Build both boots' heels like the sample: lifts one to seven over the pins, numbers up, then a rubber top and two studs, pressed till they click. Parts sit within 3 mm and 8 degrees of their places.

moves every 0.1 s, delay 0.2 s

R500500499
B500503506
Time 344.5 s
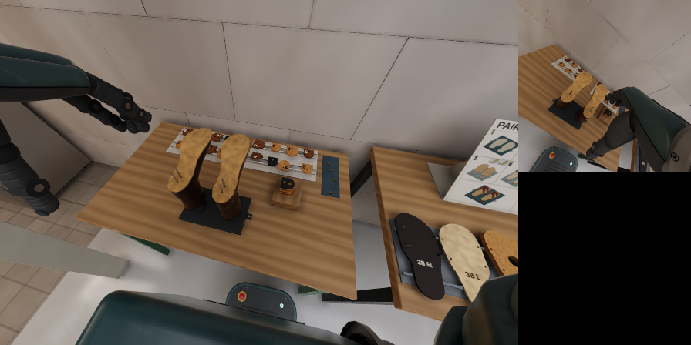C554 R454538285499600501519500598096t515488623i521606624m504606625r487607622l472604602e531483271

B499509520
B498518539
B497526555
B497531564
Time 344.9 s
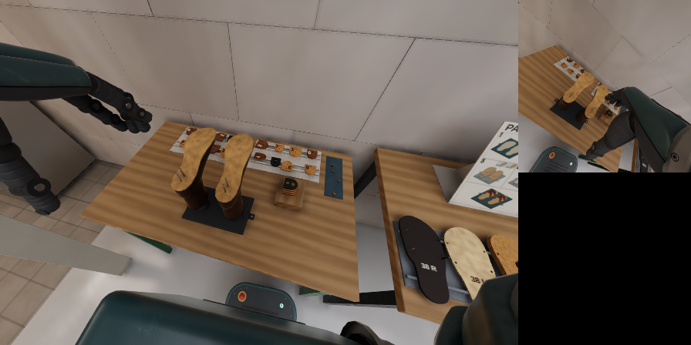C554 R454537285499600500519500598096t515488623i521606624m504606625r487607622l472604602e532483271

B497532565
B497528557
B498520542
R503499497 B499510522
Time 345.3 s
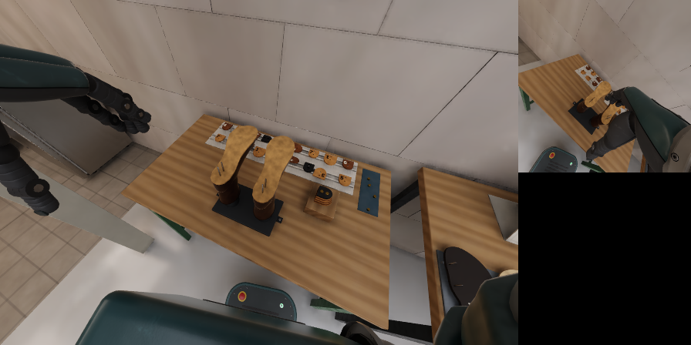C554 R454538285499600500519500598096t515488623i521606624m504606625r487607622l472604602e534483270

hold
hold
hold
hold
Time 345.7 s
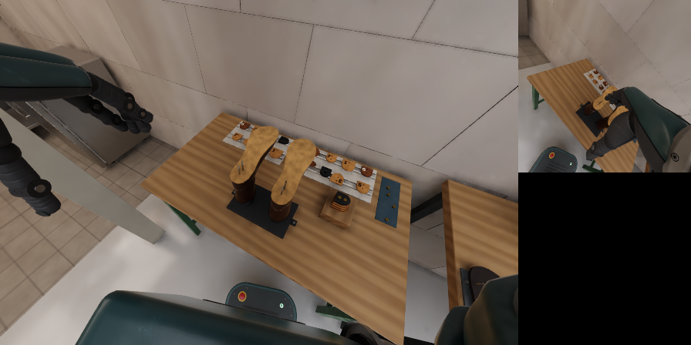C554 R455537285499600500519500598096t515488623i521606624m504606625r487607622l472604602e532482272

hold
hold
hold
hold
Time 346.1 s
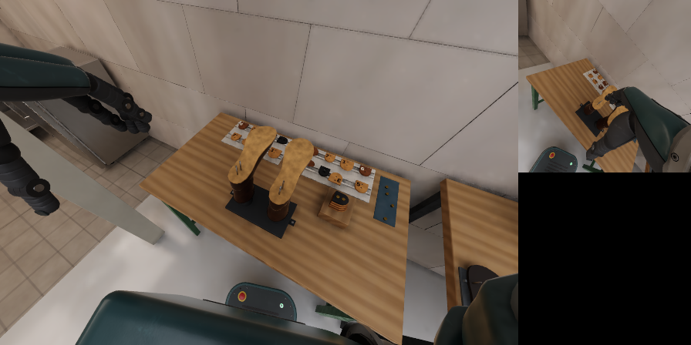C554 R454538285499600500519500598096t515488623i521606624m504606625r487607622l472604602e532483271

hold
Ri499500500m500490500r500497501
Ri497500500m500466493r500476499l501488505
Ri495500500m501445471r501442481l504457504
Ri495500500m502450457r502440455l507437481
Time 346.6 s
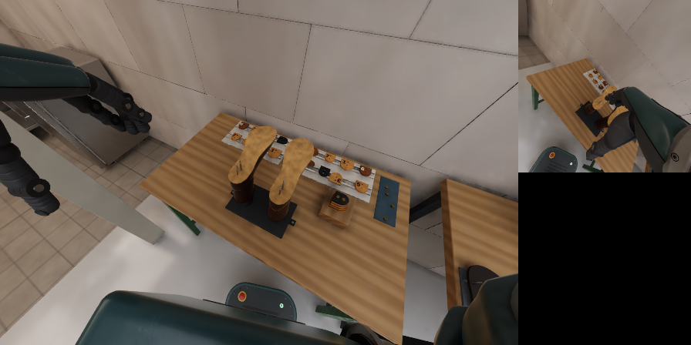C554 R454538285499600500519500598096t515488623i520606624m504593625r487600623l472602604e532483271

Rm502472461r503461449l506449456
Rm501492479r502489464l503477458
Rm501497492l500498475
Rm500500495l500501494
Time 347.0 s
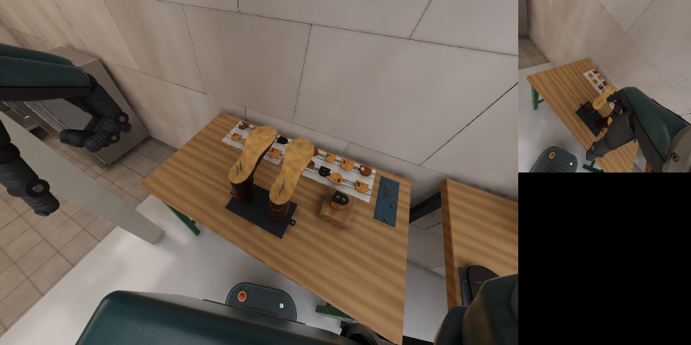C554 R454538285499600500519500598072t515488623i515605624m506544580r490540571l479537569e532483271

Rm500500496r500500498l501500498
Rl501500498
Rl500501497
Rl500500498
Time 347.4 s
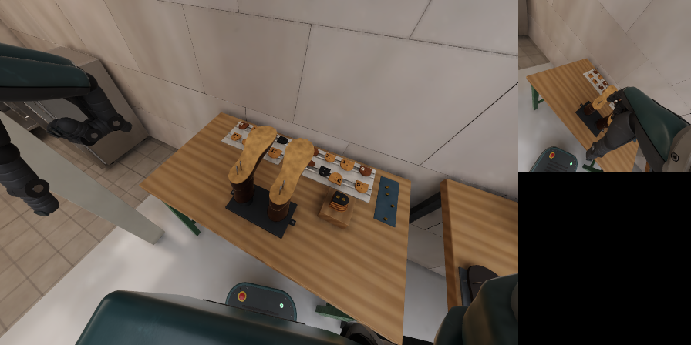C554 R454538285499600500519500598072t515488623i515605624m506543574r490540566l479539560e532483271

Rl500500499
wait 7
R502497500t500505502i500490502e503498497
R506495503t500511502e508495493
R514495508t500511501i500491501e516494493
R522498513t500505500i500495500e523500504
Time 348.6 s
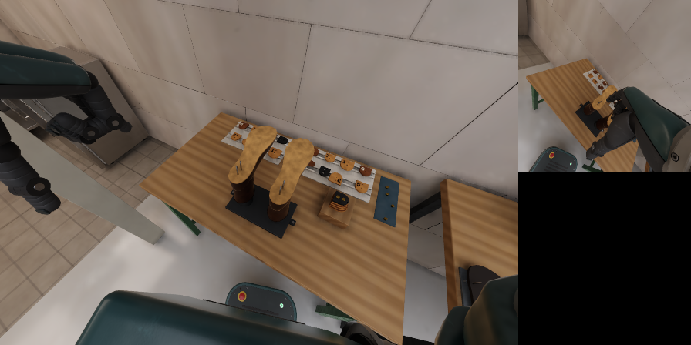C554 R456536286499600500519500598060t515495625i515596626m506543574r490540566l479539560e533482270

R532502519500501500500t500503500
R539506525500502500500t500503500i500496500
R544510528500503500500t500512501i500488501m500500497r500500498l500501498
R546513529t500501500i500498500m500500499r500501500l500501500
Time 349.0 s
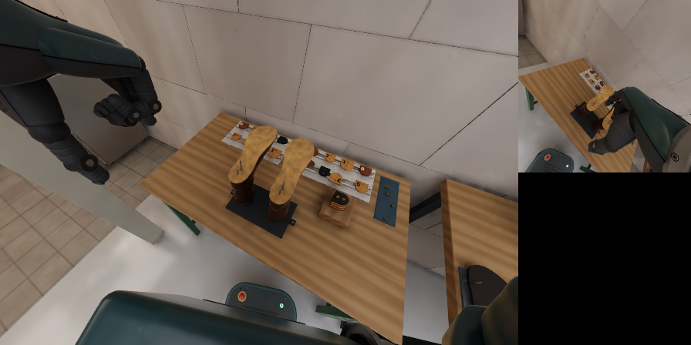C554 R467537293499600500520500598053t515500625i515592625m506543574r490540566l479539560e545483273

R546515529500502500500i500504500m500500501
R546516529500502500500m500500502r500500501l500500501
R545517529500503499500
R545518529500503499500
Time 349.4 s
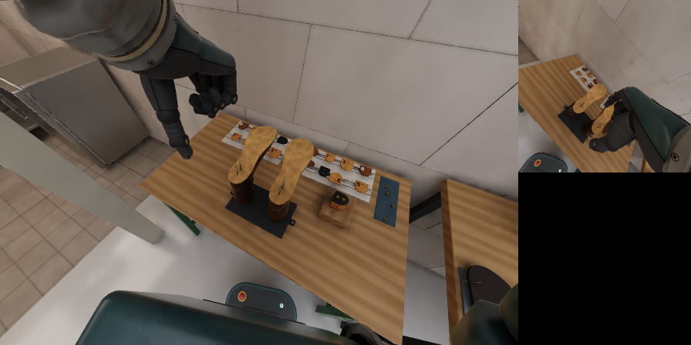C554 R485543305498600500523500597051t515502625i515592626m506543574r490541566l478540560e563489277

R544519529e540520500
R544520529500502500500
R544521528500503500500
R544522528
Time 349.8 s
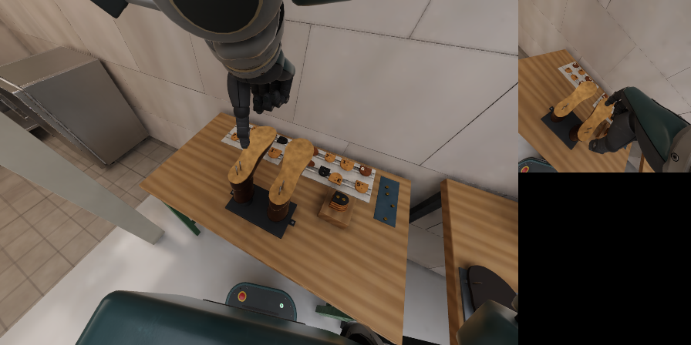C554 R504551317499600500526500596052t515501625i515593626m506543575r490540566l478539560e579497278

R543522529501503499500
R543523529
R542523528501503500500e529524492
R542524528e527524491
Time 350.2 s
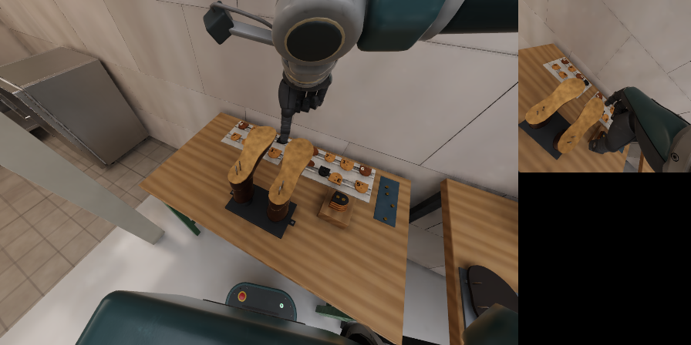C554 R525561330499600500530500595052t515501625i515593626m506543575r490540566l478539560e593508276

R542525528500502500500e524524492
R542527528500502499500e522525493
R541527528501503499500e519524493
R540527527501503500500e517524494
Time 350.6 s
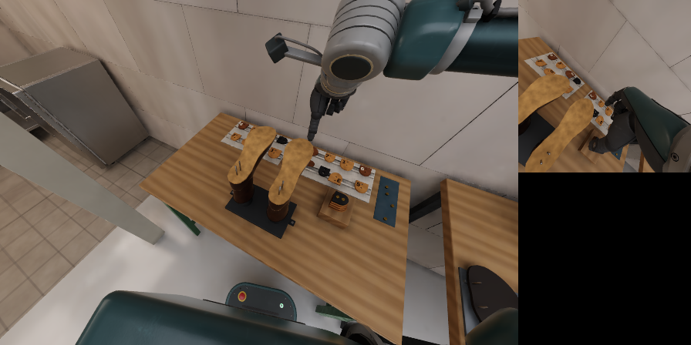C554 R540570340499600499533501594052t515501625i515593626m506543575r490540566l478539560e603518273

R540528527501503500500e515522494
R541530527
R540531527501502500500
R539531526501503500500
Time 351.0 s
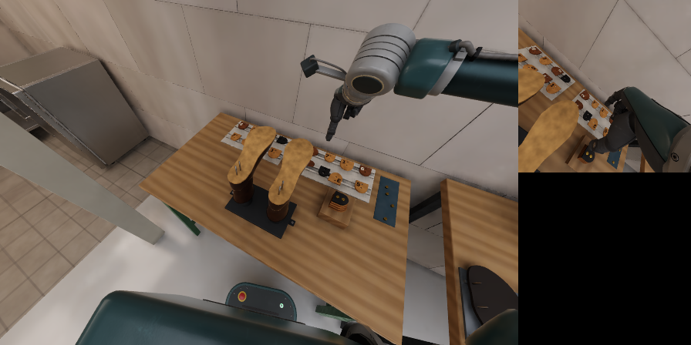C554 R557582352499600500536500593052t515501625i515593626m506543575r490540566l478539560e609526271

R538533526501503500500
R537534525501503499500
R536536524e501518506
R536537524501503500500e499517508
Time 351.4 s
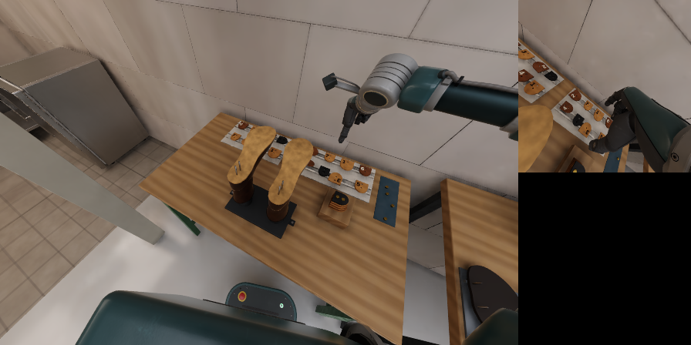C554 R573596362500600500540500592052t515501625i515593626m506543575r490540566l478539560e611535271

R534538524501503500500e498519509
R533540523501503500500e496522512
R531542521501502500500e494522514
R529543520501502500500
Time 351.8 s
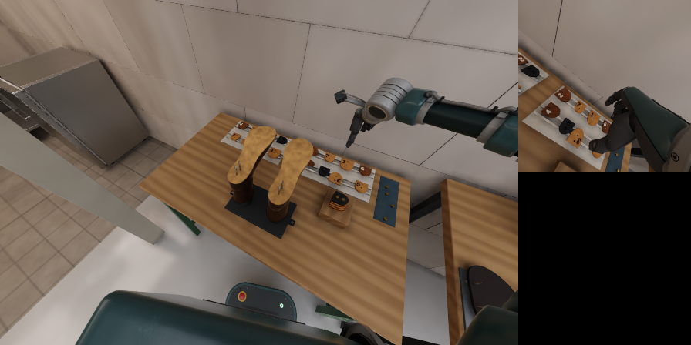C554 R588611371500600500543500590052t515501625i515593626m506543575r490540566l478539560e610542275

R527545519501503500500
R523548518501503500500
R520550515501503500500
R516551512e483531518
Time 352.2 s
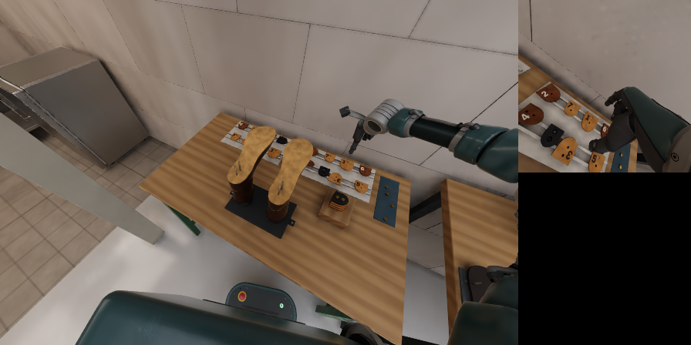C554 R601633380499600499546501589052t515501625i515593626m506543575r490540566l478539560e607553281

R511547509501502499500
R506541506501502499500
R501532503
R500525501
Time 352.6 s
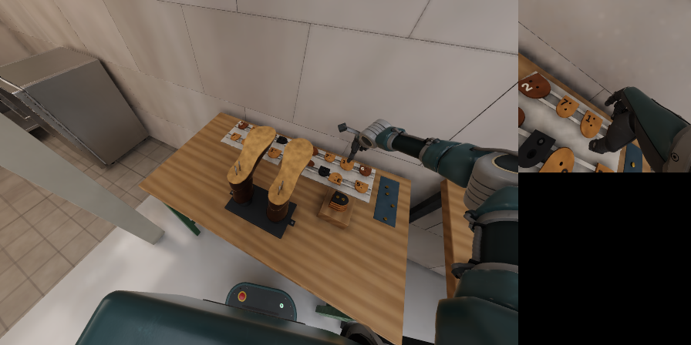C554 R606651383500600499549501587052t515501625i515593626m506543575r490540566l478539560e601564286

R498515500
R498509499
hold
hold
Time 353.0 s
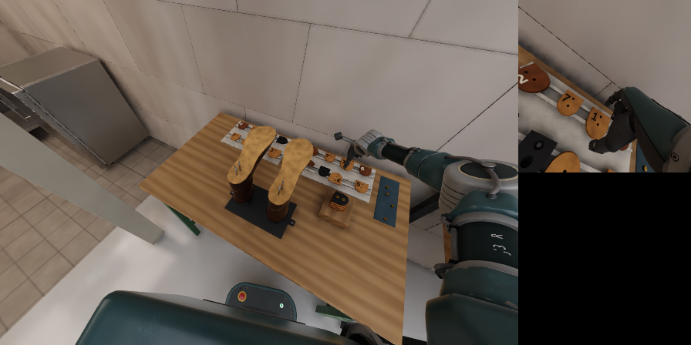C554 R606658383500600500549500587052t515501625i515593626m506543575r490540566l478539560e598569288

R499499499
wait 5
R498498497
hold
hold
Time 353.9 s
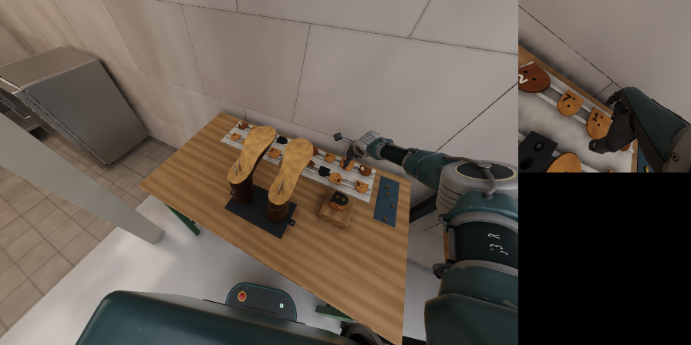C554 R606658383500600500549500587052t515501625i515593626m506543575r490540566l478539560e598569288

hold
R499501498
R500505498
R504510497
R506513496500501500500
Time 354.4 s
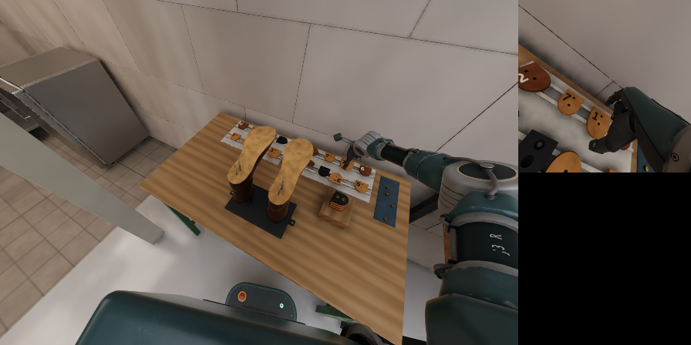C554 R607658383500600500549500587052t515501625i515593626m506543575r490540566l478539560e598570288

R505514496
R501513498
R499509498
R498505499e494504504
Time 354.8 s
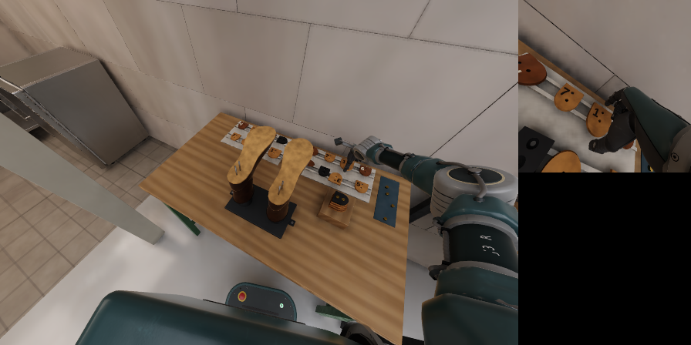C554 R609664382500600500550500587052t515501625i515593626m506543575r490540566l478539560e596574288

hold
hold
hold
hold
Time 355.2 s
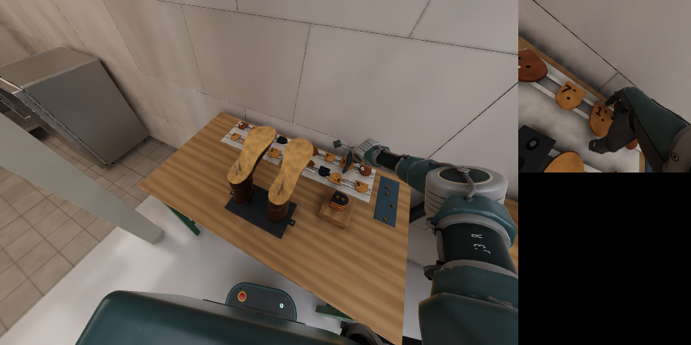C554 R609666382500600500549500587052t515501625i515593626m506543575r490540566l478539560e595574289

R499499498
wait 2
Rt500504500i500496500
R499500498t500510500i500490500
Rt500511500i500490500
Rt500499500i500501500
R498499499t500503500i500497500m500500499r500500499l501500499
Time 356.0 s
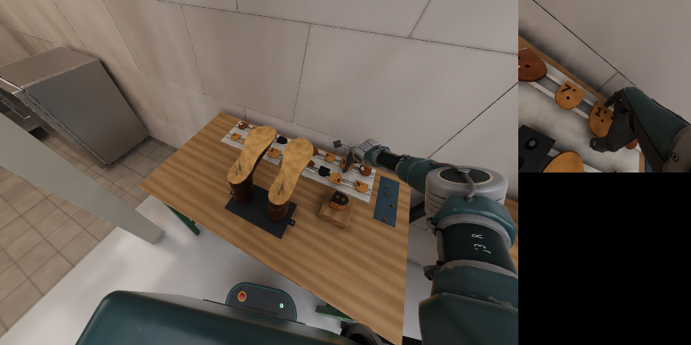C554 R609666382500600500550500587043t515507625i515586626m506543575r490540566l478539560e595575289

Rt500509500i500491500m500500497r500500497l501500497
Rt500514499i501486499
Rm500500497r500500497
R499496498t501515499i501486499m500500497r500500497l500500498
R499493498i501486499m500500497l500500498
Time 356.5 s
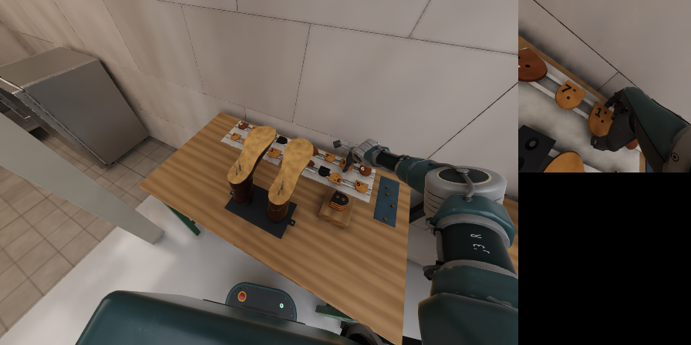C554 R609666382500600500550500587041t515508625i515585626m506544571r490540563l479539557e595575289

R499486498m500500497r500500497l501501498
R498479498m500500497r500500497l501501498
R497469498
R496462496m500500497r500501497l500500498
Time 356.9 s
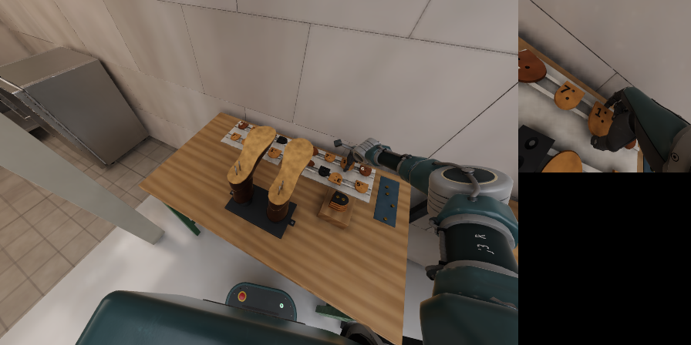C554 R609663382500600500550500587041t515509625i515584626m506544568r491540560l479540555e597571288

R492454494e515471491
R488449490m500500497l500500498e516468489
R483447487499500500500e515467487
R479449483m500501498r499501499l500501499
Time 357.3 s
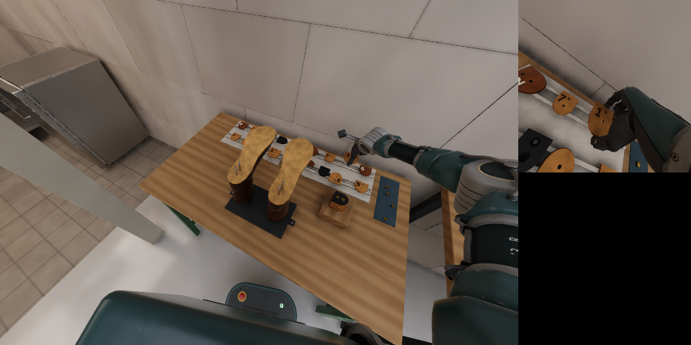C554 R606645380500600500550499587041t515509625i515584626m506544565r491541557l479540552e604560283

R475452480
R471455477
R467458475r500502499e508477487
R464462473e506478488
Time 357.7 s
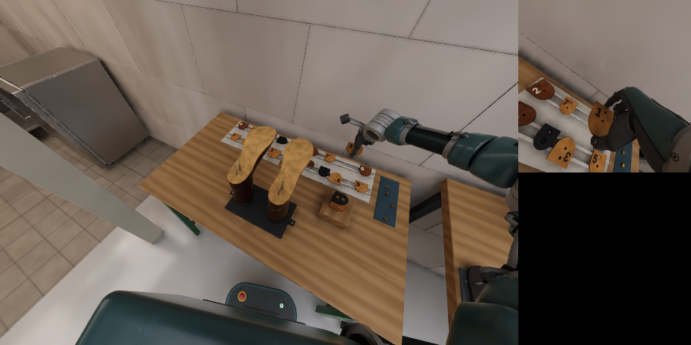C554 R599627375500600500550500587041t515509625i515584626m506545563r490542556l479541551e610549276

R462466471498500500500e504480490
R460469470
R459471469
R457474468
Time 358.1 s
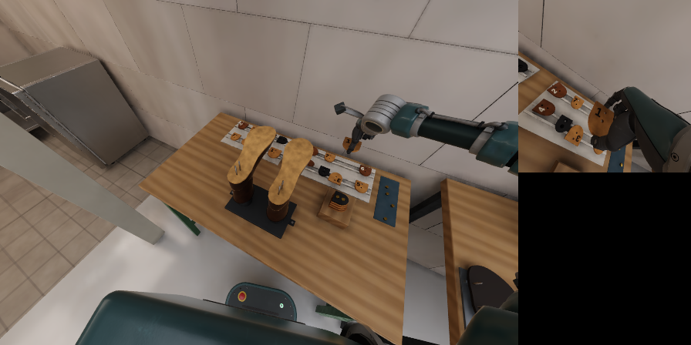C554 R585612364500600500550500587041t515509625i515584626m506545563r490543556l479541551e612541272

R456477468
R455480467e494484503
R455483466
R454484466
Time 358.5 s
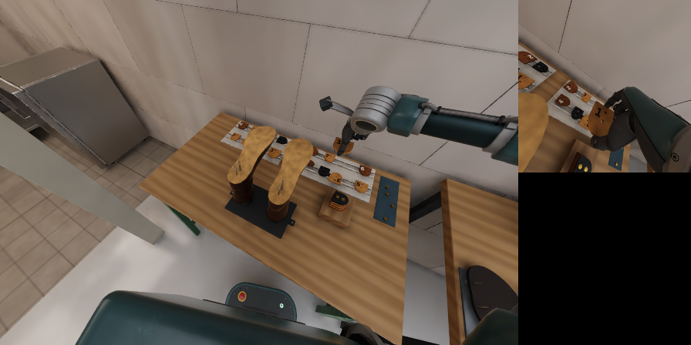C554 R566601351500600500550500587041t515509625i515584626m506545563r490543556l479541551e611536271

R454486466498500500500
R453488465
R453491465e481486518
R453493465e477484520
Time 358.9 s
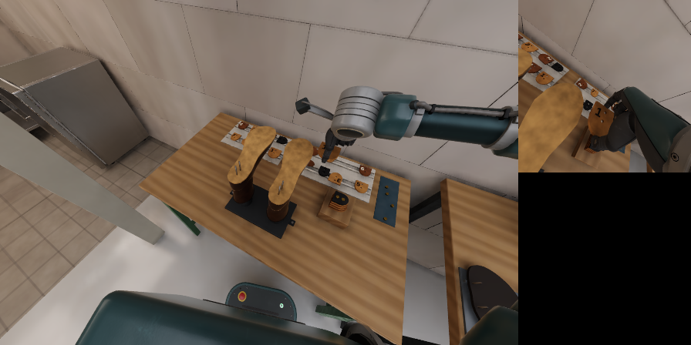C554 R550596339500600499550500587041t515509625i515584626m506545563r490543556l479541551e607530276

R453495465
R455498466
R460501470
R466504474
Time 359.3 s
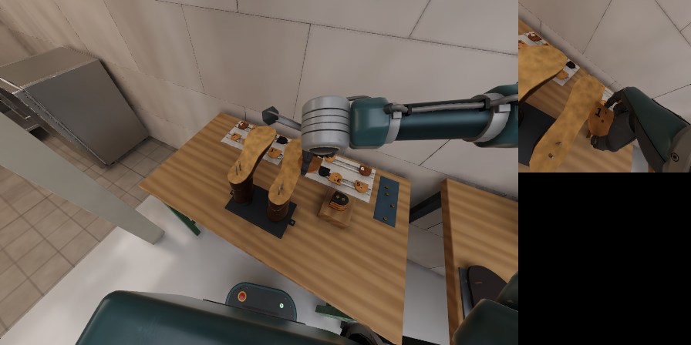C554 R532593326500600499550501587041t515509625i515584626m506545563r490543556l479541551e596525285

R474506480
R481507486
R489507492
R494505495e494500504
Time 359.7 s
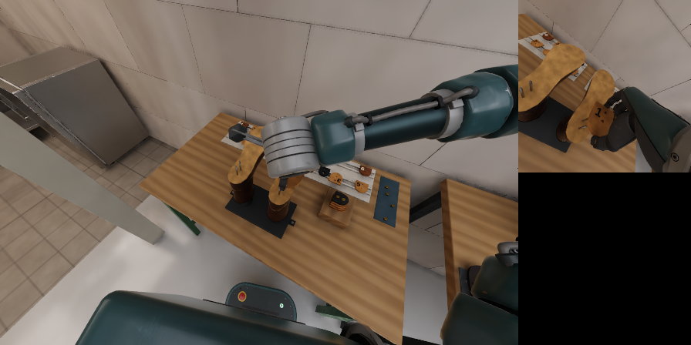C554 R520595317499600499550501587041t515509625i515584626m506545563r490543556l479541551e586524293

R497503498e497498501
hold
hold
hold
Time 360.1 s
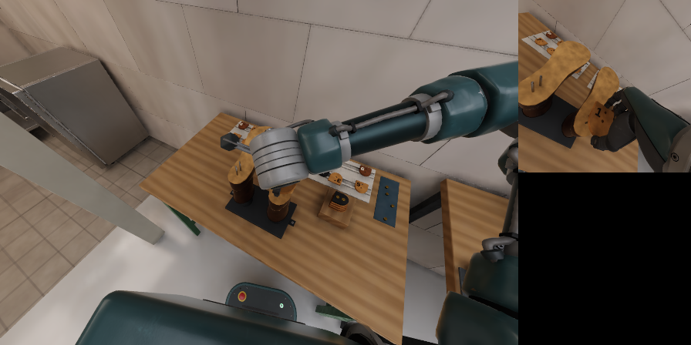C554 R518597315499600499550502587041t515509625i515584626m506545563r490543556l479541551e584524294

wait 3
R499500499
hold
hold
R499501500
R499503500
R498505500
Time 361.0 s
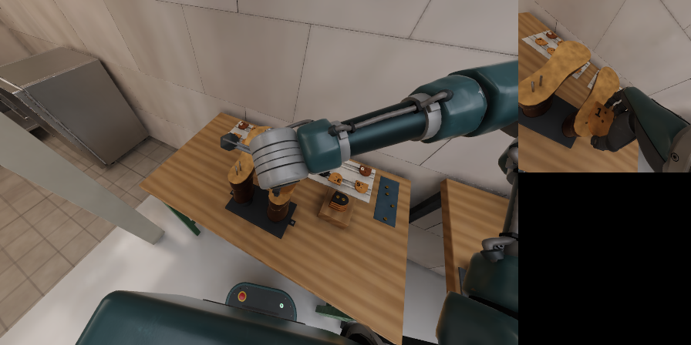C554 R518598315499600499550502587041t515509625i515584626m506545563r490543556l479541551e584524294

R497505501
R497505502501500499500
R497504502
R497505501
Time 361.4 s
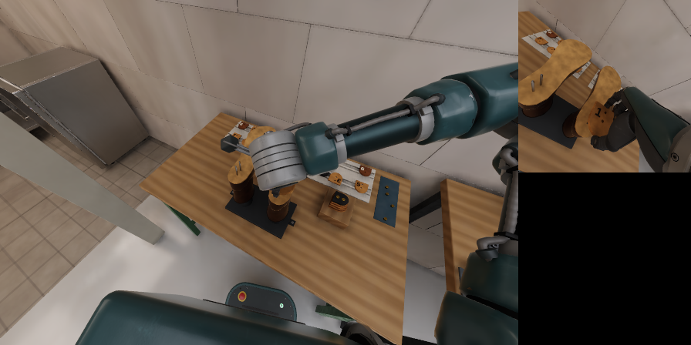C554 R517600316500600499550501587041t515509625i515584626m506545563r490543556l479541551e583525295

R497505501
R498505501501500500500
R498505501
R498505499
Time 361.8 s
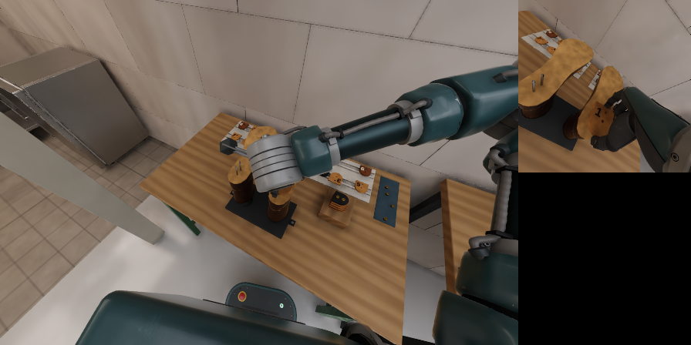C554 R517601317500600500550500587041t515509625i515584626m506545563r490543556l479541551e582527296

R498505499
R499505499
R499506499
R499506499
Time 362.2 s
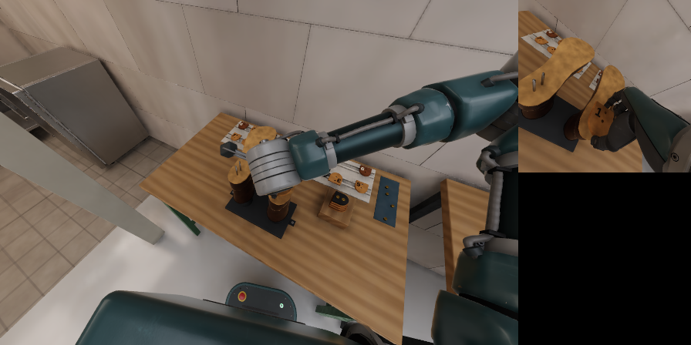C554 R517604317500600500550500587041t515509625i515584626m506545563r490543556l479541551e582528297

R499506499
R499506499
R499506499
R499506499t502515499
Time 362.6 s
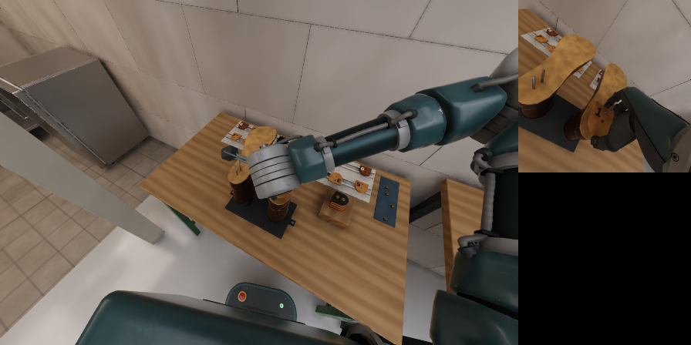C554 R517607317500600500550500587041t515509625i515584626m506545563r490543556l479541551e581530298

R499506499
R499506499
R498506499
R498506499500500499500
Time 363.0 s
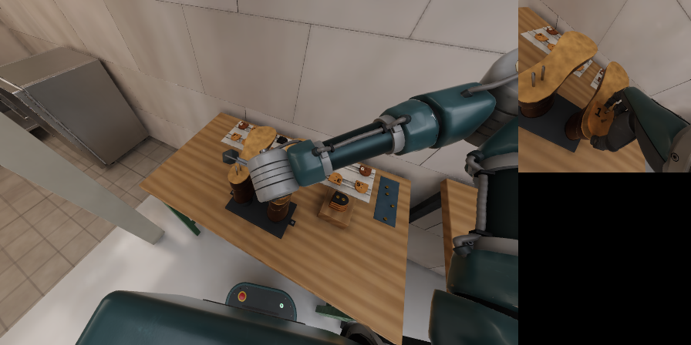C554 R517609317500600500550500587041t516509625i515585626m506545563r490543556l479541551e581531299

R499506499
R499505499
R499505499
R499506499
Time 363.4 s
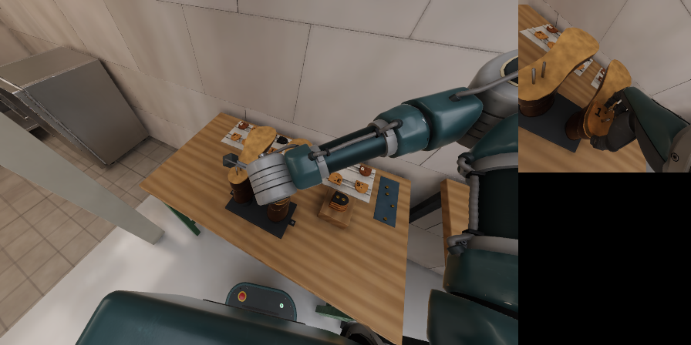C554 R517611317500600500550500587041t516509625i515585626m506545563r490543556l479541551e580533299

R499506499
R499506499
R499506500e499501501
R499500499e501499499
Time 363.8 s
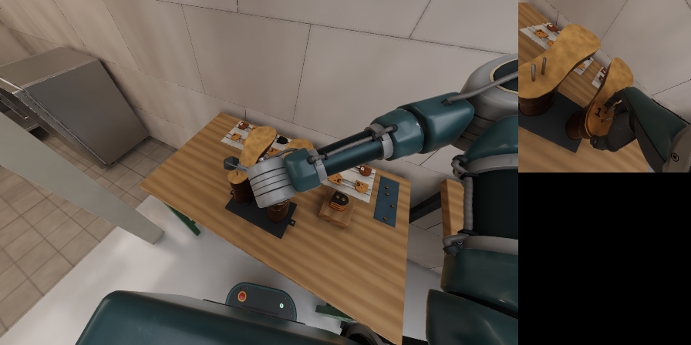C554 R517613317500600500550500587041t516509625i515584625m506545563r490543556l479541551e580535300

R499499499e503501499
Rt500515499
hold
hold
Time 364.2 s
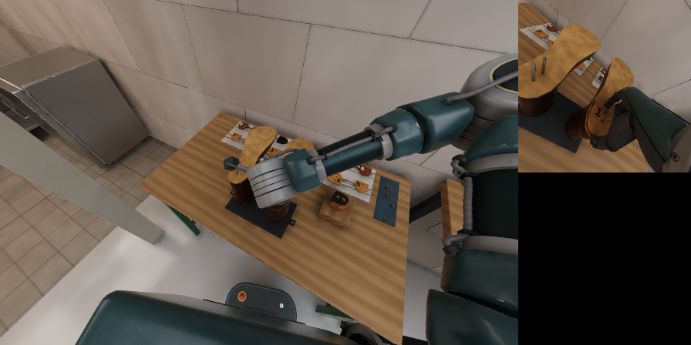C554 R517614317500600500550500587041t516509625i515584625m506545563r490543556l479541551e580535300

hold
Rt499494500i499505500l501500500
Rt499491500i499507500
Rt499490499
Ri499507499
Rt500501500i500506499
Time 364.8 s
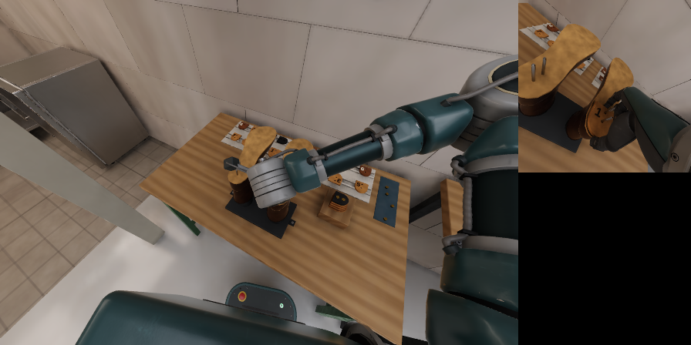C554 R517613317500600500550500587048t515503625i515587626m506545563r490543556l479541551e580535300

Rt500504500
Rt500504501
Ri501503500
Ri501501500
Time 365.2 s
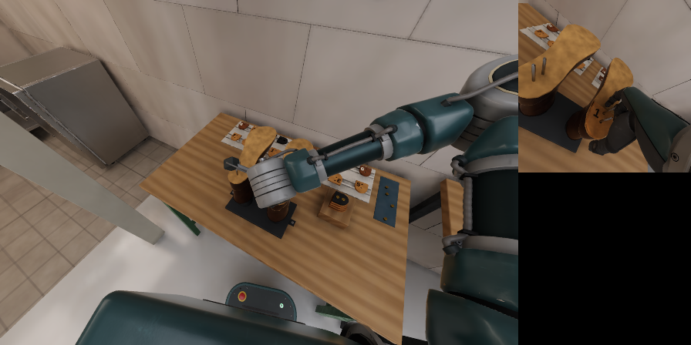C554 R517613317500600500550500587051t515502624i514591625m506545563r490543556l479541551e580535300

Ri501500501
Ri501498501
Ri501497501
hold
R498499499
R498495499
R498487499
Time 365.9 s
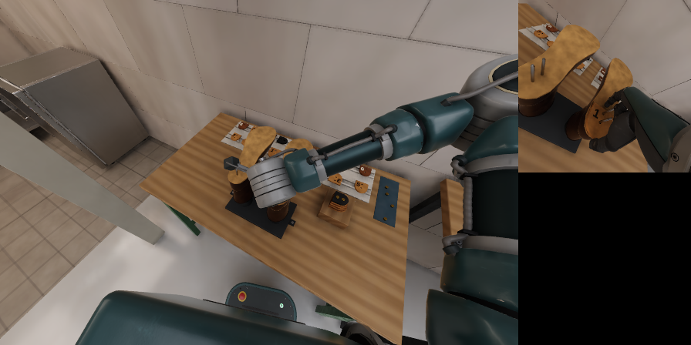C554 R517613317501600500550499587049t515503625i515589626m506545563r490543556l479541551e580534300

R499477499
R499469499t499500499
R499464499
R498465499e506478488
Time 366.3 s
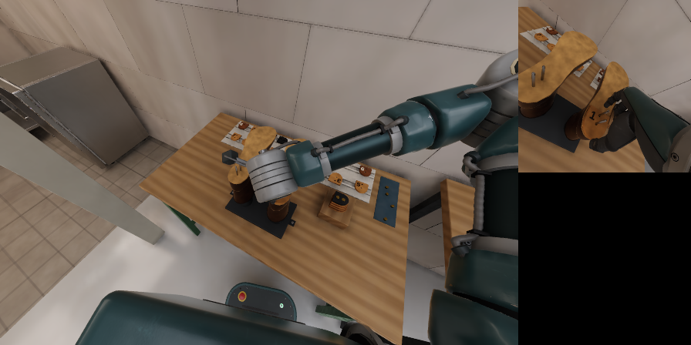C554 R517603317500600500550500587048t515503625i516588626m506545563r490543556l479541551e582530298

R498470499t499500500e505481489
R498479499e504487492
R499487500
R499494500
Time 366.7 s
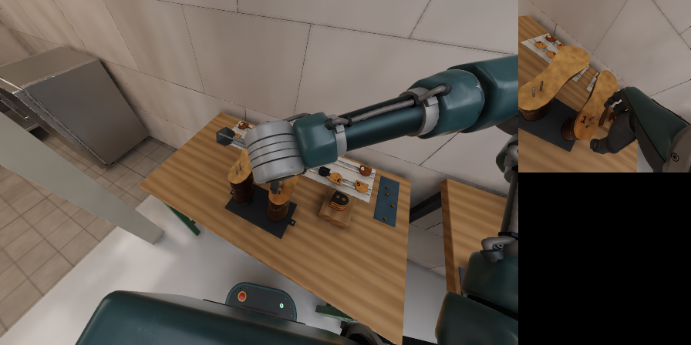C554 R517593317500600500550500587048t514503624i516588626m506545563r490543556l479541551e583522294

hold
hold
hold
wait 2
B502501502
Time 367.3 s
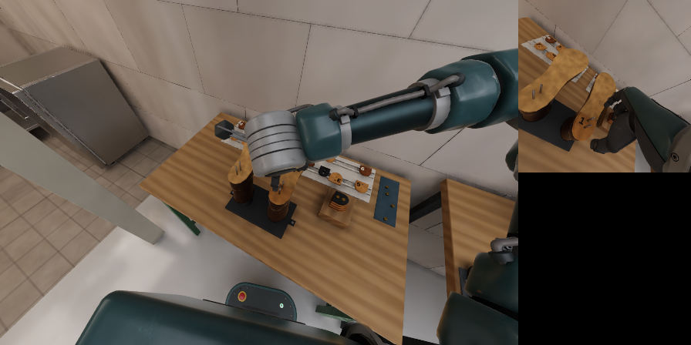C554 R517591317500600500550500587048t514503624i516588626m506545563r490543556l479541551e584521293

B508505508
B518511518
B528517528
B537523538
B544527544
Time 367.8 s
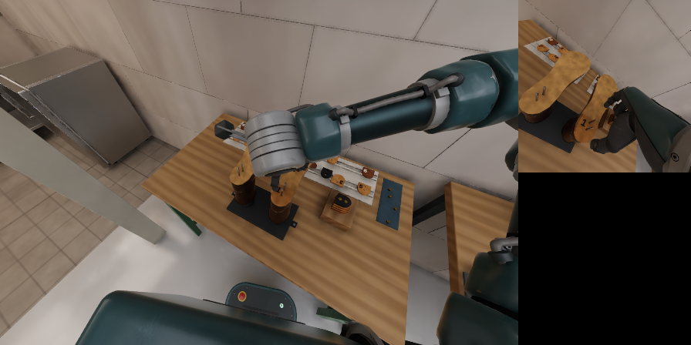C554 R517591318500600500550500587048t514503624i516588626m506545563r490543556l479541551e581522298

B549531549
B551533552
B552534554
B551533554
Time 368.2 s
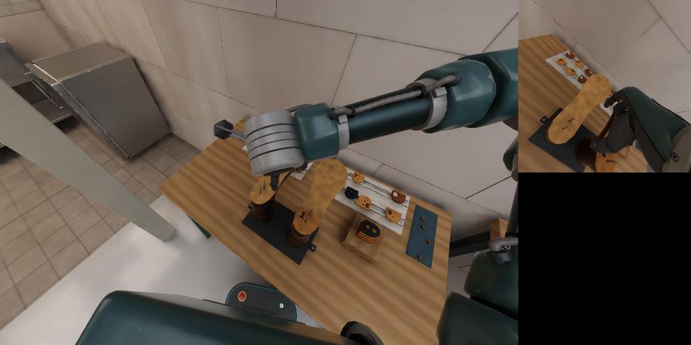C554 R517591318500600500550500587048t514503624i516588626m506545563r490543556l479541551e580522298

B549531551
B544529546
B538524539
B531519531
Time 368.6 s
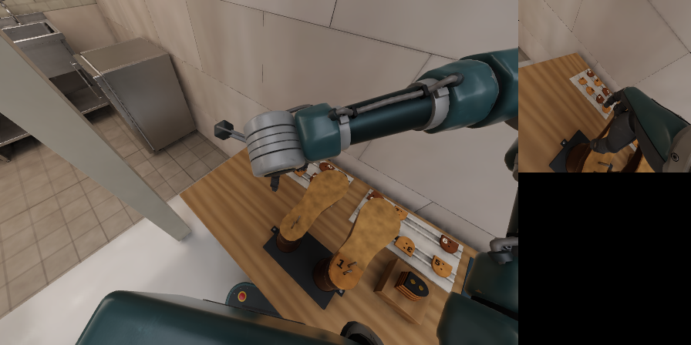C554 R517591317500600500550500587048t514503624i516588626m506545563r490543556l479541551e581521296

B522513522
B512507512
hold
hold
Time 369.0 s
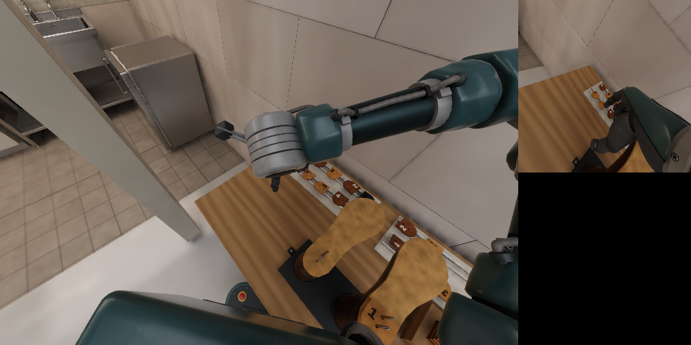C554 R517591316501600500550500587048t514503624i516588626m506545563r490543556l479541551e584521292

hold
hold
hold
hold
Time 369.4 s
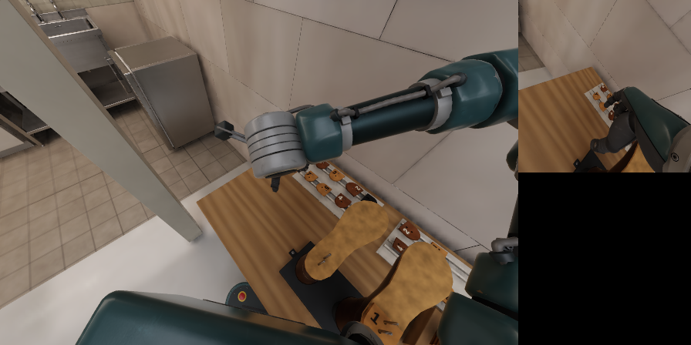C554 R517591317500600500550500587048t514503624i516588626m506545563r490543556l479541551e583522294

hold
hold
R501496500t501500500i499503499m500499512r500497510l500498509
R504493501t501505501i499499500m500499511l500498508
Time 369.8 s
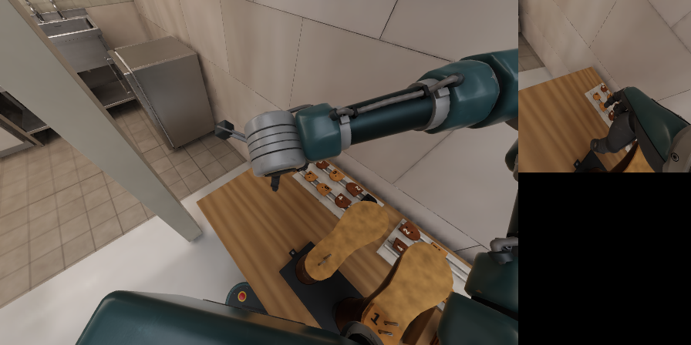C554 R517591317500600500550500587048t514503624i516588626m506545563r490543556l479541551e584522293

R513492504500501500500t501500500i499502499m500500510
R522495507500502500500t501500500r500500502
R534500511500503500500m500500501r500500501l500500501
R542506514500505500500
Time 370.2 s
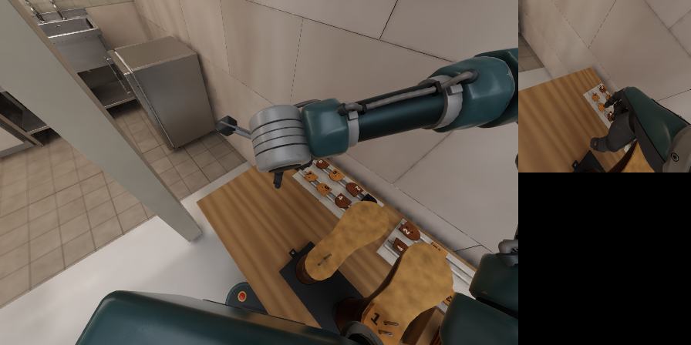C554 R521589318500600500550500586046t515505625i515589626m506544574r490540565l479539559e589521289

R548511516500507500500e537515473
R550515517500507500500e535516471
R551517517501507500500e531518471
R550520516501508500500e528520473
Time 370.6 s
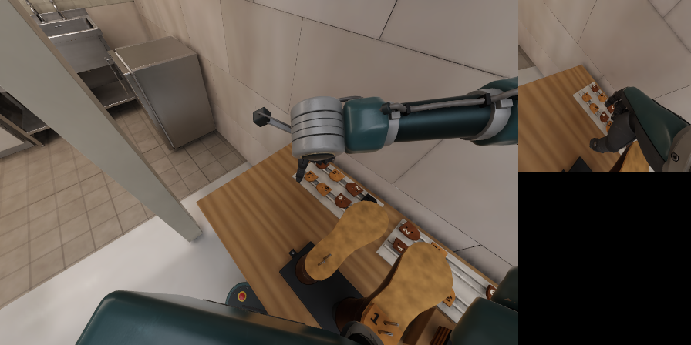C554 R538592324500600499557500582048t515504624i515590625m506544574r490540566l479539560e603527279

R550522516501508500500e523519475
R549525517500508500500e521520477
R548526517500507499500e518521480
R547528516501508499500e514518483
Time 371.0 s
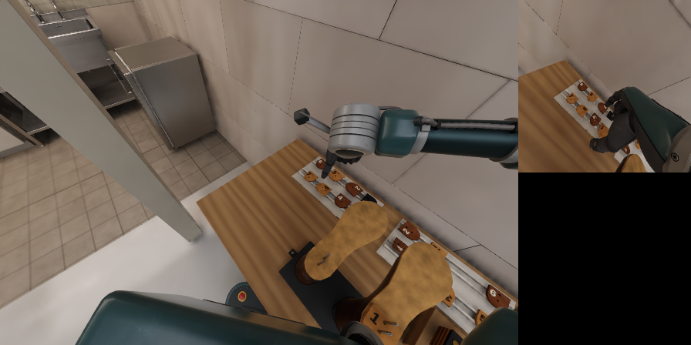C554 R559600331500600500565500576048t515504624i515590625m506544574r490540566l479539560e613535269

R546530516501508500500
R545532515501508500500
R543534514501508500500
R541537514501508499500
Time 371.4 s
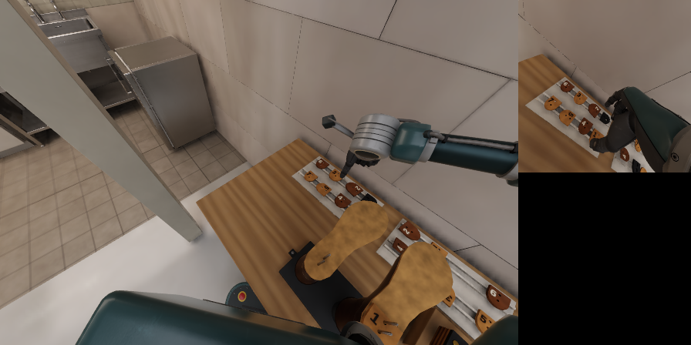C554 R579612338500600499573501569048t515504624i515590625m506544574r490540566l479539560e617542263

R538540513501508499500e501515502
R536543512501507500500e498517507
R531545511501507500500e496517510
R527547509501507500500
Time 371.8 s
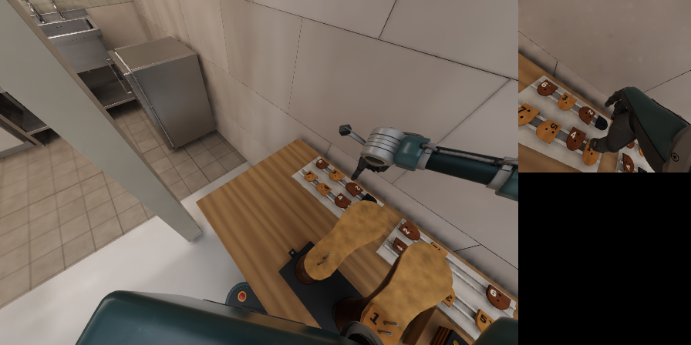C554 R597630344500600500580500559048t515504624i515590625m506544574r490540566l479539560e618549264

R519545507501507499500
R512540505501505500500
R505532502500503500500
R502524500
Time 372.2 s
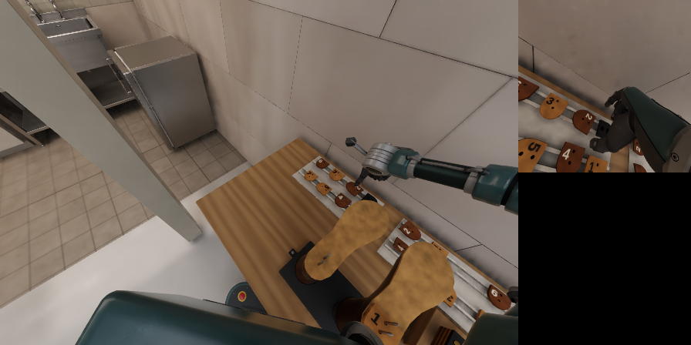C554 R607648347500600500585500552048t515504624i515590625m506544574r490540566l479539560e615556269

R500515500
R499509500e496503506
R498503500
hold
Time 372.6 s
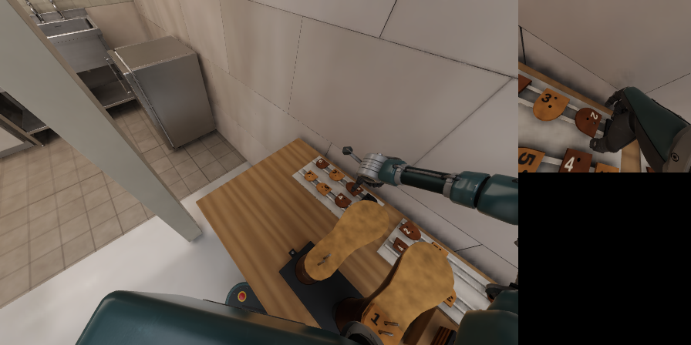C554 R608655347500600500586500551048t515504624i515590625m506544574r490540566l479539560e614560271

hold
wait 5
R499498499
hold
hold
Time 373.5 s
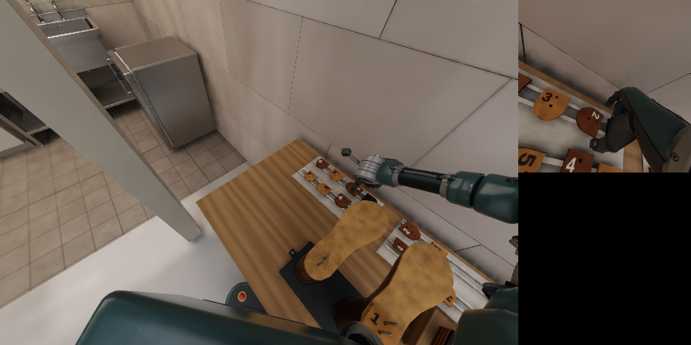C554 R607656347500600500586500551048t515504624i515590625m506544574r490540566l479539560e613560271

hold
R499502500
R498506501
R497512504500501499500
R497516506
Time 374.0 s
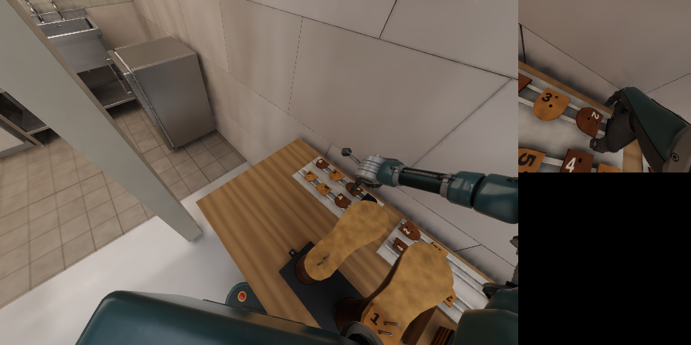C554 R607657348500600500586500551048t515504624i515590625m506544574r490540566l479539560e613560272

R497517505
R499515502500500499500
R499510500
R499506499
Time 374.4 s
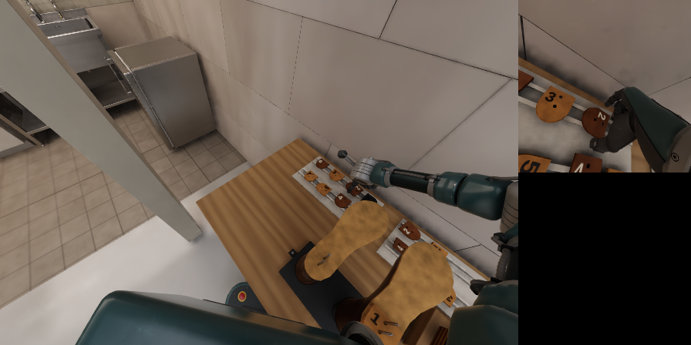C554 R607663349501600499586500550048t515504624i515590625m506544574r490540566l479539560e610565275

R499502499
hold
hold
hold
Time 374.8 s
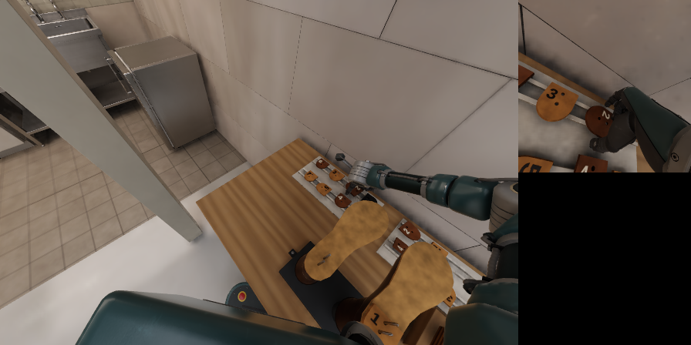C554 R607665349501600499586499551048t515504624i515590625m506544574r490540566l479539560e610566276

hold
Rt500505500i500493500
Rt500511500i500487500
R499500499t500511500
Rt500503500i501496500
Rt500508500i501492500m500500497r500500498l500500498
Rt501513499i502487499r500500497l501500497
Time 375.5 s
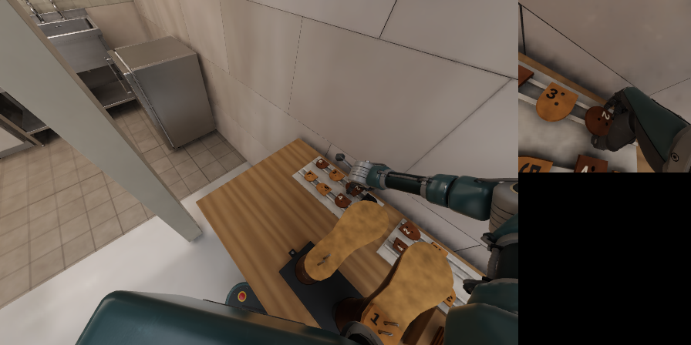C554 R607665349501600500586499551038t515510625i514582625m506544574r490540566l479539560e610566276

Rt501514499m500500497
Rt501516498i501485498m500500497r500500497l501501497
Rm500500497r500500497
Rm500500497l500500498
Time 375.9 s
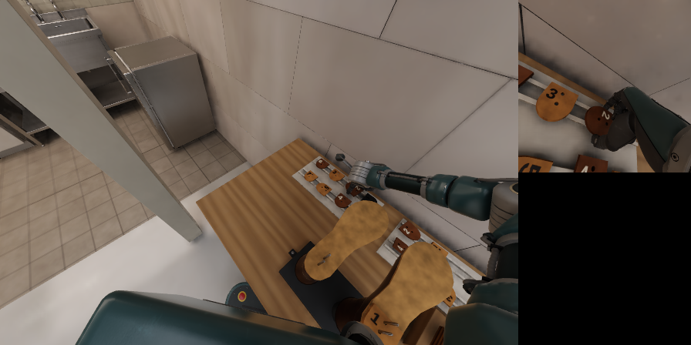C554 R607665349501600500586499551036t515511625i515581625m506544570r490540562l479540556e610566276

Rm500500497r500500497l500500498
hold
R499498499m500500497r500501497l500501498
R499495499
R499489499m500500497l500501498
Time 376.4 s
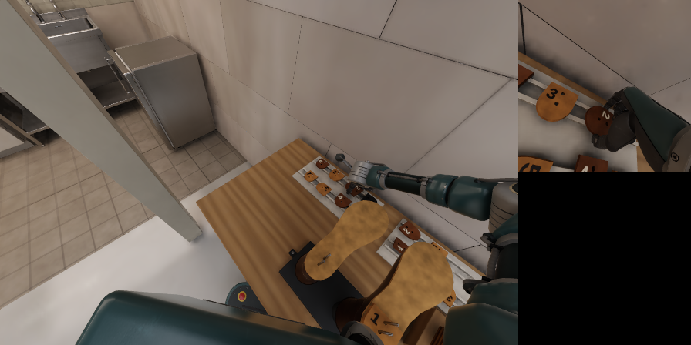C554 R607665349501600499586499551036t515511624i515581625m506544566r491540559l479540553e610566276

R499482499m500501498r499501498
R498473499500498500500e506483494
R496465498500494500500
R492456497500486500500m500501499r500502499
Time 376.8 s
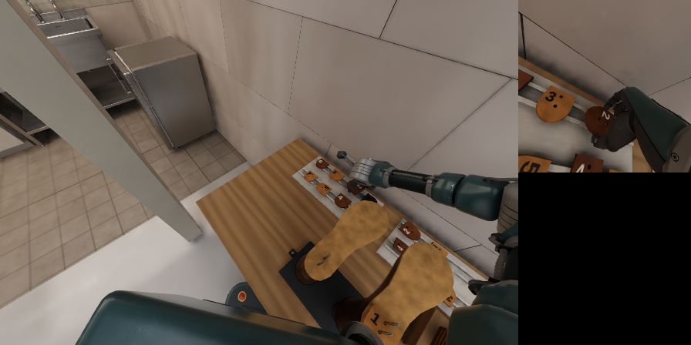C554 R607659349501600499586499551037t515511624i515581625m506544563r490541556l478541552e611562274

R486451494500477500500
R480447492500471500500
R475447489500469501500e516476466
R470450488500468501500e514485466
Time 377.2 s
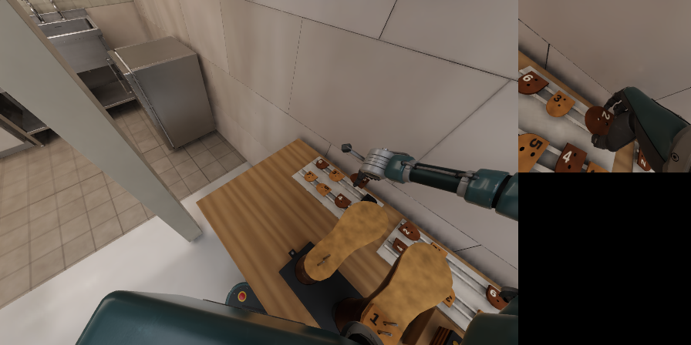C554 R602641348502600500569499573037t515511624i515581625m506545562r490543556l478541551e618553264

R466453487500468501500
R463456486500468501500
R461457485500468501500
R458460483500468501500
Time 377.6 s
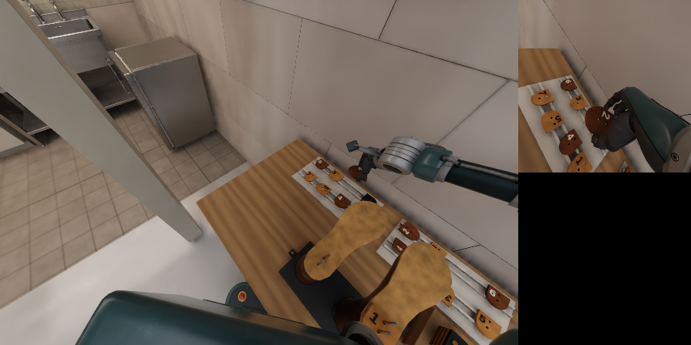C554 R590622343501600500531499595037t515511624i515581625m506545562r490543556l478541551e622548251

R456463482500468501500
R454466482500468501500
R453468482500468500500e498488499
R451471481500468500500e497486503
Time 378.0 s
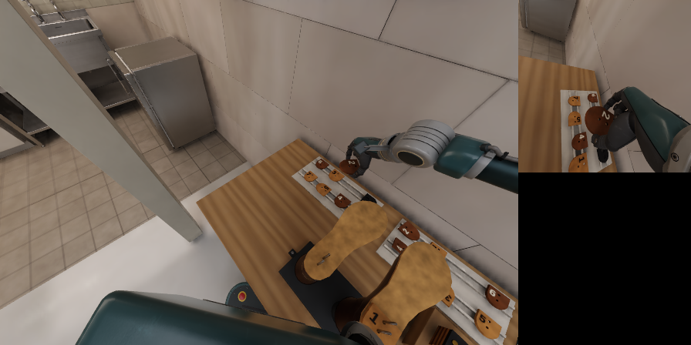C554 R573607337501600501487499599037t515511624i515581625m506545562r490543556l478541551e623544246

R450472480499468501500
R449476480499468501500
R448479480499469501500
R450483481499472501500
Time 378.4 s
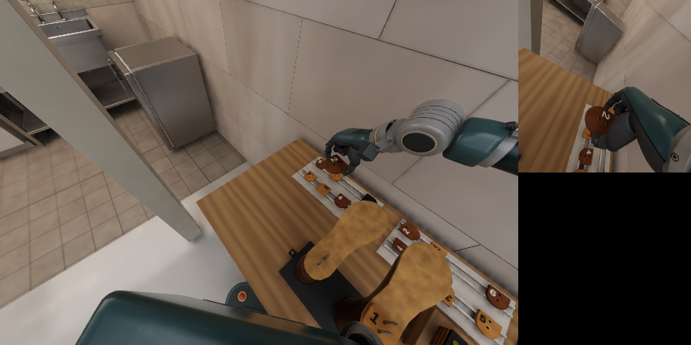C554 R554596329501600501446499584037t515511624i515581625m506545562r490543556l478541551e622538249

R455488482499477501500e490490521
R463494485499483501500
R471499488499490500500
R481503492
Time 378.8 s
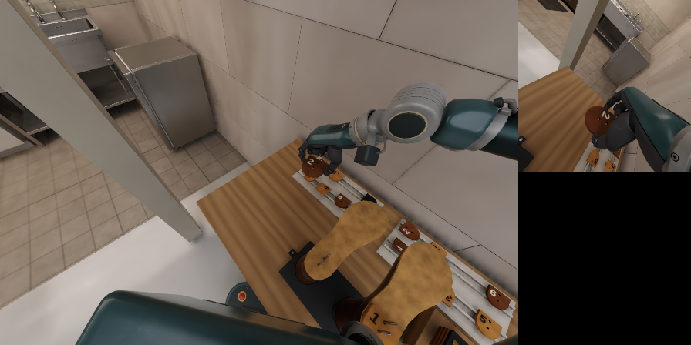C554 R535591322500600500420500560037t515511624i515581625m506545562r490543556l478541551e618534257

R489505495500499500500
R495505498
R498503499500500501500
hold
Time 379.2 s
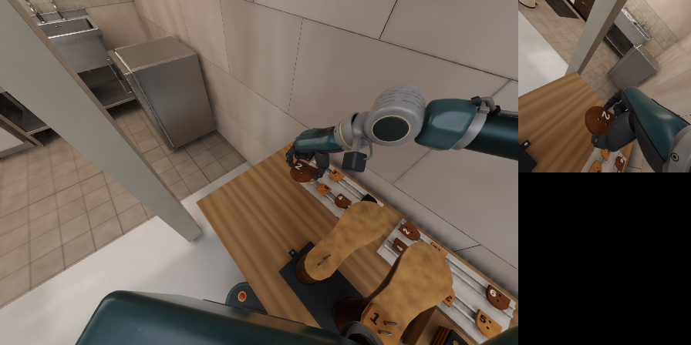C554 R531592321500600500419500559037t515511624i515581625m506545562r490543556l478541551e617534260

hold
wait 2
B497499498
B489495494
B477491486
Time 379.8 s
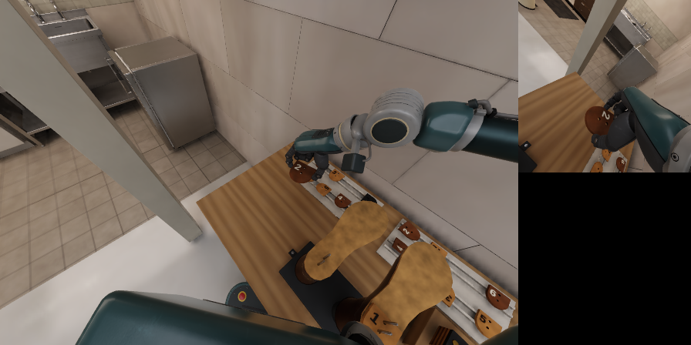C554 R531593321499600500419499559037t515511624i515581625m506545562r490543556l478541551e617534260

B465486478
B454482471
B445478467
B439476463
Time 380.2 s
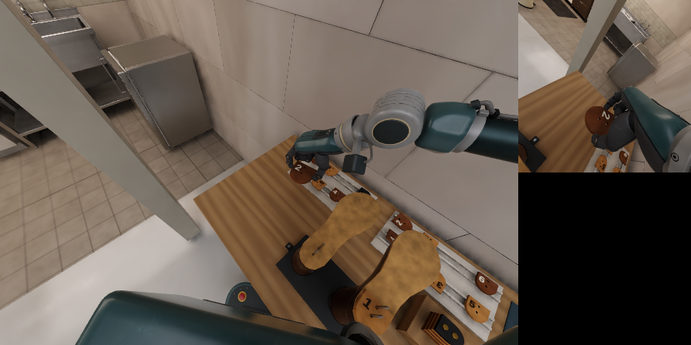C554 R531592320499600500419499559037t515511624i515581625m506545562r490543556l478541551e619534254

B436476461
B435476460
B437476461
B441478463
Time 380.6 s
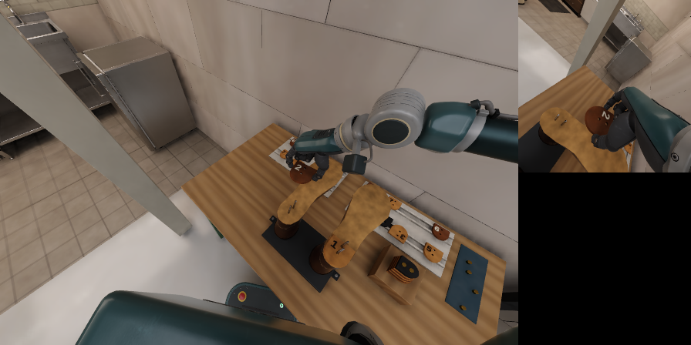C554 R531592321499600500419499559037t515511624i515581625m506545562r490543556l478541551e617534260

B448480468
B457483474
B468487480
B480492487
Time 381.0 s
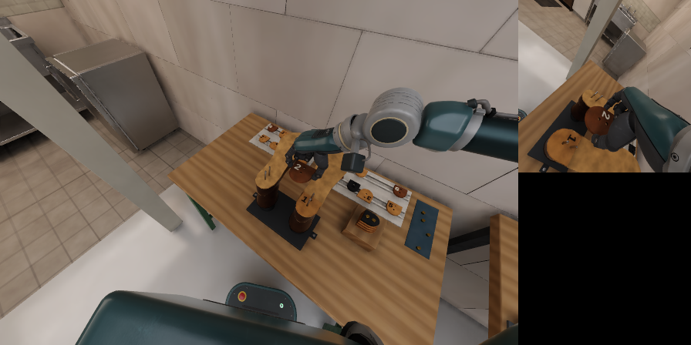C554 R531592322499600500419499559037t515511624i515581625m506545562r490543556l478541551e617534262

hold
hold
hold
hold
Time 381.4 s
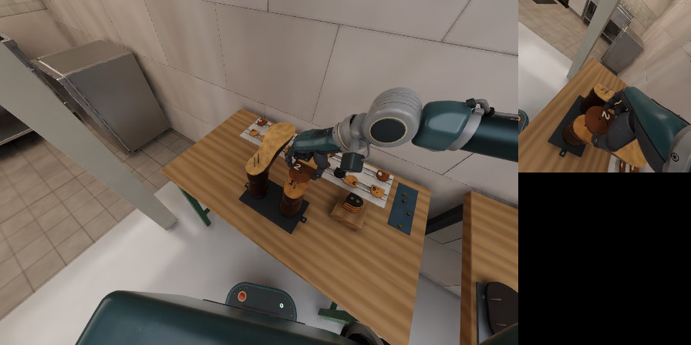C554 R531592322499600500419499559037t515511624i515581625m506545562r490543556l478541551e617534262

hold
hold
hold
hold
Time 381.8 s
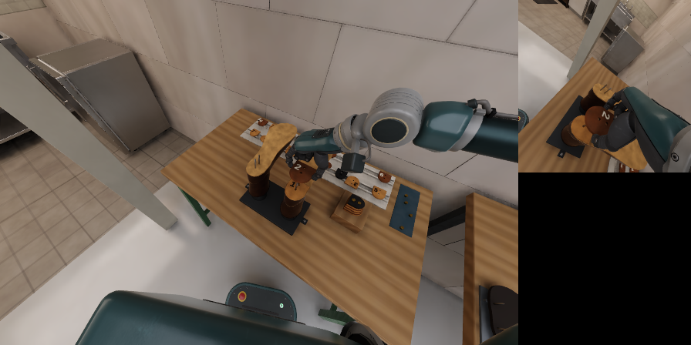C554 R531593321499600500419499559037t515511624i515581625m506545562r490543556l478541551e617534260

hold
R498501500
R497502500
R496506501
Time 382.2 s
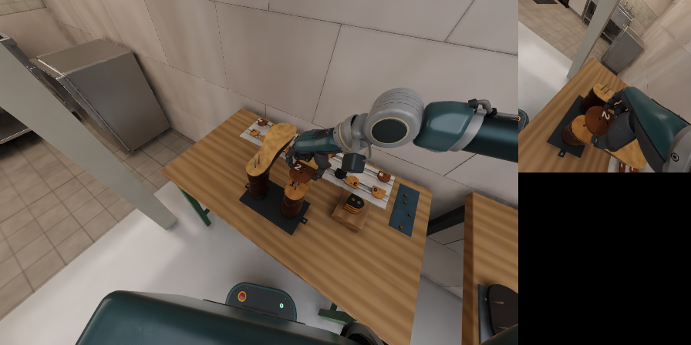C554 R531593321499600500419499559037t515511624i515581625m506545562r490543556l478541551e617534260

R496510501
R496513501
R497512500
R498508500
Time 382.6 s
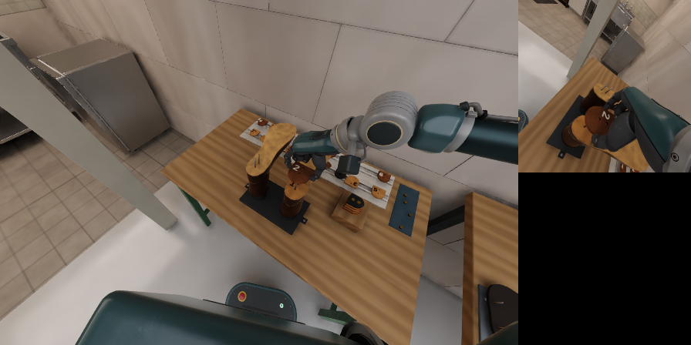C554 R530596322499600500419499559037t515511624i515581625m506545562r490543556l478541551e616535262

R498505499
hold
hold
R499500499
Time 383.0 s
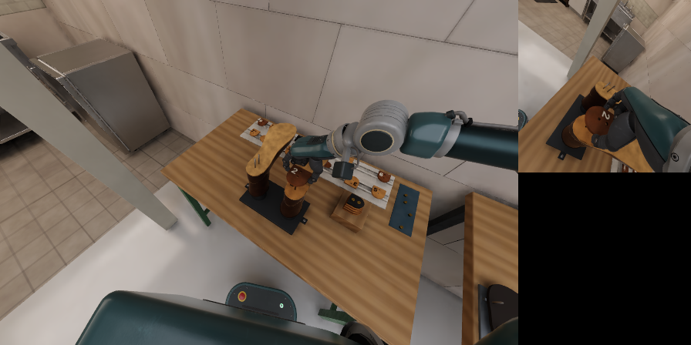C554 R530599322499600500419499559037t515511624i515581625m506545562r490543556l478541551e616536263

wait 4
R498500500
hold
Rt502515499
hold
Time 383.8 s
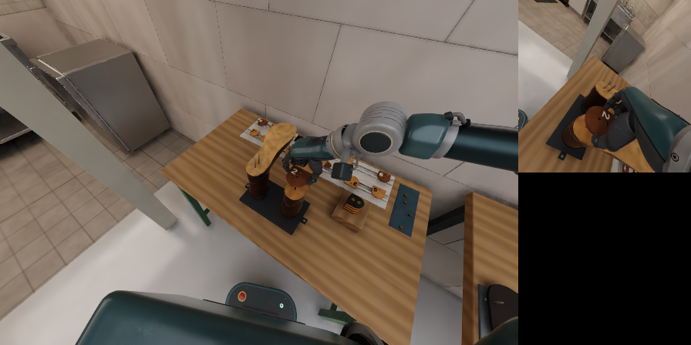C554 R530599322499600500419499559037t515511624i515581625m506545562r490543556l478541551e616536263

hold
R499501499
R499502499500499499500
R500504499
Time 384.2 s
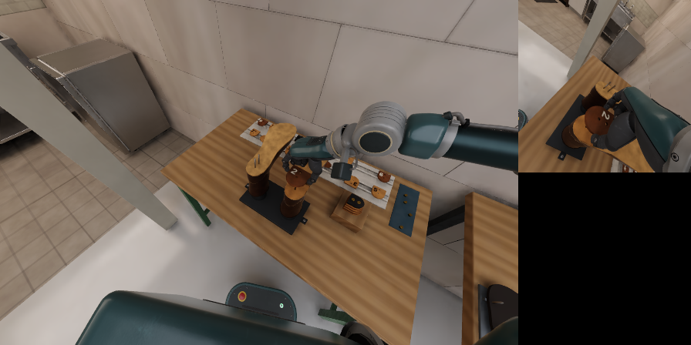C554 R530599322499600500419499559037t516511625i515581625m506545562r490543556l478541551e616537263

R500504498
R501504498501500500500
R501504498
R501504499501500500500
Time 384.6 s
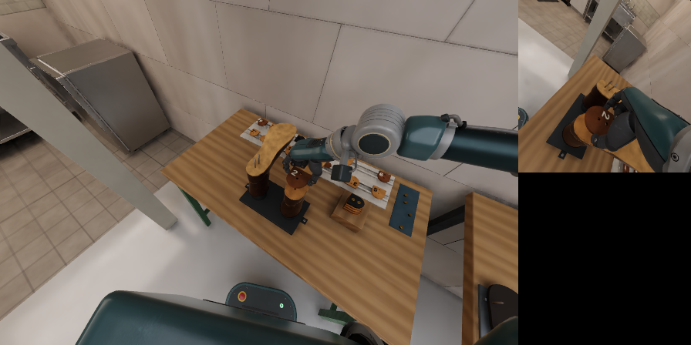C554 R530601322500600500418500558037t516511625i515581625m506545562r490543556l478541551e616537263

R500504499
R499504500
R498505499t499515498
R498506499
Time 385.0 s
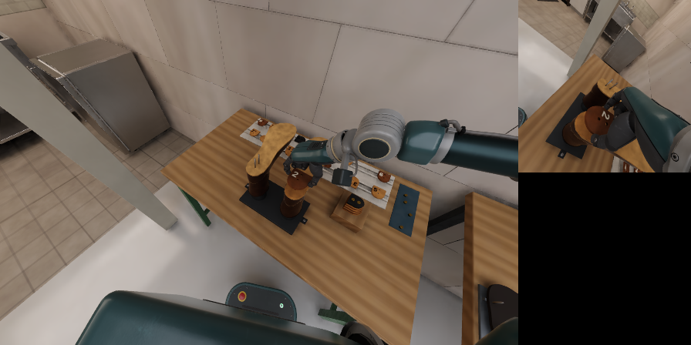C554 R531603322500600501418499558037t516511625i515581625m506545562r490543556l478541551e617538263

R499506499
R499506499
R499506500
R499506499
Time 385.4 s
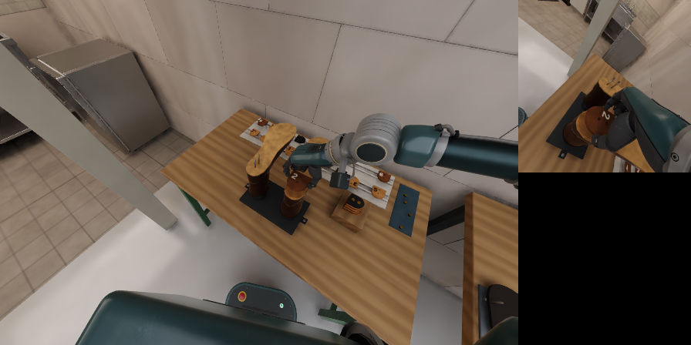C554 R531606322500600501418499558037t515511624i515581625m506545562r490543556l478541551e617539263

R499505499
R498505499e499499501
R498506499
R499506500
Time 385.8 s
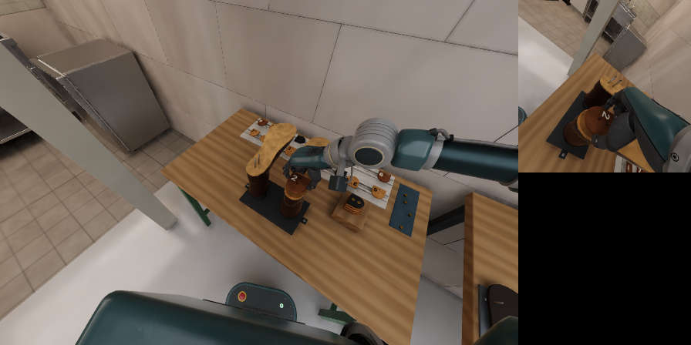C554 R531608322500600501418499558037t515511624i515581625m506545562r490543556l478541551e617540264

R499506499
R499505499
R498506499
R498506499t502515499
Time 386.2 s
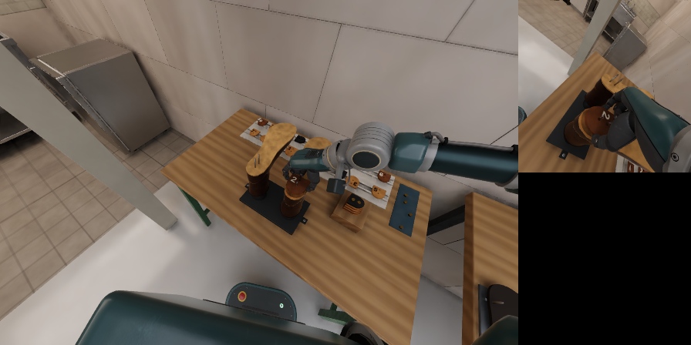C554 R531610322500600501418499558037t515511624i515581625m506545562r490543556l478541551e616540264

R499506499
R499505499
R499506499
R498504499
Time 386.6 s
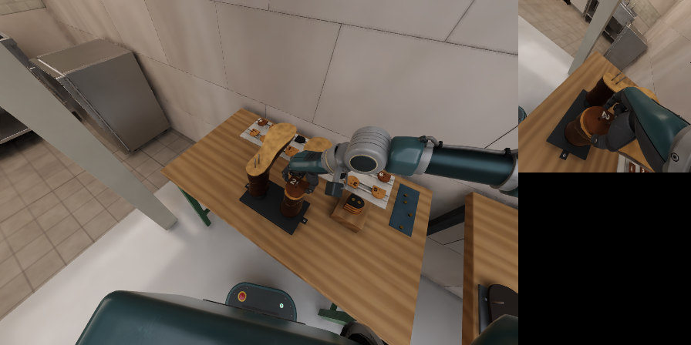C554 R531613322500600501418499558037t516511624i515581625m506545562r490543556l478541551e616542265

R498502499
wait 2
Rt499492500i499507500l501500500
Rt499489499
hold
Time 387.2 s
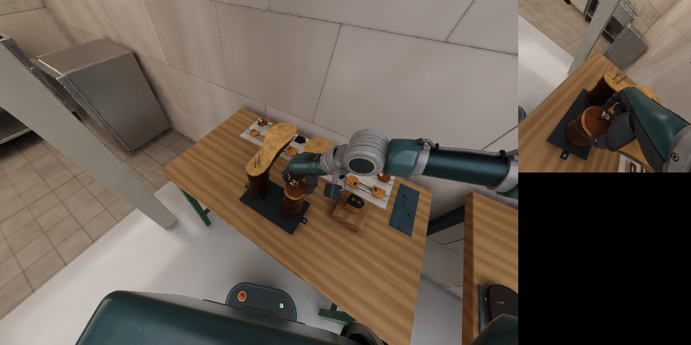C554 R531613322500600501418499558037t516511625i515581625m506546562r490543556l478541551e616542265

Rt499494499i499504499
Rt500502500i500500499
Rt500504501i500499500
Rt501505501i501498501
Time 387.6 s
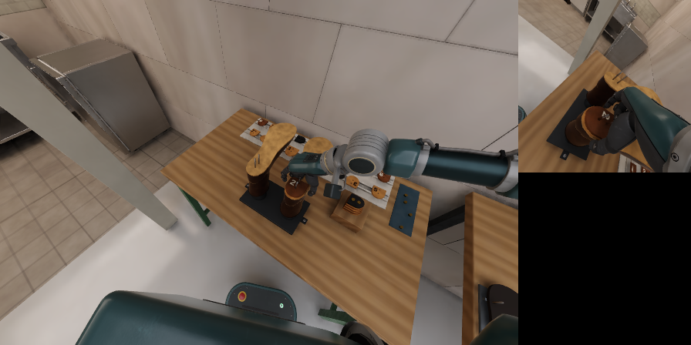C554 R531613322500600501418499558051t515501624i514588625m506546562r490543556l479541551e616542265

hold
hold
hold
R499496499t500497500i501505500m500498514r500497510l501498508
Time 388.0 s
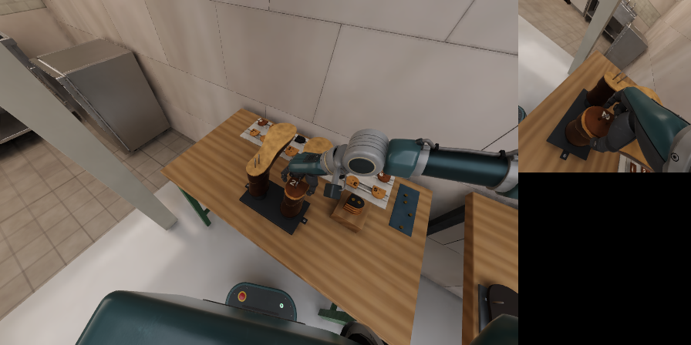C554 R531613322500600501418499558045t516506625i514586625m506546562r490543556l479541551e616542265

R499490499m500498516
R499481499m500500515
R500473500m500501508r500500502l500500502
R504463502500501500500m500500499r500500501e502485489
R511459506500503500500m500500496
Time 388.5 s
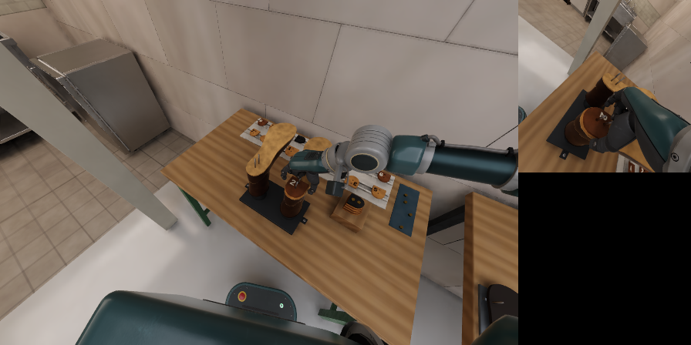C554 R531607322500600501418499558050t515503625i515591625m506544579r490540565l479539559e617540263

R526465514499510501500
R539476521498516501500
R549487527497521502500
R551495528497523502500
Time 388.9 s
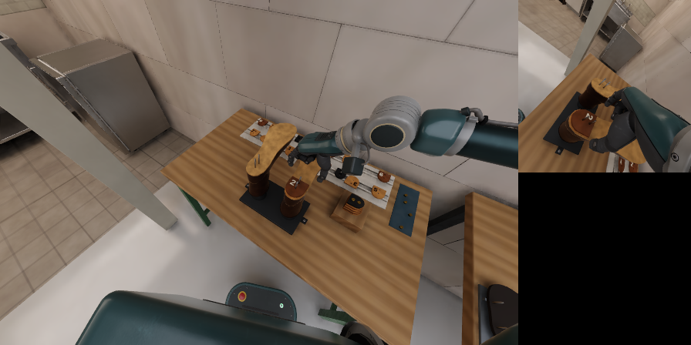C554 R539594326499600501424499565050t516503625i515591625m506544575r490540566l479539559e620537256

R552502528498525503500e506505484
R551507527498525502500e505503487
R551511526499524502500
R550516526499524503500
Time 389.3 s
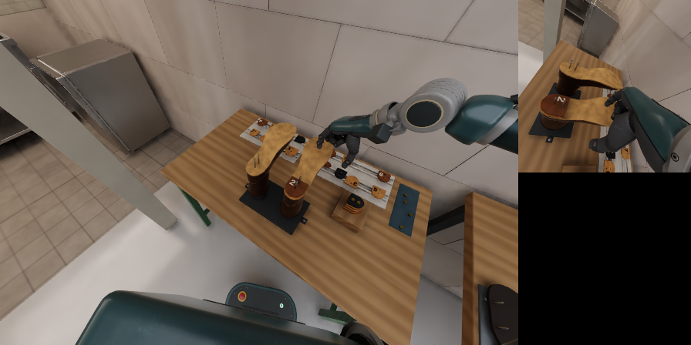C554 R562593338494600497452499588050t515503625i515591625m506544575r490540566l479539559e621538250

R548522525499524503500
R546526524499525503500
R543531522500525503500
R541536521500524503500e498507510
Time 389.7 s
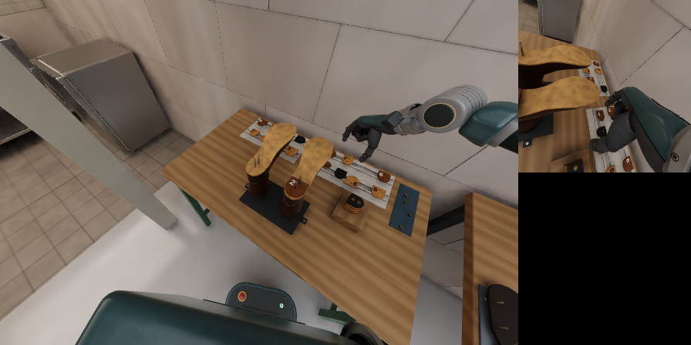C554 R580600347489599498479500598050t515503625i515591625m506544575r490540566l479539559e622542249

R537541518500524503500
R532545517501524503500
R527550513501525503500
R523553511501525503500
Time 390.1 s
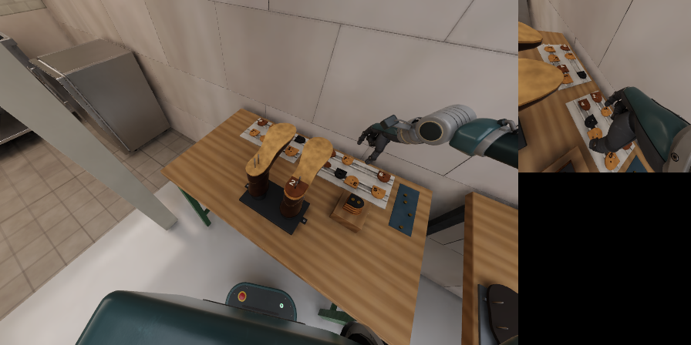C554 R596615355484599502513500599050t515503625i515591625m506544575r490540566l479539559e621546254

R517555508502524503500
R512555507502523502500
R507551504502520502500e491526519
R503545502502515502500e491524517
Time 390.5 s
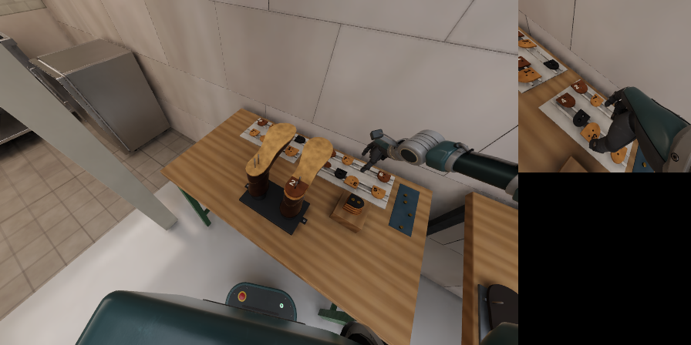C554 R606636360481598509545500589050t515503625i515591625m506544575r490540566l479539559e619555260

R500536500501509501500
R499527499501505500500
R498515500
R498509499
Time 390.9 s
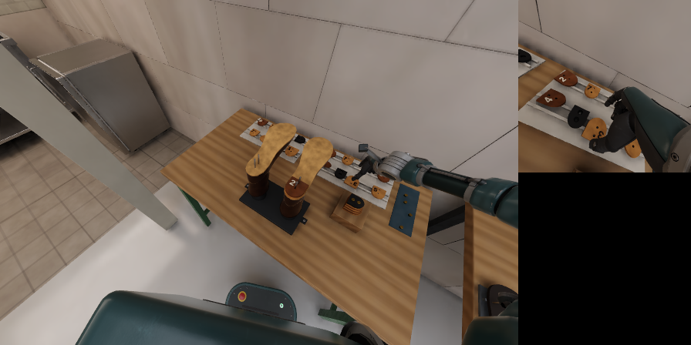C554 R608654361481597515562500579050t515503625i515591625m506544575r490540566l479539559e616563265

R498503500
hold
hold
hold
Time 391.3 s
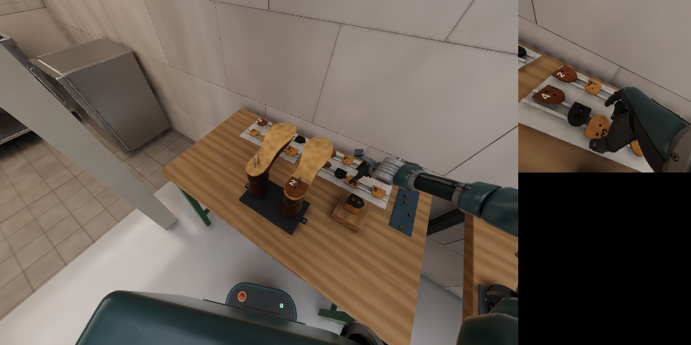C554 R608657361481597515562500579050t515503625i515591625m506544575r490540566l479539559e616565266

hold
R499502498
R500506498
R501511496500501499500
R502515495500501498500
R502516496
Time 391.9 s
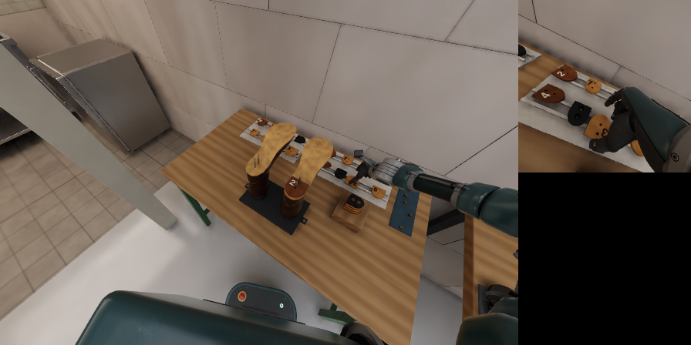C554 R608659361481597515562500579050t515503625i515591625m506544575r490540566l479539559e616566266

R501515498500500499500
R500510499
R499506499
R499502499
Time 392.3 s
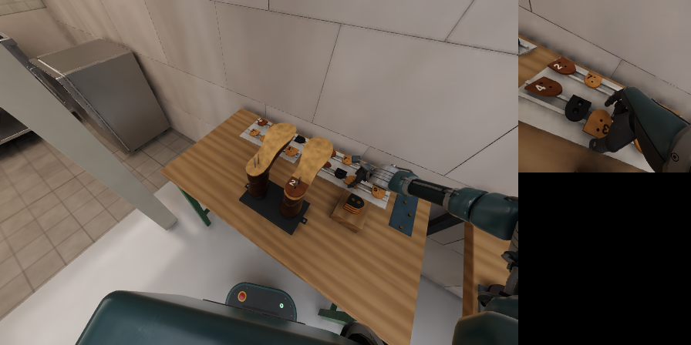C554 R609665360483597515563499578050t515503625i515591625m506544575r490540566l479539559e614570267

hold
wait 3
Rt500504500i500495500
Rt500510500i500489500
Rt500511500i500489500
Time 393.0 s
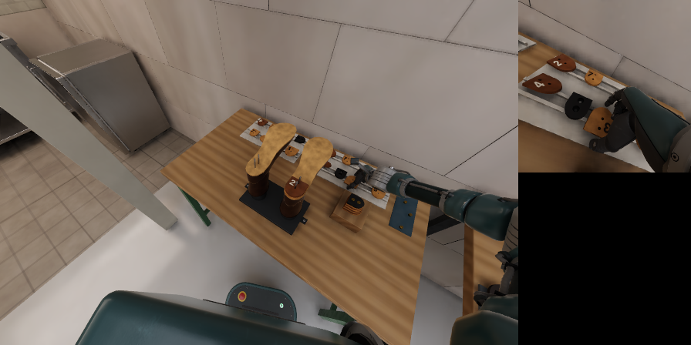C554 R609666360483597515563499578049t516503625i515590625m506544575r490540566l479539559e614570267

Rt500501500i500498500
Rt500504500i500495500m500500498r500500499l500500499
Rt500510499i501489499m500500497r500500497l500500497
Rt500514499i501486499m500500497
Rm500500497r500500497
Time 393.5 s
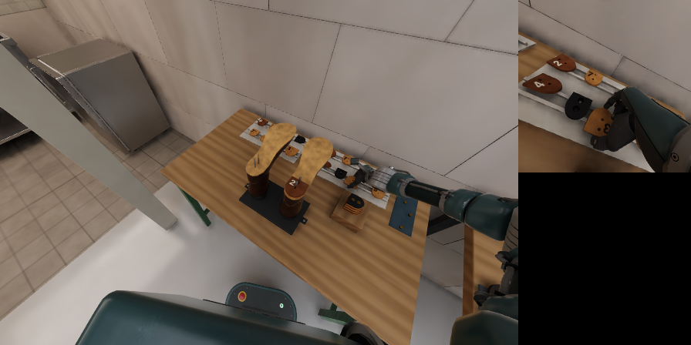C554 R609666360483597515563499578040t516509625i515583626m506544574r490540565l479539559e614570267

R499498499t501516499i501485499m500500497r500500497l501500498
R499495499m500500497l501501498
R500489498m500500497r500500497l500501498e502492499
R501482497i501485498m500500497r500500497l500500498e504487497
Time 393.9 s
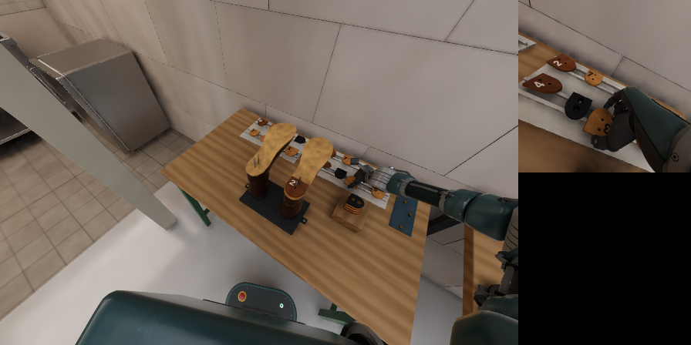C554 R609666360483597515563499578038t515510625i515582626m506544570r490540562l479539556e614570267

R500473496500497500500
R497464494500491500500m500500497r500501498l500500498
R493458492500484500500
R489455488500476500500e512473478
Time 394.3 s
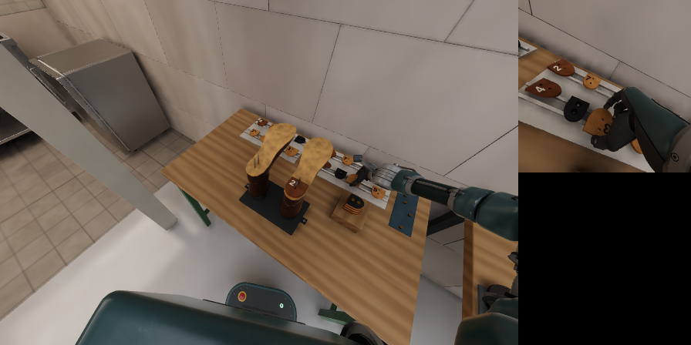C554 R609658359483597515560499580038t515510625i515582625m506544566r490540559l479540553e617564263

R485457485500472500500m500501498r499501499l500501499
R483461483500471500500
R480465483500472500500e507486479
R477466480500471501500r500501499l500501499e507498477
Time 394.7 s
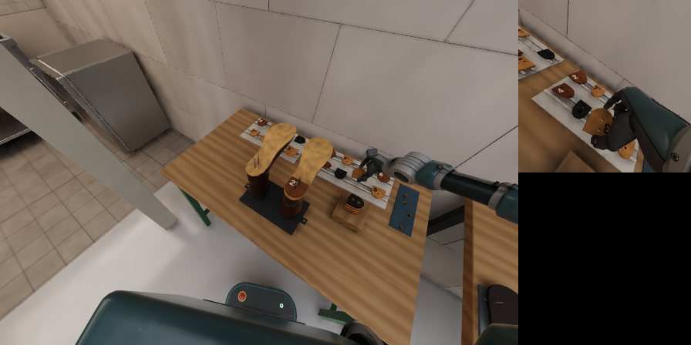C554 R605641354479597508532499595039t515510625i515582625m506545564r490541557l479541552e621553255

R473465476500468501500
R471465473500467501500
R470467472500467501500
R468470470499467501500
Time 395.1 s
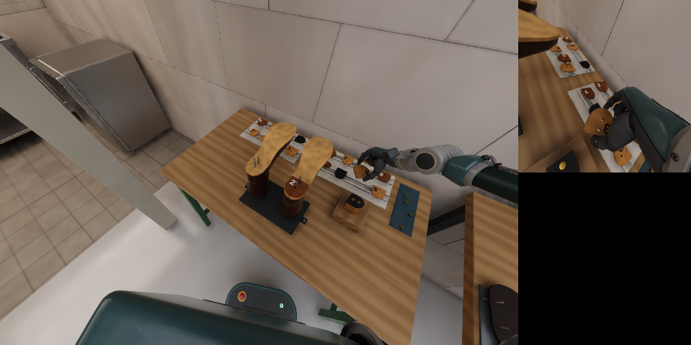C554 R595625344478597498486499599039t515510625i515582625m506545563r490542556l478542551e624552245

R467472470499467500500
R467474469499467500500e500496499
R467475468499467500500e499494503
R466476468499467501500
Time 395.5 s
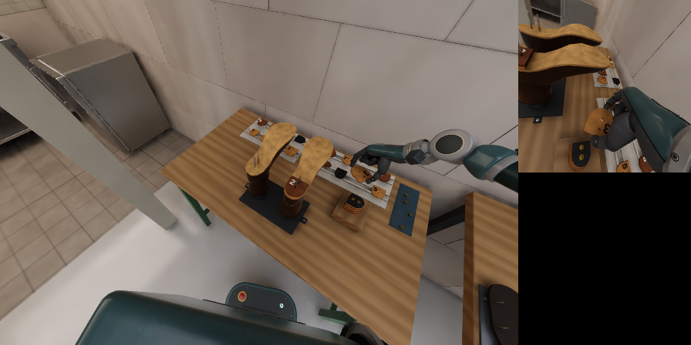C554 R584616334481598489449499586039t515510625i515582625m506545563r490542556l478542551e625551242

R466478467499467501500
R465479467499467500500
R465480466499467500500
R464482465499467500500
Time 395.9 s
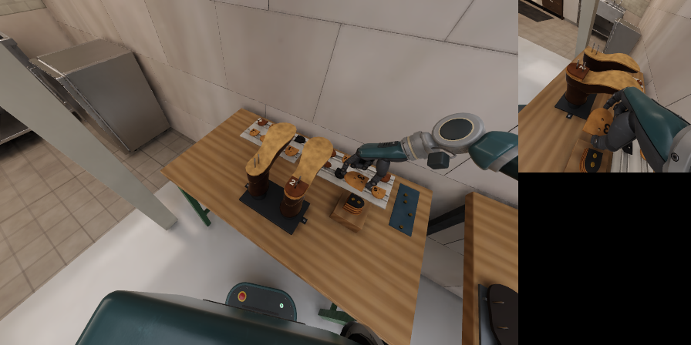C554 R572607321487597481416499555039t515510625i515582625m506545563r490542556l478542551e624550244

R464483465498467500500e495492518
R464484465499467499500e494489520
R464485464499467499500
R464486463499467500500
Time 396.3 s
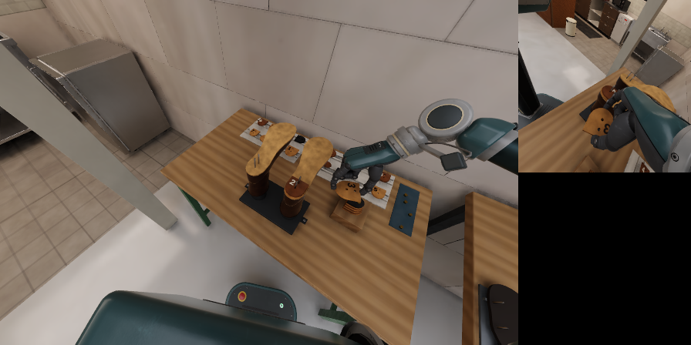C554 R556599306499597477400500507039t515510625i515582625m506545563r490542556l478542551e623547250

R464487463499468500500
R464489464499468500500
R464491464499469499500e483490534
R466493466499473499500e481489533
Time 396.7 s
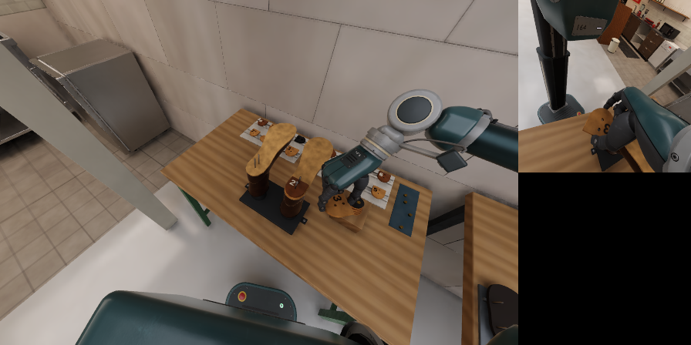C554 R543594292509597479407501463039t515510625i515582625m506545563r490542556l478542551e618544261

R469496469499478500500e483491528
R476499474499485500500
R482502480500492500500
R488504488500497500500
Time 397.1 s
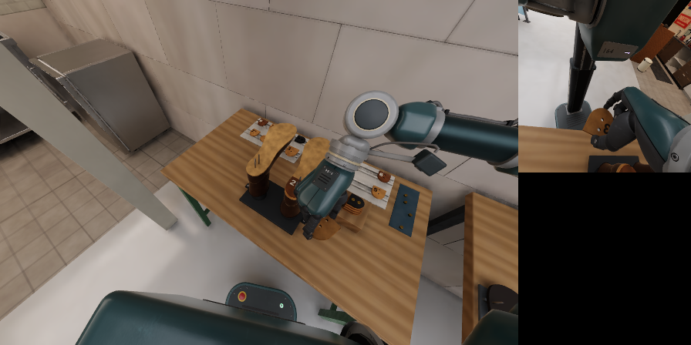C554 R532592281516597482423501437039t515510625i515582625m506545563r490542556l478542551e611540273

R493505494
hold
hold
R499500499
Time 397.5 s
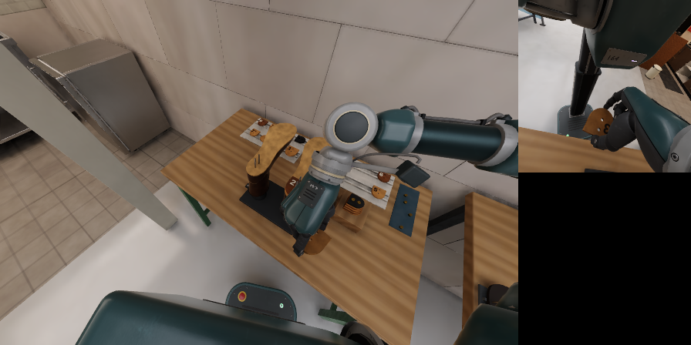C554 R528594277517597483426501433039t515510625i515582625m506545563r490542556l478542551e610541276

hold
hold
B503499502
B511497509
B523494518
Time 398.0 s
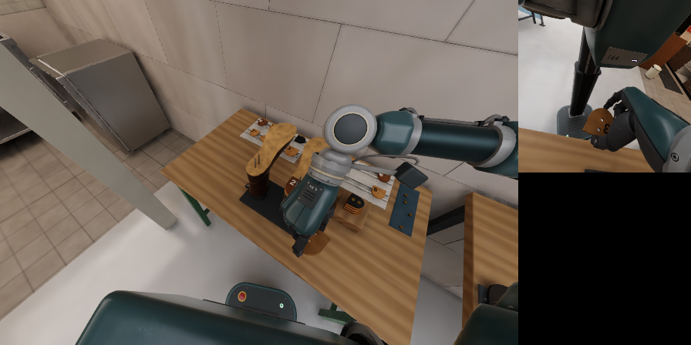C554 R528594277517597483426501433039t515510625i515582625m506545563r490542556l478542551e610541276

B535491528
B544488535
B550486540
B552486541
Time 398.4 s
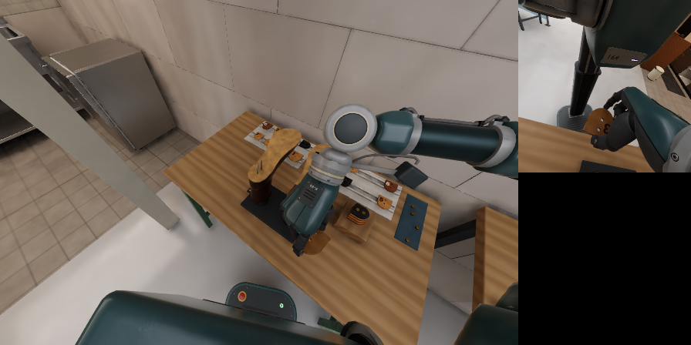C554 R528594278517597483426501433039t515510625i515582625m506545563r490542556l478542551e610541272

B550487540
B544489536
B536490530
B526493521
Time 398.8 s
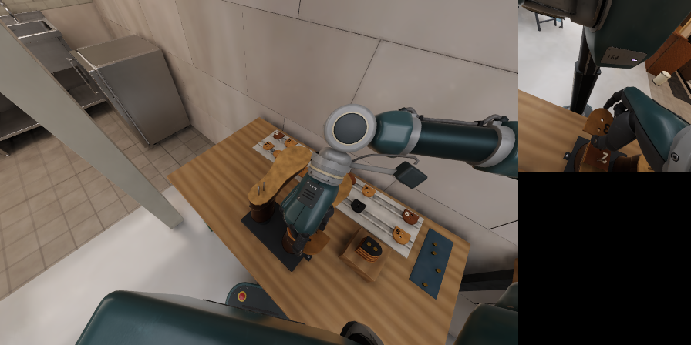C554 R528594277517597482426501433039t515510625i515582625m506545563r490542556l478542551e609541275

B514496511
hold
hold
hold
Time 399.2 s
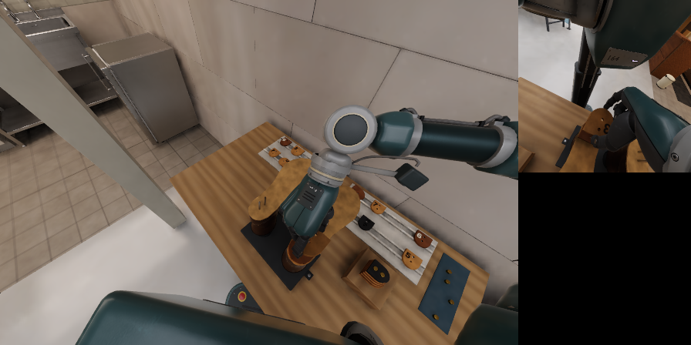C554 R528594276517597482426501433039t515510625i515582625m506545563r490542556l478542551e609540275

hold
hold
hold
hold
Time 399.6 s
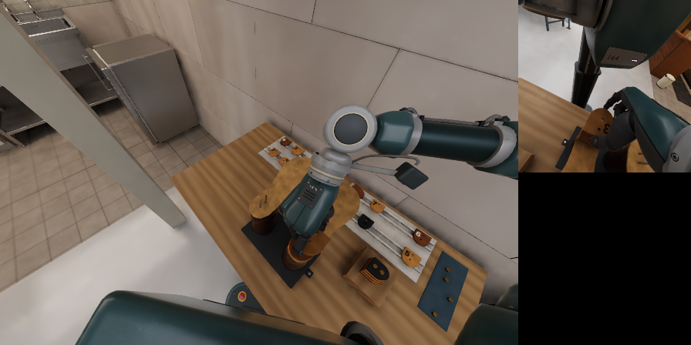C554 R528594278517597483426501433039t515510625i515582625m506545563r490542556l478542551e610541276

hold
R499502499
R499505499
R499510498
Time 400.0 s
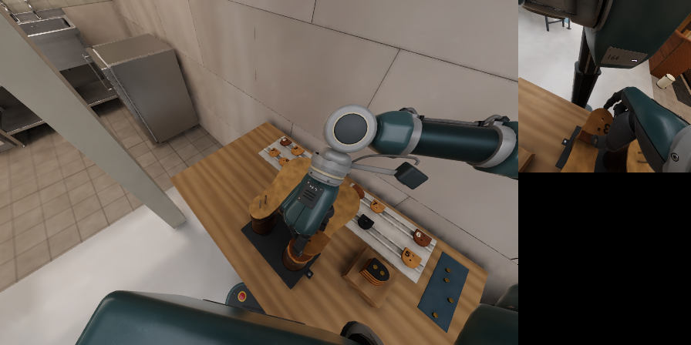C554 R528594277517597483426501433039t515510625i515582625m506545563r490542556l478542551e610541276

R499513498
R499511498
R499507499
hold
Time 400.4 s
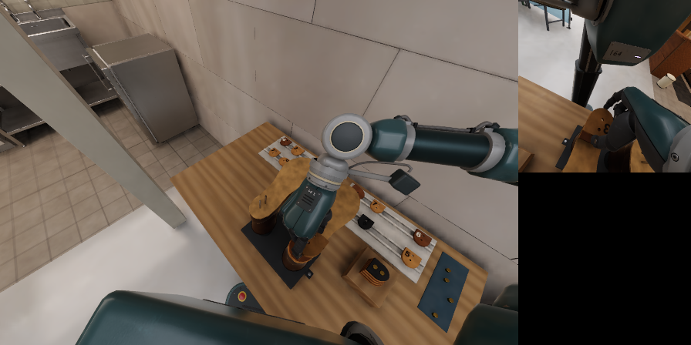C554 R528599277517597483426501433039t515510625i515582625m506545563r490542556l478542551e610543276

hold
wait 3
R498501499
R498503500
R498505500500500501500
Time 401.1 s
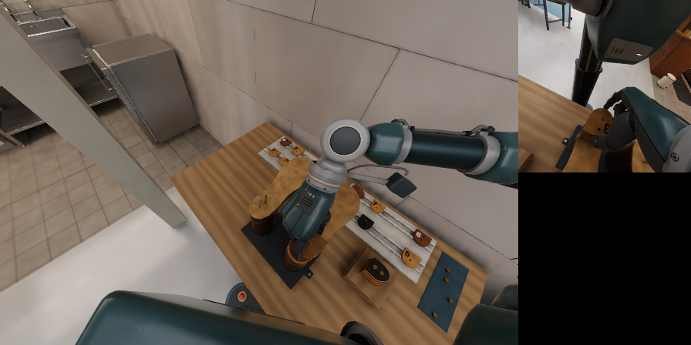C554 R528599277517597483426501433039t515510625i515582625m506545563r490542556l478542551e610544276

R498505501
R498505501501500501500
R498504501
R498504501
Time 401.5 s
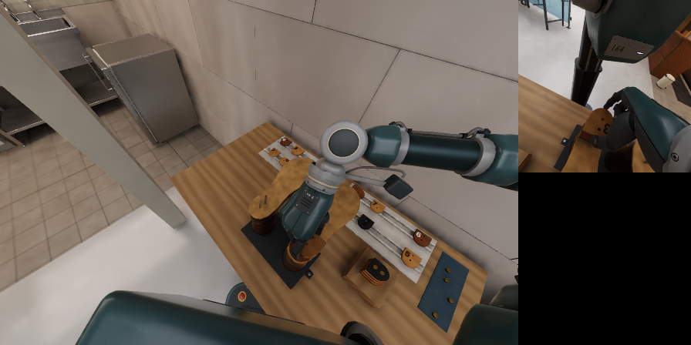C554 R528601278516597483426500433039t515510625i515582625m506545563r490542556l478542551e610545276

R498504500500501501500
R498505500
R499506499
R499506499
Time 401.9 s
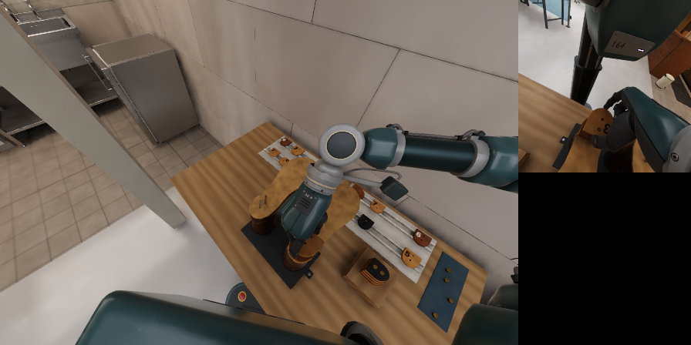C554 R528603278515597483425500434039t515510625i515582625m506545563r490542556l478542551e610546276

R499506499
R499505499
R499506499
R499506499e499499500
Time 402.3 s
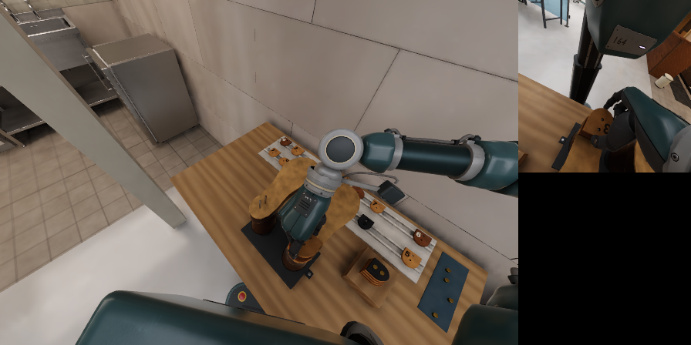C554 R528606278515597483425500434039t515510625i515582625m506545563r490542556l478542551e610548276

R498506500e499499501
R498505500
R498505499
R499506499
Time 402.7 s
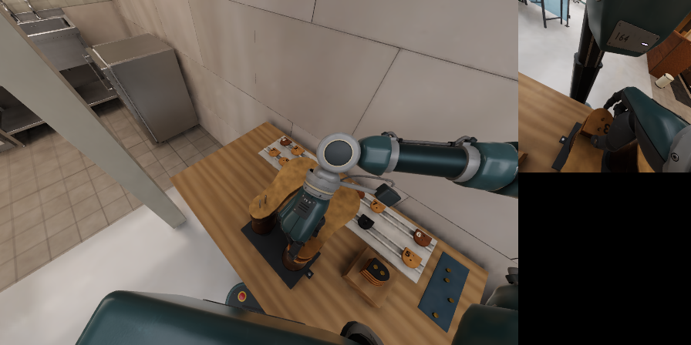C554 R528608278515597483425500434039t516510625i515582625m506545563r490542556l478542551e610548277

R499505499
R499506499
R499506499
R499506499
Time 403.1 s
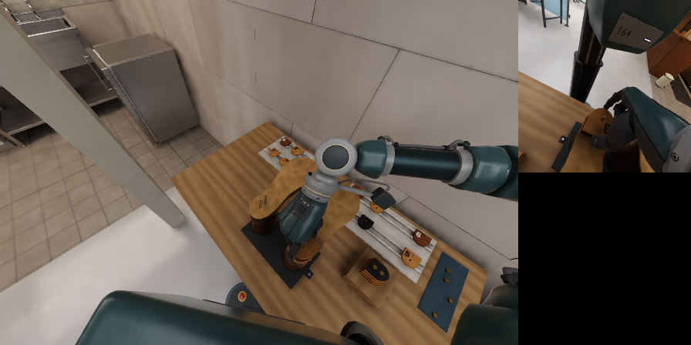C554 R528611278515597483425500434039t516510625i515582625m506545563r490542556l478542551e610549277

R499505499
R499504499
hold
R498501500
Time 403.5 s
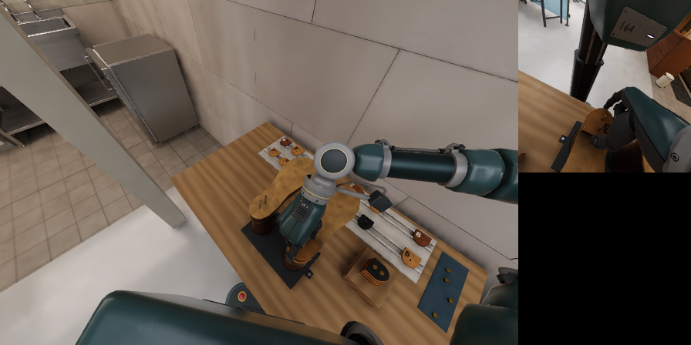C554 R528613278515597483425500434039t516510625i515582625m506545563r490542556l478542551e610551277

hold
hold
Rt498495500i499506500r500501499
Rt497492500
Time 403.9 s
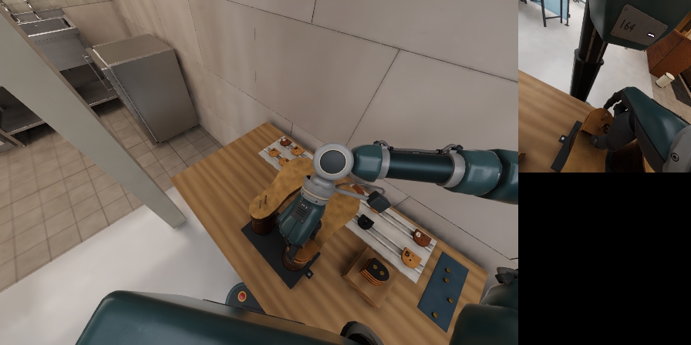C554 R528613278515597483425500434040t516509625i515582625m506545563r490542556l478542551e610551278

Rt497490500i499507500
R499500499t498494499i500505499
Rt500501500i503501500
Rt500504500
Rt500504500i503499500
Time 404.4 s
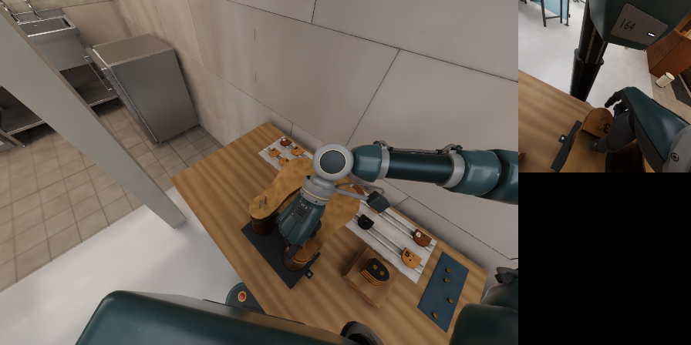C554 R528613278515597483425500434052t513501624i515589625m506545563r490543556l478542551e610551277

Rt500503500i503499500
hold
Ri503500501
Ri502500500
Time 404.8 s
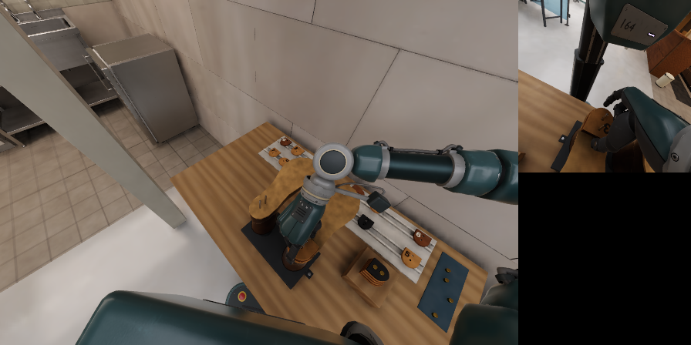C554 R528613278515597483425500434046t513505625i520588626m506545563r490543556l478542551e610551277

Ri501500500
hold
R498498499t502497500i495503500m500498511r500497511l501497509
R498493500
R497485502i495502500
R495477503r500500502l500500502
R495467505e497484501
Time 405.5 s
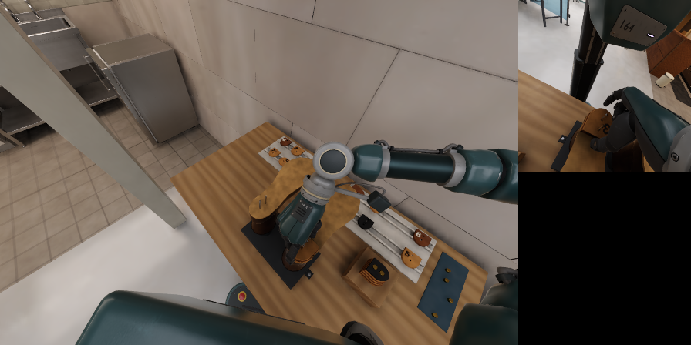C554 R527611279515597483425500434049t515503625i517591625m506543573r490540565l479539559e610550277

R497458507500502499500e498478498
R502453515500506499500e502476492
R508453524500511500500e508481485
R515457534500516500500e509486483
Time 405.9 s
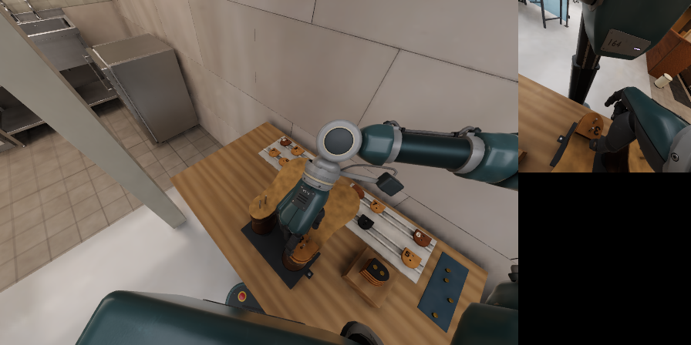C554 R527595282515597483423501436049t515503625i515591625m506543574r490540566l479539559e609542277

R519463541500518500500e508490485
R521471547499519499500e505492490
R522479550499519499500e502495495
R523487552500519499500e500498499
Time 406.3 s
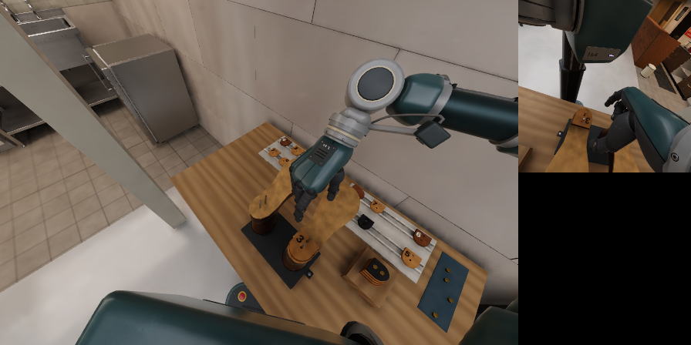C554 R533581295510598480412500453049t515503625i515591625m506543574r490540566l479539559e612537271

R524494553500519499500e499500502
R524503553500520499500
R524511552500520499500
R523521550501519499500
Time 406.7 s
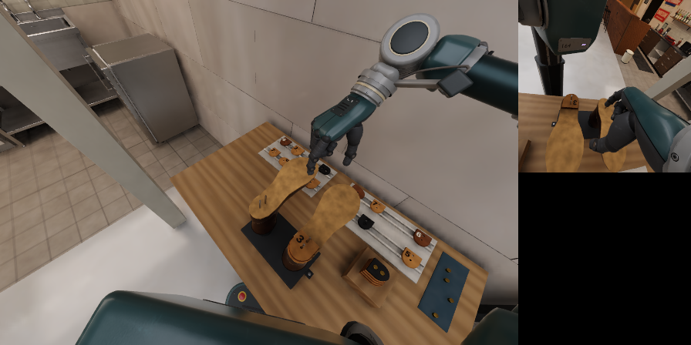C554 R544576319504597477402499482049t515503625i515591625m506543574r490540566l479539559e611536272

R522529547501519499500e496511509
R519537542501519499500e496513509
R517543538501519499500e497517508
R515548532501519499500e499520505
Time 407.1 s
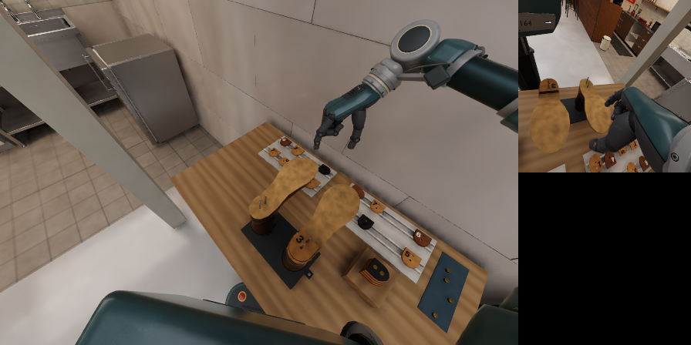C554 R554586338498597476400500508049t515503625i515591625m506543574r490540566l479539559e609541276

R513552527501520500500e500523505
R510555523501520500500e500524504
R509558519500519499500e500524501
R507559515500519499500e499524501
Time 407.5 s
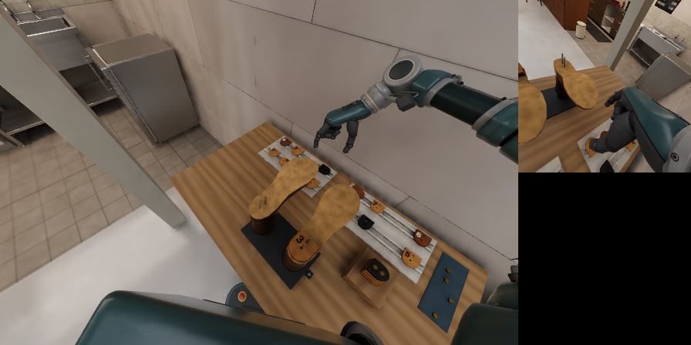C554 R559603348492597477405500532049t515503625i515591625m506543574r490540566l479539559e609549278

R505560511501520499500e501526499
R503561508501520500500e501527497
R502561505501519500500e499526499
R501557503501517500500
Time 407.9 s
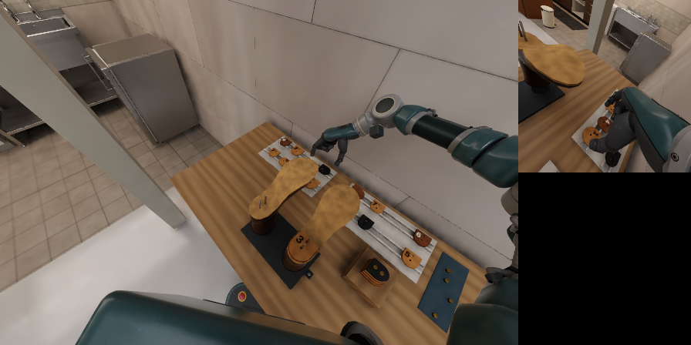C554 R562626355487597479417501556049t515503625i515591625m506543574r490540566l479539559e609558278

R500551501501514499500
R499542500501510499500
R498532500
R498522499500502500500
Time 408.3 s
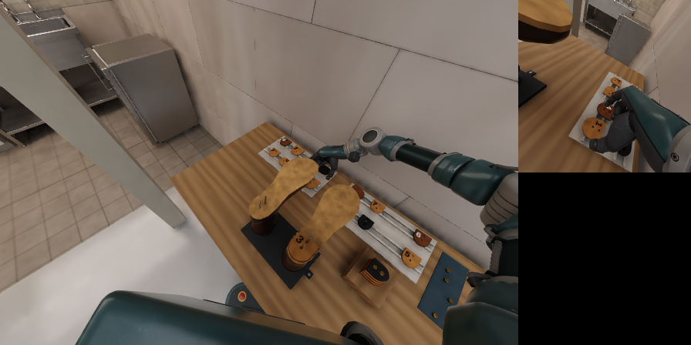C554 R563648357483597483431500572049t515503625i515591625m506543574r490540566l479539559e608568278

R499513499500501500500
R499506499
R499502499
hold
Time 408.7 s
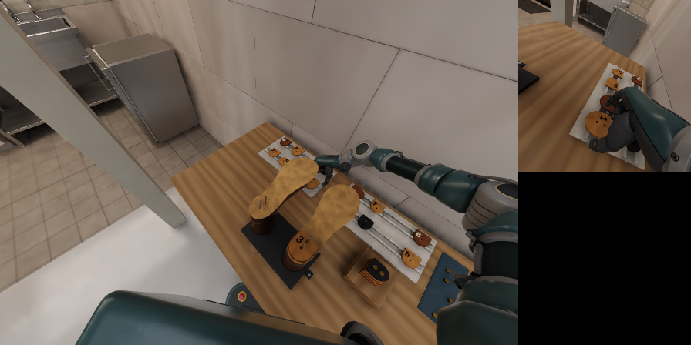C554 R563656357482597483434500575049t515503625i515591625m506543574r490540566l479539559e607572278

hold
hold
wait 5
R498502499
R497506500
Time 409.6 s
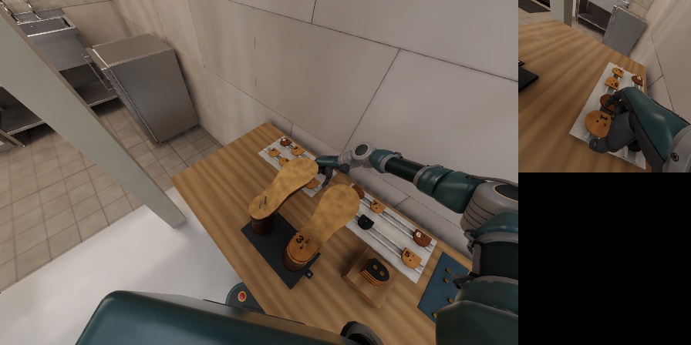C554 R563657357482597484433500575049t515503625i515591625m506543574r490540566l479539559e607572278

R496514502501500499500e492508508
R495518504
R496518503
R497515501
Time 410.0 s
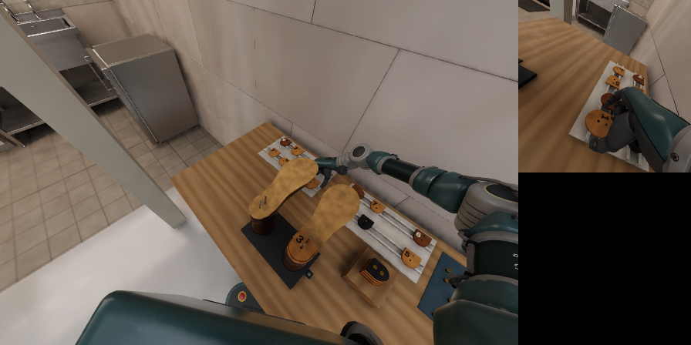C554 R562662358483597484433500575049t515503625i515591625m506543574r490540566l479539559e604574280

R499509500
R499505499
hold
hold
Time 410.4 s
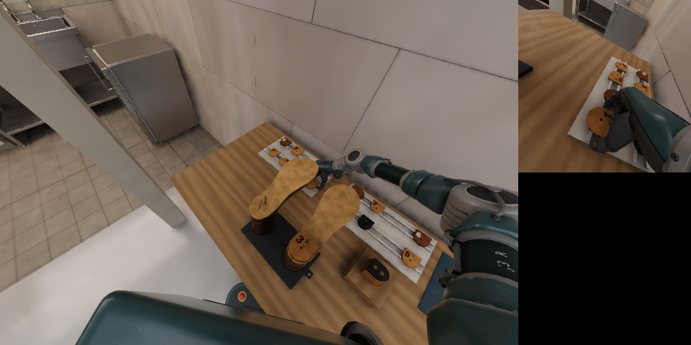C554 R562666358483597484433500575049t515503625i515591625m506543574r490540566l479539559e602578281

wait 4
Rt500505500i500494500
Rt500510500i500489500
R499500499t500511500i500489500
Rt500508500i500495500
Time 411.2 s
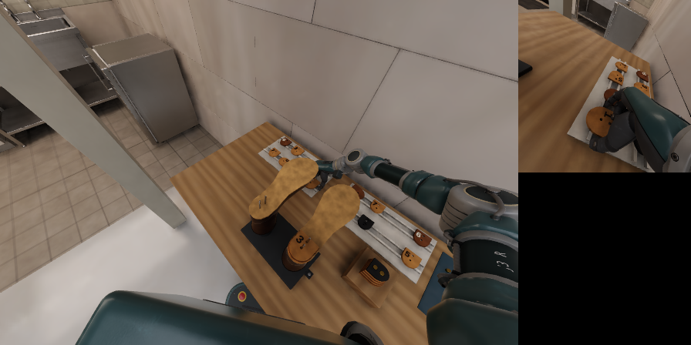C554 R562666358483597484433500575043t515507625i515585625m506543574r490540566l479539559e602578281

Rt499501500
Rt500506500i501492500m500500498r500501498l500500499
Rt500512499i501486499m500500497r500500497l501500497
Rt501514499i501485499m500500497r500500497
Rt501515498i501485498m500500497r500500497l501501497
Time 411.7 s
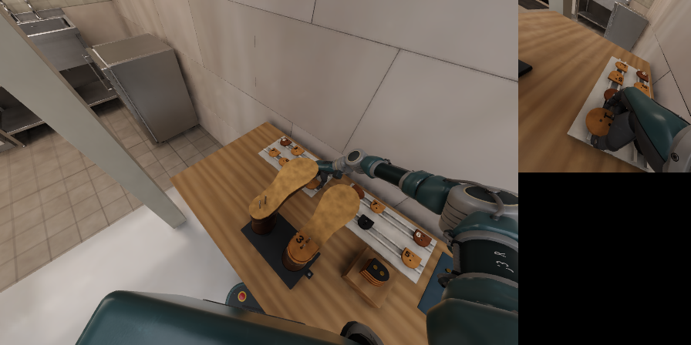C554 R562666358483597484433500575038t515510625i515582626m506543572r490540564l479539558e602578281

Rm500500497r500500497l501500497
Ri501485498m500500497r500500497
Rm500500497r500500497l500500498
hold
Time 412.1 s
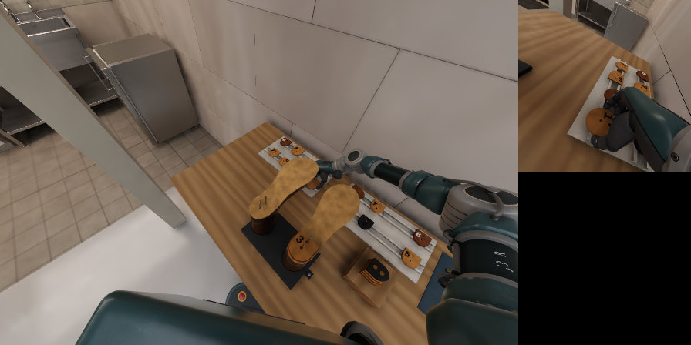C554 R562666358483597484433500575038t515510624i515581625m506543569r490540561l479539555e602578281

Rm500500497r500501497l500501498
R499498499
R500495500
R500489501m500501498r499501499l500501499
R501482501
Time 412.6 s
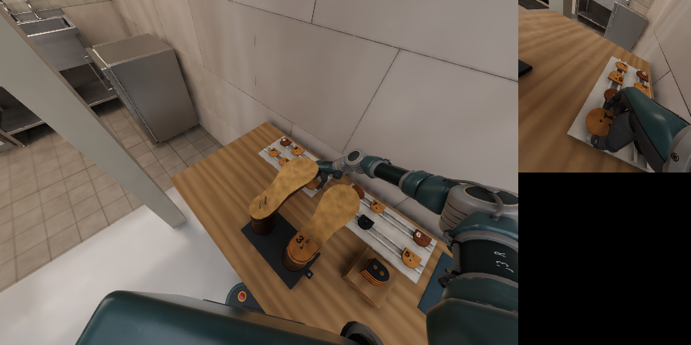C554 R562666358483597484433500575038t515510624i515581625m506543565r491541557l479540552e603578281

R501474500t500514499i501486498r499501499
R500463499t500513499i501487498m500501499r500502499l500501499e510476497
R498453498t501512499i501489499
R496445497t501509499i501492499
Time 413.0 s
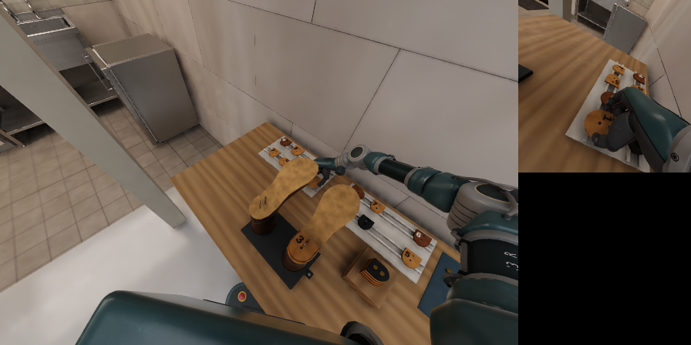C554 R563656359483597485434500575032t515513624i515576625m506544563r490542556l478541551e605571279

R496442496t501507500i500495500
R494440495t501505500i500496500m500499502r500499502l500499502e509467493
R493440494t501504500i500497500m500499503r500499503
R491440493t501503500i500498500m500499504r500499504l501499503
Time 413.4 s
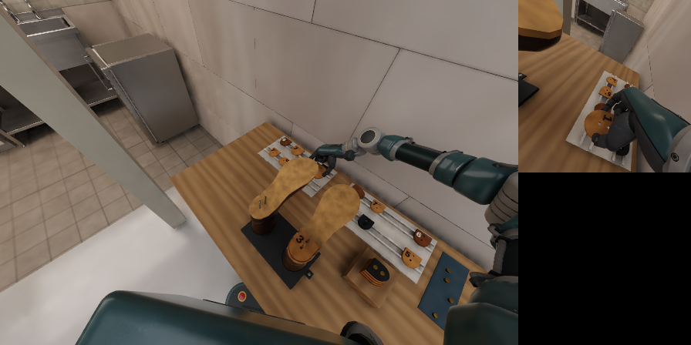C554 R562636358483597485434500575033t515513624i515577625m506545563r490543556l478542551e611558276

R490441490t501502500m500500504r500499503l501499503e505471491
R488441488t499502500m500500504r500499503l501499503e504470490
R485442486m500500504r500499503l500499503e503472490
R482444484499499500500t499502500i500499500e503476488
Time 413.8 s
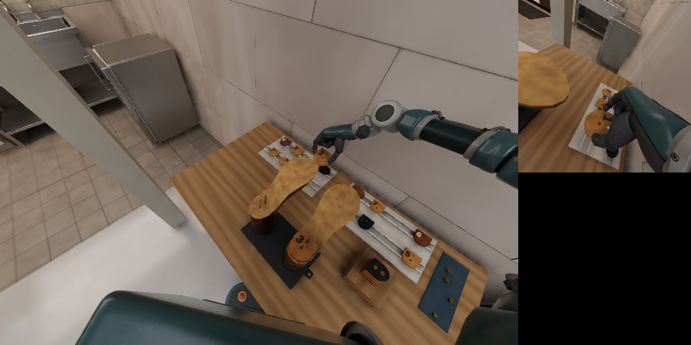C554 R558613355483597485434500575033t516513625i515577626m506544567r490541560l479540554e613545271

R479446481t500501500m500500502r500500502l500500502e502477489
R476449478t501501500m500500502e501477489
R472454473r500500501e501478488
R468459469t501504500i501497500e500480488
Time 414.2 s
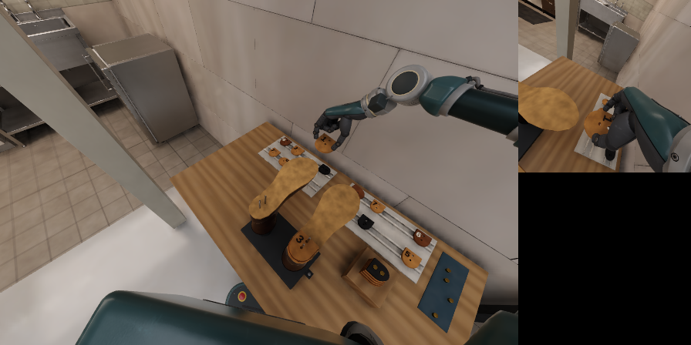C554 R551591349483597485433500574033t515513625i515577626m506544571r490541563l478540557e614535266

R463467465t501505499i501496499m500500499r500500499l500500499e500483489
R459476463i501495499m500500498r500500498e499484491
R457486460m500500497l500500498e497483493
R456496459i500496500e496484496
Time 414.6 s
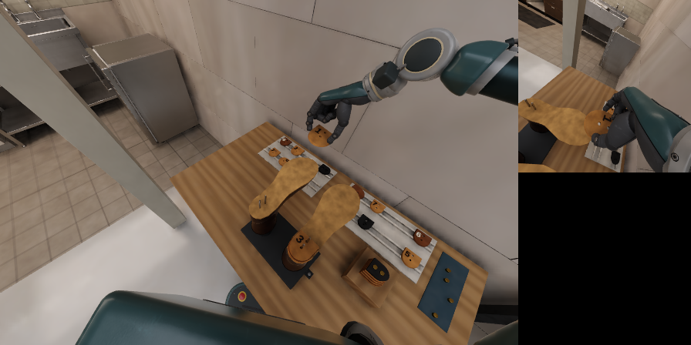C554 R538575337483597485433500574033t516513625i515577625m506544572r490541563l478540557e614527262

R457507459t500507500i500495500r500500499e495486499
R458516460i500494500m500500498r500501498l501501499e492488504
R461524462e489488508
R463531465t501505500i500496500m500500499e486487513
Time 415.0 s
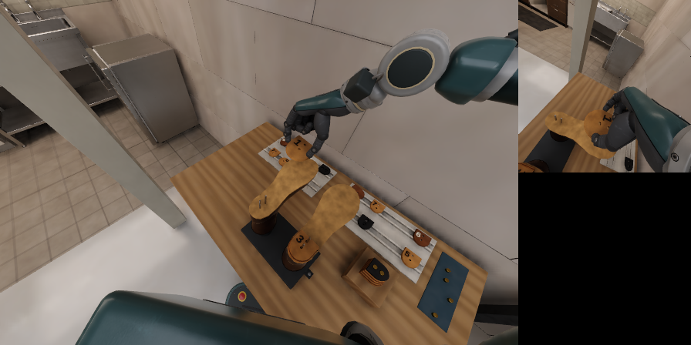C554 R519576319483597485433500574033t516513624i515577626m506544569r490541561l478540555e611520262

R469536470t501504500m500500501r500500501e483488518
R475537476t501503500i500497500l500499501e483493520
R483533483499500501500m500500502r500499502e487500519
R489527489i500498500m500500502l500499502
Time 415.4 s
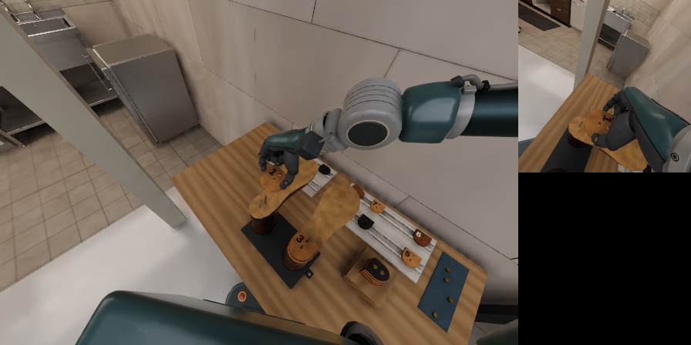C554 R508588309483597485433500574033t516513625i515577626m506544568r490542561l479541555e604515269

R494520494t500502500m500500502r500499502
R497513497m500500502
R499507499l500500501
Rr499500501
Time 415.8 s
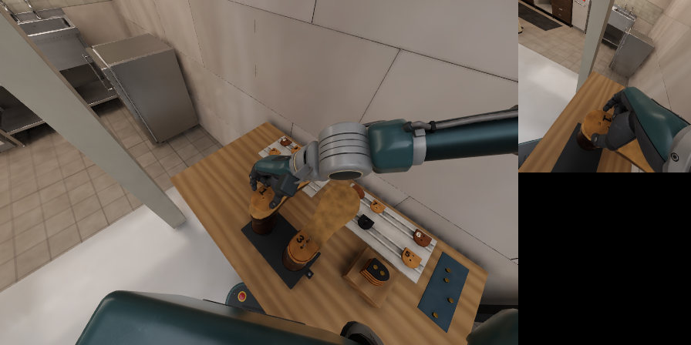C554 R504598305482597484433500574033t516513625i515577626m506544571r491540563l479539557e602518275

Ri500499499m500500501l500500501
Rr500500501
Rt499502500
Rt500504500i501497500
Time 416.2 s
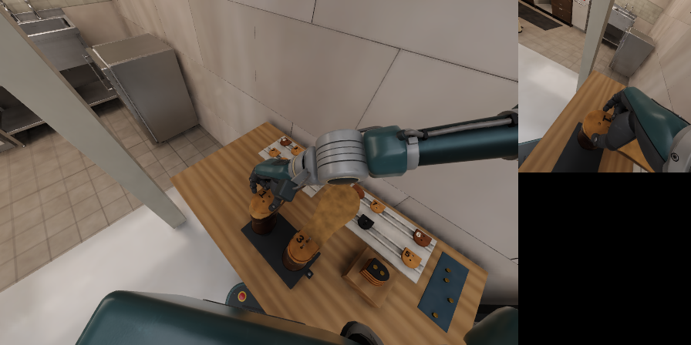C554 R504599305482597484433500574033t516512625i515577625m506544572r490540564l478539558e602519275

Rt500508499i501492499m500500499r500500499l501500499
Rt500511499i501489499m500500497r500500497l501501498
Rt501509499i501491499
Rt501507499i501494499m500500497r500500497l500500498
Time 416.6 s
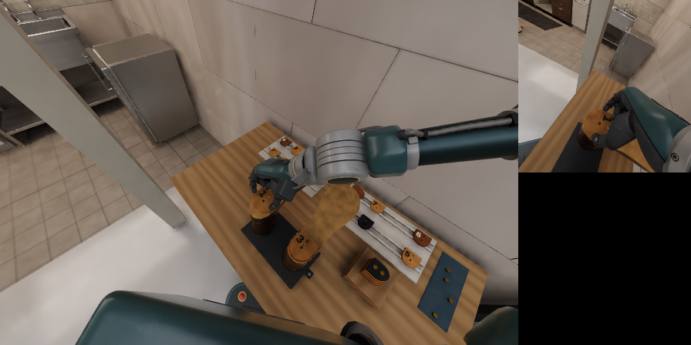C554 R504599305482597484433500574032t516513625i515577625m506544572r490540564l479539558e602519275

Rt501506500i501496500m500500497r500500497l500500498
Rt501505500i500497500r500501498
R498501499t501504500m499500500r500501500
Ri499497500m500500502r500501502l500500501
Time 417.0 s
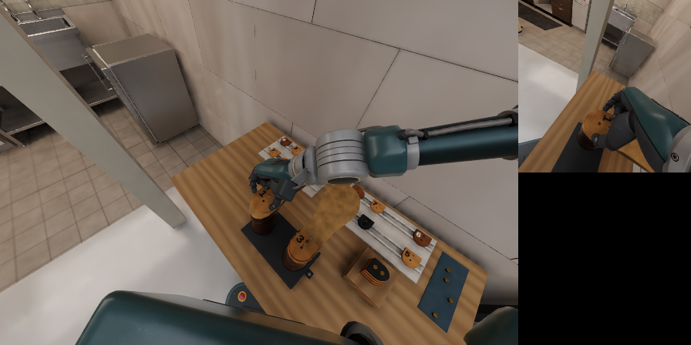C554 R504599305482597484433500574033t516513625i515577625m506544568r490540560l479540555e602518275

Rt500502500m500500503l500500502
Ri500498500r500500502l500499502
Rm500500502r500499502l500499502
Rm500500502
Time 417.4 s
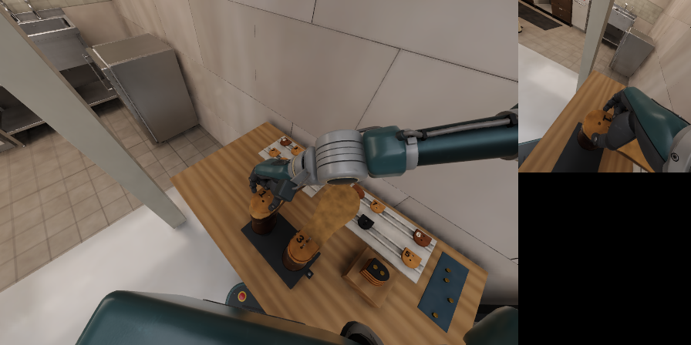C554 R504599305482597484433500574033t516513625i514577626m506544570r491541562l478540556e602519275

R498501500499500499500r499500502
R497502502498500498500l501500501
R495503503497500497500m500500501
R495503504496500496500r500500501
R495503505496500496500e486491508
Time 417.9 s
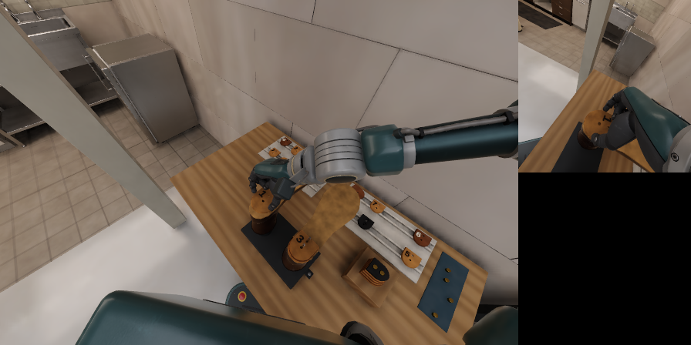C554 R503600306484597482433503574033t516513625i515577626m506544572r490541564l479539558e600518277

R495502505495500496500
R495502504496500496500
R496503502497500497500
R497504500
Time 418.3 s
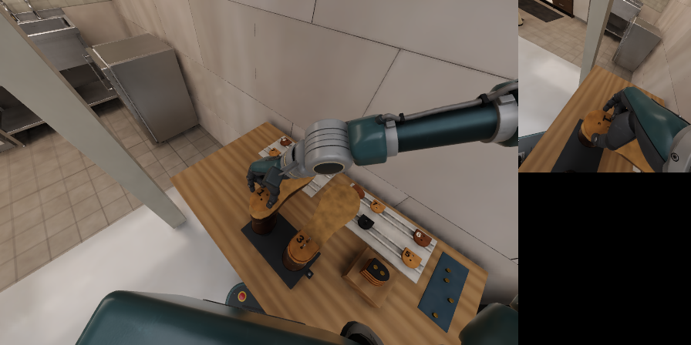C554 R502601307488596476433510574033t516513625i515577626m506544572r490541565l479539558e594514280

R499505499m500500501
R499505499
R499506499
R498506499
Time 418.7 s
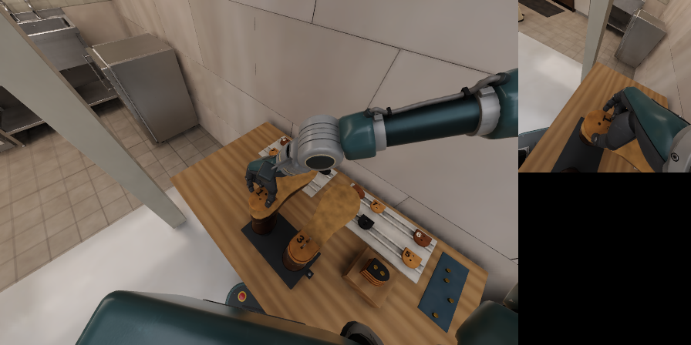C554 R502602308490596474433513573033t516513625i515577626m506544573r490541565l479539558e593515282

R498506499
R499506499
R499506499
R499506499
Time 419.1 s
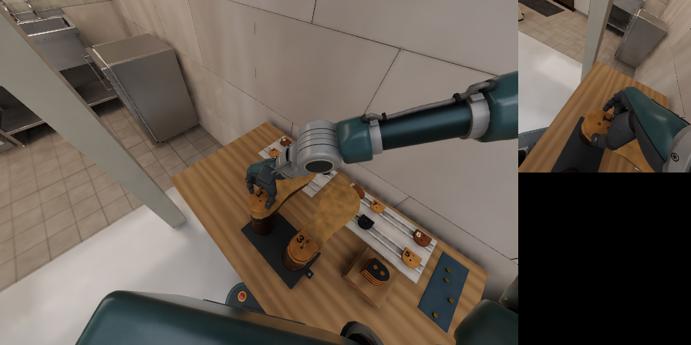C554 R502605308490596474433513573033t516513625i515577626m506544573r490541565l479539558e593516283

R498506499
R499506500
R499506500
R499506499
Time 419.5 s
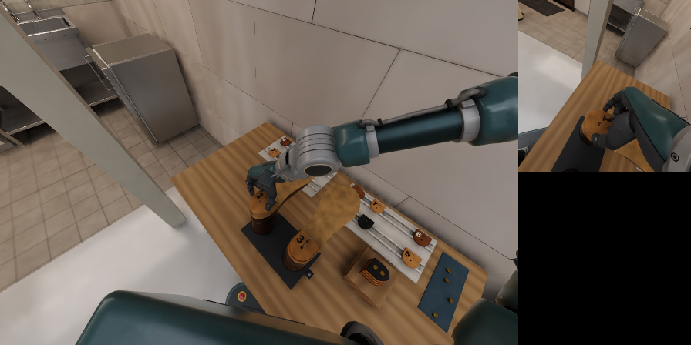C554 R502608308490596474433513573033t516513625i515577626m506544573r490541565l479539558e593518284

R499507499
R499507499
R499506499
R499506499
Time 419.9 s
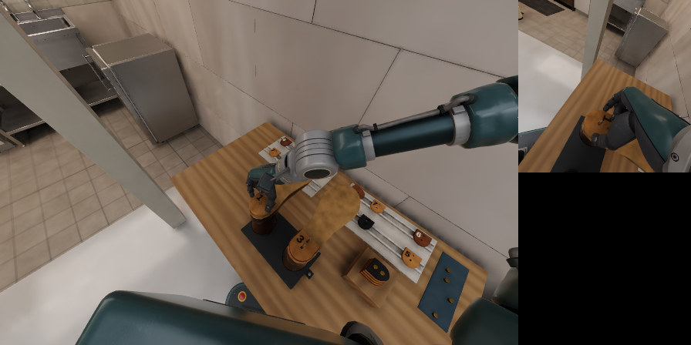C554 R502610308490596474433513573033t516513625i515577626m506544573r490541565l479539558e593520285

R499506499
R499506499
R499506499e499501502
R499505499e497499502
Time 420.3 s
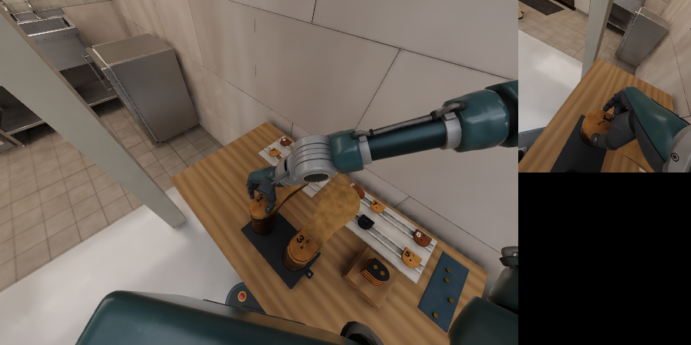C554 R502613308490596474433513573033t516513625i515577626m506544573r490541565l479539558e593522286

Re498499501
hold
R499501499
hold
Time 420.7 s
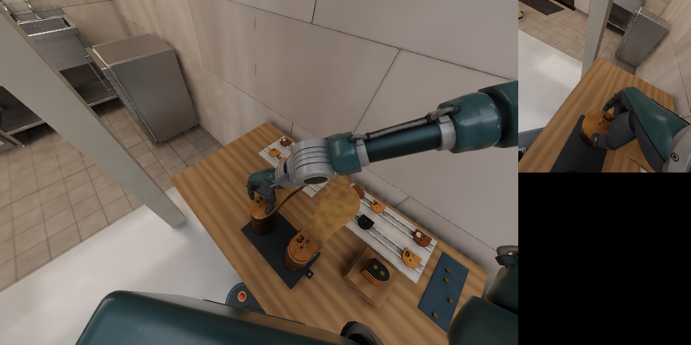C554 R502614308490596474433513573033t516513625i515577626m506544573r490541565l479539558e592521287

Rt498495500i499504500
Rt497487499i499507500
hold
Rt498489499i499507500
Rt499495499i501505500
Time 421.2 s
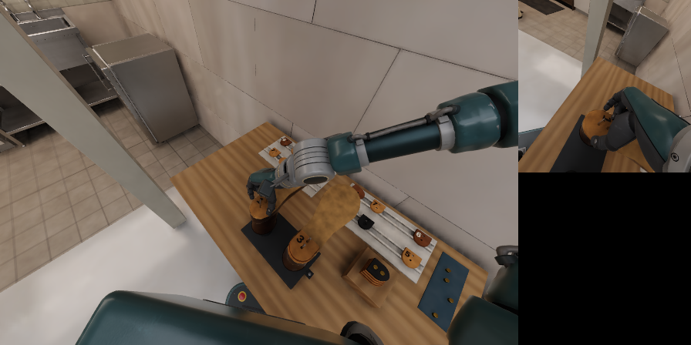C554 R502614308490596474433513573046t514503624i514583626m506544573r490541565l479539558e592522287

Rt500502500i503503500
Rt501506500
Ri503501500
Rt500504500i503501499
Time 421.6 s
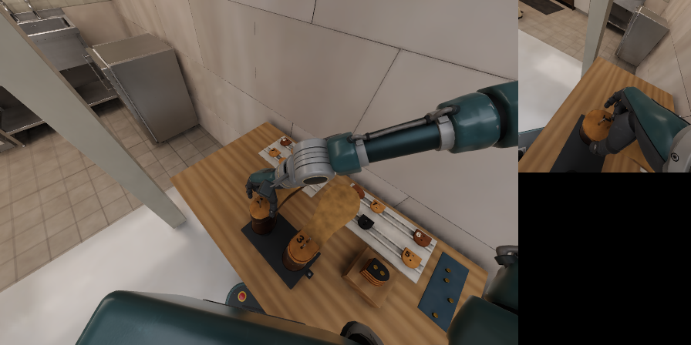C554 R502614308490596474433513573049t514501624i516587626m506544573r490541565l479539558e592522287

Ri503501500
Ri503500500
hold
hold
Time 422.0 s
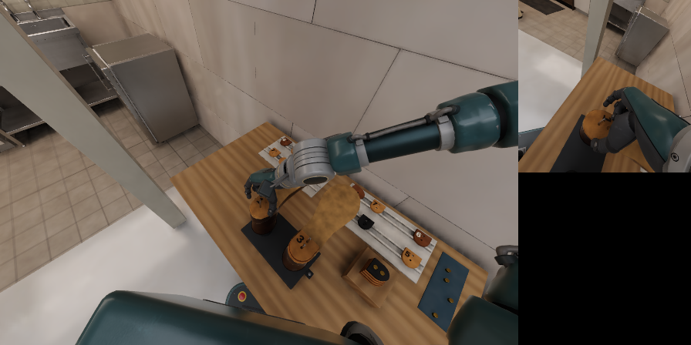C554 R502614308490596474433513573046t514505624i520588625m506544573r490541565l479539558e592522287

R499496500t502499500i495502500m500500501r500500501l500500501e503502498
R499490502e506503496
R500481504t501499500i495501500l500500501e510500492
R502473506e510494488
R505463508500501500500e511487482
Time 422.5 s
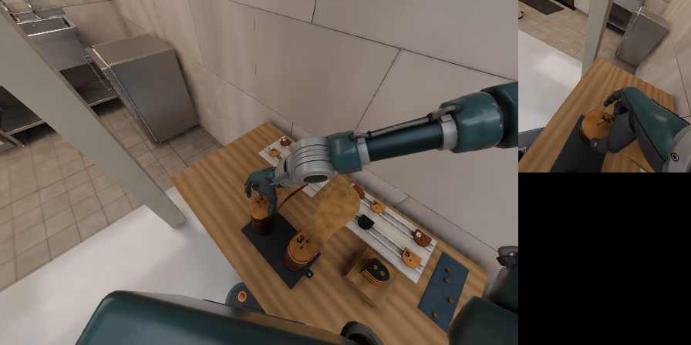C554 R502612309490596474433513573048t515504624i516590625m506544574r490541565l479539559e594522286

R510457508500504500500e514484475
R523459508501513499500
R536467509502523498500
R544476509502529497500
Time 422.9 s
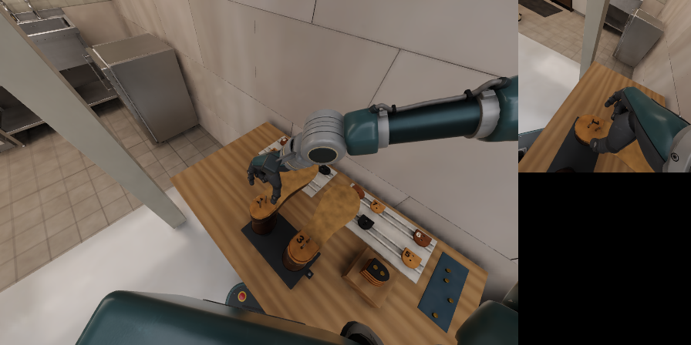C554 R508595312489596476439513578048t515504624i515590625m506544574r490541566l479539559e600516276

R544483509502531497500e522496463
R544490509502532496500e521505470
R545494510502533496500e519509474
R546497510501533495500e519515479
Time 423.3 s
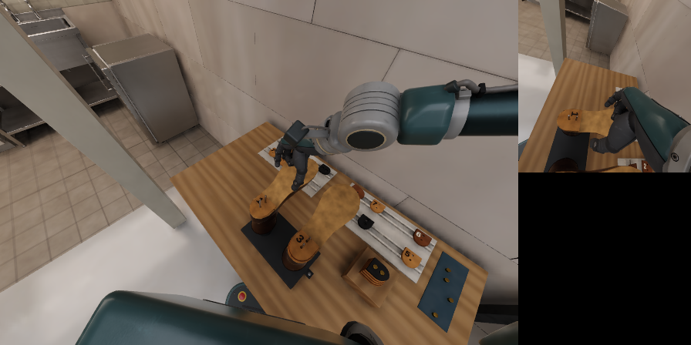C554 R523587316483597483471511595048t515504624i515590625m506544574r490541566l479539559e608514261

R546500511501532495500
R546504511501532495500e512516489
R546506511501532495500e510515493
R545510510500533495500
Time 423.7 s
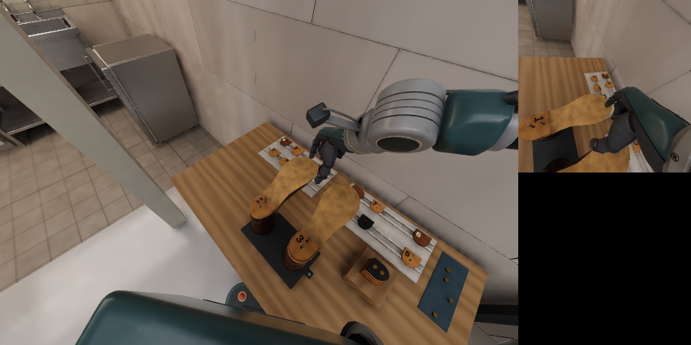C554 R542586321483598493516510598048t515504624i515590625m506544574r490541566l479539559e614519254

R544513510499533495500e505513503
R543517510499532495500e503516507
R542520511499532495500
R540524510498532496500e499514514
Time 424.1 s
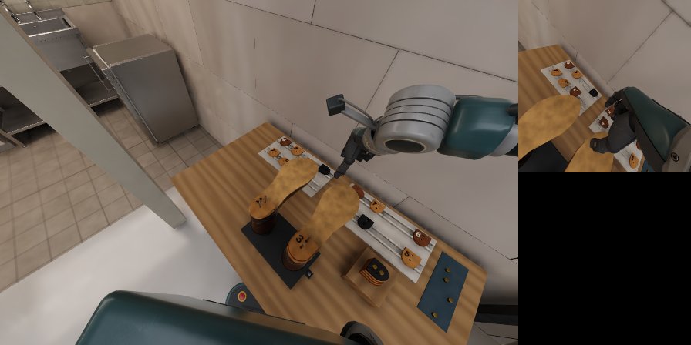C554 R561591325486599499558509581048t515504624i515590625m506544574r490541566l479539559e617525254

R538527509498533496500e499518517
R535531509498533496500
R533534508497532496500
R530537507497532497500
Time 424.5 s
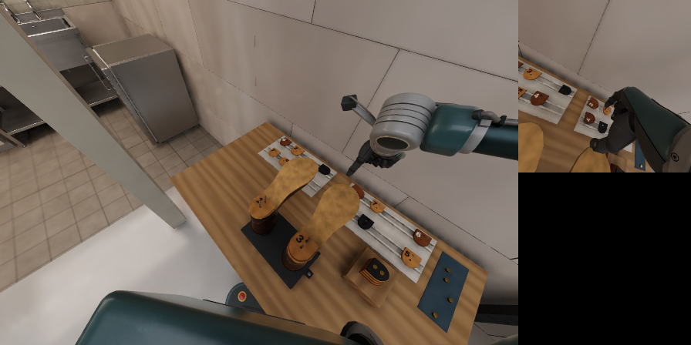C554 R577600329490600502587508548048t515504624i515590625m506544574r490541566l479539559e616531260

R527539506497532497500
R523541506497532497500e488516528
R520542505497532498500e486519529
R517543504497532499500e485523529
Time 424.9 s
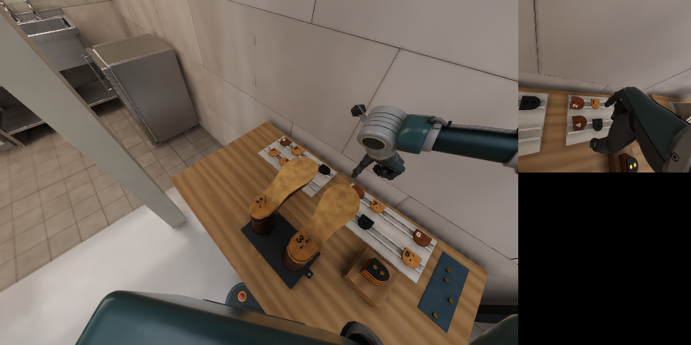C554 R590616332494600501600506505048t515504624i515590625m506544574r490541566l479539559e612537270

R515545503497532499500
R511546503497532499500
R508546502497531500500
R505544501497527501500
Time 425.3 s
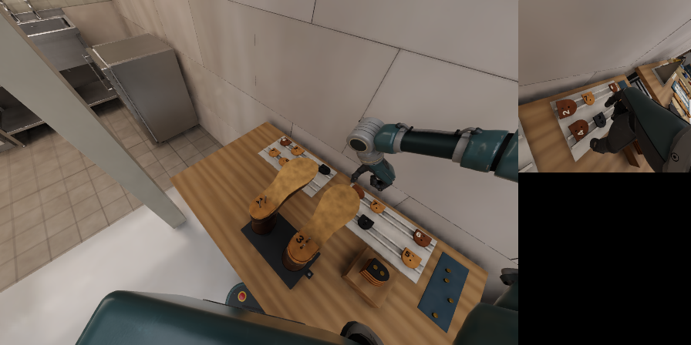C554 R597636333495600498590503456048t515504624i515590625m506544574r490541566l479539559e607548280

R503540501498521501500
R501533500499513500500e487524512
R500525500500507500500e489517510
R500516499
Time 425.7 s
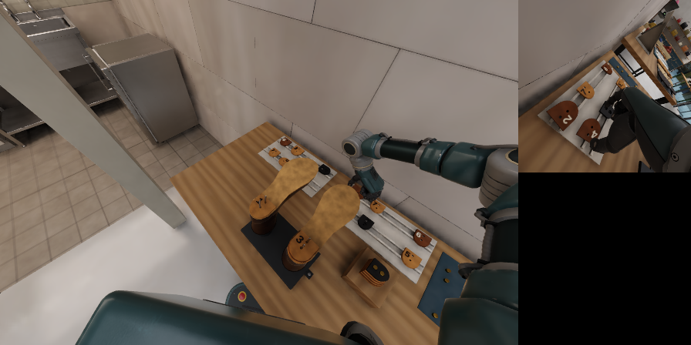C554 R599651334493600496573502432048t515504624i515590625m506544574r490541566l479539559e601560287

R498509499
hold
R499500499
hold
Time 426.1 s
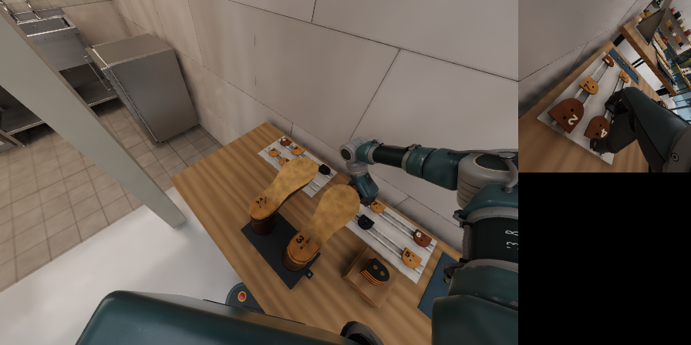C554 R599658334493600496570502429048t515504624i515590625m506544574r490541566l479539559e600563288

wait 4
R499498499
hold
hold
hold
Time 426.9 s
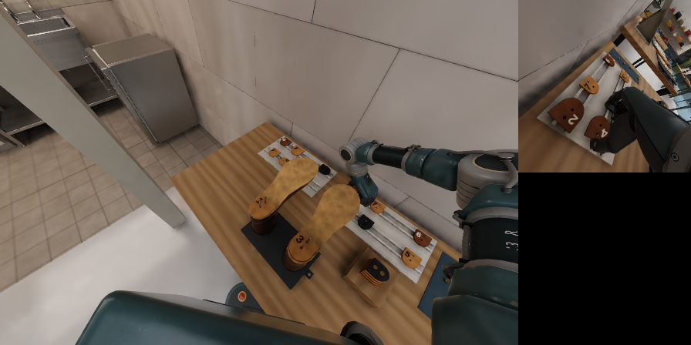C554 R599658334493600496570502429048t515504624i515590625m506544574r490541566l479539559e600562288

R498502498
R497506498500501499500
R495512496
R494515495
R494516494500500499500
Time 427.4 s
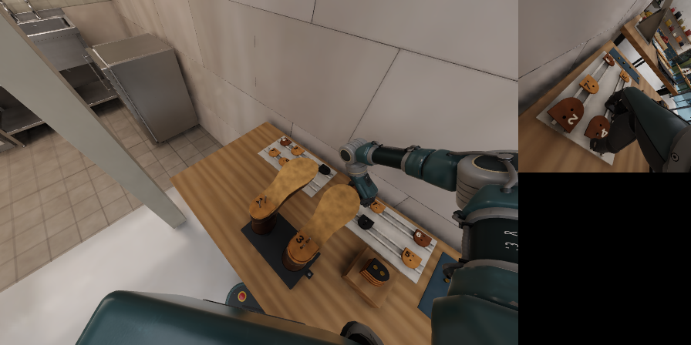C554 R599660333494600496570502428048t515504624i515590625m506544574r490541566l479539559e599564288

R495514496501500499500
R496511497
R498506498
hold
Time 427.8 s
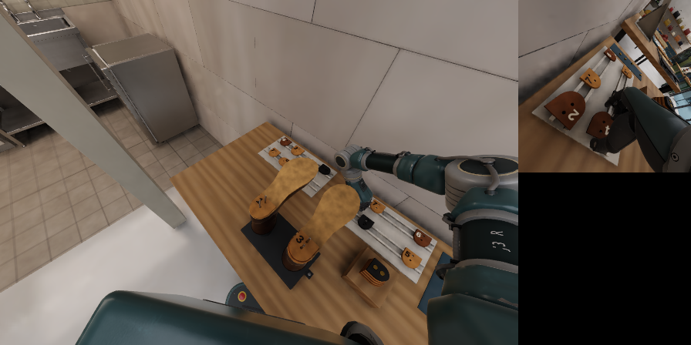C554 R597666332495600496570501428048t515504624i515590625m506544574r490541566l479539559e598568289

R499500499
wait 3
Rt500507500i500495500
R498500499t500512500i500489500
Ri500489500
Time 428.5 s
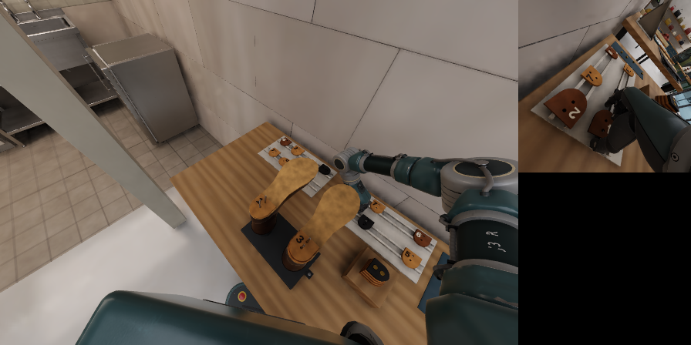C554 R597667332495600497570501428046t515505624i515589626m506544574r490541566l479539559e598568289

Rt500504500i500497500
Rt500508500i501493500m500500498r500500498l500500498
Rt501513499i502488499m500500497r500500497l501500497
Rt501514499i502487499m500500497
Rt501515498i501485498m500500497r500500497l501501497
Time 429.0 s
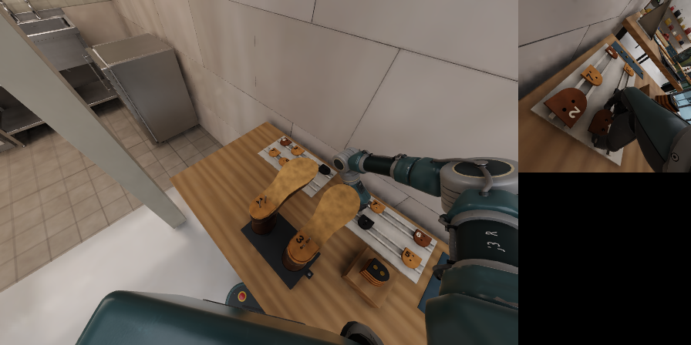C554 R597667332495600497570501428036t515513624i515582626m506544573r490541565l478539558e598568289

R500497499t501515498m500500497r500500497
R500493499m500500497l500500498
R500485499m500500497r500500497l500500498
R499478500500498500500
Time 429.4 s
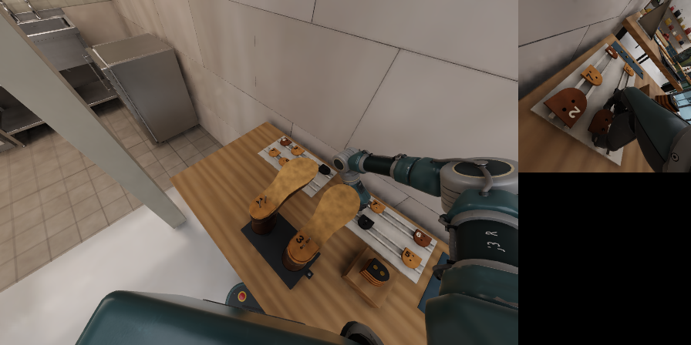C554 R597666331495600497570501428034t516514624i515581625m506544569r490541561l479540555e598568288

R499470500500493500500t500515498m500500497r500501497l500501498e507479497
R498464498500487499500e511475492
R498461497501479499500m500500497r500501498l500501498e516477486
R497462497501473499500e518480482
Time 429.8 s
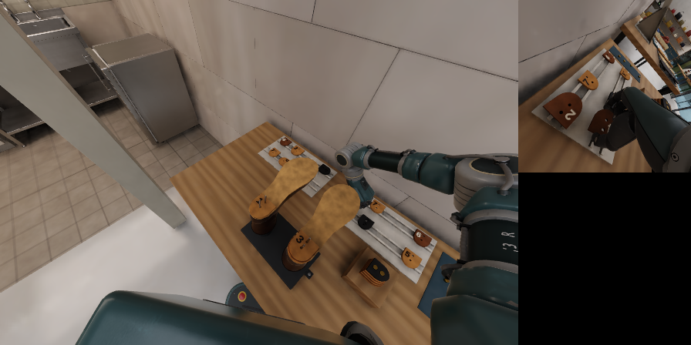C554 R597655331495600497576501435034t515514624i515581625m506544565r490541558l478540552e602560286

R497464497501470499500
R496465498502469499500m500501499r499501499l500501499
R496466497502469500500e519484474
R495466496502469500500e519489472
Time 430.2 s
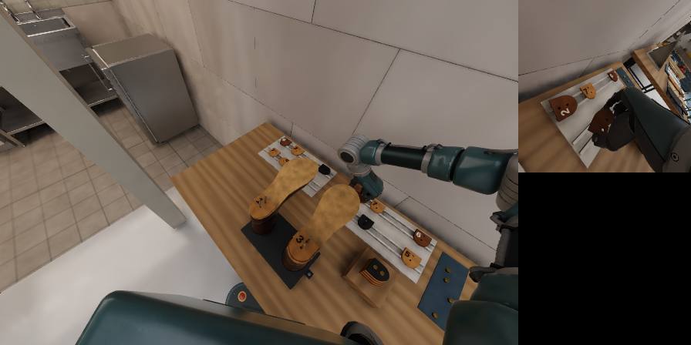C554 R596640331498600497595501470034t515514624i515581625m506544563r490542556l478541551e609551278

R495465495502469500500e518487470
R494465495502469500500
R493466495502469500500
R493466495502469501500
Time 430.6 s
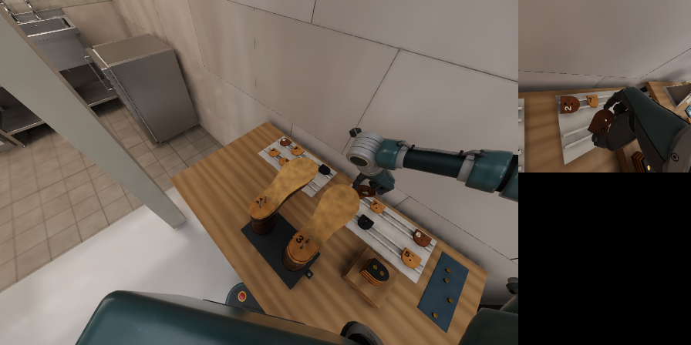C554 R595627330499600499599501512035t515514624i515581625m506545563r489542556l478542550e616545267

R493467494502469501500
R492467493502468501500e514494458
R490467492502468501500e512497458
R489467492502469502500e511501457
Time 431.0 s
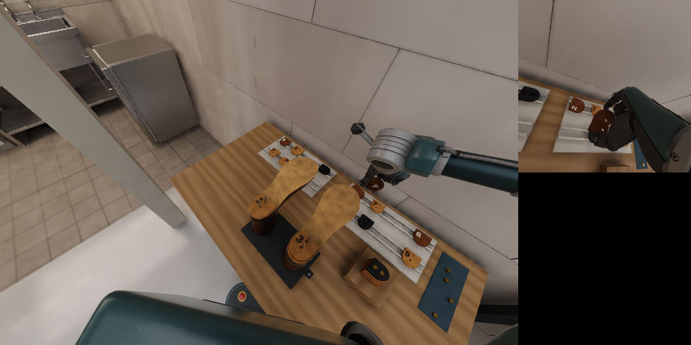C554 R593615328498600501588501548035t515514624i515581625m506545563r489542556l478542550e622542251

R488467491502469502500
R488468490502469502500
R486469489501468502500
R485470488501468502500
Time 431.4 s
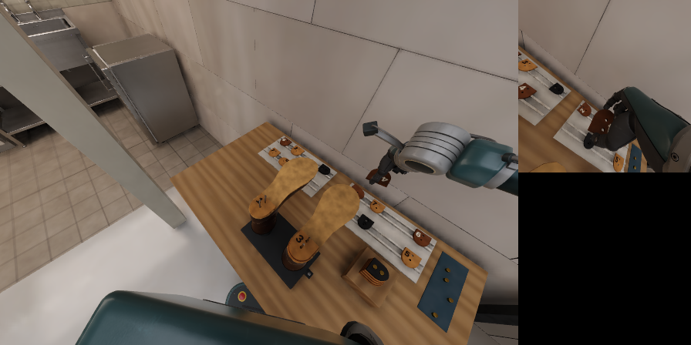C554 R588600325495600502554501584035t515514624i515581625m506545563r489542556l478542550e625543236

R484470488501469503500
R483472486501469503500
R481474485500469503500
R480475484500468502500
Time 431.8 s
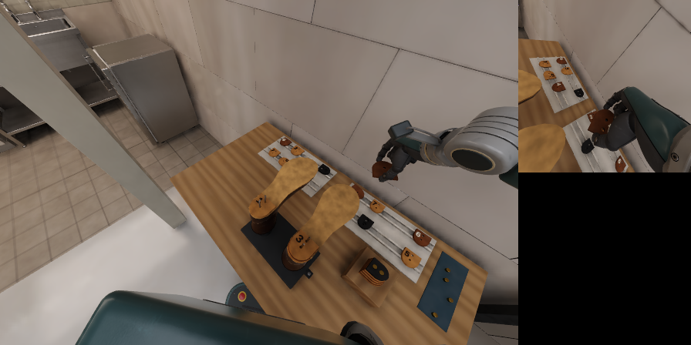C554 R583590321492600501519501598035t515514624i515581625m506545563r489542556l478542550e626547225

R478478483500468502500
R477481481500468502500
R475484480499469502500
R475486479499469502500
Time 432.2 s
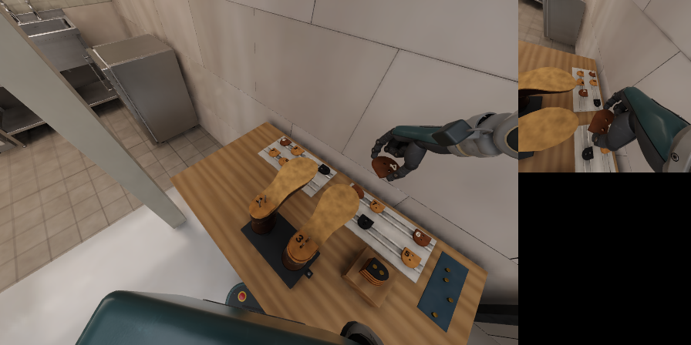C554 R575581314491599497476501597035t515514624i515581625m506545563r489542556l478542550e626548223

R473489479498469502500e500493505
R473492478498468502500e499491509
R472496478498468502500e499489511
R472499478498469502500
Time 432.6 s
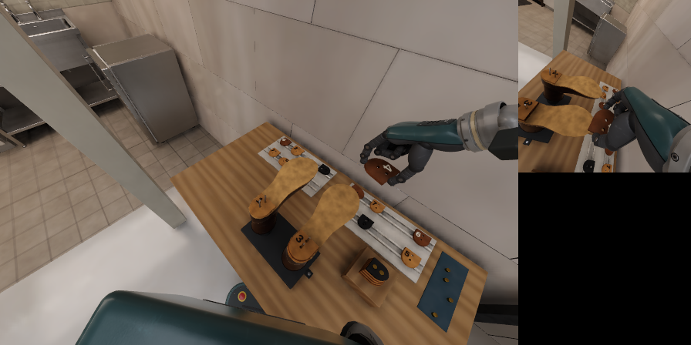C554 R565576306491599491437501578035t515514624i515581625m506545563r489542556l478542550e626545225

R472502477498469502500
R472505477497469501500
R472508478497469501500
R473510478498469501500
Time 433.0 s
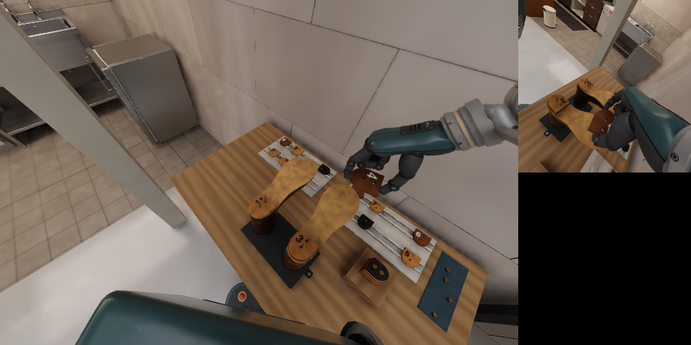C554 R554576298494599486410500544035t515514624i515581625m506545563r489542556l478542550e625541232

R473512479498469501500e493488529
R474514479498469500500
R475516480498469500500
R476519480498469500500
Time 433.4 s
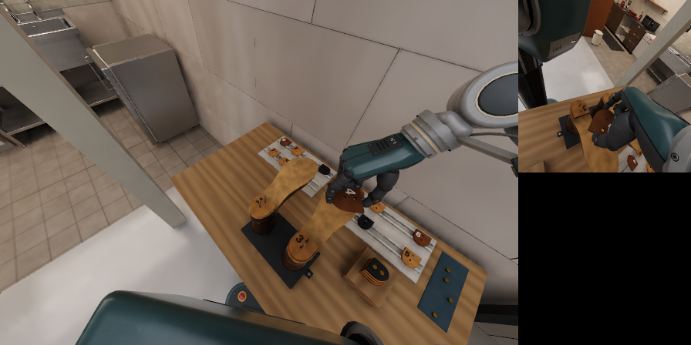C554 R544580289500598481400501502035t515514624i515581625m506545563r489542556l478542550e622535245

R478521481497469500500
R479523483498470499500e482498543
R481524485498473499500e481498540
R484525486499478499500e480501535
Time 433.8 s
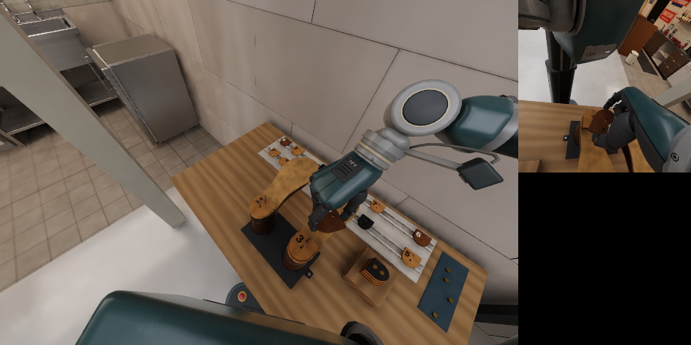C554 R535588282509598480409500459035t515514624i515581625m506545563r489542556l478542550e616534262

R489524489499485500500e487506524
R493522493500491500500
R496515497
R497509498500499500500
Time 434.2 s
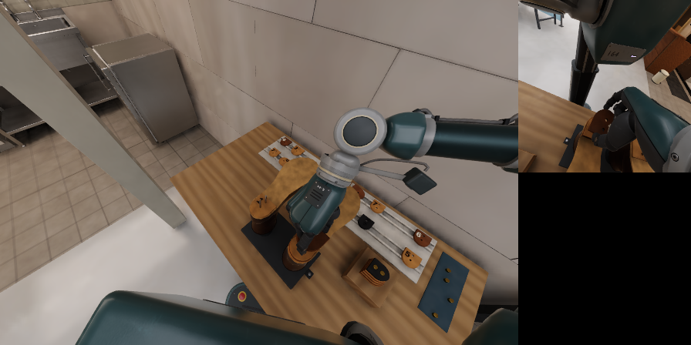C554 R530598277516597482423500436035t515514624i515581625m506545563r489542556l478542550e611535273

R498504499
hold
hold
hold
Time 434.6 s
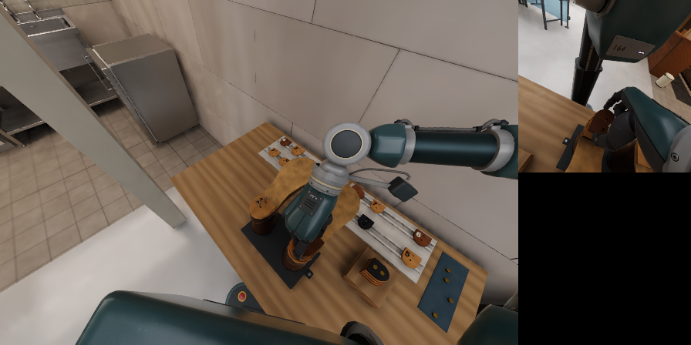C554 R529601277516597482425500434035t515514624i515581625m506545563r489542556l478542550e610537274

hold
R499500500500499500500
R500502500500498500500
R500503500501497500500
R500504500501497500500
R500504499
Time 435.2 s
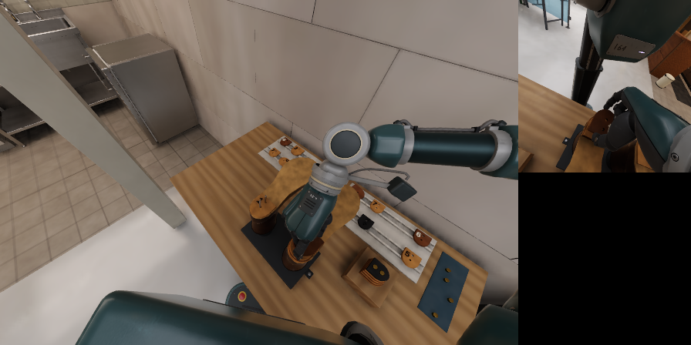C554 R530602277516597483426500433035t515514624i515581625m506545563r489542556l478542550e610537275

R499505499
R499505499
R498505500
R498505500
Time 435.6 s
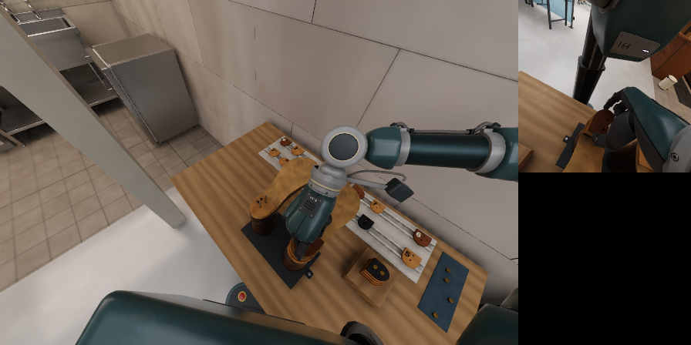C554 R530604277516597484427501431035t515514624i515581625m506545563r489542556l478542550e609538275

R498506499
R499506499
R499506499
R499505499
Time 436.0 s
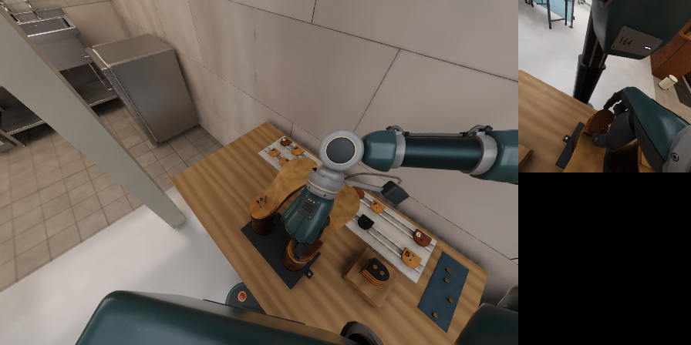C554 R530606277516597484427501431035t515514624i515581625m506545563r489542556l478542550e609539276

R499505499
R499505499e500500500
R498506499
R498506500
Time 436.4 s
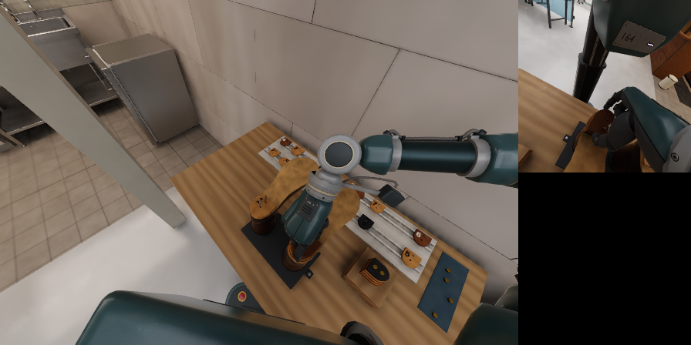C554 R530608277516597484427501431035t515514624i515581625m506545563r489542556l478542550e609540276

R498506500
R499504500
R499502499
hold
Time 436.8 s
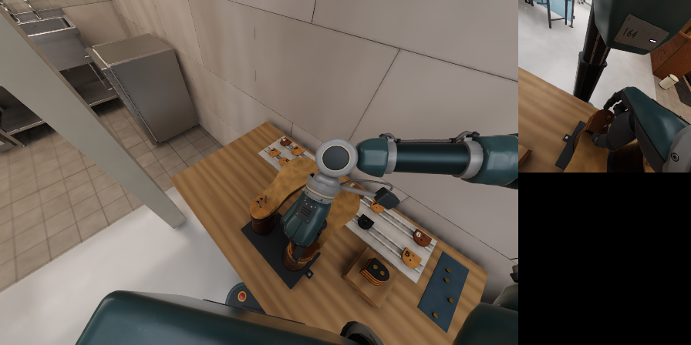C554 R530611278516597483427501431035t515514624i515581625m506545563r489542556l478542550e609541277

hold
Rt498490500i499506500r500501500
Rt498488499
Ri499507500
Ri500505499
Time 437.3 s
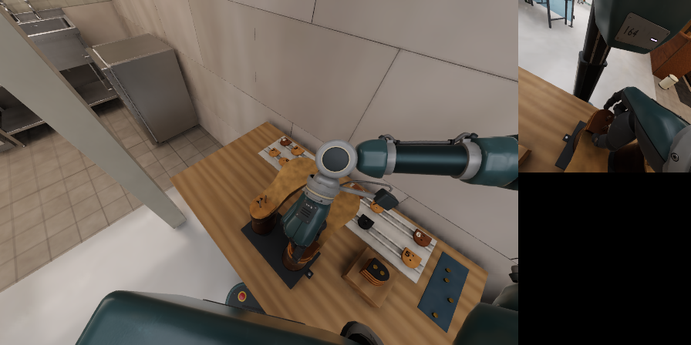C554 R530611278516597484427501431045t514505624i514586625m506545563r490543556l478542550e609541277

Rt500501500i503500500
Rt500504501
Ri503498500
Ri503499500
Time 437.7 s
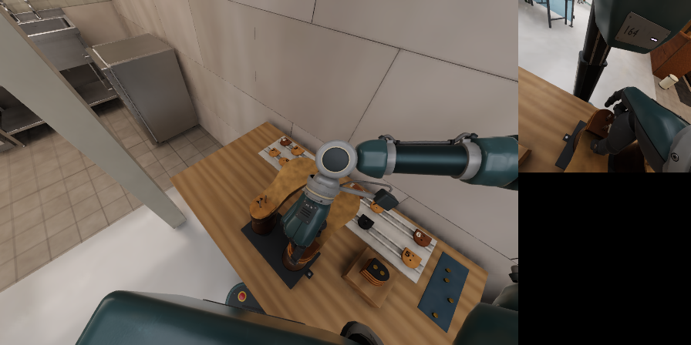C554 R530611277516597484427501431047t514505624i517588625m506545563r490543556l478542550e609541277

hold
Rt500501500i503500500
hold
hold
hold
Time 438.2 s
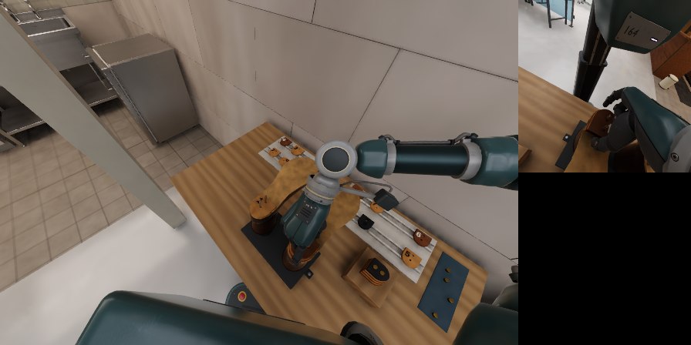C554 R530611277516597484427501431044t514507624i521587625m506545563r490543556l478542550e609541277

hold
hold
R498501499
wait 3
R498495500t501497500i494503500m500499511r500497510l501497509
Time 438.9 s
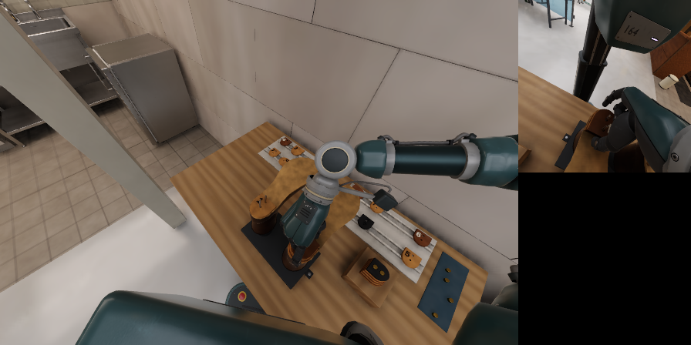C554 R530611277516597484427501431044t514507624i521587625m506545563r490543556l478542550e609541277

R498490501
R496481503
R496474505m500500503l500500502e500488497
R503468510500504500500l500500501e504485489
R512466516500509500500e513488478
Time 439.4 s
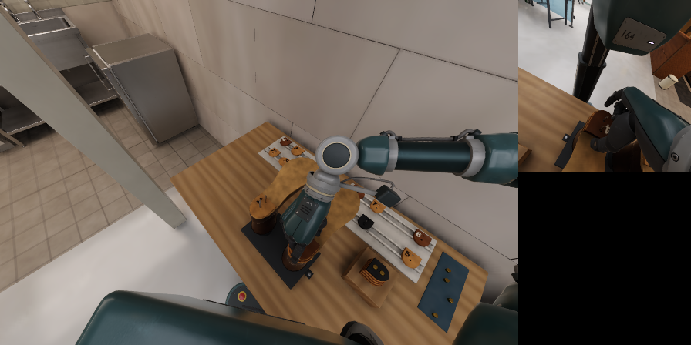C554 R529606278516597484427501431048t514504624i515590625m506544574r490540566l479539559e608538277

R523473523501518501500e520494466
R530483527501526501500
R533491528502531501500
R532495528502531500500
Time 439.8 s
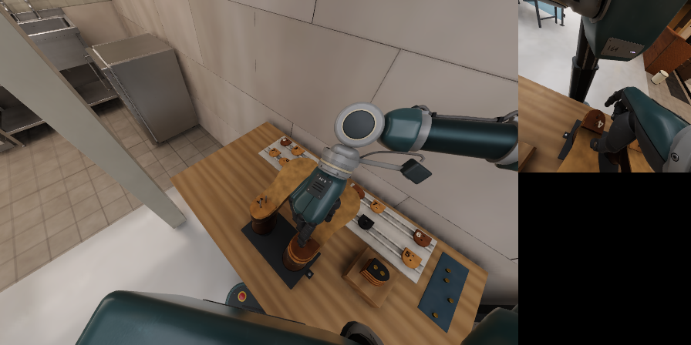C554 R536594286512598482417500445048t515504624i515590625m506543574r490540566l478539560e615535265

R531497528502531500500
R531499529502531500500
R532501528503532499500e511507466
R532503527503532499500
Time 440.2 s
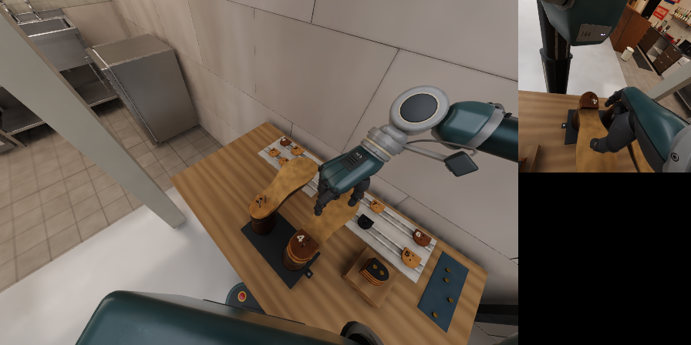C554 R550592299502598481400500491048t515504624i515590625m506543574r490540566l478539560e622540250

R531504527503531499500
R531507527502531499500
R530509527502531499500
R530510526502532498500
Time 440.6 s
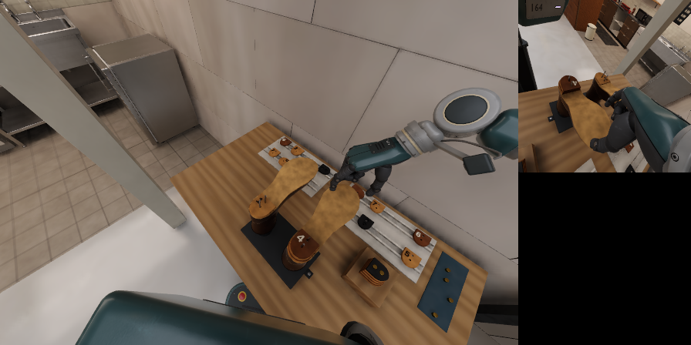C554 R562594309496599485404500529048t515504624i515590625m506543574r490540566l478539560e625543239

R530511525502532498500
R529513525503532498500
R528515525503531498500e501502490
R528517524502531497500
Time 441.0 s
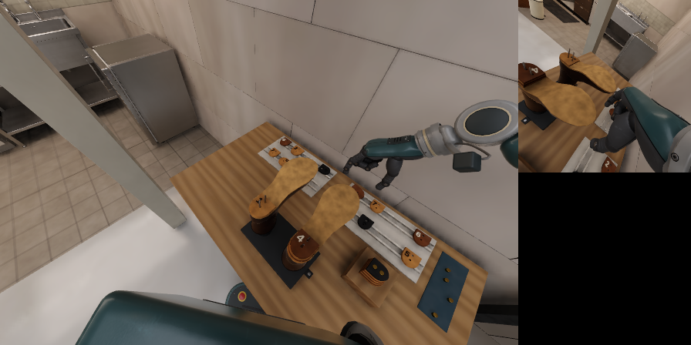C554 R576599321491599490430500572048t515504624i515590625m506543574r490540566l478539560e626547233

R527519524501531497500
R526522523501532497500
R524524522501532497500
R522526521501532497500
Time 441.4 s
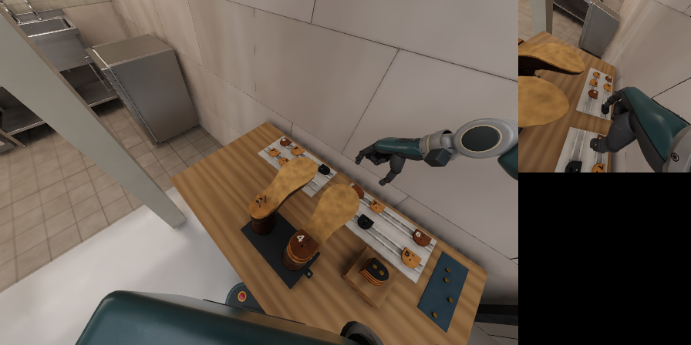C554 R588607331491599496467501594048t515504624i515590625m506543574r490540566l478539560e626547233

R521529519501531497500
R520531519500531496500
R518534517500532496500
R515535515500532497500
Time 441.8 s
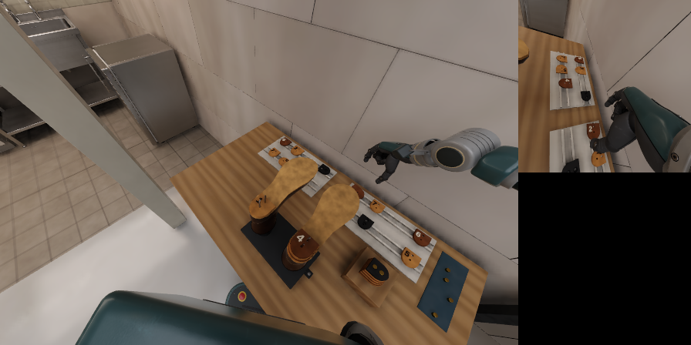C554 R598618339493600500510501599048t515504624i515590625m506543574r490540566l478539560e625547239

R513537513499532497500
R512538511499532497500
R509540510499532497500
R507540507499531497500
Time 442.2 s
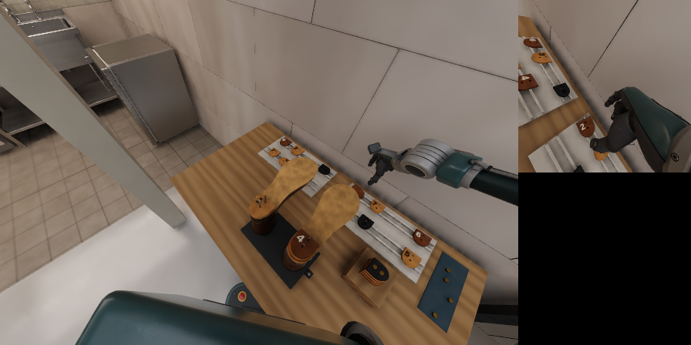C554 R605633345496600501552501585048t515504624i515590625m506543574r490540566l478539560e622550252

R504540505498527497500
R502537503499522498500
R500531502499514498500
R500524500500507499500e491511515
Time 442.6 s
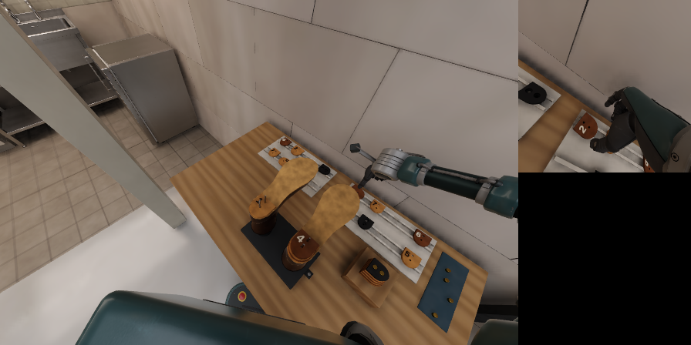C554 R607649347499600500580500560048t515504624i515590625m506543574r490540566l478539560e617558265

R499515500500503499500
R499509499
R499504499
hold
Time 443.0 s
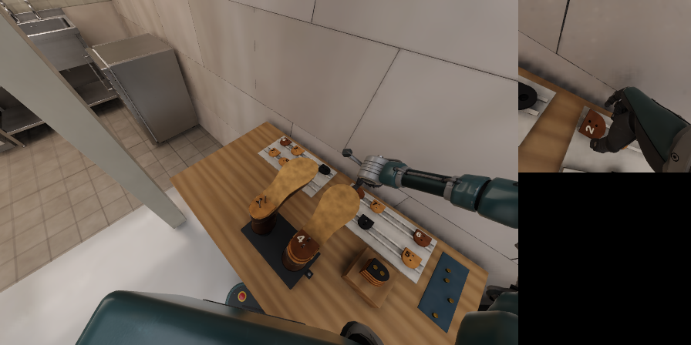C554 R608656347500600500584500554048t515504624i515590625m506543574r490540566l478539560e614561270

hold
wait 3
R499501499
R499505499
R499511499
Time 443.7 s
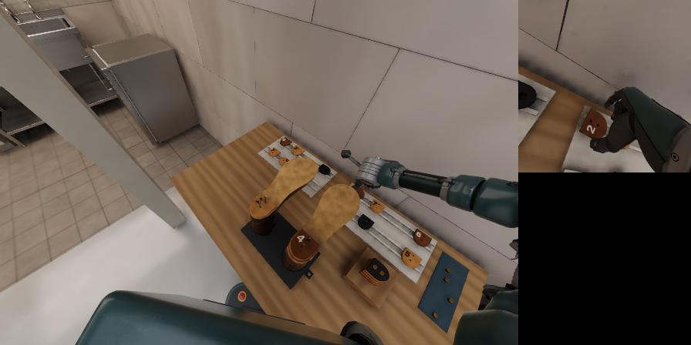C554 R608657347500600500584500554048t515504624i515590625m506543574r490540566l478539560e614562270

R499515499
R499516499
R499513499
R499509498
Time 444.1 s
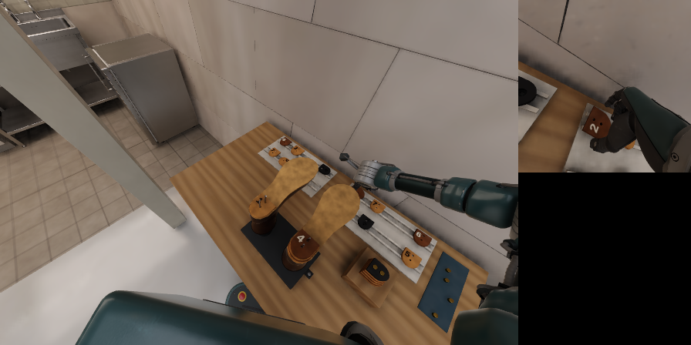C554 R608663347500600500584500554048t515504624i515590625m506543574r490540566l478539560e613565271

R499505499
hold
hold
hold
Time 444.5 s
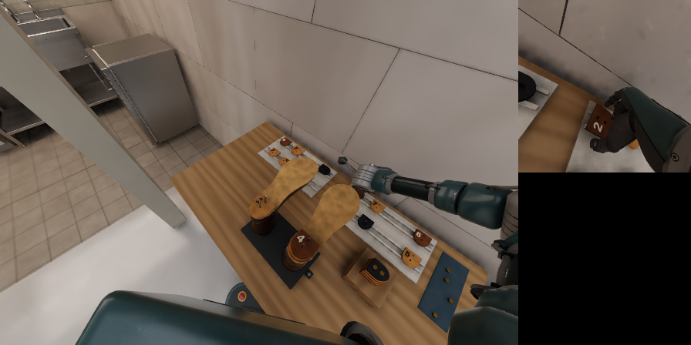C554 R608666347500600500584500554048t515504624i515590625m506543574r490540566l478539560e612566272

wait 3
R499500499t501502500i500496500
Rt501508500i500490500
R499501499t500511500i500488500
Rt500510500i500494500
Rt500499500i500499500
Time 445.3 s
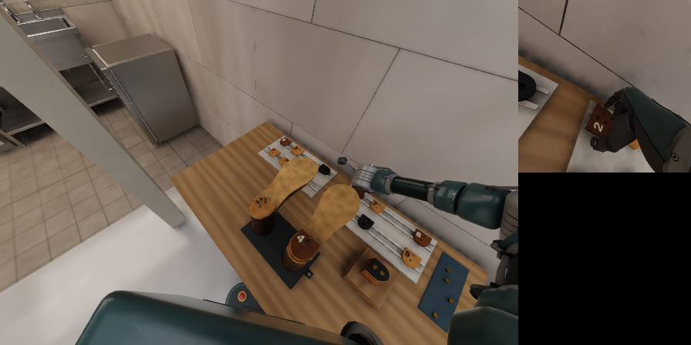C554 R608666347500600500584500554038t515510624i515582625m506543574r490540566l478539560e612567272

R499499499t501504500i501493500m500500499r500500499l501500499
Rt501510499i501487499m500500497r500500497l501500497
Rt501514499i501485499
R499496499t500514499m500500497r500500497
R499492499t500516498i501485498m500500497r500500497l501501497
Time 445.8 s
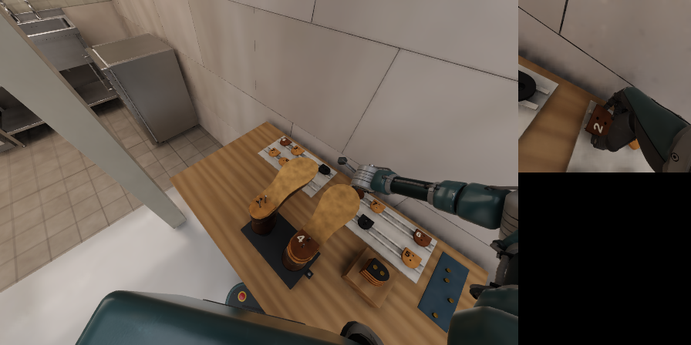C554 R608666347500600500584500554037t516510624i515580625m506543571r490540563l479539557e612567272

R499485500m500500497
R499479499500498500500m500500497r500500497e505487495
R498470498500492500500t501515499m500500497r500501497l500500498e509480489
R497463498500485500500
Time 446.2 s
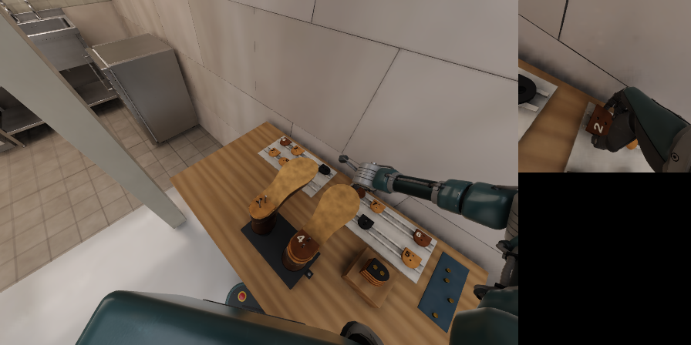C554 R608659347500600500583500556036t515511624i515580625m506544568r490540560l479540554e613564270

R495462498500477500500m500500497r500501497l500500498
R494464497500472500500
R493467497500469501500
R492468497500468501500m500501498r500501499l500501499e512490470
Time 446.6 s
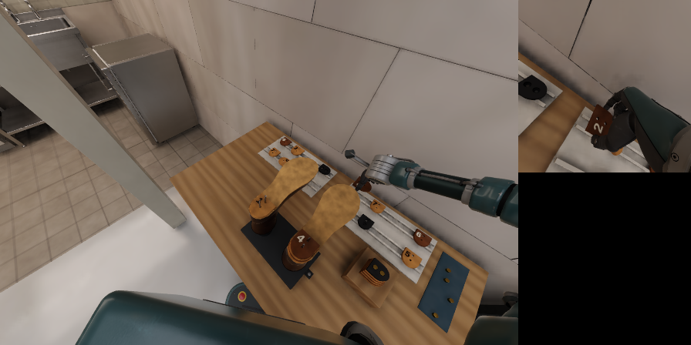C554 R606645346501600500561500580037t515510624i515580625m506544565r490541557l479540552e619556261

R490468497501468501500
R489468496501468500500
R488469495501468500500r500501499l500501499
R486470494500468500500e505496481
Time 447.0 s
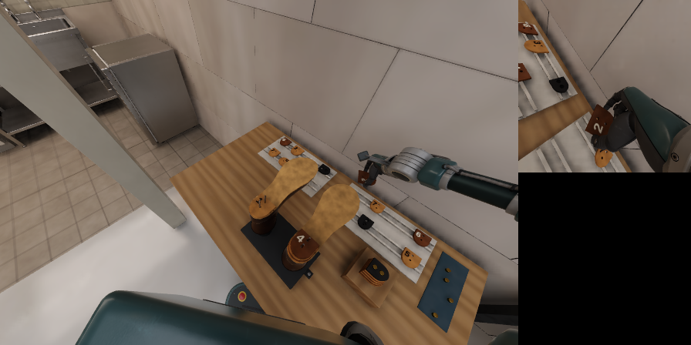C554 R603634345500600500526500597037t515510624i515580625m506545563r490542557l478541551e623551250

R485471494500468501500e504497483
R484472493500468501500
R482473493501468501500
R480474492501468500500
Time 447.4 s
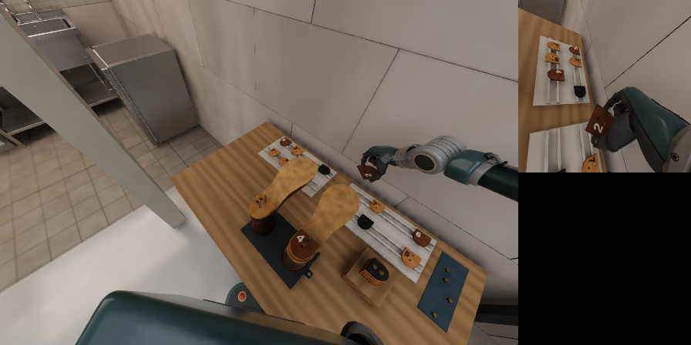C554 R598623343500600500482500598037t515510624i515580625m506545563r490542556l478542551e624549244

R479475491501468500500
R478476490500468501500
R477478490500468501500
R475479490500467501500e497497512
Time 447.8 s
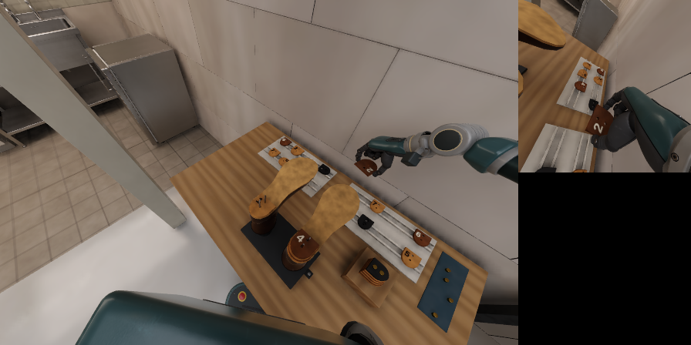C554 R590613340499600501442499582037t515510624i515580625m506545563r490542556l478542551e624549244

R474480489501467501500e496496515
R474481489501468501500e496497515
R474482489501468501500e495498517
R473483488501468501500e494496518
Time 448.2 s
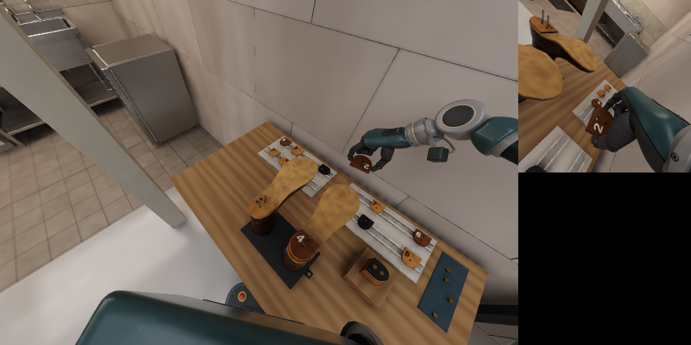C554 R580605336498600501413497548037t515510624i515580625m506545563r490542556l478542551e623548249

R472485488502468501500
R472486488502469502500
R471487488503469502500
R471489487503469502500
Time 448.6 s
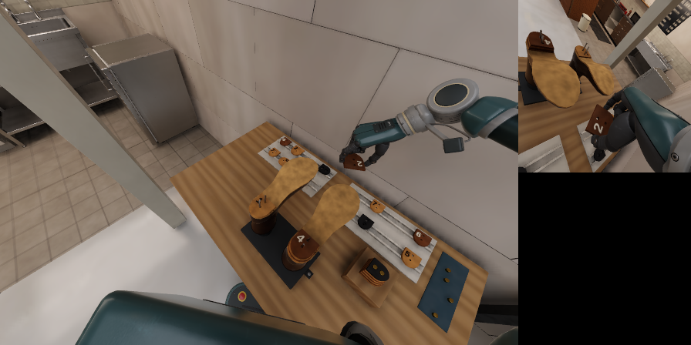C554 R570599332495600502400495506037t515510624i515580625m506545563r490542556l478542551e621547256

R470490487503468502500e489496523
R470490487504468502500e488494523
R469491487505469502500
R469492486505469503500
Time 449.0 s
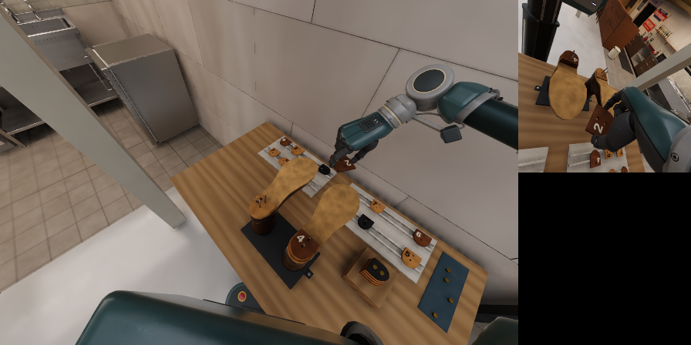C554 R558595328491599504407493463037t515510624i515580625m506545563r490542556l478542551e617545265

R470494486505469503500
R470495486506469502500e486497521
R469496486507470502500e484495522
R468496486507470502500e483495522
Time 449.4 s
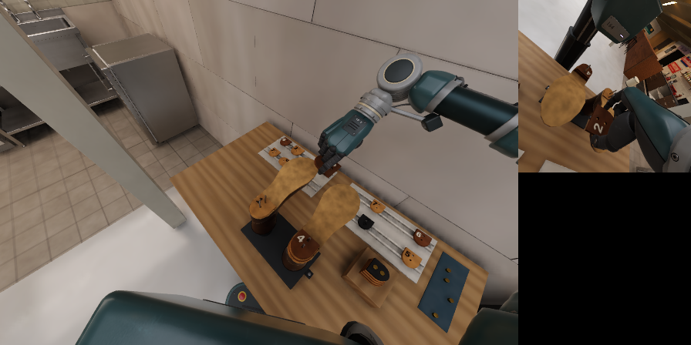C554 R546592323485599507432495427037t515510624i515580625m506545563r490542556l478542551e612545274

R469497486507469502500e482497522
R469498486508469501500e482497521
R469499486509470501500e480496521
R469500486509470501500t500516498i502485498r499501500e479492520
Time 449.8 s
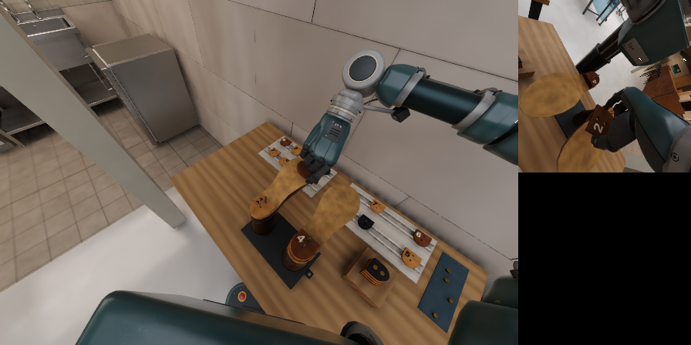C554 R534591318479597510469503405037t515510624i515580625m506545563r490542556l478542551e605543282

R469502486509470500500e478490519
R470503486509470499500e475491520
R470504486509470498500e472494521
R470505487508470497500e468494522
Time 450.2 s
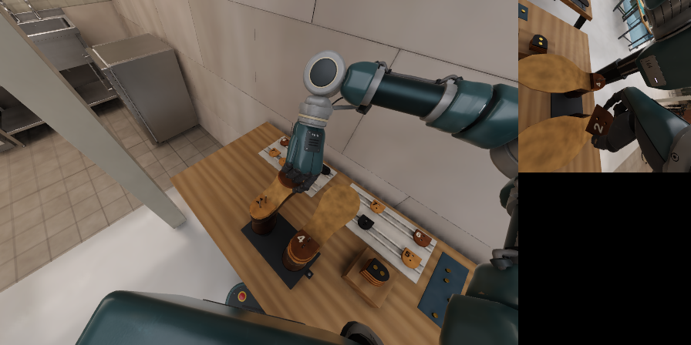C554 R520592312474596512515517403037t515510624i515580625m506545563r489543556l478542551e596539291

R469507487506471494500e461494524
R469509488503473491500e454494525
R474509491499479487500
R480508494496485484500
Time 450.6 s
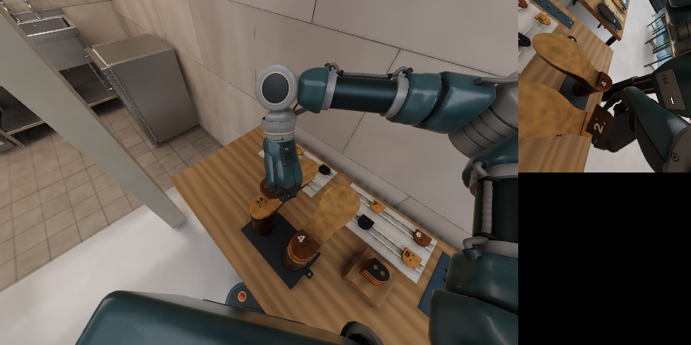C554 R508595308479597509553519418037t515510624i515580625m506545563r489543556l478542551e581537300

R487507496495491485500
R491506497496494488500e466494509
R495506498497497492500e476490504
R497504498499498495500e485489501
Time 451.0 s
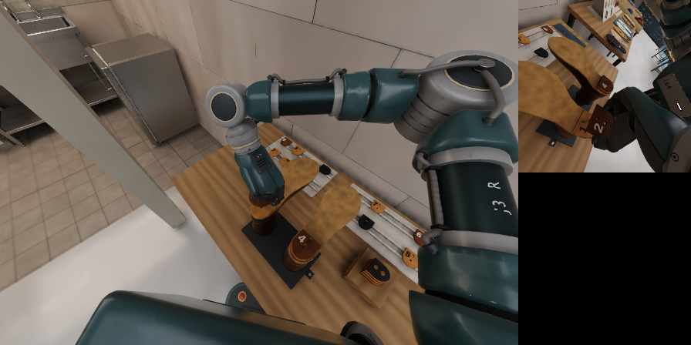C554 R505597306496600502565504424037t515510624i515580625m506545563r489543556l478542551e564536306

R499503499t502515499i501485498e494495500
hold
hold
hold
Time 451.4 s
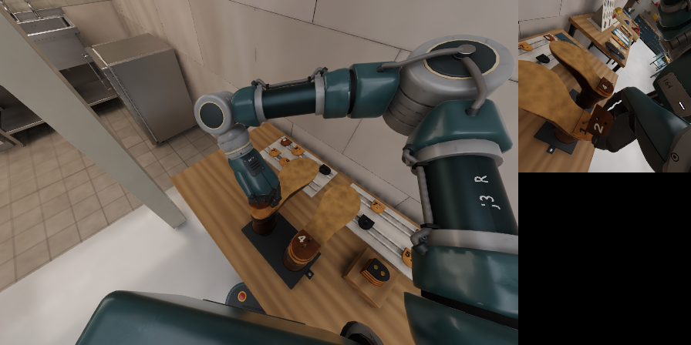C554 R504599306500600501566500425037t515510624i515580625m506545563r489543556l478542551e560533307

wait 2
R499501499
R500503499
R500505500
R500505501
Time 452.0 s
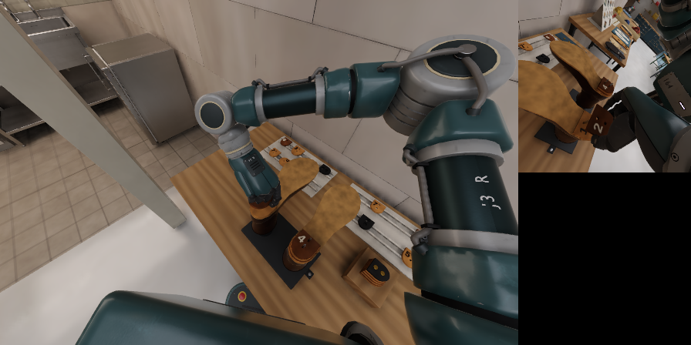C554 R505599306500600501566501425037t516510624i515580625m506545563r489543556l478542551e561533307

R500505501500501501500
R500504500
R501504500
R500504499
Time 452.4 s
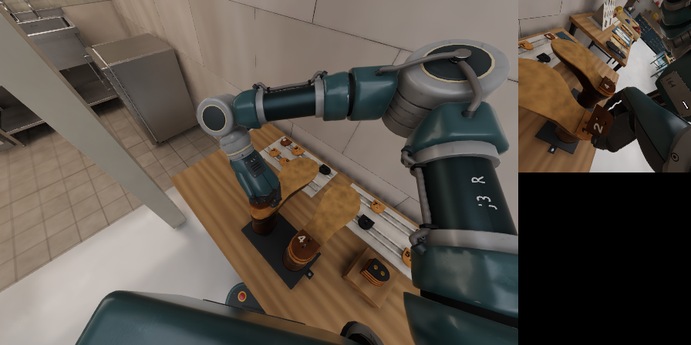C554 R505601307499600501566501425037t516510624i515580625m506545563r489543556l478542551e561534307

R499505499
R499506499500500500500
R499506499
R499506499
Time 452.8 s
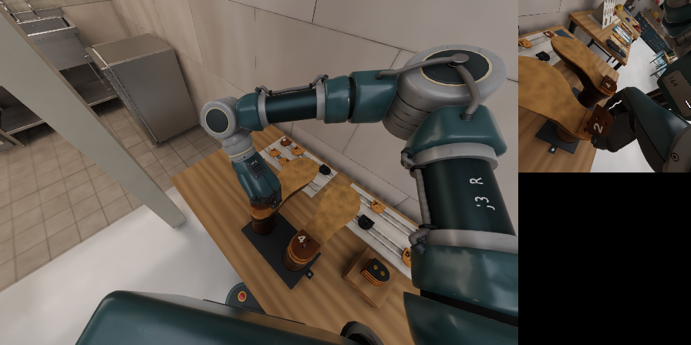C554 R505604307499600501566501424037t516510624i515580625m506545563r489543556l478542551e561536307

R499506499
R499506499
R499505499
R499505499
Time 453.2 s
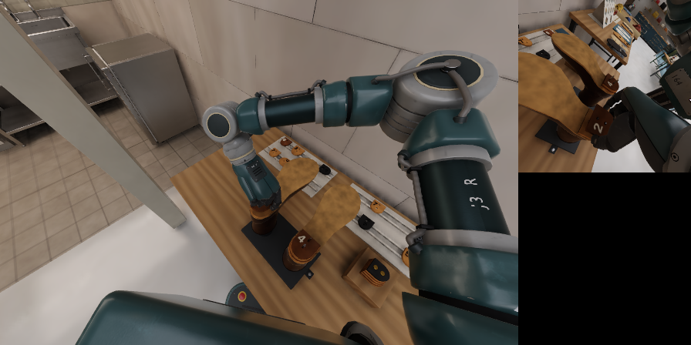C554 R505606307499600501566501424037t516510624i515580625m506545563r489543556l478542551e561537308

R499506499e497502501
R499506499e497502501
R499506500e497502501
R499505500
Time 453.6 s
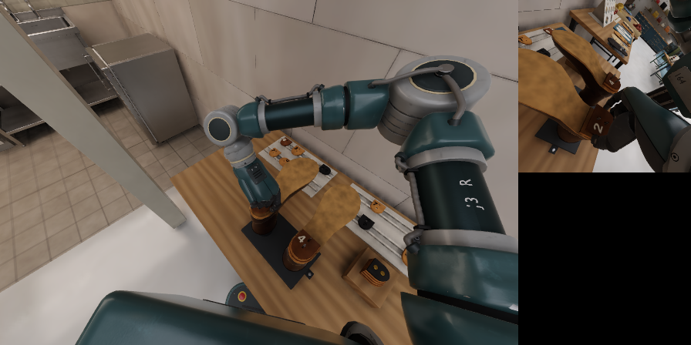C554 R505609307499600501566501424037t516510624i515580625m506545563r489543556l478542551e561538308

R499506499
R499506499
R499506499
R499505499
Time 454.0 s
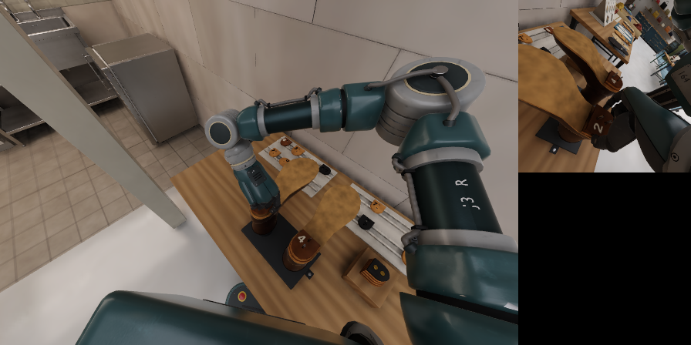C554 R505611307499600501566501424037t516510624i515580625m506545563r489543556l478542551e561540308

R499506499
R499506499
hold
hold
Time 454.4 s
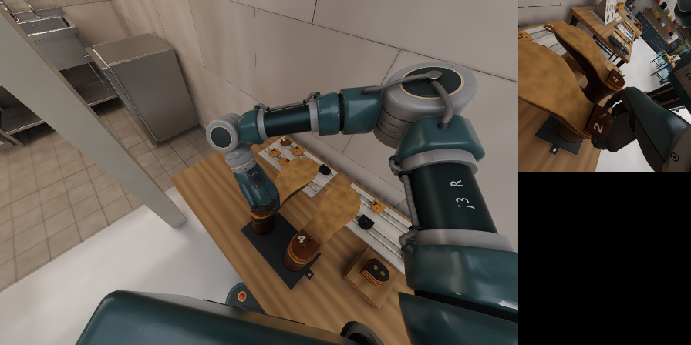C554 R505613307499600500566501424037t516510624i515580625m506545562r489543556l478542551e561541309

R499500499
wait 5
R498500499t499493500i499507500l501500500
Rt499490500
hold
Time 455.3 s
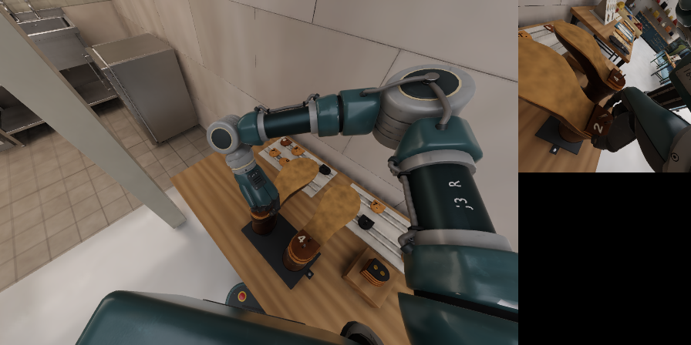C554 R505613307499600501566501424038t515509624i515580625m506545562r489543556l478542551e561541309

Rt499495499i499504499
Rt500501500i500500499
Rt500503500i500499500
Rt501503500i501498501
hold
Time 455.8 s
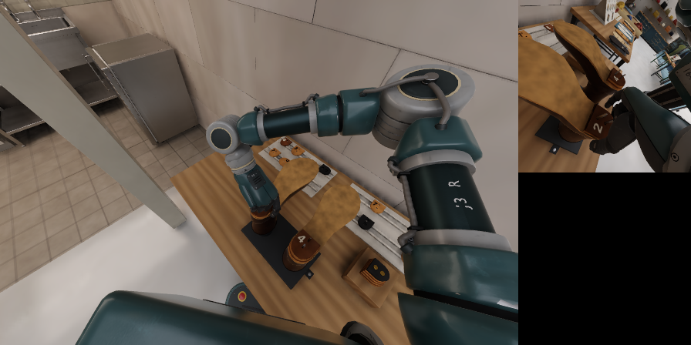C554 R505613307499600501566501424048t514503624i514586625m506545562r489543556l478542551e560541309

Rt500502500
Rt500501500
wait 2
R499496499
R499491499
R499481499i501500500
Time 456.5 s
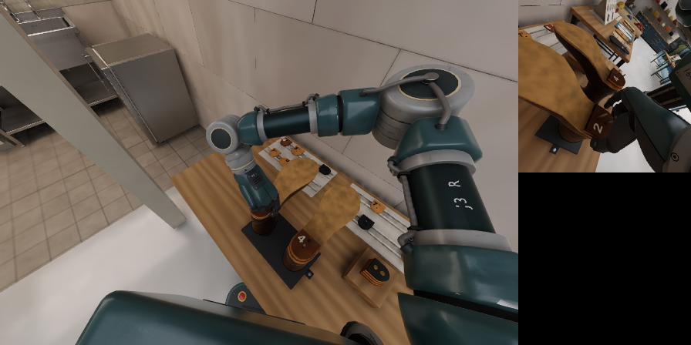C554 R505612307499600500566501424045t515505624i515585626m506545563r489543556l478542551e561541308

R499473499t500501500i503501500
R499465499e503480495
R500462499i503501499e502477494
R499466499i503501499
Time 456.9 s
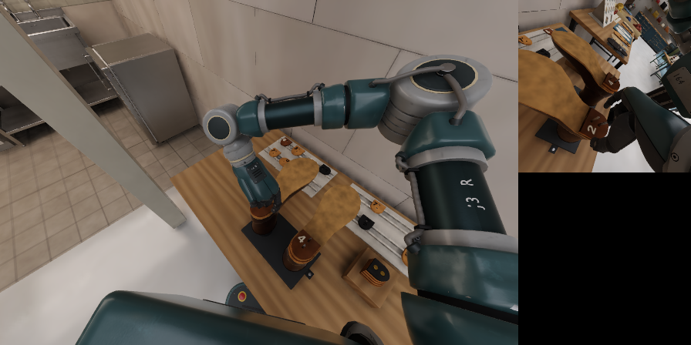C554 R505601307498600501566502424045t515506624i518586626m506545563r489543556l478542551e562536307

R499474499i503501500
R499484500
R499491500
R499496499t499501500
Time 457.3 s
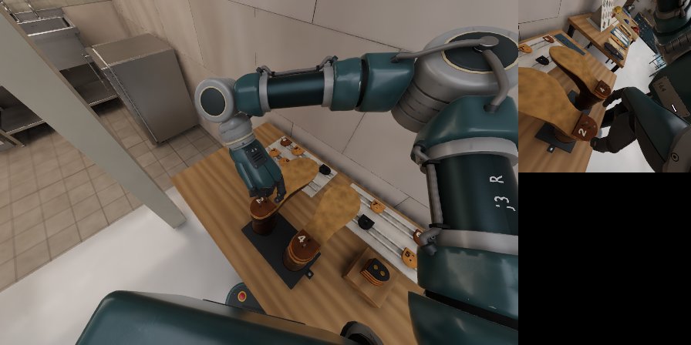C554 R505592307498600501565502424045t515506624i521587625m506545563r489543556l478542551e562530305

hold
hold
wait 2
B496500498
B485500491
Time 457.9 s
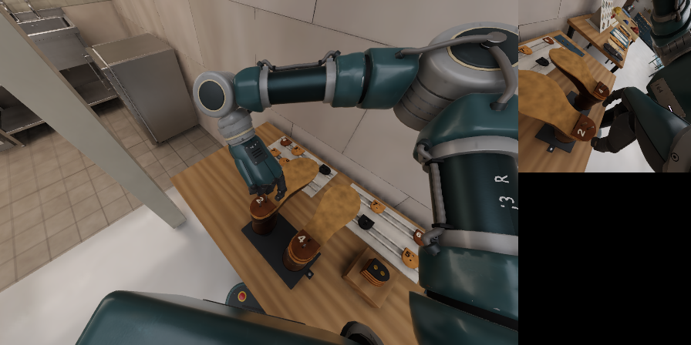C554 R505591307499600501566501424044t514507624i521587625m506545563r489543556l478542551e562529305

B469499480
B453499470
B442500464
B438500462
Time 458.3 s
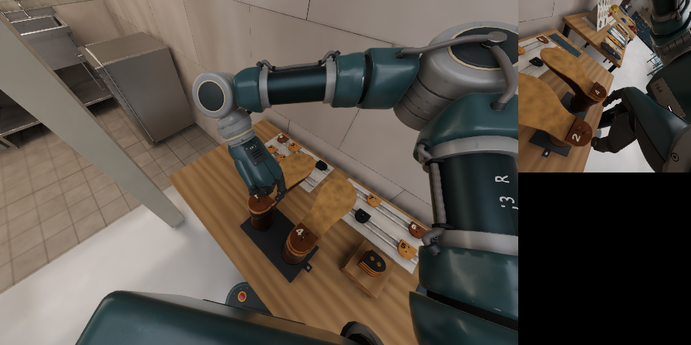C554 R505591305499600500566501424044t514507624i521587625m506545563r489543556l478542551e562529303

B441500464
B450500469
B464500477
B481500487
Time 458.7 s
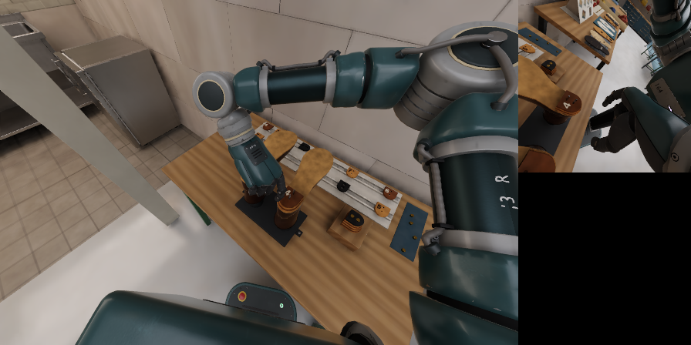C554 R505591307499600501566502424044t514507624i521587625m506545563r489543556l478542551e562530307

hold
hold
hold
hold
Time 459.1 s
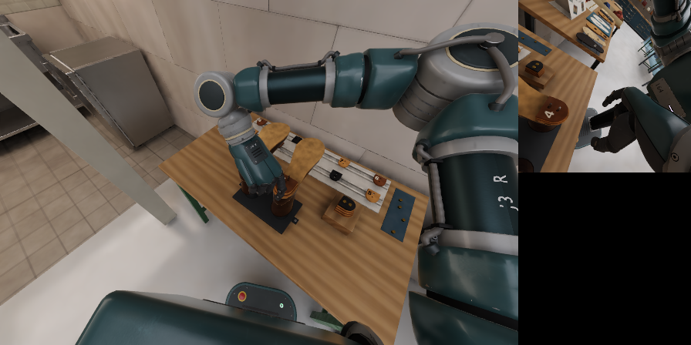C554 R505591307499600501566501424044t514507624i521587625m506545563r489543556l478542551e562530306

hold
hold
hold
hold
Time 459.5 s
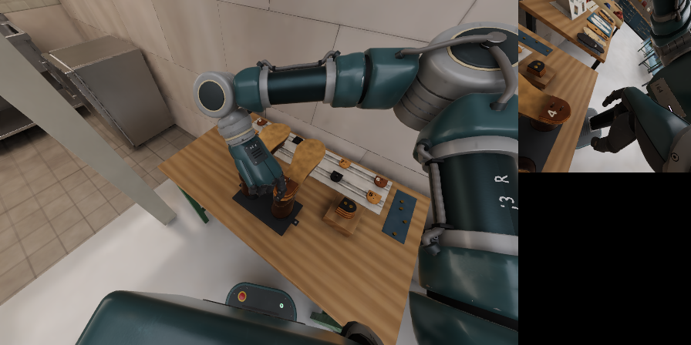C554 R505591307499600501566501424044t514507624i521587625m506545563r489543556l478542551e562529305

R500497500501501502500t501500500i495500500m500499511r501497510l501498508
R502495499501501504500
R507494499503503509500i495500500
R512495501503505512500m500500503r500500502l500499502
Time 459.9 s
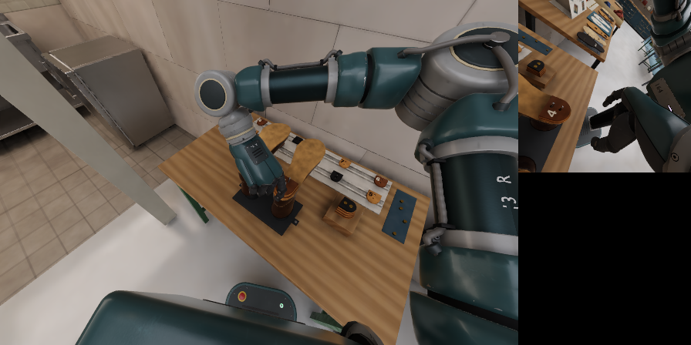C554 R506590307496600502565504424044t515507624i517587625m506543571r490540563l479540557e564529305

R524496505503511514500m500500501r500500501l500500501
R534498509501516512500l500500501e554508477
R543502512498523507500l500500501e552509474
R545505513495528501500e543509475
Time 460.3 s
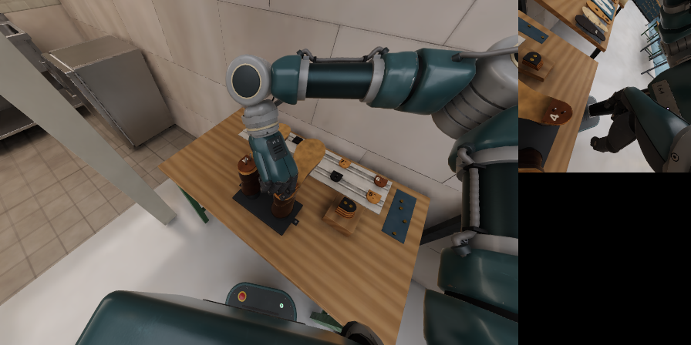C554 R514588309480598507552517416044t515507624i515587625m506543574r490540566l479539559e582531298

R546508514493531498500e536512477
R546510514493531497500e532511477
R546512514493530497500
R546512513494530497500
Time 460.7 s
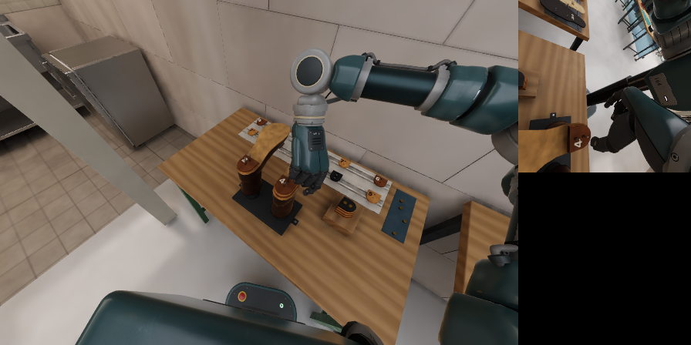C554 R533591315482598507514509401044t515507624i515587625m506543574r490540566l479539560e597535288

R546514513494531497500
R545515514495531497500e521511479
R544517514496531497500e519510479
R544517514496531497500e517508479
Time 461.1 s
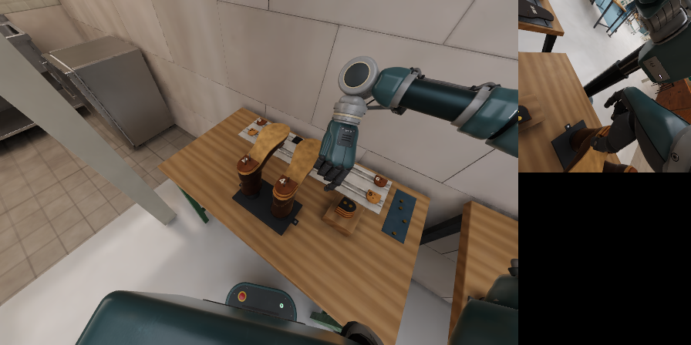C554 R554598321489599504467500406044t515507624i515587625m506543574r490540566l479539560e607541279

R544518513496531497500
R544519513497531497500
R543520513498531497500
R543522513498531497500
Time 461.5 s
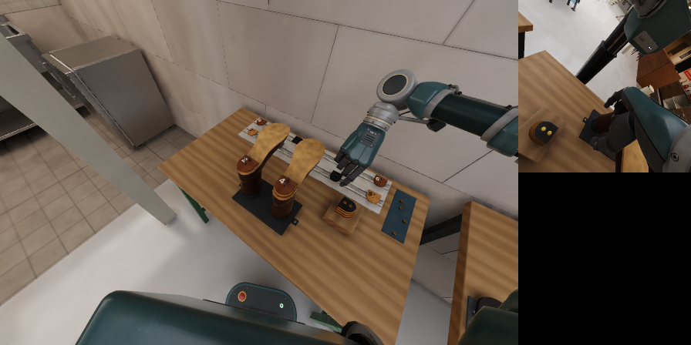C554 R571605325493600502434497425044t515507624i515587625m506543574r490540566l479539560e613545271

R543522513498531498500e508510488
R542524512498531498500e507510488
R541525512499532498500e506509490
R539527512499532498500e505512492
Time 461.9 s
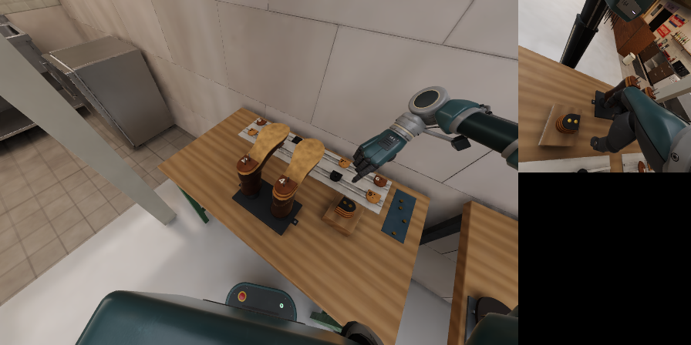C554 R589614331496600501408497460044t515507624i515587625m506543574r490540566l479539560e617549266

R539528512500531498500
R537530511500531498500
R536534510500531498500
R533535510500532499500
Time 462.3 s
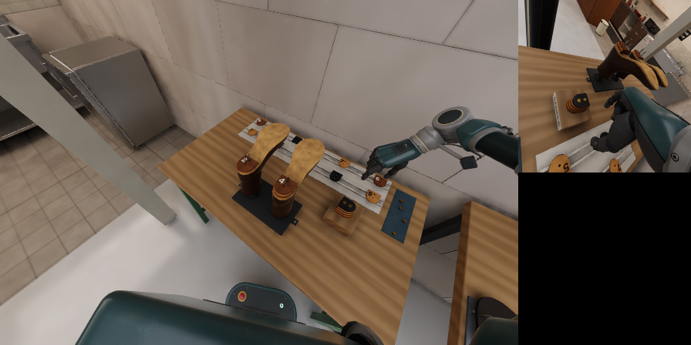C554 R605626335499600500400499503044t515507624i515587625m506543574r490540566l479539560e618554262

R529537509500531499500
R525539508500530499500
R519540506501526499500
R513537504501520499500
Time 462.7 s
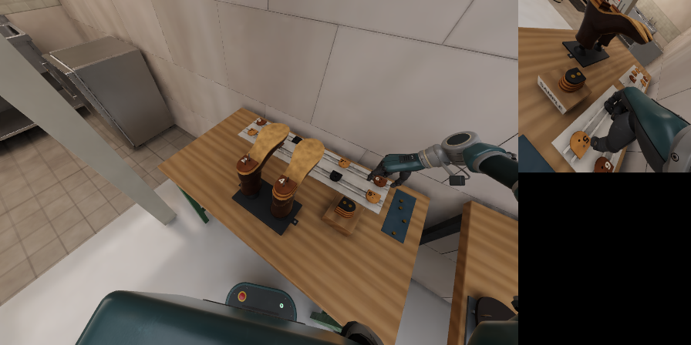C554 R619643339500600499413500549044t515507624i515587625m506543574r490540566l479539560e619562260

R506531502501512500500e495523499
R501524501501506500500
R498516500
R498508500
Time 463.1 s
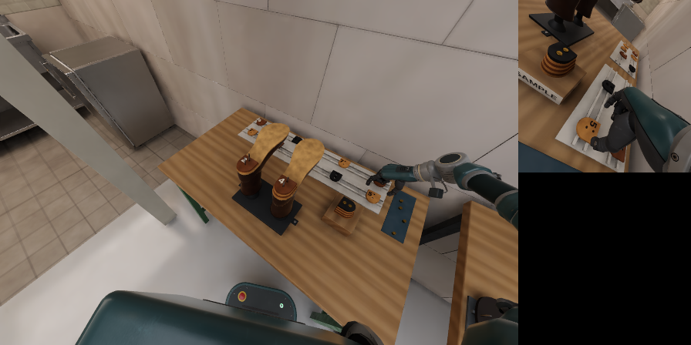C554 R622655340500600499421500562044t515507624i515587625m506543574r490540566l479539560e618570260

R498503499
hold
hold
hold
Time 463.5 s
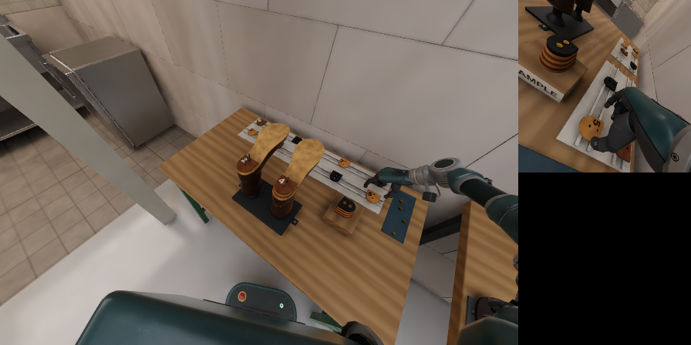C554 R622657340500600500421500562044t515507624i515587625m506543574r490540566l479539560e617572261

hold
hold
hold
R499498500
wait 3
R499501499
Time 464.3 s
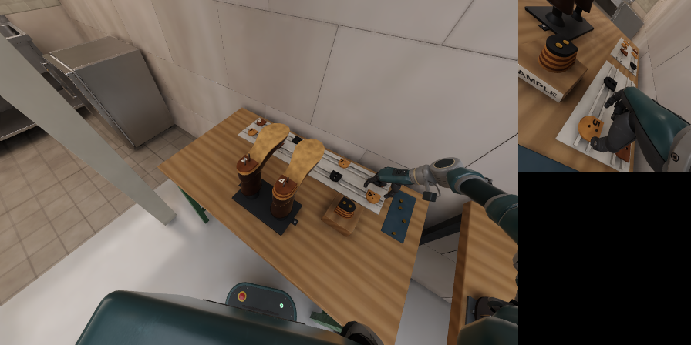C554 R622657341500600500421500562044t515507624i515587625m506543574r490540566l479539560e617572261

R500505498500501499500
R502511495
R503515494e496514500
R502517495501500499500e495518500
R500515497
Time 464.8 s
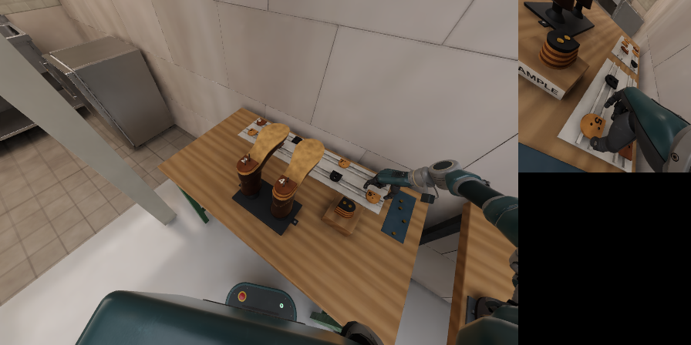C554 R624661339501600500422500563044t515507624i515587625m506543574r490540566l479539560e616574261

R499510498
R499506499
hold
hold
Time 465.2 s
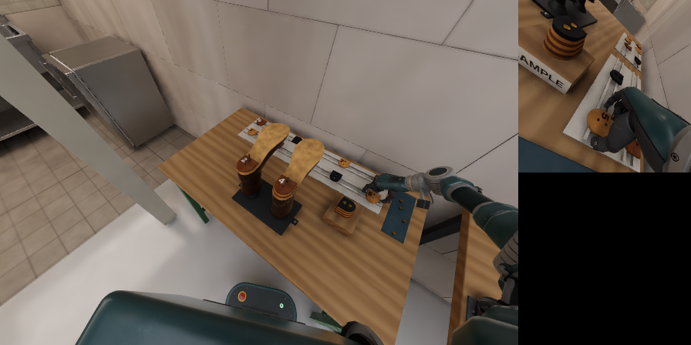C554 R624666339501600501422501563044t515507624i515587625m506543574r490540566l479539560e615578261

hold
R499499499
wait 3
Rt500506500i500495500
R498500499t500512500i500489500
Rt500512500i500489500
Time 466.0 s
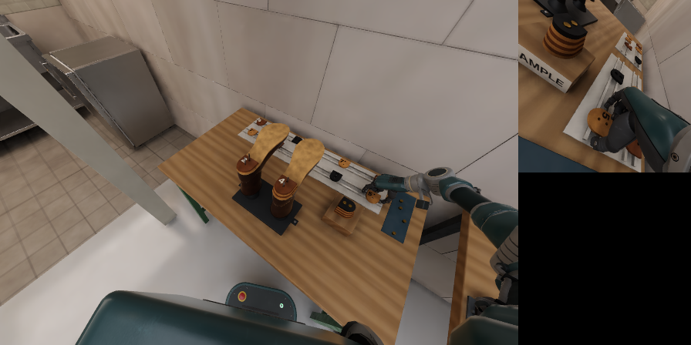C554 R624666339501600501422501563040t515509624i515584626m506543574r490540566l479539560e615578261

Rt500503500i500497500r500500499
Rt501507499i501493499m500500498r500500498l500500498
R499499499t501512498i501488498m500500497r500500497
Rt501513498i501487498m500500497r500500497l501500497
Rt500515498i501485498m500500497r500500497
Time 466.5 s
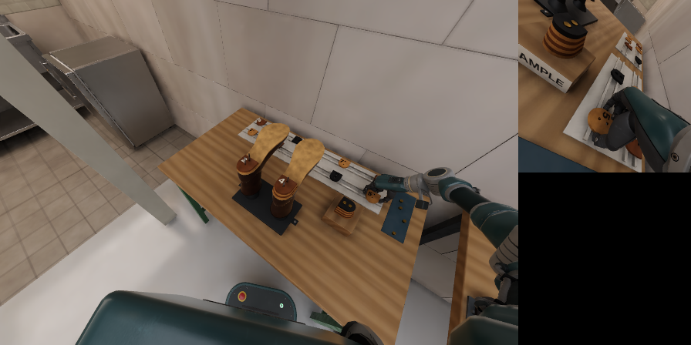C554 R624666339501600501422501563032t515515624i515579625m506543572r490540564l479539558e615579261

R498496499m500500497r500500497l501501497
R498493499m500500497r500500497
R499486499t501515498m500500497r500500497l500500498
R499479498m500500497r500500497l500500498
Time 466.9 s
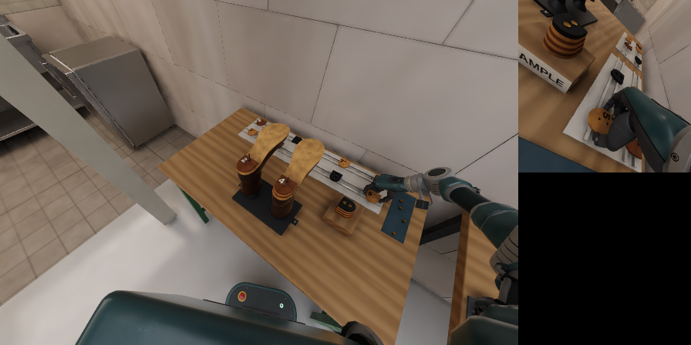C554 R624665339501600501422501563031t515515624i515579625m506544568r491540560l479540555e615578261

R497469498
R495462498m500500497r499501498l500501498
R490453498
R485448496e511472483
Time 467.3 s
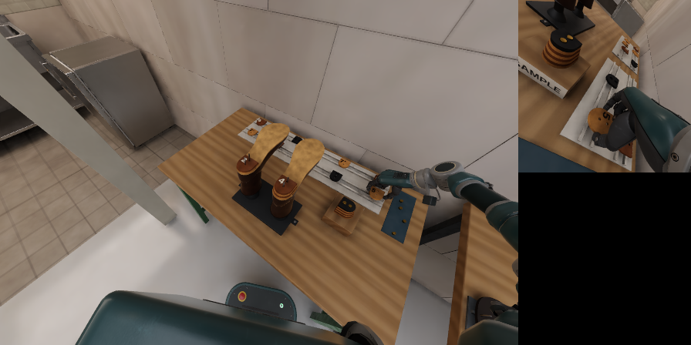C554 R623655339502600501422501563031t515515624i515579625m506544565r491540558l479540553e619572256

R479446495m500501499r500501499l500501499
R474448494
R468452493
R463455493499499501500m500501499r500501499
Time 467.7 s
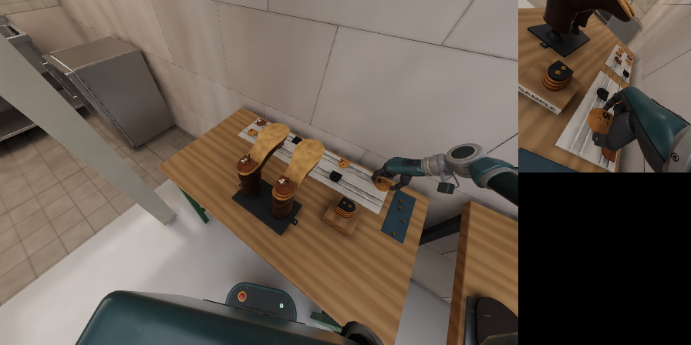C554 R614632337502600501422501563032t515515624i515579625m506544563r490541557l478541551e623561248

R459458492
R456461491
R453465490
R450469489
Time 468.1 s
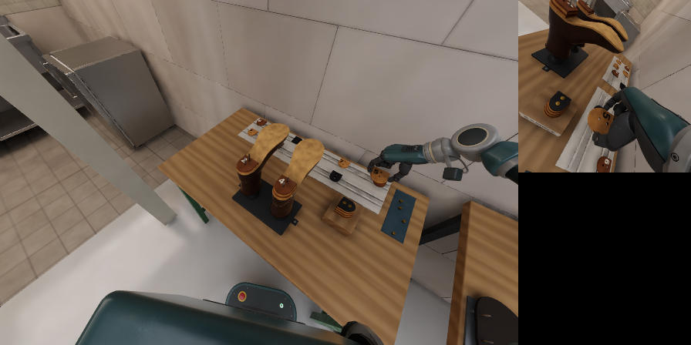C554 R598616335502600501422501562032t515515624i515579625m506545562r490542556l478542551e625556242

R448473489
R447475490
R446478490
R445480489e497487510
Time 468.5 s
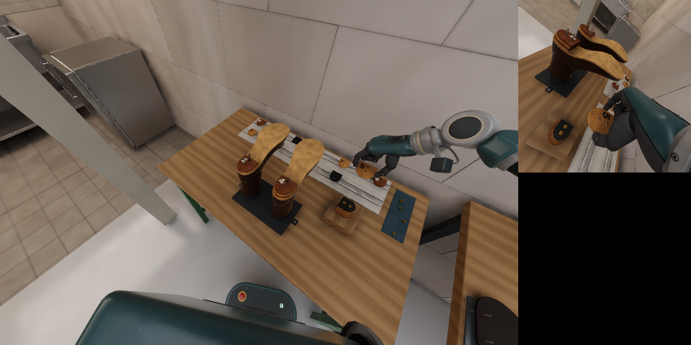C554 R578605331502600501422501562032t515515624i515579625m506545562r490542556l478542551e625554241

R444484488e496485514
R444485488
R443489488499499500500
R443490489
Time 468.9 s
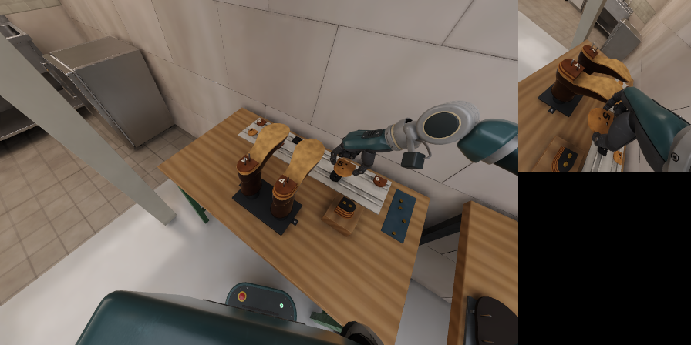C554 R559599328501600501422501562032t515515624i515579625m506545562r490542556l478542551e624548247

R443494489
R445496489
R451500489e485489530
R458503491e486491527
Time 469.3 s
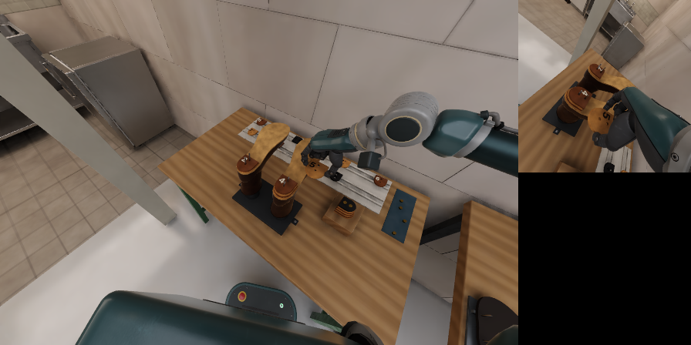C554 R537596324502600500421501562032t515515624i515579625m506545562r490542556l478542551e619545259

R468506493
R476507495
R486507496
R493506497
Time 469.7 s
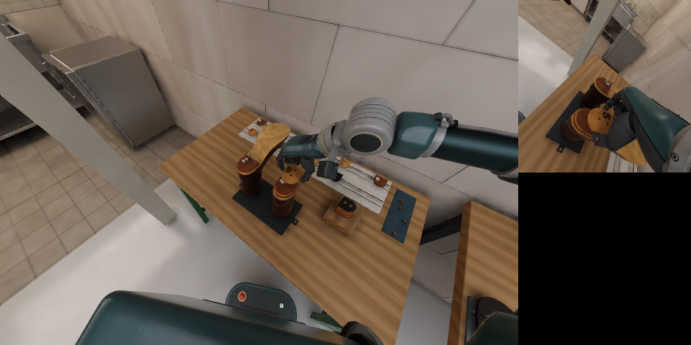C554 R523598322501600501421501562032t515515624i515579625m506545562r490542556l478542551e614542269

hold
hold
hold
hold
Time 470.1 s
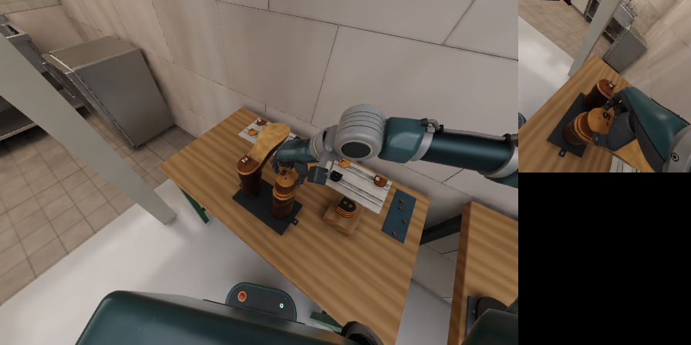C554 R522600321501600501421500562032t515515624i515579625m506545562r490542556l478542551e614543270

hold
hold
hold
R499501499
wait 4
R498501500
R499503500501501500500
R499505500
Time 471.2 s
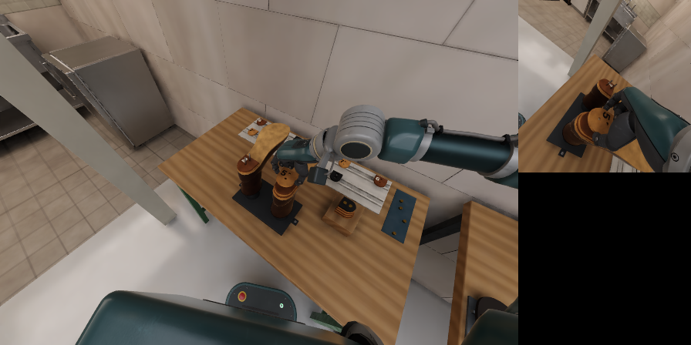C554 R522600321501600501421500562032t515515624i515579625m506545562r490542556l478542551e614543270

R499505499501501500500
R499505499501501500500
R499505499
R499505499
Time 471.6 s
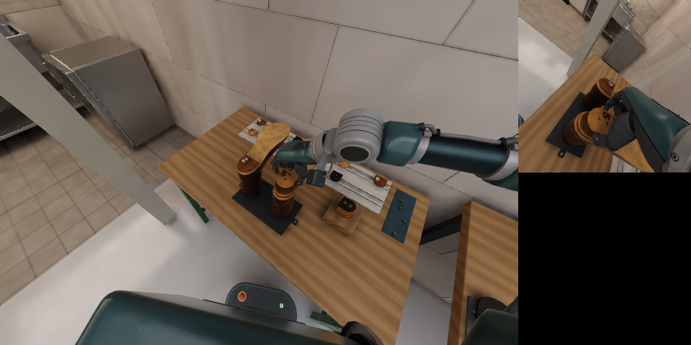C554 R522602322501600502422499563032t515515624i515579625m506545562r490542556l478542551e614544270

R499505499
R499505499
R499505499
R498505500
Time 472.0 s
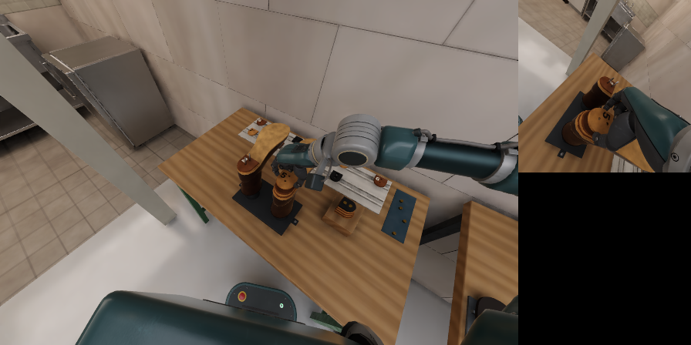C554 R522604322501600502422499563032t515515624i515579625m506545562r490542556l478542551e614546270

R498506500
R499506500
R499506499
R499505499
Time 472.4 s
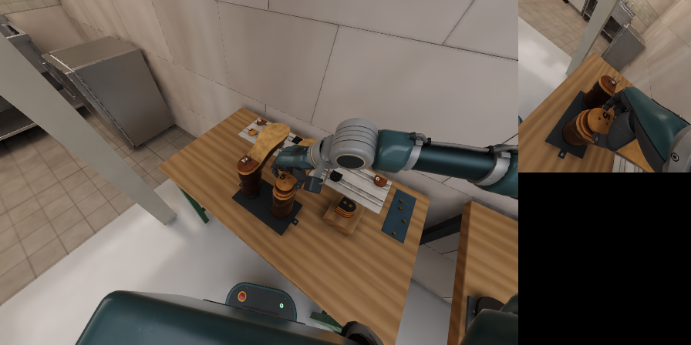C554 R522607322501600502422499563032t515515624i515579625m506545562r490542556l478542551e614547271

R499505499
R499505499
R499505499
R499504499
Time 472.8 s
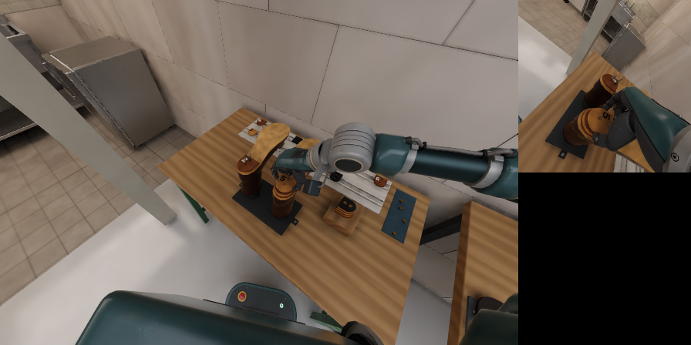C554 R522609322501600502422499563032t515515624i515579625m506545562r490542556l478542551e614548271

hold
hold
R499500500
hold
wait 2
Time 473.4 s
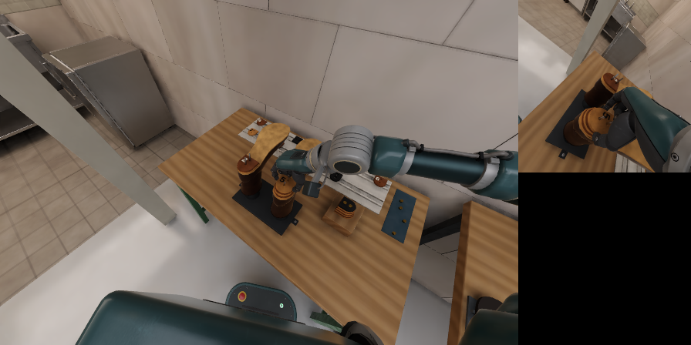C554 R522609322501600502422499563034t515514624i515579625m506545562r490543556l478542551e614549271

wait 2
Rt500509499i501491499r500501500
Rt500502500i500499500r500501500
Rt500499500i500501500r500499500
Rt500498500i500501500r500499500
Rt500498500i500502500
Rt500498500i500502500
Rt500493500i500508500m500499503r500499502l500499501
R498499499m500498507r500499504l501497503
Ri500505500m500498508l500498505
Rm500499507r500500506
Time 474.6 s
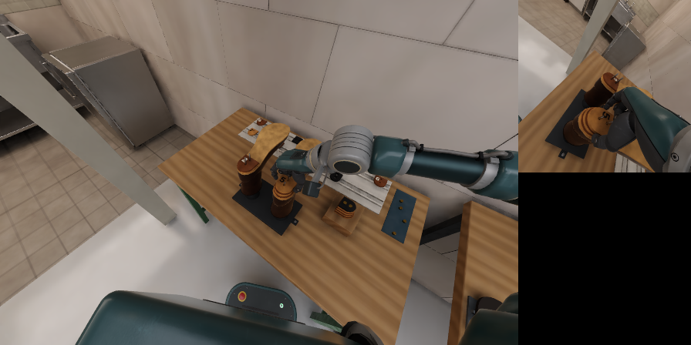C554 R522610322501600502422499563041t515509624i515585625m506545564r490541557l478541552e614549271

Rm500500505l500500502
Rr500500504l501500502
hold
Rr500500502l500500502
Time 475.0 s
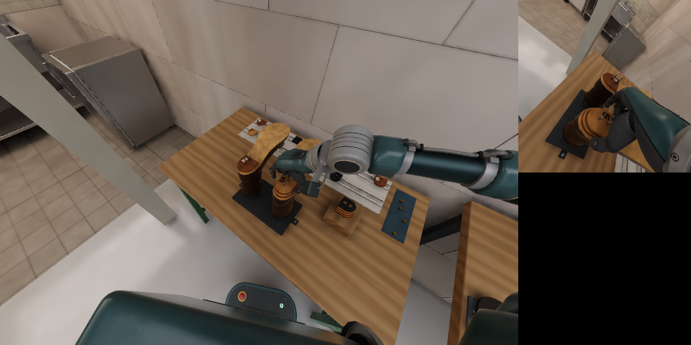C554 R522609322501600502422499563045t515505624i515588625m506543573r491541564l478539556e614549271

Rm500500501l500500502
hold
R499498499
R499494499
R499488499
R498480498
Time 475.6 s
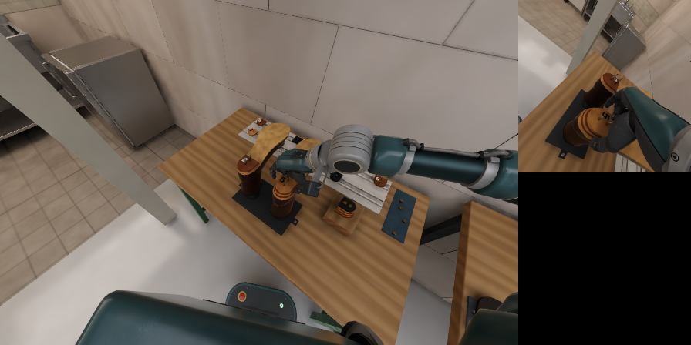C554 R522608322501600502422499563046t515505624i515588625m506543574r491541566l479539559e614548271

R503474500500501500500
R517473505500503500500
R533479510500507500500
R545487514500512500500
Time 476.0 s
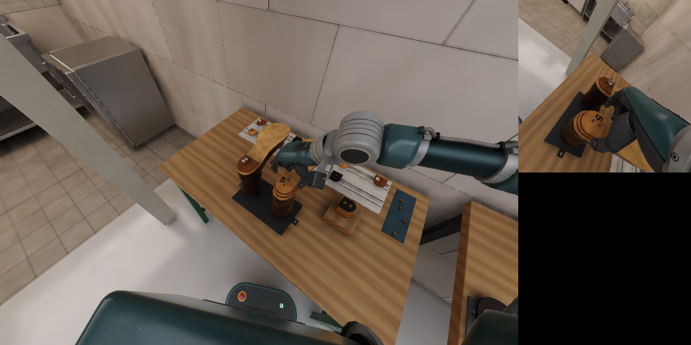C554 R525600323501600502423499564046t516505624i515588625m506543574r491541566l479539559e616545268

R551495516499516500500e515501467
R553499518499519500500
R553502518500519500500
R553505517500519499500
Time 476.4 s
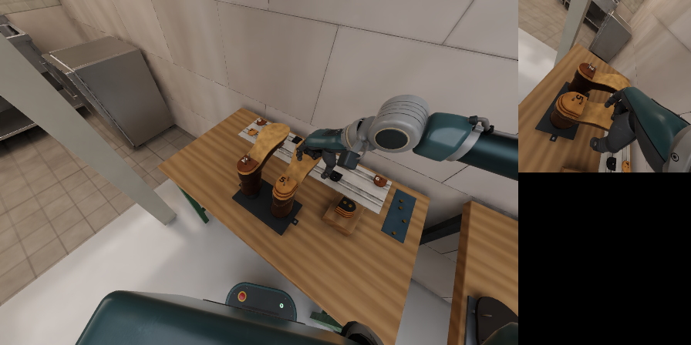C554 R545596329500600501438499578046t515505624i515588625m506543574r491541566l479539559e621545255

R554508517500519499500
R553510517500519499500
R553511517500519500500
R553512517500519500500e503504488
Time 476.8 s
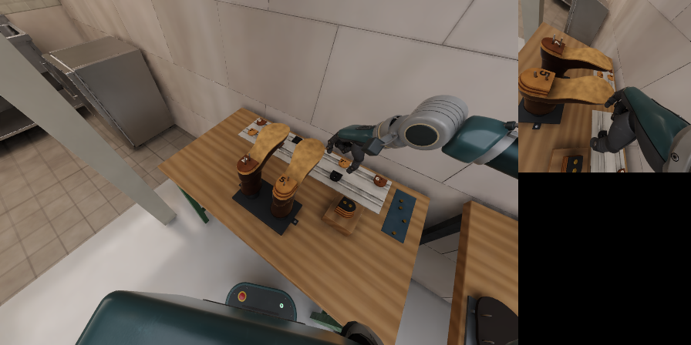C554 R567599336501600501461500592046t515505624i515588625m506543574r491541566l479539559e624548246

R553514517500519500500e502501491
R551516517500519499500
R551518516500519499500
R550520516500519499500
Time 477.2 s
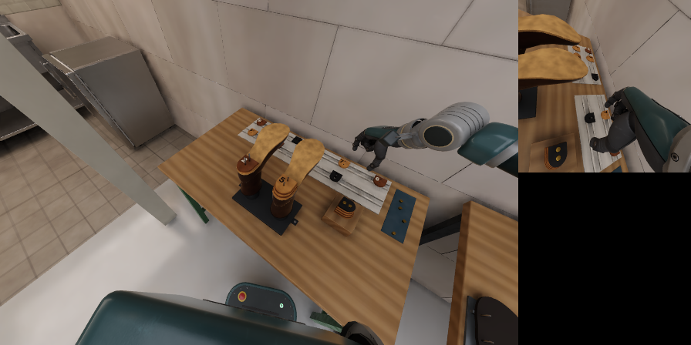C554 R589605343500600500486500599046t515505624i515588625m506543574r491541566l479539559e625549243

R550522515500519500500
R548525515501519500500
R547528515501519499500
R545531515500519499500
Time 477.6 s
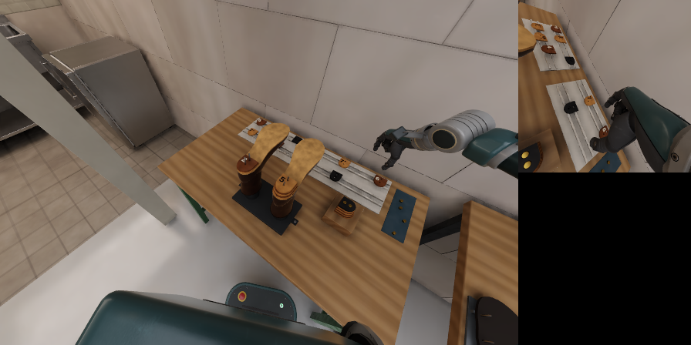C554 R609614349500600500512500599046t515505624i515588625m506543574r491541566l479539559e624552245

R542534514500519499500e495507520
R539538513501519499500
R535541511501519499500
R530545509500519500500
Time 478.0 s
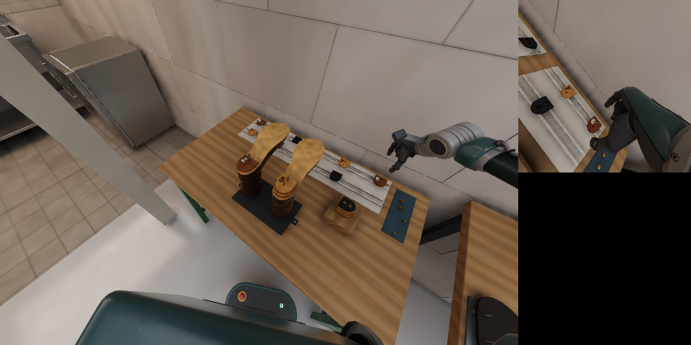C554 R629630355500600500541500591046t515505624i515588625m506543574r491541566l479539559e622555252

R523546507500517500500
R515544505501514499500
R508538503501510499500e489518520
R503530502e490514516
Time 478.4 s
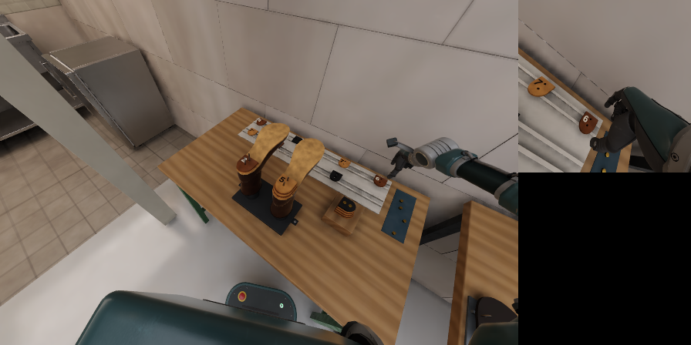C554 R638646357500600499558501581046t515505624i515588625m506543574r491541566l479539559e618563261

R500521501500503500500
R498513499
R498507499
hold
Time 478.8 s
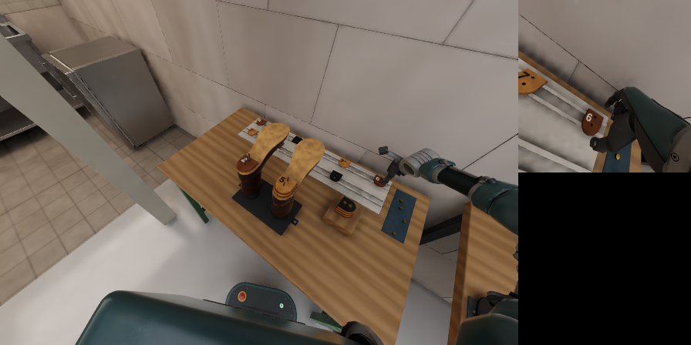C554 R639656358499600500563501578046t515505624i515588625m506543574r491541566l479539559e616567265

hold
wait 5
R498498498
hold
hold
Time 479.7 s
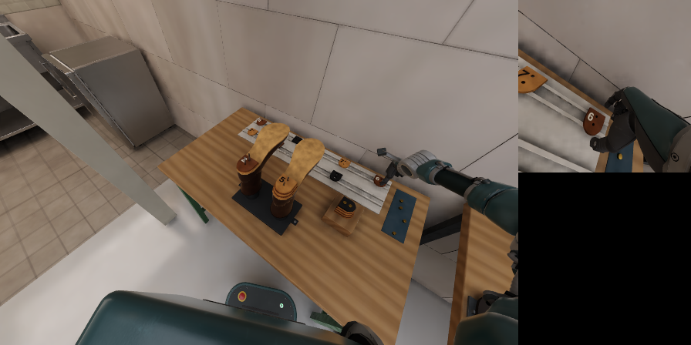C554 R639657358500600500563501578046t515505624i515588625m506543574r491541566l479539559e615568266

hold
R499502499
R499506500500500499500
R499512501
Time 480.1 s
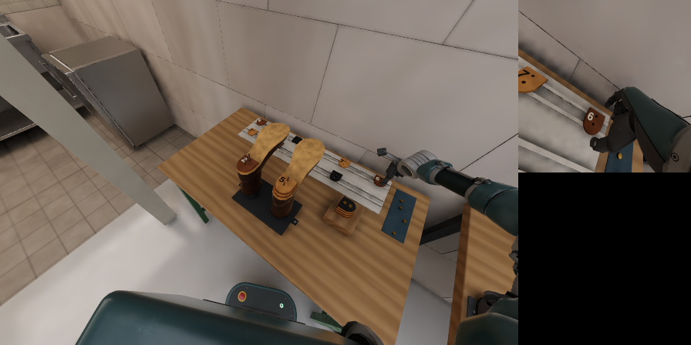C554 R639657358500600500563501578046t515505624i515588625m506543574r491541566l479539559e615568266

R499515502501499498500
R499516501
R498514499
R499510498
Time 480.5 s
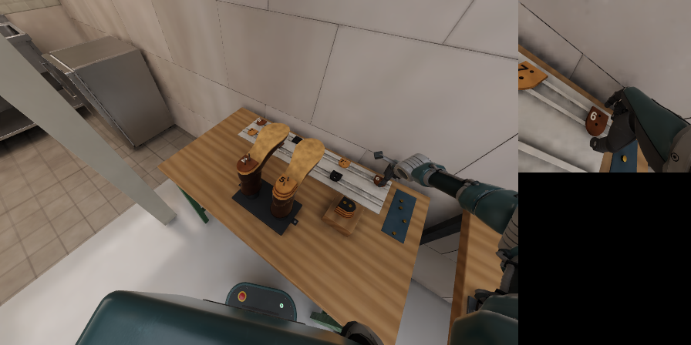C554 R640663358501600500562499578046t515505624i515588625m506543574r491541566l479539559e613572268

R498506499
hold
hold
hold
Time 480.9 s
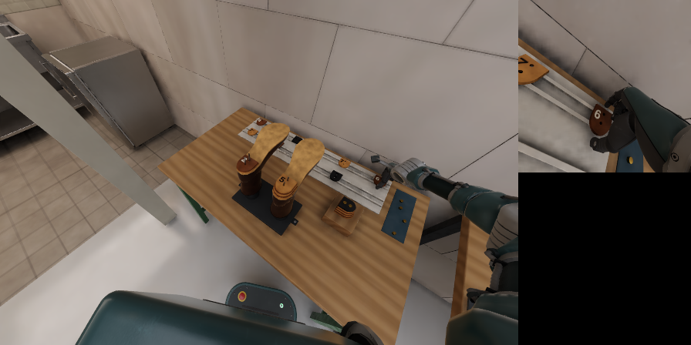C554 R640666358502600500562499578046t515505624i515588625m506543574r491541566l479539559e612574269

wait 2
Rt499506500i500494500
Rt499512500i500488500
R499500499t500504500i501496500
Rt501508500i501492500m500500498r500500498l500500499
Rt501512499i501488499m500500497r500500497l501500497
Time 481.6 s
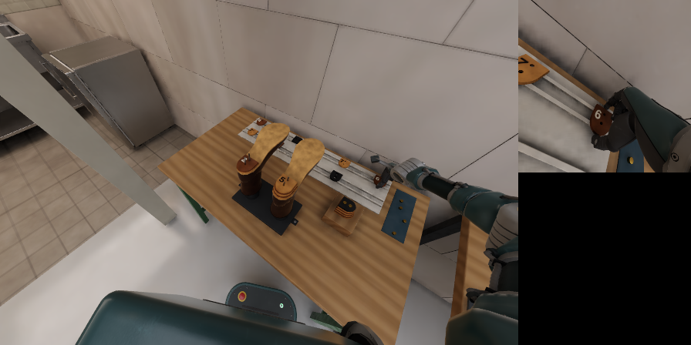C554 R640666358502600500562499578036t515512624i515581625m506543574r491541566l479539559e612574269

Rt501514499i501486499m500500497
Rt501516498i501486498m500500497r499500497
Ri501485498m500500497r499500497l500500498
Rm500500497l500500498
Rm500500497r500500497l500501498
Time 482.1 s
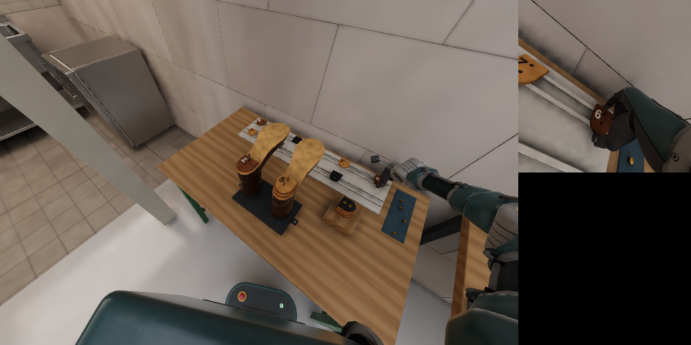C554 R640666358502600500562499578034t515513624i515580625m506543570r490540562l479539556e612574269

hold
Rm500500497r500501497l500501498
R498497498
R498495498m500500497r500501498l500501498
R499489499
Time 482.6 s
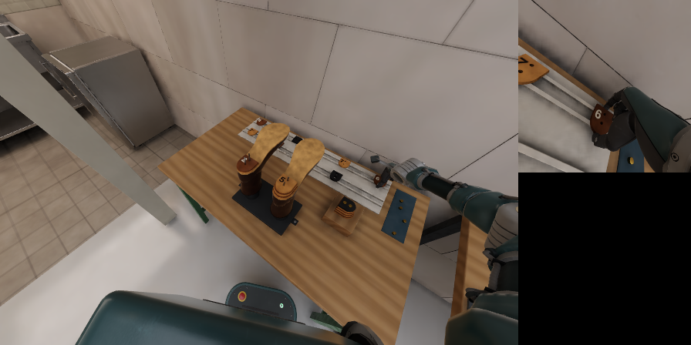C554 R640666358502600500562499578034t515513624i515580625m506543565r490541558l478540553e612574269

R498482499
R497472499m500501499r500501499l500501499e507485495
R495463497e509478492
R491454496e511476487
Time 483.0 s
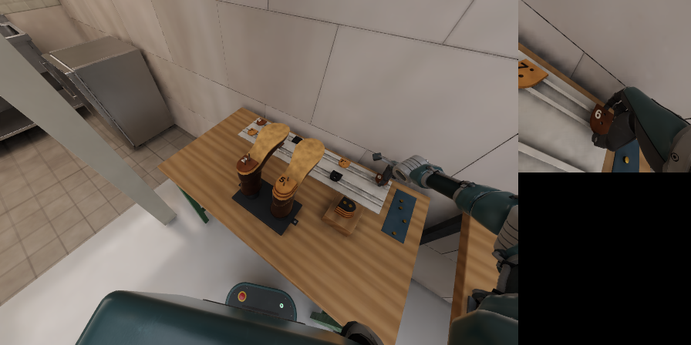C554 R639658358502600501562498578034t515513624i515580625m506544563r490542557l478542551e614570267

R485449494
R477447492
R472448490
R466451489499500501500
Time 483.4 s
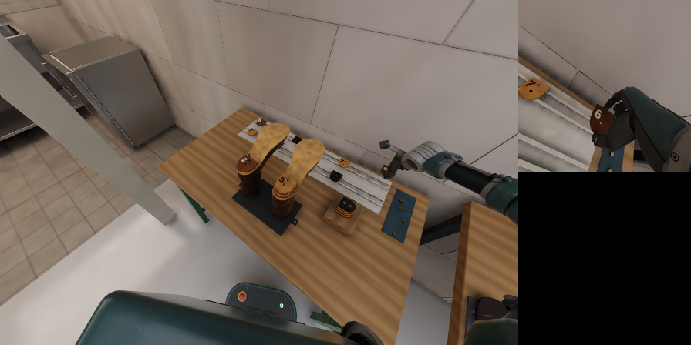C554 R634641357502600501562498578034t515513624i515580625m506544563r490542556l478542551e619560259

R461455487
R456459486
R453463484
R451467484e500486498
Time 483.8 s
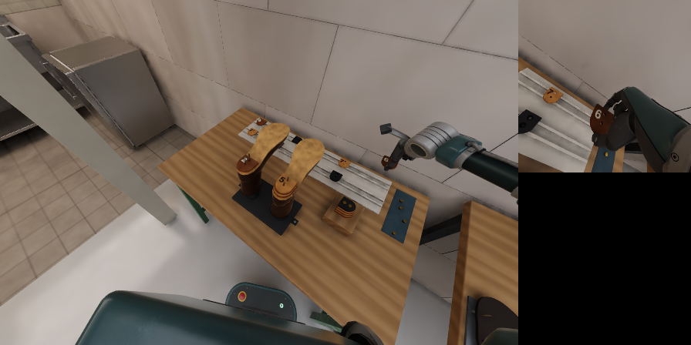C554 R618621352501600501563498578034t515513624i515580625m506544563r490542556l478542551e622555253

R449471483
R447473483
R446476483
R445479482
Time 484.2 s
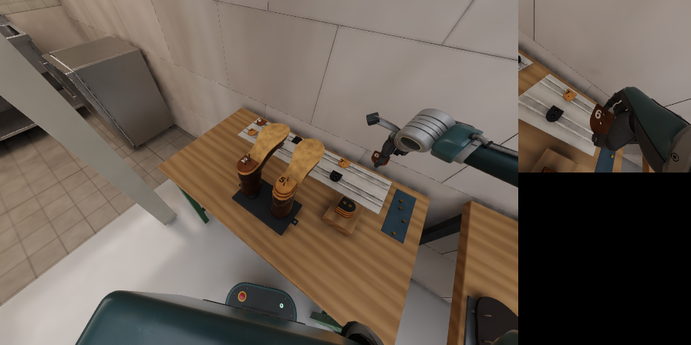C554 R601610346501600501563498578034t515513624i515580625m506544563r490542556l478542551e622550252

R444481482e493489517
R443483482e491488521
R443485481499499500500e488489525
R443487481e486492528
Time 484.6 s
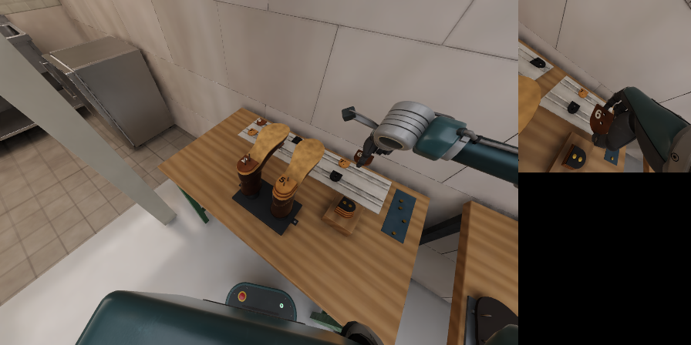C554 R576602339501600502563498578034t515513624i515580625m506544563r490542556l478542551e620546259

R443489481e483490531
R443490481e476490536
R443492481e472489538
R443494481e469491539
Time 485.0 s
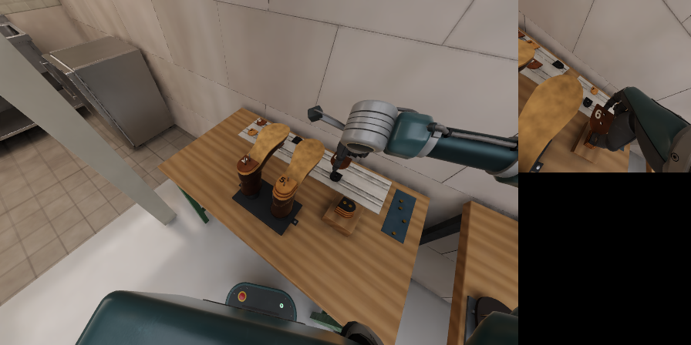C554 R554597332501600501562498578034t515513624i515580625m506544563r490542556l478542551e613542272

R443497481e463491540
R447500482e460484536
R453502484e460480530
R462504487e463478522
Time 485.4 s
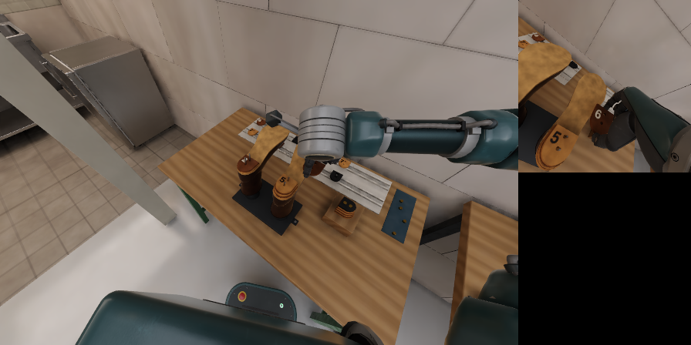C554 R534596326500600501562499579034t515513624i515580625m506544563r490542556l478542551e598537288

R471506490e469487517
R481507493e481495511
R490507496
R496505498
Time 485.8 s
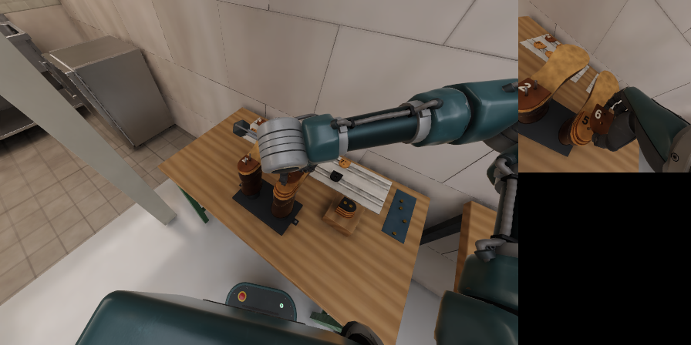C554 R522599322500600501562499579034t515513624i515580625m506544563r490542556l478542551e586531295

hold
Rt500515498m500501499r500501499
hold
hold
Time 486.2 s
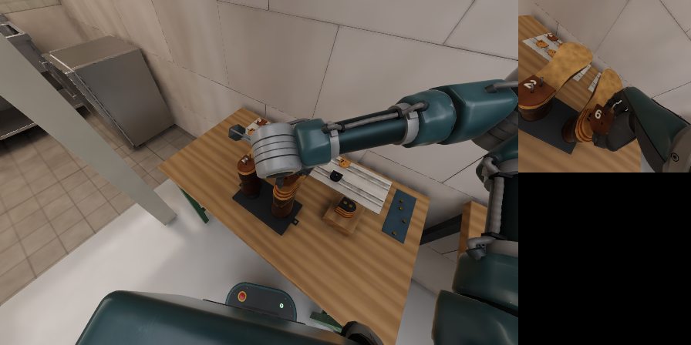C554 R521600321500600501562499579034t515513624i515580625m506545563r490542556l478542551e585532296

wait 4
R499500499
hold
hold
R498501499
R498503499500501500500
R499504499
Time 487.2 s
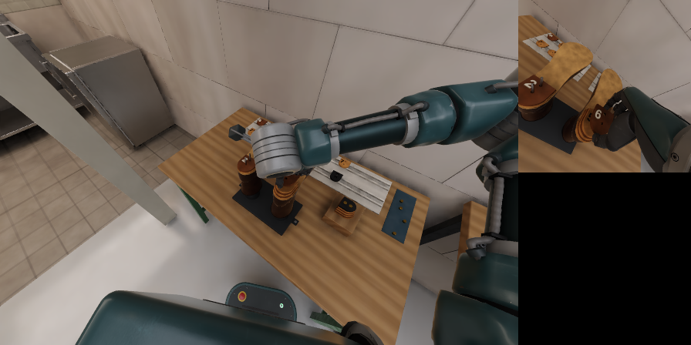C554 R521600321500600501562499579034t515513624i515580625m506545562r490543556l478542551e585532296

R499504499501501500500
R499504499501501500500
R498504499
R498504499
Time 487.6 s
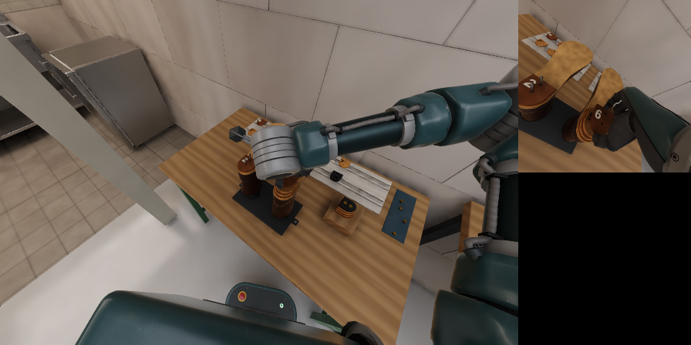C554 R521602321500600502563499578034t515513624i515580625m506545562r490543556l478542551e585533297

R499505499
R499505499
R499505499
R499505499
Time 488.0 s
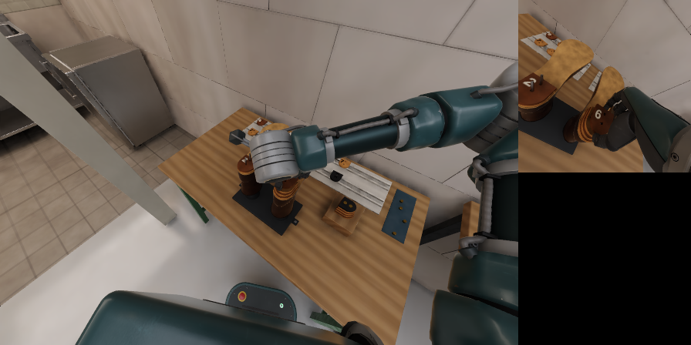C554 R521604321500600502563499578034t515513624i515580625m506545562r490543556l478542551e585534297

R499505499
R499505500
R499505500
R499505499
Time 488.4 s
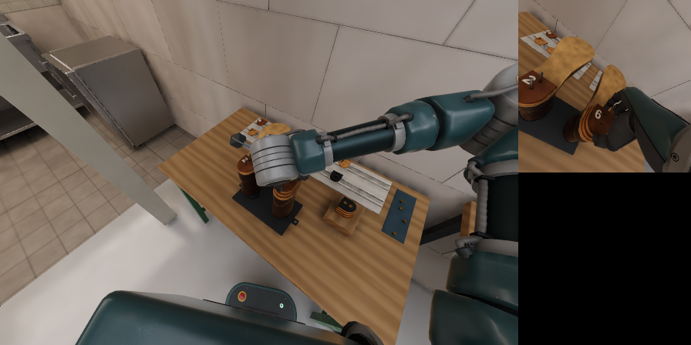C554 R521606321500600502563499578034t515513624i515580625m506545562r490543556l478542551e584536298

R498505499
R498504499
hold
R499501499
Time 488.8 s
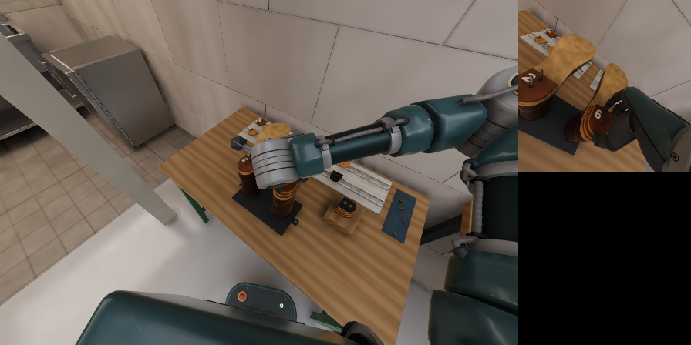C554 R521608322500600502563499578034t515513624i515580625m506545562r490543556l478542551e584537298

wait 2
Rt501508499i501493499
Rt500501500i500500501
Rt500499500i500501500
Rt500498500i500501500
Rt500498500i500502499
Rt500497500i500503500
Rt500494500i500506500m500499504r500499504l500499503
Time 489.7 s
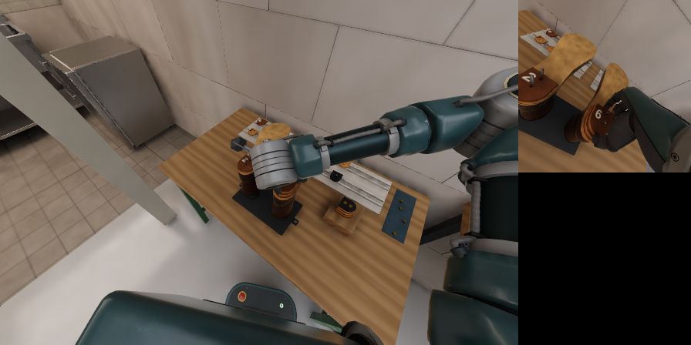C554 R521608322500600502563499578038t514511624i515582625m506545562r490543556l478542551e584537298

Rt501495500i500504500m500498507
Rt501497500m500499508r500498507l501498506
Rm500499507l500499503
Rt500501500m500500505r499500503l500500503
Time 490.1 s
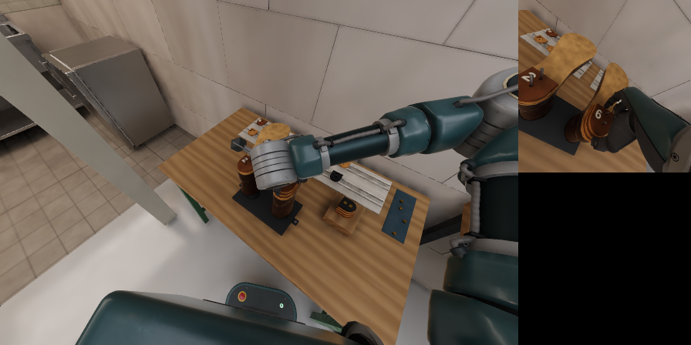C554 R521608322500600502563499578045t515506624i515587625m506543569r490542560l478541554e584537298

Rt500501500r500500502l500500502
Rr500500502
R499499499m500500501r500499503
R499497499l501500501
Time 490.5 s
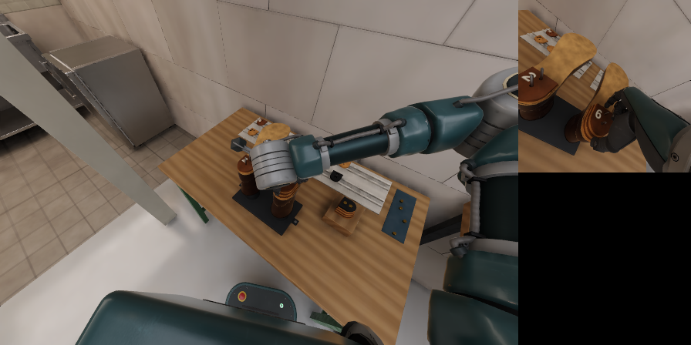C554 R521608321500600502563499578044t515506624i515587625m506543574r490541565l478540558e584537298

R499493499
R499486499
R499477499l500499501
R506471504e510481488
R518470514
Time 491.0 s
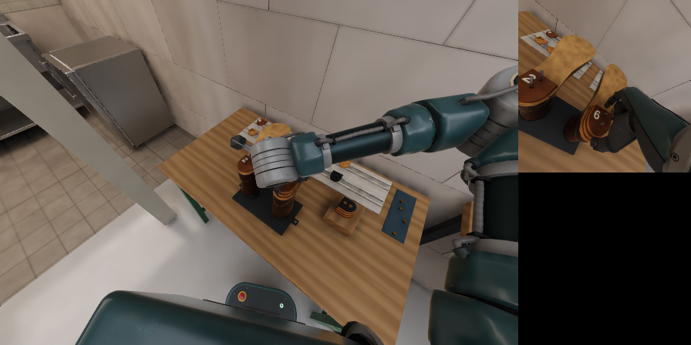C554 R521604321500600502563499578044t515506624i515587625m506543574r490540566l479540559e585534297

R530475524
R540483530
R544490534
R546495535500500500500
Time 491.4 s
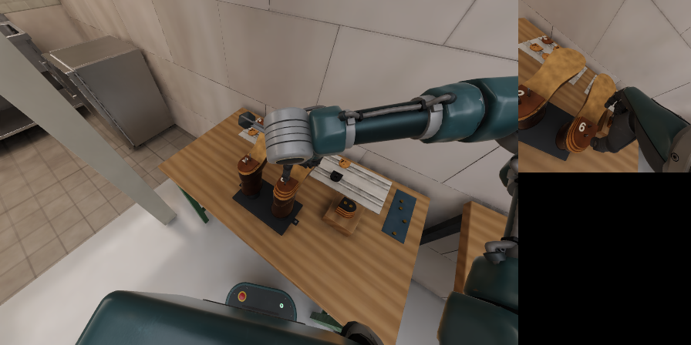C554 R530594328500600502563499578044t515506624i515587625m506543574r490540566l478539560e595530288

R545499535e525507477
R546503534e520507480
R545506534
R545510534
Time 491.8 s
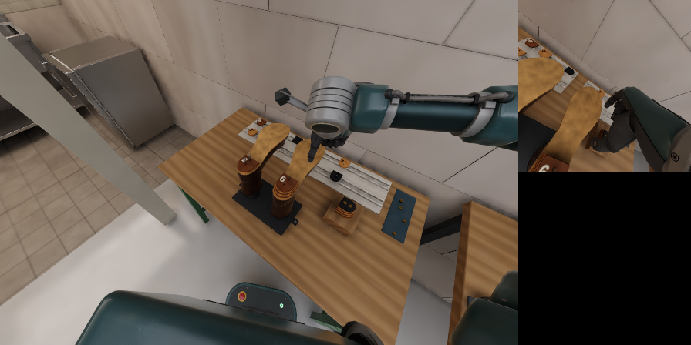C554 R552592344500600501563499578044t515506624i515587625m506543574r490540566l478539560e605533279

R545513534
R544516534
R543520533e505512497
R541523533501499500500
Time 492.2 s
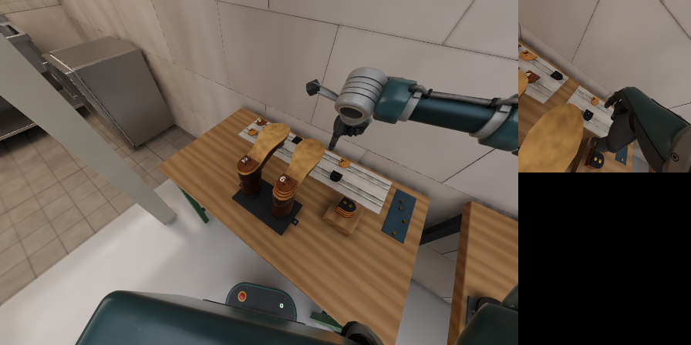C554 R568597356500600500563500578044t515506624i515587625m506543574r490540566l478539560e609538275

R540526531
R538531530
R536536528
R532540526e492520513
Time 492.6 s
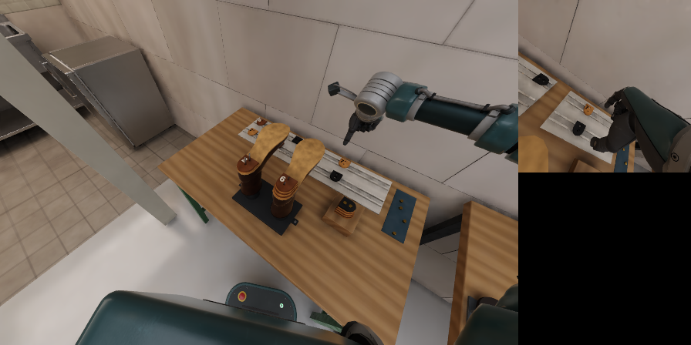C554 R586606368500600500562500578044t515506624i515587625m506543574r490540566l478539560e609544276

R528544523
R524548520
R519552517
R515554513
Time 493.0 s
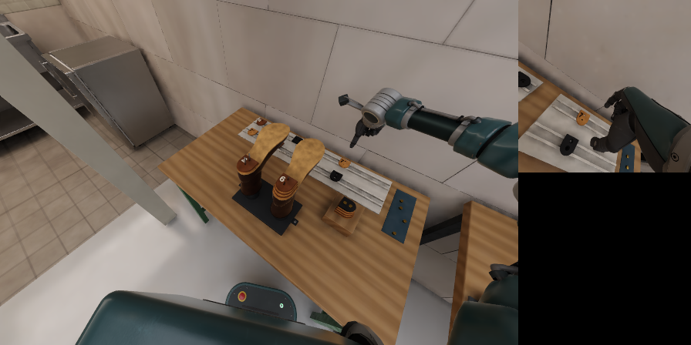C554 R600623378500600500562500578044t515506624i515587625m506543574r490540566l478539560e606553282

R510552510e482529515
R505548506
R500539504
R498532501500500500500
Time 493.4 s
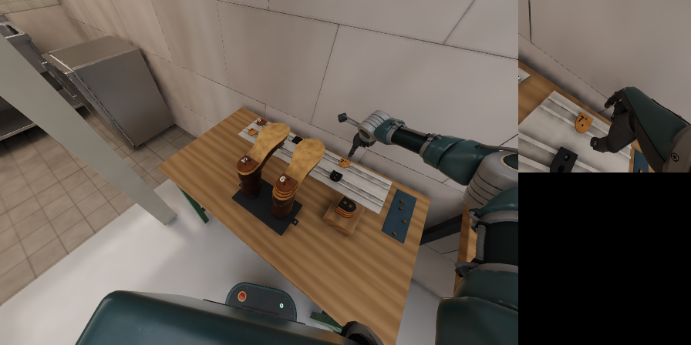C554 R607644383500600500562500578044t515506624i515587625m506543574r490540566l478539560e600564287

R498521500
R498513499
R498506499
hold
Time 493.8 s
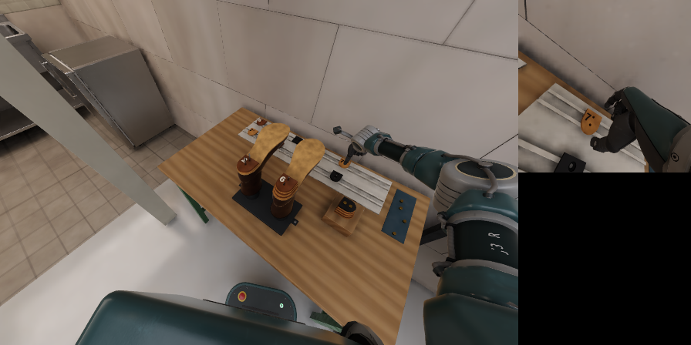C554 R607656384500600499562500578044t515506624i515587625m506543574r490540566l478539560e596571289

hold
hold
hold
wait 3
R498498498
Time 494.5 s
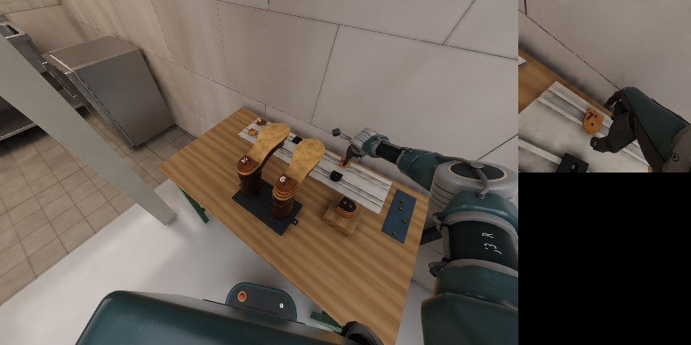C554 R607657384500600500562500578044t515506624i515587625m506543574r490540566l478539560e596571289

hold
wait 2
R499502499
R499505500
R498511502
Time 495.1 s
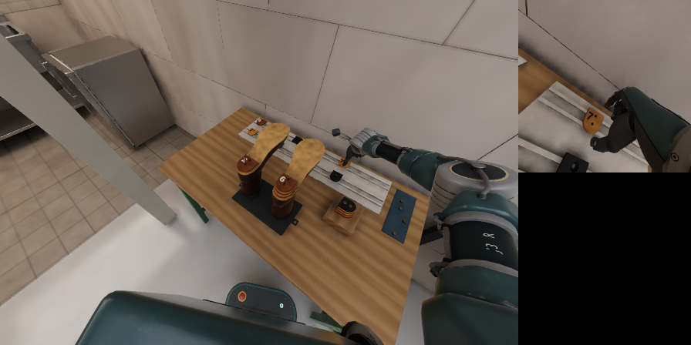C554 R607657384500600500562500578044t515506624i515587625m506543574r490540566l478539560e596571289

R497515503500501499500
R498517501
R498514500
R499510499
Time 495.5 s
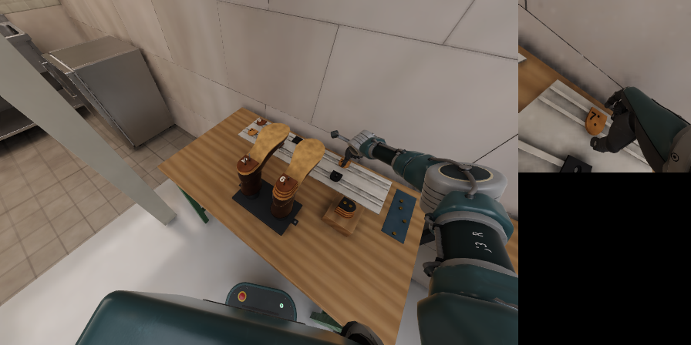C554 R607662385501600499563500578044t515506624i515587625m506543574r490540566l478539560e592576291

R499505499
R499502498
hold
hold
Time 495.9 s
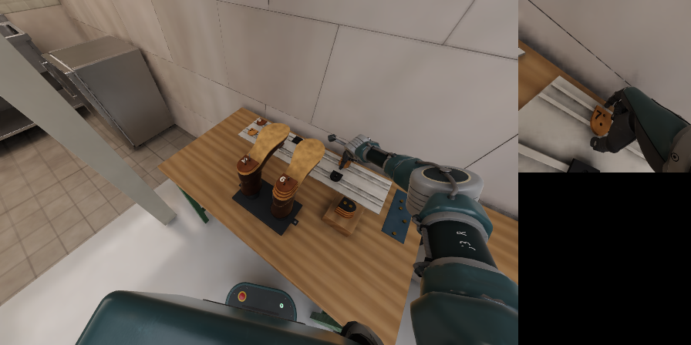C554 R607666385501600499563500578044t515506624i515587625m506543574r490540566l478539560e590578292

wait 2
R499499499t500506500i500493500
R499500499t500511500i500488500
Rt500502500i500498500
Rt500505500i501495500m500500499r500500499l501500499
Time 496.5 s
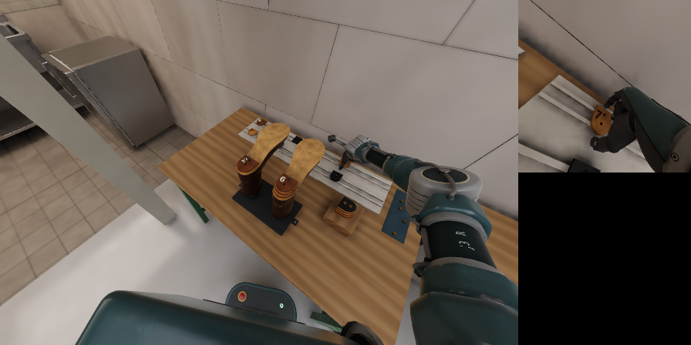C554 R607666385501600499563500578036t515511624i515581625m506543574r490540566l478539560e590578292

Rt500510499i501491499m500500497r500500497l501500497
Rt501515499i502485499
Rm500500497r500500497l501500497
R499498498t501515498i501485498m500500497r500500497l501501497
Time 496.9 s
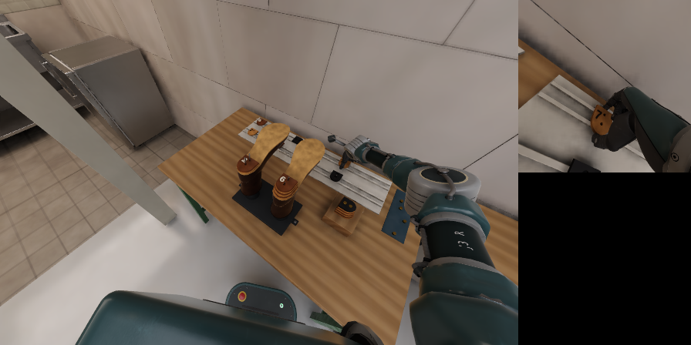C554 R607666385501600499563500578033t515513624i515579625m506543572r490540565l479539558e590578292

R499496498m500500497
R499493498t501515498m500500497r500500497l500500498
R498486498m500500497r500500497l500500498
R499479498e507485500
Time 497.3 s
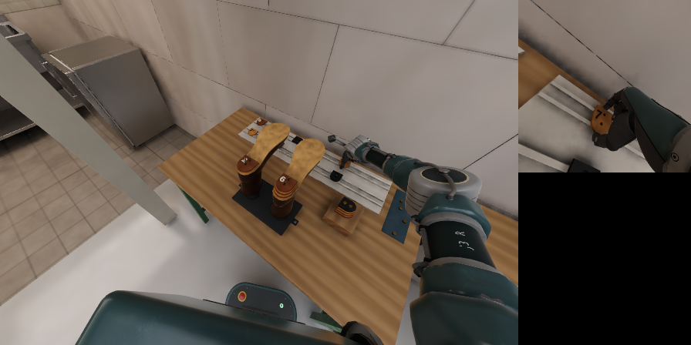C554 R607666385501600499563500578032t515514624i515579625m506543569r490540561l479540554e590578292

R498470498m500500497r500501497l500501498
R497462497
R495454495
R492448493m500501498r500501499l500501499
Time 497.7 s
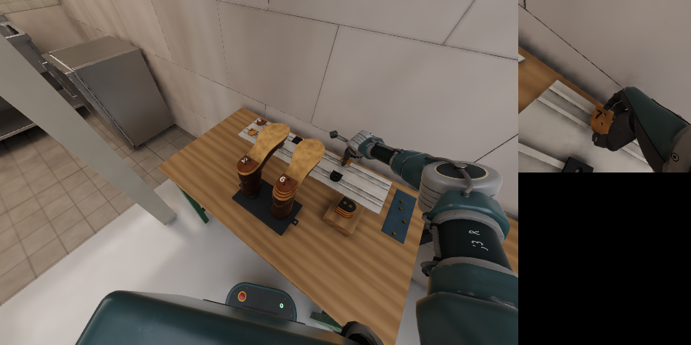C554 R606655385501600500563500578032t515514624i515579625m506543565r490540558l479540552e596570290

R488445490e517467488
R484446487
R480447484m500501499r499501499
R476450482
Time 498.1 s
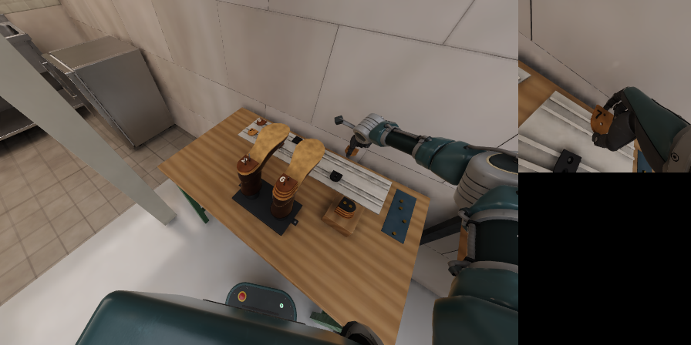C554 R602634382501600501563499578033t515514624i515579625m506544563r490541557l478541551e603557285

R472453479e509474488
R469457477
R465461474
R463465472499500501500
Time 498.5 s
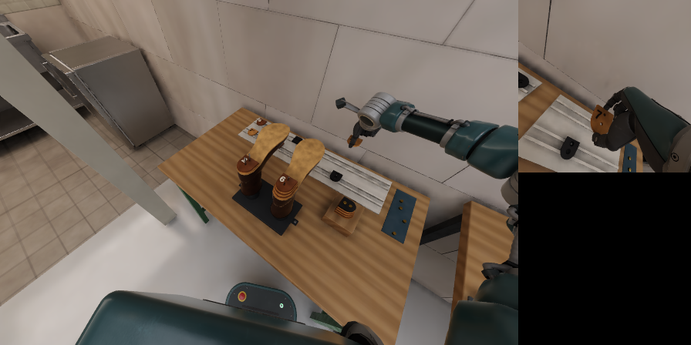C554 R592615374501600501563499578033t515514624i515579625m506545562r490542556l478541551e608546279

R460469470
R459472468
R456476467e498486499
R455480466e495485502
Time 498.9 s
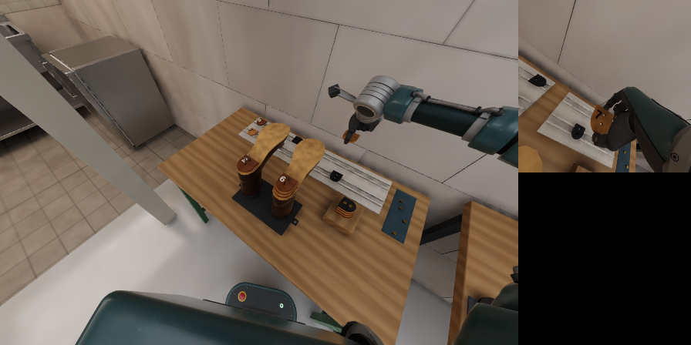C554 R579603365500600501563499578033t515514624i515579625m506545562r490542556l478541551e609540276

R454485466e493487505
R454488465e490489508
R454490465e488491511
R453493464e486490513
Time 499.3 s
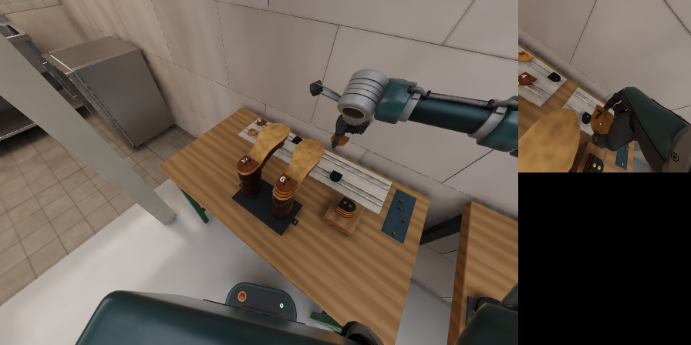C554 R562595352500600501563499578033t515514624i515579625m506545562r490542556l478541551e607535277

R452496465499500500500
R452500465
R453504465
R456507466
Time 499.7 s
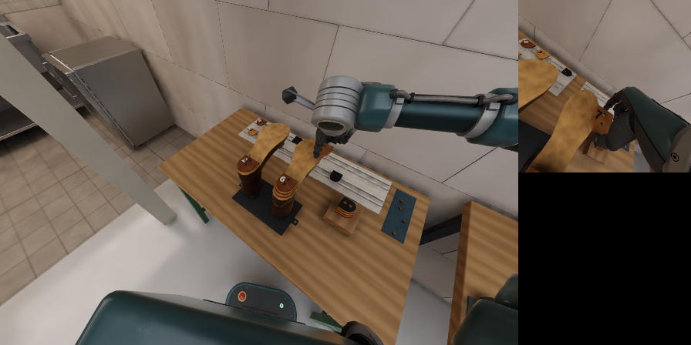C554 R541593337500600501563499578033t515514624i515579625m506545562r490542556l478541551e600531284

R461509470e472497522
R467511475
R476512481
R483512487
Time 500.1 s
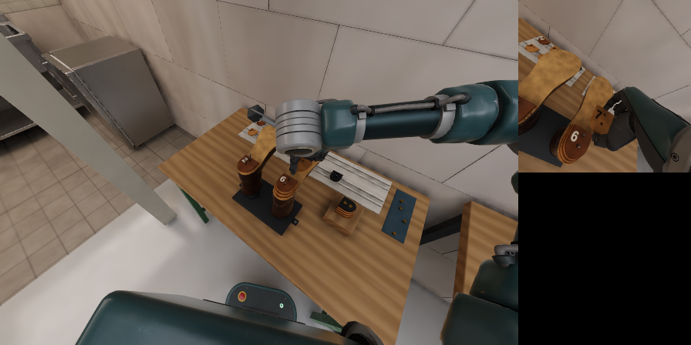C554 R527596326500600501563499578033t515514624i515579625m506545562r490542556l478541551e589530293

R491510493
R495507496
hold
hold
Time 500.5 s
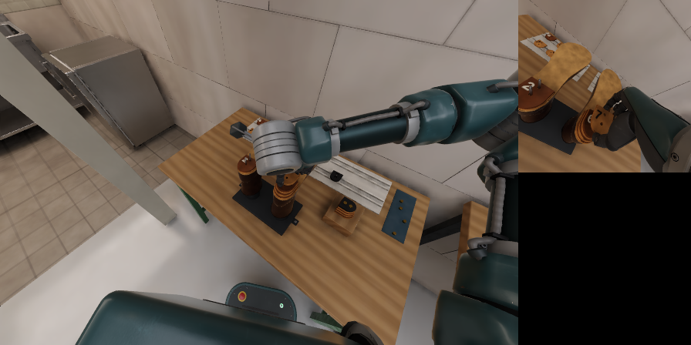C554 R522600322500600501563500578033t515514624i515579625m506545562r490542556l478541551e585532296

R499500499
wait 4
R499500500
hold
hold
hold
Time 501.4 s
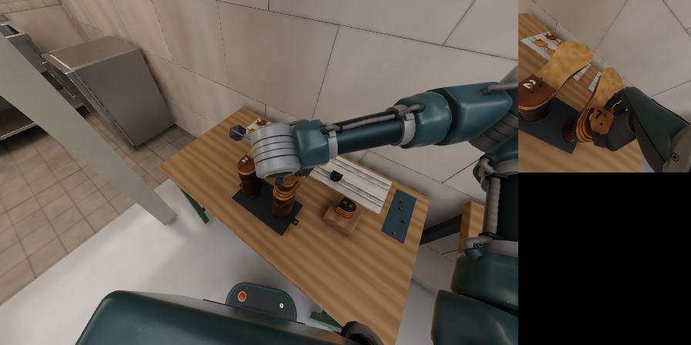C554 R522601322499600501563500578033t515514624i515579625m506545562r490542556l478541551e585533297

R499501499
R499503499
R499504499
R499504499
R499504499
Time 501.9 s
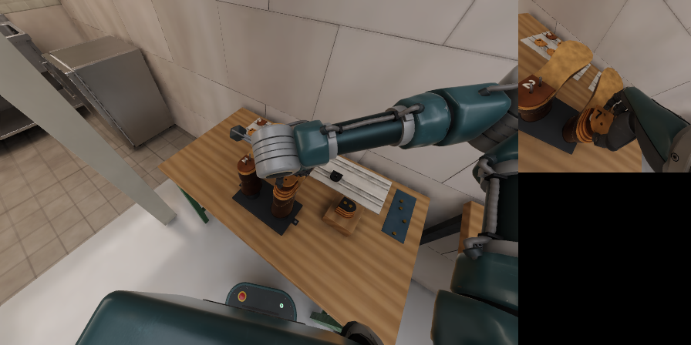C554 R522602322499600500563500578033t515514624i515579625m506545562r490542556l478541551e585533297

R498504499
R498504499
R499505499
R499505499
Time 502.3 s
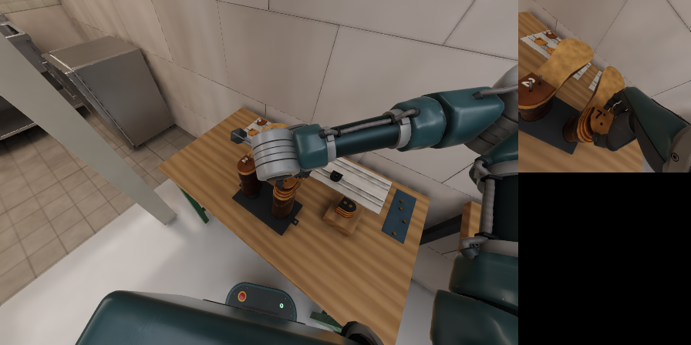C554 R521604322499600501563500578033t515514624i515579625m506545562r490542556l478541551e585534297

R499505499
R499505499
R499505500
R499503499
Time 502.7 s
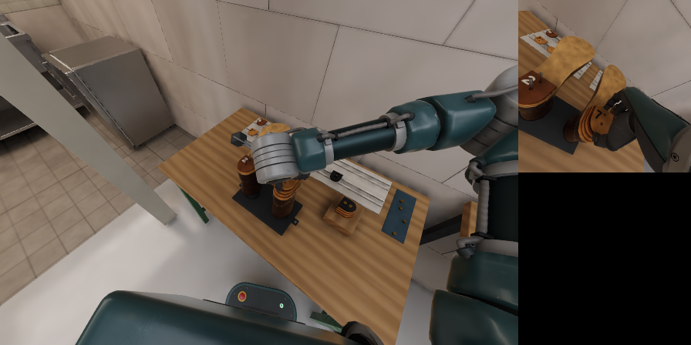C554 R522606322499600501563500578033t515514624i515579625m506545562r490542556l478541551e585536298

R498502499
hold
R499500499
hold
hold
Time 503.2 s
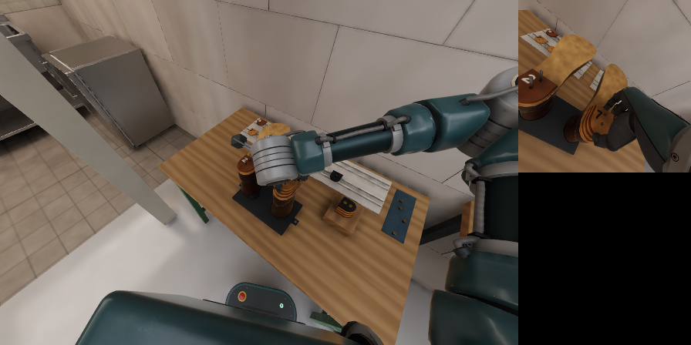C554 R522607322499600501563500578033t515514624i515579625m506545562r490542556l478541551e585536298

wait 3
Rr500501500
Rt501507499i501493499
R499500500t500499500i500501500r500499500
Rr500499500
Rt500499500i500502500
Rt500498500i500502500
Rt500497500i500503500
Rt500495500i500504500m500499505r500499502l501498502
Rt500497500m500499506r500499506l501498505
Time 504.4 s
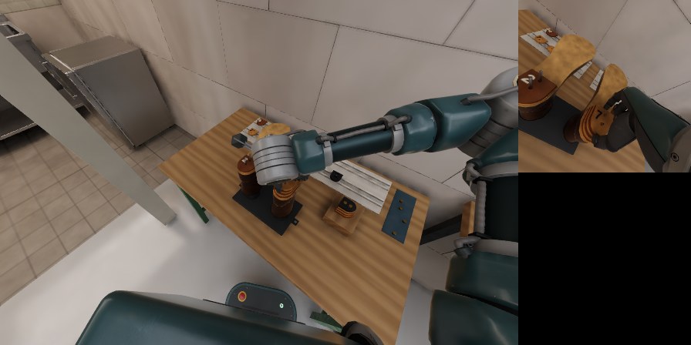C554 R522607322499600500563500578039t515510624i515582625m506545562r490541556l478541551e585536298

Rt500499500m500500506r500500505l501498505
Ri500501500m500500506r500500503l500499503
Rm500500505r500500502l500500502
Rm500499505r500500502l500500502
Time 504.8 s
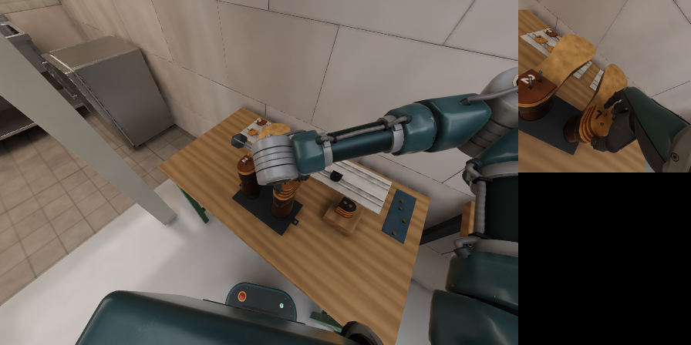C554 R522607322499600501563500578042t515508624i515585625m506544569r490541562l479539556e585536298

Rr500500502
R498499499r500500502l500500502
R498497499r500500502
R499493499r500500502l500500502
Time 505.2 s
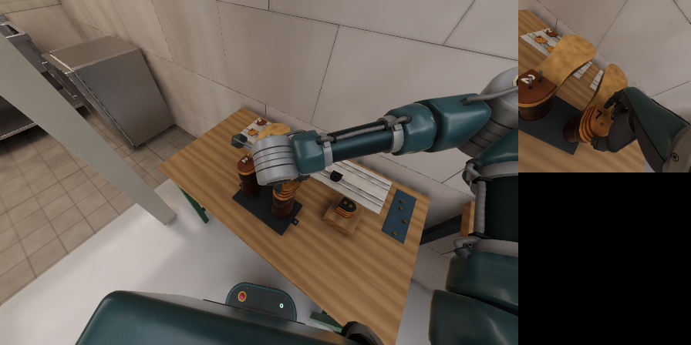C554 R522607322499600501563500578042t515508624i515585625m506543574r490540564l478539558e585536298

R500485499
R500476500
R507469504500497499500
R517464512501493500500
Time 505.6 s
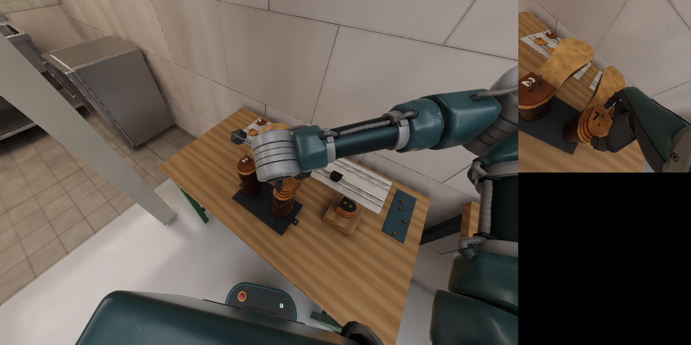C554 R522601322499600501563500578042t515508624i515585625m506543574r490540566l478539560e586534296

R530467519500487500500
R539473525500482501500e548497456
R545482529500478501500e549505451
R547489531501477501500
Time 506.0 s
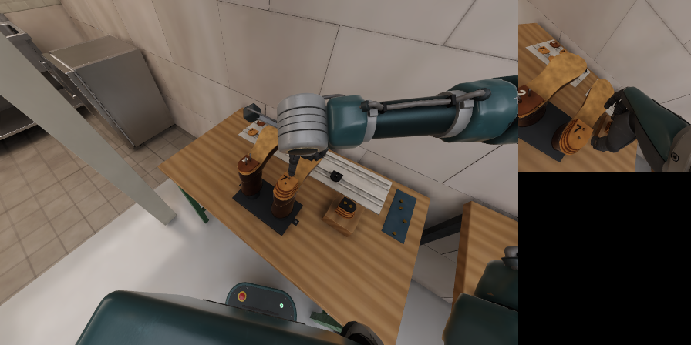C554 R533589329500600500550500587042t515508624i515585625m506543574r490540566l478539560e600529284

R547497532501477500500
R547504532501478500500
R547512532500478500500
R546518530500477500500
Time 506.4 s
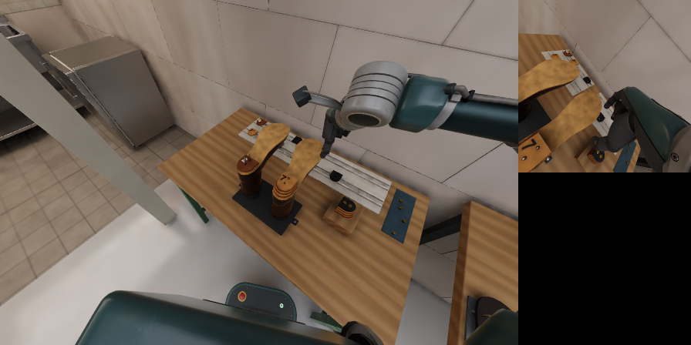C554 R555587343499600500517500599042t515508624i515585625m506543574r490540566l478539560e614536267

R544525529501477500500
R541531527501478500500e508518489
R538538525501478500500e504517496
R534542523501478501500
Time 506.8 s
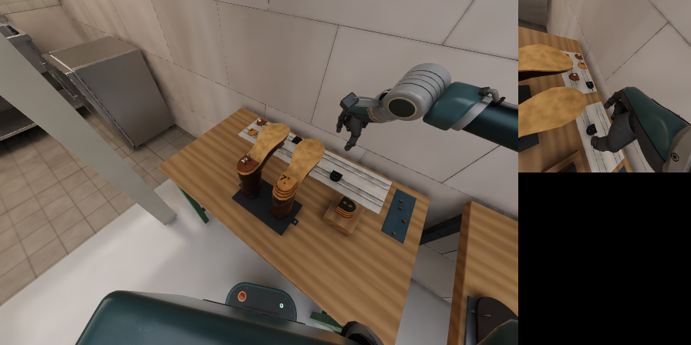C554 R573597354500600500486500599042t515508624i515585625m506543574r490540566l478539560e619544260

R529548519501478501500
R524551517501478500500
R520554514501477499500
R516555512501477499500
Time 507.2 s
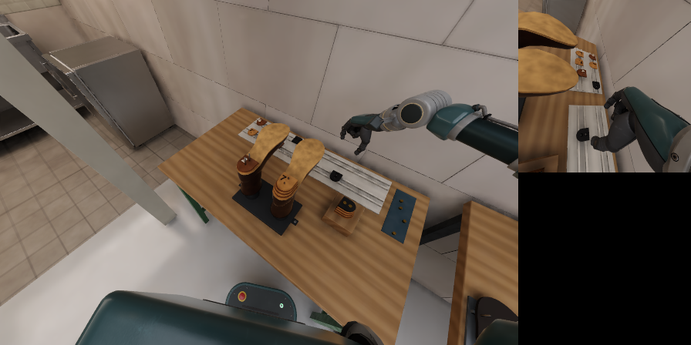C554 R585616362499600499456500590042t515508624i515585625m506543574r490540566l478539560e618553263

R512557508501478500500e485536522
R509557506501478500500e481536523
R506553504501480499500e479535522
R503548502501484499500e479532519
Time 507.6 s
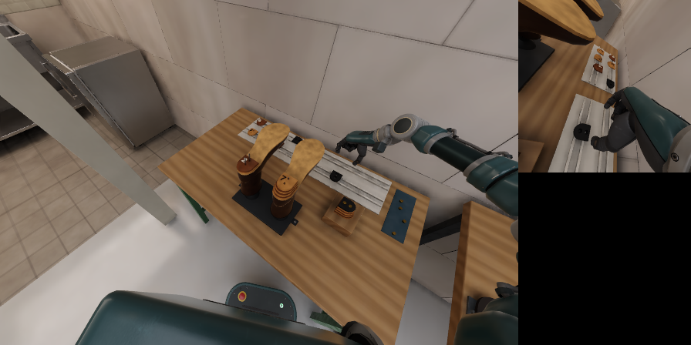C554 R590640365499600499431500573042t515508624i515585625m506543574r490540566l478539560e613567271

R501538501501489499500
R500529500501494499500
R499519499
R499512499500499500500
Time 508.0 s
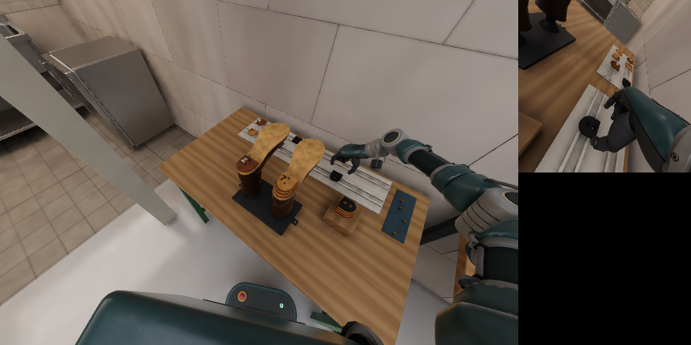C554 R591653366500600500422500563042t515508624i515585625m506543574r490540566l478539560e606577277

R499505499
hold
hold
hold
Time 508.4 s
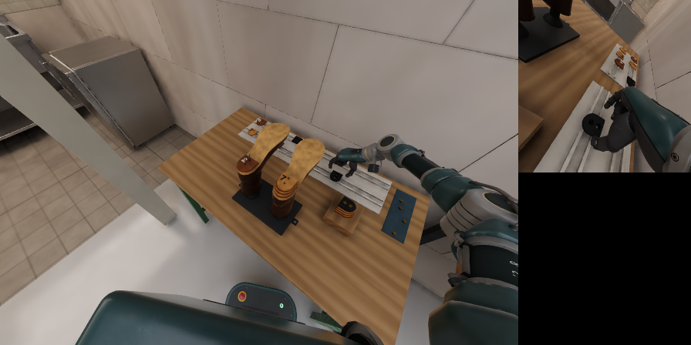C554 R591657366500600499422500562042t515508624i515585625m506543574r490540566l478539560e604579278

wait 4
R499498499
hold
hold
hold
R498502499
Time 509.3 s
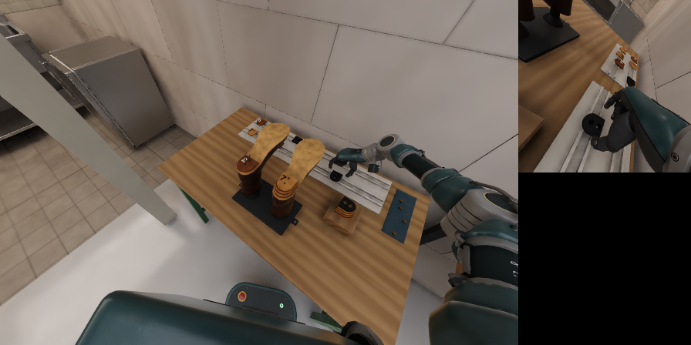C554 R591656366500600499422500562042t515508624i515585625m506543574r490540566l478539560e604579278

R498506499
R498512498501500499500
R499516498
R499517498501501499500
R499516498
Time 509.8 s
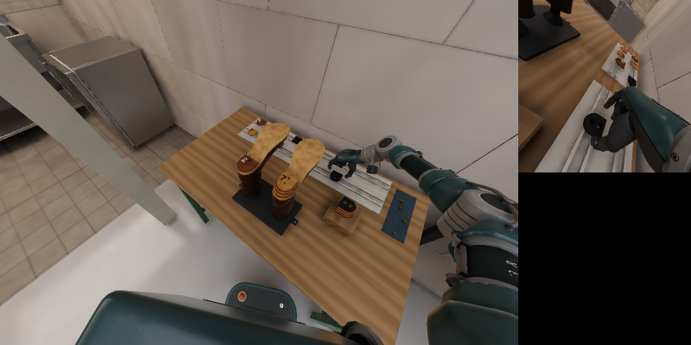C554 R591660366500600500422500562042t515508624i515585625m506543574r490540566l478539560e603581278

R499510499
R499506499
hold
hold
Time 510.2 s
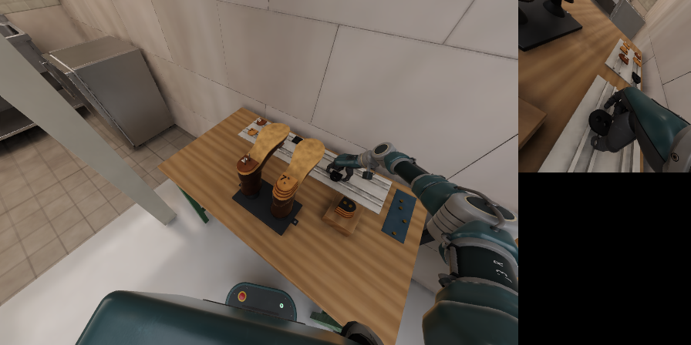C554 R591666365501600500422500563042t515508624i515585625m506543574r490540566l478539560e601584279

hold
R499499499
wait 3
Rt500505500i500494500
Rt500511500i500488500
R499500499t500512500i500488500
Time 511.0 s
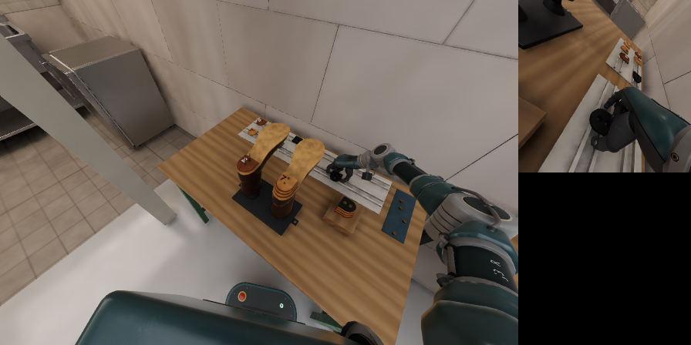C554 R591666366501600500422500563042t515508624i515585625m506543574r490540566l478539560e601585279

Rt500510500i500495500
Rt500498500
R498499499t501503499i501493499m500500499r500500499l501500499
Rt501508499i502487498m500500497r500500497l501500497
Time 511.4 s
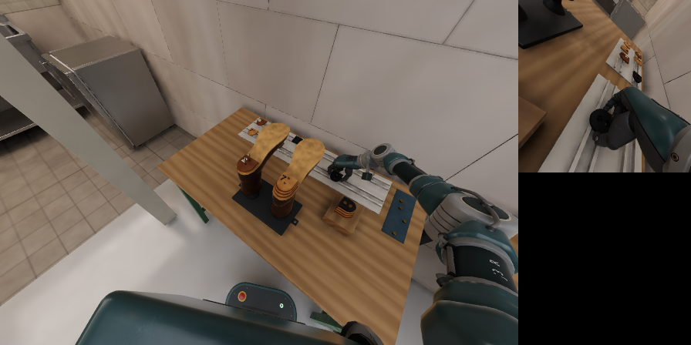C554 R591666366501600500422500563029t515516625i515576625m506543574r490540566l478539560e601585279

Rt501513498i502486497
Rm500500497r500500497
Rt501516498i501486498m500500497r500500497l501501497
Ri501487498m500500497
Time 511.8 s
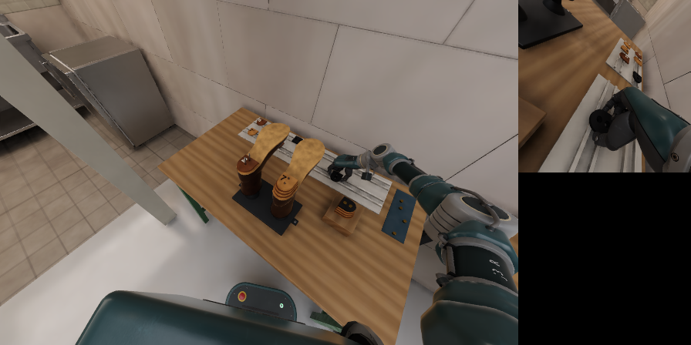C554 R591666366501600500422500563027t515516624i516573625m506543571r490540563l479539557e601585279

Rm500500497r500500497
Ri501486497m500500497r500501497l500500498
hold
R499498499m500500497r500501497l500500498
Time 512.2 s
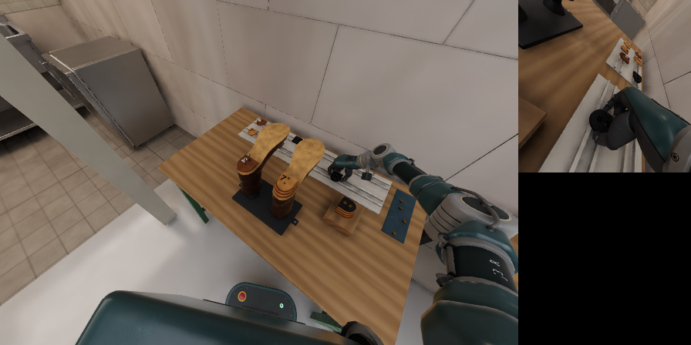C554 R591666366501600500422500563027t515517624i515573625m506544567r490541560l479540554e601585279

R499495499
R499489498
R499483498m500501498r500501499l500501499e506489498
R499475498e509484497
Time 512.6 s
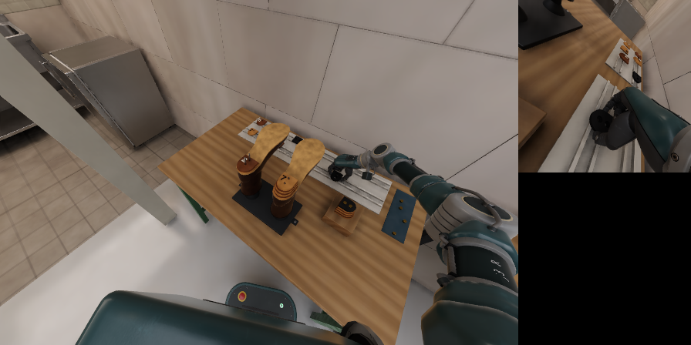C554 R591664365501600501422500563027t515517624i515573625m506544564r490541557l479540552e602584279

R498466498e512480495
R497456498e515476493
R495448497
R493444495
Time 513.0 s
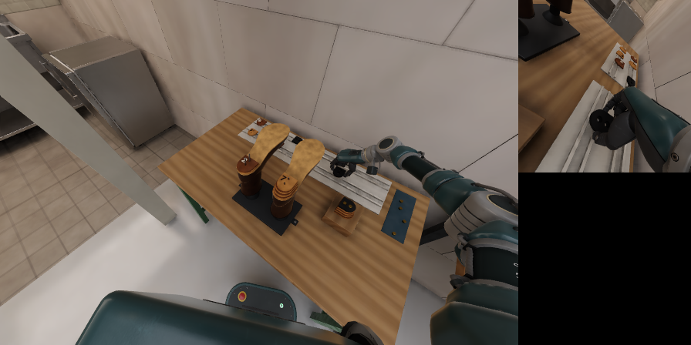C554 R591650365501600501422500563027t515517624i515573625m506545563r490542557l478541551e607576276

R491443493
R489443492
R486444491e509475492
R483445489e508475491
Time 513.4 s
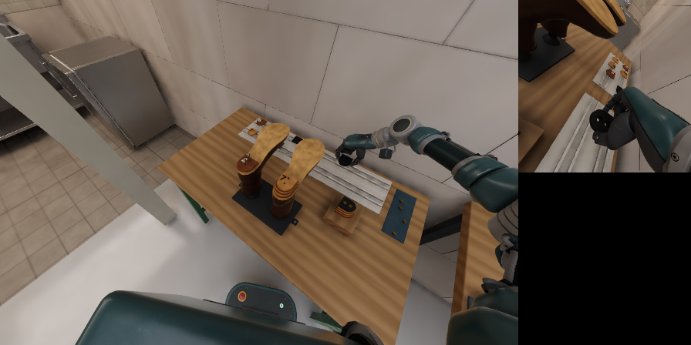C554 R588630363501600501422500563027t515517624i515573625m506545563r490542557l478541551e613565271

R479447486e508474490
R475450483
R471452481
R467455478
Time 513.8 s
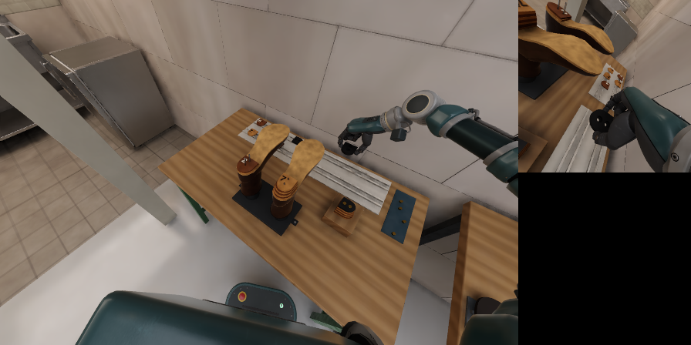C554 R580609359501600501422500563027t515517624i515573625m506545563r490542557l478541551e617554266

R463461476499499500500
R459467473
R456473471
R454479469e501486495
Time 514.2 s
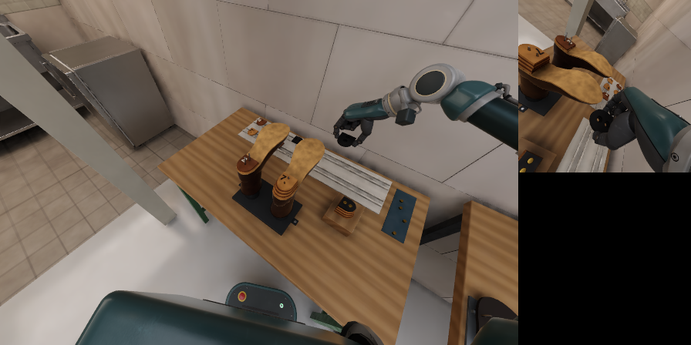C554 R564591349501600501422500562027t515517624i515573625m506545563r490542557l478541551e618548262

R452486469t499514497r499501499l500501499
R451493468
R451501467
R452507468
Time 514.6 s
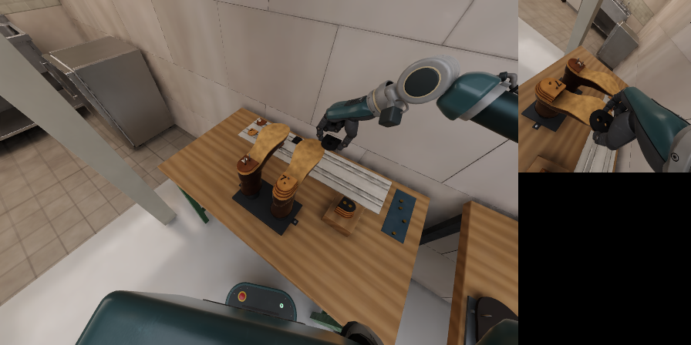C554 R548587338501600501422500563027t514517624i515573625m506545563r490543556l478542551e618544261

R453513469t502514498i502486497
R458518472e493498513
R465521476
R475522482499500500500
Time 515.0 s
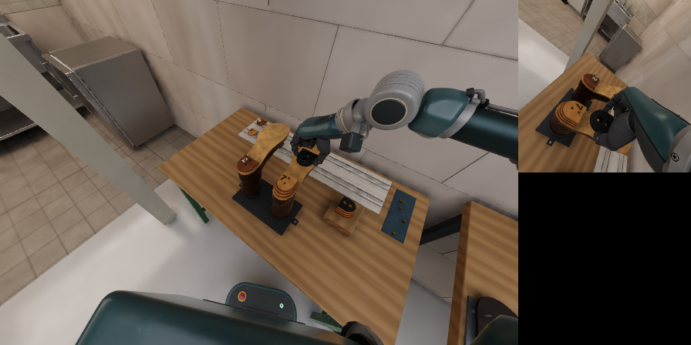C554 R528593326501600501422500562027t514517624i515573625m506545563r490543556l478542551e616543266

R484521489
R491517494
R495511497
R497506498
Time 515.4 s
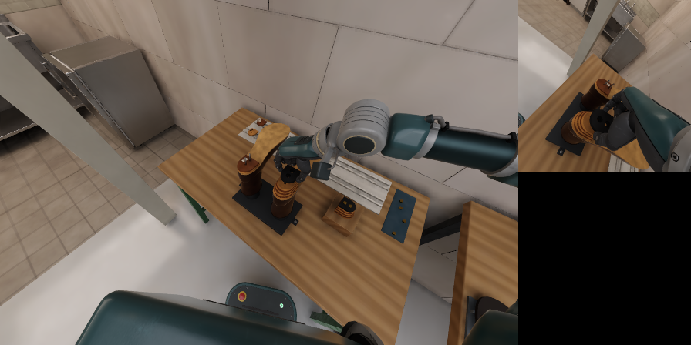C554 R522600322501600500422500563027t514517624i515573625m506545563r490543556l478542551e614544270

hold
R499500499
hold
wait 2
R498500499501500501500
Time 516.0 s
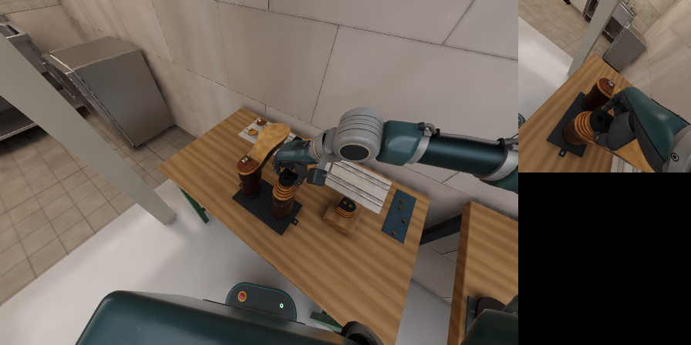C554 R522601322501600501422500562027t514517624i515573625m506545563r490543556l478542551e614545270

R498501499503500503500
R498502499503500504500
R499503499502500503500
R498503499502500502500
R498504499501500501500
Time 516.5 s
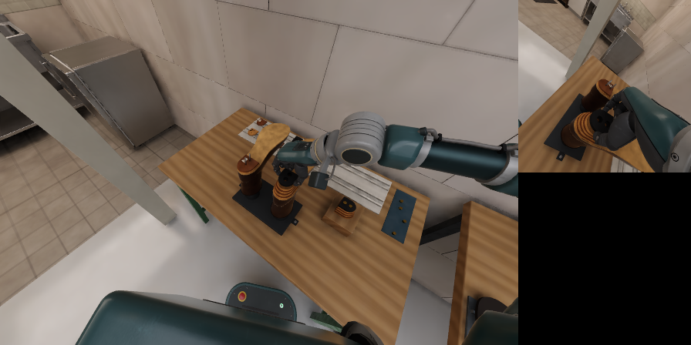C554 R522602322497600504422495562027t514517624i515573625m506545563r490543556l478542551e615547268

R499504499
R499504499
R499504499
R498505499
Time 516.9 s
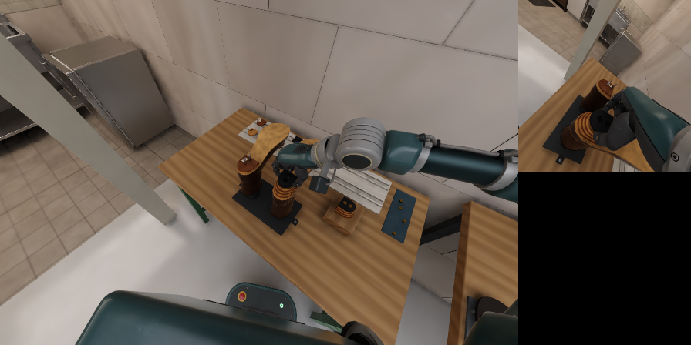C554 R522604322496600505422494562027t514517624i515573625m506545563r490543556l478542551e616548268

hold
hold
R499500499
hold
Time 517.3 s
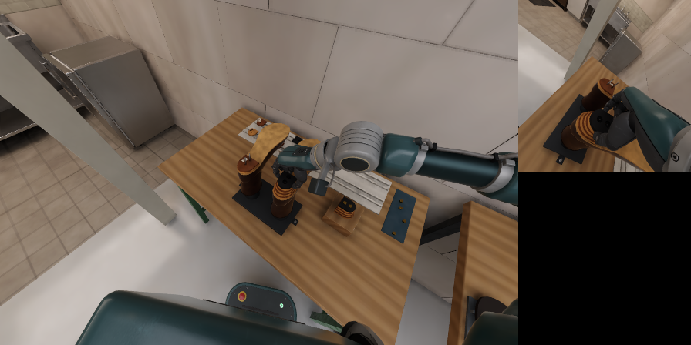C554 R522605322496600504422494562027t514517624i515573625m506545563r490543556l478542551e616549268

hold
hold
hold
R498501499
Rt503514498
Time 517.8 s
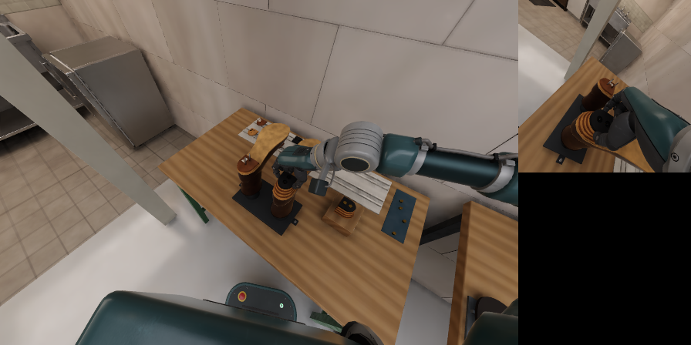C554 R522605322496600504422494562027t514517624i515573625m506545563r490543556l478542551e616549268

hold
hold
Rt501507499i501493499
Rt499500500i500500501
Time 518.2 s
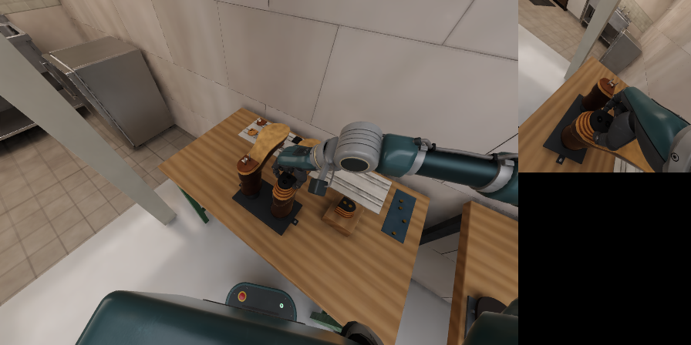C554 R522605322496600504422494562027t515517624i515573625m506545563r490543556l478542551e615549268

Rt499499500i500501500
Rt500499500i500501500
Rt500498500i500501499
Rt500498500i500502500
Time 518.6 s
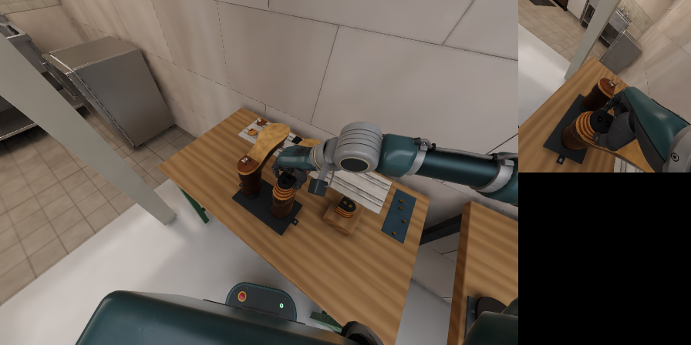C554 R522605322496600504422494562030t514515624i515575626m506545563r490543556l478542551e615549268

Rt500494500i500508500m500499504r500499504l500499503
Rm500499507
Rt501498500m500498507r500498507l501498506
Ri501501500m500500506r500500504l501499504
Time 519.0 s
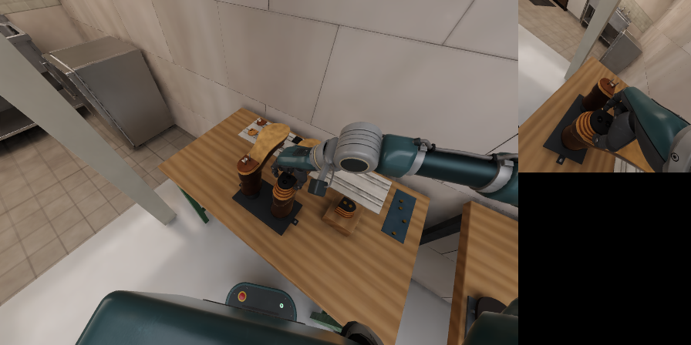C554 R522605322496600504422494562038t514510624i515582626m506544567r490542559l478541553e616549268

Rm500500505r500501503l500500503
Rr500500502l500500502
Rr500500502
hold
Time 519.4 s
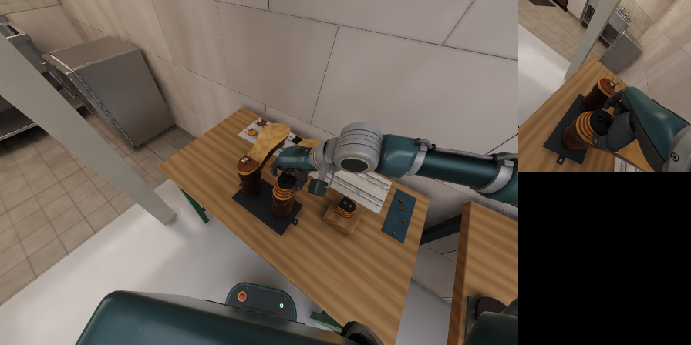C554 R522605322496600505422494562038t515510624i516583626m506543574r490541564l478540558e616549268

R499497499r500499501l501500501
R499494499r500499501
R499487499
R499478499r500499501l500499501e501486496
R499473499e502485495
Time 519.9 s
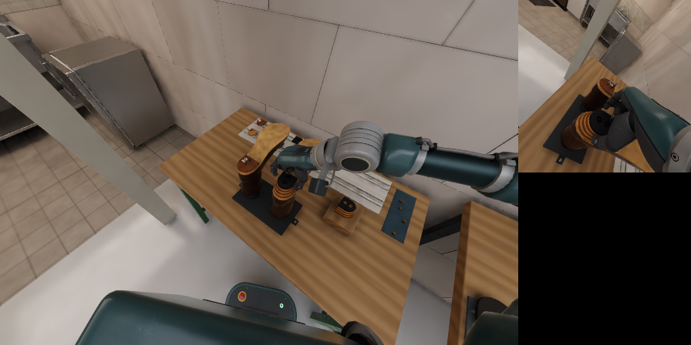C554 R522604322496600505422494562038t515510624i516583626m506543574r490541565l479540559e616548268

R499475499
R499481499
R499487499
R499493499
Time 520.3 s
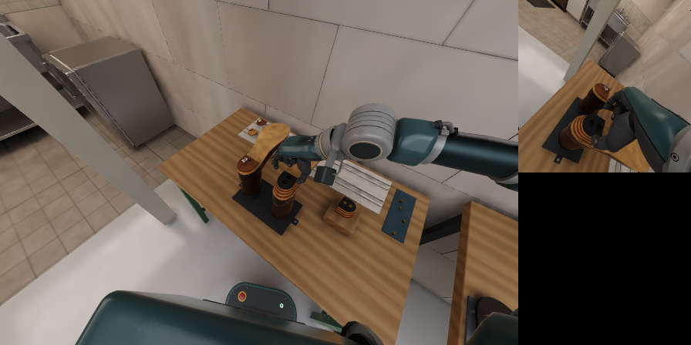C554 R522594322496600505422494562038t515510624i516583626m506543574r490540566l478539560e616543267

hold
hold
hold
hold
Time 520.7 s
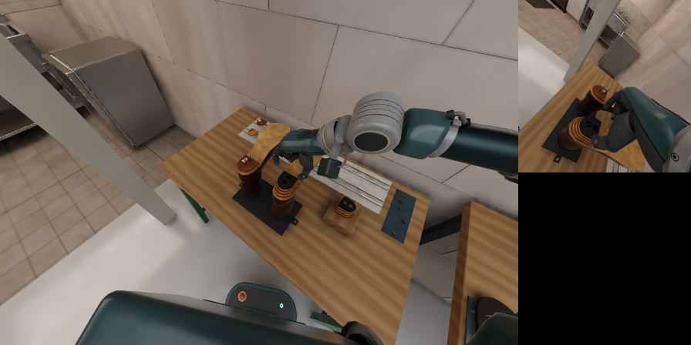C554 R522592322496600505422494562038t515510624i516583626m506543574r490540566l478539560e616543267

hold
B501502501
B505507503
B511514506
B518522509
B524530512
B529537515
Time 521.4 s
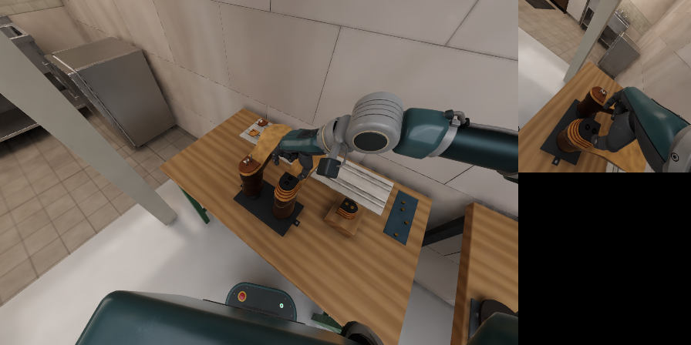C554 R521592322495600505422494562038t515510624i516583626m506543574r490540566l478539560e615543268

B533544517
B537549520
B540553521
B543556523
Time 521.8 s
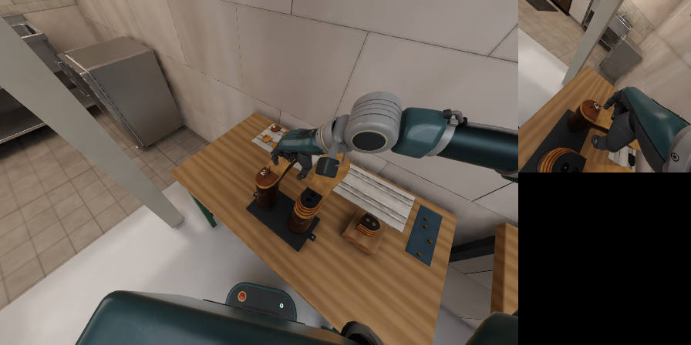C554 R521592322496600505422494562038t515510624i516583626m506543574r490540566l478539560e615543268

B545558524
B546560524
B545560524
B544559523
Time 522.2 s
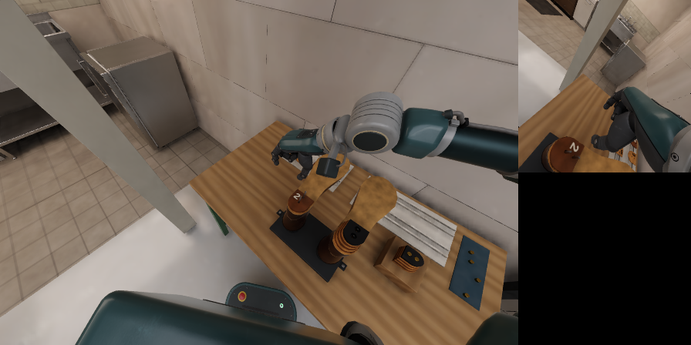C554 R522592322496600504422494562038t515510624i516583626m506543574r490540566l478539560e612543271

B542556523
B541553522
B538549520
B534544518
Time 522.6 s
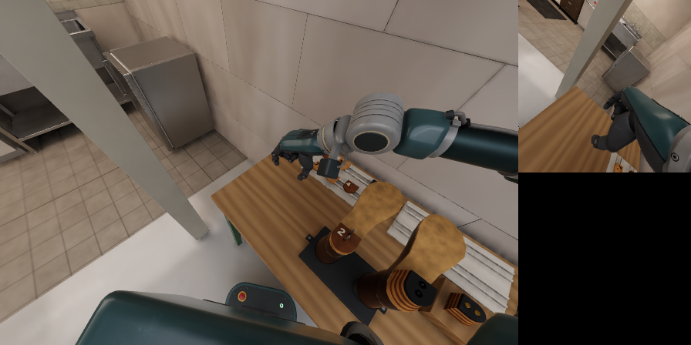C554 R522592321496600504422494562038t515510624i516583626m506543574r490540566l478539560e614543270

B529538515
B524531513
B518523509
B512515506
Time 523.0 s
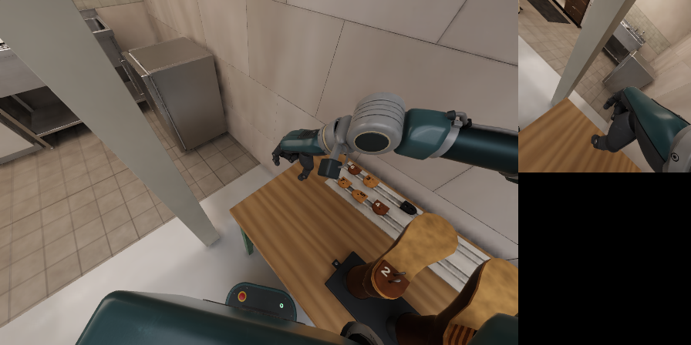C554 R522592321496600504422494562038t515510624i516583626m506543574r490540566l478539560e615543267

B506508503
hold
hold
hold
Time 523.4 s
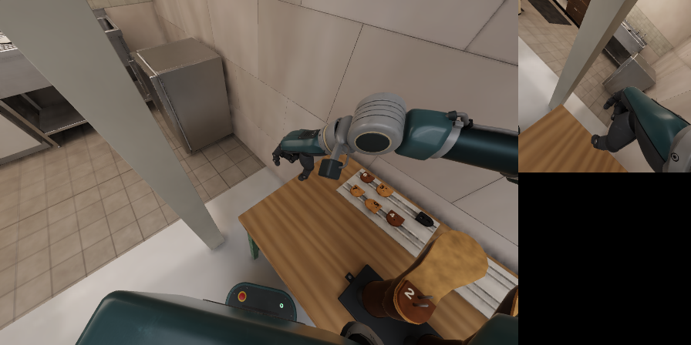C554 R522592321496600504422494562038t515510624i516583626m506543574r490540566l478539560e616543266

hold
hold
hold
hold
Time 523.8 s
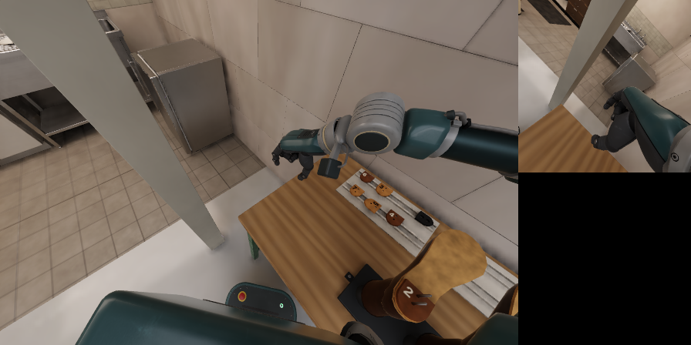C554 R522592322496600505422494562038t515510624i516583626m506543574r490540566l478539560e616543267

hold
R501496500t500496500i500504500
R505493501500501500500t500495500i500506500
R514492503500505500500t500495500
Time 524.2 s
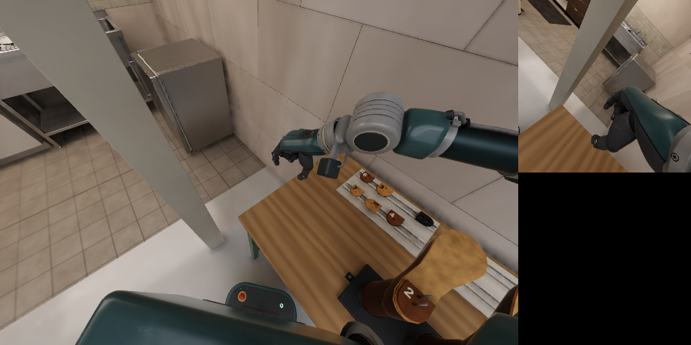C554 R522592322496600504422494562039t515510624i516583626m506543574r490540566l478539560e616543267

R524494504499509500500
R533498506499517500500
R538502508499524501500
R540505508498529501500
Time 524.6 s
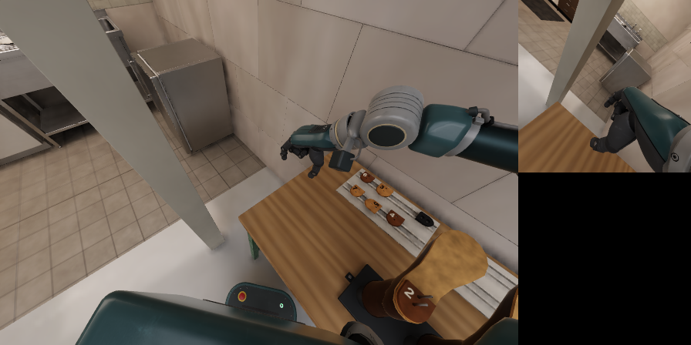C554 R531589324496600504431494572046t515505624i516589626m506543574r490540566l478539560e619543260

R540507509498531501500
R540509509498532501500
R541510509499532501500e506504480
R542511508499533501500
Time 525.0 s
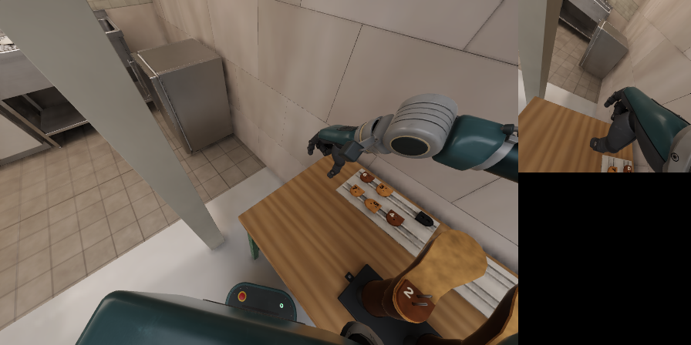C554 R548592327495600504466495594046t515505624i516589626m506543574r490540566l478539560e623546250

R541511508499533502500
R541513508499532502500
R540514509500532501500
R540515508500532501500
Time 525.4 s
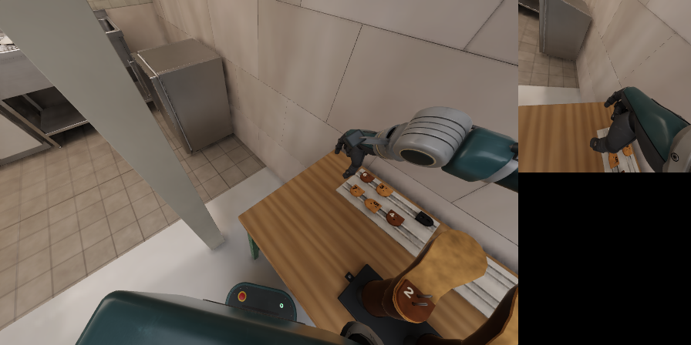C554 R567597331493600505516496599046t515505624i516589626m506543574r490540566l478539560e624548244

R539515508500533501500
R540516508500533502500e500503502
R539517508501532502500e498502506
R539517508501532501500
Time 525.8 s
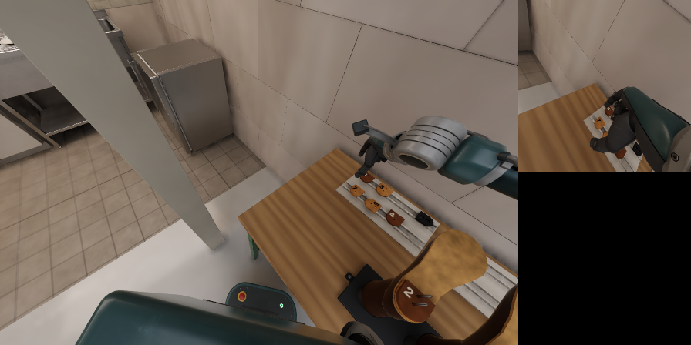C554 R582603334493599508553497585046t515505624i516589626m506543574r490540566l478539560e624550244

R538518508501532501500
R537519508502533501500
R537521507502533501500
R536521507502532501500
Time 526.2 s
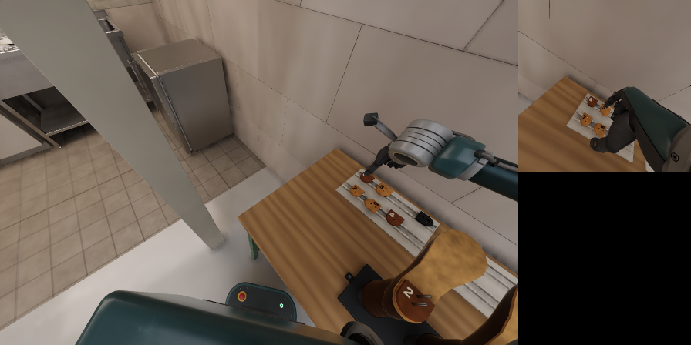C554 R600612338495599514588498548046t515505624i516589626m506543574r490540566l478539560e624552248

R536522507502532501500e495506519
R535523507502532500500e492505523
R534524507502533500500
R533525507502532500500
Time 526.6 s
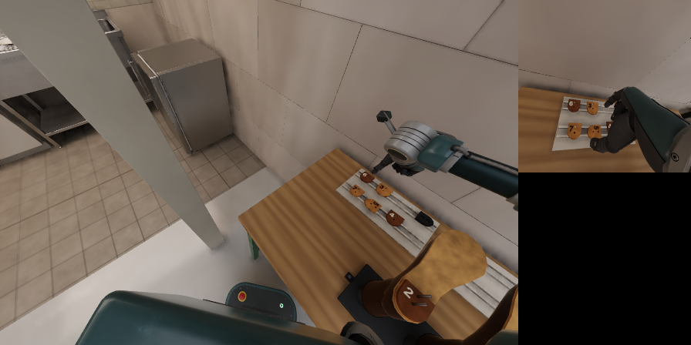C554 R613620340500599517599499511046t515505624i516589626m506543574r490540566l478539560e621555255

R532527507502532500500
R530529507502532499500
R528531506503533499500
R525533505503532499500e479520533
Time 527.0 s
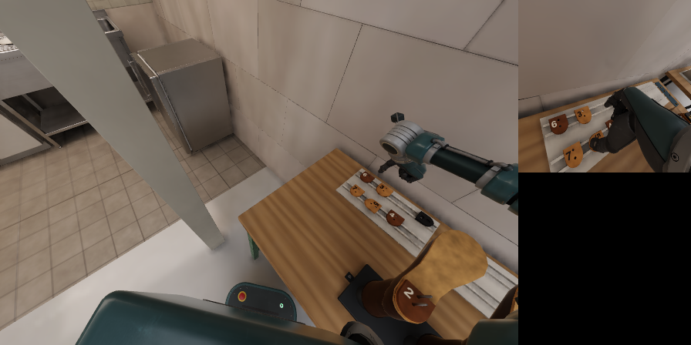C554 R629633344508598518592499461046t515505624i516589626m506543574r490540566l478539560e617560265

R522535505502531498500
R517535505502527498500
R513535503502523498500
R508530501502515499500
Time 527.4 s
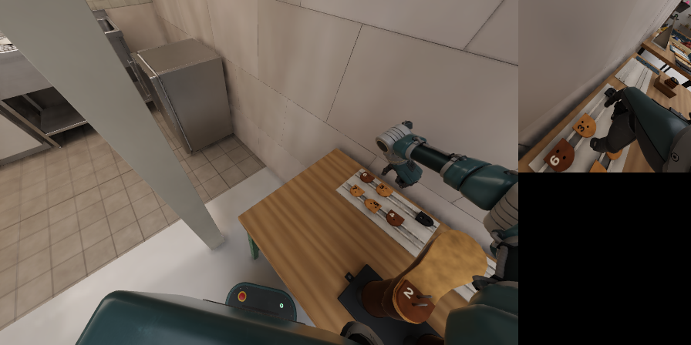C554 R637646345516597516572500430046t515505624i516589626m506543574r490540566l478539560e607569278

R504524500501508499500
R501515500
R500508499
R499503499500500500500
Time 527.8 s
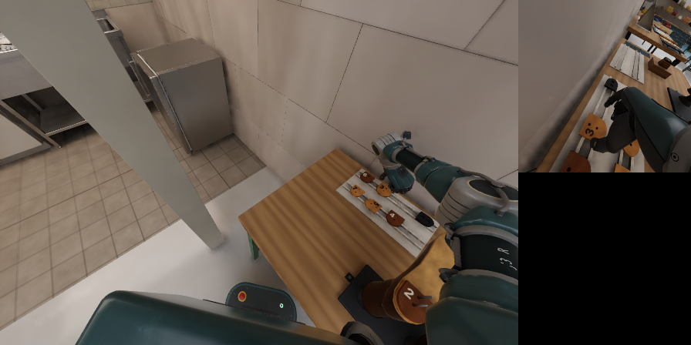C554 R640656345519597515561500420046t515505624i516589626m506543574r490540566l478539560e600577284

hold
hold
hold
hold
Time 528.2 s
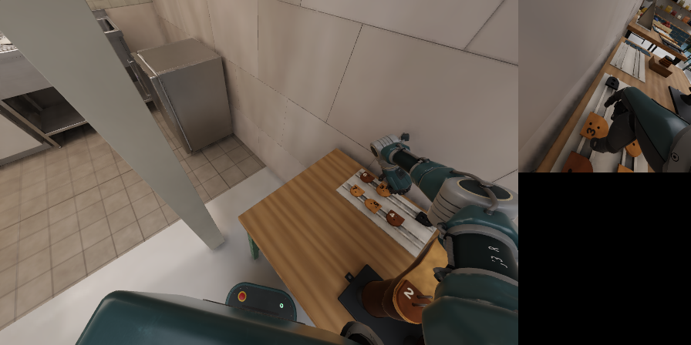C554 R640657346519597515561500420046t515505624i516589626m506543574r490540566l478539560e599578284

hold
hold
R499498498
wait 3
R498501499
R498504500
R498511501501500499500
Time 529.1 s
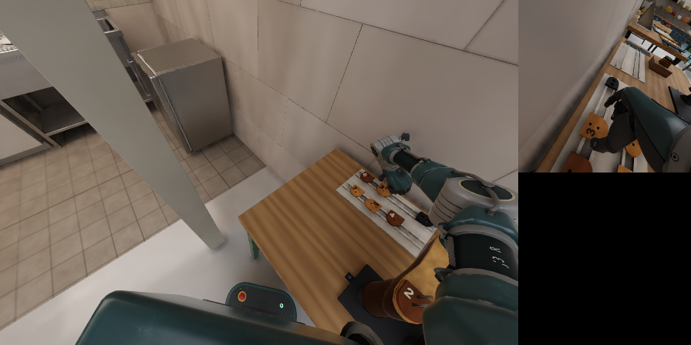C554 R640657345519597515561500420046t515505624i516589626m506543574r490540566l478539560e599578284

R499515502501500498500
R499516501
R498514500
R499509499
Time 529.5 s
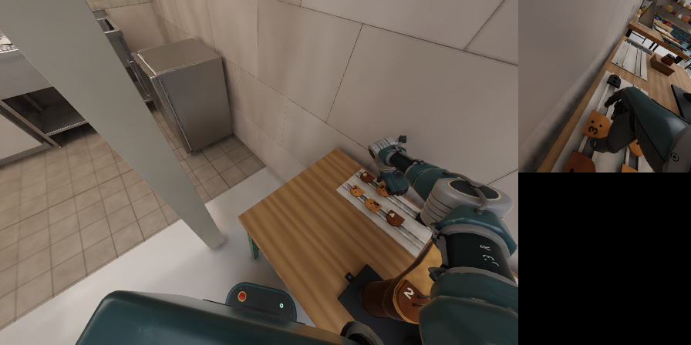C554 R640662346521597515561500420046t515505624i516589626m506543574r490540566l478539560e595582287

R499505499
R499501499
hold
hold
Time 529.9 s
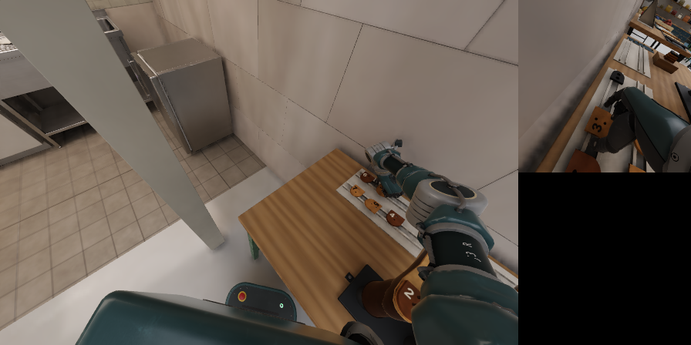C554 R640666347521597515561499420046t515505624i516589626m506543574r490540566l478539560e592584288

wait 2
Rt500507500i500495500
R499500499t500512500i500489500
Ri500489500
Rt500504500i500497500
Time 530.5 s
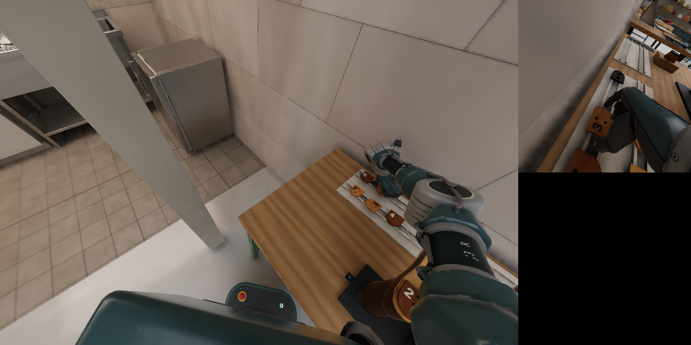C554 R640666347521597515561499420042t515508624i516586626m506543574r490540566l478539560e592584288

Rt500508500i500493500m500500498r500501498l501501498
Rt501513499i501487499m500500497r500500497
Rt501514499m500500497l501501497
R498498498t501515498i501485498m500500497r500500497
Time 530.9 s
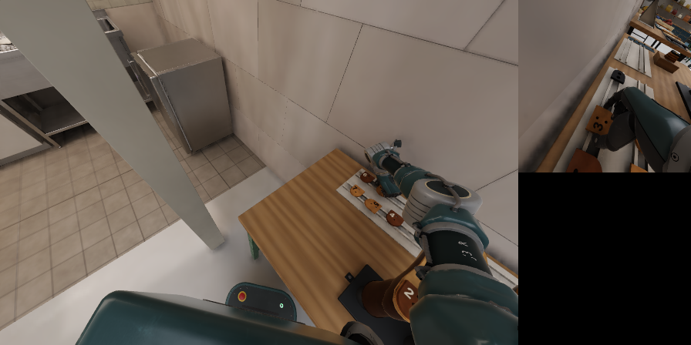C554 R640666347521597515561500420035t515513625i515582626m506543572r490540564l479540558e592584288

R498496497t501515498m500500497r500500497l500500498
R497493497m500500497l500500498
R497487496m500500497r500500497l500500498
R495481496
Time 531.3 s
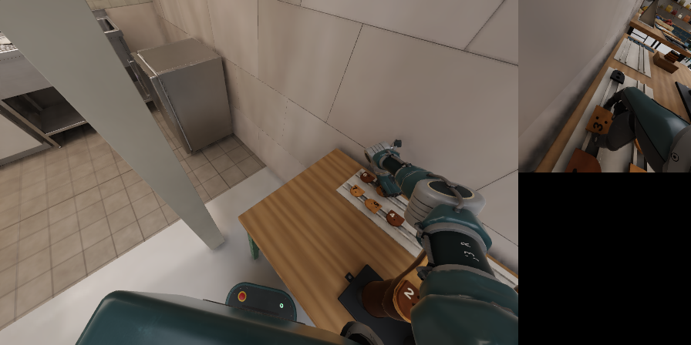C554 R640665346521597515560499420034t515514624i515581625m506543569r490540561l479540555e593583287

R496472496500499500500m500500497r500501497l500501498e518480491
R495465496500497500500e521475489
R494455495500493500500
R491450492499490500500t500515498m500501498r500501498l500501498
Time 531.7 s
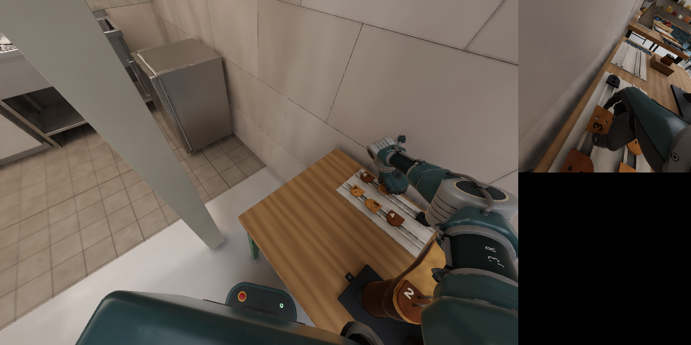C554 R638655346521596516562500422034t515514624i515581625m506543565r490541558l478541553e601575283

R487447489500488501500
R483448487500487501500
R479449486500486501500m500501499r500501499e520473475
R476451485499486501500
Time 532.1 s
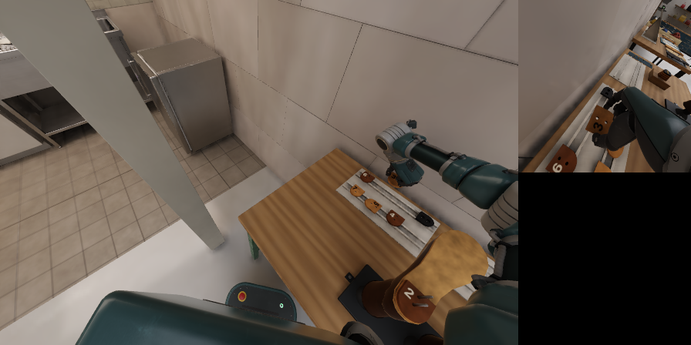C554 R634635342518597519573500432034t515514624i515581625m506544563r490542556l478542551e612564272

R473453482499486501500
R471456480499487501500
R468458479500487501500
R465460478499487501500
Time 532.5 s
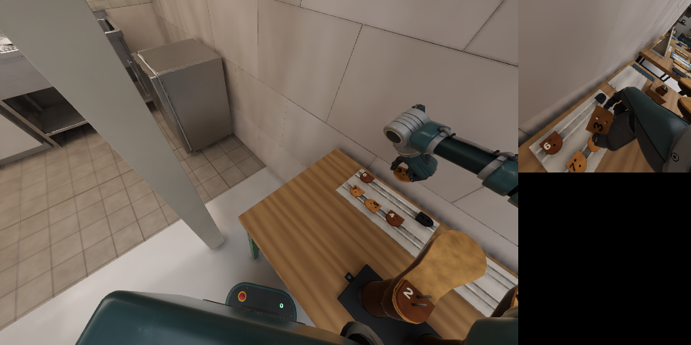C554 R624616336513597522585501447035t514514624i515581625m506545563r490542556l478542551e619556261

R463463476499486501500e507487481
R462465476499486501500e505488485
R461470475499487501500e504489487
R461473475499488501500
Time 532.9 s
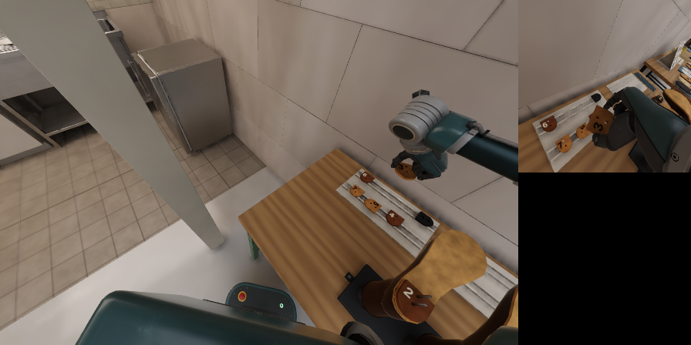C554 R610601327508597524593501464035t514514624i515581625m506545563r490542556l478542551e622550254

R463480476499490500500
R467486479499492500500e500490498
R474495484e499490501
R481501489499498501500e499491501
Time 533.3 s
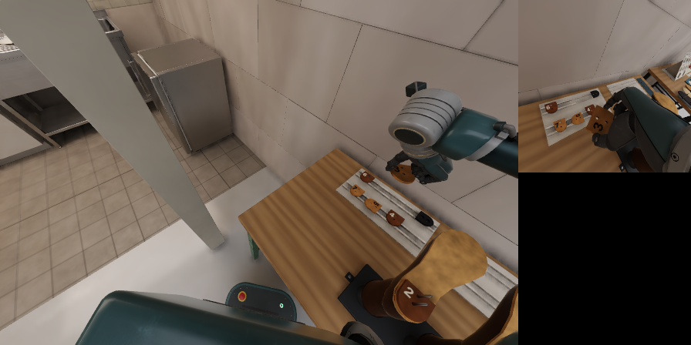C554 R594592318504597524598501479035t514514624i515581625m506545563r490542556l478542551e622547252

R488505493e499498502
R494505497
hold
R498501499
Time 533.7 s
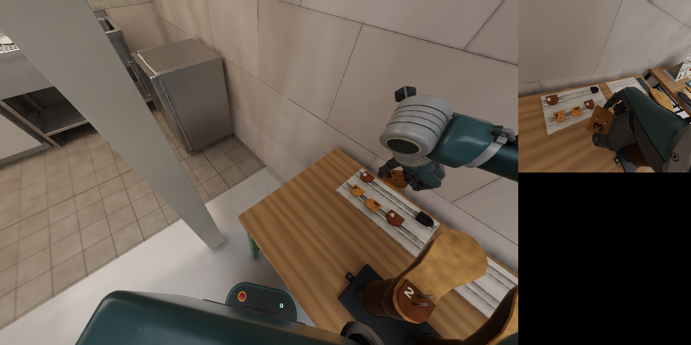C554 R590594315503597524598501480035t514514624i515581625m506545563r490542556l478542551e622545253

hold
hold
hold
hold
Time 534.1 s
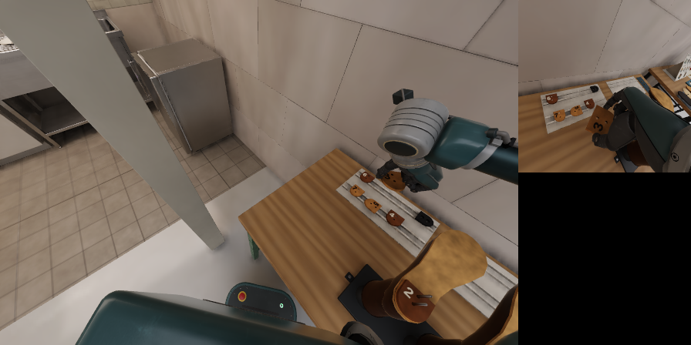C554 R590594315503597523598502480035t514514624i515581625m506545563r490542556l478542551e622545253

hold
hold
R499500500
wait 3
B500501497
B499505489
B498512476
B498519463
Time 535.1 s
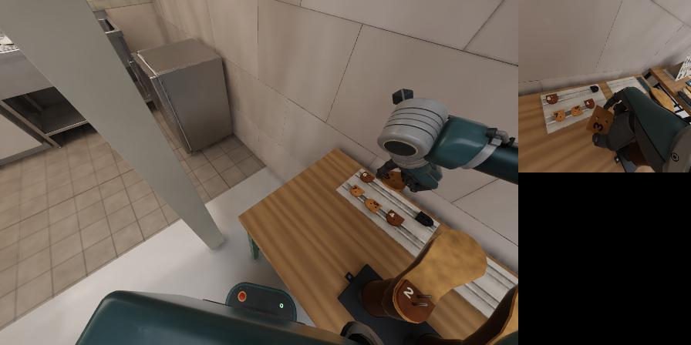C554 R590594316503597523598502480035t514514624i515581625m506545563r490542556l478542551e621545253

B498525450
B497530440
B497534431
B497538425
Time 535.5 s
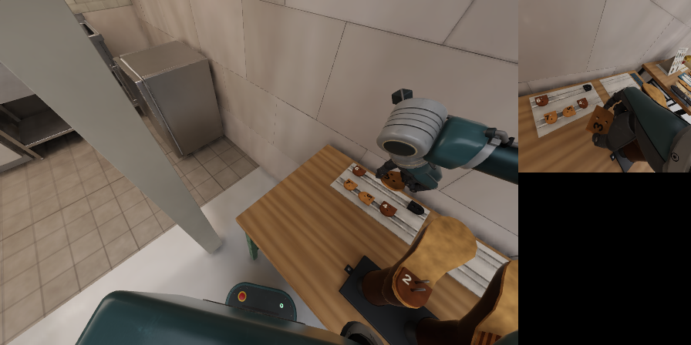C554 R590594315503597523598502480035t514514624i515581625m506545563r490542556l478542551e621545253

B498540419
B497541416
B497541416
B497541418
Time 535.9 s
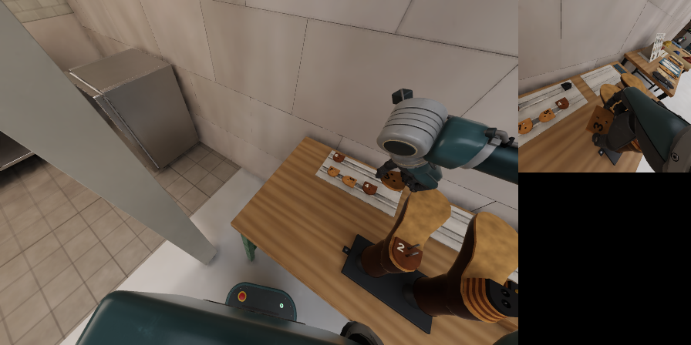C554 R590594316503597523598502480035t514514624i515581625m506545563r490542556l478542551e620545250

B498539422
B498536427
B498532435
B497528444
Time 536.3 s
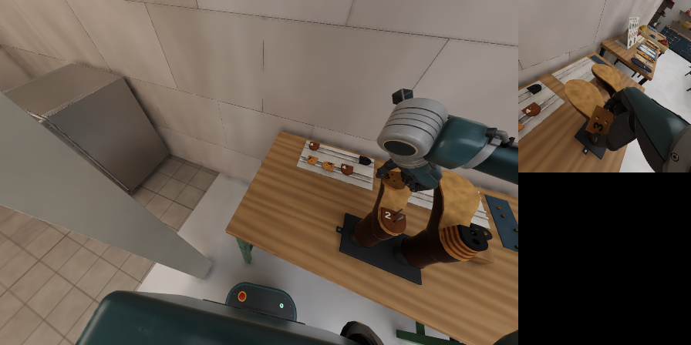C554 R590594316503597523598502480035t514514624i515581625m506545563r490542556l478542551e621545251

B498522456
B498516468
B499509481
hold
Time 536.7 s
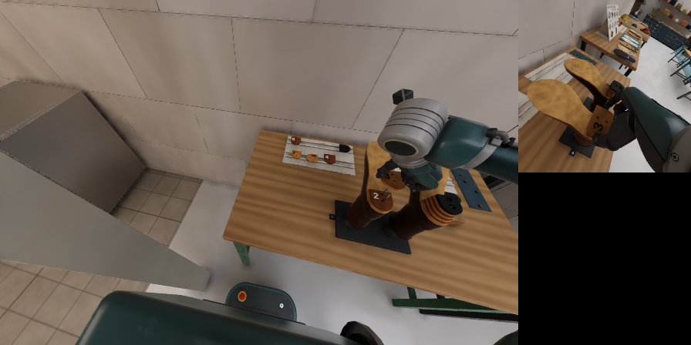C554 R590594316503597523598502480035t514514624i515581625m506545563r490542556l478542551e622545252

hold
hold
hold
hold
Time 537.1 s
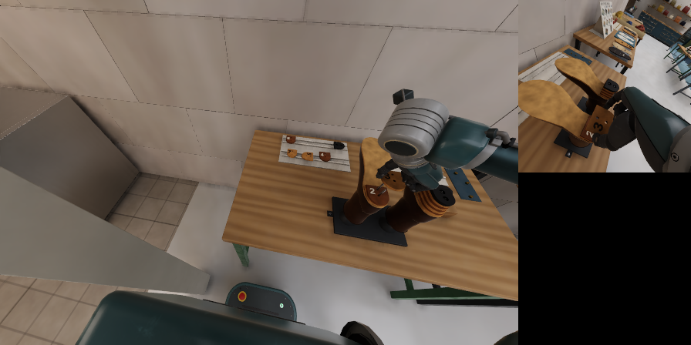C554 R590594316503597523598502480035t514514624i515581625m506545563r490542556l478542551e622545253

R497500500
R497502501
R496506502
R496509502
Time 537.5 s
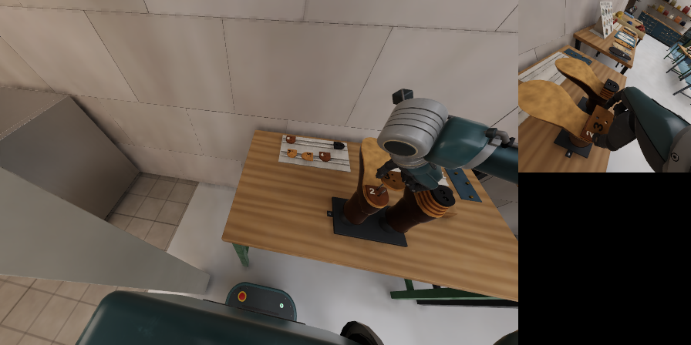C554 R590594316503597523598502480035t514514624i515581625m506545563r490542556l478542551e622545254

R496512502
R497511501
R497508500
R498505499
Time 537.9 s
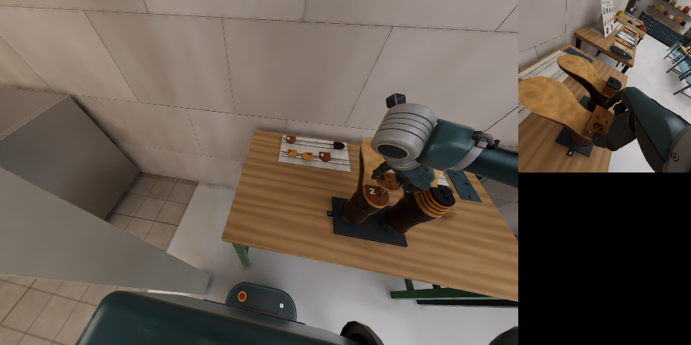C554 R589598317503597523598502480035t514514624i515581625m506545563r490542556l478542551e621547256

hold
hold
hold
hold
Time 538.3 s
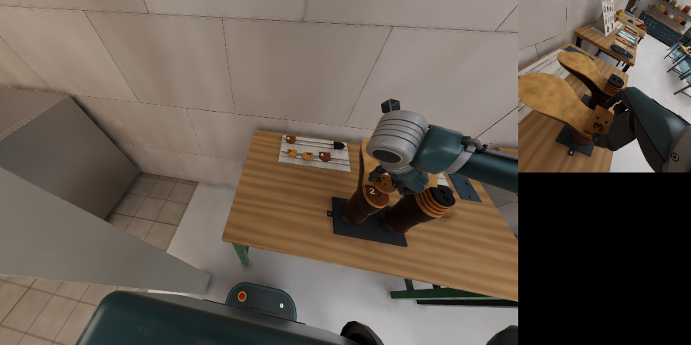C554 R589600317503597523598502480035t514514624i515581625m506545563r490542556l478542551e621547256

hold
R499500499
R500502498
R501503496
R502503495501499500500
R502502495t502515498r499501500
R502502496501500500500
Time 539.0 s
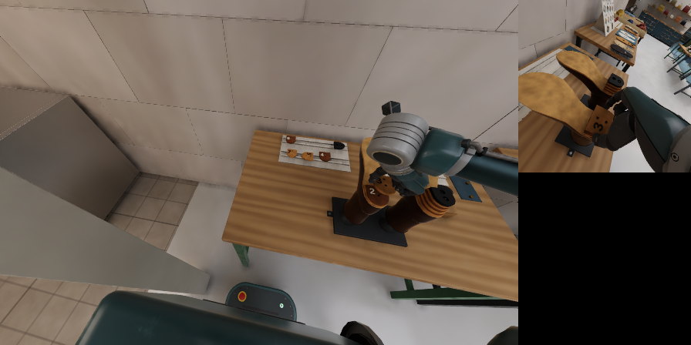C554 R590601316503597524598502480035t514514624i515581625m506545563r490542556l478542551e622548254

R500503498
R499504499
R499505499
R499505499
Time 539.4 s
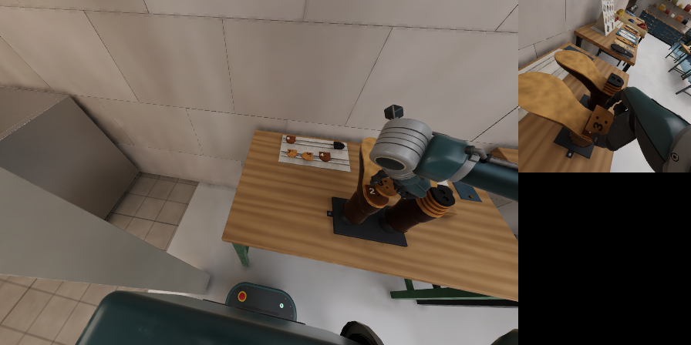C554 R590603315503597525598502480035t515514624i515581625m506545563r490543556l478542551e622549253

R499506499
R499506499
R499505499
R499505499
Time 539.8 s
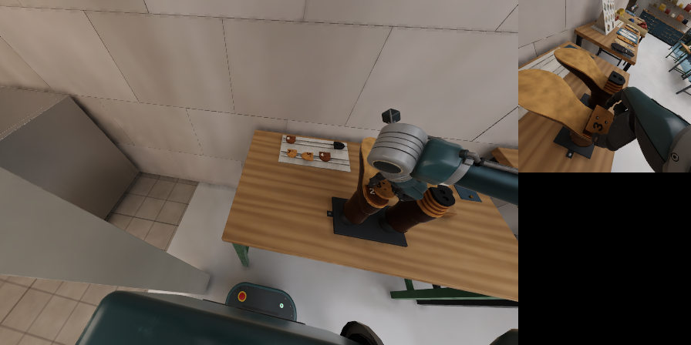C554 R590606315503597525598502480035t515514624i515581625m506545563r489543556l478542551e622550253

R498505499
R498506499
R498505499
R499505499
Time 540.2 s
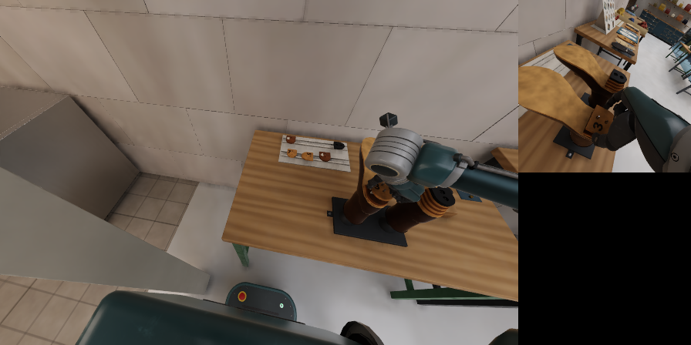C554 R590608315503597525598502480035t515514624i515581625m506545563r489543556l478542551e622551253

R499505499
R499506499
R499505499
R499505499t500515498
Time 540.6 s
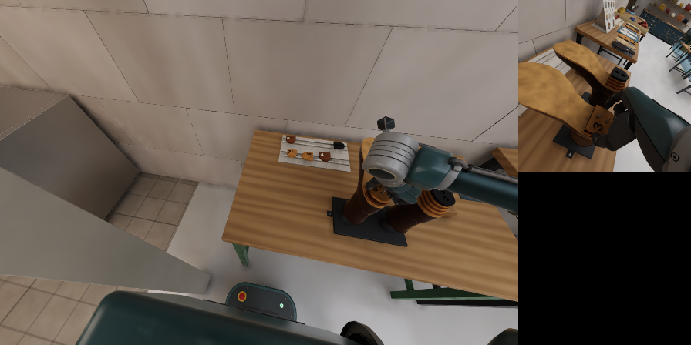C554 R590610315503597525598502480035t515514624i515581625m506545563r489543556l478542551e622552254

R498504499
R498503499
hold
hold
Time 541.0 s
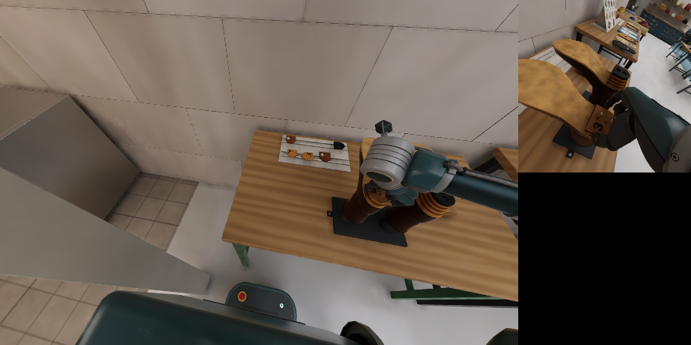C554 R590612315503597525598502480035t515514624i515581625m506545563r489543556l478542551e622552254

Rt498493500i500504500
Rt497489500i499506500
Rt497488499i499507500
Rt498493499i500504500
Rt500502500i503499500
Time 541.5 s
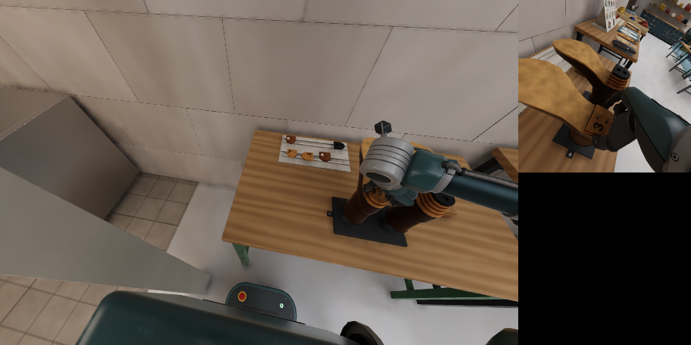C554 R590612315503597524598502480046t513505624i514587625m506545563r489543556l478542551e622552254

Rt500505500i503498500
Ri503498500
Ri503499500
hold
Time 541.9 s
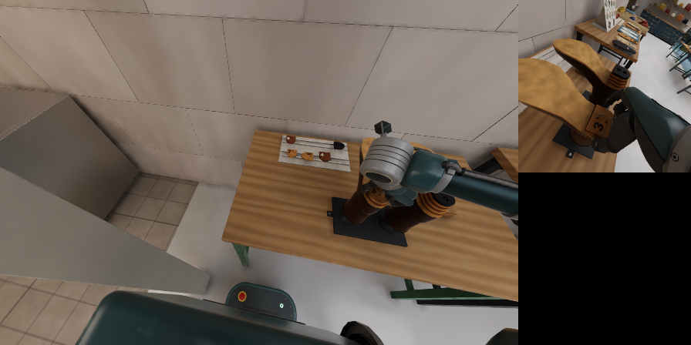C554 R590612315503597525598502480044t512507624i517586625m506545563r489543556l478542551e622552254

Rt500501500i502500500
hold
Ri501500500
hold
R499497499
R499494498
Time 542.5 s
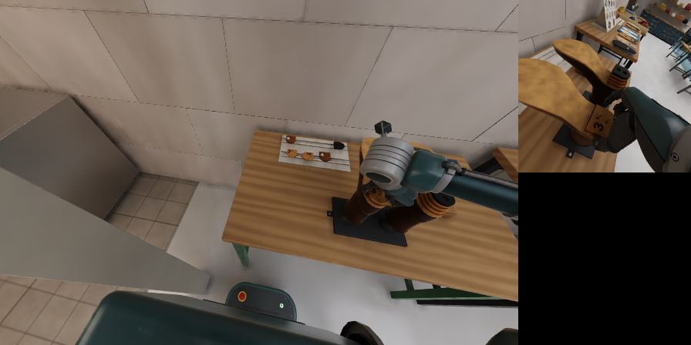C554 R590612315503597525598502480042t512508624i521586625m506545563r489543556l478542551e622552254

R498487496e501492496
R498479494
R498472493
R498467494
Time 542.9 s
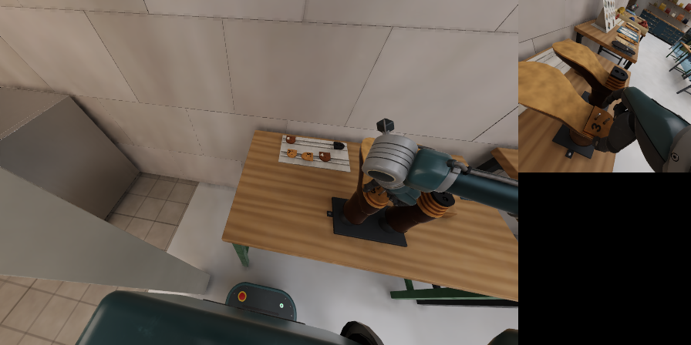C554 R590607314503597525598502480042t512508624i521585625m506545563r489543556l478542551e622551253

R498467495
R498472498
R499481499
R499489500e500493497
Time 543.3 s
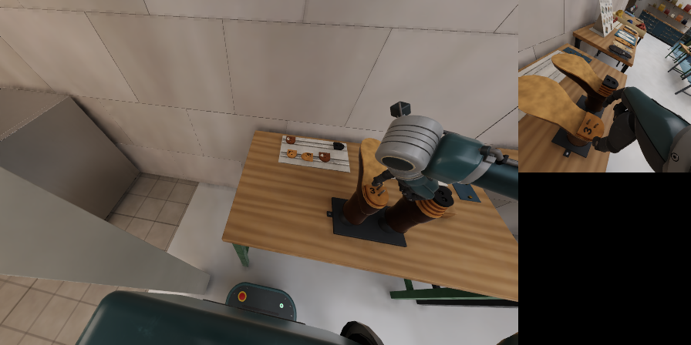C554 R590596312503597525598502480042t512508624i521585625m506545563r489543556l478542551e623547251

R499494499e500495497
Re500498498
hold
hold
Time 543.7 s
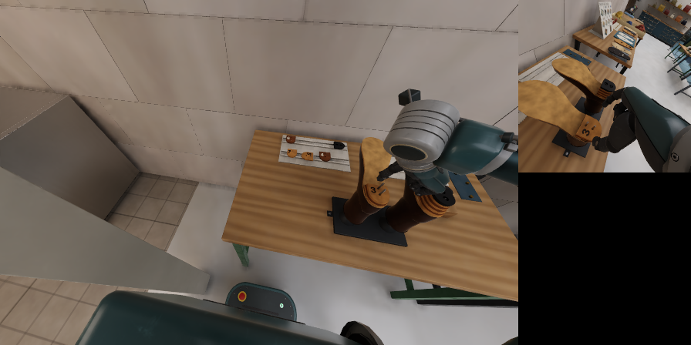C554 R590592312503597525598502480042t512508624i521585625m506545563r489543556l478542551e622544250

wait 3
Re500499497
R499498500e500500497
Re499502497
Re499503496
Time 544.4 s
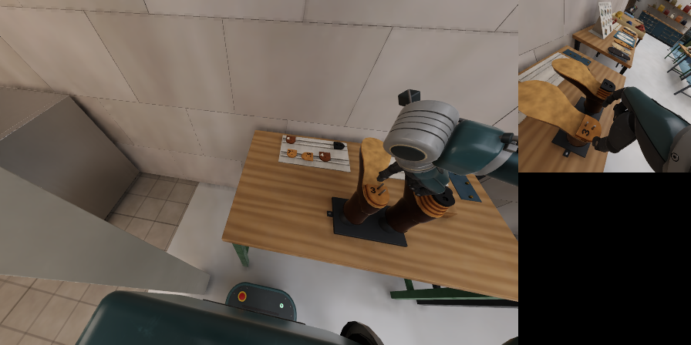C554 R590592312503597525598502480042t512508624i521585625m506545563r489543556l478542551e622543250

Re498504495
Re498504495
Re498504495
Re498505495
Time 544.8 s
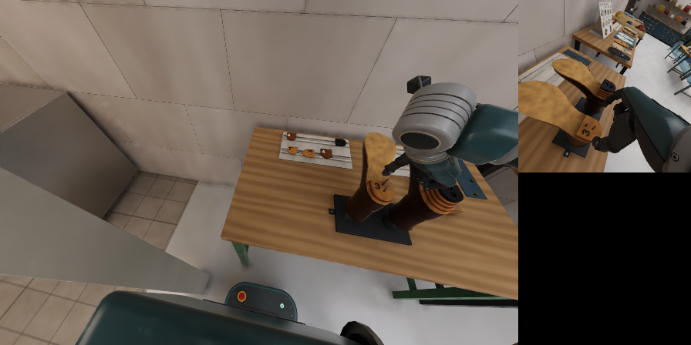C554 R590584313503597525598502480042t512508624i521585625m506545563r489543556l478542551e621537249

R499500499e498505495
Re498505495
Re498504496
R498500499
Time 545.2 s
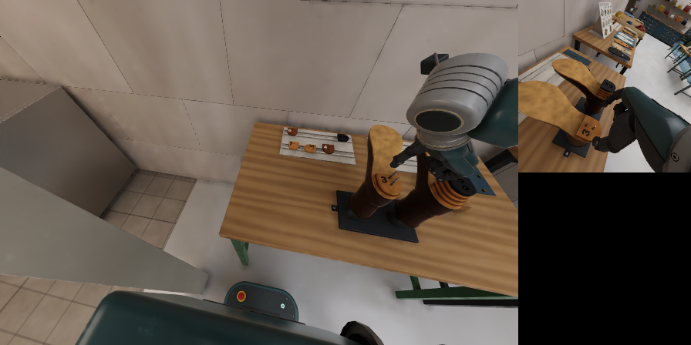C554 R590577313503597525598502480042t512508624i521585625m506545563r489543556l478542551e620531248

Re500503498
hold
hold
hold
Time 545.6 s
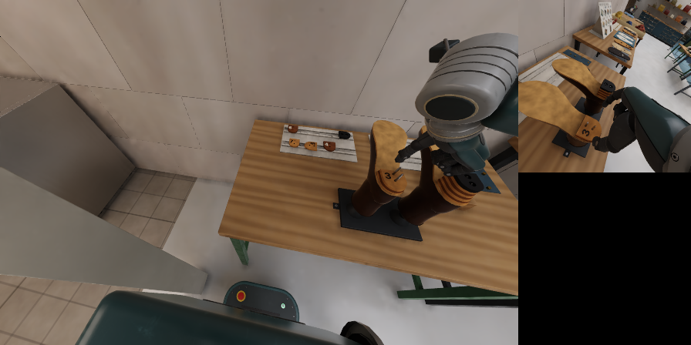C554 R590574312503597525598502481042t512508624i521585625m506545563r489543556l478542551e620529247

R499497500501499501500t503497501i495503500m500498511r501497510l501497509
R499494500503497503500t503495501i495505500e503500488
R500491501506495506500i495504500r500498508l501498507e505501479
R500490504508492509500t501498500m500501503e507507475
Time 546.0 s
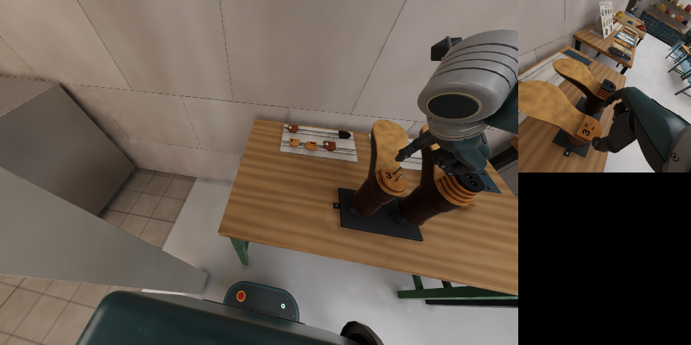C554 R590572313499596527598505483047t515504625i516589626m506543572r490540565l479539559e620529246

R499488514508488510500e507511480
R498486527507485508500e503505491
R496486543500484501500
R494489554492483494500
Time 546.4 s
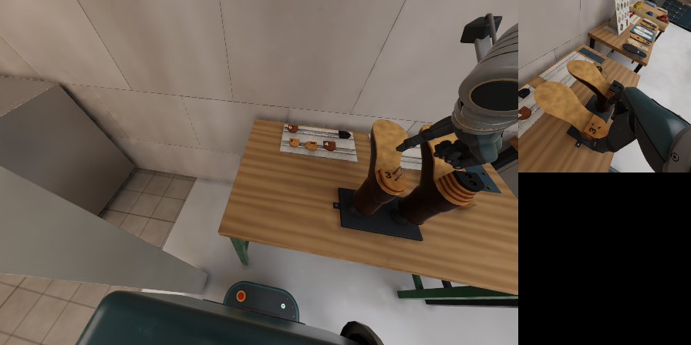C554 R590567321483592534598518501049t515504625i515590626m506544574r490540566l479539560e622530239

R491495561487482490500
R492501562487481489500e472480553
R493507560488481490500e470486551
R493511559489480490500e470497551
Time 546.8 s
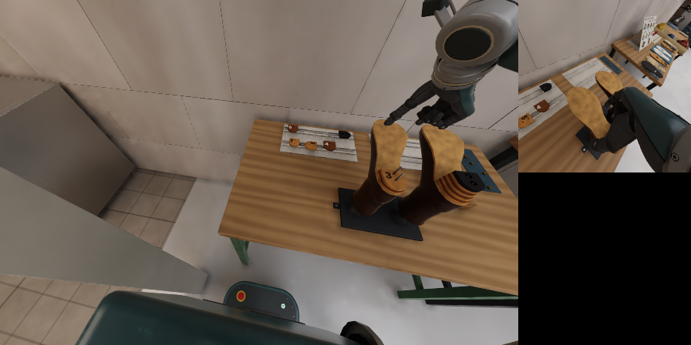C554 R588566341488598516597509521049t515503625i515590626m506544574r490540566l479539560e613521258

R493518557489480490500
R493524556490479491500
R493530553491479491500
R493533550492478492500
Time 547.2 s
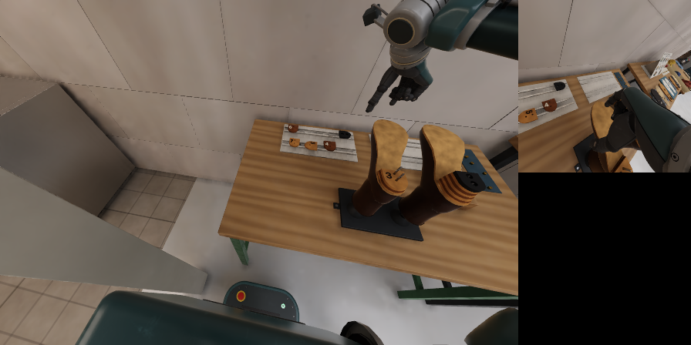C554 R586572364498600498589503546049t515503625i515590626m506544574r490540566l479539560e601522278

R493538546492478492500e470522536
R494543542493478491500e472526532
R493548536494477491500e475528528
R494551531495477491500e478532525
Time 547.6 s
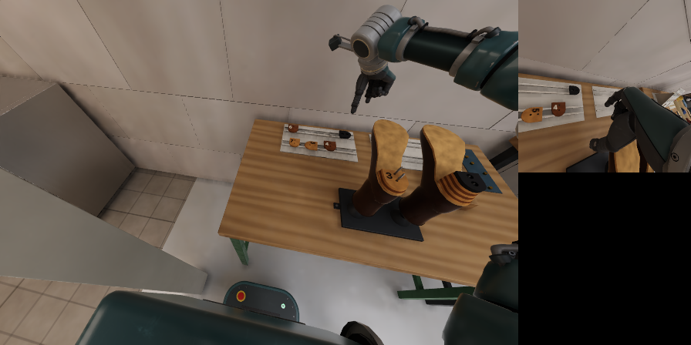C554 R585587382511598486571502570049t515503625i515590626m506544574r490540566l479539560e590530292

R495554526496477491500e481533520
R495557521496477491500e484536516
R495558516497477491500e488536512
R496558511498478491500e490535510
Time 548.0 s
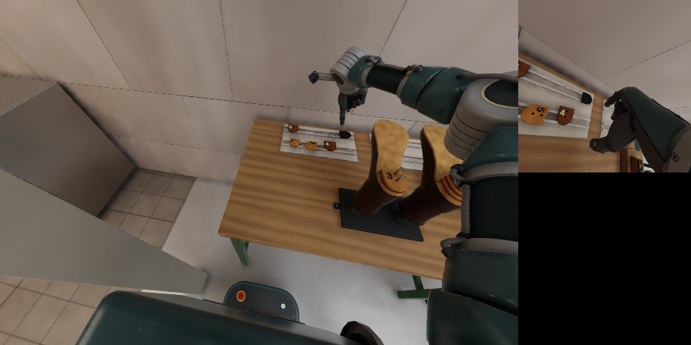C554 R584611394530594485542501591049t515503625i515590626m506544574r490540566l479539560e582542300

R496554506499481492500e492530506
R497547503499485493500
R498536501500491496500
R498527499500495498500
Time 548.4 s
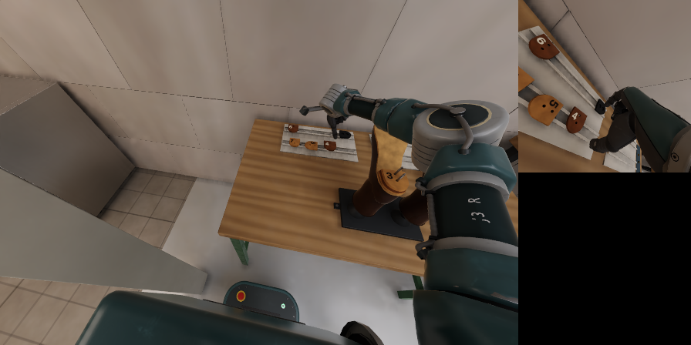C554 R584629398541591491521500598049t515503625i515590626m506544574r490540566l479539560e579553303

R499517498
R499510498
R500503499
R499501499
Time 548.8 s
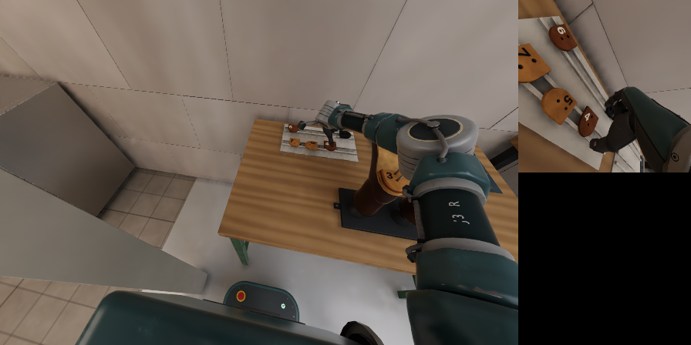C554 R584637398543590492517500599049t515503625i515590626m506544574r490540566l479539560e578559303

hold
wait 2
R499502498
R500506498
R503512496
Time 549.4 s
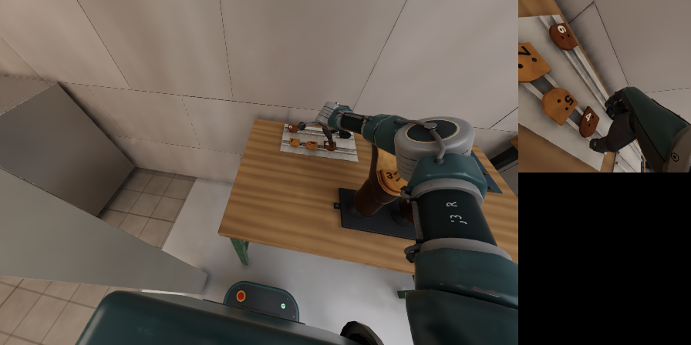C554 R584638398543590492517500599049t515503625i515590626m506544574r490540566l479539560e577559303

R504517495
R503518495501501499500
R501516497
R499511499
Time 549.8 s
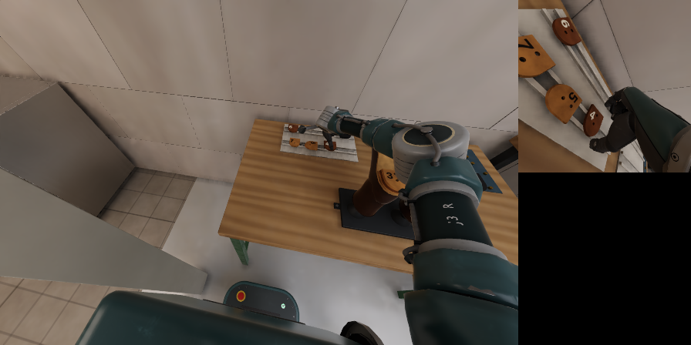C554 R585643397543590492517500599049t515503625i515590626m506544574r490540566l479539560e577563303

R499506499
R499502499
hold
hold
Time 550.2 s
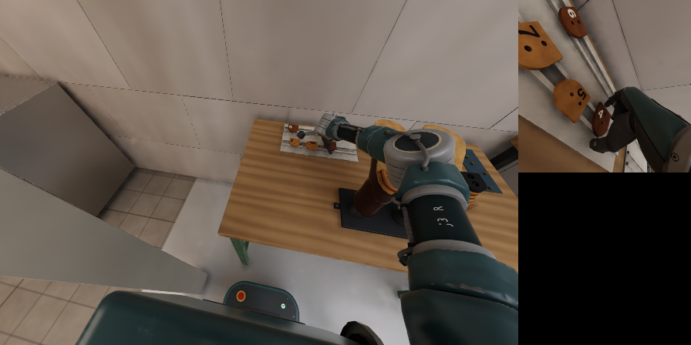C554 R586648397544590492518500598049t515503625i515590626m506544574r490540566l479539560e576566303

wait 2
Rt500504500i500495500
Rt500510500i500490500
Rt500511500i500489500
Rt500499500i500499500
Rt500503500i500496500m500500499r500500499l500500499
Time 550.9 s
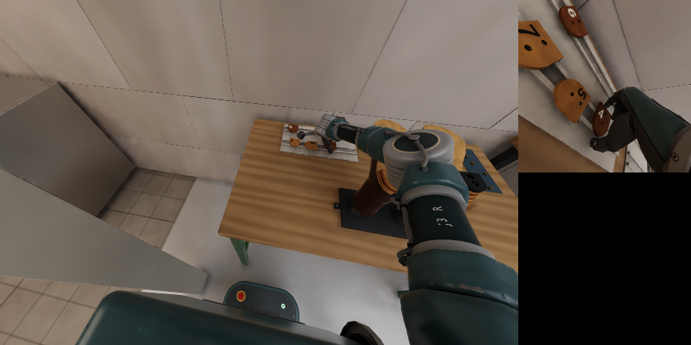C554 R586648397544590492518499598040t515509625i515583626m506544574r490540566l479539560e576566303

Rt500509499i501490499m500500497r500500497l500500498
Rt501514499i502486499l501500497
Rm500500497r500500497
R498498499t501516498i501485498m500500497r500500497l501501497
R497496499m500500497
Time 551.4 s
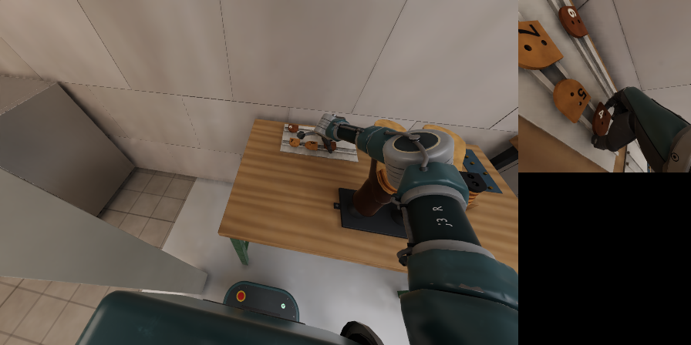C554 R586648397544589493518499598037t515510625i516581626m506544571r490540563l479539557e576566303

R495491499m500500497r500500497l500500498
R494485499m500500497r500501497l500500498e500491501
R494476499e502485501
R496467498t501515499m500500497r500501498l500501498e506480500
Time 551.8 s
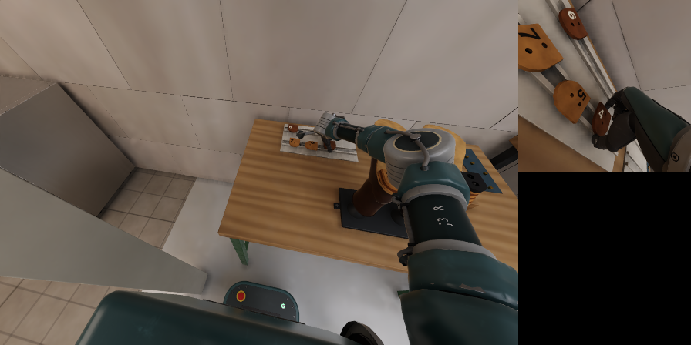C554 R584645397544590493518499598037t515511624i515581625m507544567r490540559l479539554e576564303

R498457498e510473496
R500450496e512469494
R500445495m500501498r500501499l500501499e512468493
R499443494e511469492
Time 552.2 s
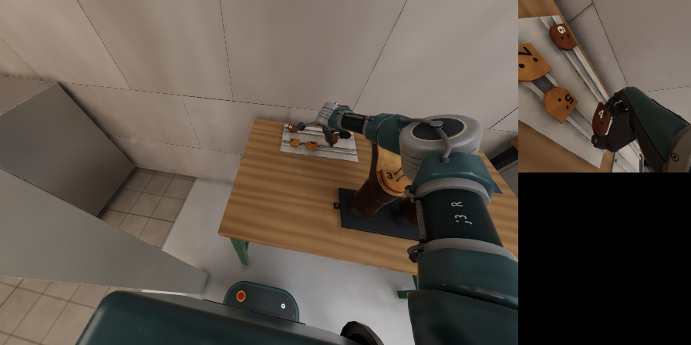C554 R584629397544590493518499598037t515511624i515581625m507544564r490541558l478540552e581552302

R499443492e511470490
R499443491r499501499l500501499e509470490
R499444488500501500500e509471488
R500443486e509472487
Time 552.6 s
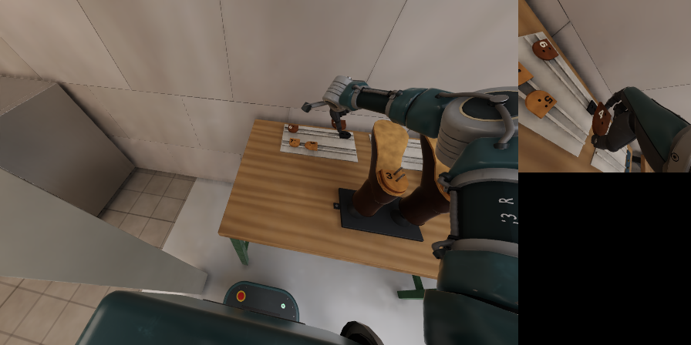C554 R584610394544590493518499598038t515511624i515581625m507545563r490542557l478541552e586539297

R500444483e510473485
R500445481e510474484
R500448477499501500500e510474482
R500449473e511475479
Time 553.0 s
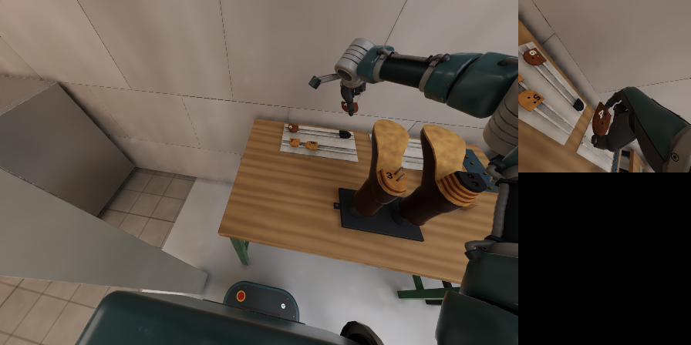C554 R584587389544590493518498598038t515511624i515581625m507545563r489542556l478542551e590527291

R501452468e514477476
R501455464e516479472
R502461458e518481469
R502467453
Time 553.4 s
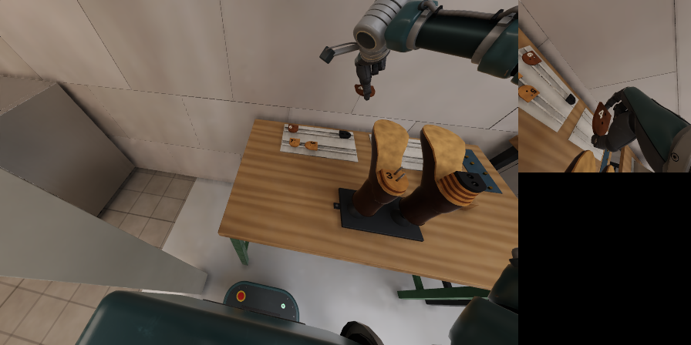C554 R585567378544590493519499598038t515511624i515581625m507545563r489542556l478542551e596518281

R502476449500501500500
R502484446
R502494444e524501461
R503503443e524505461
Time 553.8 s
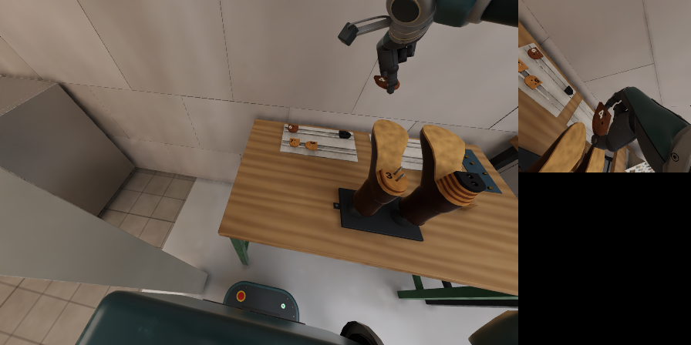C554 R585555360544590493519498598038t515511624i515581625m507545563r489542556l478542551e605513266

R503513444499501500500e524511462
R503520446
R502527449
R501533454
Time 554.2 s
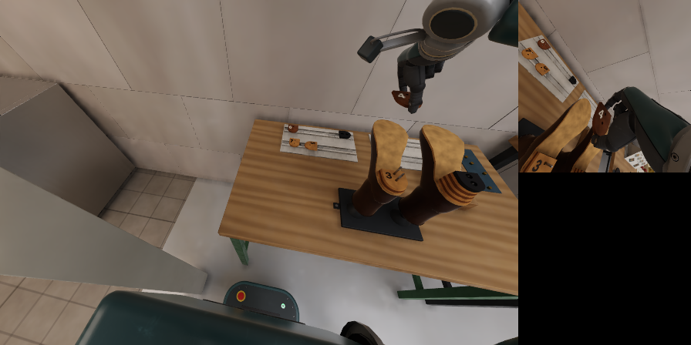C554 R587557338544590494520497598038t515511624i515581625m507545563r489542556l478542551e614517251

R501536461
R500535471499501501500
R500531480e508516486
R499525488
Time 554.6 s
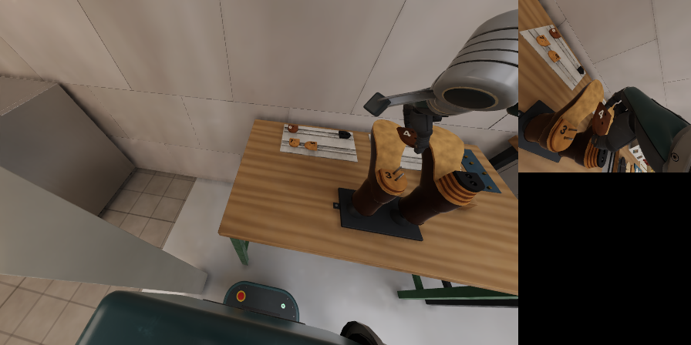C554 R588572320543590493520498598038t515511624i515581625m507545563r489542556l478542551e621527241

R499518493
R498512497
R499506499
hold
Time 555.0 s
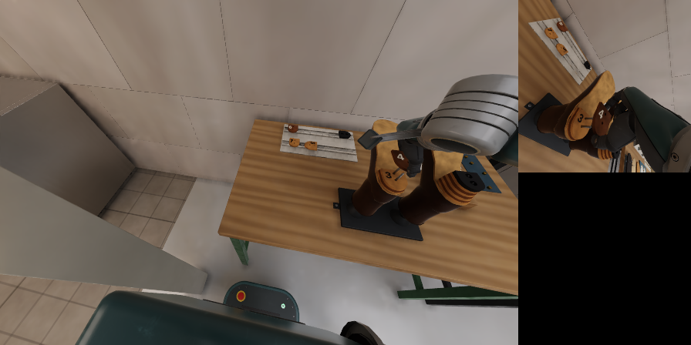C554 R588580316543590492521498598038t515511624i515581625m507545563r489542556l478542551e622530239

hold
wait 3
R499500499
R499502498
R500504497500500499500
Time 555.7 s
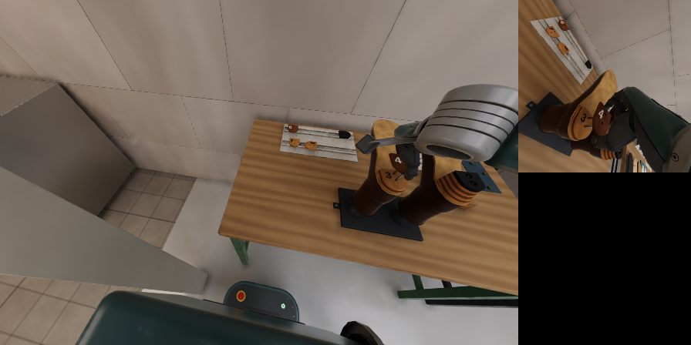C554 R588581316543590492521498598038t515511624i515581625m507545563r489542556l478542551e622531239

R500504496
R501503496499500499500
R501503496
R500504497
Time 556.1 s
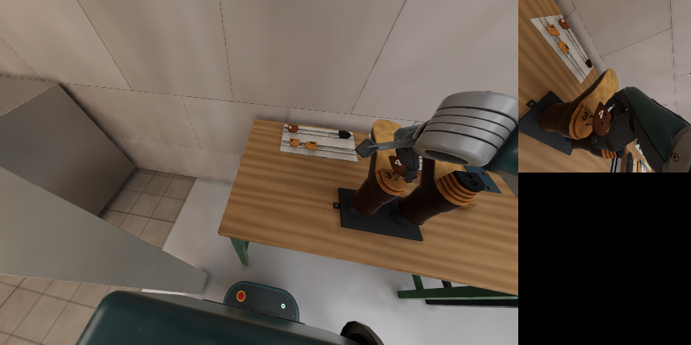C554 R588582315544590492521499598038t515511624i515581625m507545563r489542556l478542551e623532238

R499504497
R499504498e502508498
R499505499e503510499
R499506499e502510500
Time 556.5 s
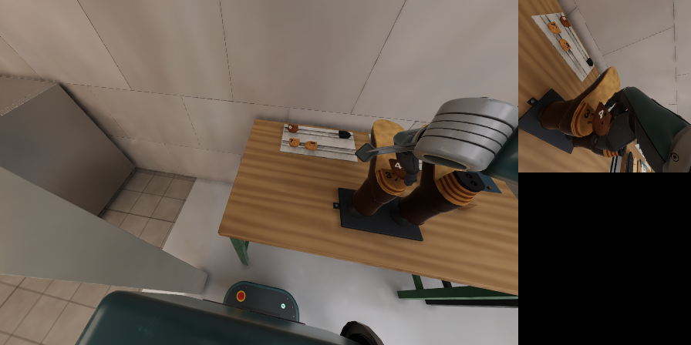C554 R589584314544589491521499598038t515511624i515581625m507545563r489542556l478542551e623533238

R499505499
R499505499
R499505499
R498505499
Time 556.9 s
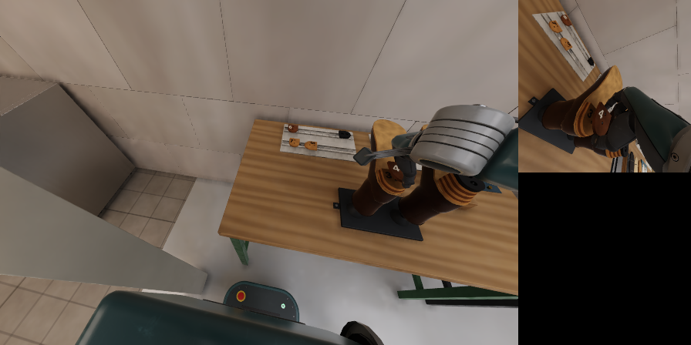C554 R589586314544589491521499598038t515511624i515581625m507545563r489542556l478542551e623536238

R498505499
R498505500
R499506500
R499505499
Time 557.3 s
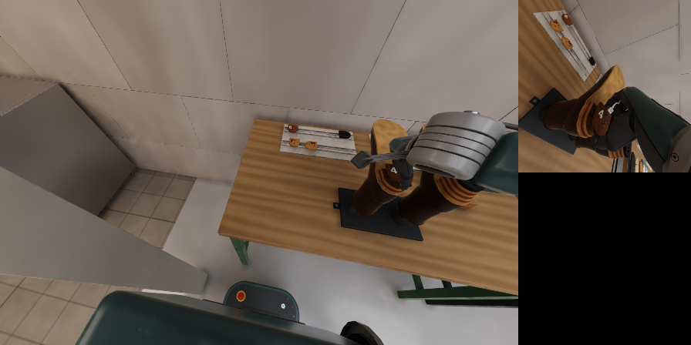C554 R589589314544589491521499598038t515511624i515581625m507545563r489542556l478542551e624536239

R499505499
R499505499
R499506499
R499504499
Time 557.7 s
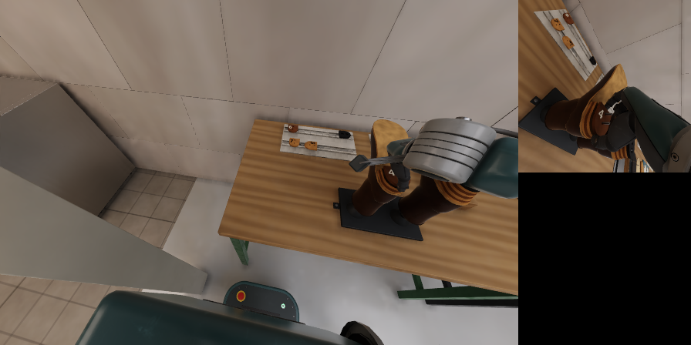C554 R589591315544589491521499598038t515511624i515581625m507545563r489542556l478542551e624537239

R498502499
hold
hold
hold
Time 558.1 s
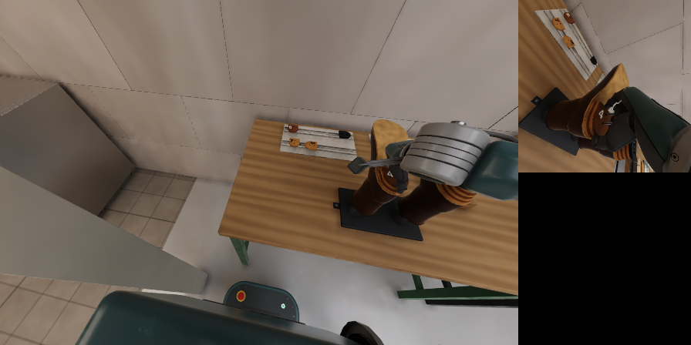C554 R589592315544589492521499598038t514511624i515581625m507545563r489542556l478542551e624537239

Rt499493500i499507500r500501500
Rt499490500
Rt499489499
Rt500495499i501504499
R499499499t501503500i503500500
Rt501506500
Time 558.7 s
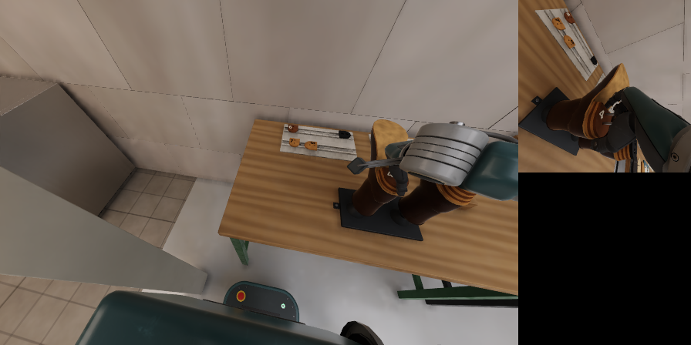C554 R589593314544589491521499598051t513501624i514588625m507545563r490543556l478542551e624537239

Ri503499500
Rt500503500i503499500
hold
Ri503500500
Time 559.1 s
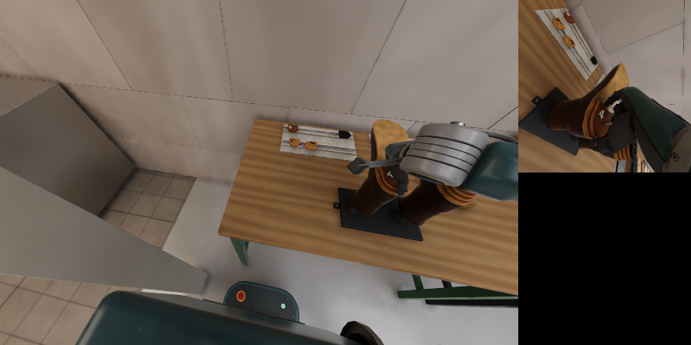C554 R589592314544589491521499598045t514507624i518587625m507545563r490543556l478542551e624538239

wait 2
Re500495497
Re498489498
Re496483498
Re496482497
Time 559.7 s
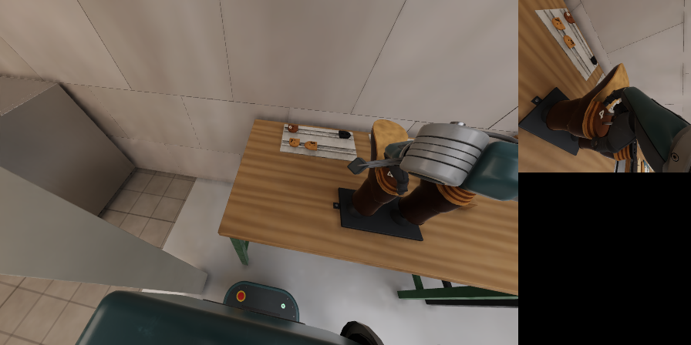C554 R589593314544589491521499598044t514507624i521587625m507545563r490543556l478542551e623535239

Re495481497
Re494479498
R499499499e494480498
R499499499e496488498
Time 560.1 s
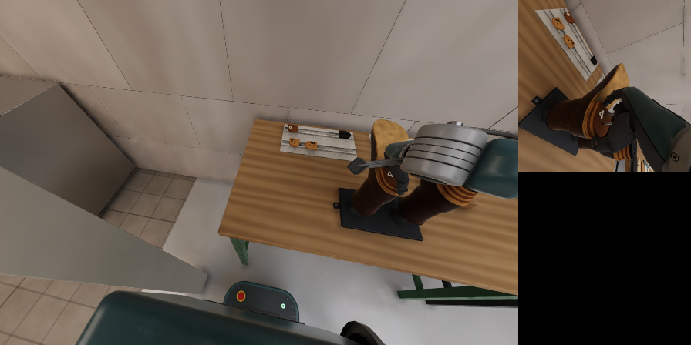C554 R589592315544589492521499598044t514507624i521587625m507545563r490543556l478542551e621527239

hold
hold
hold
R497496499t501498500i495501500m500499508r500498507l501498506
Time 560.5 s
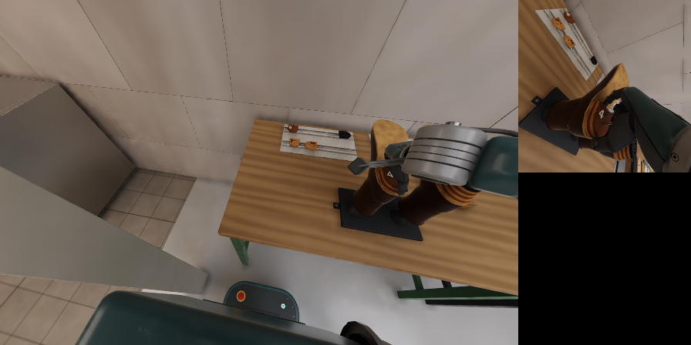C554 R589593315544589492521499598044t514507624i521587625m507545563r490543556l478542551e620523239

R494491500e501503500
R490482501i495501500e501505502
R487475504m500500506e501506506
R486470514r500500502l500500502e498500513
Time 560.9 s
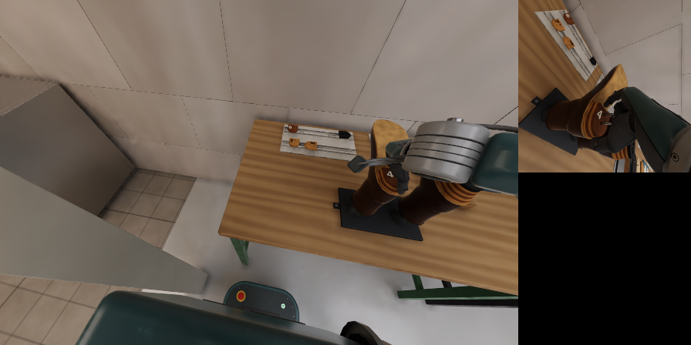C554 R587588315544589492521499598046t515505624i516588625m507544571r490541563l478540557e620524240

R486471526500500501500e495498522
R486481541500500503500r500500502e491496531
R486492551501500506500l500500501
R486502556502500507500r500499501
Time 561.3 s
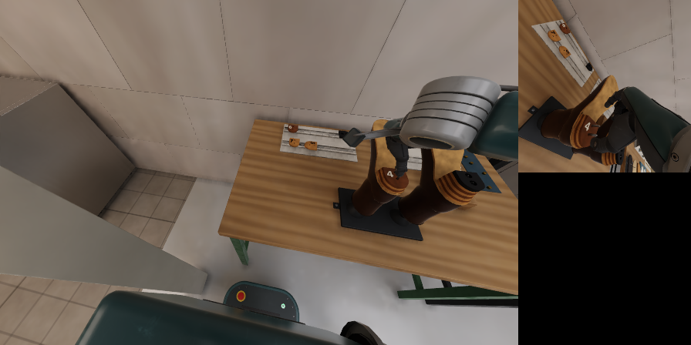C554 R582579325542590492521499598046t515505624i515588625m507544575r490541565l478540558e617523249

R486507556502500507500
R486512555502500507500r500499501l501499501e483502537
R487516555503500508500e482505536
R488519554503500508500e482509535
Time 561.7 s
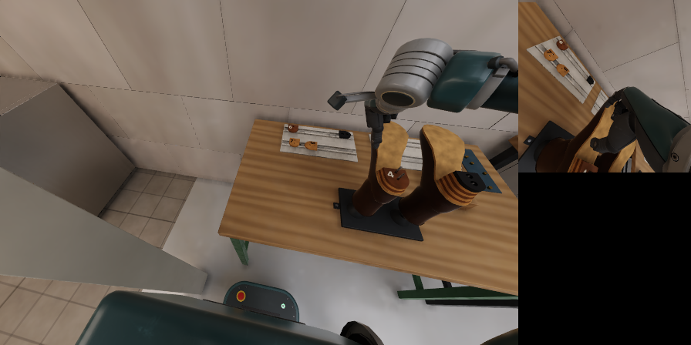C554 R577581347533594492521501598046t515505624i515588625m507544575r490540566l478540559e610522265

R488523553503499508500e481514535
R488527551503499507500
R488530549503500507500
R489534546503500507500
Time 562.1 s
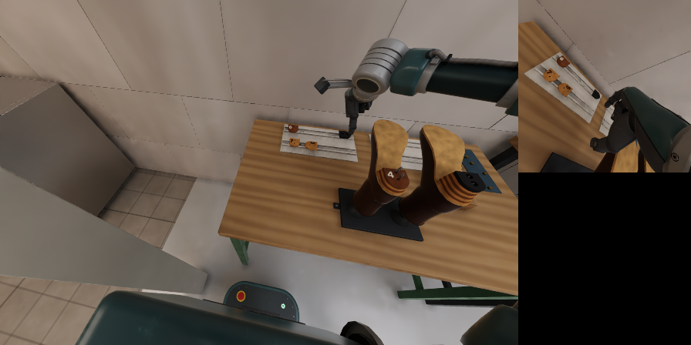C554 R572592371522597495520501598046t515505624i515588625m507544575r490540566l479539560e602526279

R490538543503500508500e480528529
R492543538503500507500e480531527
R493546534503500507500e480534525
R494550528503500507500e483539520
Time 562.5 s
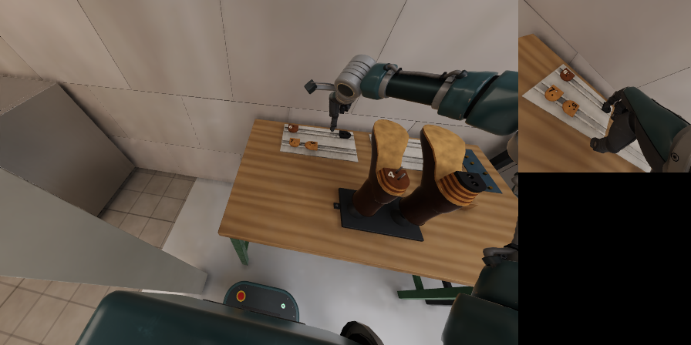C554 R568605386512599497521501598046t515505624i515588625m507544575r490540566l479539560e594537291

R496552523503499507500e484540517
R497549515502500506500e486535512
R498543509502500504500
R499534504502500503500
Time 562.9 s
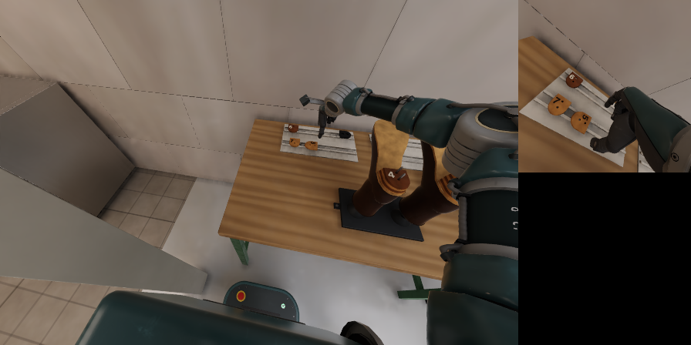C554 R566628396502600499520501598046t515505624i515588625m507544575r490540566l479539560e588551298

R500526501
R500516500
R498509500
R499504499
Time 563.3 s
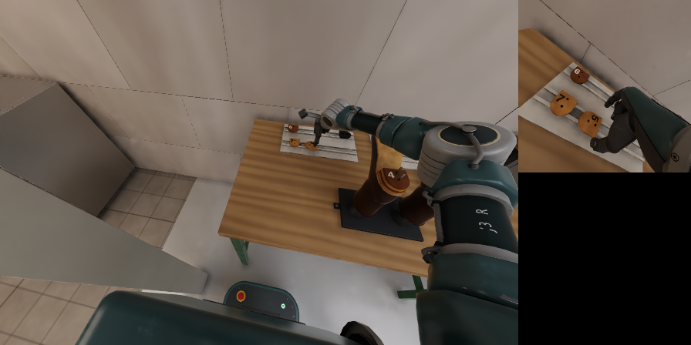C554 R566638397500600500520500598046t515505624i515588625m507544575r490540566l479539560e585559299

hold
hold
R499499499
hold
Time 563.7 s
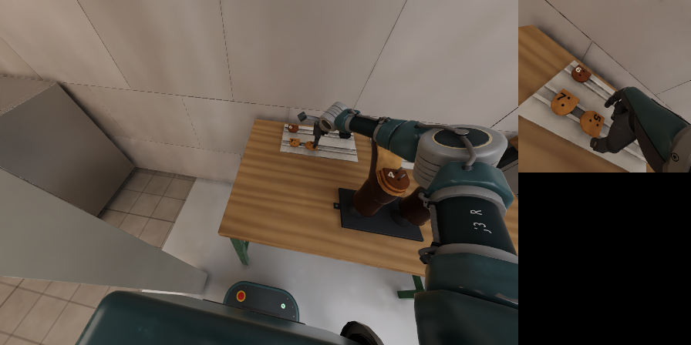C554 R566639398500600500520500598046t515505624i515588625m507544575r490540566l479539560e585560299

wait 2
R499502499
R499505499
R498511500
R497514500499500499500
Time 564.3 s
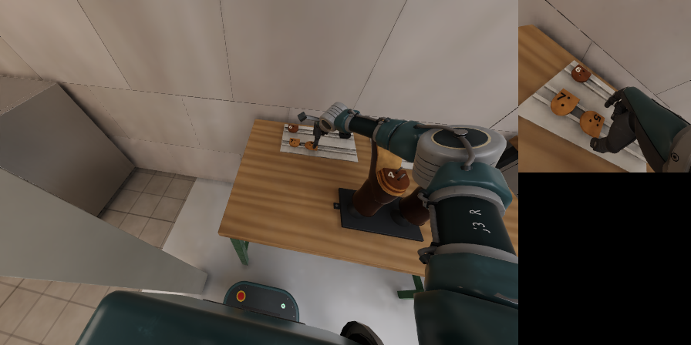C554 R566640398500600500520500598046t515505624i515588625m507544575r490540566l479539560e585560299

R497516500
R498513499
R499510499
R499506498
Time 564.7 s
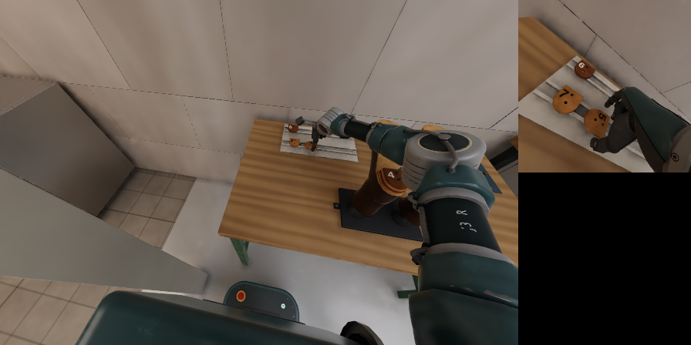C554 R566646398501600499520501598046t515505624i515588625m507544575r490540566l479539560e582564300

hold
hold
hold
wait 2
R499499499t500506500i500493500
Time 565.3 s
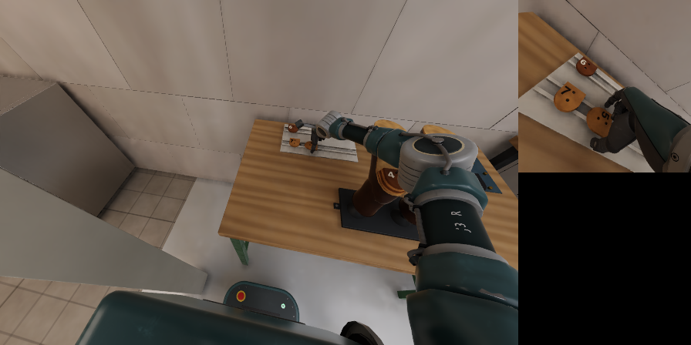C554 R566647398501600499520501598046t515505624i515588625m507544575r490540566l479539560e582566300

Rt500512500i500487500
R499500499t500513500i500488500
Rt500503500i500497500m500500499
Rt501506500i501494500m500500498r500501498l500500498
Rt501511499i501488499m500500497r500500497l501500497
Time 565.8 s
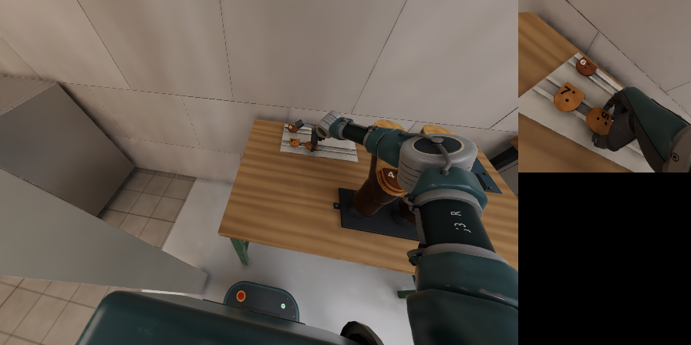C554 R566647398501600499520501598034t515513624i515579625m507544574r490540566l479539560e582566301

Rt501513498i502486498m500500497
Rt500516498i501485498m500500497r500500497l501501497
Rm500500497r500500497
Rt501515498i501485498m500500497l500500498
Rm500500497r500500497l500500498
hold
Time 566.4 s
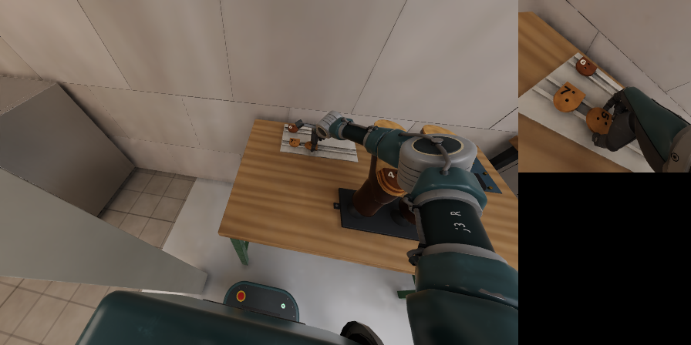C554 R566648398501600499520501598032t515514624i515578625m507544569r490540561l479540555e582566301

R499498499m500500497r500501497l500501498
R499495499e499496500
R499490499m500500497r500501498l500501498e500492500
R499482499
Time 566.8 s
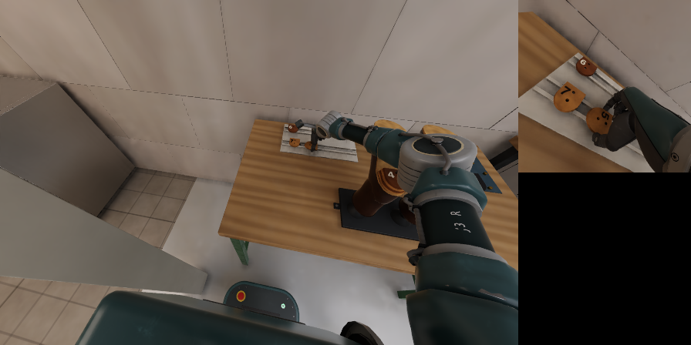C554 R566647398501600499520501598032t515514624i515578625m507544566r490541558l478540553e582565301

R499473498500499500500
R499464497500496500500m500501499r500501499l500501499
R500455495500490500500
R500448492500484500500
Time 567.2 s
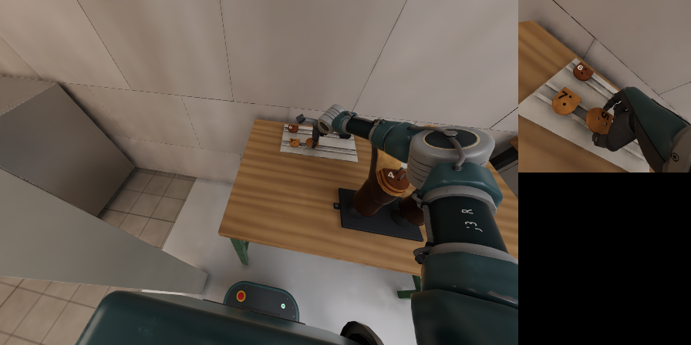C554 R566638398501600499518501598032t515514624i515578625m507544564r490541557l478541552e585559299

R502444489500480500500r500501499e522476485
R502443486500478500500e522478483
R503443482500477500500e522480481
R505445477500476500500
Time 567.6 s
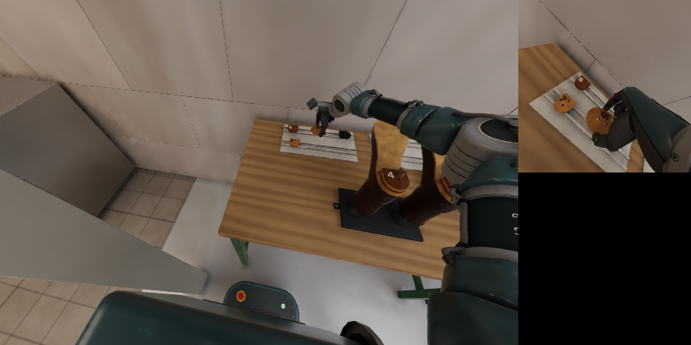C554 R567616394501600500493500600032t515514624i515578625m507545563r490542556l478542551e594549293

R507448472500477500500
R508451467499477500500
R509455462499477500500
R510459458499477500500e522493472
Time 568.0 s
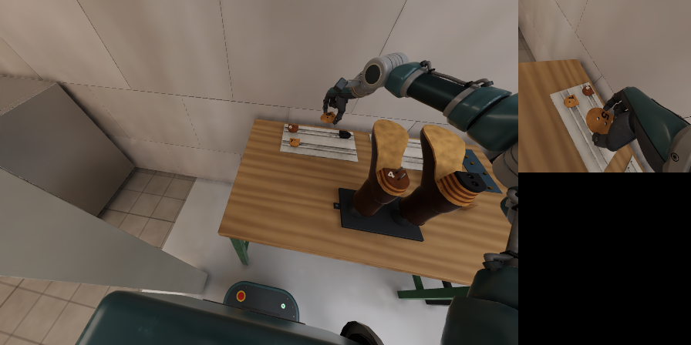C554 R569595384502600501462500592032t515514624i515578625m507545563r490542556l478542551e603543284

R512464454499477501500e521494472
R513469451499477501500e520496471
R514475449499477500500
R515480447499477500500
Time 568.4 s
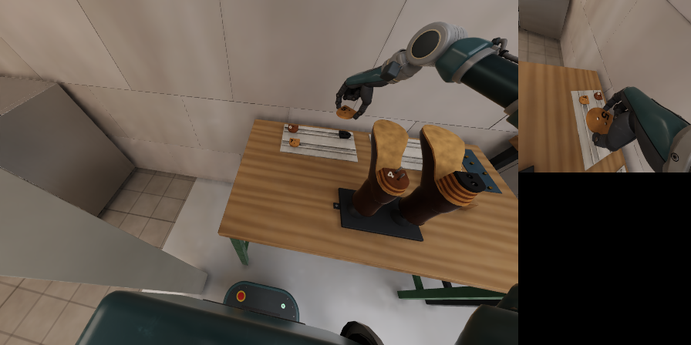C554 R574580367501600501435500576032t515514624i515578625m507545563r490542556l478542551e612541271

R515485445499477500500
R515490443499477500500
R515496443499477500500e515508465
R515501443499477500500e513508465
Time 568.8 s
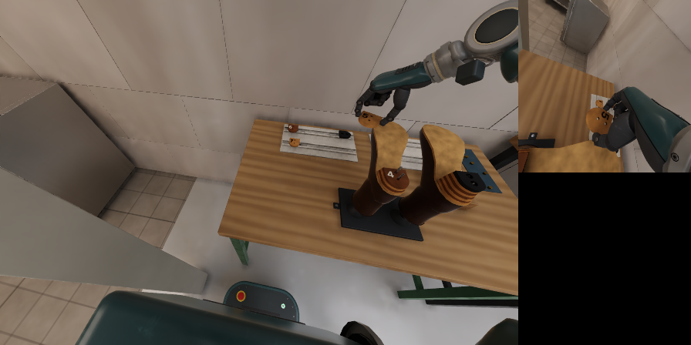C554 R580574345502600502414500552032t515514624i515578625m507545563r490542556l478542551e620543258

R514507448498479500500e510507469
R513511454498483501500
R510513465498488501500
R506515475499493500500
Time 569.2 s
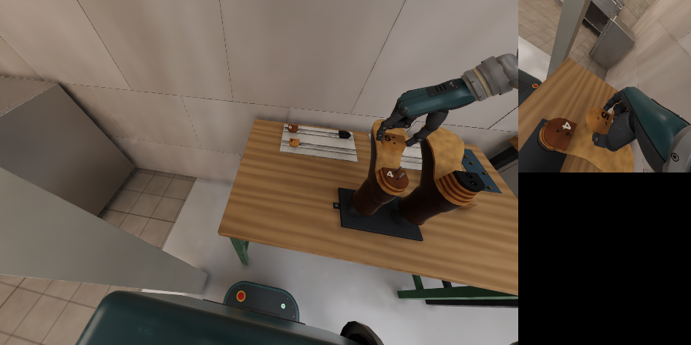C554 R587576323501600502403500523032t515514624i515578625m507545563r490542556l478542551e624546244

R503514485
R501511492
R500506496499500500500
hold
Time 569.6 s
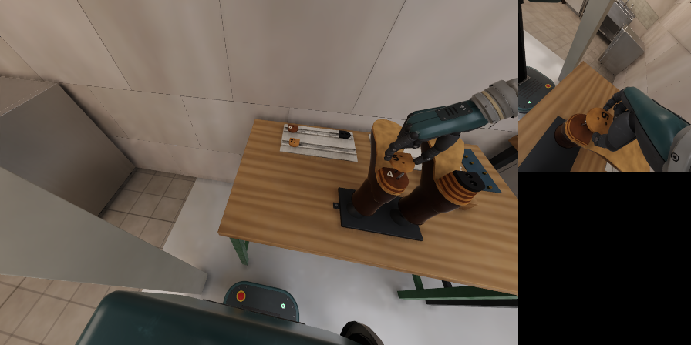C554 R588581318501600502402501519032t515514624i515578625m507545563r490542556l478542551e625549238

hold
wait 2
R498499500
hold
hold
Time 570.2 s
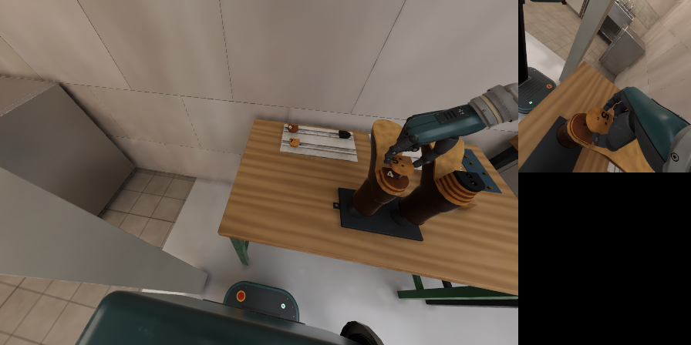C554 R588582318501600501402501519032t515514624i515578625m507545563r490542556l478542551e625549238

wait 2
R500501498
R501502497
R502502496
R502502495
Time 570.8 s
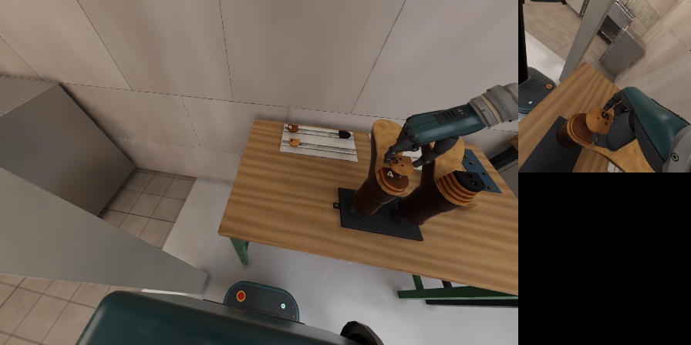C554 R589582317501600501402501519032t515514624i515578625m507545563r490542556l478542551e625549238

R502502495499500499500
R502502495
R501502496
R501502497
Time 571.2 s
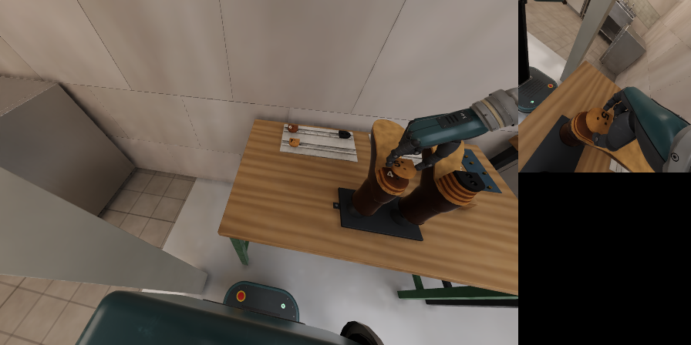C554 R590583316501600500402501519032t515514624i515578625m507545563r490542556l478542551e626549237

R500503498
R499504499
R499505499
R499505499
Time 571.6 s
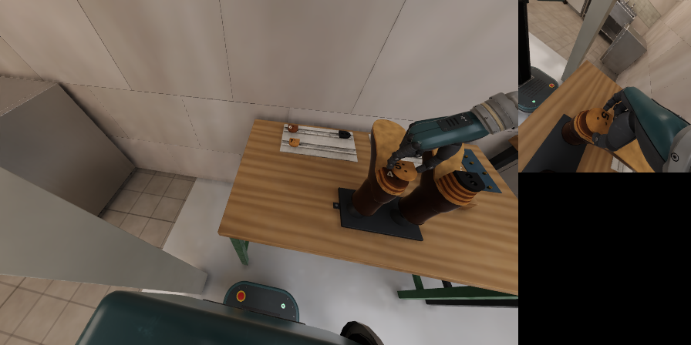C554 R590585315502600500402501519032t515514624i515578625m507545563r490542556l478542551e626550236

R499505499
R498505499
R498505499
R499505499
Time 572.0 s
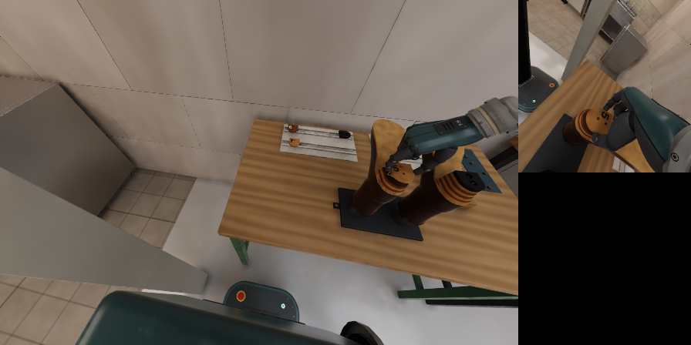C554 R590587315502600500402501519032t515514624i515578625m507545563r490542556l478542551e626550235

R499505499
R499505499
R499505499t500515498
R499505499
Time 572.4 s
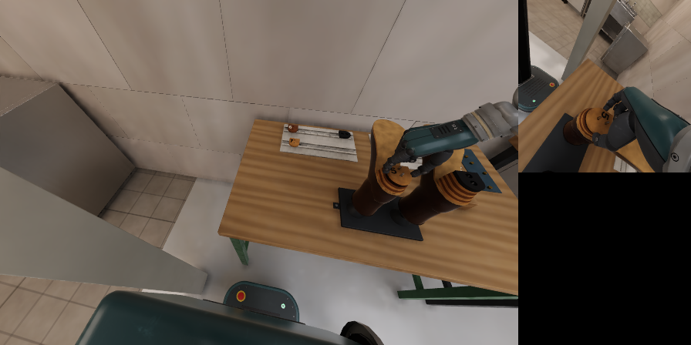C554 R591589315502600500402502519032t515514624i515578625m507545563r490542556l478542551e626551235

hold
R498501499
hold
hold
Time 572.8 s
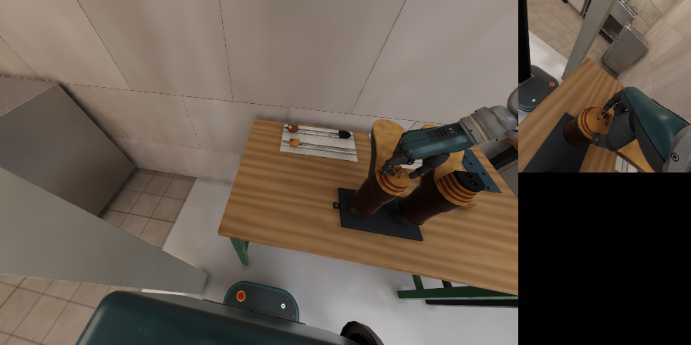C554 R591591315502600500402501519034t514513624i515579625m507545563r490542556l478542551e626551235

R499500499
Rt500507499i501493499
Rt500499500i500501500
hold
Rt500498500i500501500
Rt500498500i500502500
Rt500497500i500503500
Rt500496500i500506500m500499504r500498503l500499501
Rt501497500i500504500m500500506r500498506l501498505
Rm500500506r500498506l500499504
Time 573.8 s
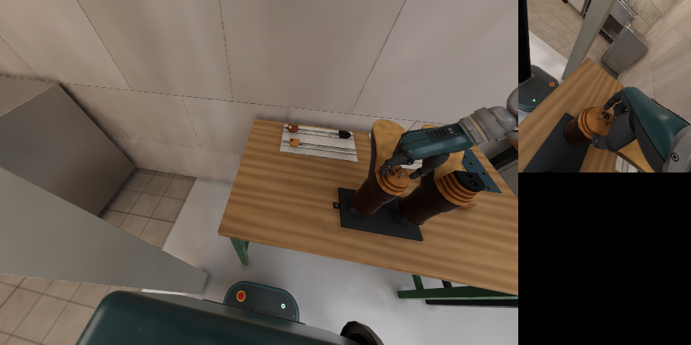C554 R591591315502600500402502519039t514510624i515583625m507545564r490542556l478542551e626551235

Rm500500506r500500503l501498504
Rm500499505r500500502l500499504
Rr500500502l501499504
Rm500500502
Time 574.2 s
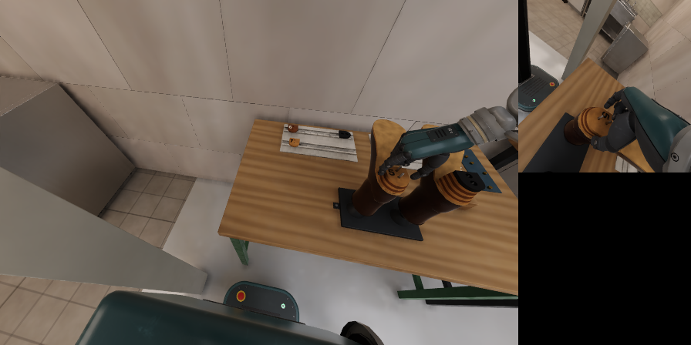C554 R591591315502600500402502519042t515508624i515585625m507544573r490540562l478539557e626551235

Rr500500502
R499497499r500500502
R499494499
R498487500
R498481500
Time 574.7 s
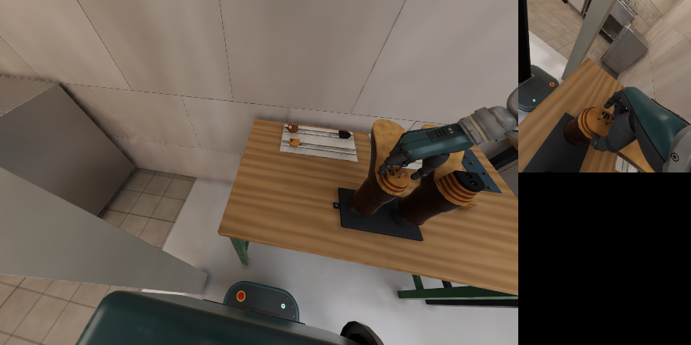C554 R591590315502600500402502519042t515508624i515585625m507544574r490540565l479539559e626551235

R498474499
R499470499
R499471499
R498477499e499492503
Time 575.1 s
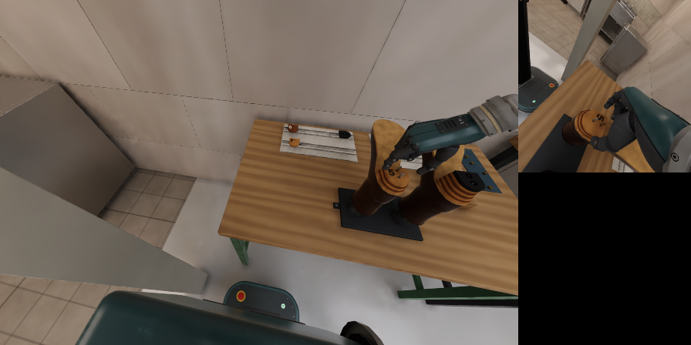C554 R590582315502600500402501519042t515508624i515585625m507544574r490540565l479539559e626549236

R498484499
R499490499
R499495499
hold
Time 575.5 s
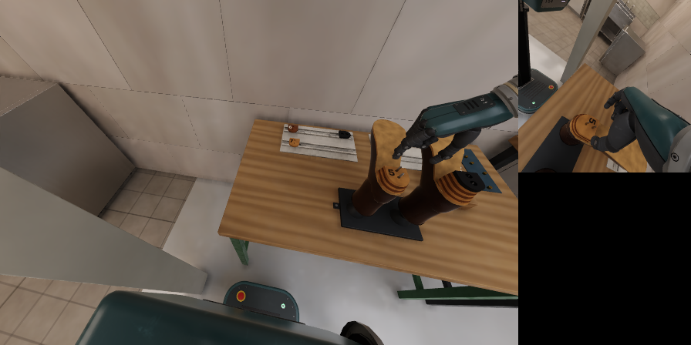C554 R590574315502600500402501519042t515508624i515585625m507544574r490540565l479539559e625547237

hold
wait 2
B500500502
B501501510
B503504525
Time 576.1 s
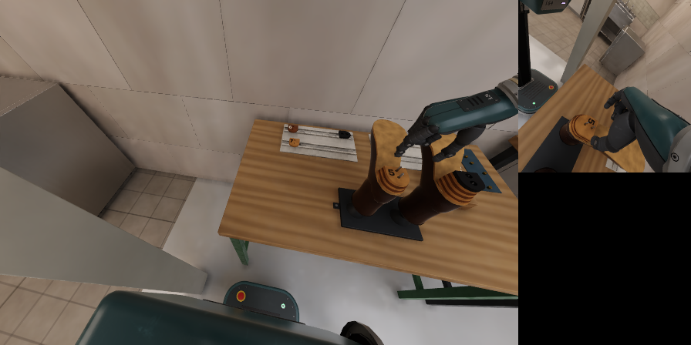C554 R590573315501600500402501519042t515508624i515585625m507544574r490540565l479539559e625547237

B504507543
B505510559
B506512569
B507513574
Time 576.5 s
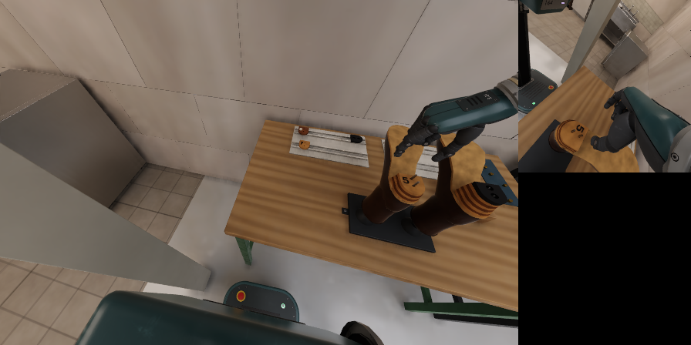C554 R590573315501600500402501519042t515508624i515585625m507544574r490540565l479539559e625547238

B506513573
B506512569
B505510560
B504508547
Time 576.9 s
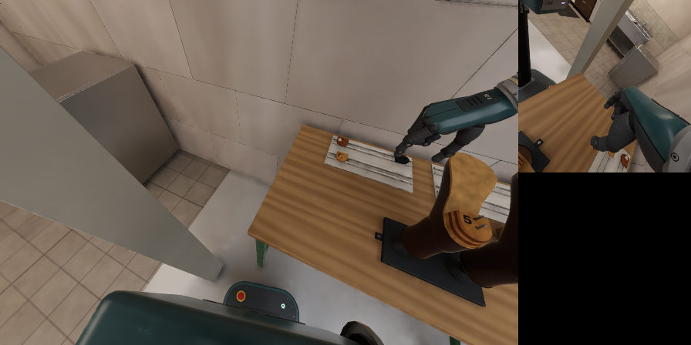C554 R590573315502600500402501519042t515508624i515585625m507544574r490540565l479539559e625547237

R500499499 B502505530
hold
hold
hold
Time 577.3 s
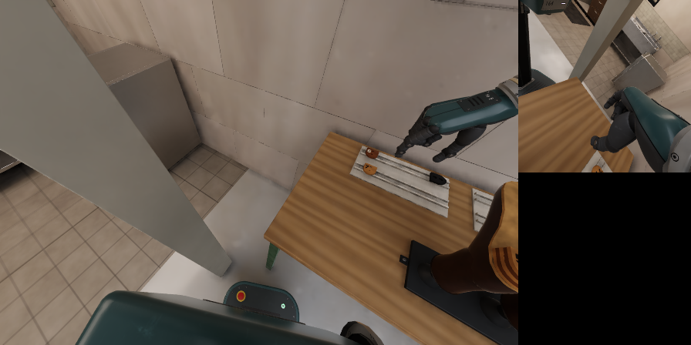C554 R591573315502600500402502519042t515508624i515585625m507544574r490540565l479539559e626547237

hold
hold
hold
hold
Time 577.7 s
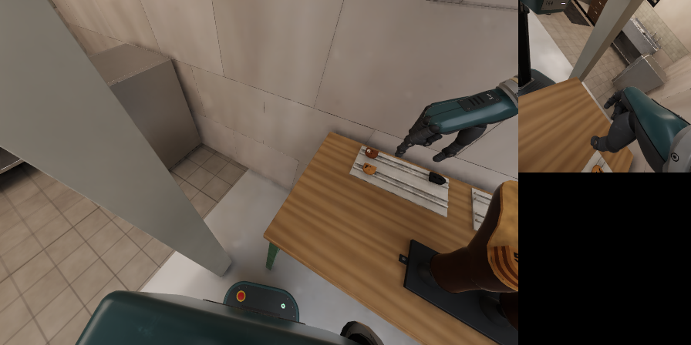C554 R590573315501600500402501519042t515508624i515585625m507544574r490540565l479539559e625547238

hold
R499499499
R499496501t500497500i500503500
R501492504500501500500
R506492513500503500500
R511495522500507500500
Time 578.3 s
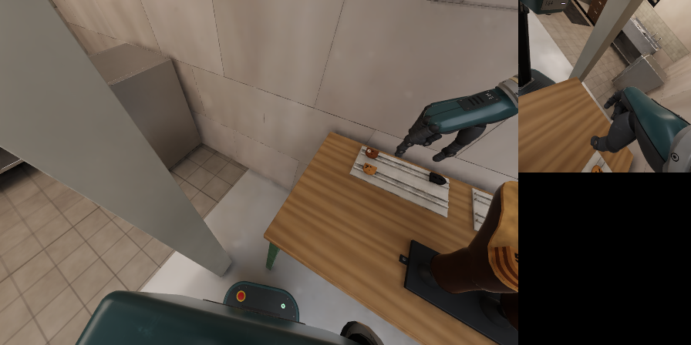C554 R591572316501600500402501519044t515507624i515587625m507544574r490540565l479539559e625547239

R517502532500515500500
R521509538500523499500
R523515542500529499500
R524519544501531500500e497500512
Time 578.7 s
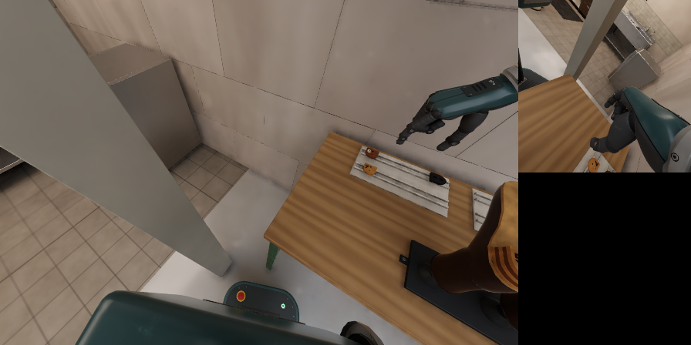C554 R596572325501600500406501533046t515505624i515588625m507544574r490540565l479539559e624546245

R524523544501532500500
R524525543501533499500
R522528542501533499500
R522530541501533499500
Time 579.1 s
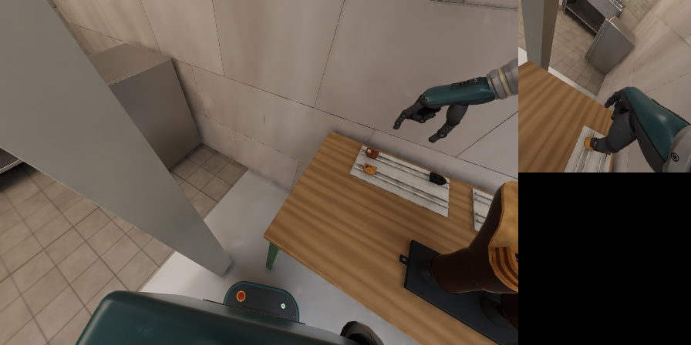C554 R608581345500600499432501573046t515505624i515588625m507544574r490540565l479539559e622546250

R521533540501533500500
R521535539501533499500e492505520
R520537537501533499500e490503523
R519539535501533499500
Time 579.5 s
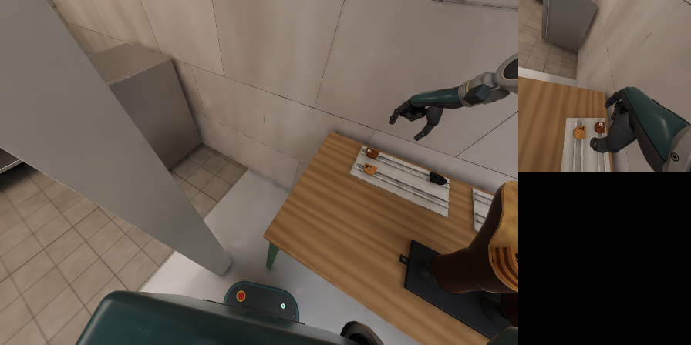C554 R616592359500600498465501594046t515505624i515588625m507544574r490540565l479539559e620548258

R517542532501533499500
R515545529501533499500
R513547525502533499500
R511549521501532499500
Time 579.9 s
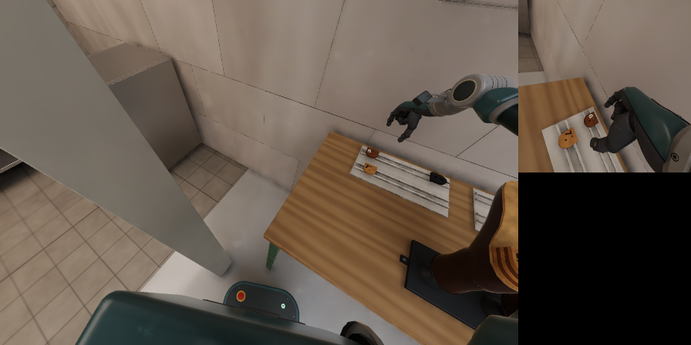C554 R624608373499600498510502600046t515505624i515588625m507544574r490540565l479539559e615551269

R508546515501527499500
R505542510501521499500e479517527
R502534505501513499500
R500525502501507499500
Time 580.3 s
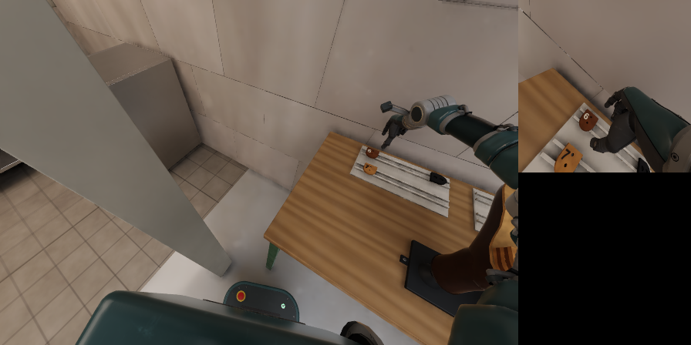C554 R629627381499600499548501588046t515505624i515588625m507544574r490540565l479539559e607557280

R499517500
R499509499
R499503499
hold
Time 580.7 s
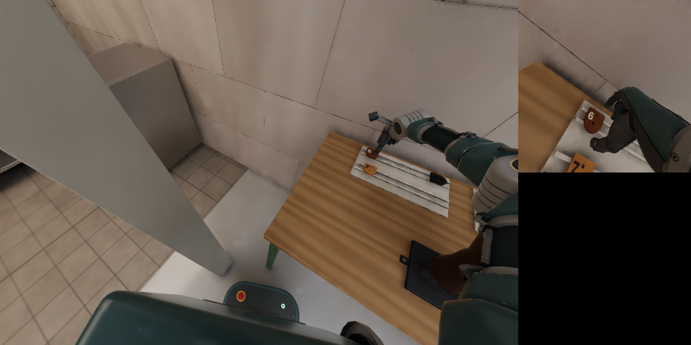C554 R629638382500600500556500583046t515505624i515588625m507544574r490540565l479539559e604561283

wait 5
R498499498
hold
R498498498
hold
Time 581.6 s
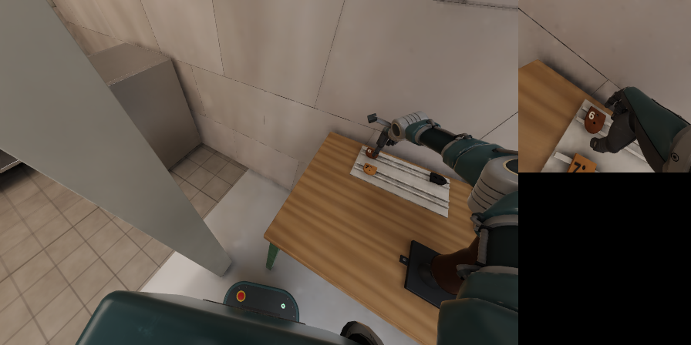C554 R629638382500600500556500583046t515505624i515588625m507544574r490540565l479539559e604562283

hold
hold
R499502499
R500505500
R501511503500501499500
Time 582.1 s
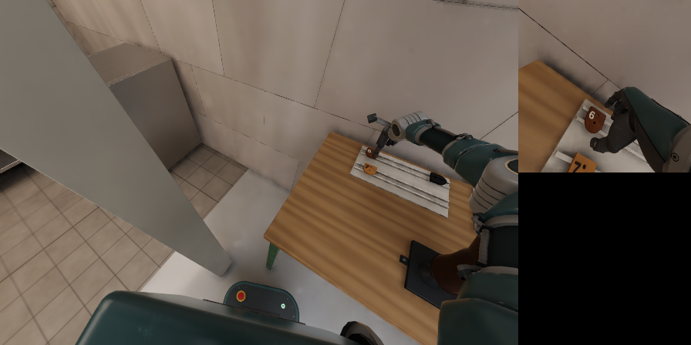C554 R629638382500600500556500583046t515505624i515588625m507544574r490540565l479539559e604562283

R502515505
R501517504
R500515501
R499510498
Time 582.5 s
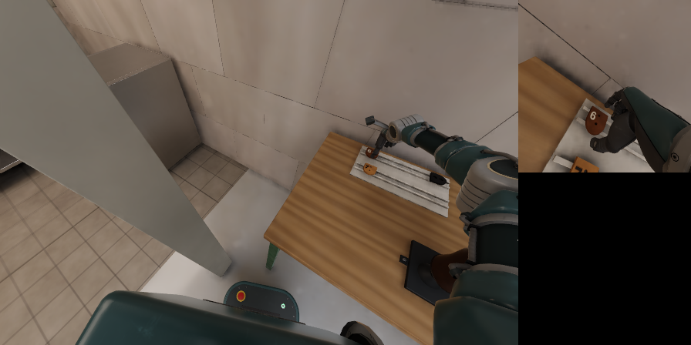C554 R630643384500600500557500582046t515505624i515588625m507544574r490540565l479539559e600567287

R498505498
R499501498
hold
hold
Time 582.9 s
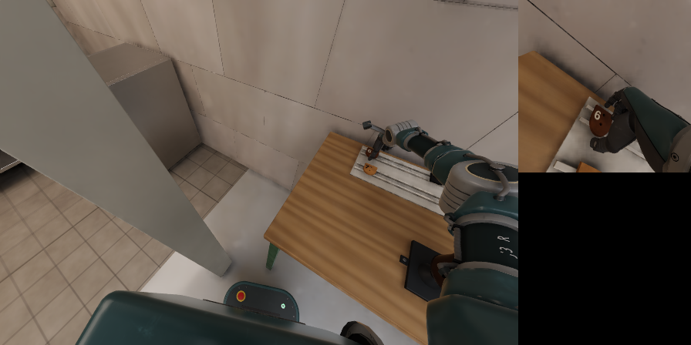C554 R631647384501600500557500582046t515505624i515588625m507544574r490540565l479539559e598569288

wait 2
R498499498t500506500i500494500
R498500498t500512500i500489500
Rt500504500i500497500
Rt500508500i501493500m500500498r500500499l500500499
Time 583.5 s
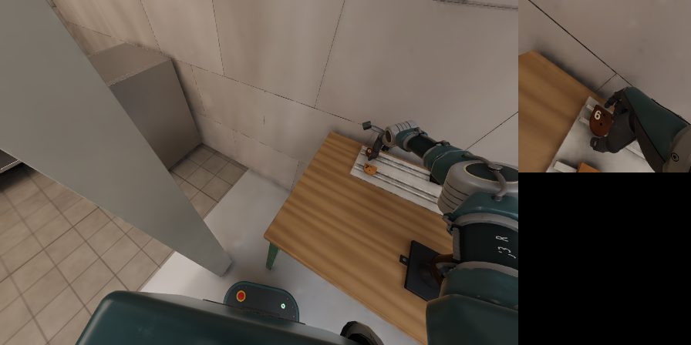C554 R631648384501600500557500582036t515512624i515581625m507544574r490540565l479539559e599569287

Rt501512499i502488499m500500497r500500497l500500497
Rt501515499i501486499m500500497l501500497
Rt501515498i501485498m500500497r500500497
Rt501516498m500500497r500500497l501501497
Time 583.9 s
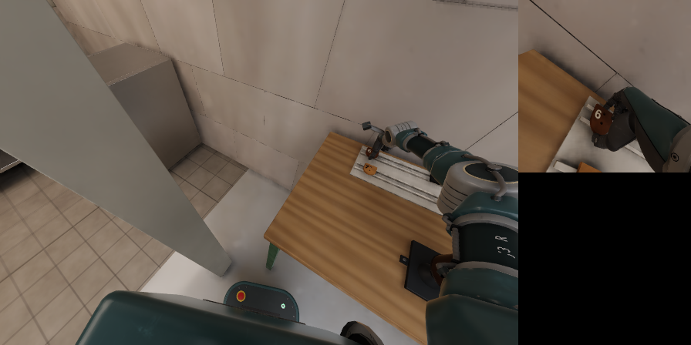C554 R631648384501600500557500582034t515513624i515580626m507544571r491540563l479539557e598569288

R498496499m500500497
R498493498t501515498m500500497r500500497
R498486498m500500497r499500497l500500498
R498479497
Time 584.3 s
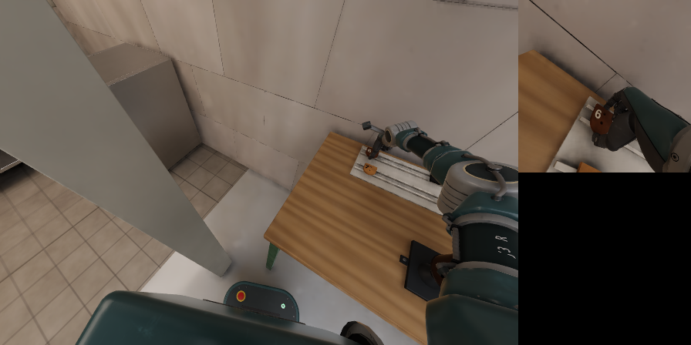C554 R631646384501600500557500582034t515514624i515580625m507544567r491540560l479540554e599569287

R498469497m500500497r500501498l500500498
R496461495499498500500e511476492
R494453490499496500500e516469485
R490448485500495500500m500501498r499501499l500501499
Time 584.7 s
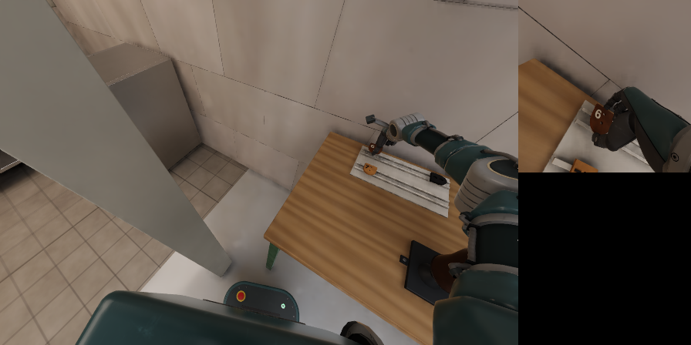C554 R630636383501600500556500583034t515514624i515580625m507544564r490541557l479540552e603562284

R487447480500494500500
R484449476500493500500
R481451473500493500500r500502499l500501500
R479454470500493501500
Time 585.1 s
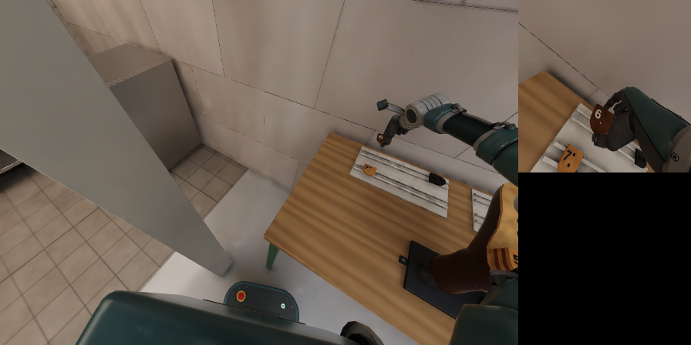C554 R626617377501600500549499587034t515514624i515580625m507545562r490541557l479541551e612550273

R477457467499493501500e515483467
R476459464499493500500e513484467
R475461462499493500500e512488466
R474463460499493501500e511492467
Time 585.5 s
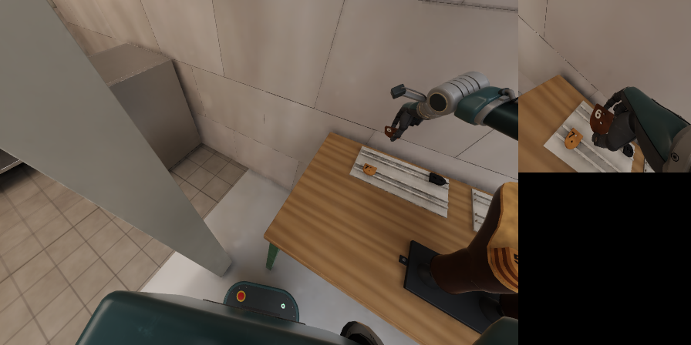C554 R616596363502600501540498592034t515514624i515580625m507545562r490543556l478542551e619542259

R473467459499493501500
R471469458499493501500
R471472457500493500500
R470474456500493500500
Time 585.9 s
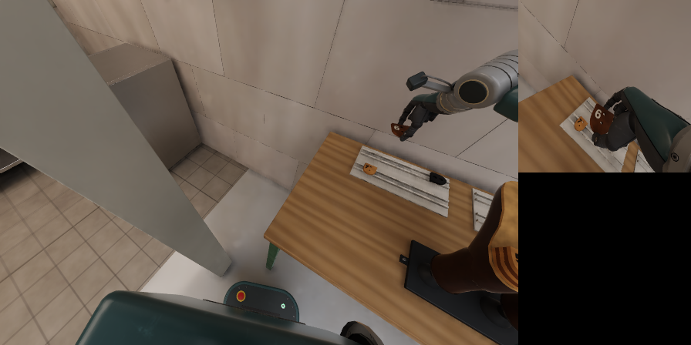C554 R607585349501600501532499595034t515514624i515580625m507545562r490543556l478542551e623540245

R470476456499493501500
R470479456499494501500
R473485460499495500500
R476491464499496500500
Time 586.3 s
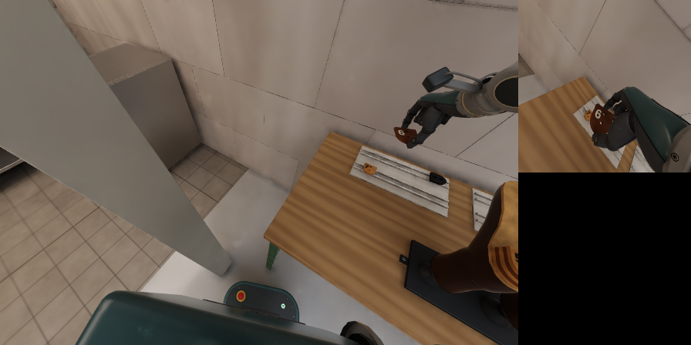C554 R596575332501600502524498597034t515514624i515580625m507545562r490543556l478542551e625542234

R481497473499497501500
R485502480499498501500
R491504488
R495505494
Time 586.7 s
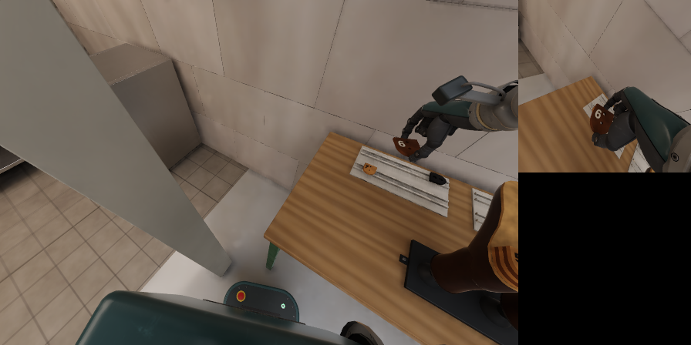C554 R588573321501600502520498598034t515514624i515580625m507545562r490543556l478542551e626545228

hold
R498501499
hold
hold
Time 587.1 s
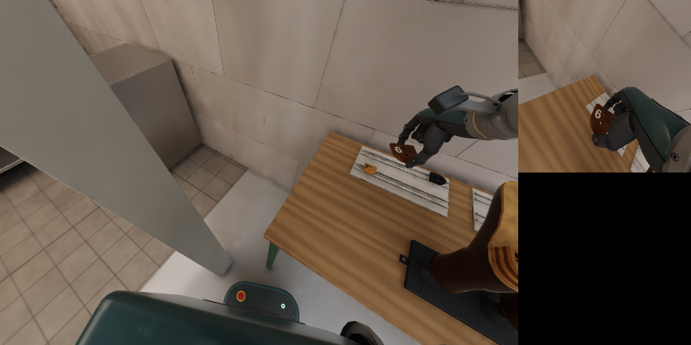C554 R587575319500600501519499598034t515514624i515580625m507545562r490543556l478542551e626545227

hold
hold
hold
R499500500
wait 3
B499499496
B497497484
B494493467
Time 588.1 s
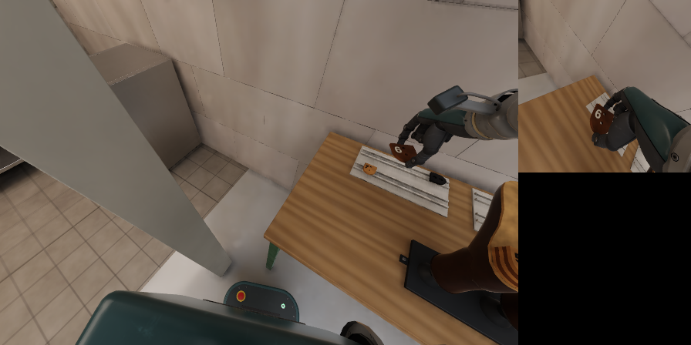C554 R587575319500600501519499598034t515514624i515580625m507545562r490543556l478542551e626545227

B490490450
B487487437
B486485429
B486484425
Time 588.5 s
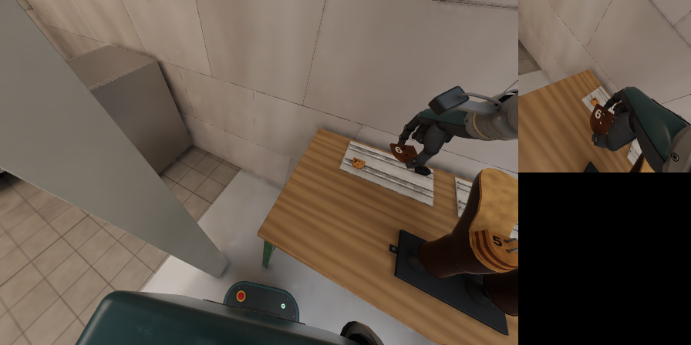C554 R587575319500600501519499598034t515514624i515580625m507545562r490543556l478542551e626546226

B486485427
B487487434
B489489445
B492492460
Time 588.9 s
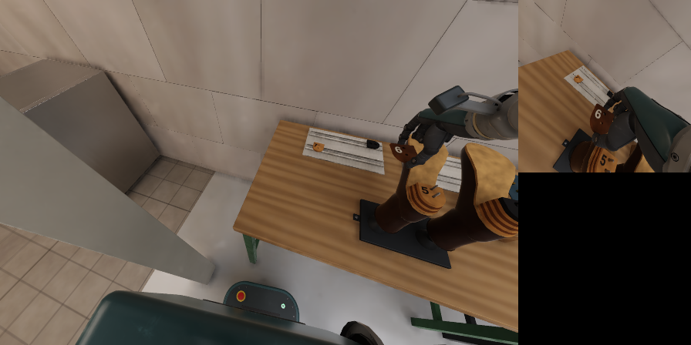C554 R587575319500600501519499598034t515514624i515580625m507545562r490543556l478542551e625545227

B495496477
hold
hold
hold
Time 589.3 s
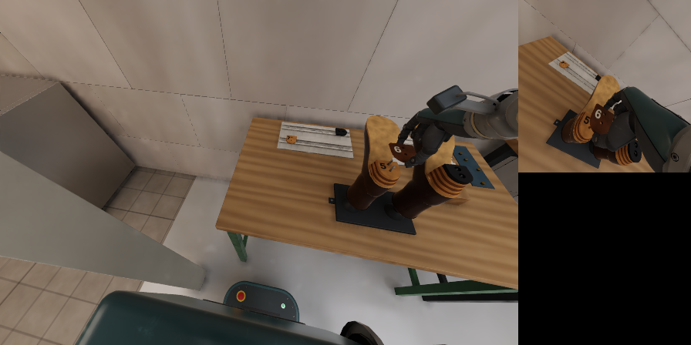C554 R587575320500600501519499598034t515514624i515580625m507545562r490543556l478542551e625545228

hold
hold
hold
hold
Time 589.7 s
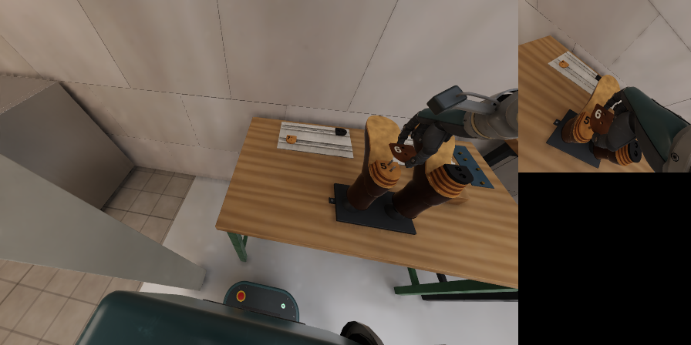C554 R587575319500600501519499598034t515514624i515580625m507545562r490543556l478542551e626545227

hold
R498501500
R498503500
R498506500
R498509501
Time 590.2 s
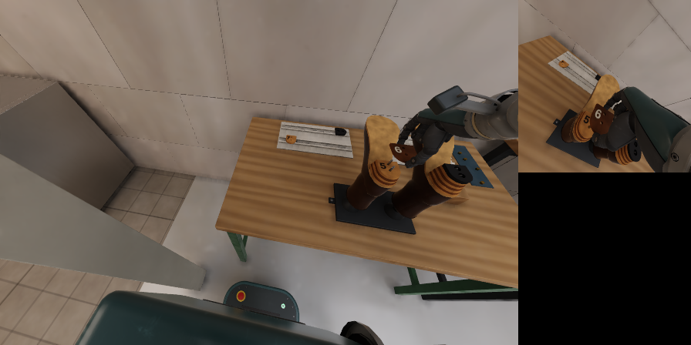C554 R587575320500600501519499598034t515514624i515580625m507545562r490543556l478542551e626545227

R498511501
R498511501
R498508500
R498505499
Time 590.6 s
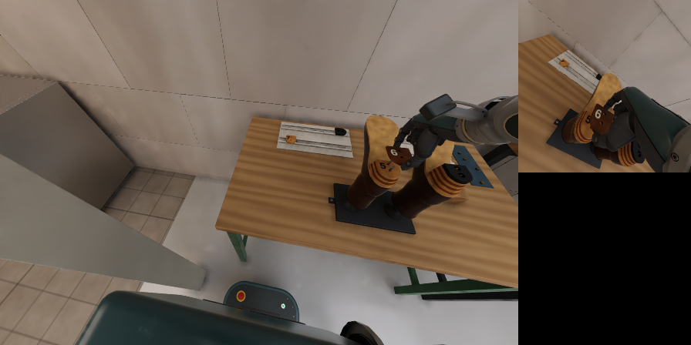C554 R587579320500600501519499598034t515514624i515580625m507545562r490543556l478542551e626546227

hold
hold
hold
hold
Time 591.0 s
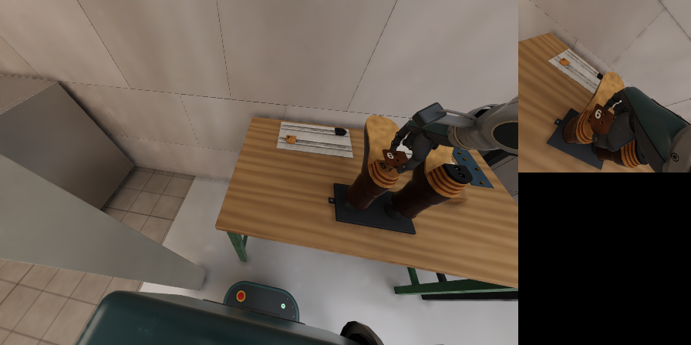C554 R587581320500600501519499598034t515514624i515580625m507545562r490543556l478542551e626547227

hold
R499500499
R499502499
R500504499
R500504498500501500500
R500504498
R499504498
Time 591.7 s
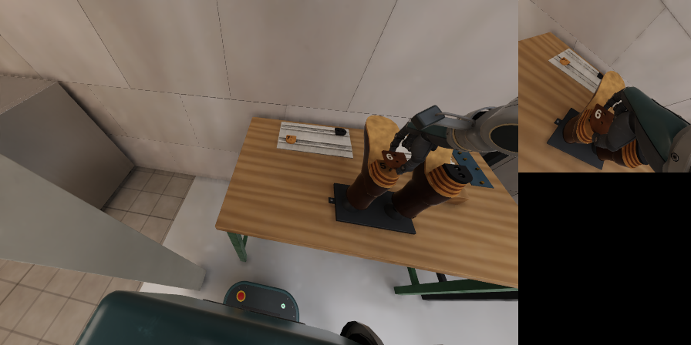C554 R587582320500600501520499598034t515514624i515580625m507545562r490543556l478542551e626547226

R499504498
R499504499
R499505499
R499505499
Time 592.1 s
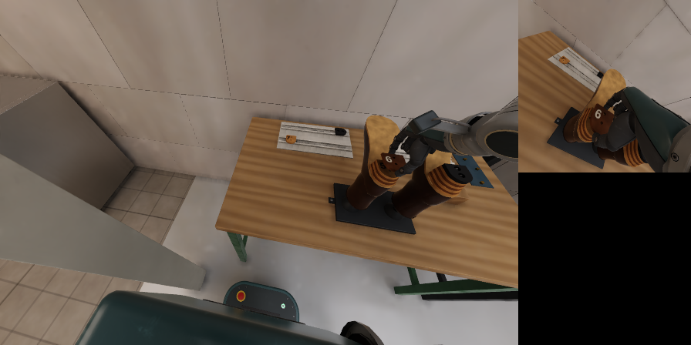C554 R587585320500600501520499598034t515514624i515580625m507545562r490543556l478542551e626548226

R499505499
R499504500
R499505500
R499505499
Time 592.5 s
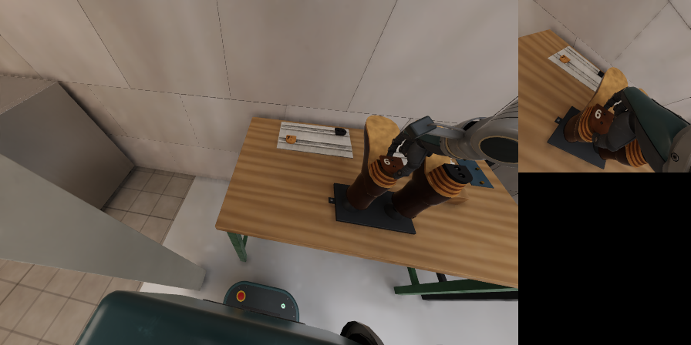C554 R587586320500600501520499598034t515514624i515580625m507545562r490543556l478542551e626548225

R498505499
R498505499
R498504499
R499502499
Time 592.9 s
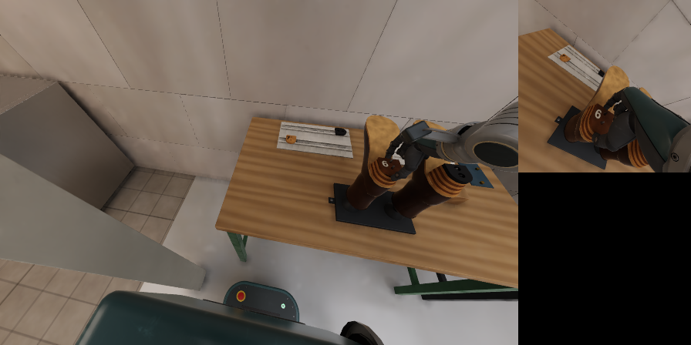C554 R587589320500600501520499598034t515514624i515580625m507545562r490543556l478542551e626549225

Rt502515498
hold
hold
Rt501508499i501493499
Rt499500500i500500501
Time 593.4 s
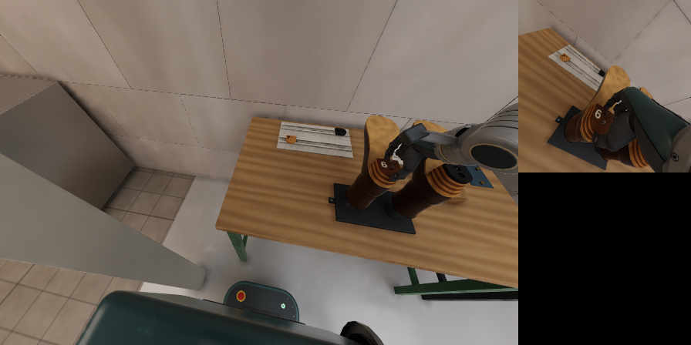C554 R587589320500600501520499598036t515513624i515582626m507545562r490543556l478542551e626549225

Rt500499500i500501500
Rt500498500i500501500
Rt500498500i500502500
Rt500498500i500503500
Rt500494500i500505500m500499504r500498503l500499501
Rt500495500m500498507r500497504l501498505
Rt500497500m500499508r500498506l500499504
Rm500499507l500499503
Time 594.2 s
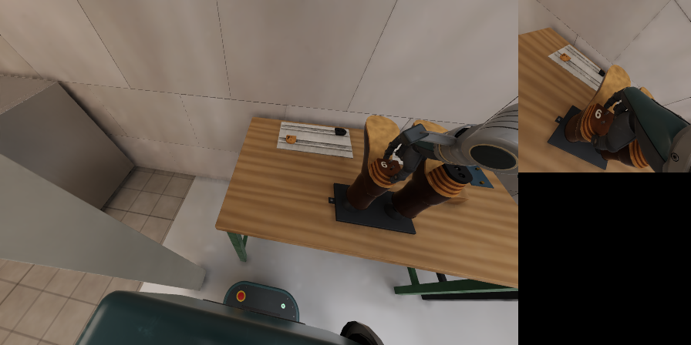C554 R587589320500600501520499598043t515508624i515586626m507544564r490542557l478541552e626549225

Rm500500505r500500502l500500502
Rr500500502
Rr500500502l501500502
Rr500500502
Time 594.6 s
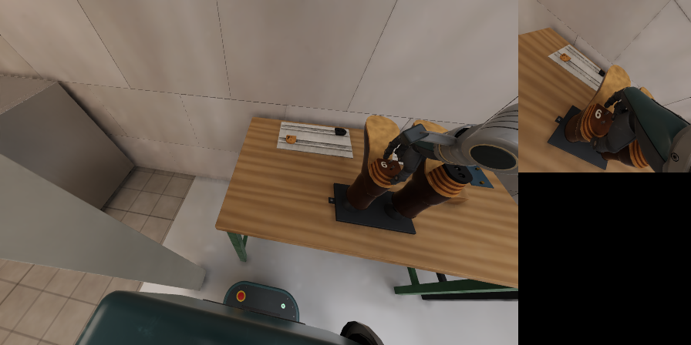C554 R587589320500600501520499598044t515506624i515587626m507543573r490540563l478540557e626549225

R499496499m500500501r500500502l500500502
R499493499r500500502
R498485500
R498477500
R494473508l501499501
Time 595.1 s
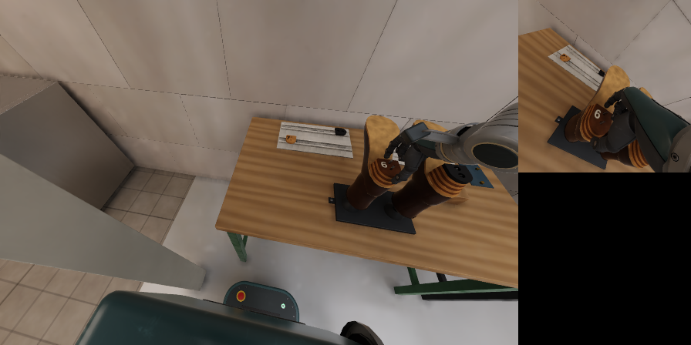C554 R587588320500600501520499598044t515506624i515587626m507543574r490540565l478540559e626549225

R487476522
R479483538e493476545
R474492548e488473553
R472499551500501499500
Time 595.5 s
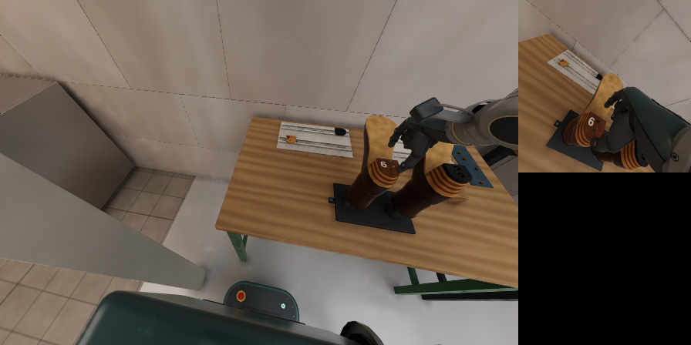C554 R584578326500600501520499598044t515506624i515587626m507543574r490540566l479539560e625542237

R472504551
R472508550
R472511550
R473514550e474496548
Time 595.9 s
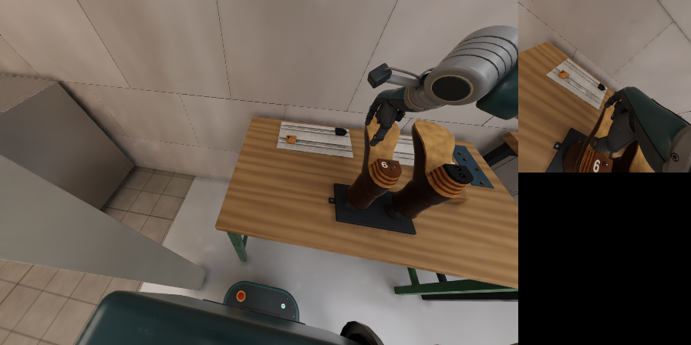C554 R573579349501600500521500598044t515506624i515587626m507543574r490540566l479539560e618534258

R473516550e471500547
R473519549e470504544
R474522548e468509542
R475525547e466512540
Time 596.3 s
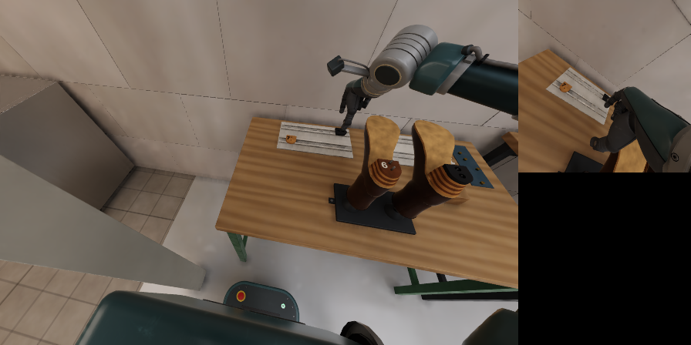C554 R562585369500600500521500598044t515506624i515587626m507543574r490540566l479539560e606534278

R476528545e464517539
R477532543e463520536
R478535541e462524533
R479539539e460526530
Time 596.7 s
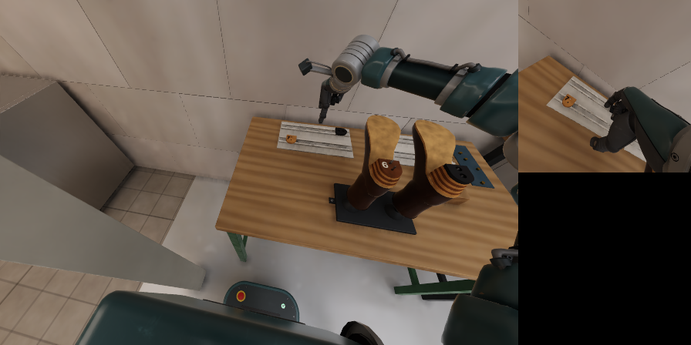C554 R553596388500600500521500598044t515506624i515587626m507543574r490540566l479539560e592539293

R481543535
R484547530
R486550525
R490549519
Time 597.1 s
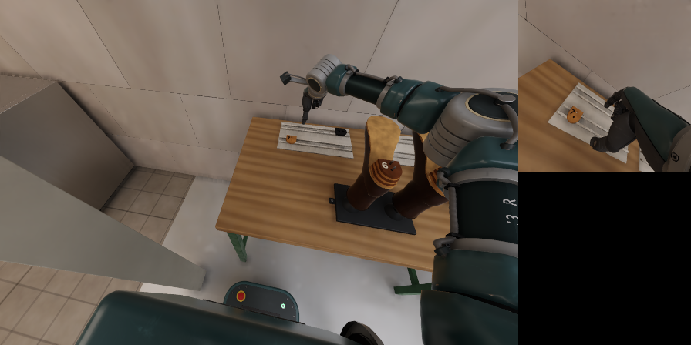C554 R546611401500600499521501598044t515506624i515587626m507543574r490540566l479539560e577550304

R493547513
R497539507
R498531502
R500521500
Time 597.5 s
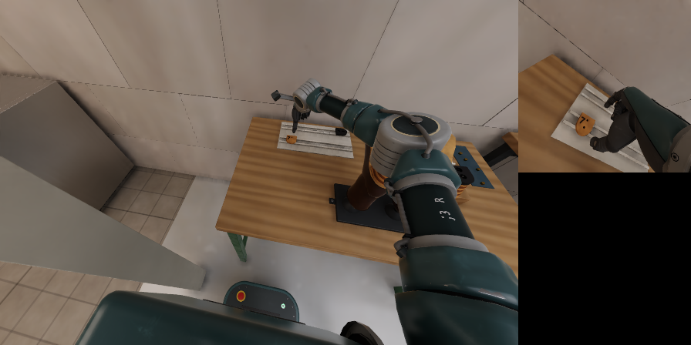C554 R543630408500600499521501598044t515506624i515587626m507543574r490540566l479539560e565563307

R499513499
R499506499
hold
hold
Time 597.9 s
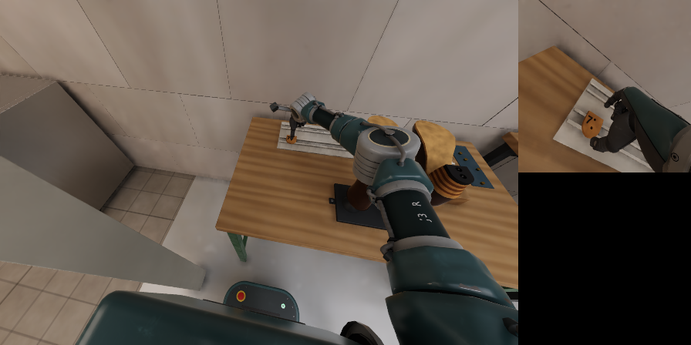C554 R543638409500600500521500598044t515506624i515587626m507543574r490540566l479539560e562568308

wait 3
R499502498
R499506497e495502502
R499512496500501500500
R499516496
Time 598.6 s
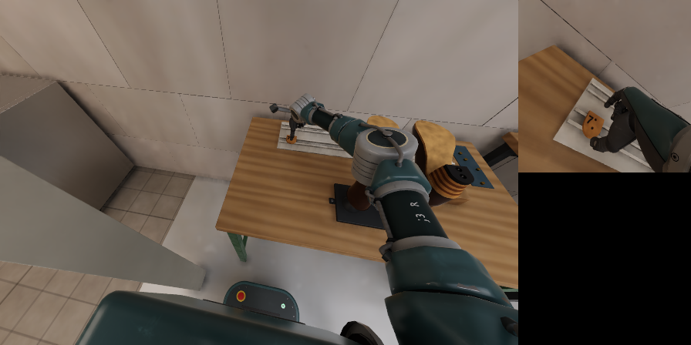C554 R543639409500600500521500598044t515506624i515587626m507543574r490540566l479539560e562568308

R498517497500501500500
R498515498
R499510498
R500506498
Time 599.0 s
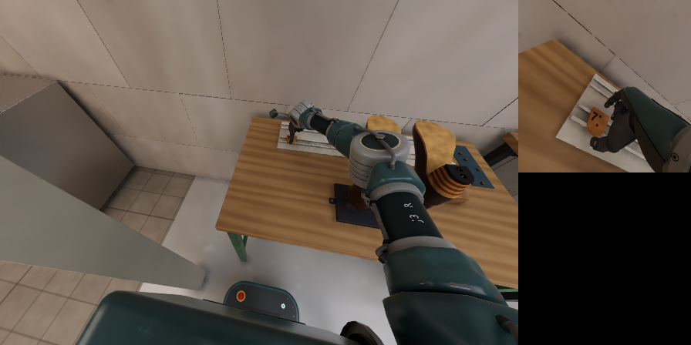C554 R542645408500600500522500598044t515506624i515587626m507543574r490540566l479539560e559571308

R499502498
hold
hold
hold
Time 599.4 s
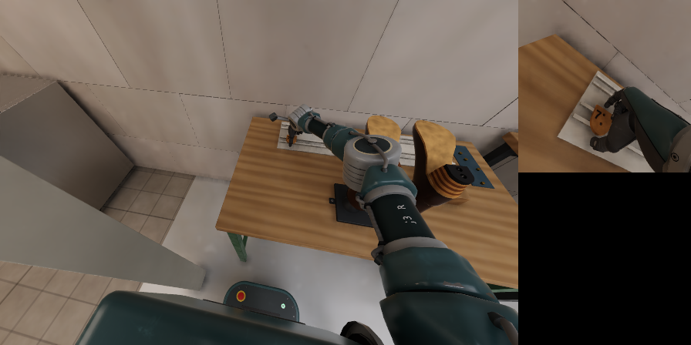C554 R543648408500600500522500598044t515506624i515587626m507543574r490540566l479539560e559573308

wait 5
Rt500506500i500495500
Rt500511500i500489500
Rt500512500i500489500
Rt500503500i500498500
Rt500507499i501494499m500500498r500500498l500501498
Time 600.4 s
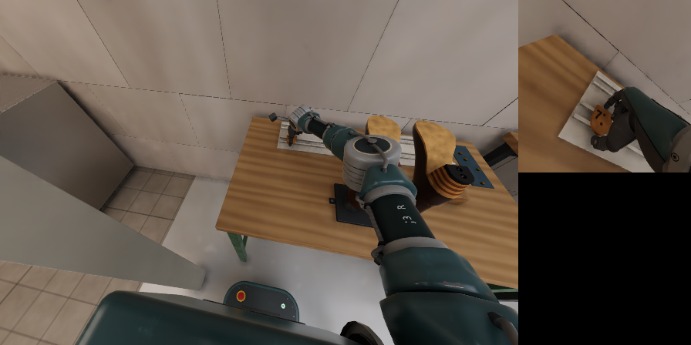C554 R543648408500600500522500598034t515513624i515580626m507543574r490540566l479539560e559573308

Rt500512498i501488498m500500497r500500497l501500497
R499497497t500513498i501486498m500500497
R499494497t501515498i501485498m500500497r500500497l501500497
R500488498m500500497r500500497
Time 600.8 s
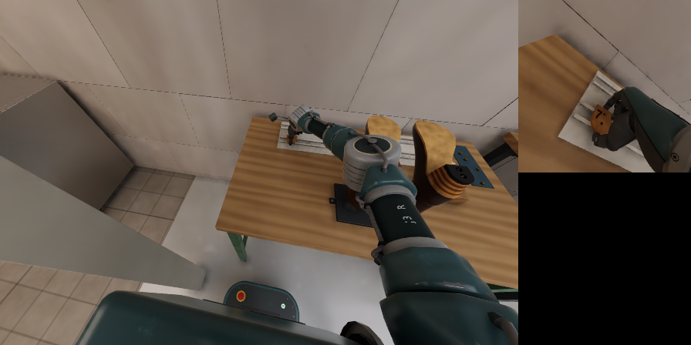C554 R543648408500600500522500598032t515514624i515580625m507543572r490540564l479539558e559572308

R499482498m500500497l500500498
R500473497m500500497r500500497l500500498
R500464495
R503455492m500500497r500501497l500501498e520471499
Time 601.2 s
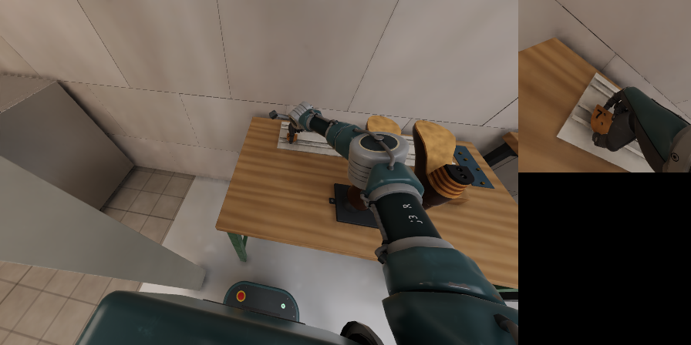C554 R543642408500600500522500598032t515515624i515580625m507543569r490540561l479539555e563568307

R505448487e525465496
R508445481m500500497l500501498
R511446476499500500500m500501498r499501498
R514450471
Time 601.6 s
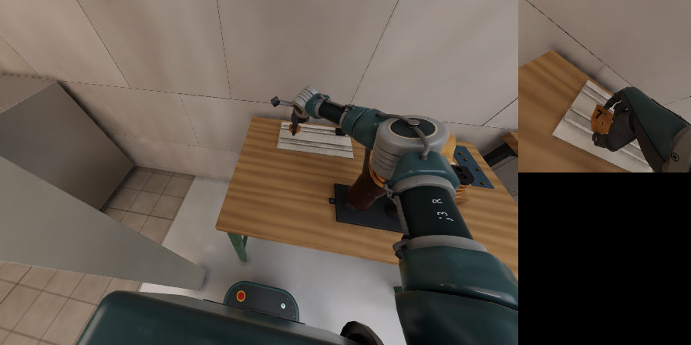C554 R544625404501600501522499598032t515515624i515580625m507543565r490541558l479540553e574556305

R516452467e536468477
R518457461499499500500m500501499r500502499l500501499
R520461458
R522464456
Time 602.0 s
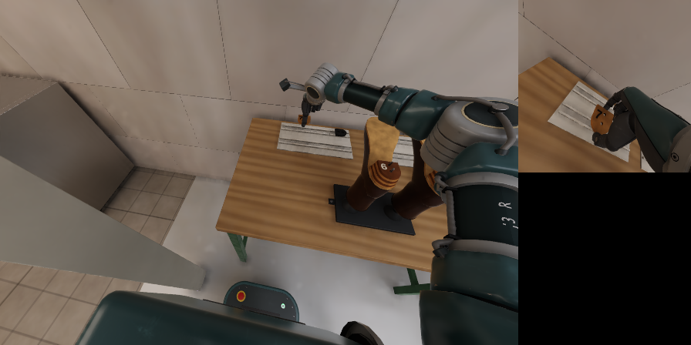C554 R551602391501600501522499598033t515515624i515580625m507544563r490542556l478541551e589542296

R523468454
R523472452
R524476450e533490458
R525479449499499500500e532491454
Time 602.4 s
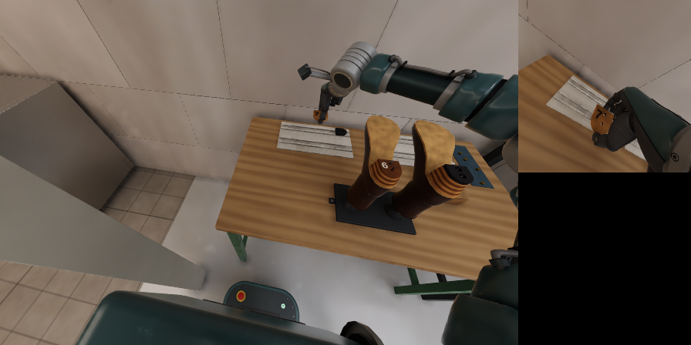C554 R560589373501600501521499598033t515515624i515580625m507545563r490543556l478542551e604536281

R526481448
R526484448
R526488447
R526491447
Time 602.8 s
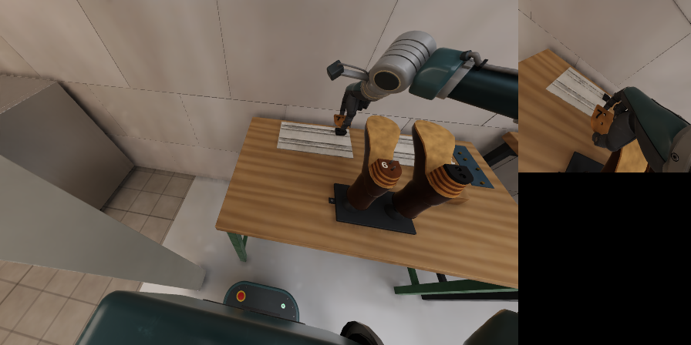C554 R569582356501600501521499598033t515515624i515580625m507545563r490543556l478542551e616534262

R526493447
R524497450499499500500
R522500456
R518504464
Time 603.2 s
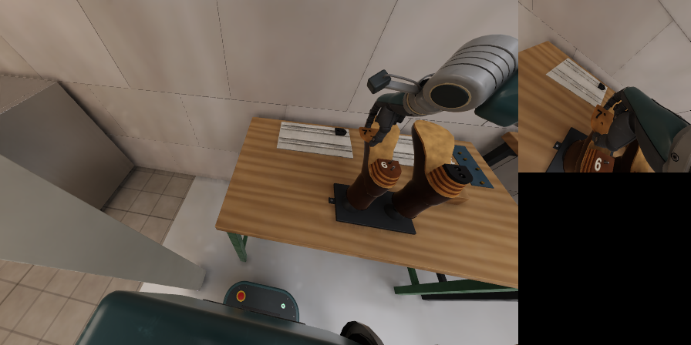C554 R579578335501600501521499598033t515515624i515580625m507545563r490543556l478542551e624540241

R513506473500500500500
R507508483
R503507491
R501505496
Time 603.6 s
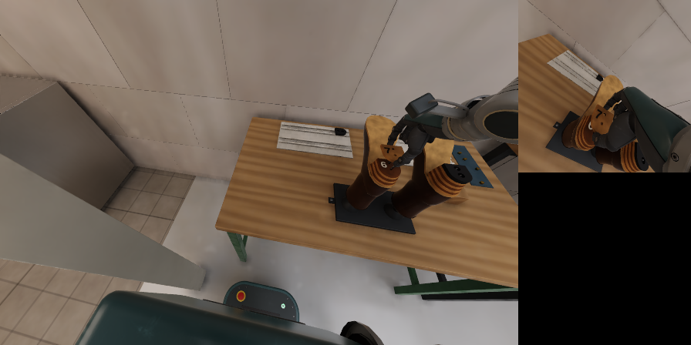C554 R586580322501600501520499598033t515515624i515580625m507545563r490543556l478542551e626546228

hold
hold
hold
hold
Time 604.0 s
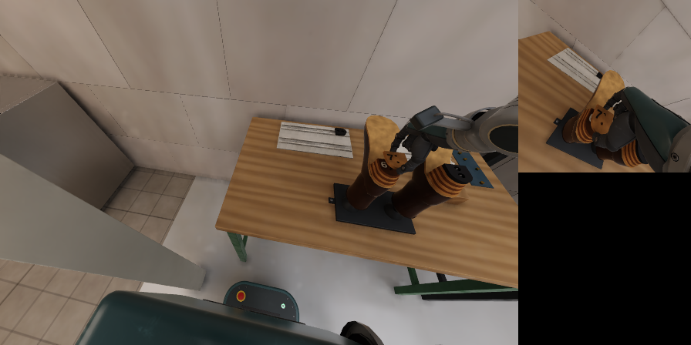C554 R587582320501600501520499598033t515515624i515580625m507545563r490543556l478542551e626547227

hold
Rt502515498
hold
R498500500
hold
R498500500
hold
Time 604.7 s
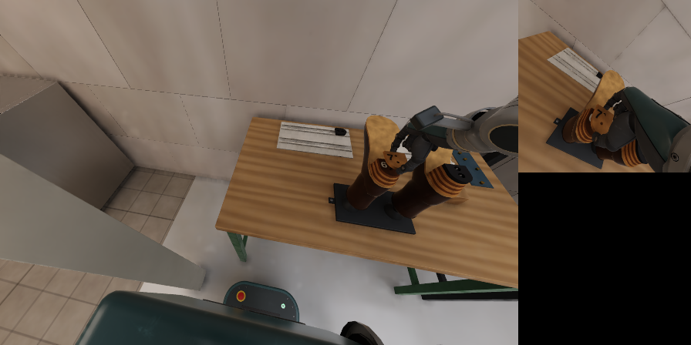C554 R587582320501600501520499598033t516515624i515580625m507545563r490543556l478542551e626547227

hold
R499500499
R499501499
R499503498500499499500
R498503498
R498504498
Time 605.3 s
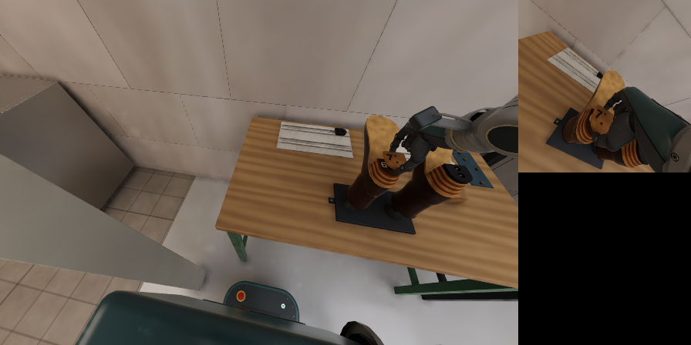C554 R587583320501600501520499598033t516515624i515580625m507545563r490543556l478542551e626547227

R498504499
R499505499
R499504499
R499505499
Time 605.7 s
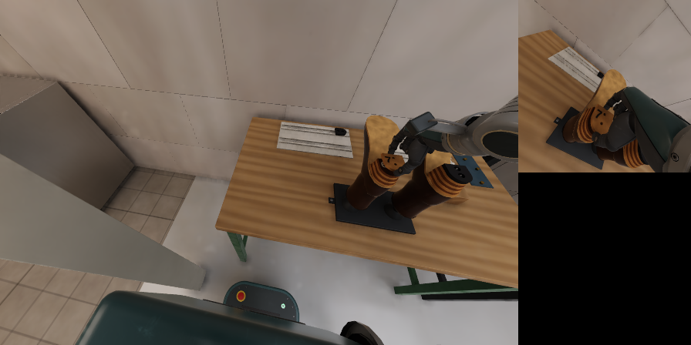C554 R587585320502600501519499598033t516515624i515580625m507545563r490543556l478542551e626548227

R499505499
R499505499
R499504499
R499503499
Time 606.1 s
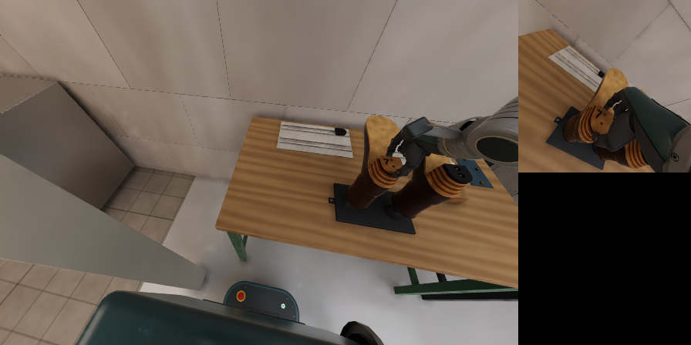C554 R587587320502600501519499598033t516515624i515580625m507545563r490543556l478542551e626548226

hold
hold
Rt500507500i501492500
Rt500499500i500499500
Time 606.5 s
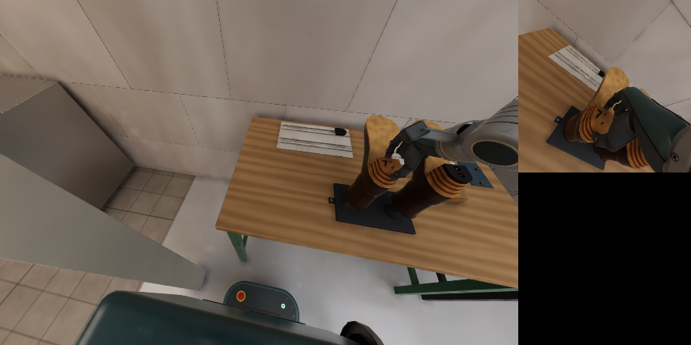C554 R587588320502600501519499598036t516512624i515582625m507545563r490543556l478542551e626549226

Ri500501500
Rt500499500i500502500
Rt500498500i500502500
R498500500500500500500t500498500i500503500
Rt500494500i500504500m500499504r500498504l500499503
Rt500496500m500499506
R499499499m500500506r500498507l501498506
Rm500500506r500500504l501499503
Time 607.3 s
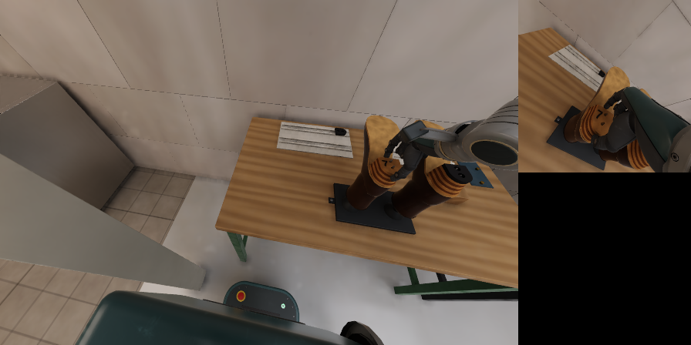C554 R587588320501600500519499598042t516508624i515586625m507544567r490541559l478541553e626549226

Rt499500500m500500505r500500504l500500502
Rm500499504r500500502l500500502
Rr500500502
Rr500500502
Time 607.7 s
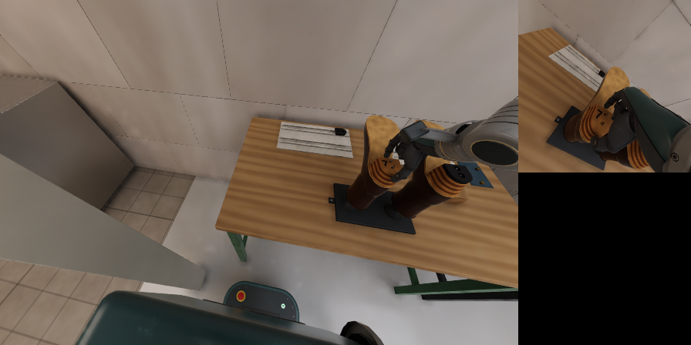C554 R587588320501600501519499598042t515508624i515586625m507544573r490541564l478540557e626549226

R499497499m500500501l500500502
R499495499r500499501
R498490499r500499501
R498485499l501500501
R498479499
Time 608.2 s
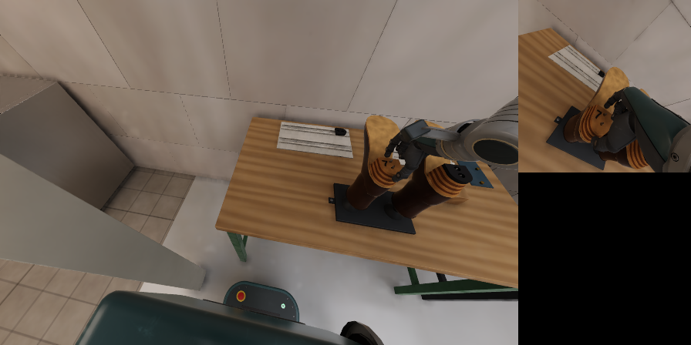C554 R587587320501600501519499598042t515508624i515586625m507543574r490541566l478539559e626548226

R499475499
R498476499
R498480500e499492502
R498486500
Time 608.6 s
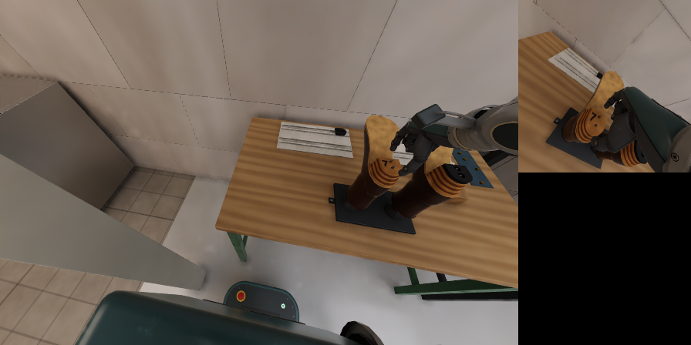C554 R587579320501600501519499598042t515508624i515586625m507543574r490540566l479539560e626546228

R499491499
R499496499
hold
hold
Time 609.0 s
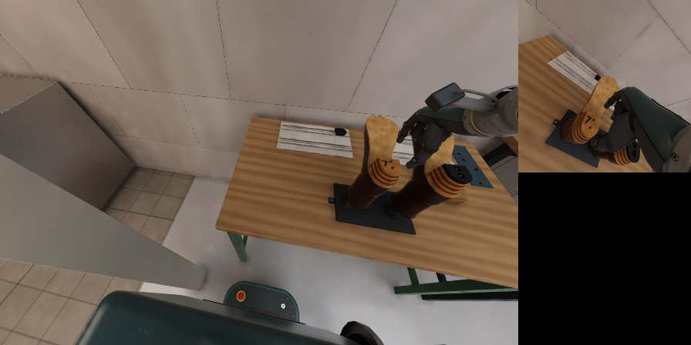C554 R587574320501600501519499598042t515508624i515586625m507543574r490540566l479539560e626544228

hold
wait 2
B501499501
B502496502
B504490504
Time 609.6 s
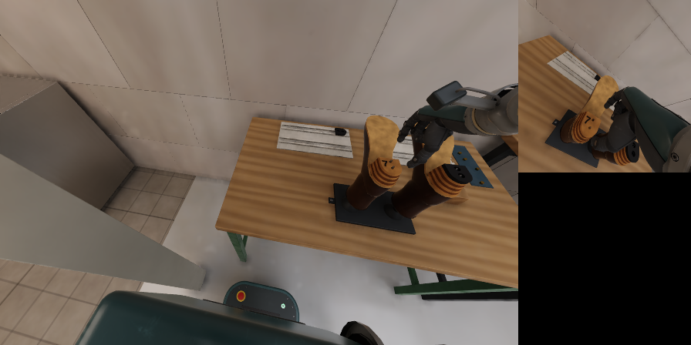C554 R587574320501600501519499598042t515508624i515586625m507543574r490540566l479539560e626544228

B506484505
B508478507
B510474509
B512469512
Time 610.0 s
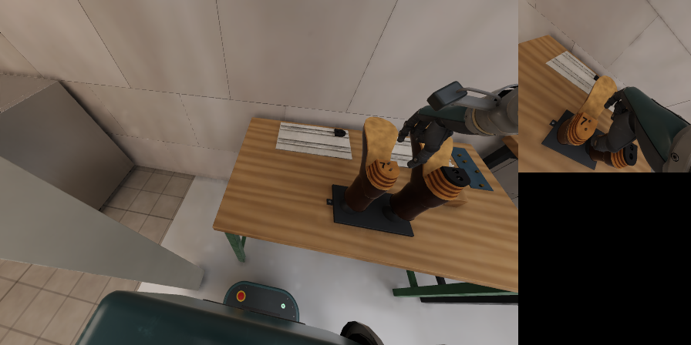C554 R588574320501600501519499598042t515508624i515586625m507543574r490540566l479539560e625545228

R498499499 B514465513
B515460515
B516457516
B518453517
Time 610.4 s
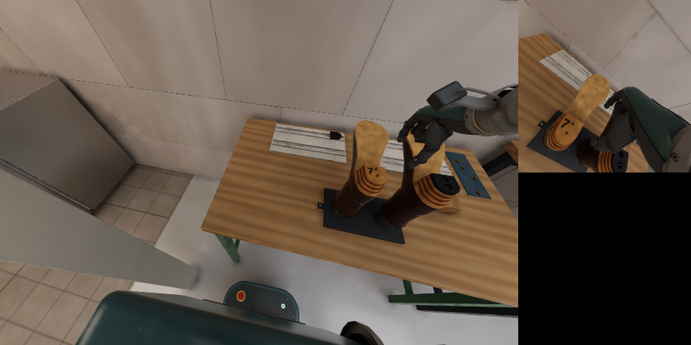C554 R587574320501600501519499598042t515508624i515586625m507543574r490540566l479539560e624545227

B519451517
B521448519
B521447520
B522445520
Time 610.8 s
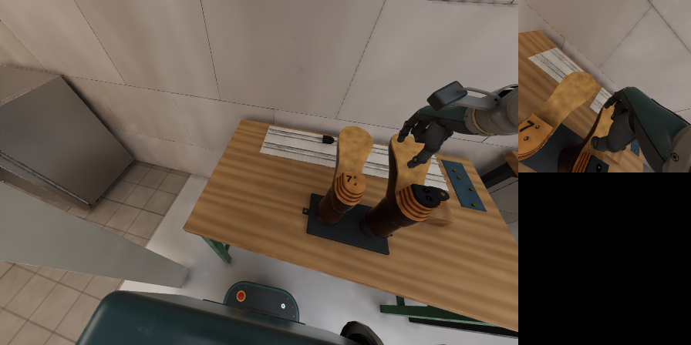C554 R587574320501600501519499598042t515508624i515586625m507543574r490540566l479539560e623545227

B522445520
B522445520
B521445520
B521446520
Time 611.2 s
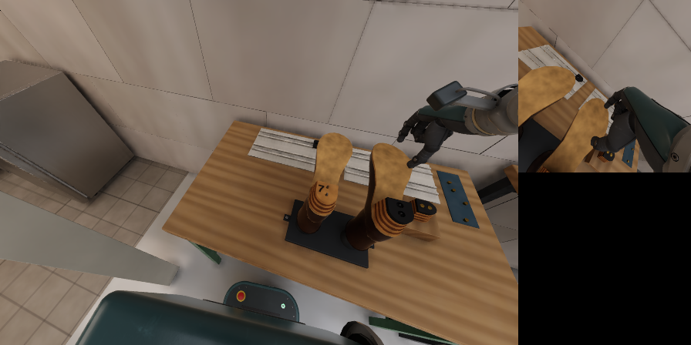C554 R587574320501600501519499598042t515508624i515586625m507543574r490540566l479539560e623544227

B521447520
B520449519
B519452517
B517455516
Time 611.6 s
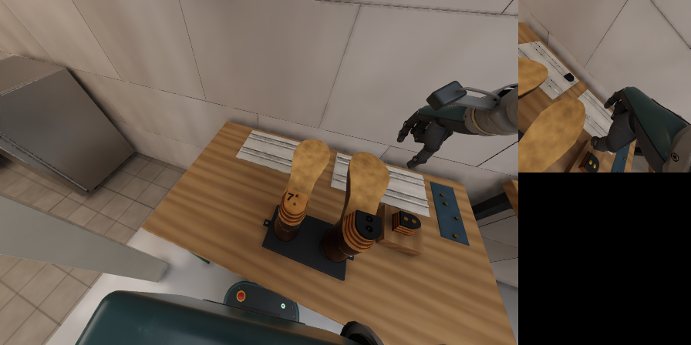C554 R587574320501600501519499598042t515508624i515586625m507543574r490540566l479539560e623544227

B516459515
B515462514
B513466512
B511471510
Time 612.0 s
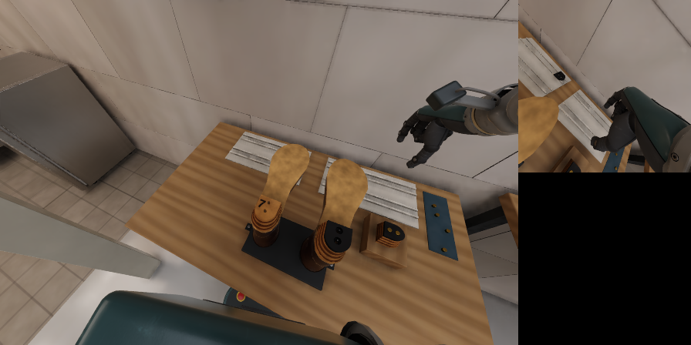C554 R587574320501600501519499598042t515508624i515586625m507543574r490540566l479539560e625544228

B509476509
B507482507
B505487505
B503492503
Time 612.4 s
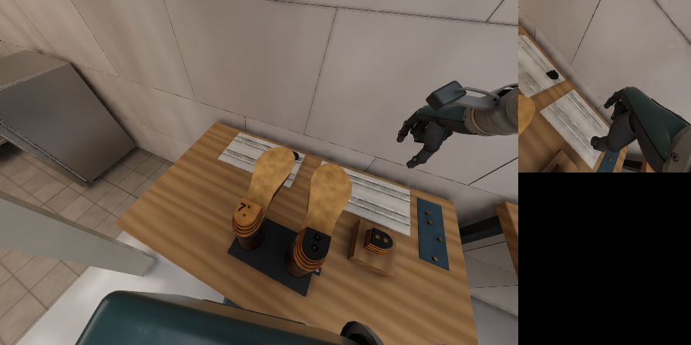C554 R587574320501600501519499598042t515508624i515586625m507543574r490540566l479539560e625544228

hold
hold
hold
R498496500t500499500i500501500
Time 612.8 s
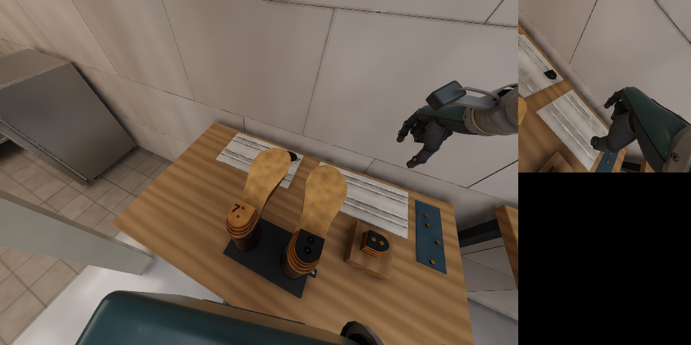C554 R587574320501600501519499598042t515508624i515586625m507543574r490540566l479539560e626544228

R496493503
R490492510500498499500
R484495518500495499500
R476501527500491498500
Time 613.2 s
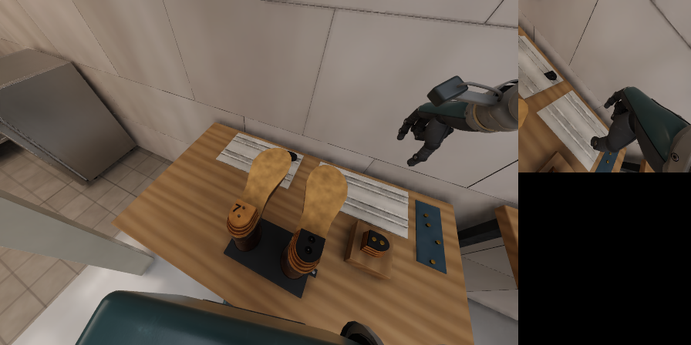C554 R585571323502600500518499598043t515507624i515587625m507543574r490540566l479539560e625543231

R471507532500486498500
R467514536500482497500
R466519538501479496500e489492539
R465524539501478496500e487496541
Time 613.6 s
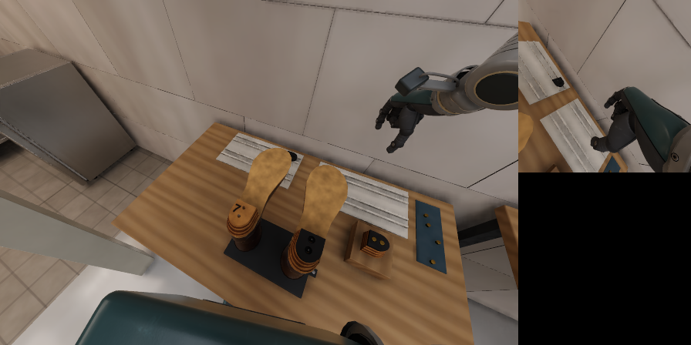C554 R575574334505600500501500600043t515507624i515587625m507543574r490540566l479539560e623538245

R466526538501478496500e486500540
R467529537502478497500e485503538
R468531536502478497500e483506538
R470534534502478497500
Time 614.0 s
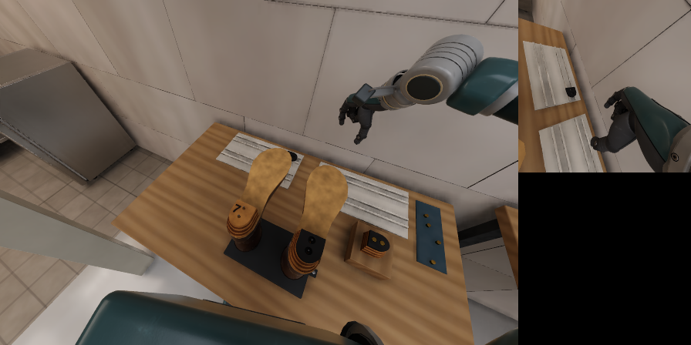C554 R562584350510599503471500596043t515507624i515587625m507543574r490540566l479539560e617537261

R470536533503478497500
R472538532504478497500
R473540530504478497500
R476543527504477497500
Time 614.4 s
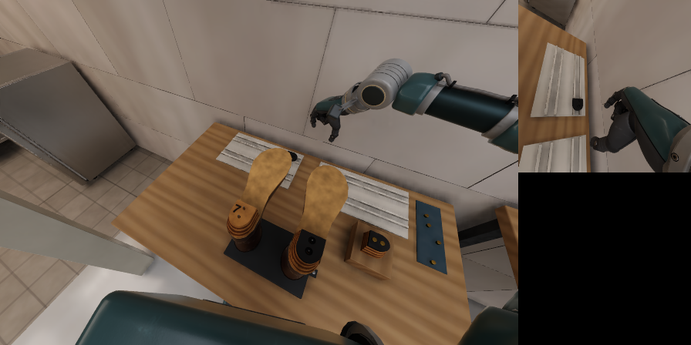C554 R551599364513599508443500582043t515507624i515587625m507543574r490540566l479539560e609542276

R478546525504477497500e479529526
R482549521504478498500
R484549517504480498500
R489546511503483499500
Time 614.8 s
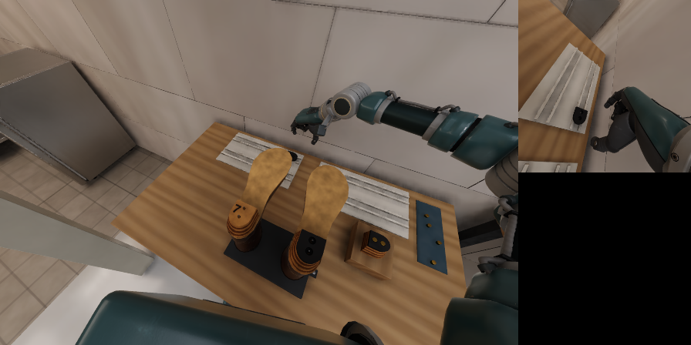C554 R543616375513598516421500561043t515507624i515587625m507543574r490540566l479539560e601552287

R492540508503487499500e485529510
R496531504502493499500
R497523501501497499500
R499515499
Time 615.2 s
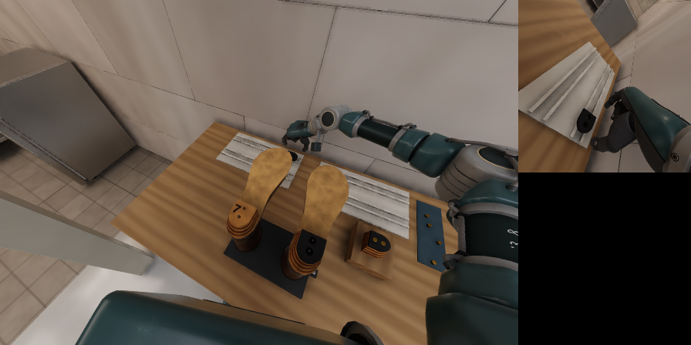C554 R539634379511597521411500545043t515507624i515587625m507543574r490540566l479539560e595565291

R499508499
R499503499
hold
hold
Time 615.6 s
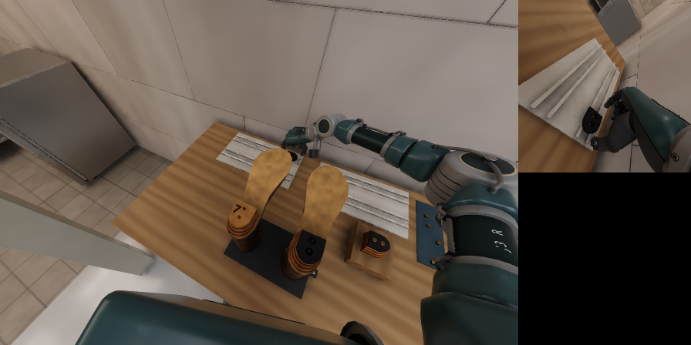C554 R539638379511597522410500544043t515507624i515587625m507543574r490540566l479539560e594568292

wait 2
R499502500
R499506500
R498512501501500500500
R497516502
R498518501
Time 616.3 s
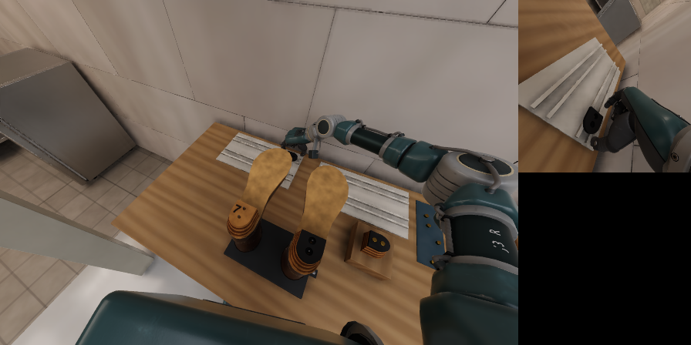C554 R539640380511597521410500544043t515507624i515587625m507543574r490540566l479539560e594569292

R499515500
R499510499
R499505500
R499502499
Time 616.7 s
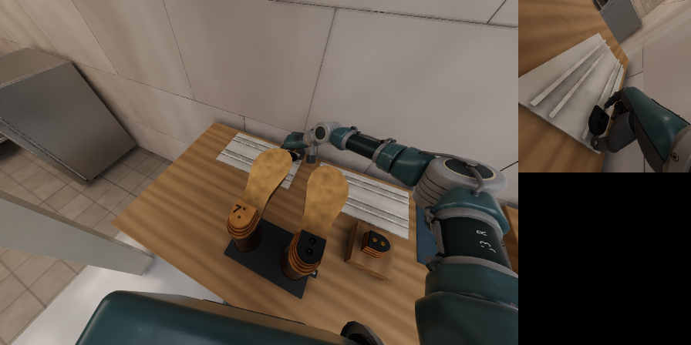C554 R539647380511597522410500544043t515507624i515587625m507543574r490540566l479539560e592573292

R499501499
hold
hold
hold
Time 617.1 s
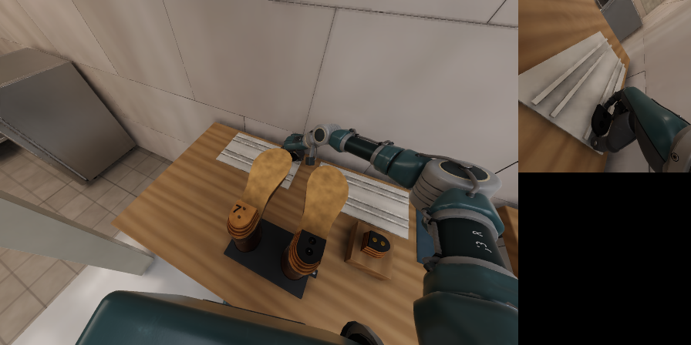C554 R539648380511597522410500544043t515507624i515587625m507543574r490540566l479539560e592574292

Rt500506500i500494500
Rt500511500i500488500
R499500499t500503500i500497500
Rt501507500i501493500m500500498r500500498l500500498
Rt501512499i501489499m500500497r500500497
Rt501515498i501486498m500500497l501500497
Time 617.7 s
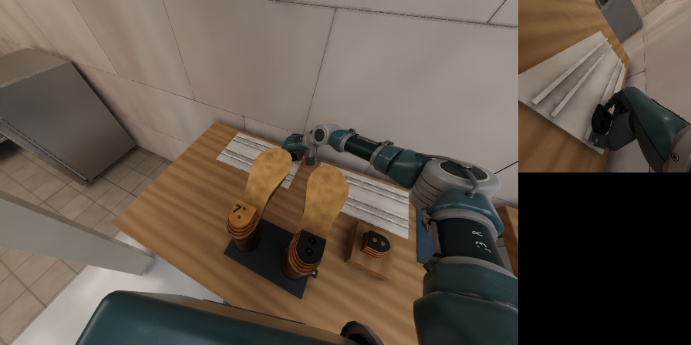C554 R539648380511597522410500544034t515513624i515580625m507543574r490540566l479539560e591574292

Rt501516498i501486498m500500497r500500497
Ri501485498m500500497r500500497l501500498
Rm500500497r500500497l500500498
Rm500500497r500500497l500500498
hold
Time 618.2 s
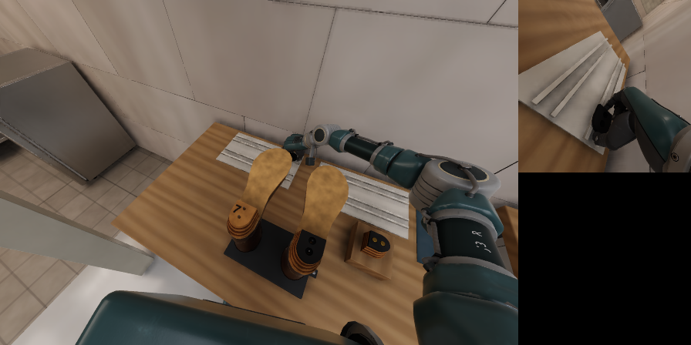C554 R539648380511597522410500544030t515516624i515577625m507544568r490540560l479540555e592574292

Rm500500497r500501497l500501498
R499498499
R498495498m500500497l500501498
R498490497m500501498r499501498l500501498
R498483496e505488499
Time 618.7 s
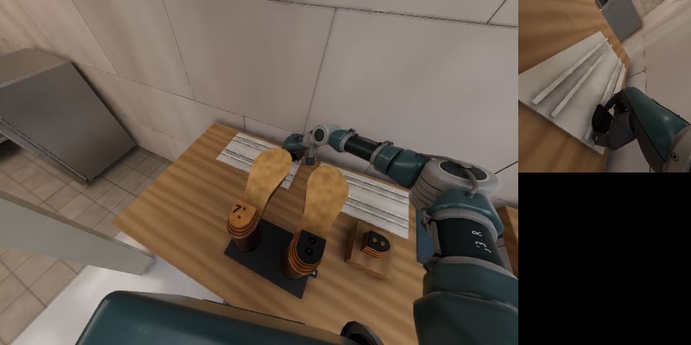C554 R539647380511597522410500544030t515516624i515577625m507544564r490541558l479541553e592574292

R498474496500501500500e506482500
R498464497500503500500m500501499r500502499
R497456497500507500500
R496449496500511499500
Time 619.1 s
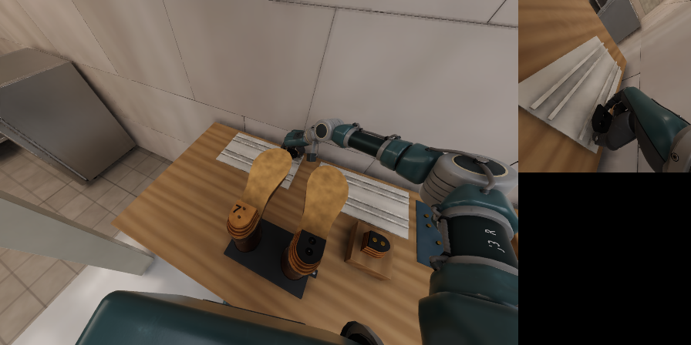C554 R539638379511597522411500546030t515516624i515577625m507545563r490542556l478541551e594567292

R494444494500515499500e507460498
R492442493499516500500e504459497
R490442491499517500500e501460497
R489443489499517500500e499461496
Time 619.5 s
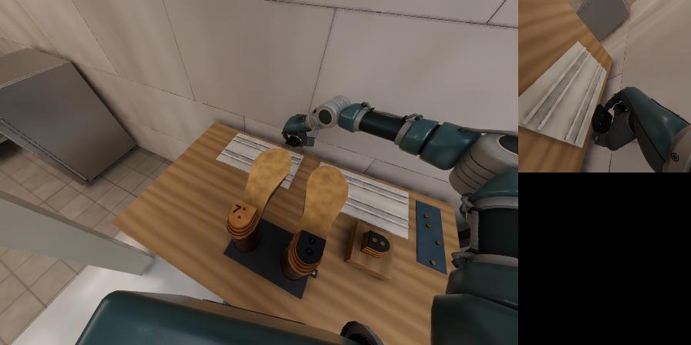C554 R537617378515597520421500561031t515516624i515577625m507545563r490543556l478541551e597552291

R487444486500517500500
R484445483500517500500
R480448480500517499500
R478450478500516499500
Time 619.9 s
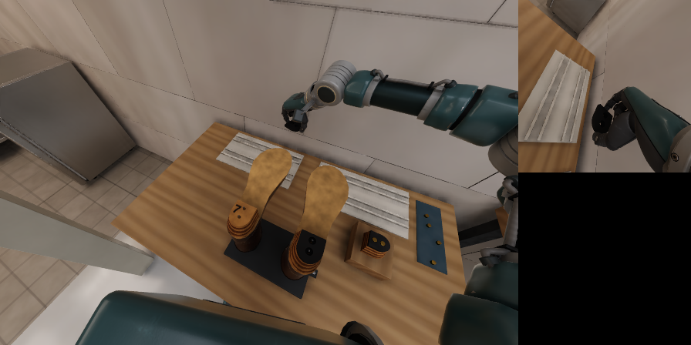C554 R532594373519597516437499578031t515516624i515577625m507545563r490543556l478541551e597537289

R475453475499516499500e484465499
R472456471499517500500e481464499
R468461467500517500500e477465500
R466467465500517499500e474468501
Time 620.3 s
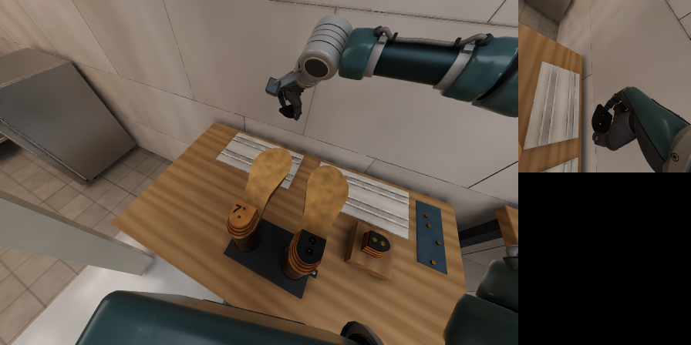C554 R523575363522597511457499590031t515516624i515577625m507545563r490543556l478541551e591523288

R465472463500517499500e470469502
R463478461499517499500t500515498i502486498e466471502
R461484459500517500500e462473502
R460490457500517500500e458475502
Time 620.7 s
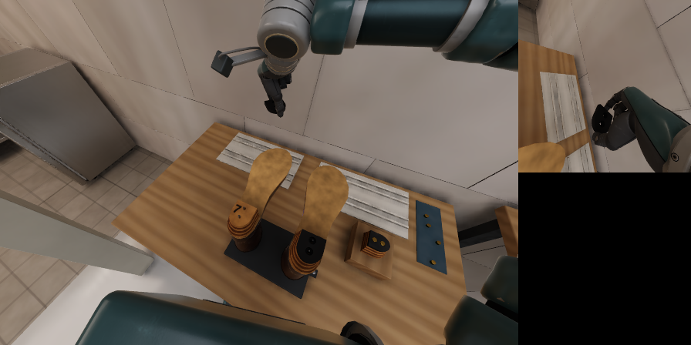C554 R510563348524597506479499598031t515516624i515577625m507545563r490543556l478541551e579510289

R459496457500516499500
R459501457499516499500
R460508458499517499500
R462513459500517500500e447490502
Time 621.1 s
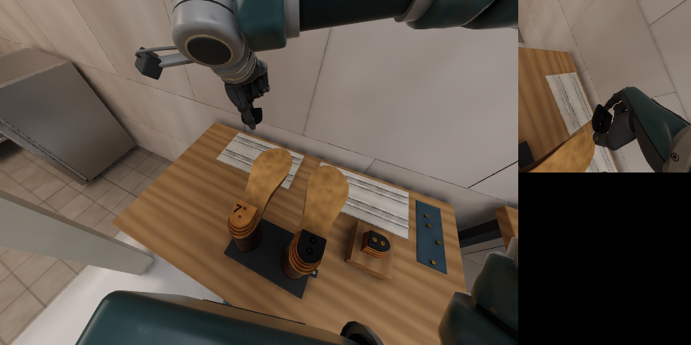C554 R494561332525597501501499600031t514516624i515577625m507545563r490543556l478541551e562501290

R466519463500515500500e450494501
R471521469500512500500
R479522477500509500500
R486520485500505500500e478510507
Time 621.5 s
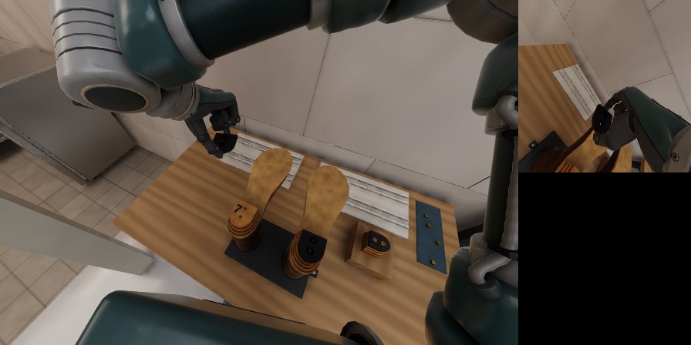C554 R480568317525597496522499598031t514516624i515577625m507545563r490543556l478541551e543498291

R493517491e489515511
R497512496e497515512
R499506498499500500500e500511508
Re500505504
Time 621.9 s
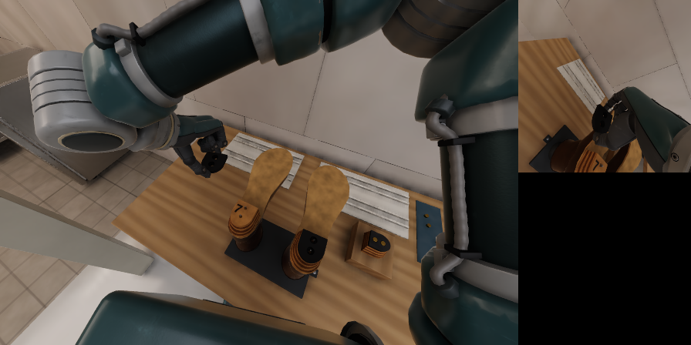C554 R476575313525597495526499596031t514516624i515577625m507545563r490543556l478541551e536503294

Rt502515498
hold
hold
hold
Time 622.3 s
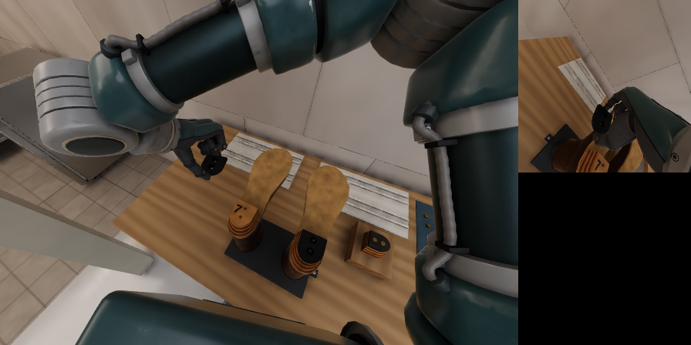C554 R476575313525597494527499596031t514516624i515577625m507545563r490543556l478541551e536504295

R500500499
hold
R501500499
R502500499
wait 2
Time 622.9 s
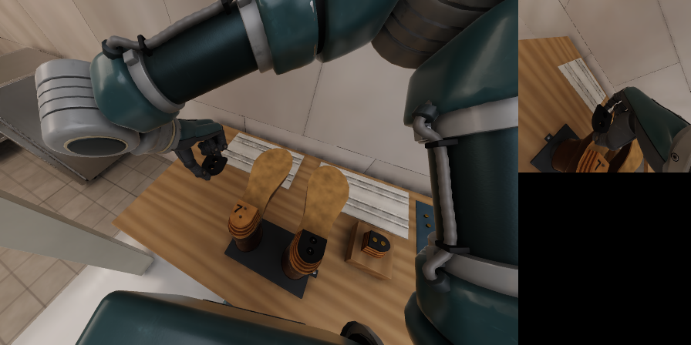C554 R476575313525597494527499596031t515516624i515577625m507545563r490543556l478541551e537504295

hold
B499499499
B491498490
B476496474
R500499496501500500500 B460494456
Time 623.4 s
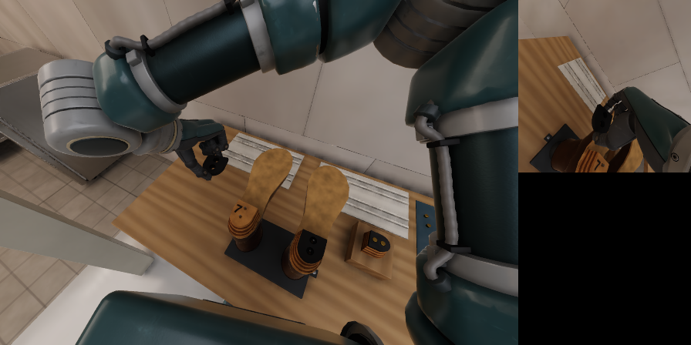C554 R476575312525597494527500596031t515516624i515577625m507545563r490543556l478541551e537504294

B449492444
B447492442
B454493450
B469495466
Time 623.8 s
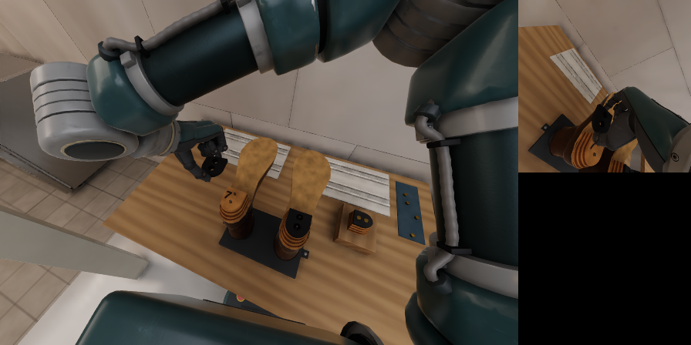C554 R476575311525597495527499596031t515516624i515577625m507545563r490543556l478541551e538503291

R498502505 B487498485
hold
hold
hold
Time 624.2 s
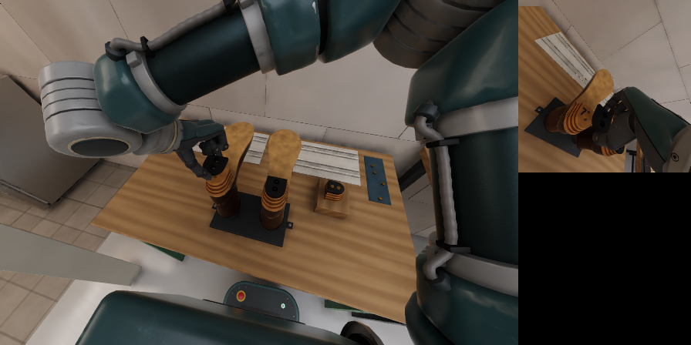C554 R476575313524597495526499596031t515516624i515577625m507545563r490543556l478541551e536504297

hold
hold
hold
hold
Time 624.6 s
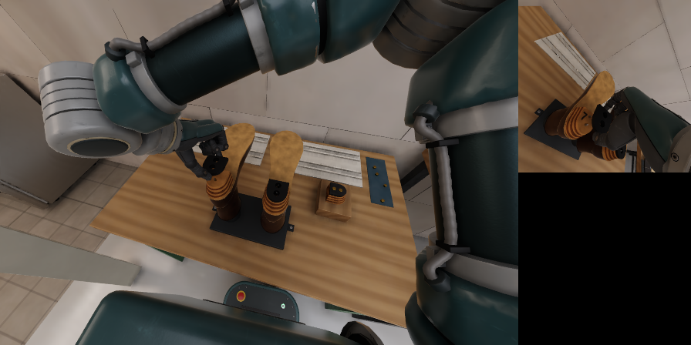C554 R476575312525597494527499596031t515516624i515577625m507545563r490543556l478541551e537504295

hold
R500501499t503515498
R500503499
R501507499
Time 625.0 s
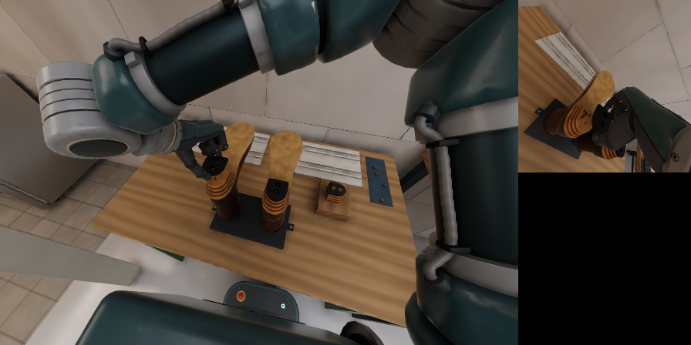C554 R476575313525597494527499596031t515516624i515577625m507545563r490543556l478541551e537504295

R501510500
R501511500
R500511500e500512508
R500509499t500515498e501515510
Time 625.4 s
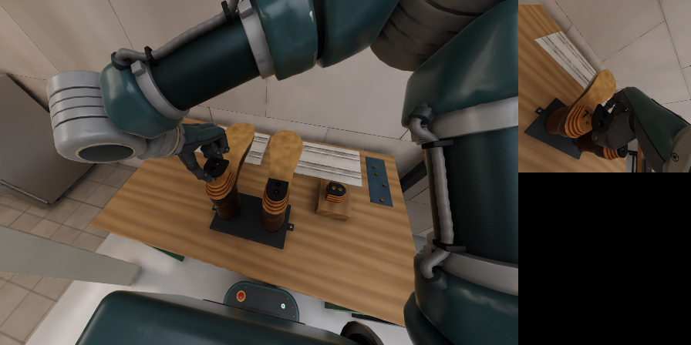C554 R477579313525597494527499596031t516516625i515577625m507545563r490543556l478541551e536505296

R500505499e502514509
R500502499
hold
hold
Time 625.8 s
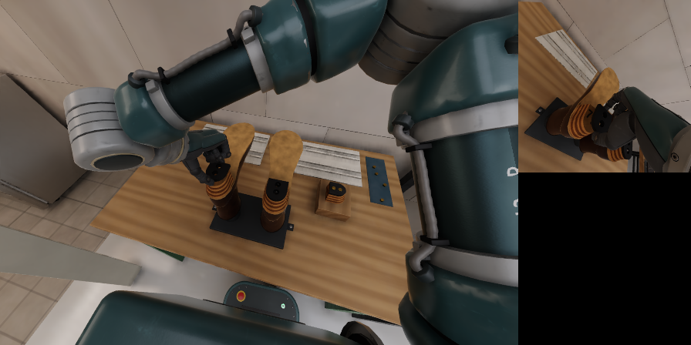C554 R477582313525597494527499596030t516516625i515577625m507545563r490543556l478541551e537510299

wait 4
R499499499
hold
hold
hold
R499500499t499515498
R498502499501499501500
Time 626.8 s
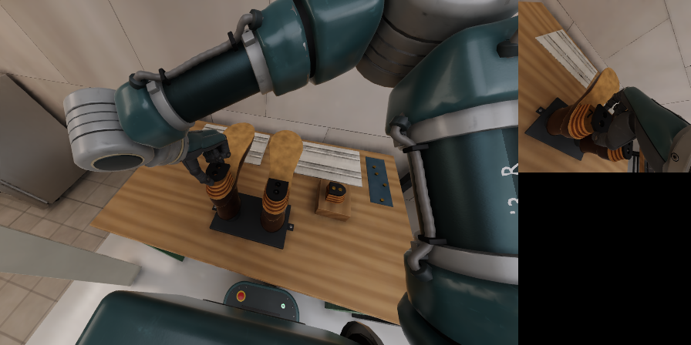C554 R477581313525597494527499596030t516516625i515577625m507545563r490543556l478541551e537510299

R497503499502498502500
R496503499502498502500
R496502499502498502500
R497503499
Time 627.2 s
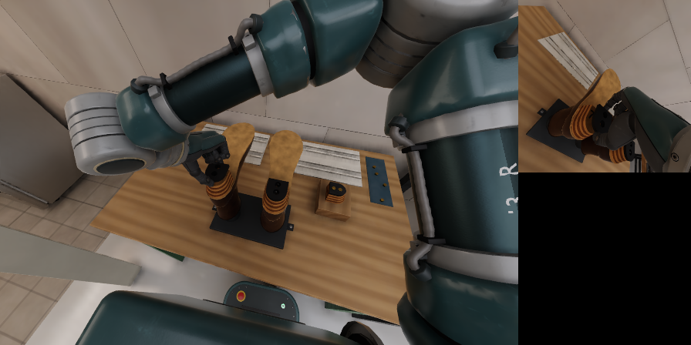C554 R476582313523597497525498597030t514516625i515577625m507545563r490543556l478541551e537510299

R499503500501499501500
R500504499t502515498
R500504499
R499505499
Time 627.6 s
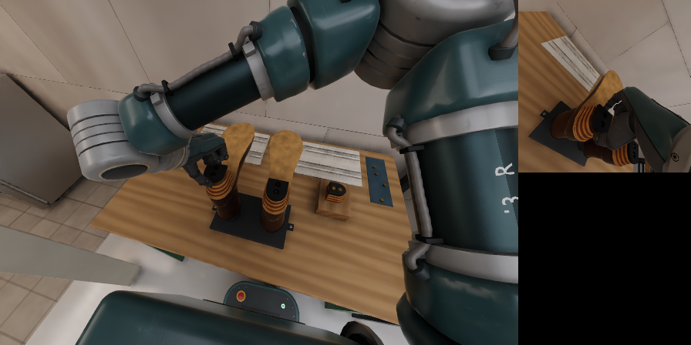C554 R475584313521598498523497597030t514516625i515577625m507545563r490543556l478541551e537511300

R499504499
R499504499e501508505
R499504499e502510506
hold
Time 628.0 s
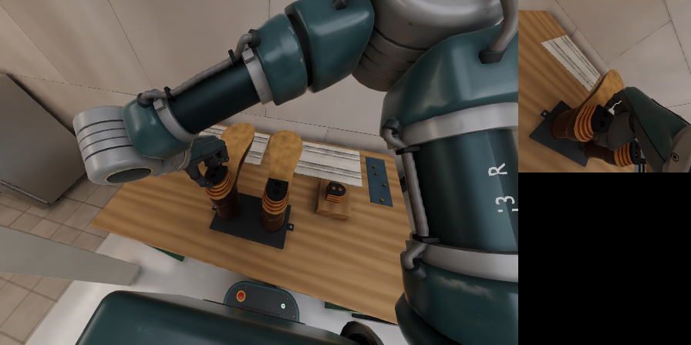C554 R475585313521598498523496597030t515516625i515577625m507545563r490543556l478541551e536512301

R499499499
hold
hold
hold
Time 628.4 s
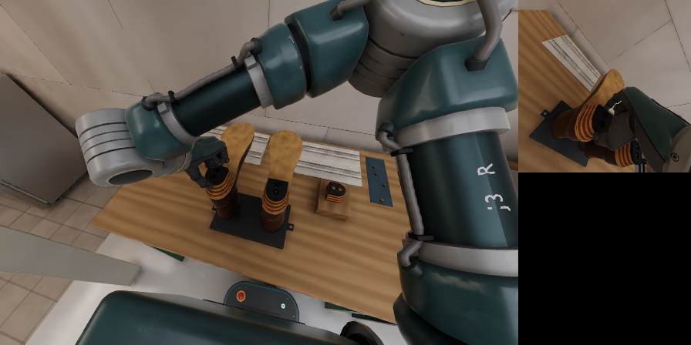C554 R475586313521598498523497597030t514516625i515577626m507545563r490543556l478541551e536514301

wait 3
Rt502510499i501492500
Rt501498501i500503501m500499503r500500501
Rt501487502i500518501m500499506r500497503l500500501
Rt500476500i500523499m500498508r500499505l501498505
Rt500477498m500500506r500498508l500499504
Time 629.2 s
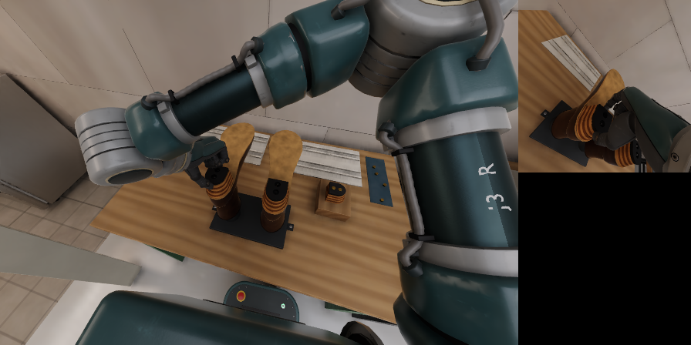C554 R475585313521598498524497597033t515515625i515580626m507545564r490543556l478541551e536514301

Rt500484497i501512497m500500506l501498506
Rt500492498i500506498r500499505l500499504
hold
R500499499t500503501i500497501l500500502
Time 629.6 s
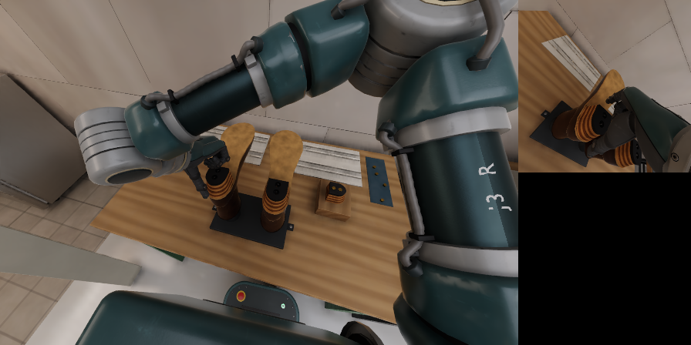C554 R475585313521598498523497597070t515489623i515604624m507544574r490540565l479539558e536514301

R499496499t500510501i500491501
R499491500t500511501i500488501
R503485501t500511500i500489497
R511481503500499500500t500509497i500490491
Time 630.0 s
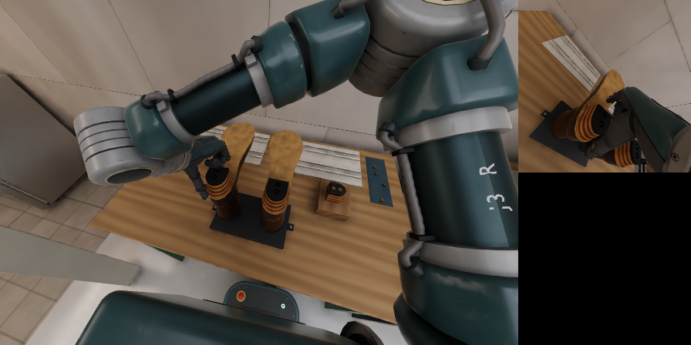C554 R475584313521598498523497597058t515497625i515595626m507544574r490540566l479539560e537513301

R525483507500498501500t500511491i501488484
R539489512500496501500t501513483i501489485e548494495
R550495515500495502500i501490491
R554498515500493502500t500509490i501490497
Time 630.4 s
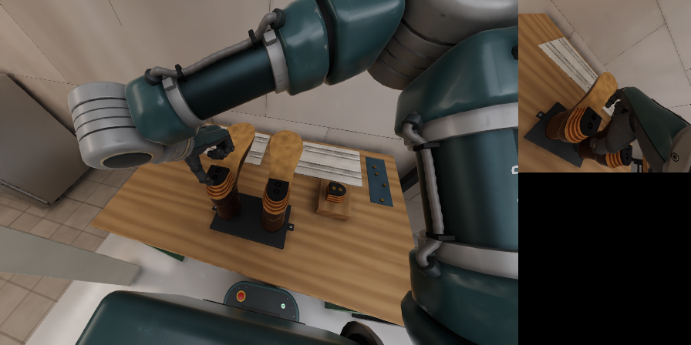C554 R481578316521598499522497598038t516509619i516580613m507544574r490540566l479539560e549510299

R555500516500493502500t500510496i500494499
R555502516500493502500t501510499i501495500
R554504516500493502500t500503500i500499500e566516476
R554505516500493502500t500499500i501497499m500500499r500500499l500500499e563518470
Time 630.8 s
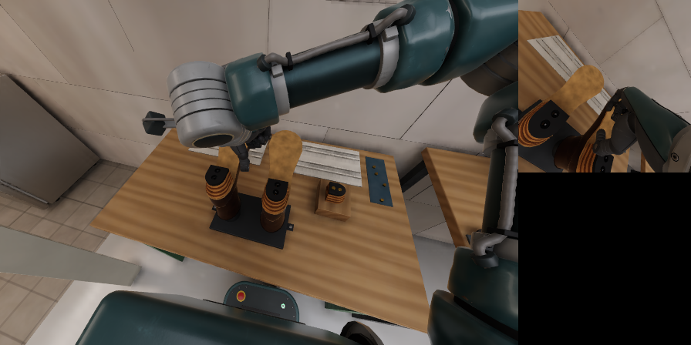C554 R503578323518598501513497599021t516522606i517570608m507544574r490540566l479539560e575514294

R553506516500493502500t500498500i500497500m499500500r500501500l501500500e559521467
R553507516499493502500t500503500e555525464
R553509517500493502500t501504500e550526461
R553510517500493502500t500502500
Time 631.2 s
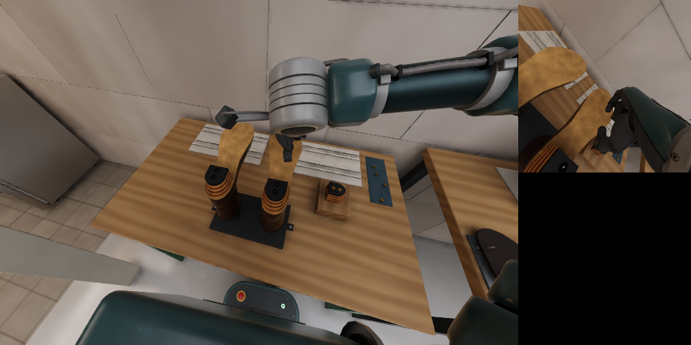C554 R527581330515599502502498600017t517523607i517567608m506544574r490541566l479539560e599522281

R552511517500493502500t500502499i500496499m500500499r500500499l500500499
R552511517500493502500t500501500i500499500m501500500r500499500l499500500
R552513517500493502500t500501499i500498499
R552514517500493502500t501501500i500501500m500500501e522522465
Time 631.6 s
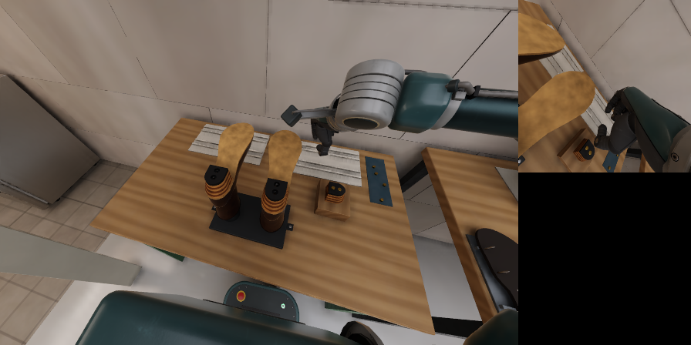C554 R549585337512599502492499600012t517527606i518565607m506544573r490540566l479539559e614533265

R552516516500493502500t500501500i500501500l501500500e517517468
R551517516500493502500l501500500
R551518516500493502500
R551520517500493502500
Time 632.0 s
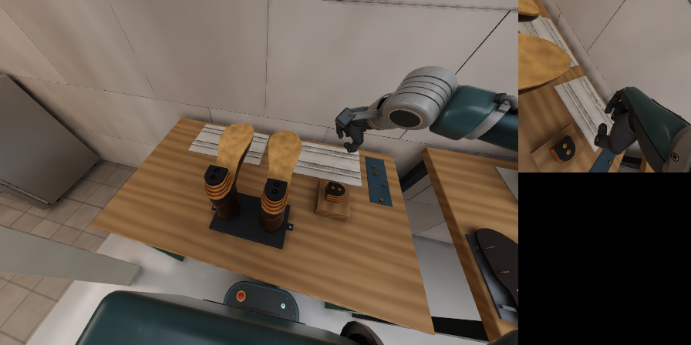C554 R571592344509600503482499598012t517528606i518566607m506544574r490540566l479539560e621540253

R550522517500493502500
R549524516500493502500
R548526515500493501500
R547528515500493501500e499511506
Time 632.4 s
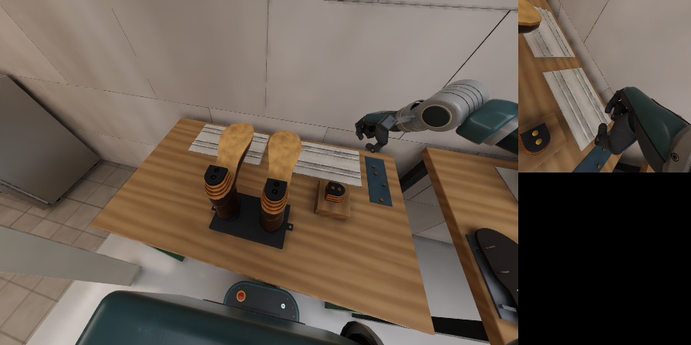C554 R589599349506600502474500597012t517528606i518566607m506544574r490540566l479539560e623546249

R544531515500493501500e497511512
R542534514500493501500
R539539512500493501500
R537541511500493501500
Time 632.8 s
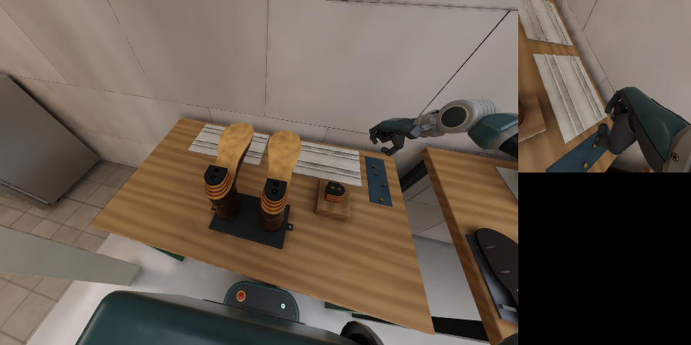C554 R610614356503600501464500593012t517528606i518566607m506544574r490540566l479539560e622551253

R531545510500493501500
R525547509500493501500
R517545506500495500500
R511540503500496500500e484525523
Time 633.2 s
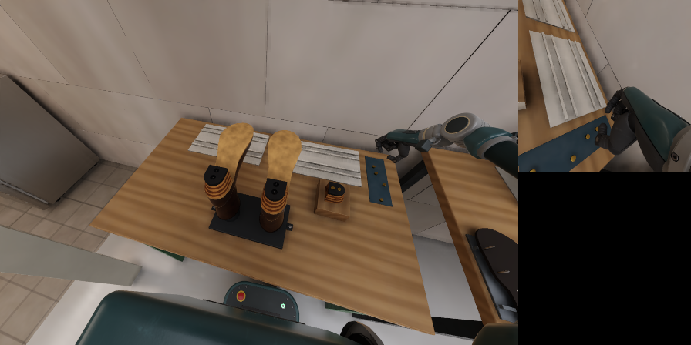C554 R622629360501600501456500590012t517528606i518566607m506544574r490540566l479539560e618563263

R506531501
R502524500
R500515499
R499508499
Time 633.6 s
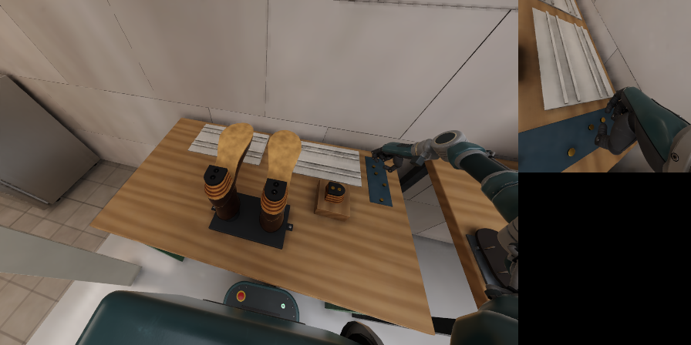C554 R626646361500600500451500587012t517528606i518566607m506544574r490540566l479539560e613571269

R499502499
hold
R499499499
hold
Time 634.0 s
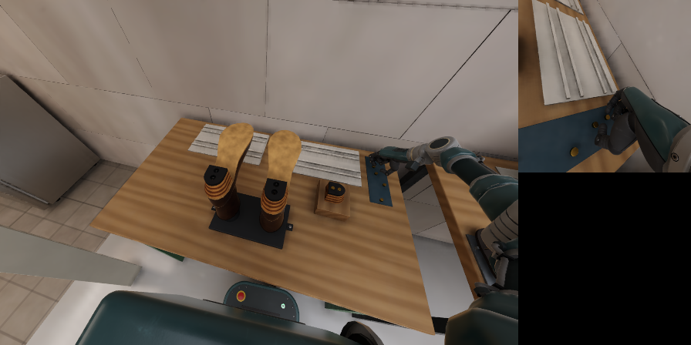C554 R627648361500600500451500587012t517528606i518566607m506544574r490540566l479539560e612572270

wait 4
R497498498
hold
R498498498500499500500
hold
hold
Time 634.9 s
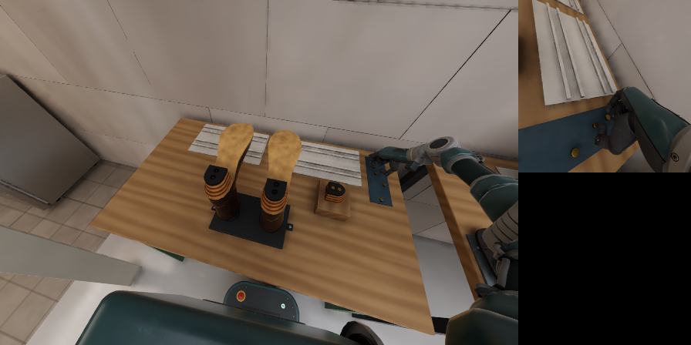C554 R626648361500600500451500587012t517528606i518566607m506544574r490540566l479539560e612572270

hold
R499500498
R499502496
R500503495
R500503494
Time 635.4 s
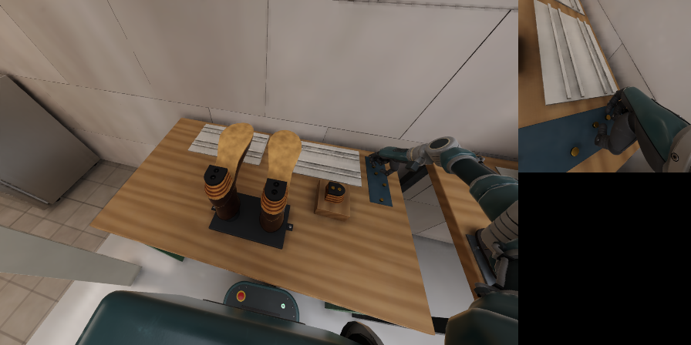C554 R626648360500600500451500587012t517528606i518566607m506544574r490540566l479539560e612572270

R500503494
R499503495
R499502496
R499502497
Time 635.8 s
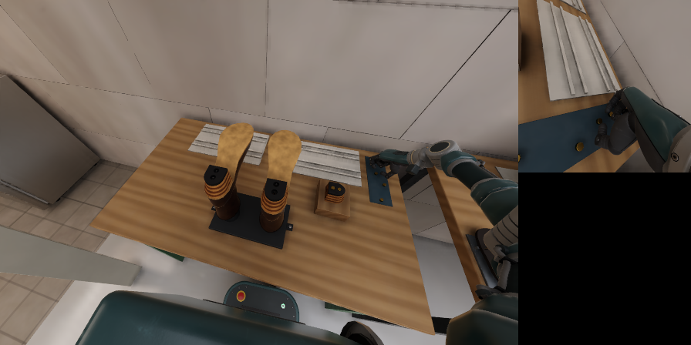C554 R627650359500600500451500587012t517528606i518566607m506544574r490540566l479539560e613573268

R499503498
R499504498
R498504499
R498504499
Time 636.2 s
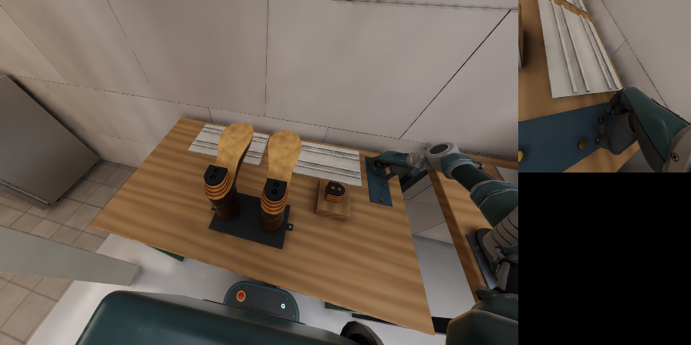C554 R627652358500600500451500587012t517528606i518566607m506544574r490540566l479539560e613574268

R498503499
R499503498
R499503499
R499504499
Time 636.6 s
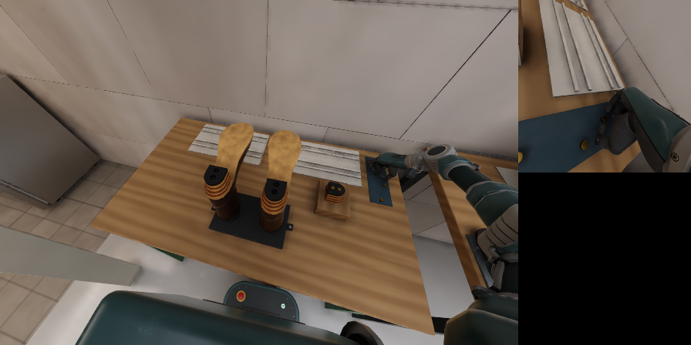C554 R627654358500600500451500587012t517528606i518566607m506544574r490540566l479539560e612575268

R498504499
R499504498
R499499498
Rt500499501
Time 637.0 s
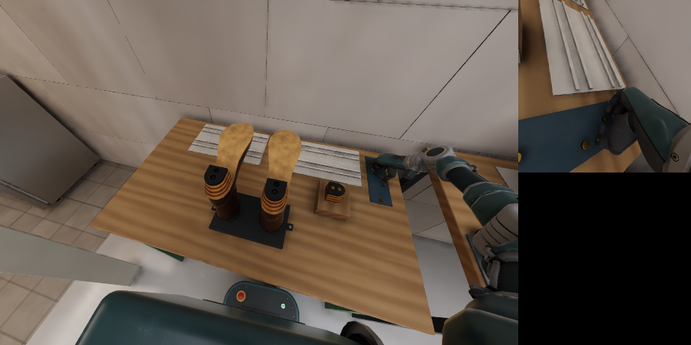C554 R627655358500600500451499587012t517528606i518566607m506544574r490540566l479539560e612576269

hold
R498499499
Ri499501501
hold
Rt500505500i500496501
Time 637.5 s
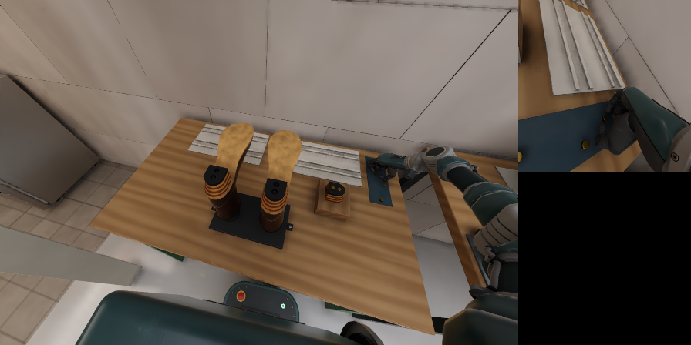C554 R627655358500600500451500587012t517528606i517566607m506544574r490540566l479539560e612576269

R499500499
R499501499i501495500
Ri501495500
Ri501495500
Rt500501500i500495500
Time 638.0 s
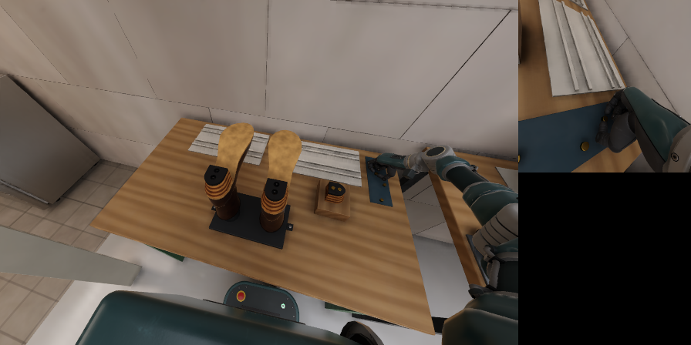C554 R627655358500600500451500587005t517533606i518561608m506543574r490540566l479539560e612576269

Rt500502500i500495500
Rt500503500i500495500
Rt501500500i500499500
Rt501502498i501498498m500500498r500501498l500500498
Rm500500497r500500497
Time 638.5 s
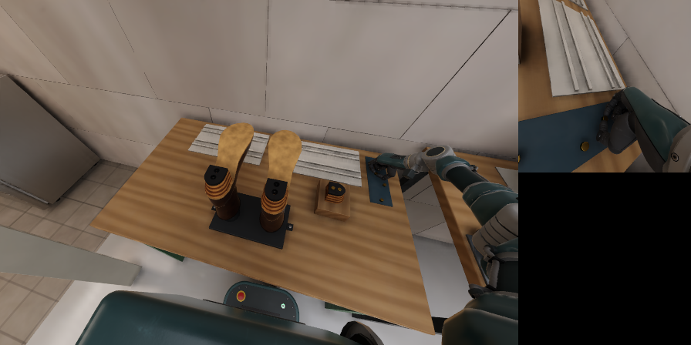C554 R627654359500600500451499587002t517534607i518558608m506543574r490540566l479539560e612576269

Rt500503499i500496499m500500497r500500497l501500497
Rm500500497r500500497
Rm500500497r500500497l500500498
Rm500500497l500500498
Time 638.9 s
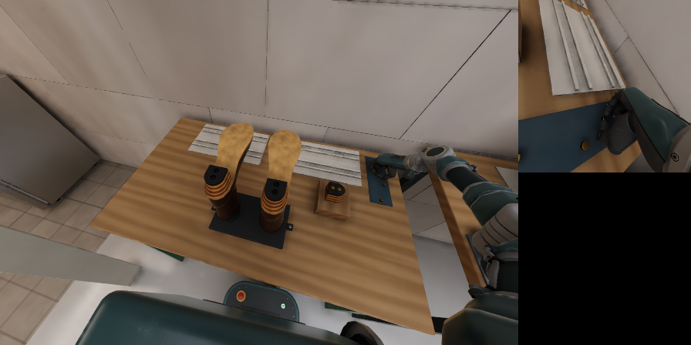C554 R627655358500600500451500587001t517534606i519557607m506544571r490540563l479539557e612576269

hold
R499499498m500501498r500501498l500501498
R499497498
R499491498
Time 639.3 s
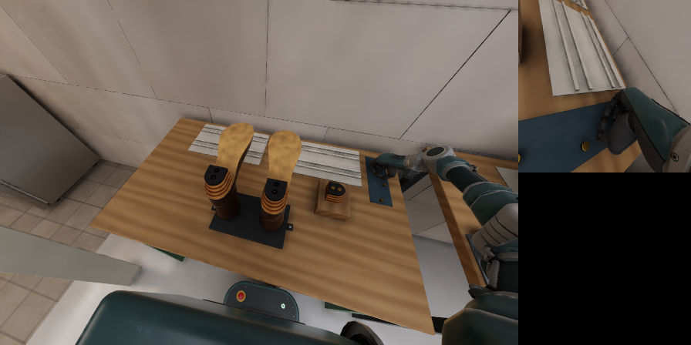C554 R627655358500600500451500587001t517534606i518557608m506544568r490540561l479539555e612576269

R499483499
R498472499
R496464498500499500500
R493456497500497500500
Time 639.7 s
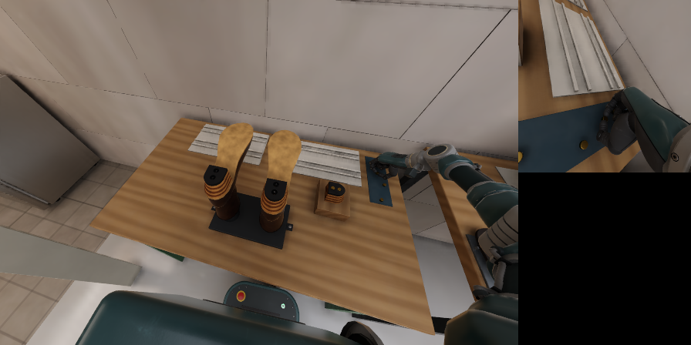C554 R627651358500600500451500587002t517534606i518557608m506545567r490541559l479540554e614573267

R489449496500495500500e510475492
R484445494500493500500e509473488
R480445492500493500500e508475487
R475447491500493500500e507479487
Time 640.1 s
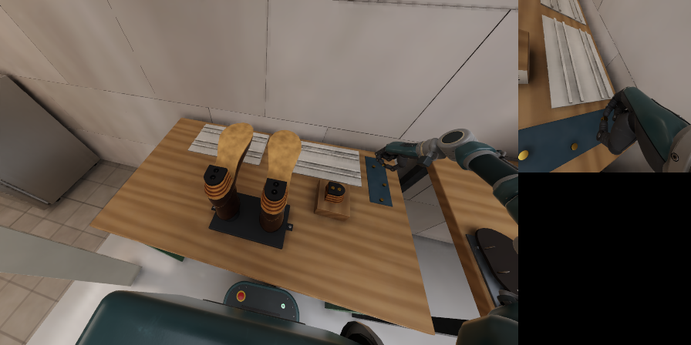C554 R624632357500600500447500585002t517534606i518557608m506545567r490541559l479540554e618562262

R470450490499493500500e506480490
R465454488499492500500
R461456487500493501500
R458460485500493501500
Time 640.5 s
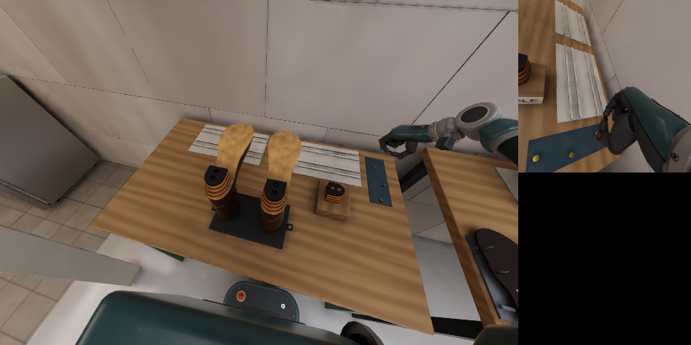C554 R614612354501600500439500579002t517534606i518557608m506545567r490541559l479540554e621554256

R455464484499493501500
R453467484499492500500
R451470484500493500500e500488498
R450473483500493500500
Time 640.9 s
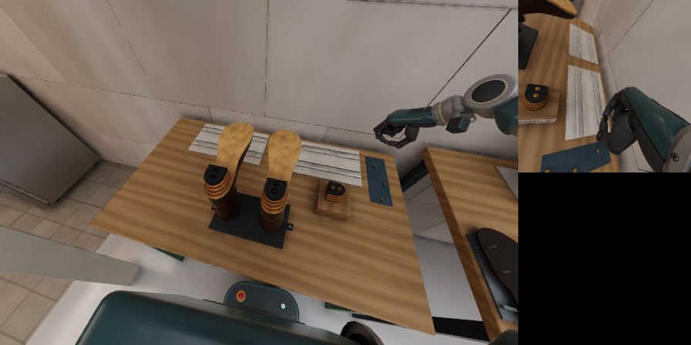C554 R595595348500600500430500572002t517534606i518557608m506545567r490541559l479540554e622550252

R448476482500493501500
R447479482499492501500
R446480482499493500500
R446483482500493500500
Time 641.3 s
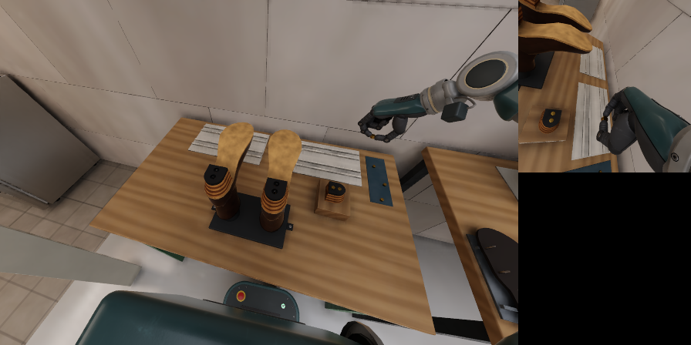C554 R578586343500600501424500565002t517534606i518557608m506545567r490541559l479540554e622546252

R446485481500493500500e495490511
R445487481500493501500e493488514
R445488481500493501500e491488517
R445491481500493500500e490490519
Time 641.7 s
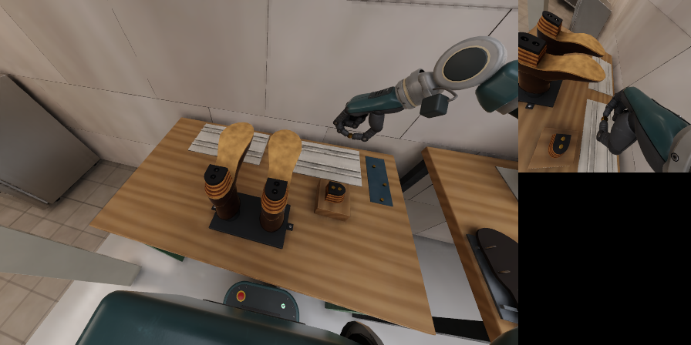C554 R554579335500600500418500557002t517534606i518557608m506545567r490541559l479540554e620542257

R445492481500493500500e487489522
R444494481500493500500e484488525
R444496481499493500500e482489527
R444497481500493501500e480490528
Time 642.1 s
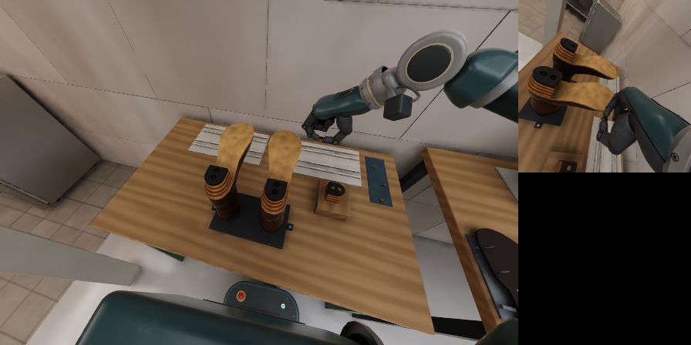C554 R535576329500600501413500549002t517534606i518557608m506545567r490541559l479540554e615537266

R444498481500493501500e477489529
R444500481500493500500e474487530
R444502481500493500500e469487531
R445504481500493500500e467489530
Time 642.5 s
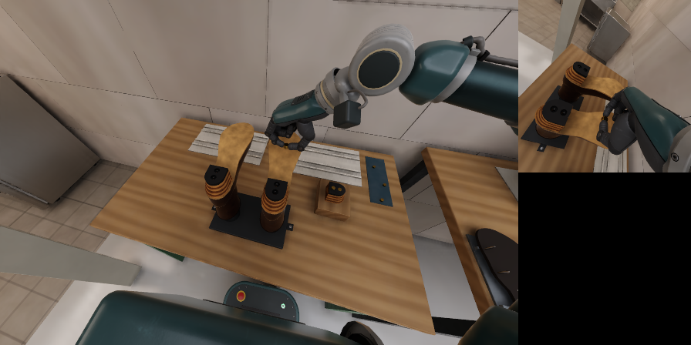C554 R512575322500600500409500541002t517534606i518557608m506545567r490541559l479540554e605532278

R446506481500493500500e464489529
R450508483500494500500
R455510485500495501500
R464511488500496501500
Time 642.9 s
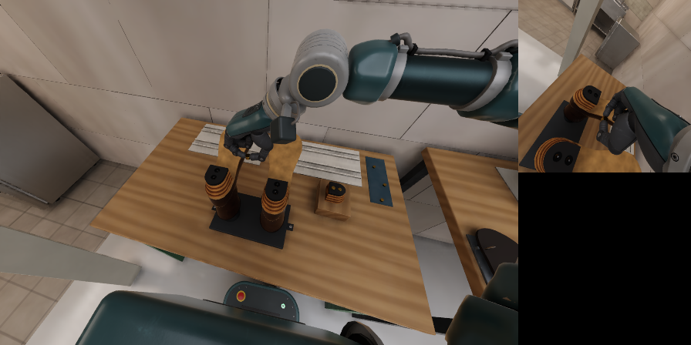C554 R488577315501600500405501531002t517534606i518557608m506545567r490541559l479540554e591526290

R474511491
R484509494
R491508496
R496505498
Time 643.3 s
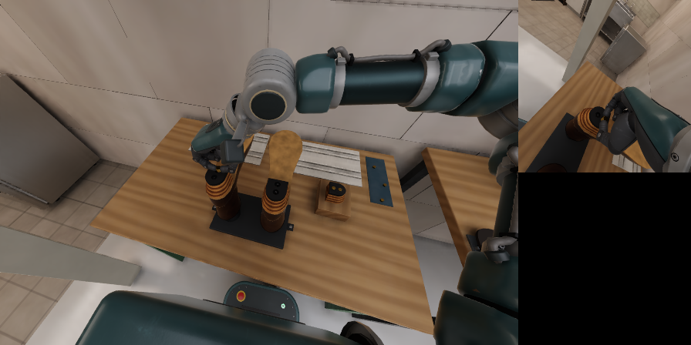C554 R478581311500600500404500527002t517534606i518557608m506545567r490541559l479540554e582526296

R498503499
hold
hold
hold
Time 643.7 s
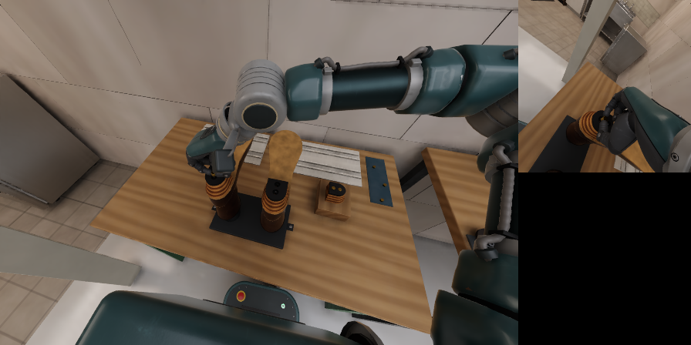C554 R476583311499600500404499527002t517534606i518557608m506545567r490541559l479540554e581527297

hold
hold
hold
hold
R499501500
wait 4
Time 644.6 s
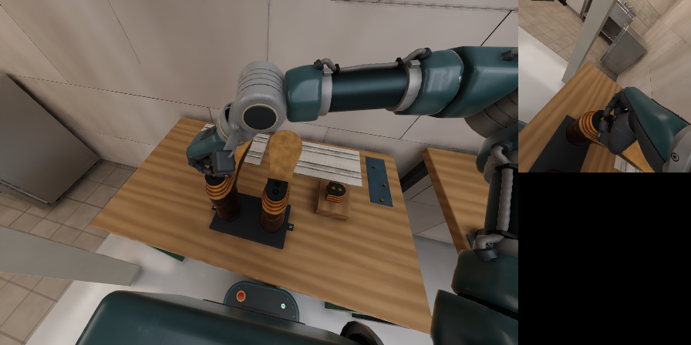C554 R477583311499600500404499527002t517534606i518557608m506545567r490541559l479540554e581527297

R499501499
R498503499
R498505500
R497505500
R497504501
R497504500e498499501
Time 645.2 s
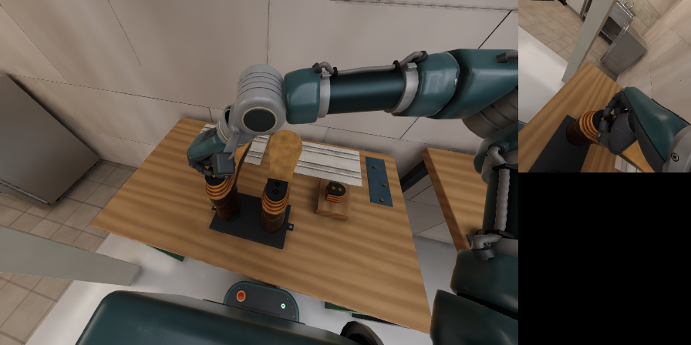C554 R476585311499600500404499527002t517534606i518557608m506545567r490541559l479540554e581528297

R498504500
R498504500
R498504500
R498503500
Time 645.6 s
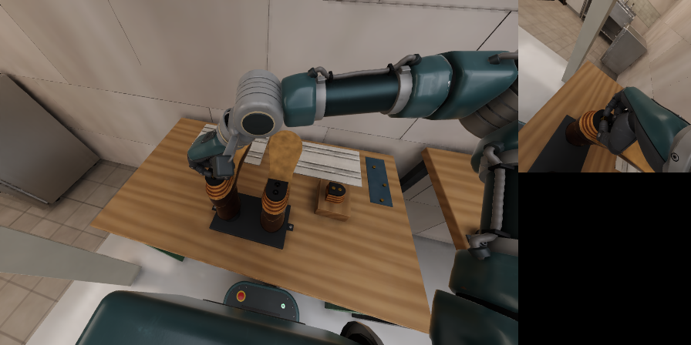C554 R476587312500600500404500527002t517534606i518557608m506545567r490541559l479540554e580528298

R498502500
R498502501
R498503500
R498503499
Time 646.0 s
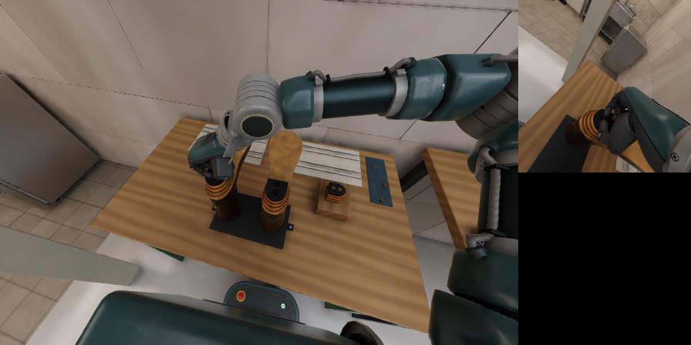C554 R475588312500600500404500527002t517534606i518557608m506545567r490541559l479540554e580528298

R499503499
R499500499
hold
hold
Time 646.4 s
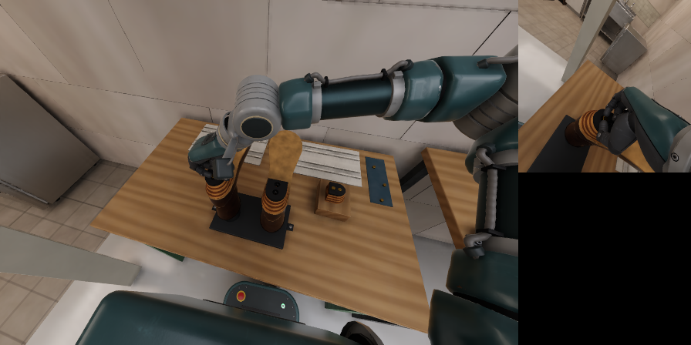C554 R475588313499600500404499527002t517534606i518557608m506545567r490541559l479540554e580529299

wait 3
Rt500501499i500498499
Rt500501500i500499500
Rt500499500i500501500
Rt500498500i500502500
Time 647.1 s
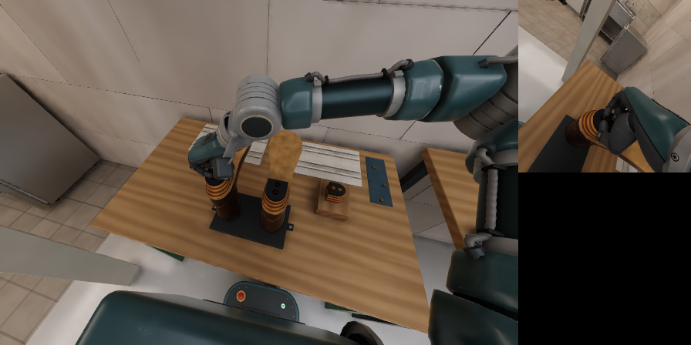C554 R475588313499600500404499527002t517534607i518557608m506545567r490541559l479540554e580529298

Rt500497500i500503500
Rt500497501i499503500
Rt500494501i499509500m500499503r500500502l500500502
Rt500496500i498509500m500499505r500499503
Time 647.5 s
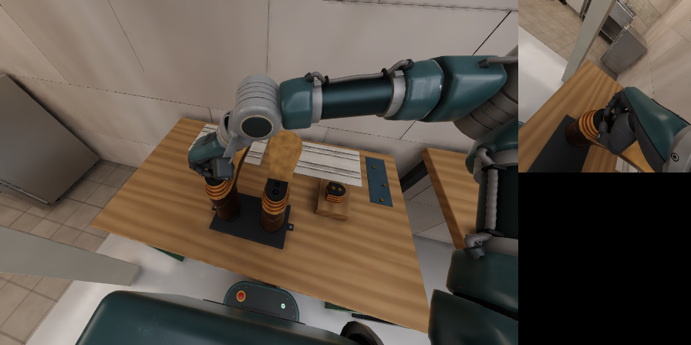C554 R475588313499600500404499527006t517531607i519559608m506545567r490541559l479540554e580529298

Rt500496500i499506500r500498503
R499500499t500498499i500501500m500500504r500499503l500500502
R499498499t500500499m500500503
R499494499t500501500i500499500r500500502l500500502
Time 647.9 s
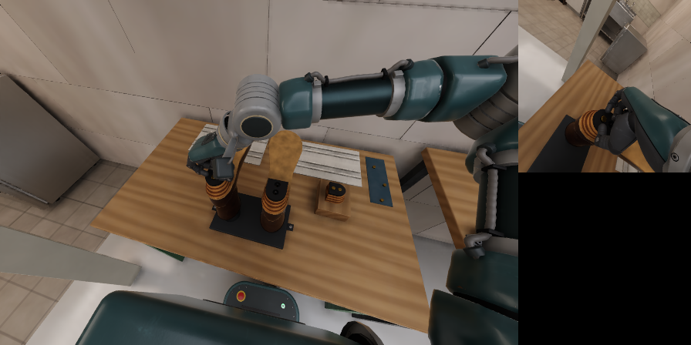C554 R475588313500600500404500527014t517527607i517567608m506543571r491539562l478540556e580529298

R501488500r500500502l500500502
R505481501r500501502l501499502
R514479505500501500500
R527480510500503500500
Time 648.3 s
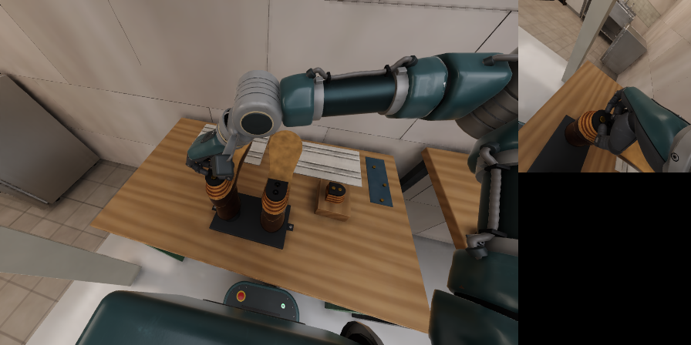C554 R477584313500600500404500527013t517527607i517566608m506543574r491539565l478540558e581528297

R539485515500506500500e534501478
R547488517500508500500
R551492518500509499500
R552494518500509499500
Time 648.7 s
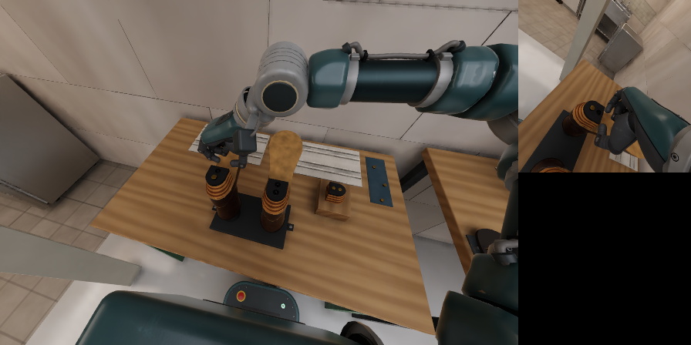C554 R488578317499600500405499533013t517527607i517566608m506543574r491540566l479539559e593528289

R552497519500509499500e533510470
R552498519500509500500e530511470
R552500520500509500500e527510470
R552501520500509500500e523513473
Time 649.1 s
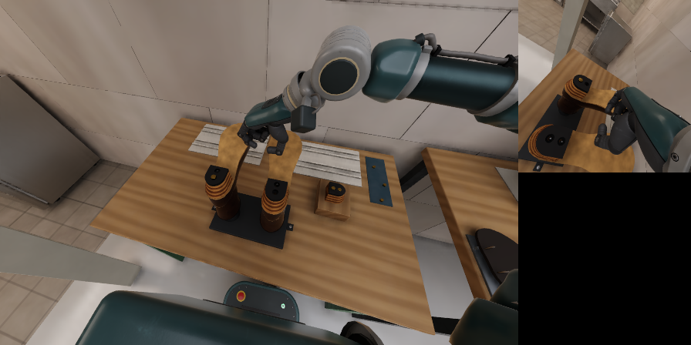C554 R510576325500600500410500544013t517527607i517566608m506543574r491540566l479539559e606532277

R552503519500509499500e520512474
R552504519500509499500
R552506519500509499500
R551507520500509499500
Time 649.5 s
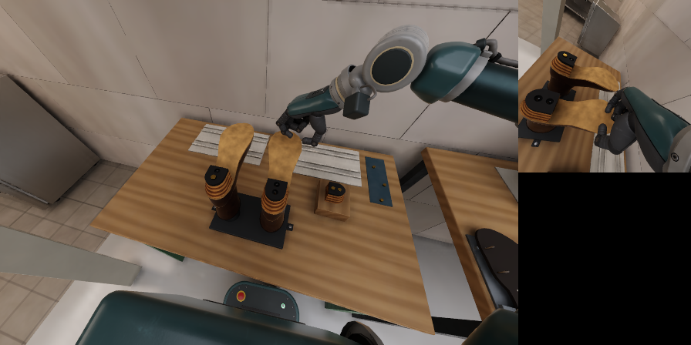C554 R532577332499600500417499555013t517527607i517566608m506543574r491540566l479539559e615537266

R551508519500510499500
R551509519501510500500e509508483
R551511519501509500500
R551513519501509499500
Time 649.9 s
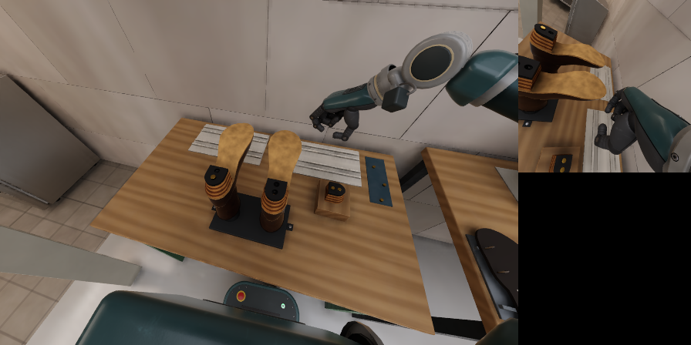C554 R553580340500600500425500566013t517527607i517566608m506543574r491540566l479539559e619541259

R550515519500509499500
R550517519500510499500
R549518518500509500500e502508497
R549520518501509500500e501506499
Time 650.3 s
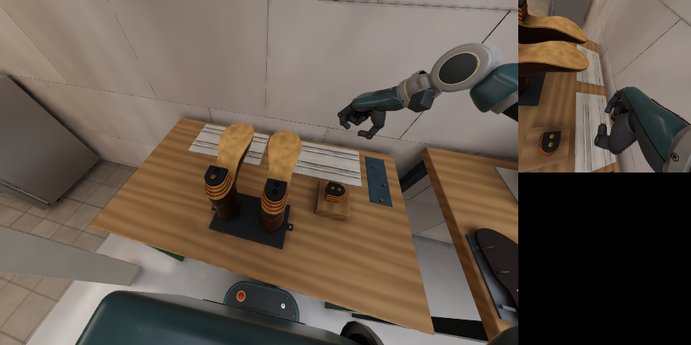C554 R574586348500600500433500575013t517527607i517566608m506543574r491540566l479539559e621545256

R548523517501510499500
R547526517500510499500
R545529516500509499500
R543531516501509499500
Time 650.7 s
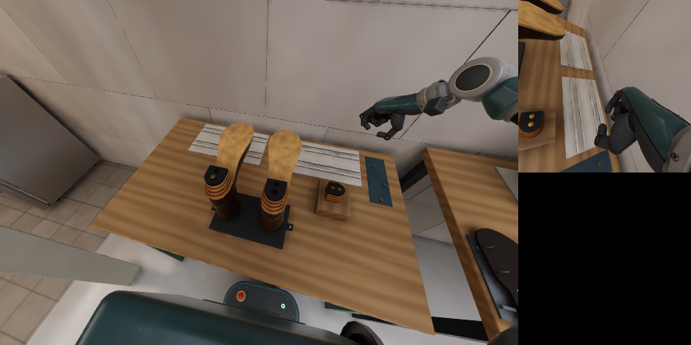C554 R596596356500600500445500584013t517527607i517566608m506543574r491540566l479539559e621548256

R540534515501509499500
R538537514501510499500
R535541513500510499500e493515517
R531545511500509500500
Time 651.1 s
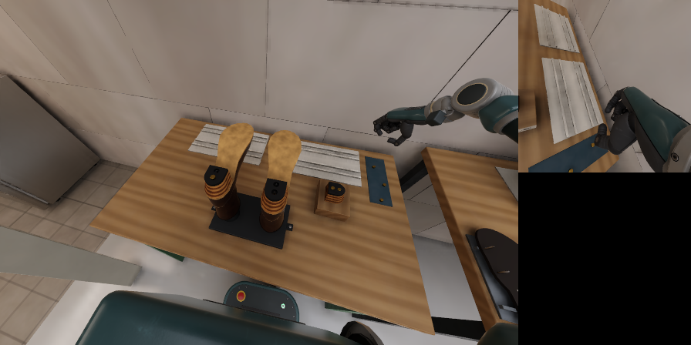C554 R612608361500600500455500589013t517527607i517566608m506543574r491540566l479539559e619554260

R526548510501509500500
R520550507501509499500
R515549505501509499500
R509544504500507499500
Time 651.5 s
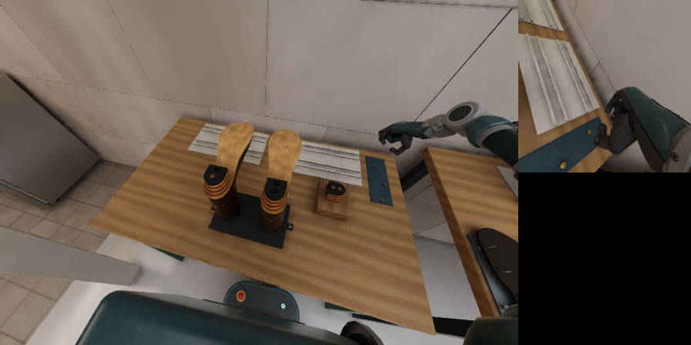C554 R624626365499600500467500594013t517527607i517566608m506543574r491540566l479539559e616562266

R505537502500505499500e488520513
R501528501e489515511
R499519499501501500500
R498512499
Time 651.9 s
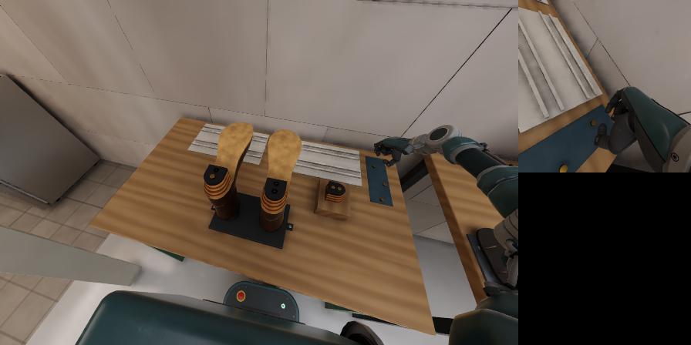C554 R628643367500600499475501597013t517527607i517566608m506543574r491540566l479539559e612570271

R498506499
hold
hold
hold
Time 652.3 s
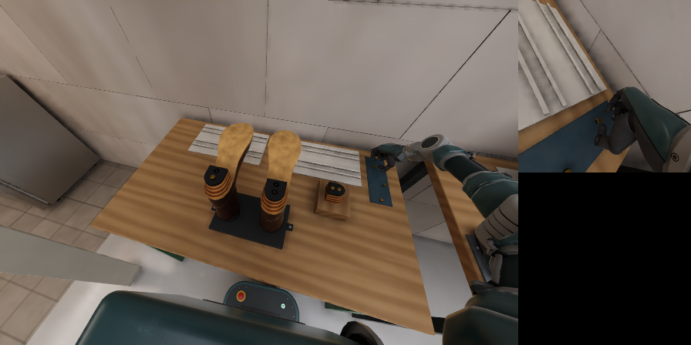C554 R628649367499600500475500597013t517527607i517566608m506543574r491540566l479539559e611573272

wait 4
R499498498
hold
hold
R498498499
hold
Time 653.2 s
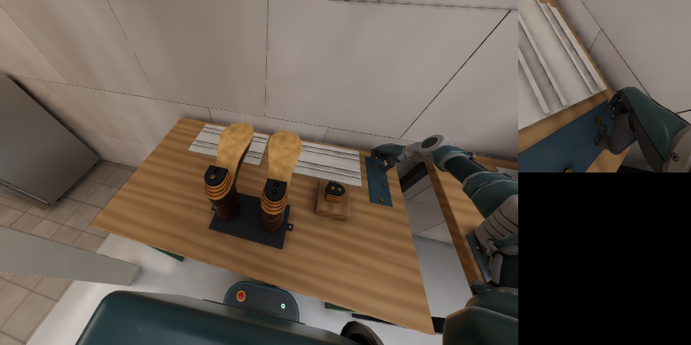C554 R628648367500600500475500597013t517527607i517566608m506543574r491540566l479539559e611572271

hold
R498500499
R498502499
R498504499
R499504500
R499504500
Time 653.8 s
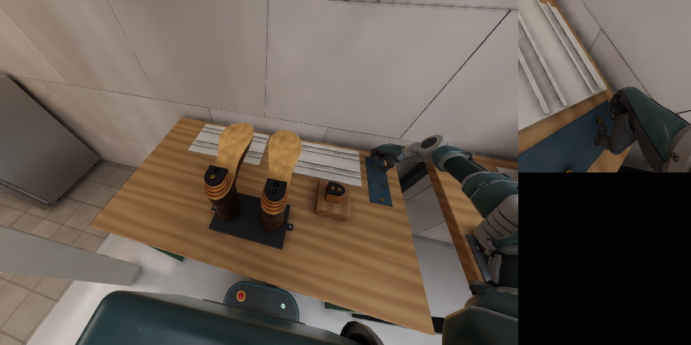C554 R628650367500600500475500597013t517527607i517566608m506543574r491540566l479539559e611573272

R498504500
R498504499
R498504499
R498504499
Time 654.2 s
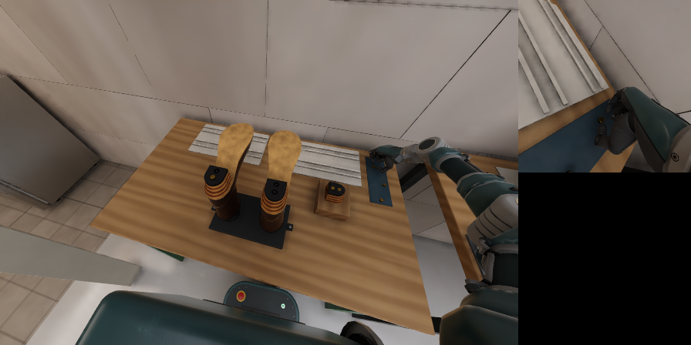C554 R628652367499600500475500597013t517527607i517566608m506543574r491540566l479539559e609575273

R498503499
R499503498
R499503498
R498504498
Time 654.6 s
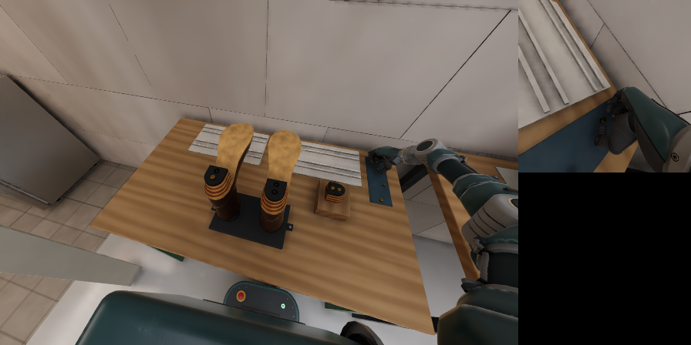C554 R628653367500600500475500597013t517527607i517566608m506543574r491540566l479539559e609576274

R498503499
R498503499
R498499499
Rt500501500
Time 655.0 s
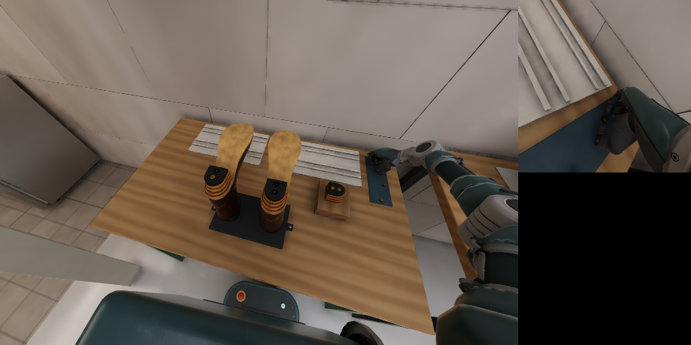C554 R629655368499600500475500597013t517527606i517566607m506543574r491540566l479539559e608577274

hold
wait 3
Rt500504500i500496501
R499500498t500505500
Ri500495500
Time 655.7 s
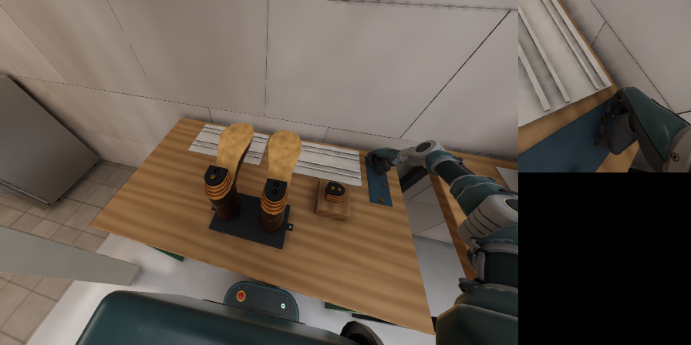C554 R628655367500600500475500597012t517528606i517566607m506543574r491540566l479539559e608577274

R499501498i501495500
Ri500495500
Rt500501500i500495500
Rt500502500i500495500
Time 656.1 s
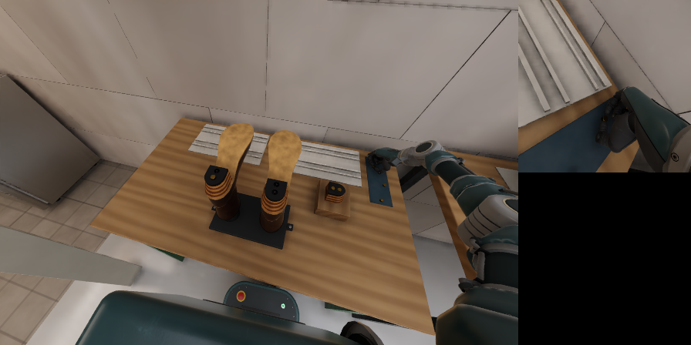C554 R629655368499600500475500597005t517533606i518561608m506543574r491540566l479539559e608577274

Rt500503500i500495500
Rt500499500i500499500
Rt501501498i501498498m500500499r499500499l500500499
Rt501502498m500500497r499500497l500500498
Ri501497499l500500497
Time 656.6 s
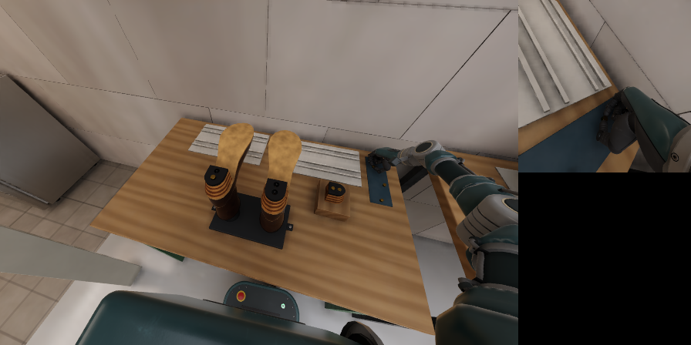C554 R628655368499600500475500597003t517533607i518558608m506543574r491540566l479539559e608577274

Ri500497500m500500497r500500497
Rm500500497r500500497l500500498
Rm500500497l500501498
Rt500503499m500500497r500501498
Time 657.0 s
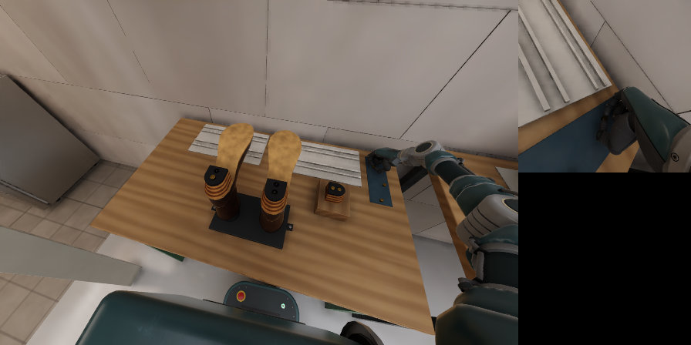C554 R628655368499600500475500597002t518534606i519558607m506543570r490540563l479539556e608577274

R499498498
R499494498
R498486498m500501499r500501498l500500499
R497477498
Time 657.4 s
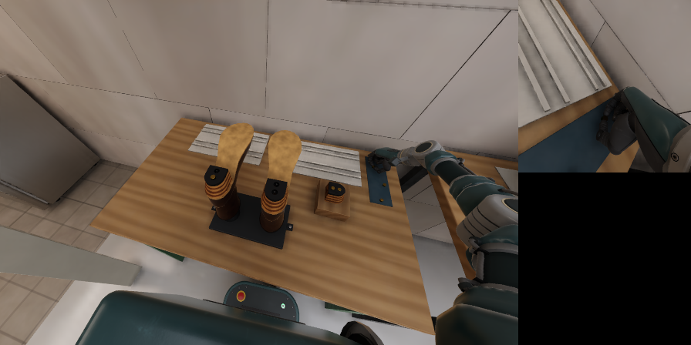C554 R629654367500600500475500597001t518534606i518557608m506543567r490541560l478540555e608577274

R497467498500499499500
R495460497500497500500
R491452496500494500500
R487447495500492500500e510474490
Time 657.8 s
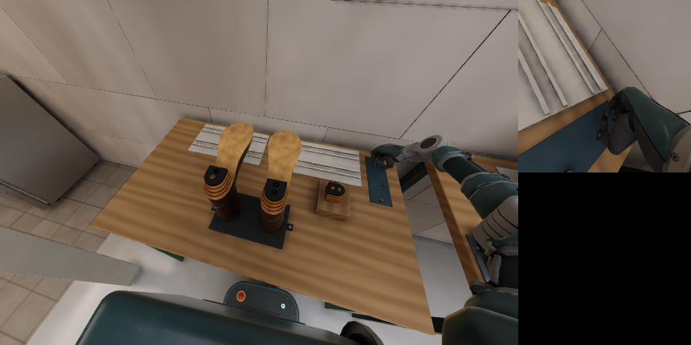C554 R628643367500600500473500596002t518534606i518557608m506544566r490541559l478540554e613570270

R482444493500491500500e510473489
R477445491500491500500i501496498e509475489
R471449489500491500500e508479487
R467452488500491500500e507481489
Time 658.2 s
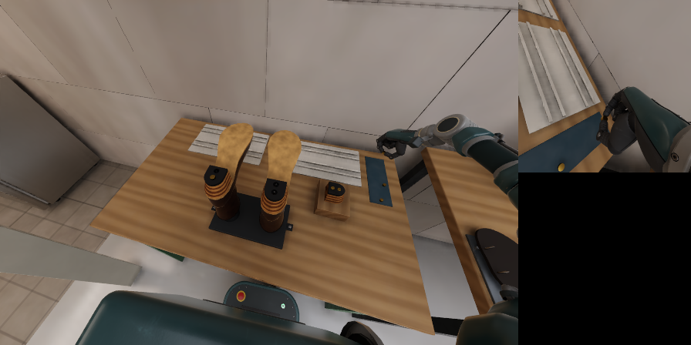C554 R623624365500600500464500593002t518534606i518557608m506544566r490541559l478540554e617559264

R462456487499490500500e504483490
R459459486499490501500
R456462484499490501500
R454466483500491500500
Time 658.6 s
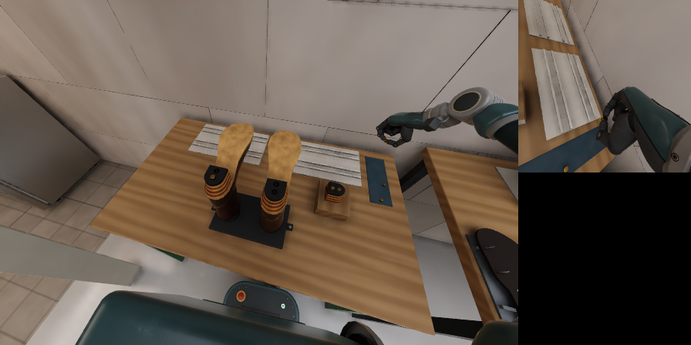C554 R607603361501600500451500587002t518534606i519557608m506544566r490541559l478540554e620551259

R452469483500491500500
R450472482500490500500
R448475482499490501500e499489500
R447477481499490500500
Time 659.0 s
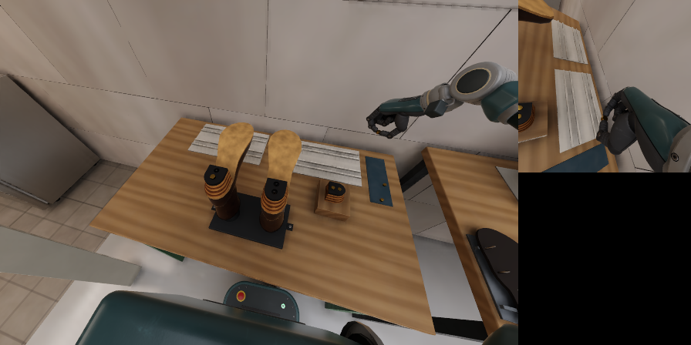C554 R589591354501600501440500580002t518534606i519557608m506544566r490541559l478540554e621548257

R447480481499490500500
R446482481500490500500
R446484481500491501500
R445486480500491501500e494491511
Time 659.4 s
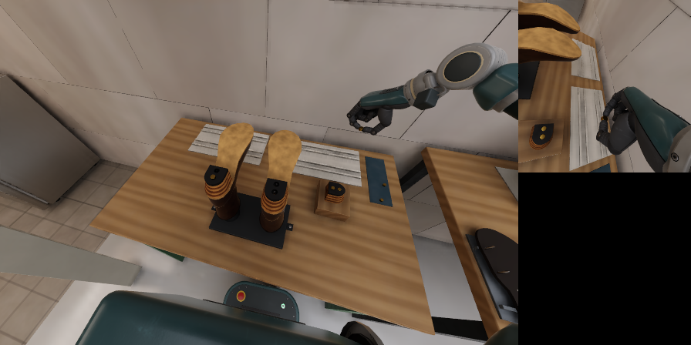C554 R571584348501600500431501572002t518534606i519557608m506544566r490541559l478540554e620544258

R445488480500491500500e492490514
R445490480500490500500e490490517
R444492480500490500500e488490519
R444493480500491500500
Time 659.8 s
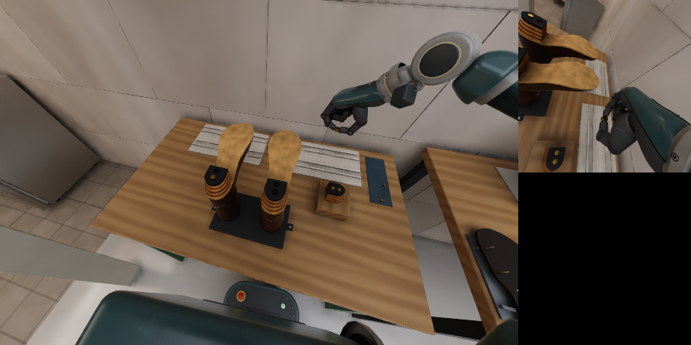C554 R549579341501600501422500563002t518534606i519557608m506544566r490541559l478540554e617540264

R444495480500491500500
R444496480500491500500
R444498480499490500500e479489526
R445499480500490500500
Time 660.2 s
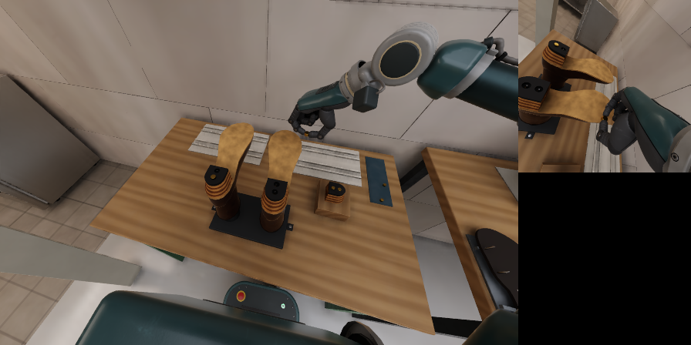C554 R527576334501600501415500552002t518534606i519557608m506544566r490541559l478540554e610536273

R445501480500491501500
R445503480500491501500
R445506480500491500500e468492528
R446507481500491500500e463492528
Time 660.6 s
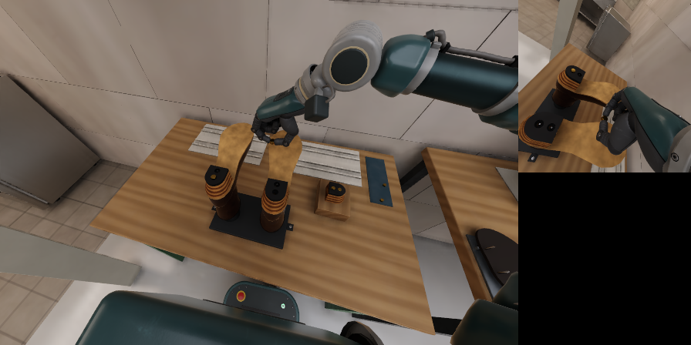C554 R502576326500600501408500539002t518534606i519557608m506544566r490541559l478540554e599532285

R452509483500492500500e466494524
R460510485500494500500
R470511489
R478511492500498501500
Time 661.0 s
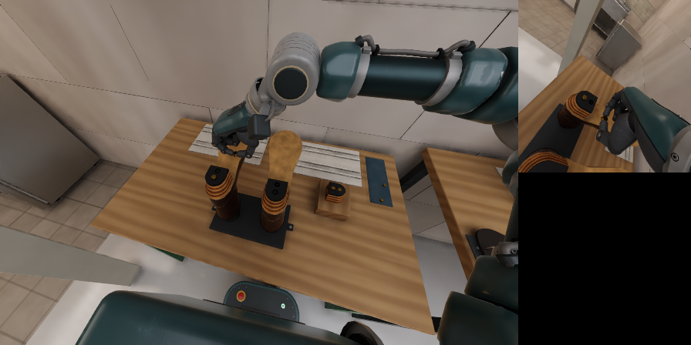C554 R485579320501600501404501529002t518534606i519557608m506544566r490541559l478540554e586529295

R487509495
R494506497
R498503498
hold
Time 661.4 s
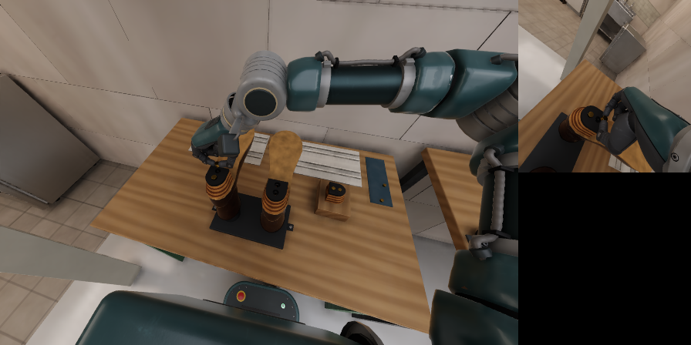C554 R477583317500600500404500527002t518534606i519557608m506544566r490541559l478540554e581530298

hold
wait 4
R499501500
hold
hold
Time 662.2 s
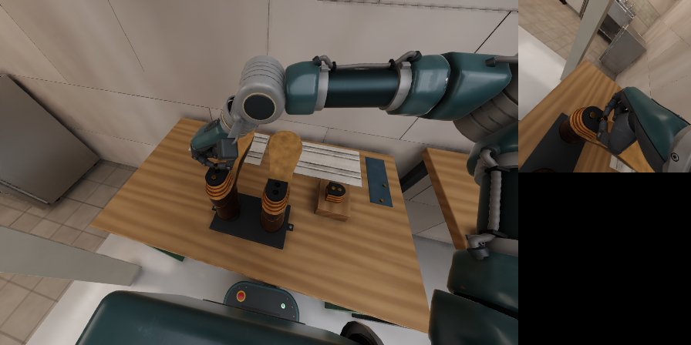C554 R477584317500600501404500527002t518534606i519557608m506544566r490541559l478540554e581530298

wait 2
R499502499
R499504499
R499506499
R499506499
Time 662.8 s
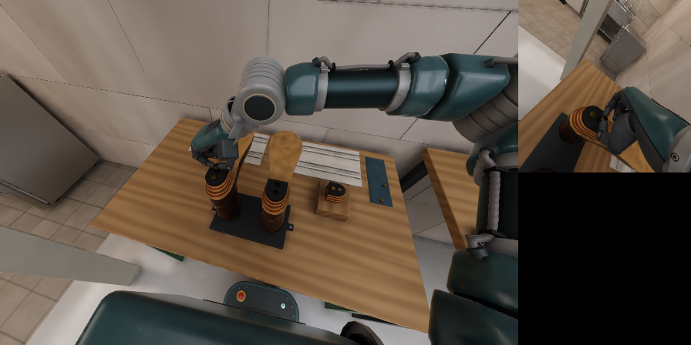C554 R477585317500600500404500527002t518534606i519557608m506544566r490541559l478540554e581531298

R498505499
R498505499
R498504499
R499503500
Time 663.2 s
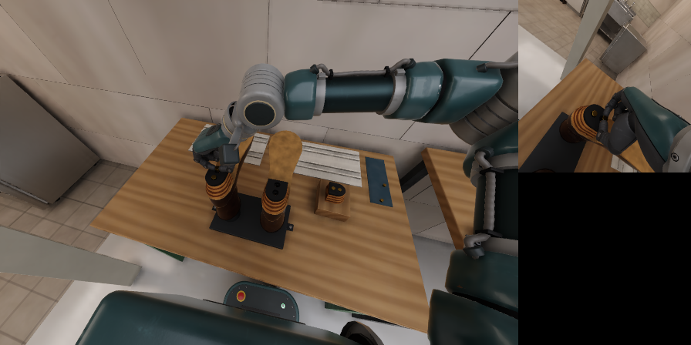C554 R477587317500600501404500527002t518534606i519557608m506544566r490541559l478540554e581532299

R498502500
R498502501
R498503500
R499503500
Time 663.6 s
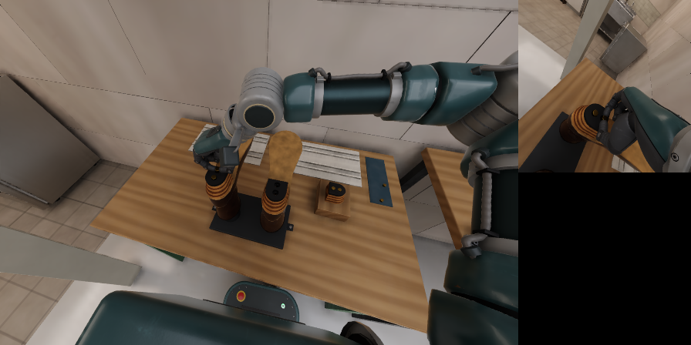C554 R477588318500600500404500527002t518534606i519557608m506544566r490541559l478540554e581532299

R499500499t500502500
hold
hold
hold
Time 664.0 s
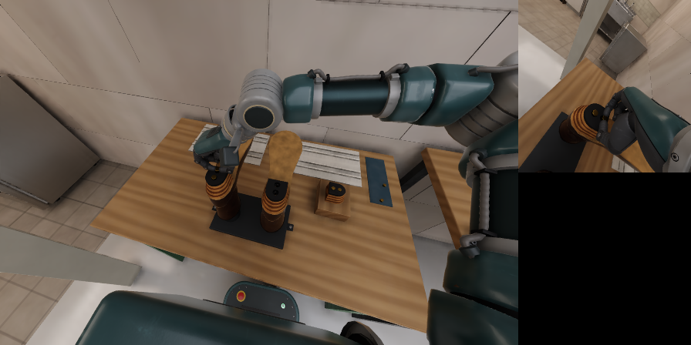C554 R477588318500600500404500527002t518534607i519557608m506544566r490541559l478540554e581533299

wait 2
Rt501503499
Rt500501499i500499499
Rt500499500i500501500
hold
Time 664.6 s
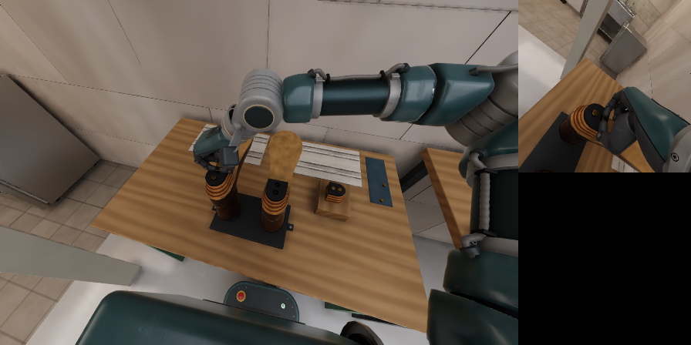C554 R477588318500600500404500527002t518534607i519557608m506544566r490541559l478540554e581533299

Rt500498500i500502500
Rt500497500i500502500
Rt500495500i500504500
Rt500497500i500504500
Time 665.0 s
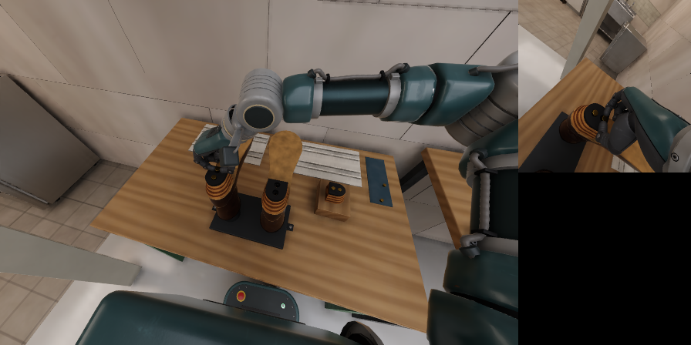C554 R477588318500600500404500527006t518531607i519559608m506544566r490541559l478540554e581533299

Rt500499500
hold
hold
R499498499
R499495499
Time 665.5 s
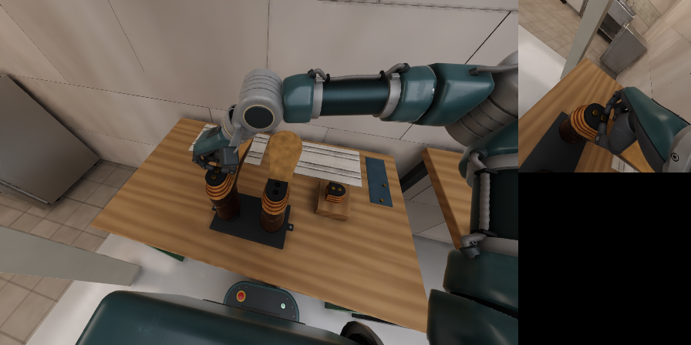C554 R477588318500600500404500527010t518529607i519563608m506544566r490541559l478540554e581533299

R499492499i499501500m500500502r500500502l500500502
R498492499t500501500m500499505l500500503
R498494499i499501500m500500505
Rm500499505r500500502
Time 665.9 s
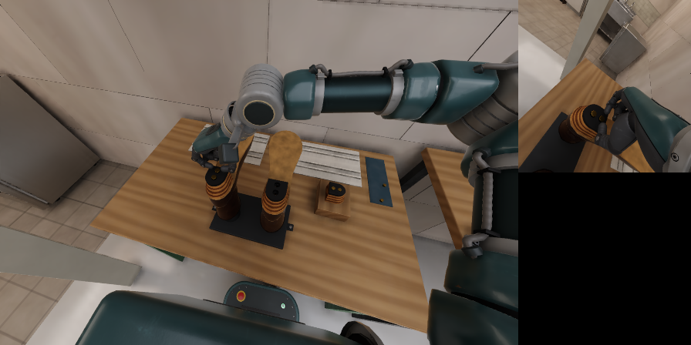C554 R477586318500600501404500527010t518529607i518564608m506544569r490541561l478540556e581532299

Rl501500502
Rm500500502r500500502
Rm500500501r500500502
R499500499m500500501r500500502l500500501
Rr500500502
Rt500504500i501496500r500499502l500499501
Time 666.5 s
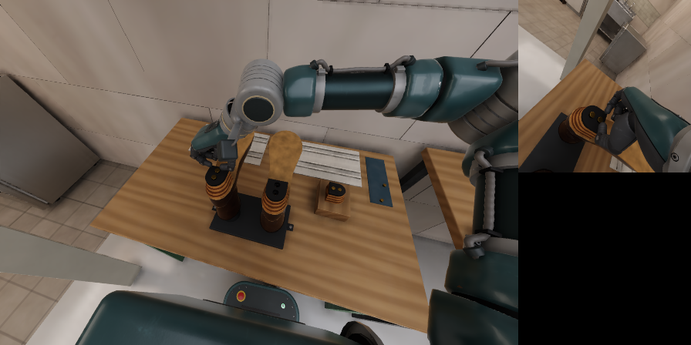C554 R477585318500600500404500527009t518530607i518564608m506543574r490541564l478540558e581531299

Rt500505500i501495500r500499502
hold
Ri500495500
Rt500501500i500495500
Rt500501500i500495500
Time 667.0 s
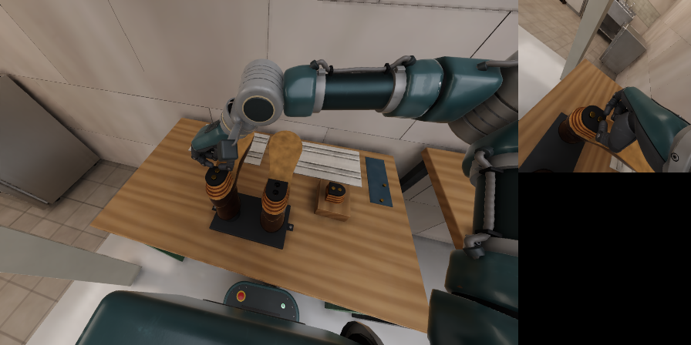C554 R477585318500600500404500527002t518535607i519559608m506543574r490540566l478539559e581531299

Rt500502500i501495500
Rt500503500i501495500
Rt500504500
hold
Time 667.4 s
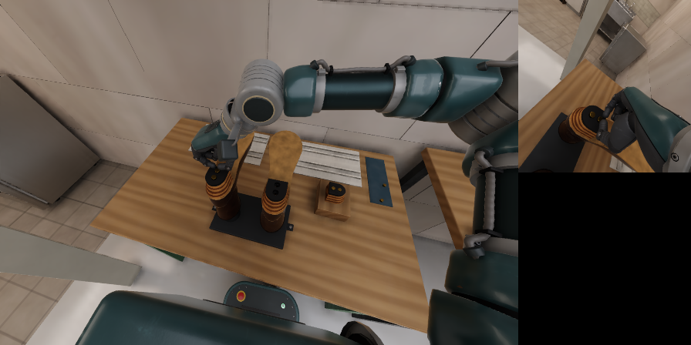C554 R477585318500600500404500527000t518536607i519553608m506543574r490540566l478539559e581531299

R499501499t500504500
R499503498t500505499
R500506497t500502498i500497498r500500499
R499506498t500502498m500500498r500500497l501500498
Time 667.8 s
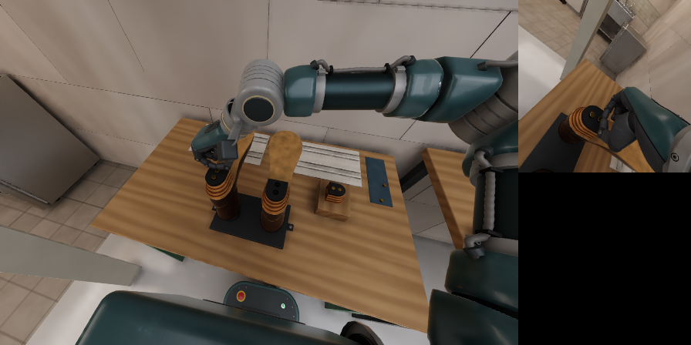C554 R477585318500600501404500527000t518539607i520551608m506543574r490540566l478539559e581532299

R499506499m500500497
R499506499m500500497r500500497l501500497
R499507499t501503498m500500497r500501498l500501498
R499509499t502511494i502491494r500501498
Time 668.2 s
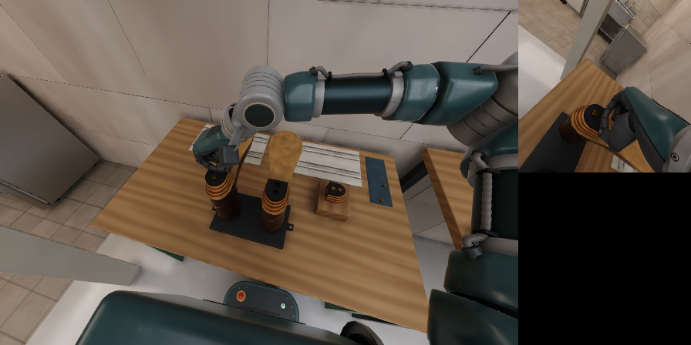C554 R477588317500600501404500527000t517539606i519551607m507543572r490540563l479539557e581533299

R499510499500500499500t503517490i503485490m500500497r500501498l500501498
R500510499t503519488i504483488m500500497r500500497l500501498
R500507499m500500497l500501498
R500502498m500500497r500501497l500501498
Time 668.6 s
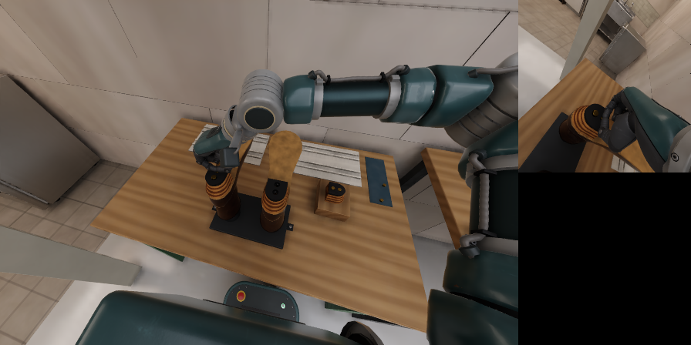C554 R477588318499600501404499527000t517540605i520550606m507543569r490541561l479540555e581533300

R500497498i504483489m500500497l500501498
R499493498r500501498l500501498
R498491496m500501498r499501498
R496493487t503519487i504484487l500500499e498490498
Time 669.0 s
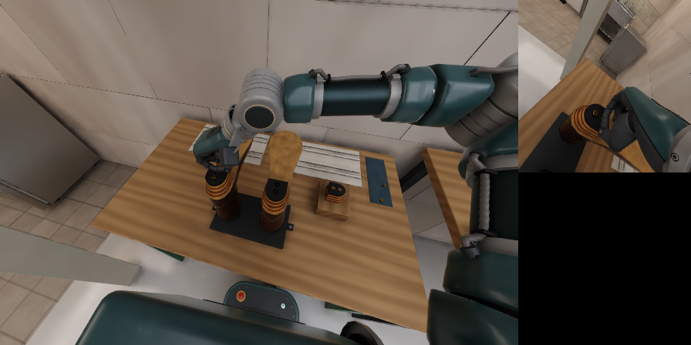C554 R477588317500600500404500527000t517540606i519550607m507543565r490542558l478542552e581533299

R494498481m500501499
R495503486m500501499r500501499
R498505494
R499506499
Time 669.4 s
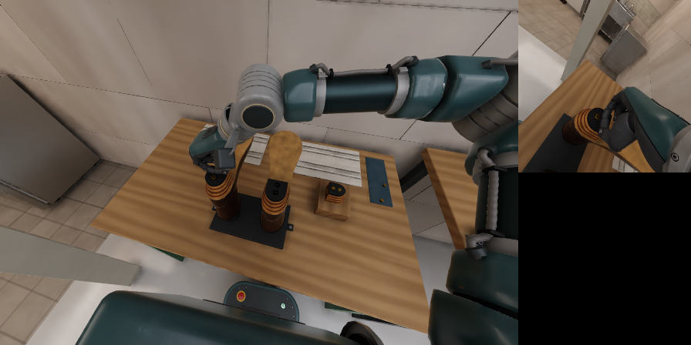C554 R476586313500600501404500527000t517540606i519550607m507545563r490543556l478542551e580530299

R499506499t503517489i503486489m500501498r500501499l500501499
R498506499t502512493i502490493m500501497r500501498l500501498
R499507499t502509495i502493495
R499509499t503516490i503487490m500500501
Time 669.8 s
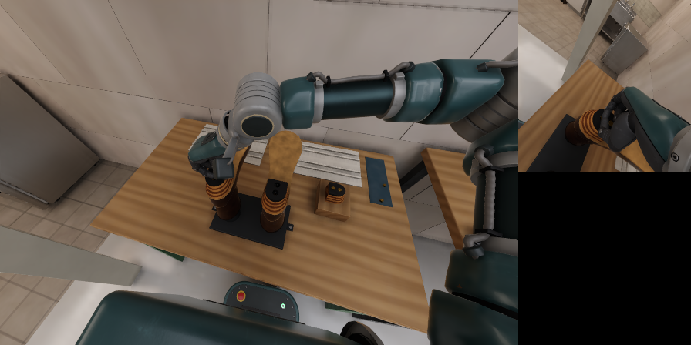C554 R476588312500600501404500527000t517540606i520550607m507546561r490544555l478543550e580531299

R499511500t503519488i504484488m500499502r500500501l501499501
hold
R499508500
R499503499
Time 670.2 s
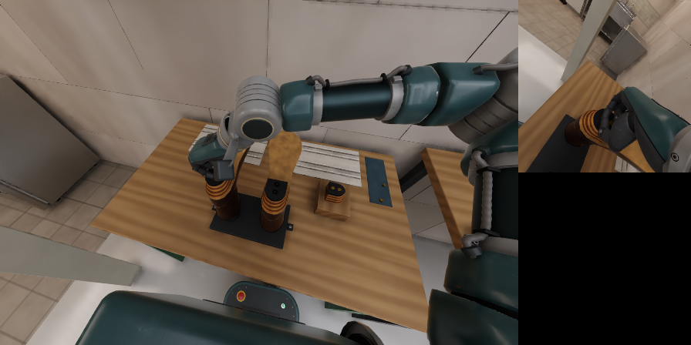C554 R475588313499600501404499527000t517540605i520550606m507545562r490544555l478542550e580531300

R499498499
R499493499m500500501
R499491499t503519487
Ri504483487
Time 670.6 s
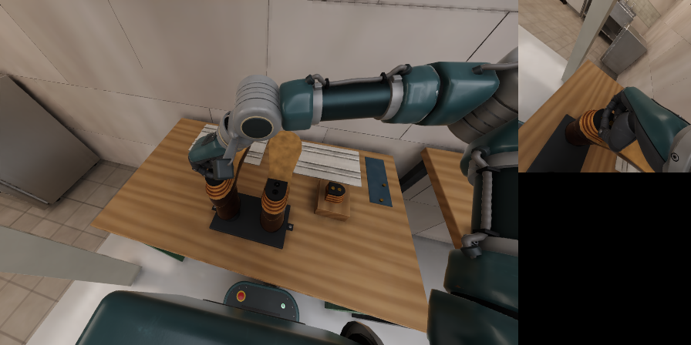C554 R476588312500600501404500527000t517541606i519550607m507545562r490544555l478542550e580531299

hold
R499499499
hold
hold
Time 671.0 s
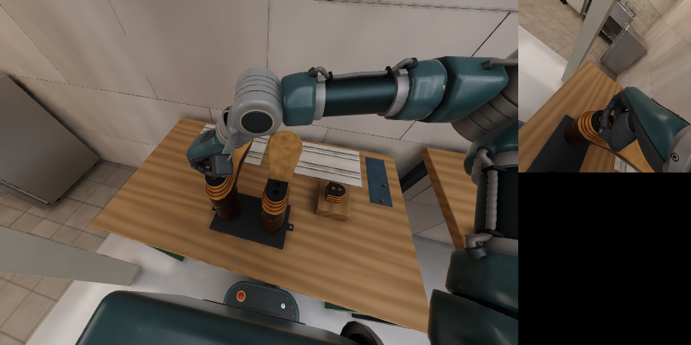C554 R476586312500600501404500527000t517541606i519550607m507545563r490544555l478542550e580530299

R499497499t503515490i503487490m500500501r500499501l500499501
R499493499t501502497i500501497m500500502r500497505l501497503
R503487500t500489500i498514500m500497508r500498506l501498507
R509483500t500485501i498517501m499499506r500498506l501498508e510493492
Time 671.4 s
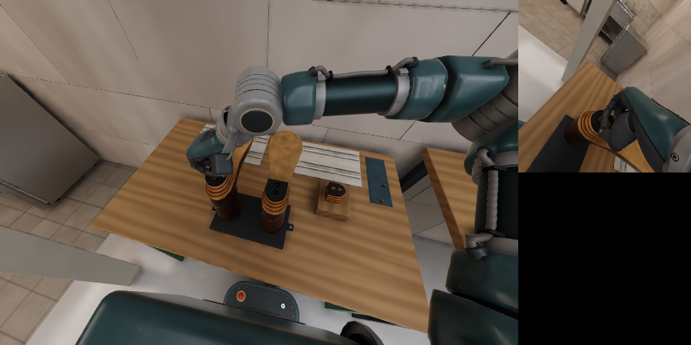C554 R476584312500600501404500527000t517541606i519551607m507545563r490542557l478541551e581530298

R522483502t500487503e521497486
R536488504500499500500t500494501m500501505r500500502l500500503e533505480
R547493505500498500500i500501500m500500505r500500502e542514475
R553497506500497500500r500500502e544518471
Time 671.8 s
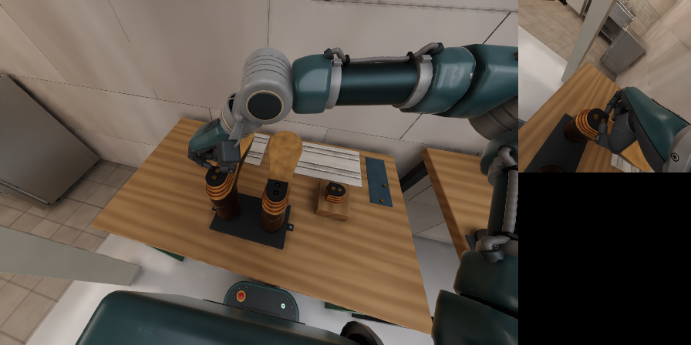C554 R482578313500600501404500527013t517528607i517567608m506544570r490540563l479539559e589528293

R555500506r500500502e543520468
R555503506499497500500r500500502e540521466
R555505506t500501500i500499500
R555507507500497499500
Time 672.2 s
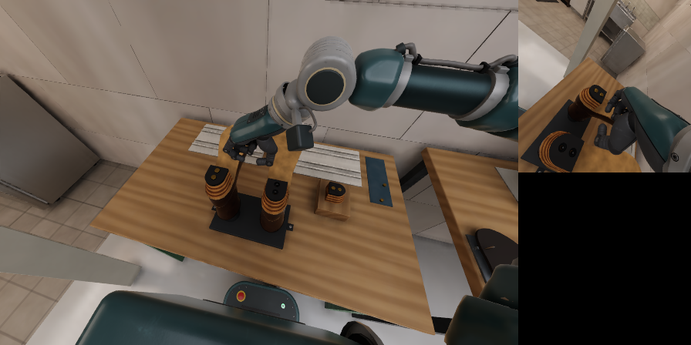C554 R504578315500600501403499524014t517527607i517567608m506544574r490541565l479539560e605536280

R555508507500497499500
R554508507500497500500
R554510507500498500500e519514467
R554511506500497499500e516512469
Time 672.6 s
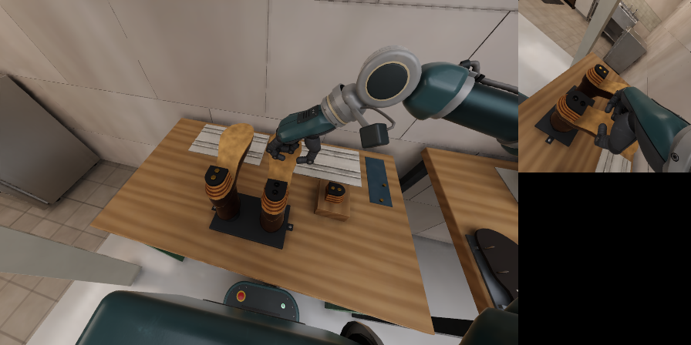C554 R526581318500600501402500520012t517528607i518567608m506544574r490540566l479539560e616544266

R554513506500497499500e513509471
R554515507500497500500
R553516507500498500500
R553518507500498499500
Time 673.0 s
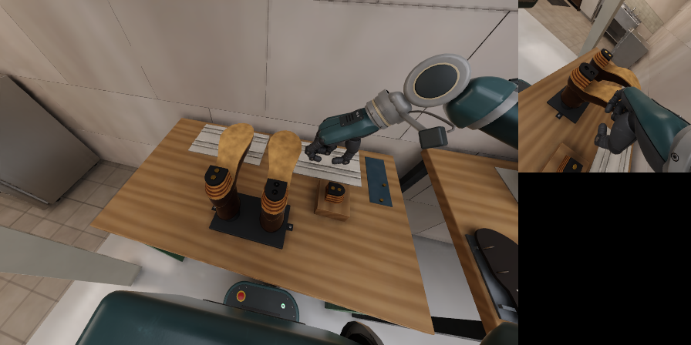C554 R552586321500600501401499516012t517528607i518567608m506543574r490540566l479539560e622548254

R552519507500498499500
R552521506500497499500
R551523506500497499500e501504492
R550525506500497499500
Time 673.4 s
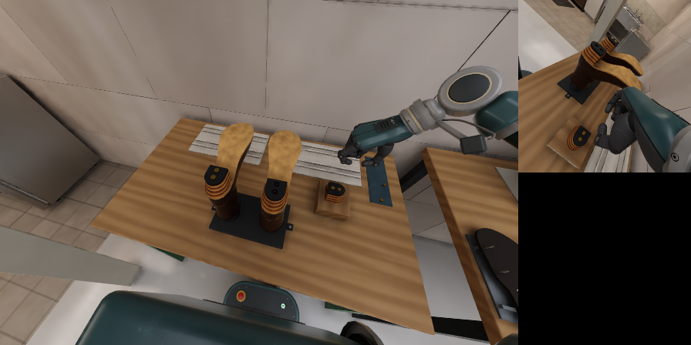C554 R571593323500600500401500513012t517528607i518567608m506543574r490540566l479539560e624553248

R548527506
R547530505500498500500
R546533505500497499500
R543536505500497499500
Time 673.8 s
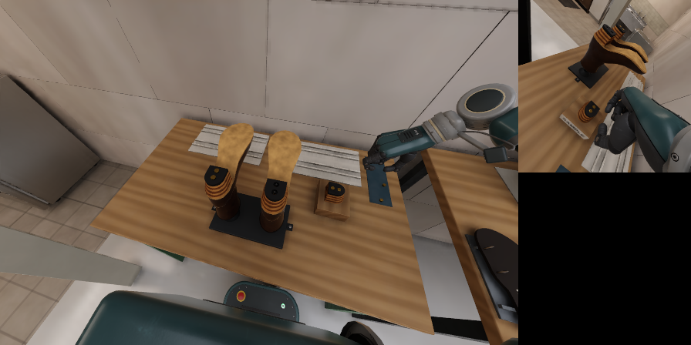C554 R591604325500600500400500510012t517528607i518567608m506544574r490540566l479539560e624556247

R539539505500497499500
R536542504
R531546504501498499500e493514519
R526548503501497499500e491516522
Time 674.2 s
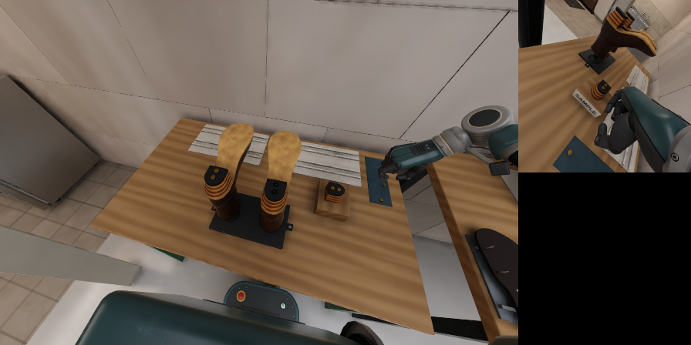C554 R608619327499600500400499505012t517528607i518567608m506543574r490540566l479539560e622561252

R519546502e490518521
R512542501500498499500
R506534500
R502526500
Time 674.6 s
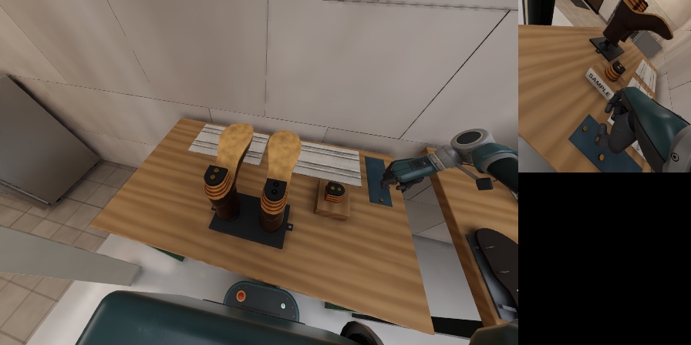C554 R618638328499600500400499502012t517528607i518567608m506543574r490540566l479539560e619567259

R500517500
R499510499
R498504499
hold
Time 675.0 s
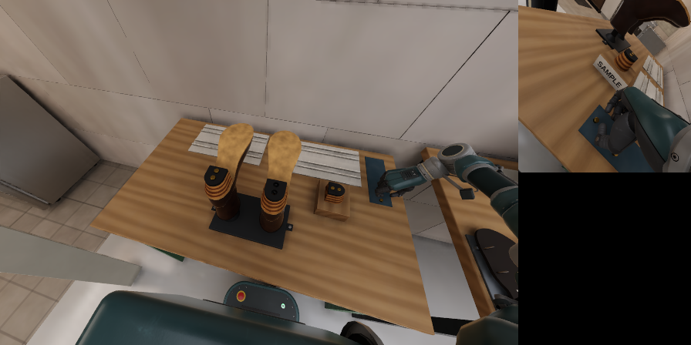C554 R620648328500600500400500502012t517528607i518567608m506543574r490540566l479539560e616572262

hold
R499499499
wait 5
R498498499
hold
hold
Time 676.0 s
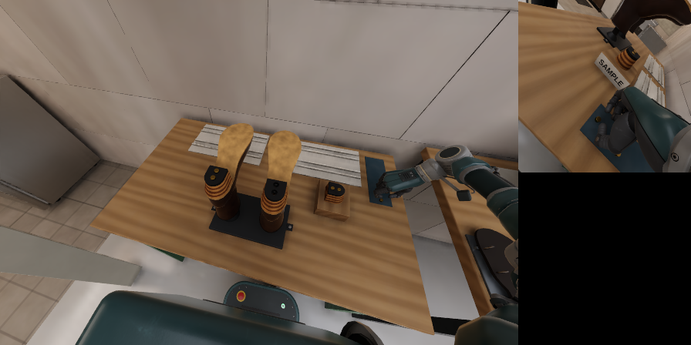C554 R620649328500600500400500502012t517528607i518567608m506543574r490540566l479539560e616572262

hold
R499500499
R499502499
R498504498
R497504498
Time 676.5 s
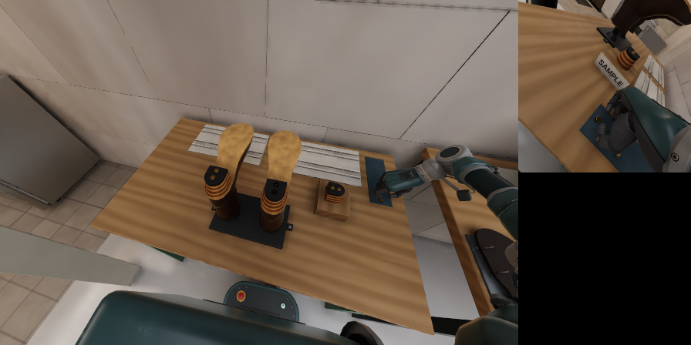C554 R620649328500600500400500502012t517528607i518567608m506543574r490540566l479539560e616572262

R497504498
R498504498
R498505498
R499505499
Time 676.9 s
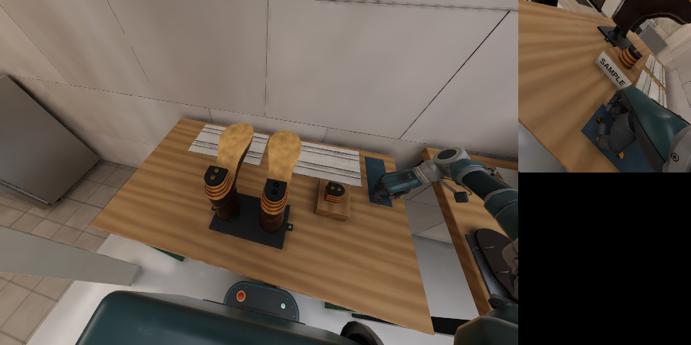C554 R619651328500600500400500502012t517528607i518567608m506543574r490540566l479539560e616573262

R499504499
R499504499
R499504499
R498504499
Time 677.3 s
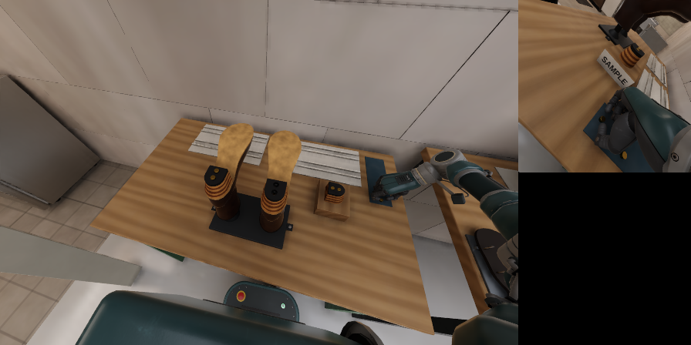C554 R619654328500600500400500502012t517528607i518567608m506543574r490540566l479539560e616574263

R498503499
R498503499
R499503499
R499499499
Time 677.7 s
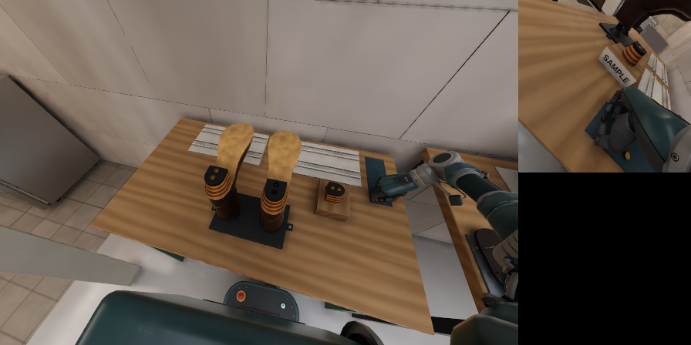C554 R619655328500600500400500502012t517528606i518566607m506543574r490540566l479539560e615575263

hold
hold
hold
hold
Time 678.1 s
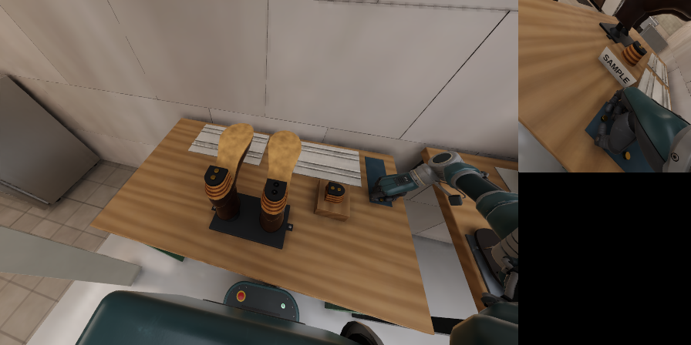C554 R619655328500600500400500502012t517528607i518566608m506543574r490540566l479539560e615575263

hold
R499500498t500502500i500497500
Rt500504500i500495500
R500501498
Rt500503500i500495500
Rt500502500i500495500
Rt500502500
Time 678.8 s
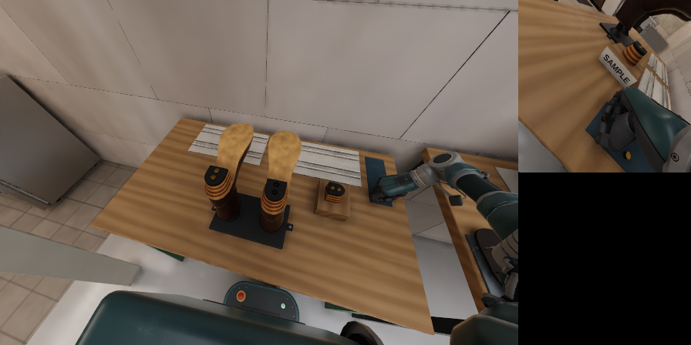C554 R620655328500600500400500502007t517531606i518562607m506543574r490540566l479539560e615575263

Rt500502500i500495500
Rt500503500
Rt500503500i500495500
Rt500500499i500499499
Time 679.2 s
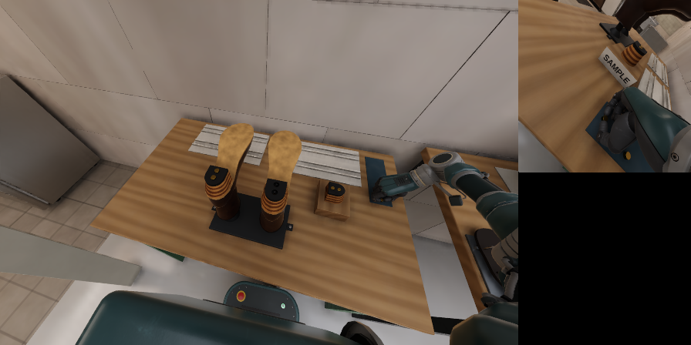C554 R620655328500600500400500502002t517534607i518558608m506543574r490540566l479539560e615575263

Rt501501498i501498498m500500497r500500497l500500498
hold
Rt501503499i501497499m500500497r500500497l501500497
Ri500497500m500500497r500500497
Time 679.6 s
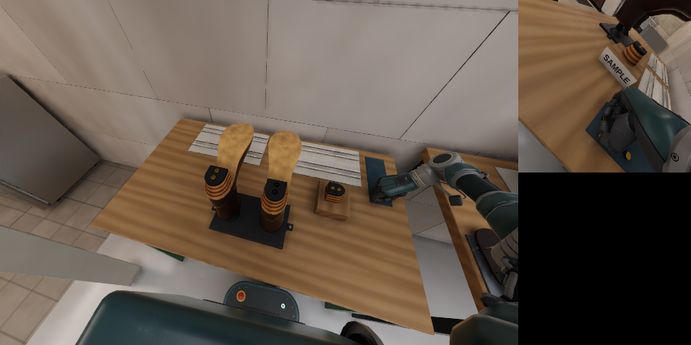C554 R620655328500600500400500502002t518534606i519558607m506544572r490540564l479539558e615575263

Rm500500497l501501498
R499499498m500500497r500500497l500500498
R499498499m500500497r500501498l500500498
R499494499
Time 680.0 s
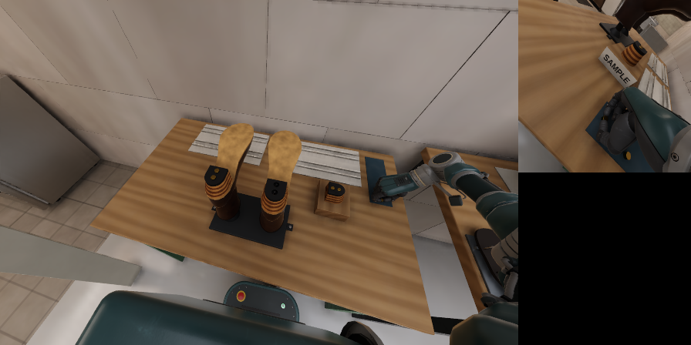C554 R620655328500600500400500502002t518534606i519557607m506544569r490540561l479540556e615575263

R499487499t500502499r499501499l500501499
R498479499
R497470499m500500501l500501500
R495462498500501500500r500500501
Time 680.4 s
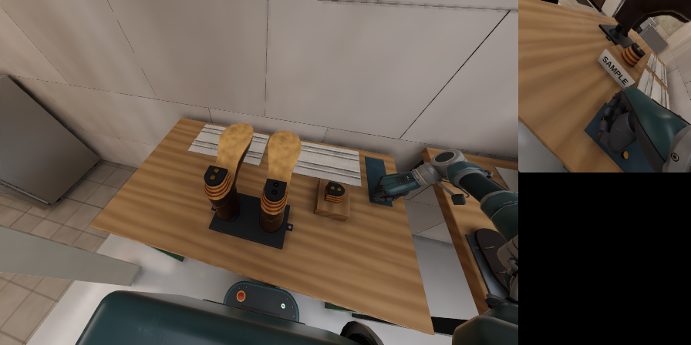C554 R620651328500600500400500502002t518534606i518557608m506544567r490541559l479540554e616573261

R491454497500502500500
R486449495500503500500e511478482
R481447495500503501500e509478480
R476448494500503501500e508480482
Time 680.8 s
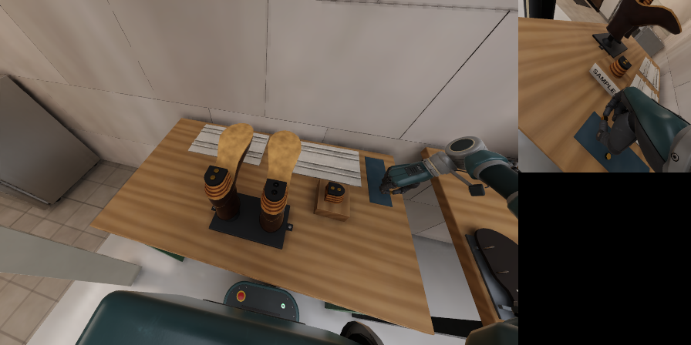C554 R616631327501600500400501505002t518534606i518557608m506544567r490541560l478541554e621566254

R471451492500503501500
R466453491500503500500
R462457490500503500500
R459460490500503500500
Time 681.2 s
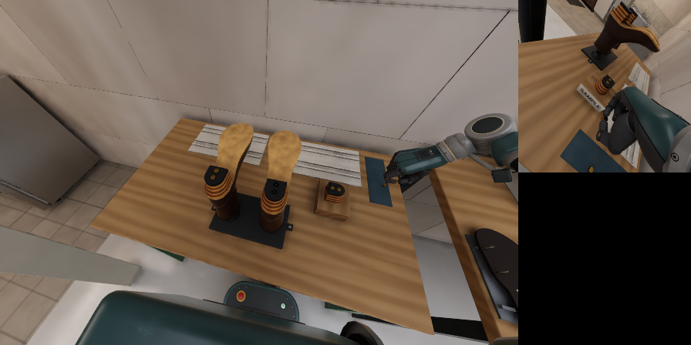C554 R606614325500600501400500508002t518534606i518557608m506544567r490541560l478541554e624559246

R456464489499503501500
R454466489499503501500r500500499
R452470488500503501500i501497498
R450472487500503500500i501496498m500500499
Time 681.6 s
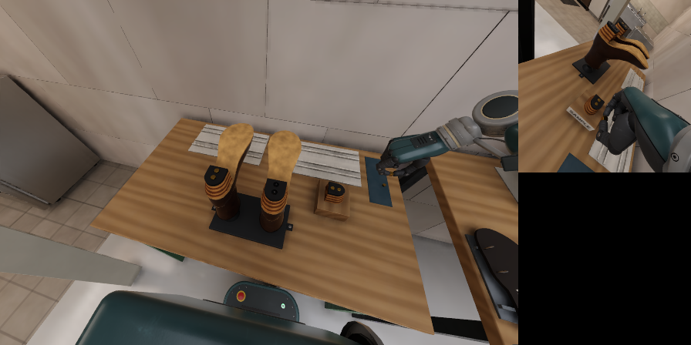C554 R589599321500600500401500513002t518534606i518557608m506544567r490541560l478541554e625555242

R448475487500503500500t499503499l500500499e499492500
R447477487500503500500i500497499e499490504
R447481487500503501500
R446483486500503501500
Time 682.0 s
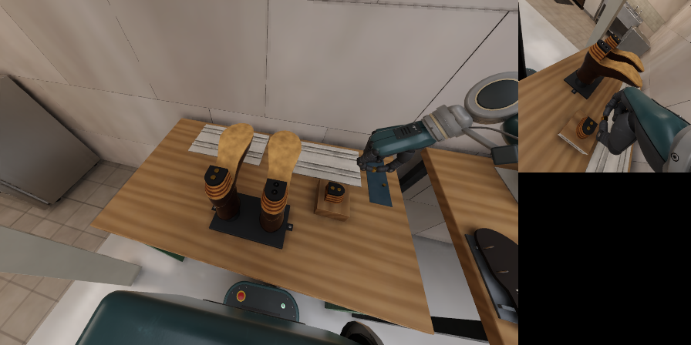C554 R569589317501600501401501517001t517534606i519557607m506544566r490541559l478541554e625552243

R446485486500503501500
R445487486500503500500
R445489486500503500500t501502500m500500501l501500501
R444491486500503500500r500500501e490487527
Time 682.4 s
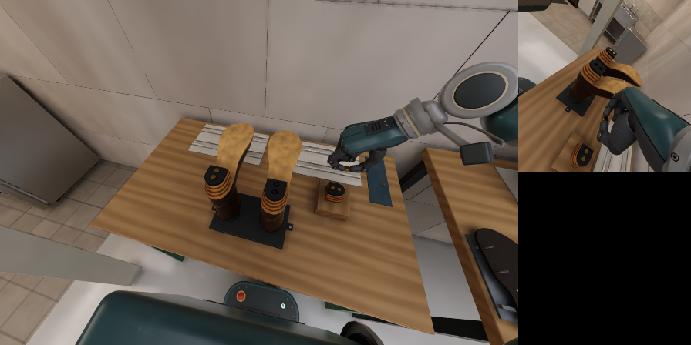C554 R548583312501600501402500521001t517534606i518557608m506544566r490541559l478541553e623549249

R445494486500503500500
R446498486500503500500
R452501487500503501500
R459503489500502501500
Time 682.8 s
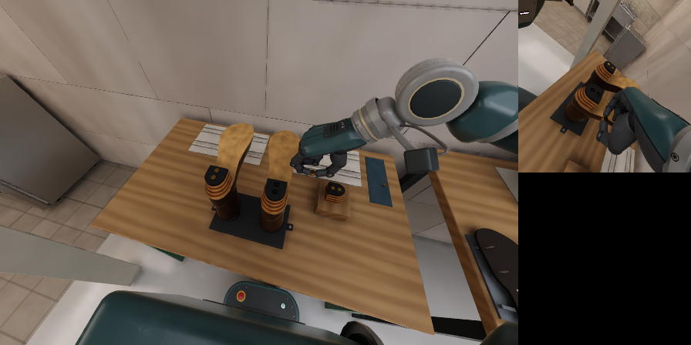C554 R526580307501600501403501525002t517534607i518557608m506543567r490541560l479540554e618544262

R469505492
R478507494500501500500
R487507496e495497507
R493506497
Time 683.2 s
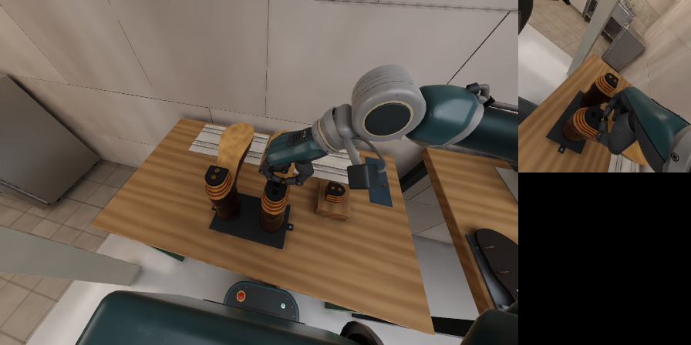C554 R512582304501600501404500527002t517534607i518557608m506543567r490541560l479540554e613542272

hold
hold
hold
hold
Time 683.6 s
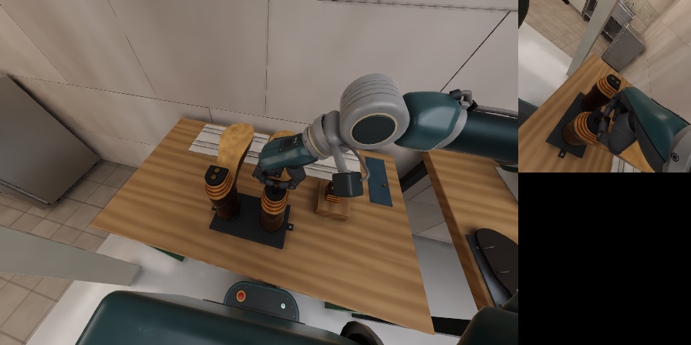C554 R511583304500600501404500528002t517534607i518557608m506543567r490541560l479540554e612541273

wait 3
R499500499
R499501500
hold
R499500499
hold
hold
R499501499
R499503498
R498504497
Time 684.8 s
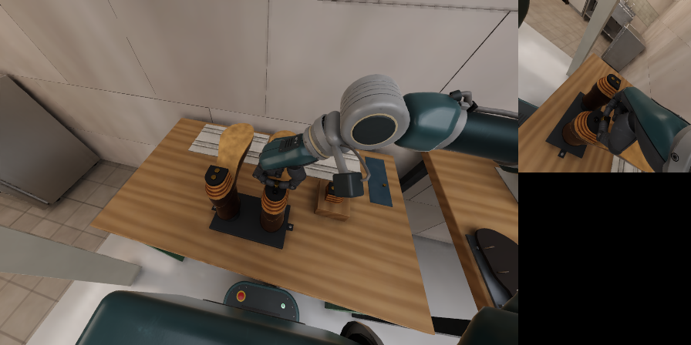C554 R512584304500600501404500528002t517534607i518557608m506543567r490541560l479540554e612541273

R498504496
R498505496
R499505496
R499505496
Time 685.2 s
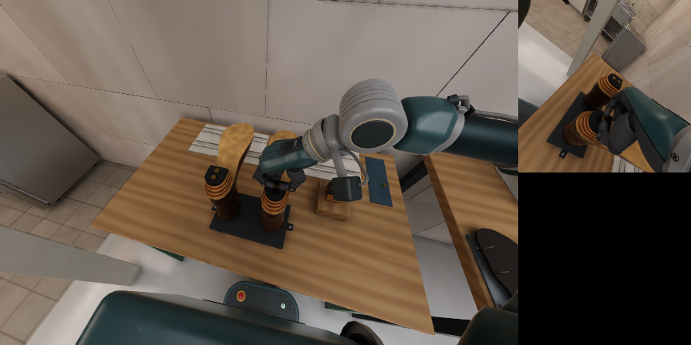C554 R512586303500600501404500527002t517534607i518557608m506543567r490541560l479540554e612542273

R499504496
R498504498
R498503500
R498502501
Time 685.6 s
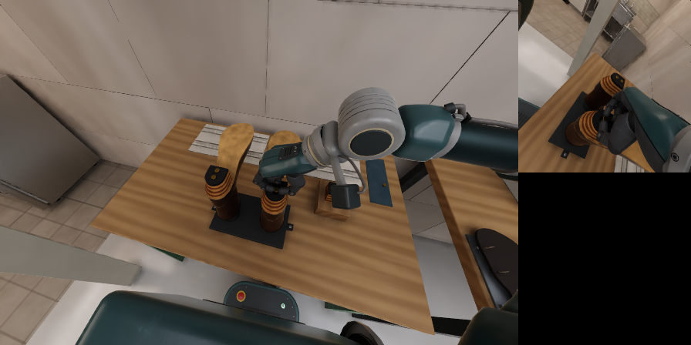C554 R512587302500600501404500528002t517534607i518557608m506543567r490541560l479540554e613543272

R498502500
R498502500
R498503499
R499500499
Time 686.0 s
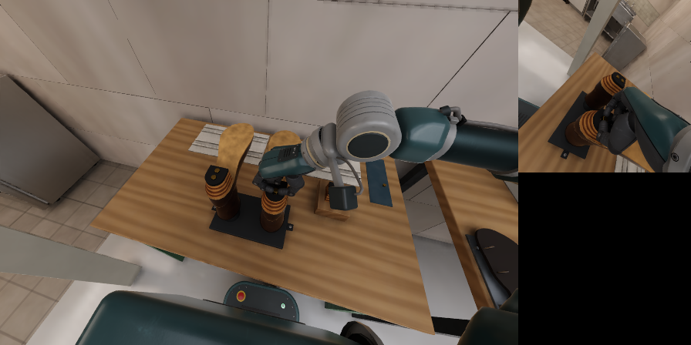C554 R511588302500600501404500528002t517534607i518557608m506543567r490541560l479540554e612544273

hold
hold
hold
hold
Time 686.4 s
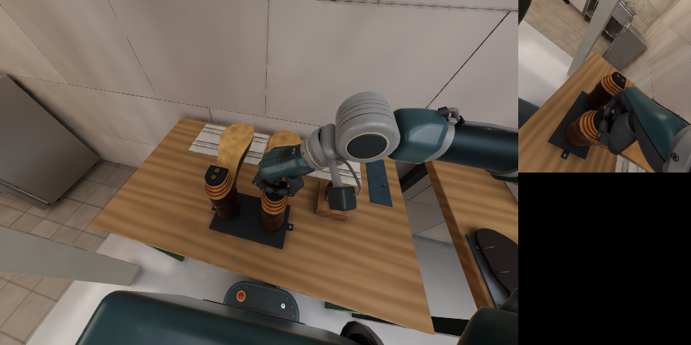C554 R511588302500600501404500528002t517534607i518557608m506543567r490541560l479540554e612544273

hold
Rt500503498i500498499m500500501
Rt500501499i500499500
Rt500499500i500501500m500500499
Rm500500499
Rt500498500i500502500
Rt500497500i500502500
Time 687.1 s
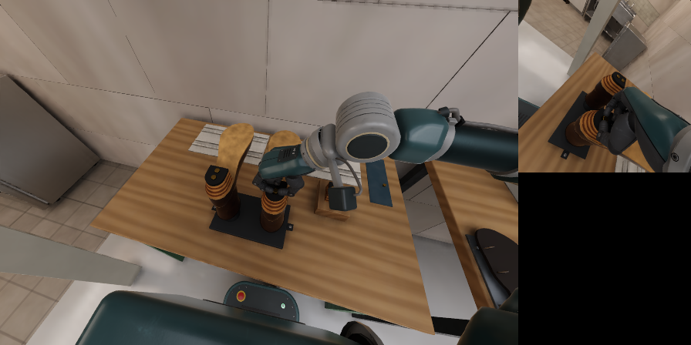C554 R511588302500600501404500528003t517533607i518558608m506543567r490541560l479540554e612544273

Rt500496500i499504500
Rt500495501i499508500m500500503r500500502l500500502
Rt500497500m500500505
Ri499504500m500500506r500500503
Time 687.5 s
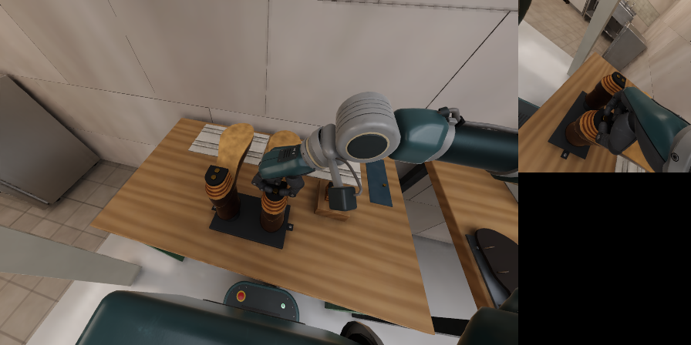C554 R511588302500600501404500528008t517530607i518561608m506543567r490541560l479540554e612544273

Ri500501500l500500502
R499497500r500500502
R498493500m500500501r500500502l500500502
R501487500m500500501
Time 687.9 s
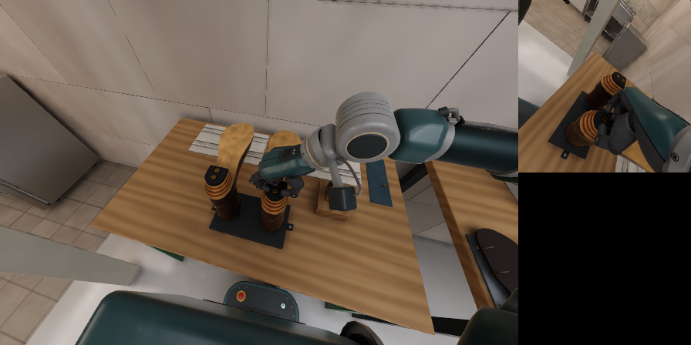C554 R511588302500600501404500528013t517527607i517566607m506543573r490541564l478540557e612544273

R507483502r500499501l500499501
R519485507500502500500r500499501
R532491512500505500500
R542499515500508500500l501499501
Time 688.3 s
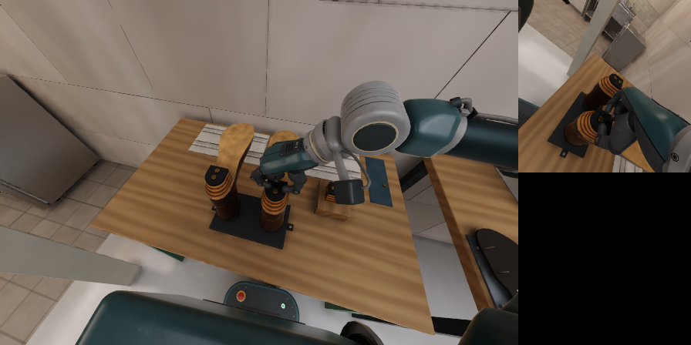C554 R514583303500600501404500528012t517527607i518566608m506543574r490541565l478540559e614542270

R548504518500510500500
R550508519500512500500e517511460
R551510519500512500500e514509461
R551512519500512499500e512509464
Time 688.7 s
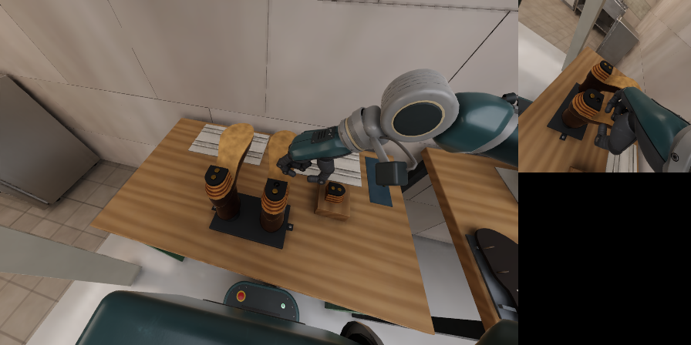C554 R534584310500600501409499541013t517527607i518566608m506543574r490540566l479539560e621547255

R550513519500512499500e509510469
R550515519500513499500e507509472
R550516519500513500500e505507475
R550518519500512500500
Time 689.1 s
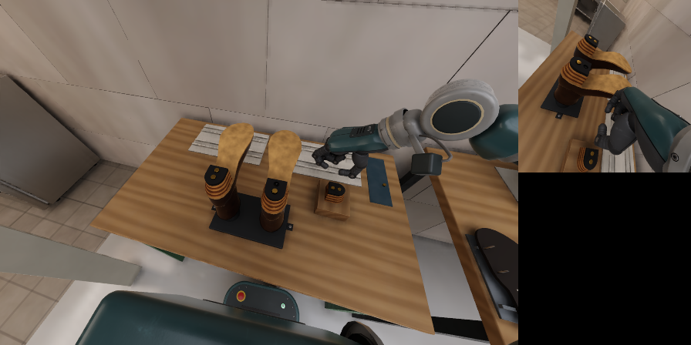C554 R552588317500600501416500554013t517527607i518566608m506543574r490540566l479539560e625550242

R549519518500512499500
R548520518500512499500
R548520518501513499500
R548522518501513500500
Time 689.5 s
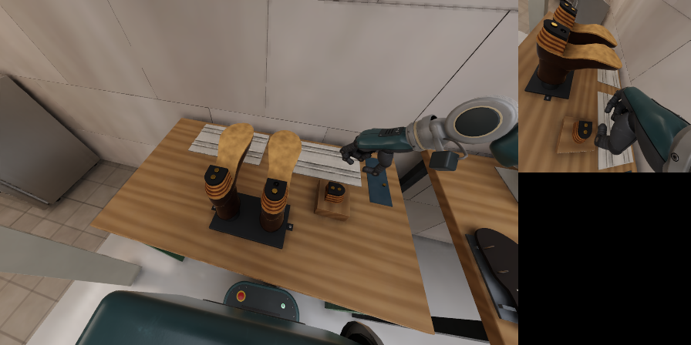C554 R573596324500600500426500567013t517527607i518566608m506543574r490540566l479539560e626553236

R547524517501512500500
R546525517500512499500
R545526518500513499500
R544529517500513499500
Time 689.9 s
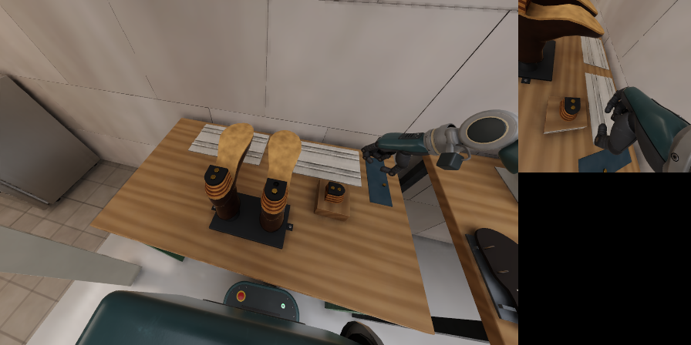C554 R595606332500600500440500580013t517527607i518566608m506543574r490540566l479539560e626555234

R543531516501512500500e499505509
R542534515501512499500e498506511
R540536515501513499500e498506515
R536540513500513499500
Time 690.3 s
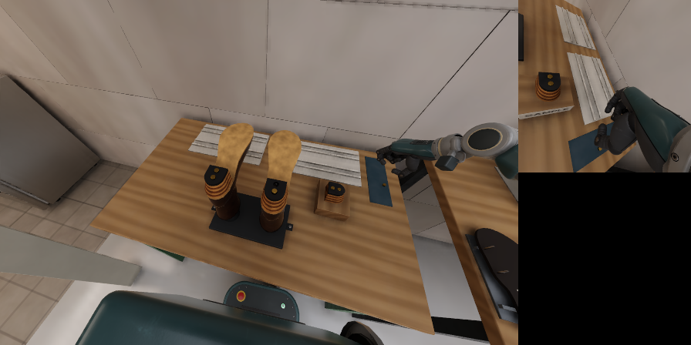C554 R611618338499600500453500588013t517527607i518566608m506543574r490540566l479539560e625558238

R532541512500512500500
R524541509500510500500
R517539506501508499500
R509533503501506499500
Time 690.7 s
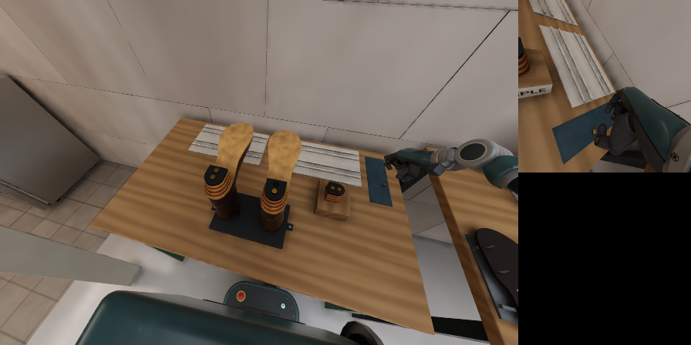C554 R625634343499600499469500595013t517527607i518566608m506543574r490540566l479539560e624562244

R504526501
R500517501
R499510500
R499504500
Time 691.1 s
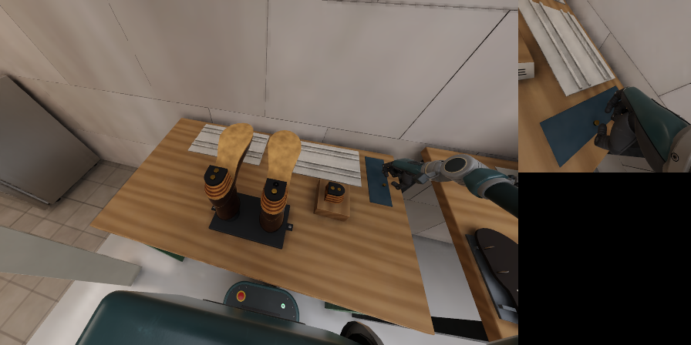C554 R630647344500600500475500597013t517527607i518566608m506543574r490540566l479539560e622567248

hold
R498499499
hold
hold
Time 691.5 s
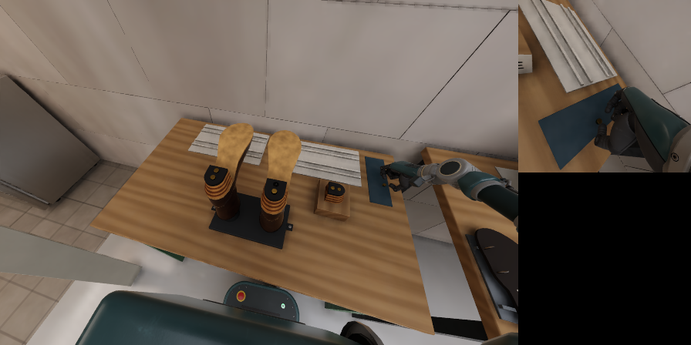C554 R630648344500600500475500597013t517527607i518566608m506543574r490540566l479539560e622568248

R499499499
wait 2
R499501499
R499504499
R500505499
R500504500
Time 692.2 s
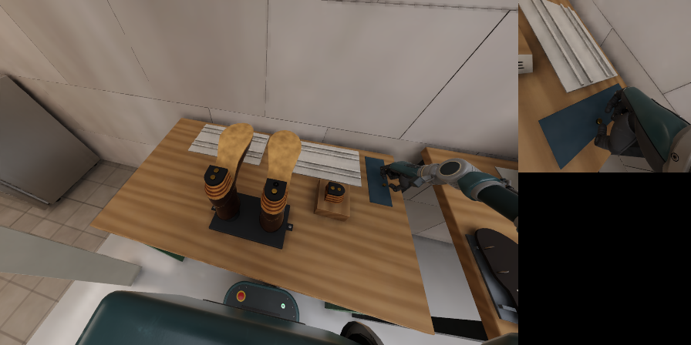C554 R630649344500600500475500597013t517527607i518566608m506543574r490540566l479539560e622568248

R500504500
R499504499
R499504499
R499504499
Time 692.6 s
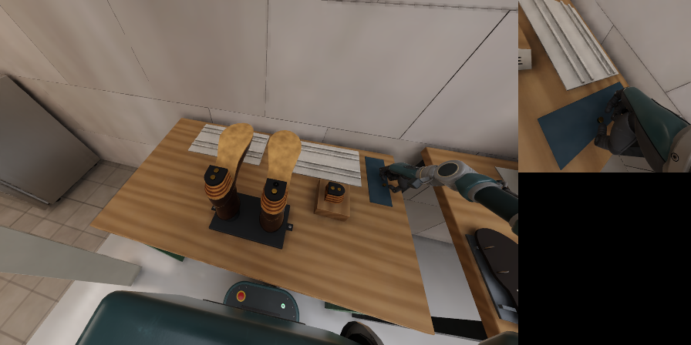C554 R630651344500600500475500597013t517527607i518566608m506543574r490540566l479539560e622569249

R498504500
R498503499
R499503499
R499504499
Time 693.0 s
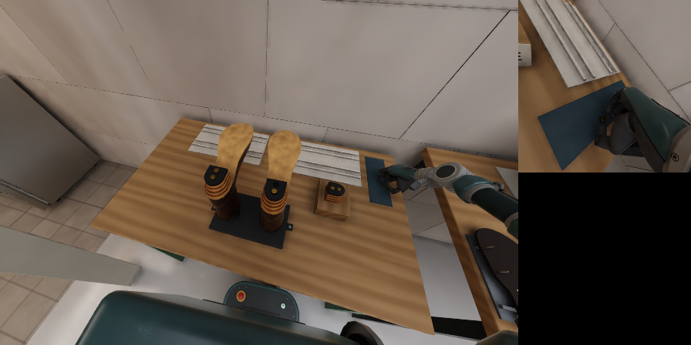C554 R630654344500600500475500597013t517527607i518566608m506543574r490540566l479539560e621570250

R499504499
R498504499
R498499499
Rt500501500
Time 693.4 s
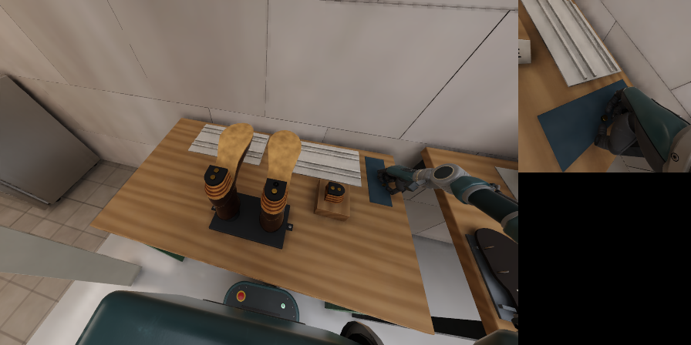C554 R630655345500600500475500597013t517527606i518566607m506543574r490540566l479539560e621571250

hold
R499499499
hold
hold
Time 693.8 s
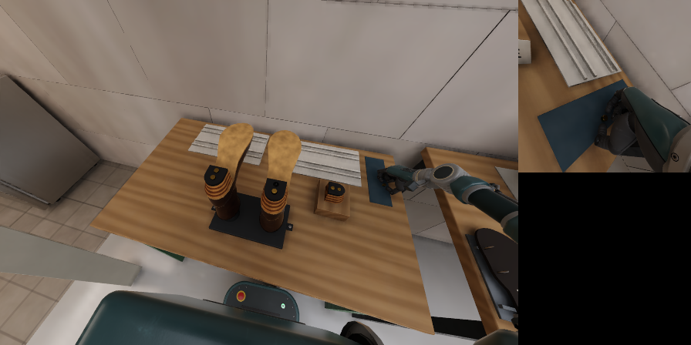C554 R630655344500600500475500597012t517528606i518566607m506543574r490540566l479539560e621571250

R498500499t500505500i500496500
R498500498
Ri500496500
Ri500496500
R498500499i500496500
Rt500501500i500496500
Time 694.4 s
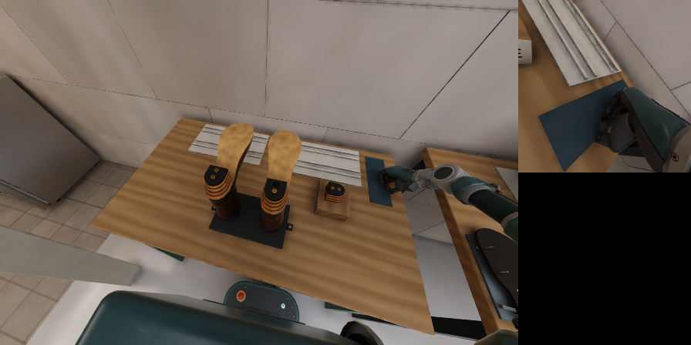C554 R630655344500600500475500597005t517533606i518562607m506543574r490540566l479539560e621571250

Rt500502500i500496500
Rt500503500i500496500
Rt500503500i500496500
Rt501500499i500499499l500500499
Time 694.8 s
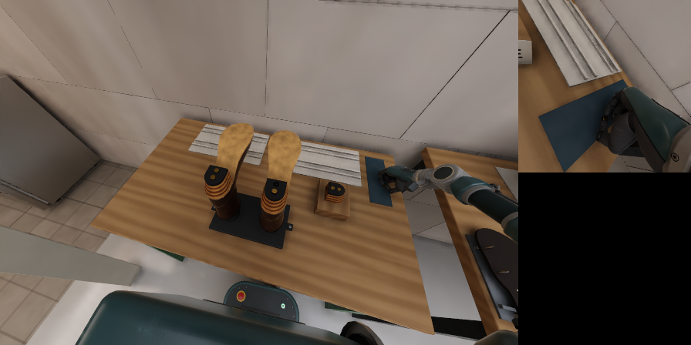C554 R630655344500600500475500597002t517534606i518558607m506543574r490540566l479539560e621571250

R499501499t501501499i500498499m500500497r500500497l500500498
Rl501500497
Rt500503499m500500497r500500497
Rm500500497r500500497l501500497
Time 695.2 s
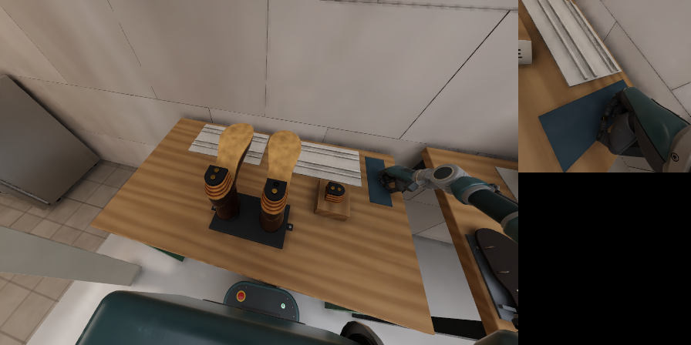C554 R630655344500600500475500597002t517534606i518558607m506543572r490540564l479539558e621571250

Rm500500497r500500497
Ri500497499m500500497l500501498
R499498499
R499494499m500501498r500501499l500501499
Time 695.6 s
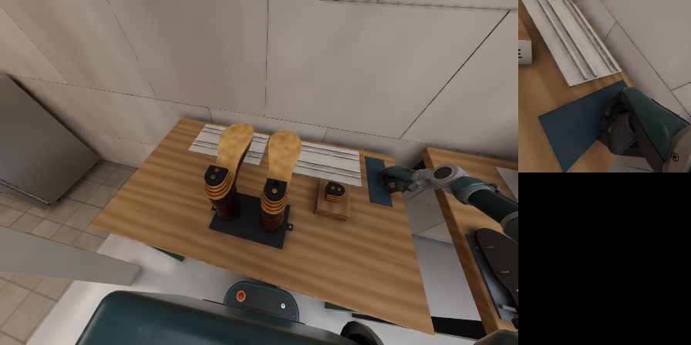C554 R630655344500600500475500597001t517535606i518558607m507543568r490540560l479539555e621571250

R499486499
R498478499
R495469498500498500500r499501499l500501499
R491462497500496500500
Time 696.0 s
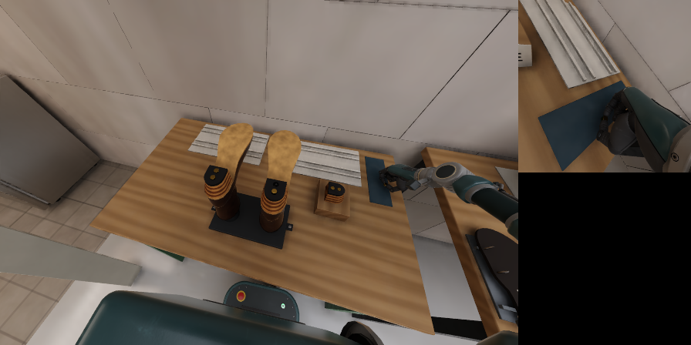C554 R630650344500600500475500597002t517534606i518557607m507544566r491541560l479540554e622569248

R484455494500493500500
R477451492500490500500
R469451490500488500500
R464454488500487500500e504483488
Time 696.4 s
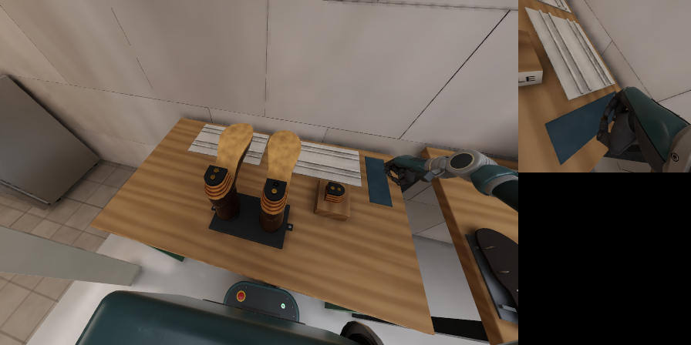C554 R625634342500600500467500594002t517534606i518557607m507544566r490541559l478541553e624563243

R460459486500487500500e503485488
R457461485500487500500
R454465484500487500500
R453467484500487500500
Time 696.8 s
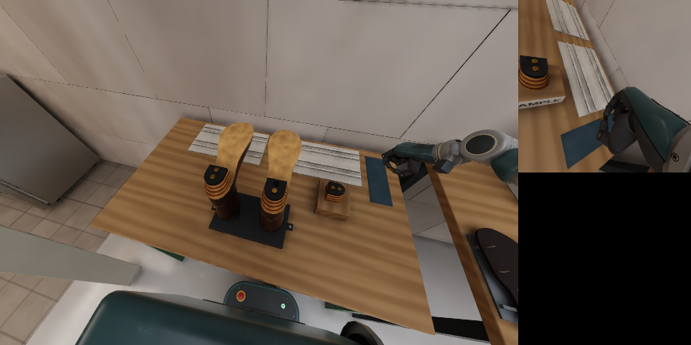C554 R610616338501600501451500587002t517534606i518557607m507544566r490541559l478541553e625557237

R451470484499487500500
R450471484499487501500
R449473483500487501500
R449475482500487501500
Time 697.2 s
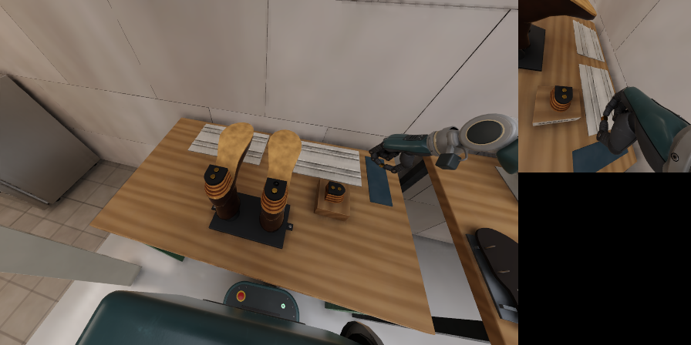C554 R588603331501600501434500575002t517534606i518557607m507544566r490541559l478541553e626555236

R448477482500487500500
R448477483500488500500
R447479482500488500500e497492515
R447480482500487500500
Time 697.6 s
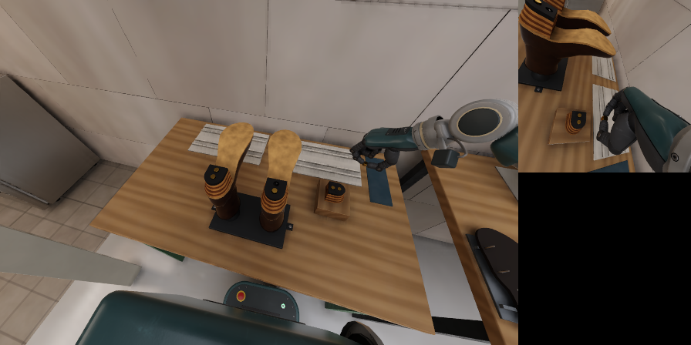C554 R571595326501600501424500565002t517534606i518557607m507544566r490541559l478541553e625553239

R446483481499487500500
R446484481499487501500
R446485481500488501500
R446486481500488500500e490489530
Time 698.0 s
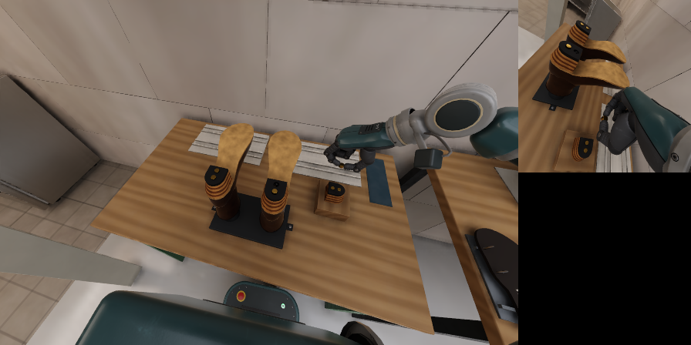C554 R550588319501600501413500550002t517534606i518557607m507544566r490541559l478541553e624551248

R446488481500488500500
R447491482500488500500
R452494484500489501500
R459497486500492501500
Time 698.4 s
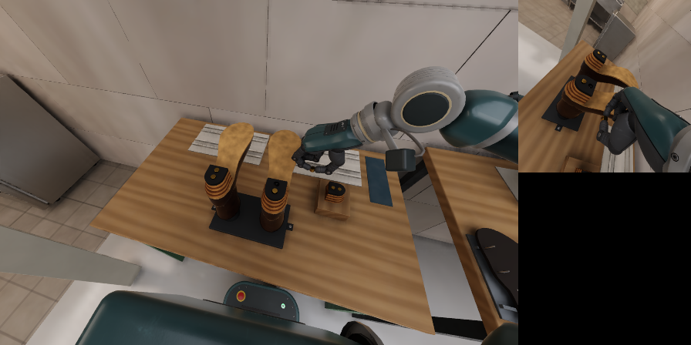C554 R528583312501600502406500535002t517534606i518557607m507544566r490541559l478541553e619546262

R469500488500495500500
R477503491
R486505494
R492505497500500501500
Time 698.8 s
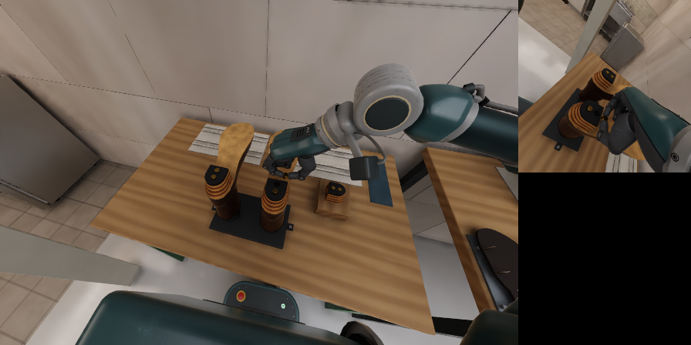C554 R515582308501600502404500527002t517534606i518557607m507544566r490541559l478541553e613544272

hold
R498501499
hold
hold
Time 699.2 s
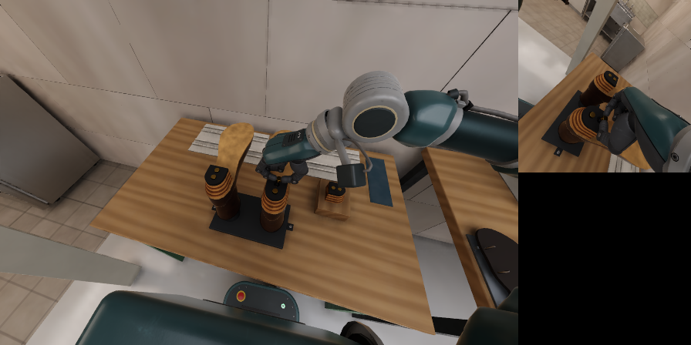C554 R513584307500600502404499527002t517534606i518557607m507544566r490541559l478541553e612545273

hold
R499501499
R499503499
R498505499
R498505499
R498505498
R498505498
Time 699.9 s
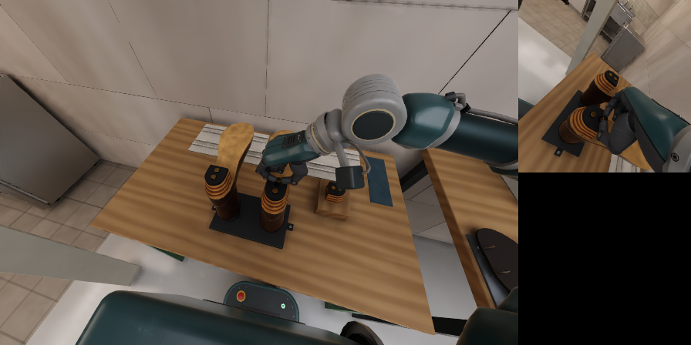C554 R513585307500600502404499527002t517534606i518557607m507544566r490541559l478541553e612546273

R498504498
R498503500
R498503500
R498503501
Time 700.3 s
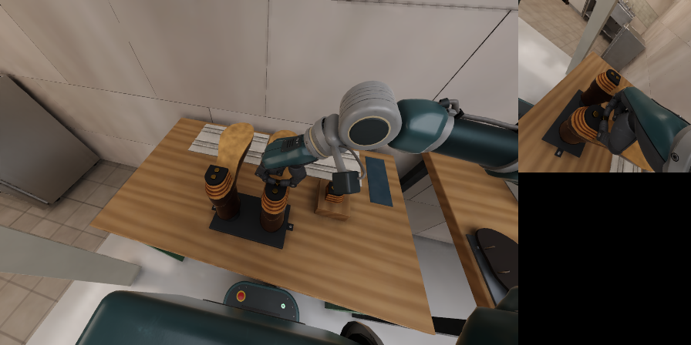C554 R513587307500600502404499527002t517534606i518557607m507544566r490541559l478541553e612546273

R498502500
R498502500
R499503499e501498498
R499500499e500500499
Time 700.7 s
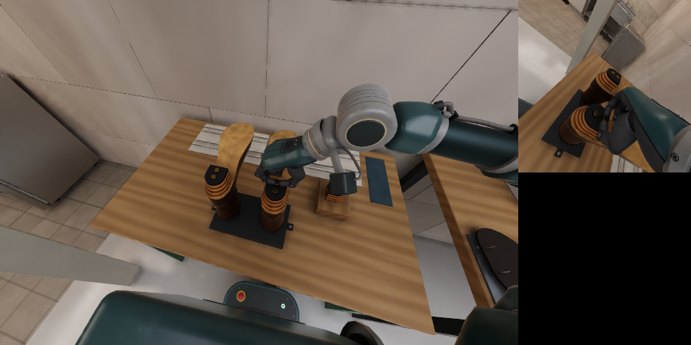C554 R513588307499600502404499527002t517534606i518557607m507544566r490541559l478541553e612547274

Re501502499
hold
hold
hold
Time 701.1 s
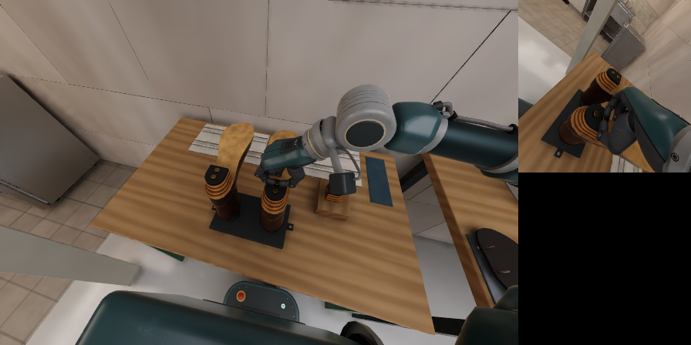C554 R513588307499600502404499527002t517534606i519557607m507544566r490541559l478541553e612547274

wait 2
Rt500501500i500499500
Rt500499500i500501500
hold
Rt500498500i500502500
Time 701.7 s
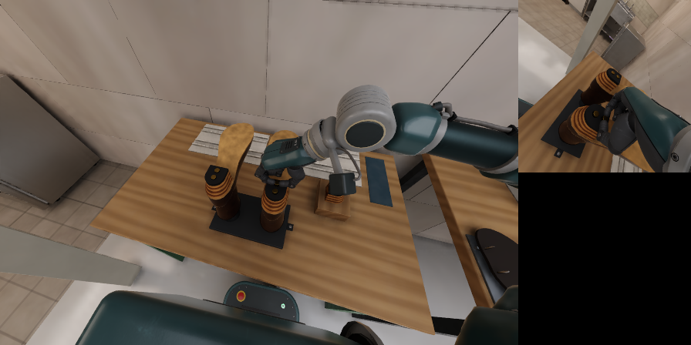C554 R513588307499600502404499527002t517534606i518557607m507544566r490541559l478541553e612547274

Rt500497500i500503500
Rt500496500i499504500
Rt500496500i499504500
Rt500498500
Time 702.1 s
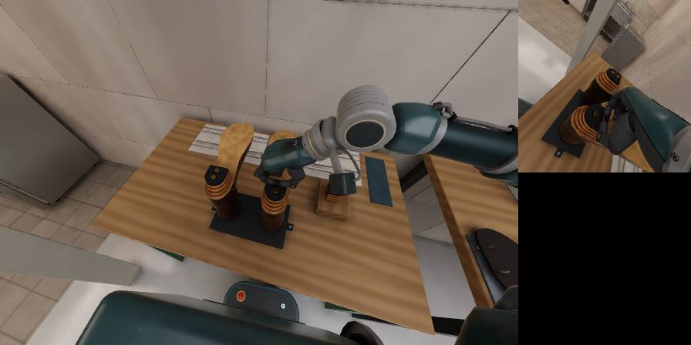C554 R513589307500600502404499527006t517532606i518560607m507544566r490541559l478541553e612547274

R499498499i500501500
R499495499
R499492499t500501500m500500502r500500501l500499501
R498491499i500501500m500499504r500500503l500500502
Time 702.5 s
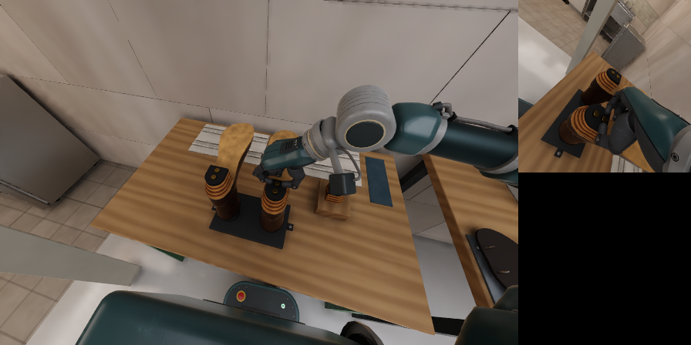C554 R513588307500600502404499527010t517529606i518563607m507544566r490541559l478541553e612547273

R498494500m500500505r500500504l500500503
R498497500m500500505l500500503
Rm500500504r500500502
Ri500500501r500500502l500500502
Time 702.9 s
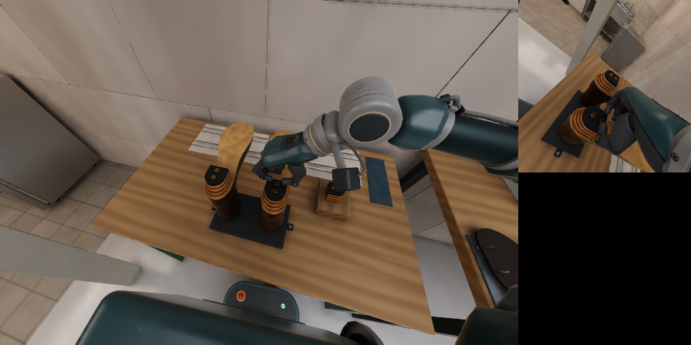C554 R513585307500600502404499527009t517530606i518564607m507544571r490541562l478541556e612546274

Rr500500502
R499500499
Rr500499501l501499501
Rt500503501i500496500r500499501l501498501
Rt500505501i500495500r500499501l501499501
Rt500504500i500495500
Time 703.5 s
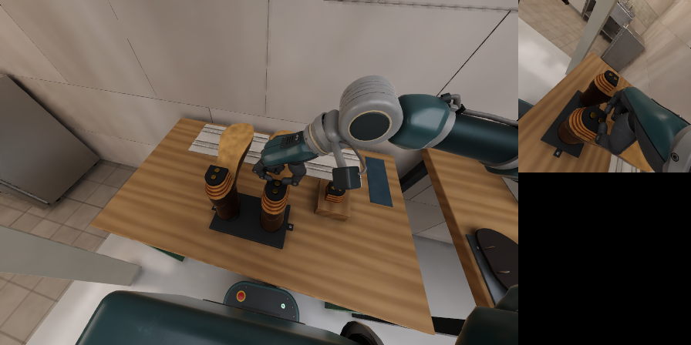C554 R513585307500600502404499527009t517530606i518564608m507544574r490541565l478540559e612546274

Rt501503500i501495500
Ri501495500
Rt500502500i501495500
Rt500502500i501495500
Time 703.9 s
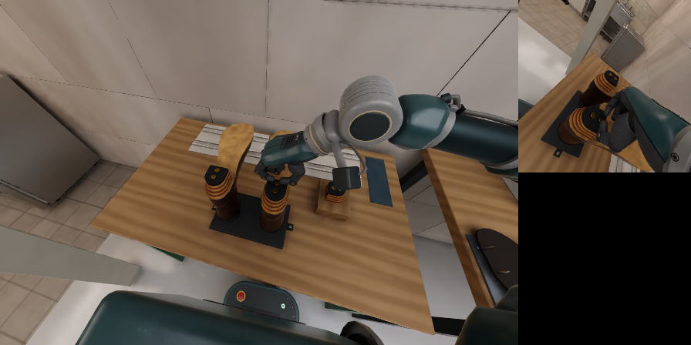C554 R513585307500600502404499527001t518535607i518558608m507544574r490540566l479539559e612546274

Rt499503500i500496500
Rt500503500
Rt500503500
R499500499t500504499i500499499
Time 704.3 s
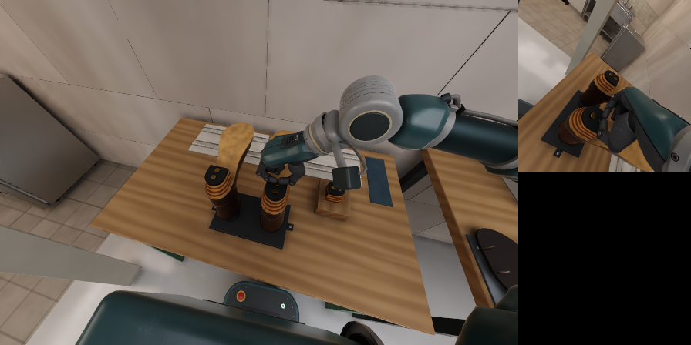C554 R513585307500600502404499527000t517537607i519552608m507544574r490540566l479539559e612546274

R500502498t500505499
R500505498t500503498i501496498
R500506499m500500497r500500497l500500497
R499506499i501496498
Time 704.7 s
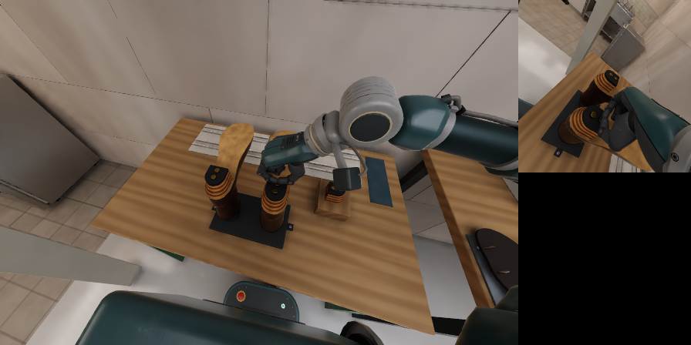C554 R513586307500600502404499527000t517541607i519552608m507544574r490540566l479539559e612546273

R499506499m500500497r500500497
R499507499m500500497r500501498l500501498
R499509499t501506497i501494497r500501498
R499510499t502514492i502488492m500500498r500501498
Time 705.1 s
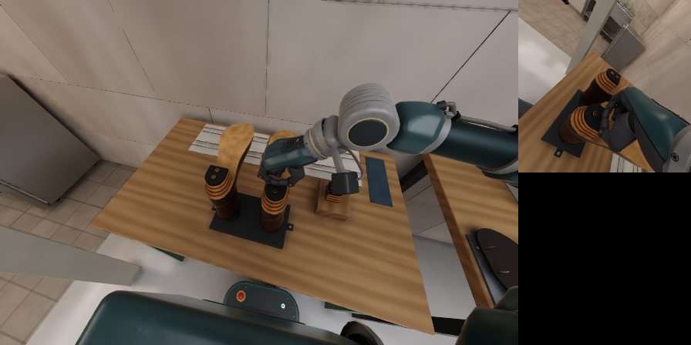C554 R513588307499600502404499527000t517540605i520550607m507544570r490540562l478540556e613547273

Rt503519488i503483488m500500497r500501497l501501498
R499507498i503484489m500500497
R500502499m500500497r500501497l500501498
R500497499m500500497r500501497l500500498
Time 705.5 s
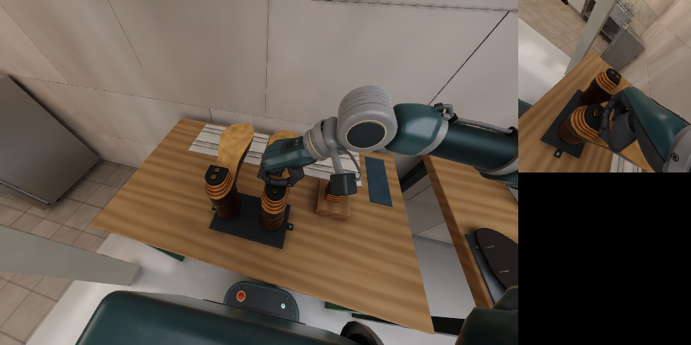C554 R513588308499600502404498527000t517540605i520550606m507544566r490542559l479541554e613548274

R500492499l500500498
R498490496m500501498r500501498
R496493487l500501499
R494499480
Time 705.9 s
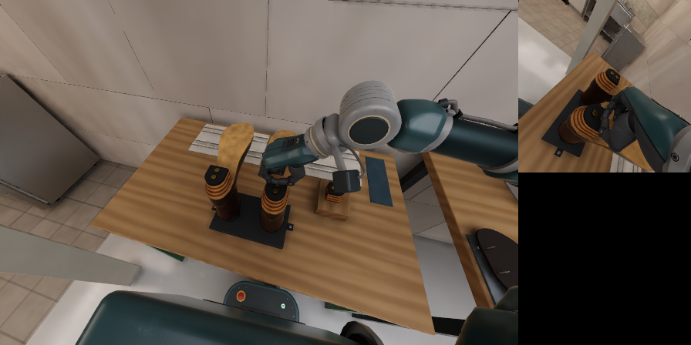C554 R513586307499600502404499527000t517541605i519550607m507544564r490542557l478541552e612547273

R495503485
R497505494
R499506500
R499506500t503516490i503486490m500501498r499501498l500500499
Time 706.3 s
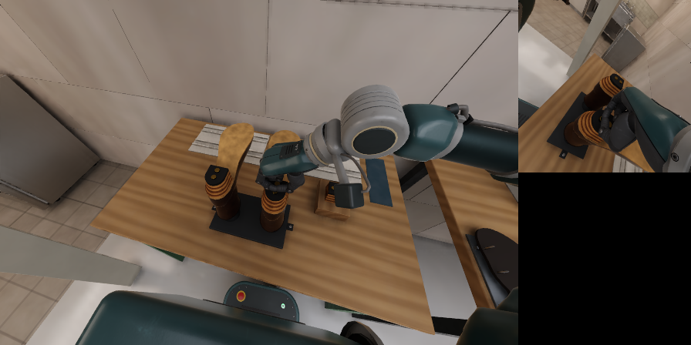C554 R512586302500600502404499527000t517541606i519550607m507545563r490543556l478542551e613546273

R499506499t502511493i502490493m500501497l500501498
R499506499t502506496i502495496r500501498
R499509499t502509495i502492495r500501499
R499510498t503515490i502486490m500500502r500500501l501499501
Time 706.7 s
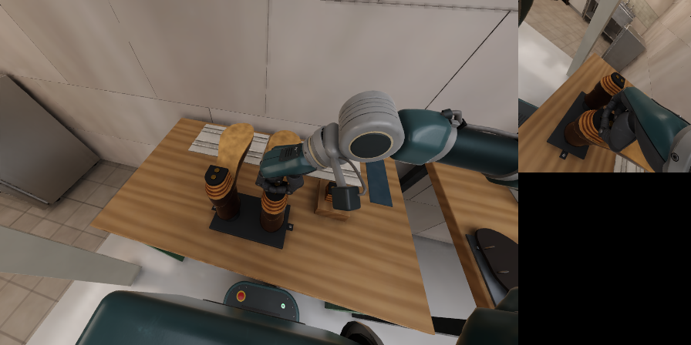C554 R512588303499600502404498527000t518541604i522549605m507546560r490544554l478543549e613547273

Rt503518489
R499507500t504518490i503484490
R500502501e499497499
R500497500
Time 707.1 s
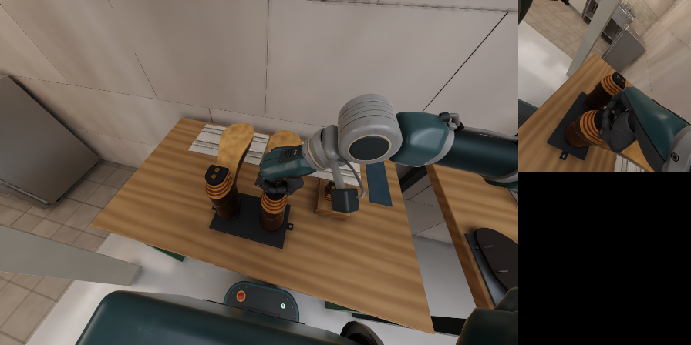C554 R512589303499600502404498527000t516540604i520550606m507546562r490543555l478542550e613548273

R499493500i504484489m500499500
R499491499t505519488i504484488
R499493498t505518488i504485488
Rt505517489i504486489m500500501r500500501l500500501
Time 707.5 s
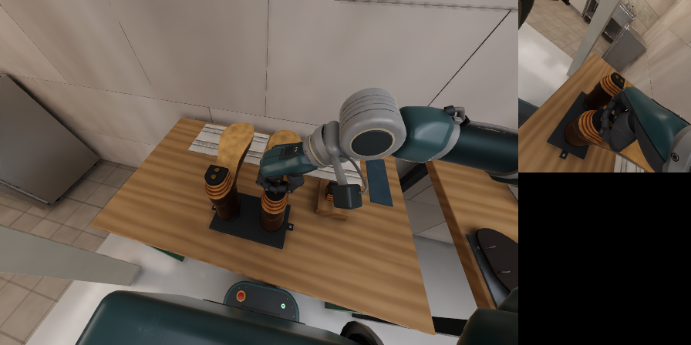C554 R512586302499600502404499527000t515541606i519550607m507545562r490543555l478542550e613546272

Ri503486489
Rr500499501
Rt504514491i503488491m500501499r500500499l500500499
Rt503510494i502492494m500501497r500501498l500501498
Rt502505496i501496496r500501498
Rt502501499i501500499m500501497r500501498l500501498
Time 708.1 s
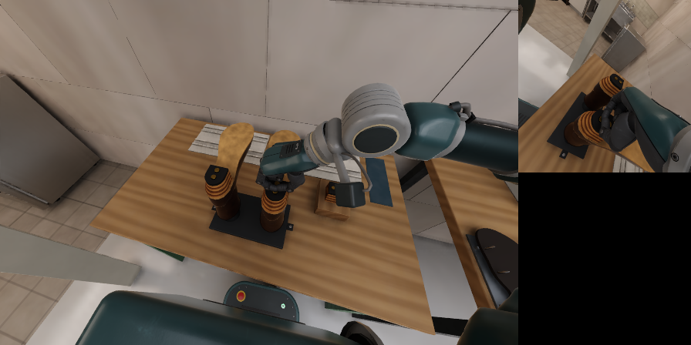C554 R512585302499600502404499527000t516541606i520550607m507545563r490543556l478542551e613545272

Rt502500499i501501499m500499501r500500501l501499501
R498497499t501496503i499504504m500499503r500499502
R498493499t501483513i498518514m500497507r500499503l501498504
R499485500t499468518i497533518m499498511r500499507l501498506
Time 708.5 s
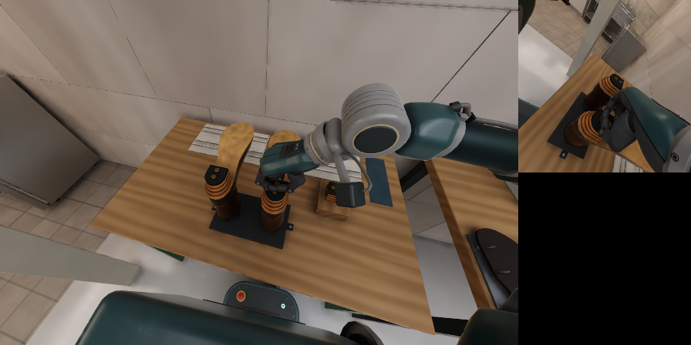C554 R512585302499600502404499527000t517540606i520552607m507546561r490544555l478543550e613545272

R500477500t498466514i496536513m499500508r500498507l501497508
R505468504t499477506m500500506
R512461508t499489501i498511500m500500504r500500503l500499504
R522459514r500500502e506488486
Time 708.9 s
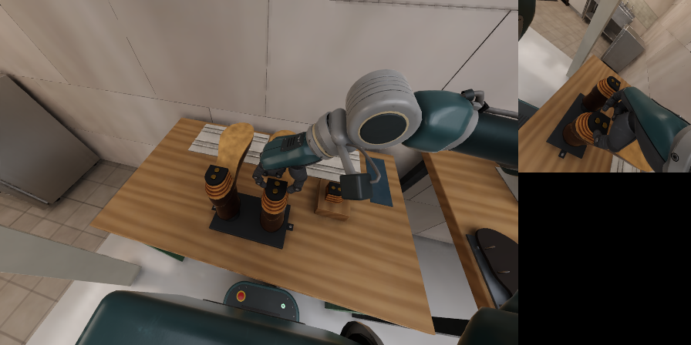C554 R512578302499600502404499527043t516507624i516587626m506544571r490541562l479539557e613542272

R531460519i500501500r500500502
R537465524
R541472527t500501501i500499500r500499501
R540480526
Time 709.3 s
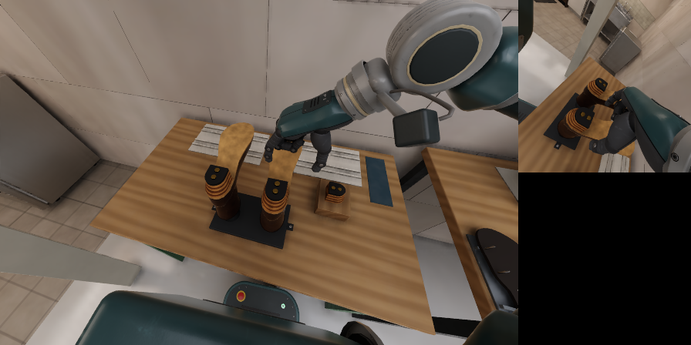C554 R523562308499600502404499527052t515501624i515593626m506543574r490541565l478539560e615538267

R536488524t500501500r500499501
R528496519
R521503514
R513506508
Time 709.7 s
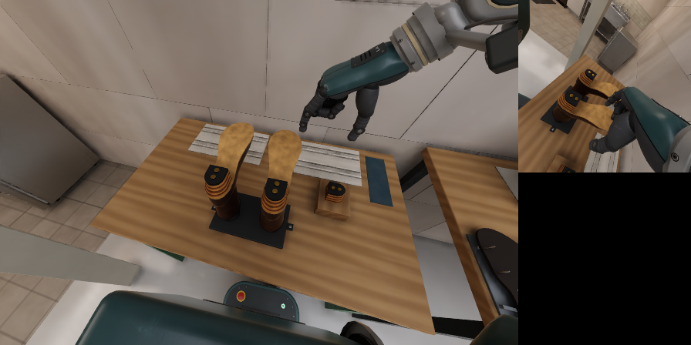C554 R540555319499600501404499527051t515502624i515592626m506543574r490540566l478539560e617540264

R506506503e503500494
R500504500e502499496
R498501499
hold
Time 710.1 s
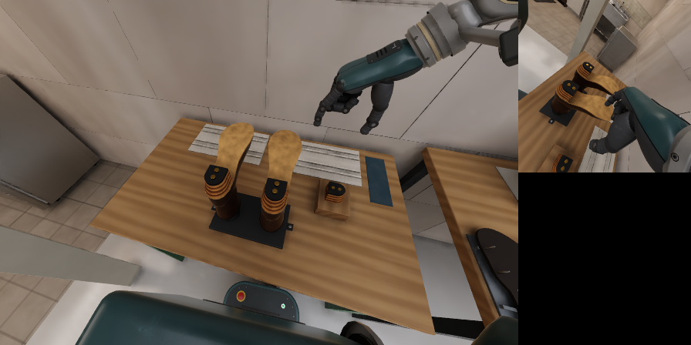C554 R544558322500600501404499527051t515502624i515592626m506543574r490540566l478539560e617541262

hold
hold
hold
hold
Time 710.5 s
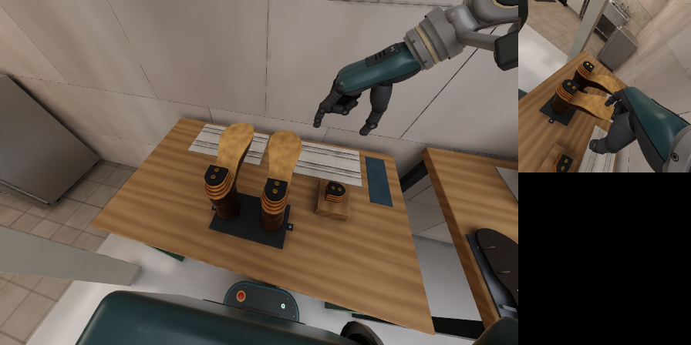C554 R544558322500600501404499527051t515502624i515592626m506543574r490540566l478539560e617541262

hold
hold
hold
hold
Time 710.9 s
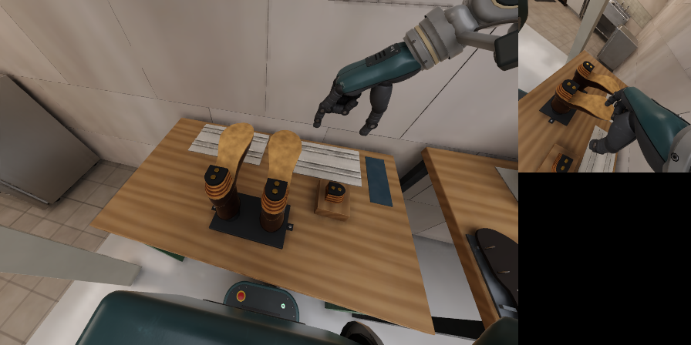C554 R544558322500600501404499527051t515502624i515592626m506543574r490540566l478539560e618541262

hold
hold
hold
hold
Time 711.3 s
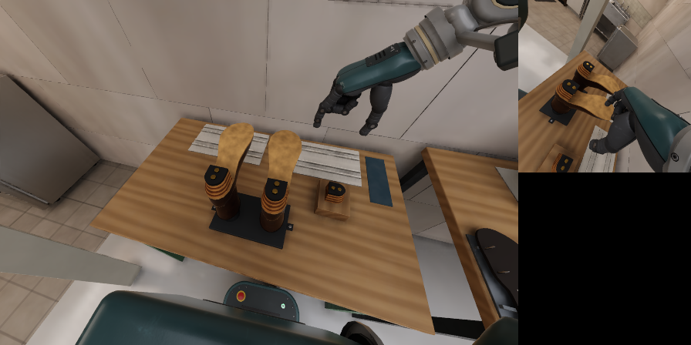C554 R544558322500600501404499527051t515502624i515592626m506543574r490540566l478539560e618541262

done
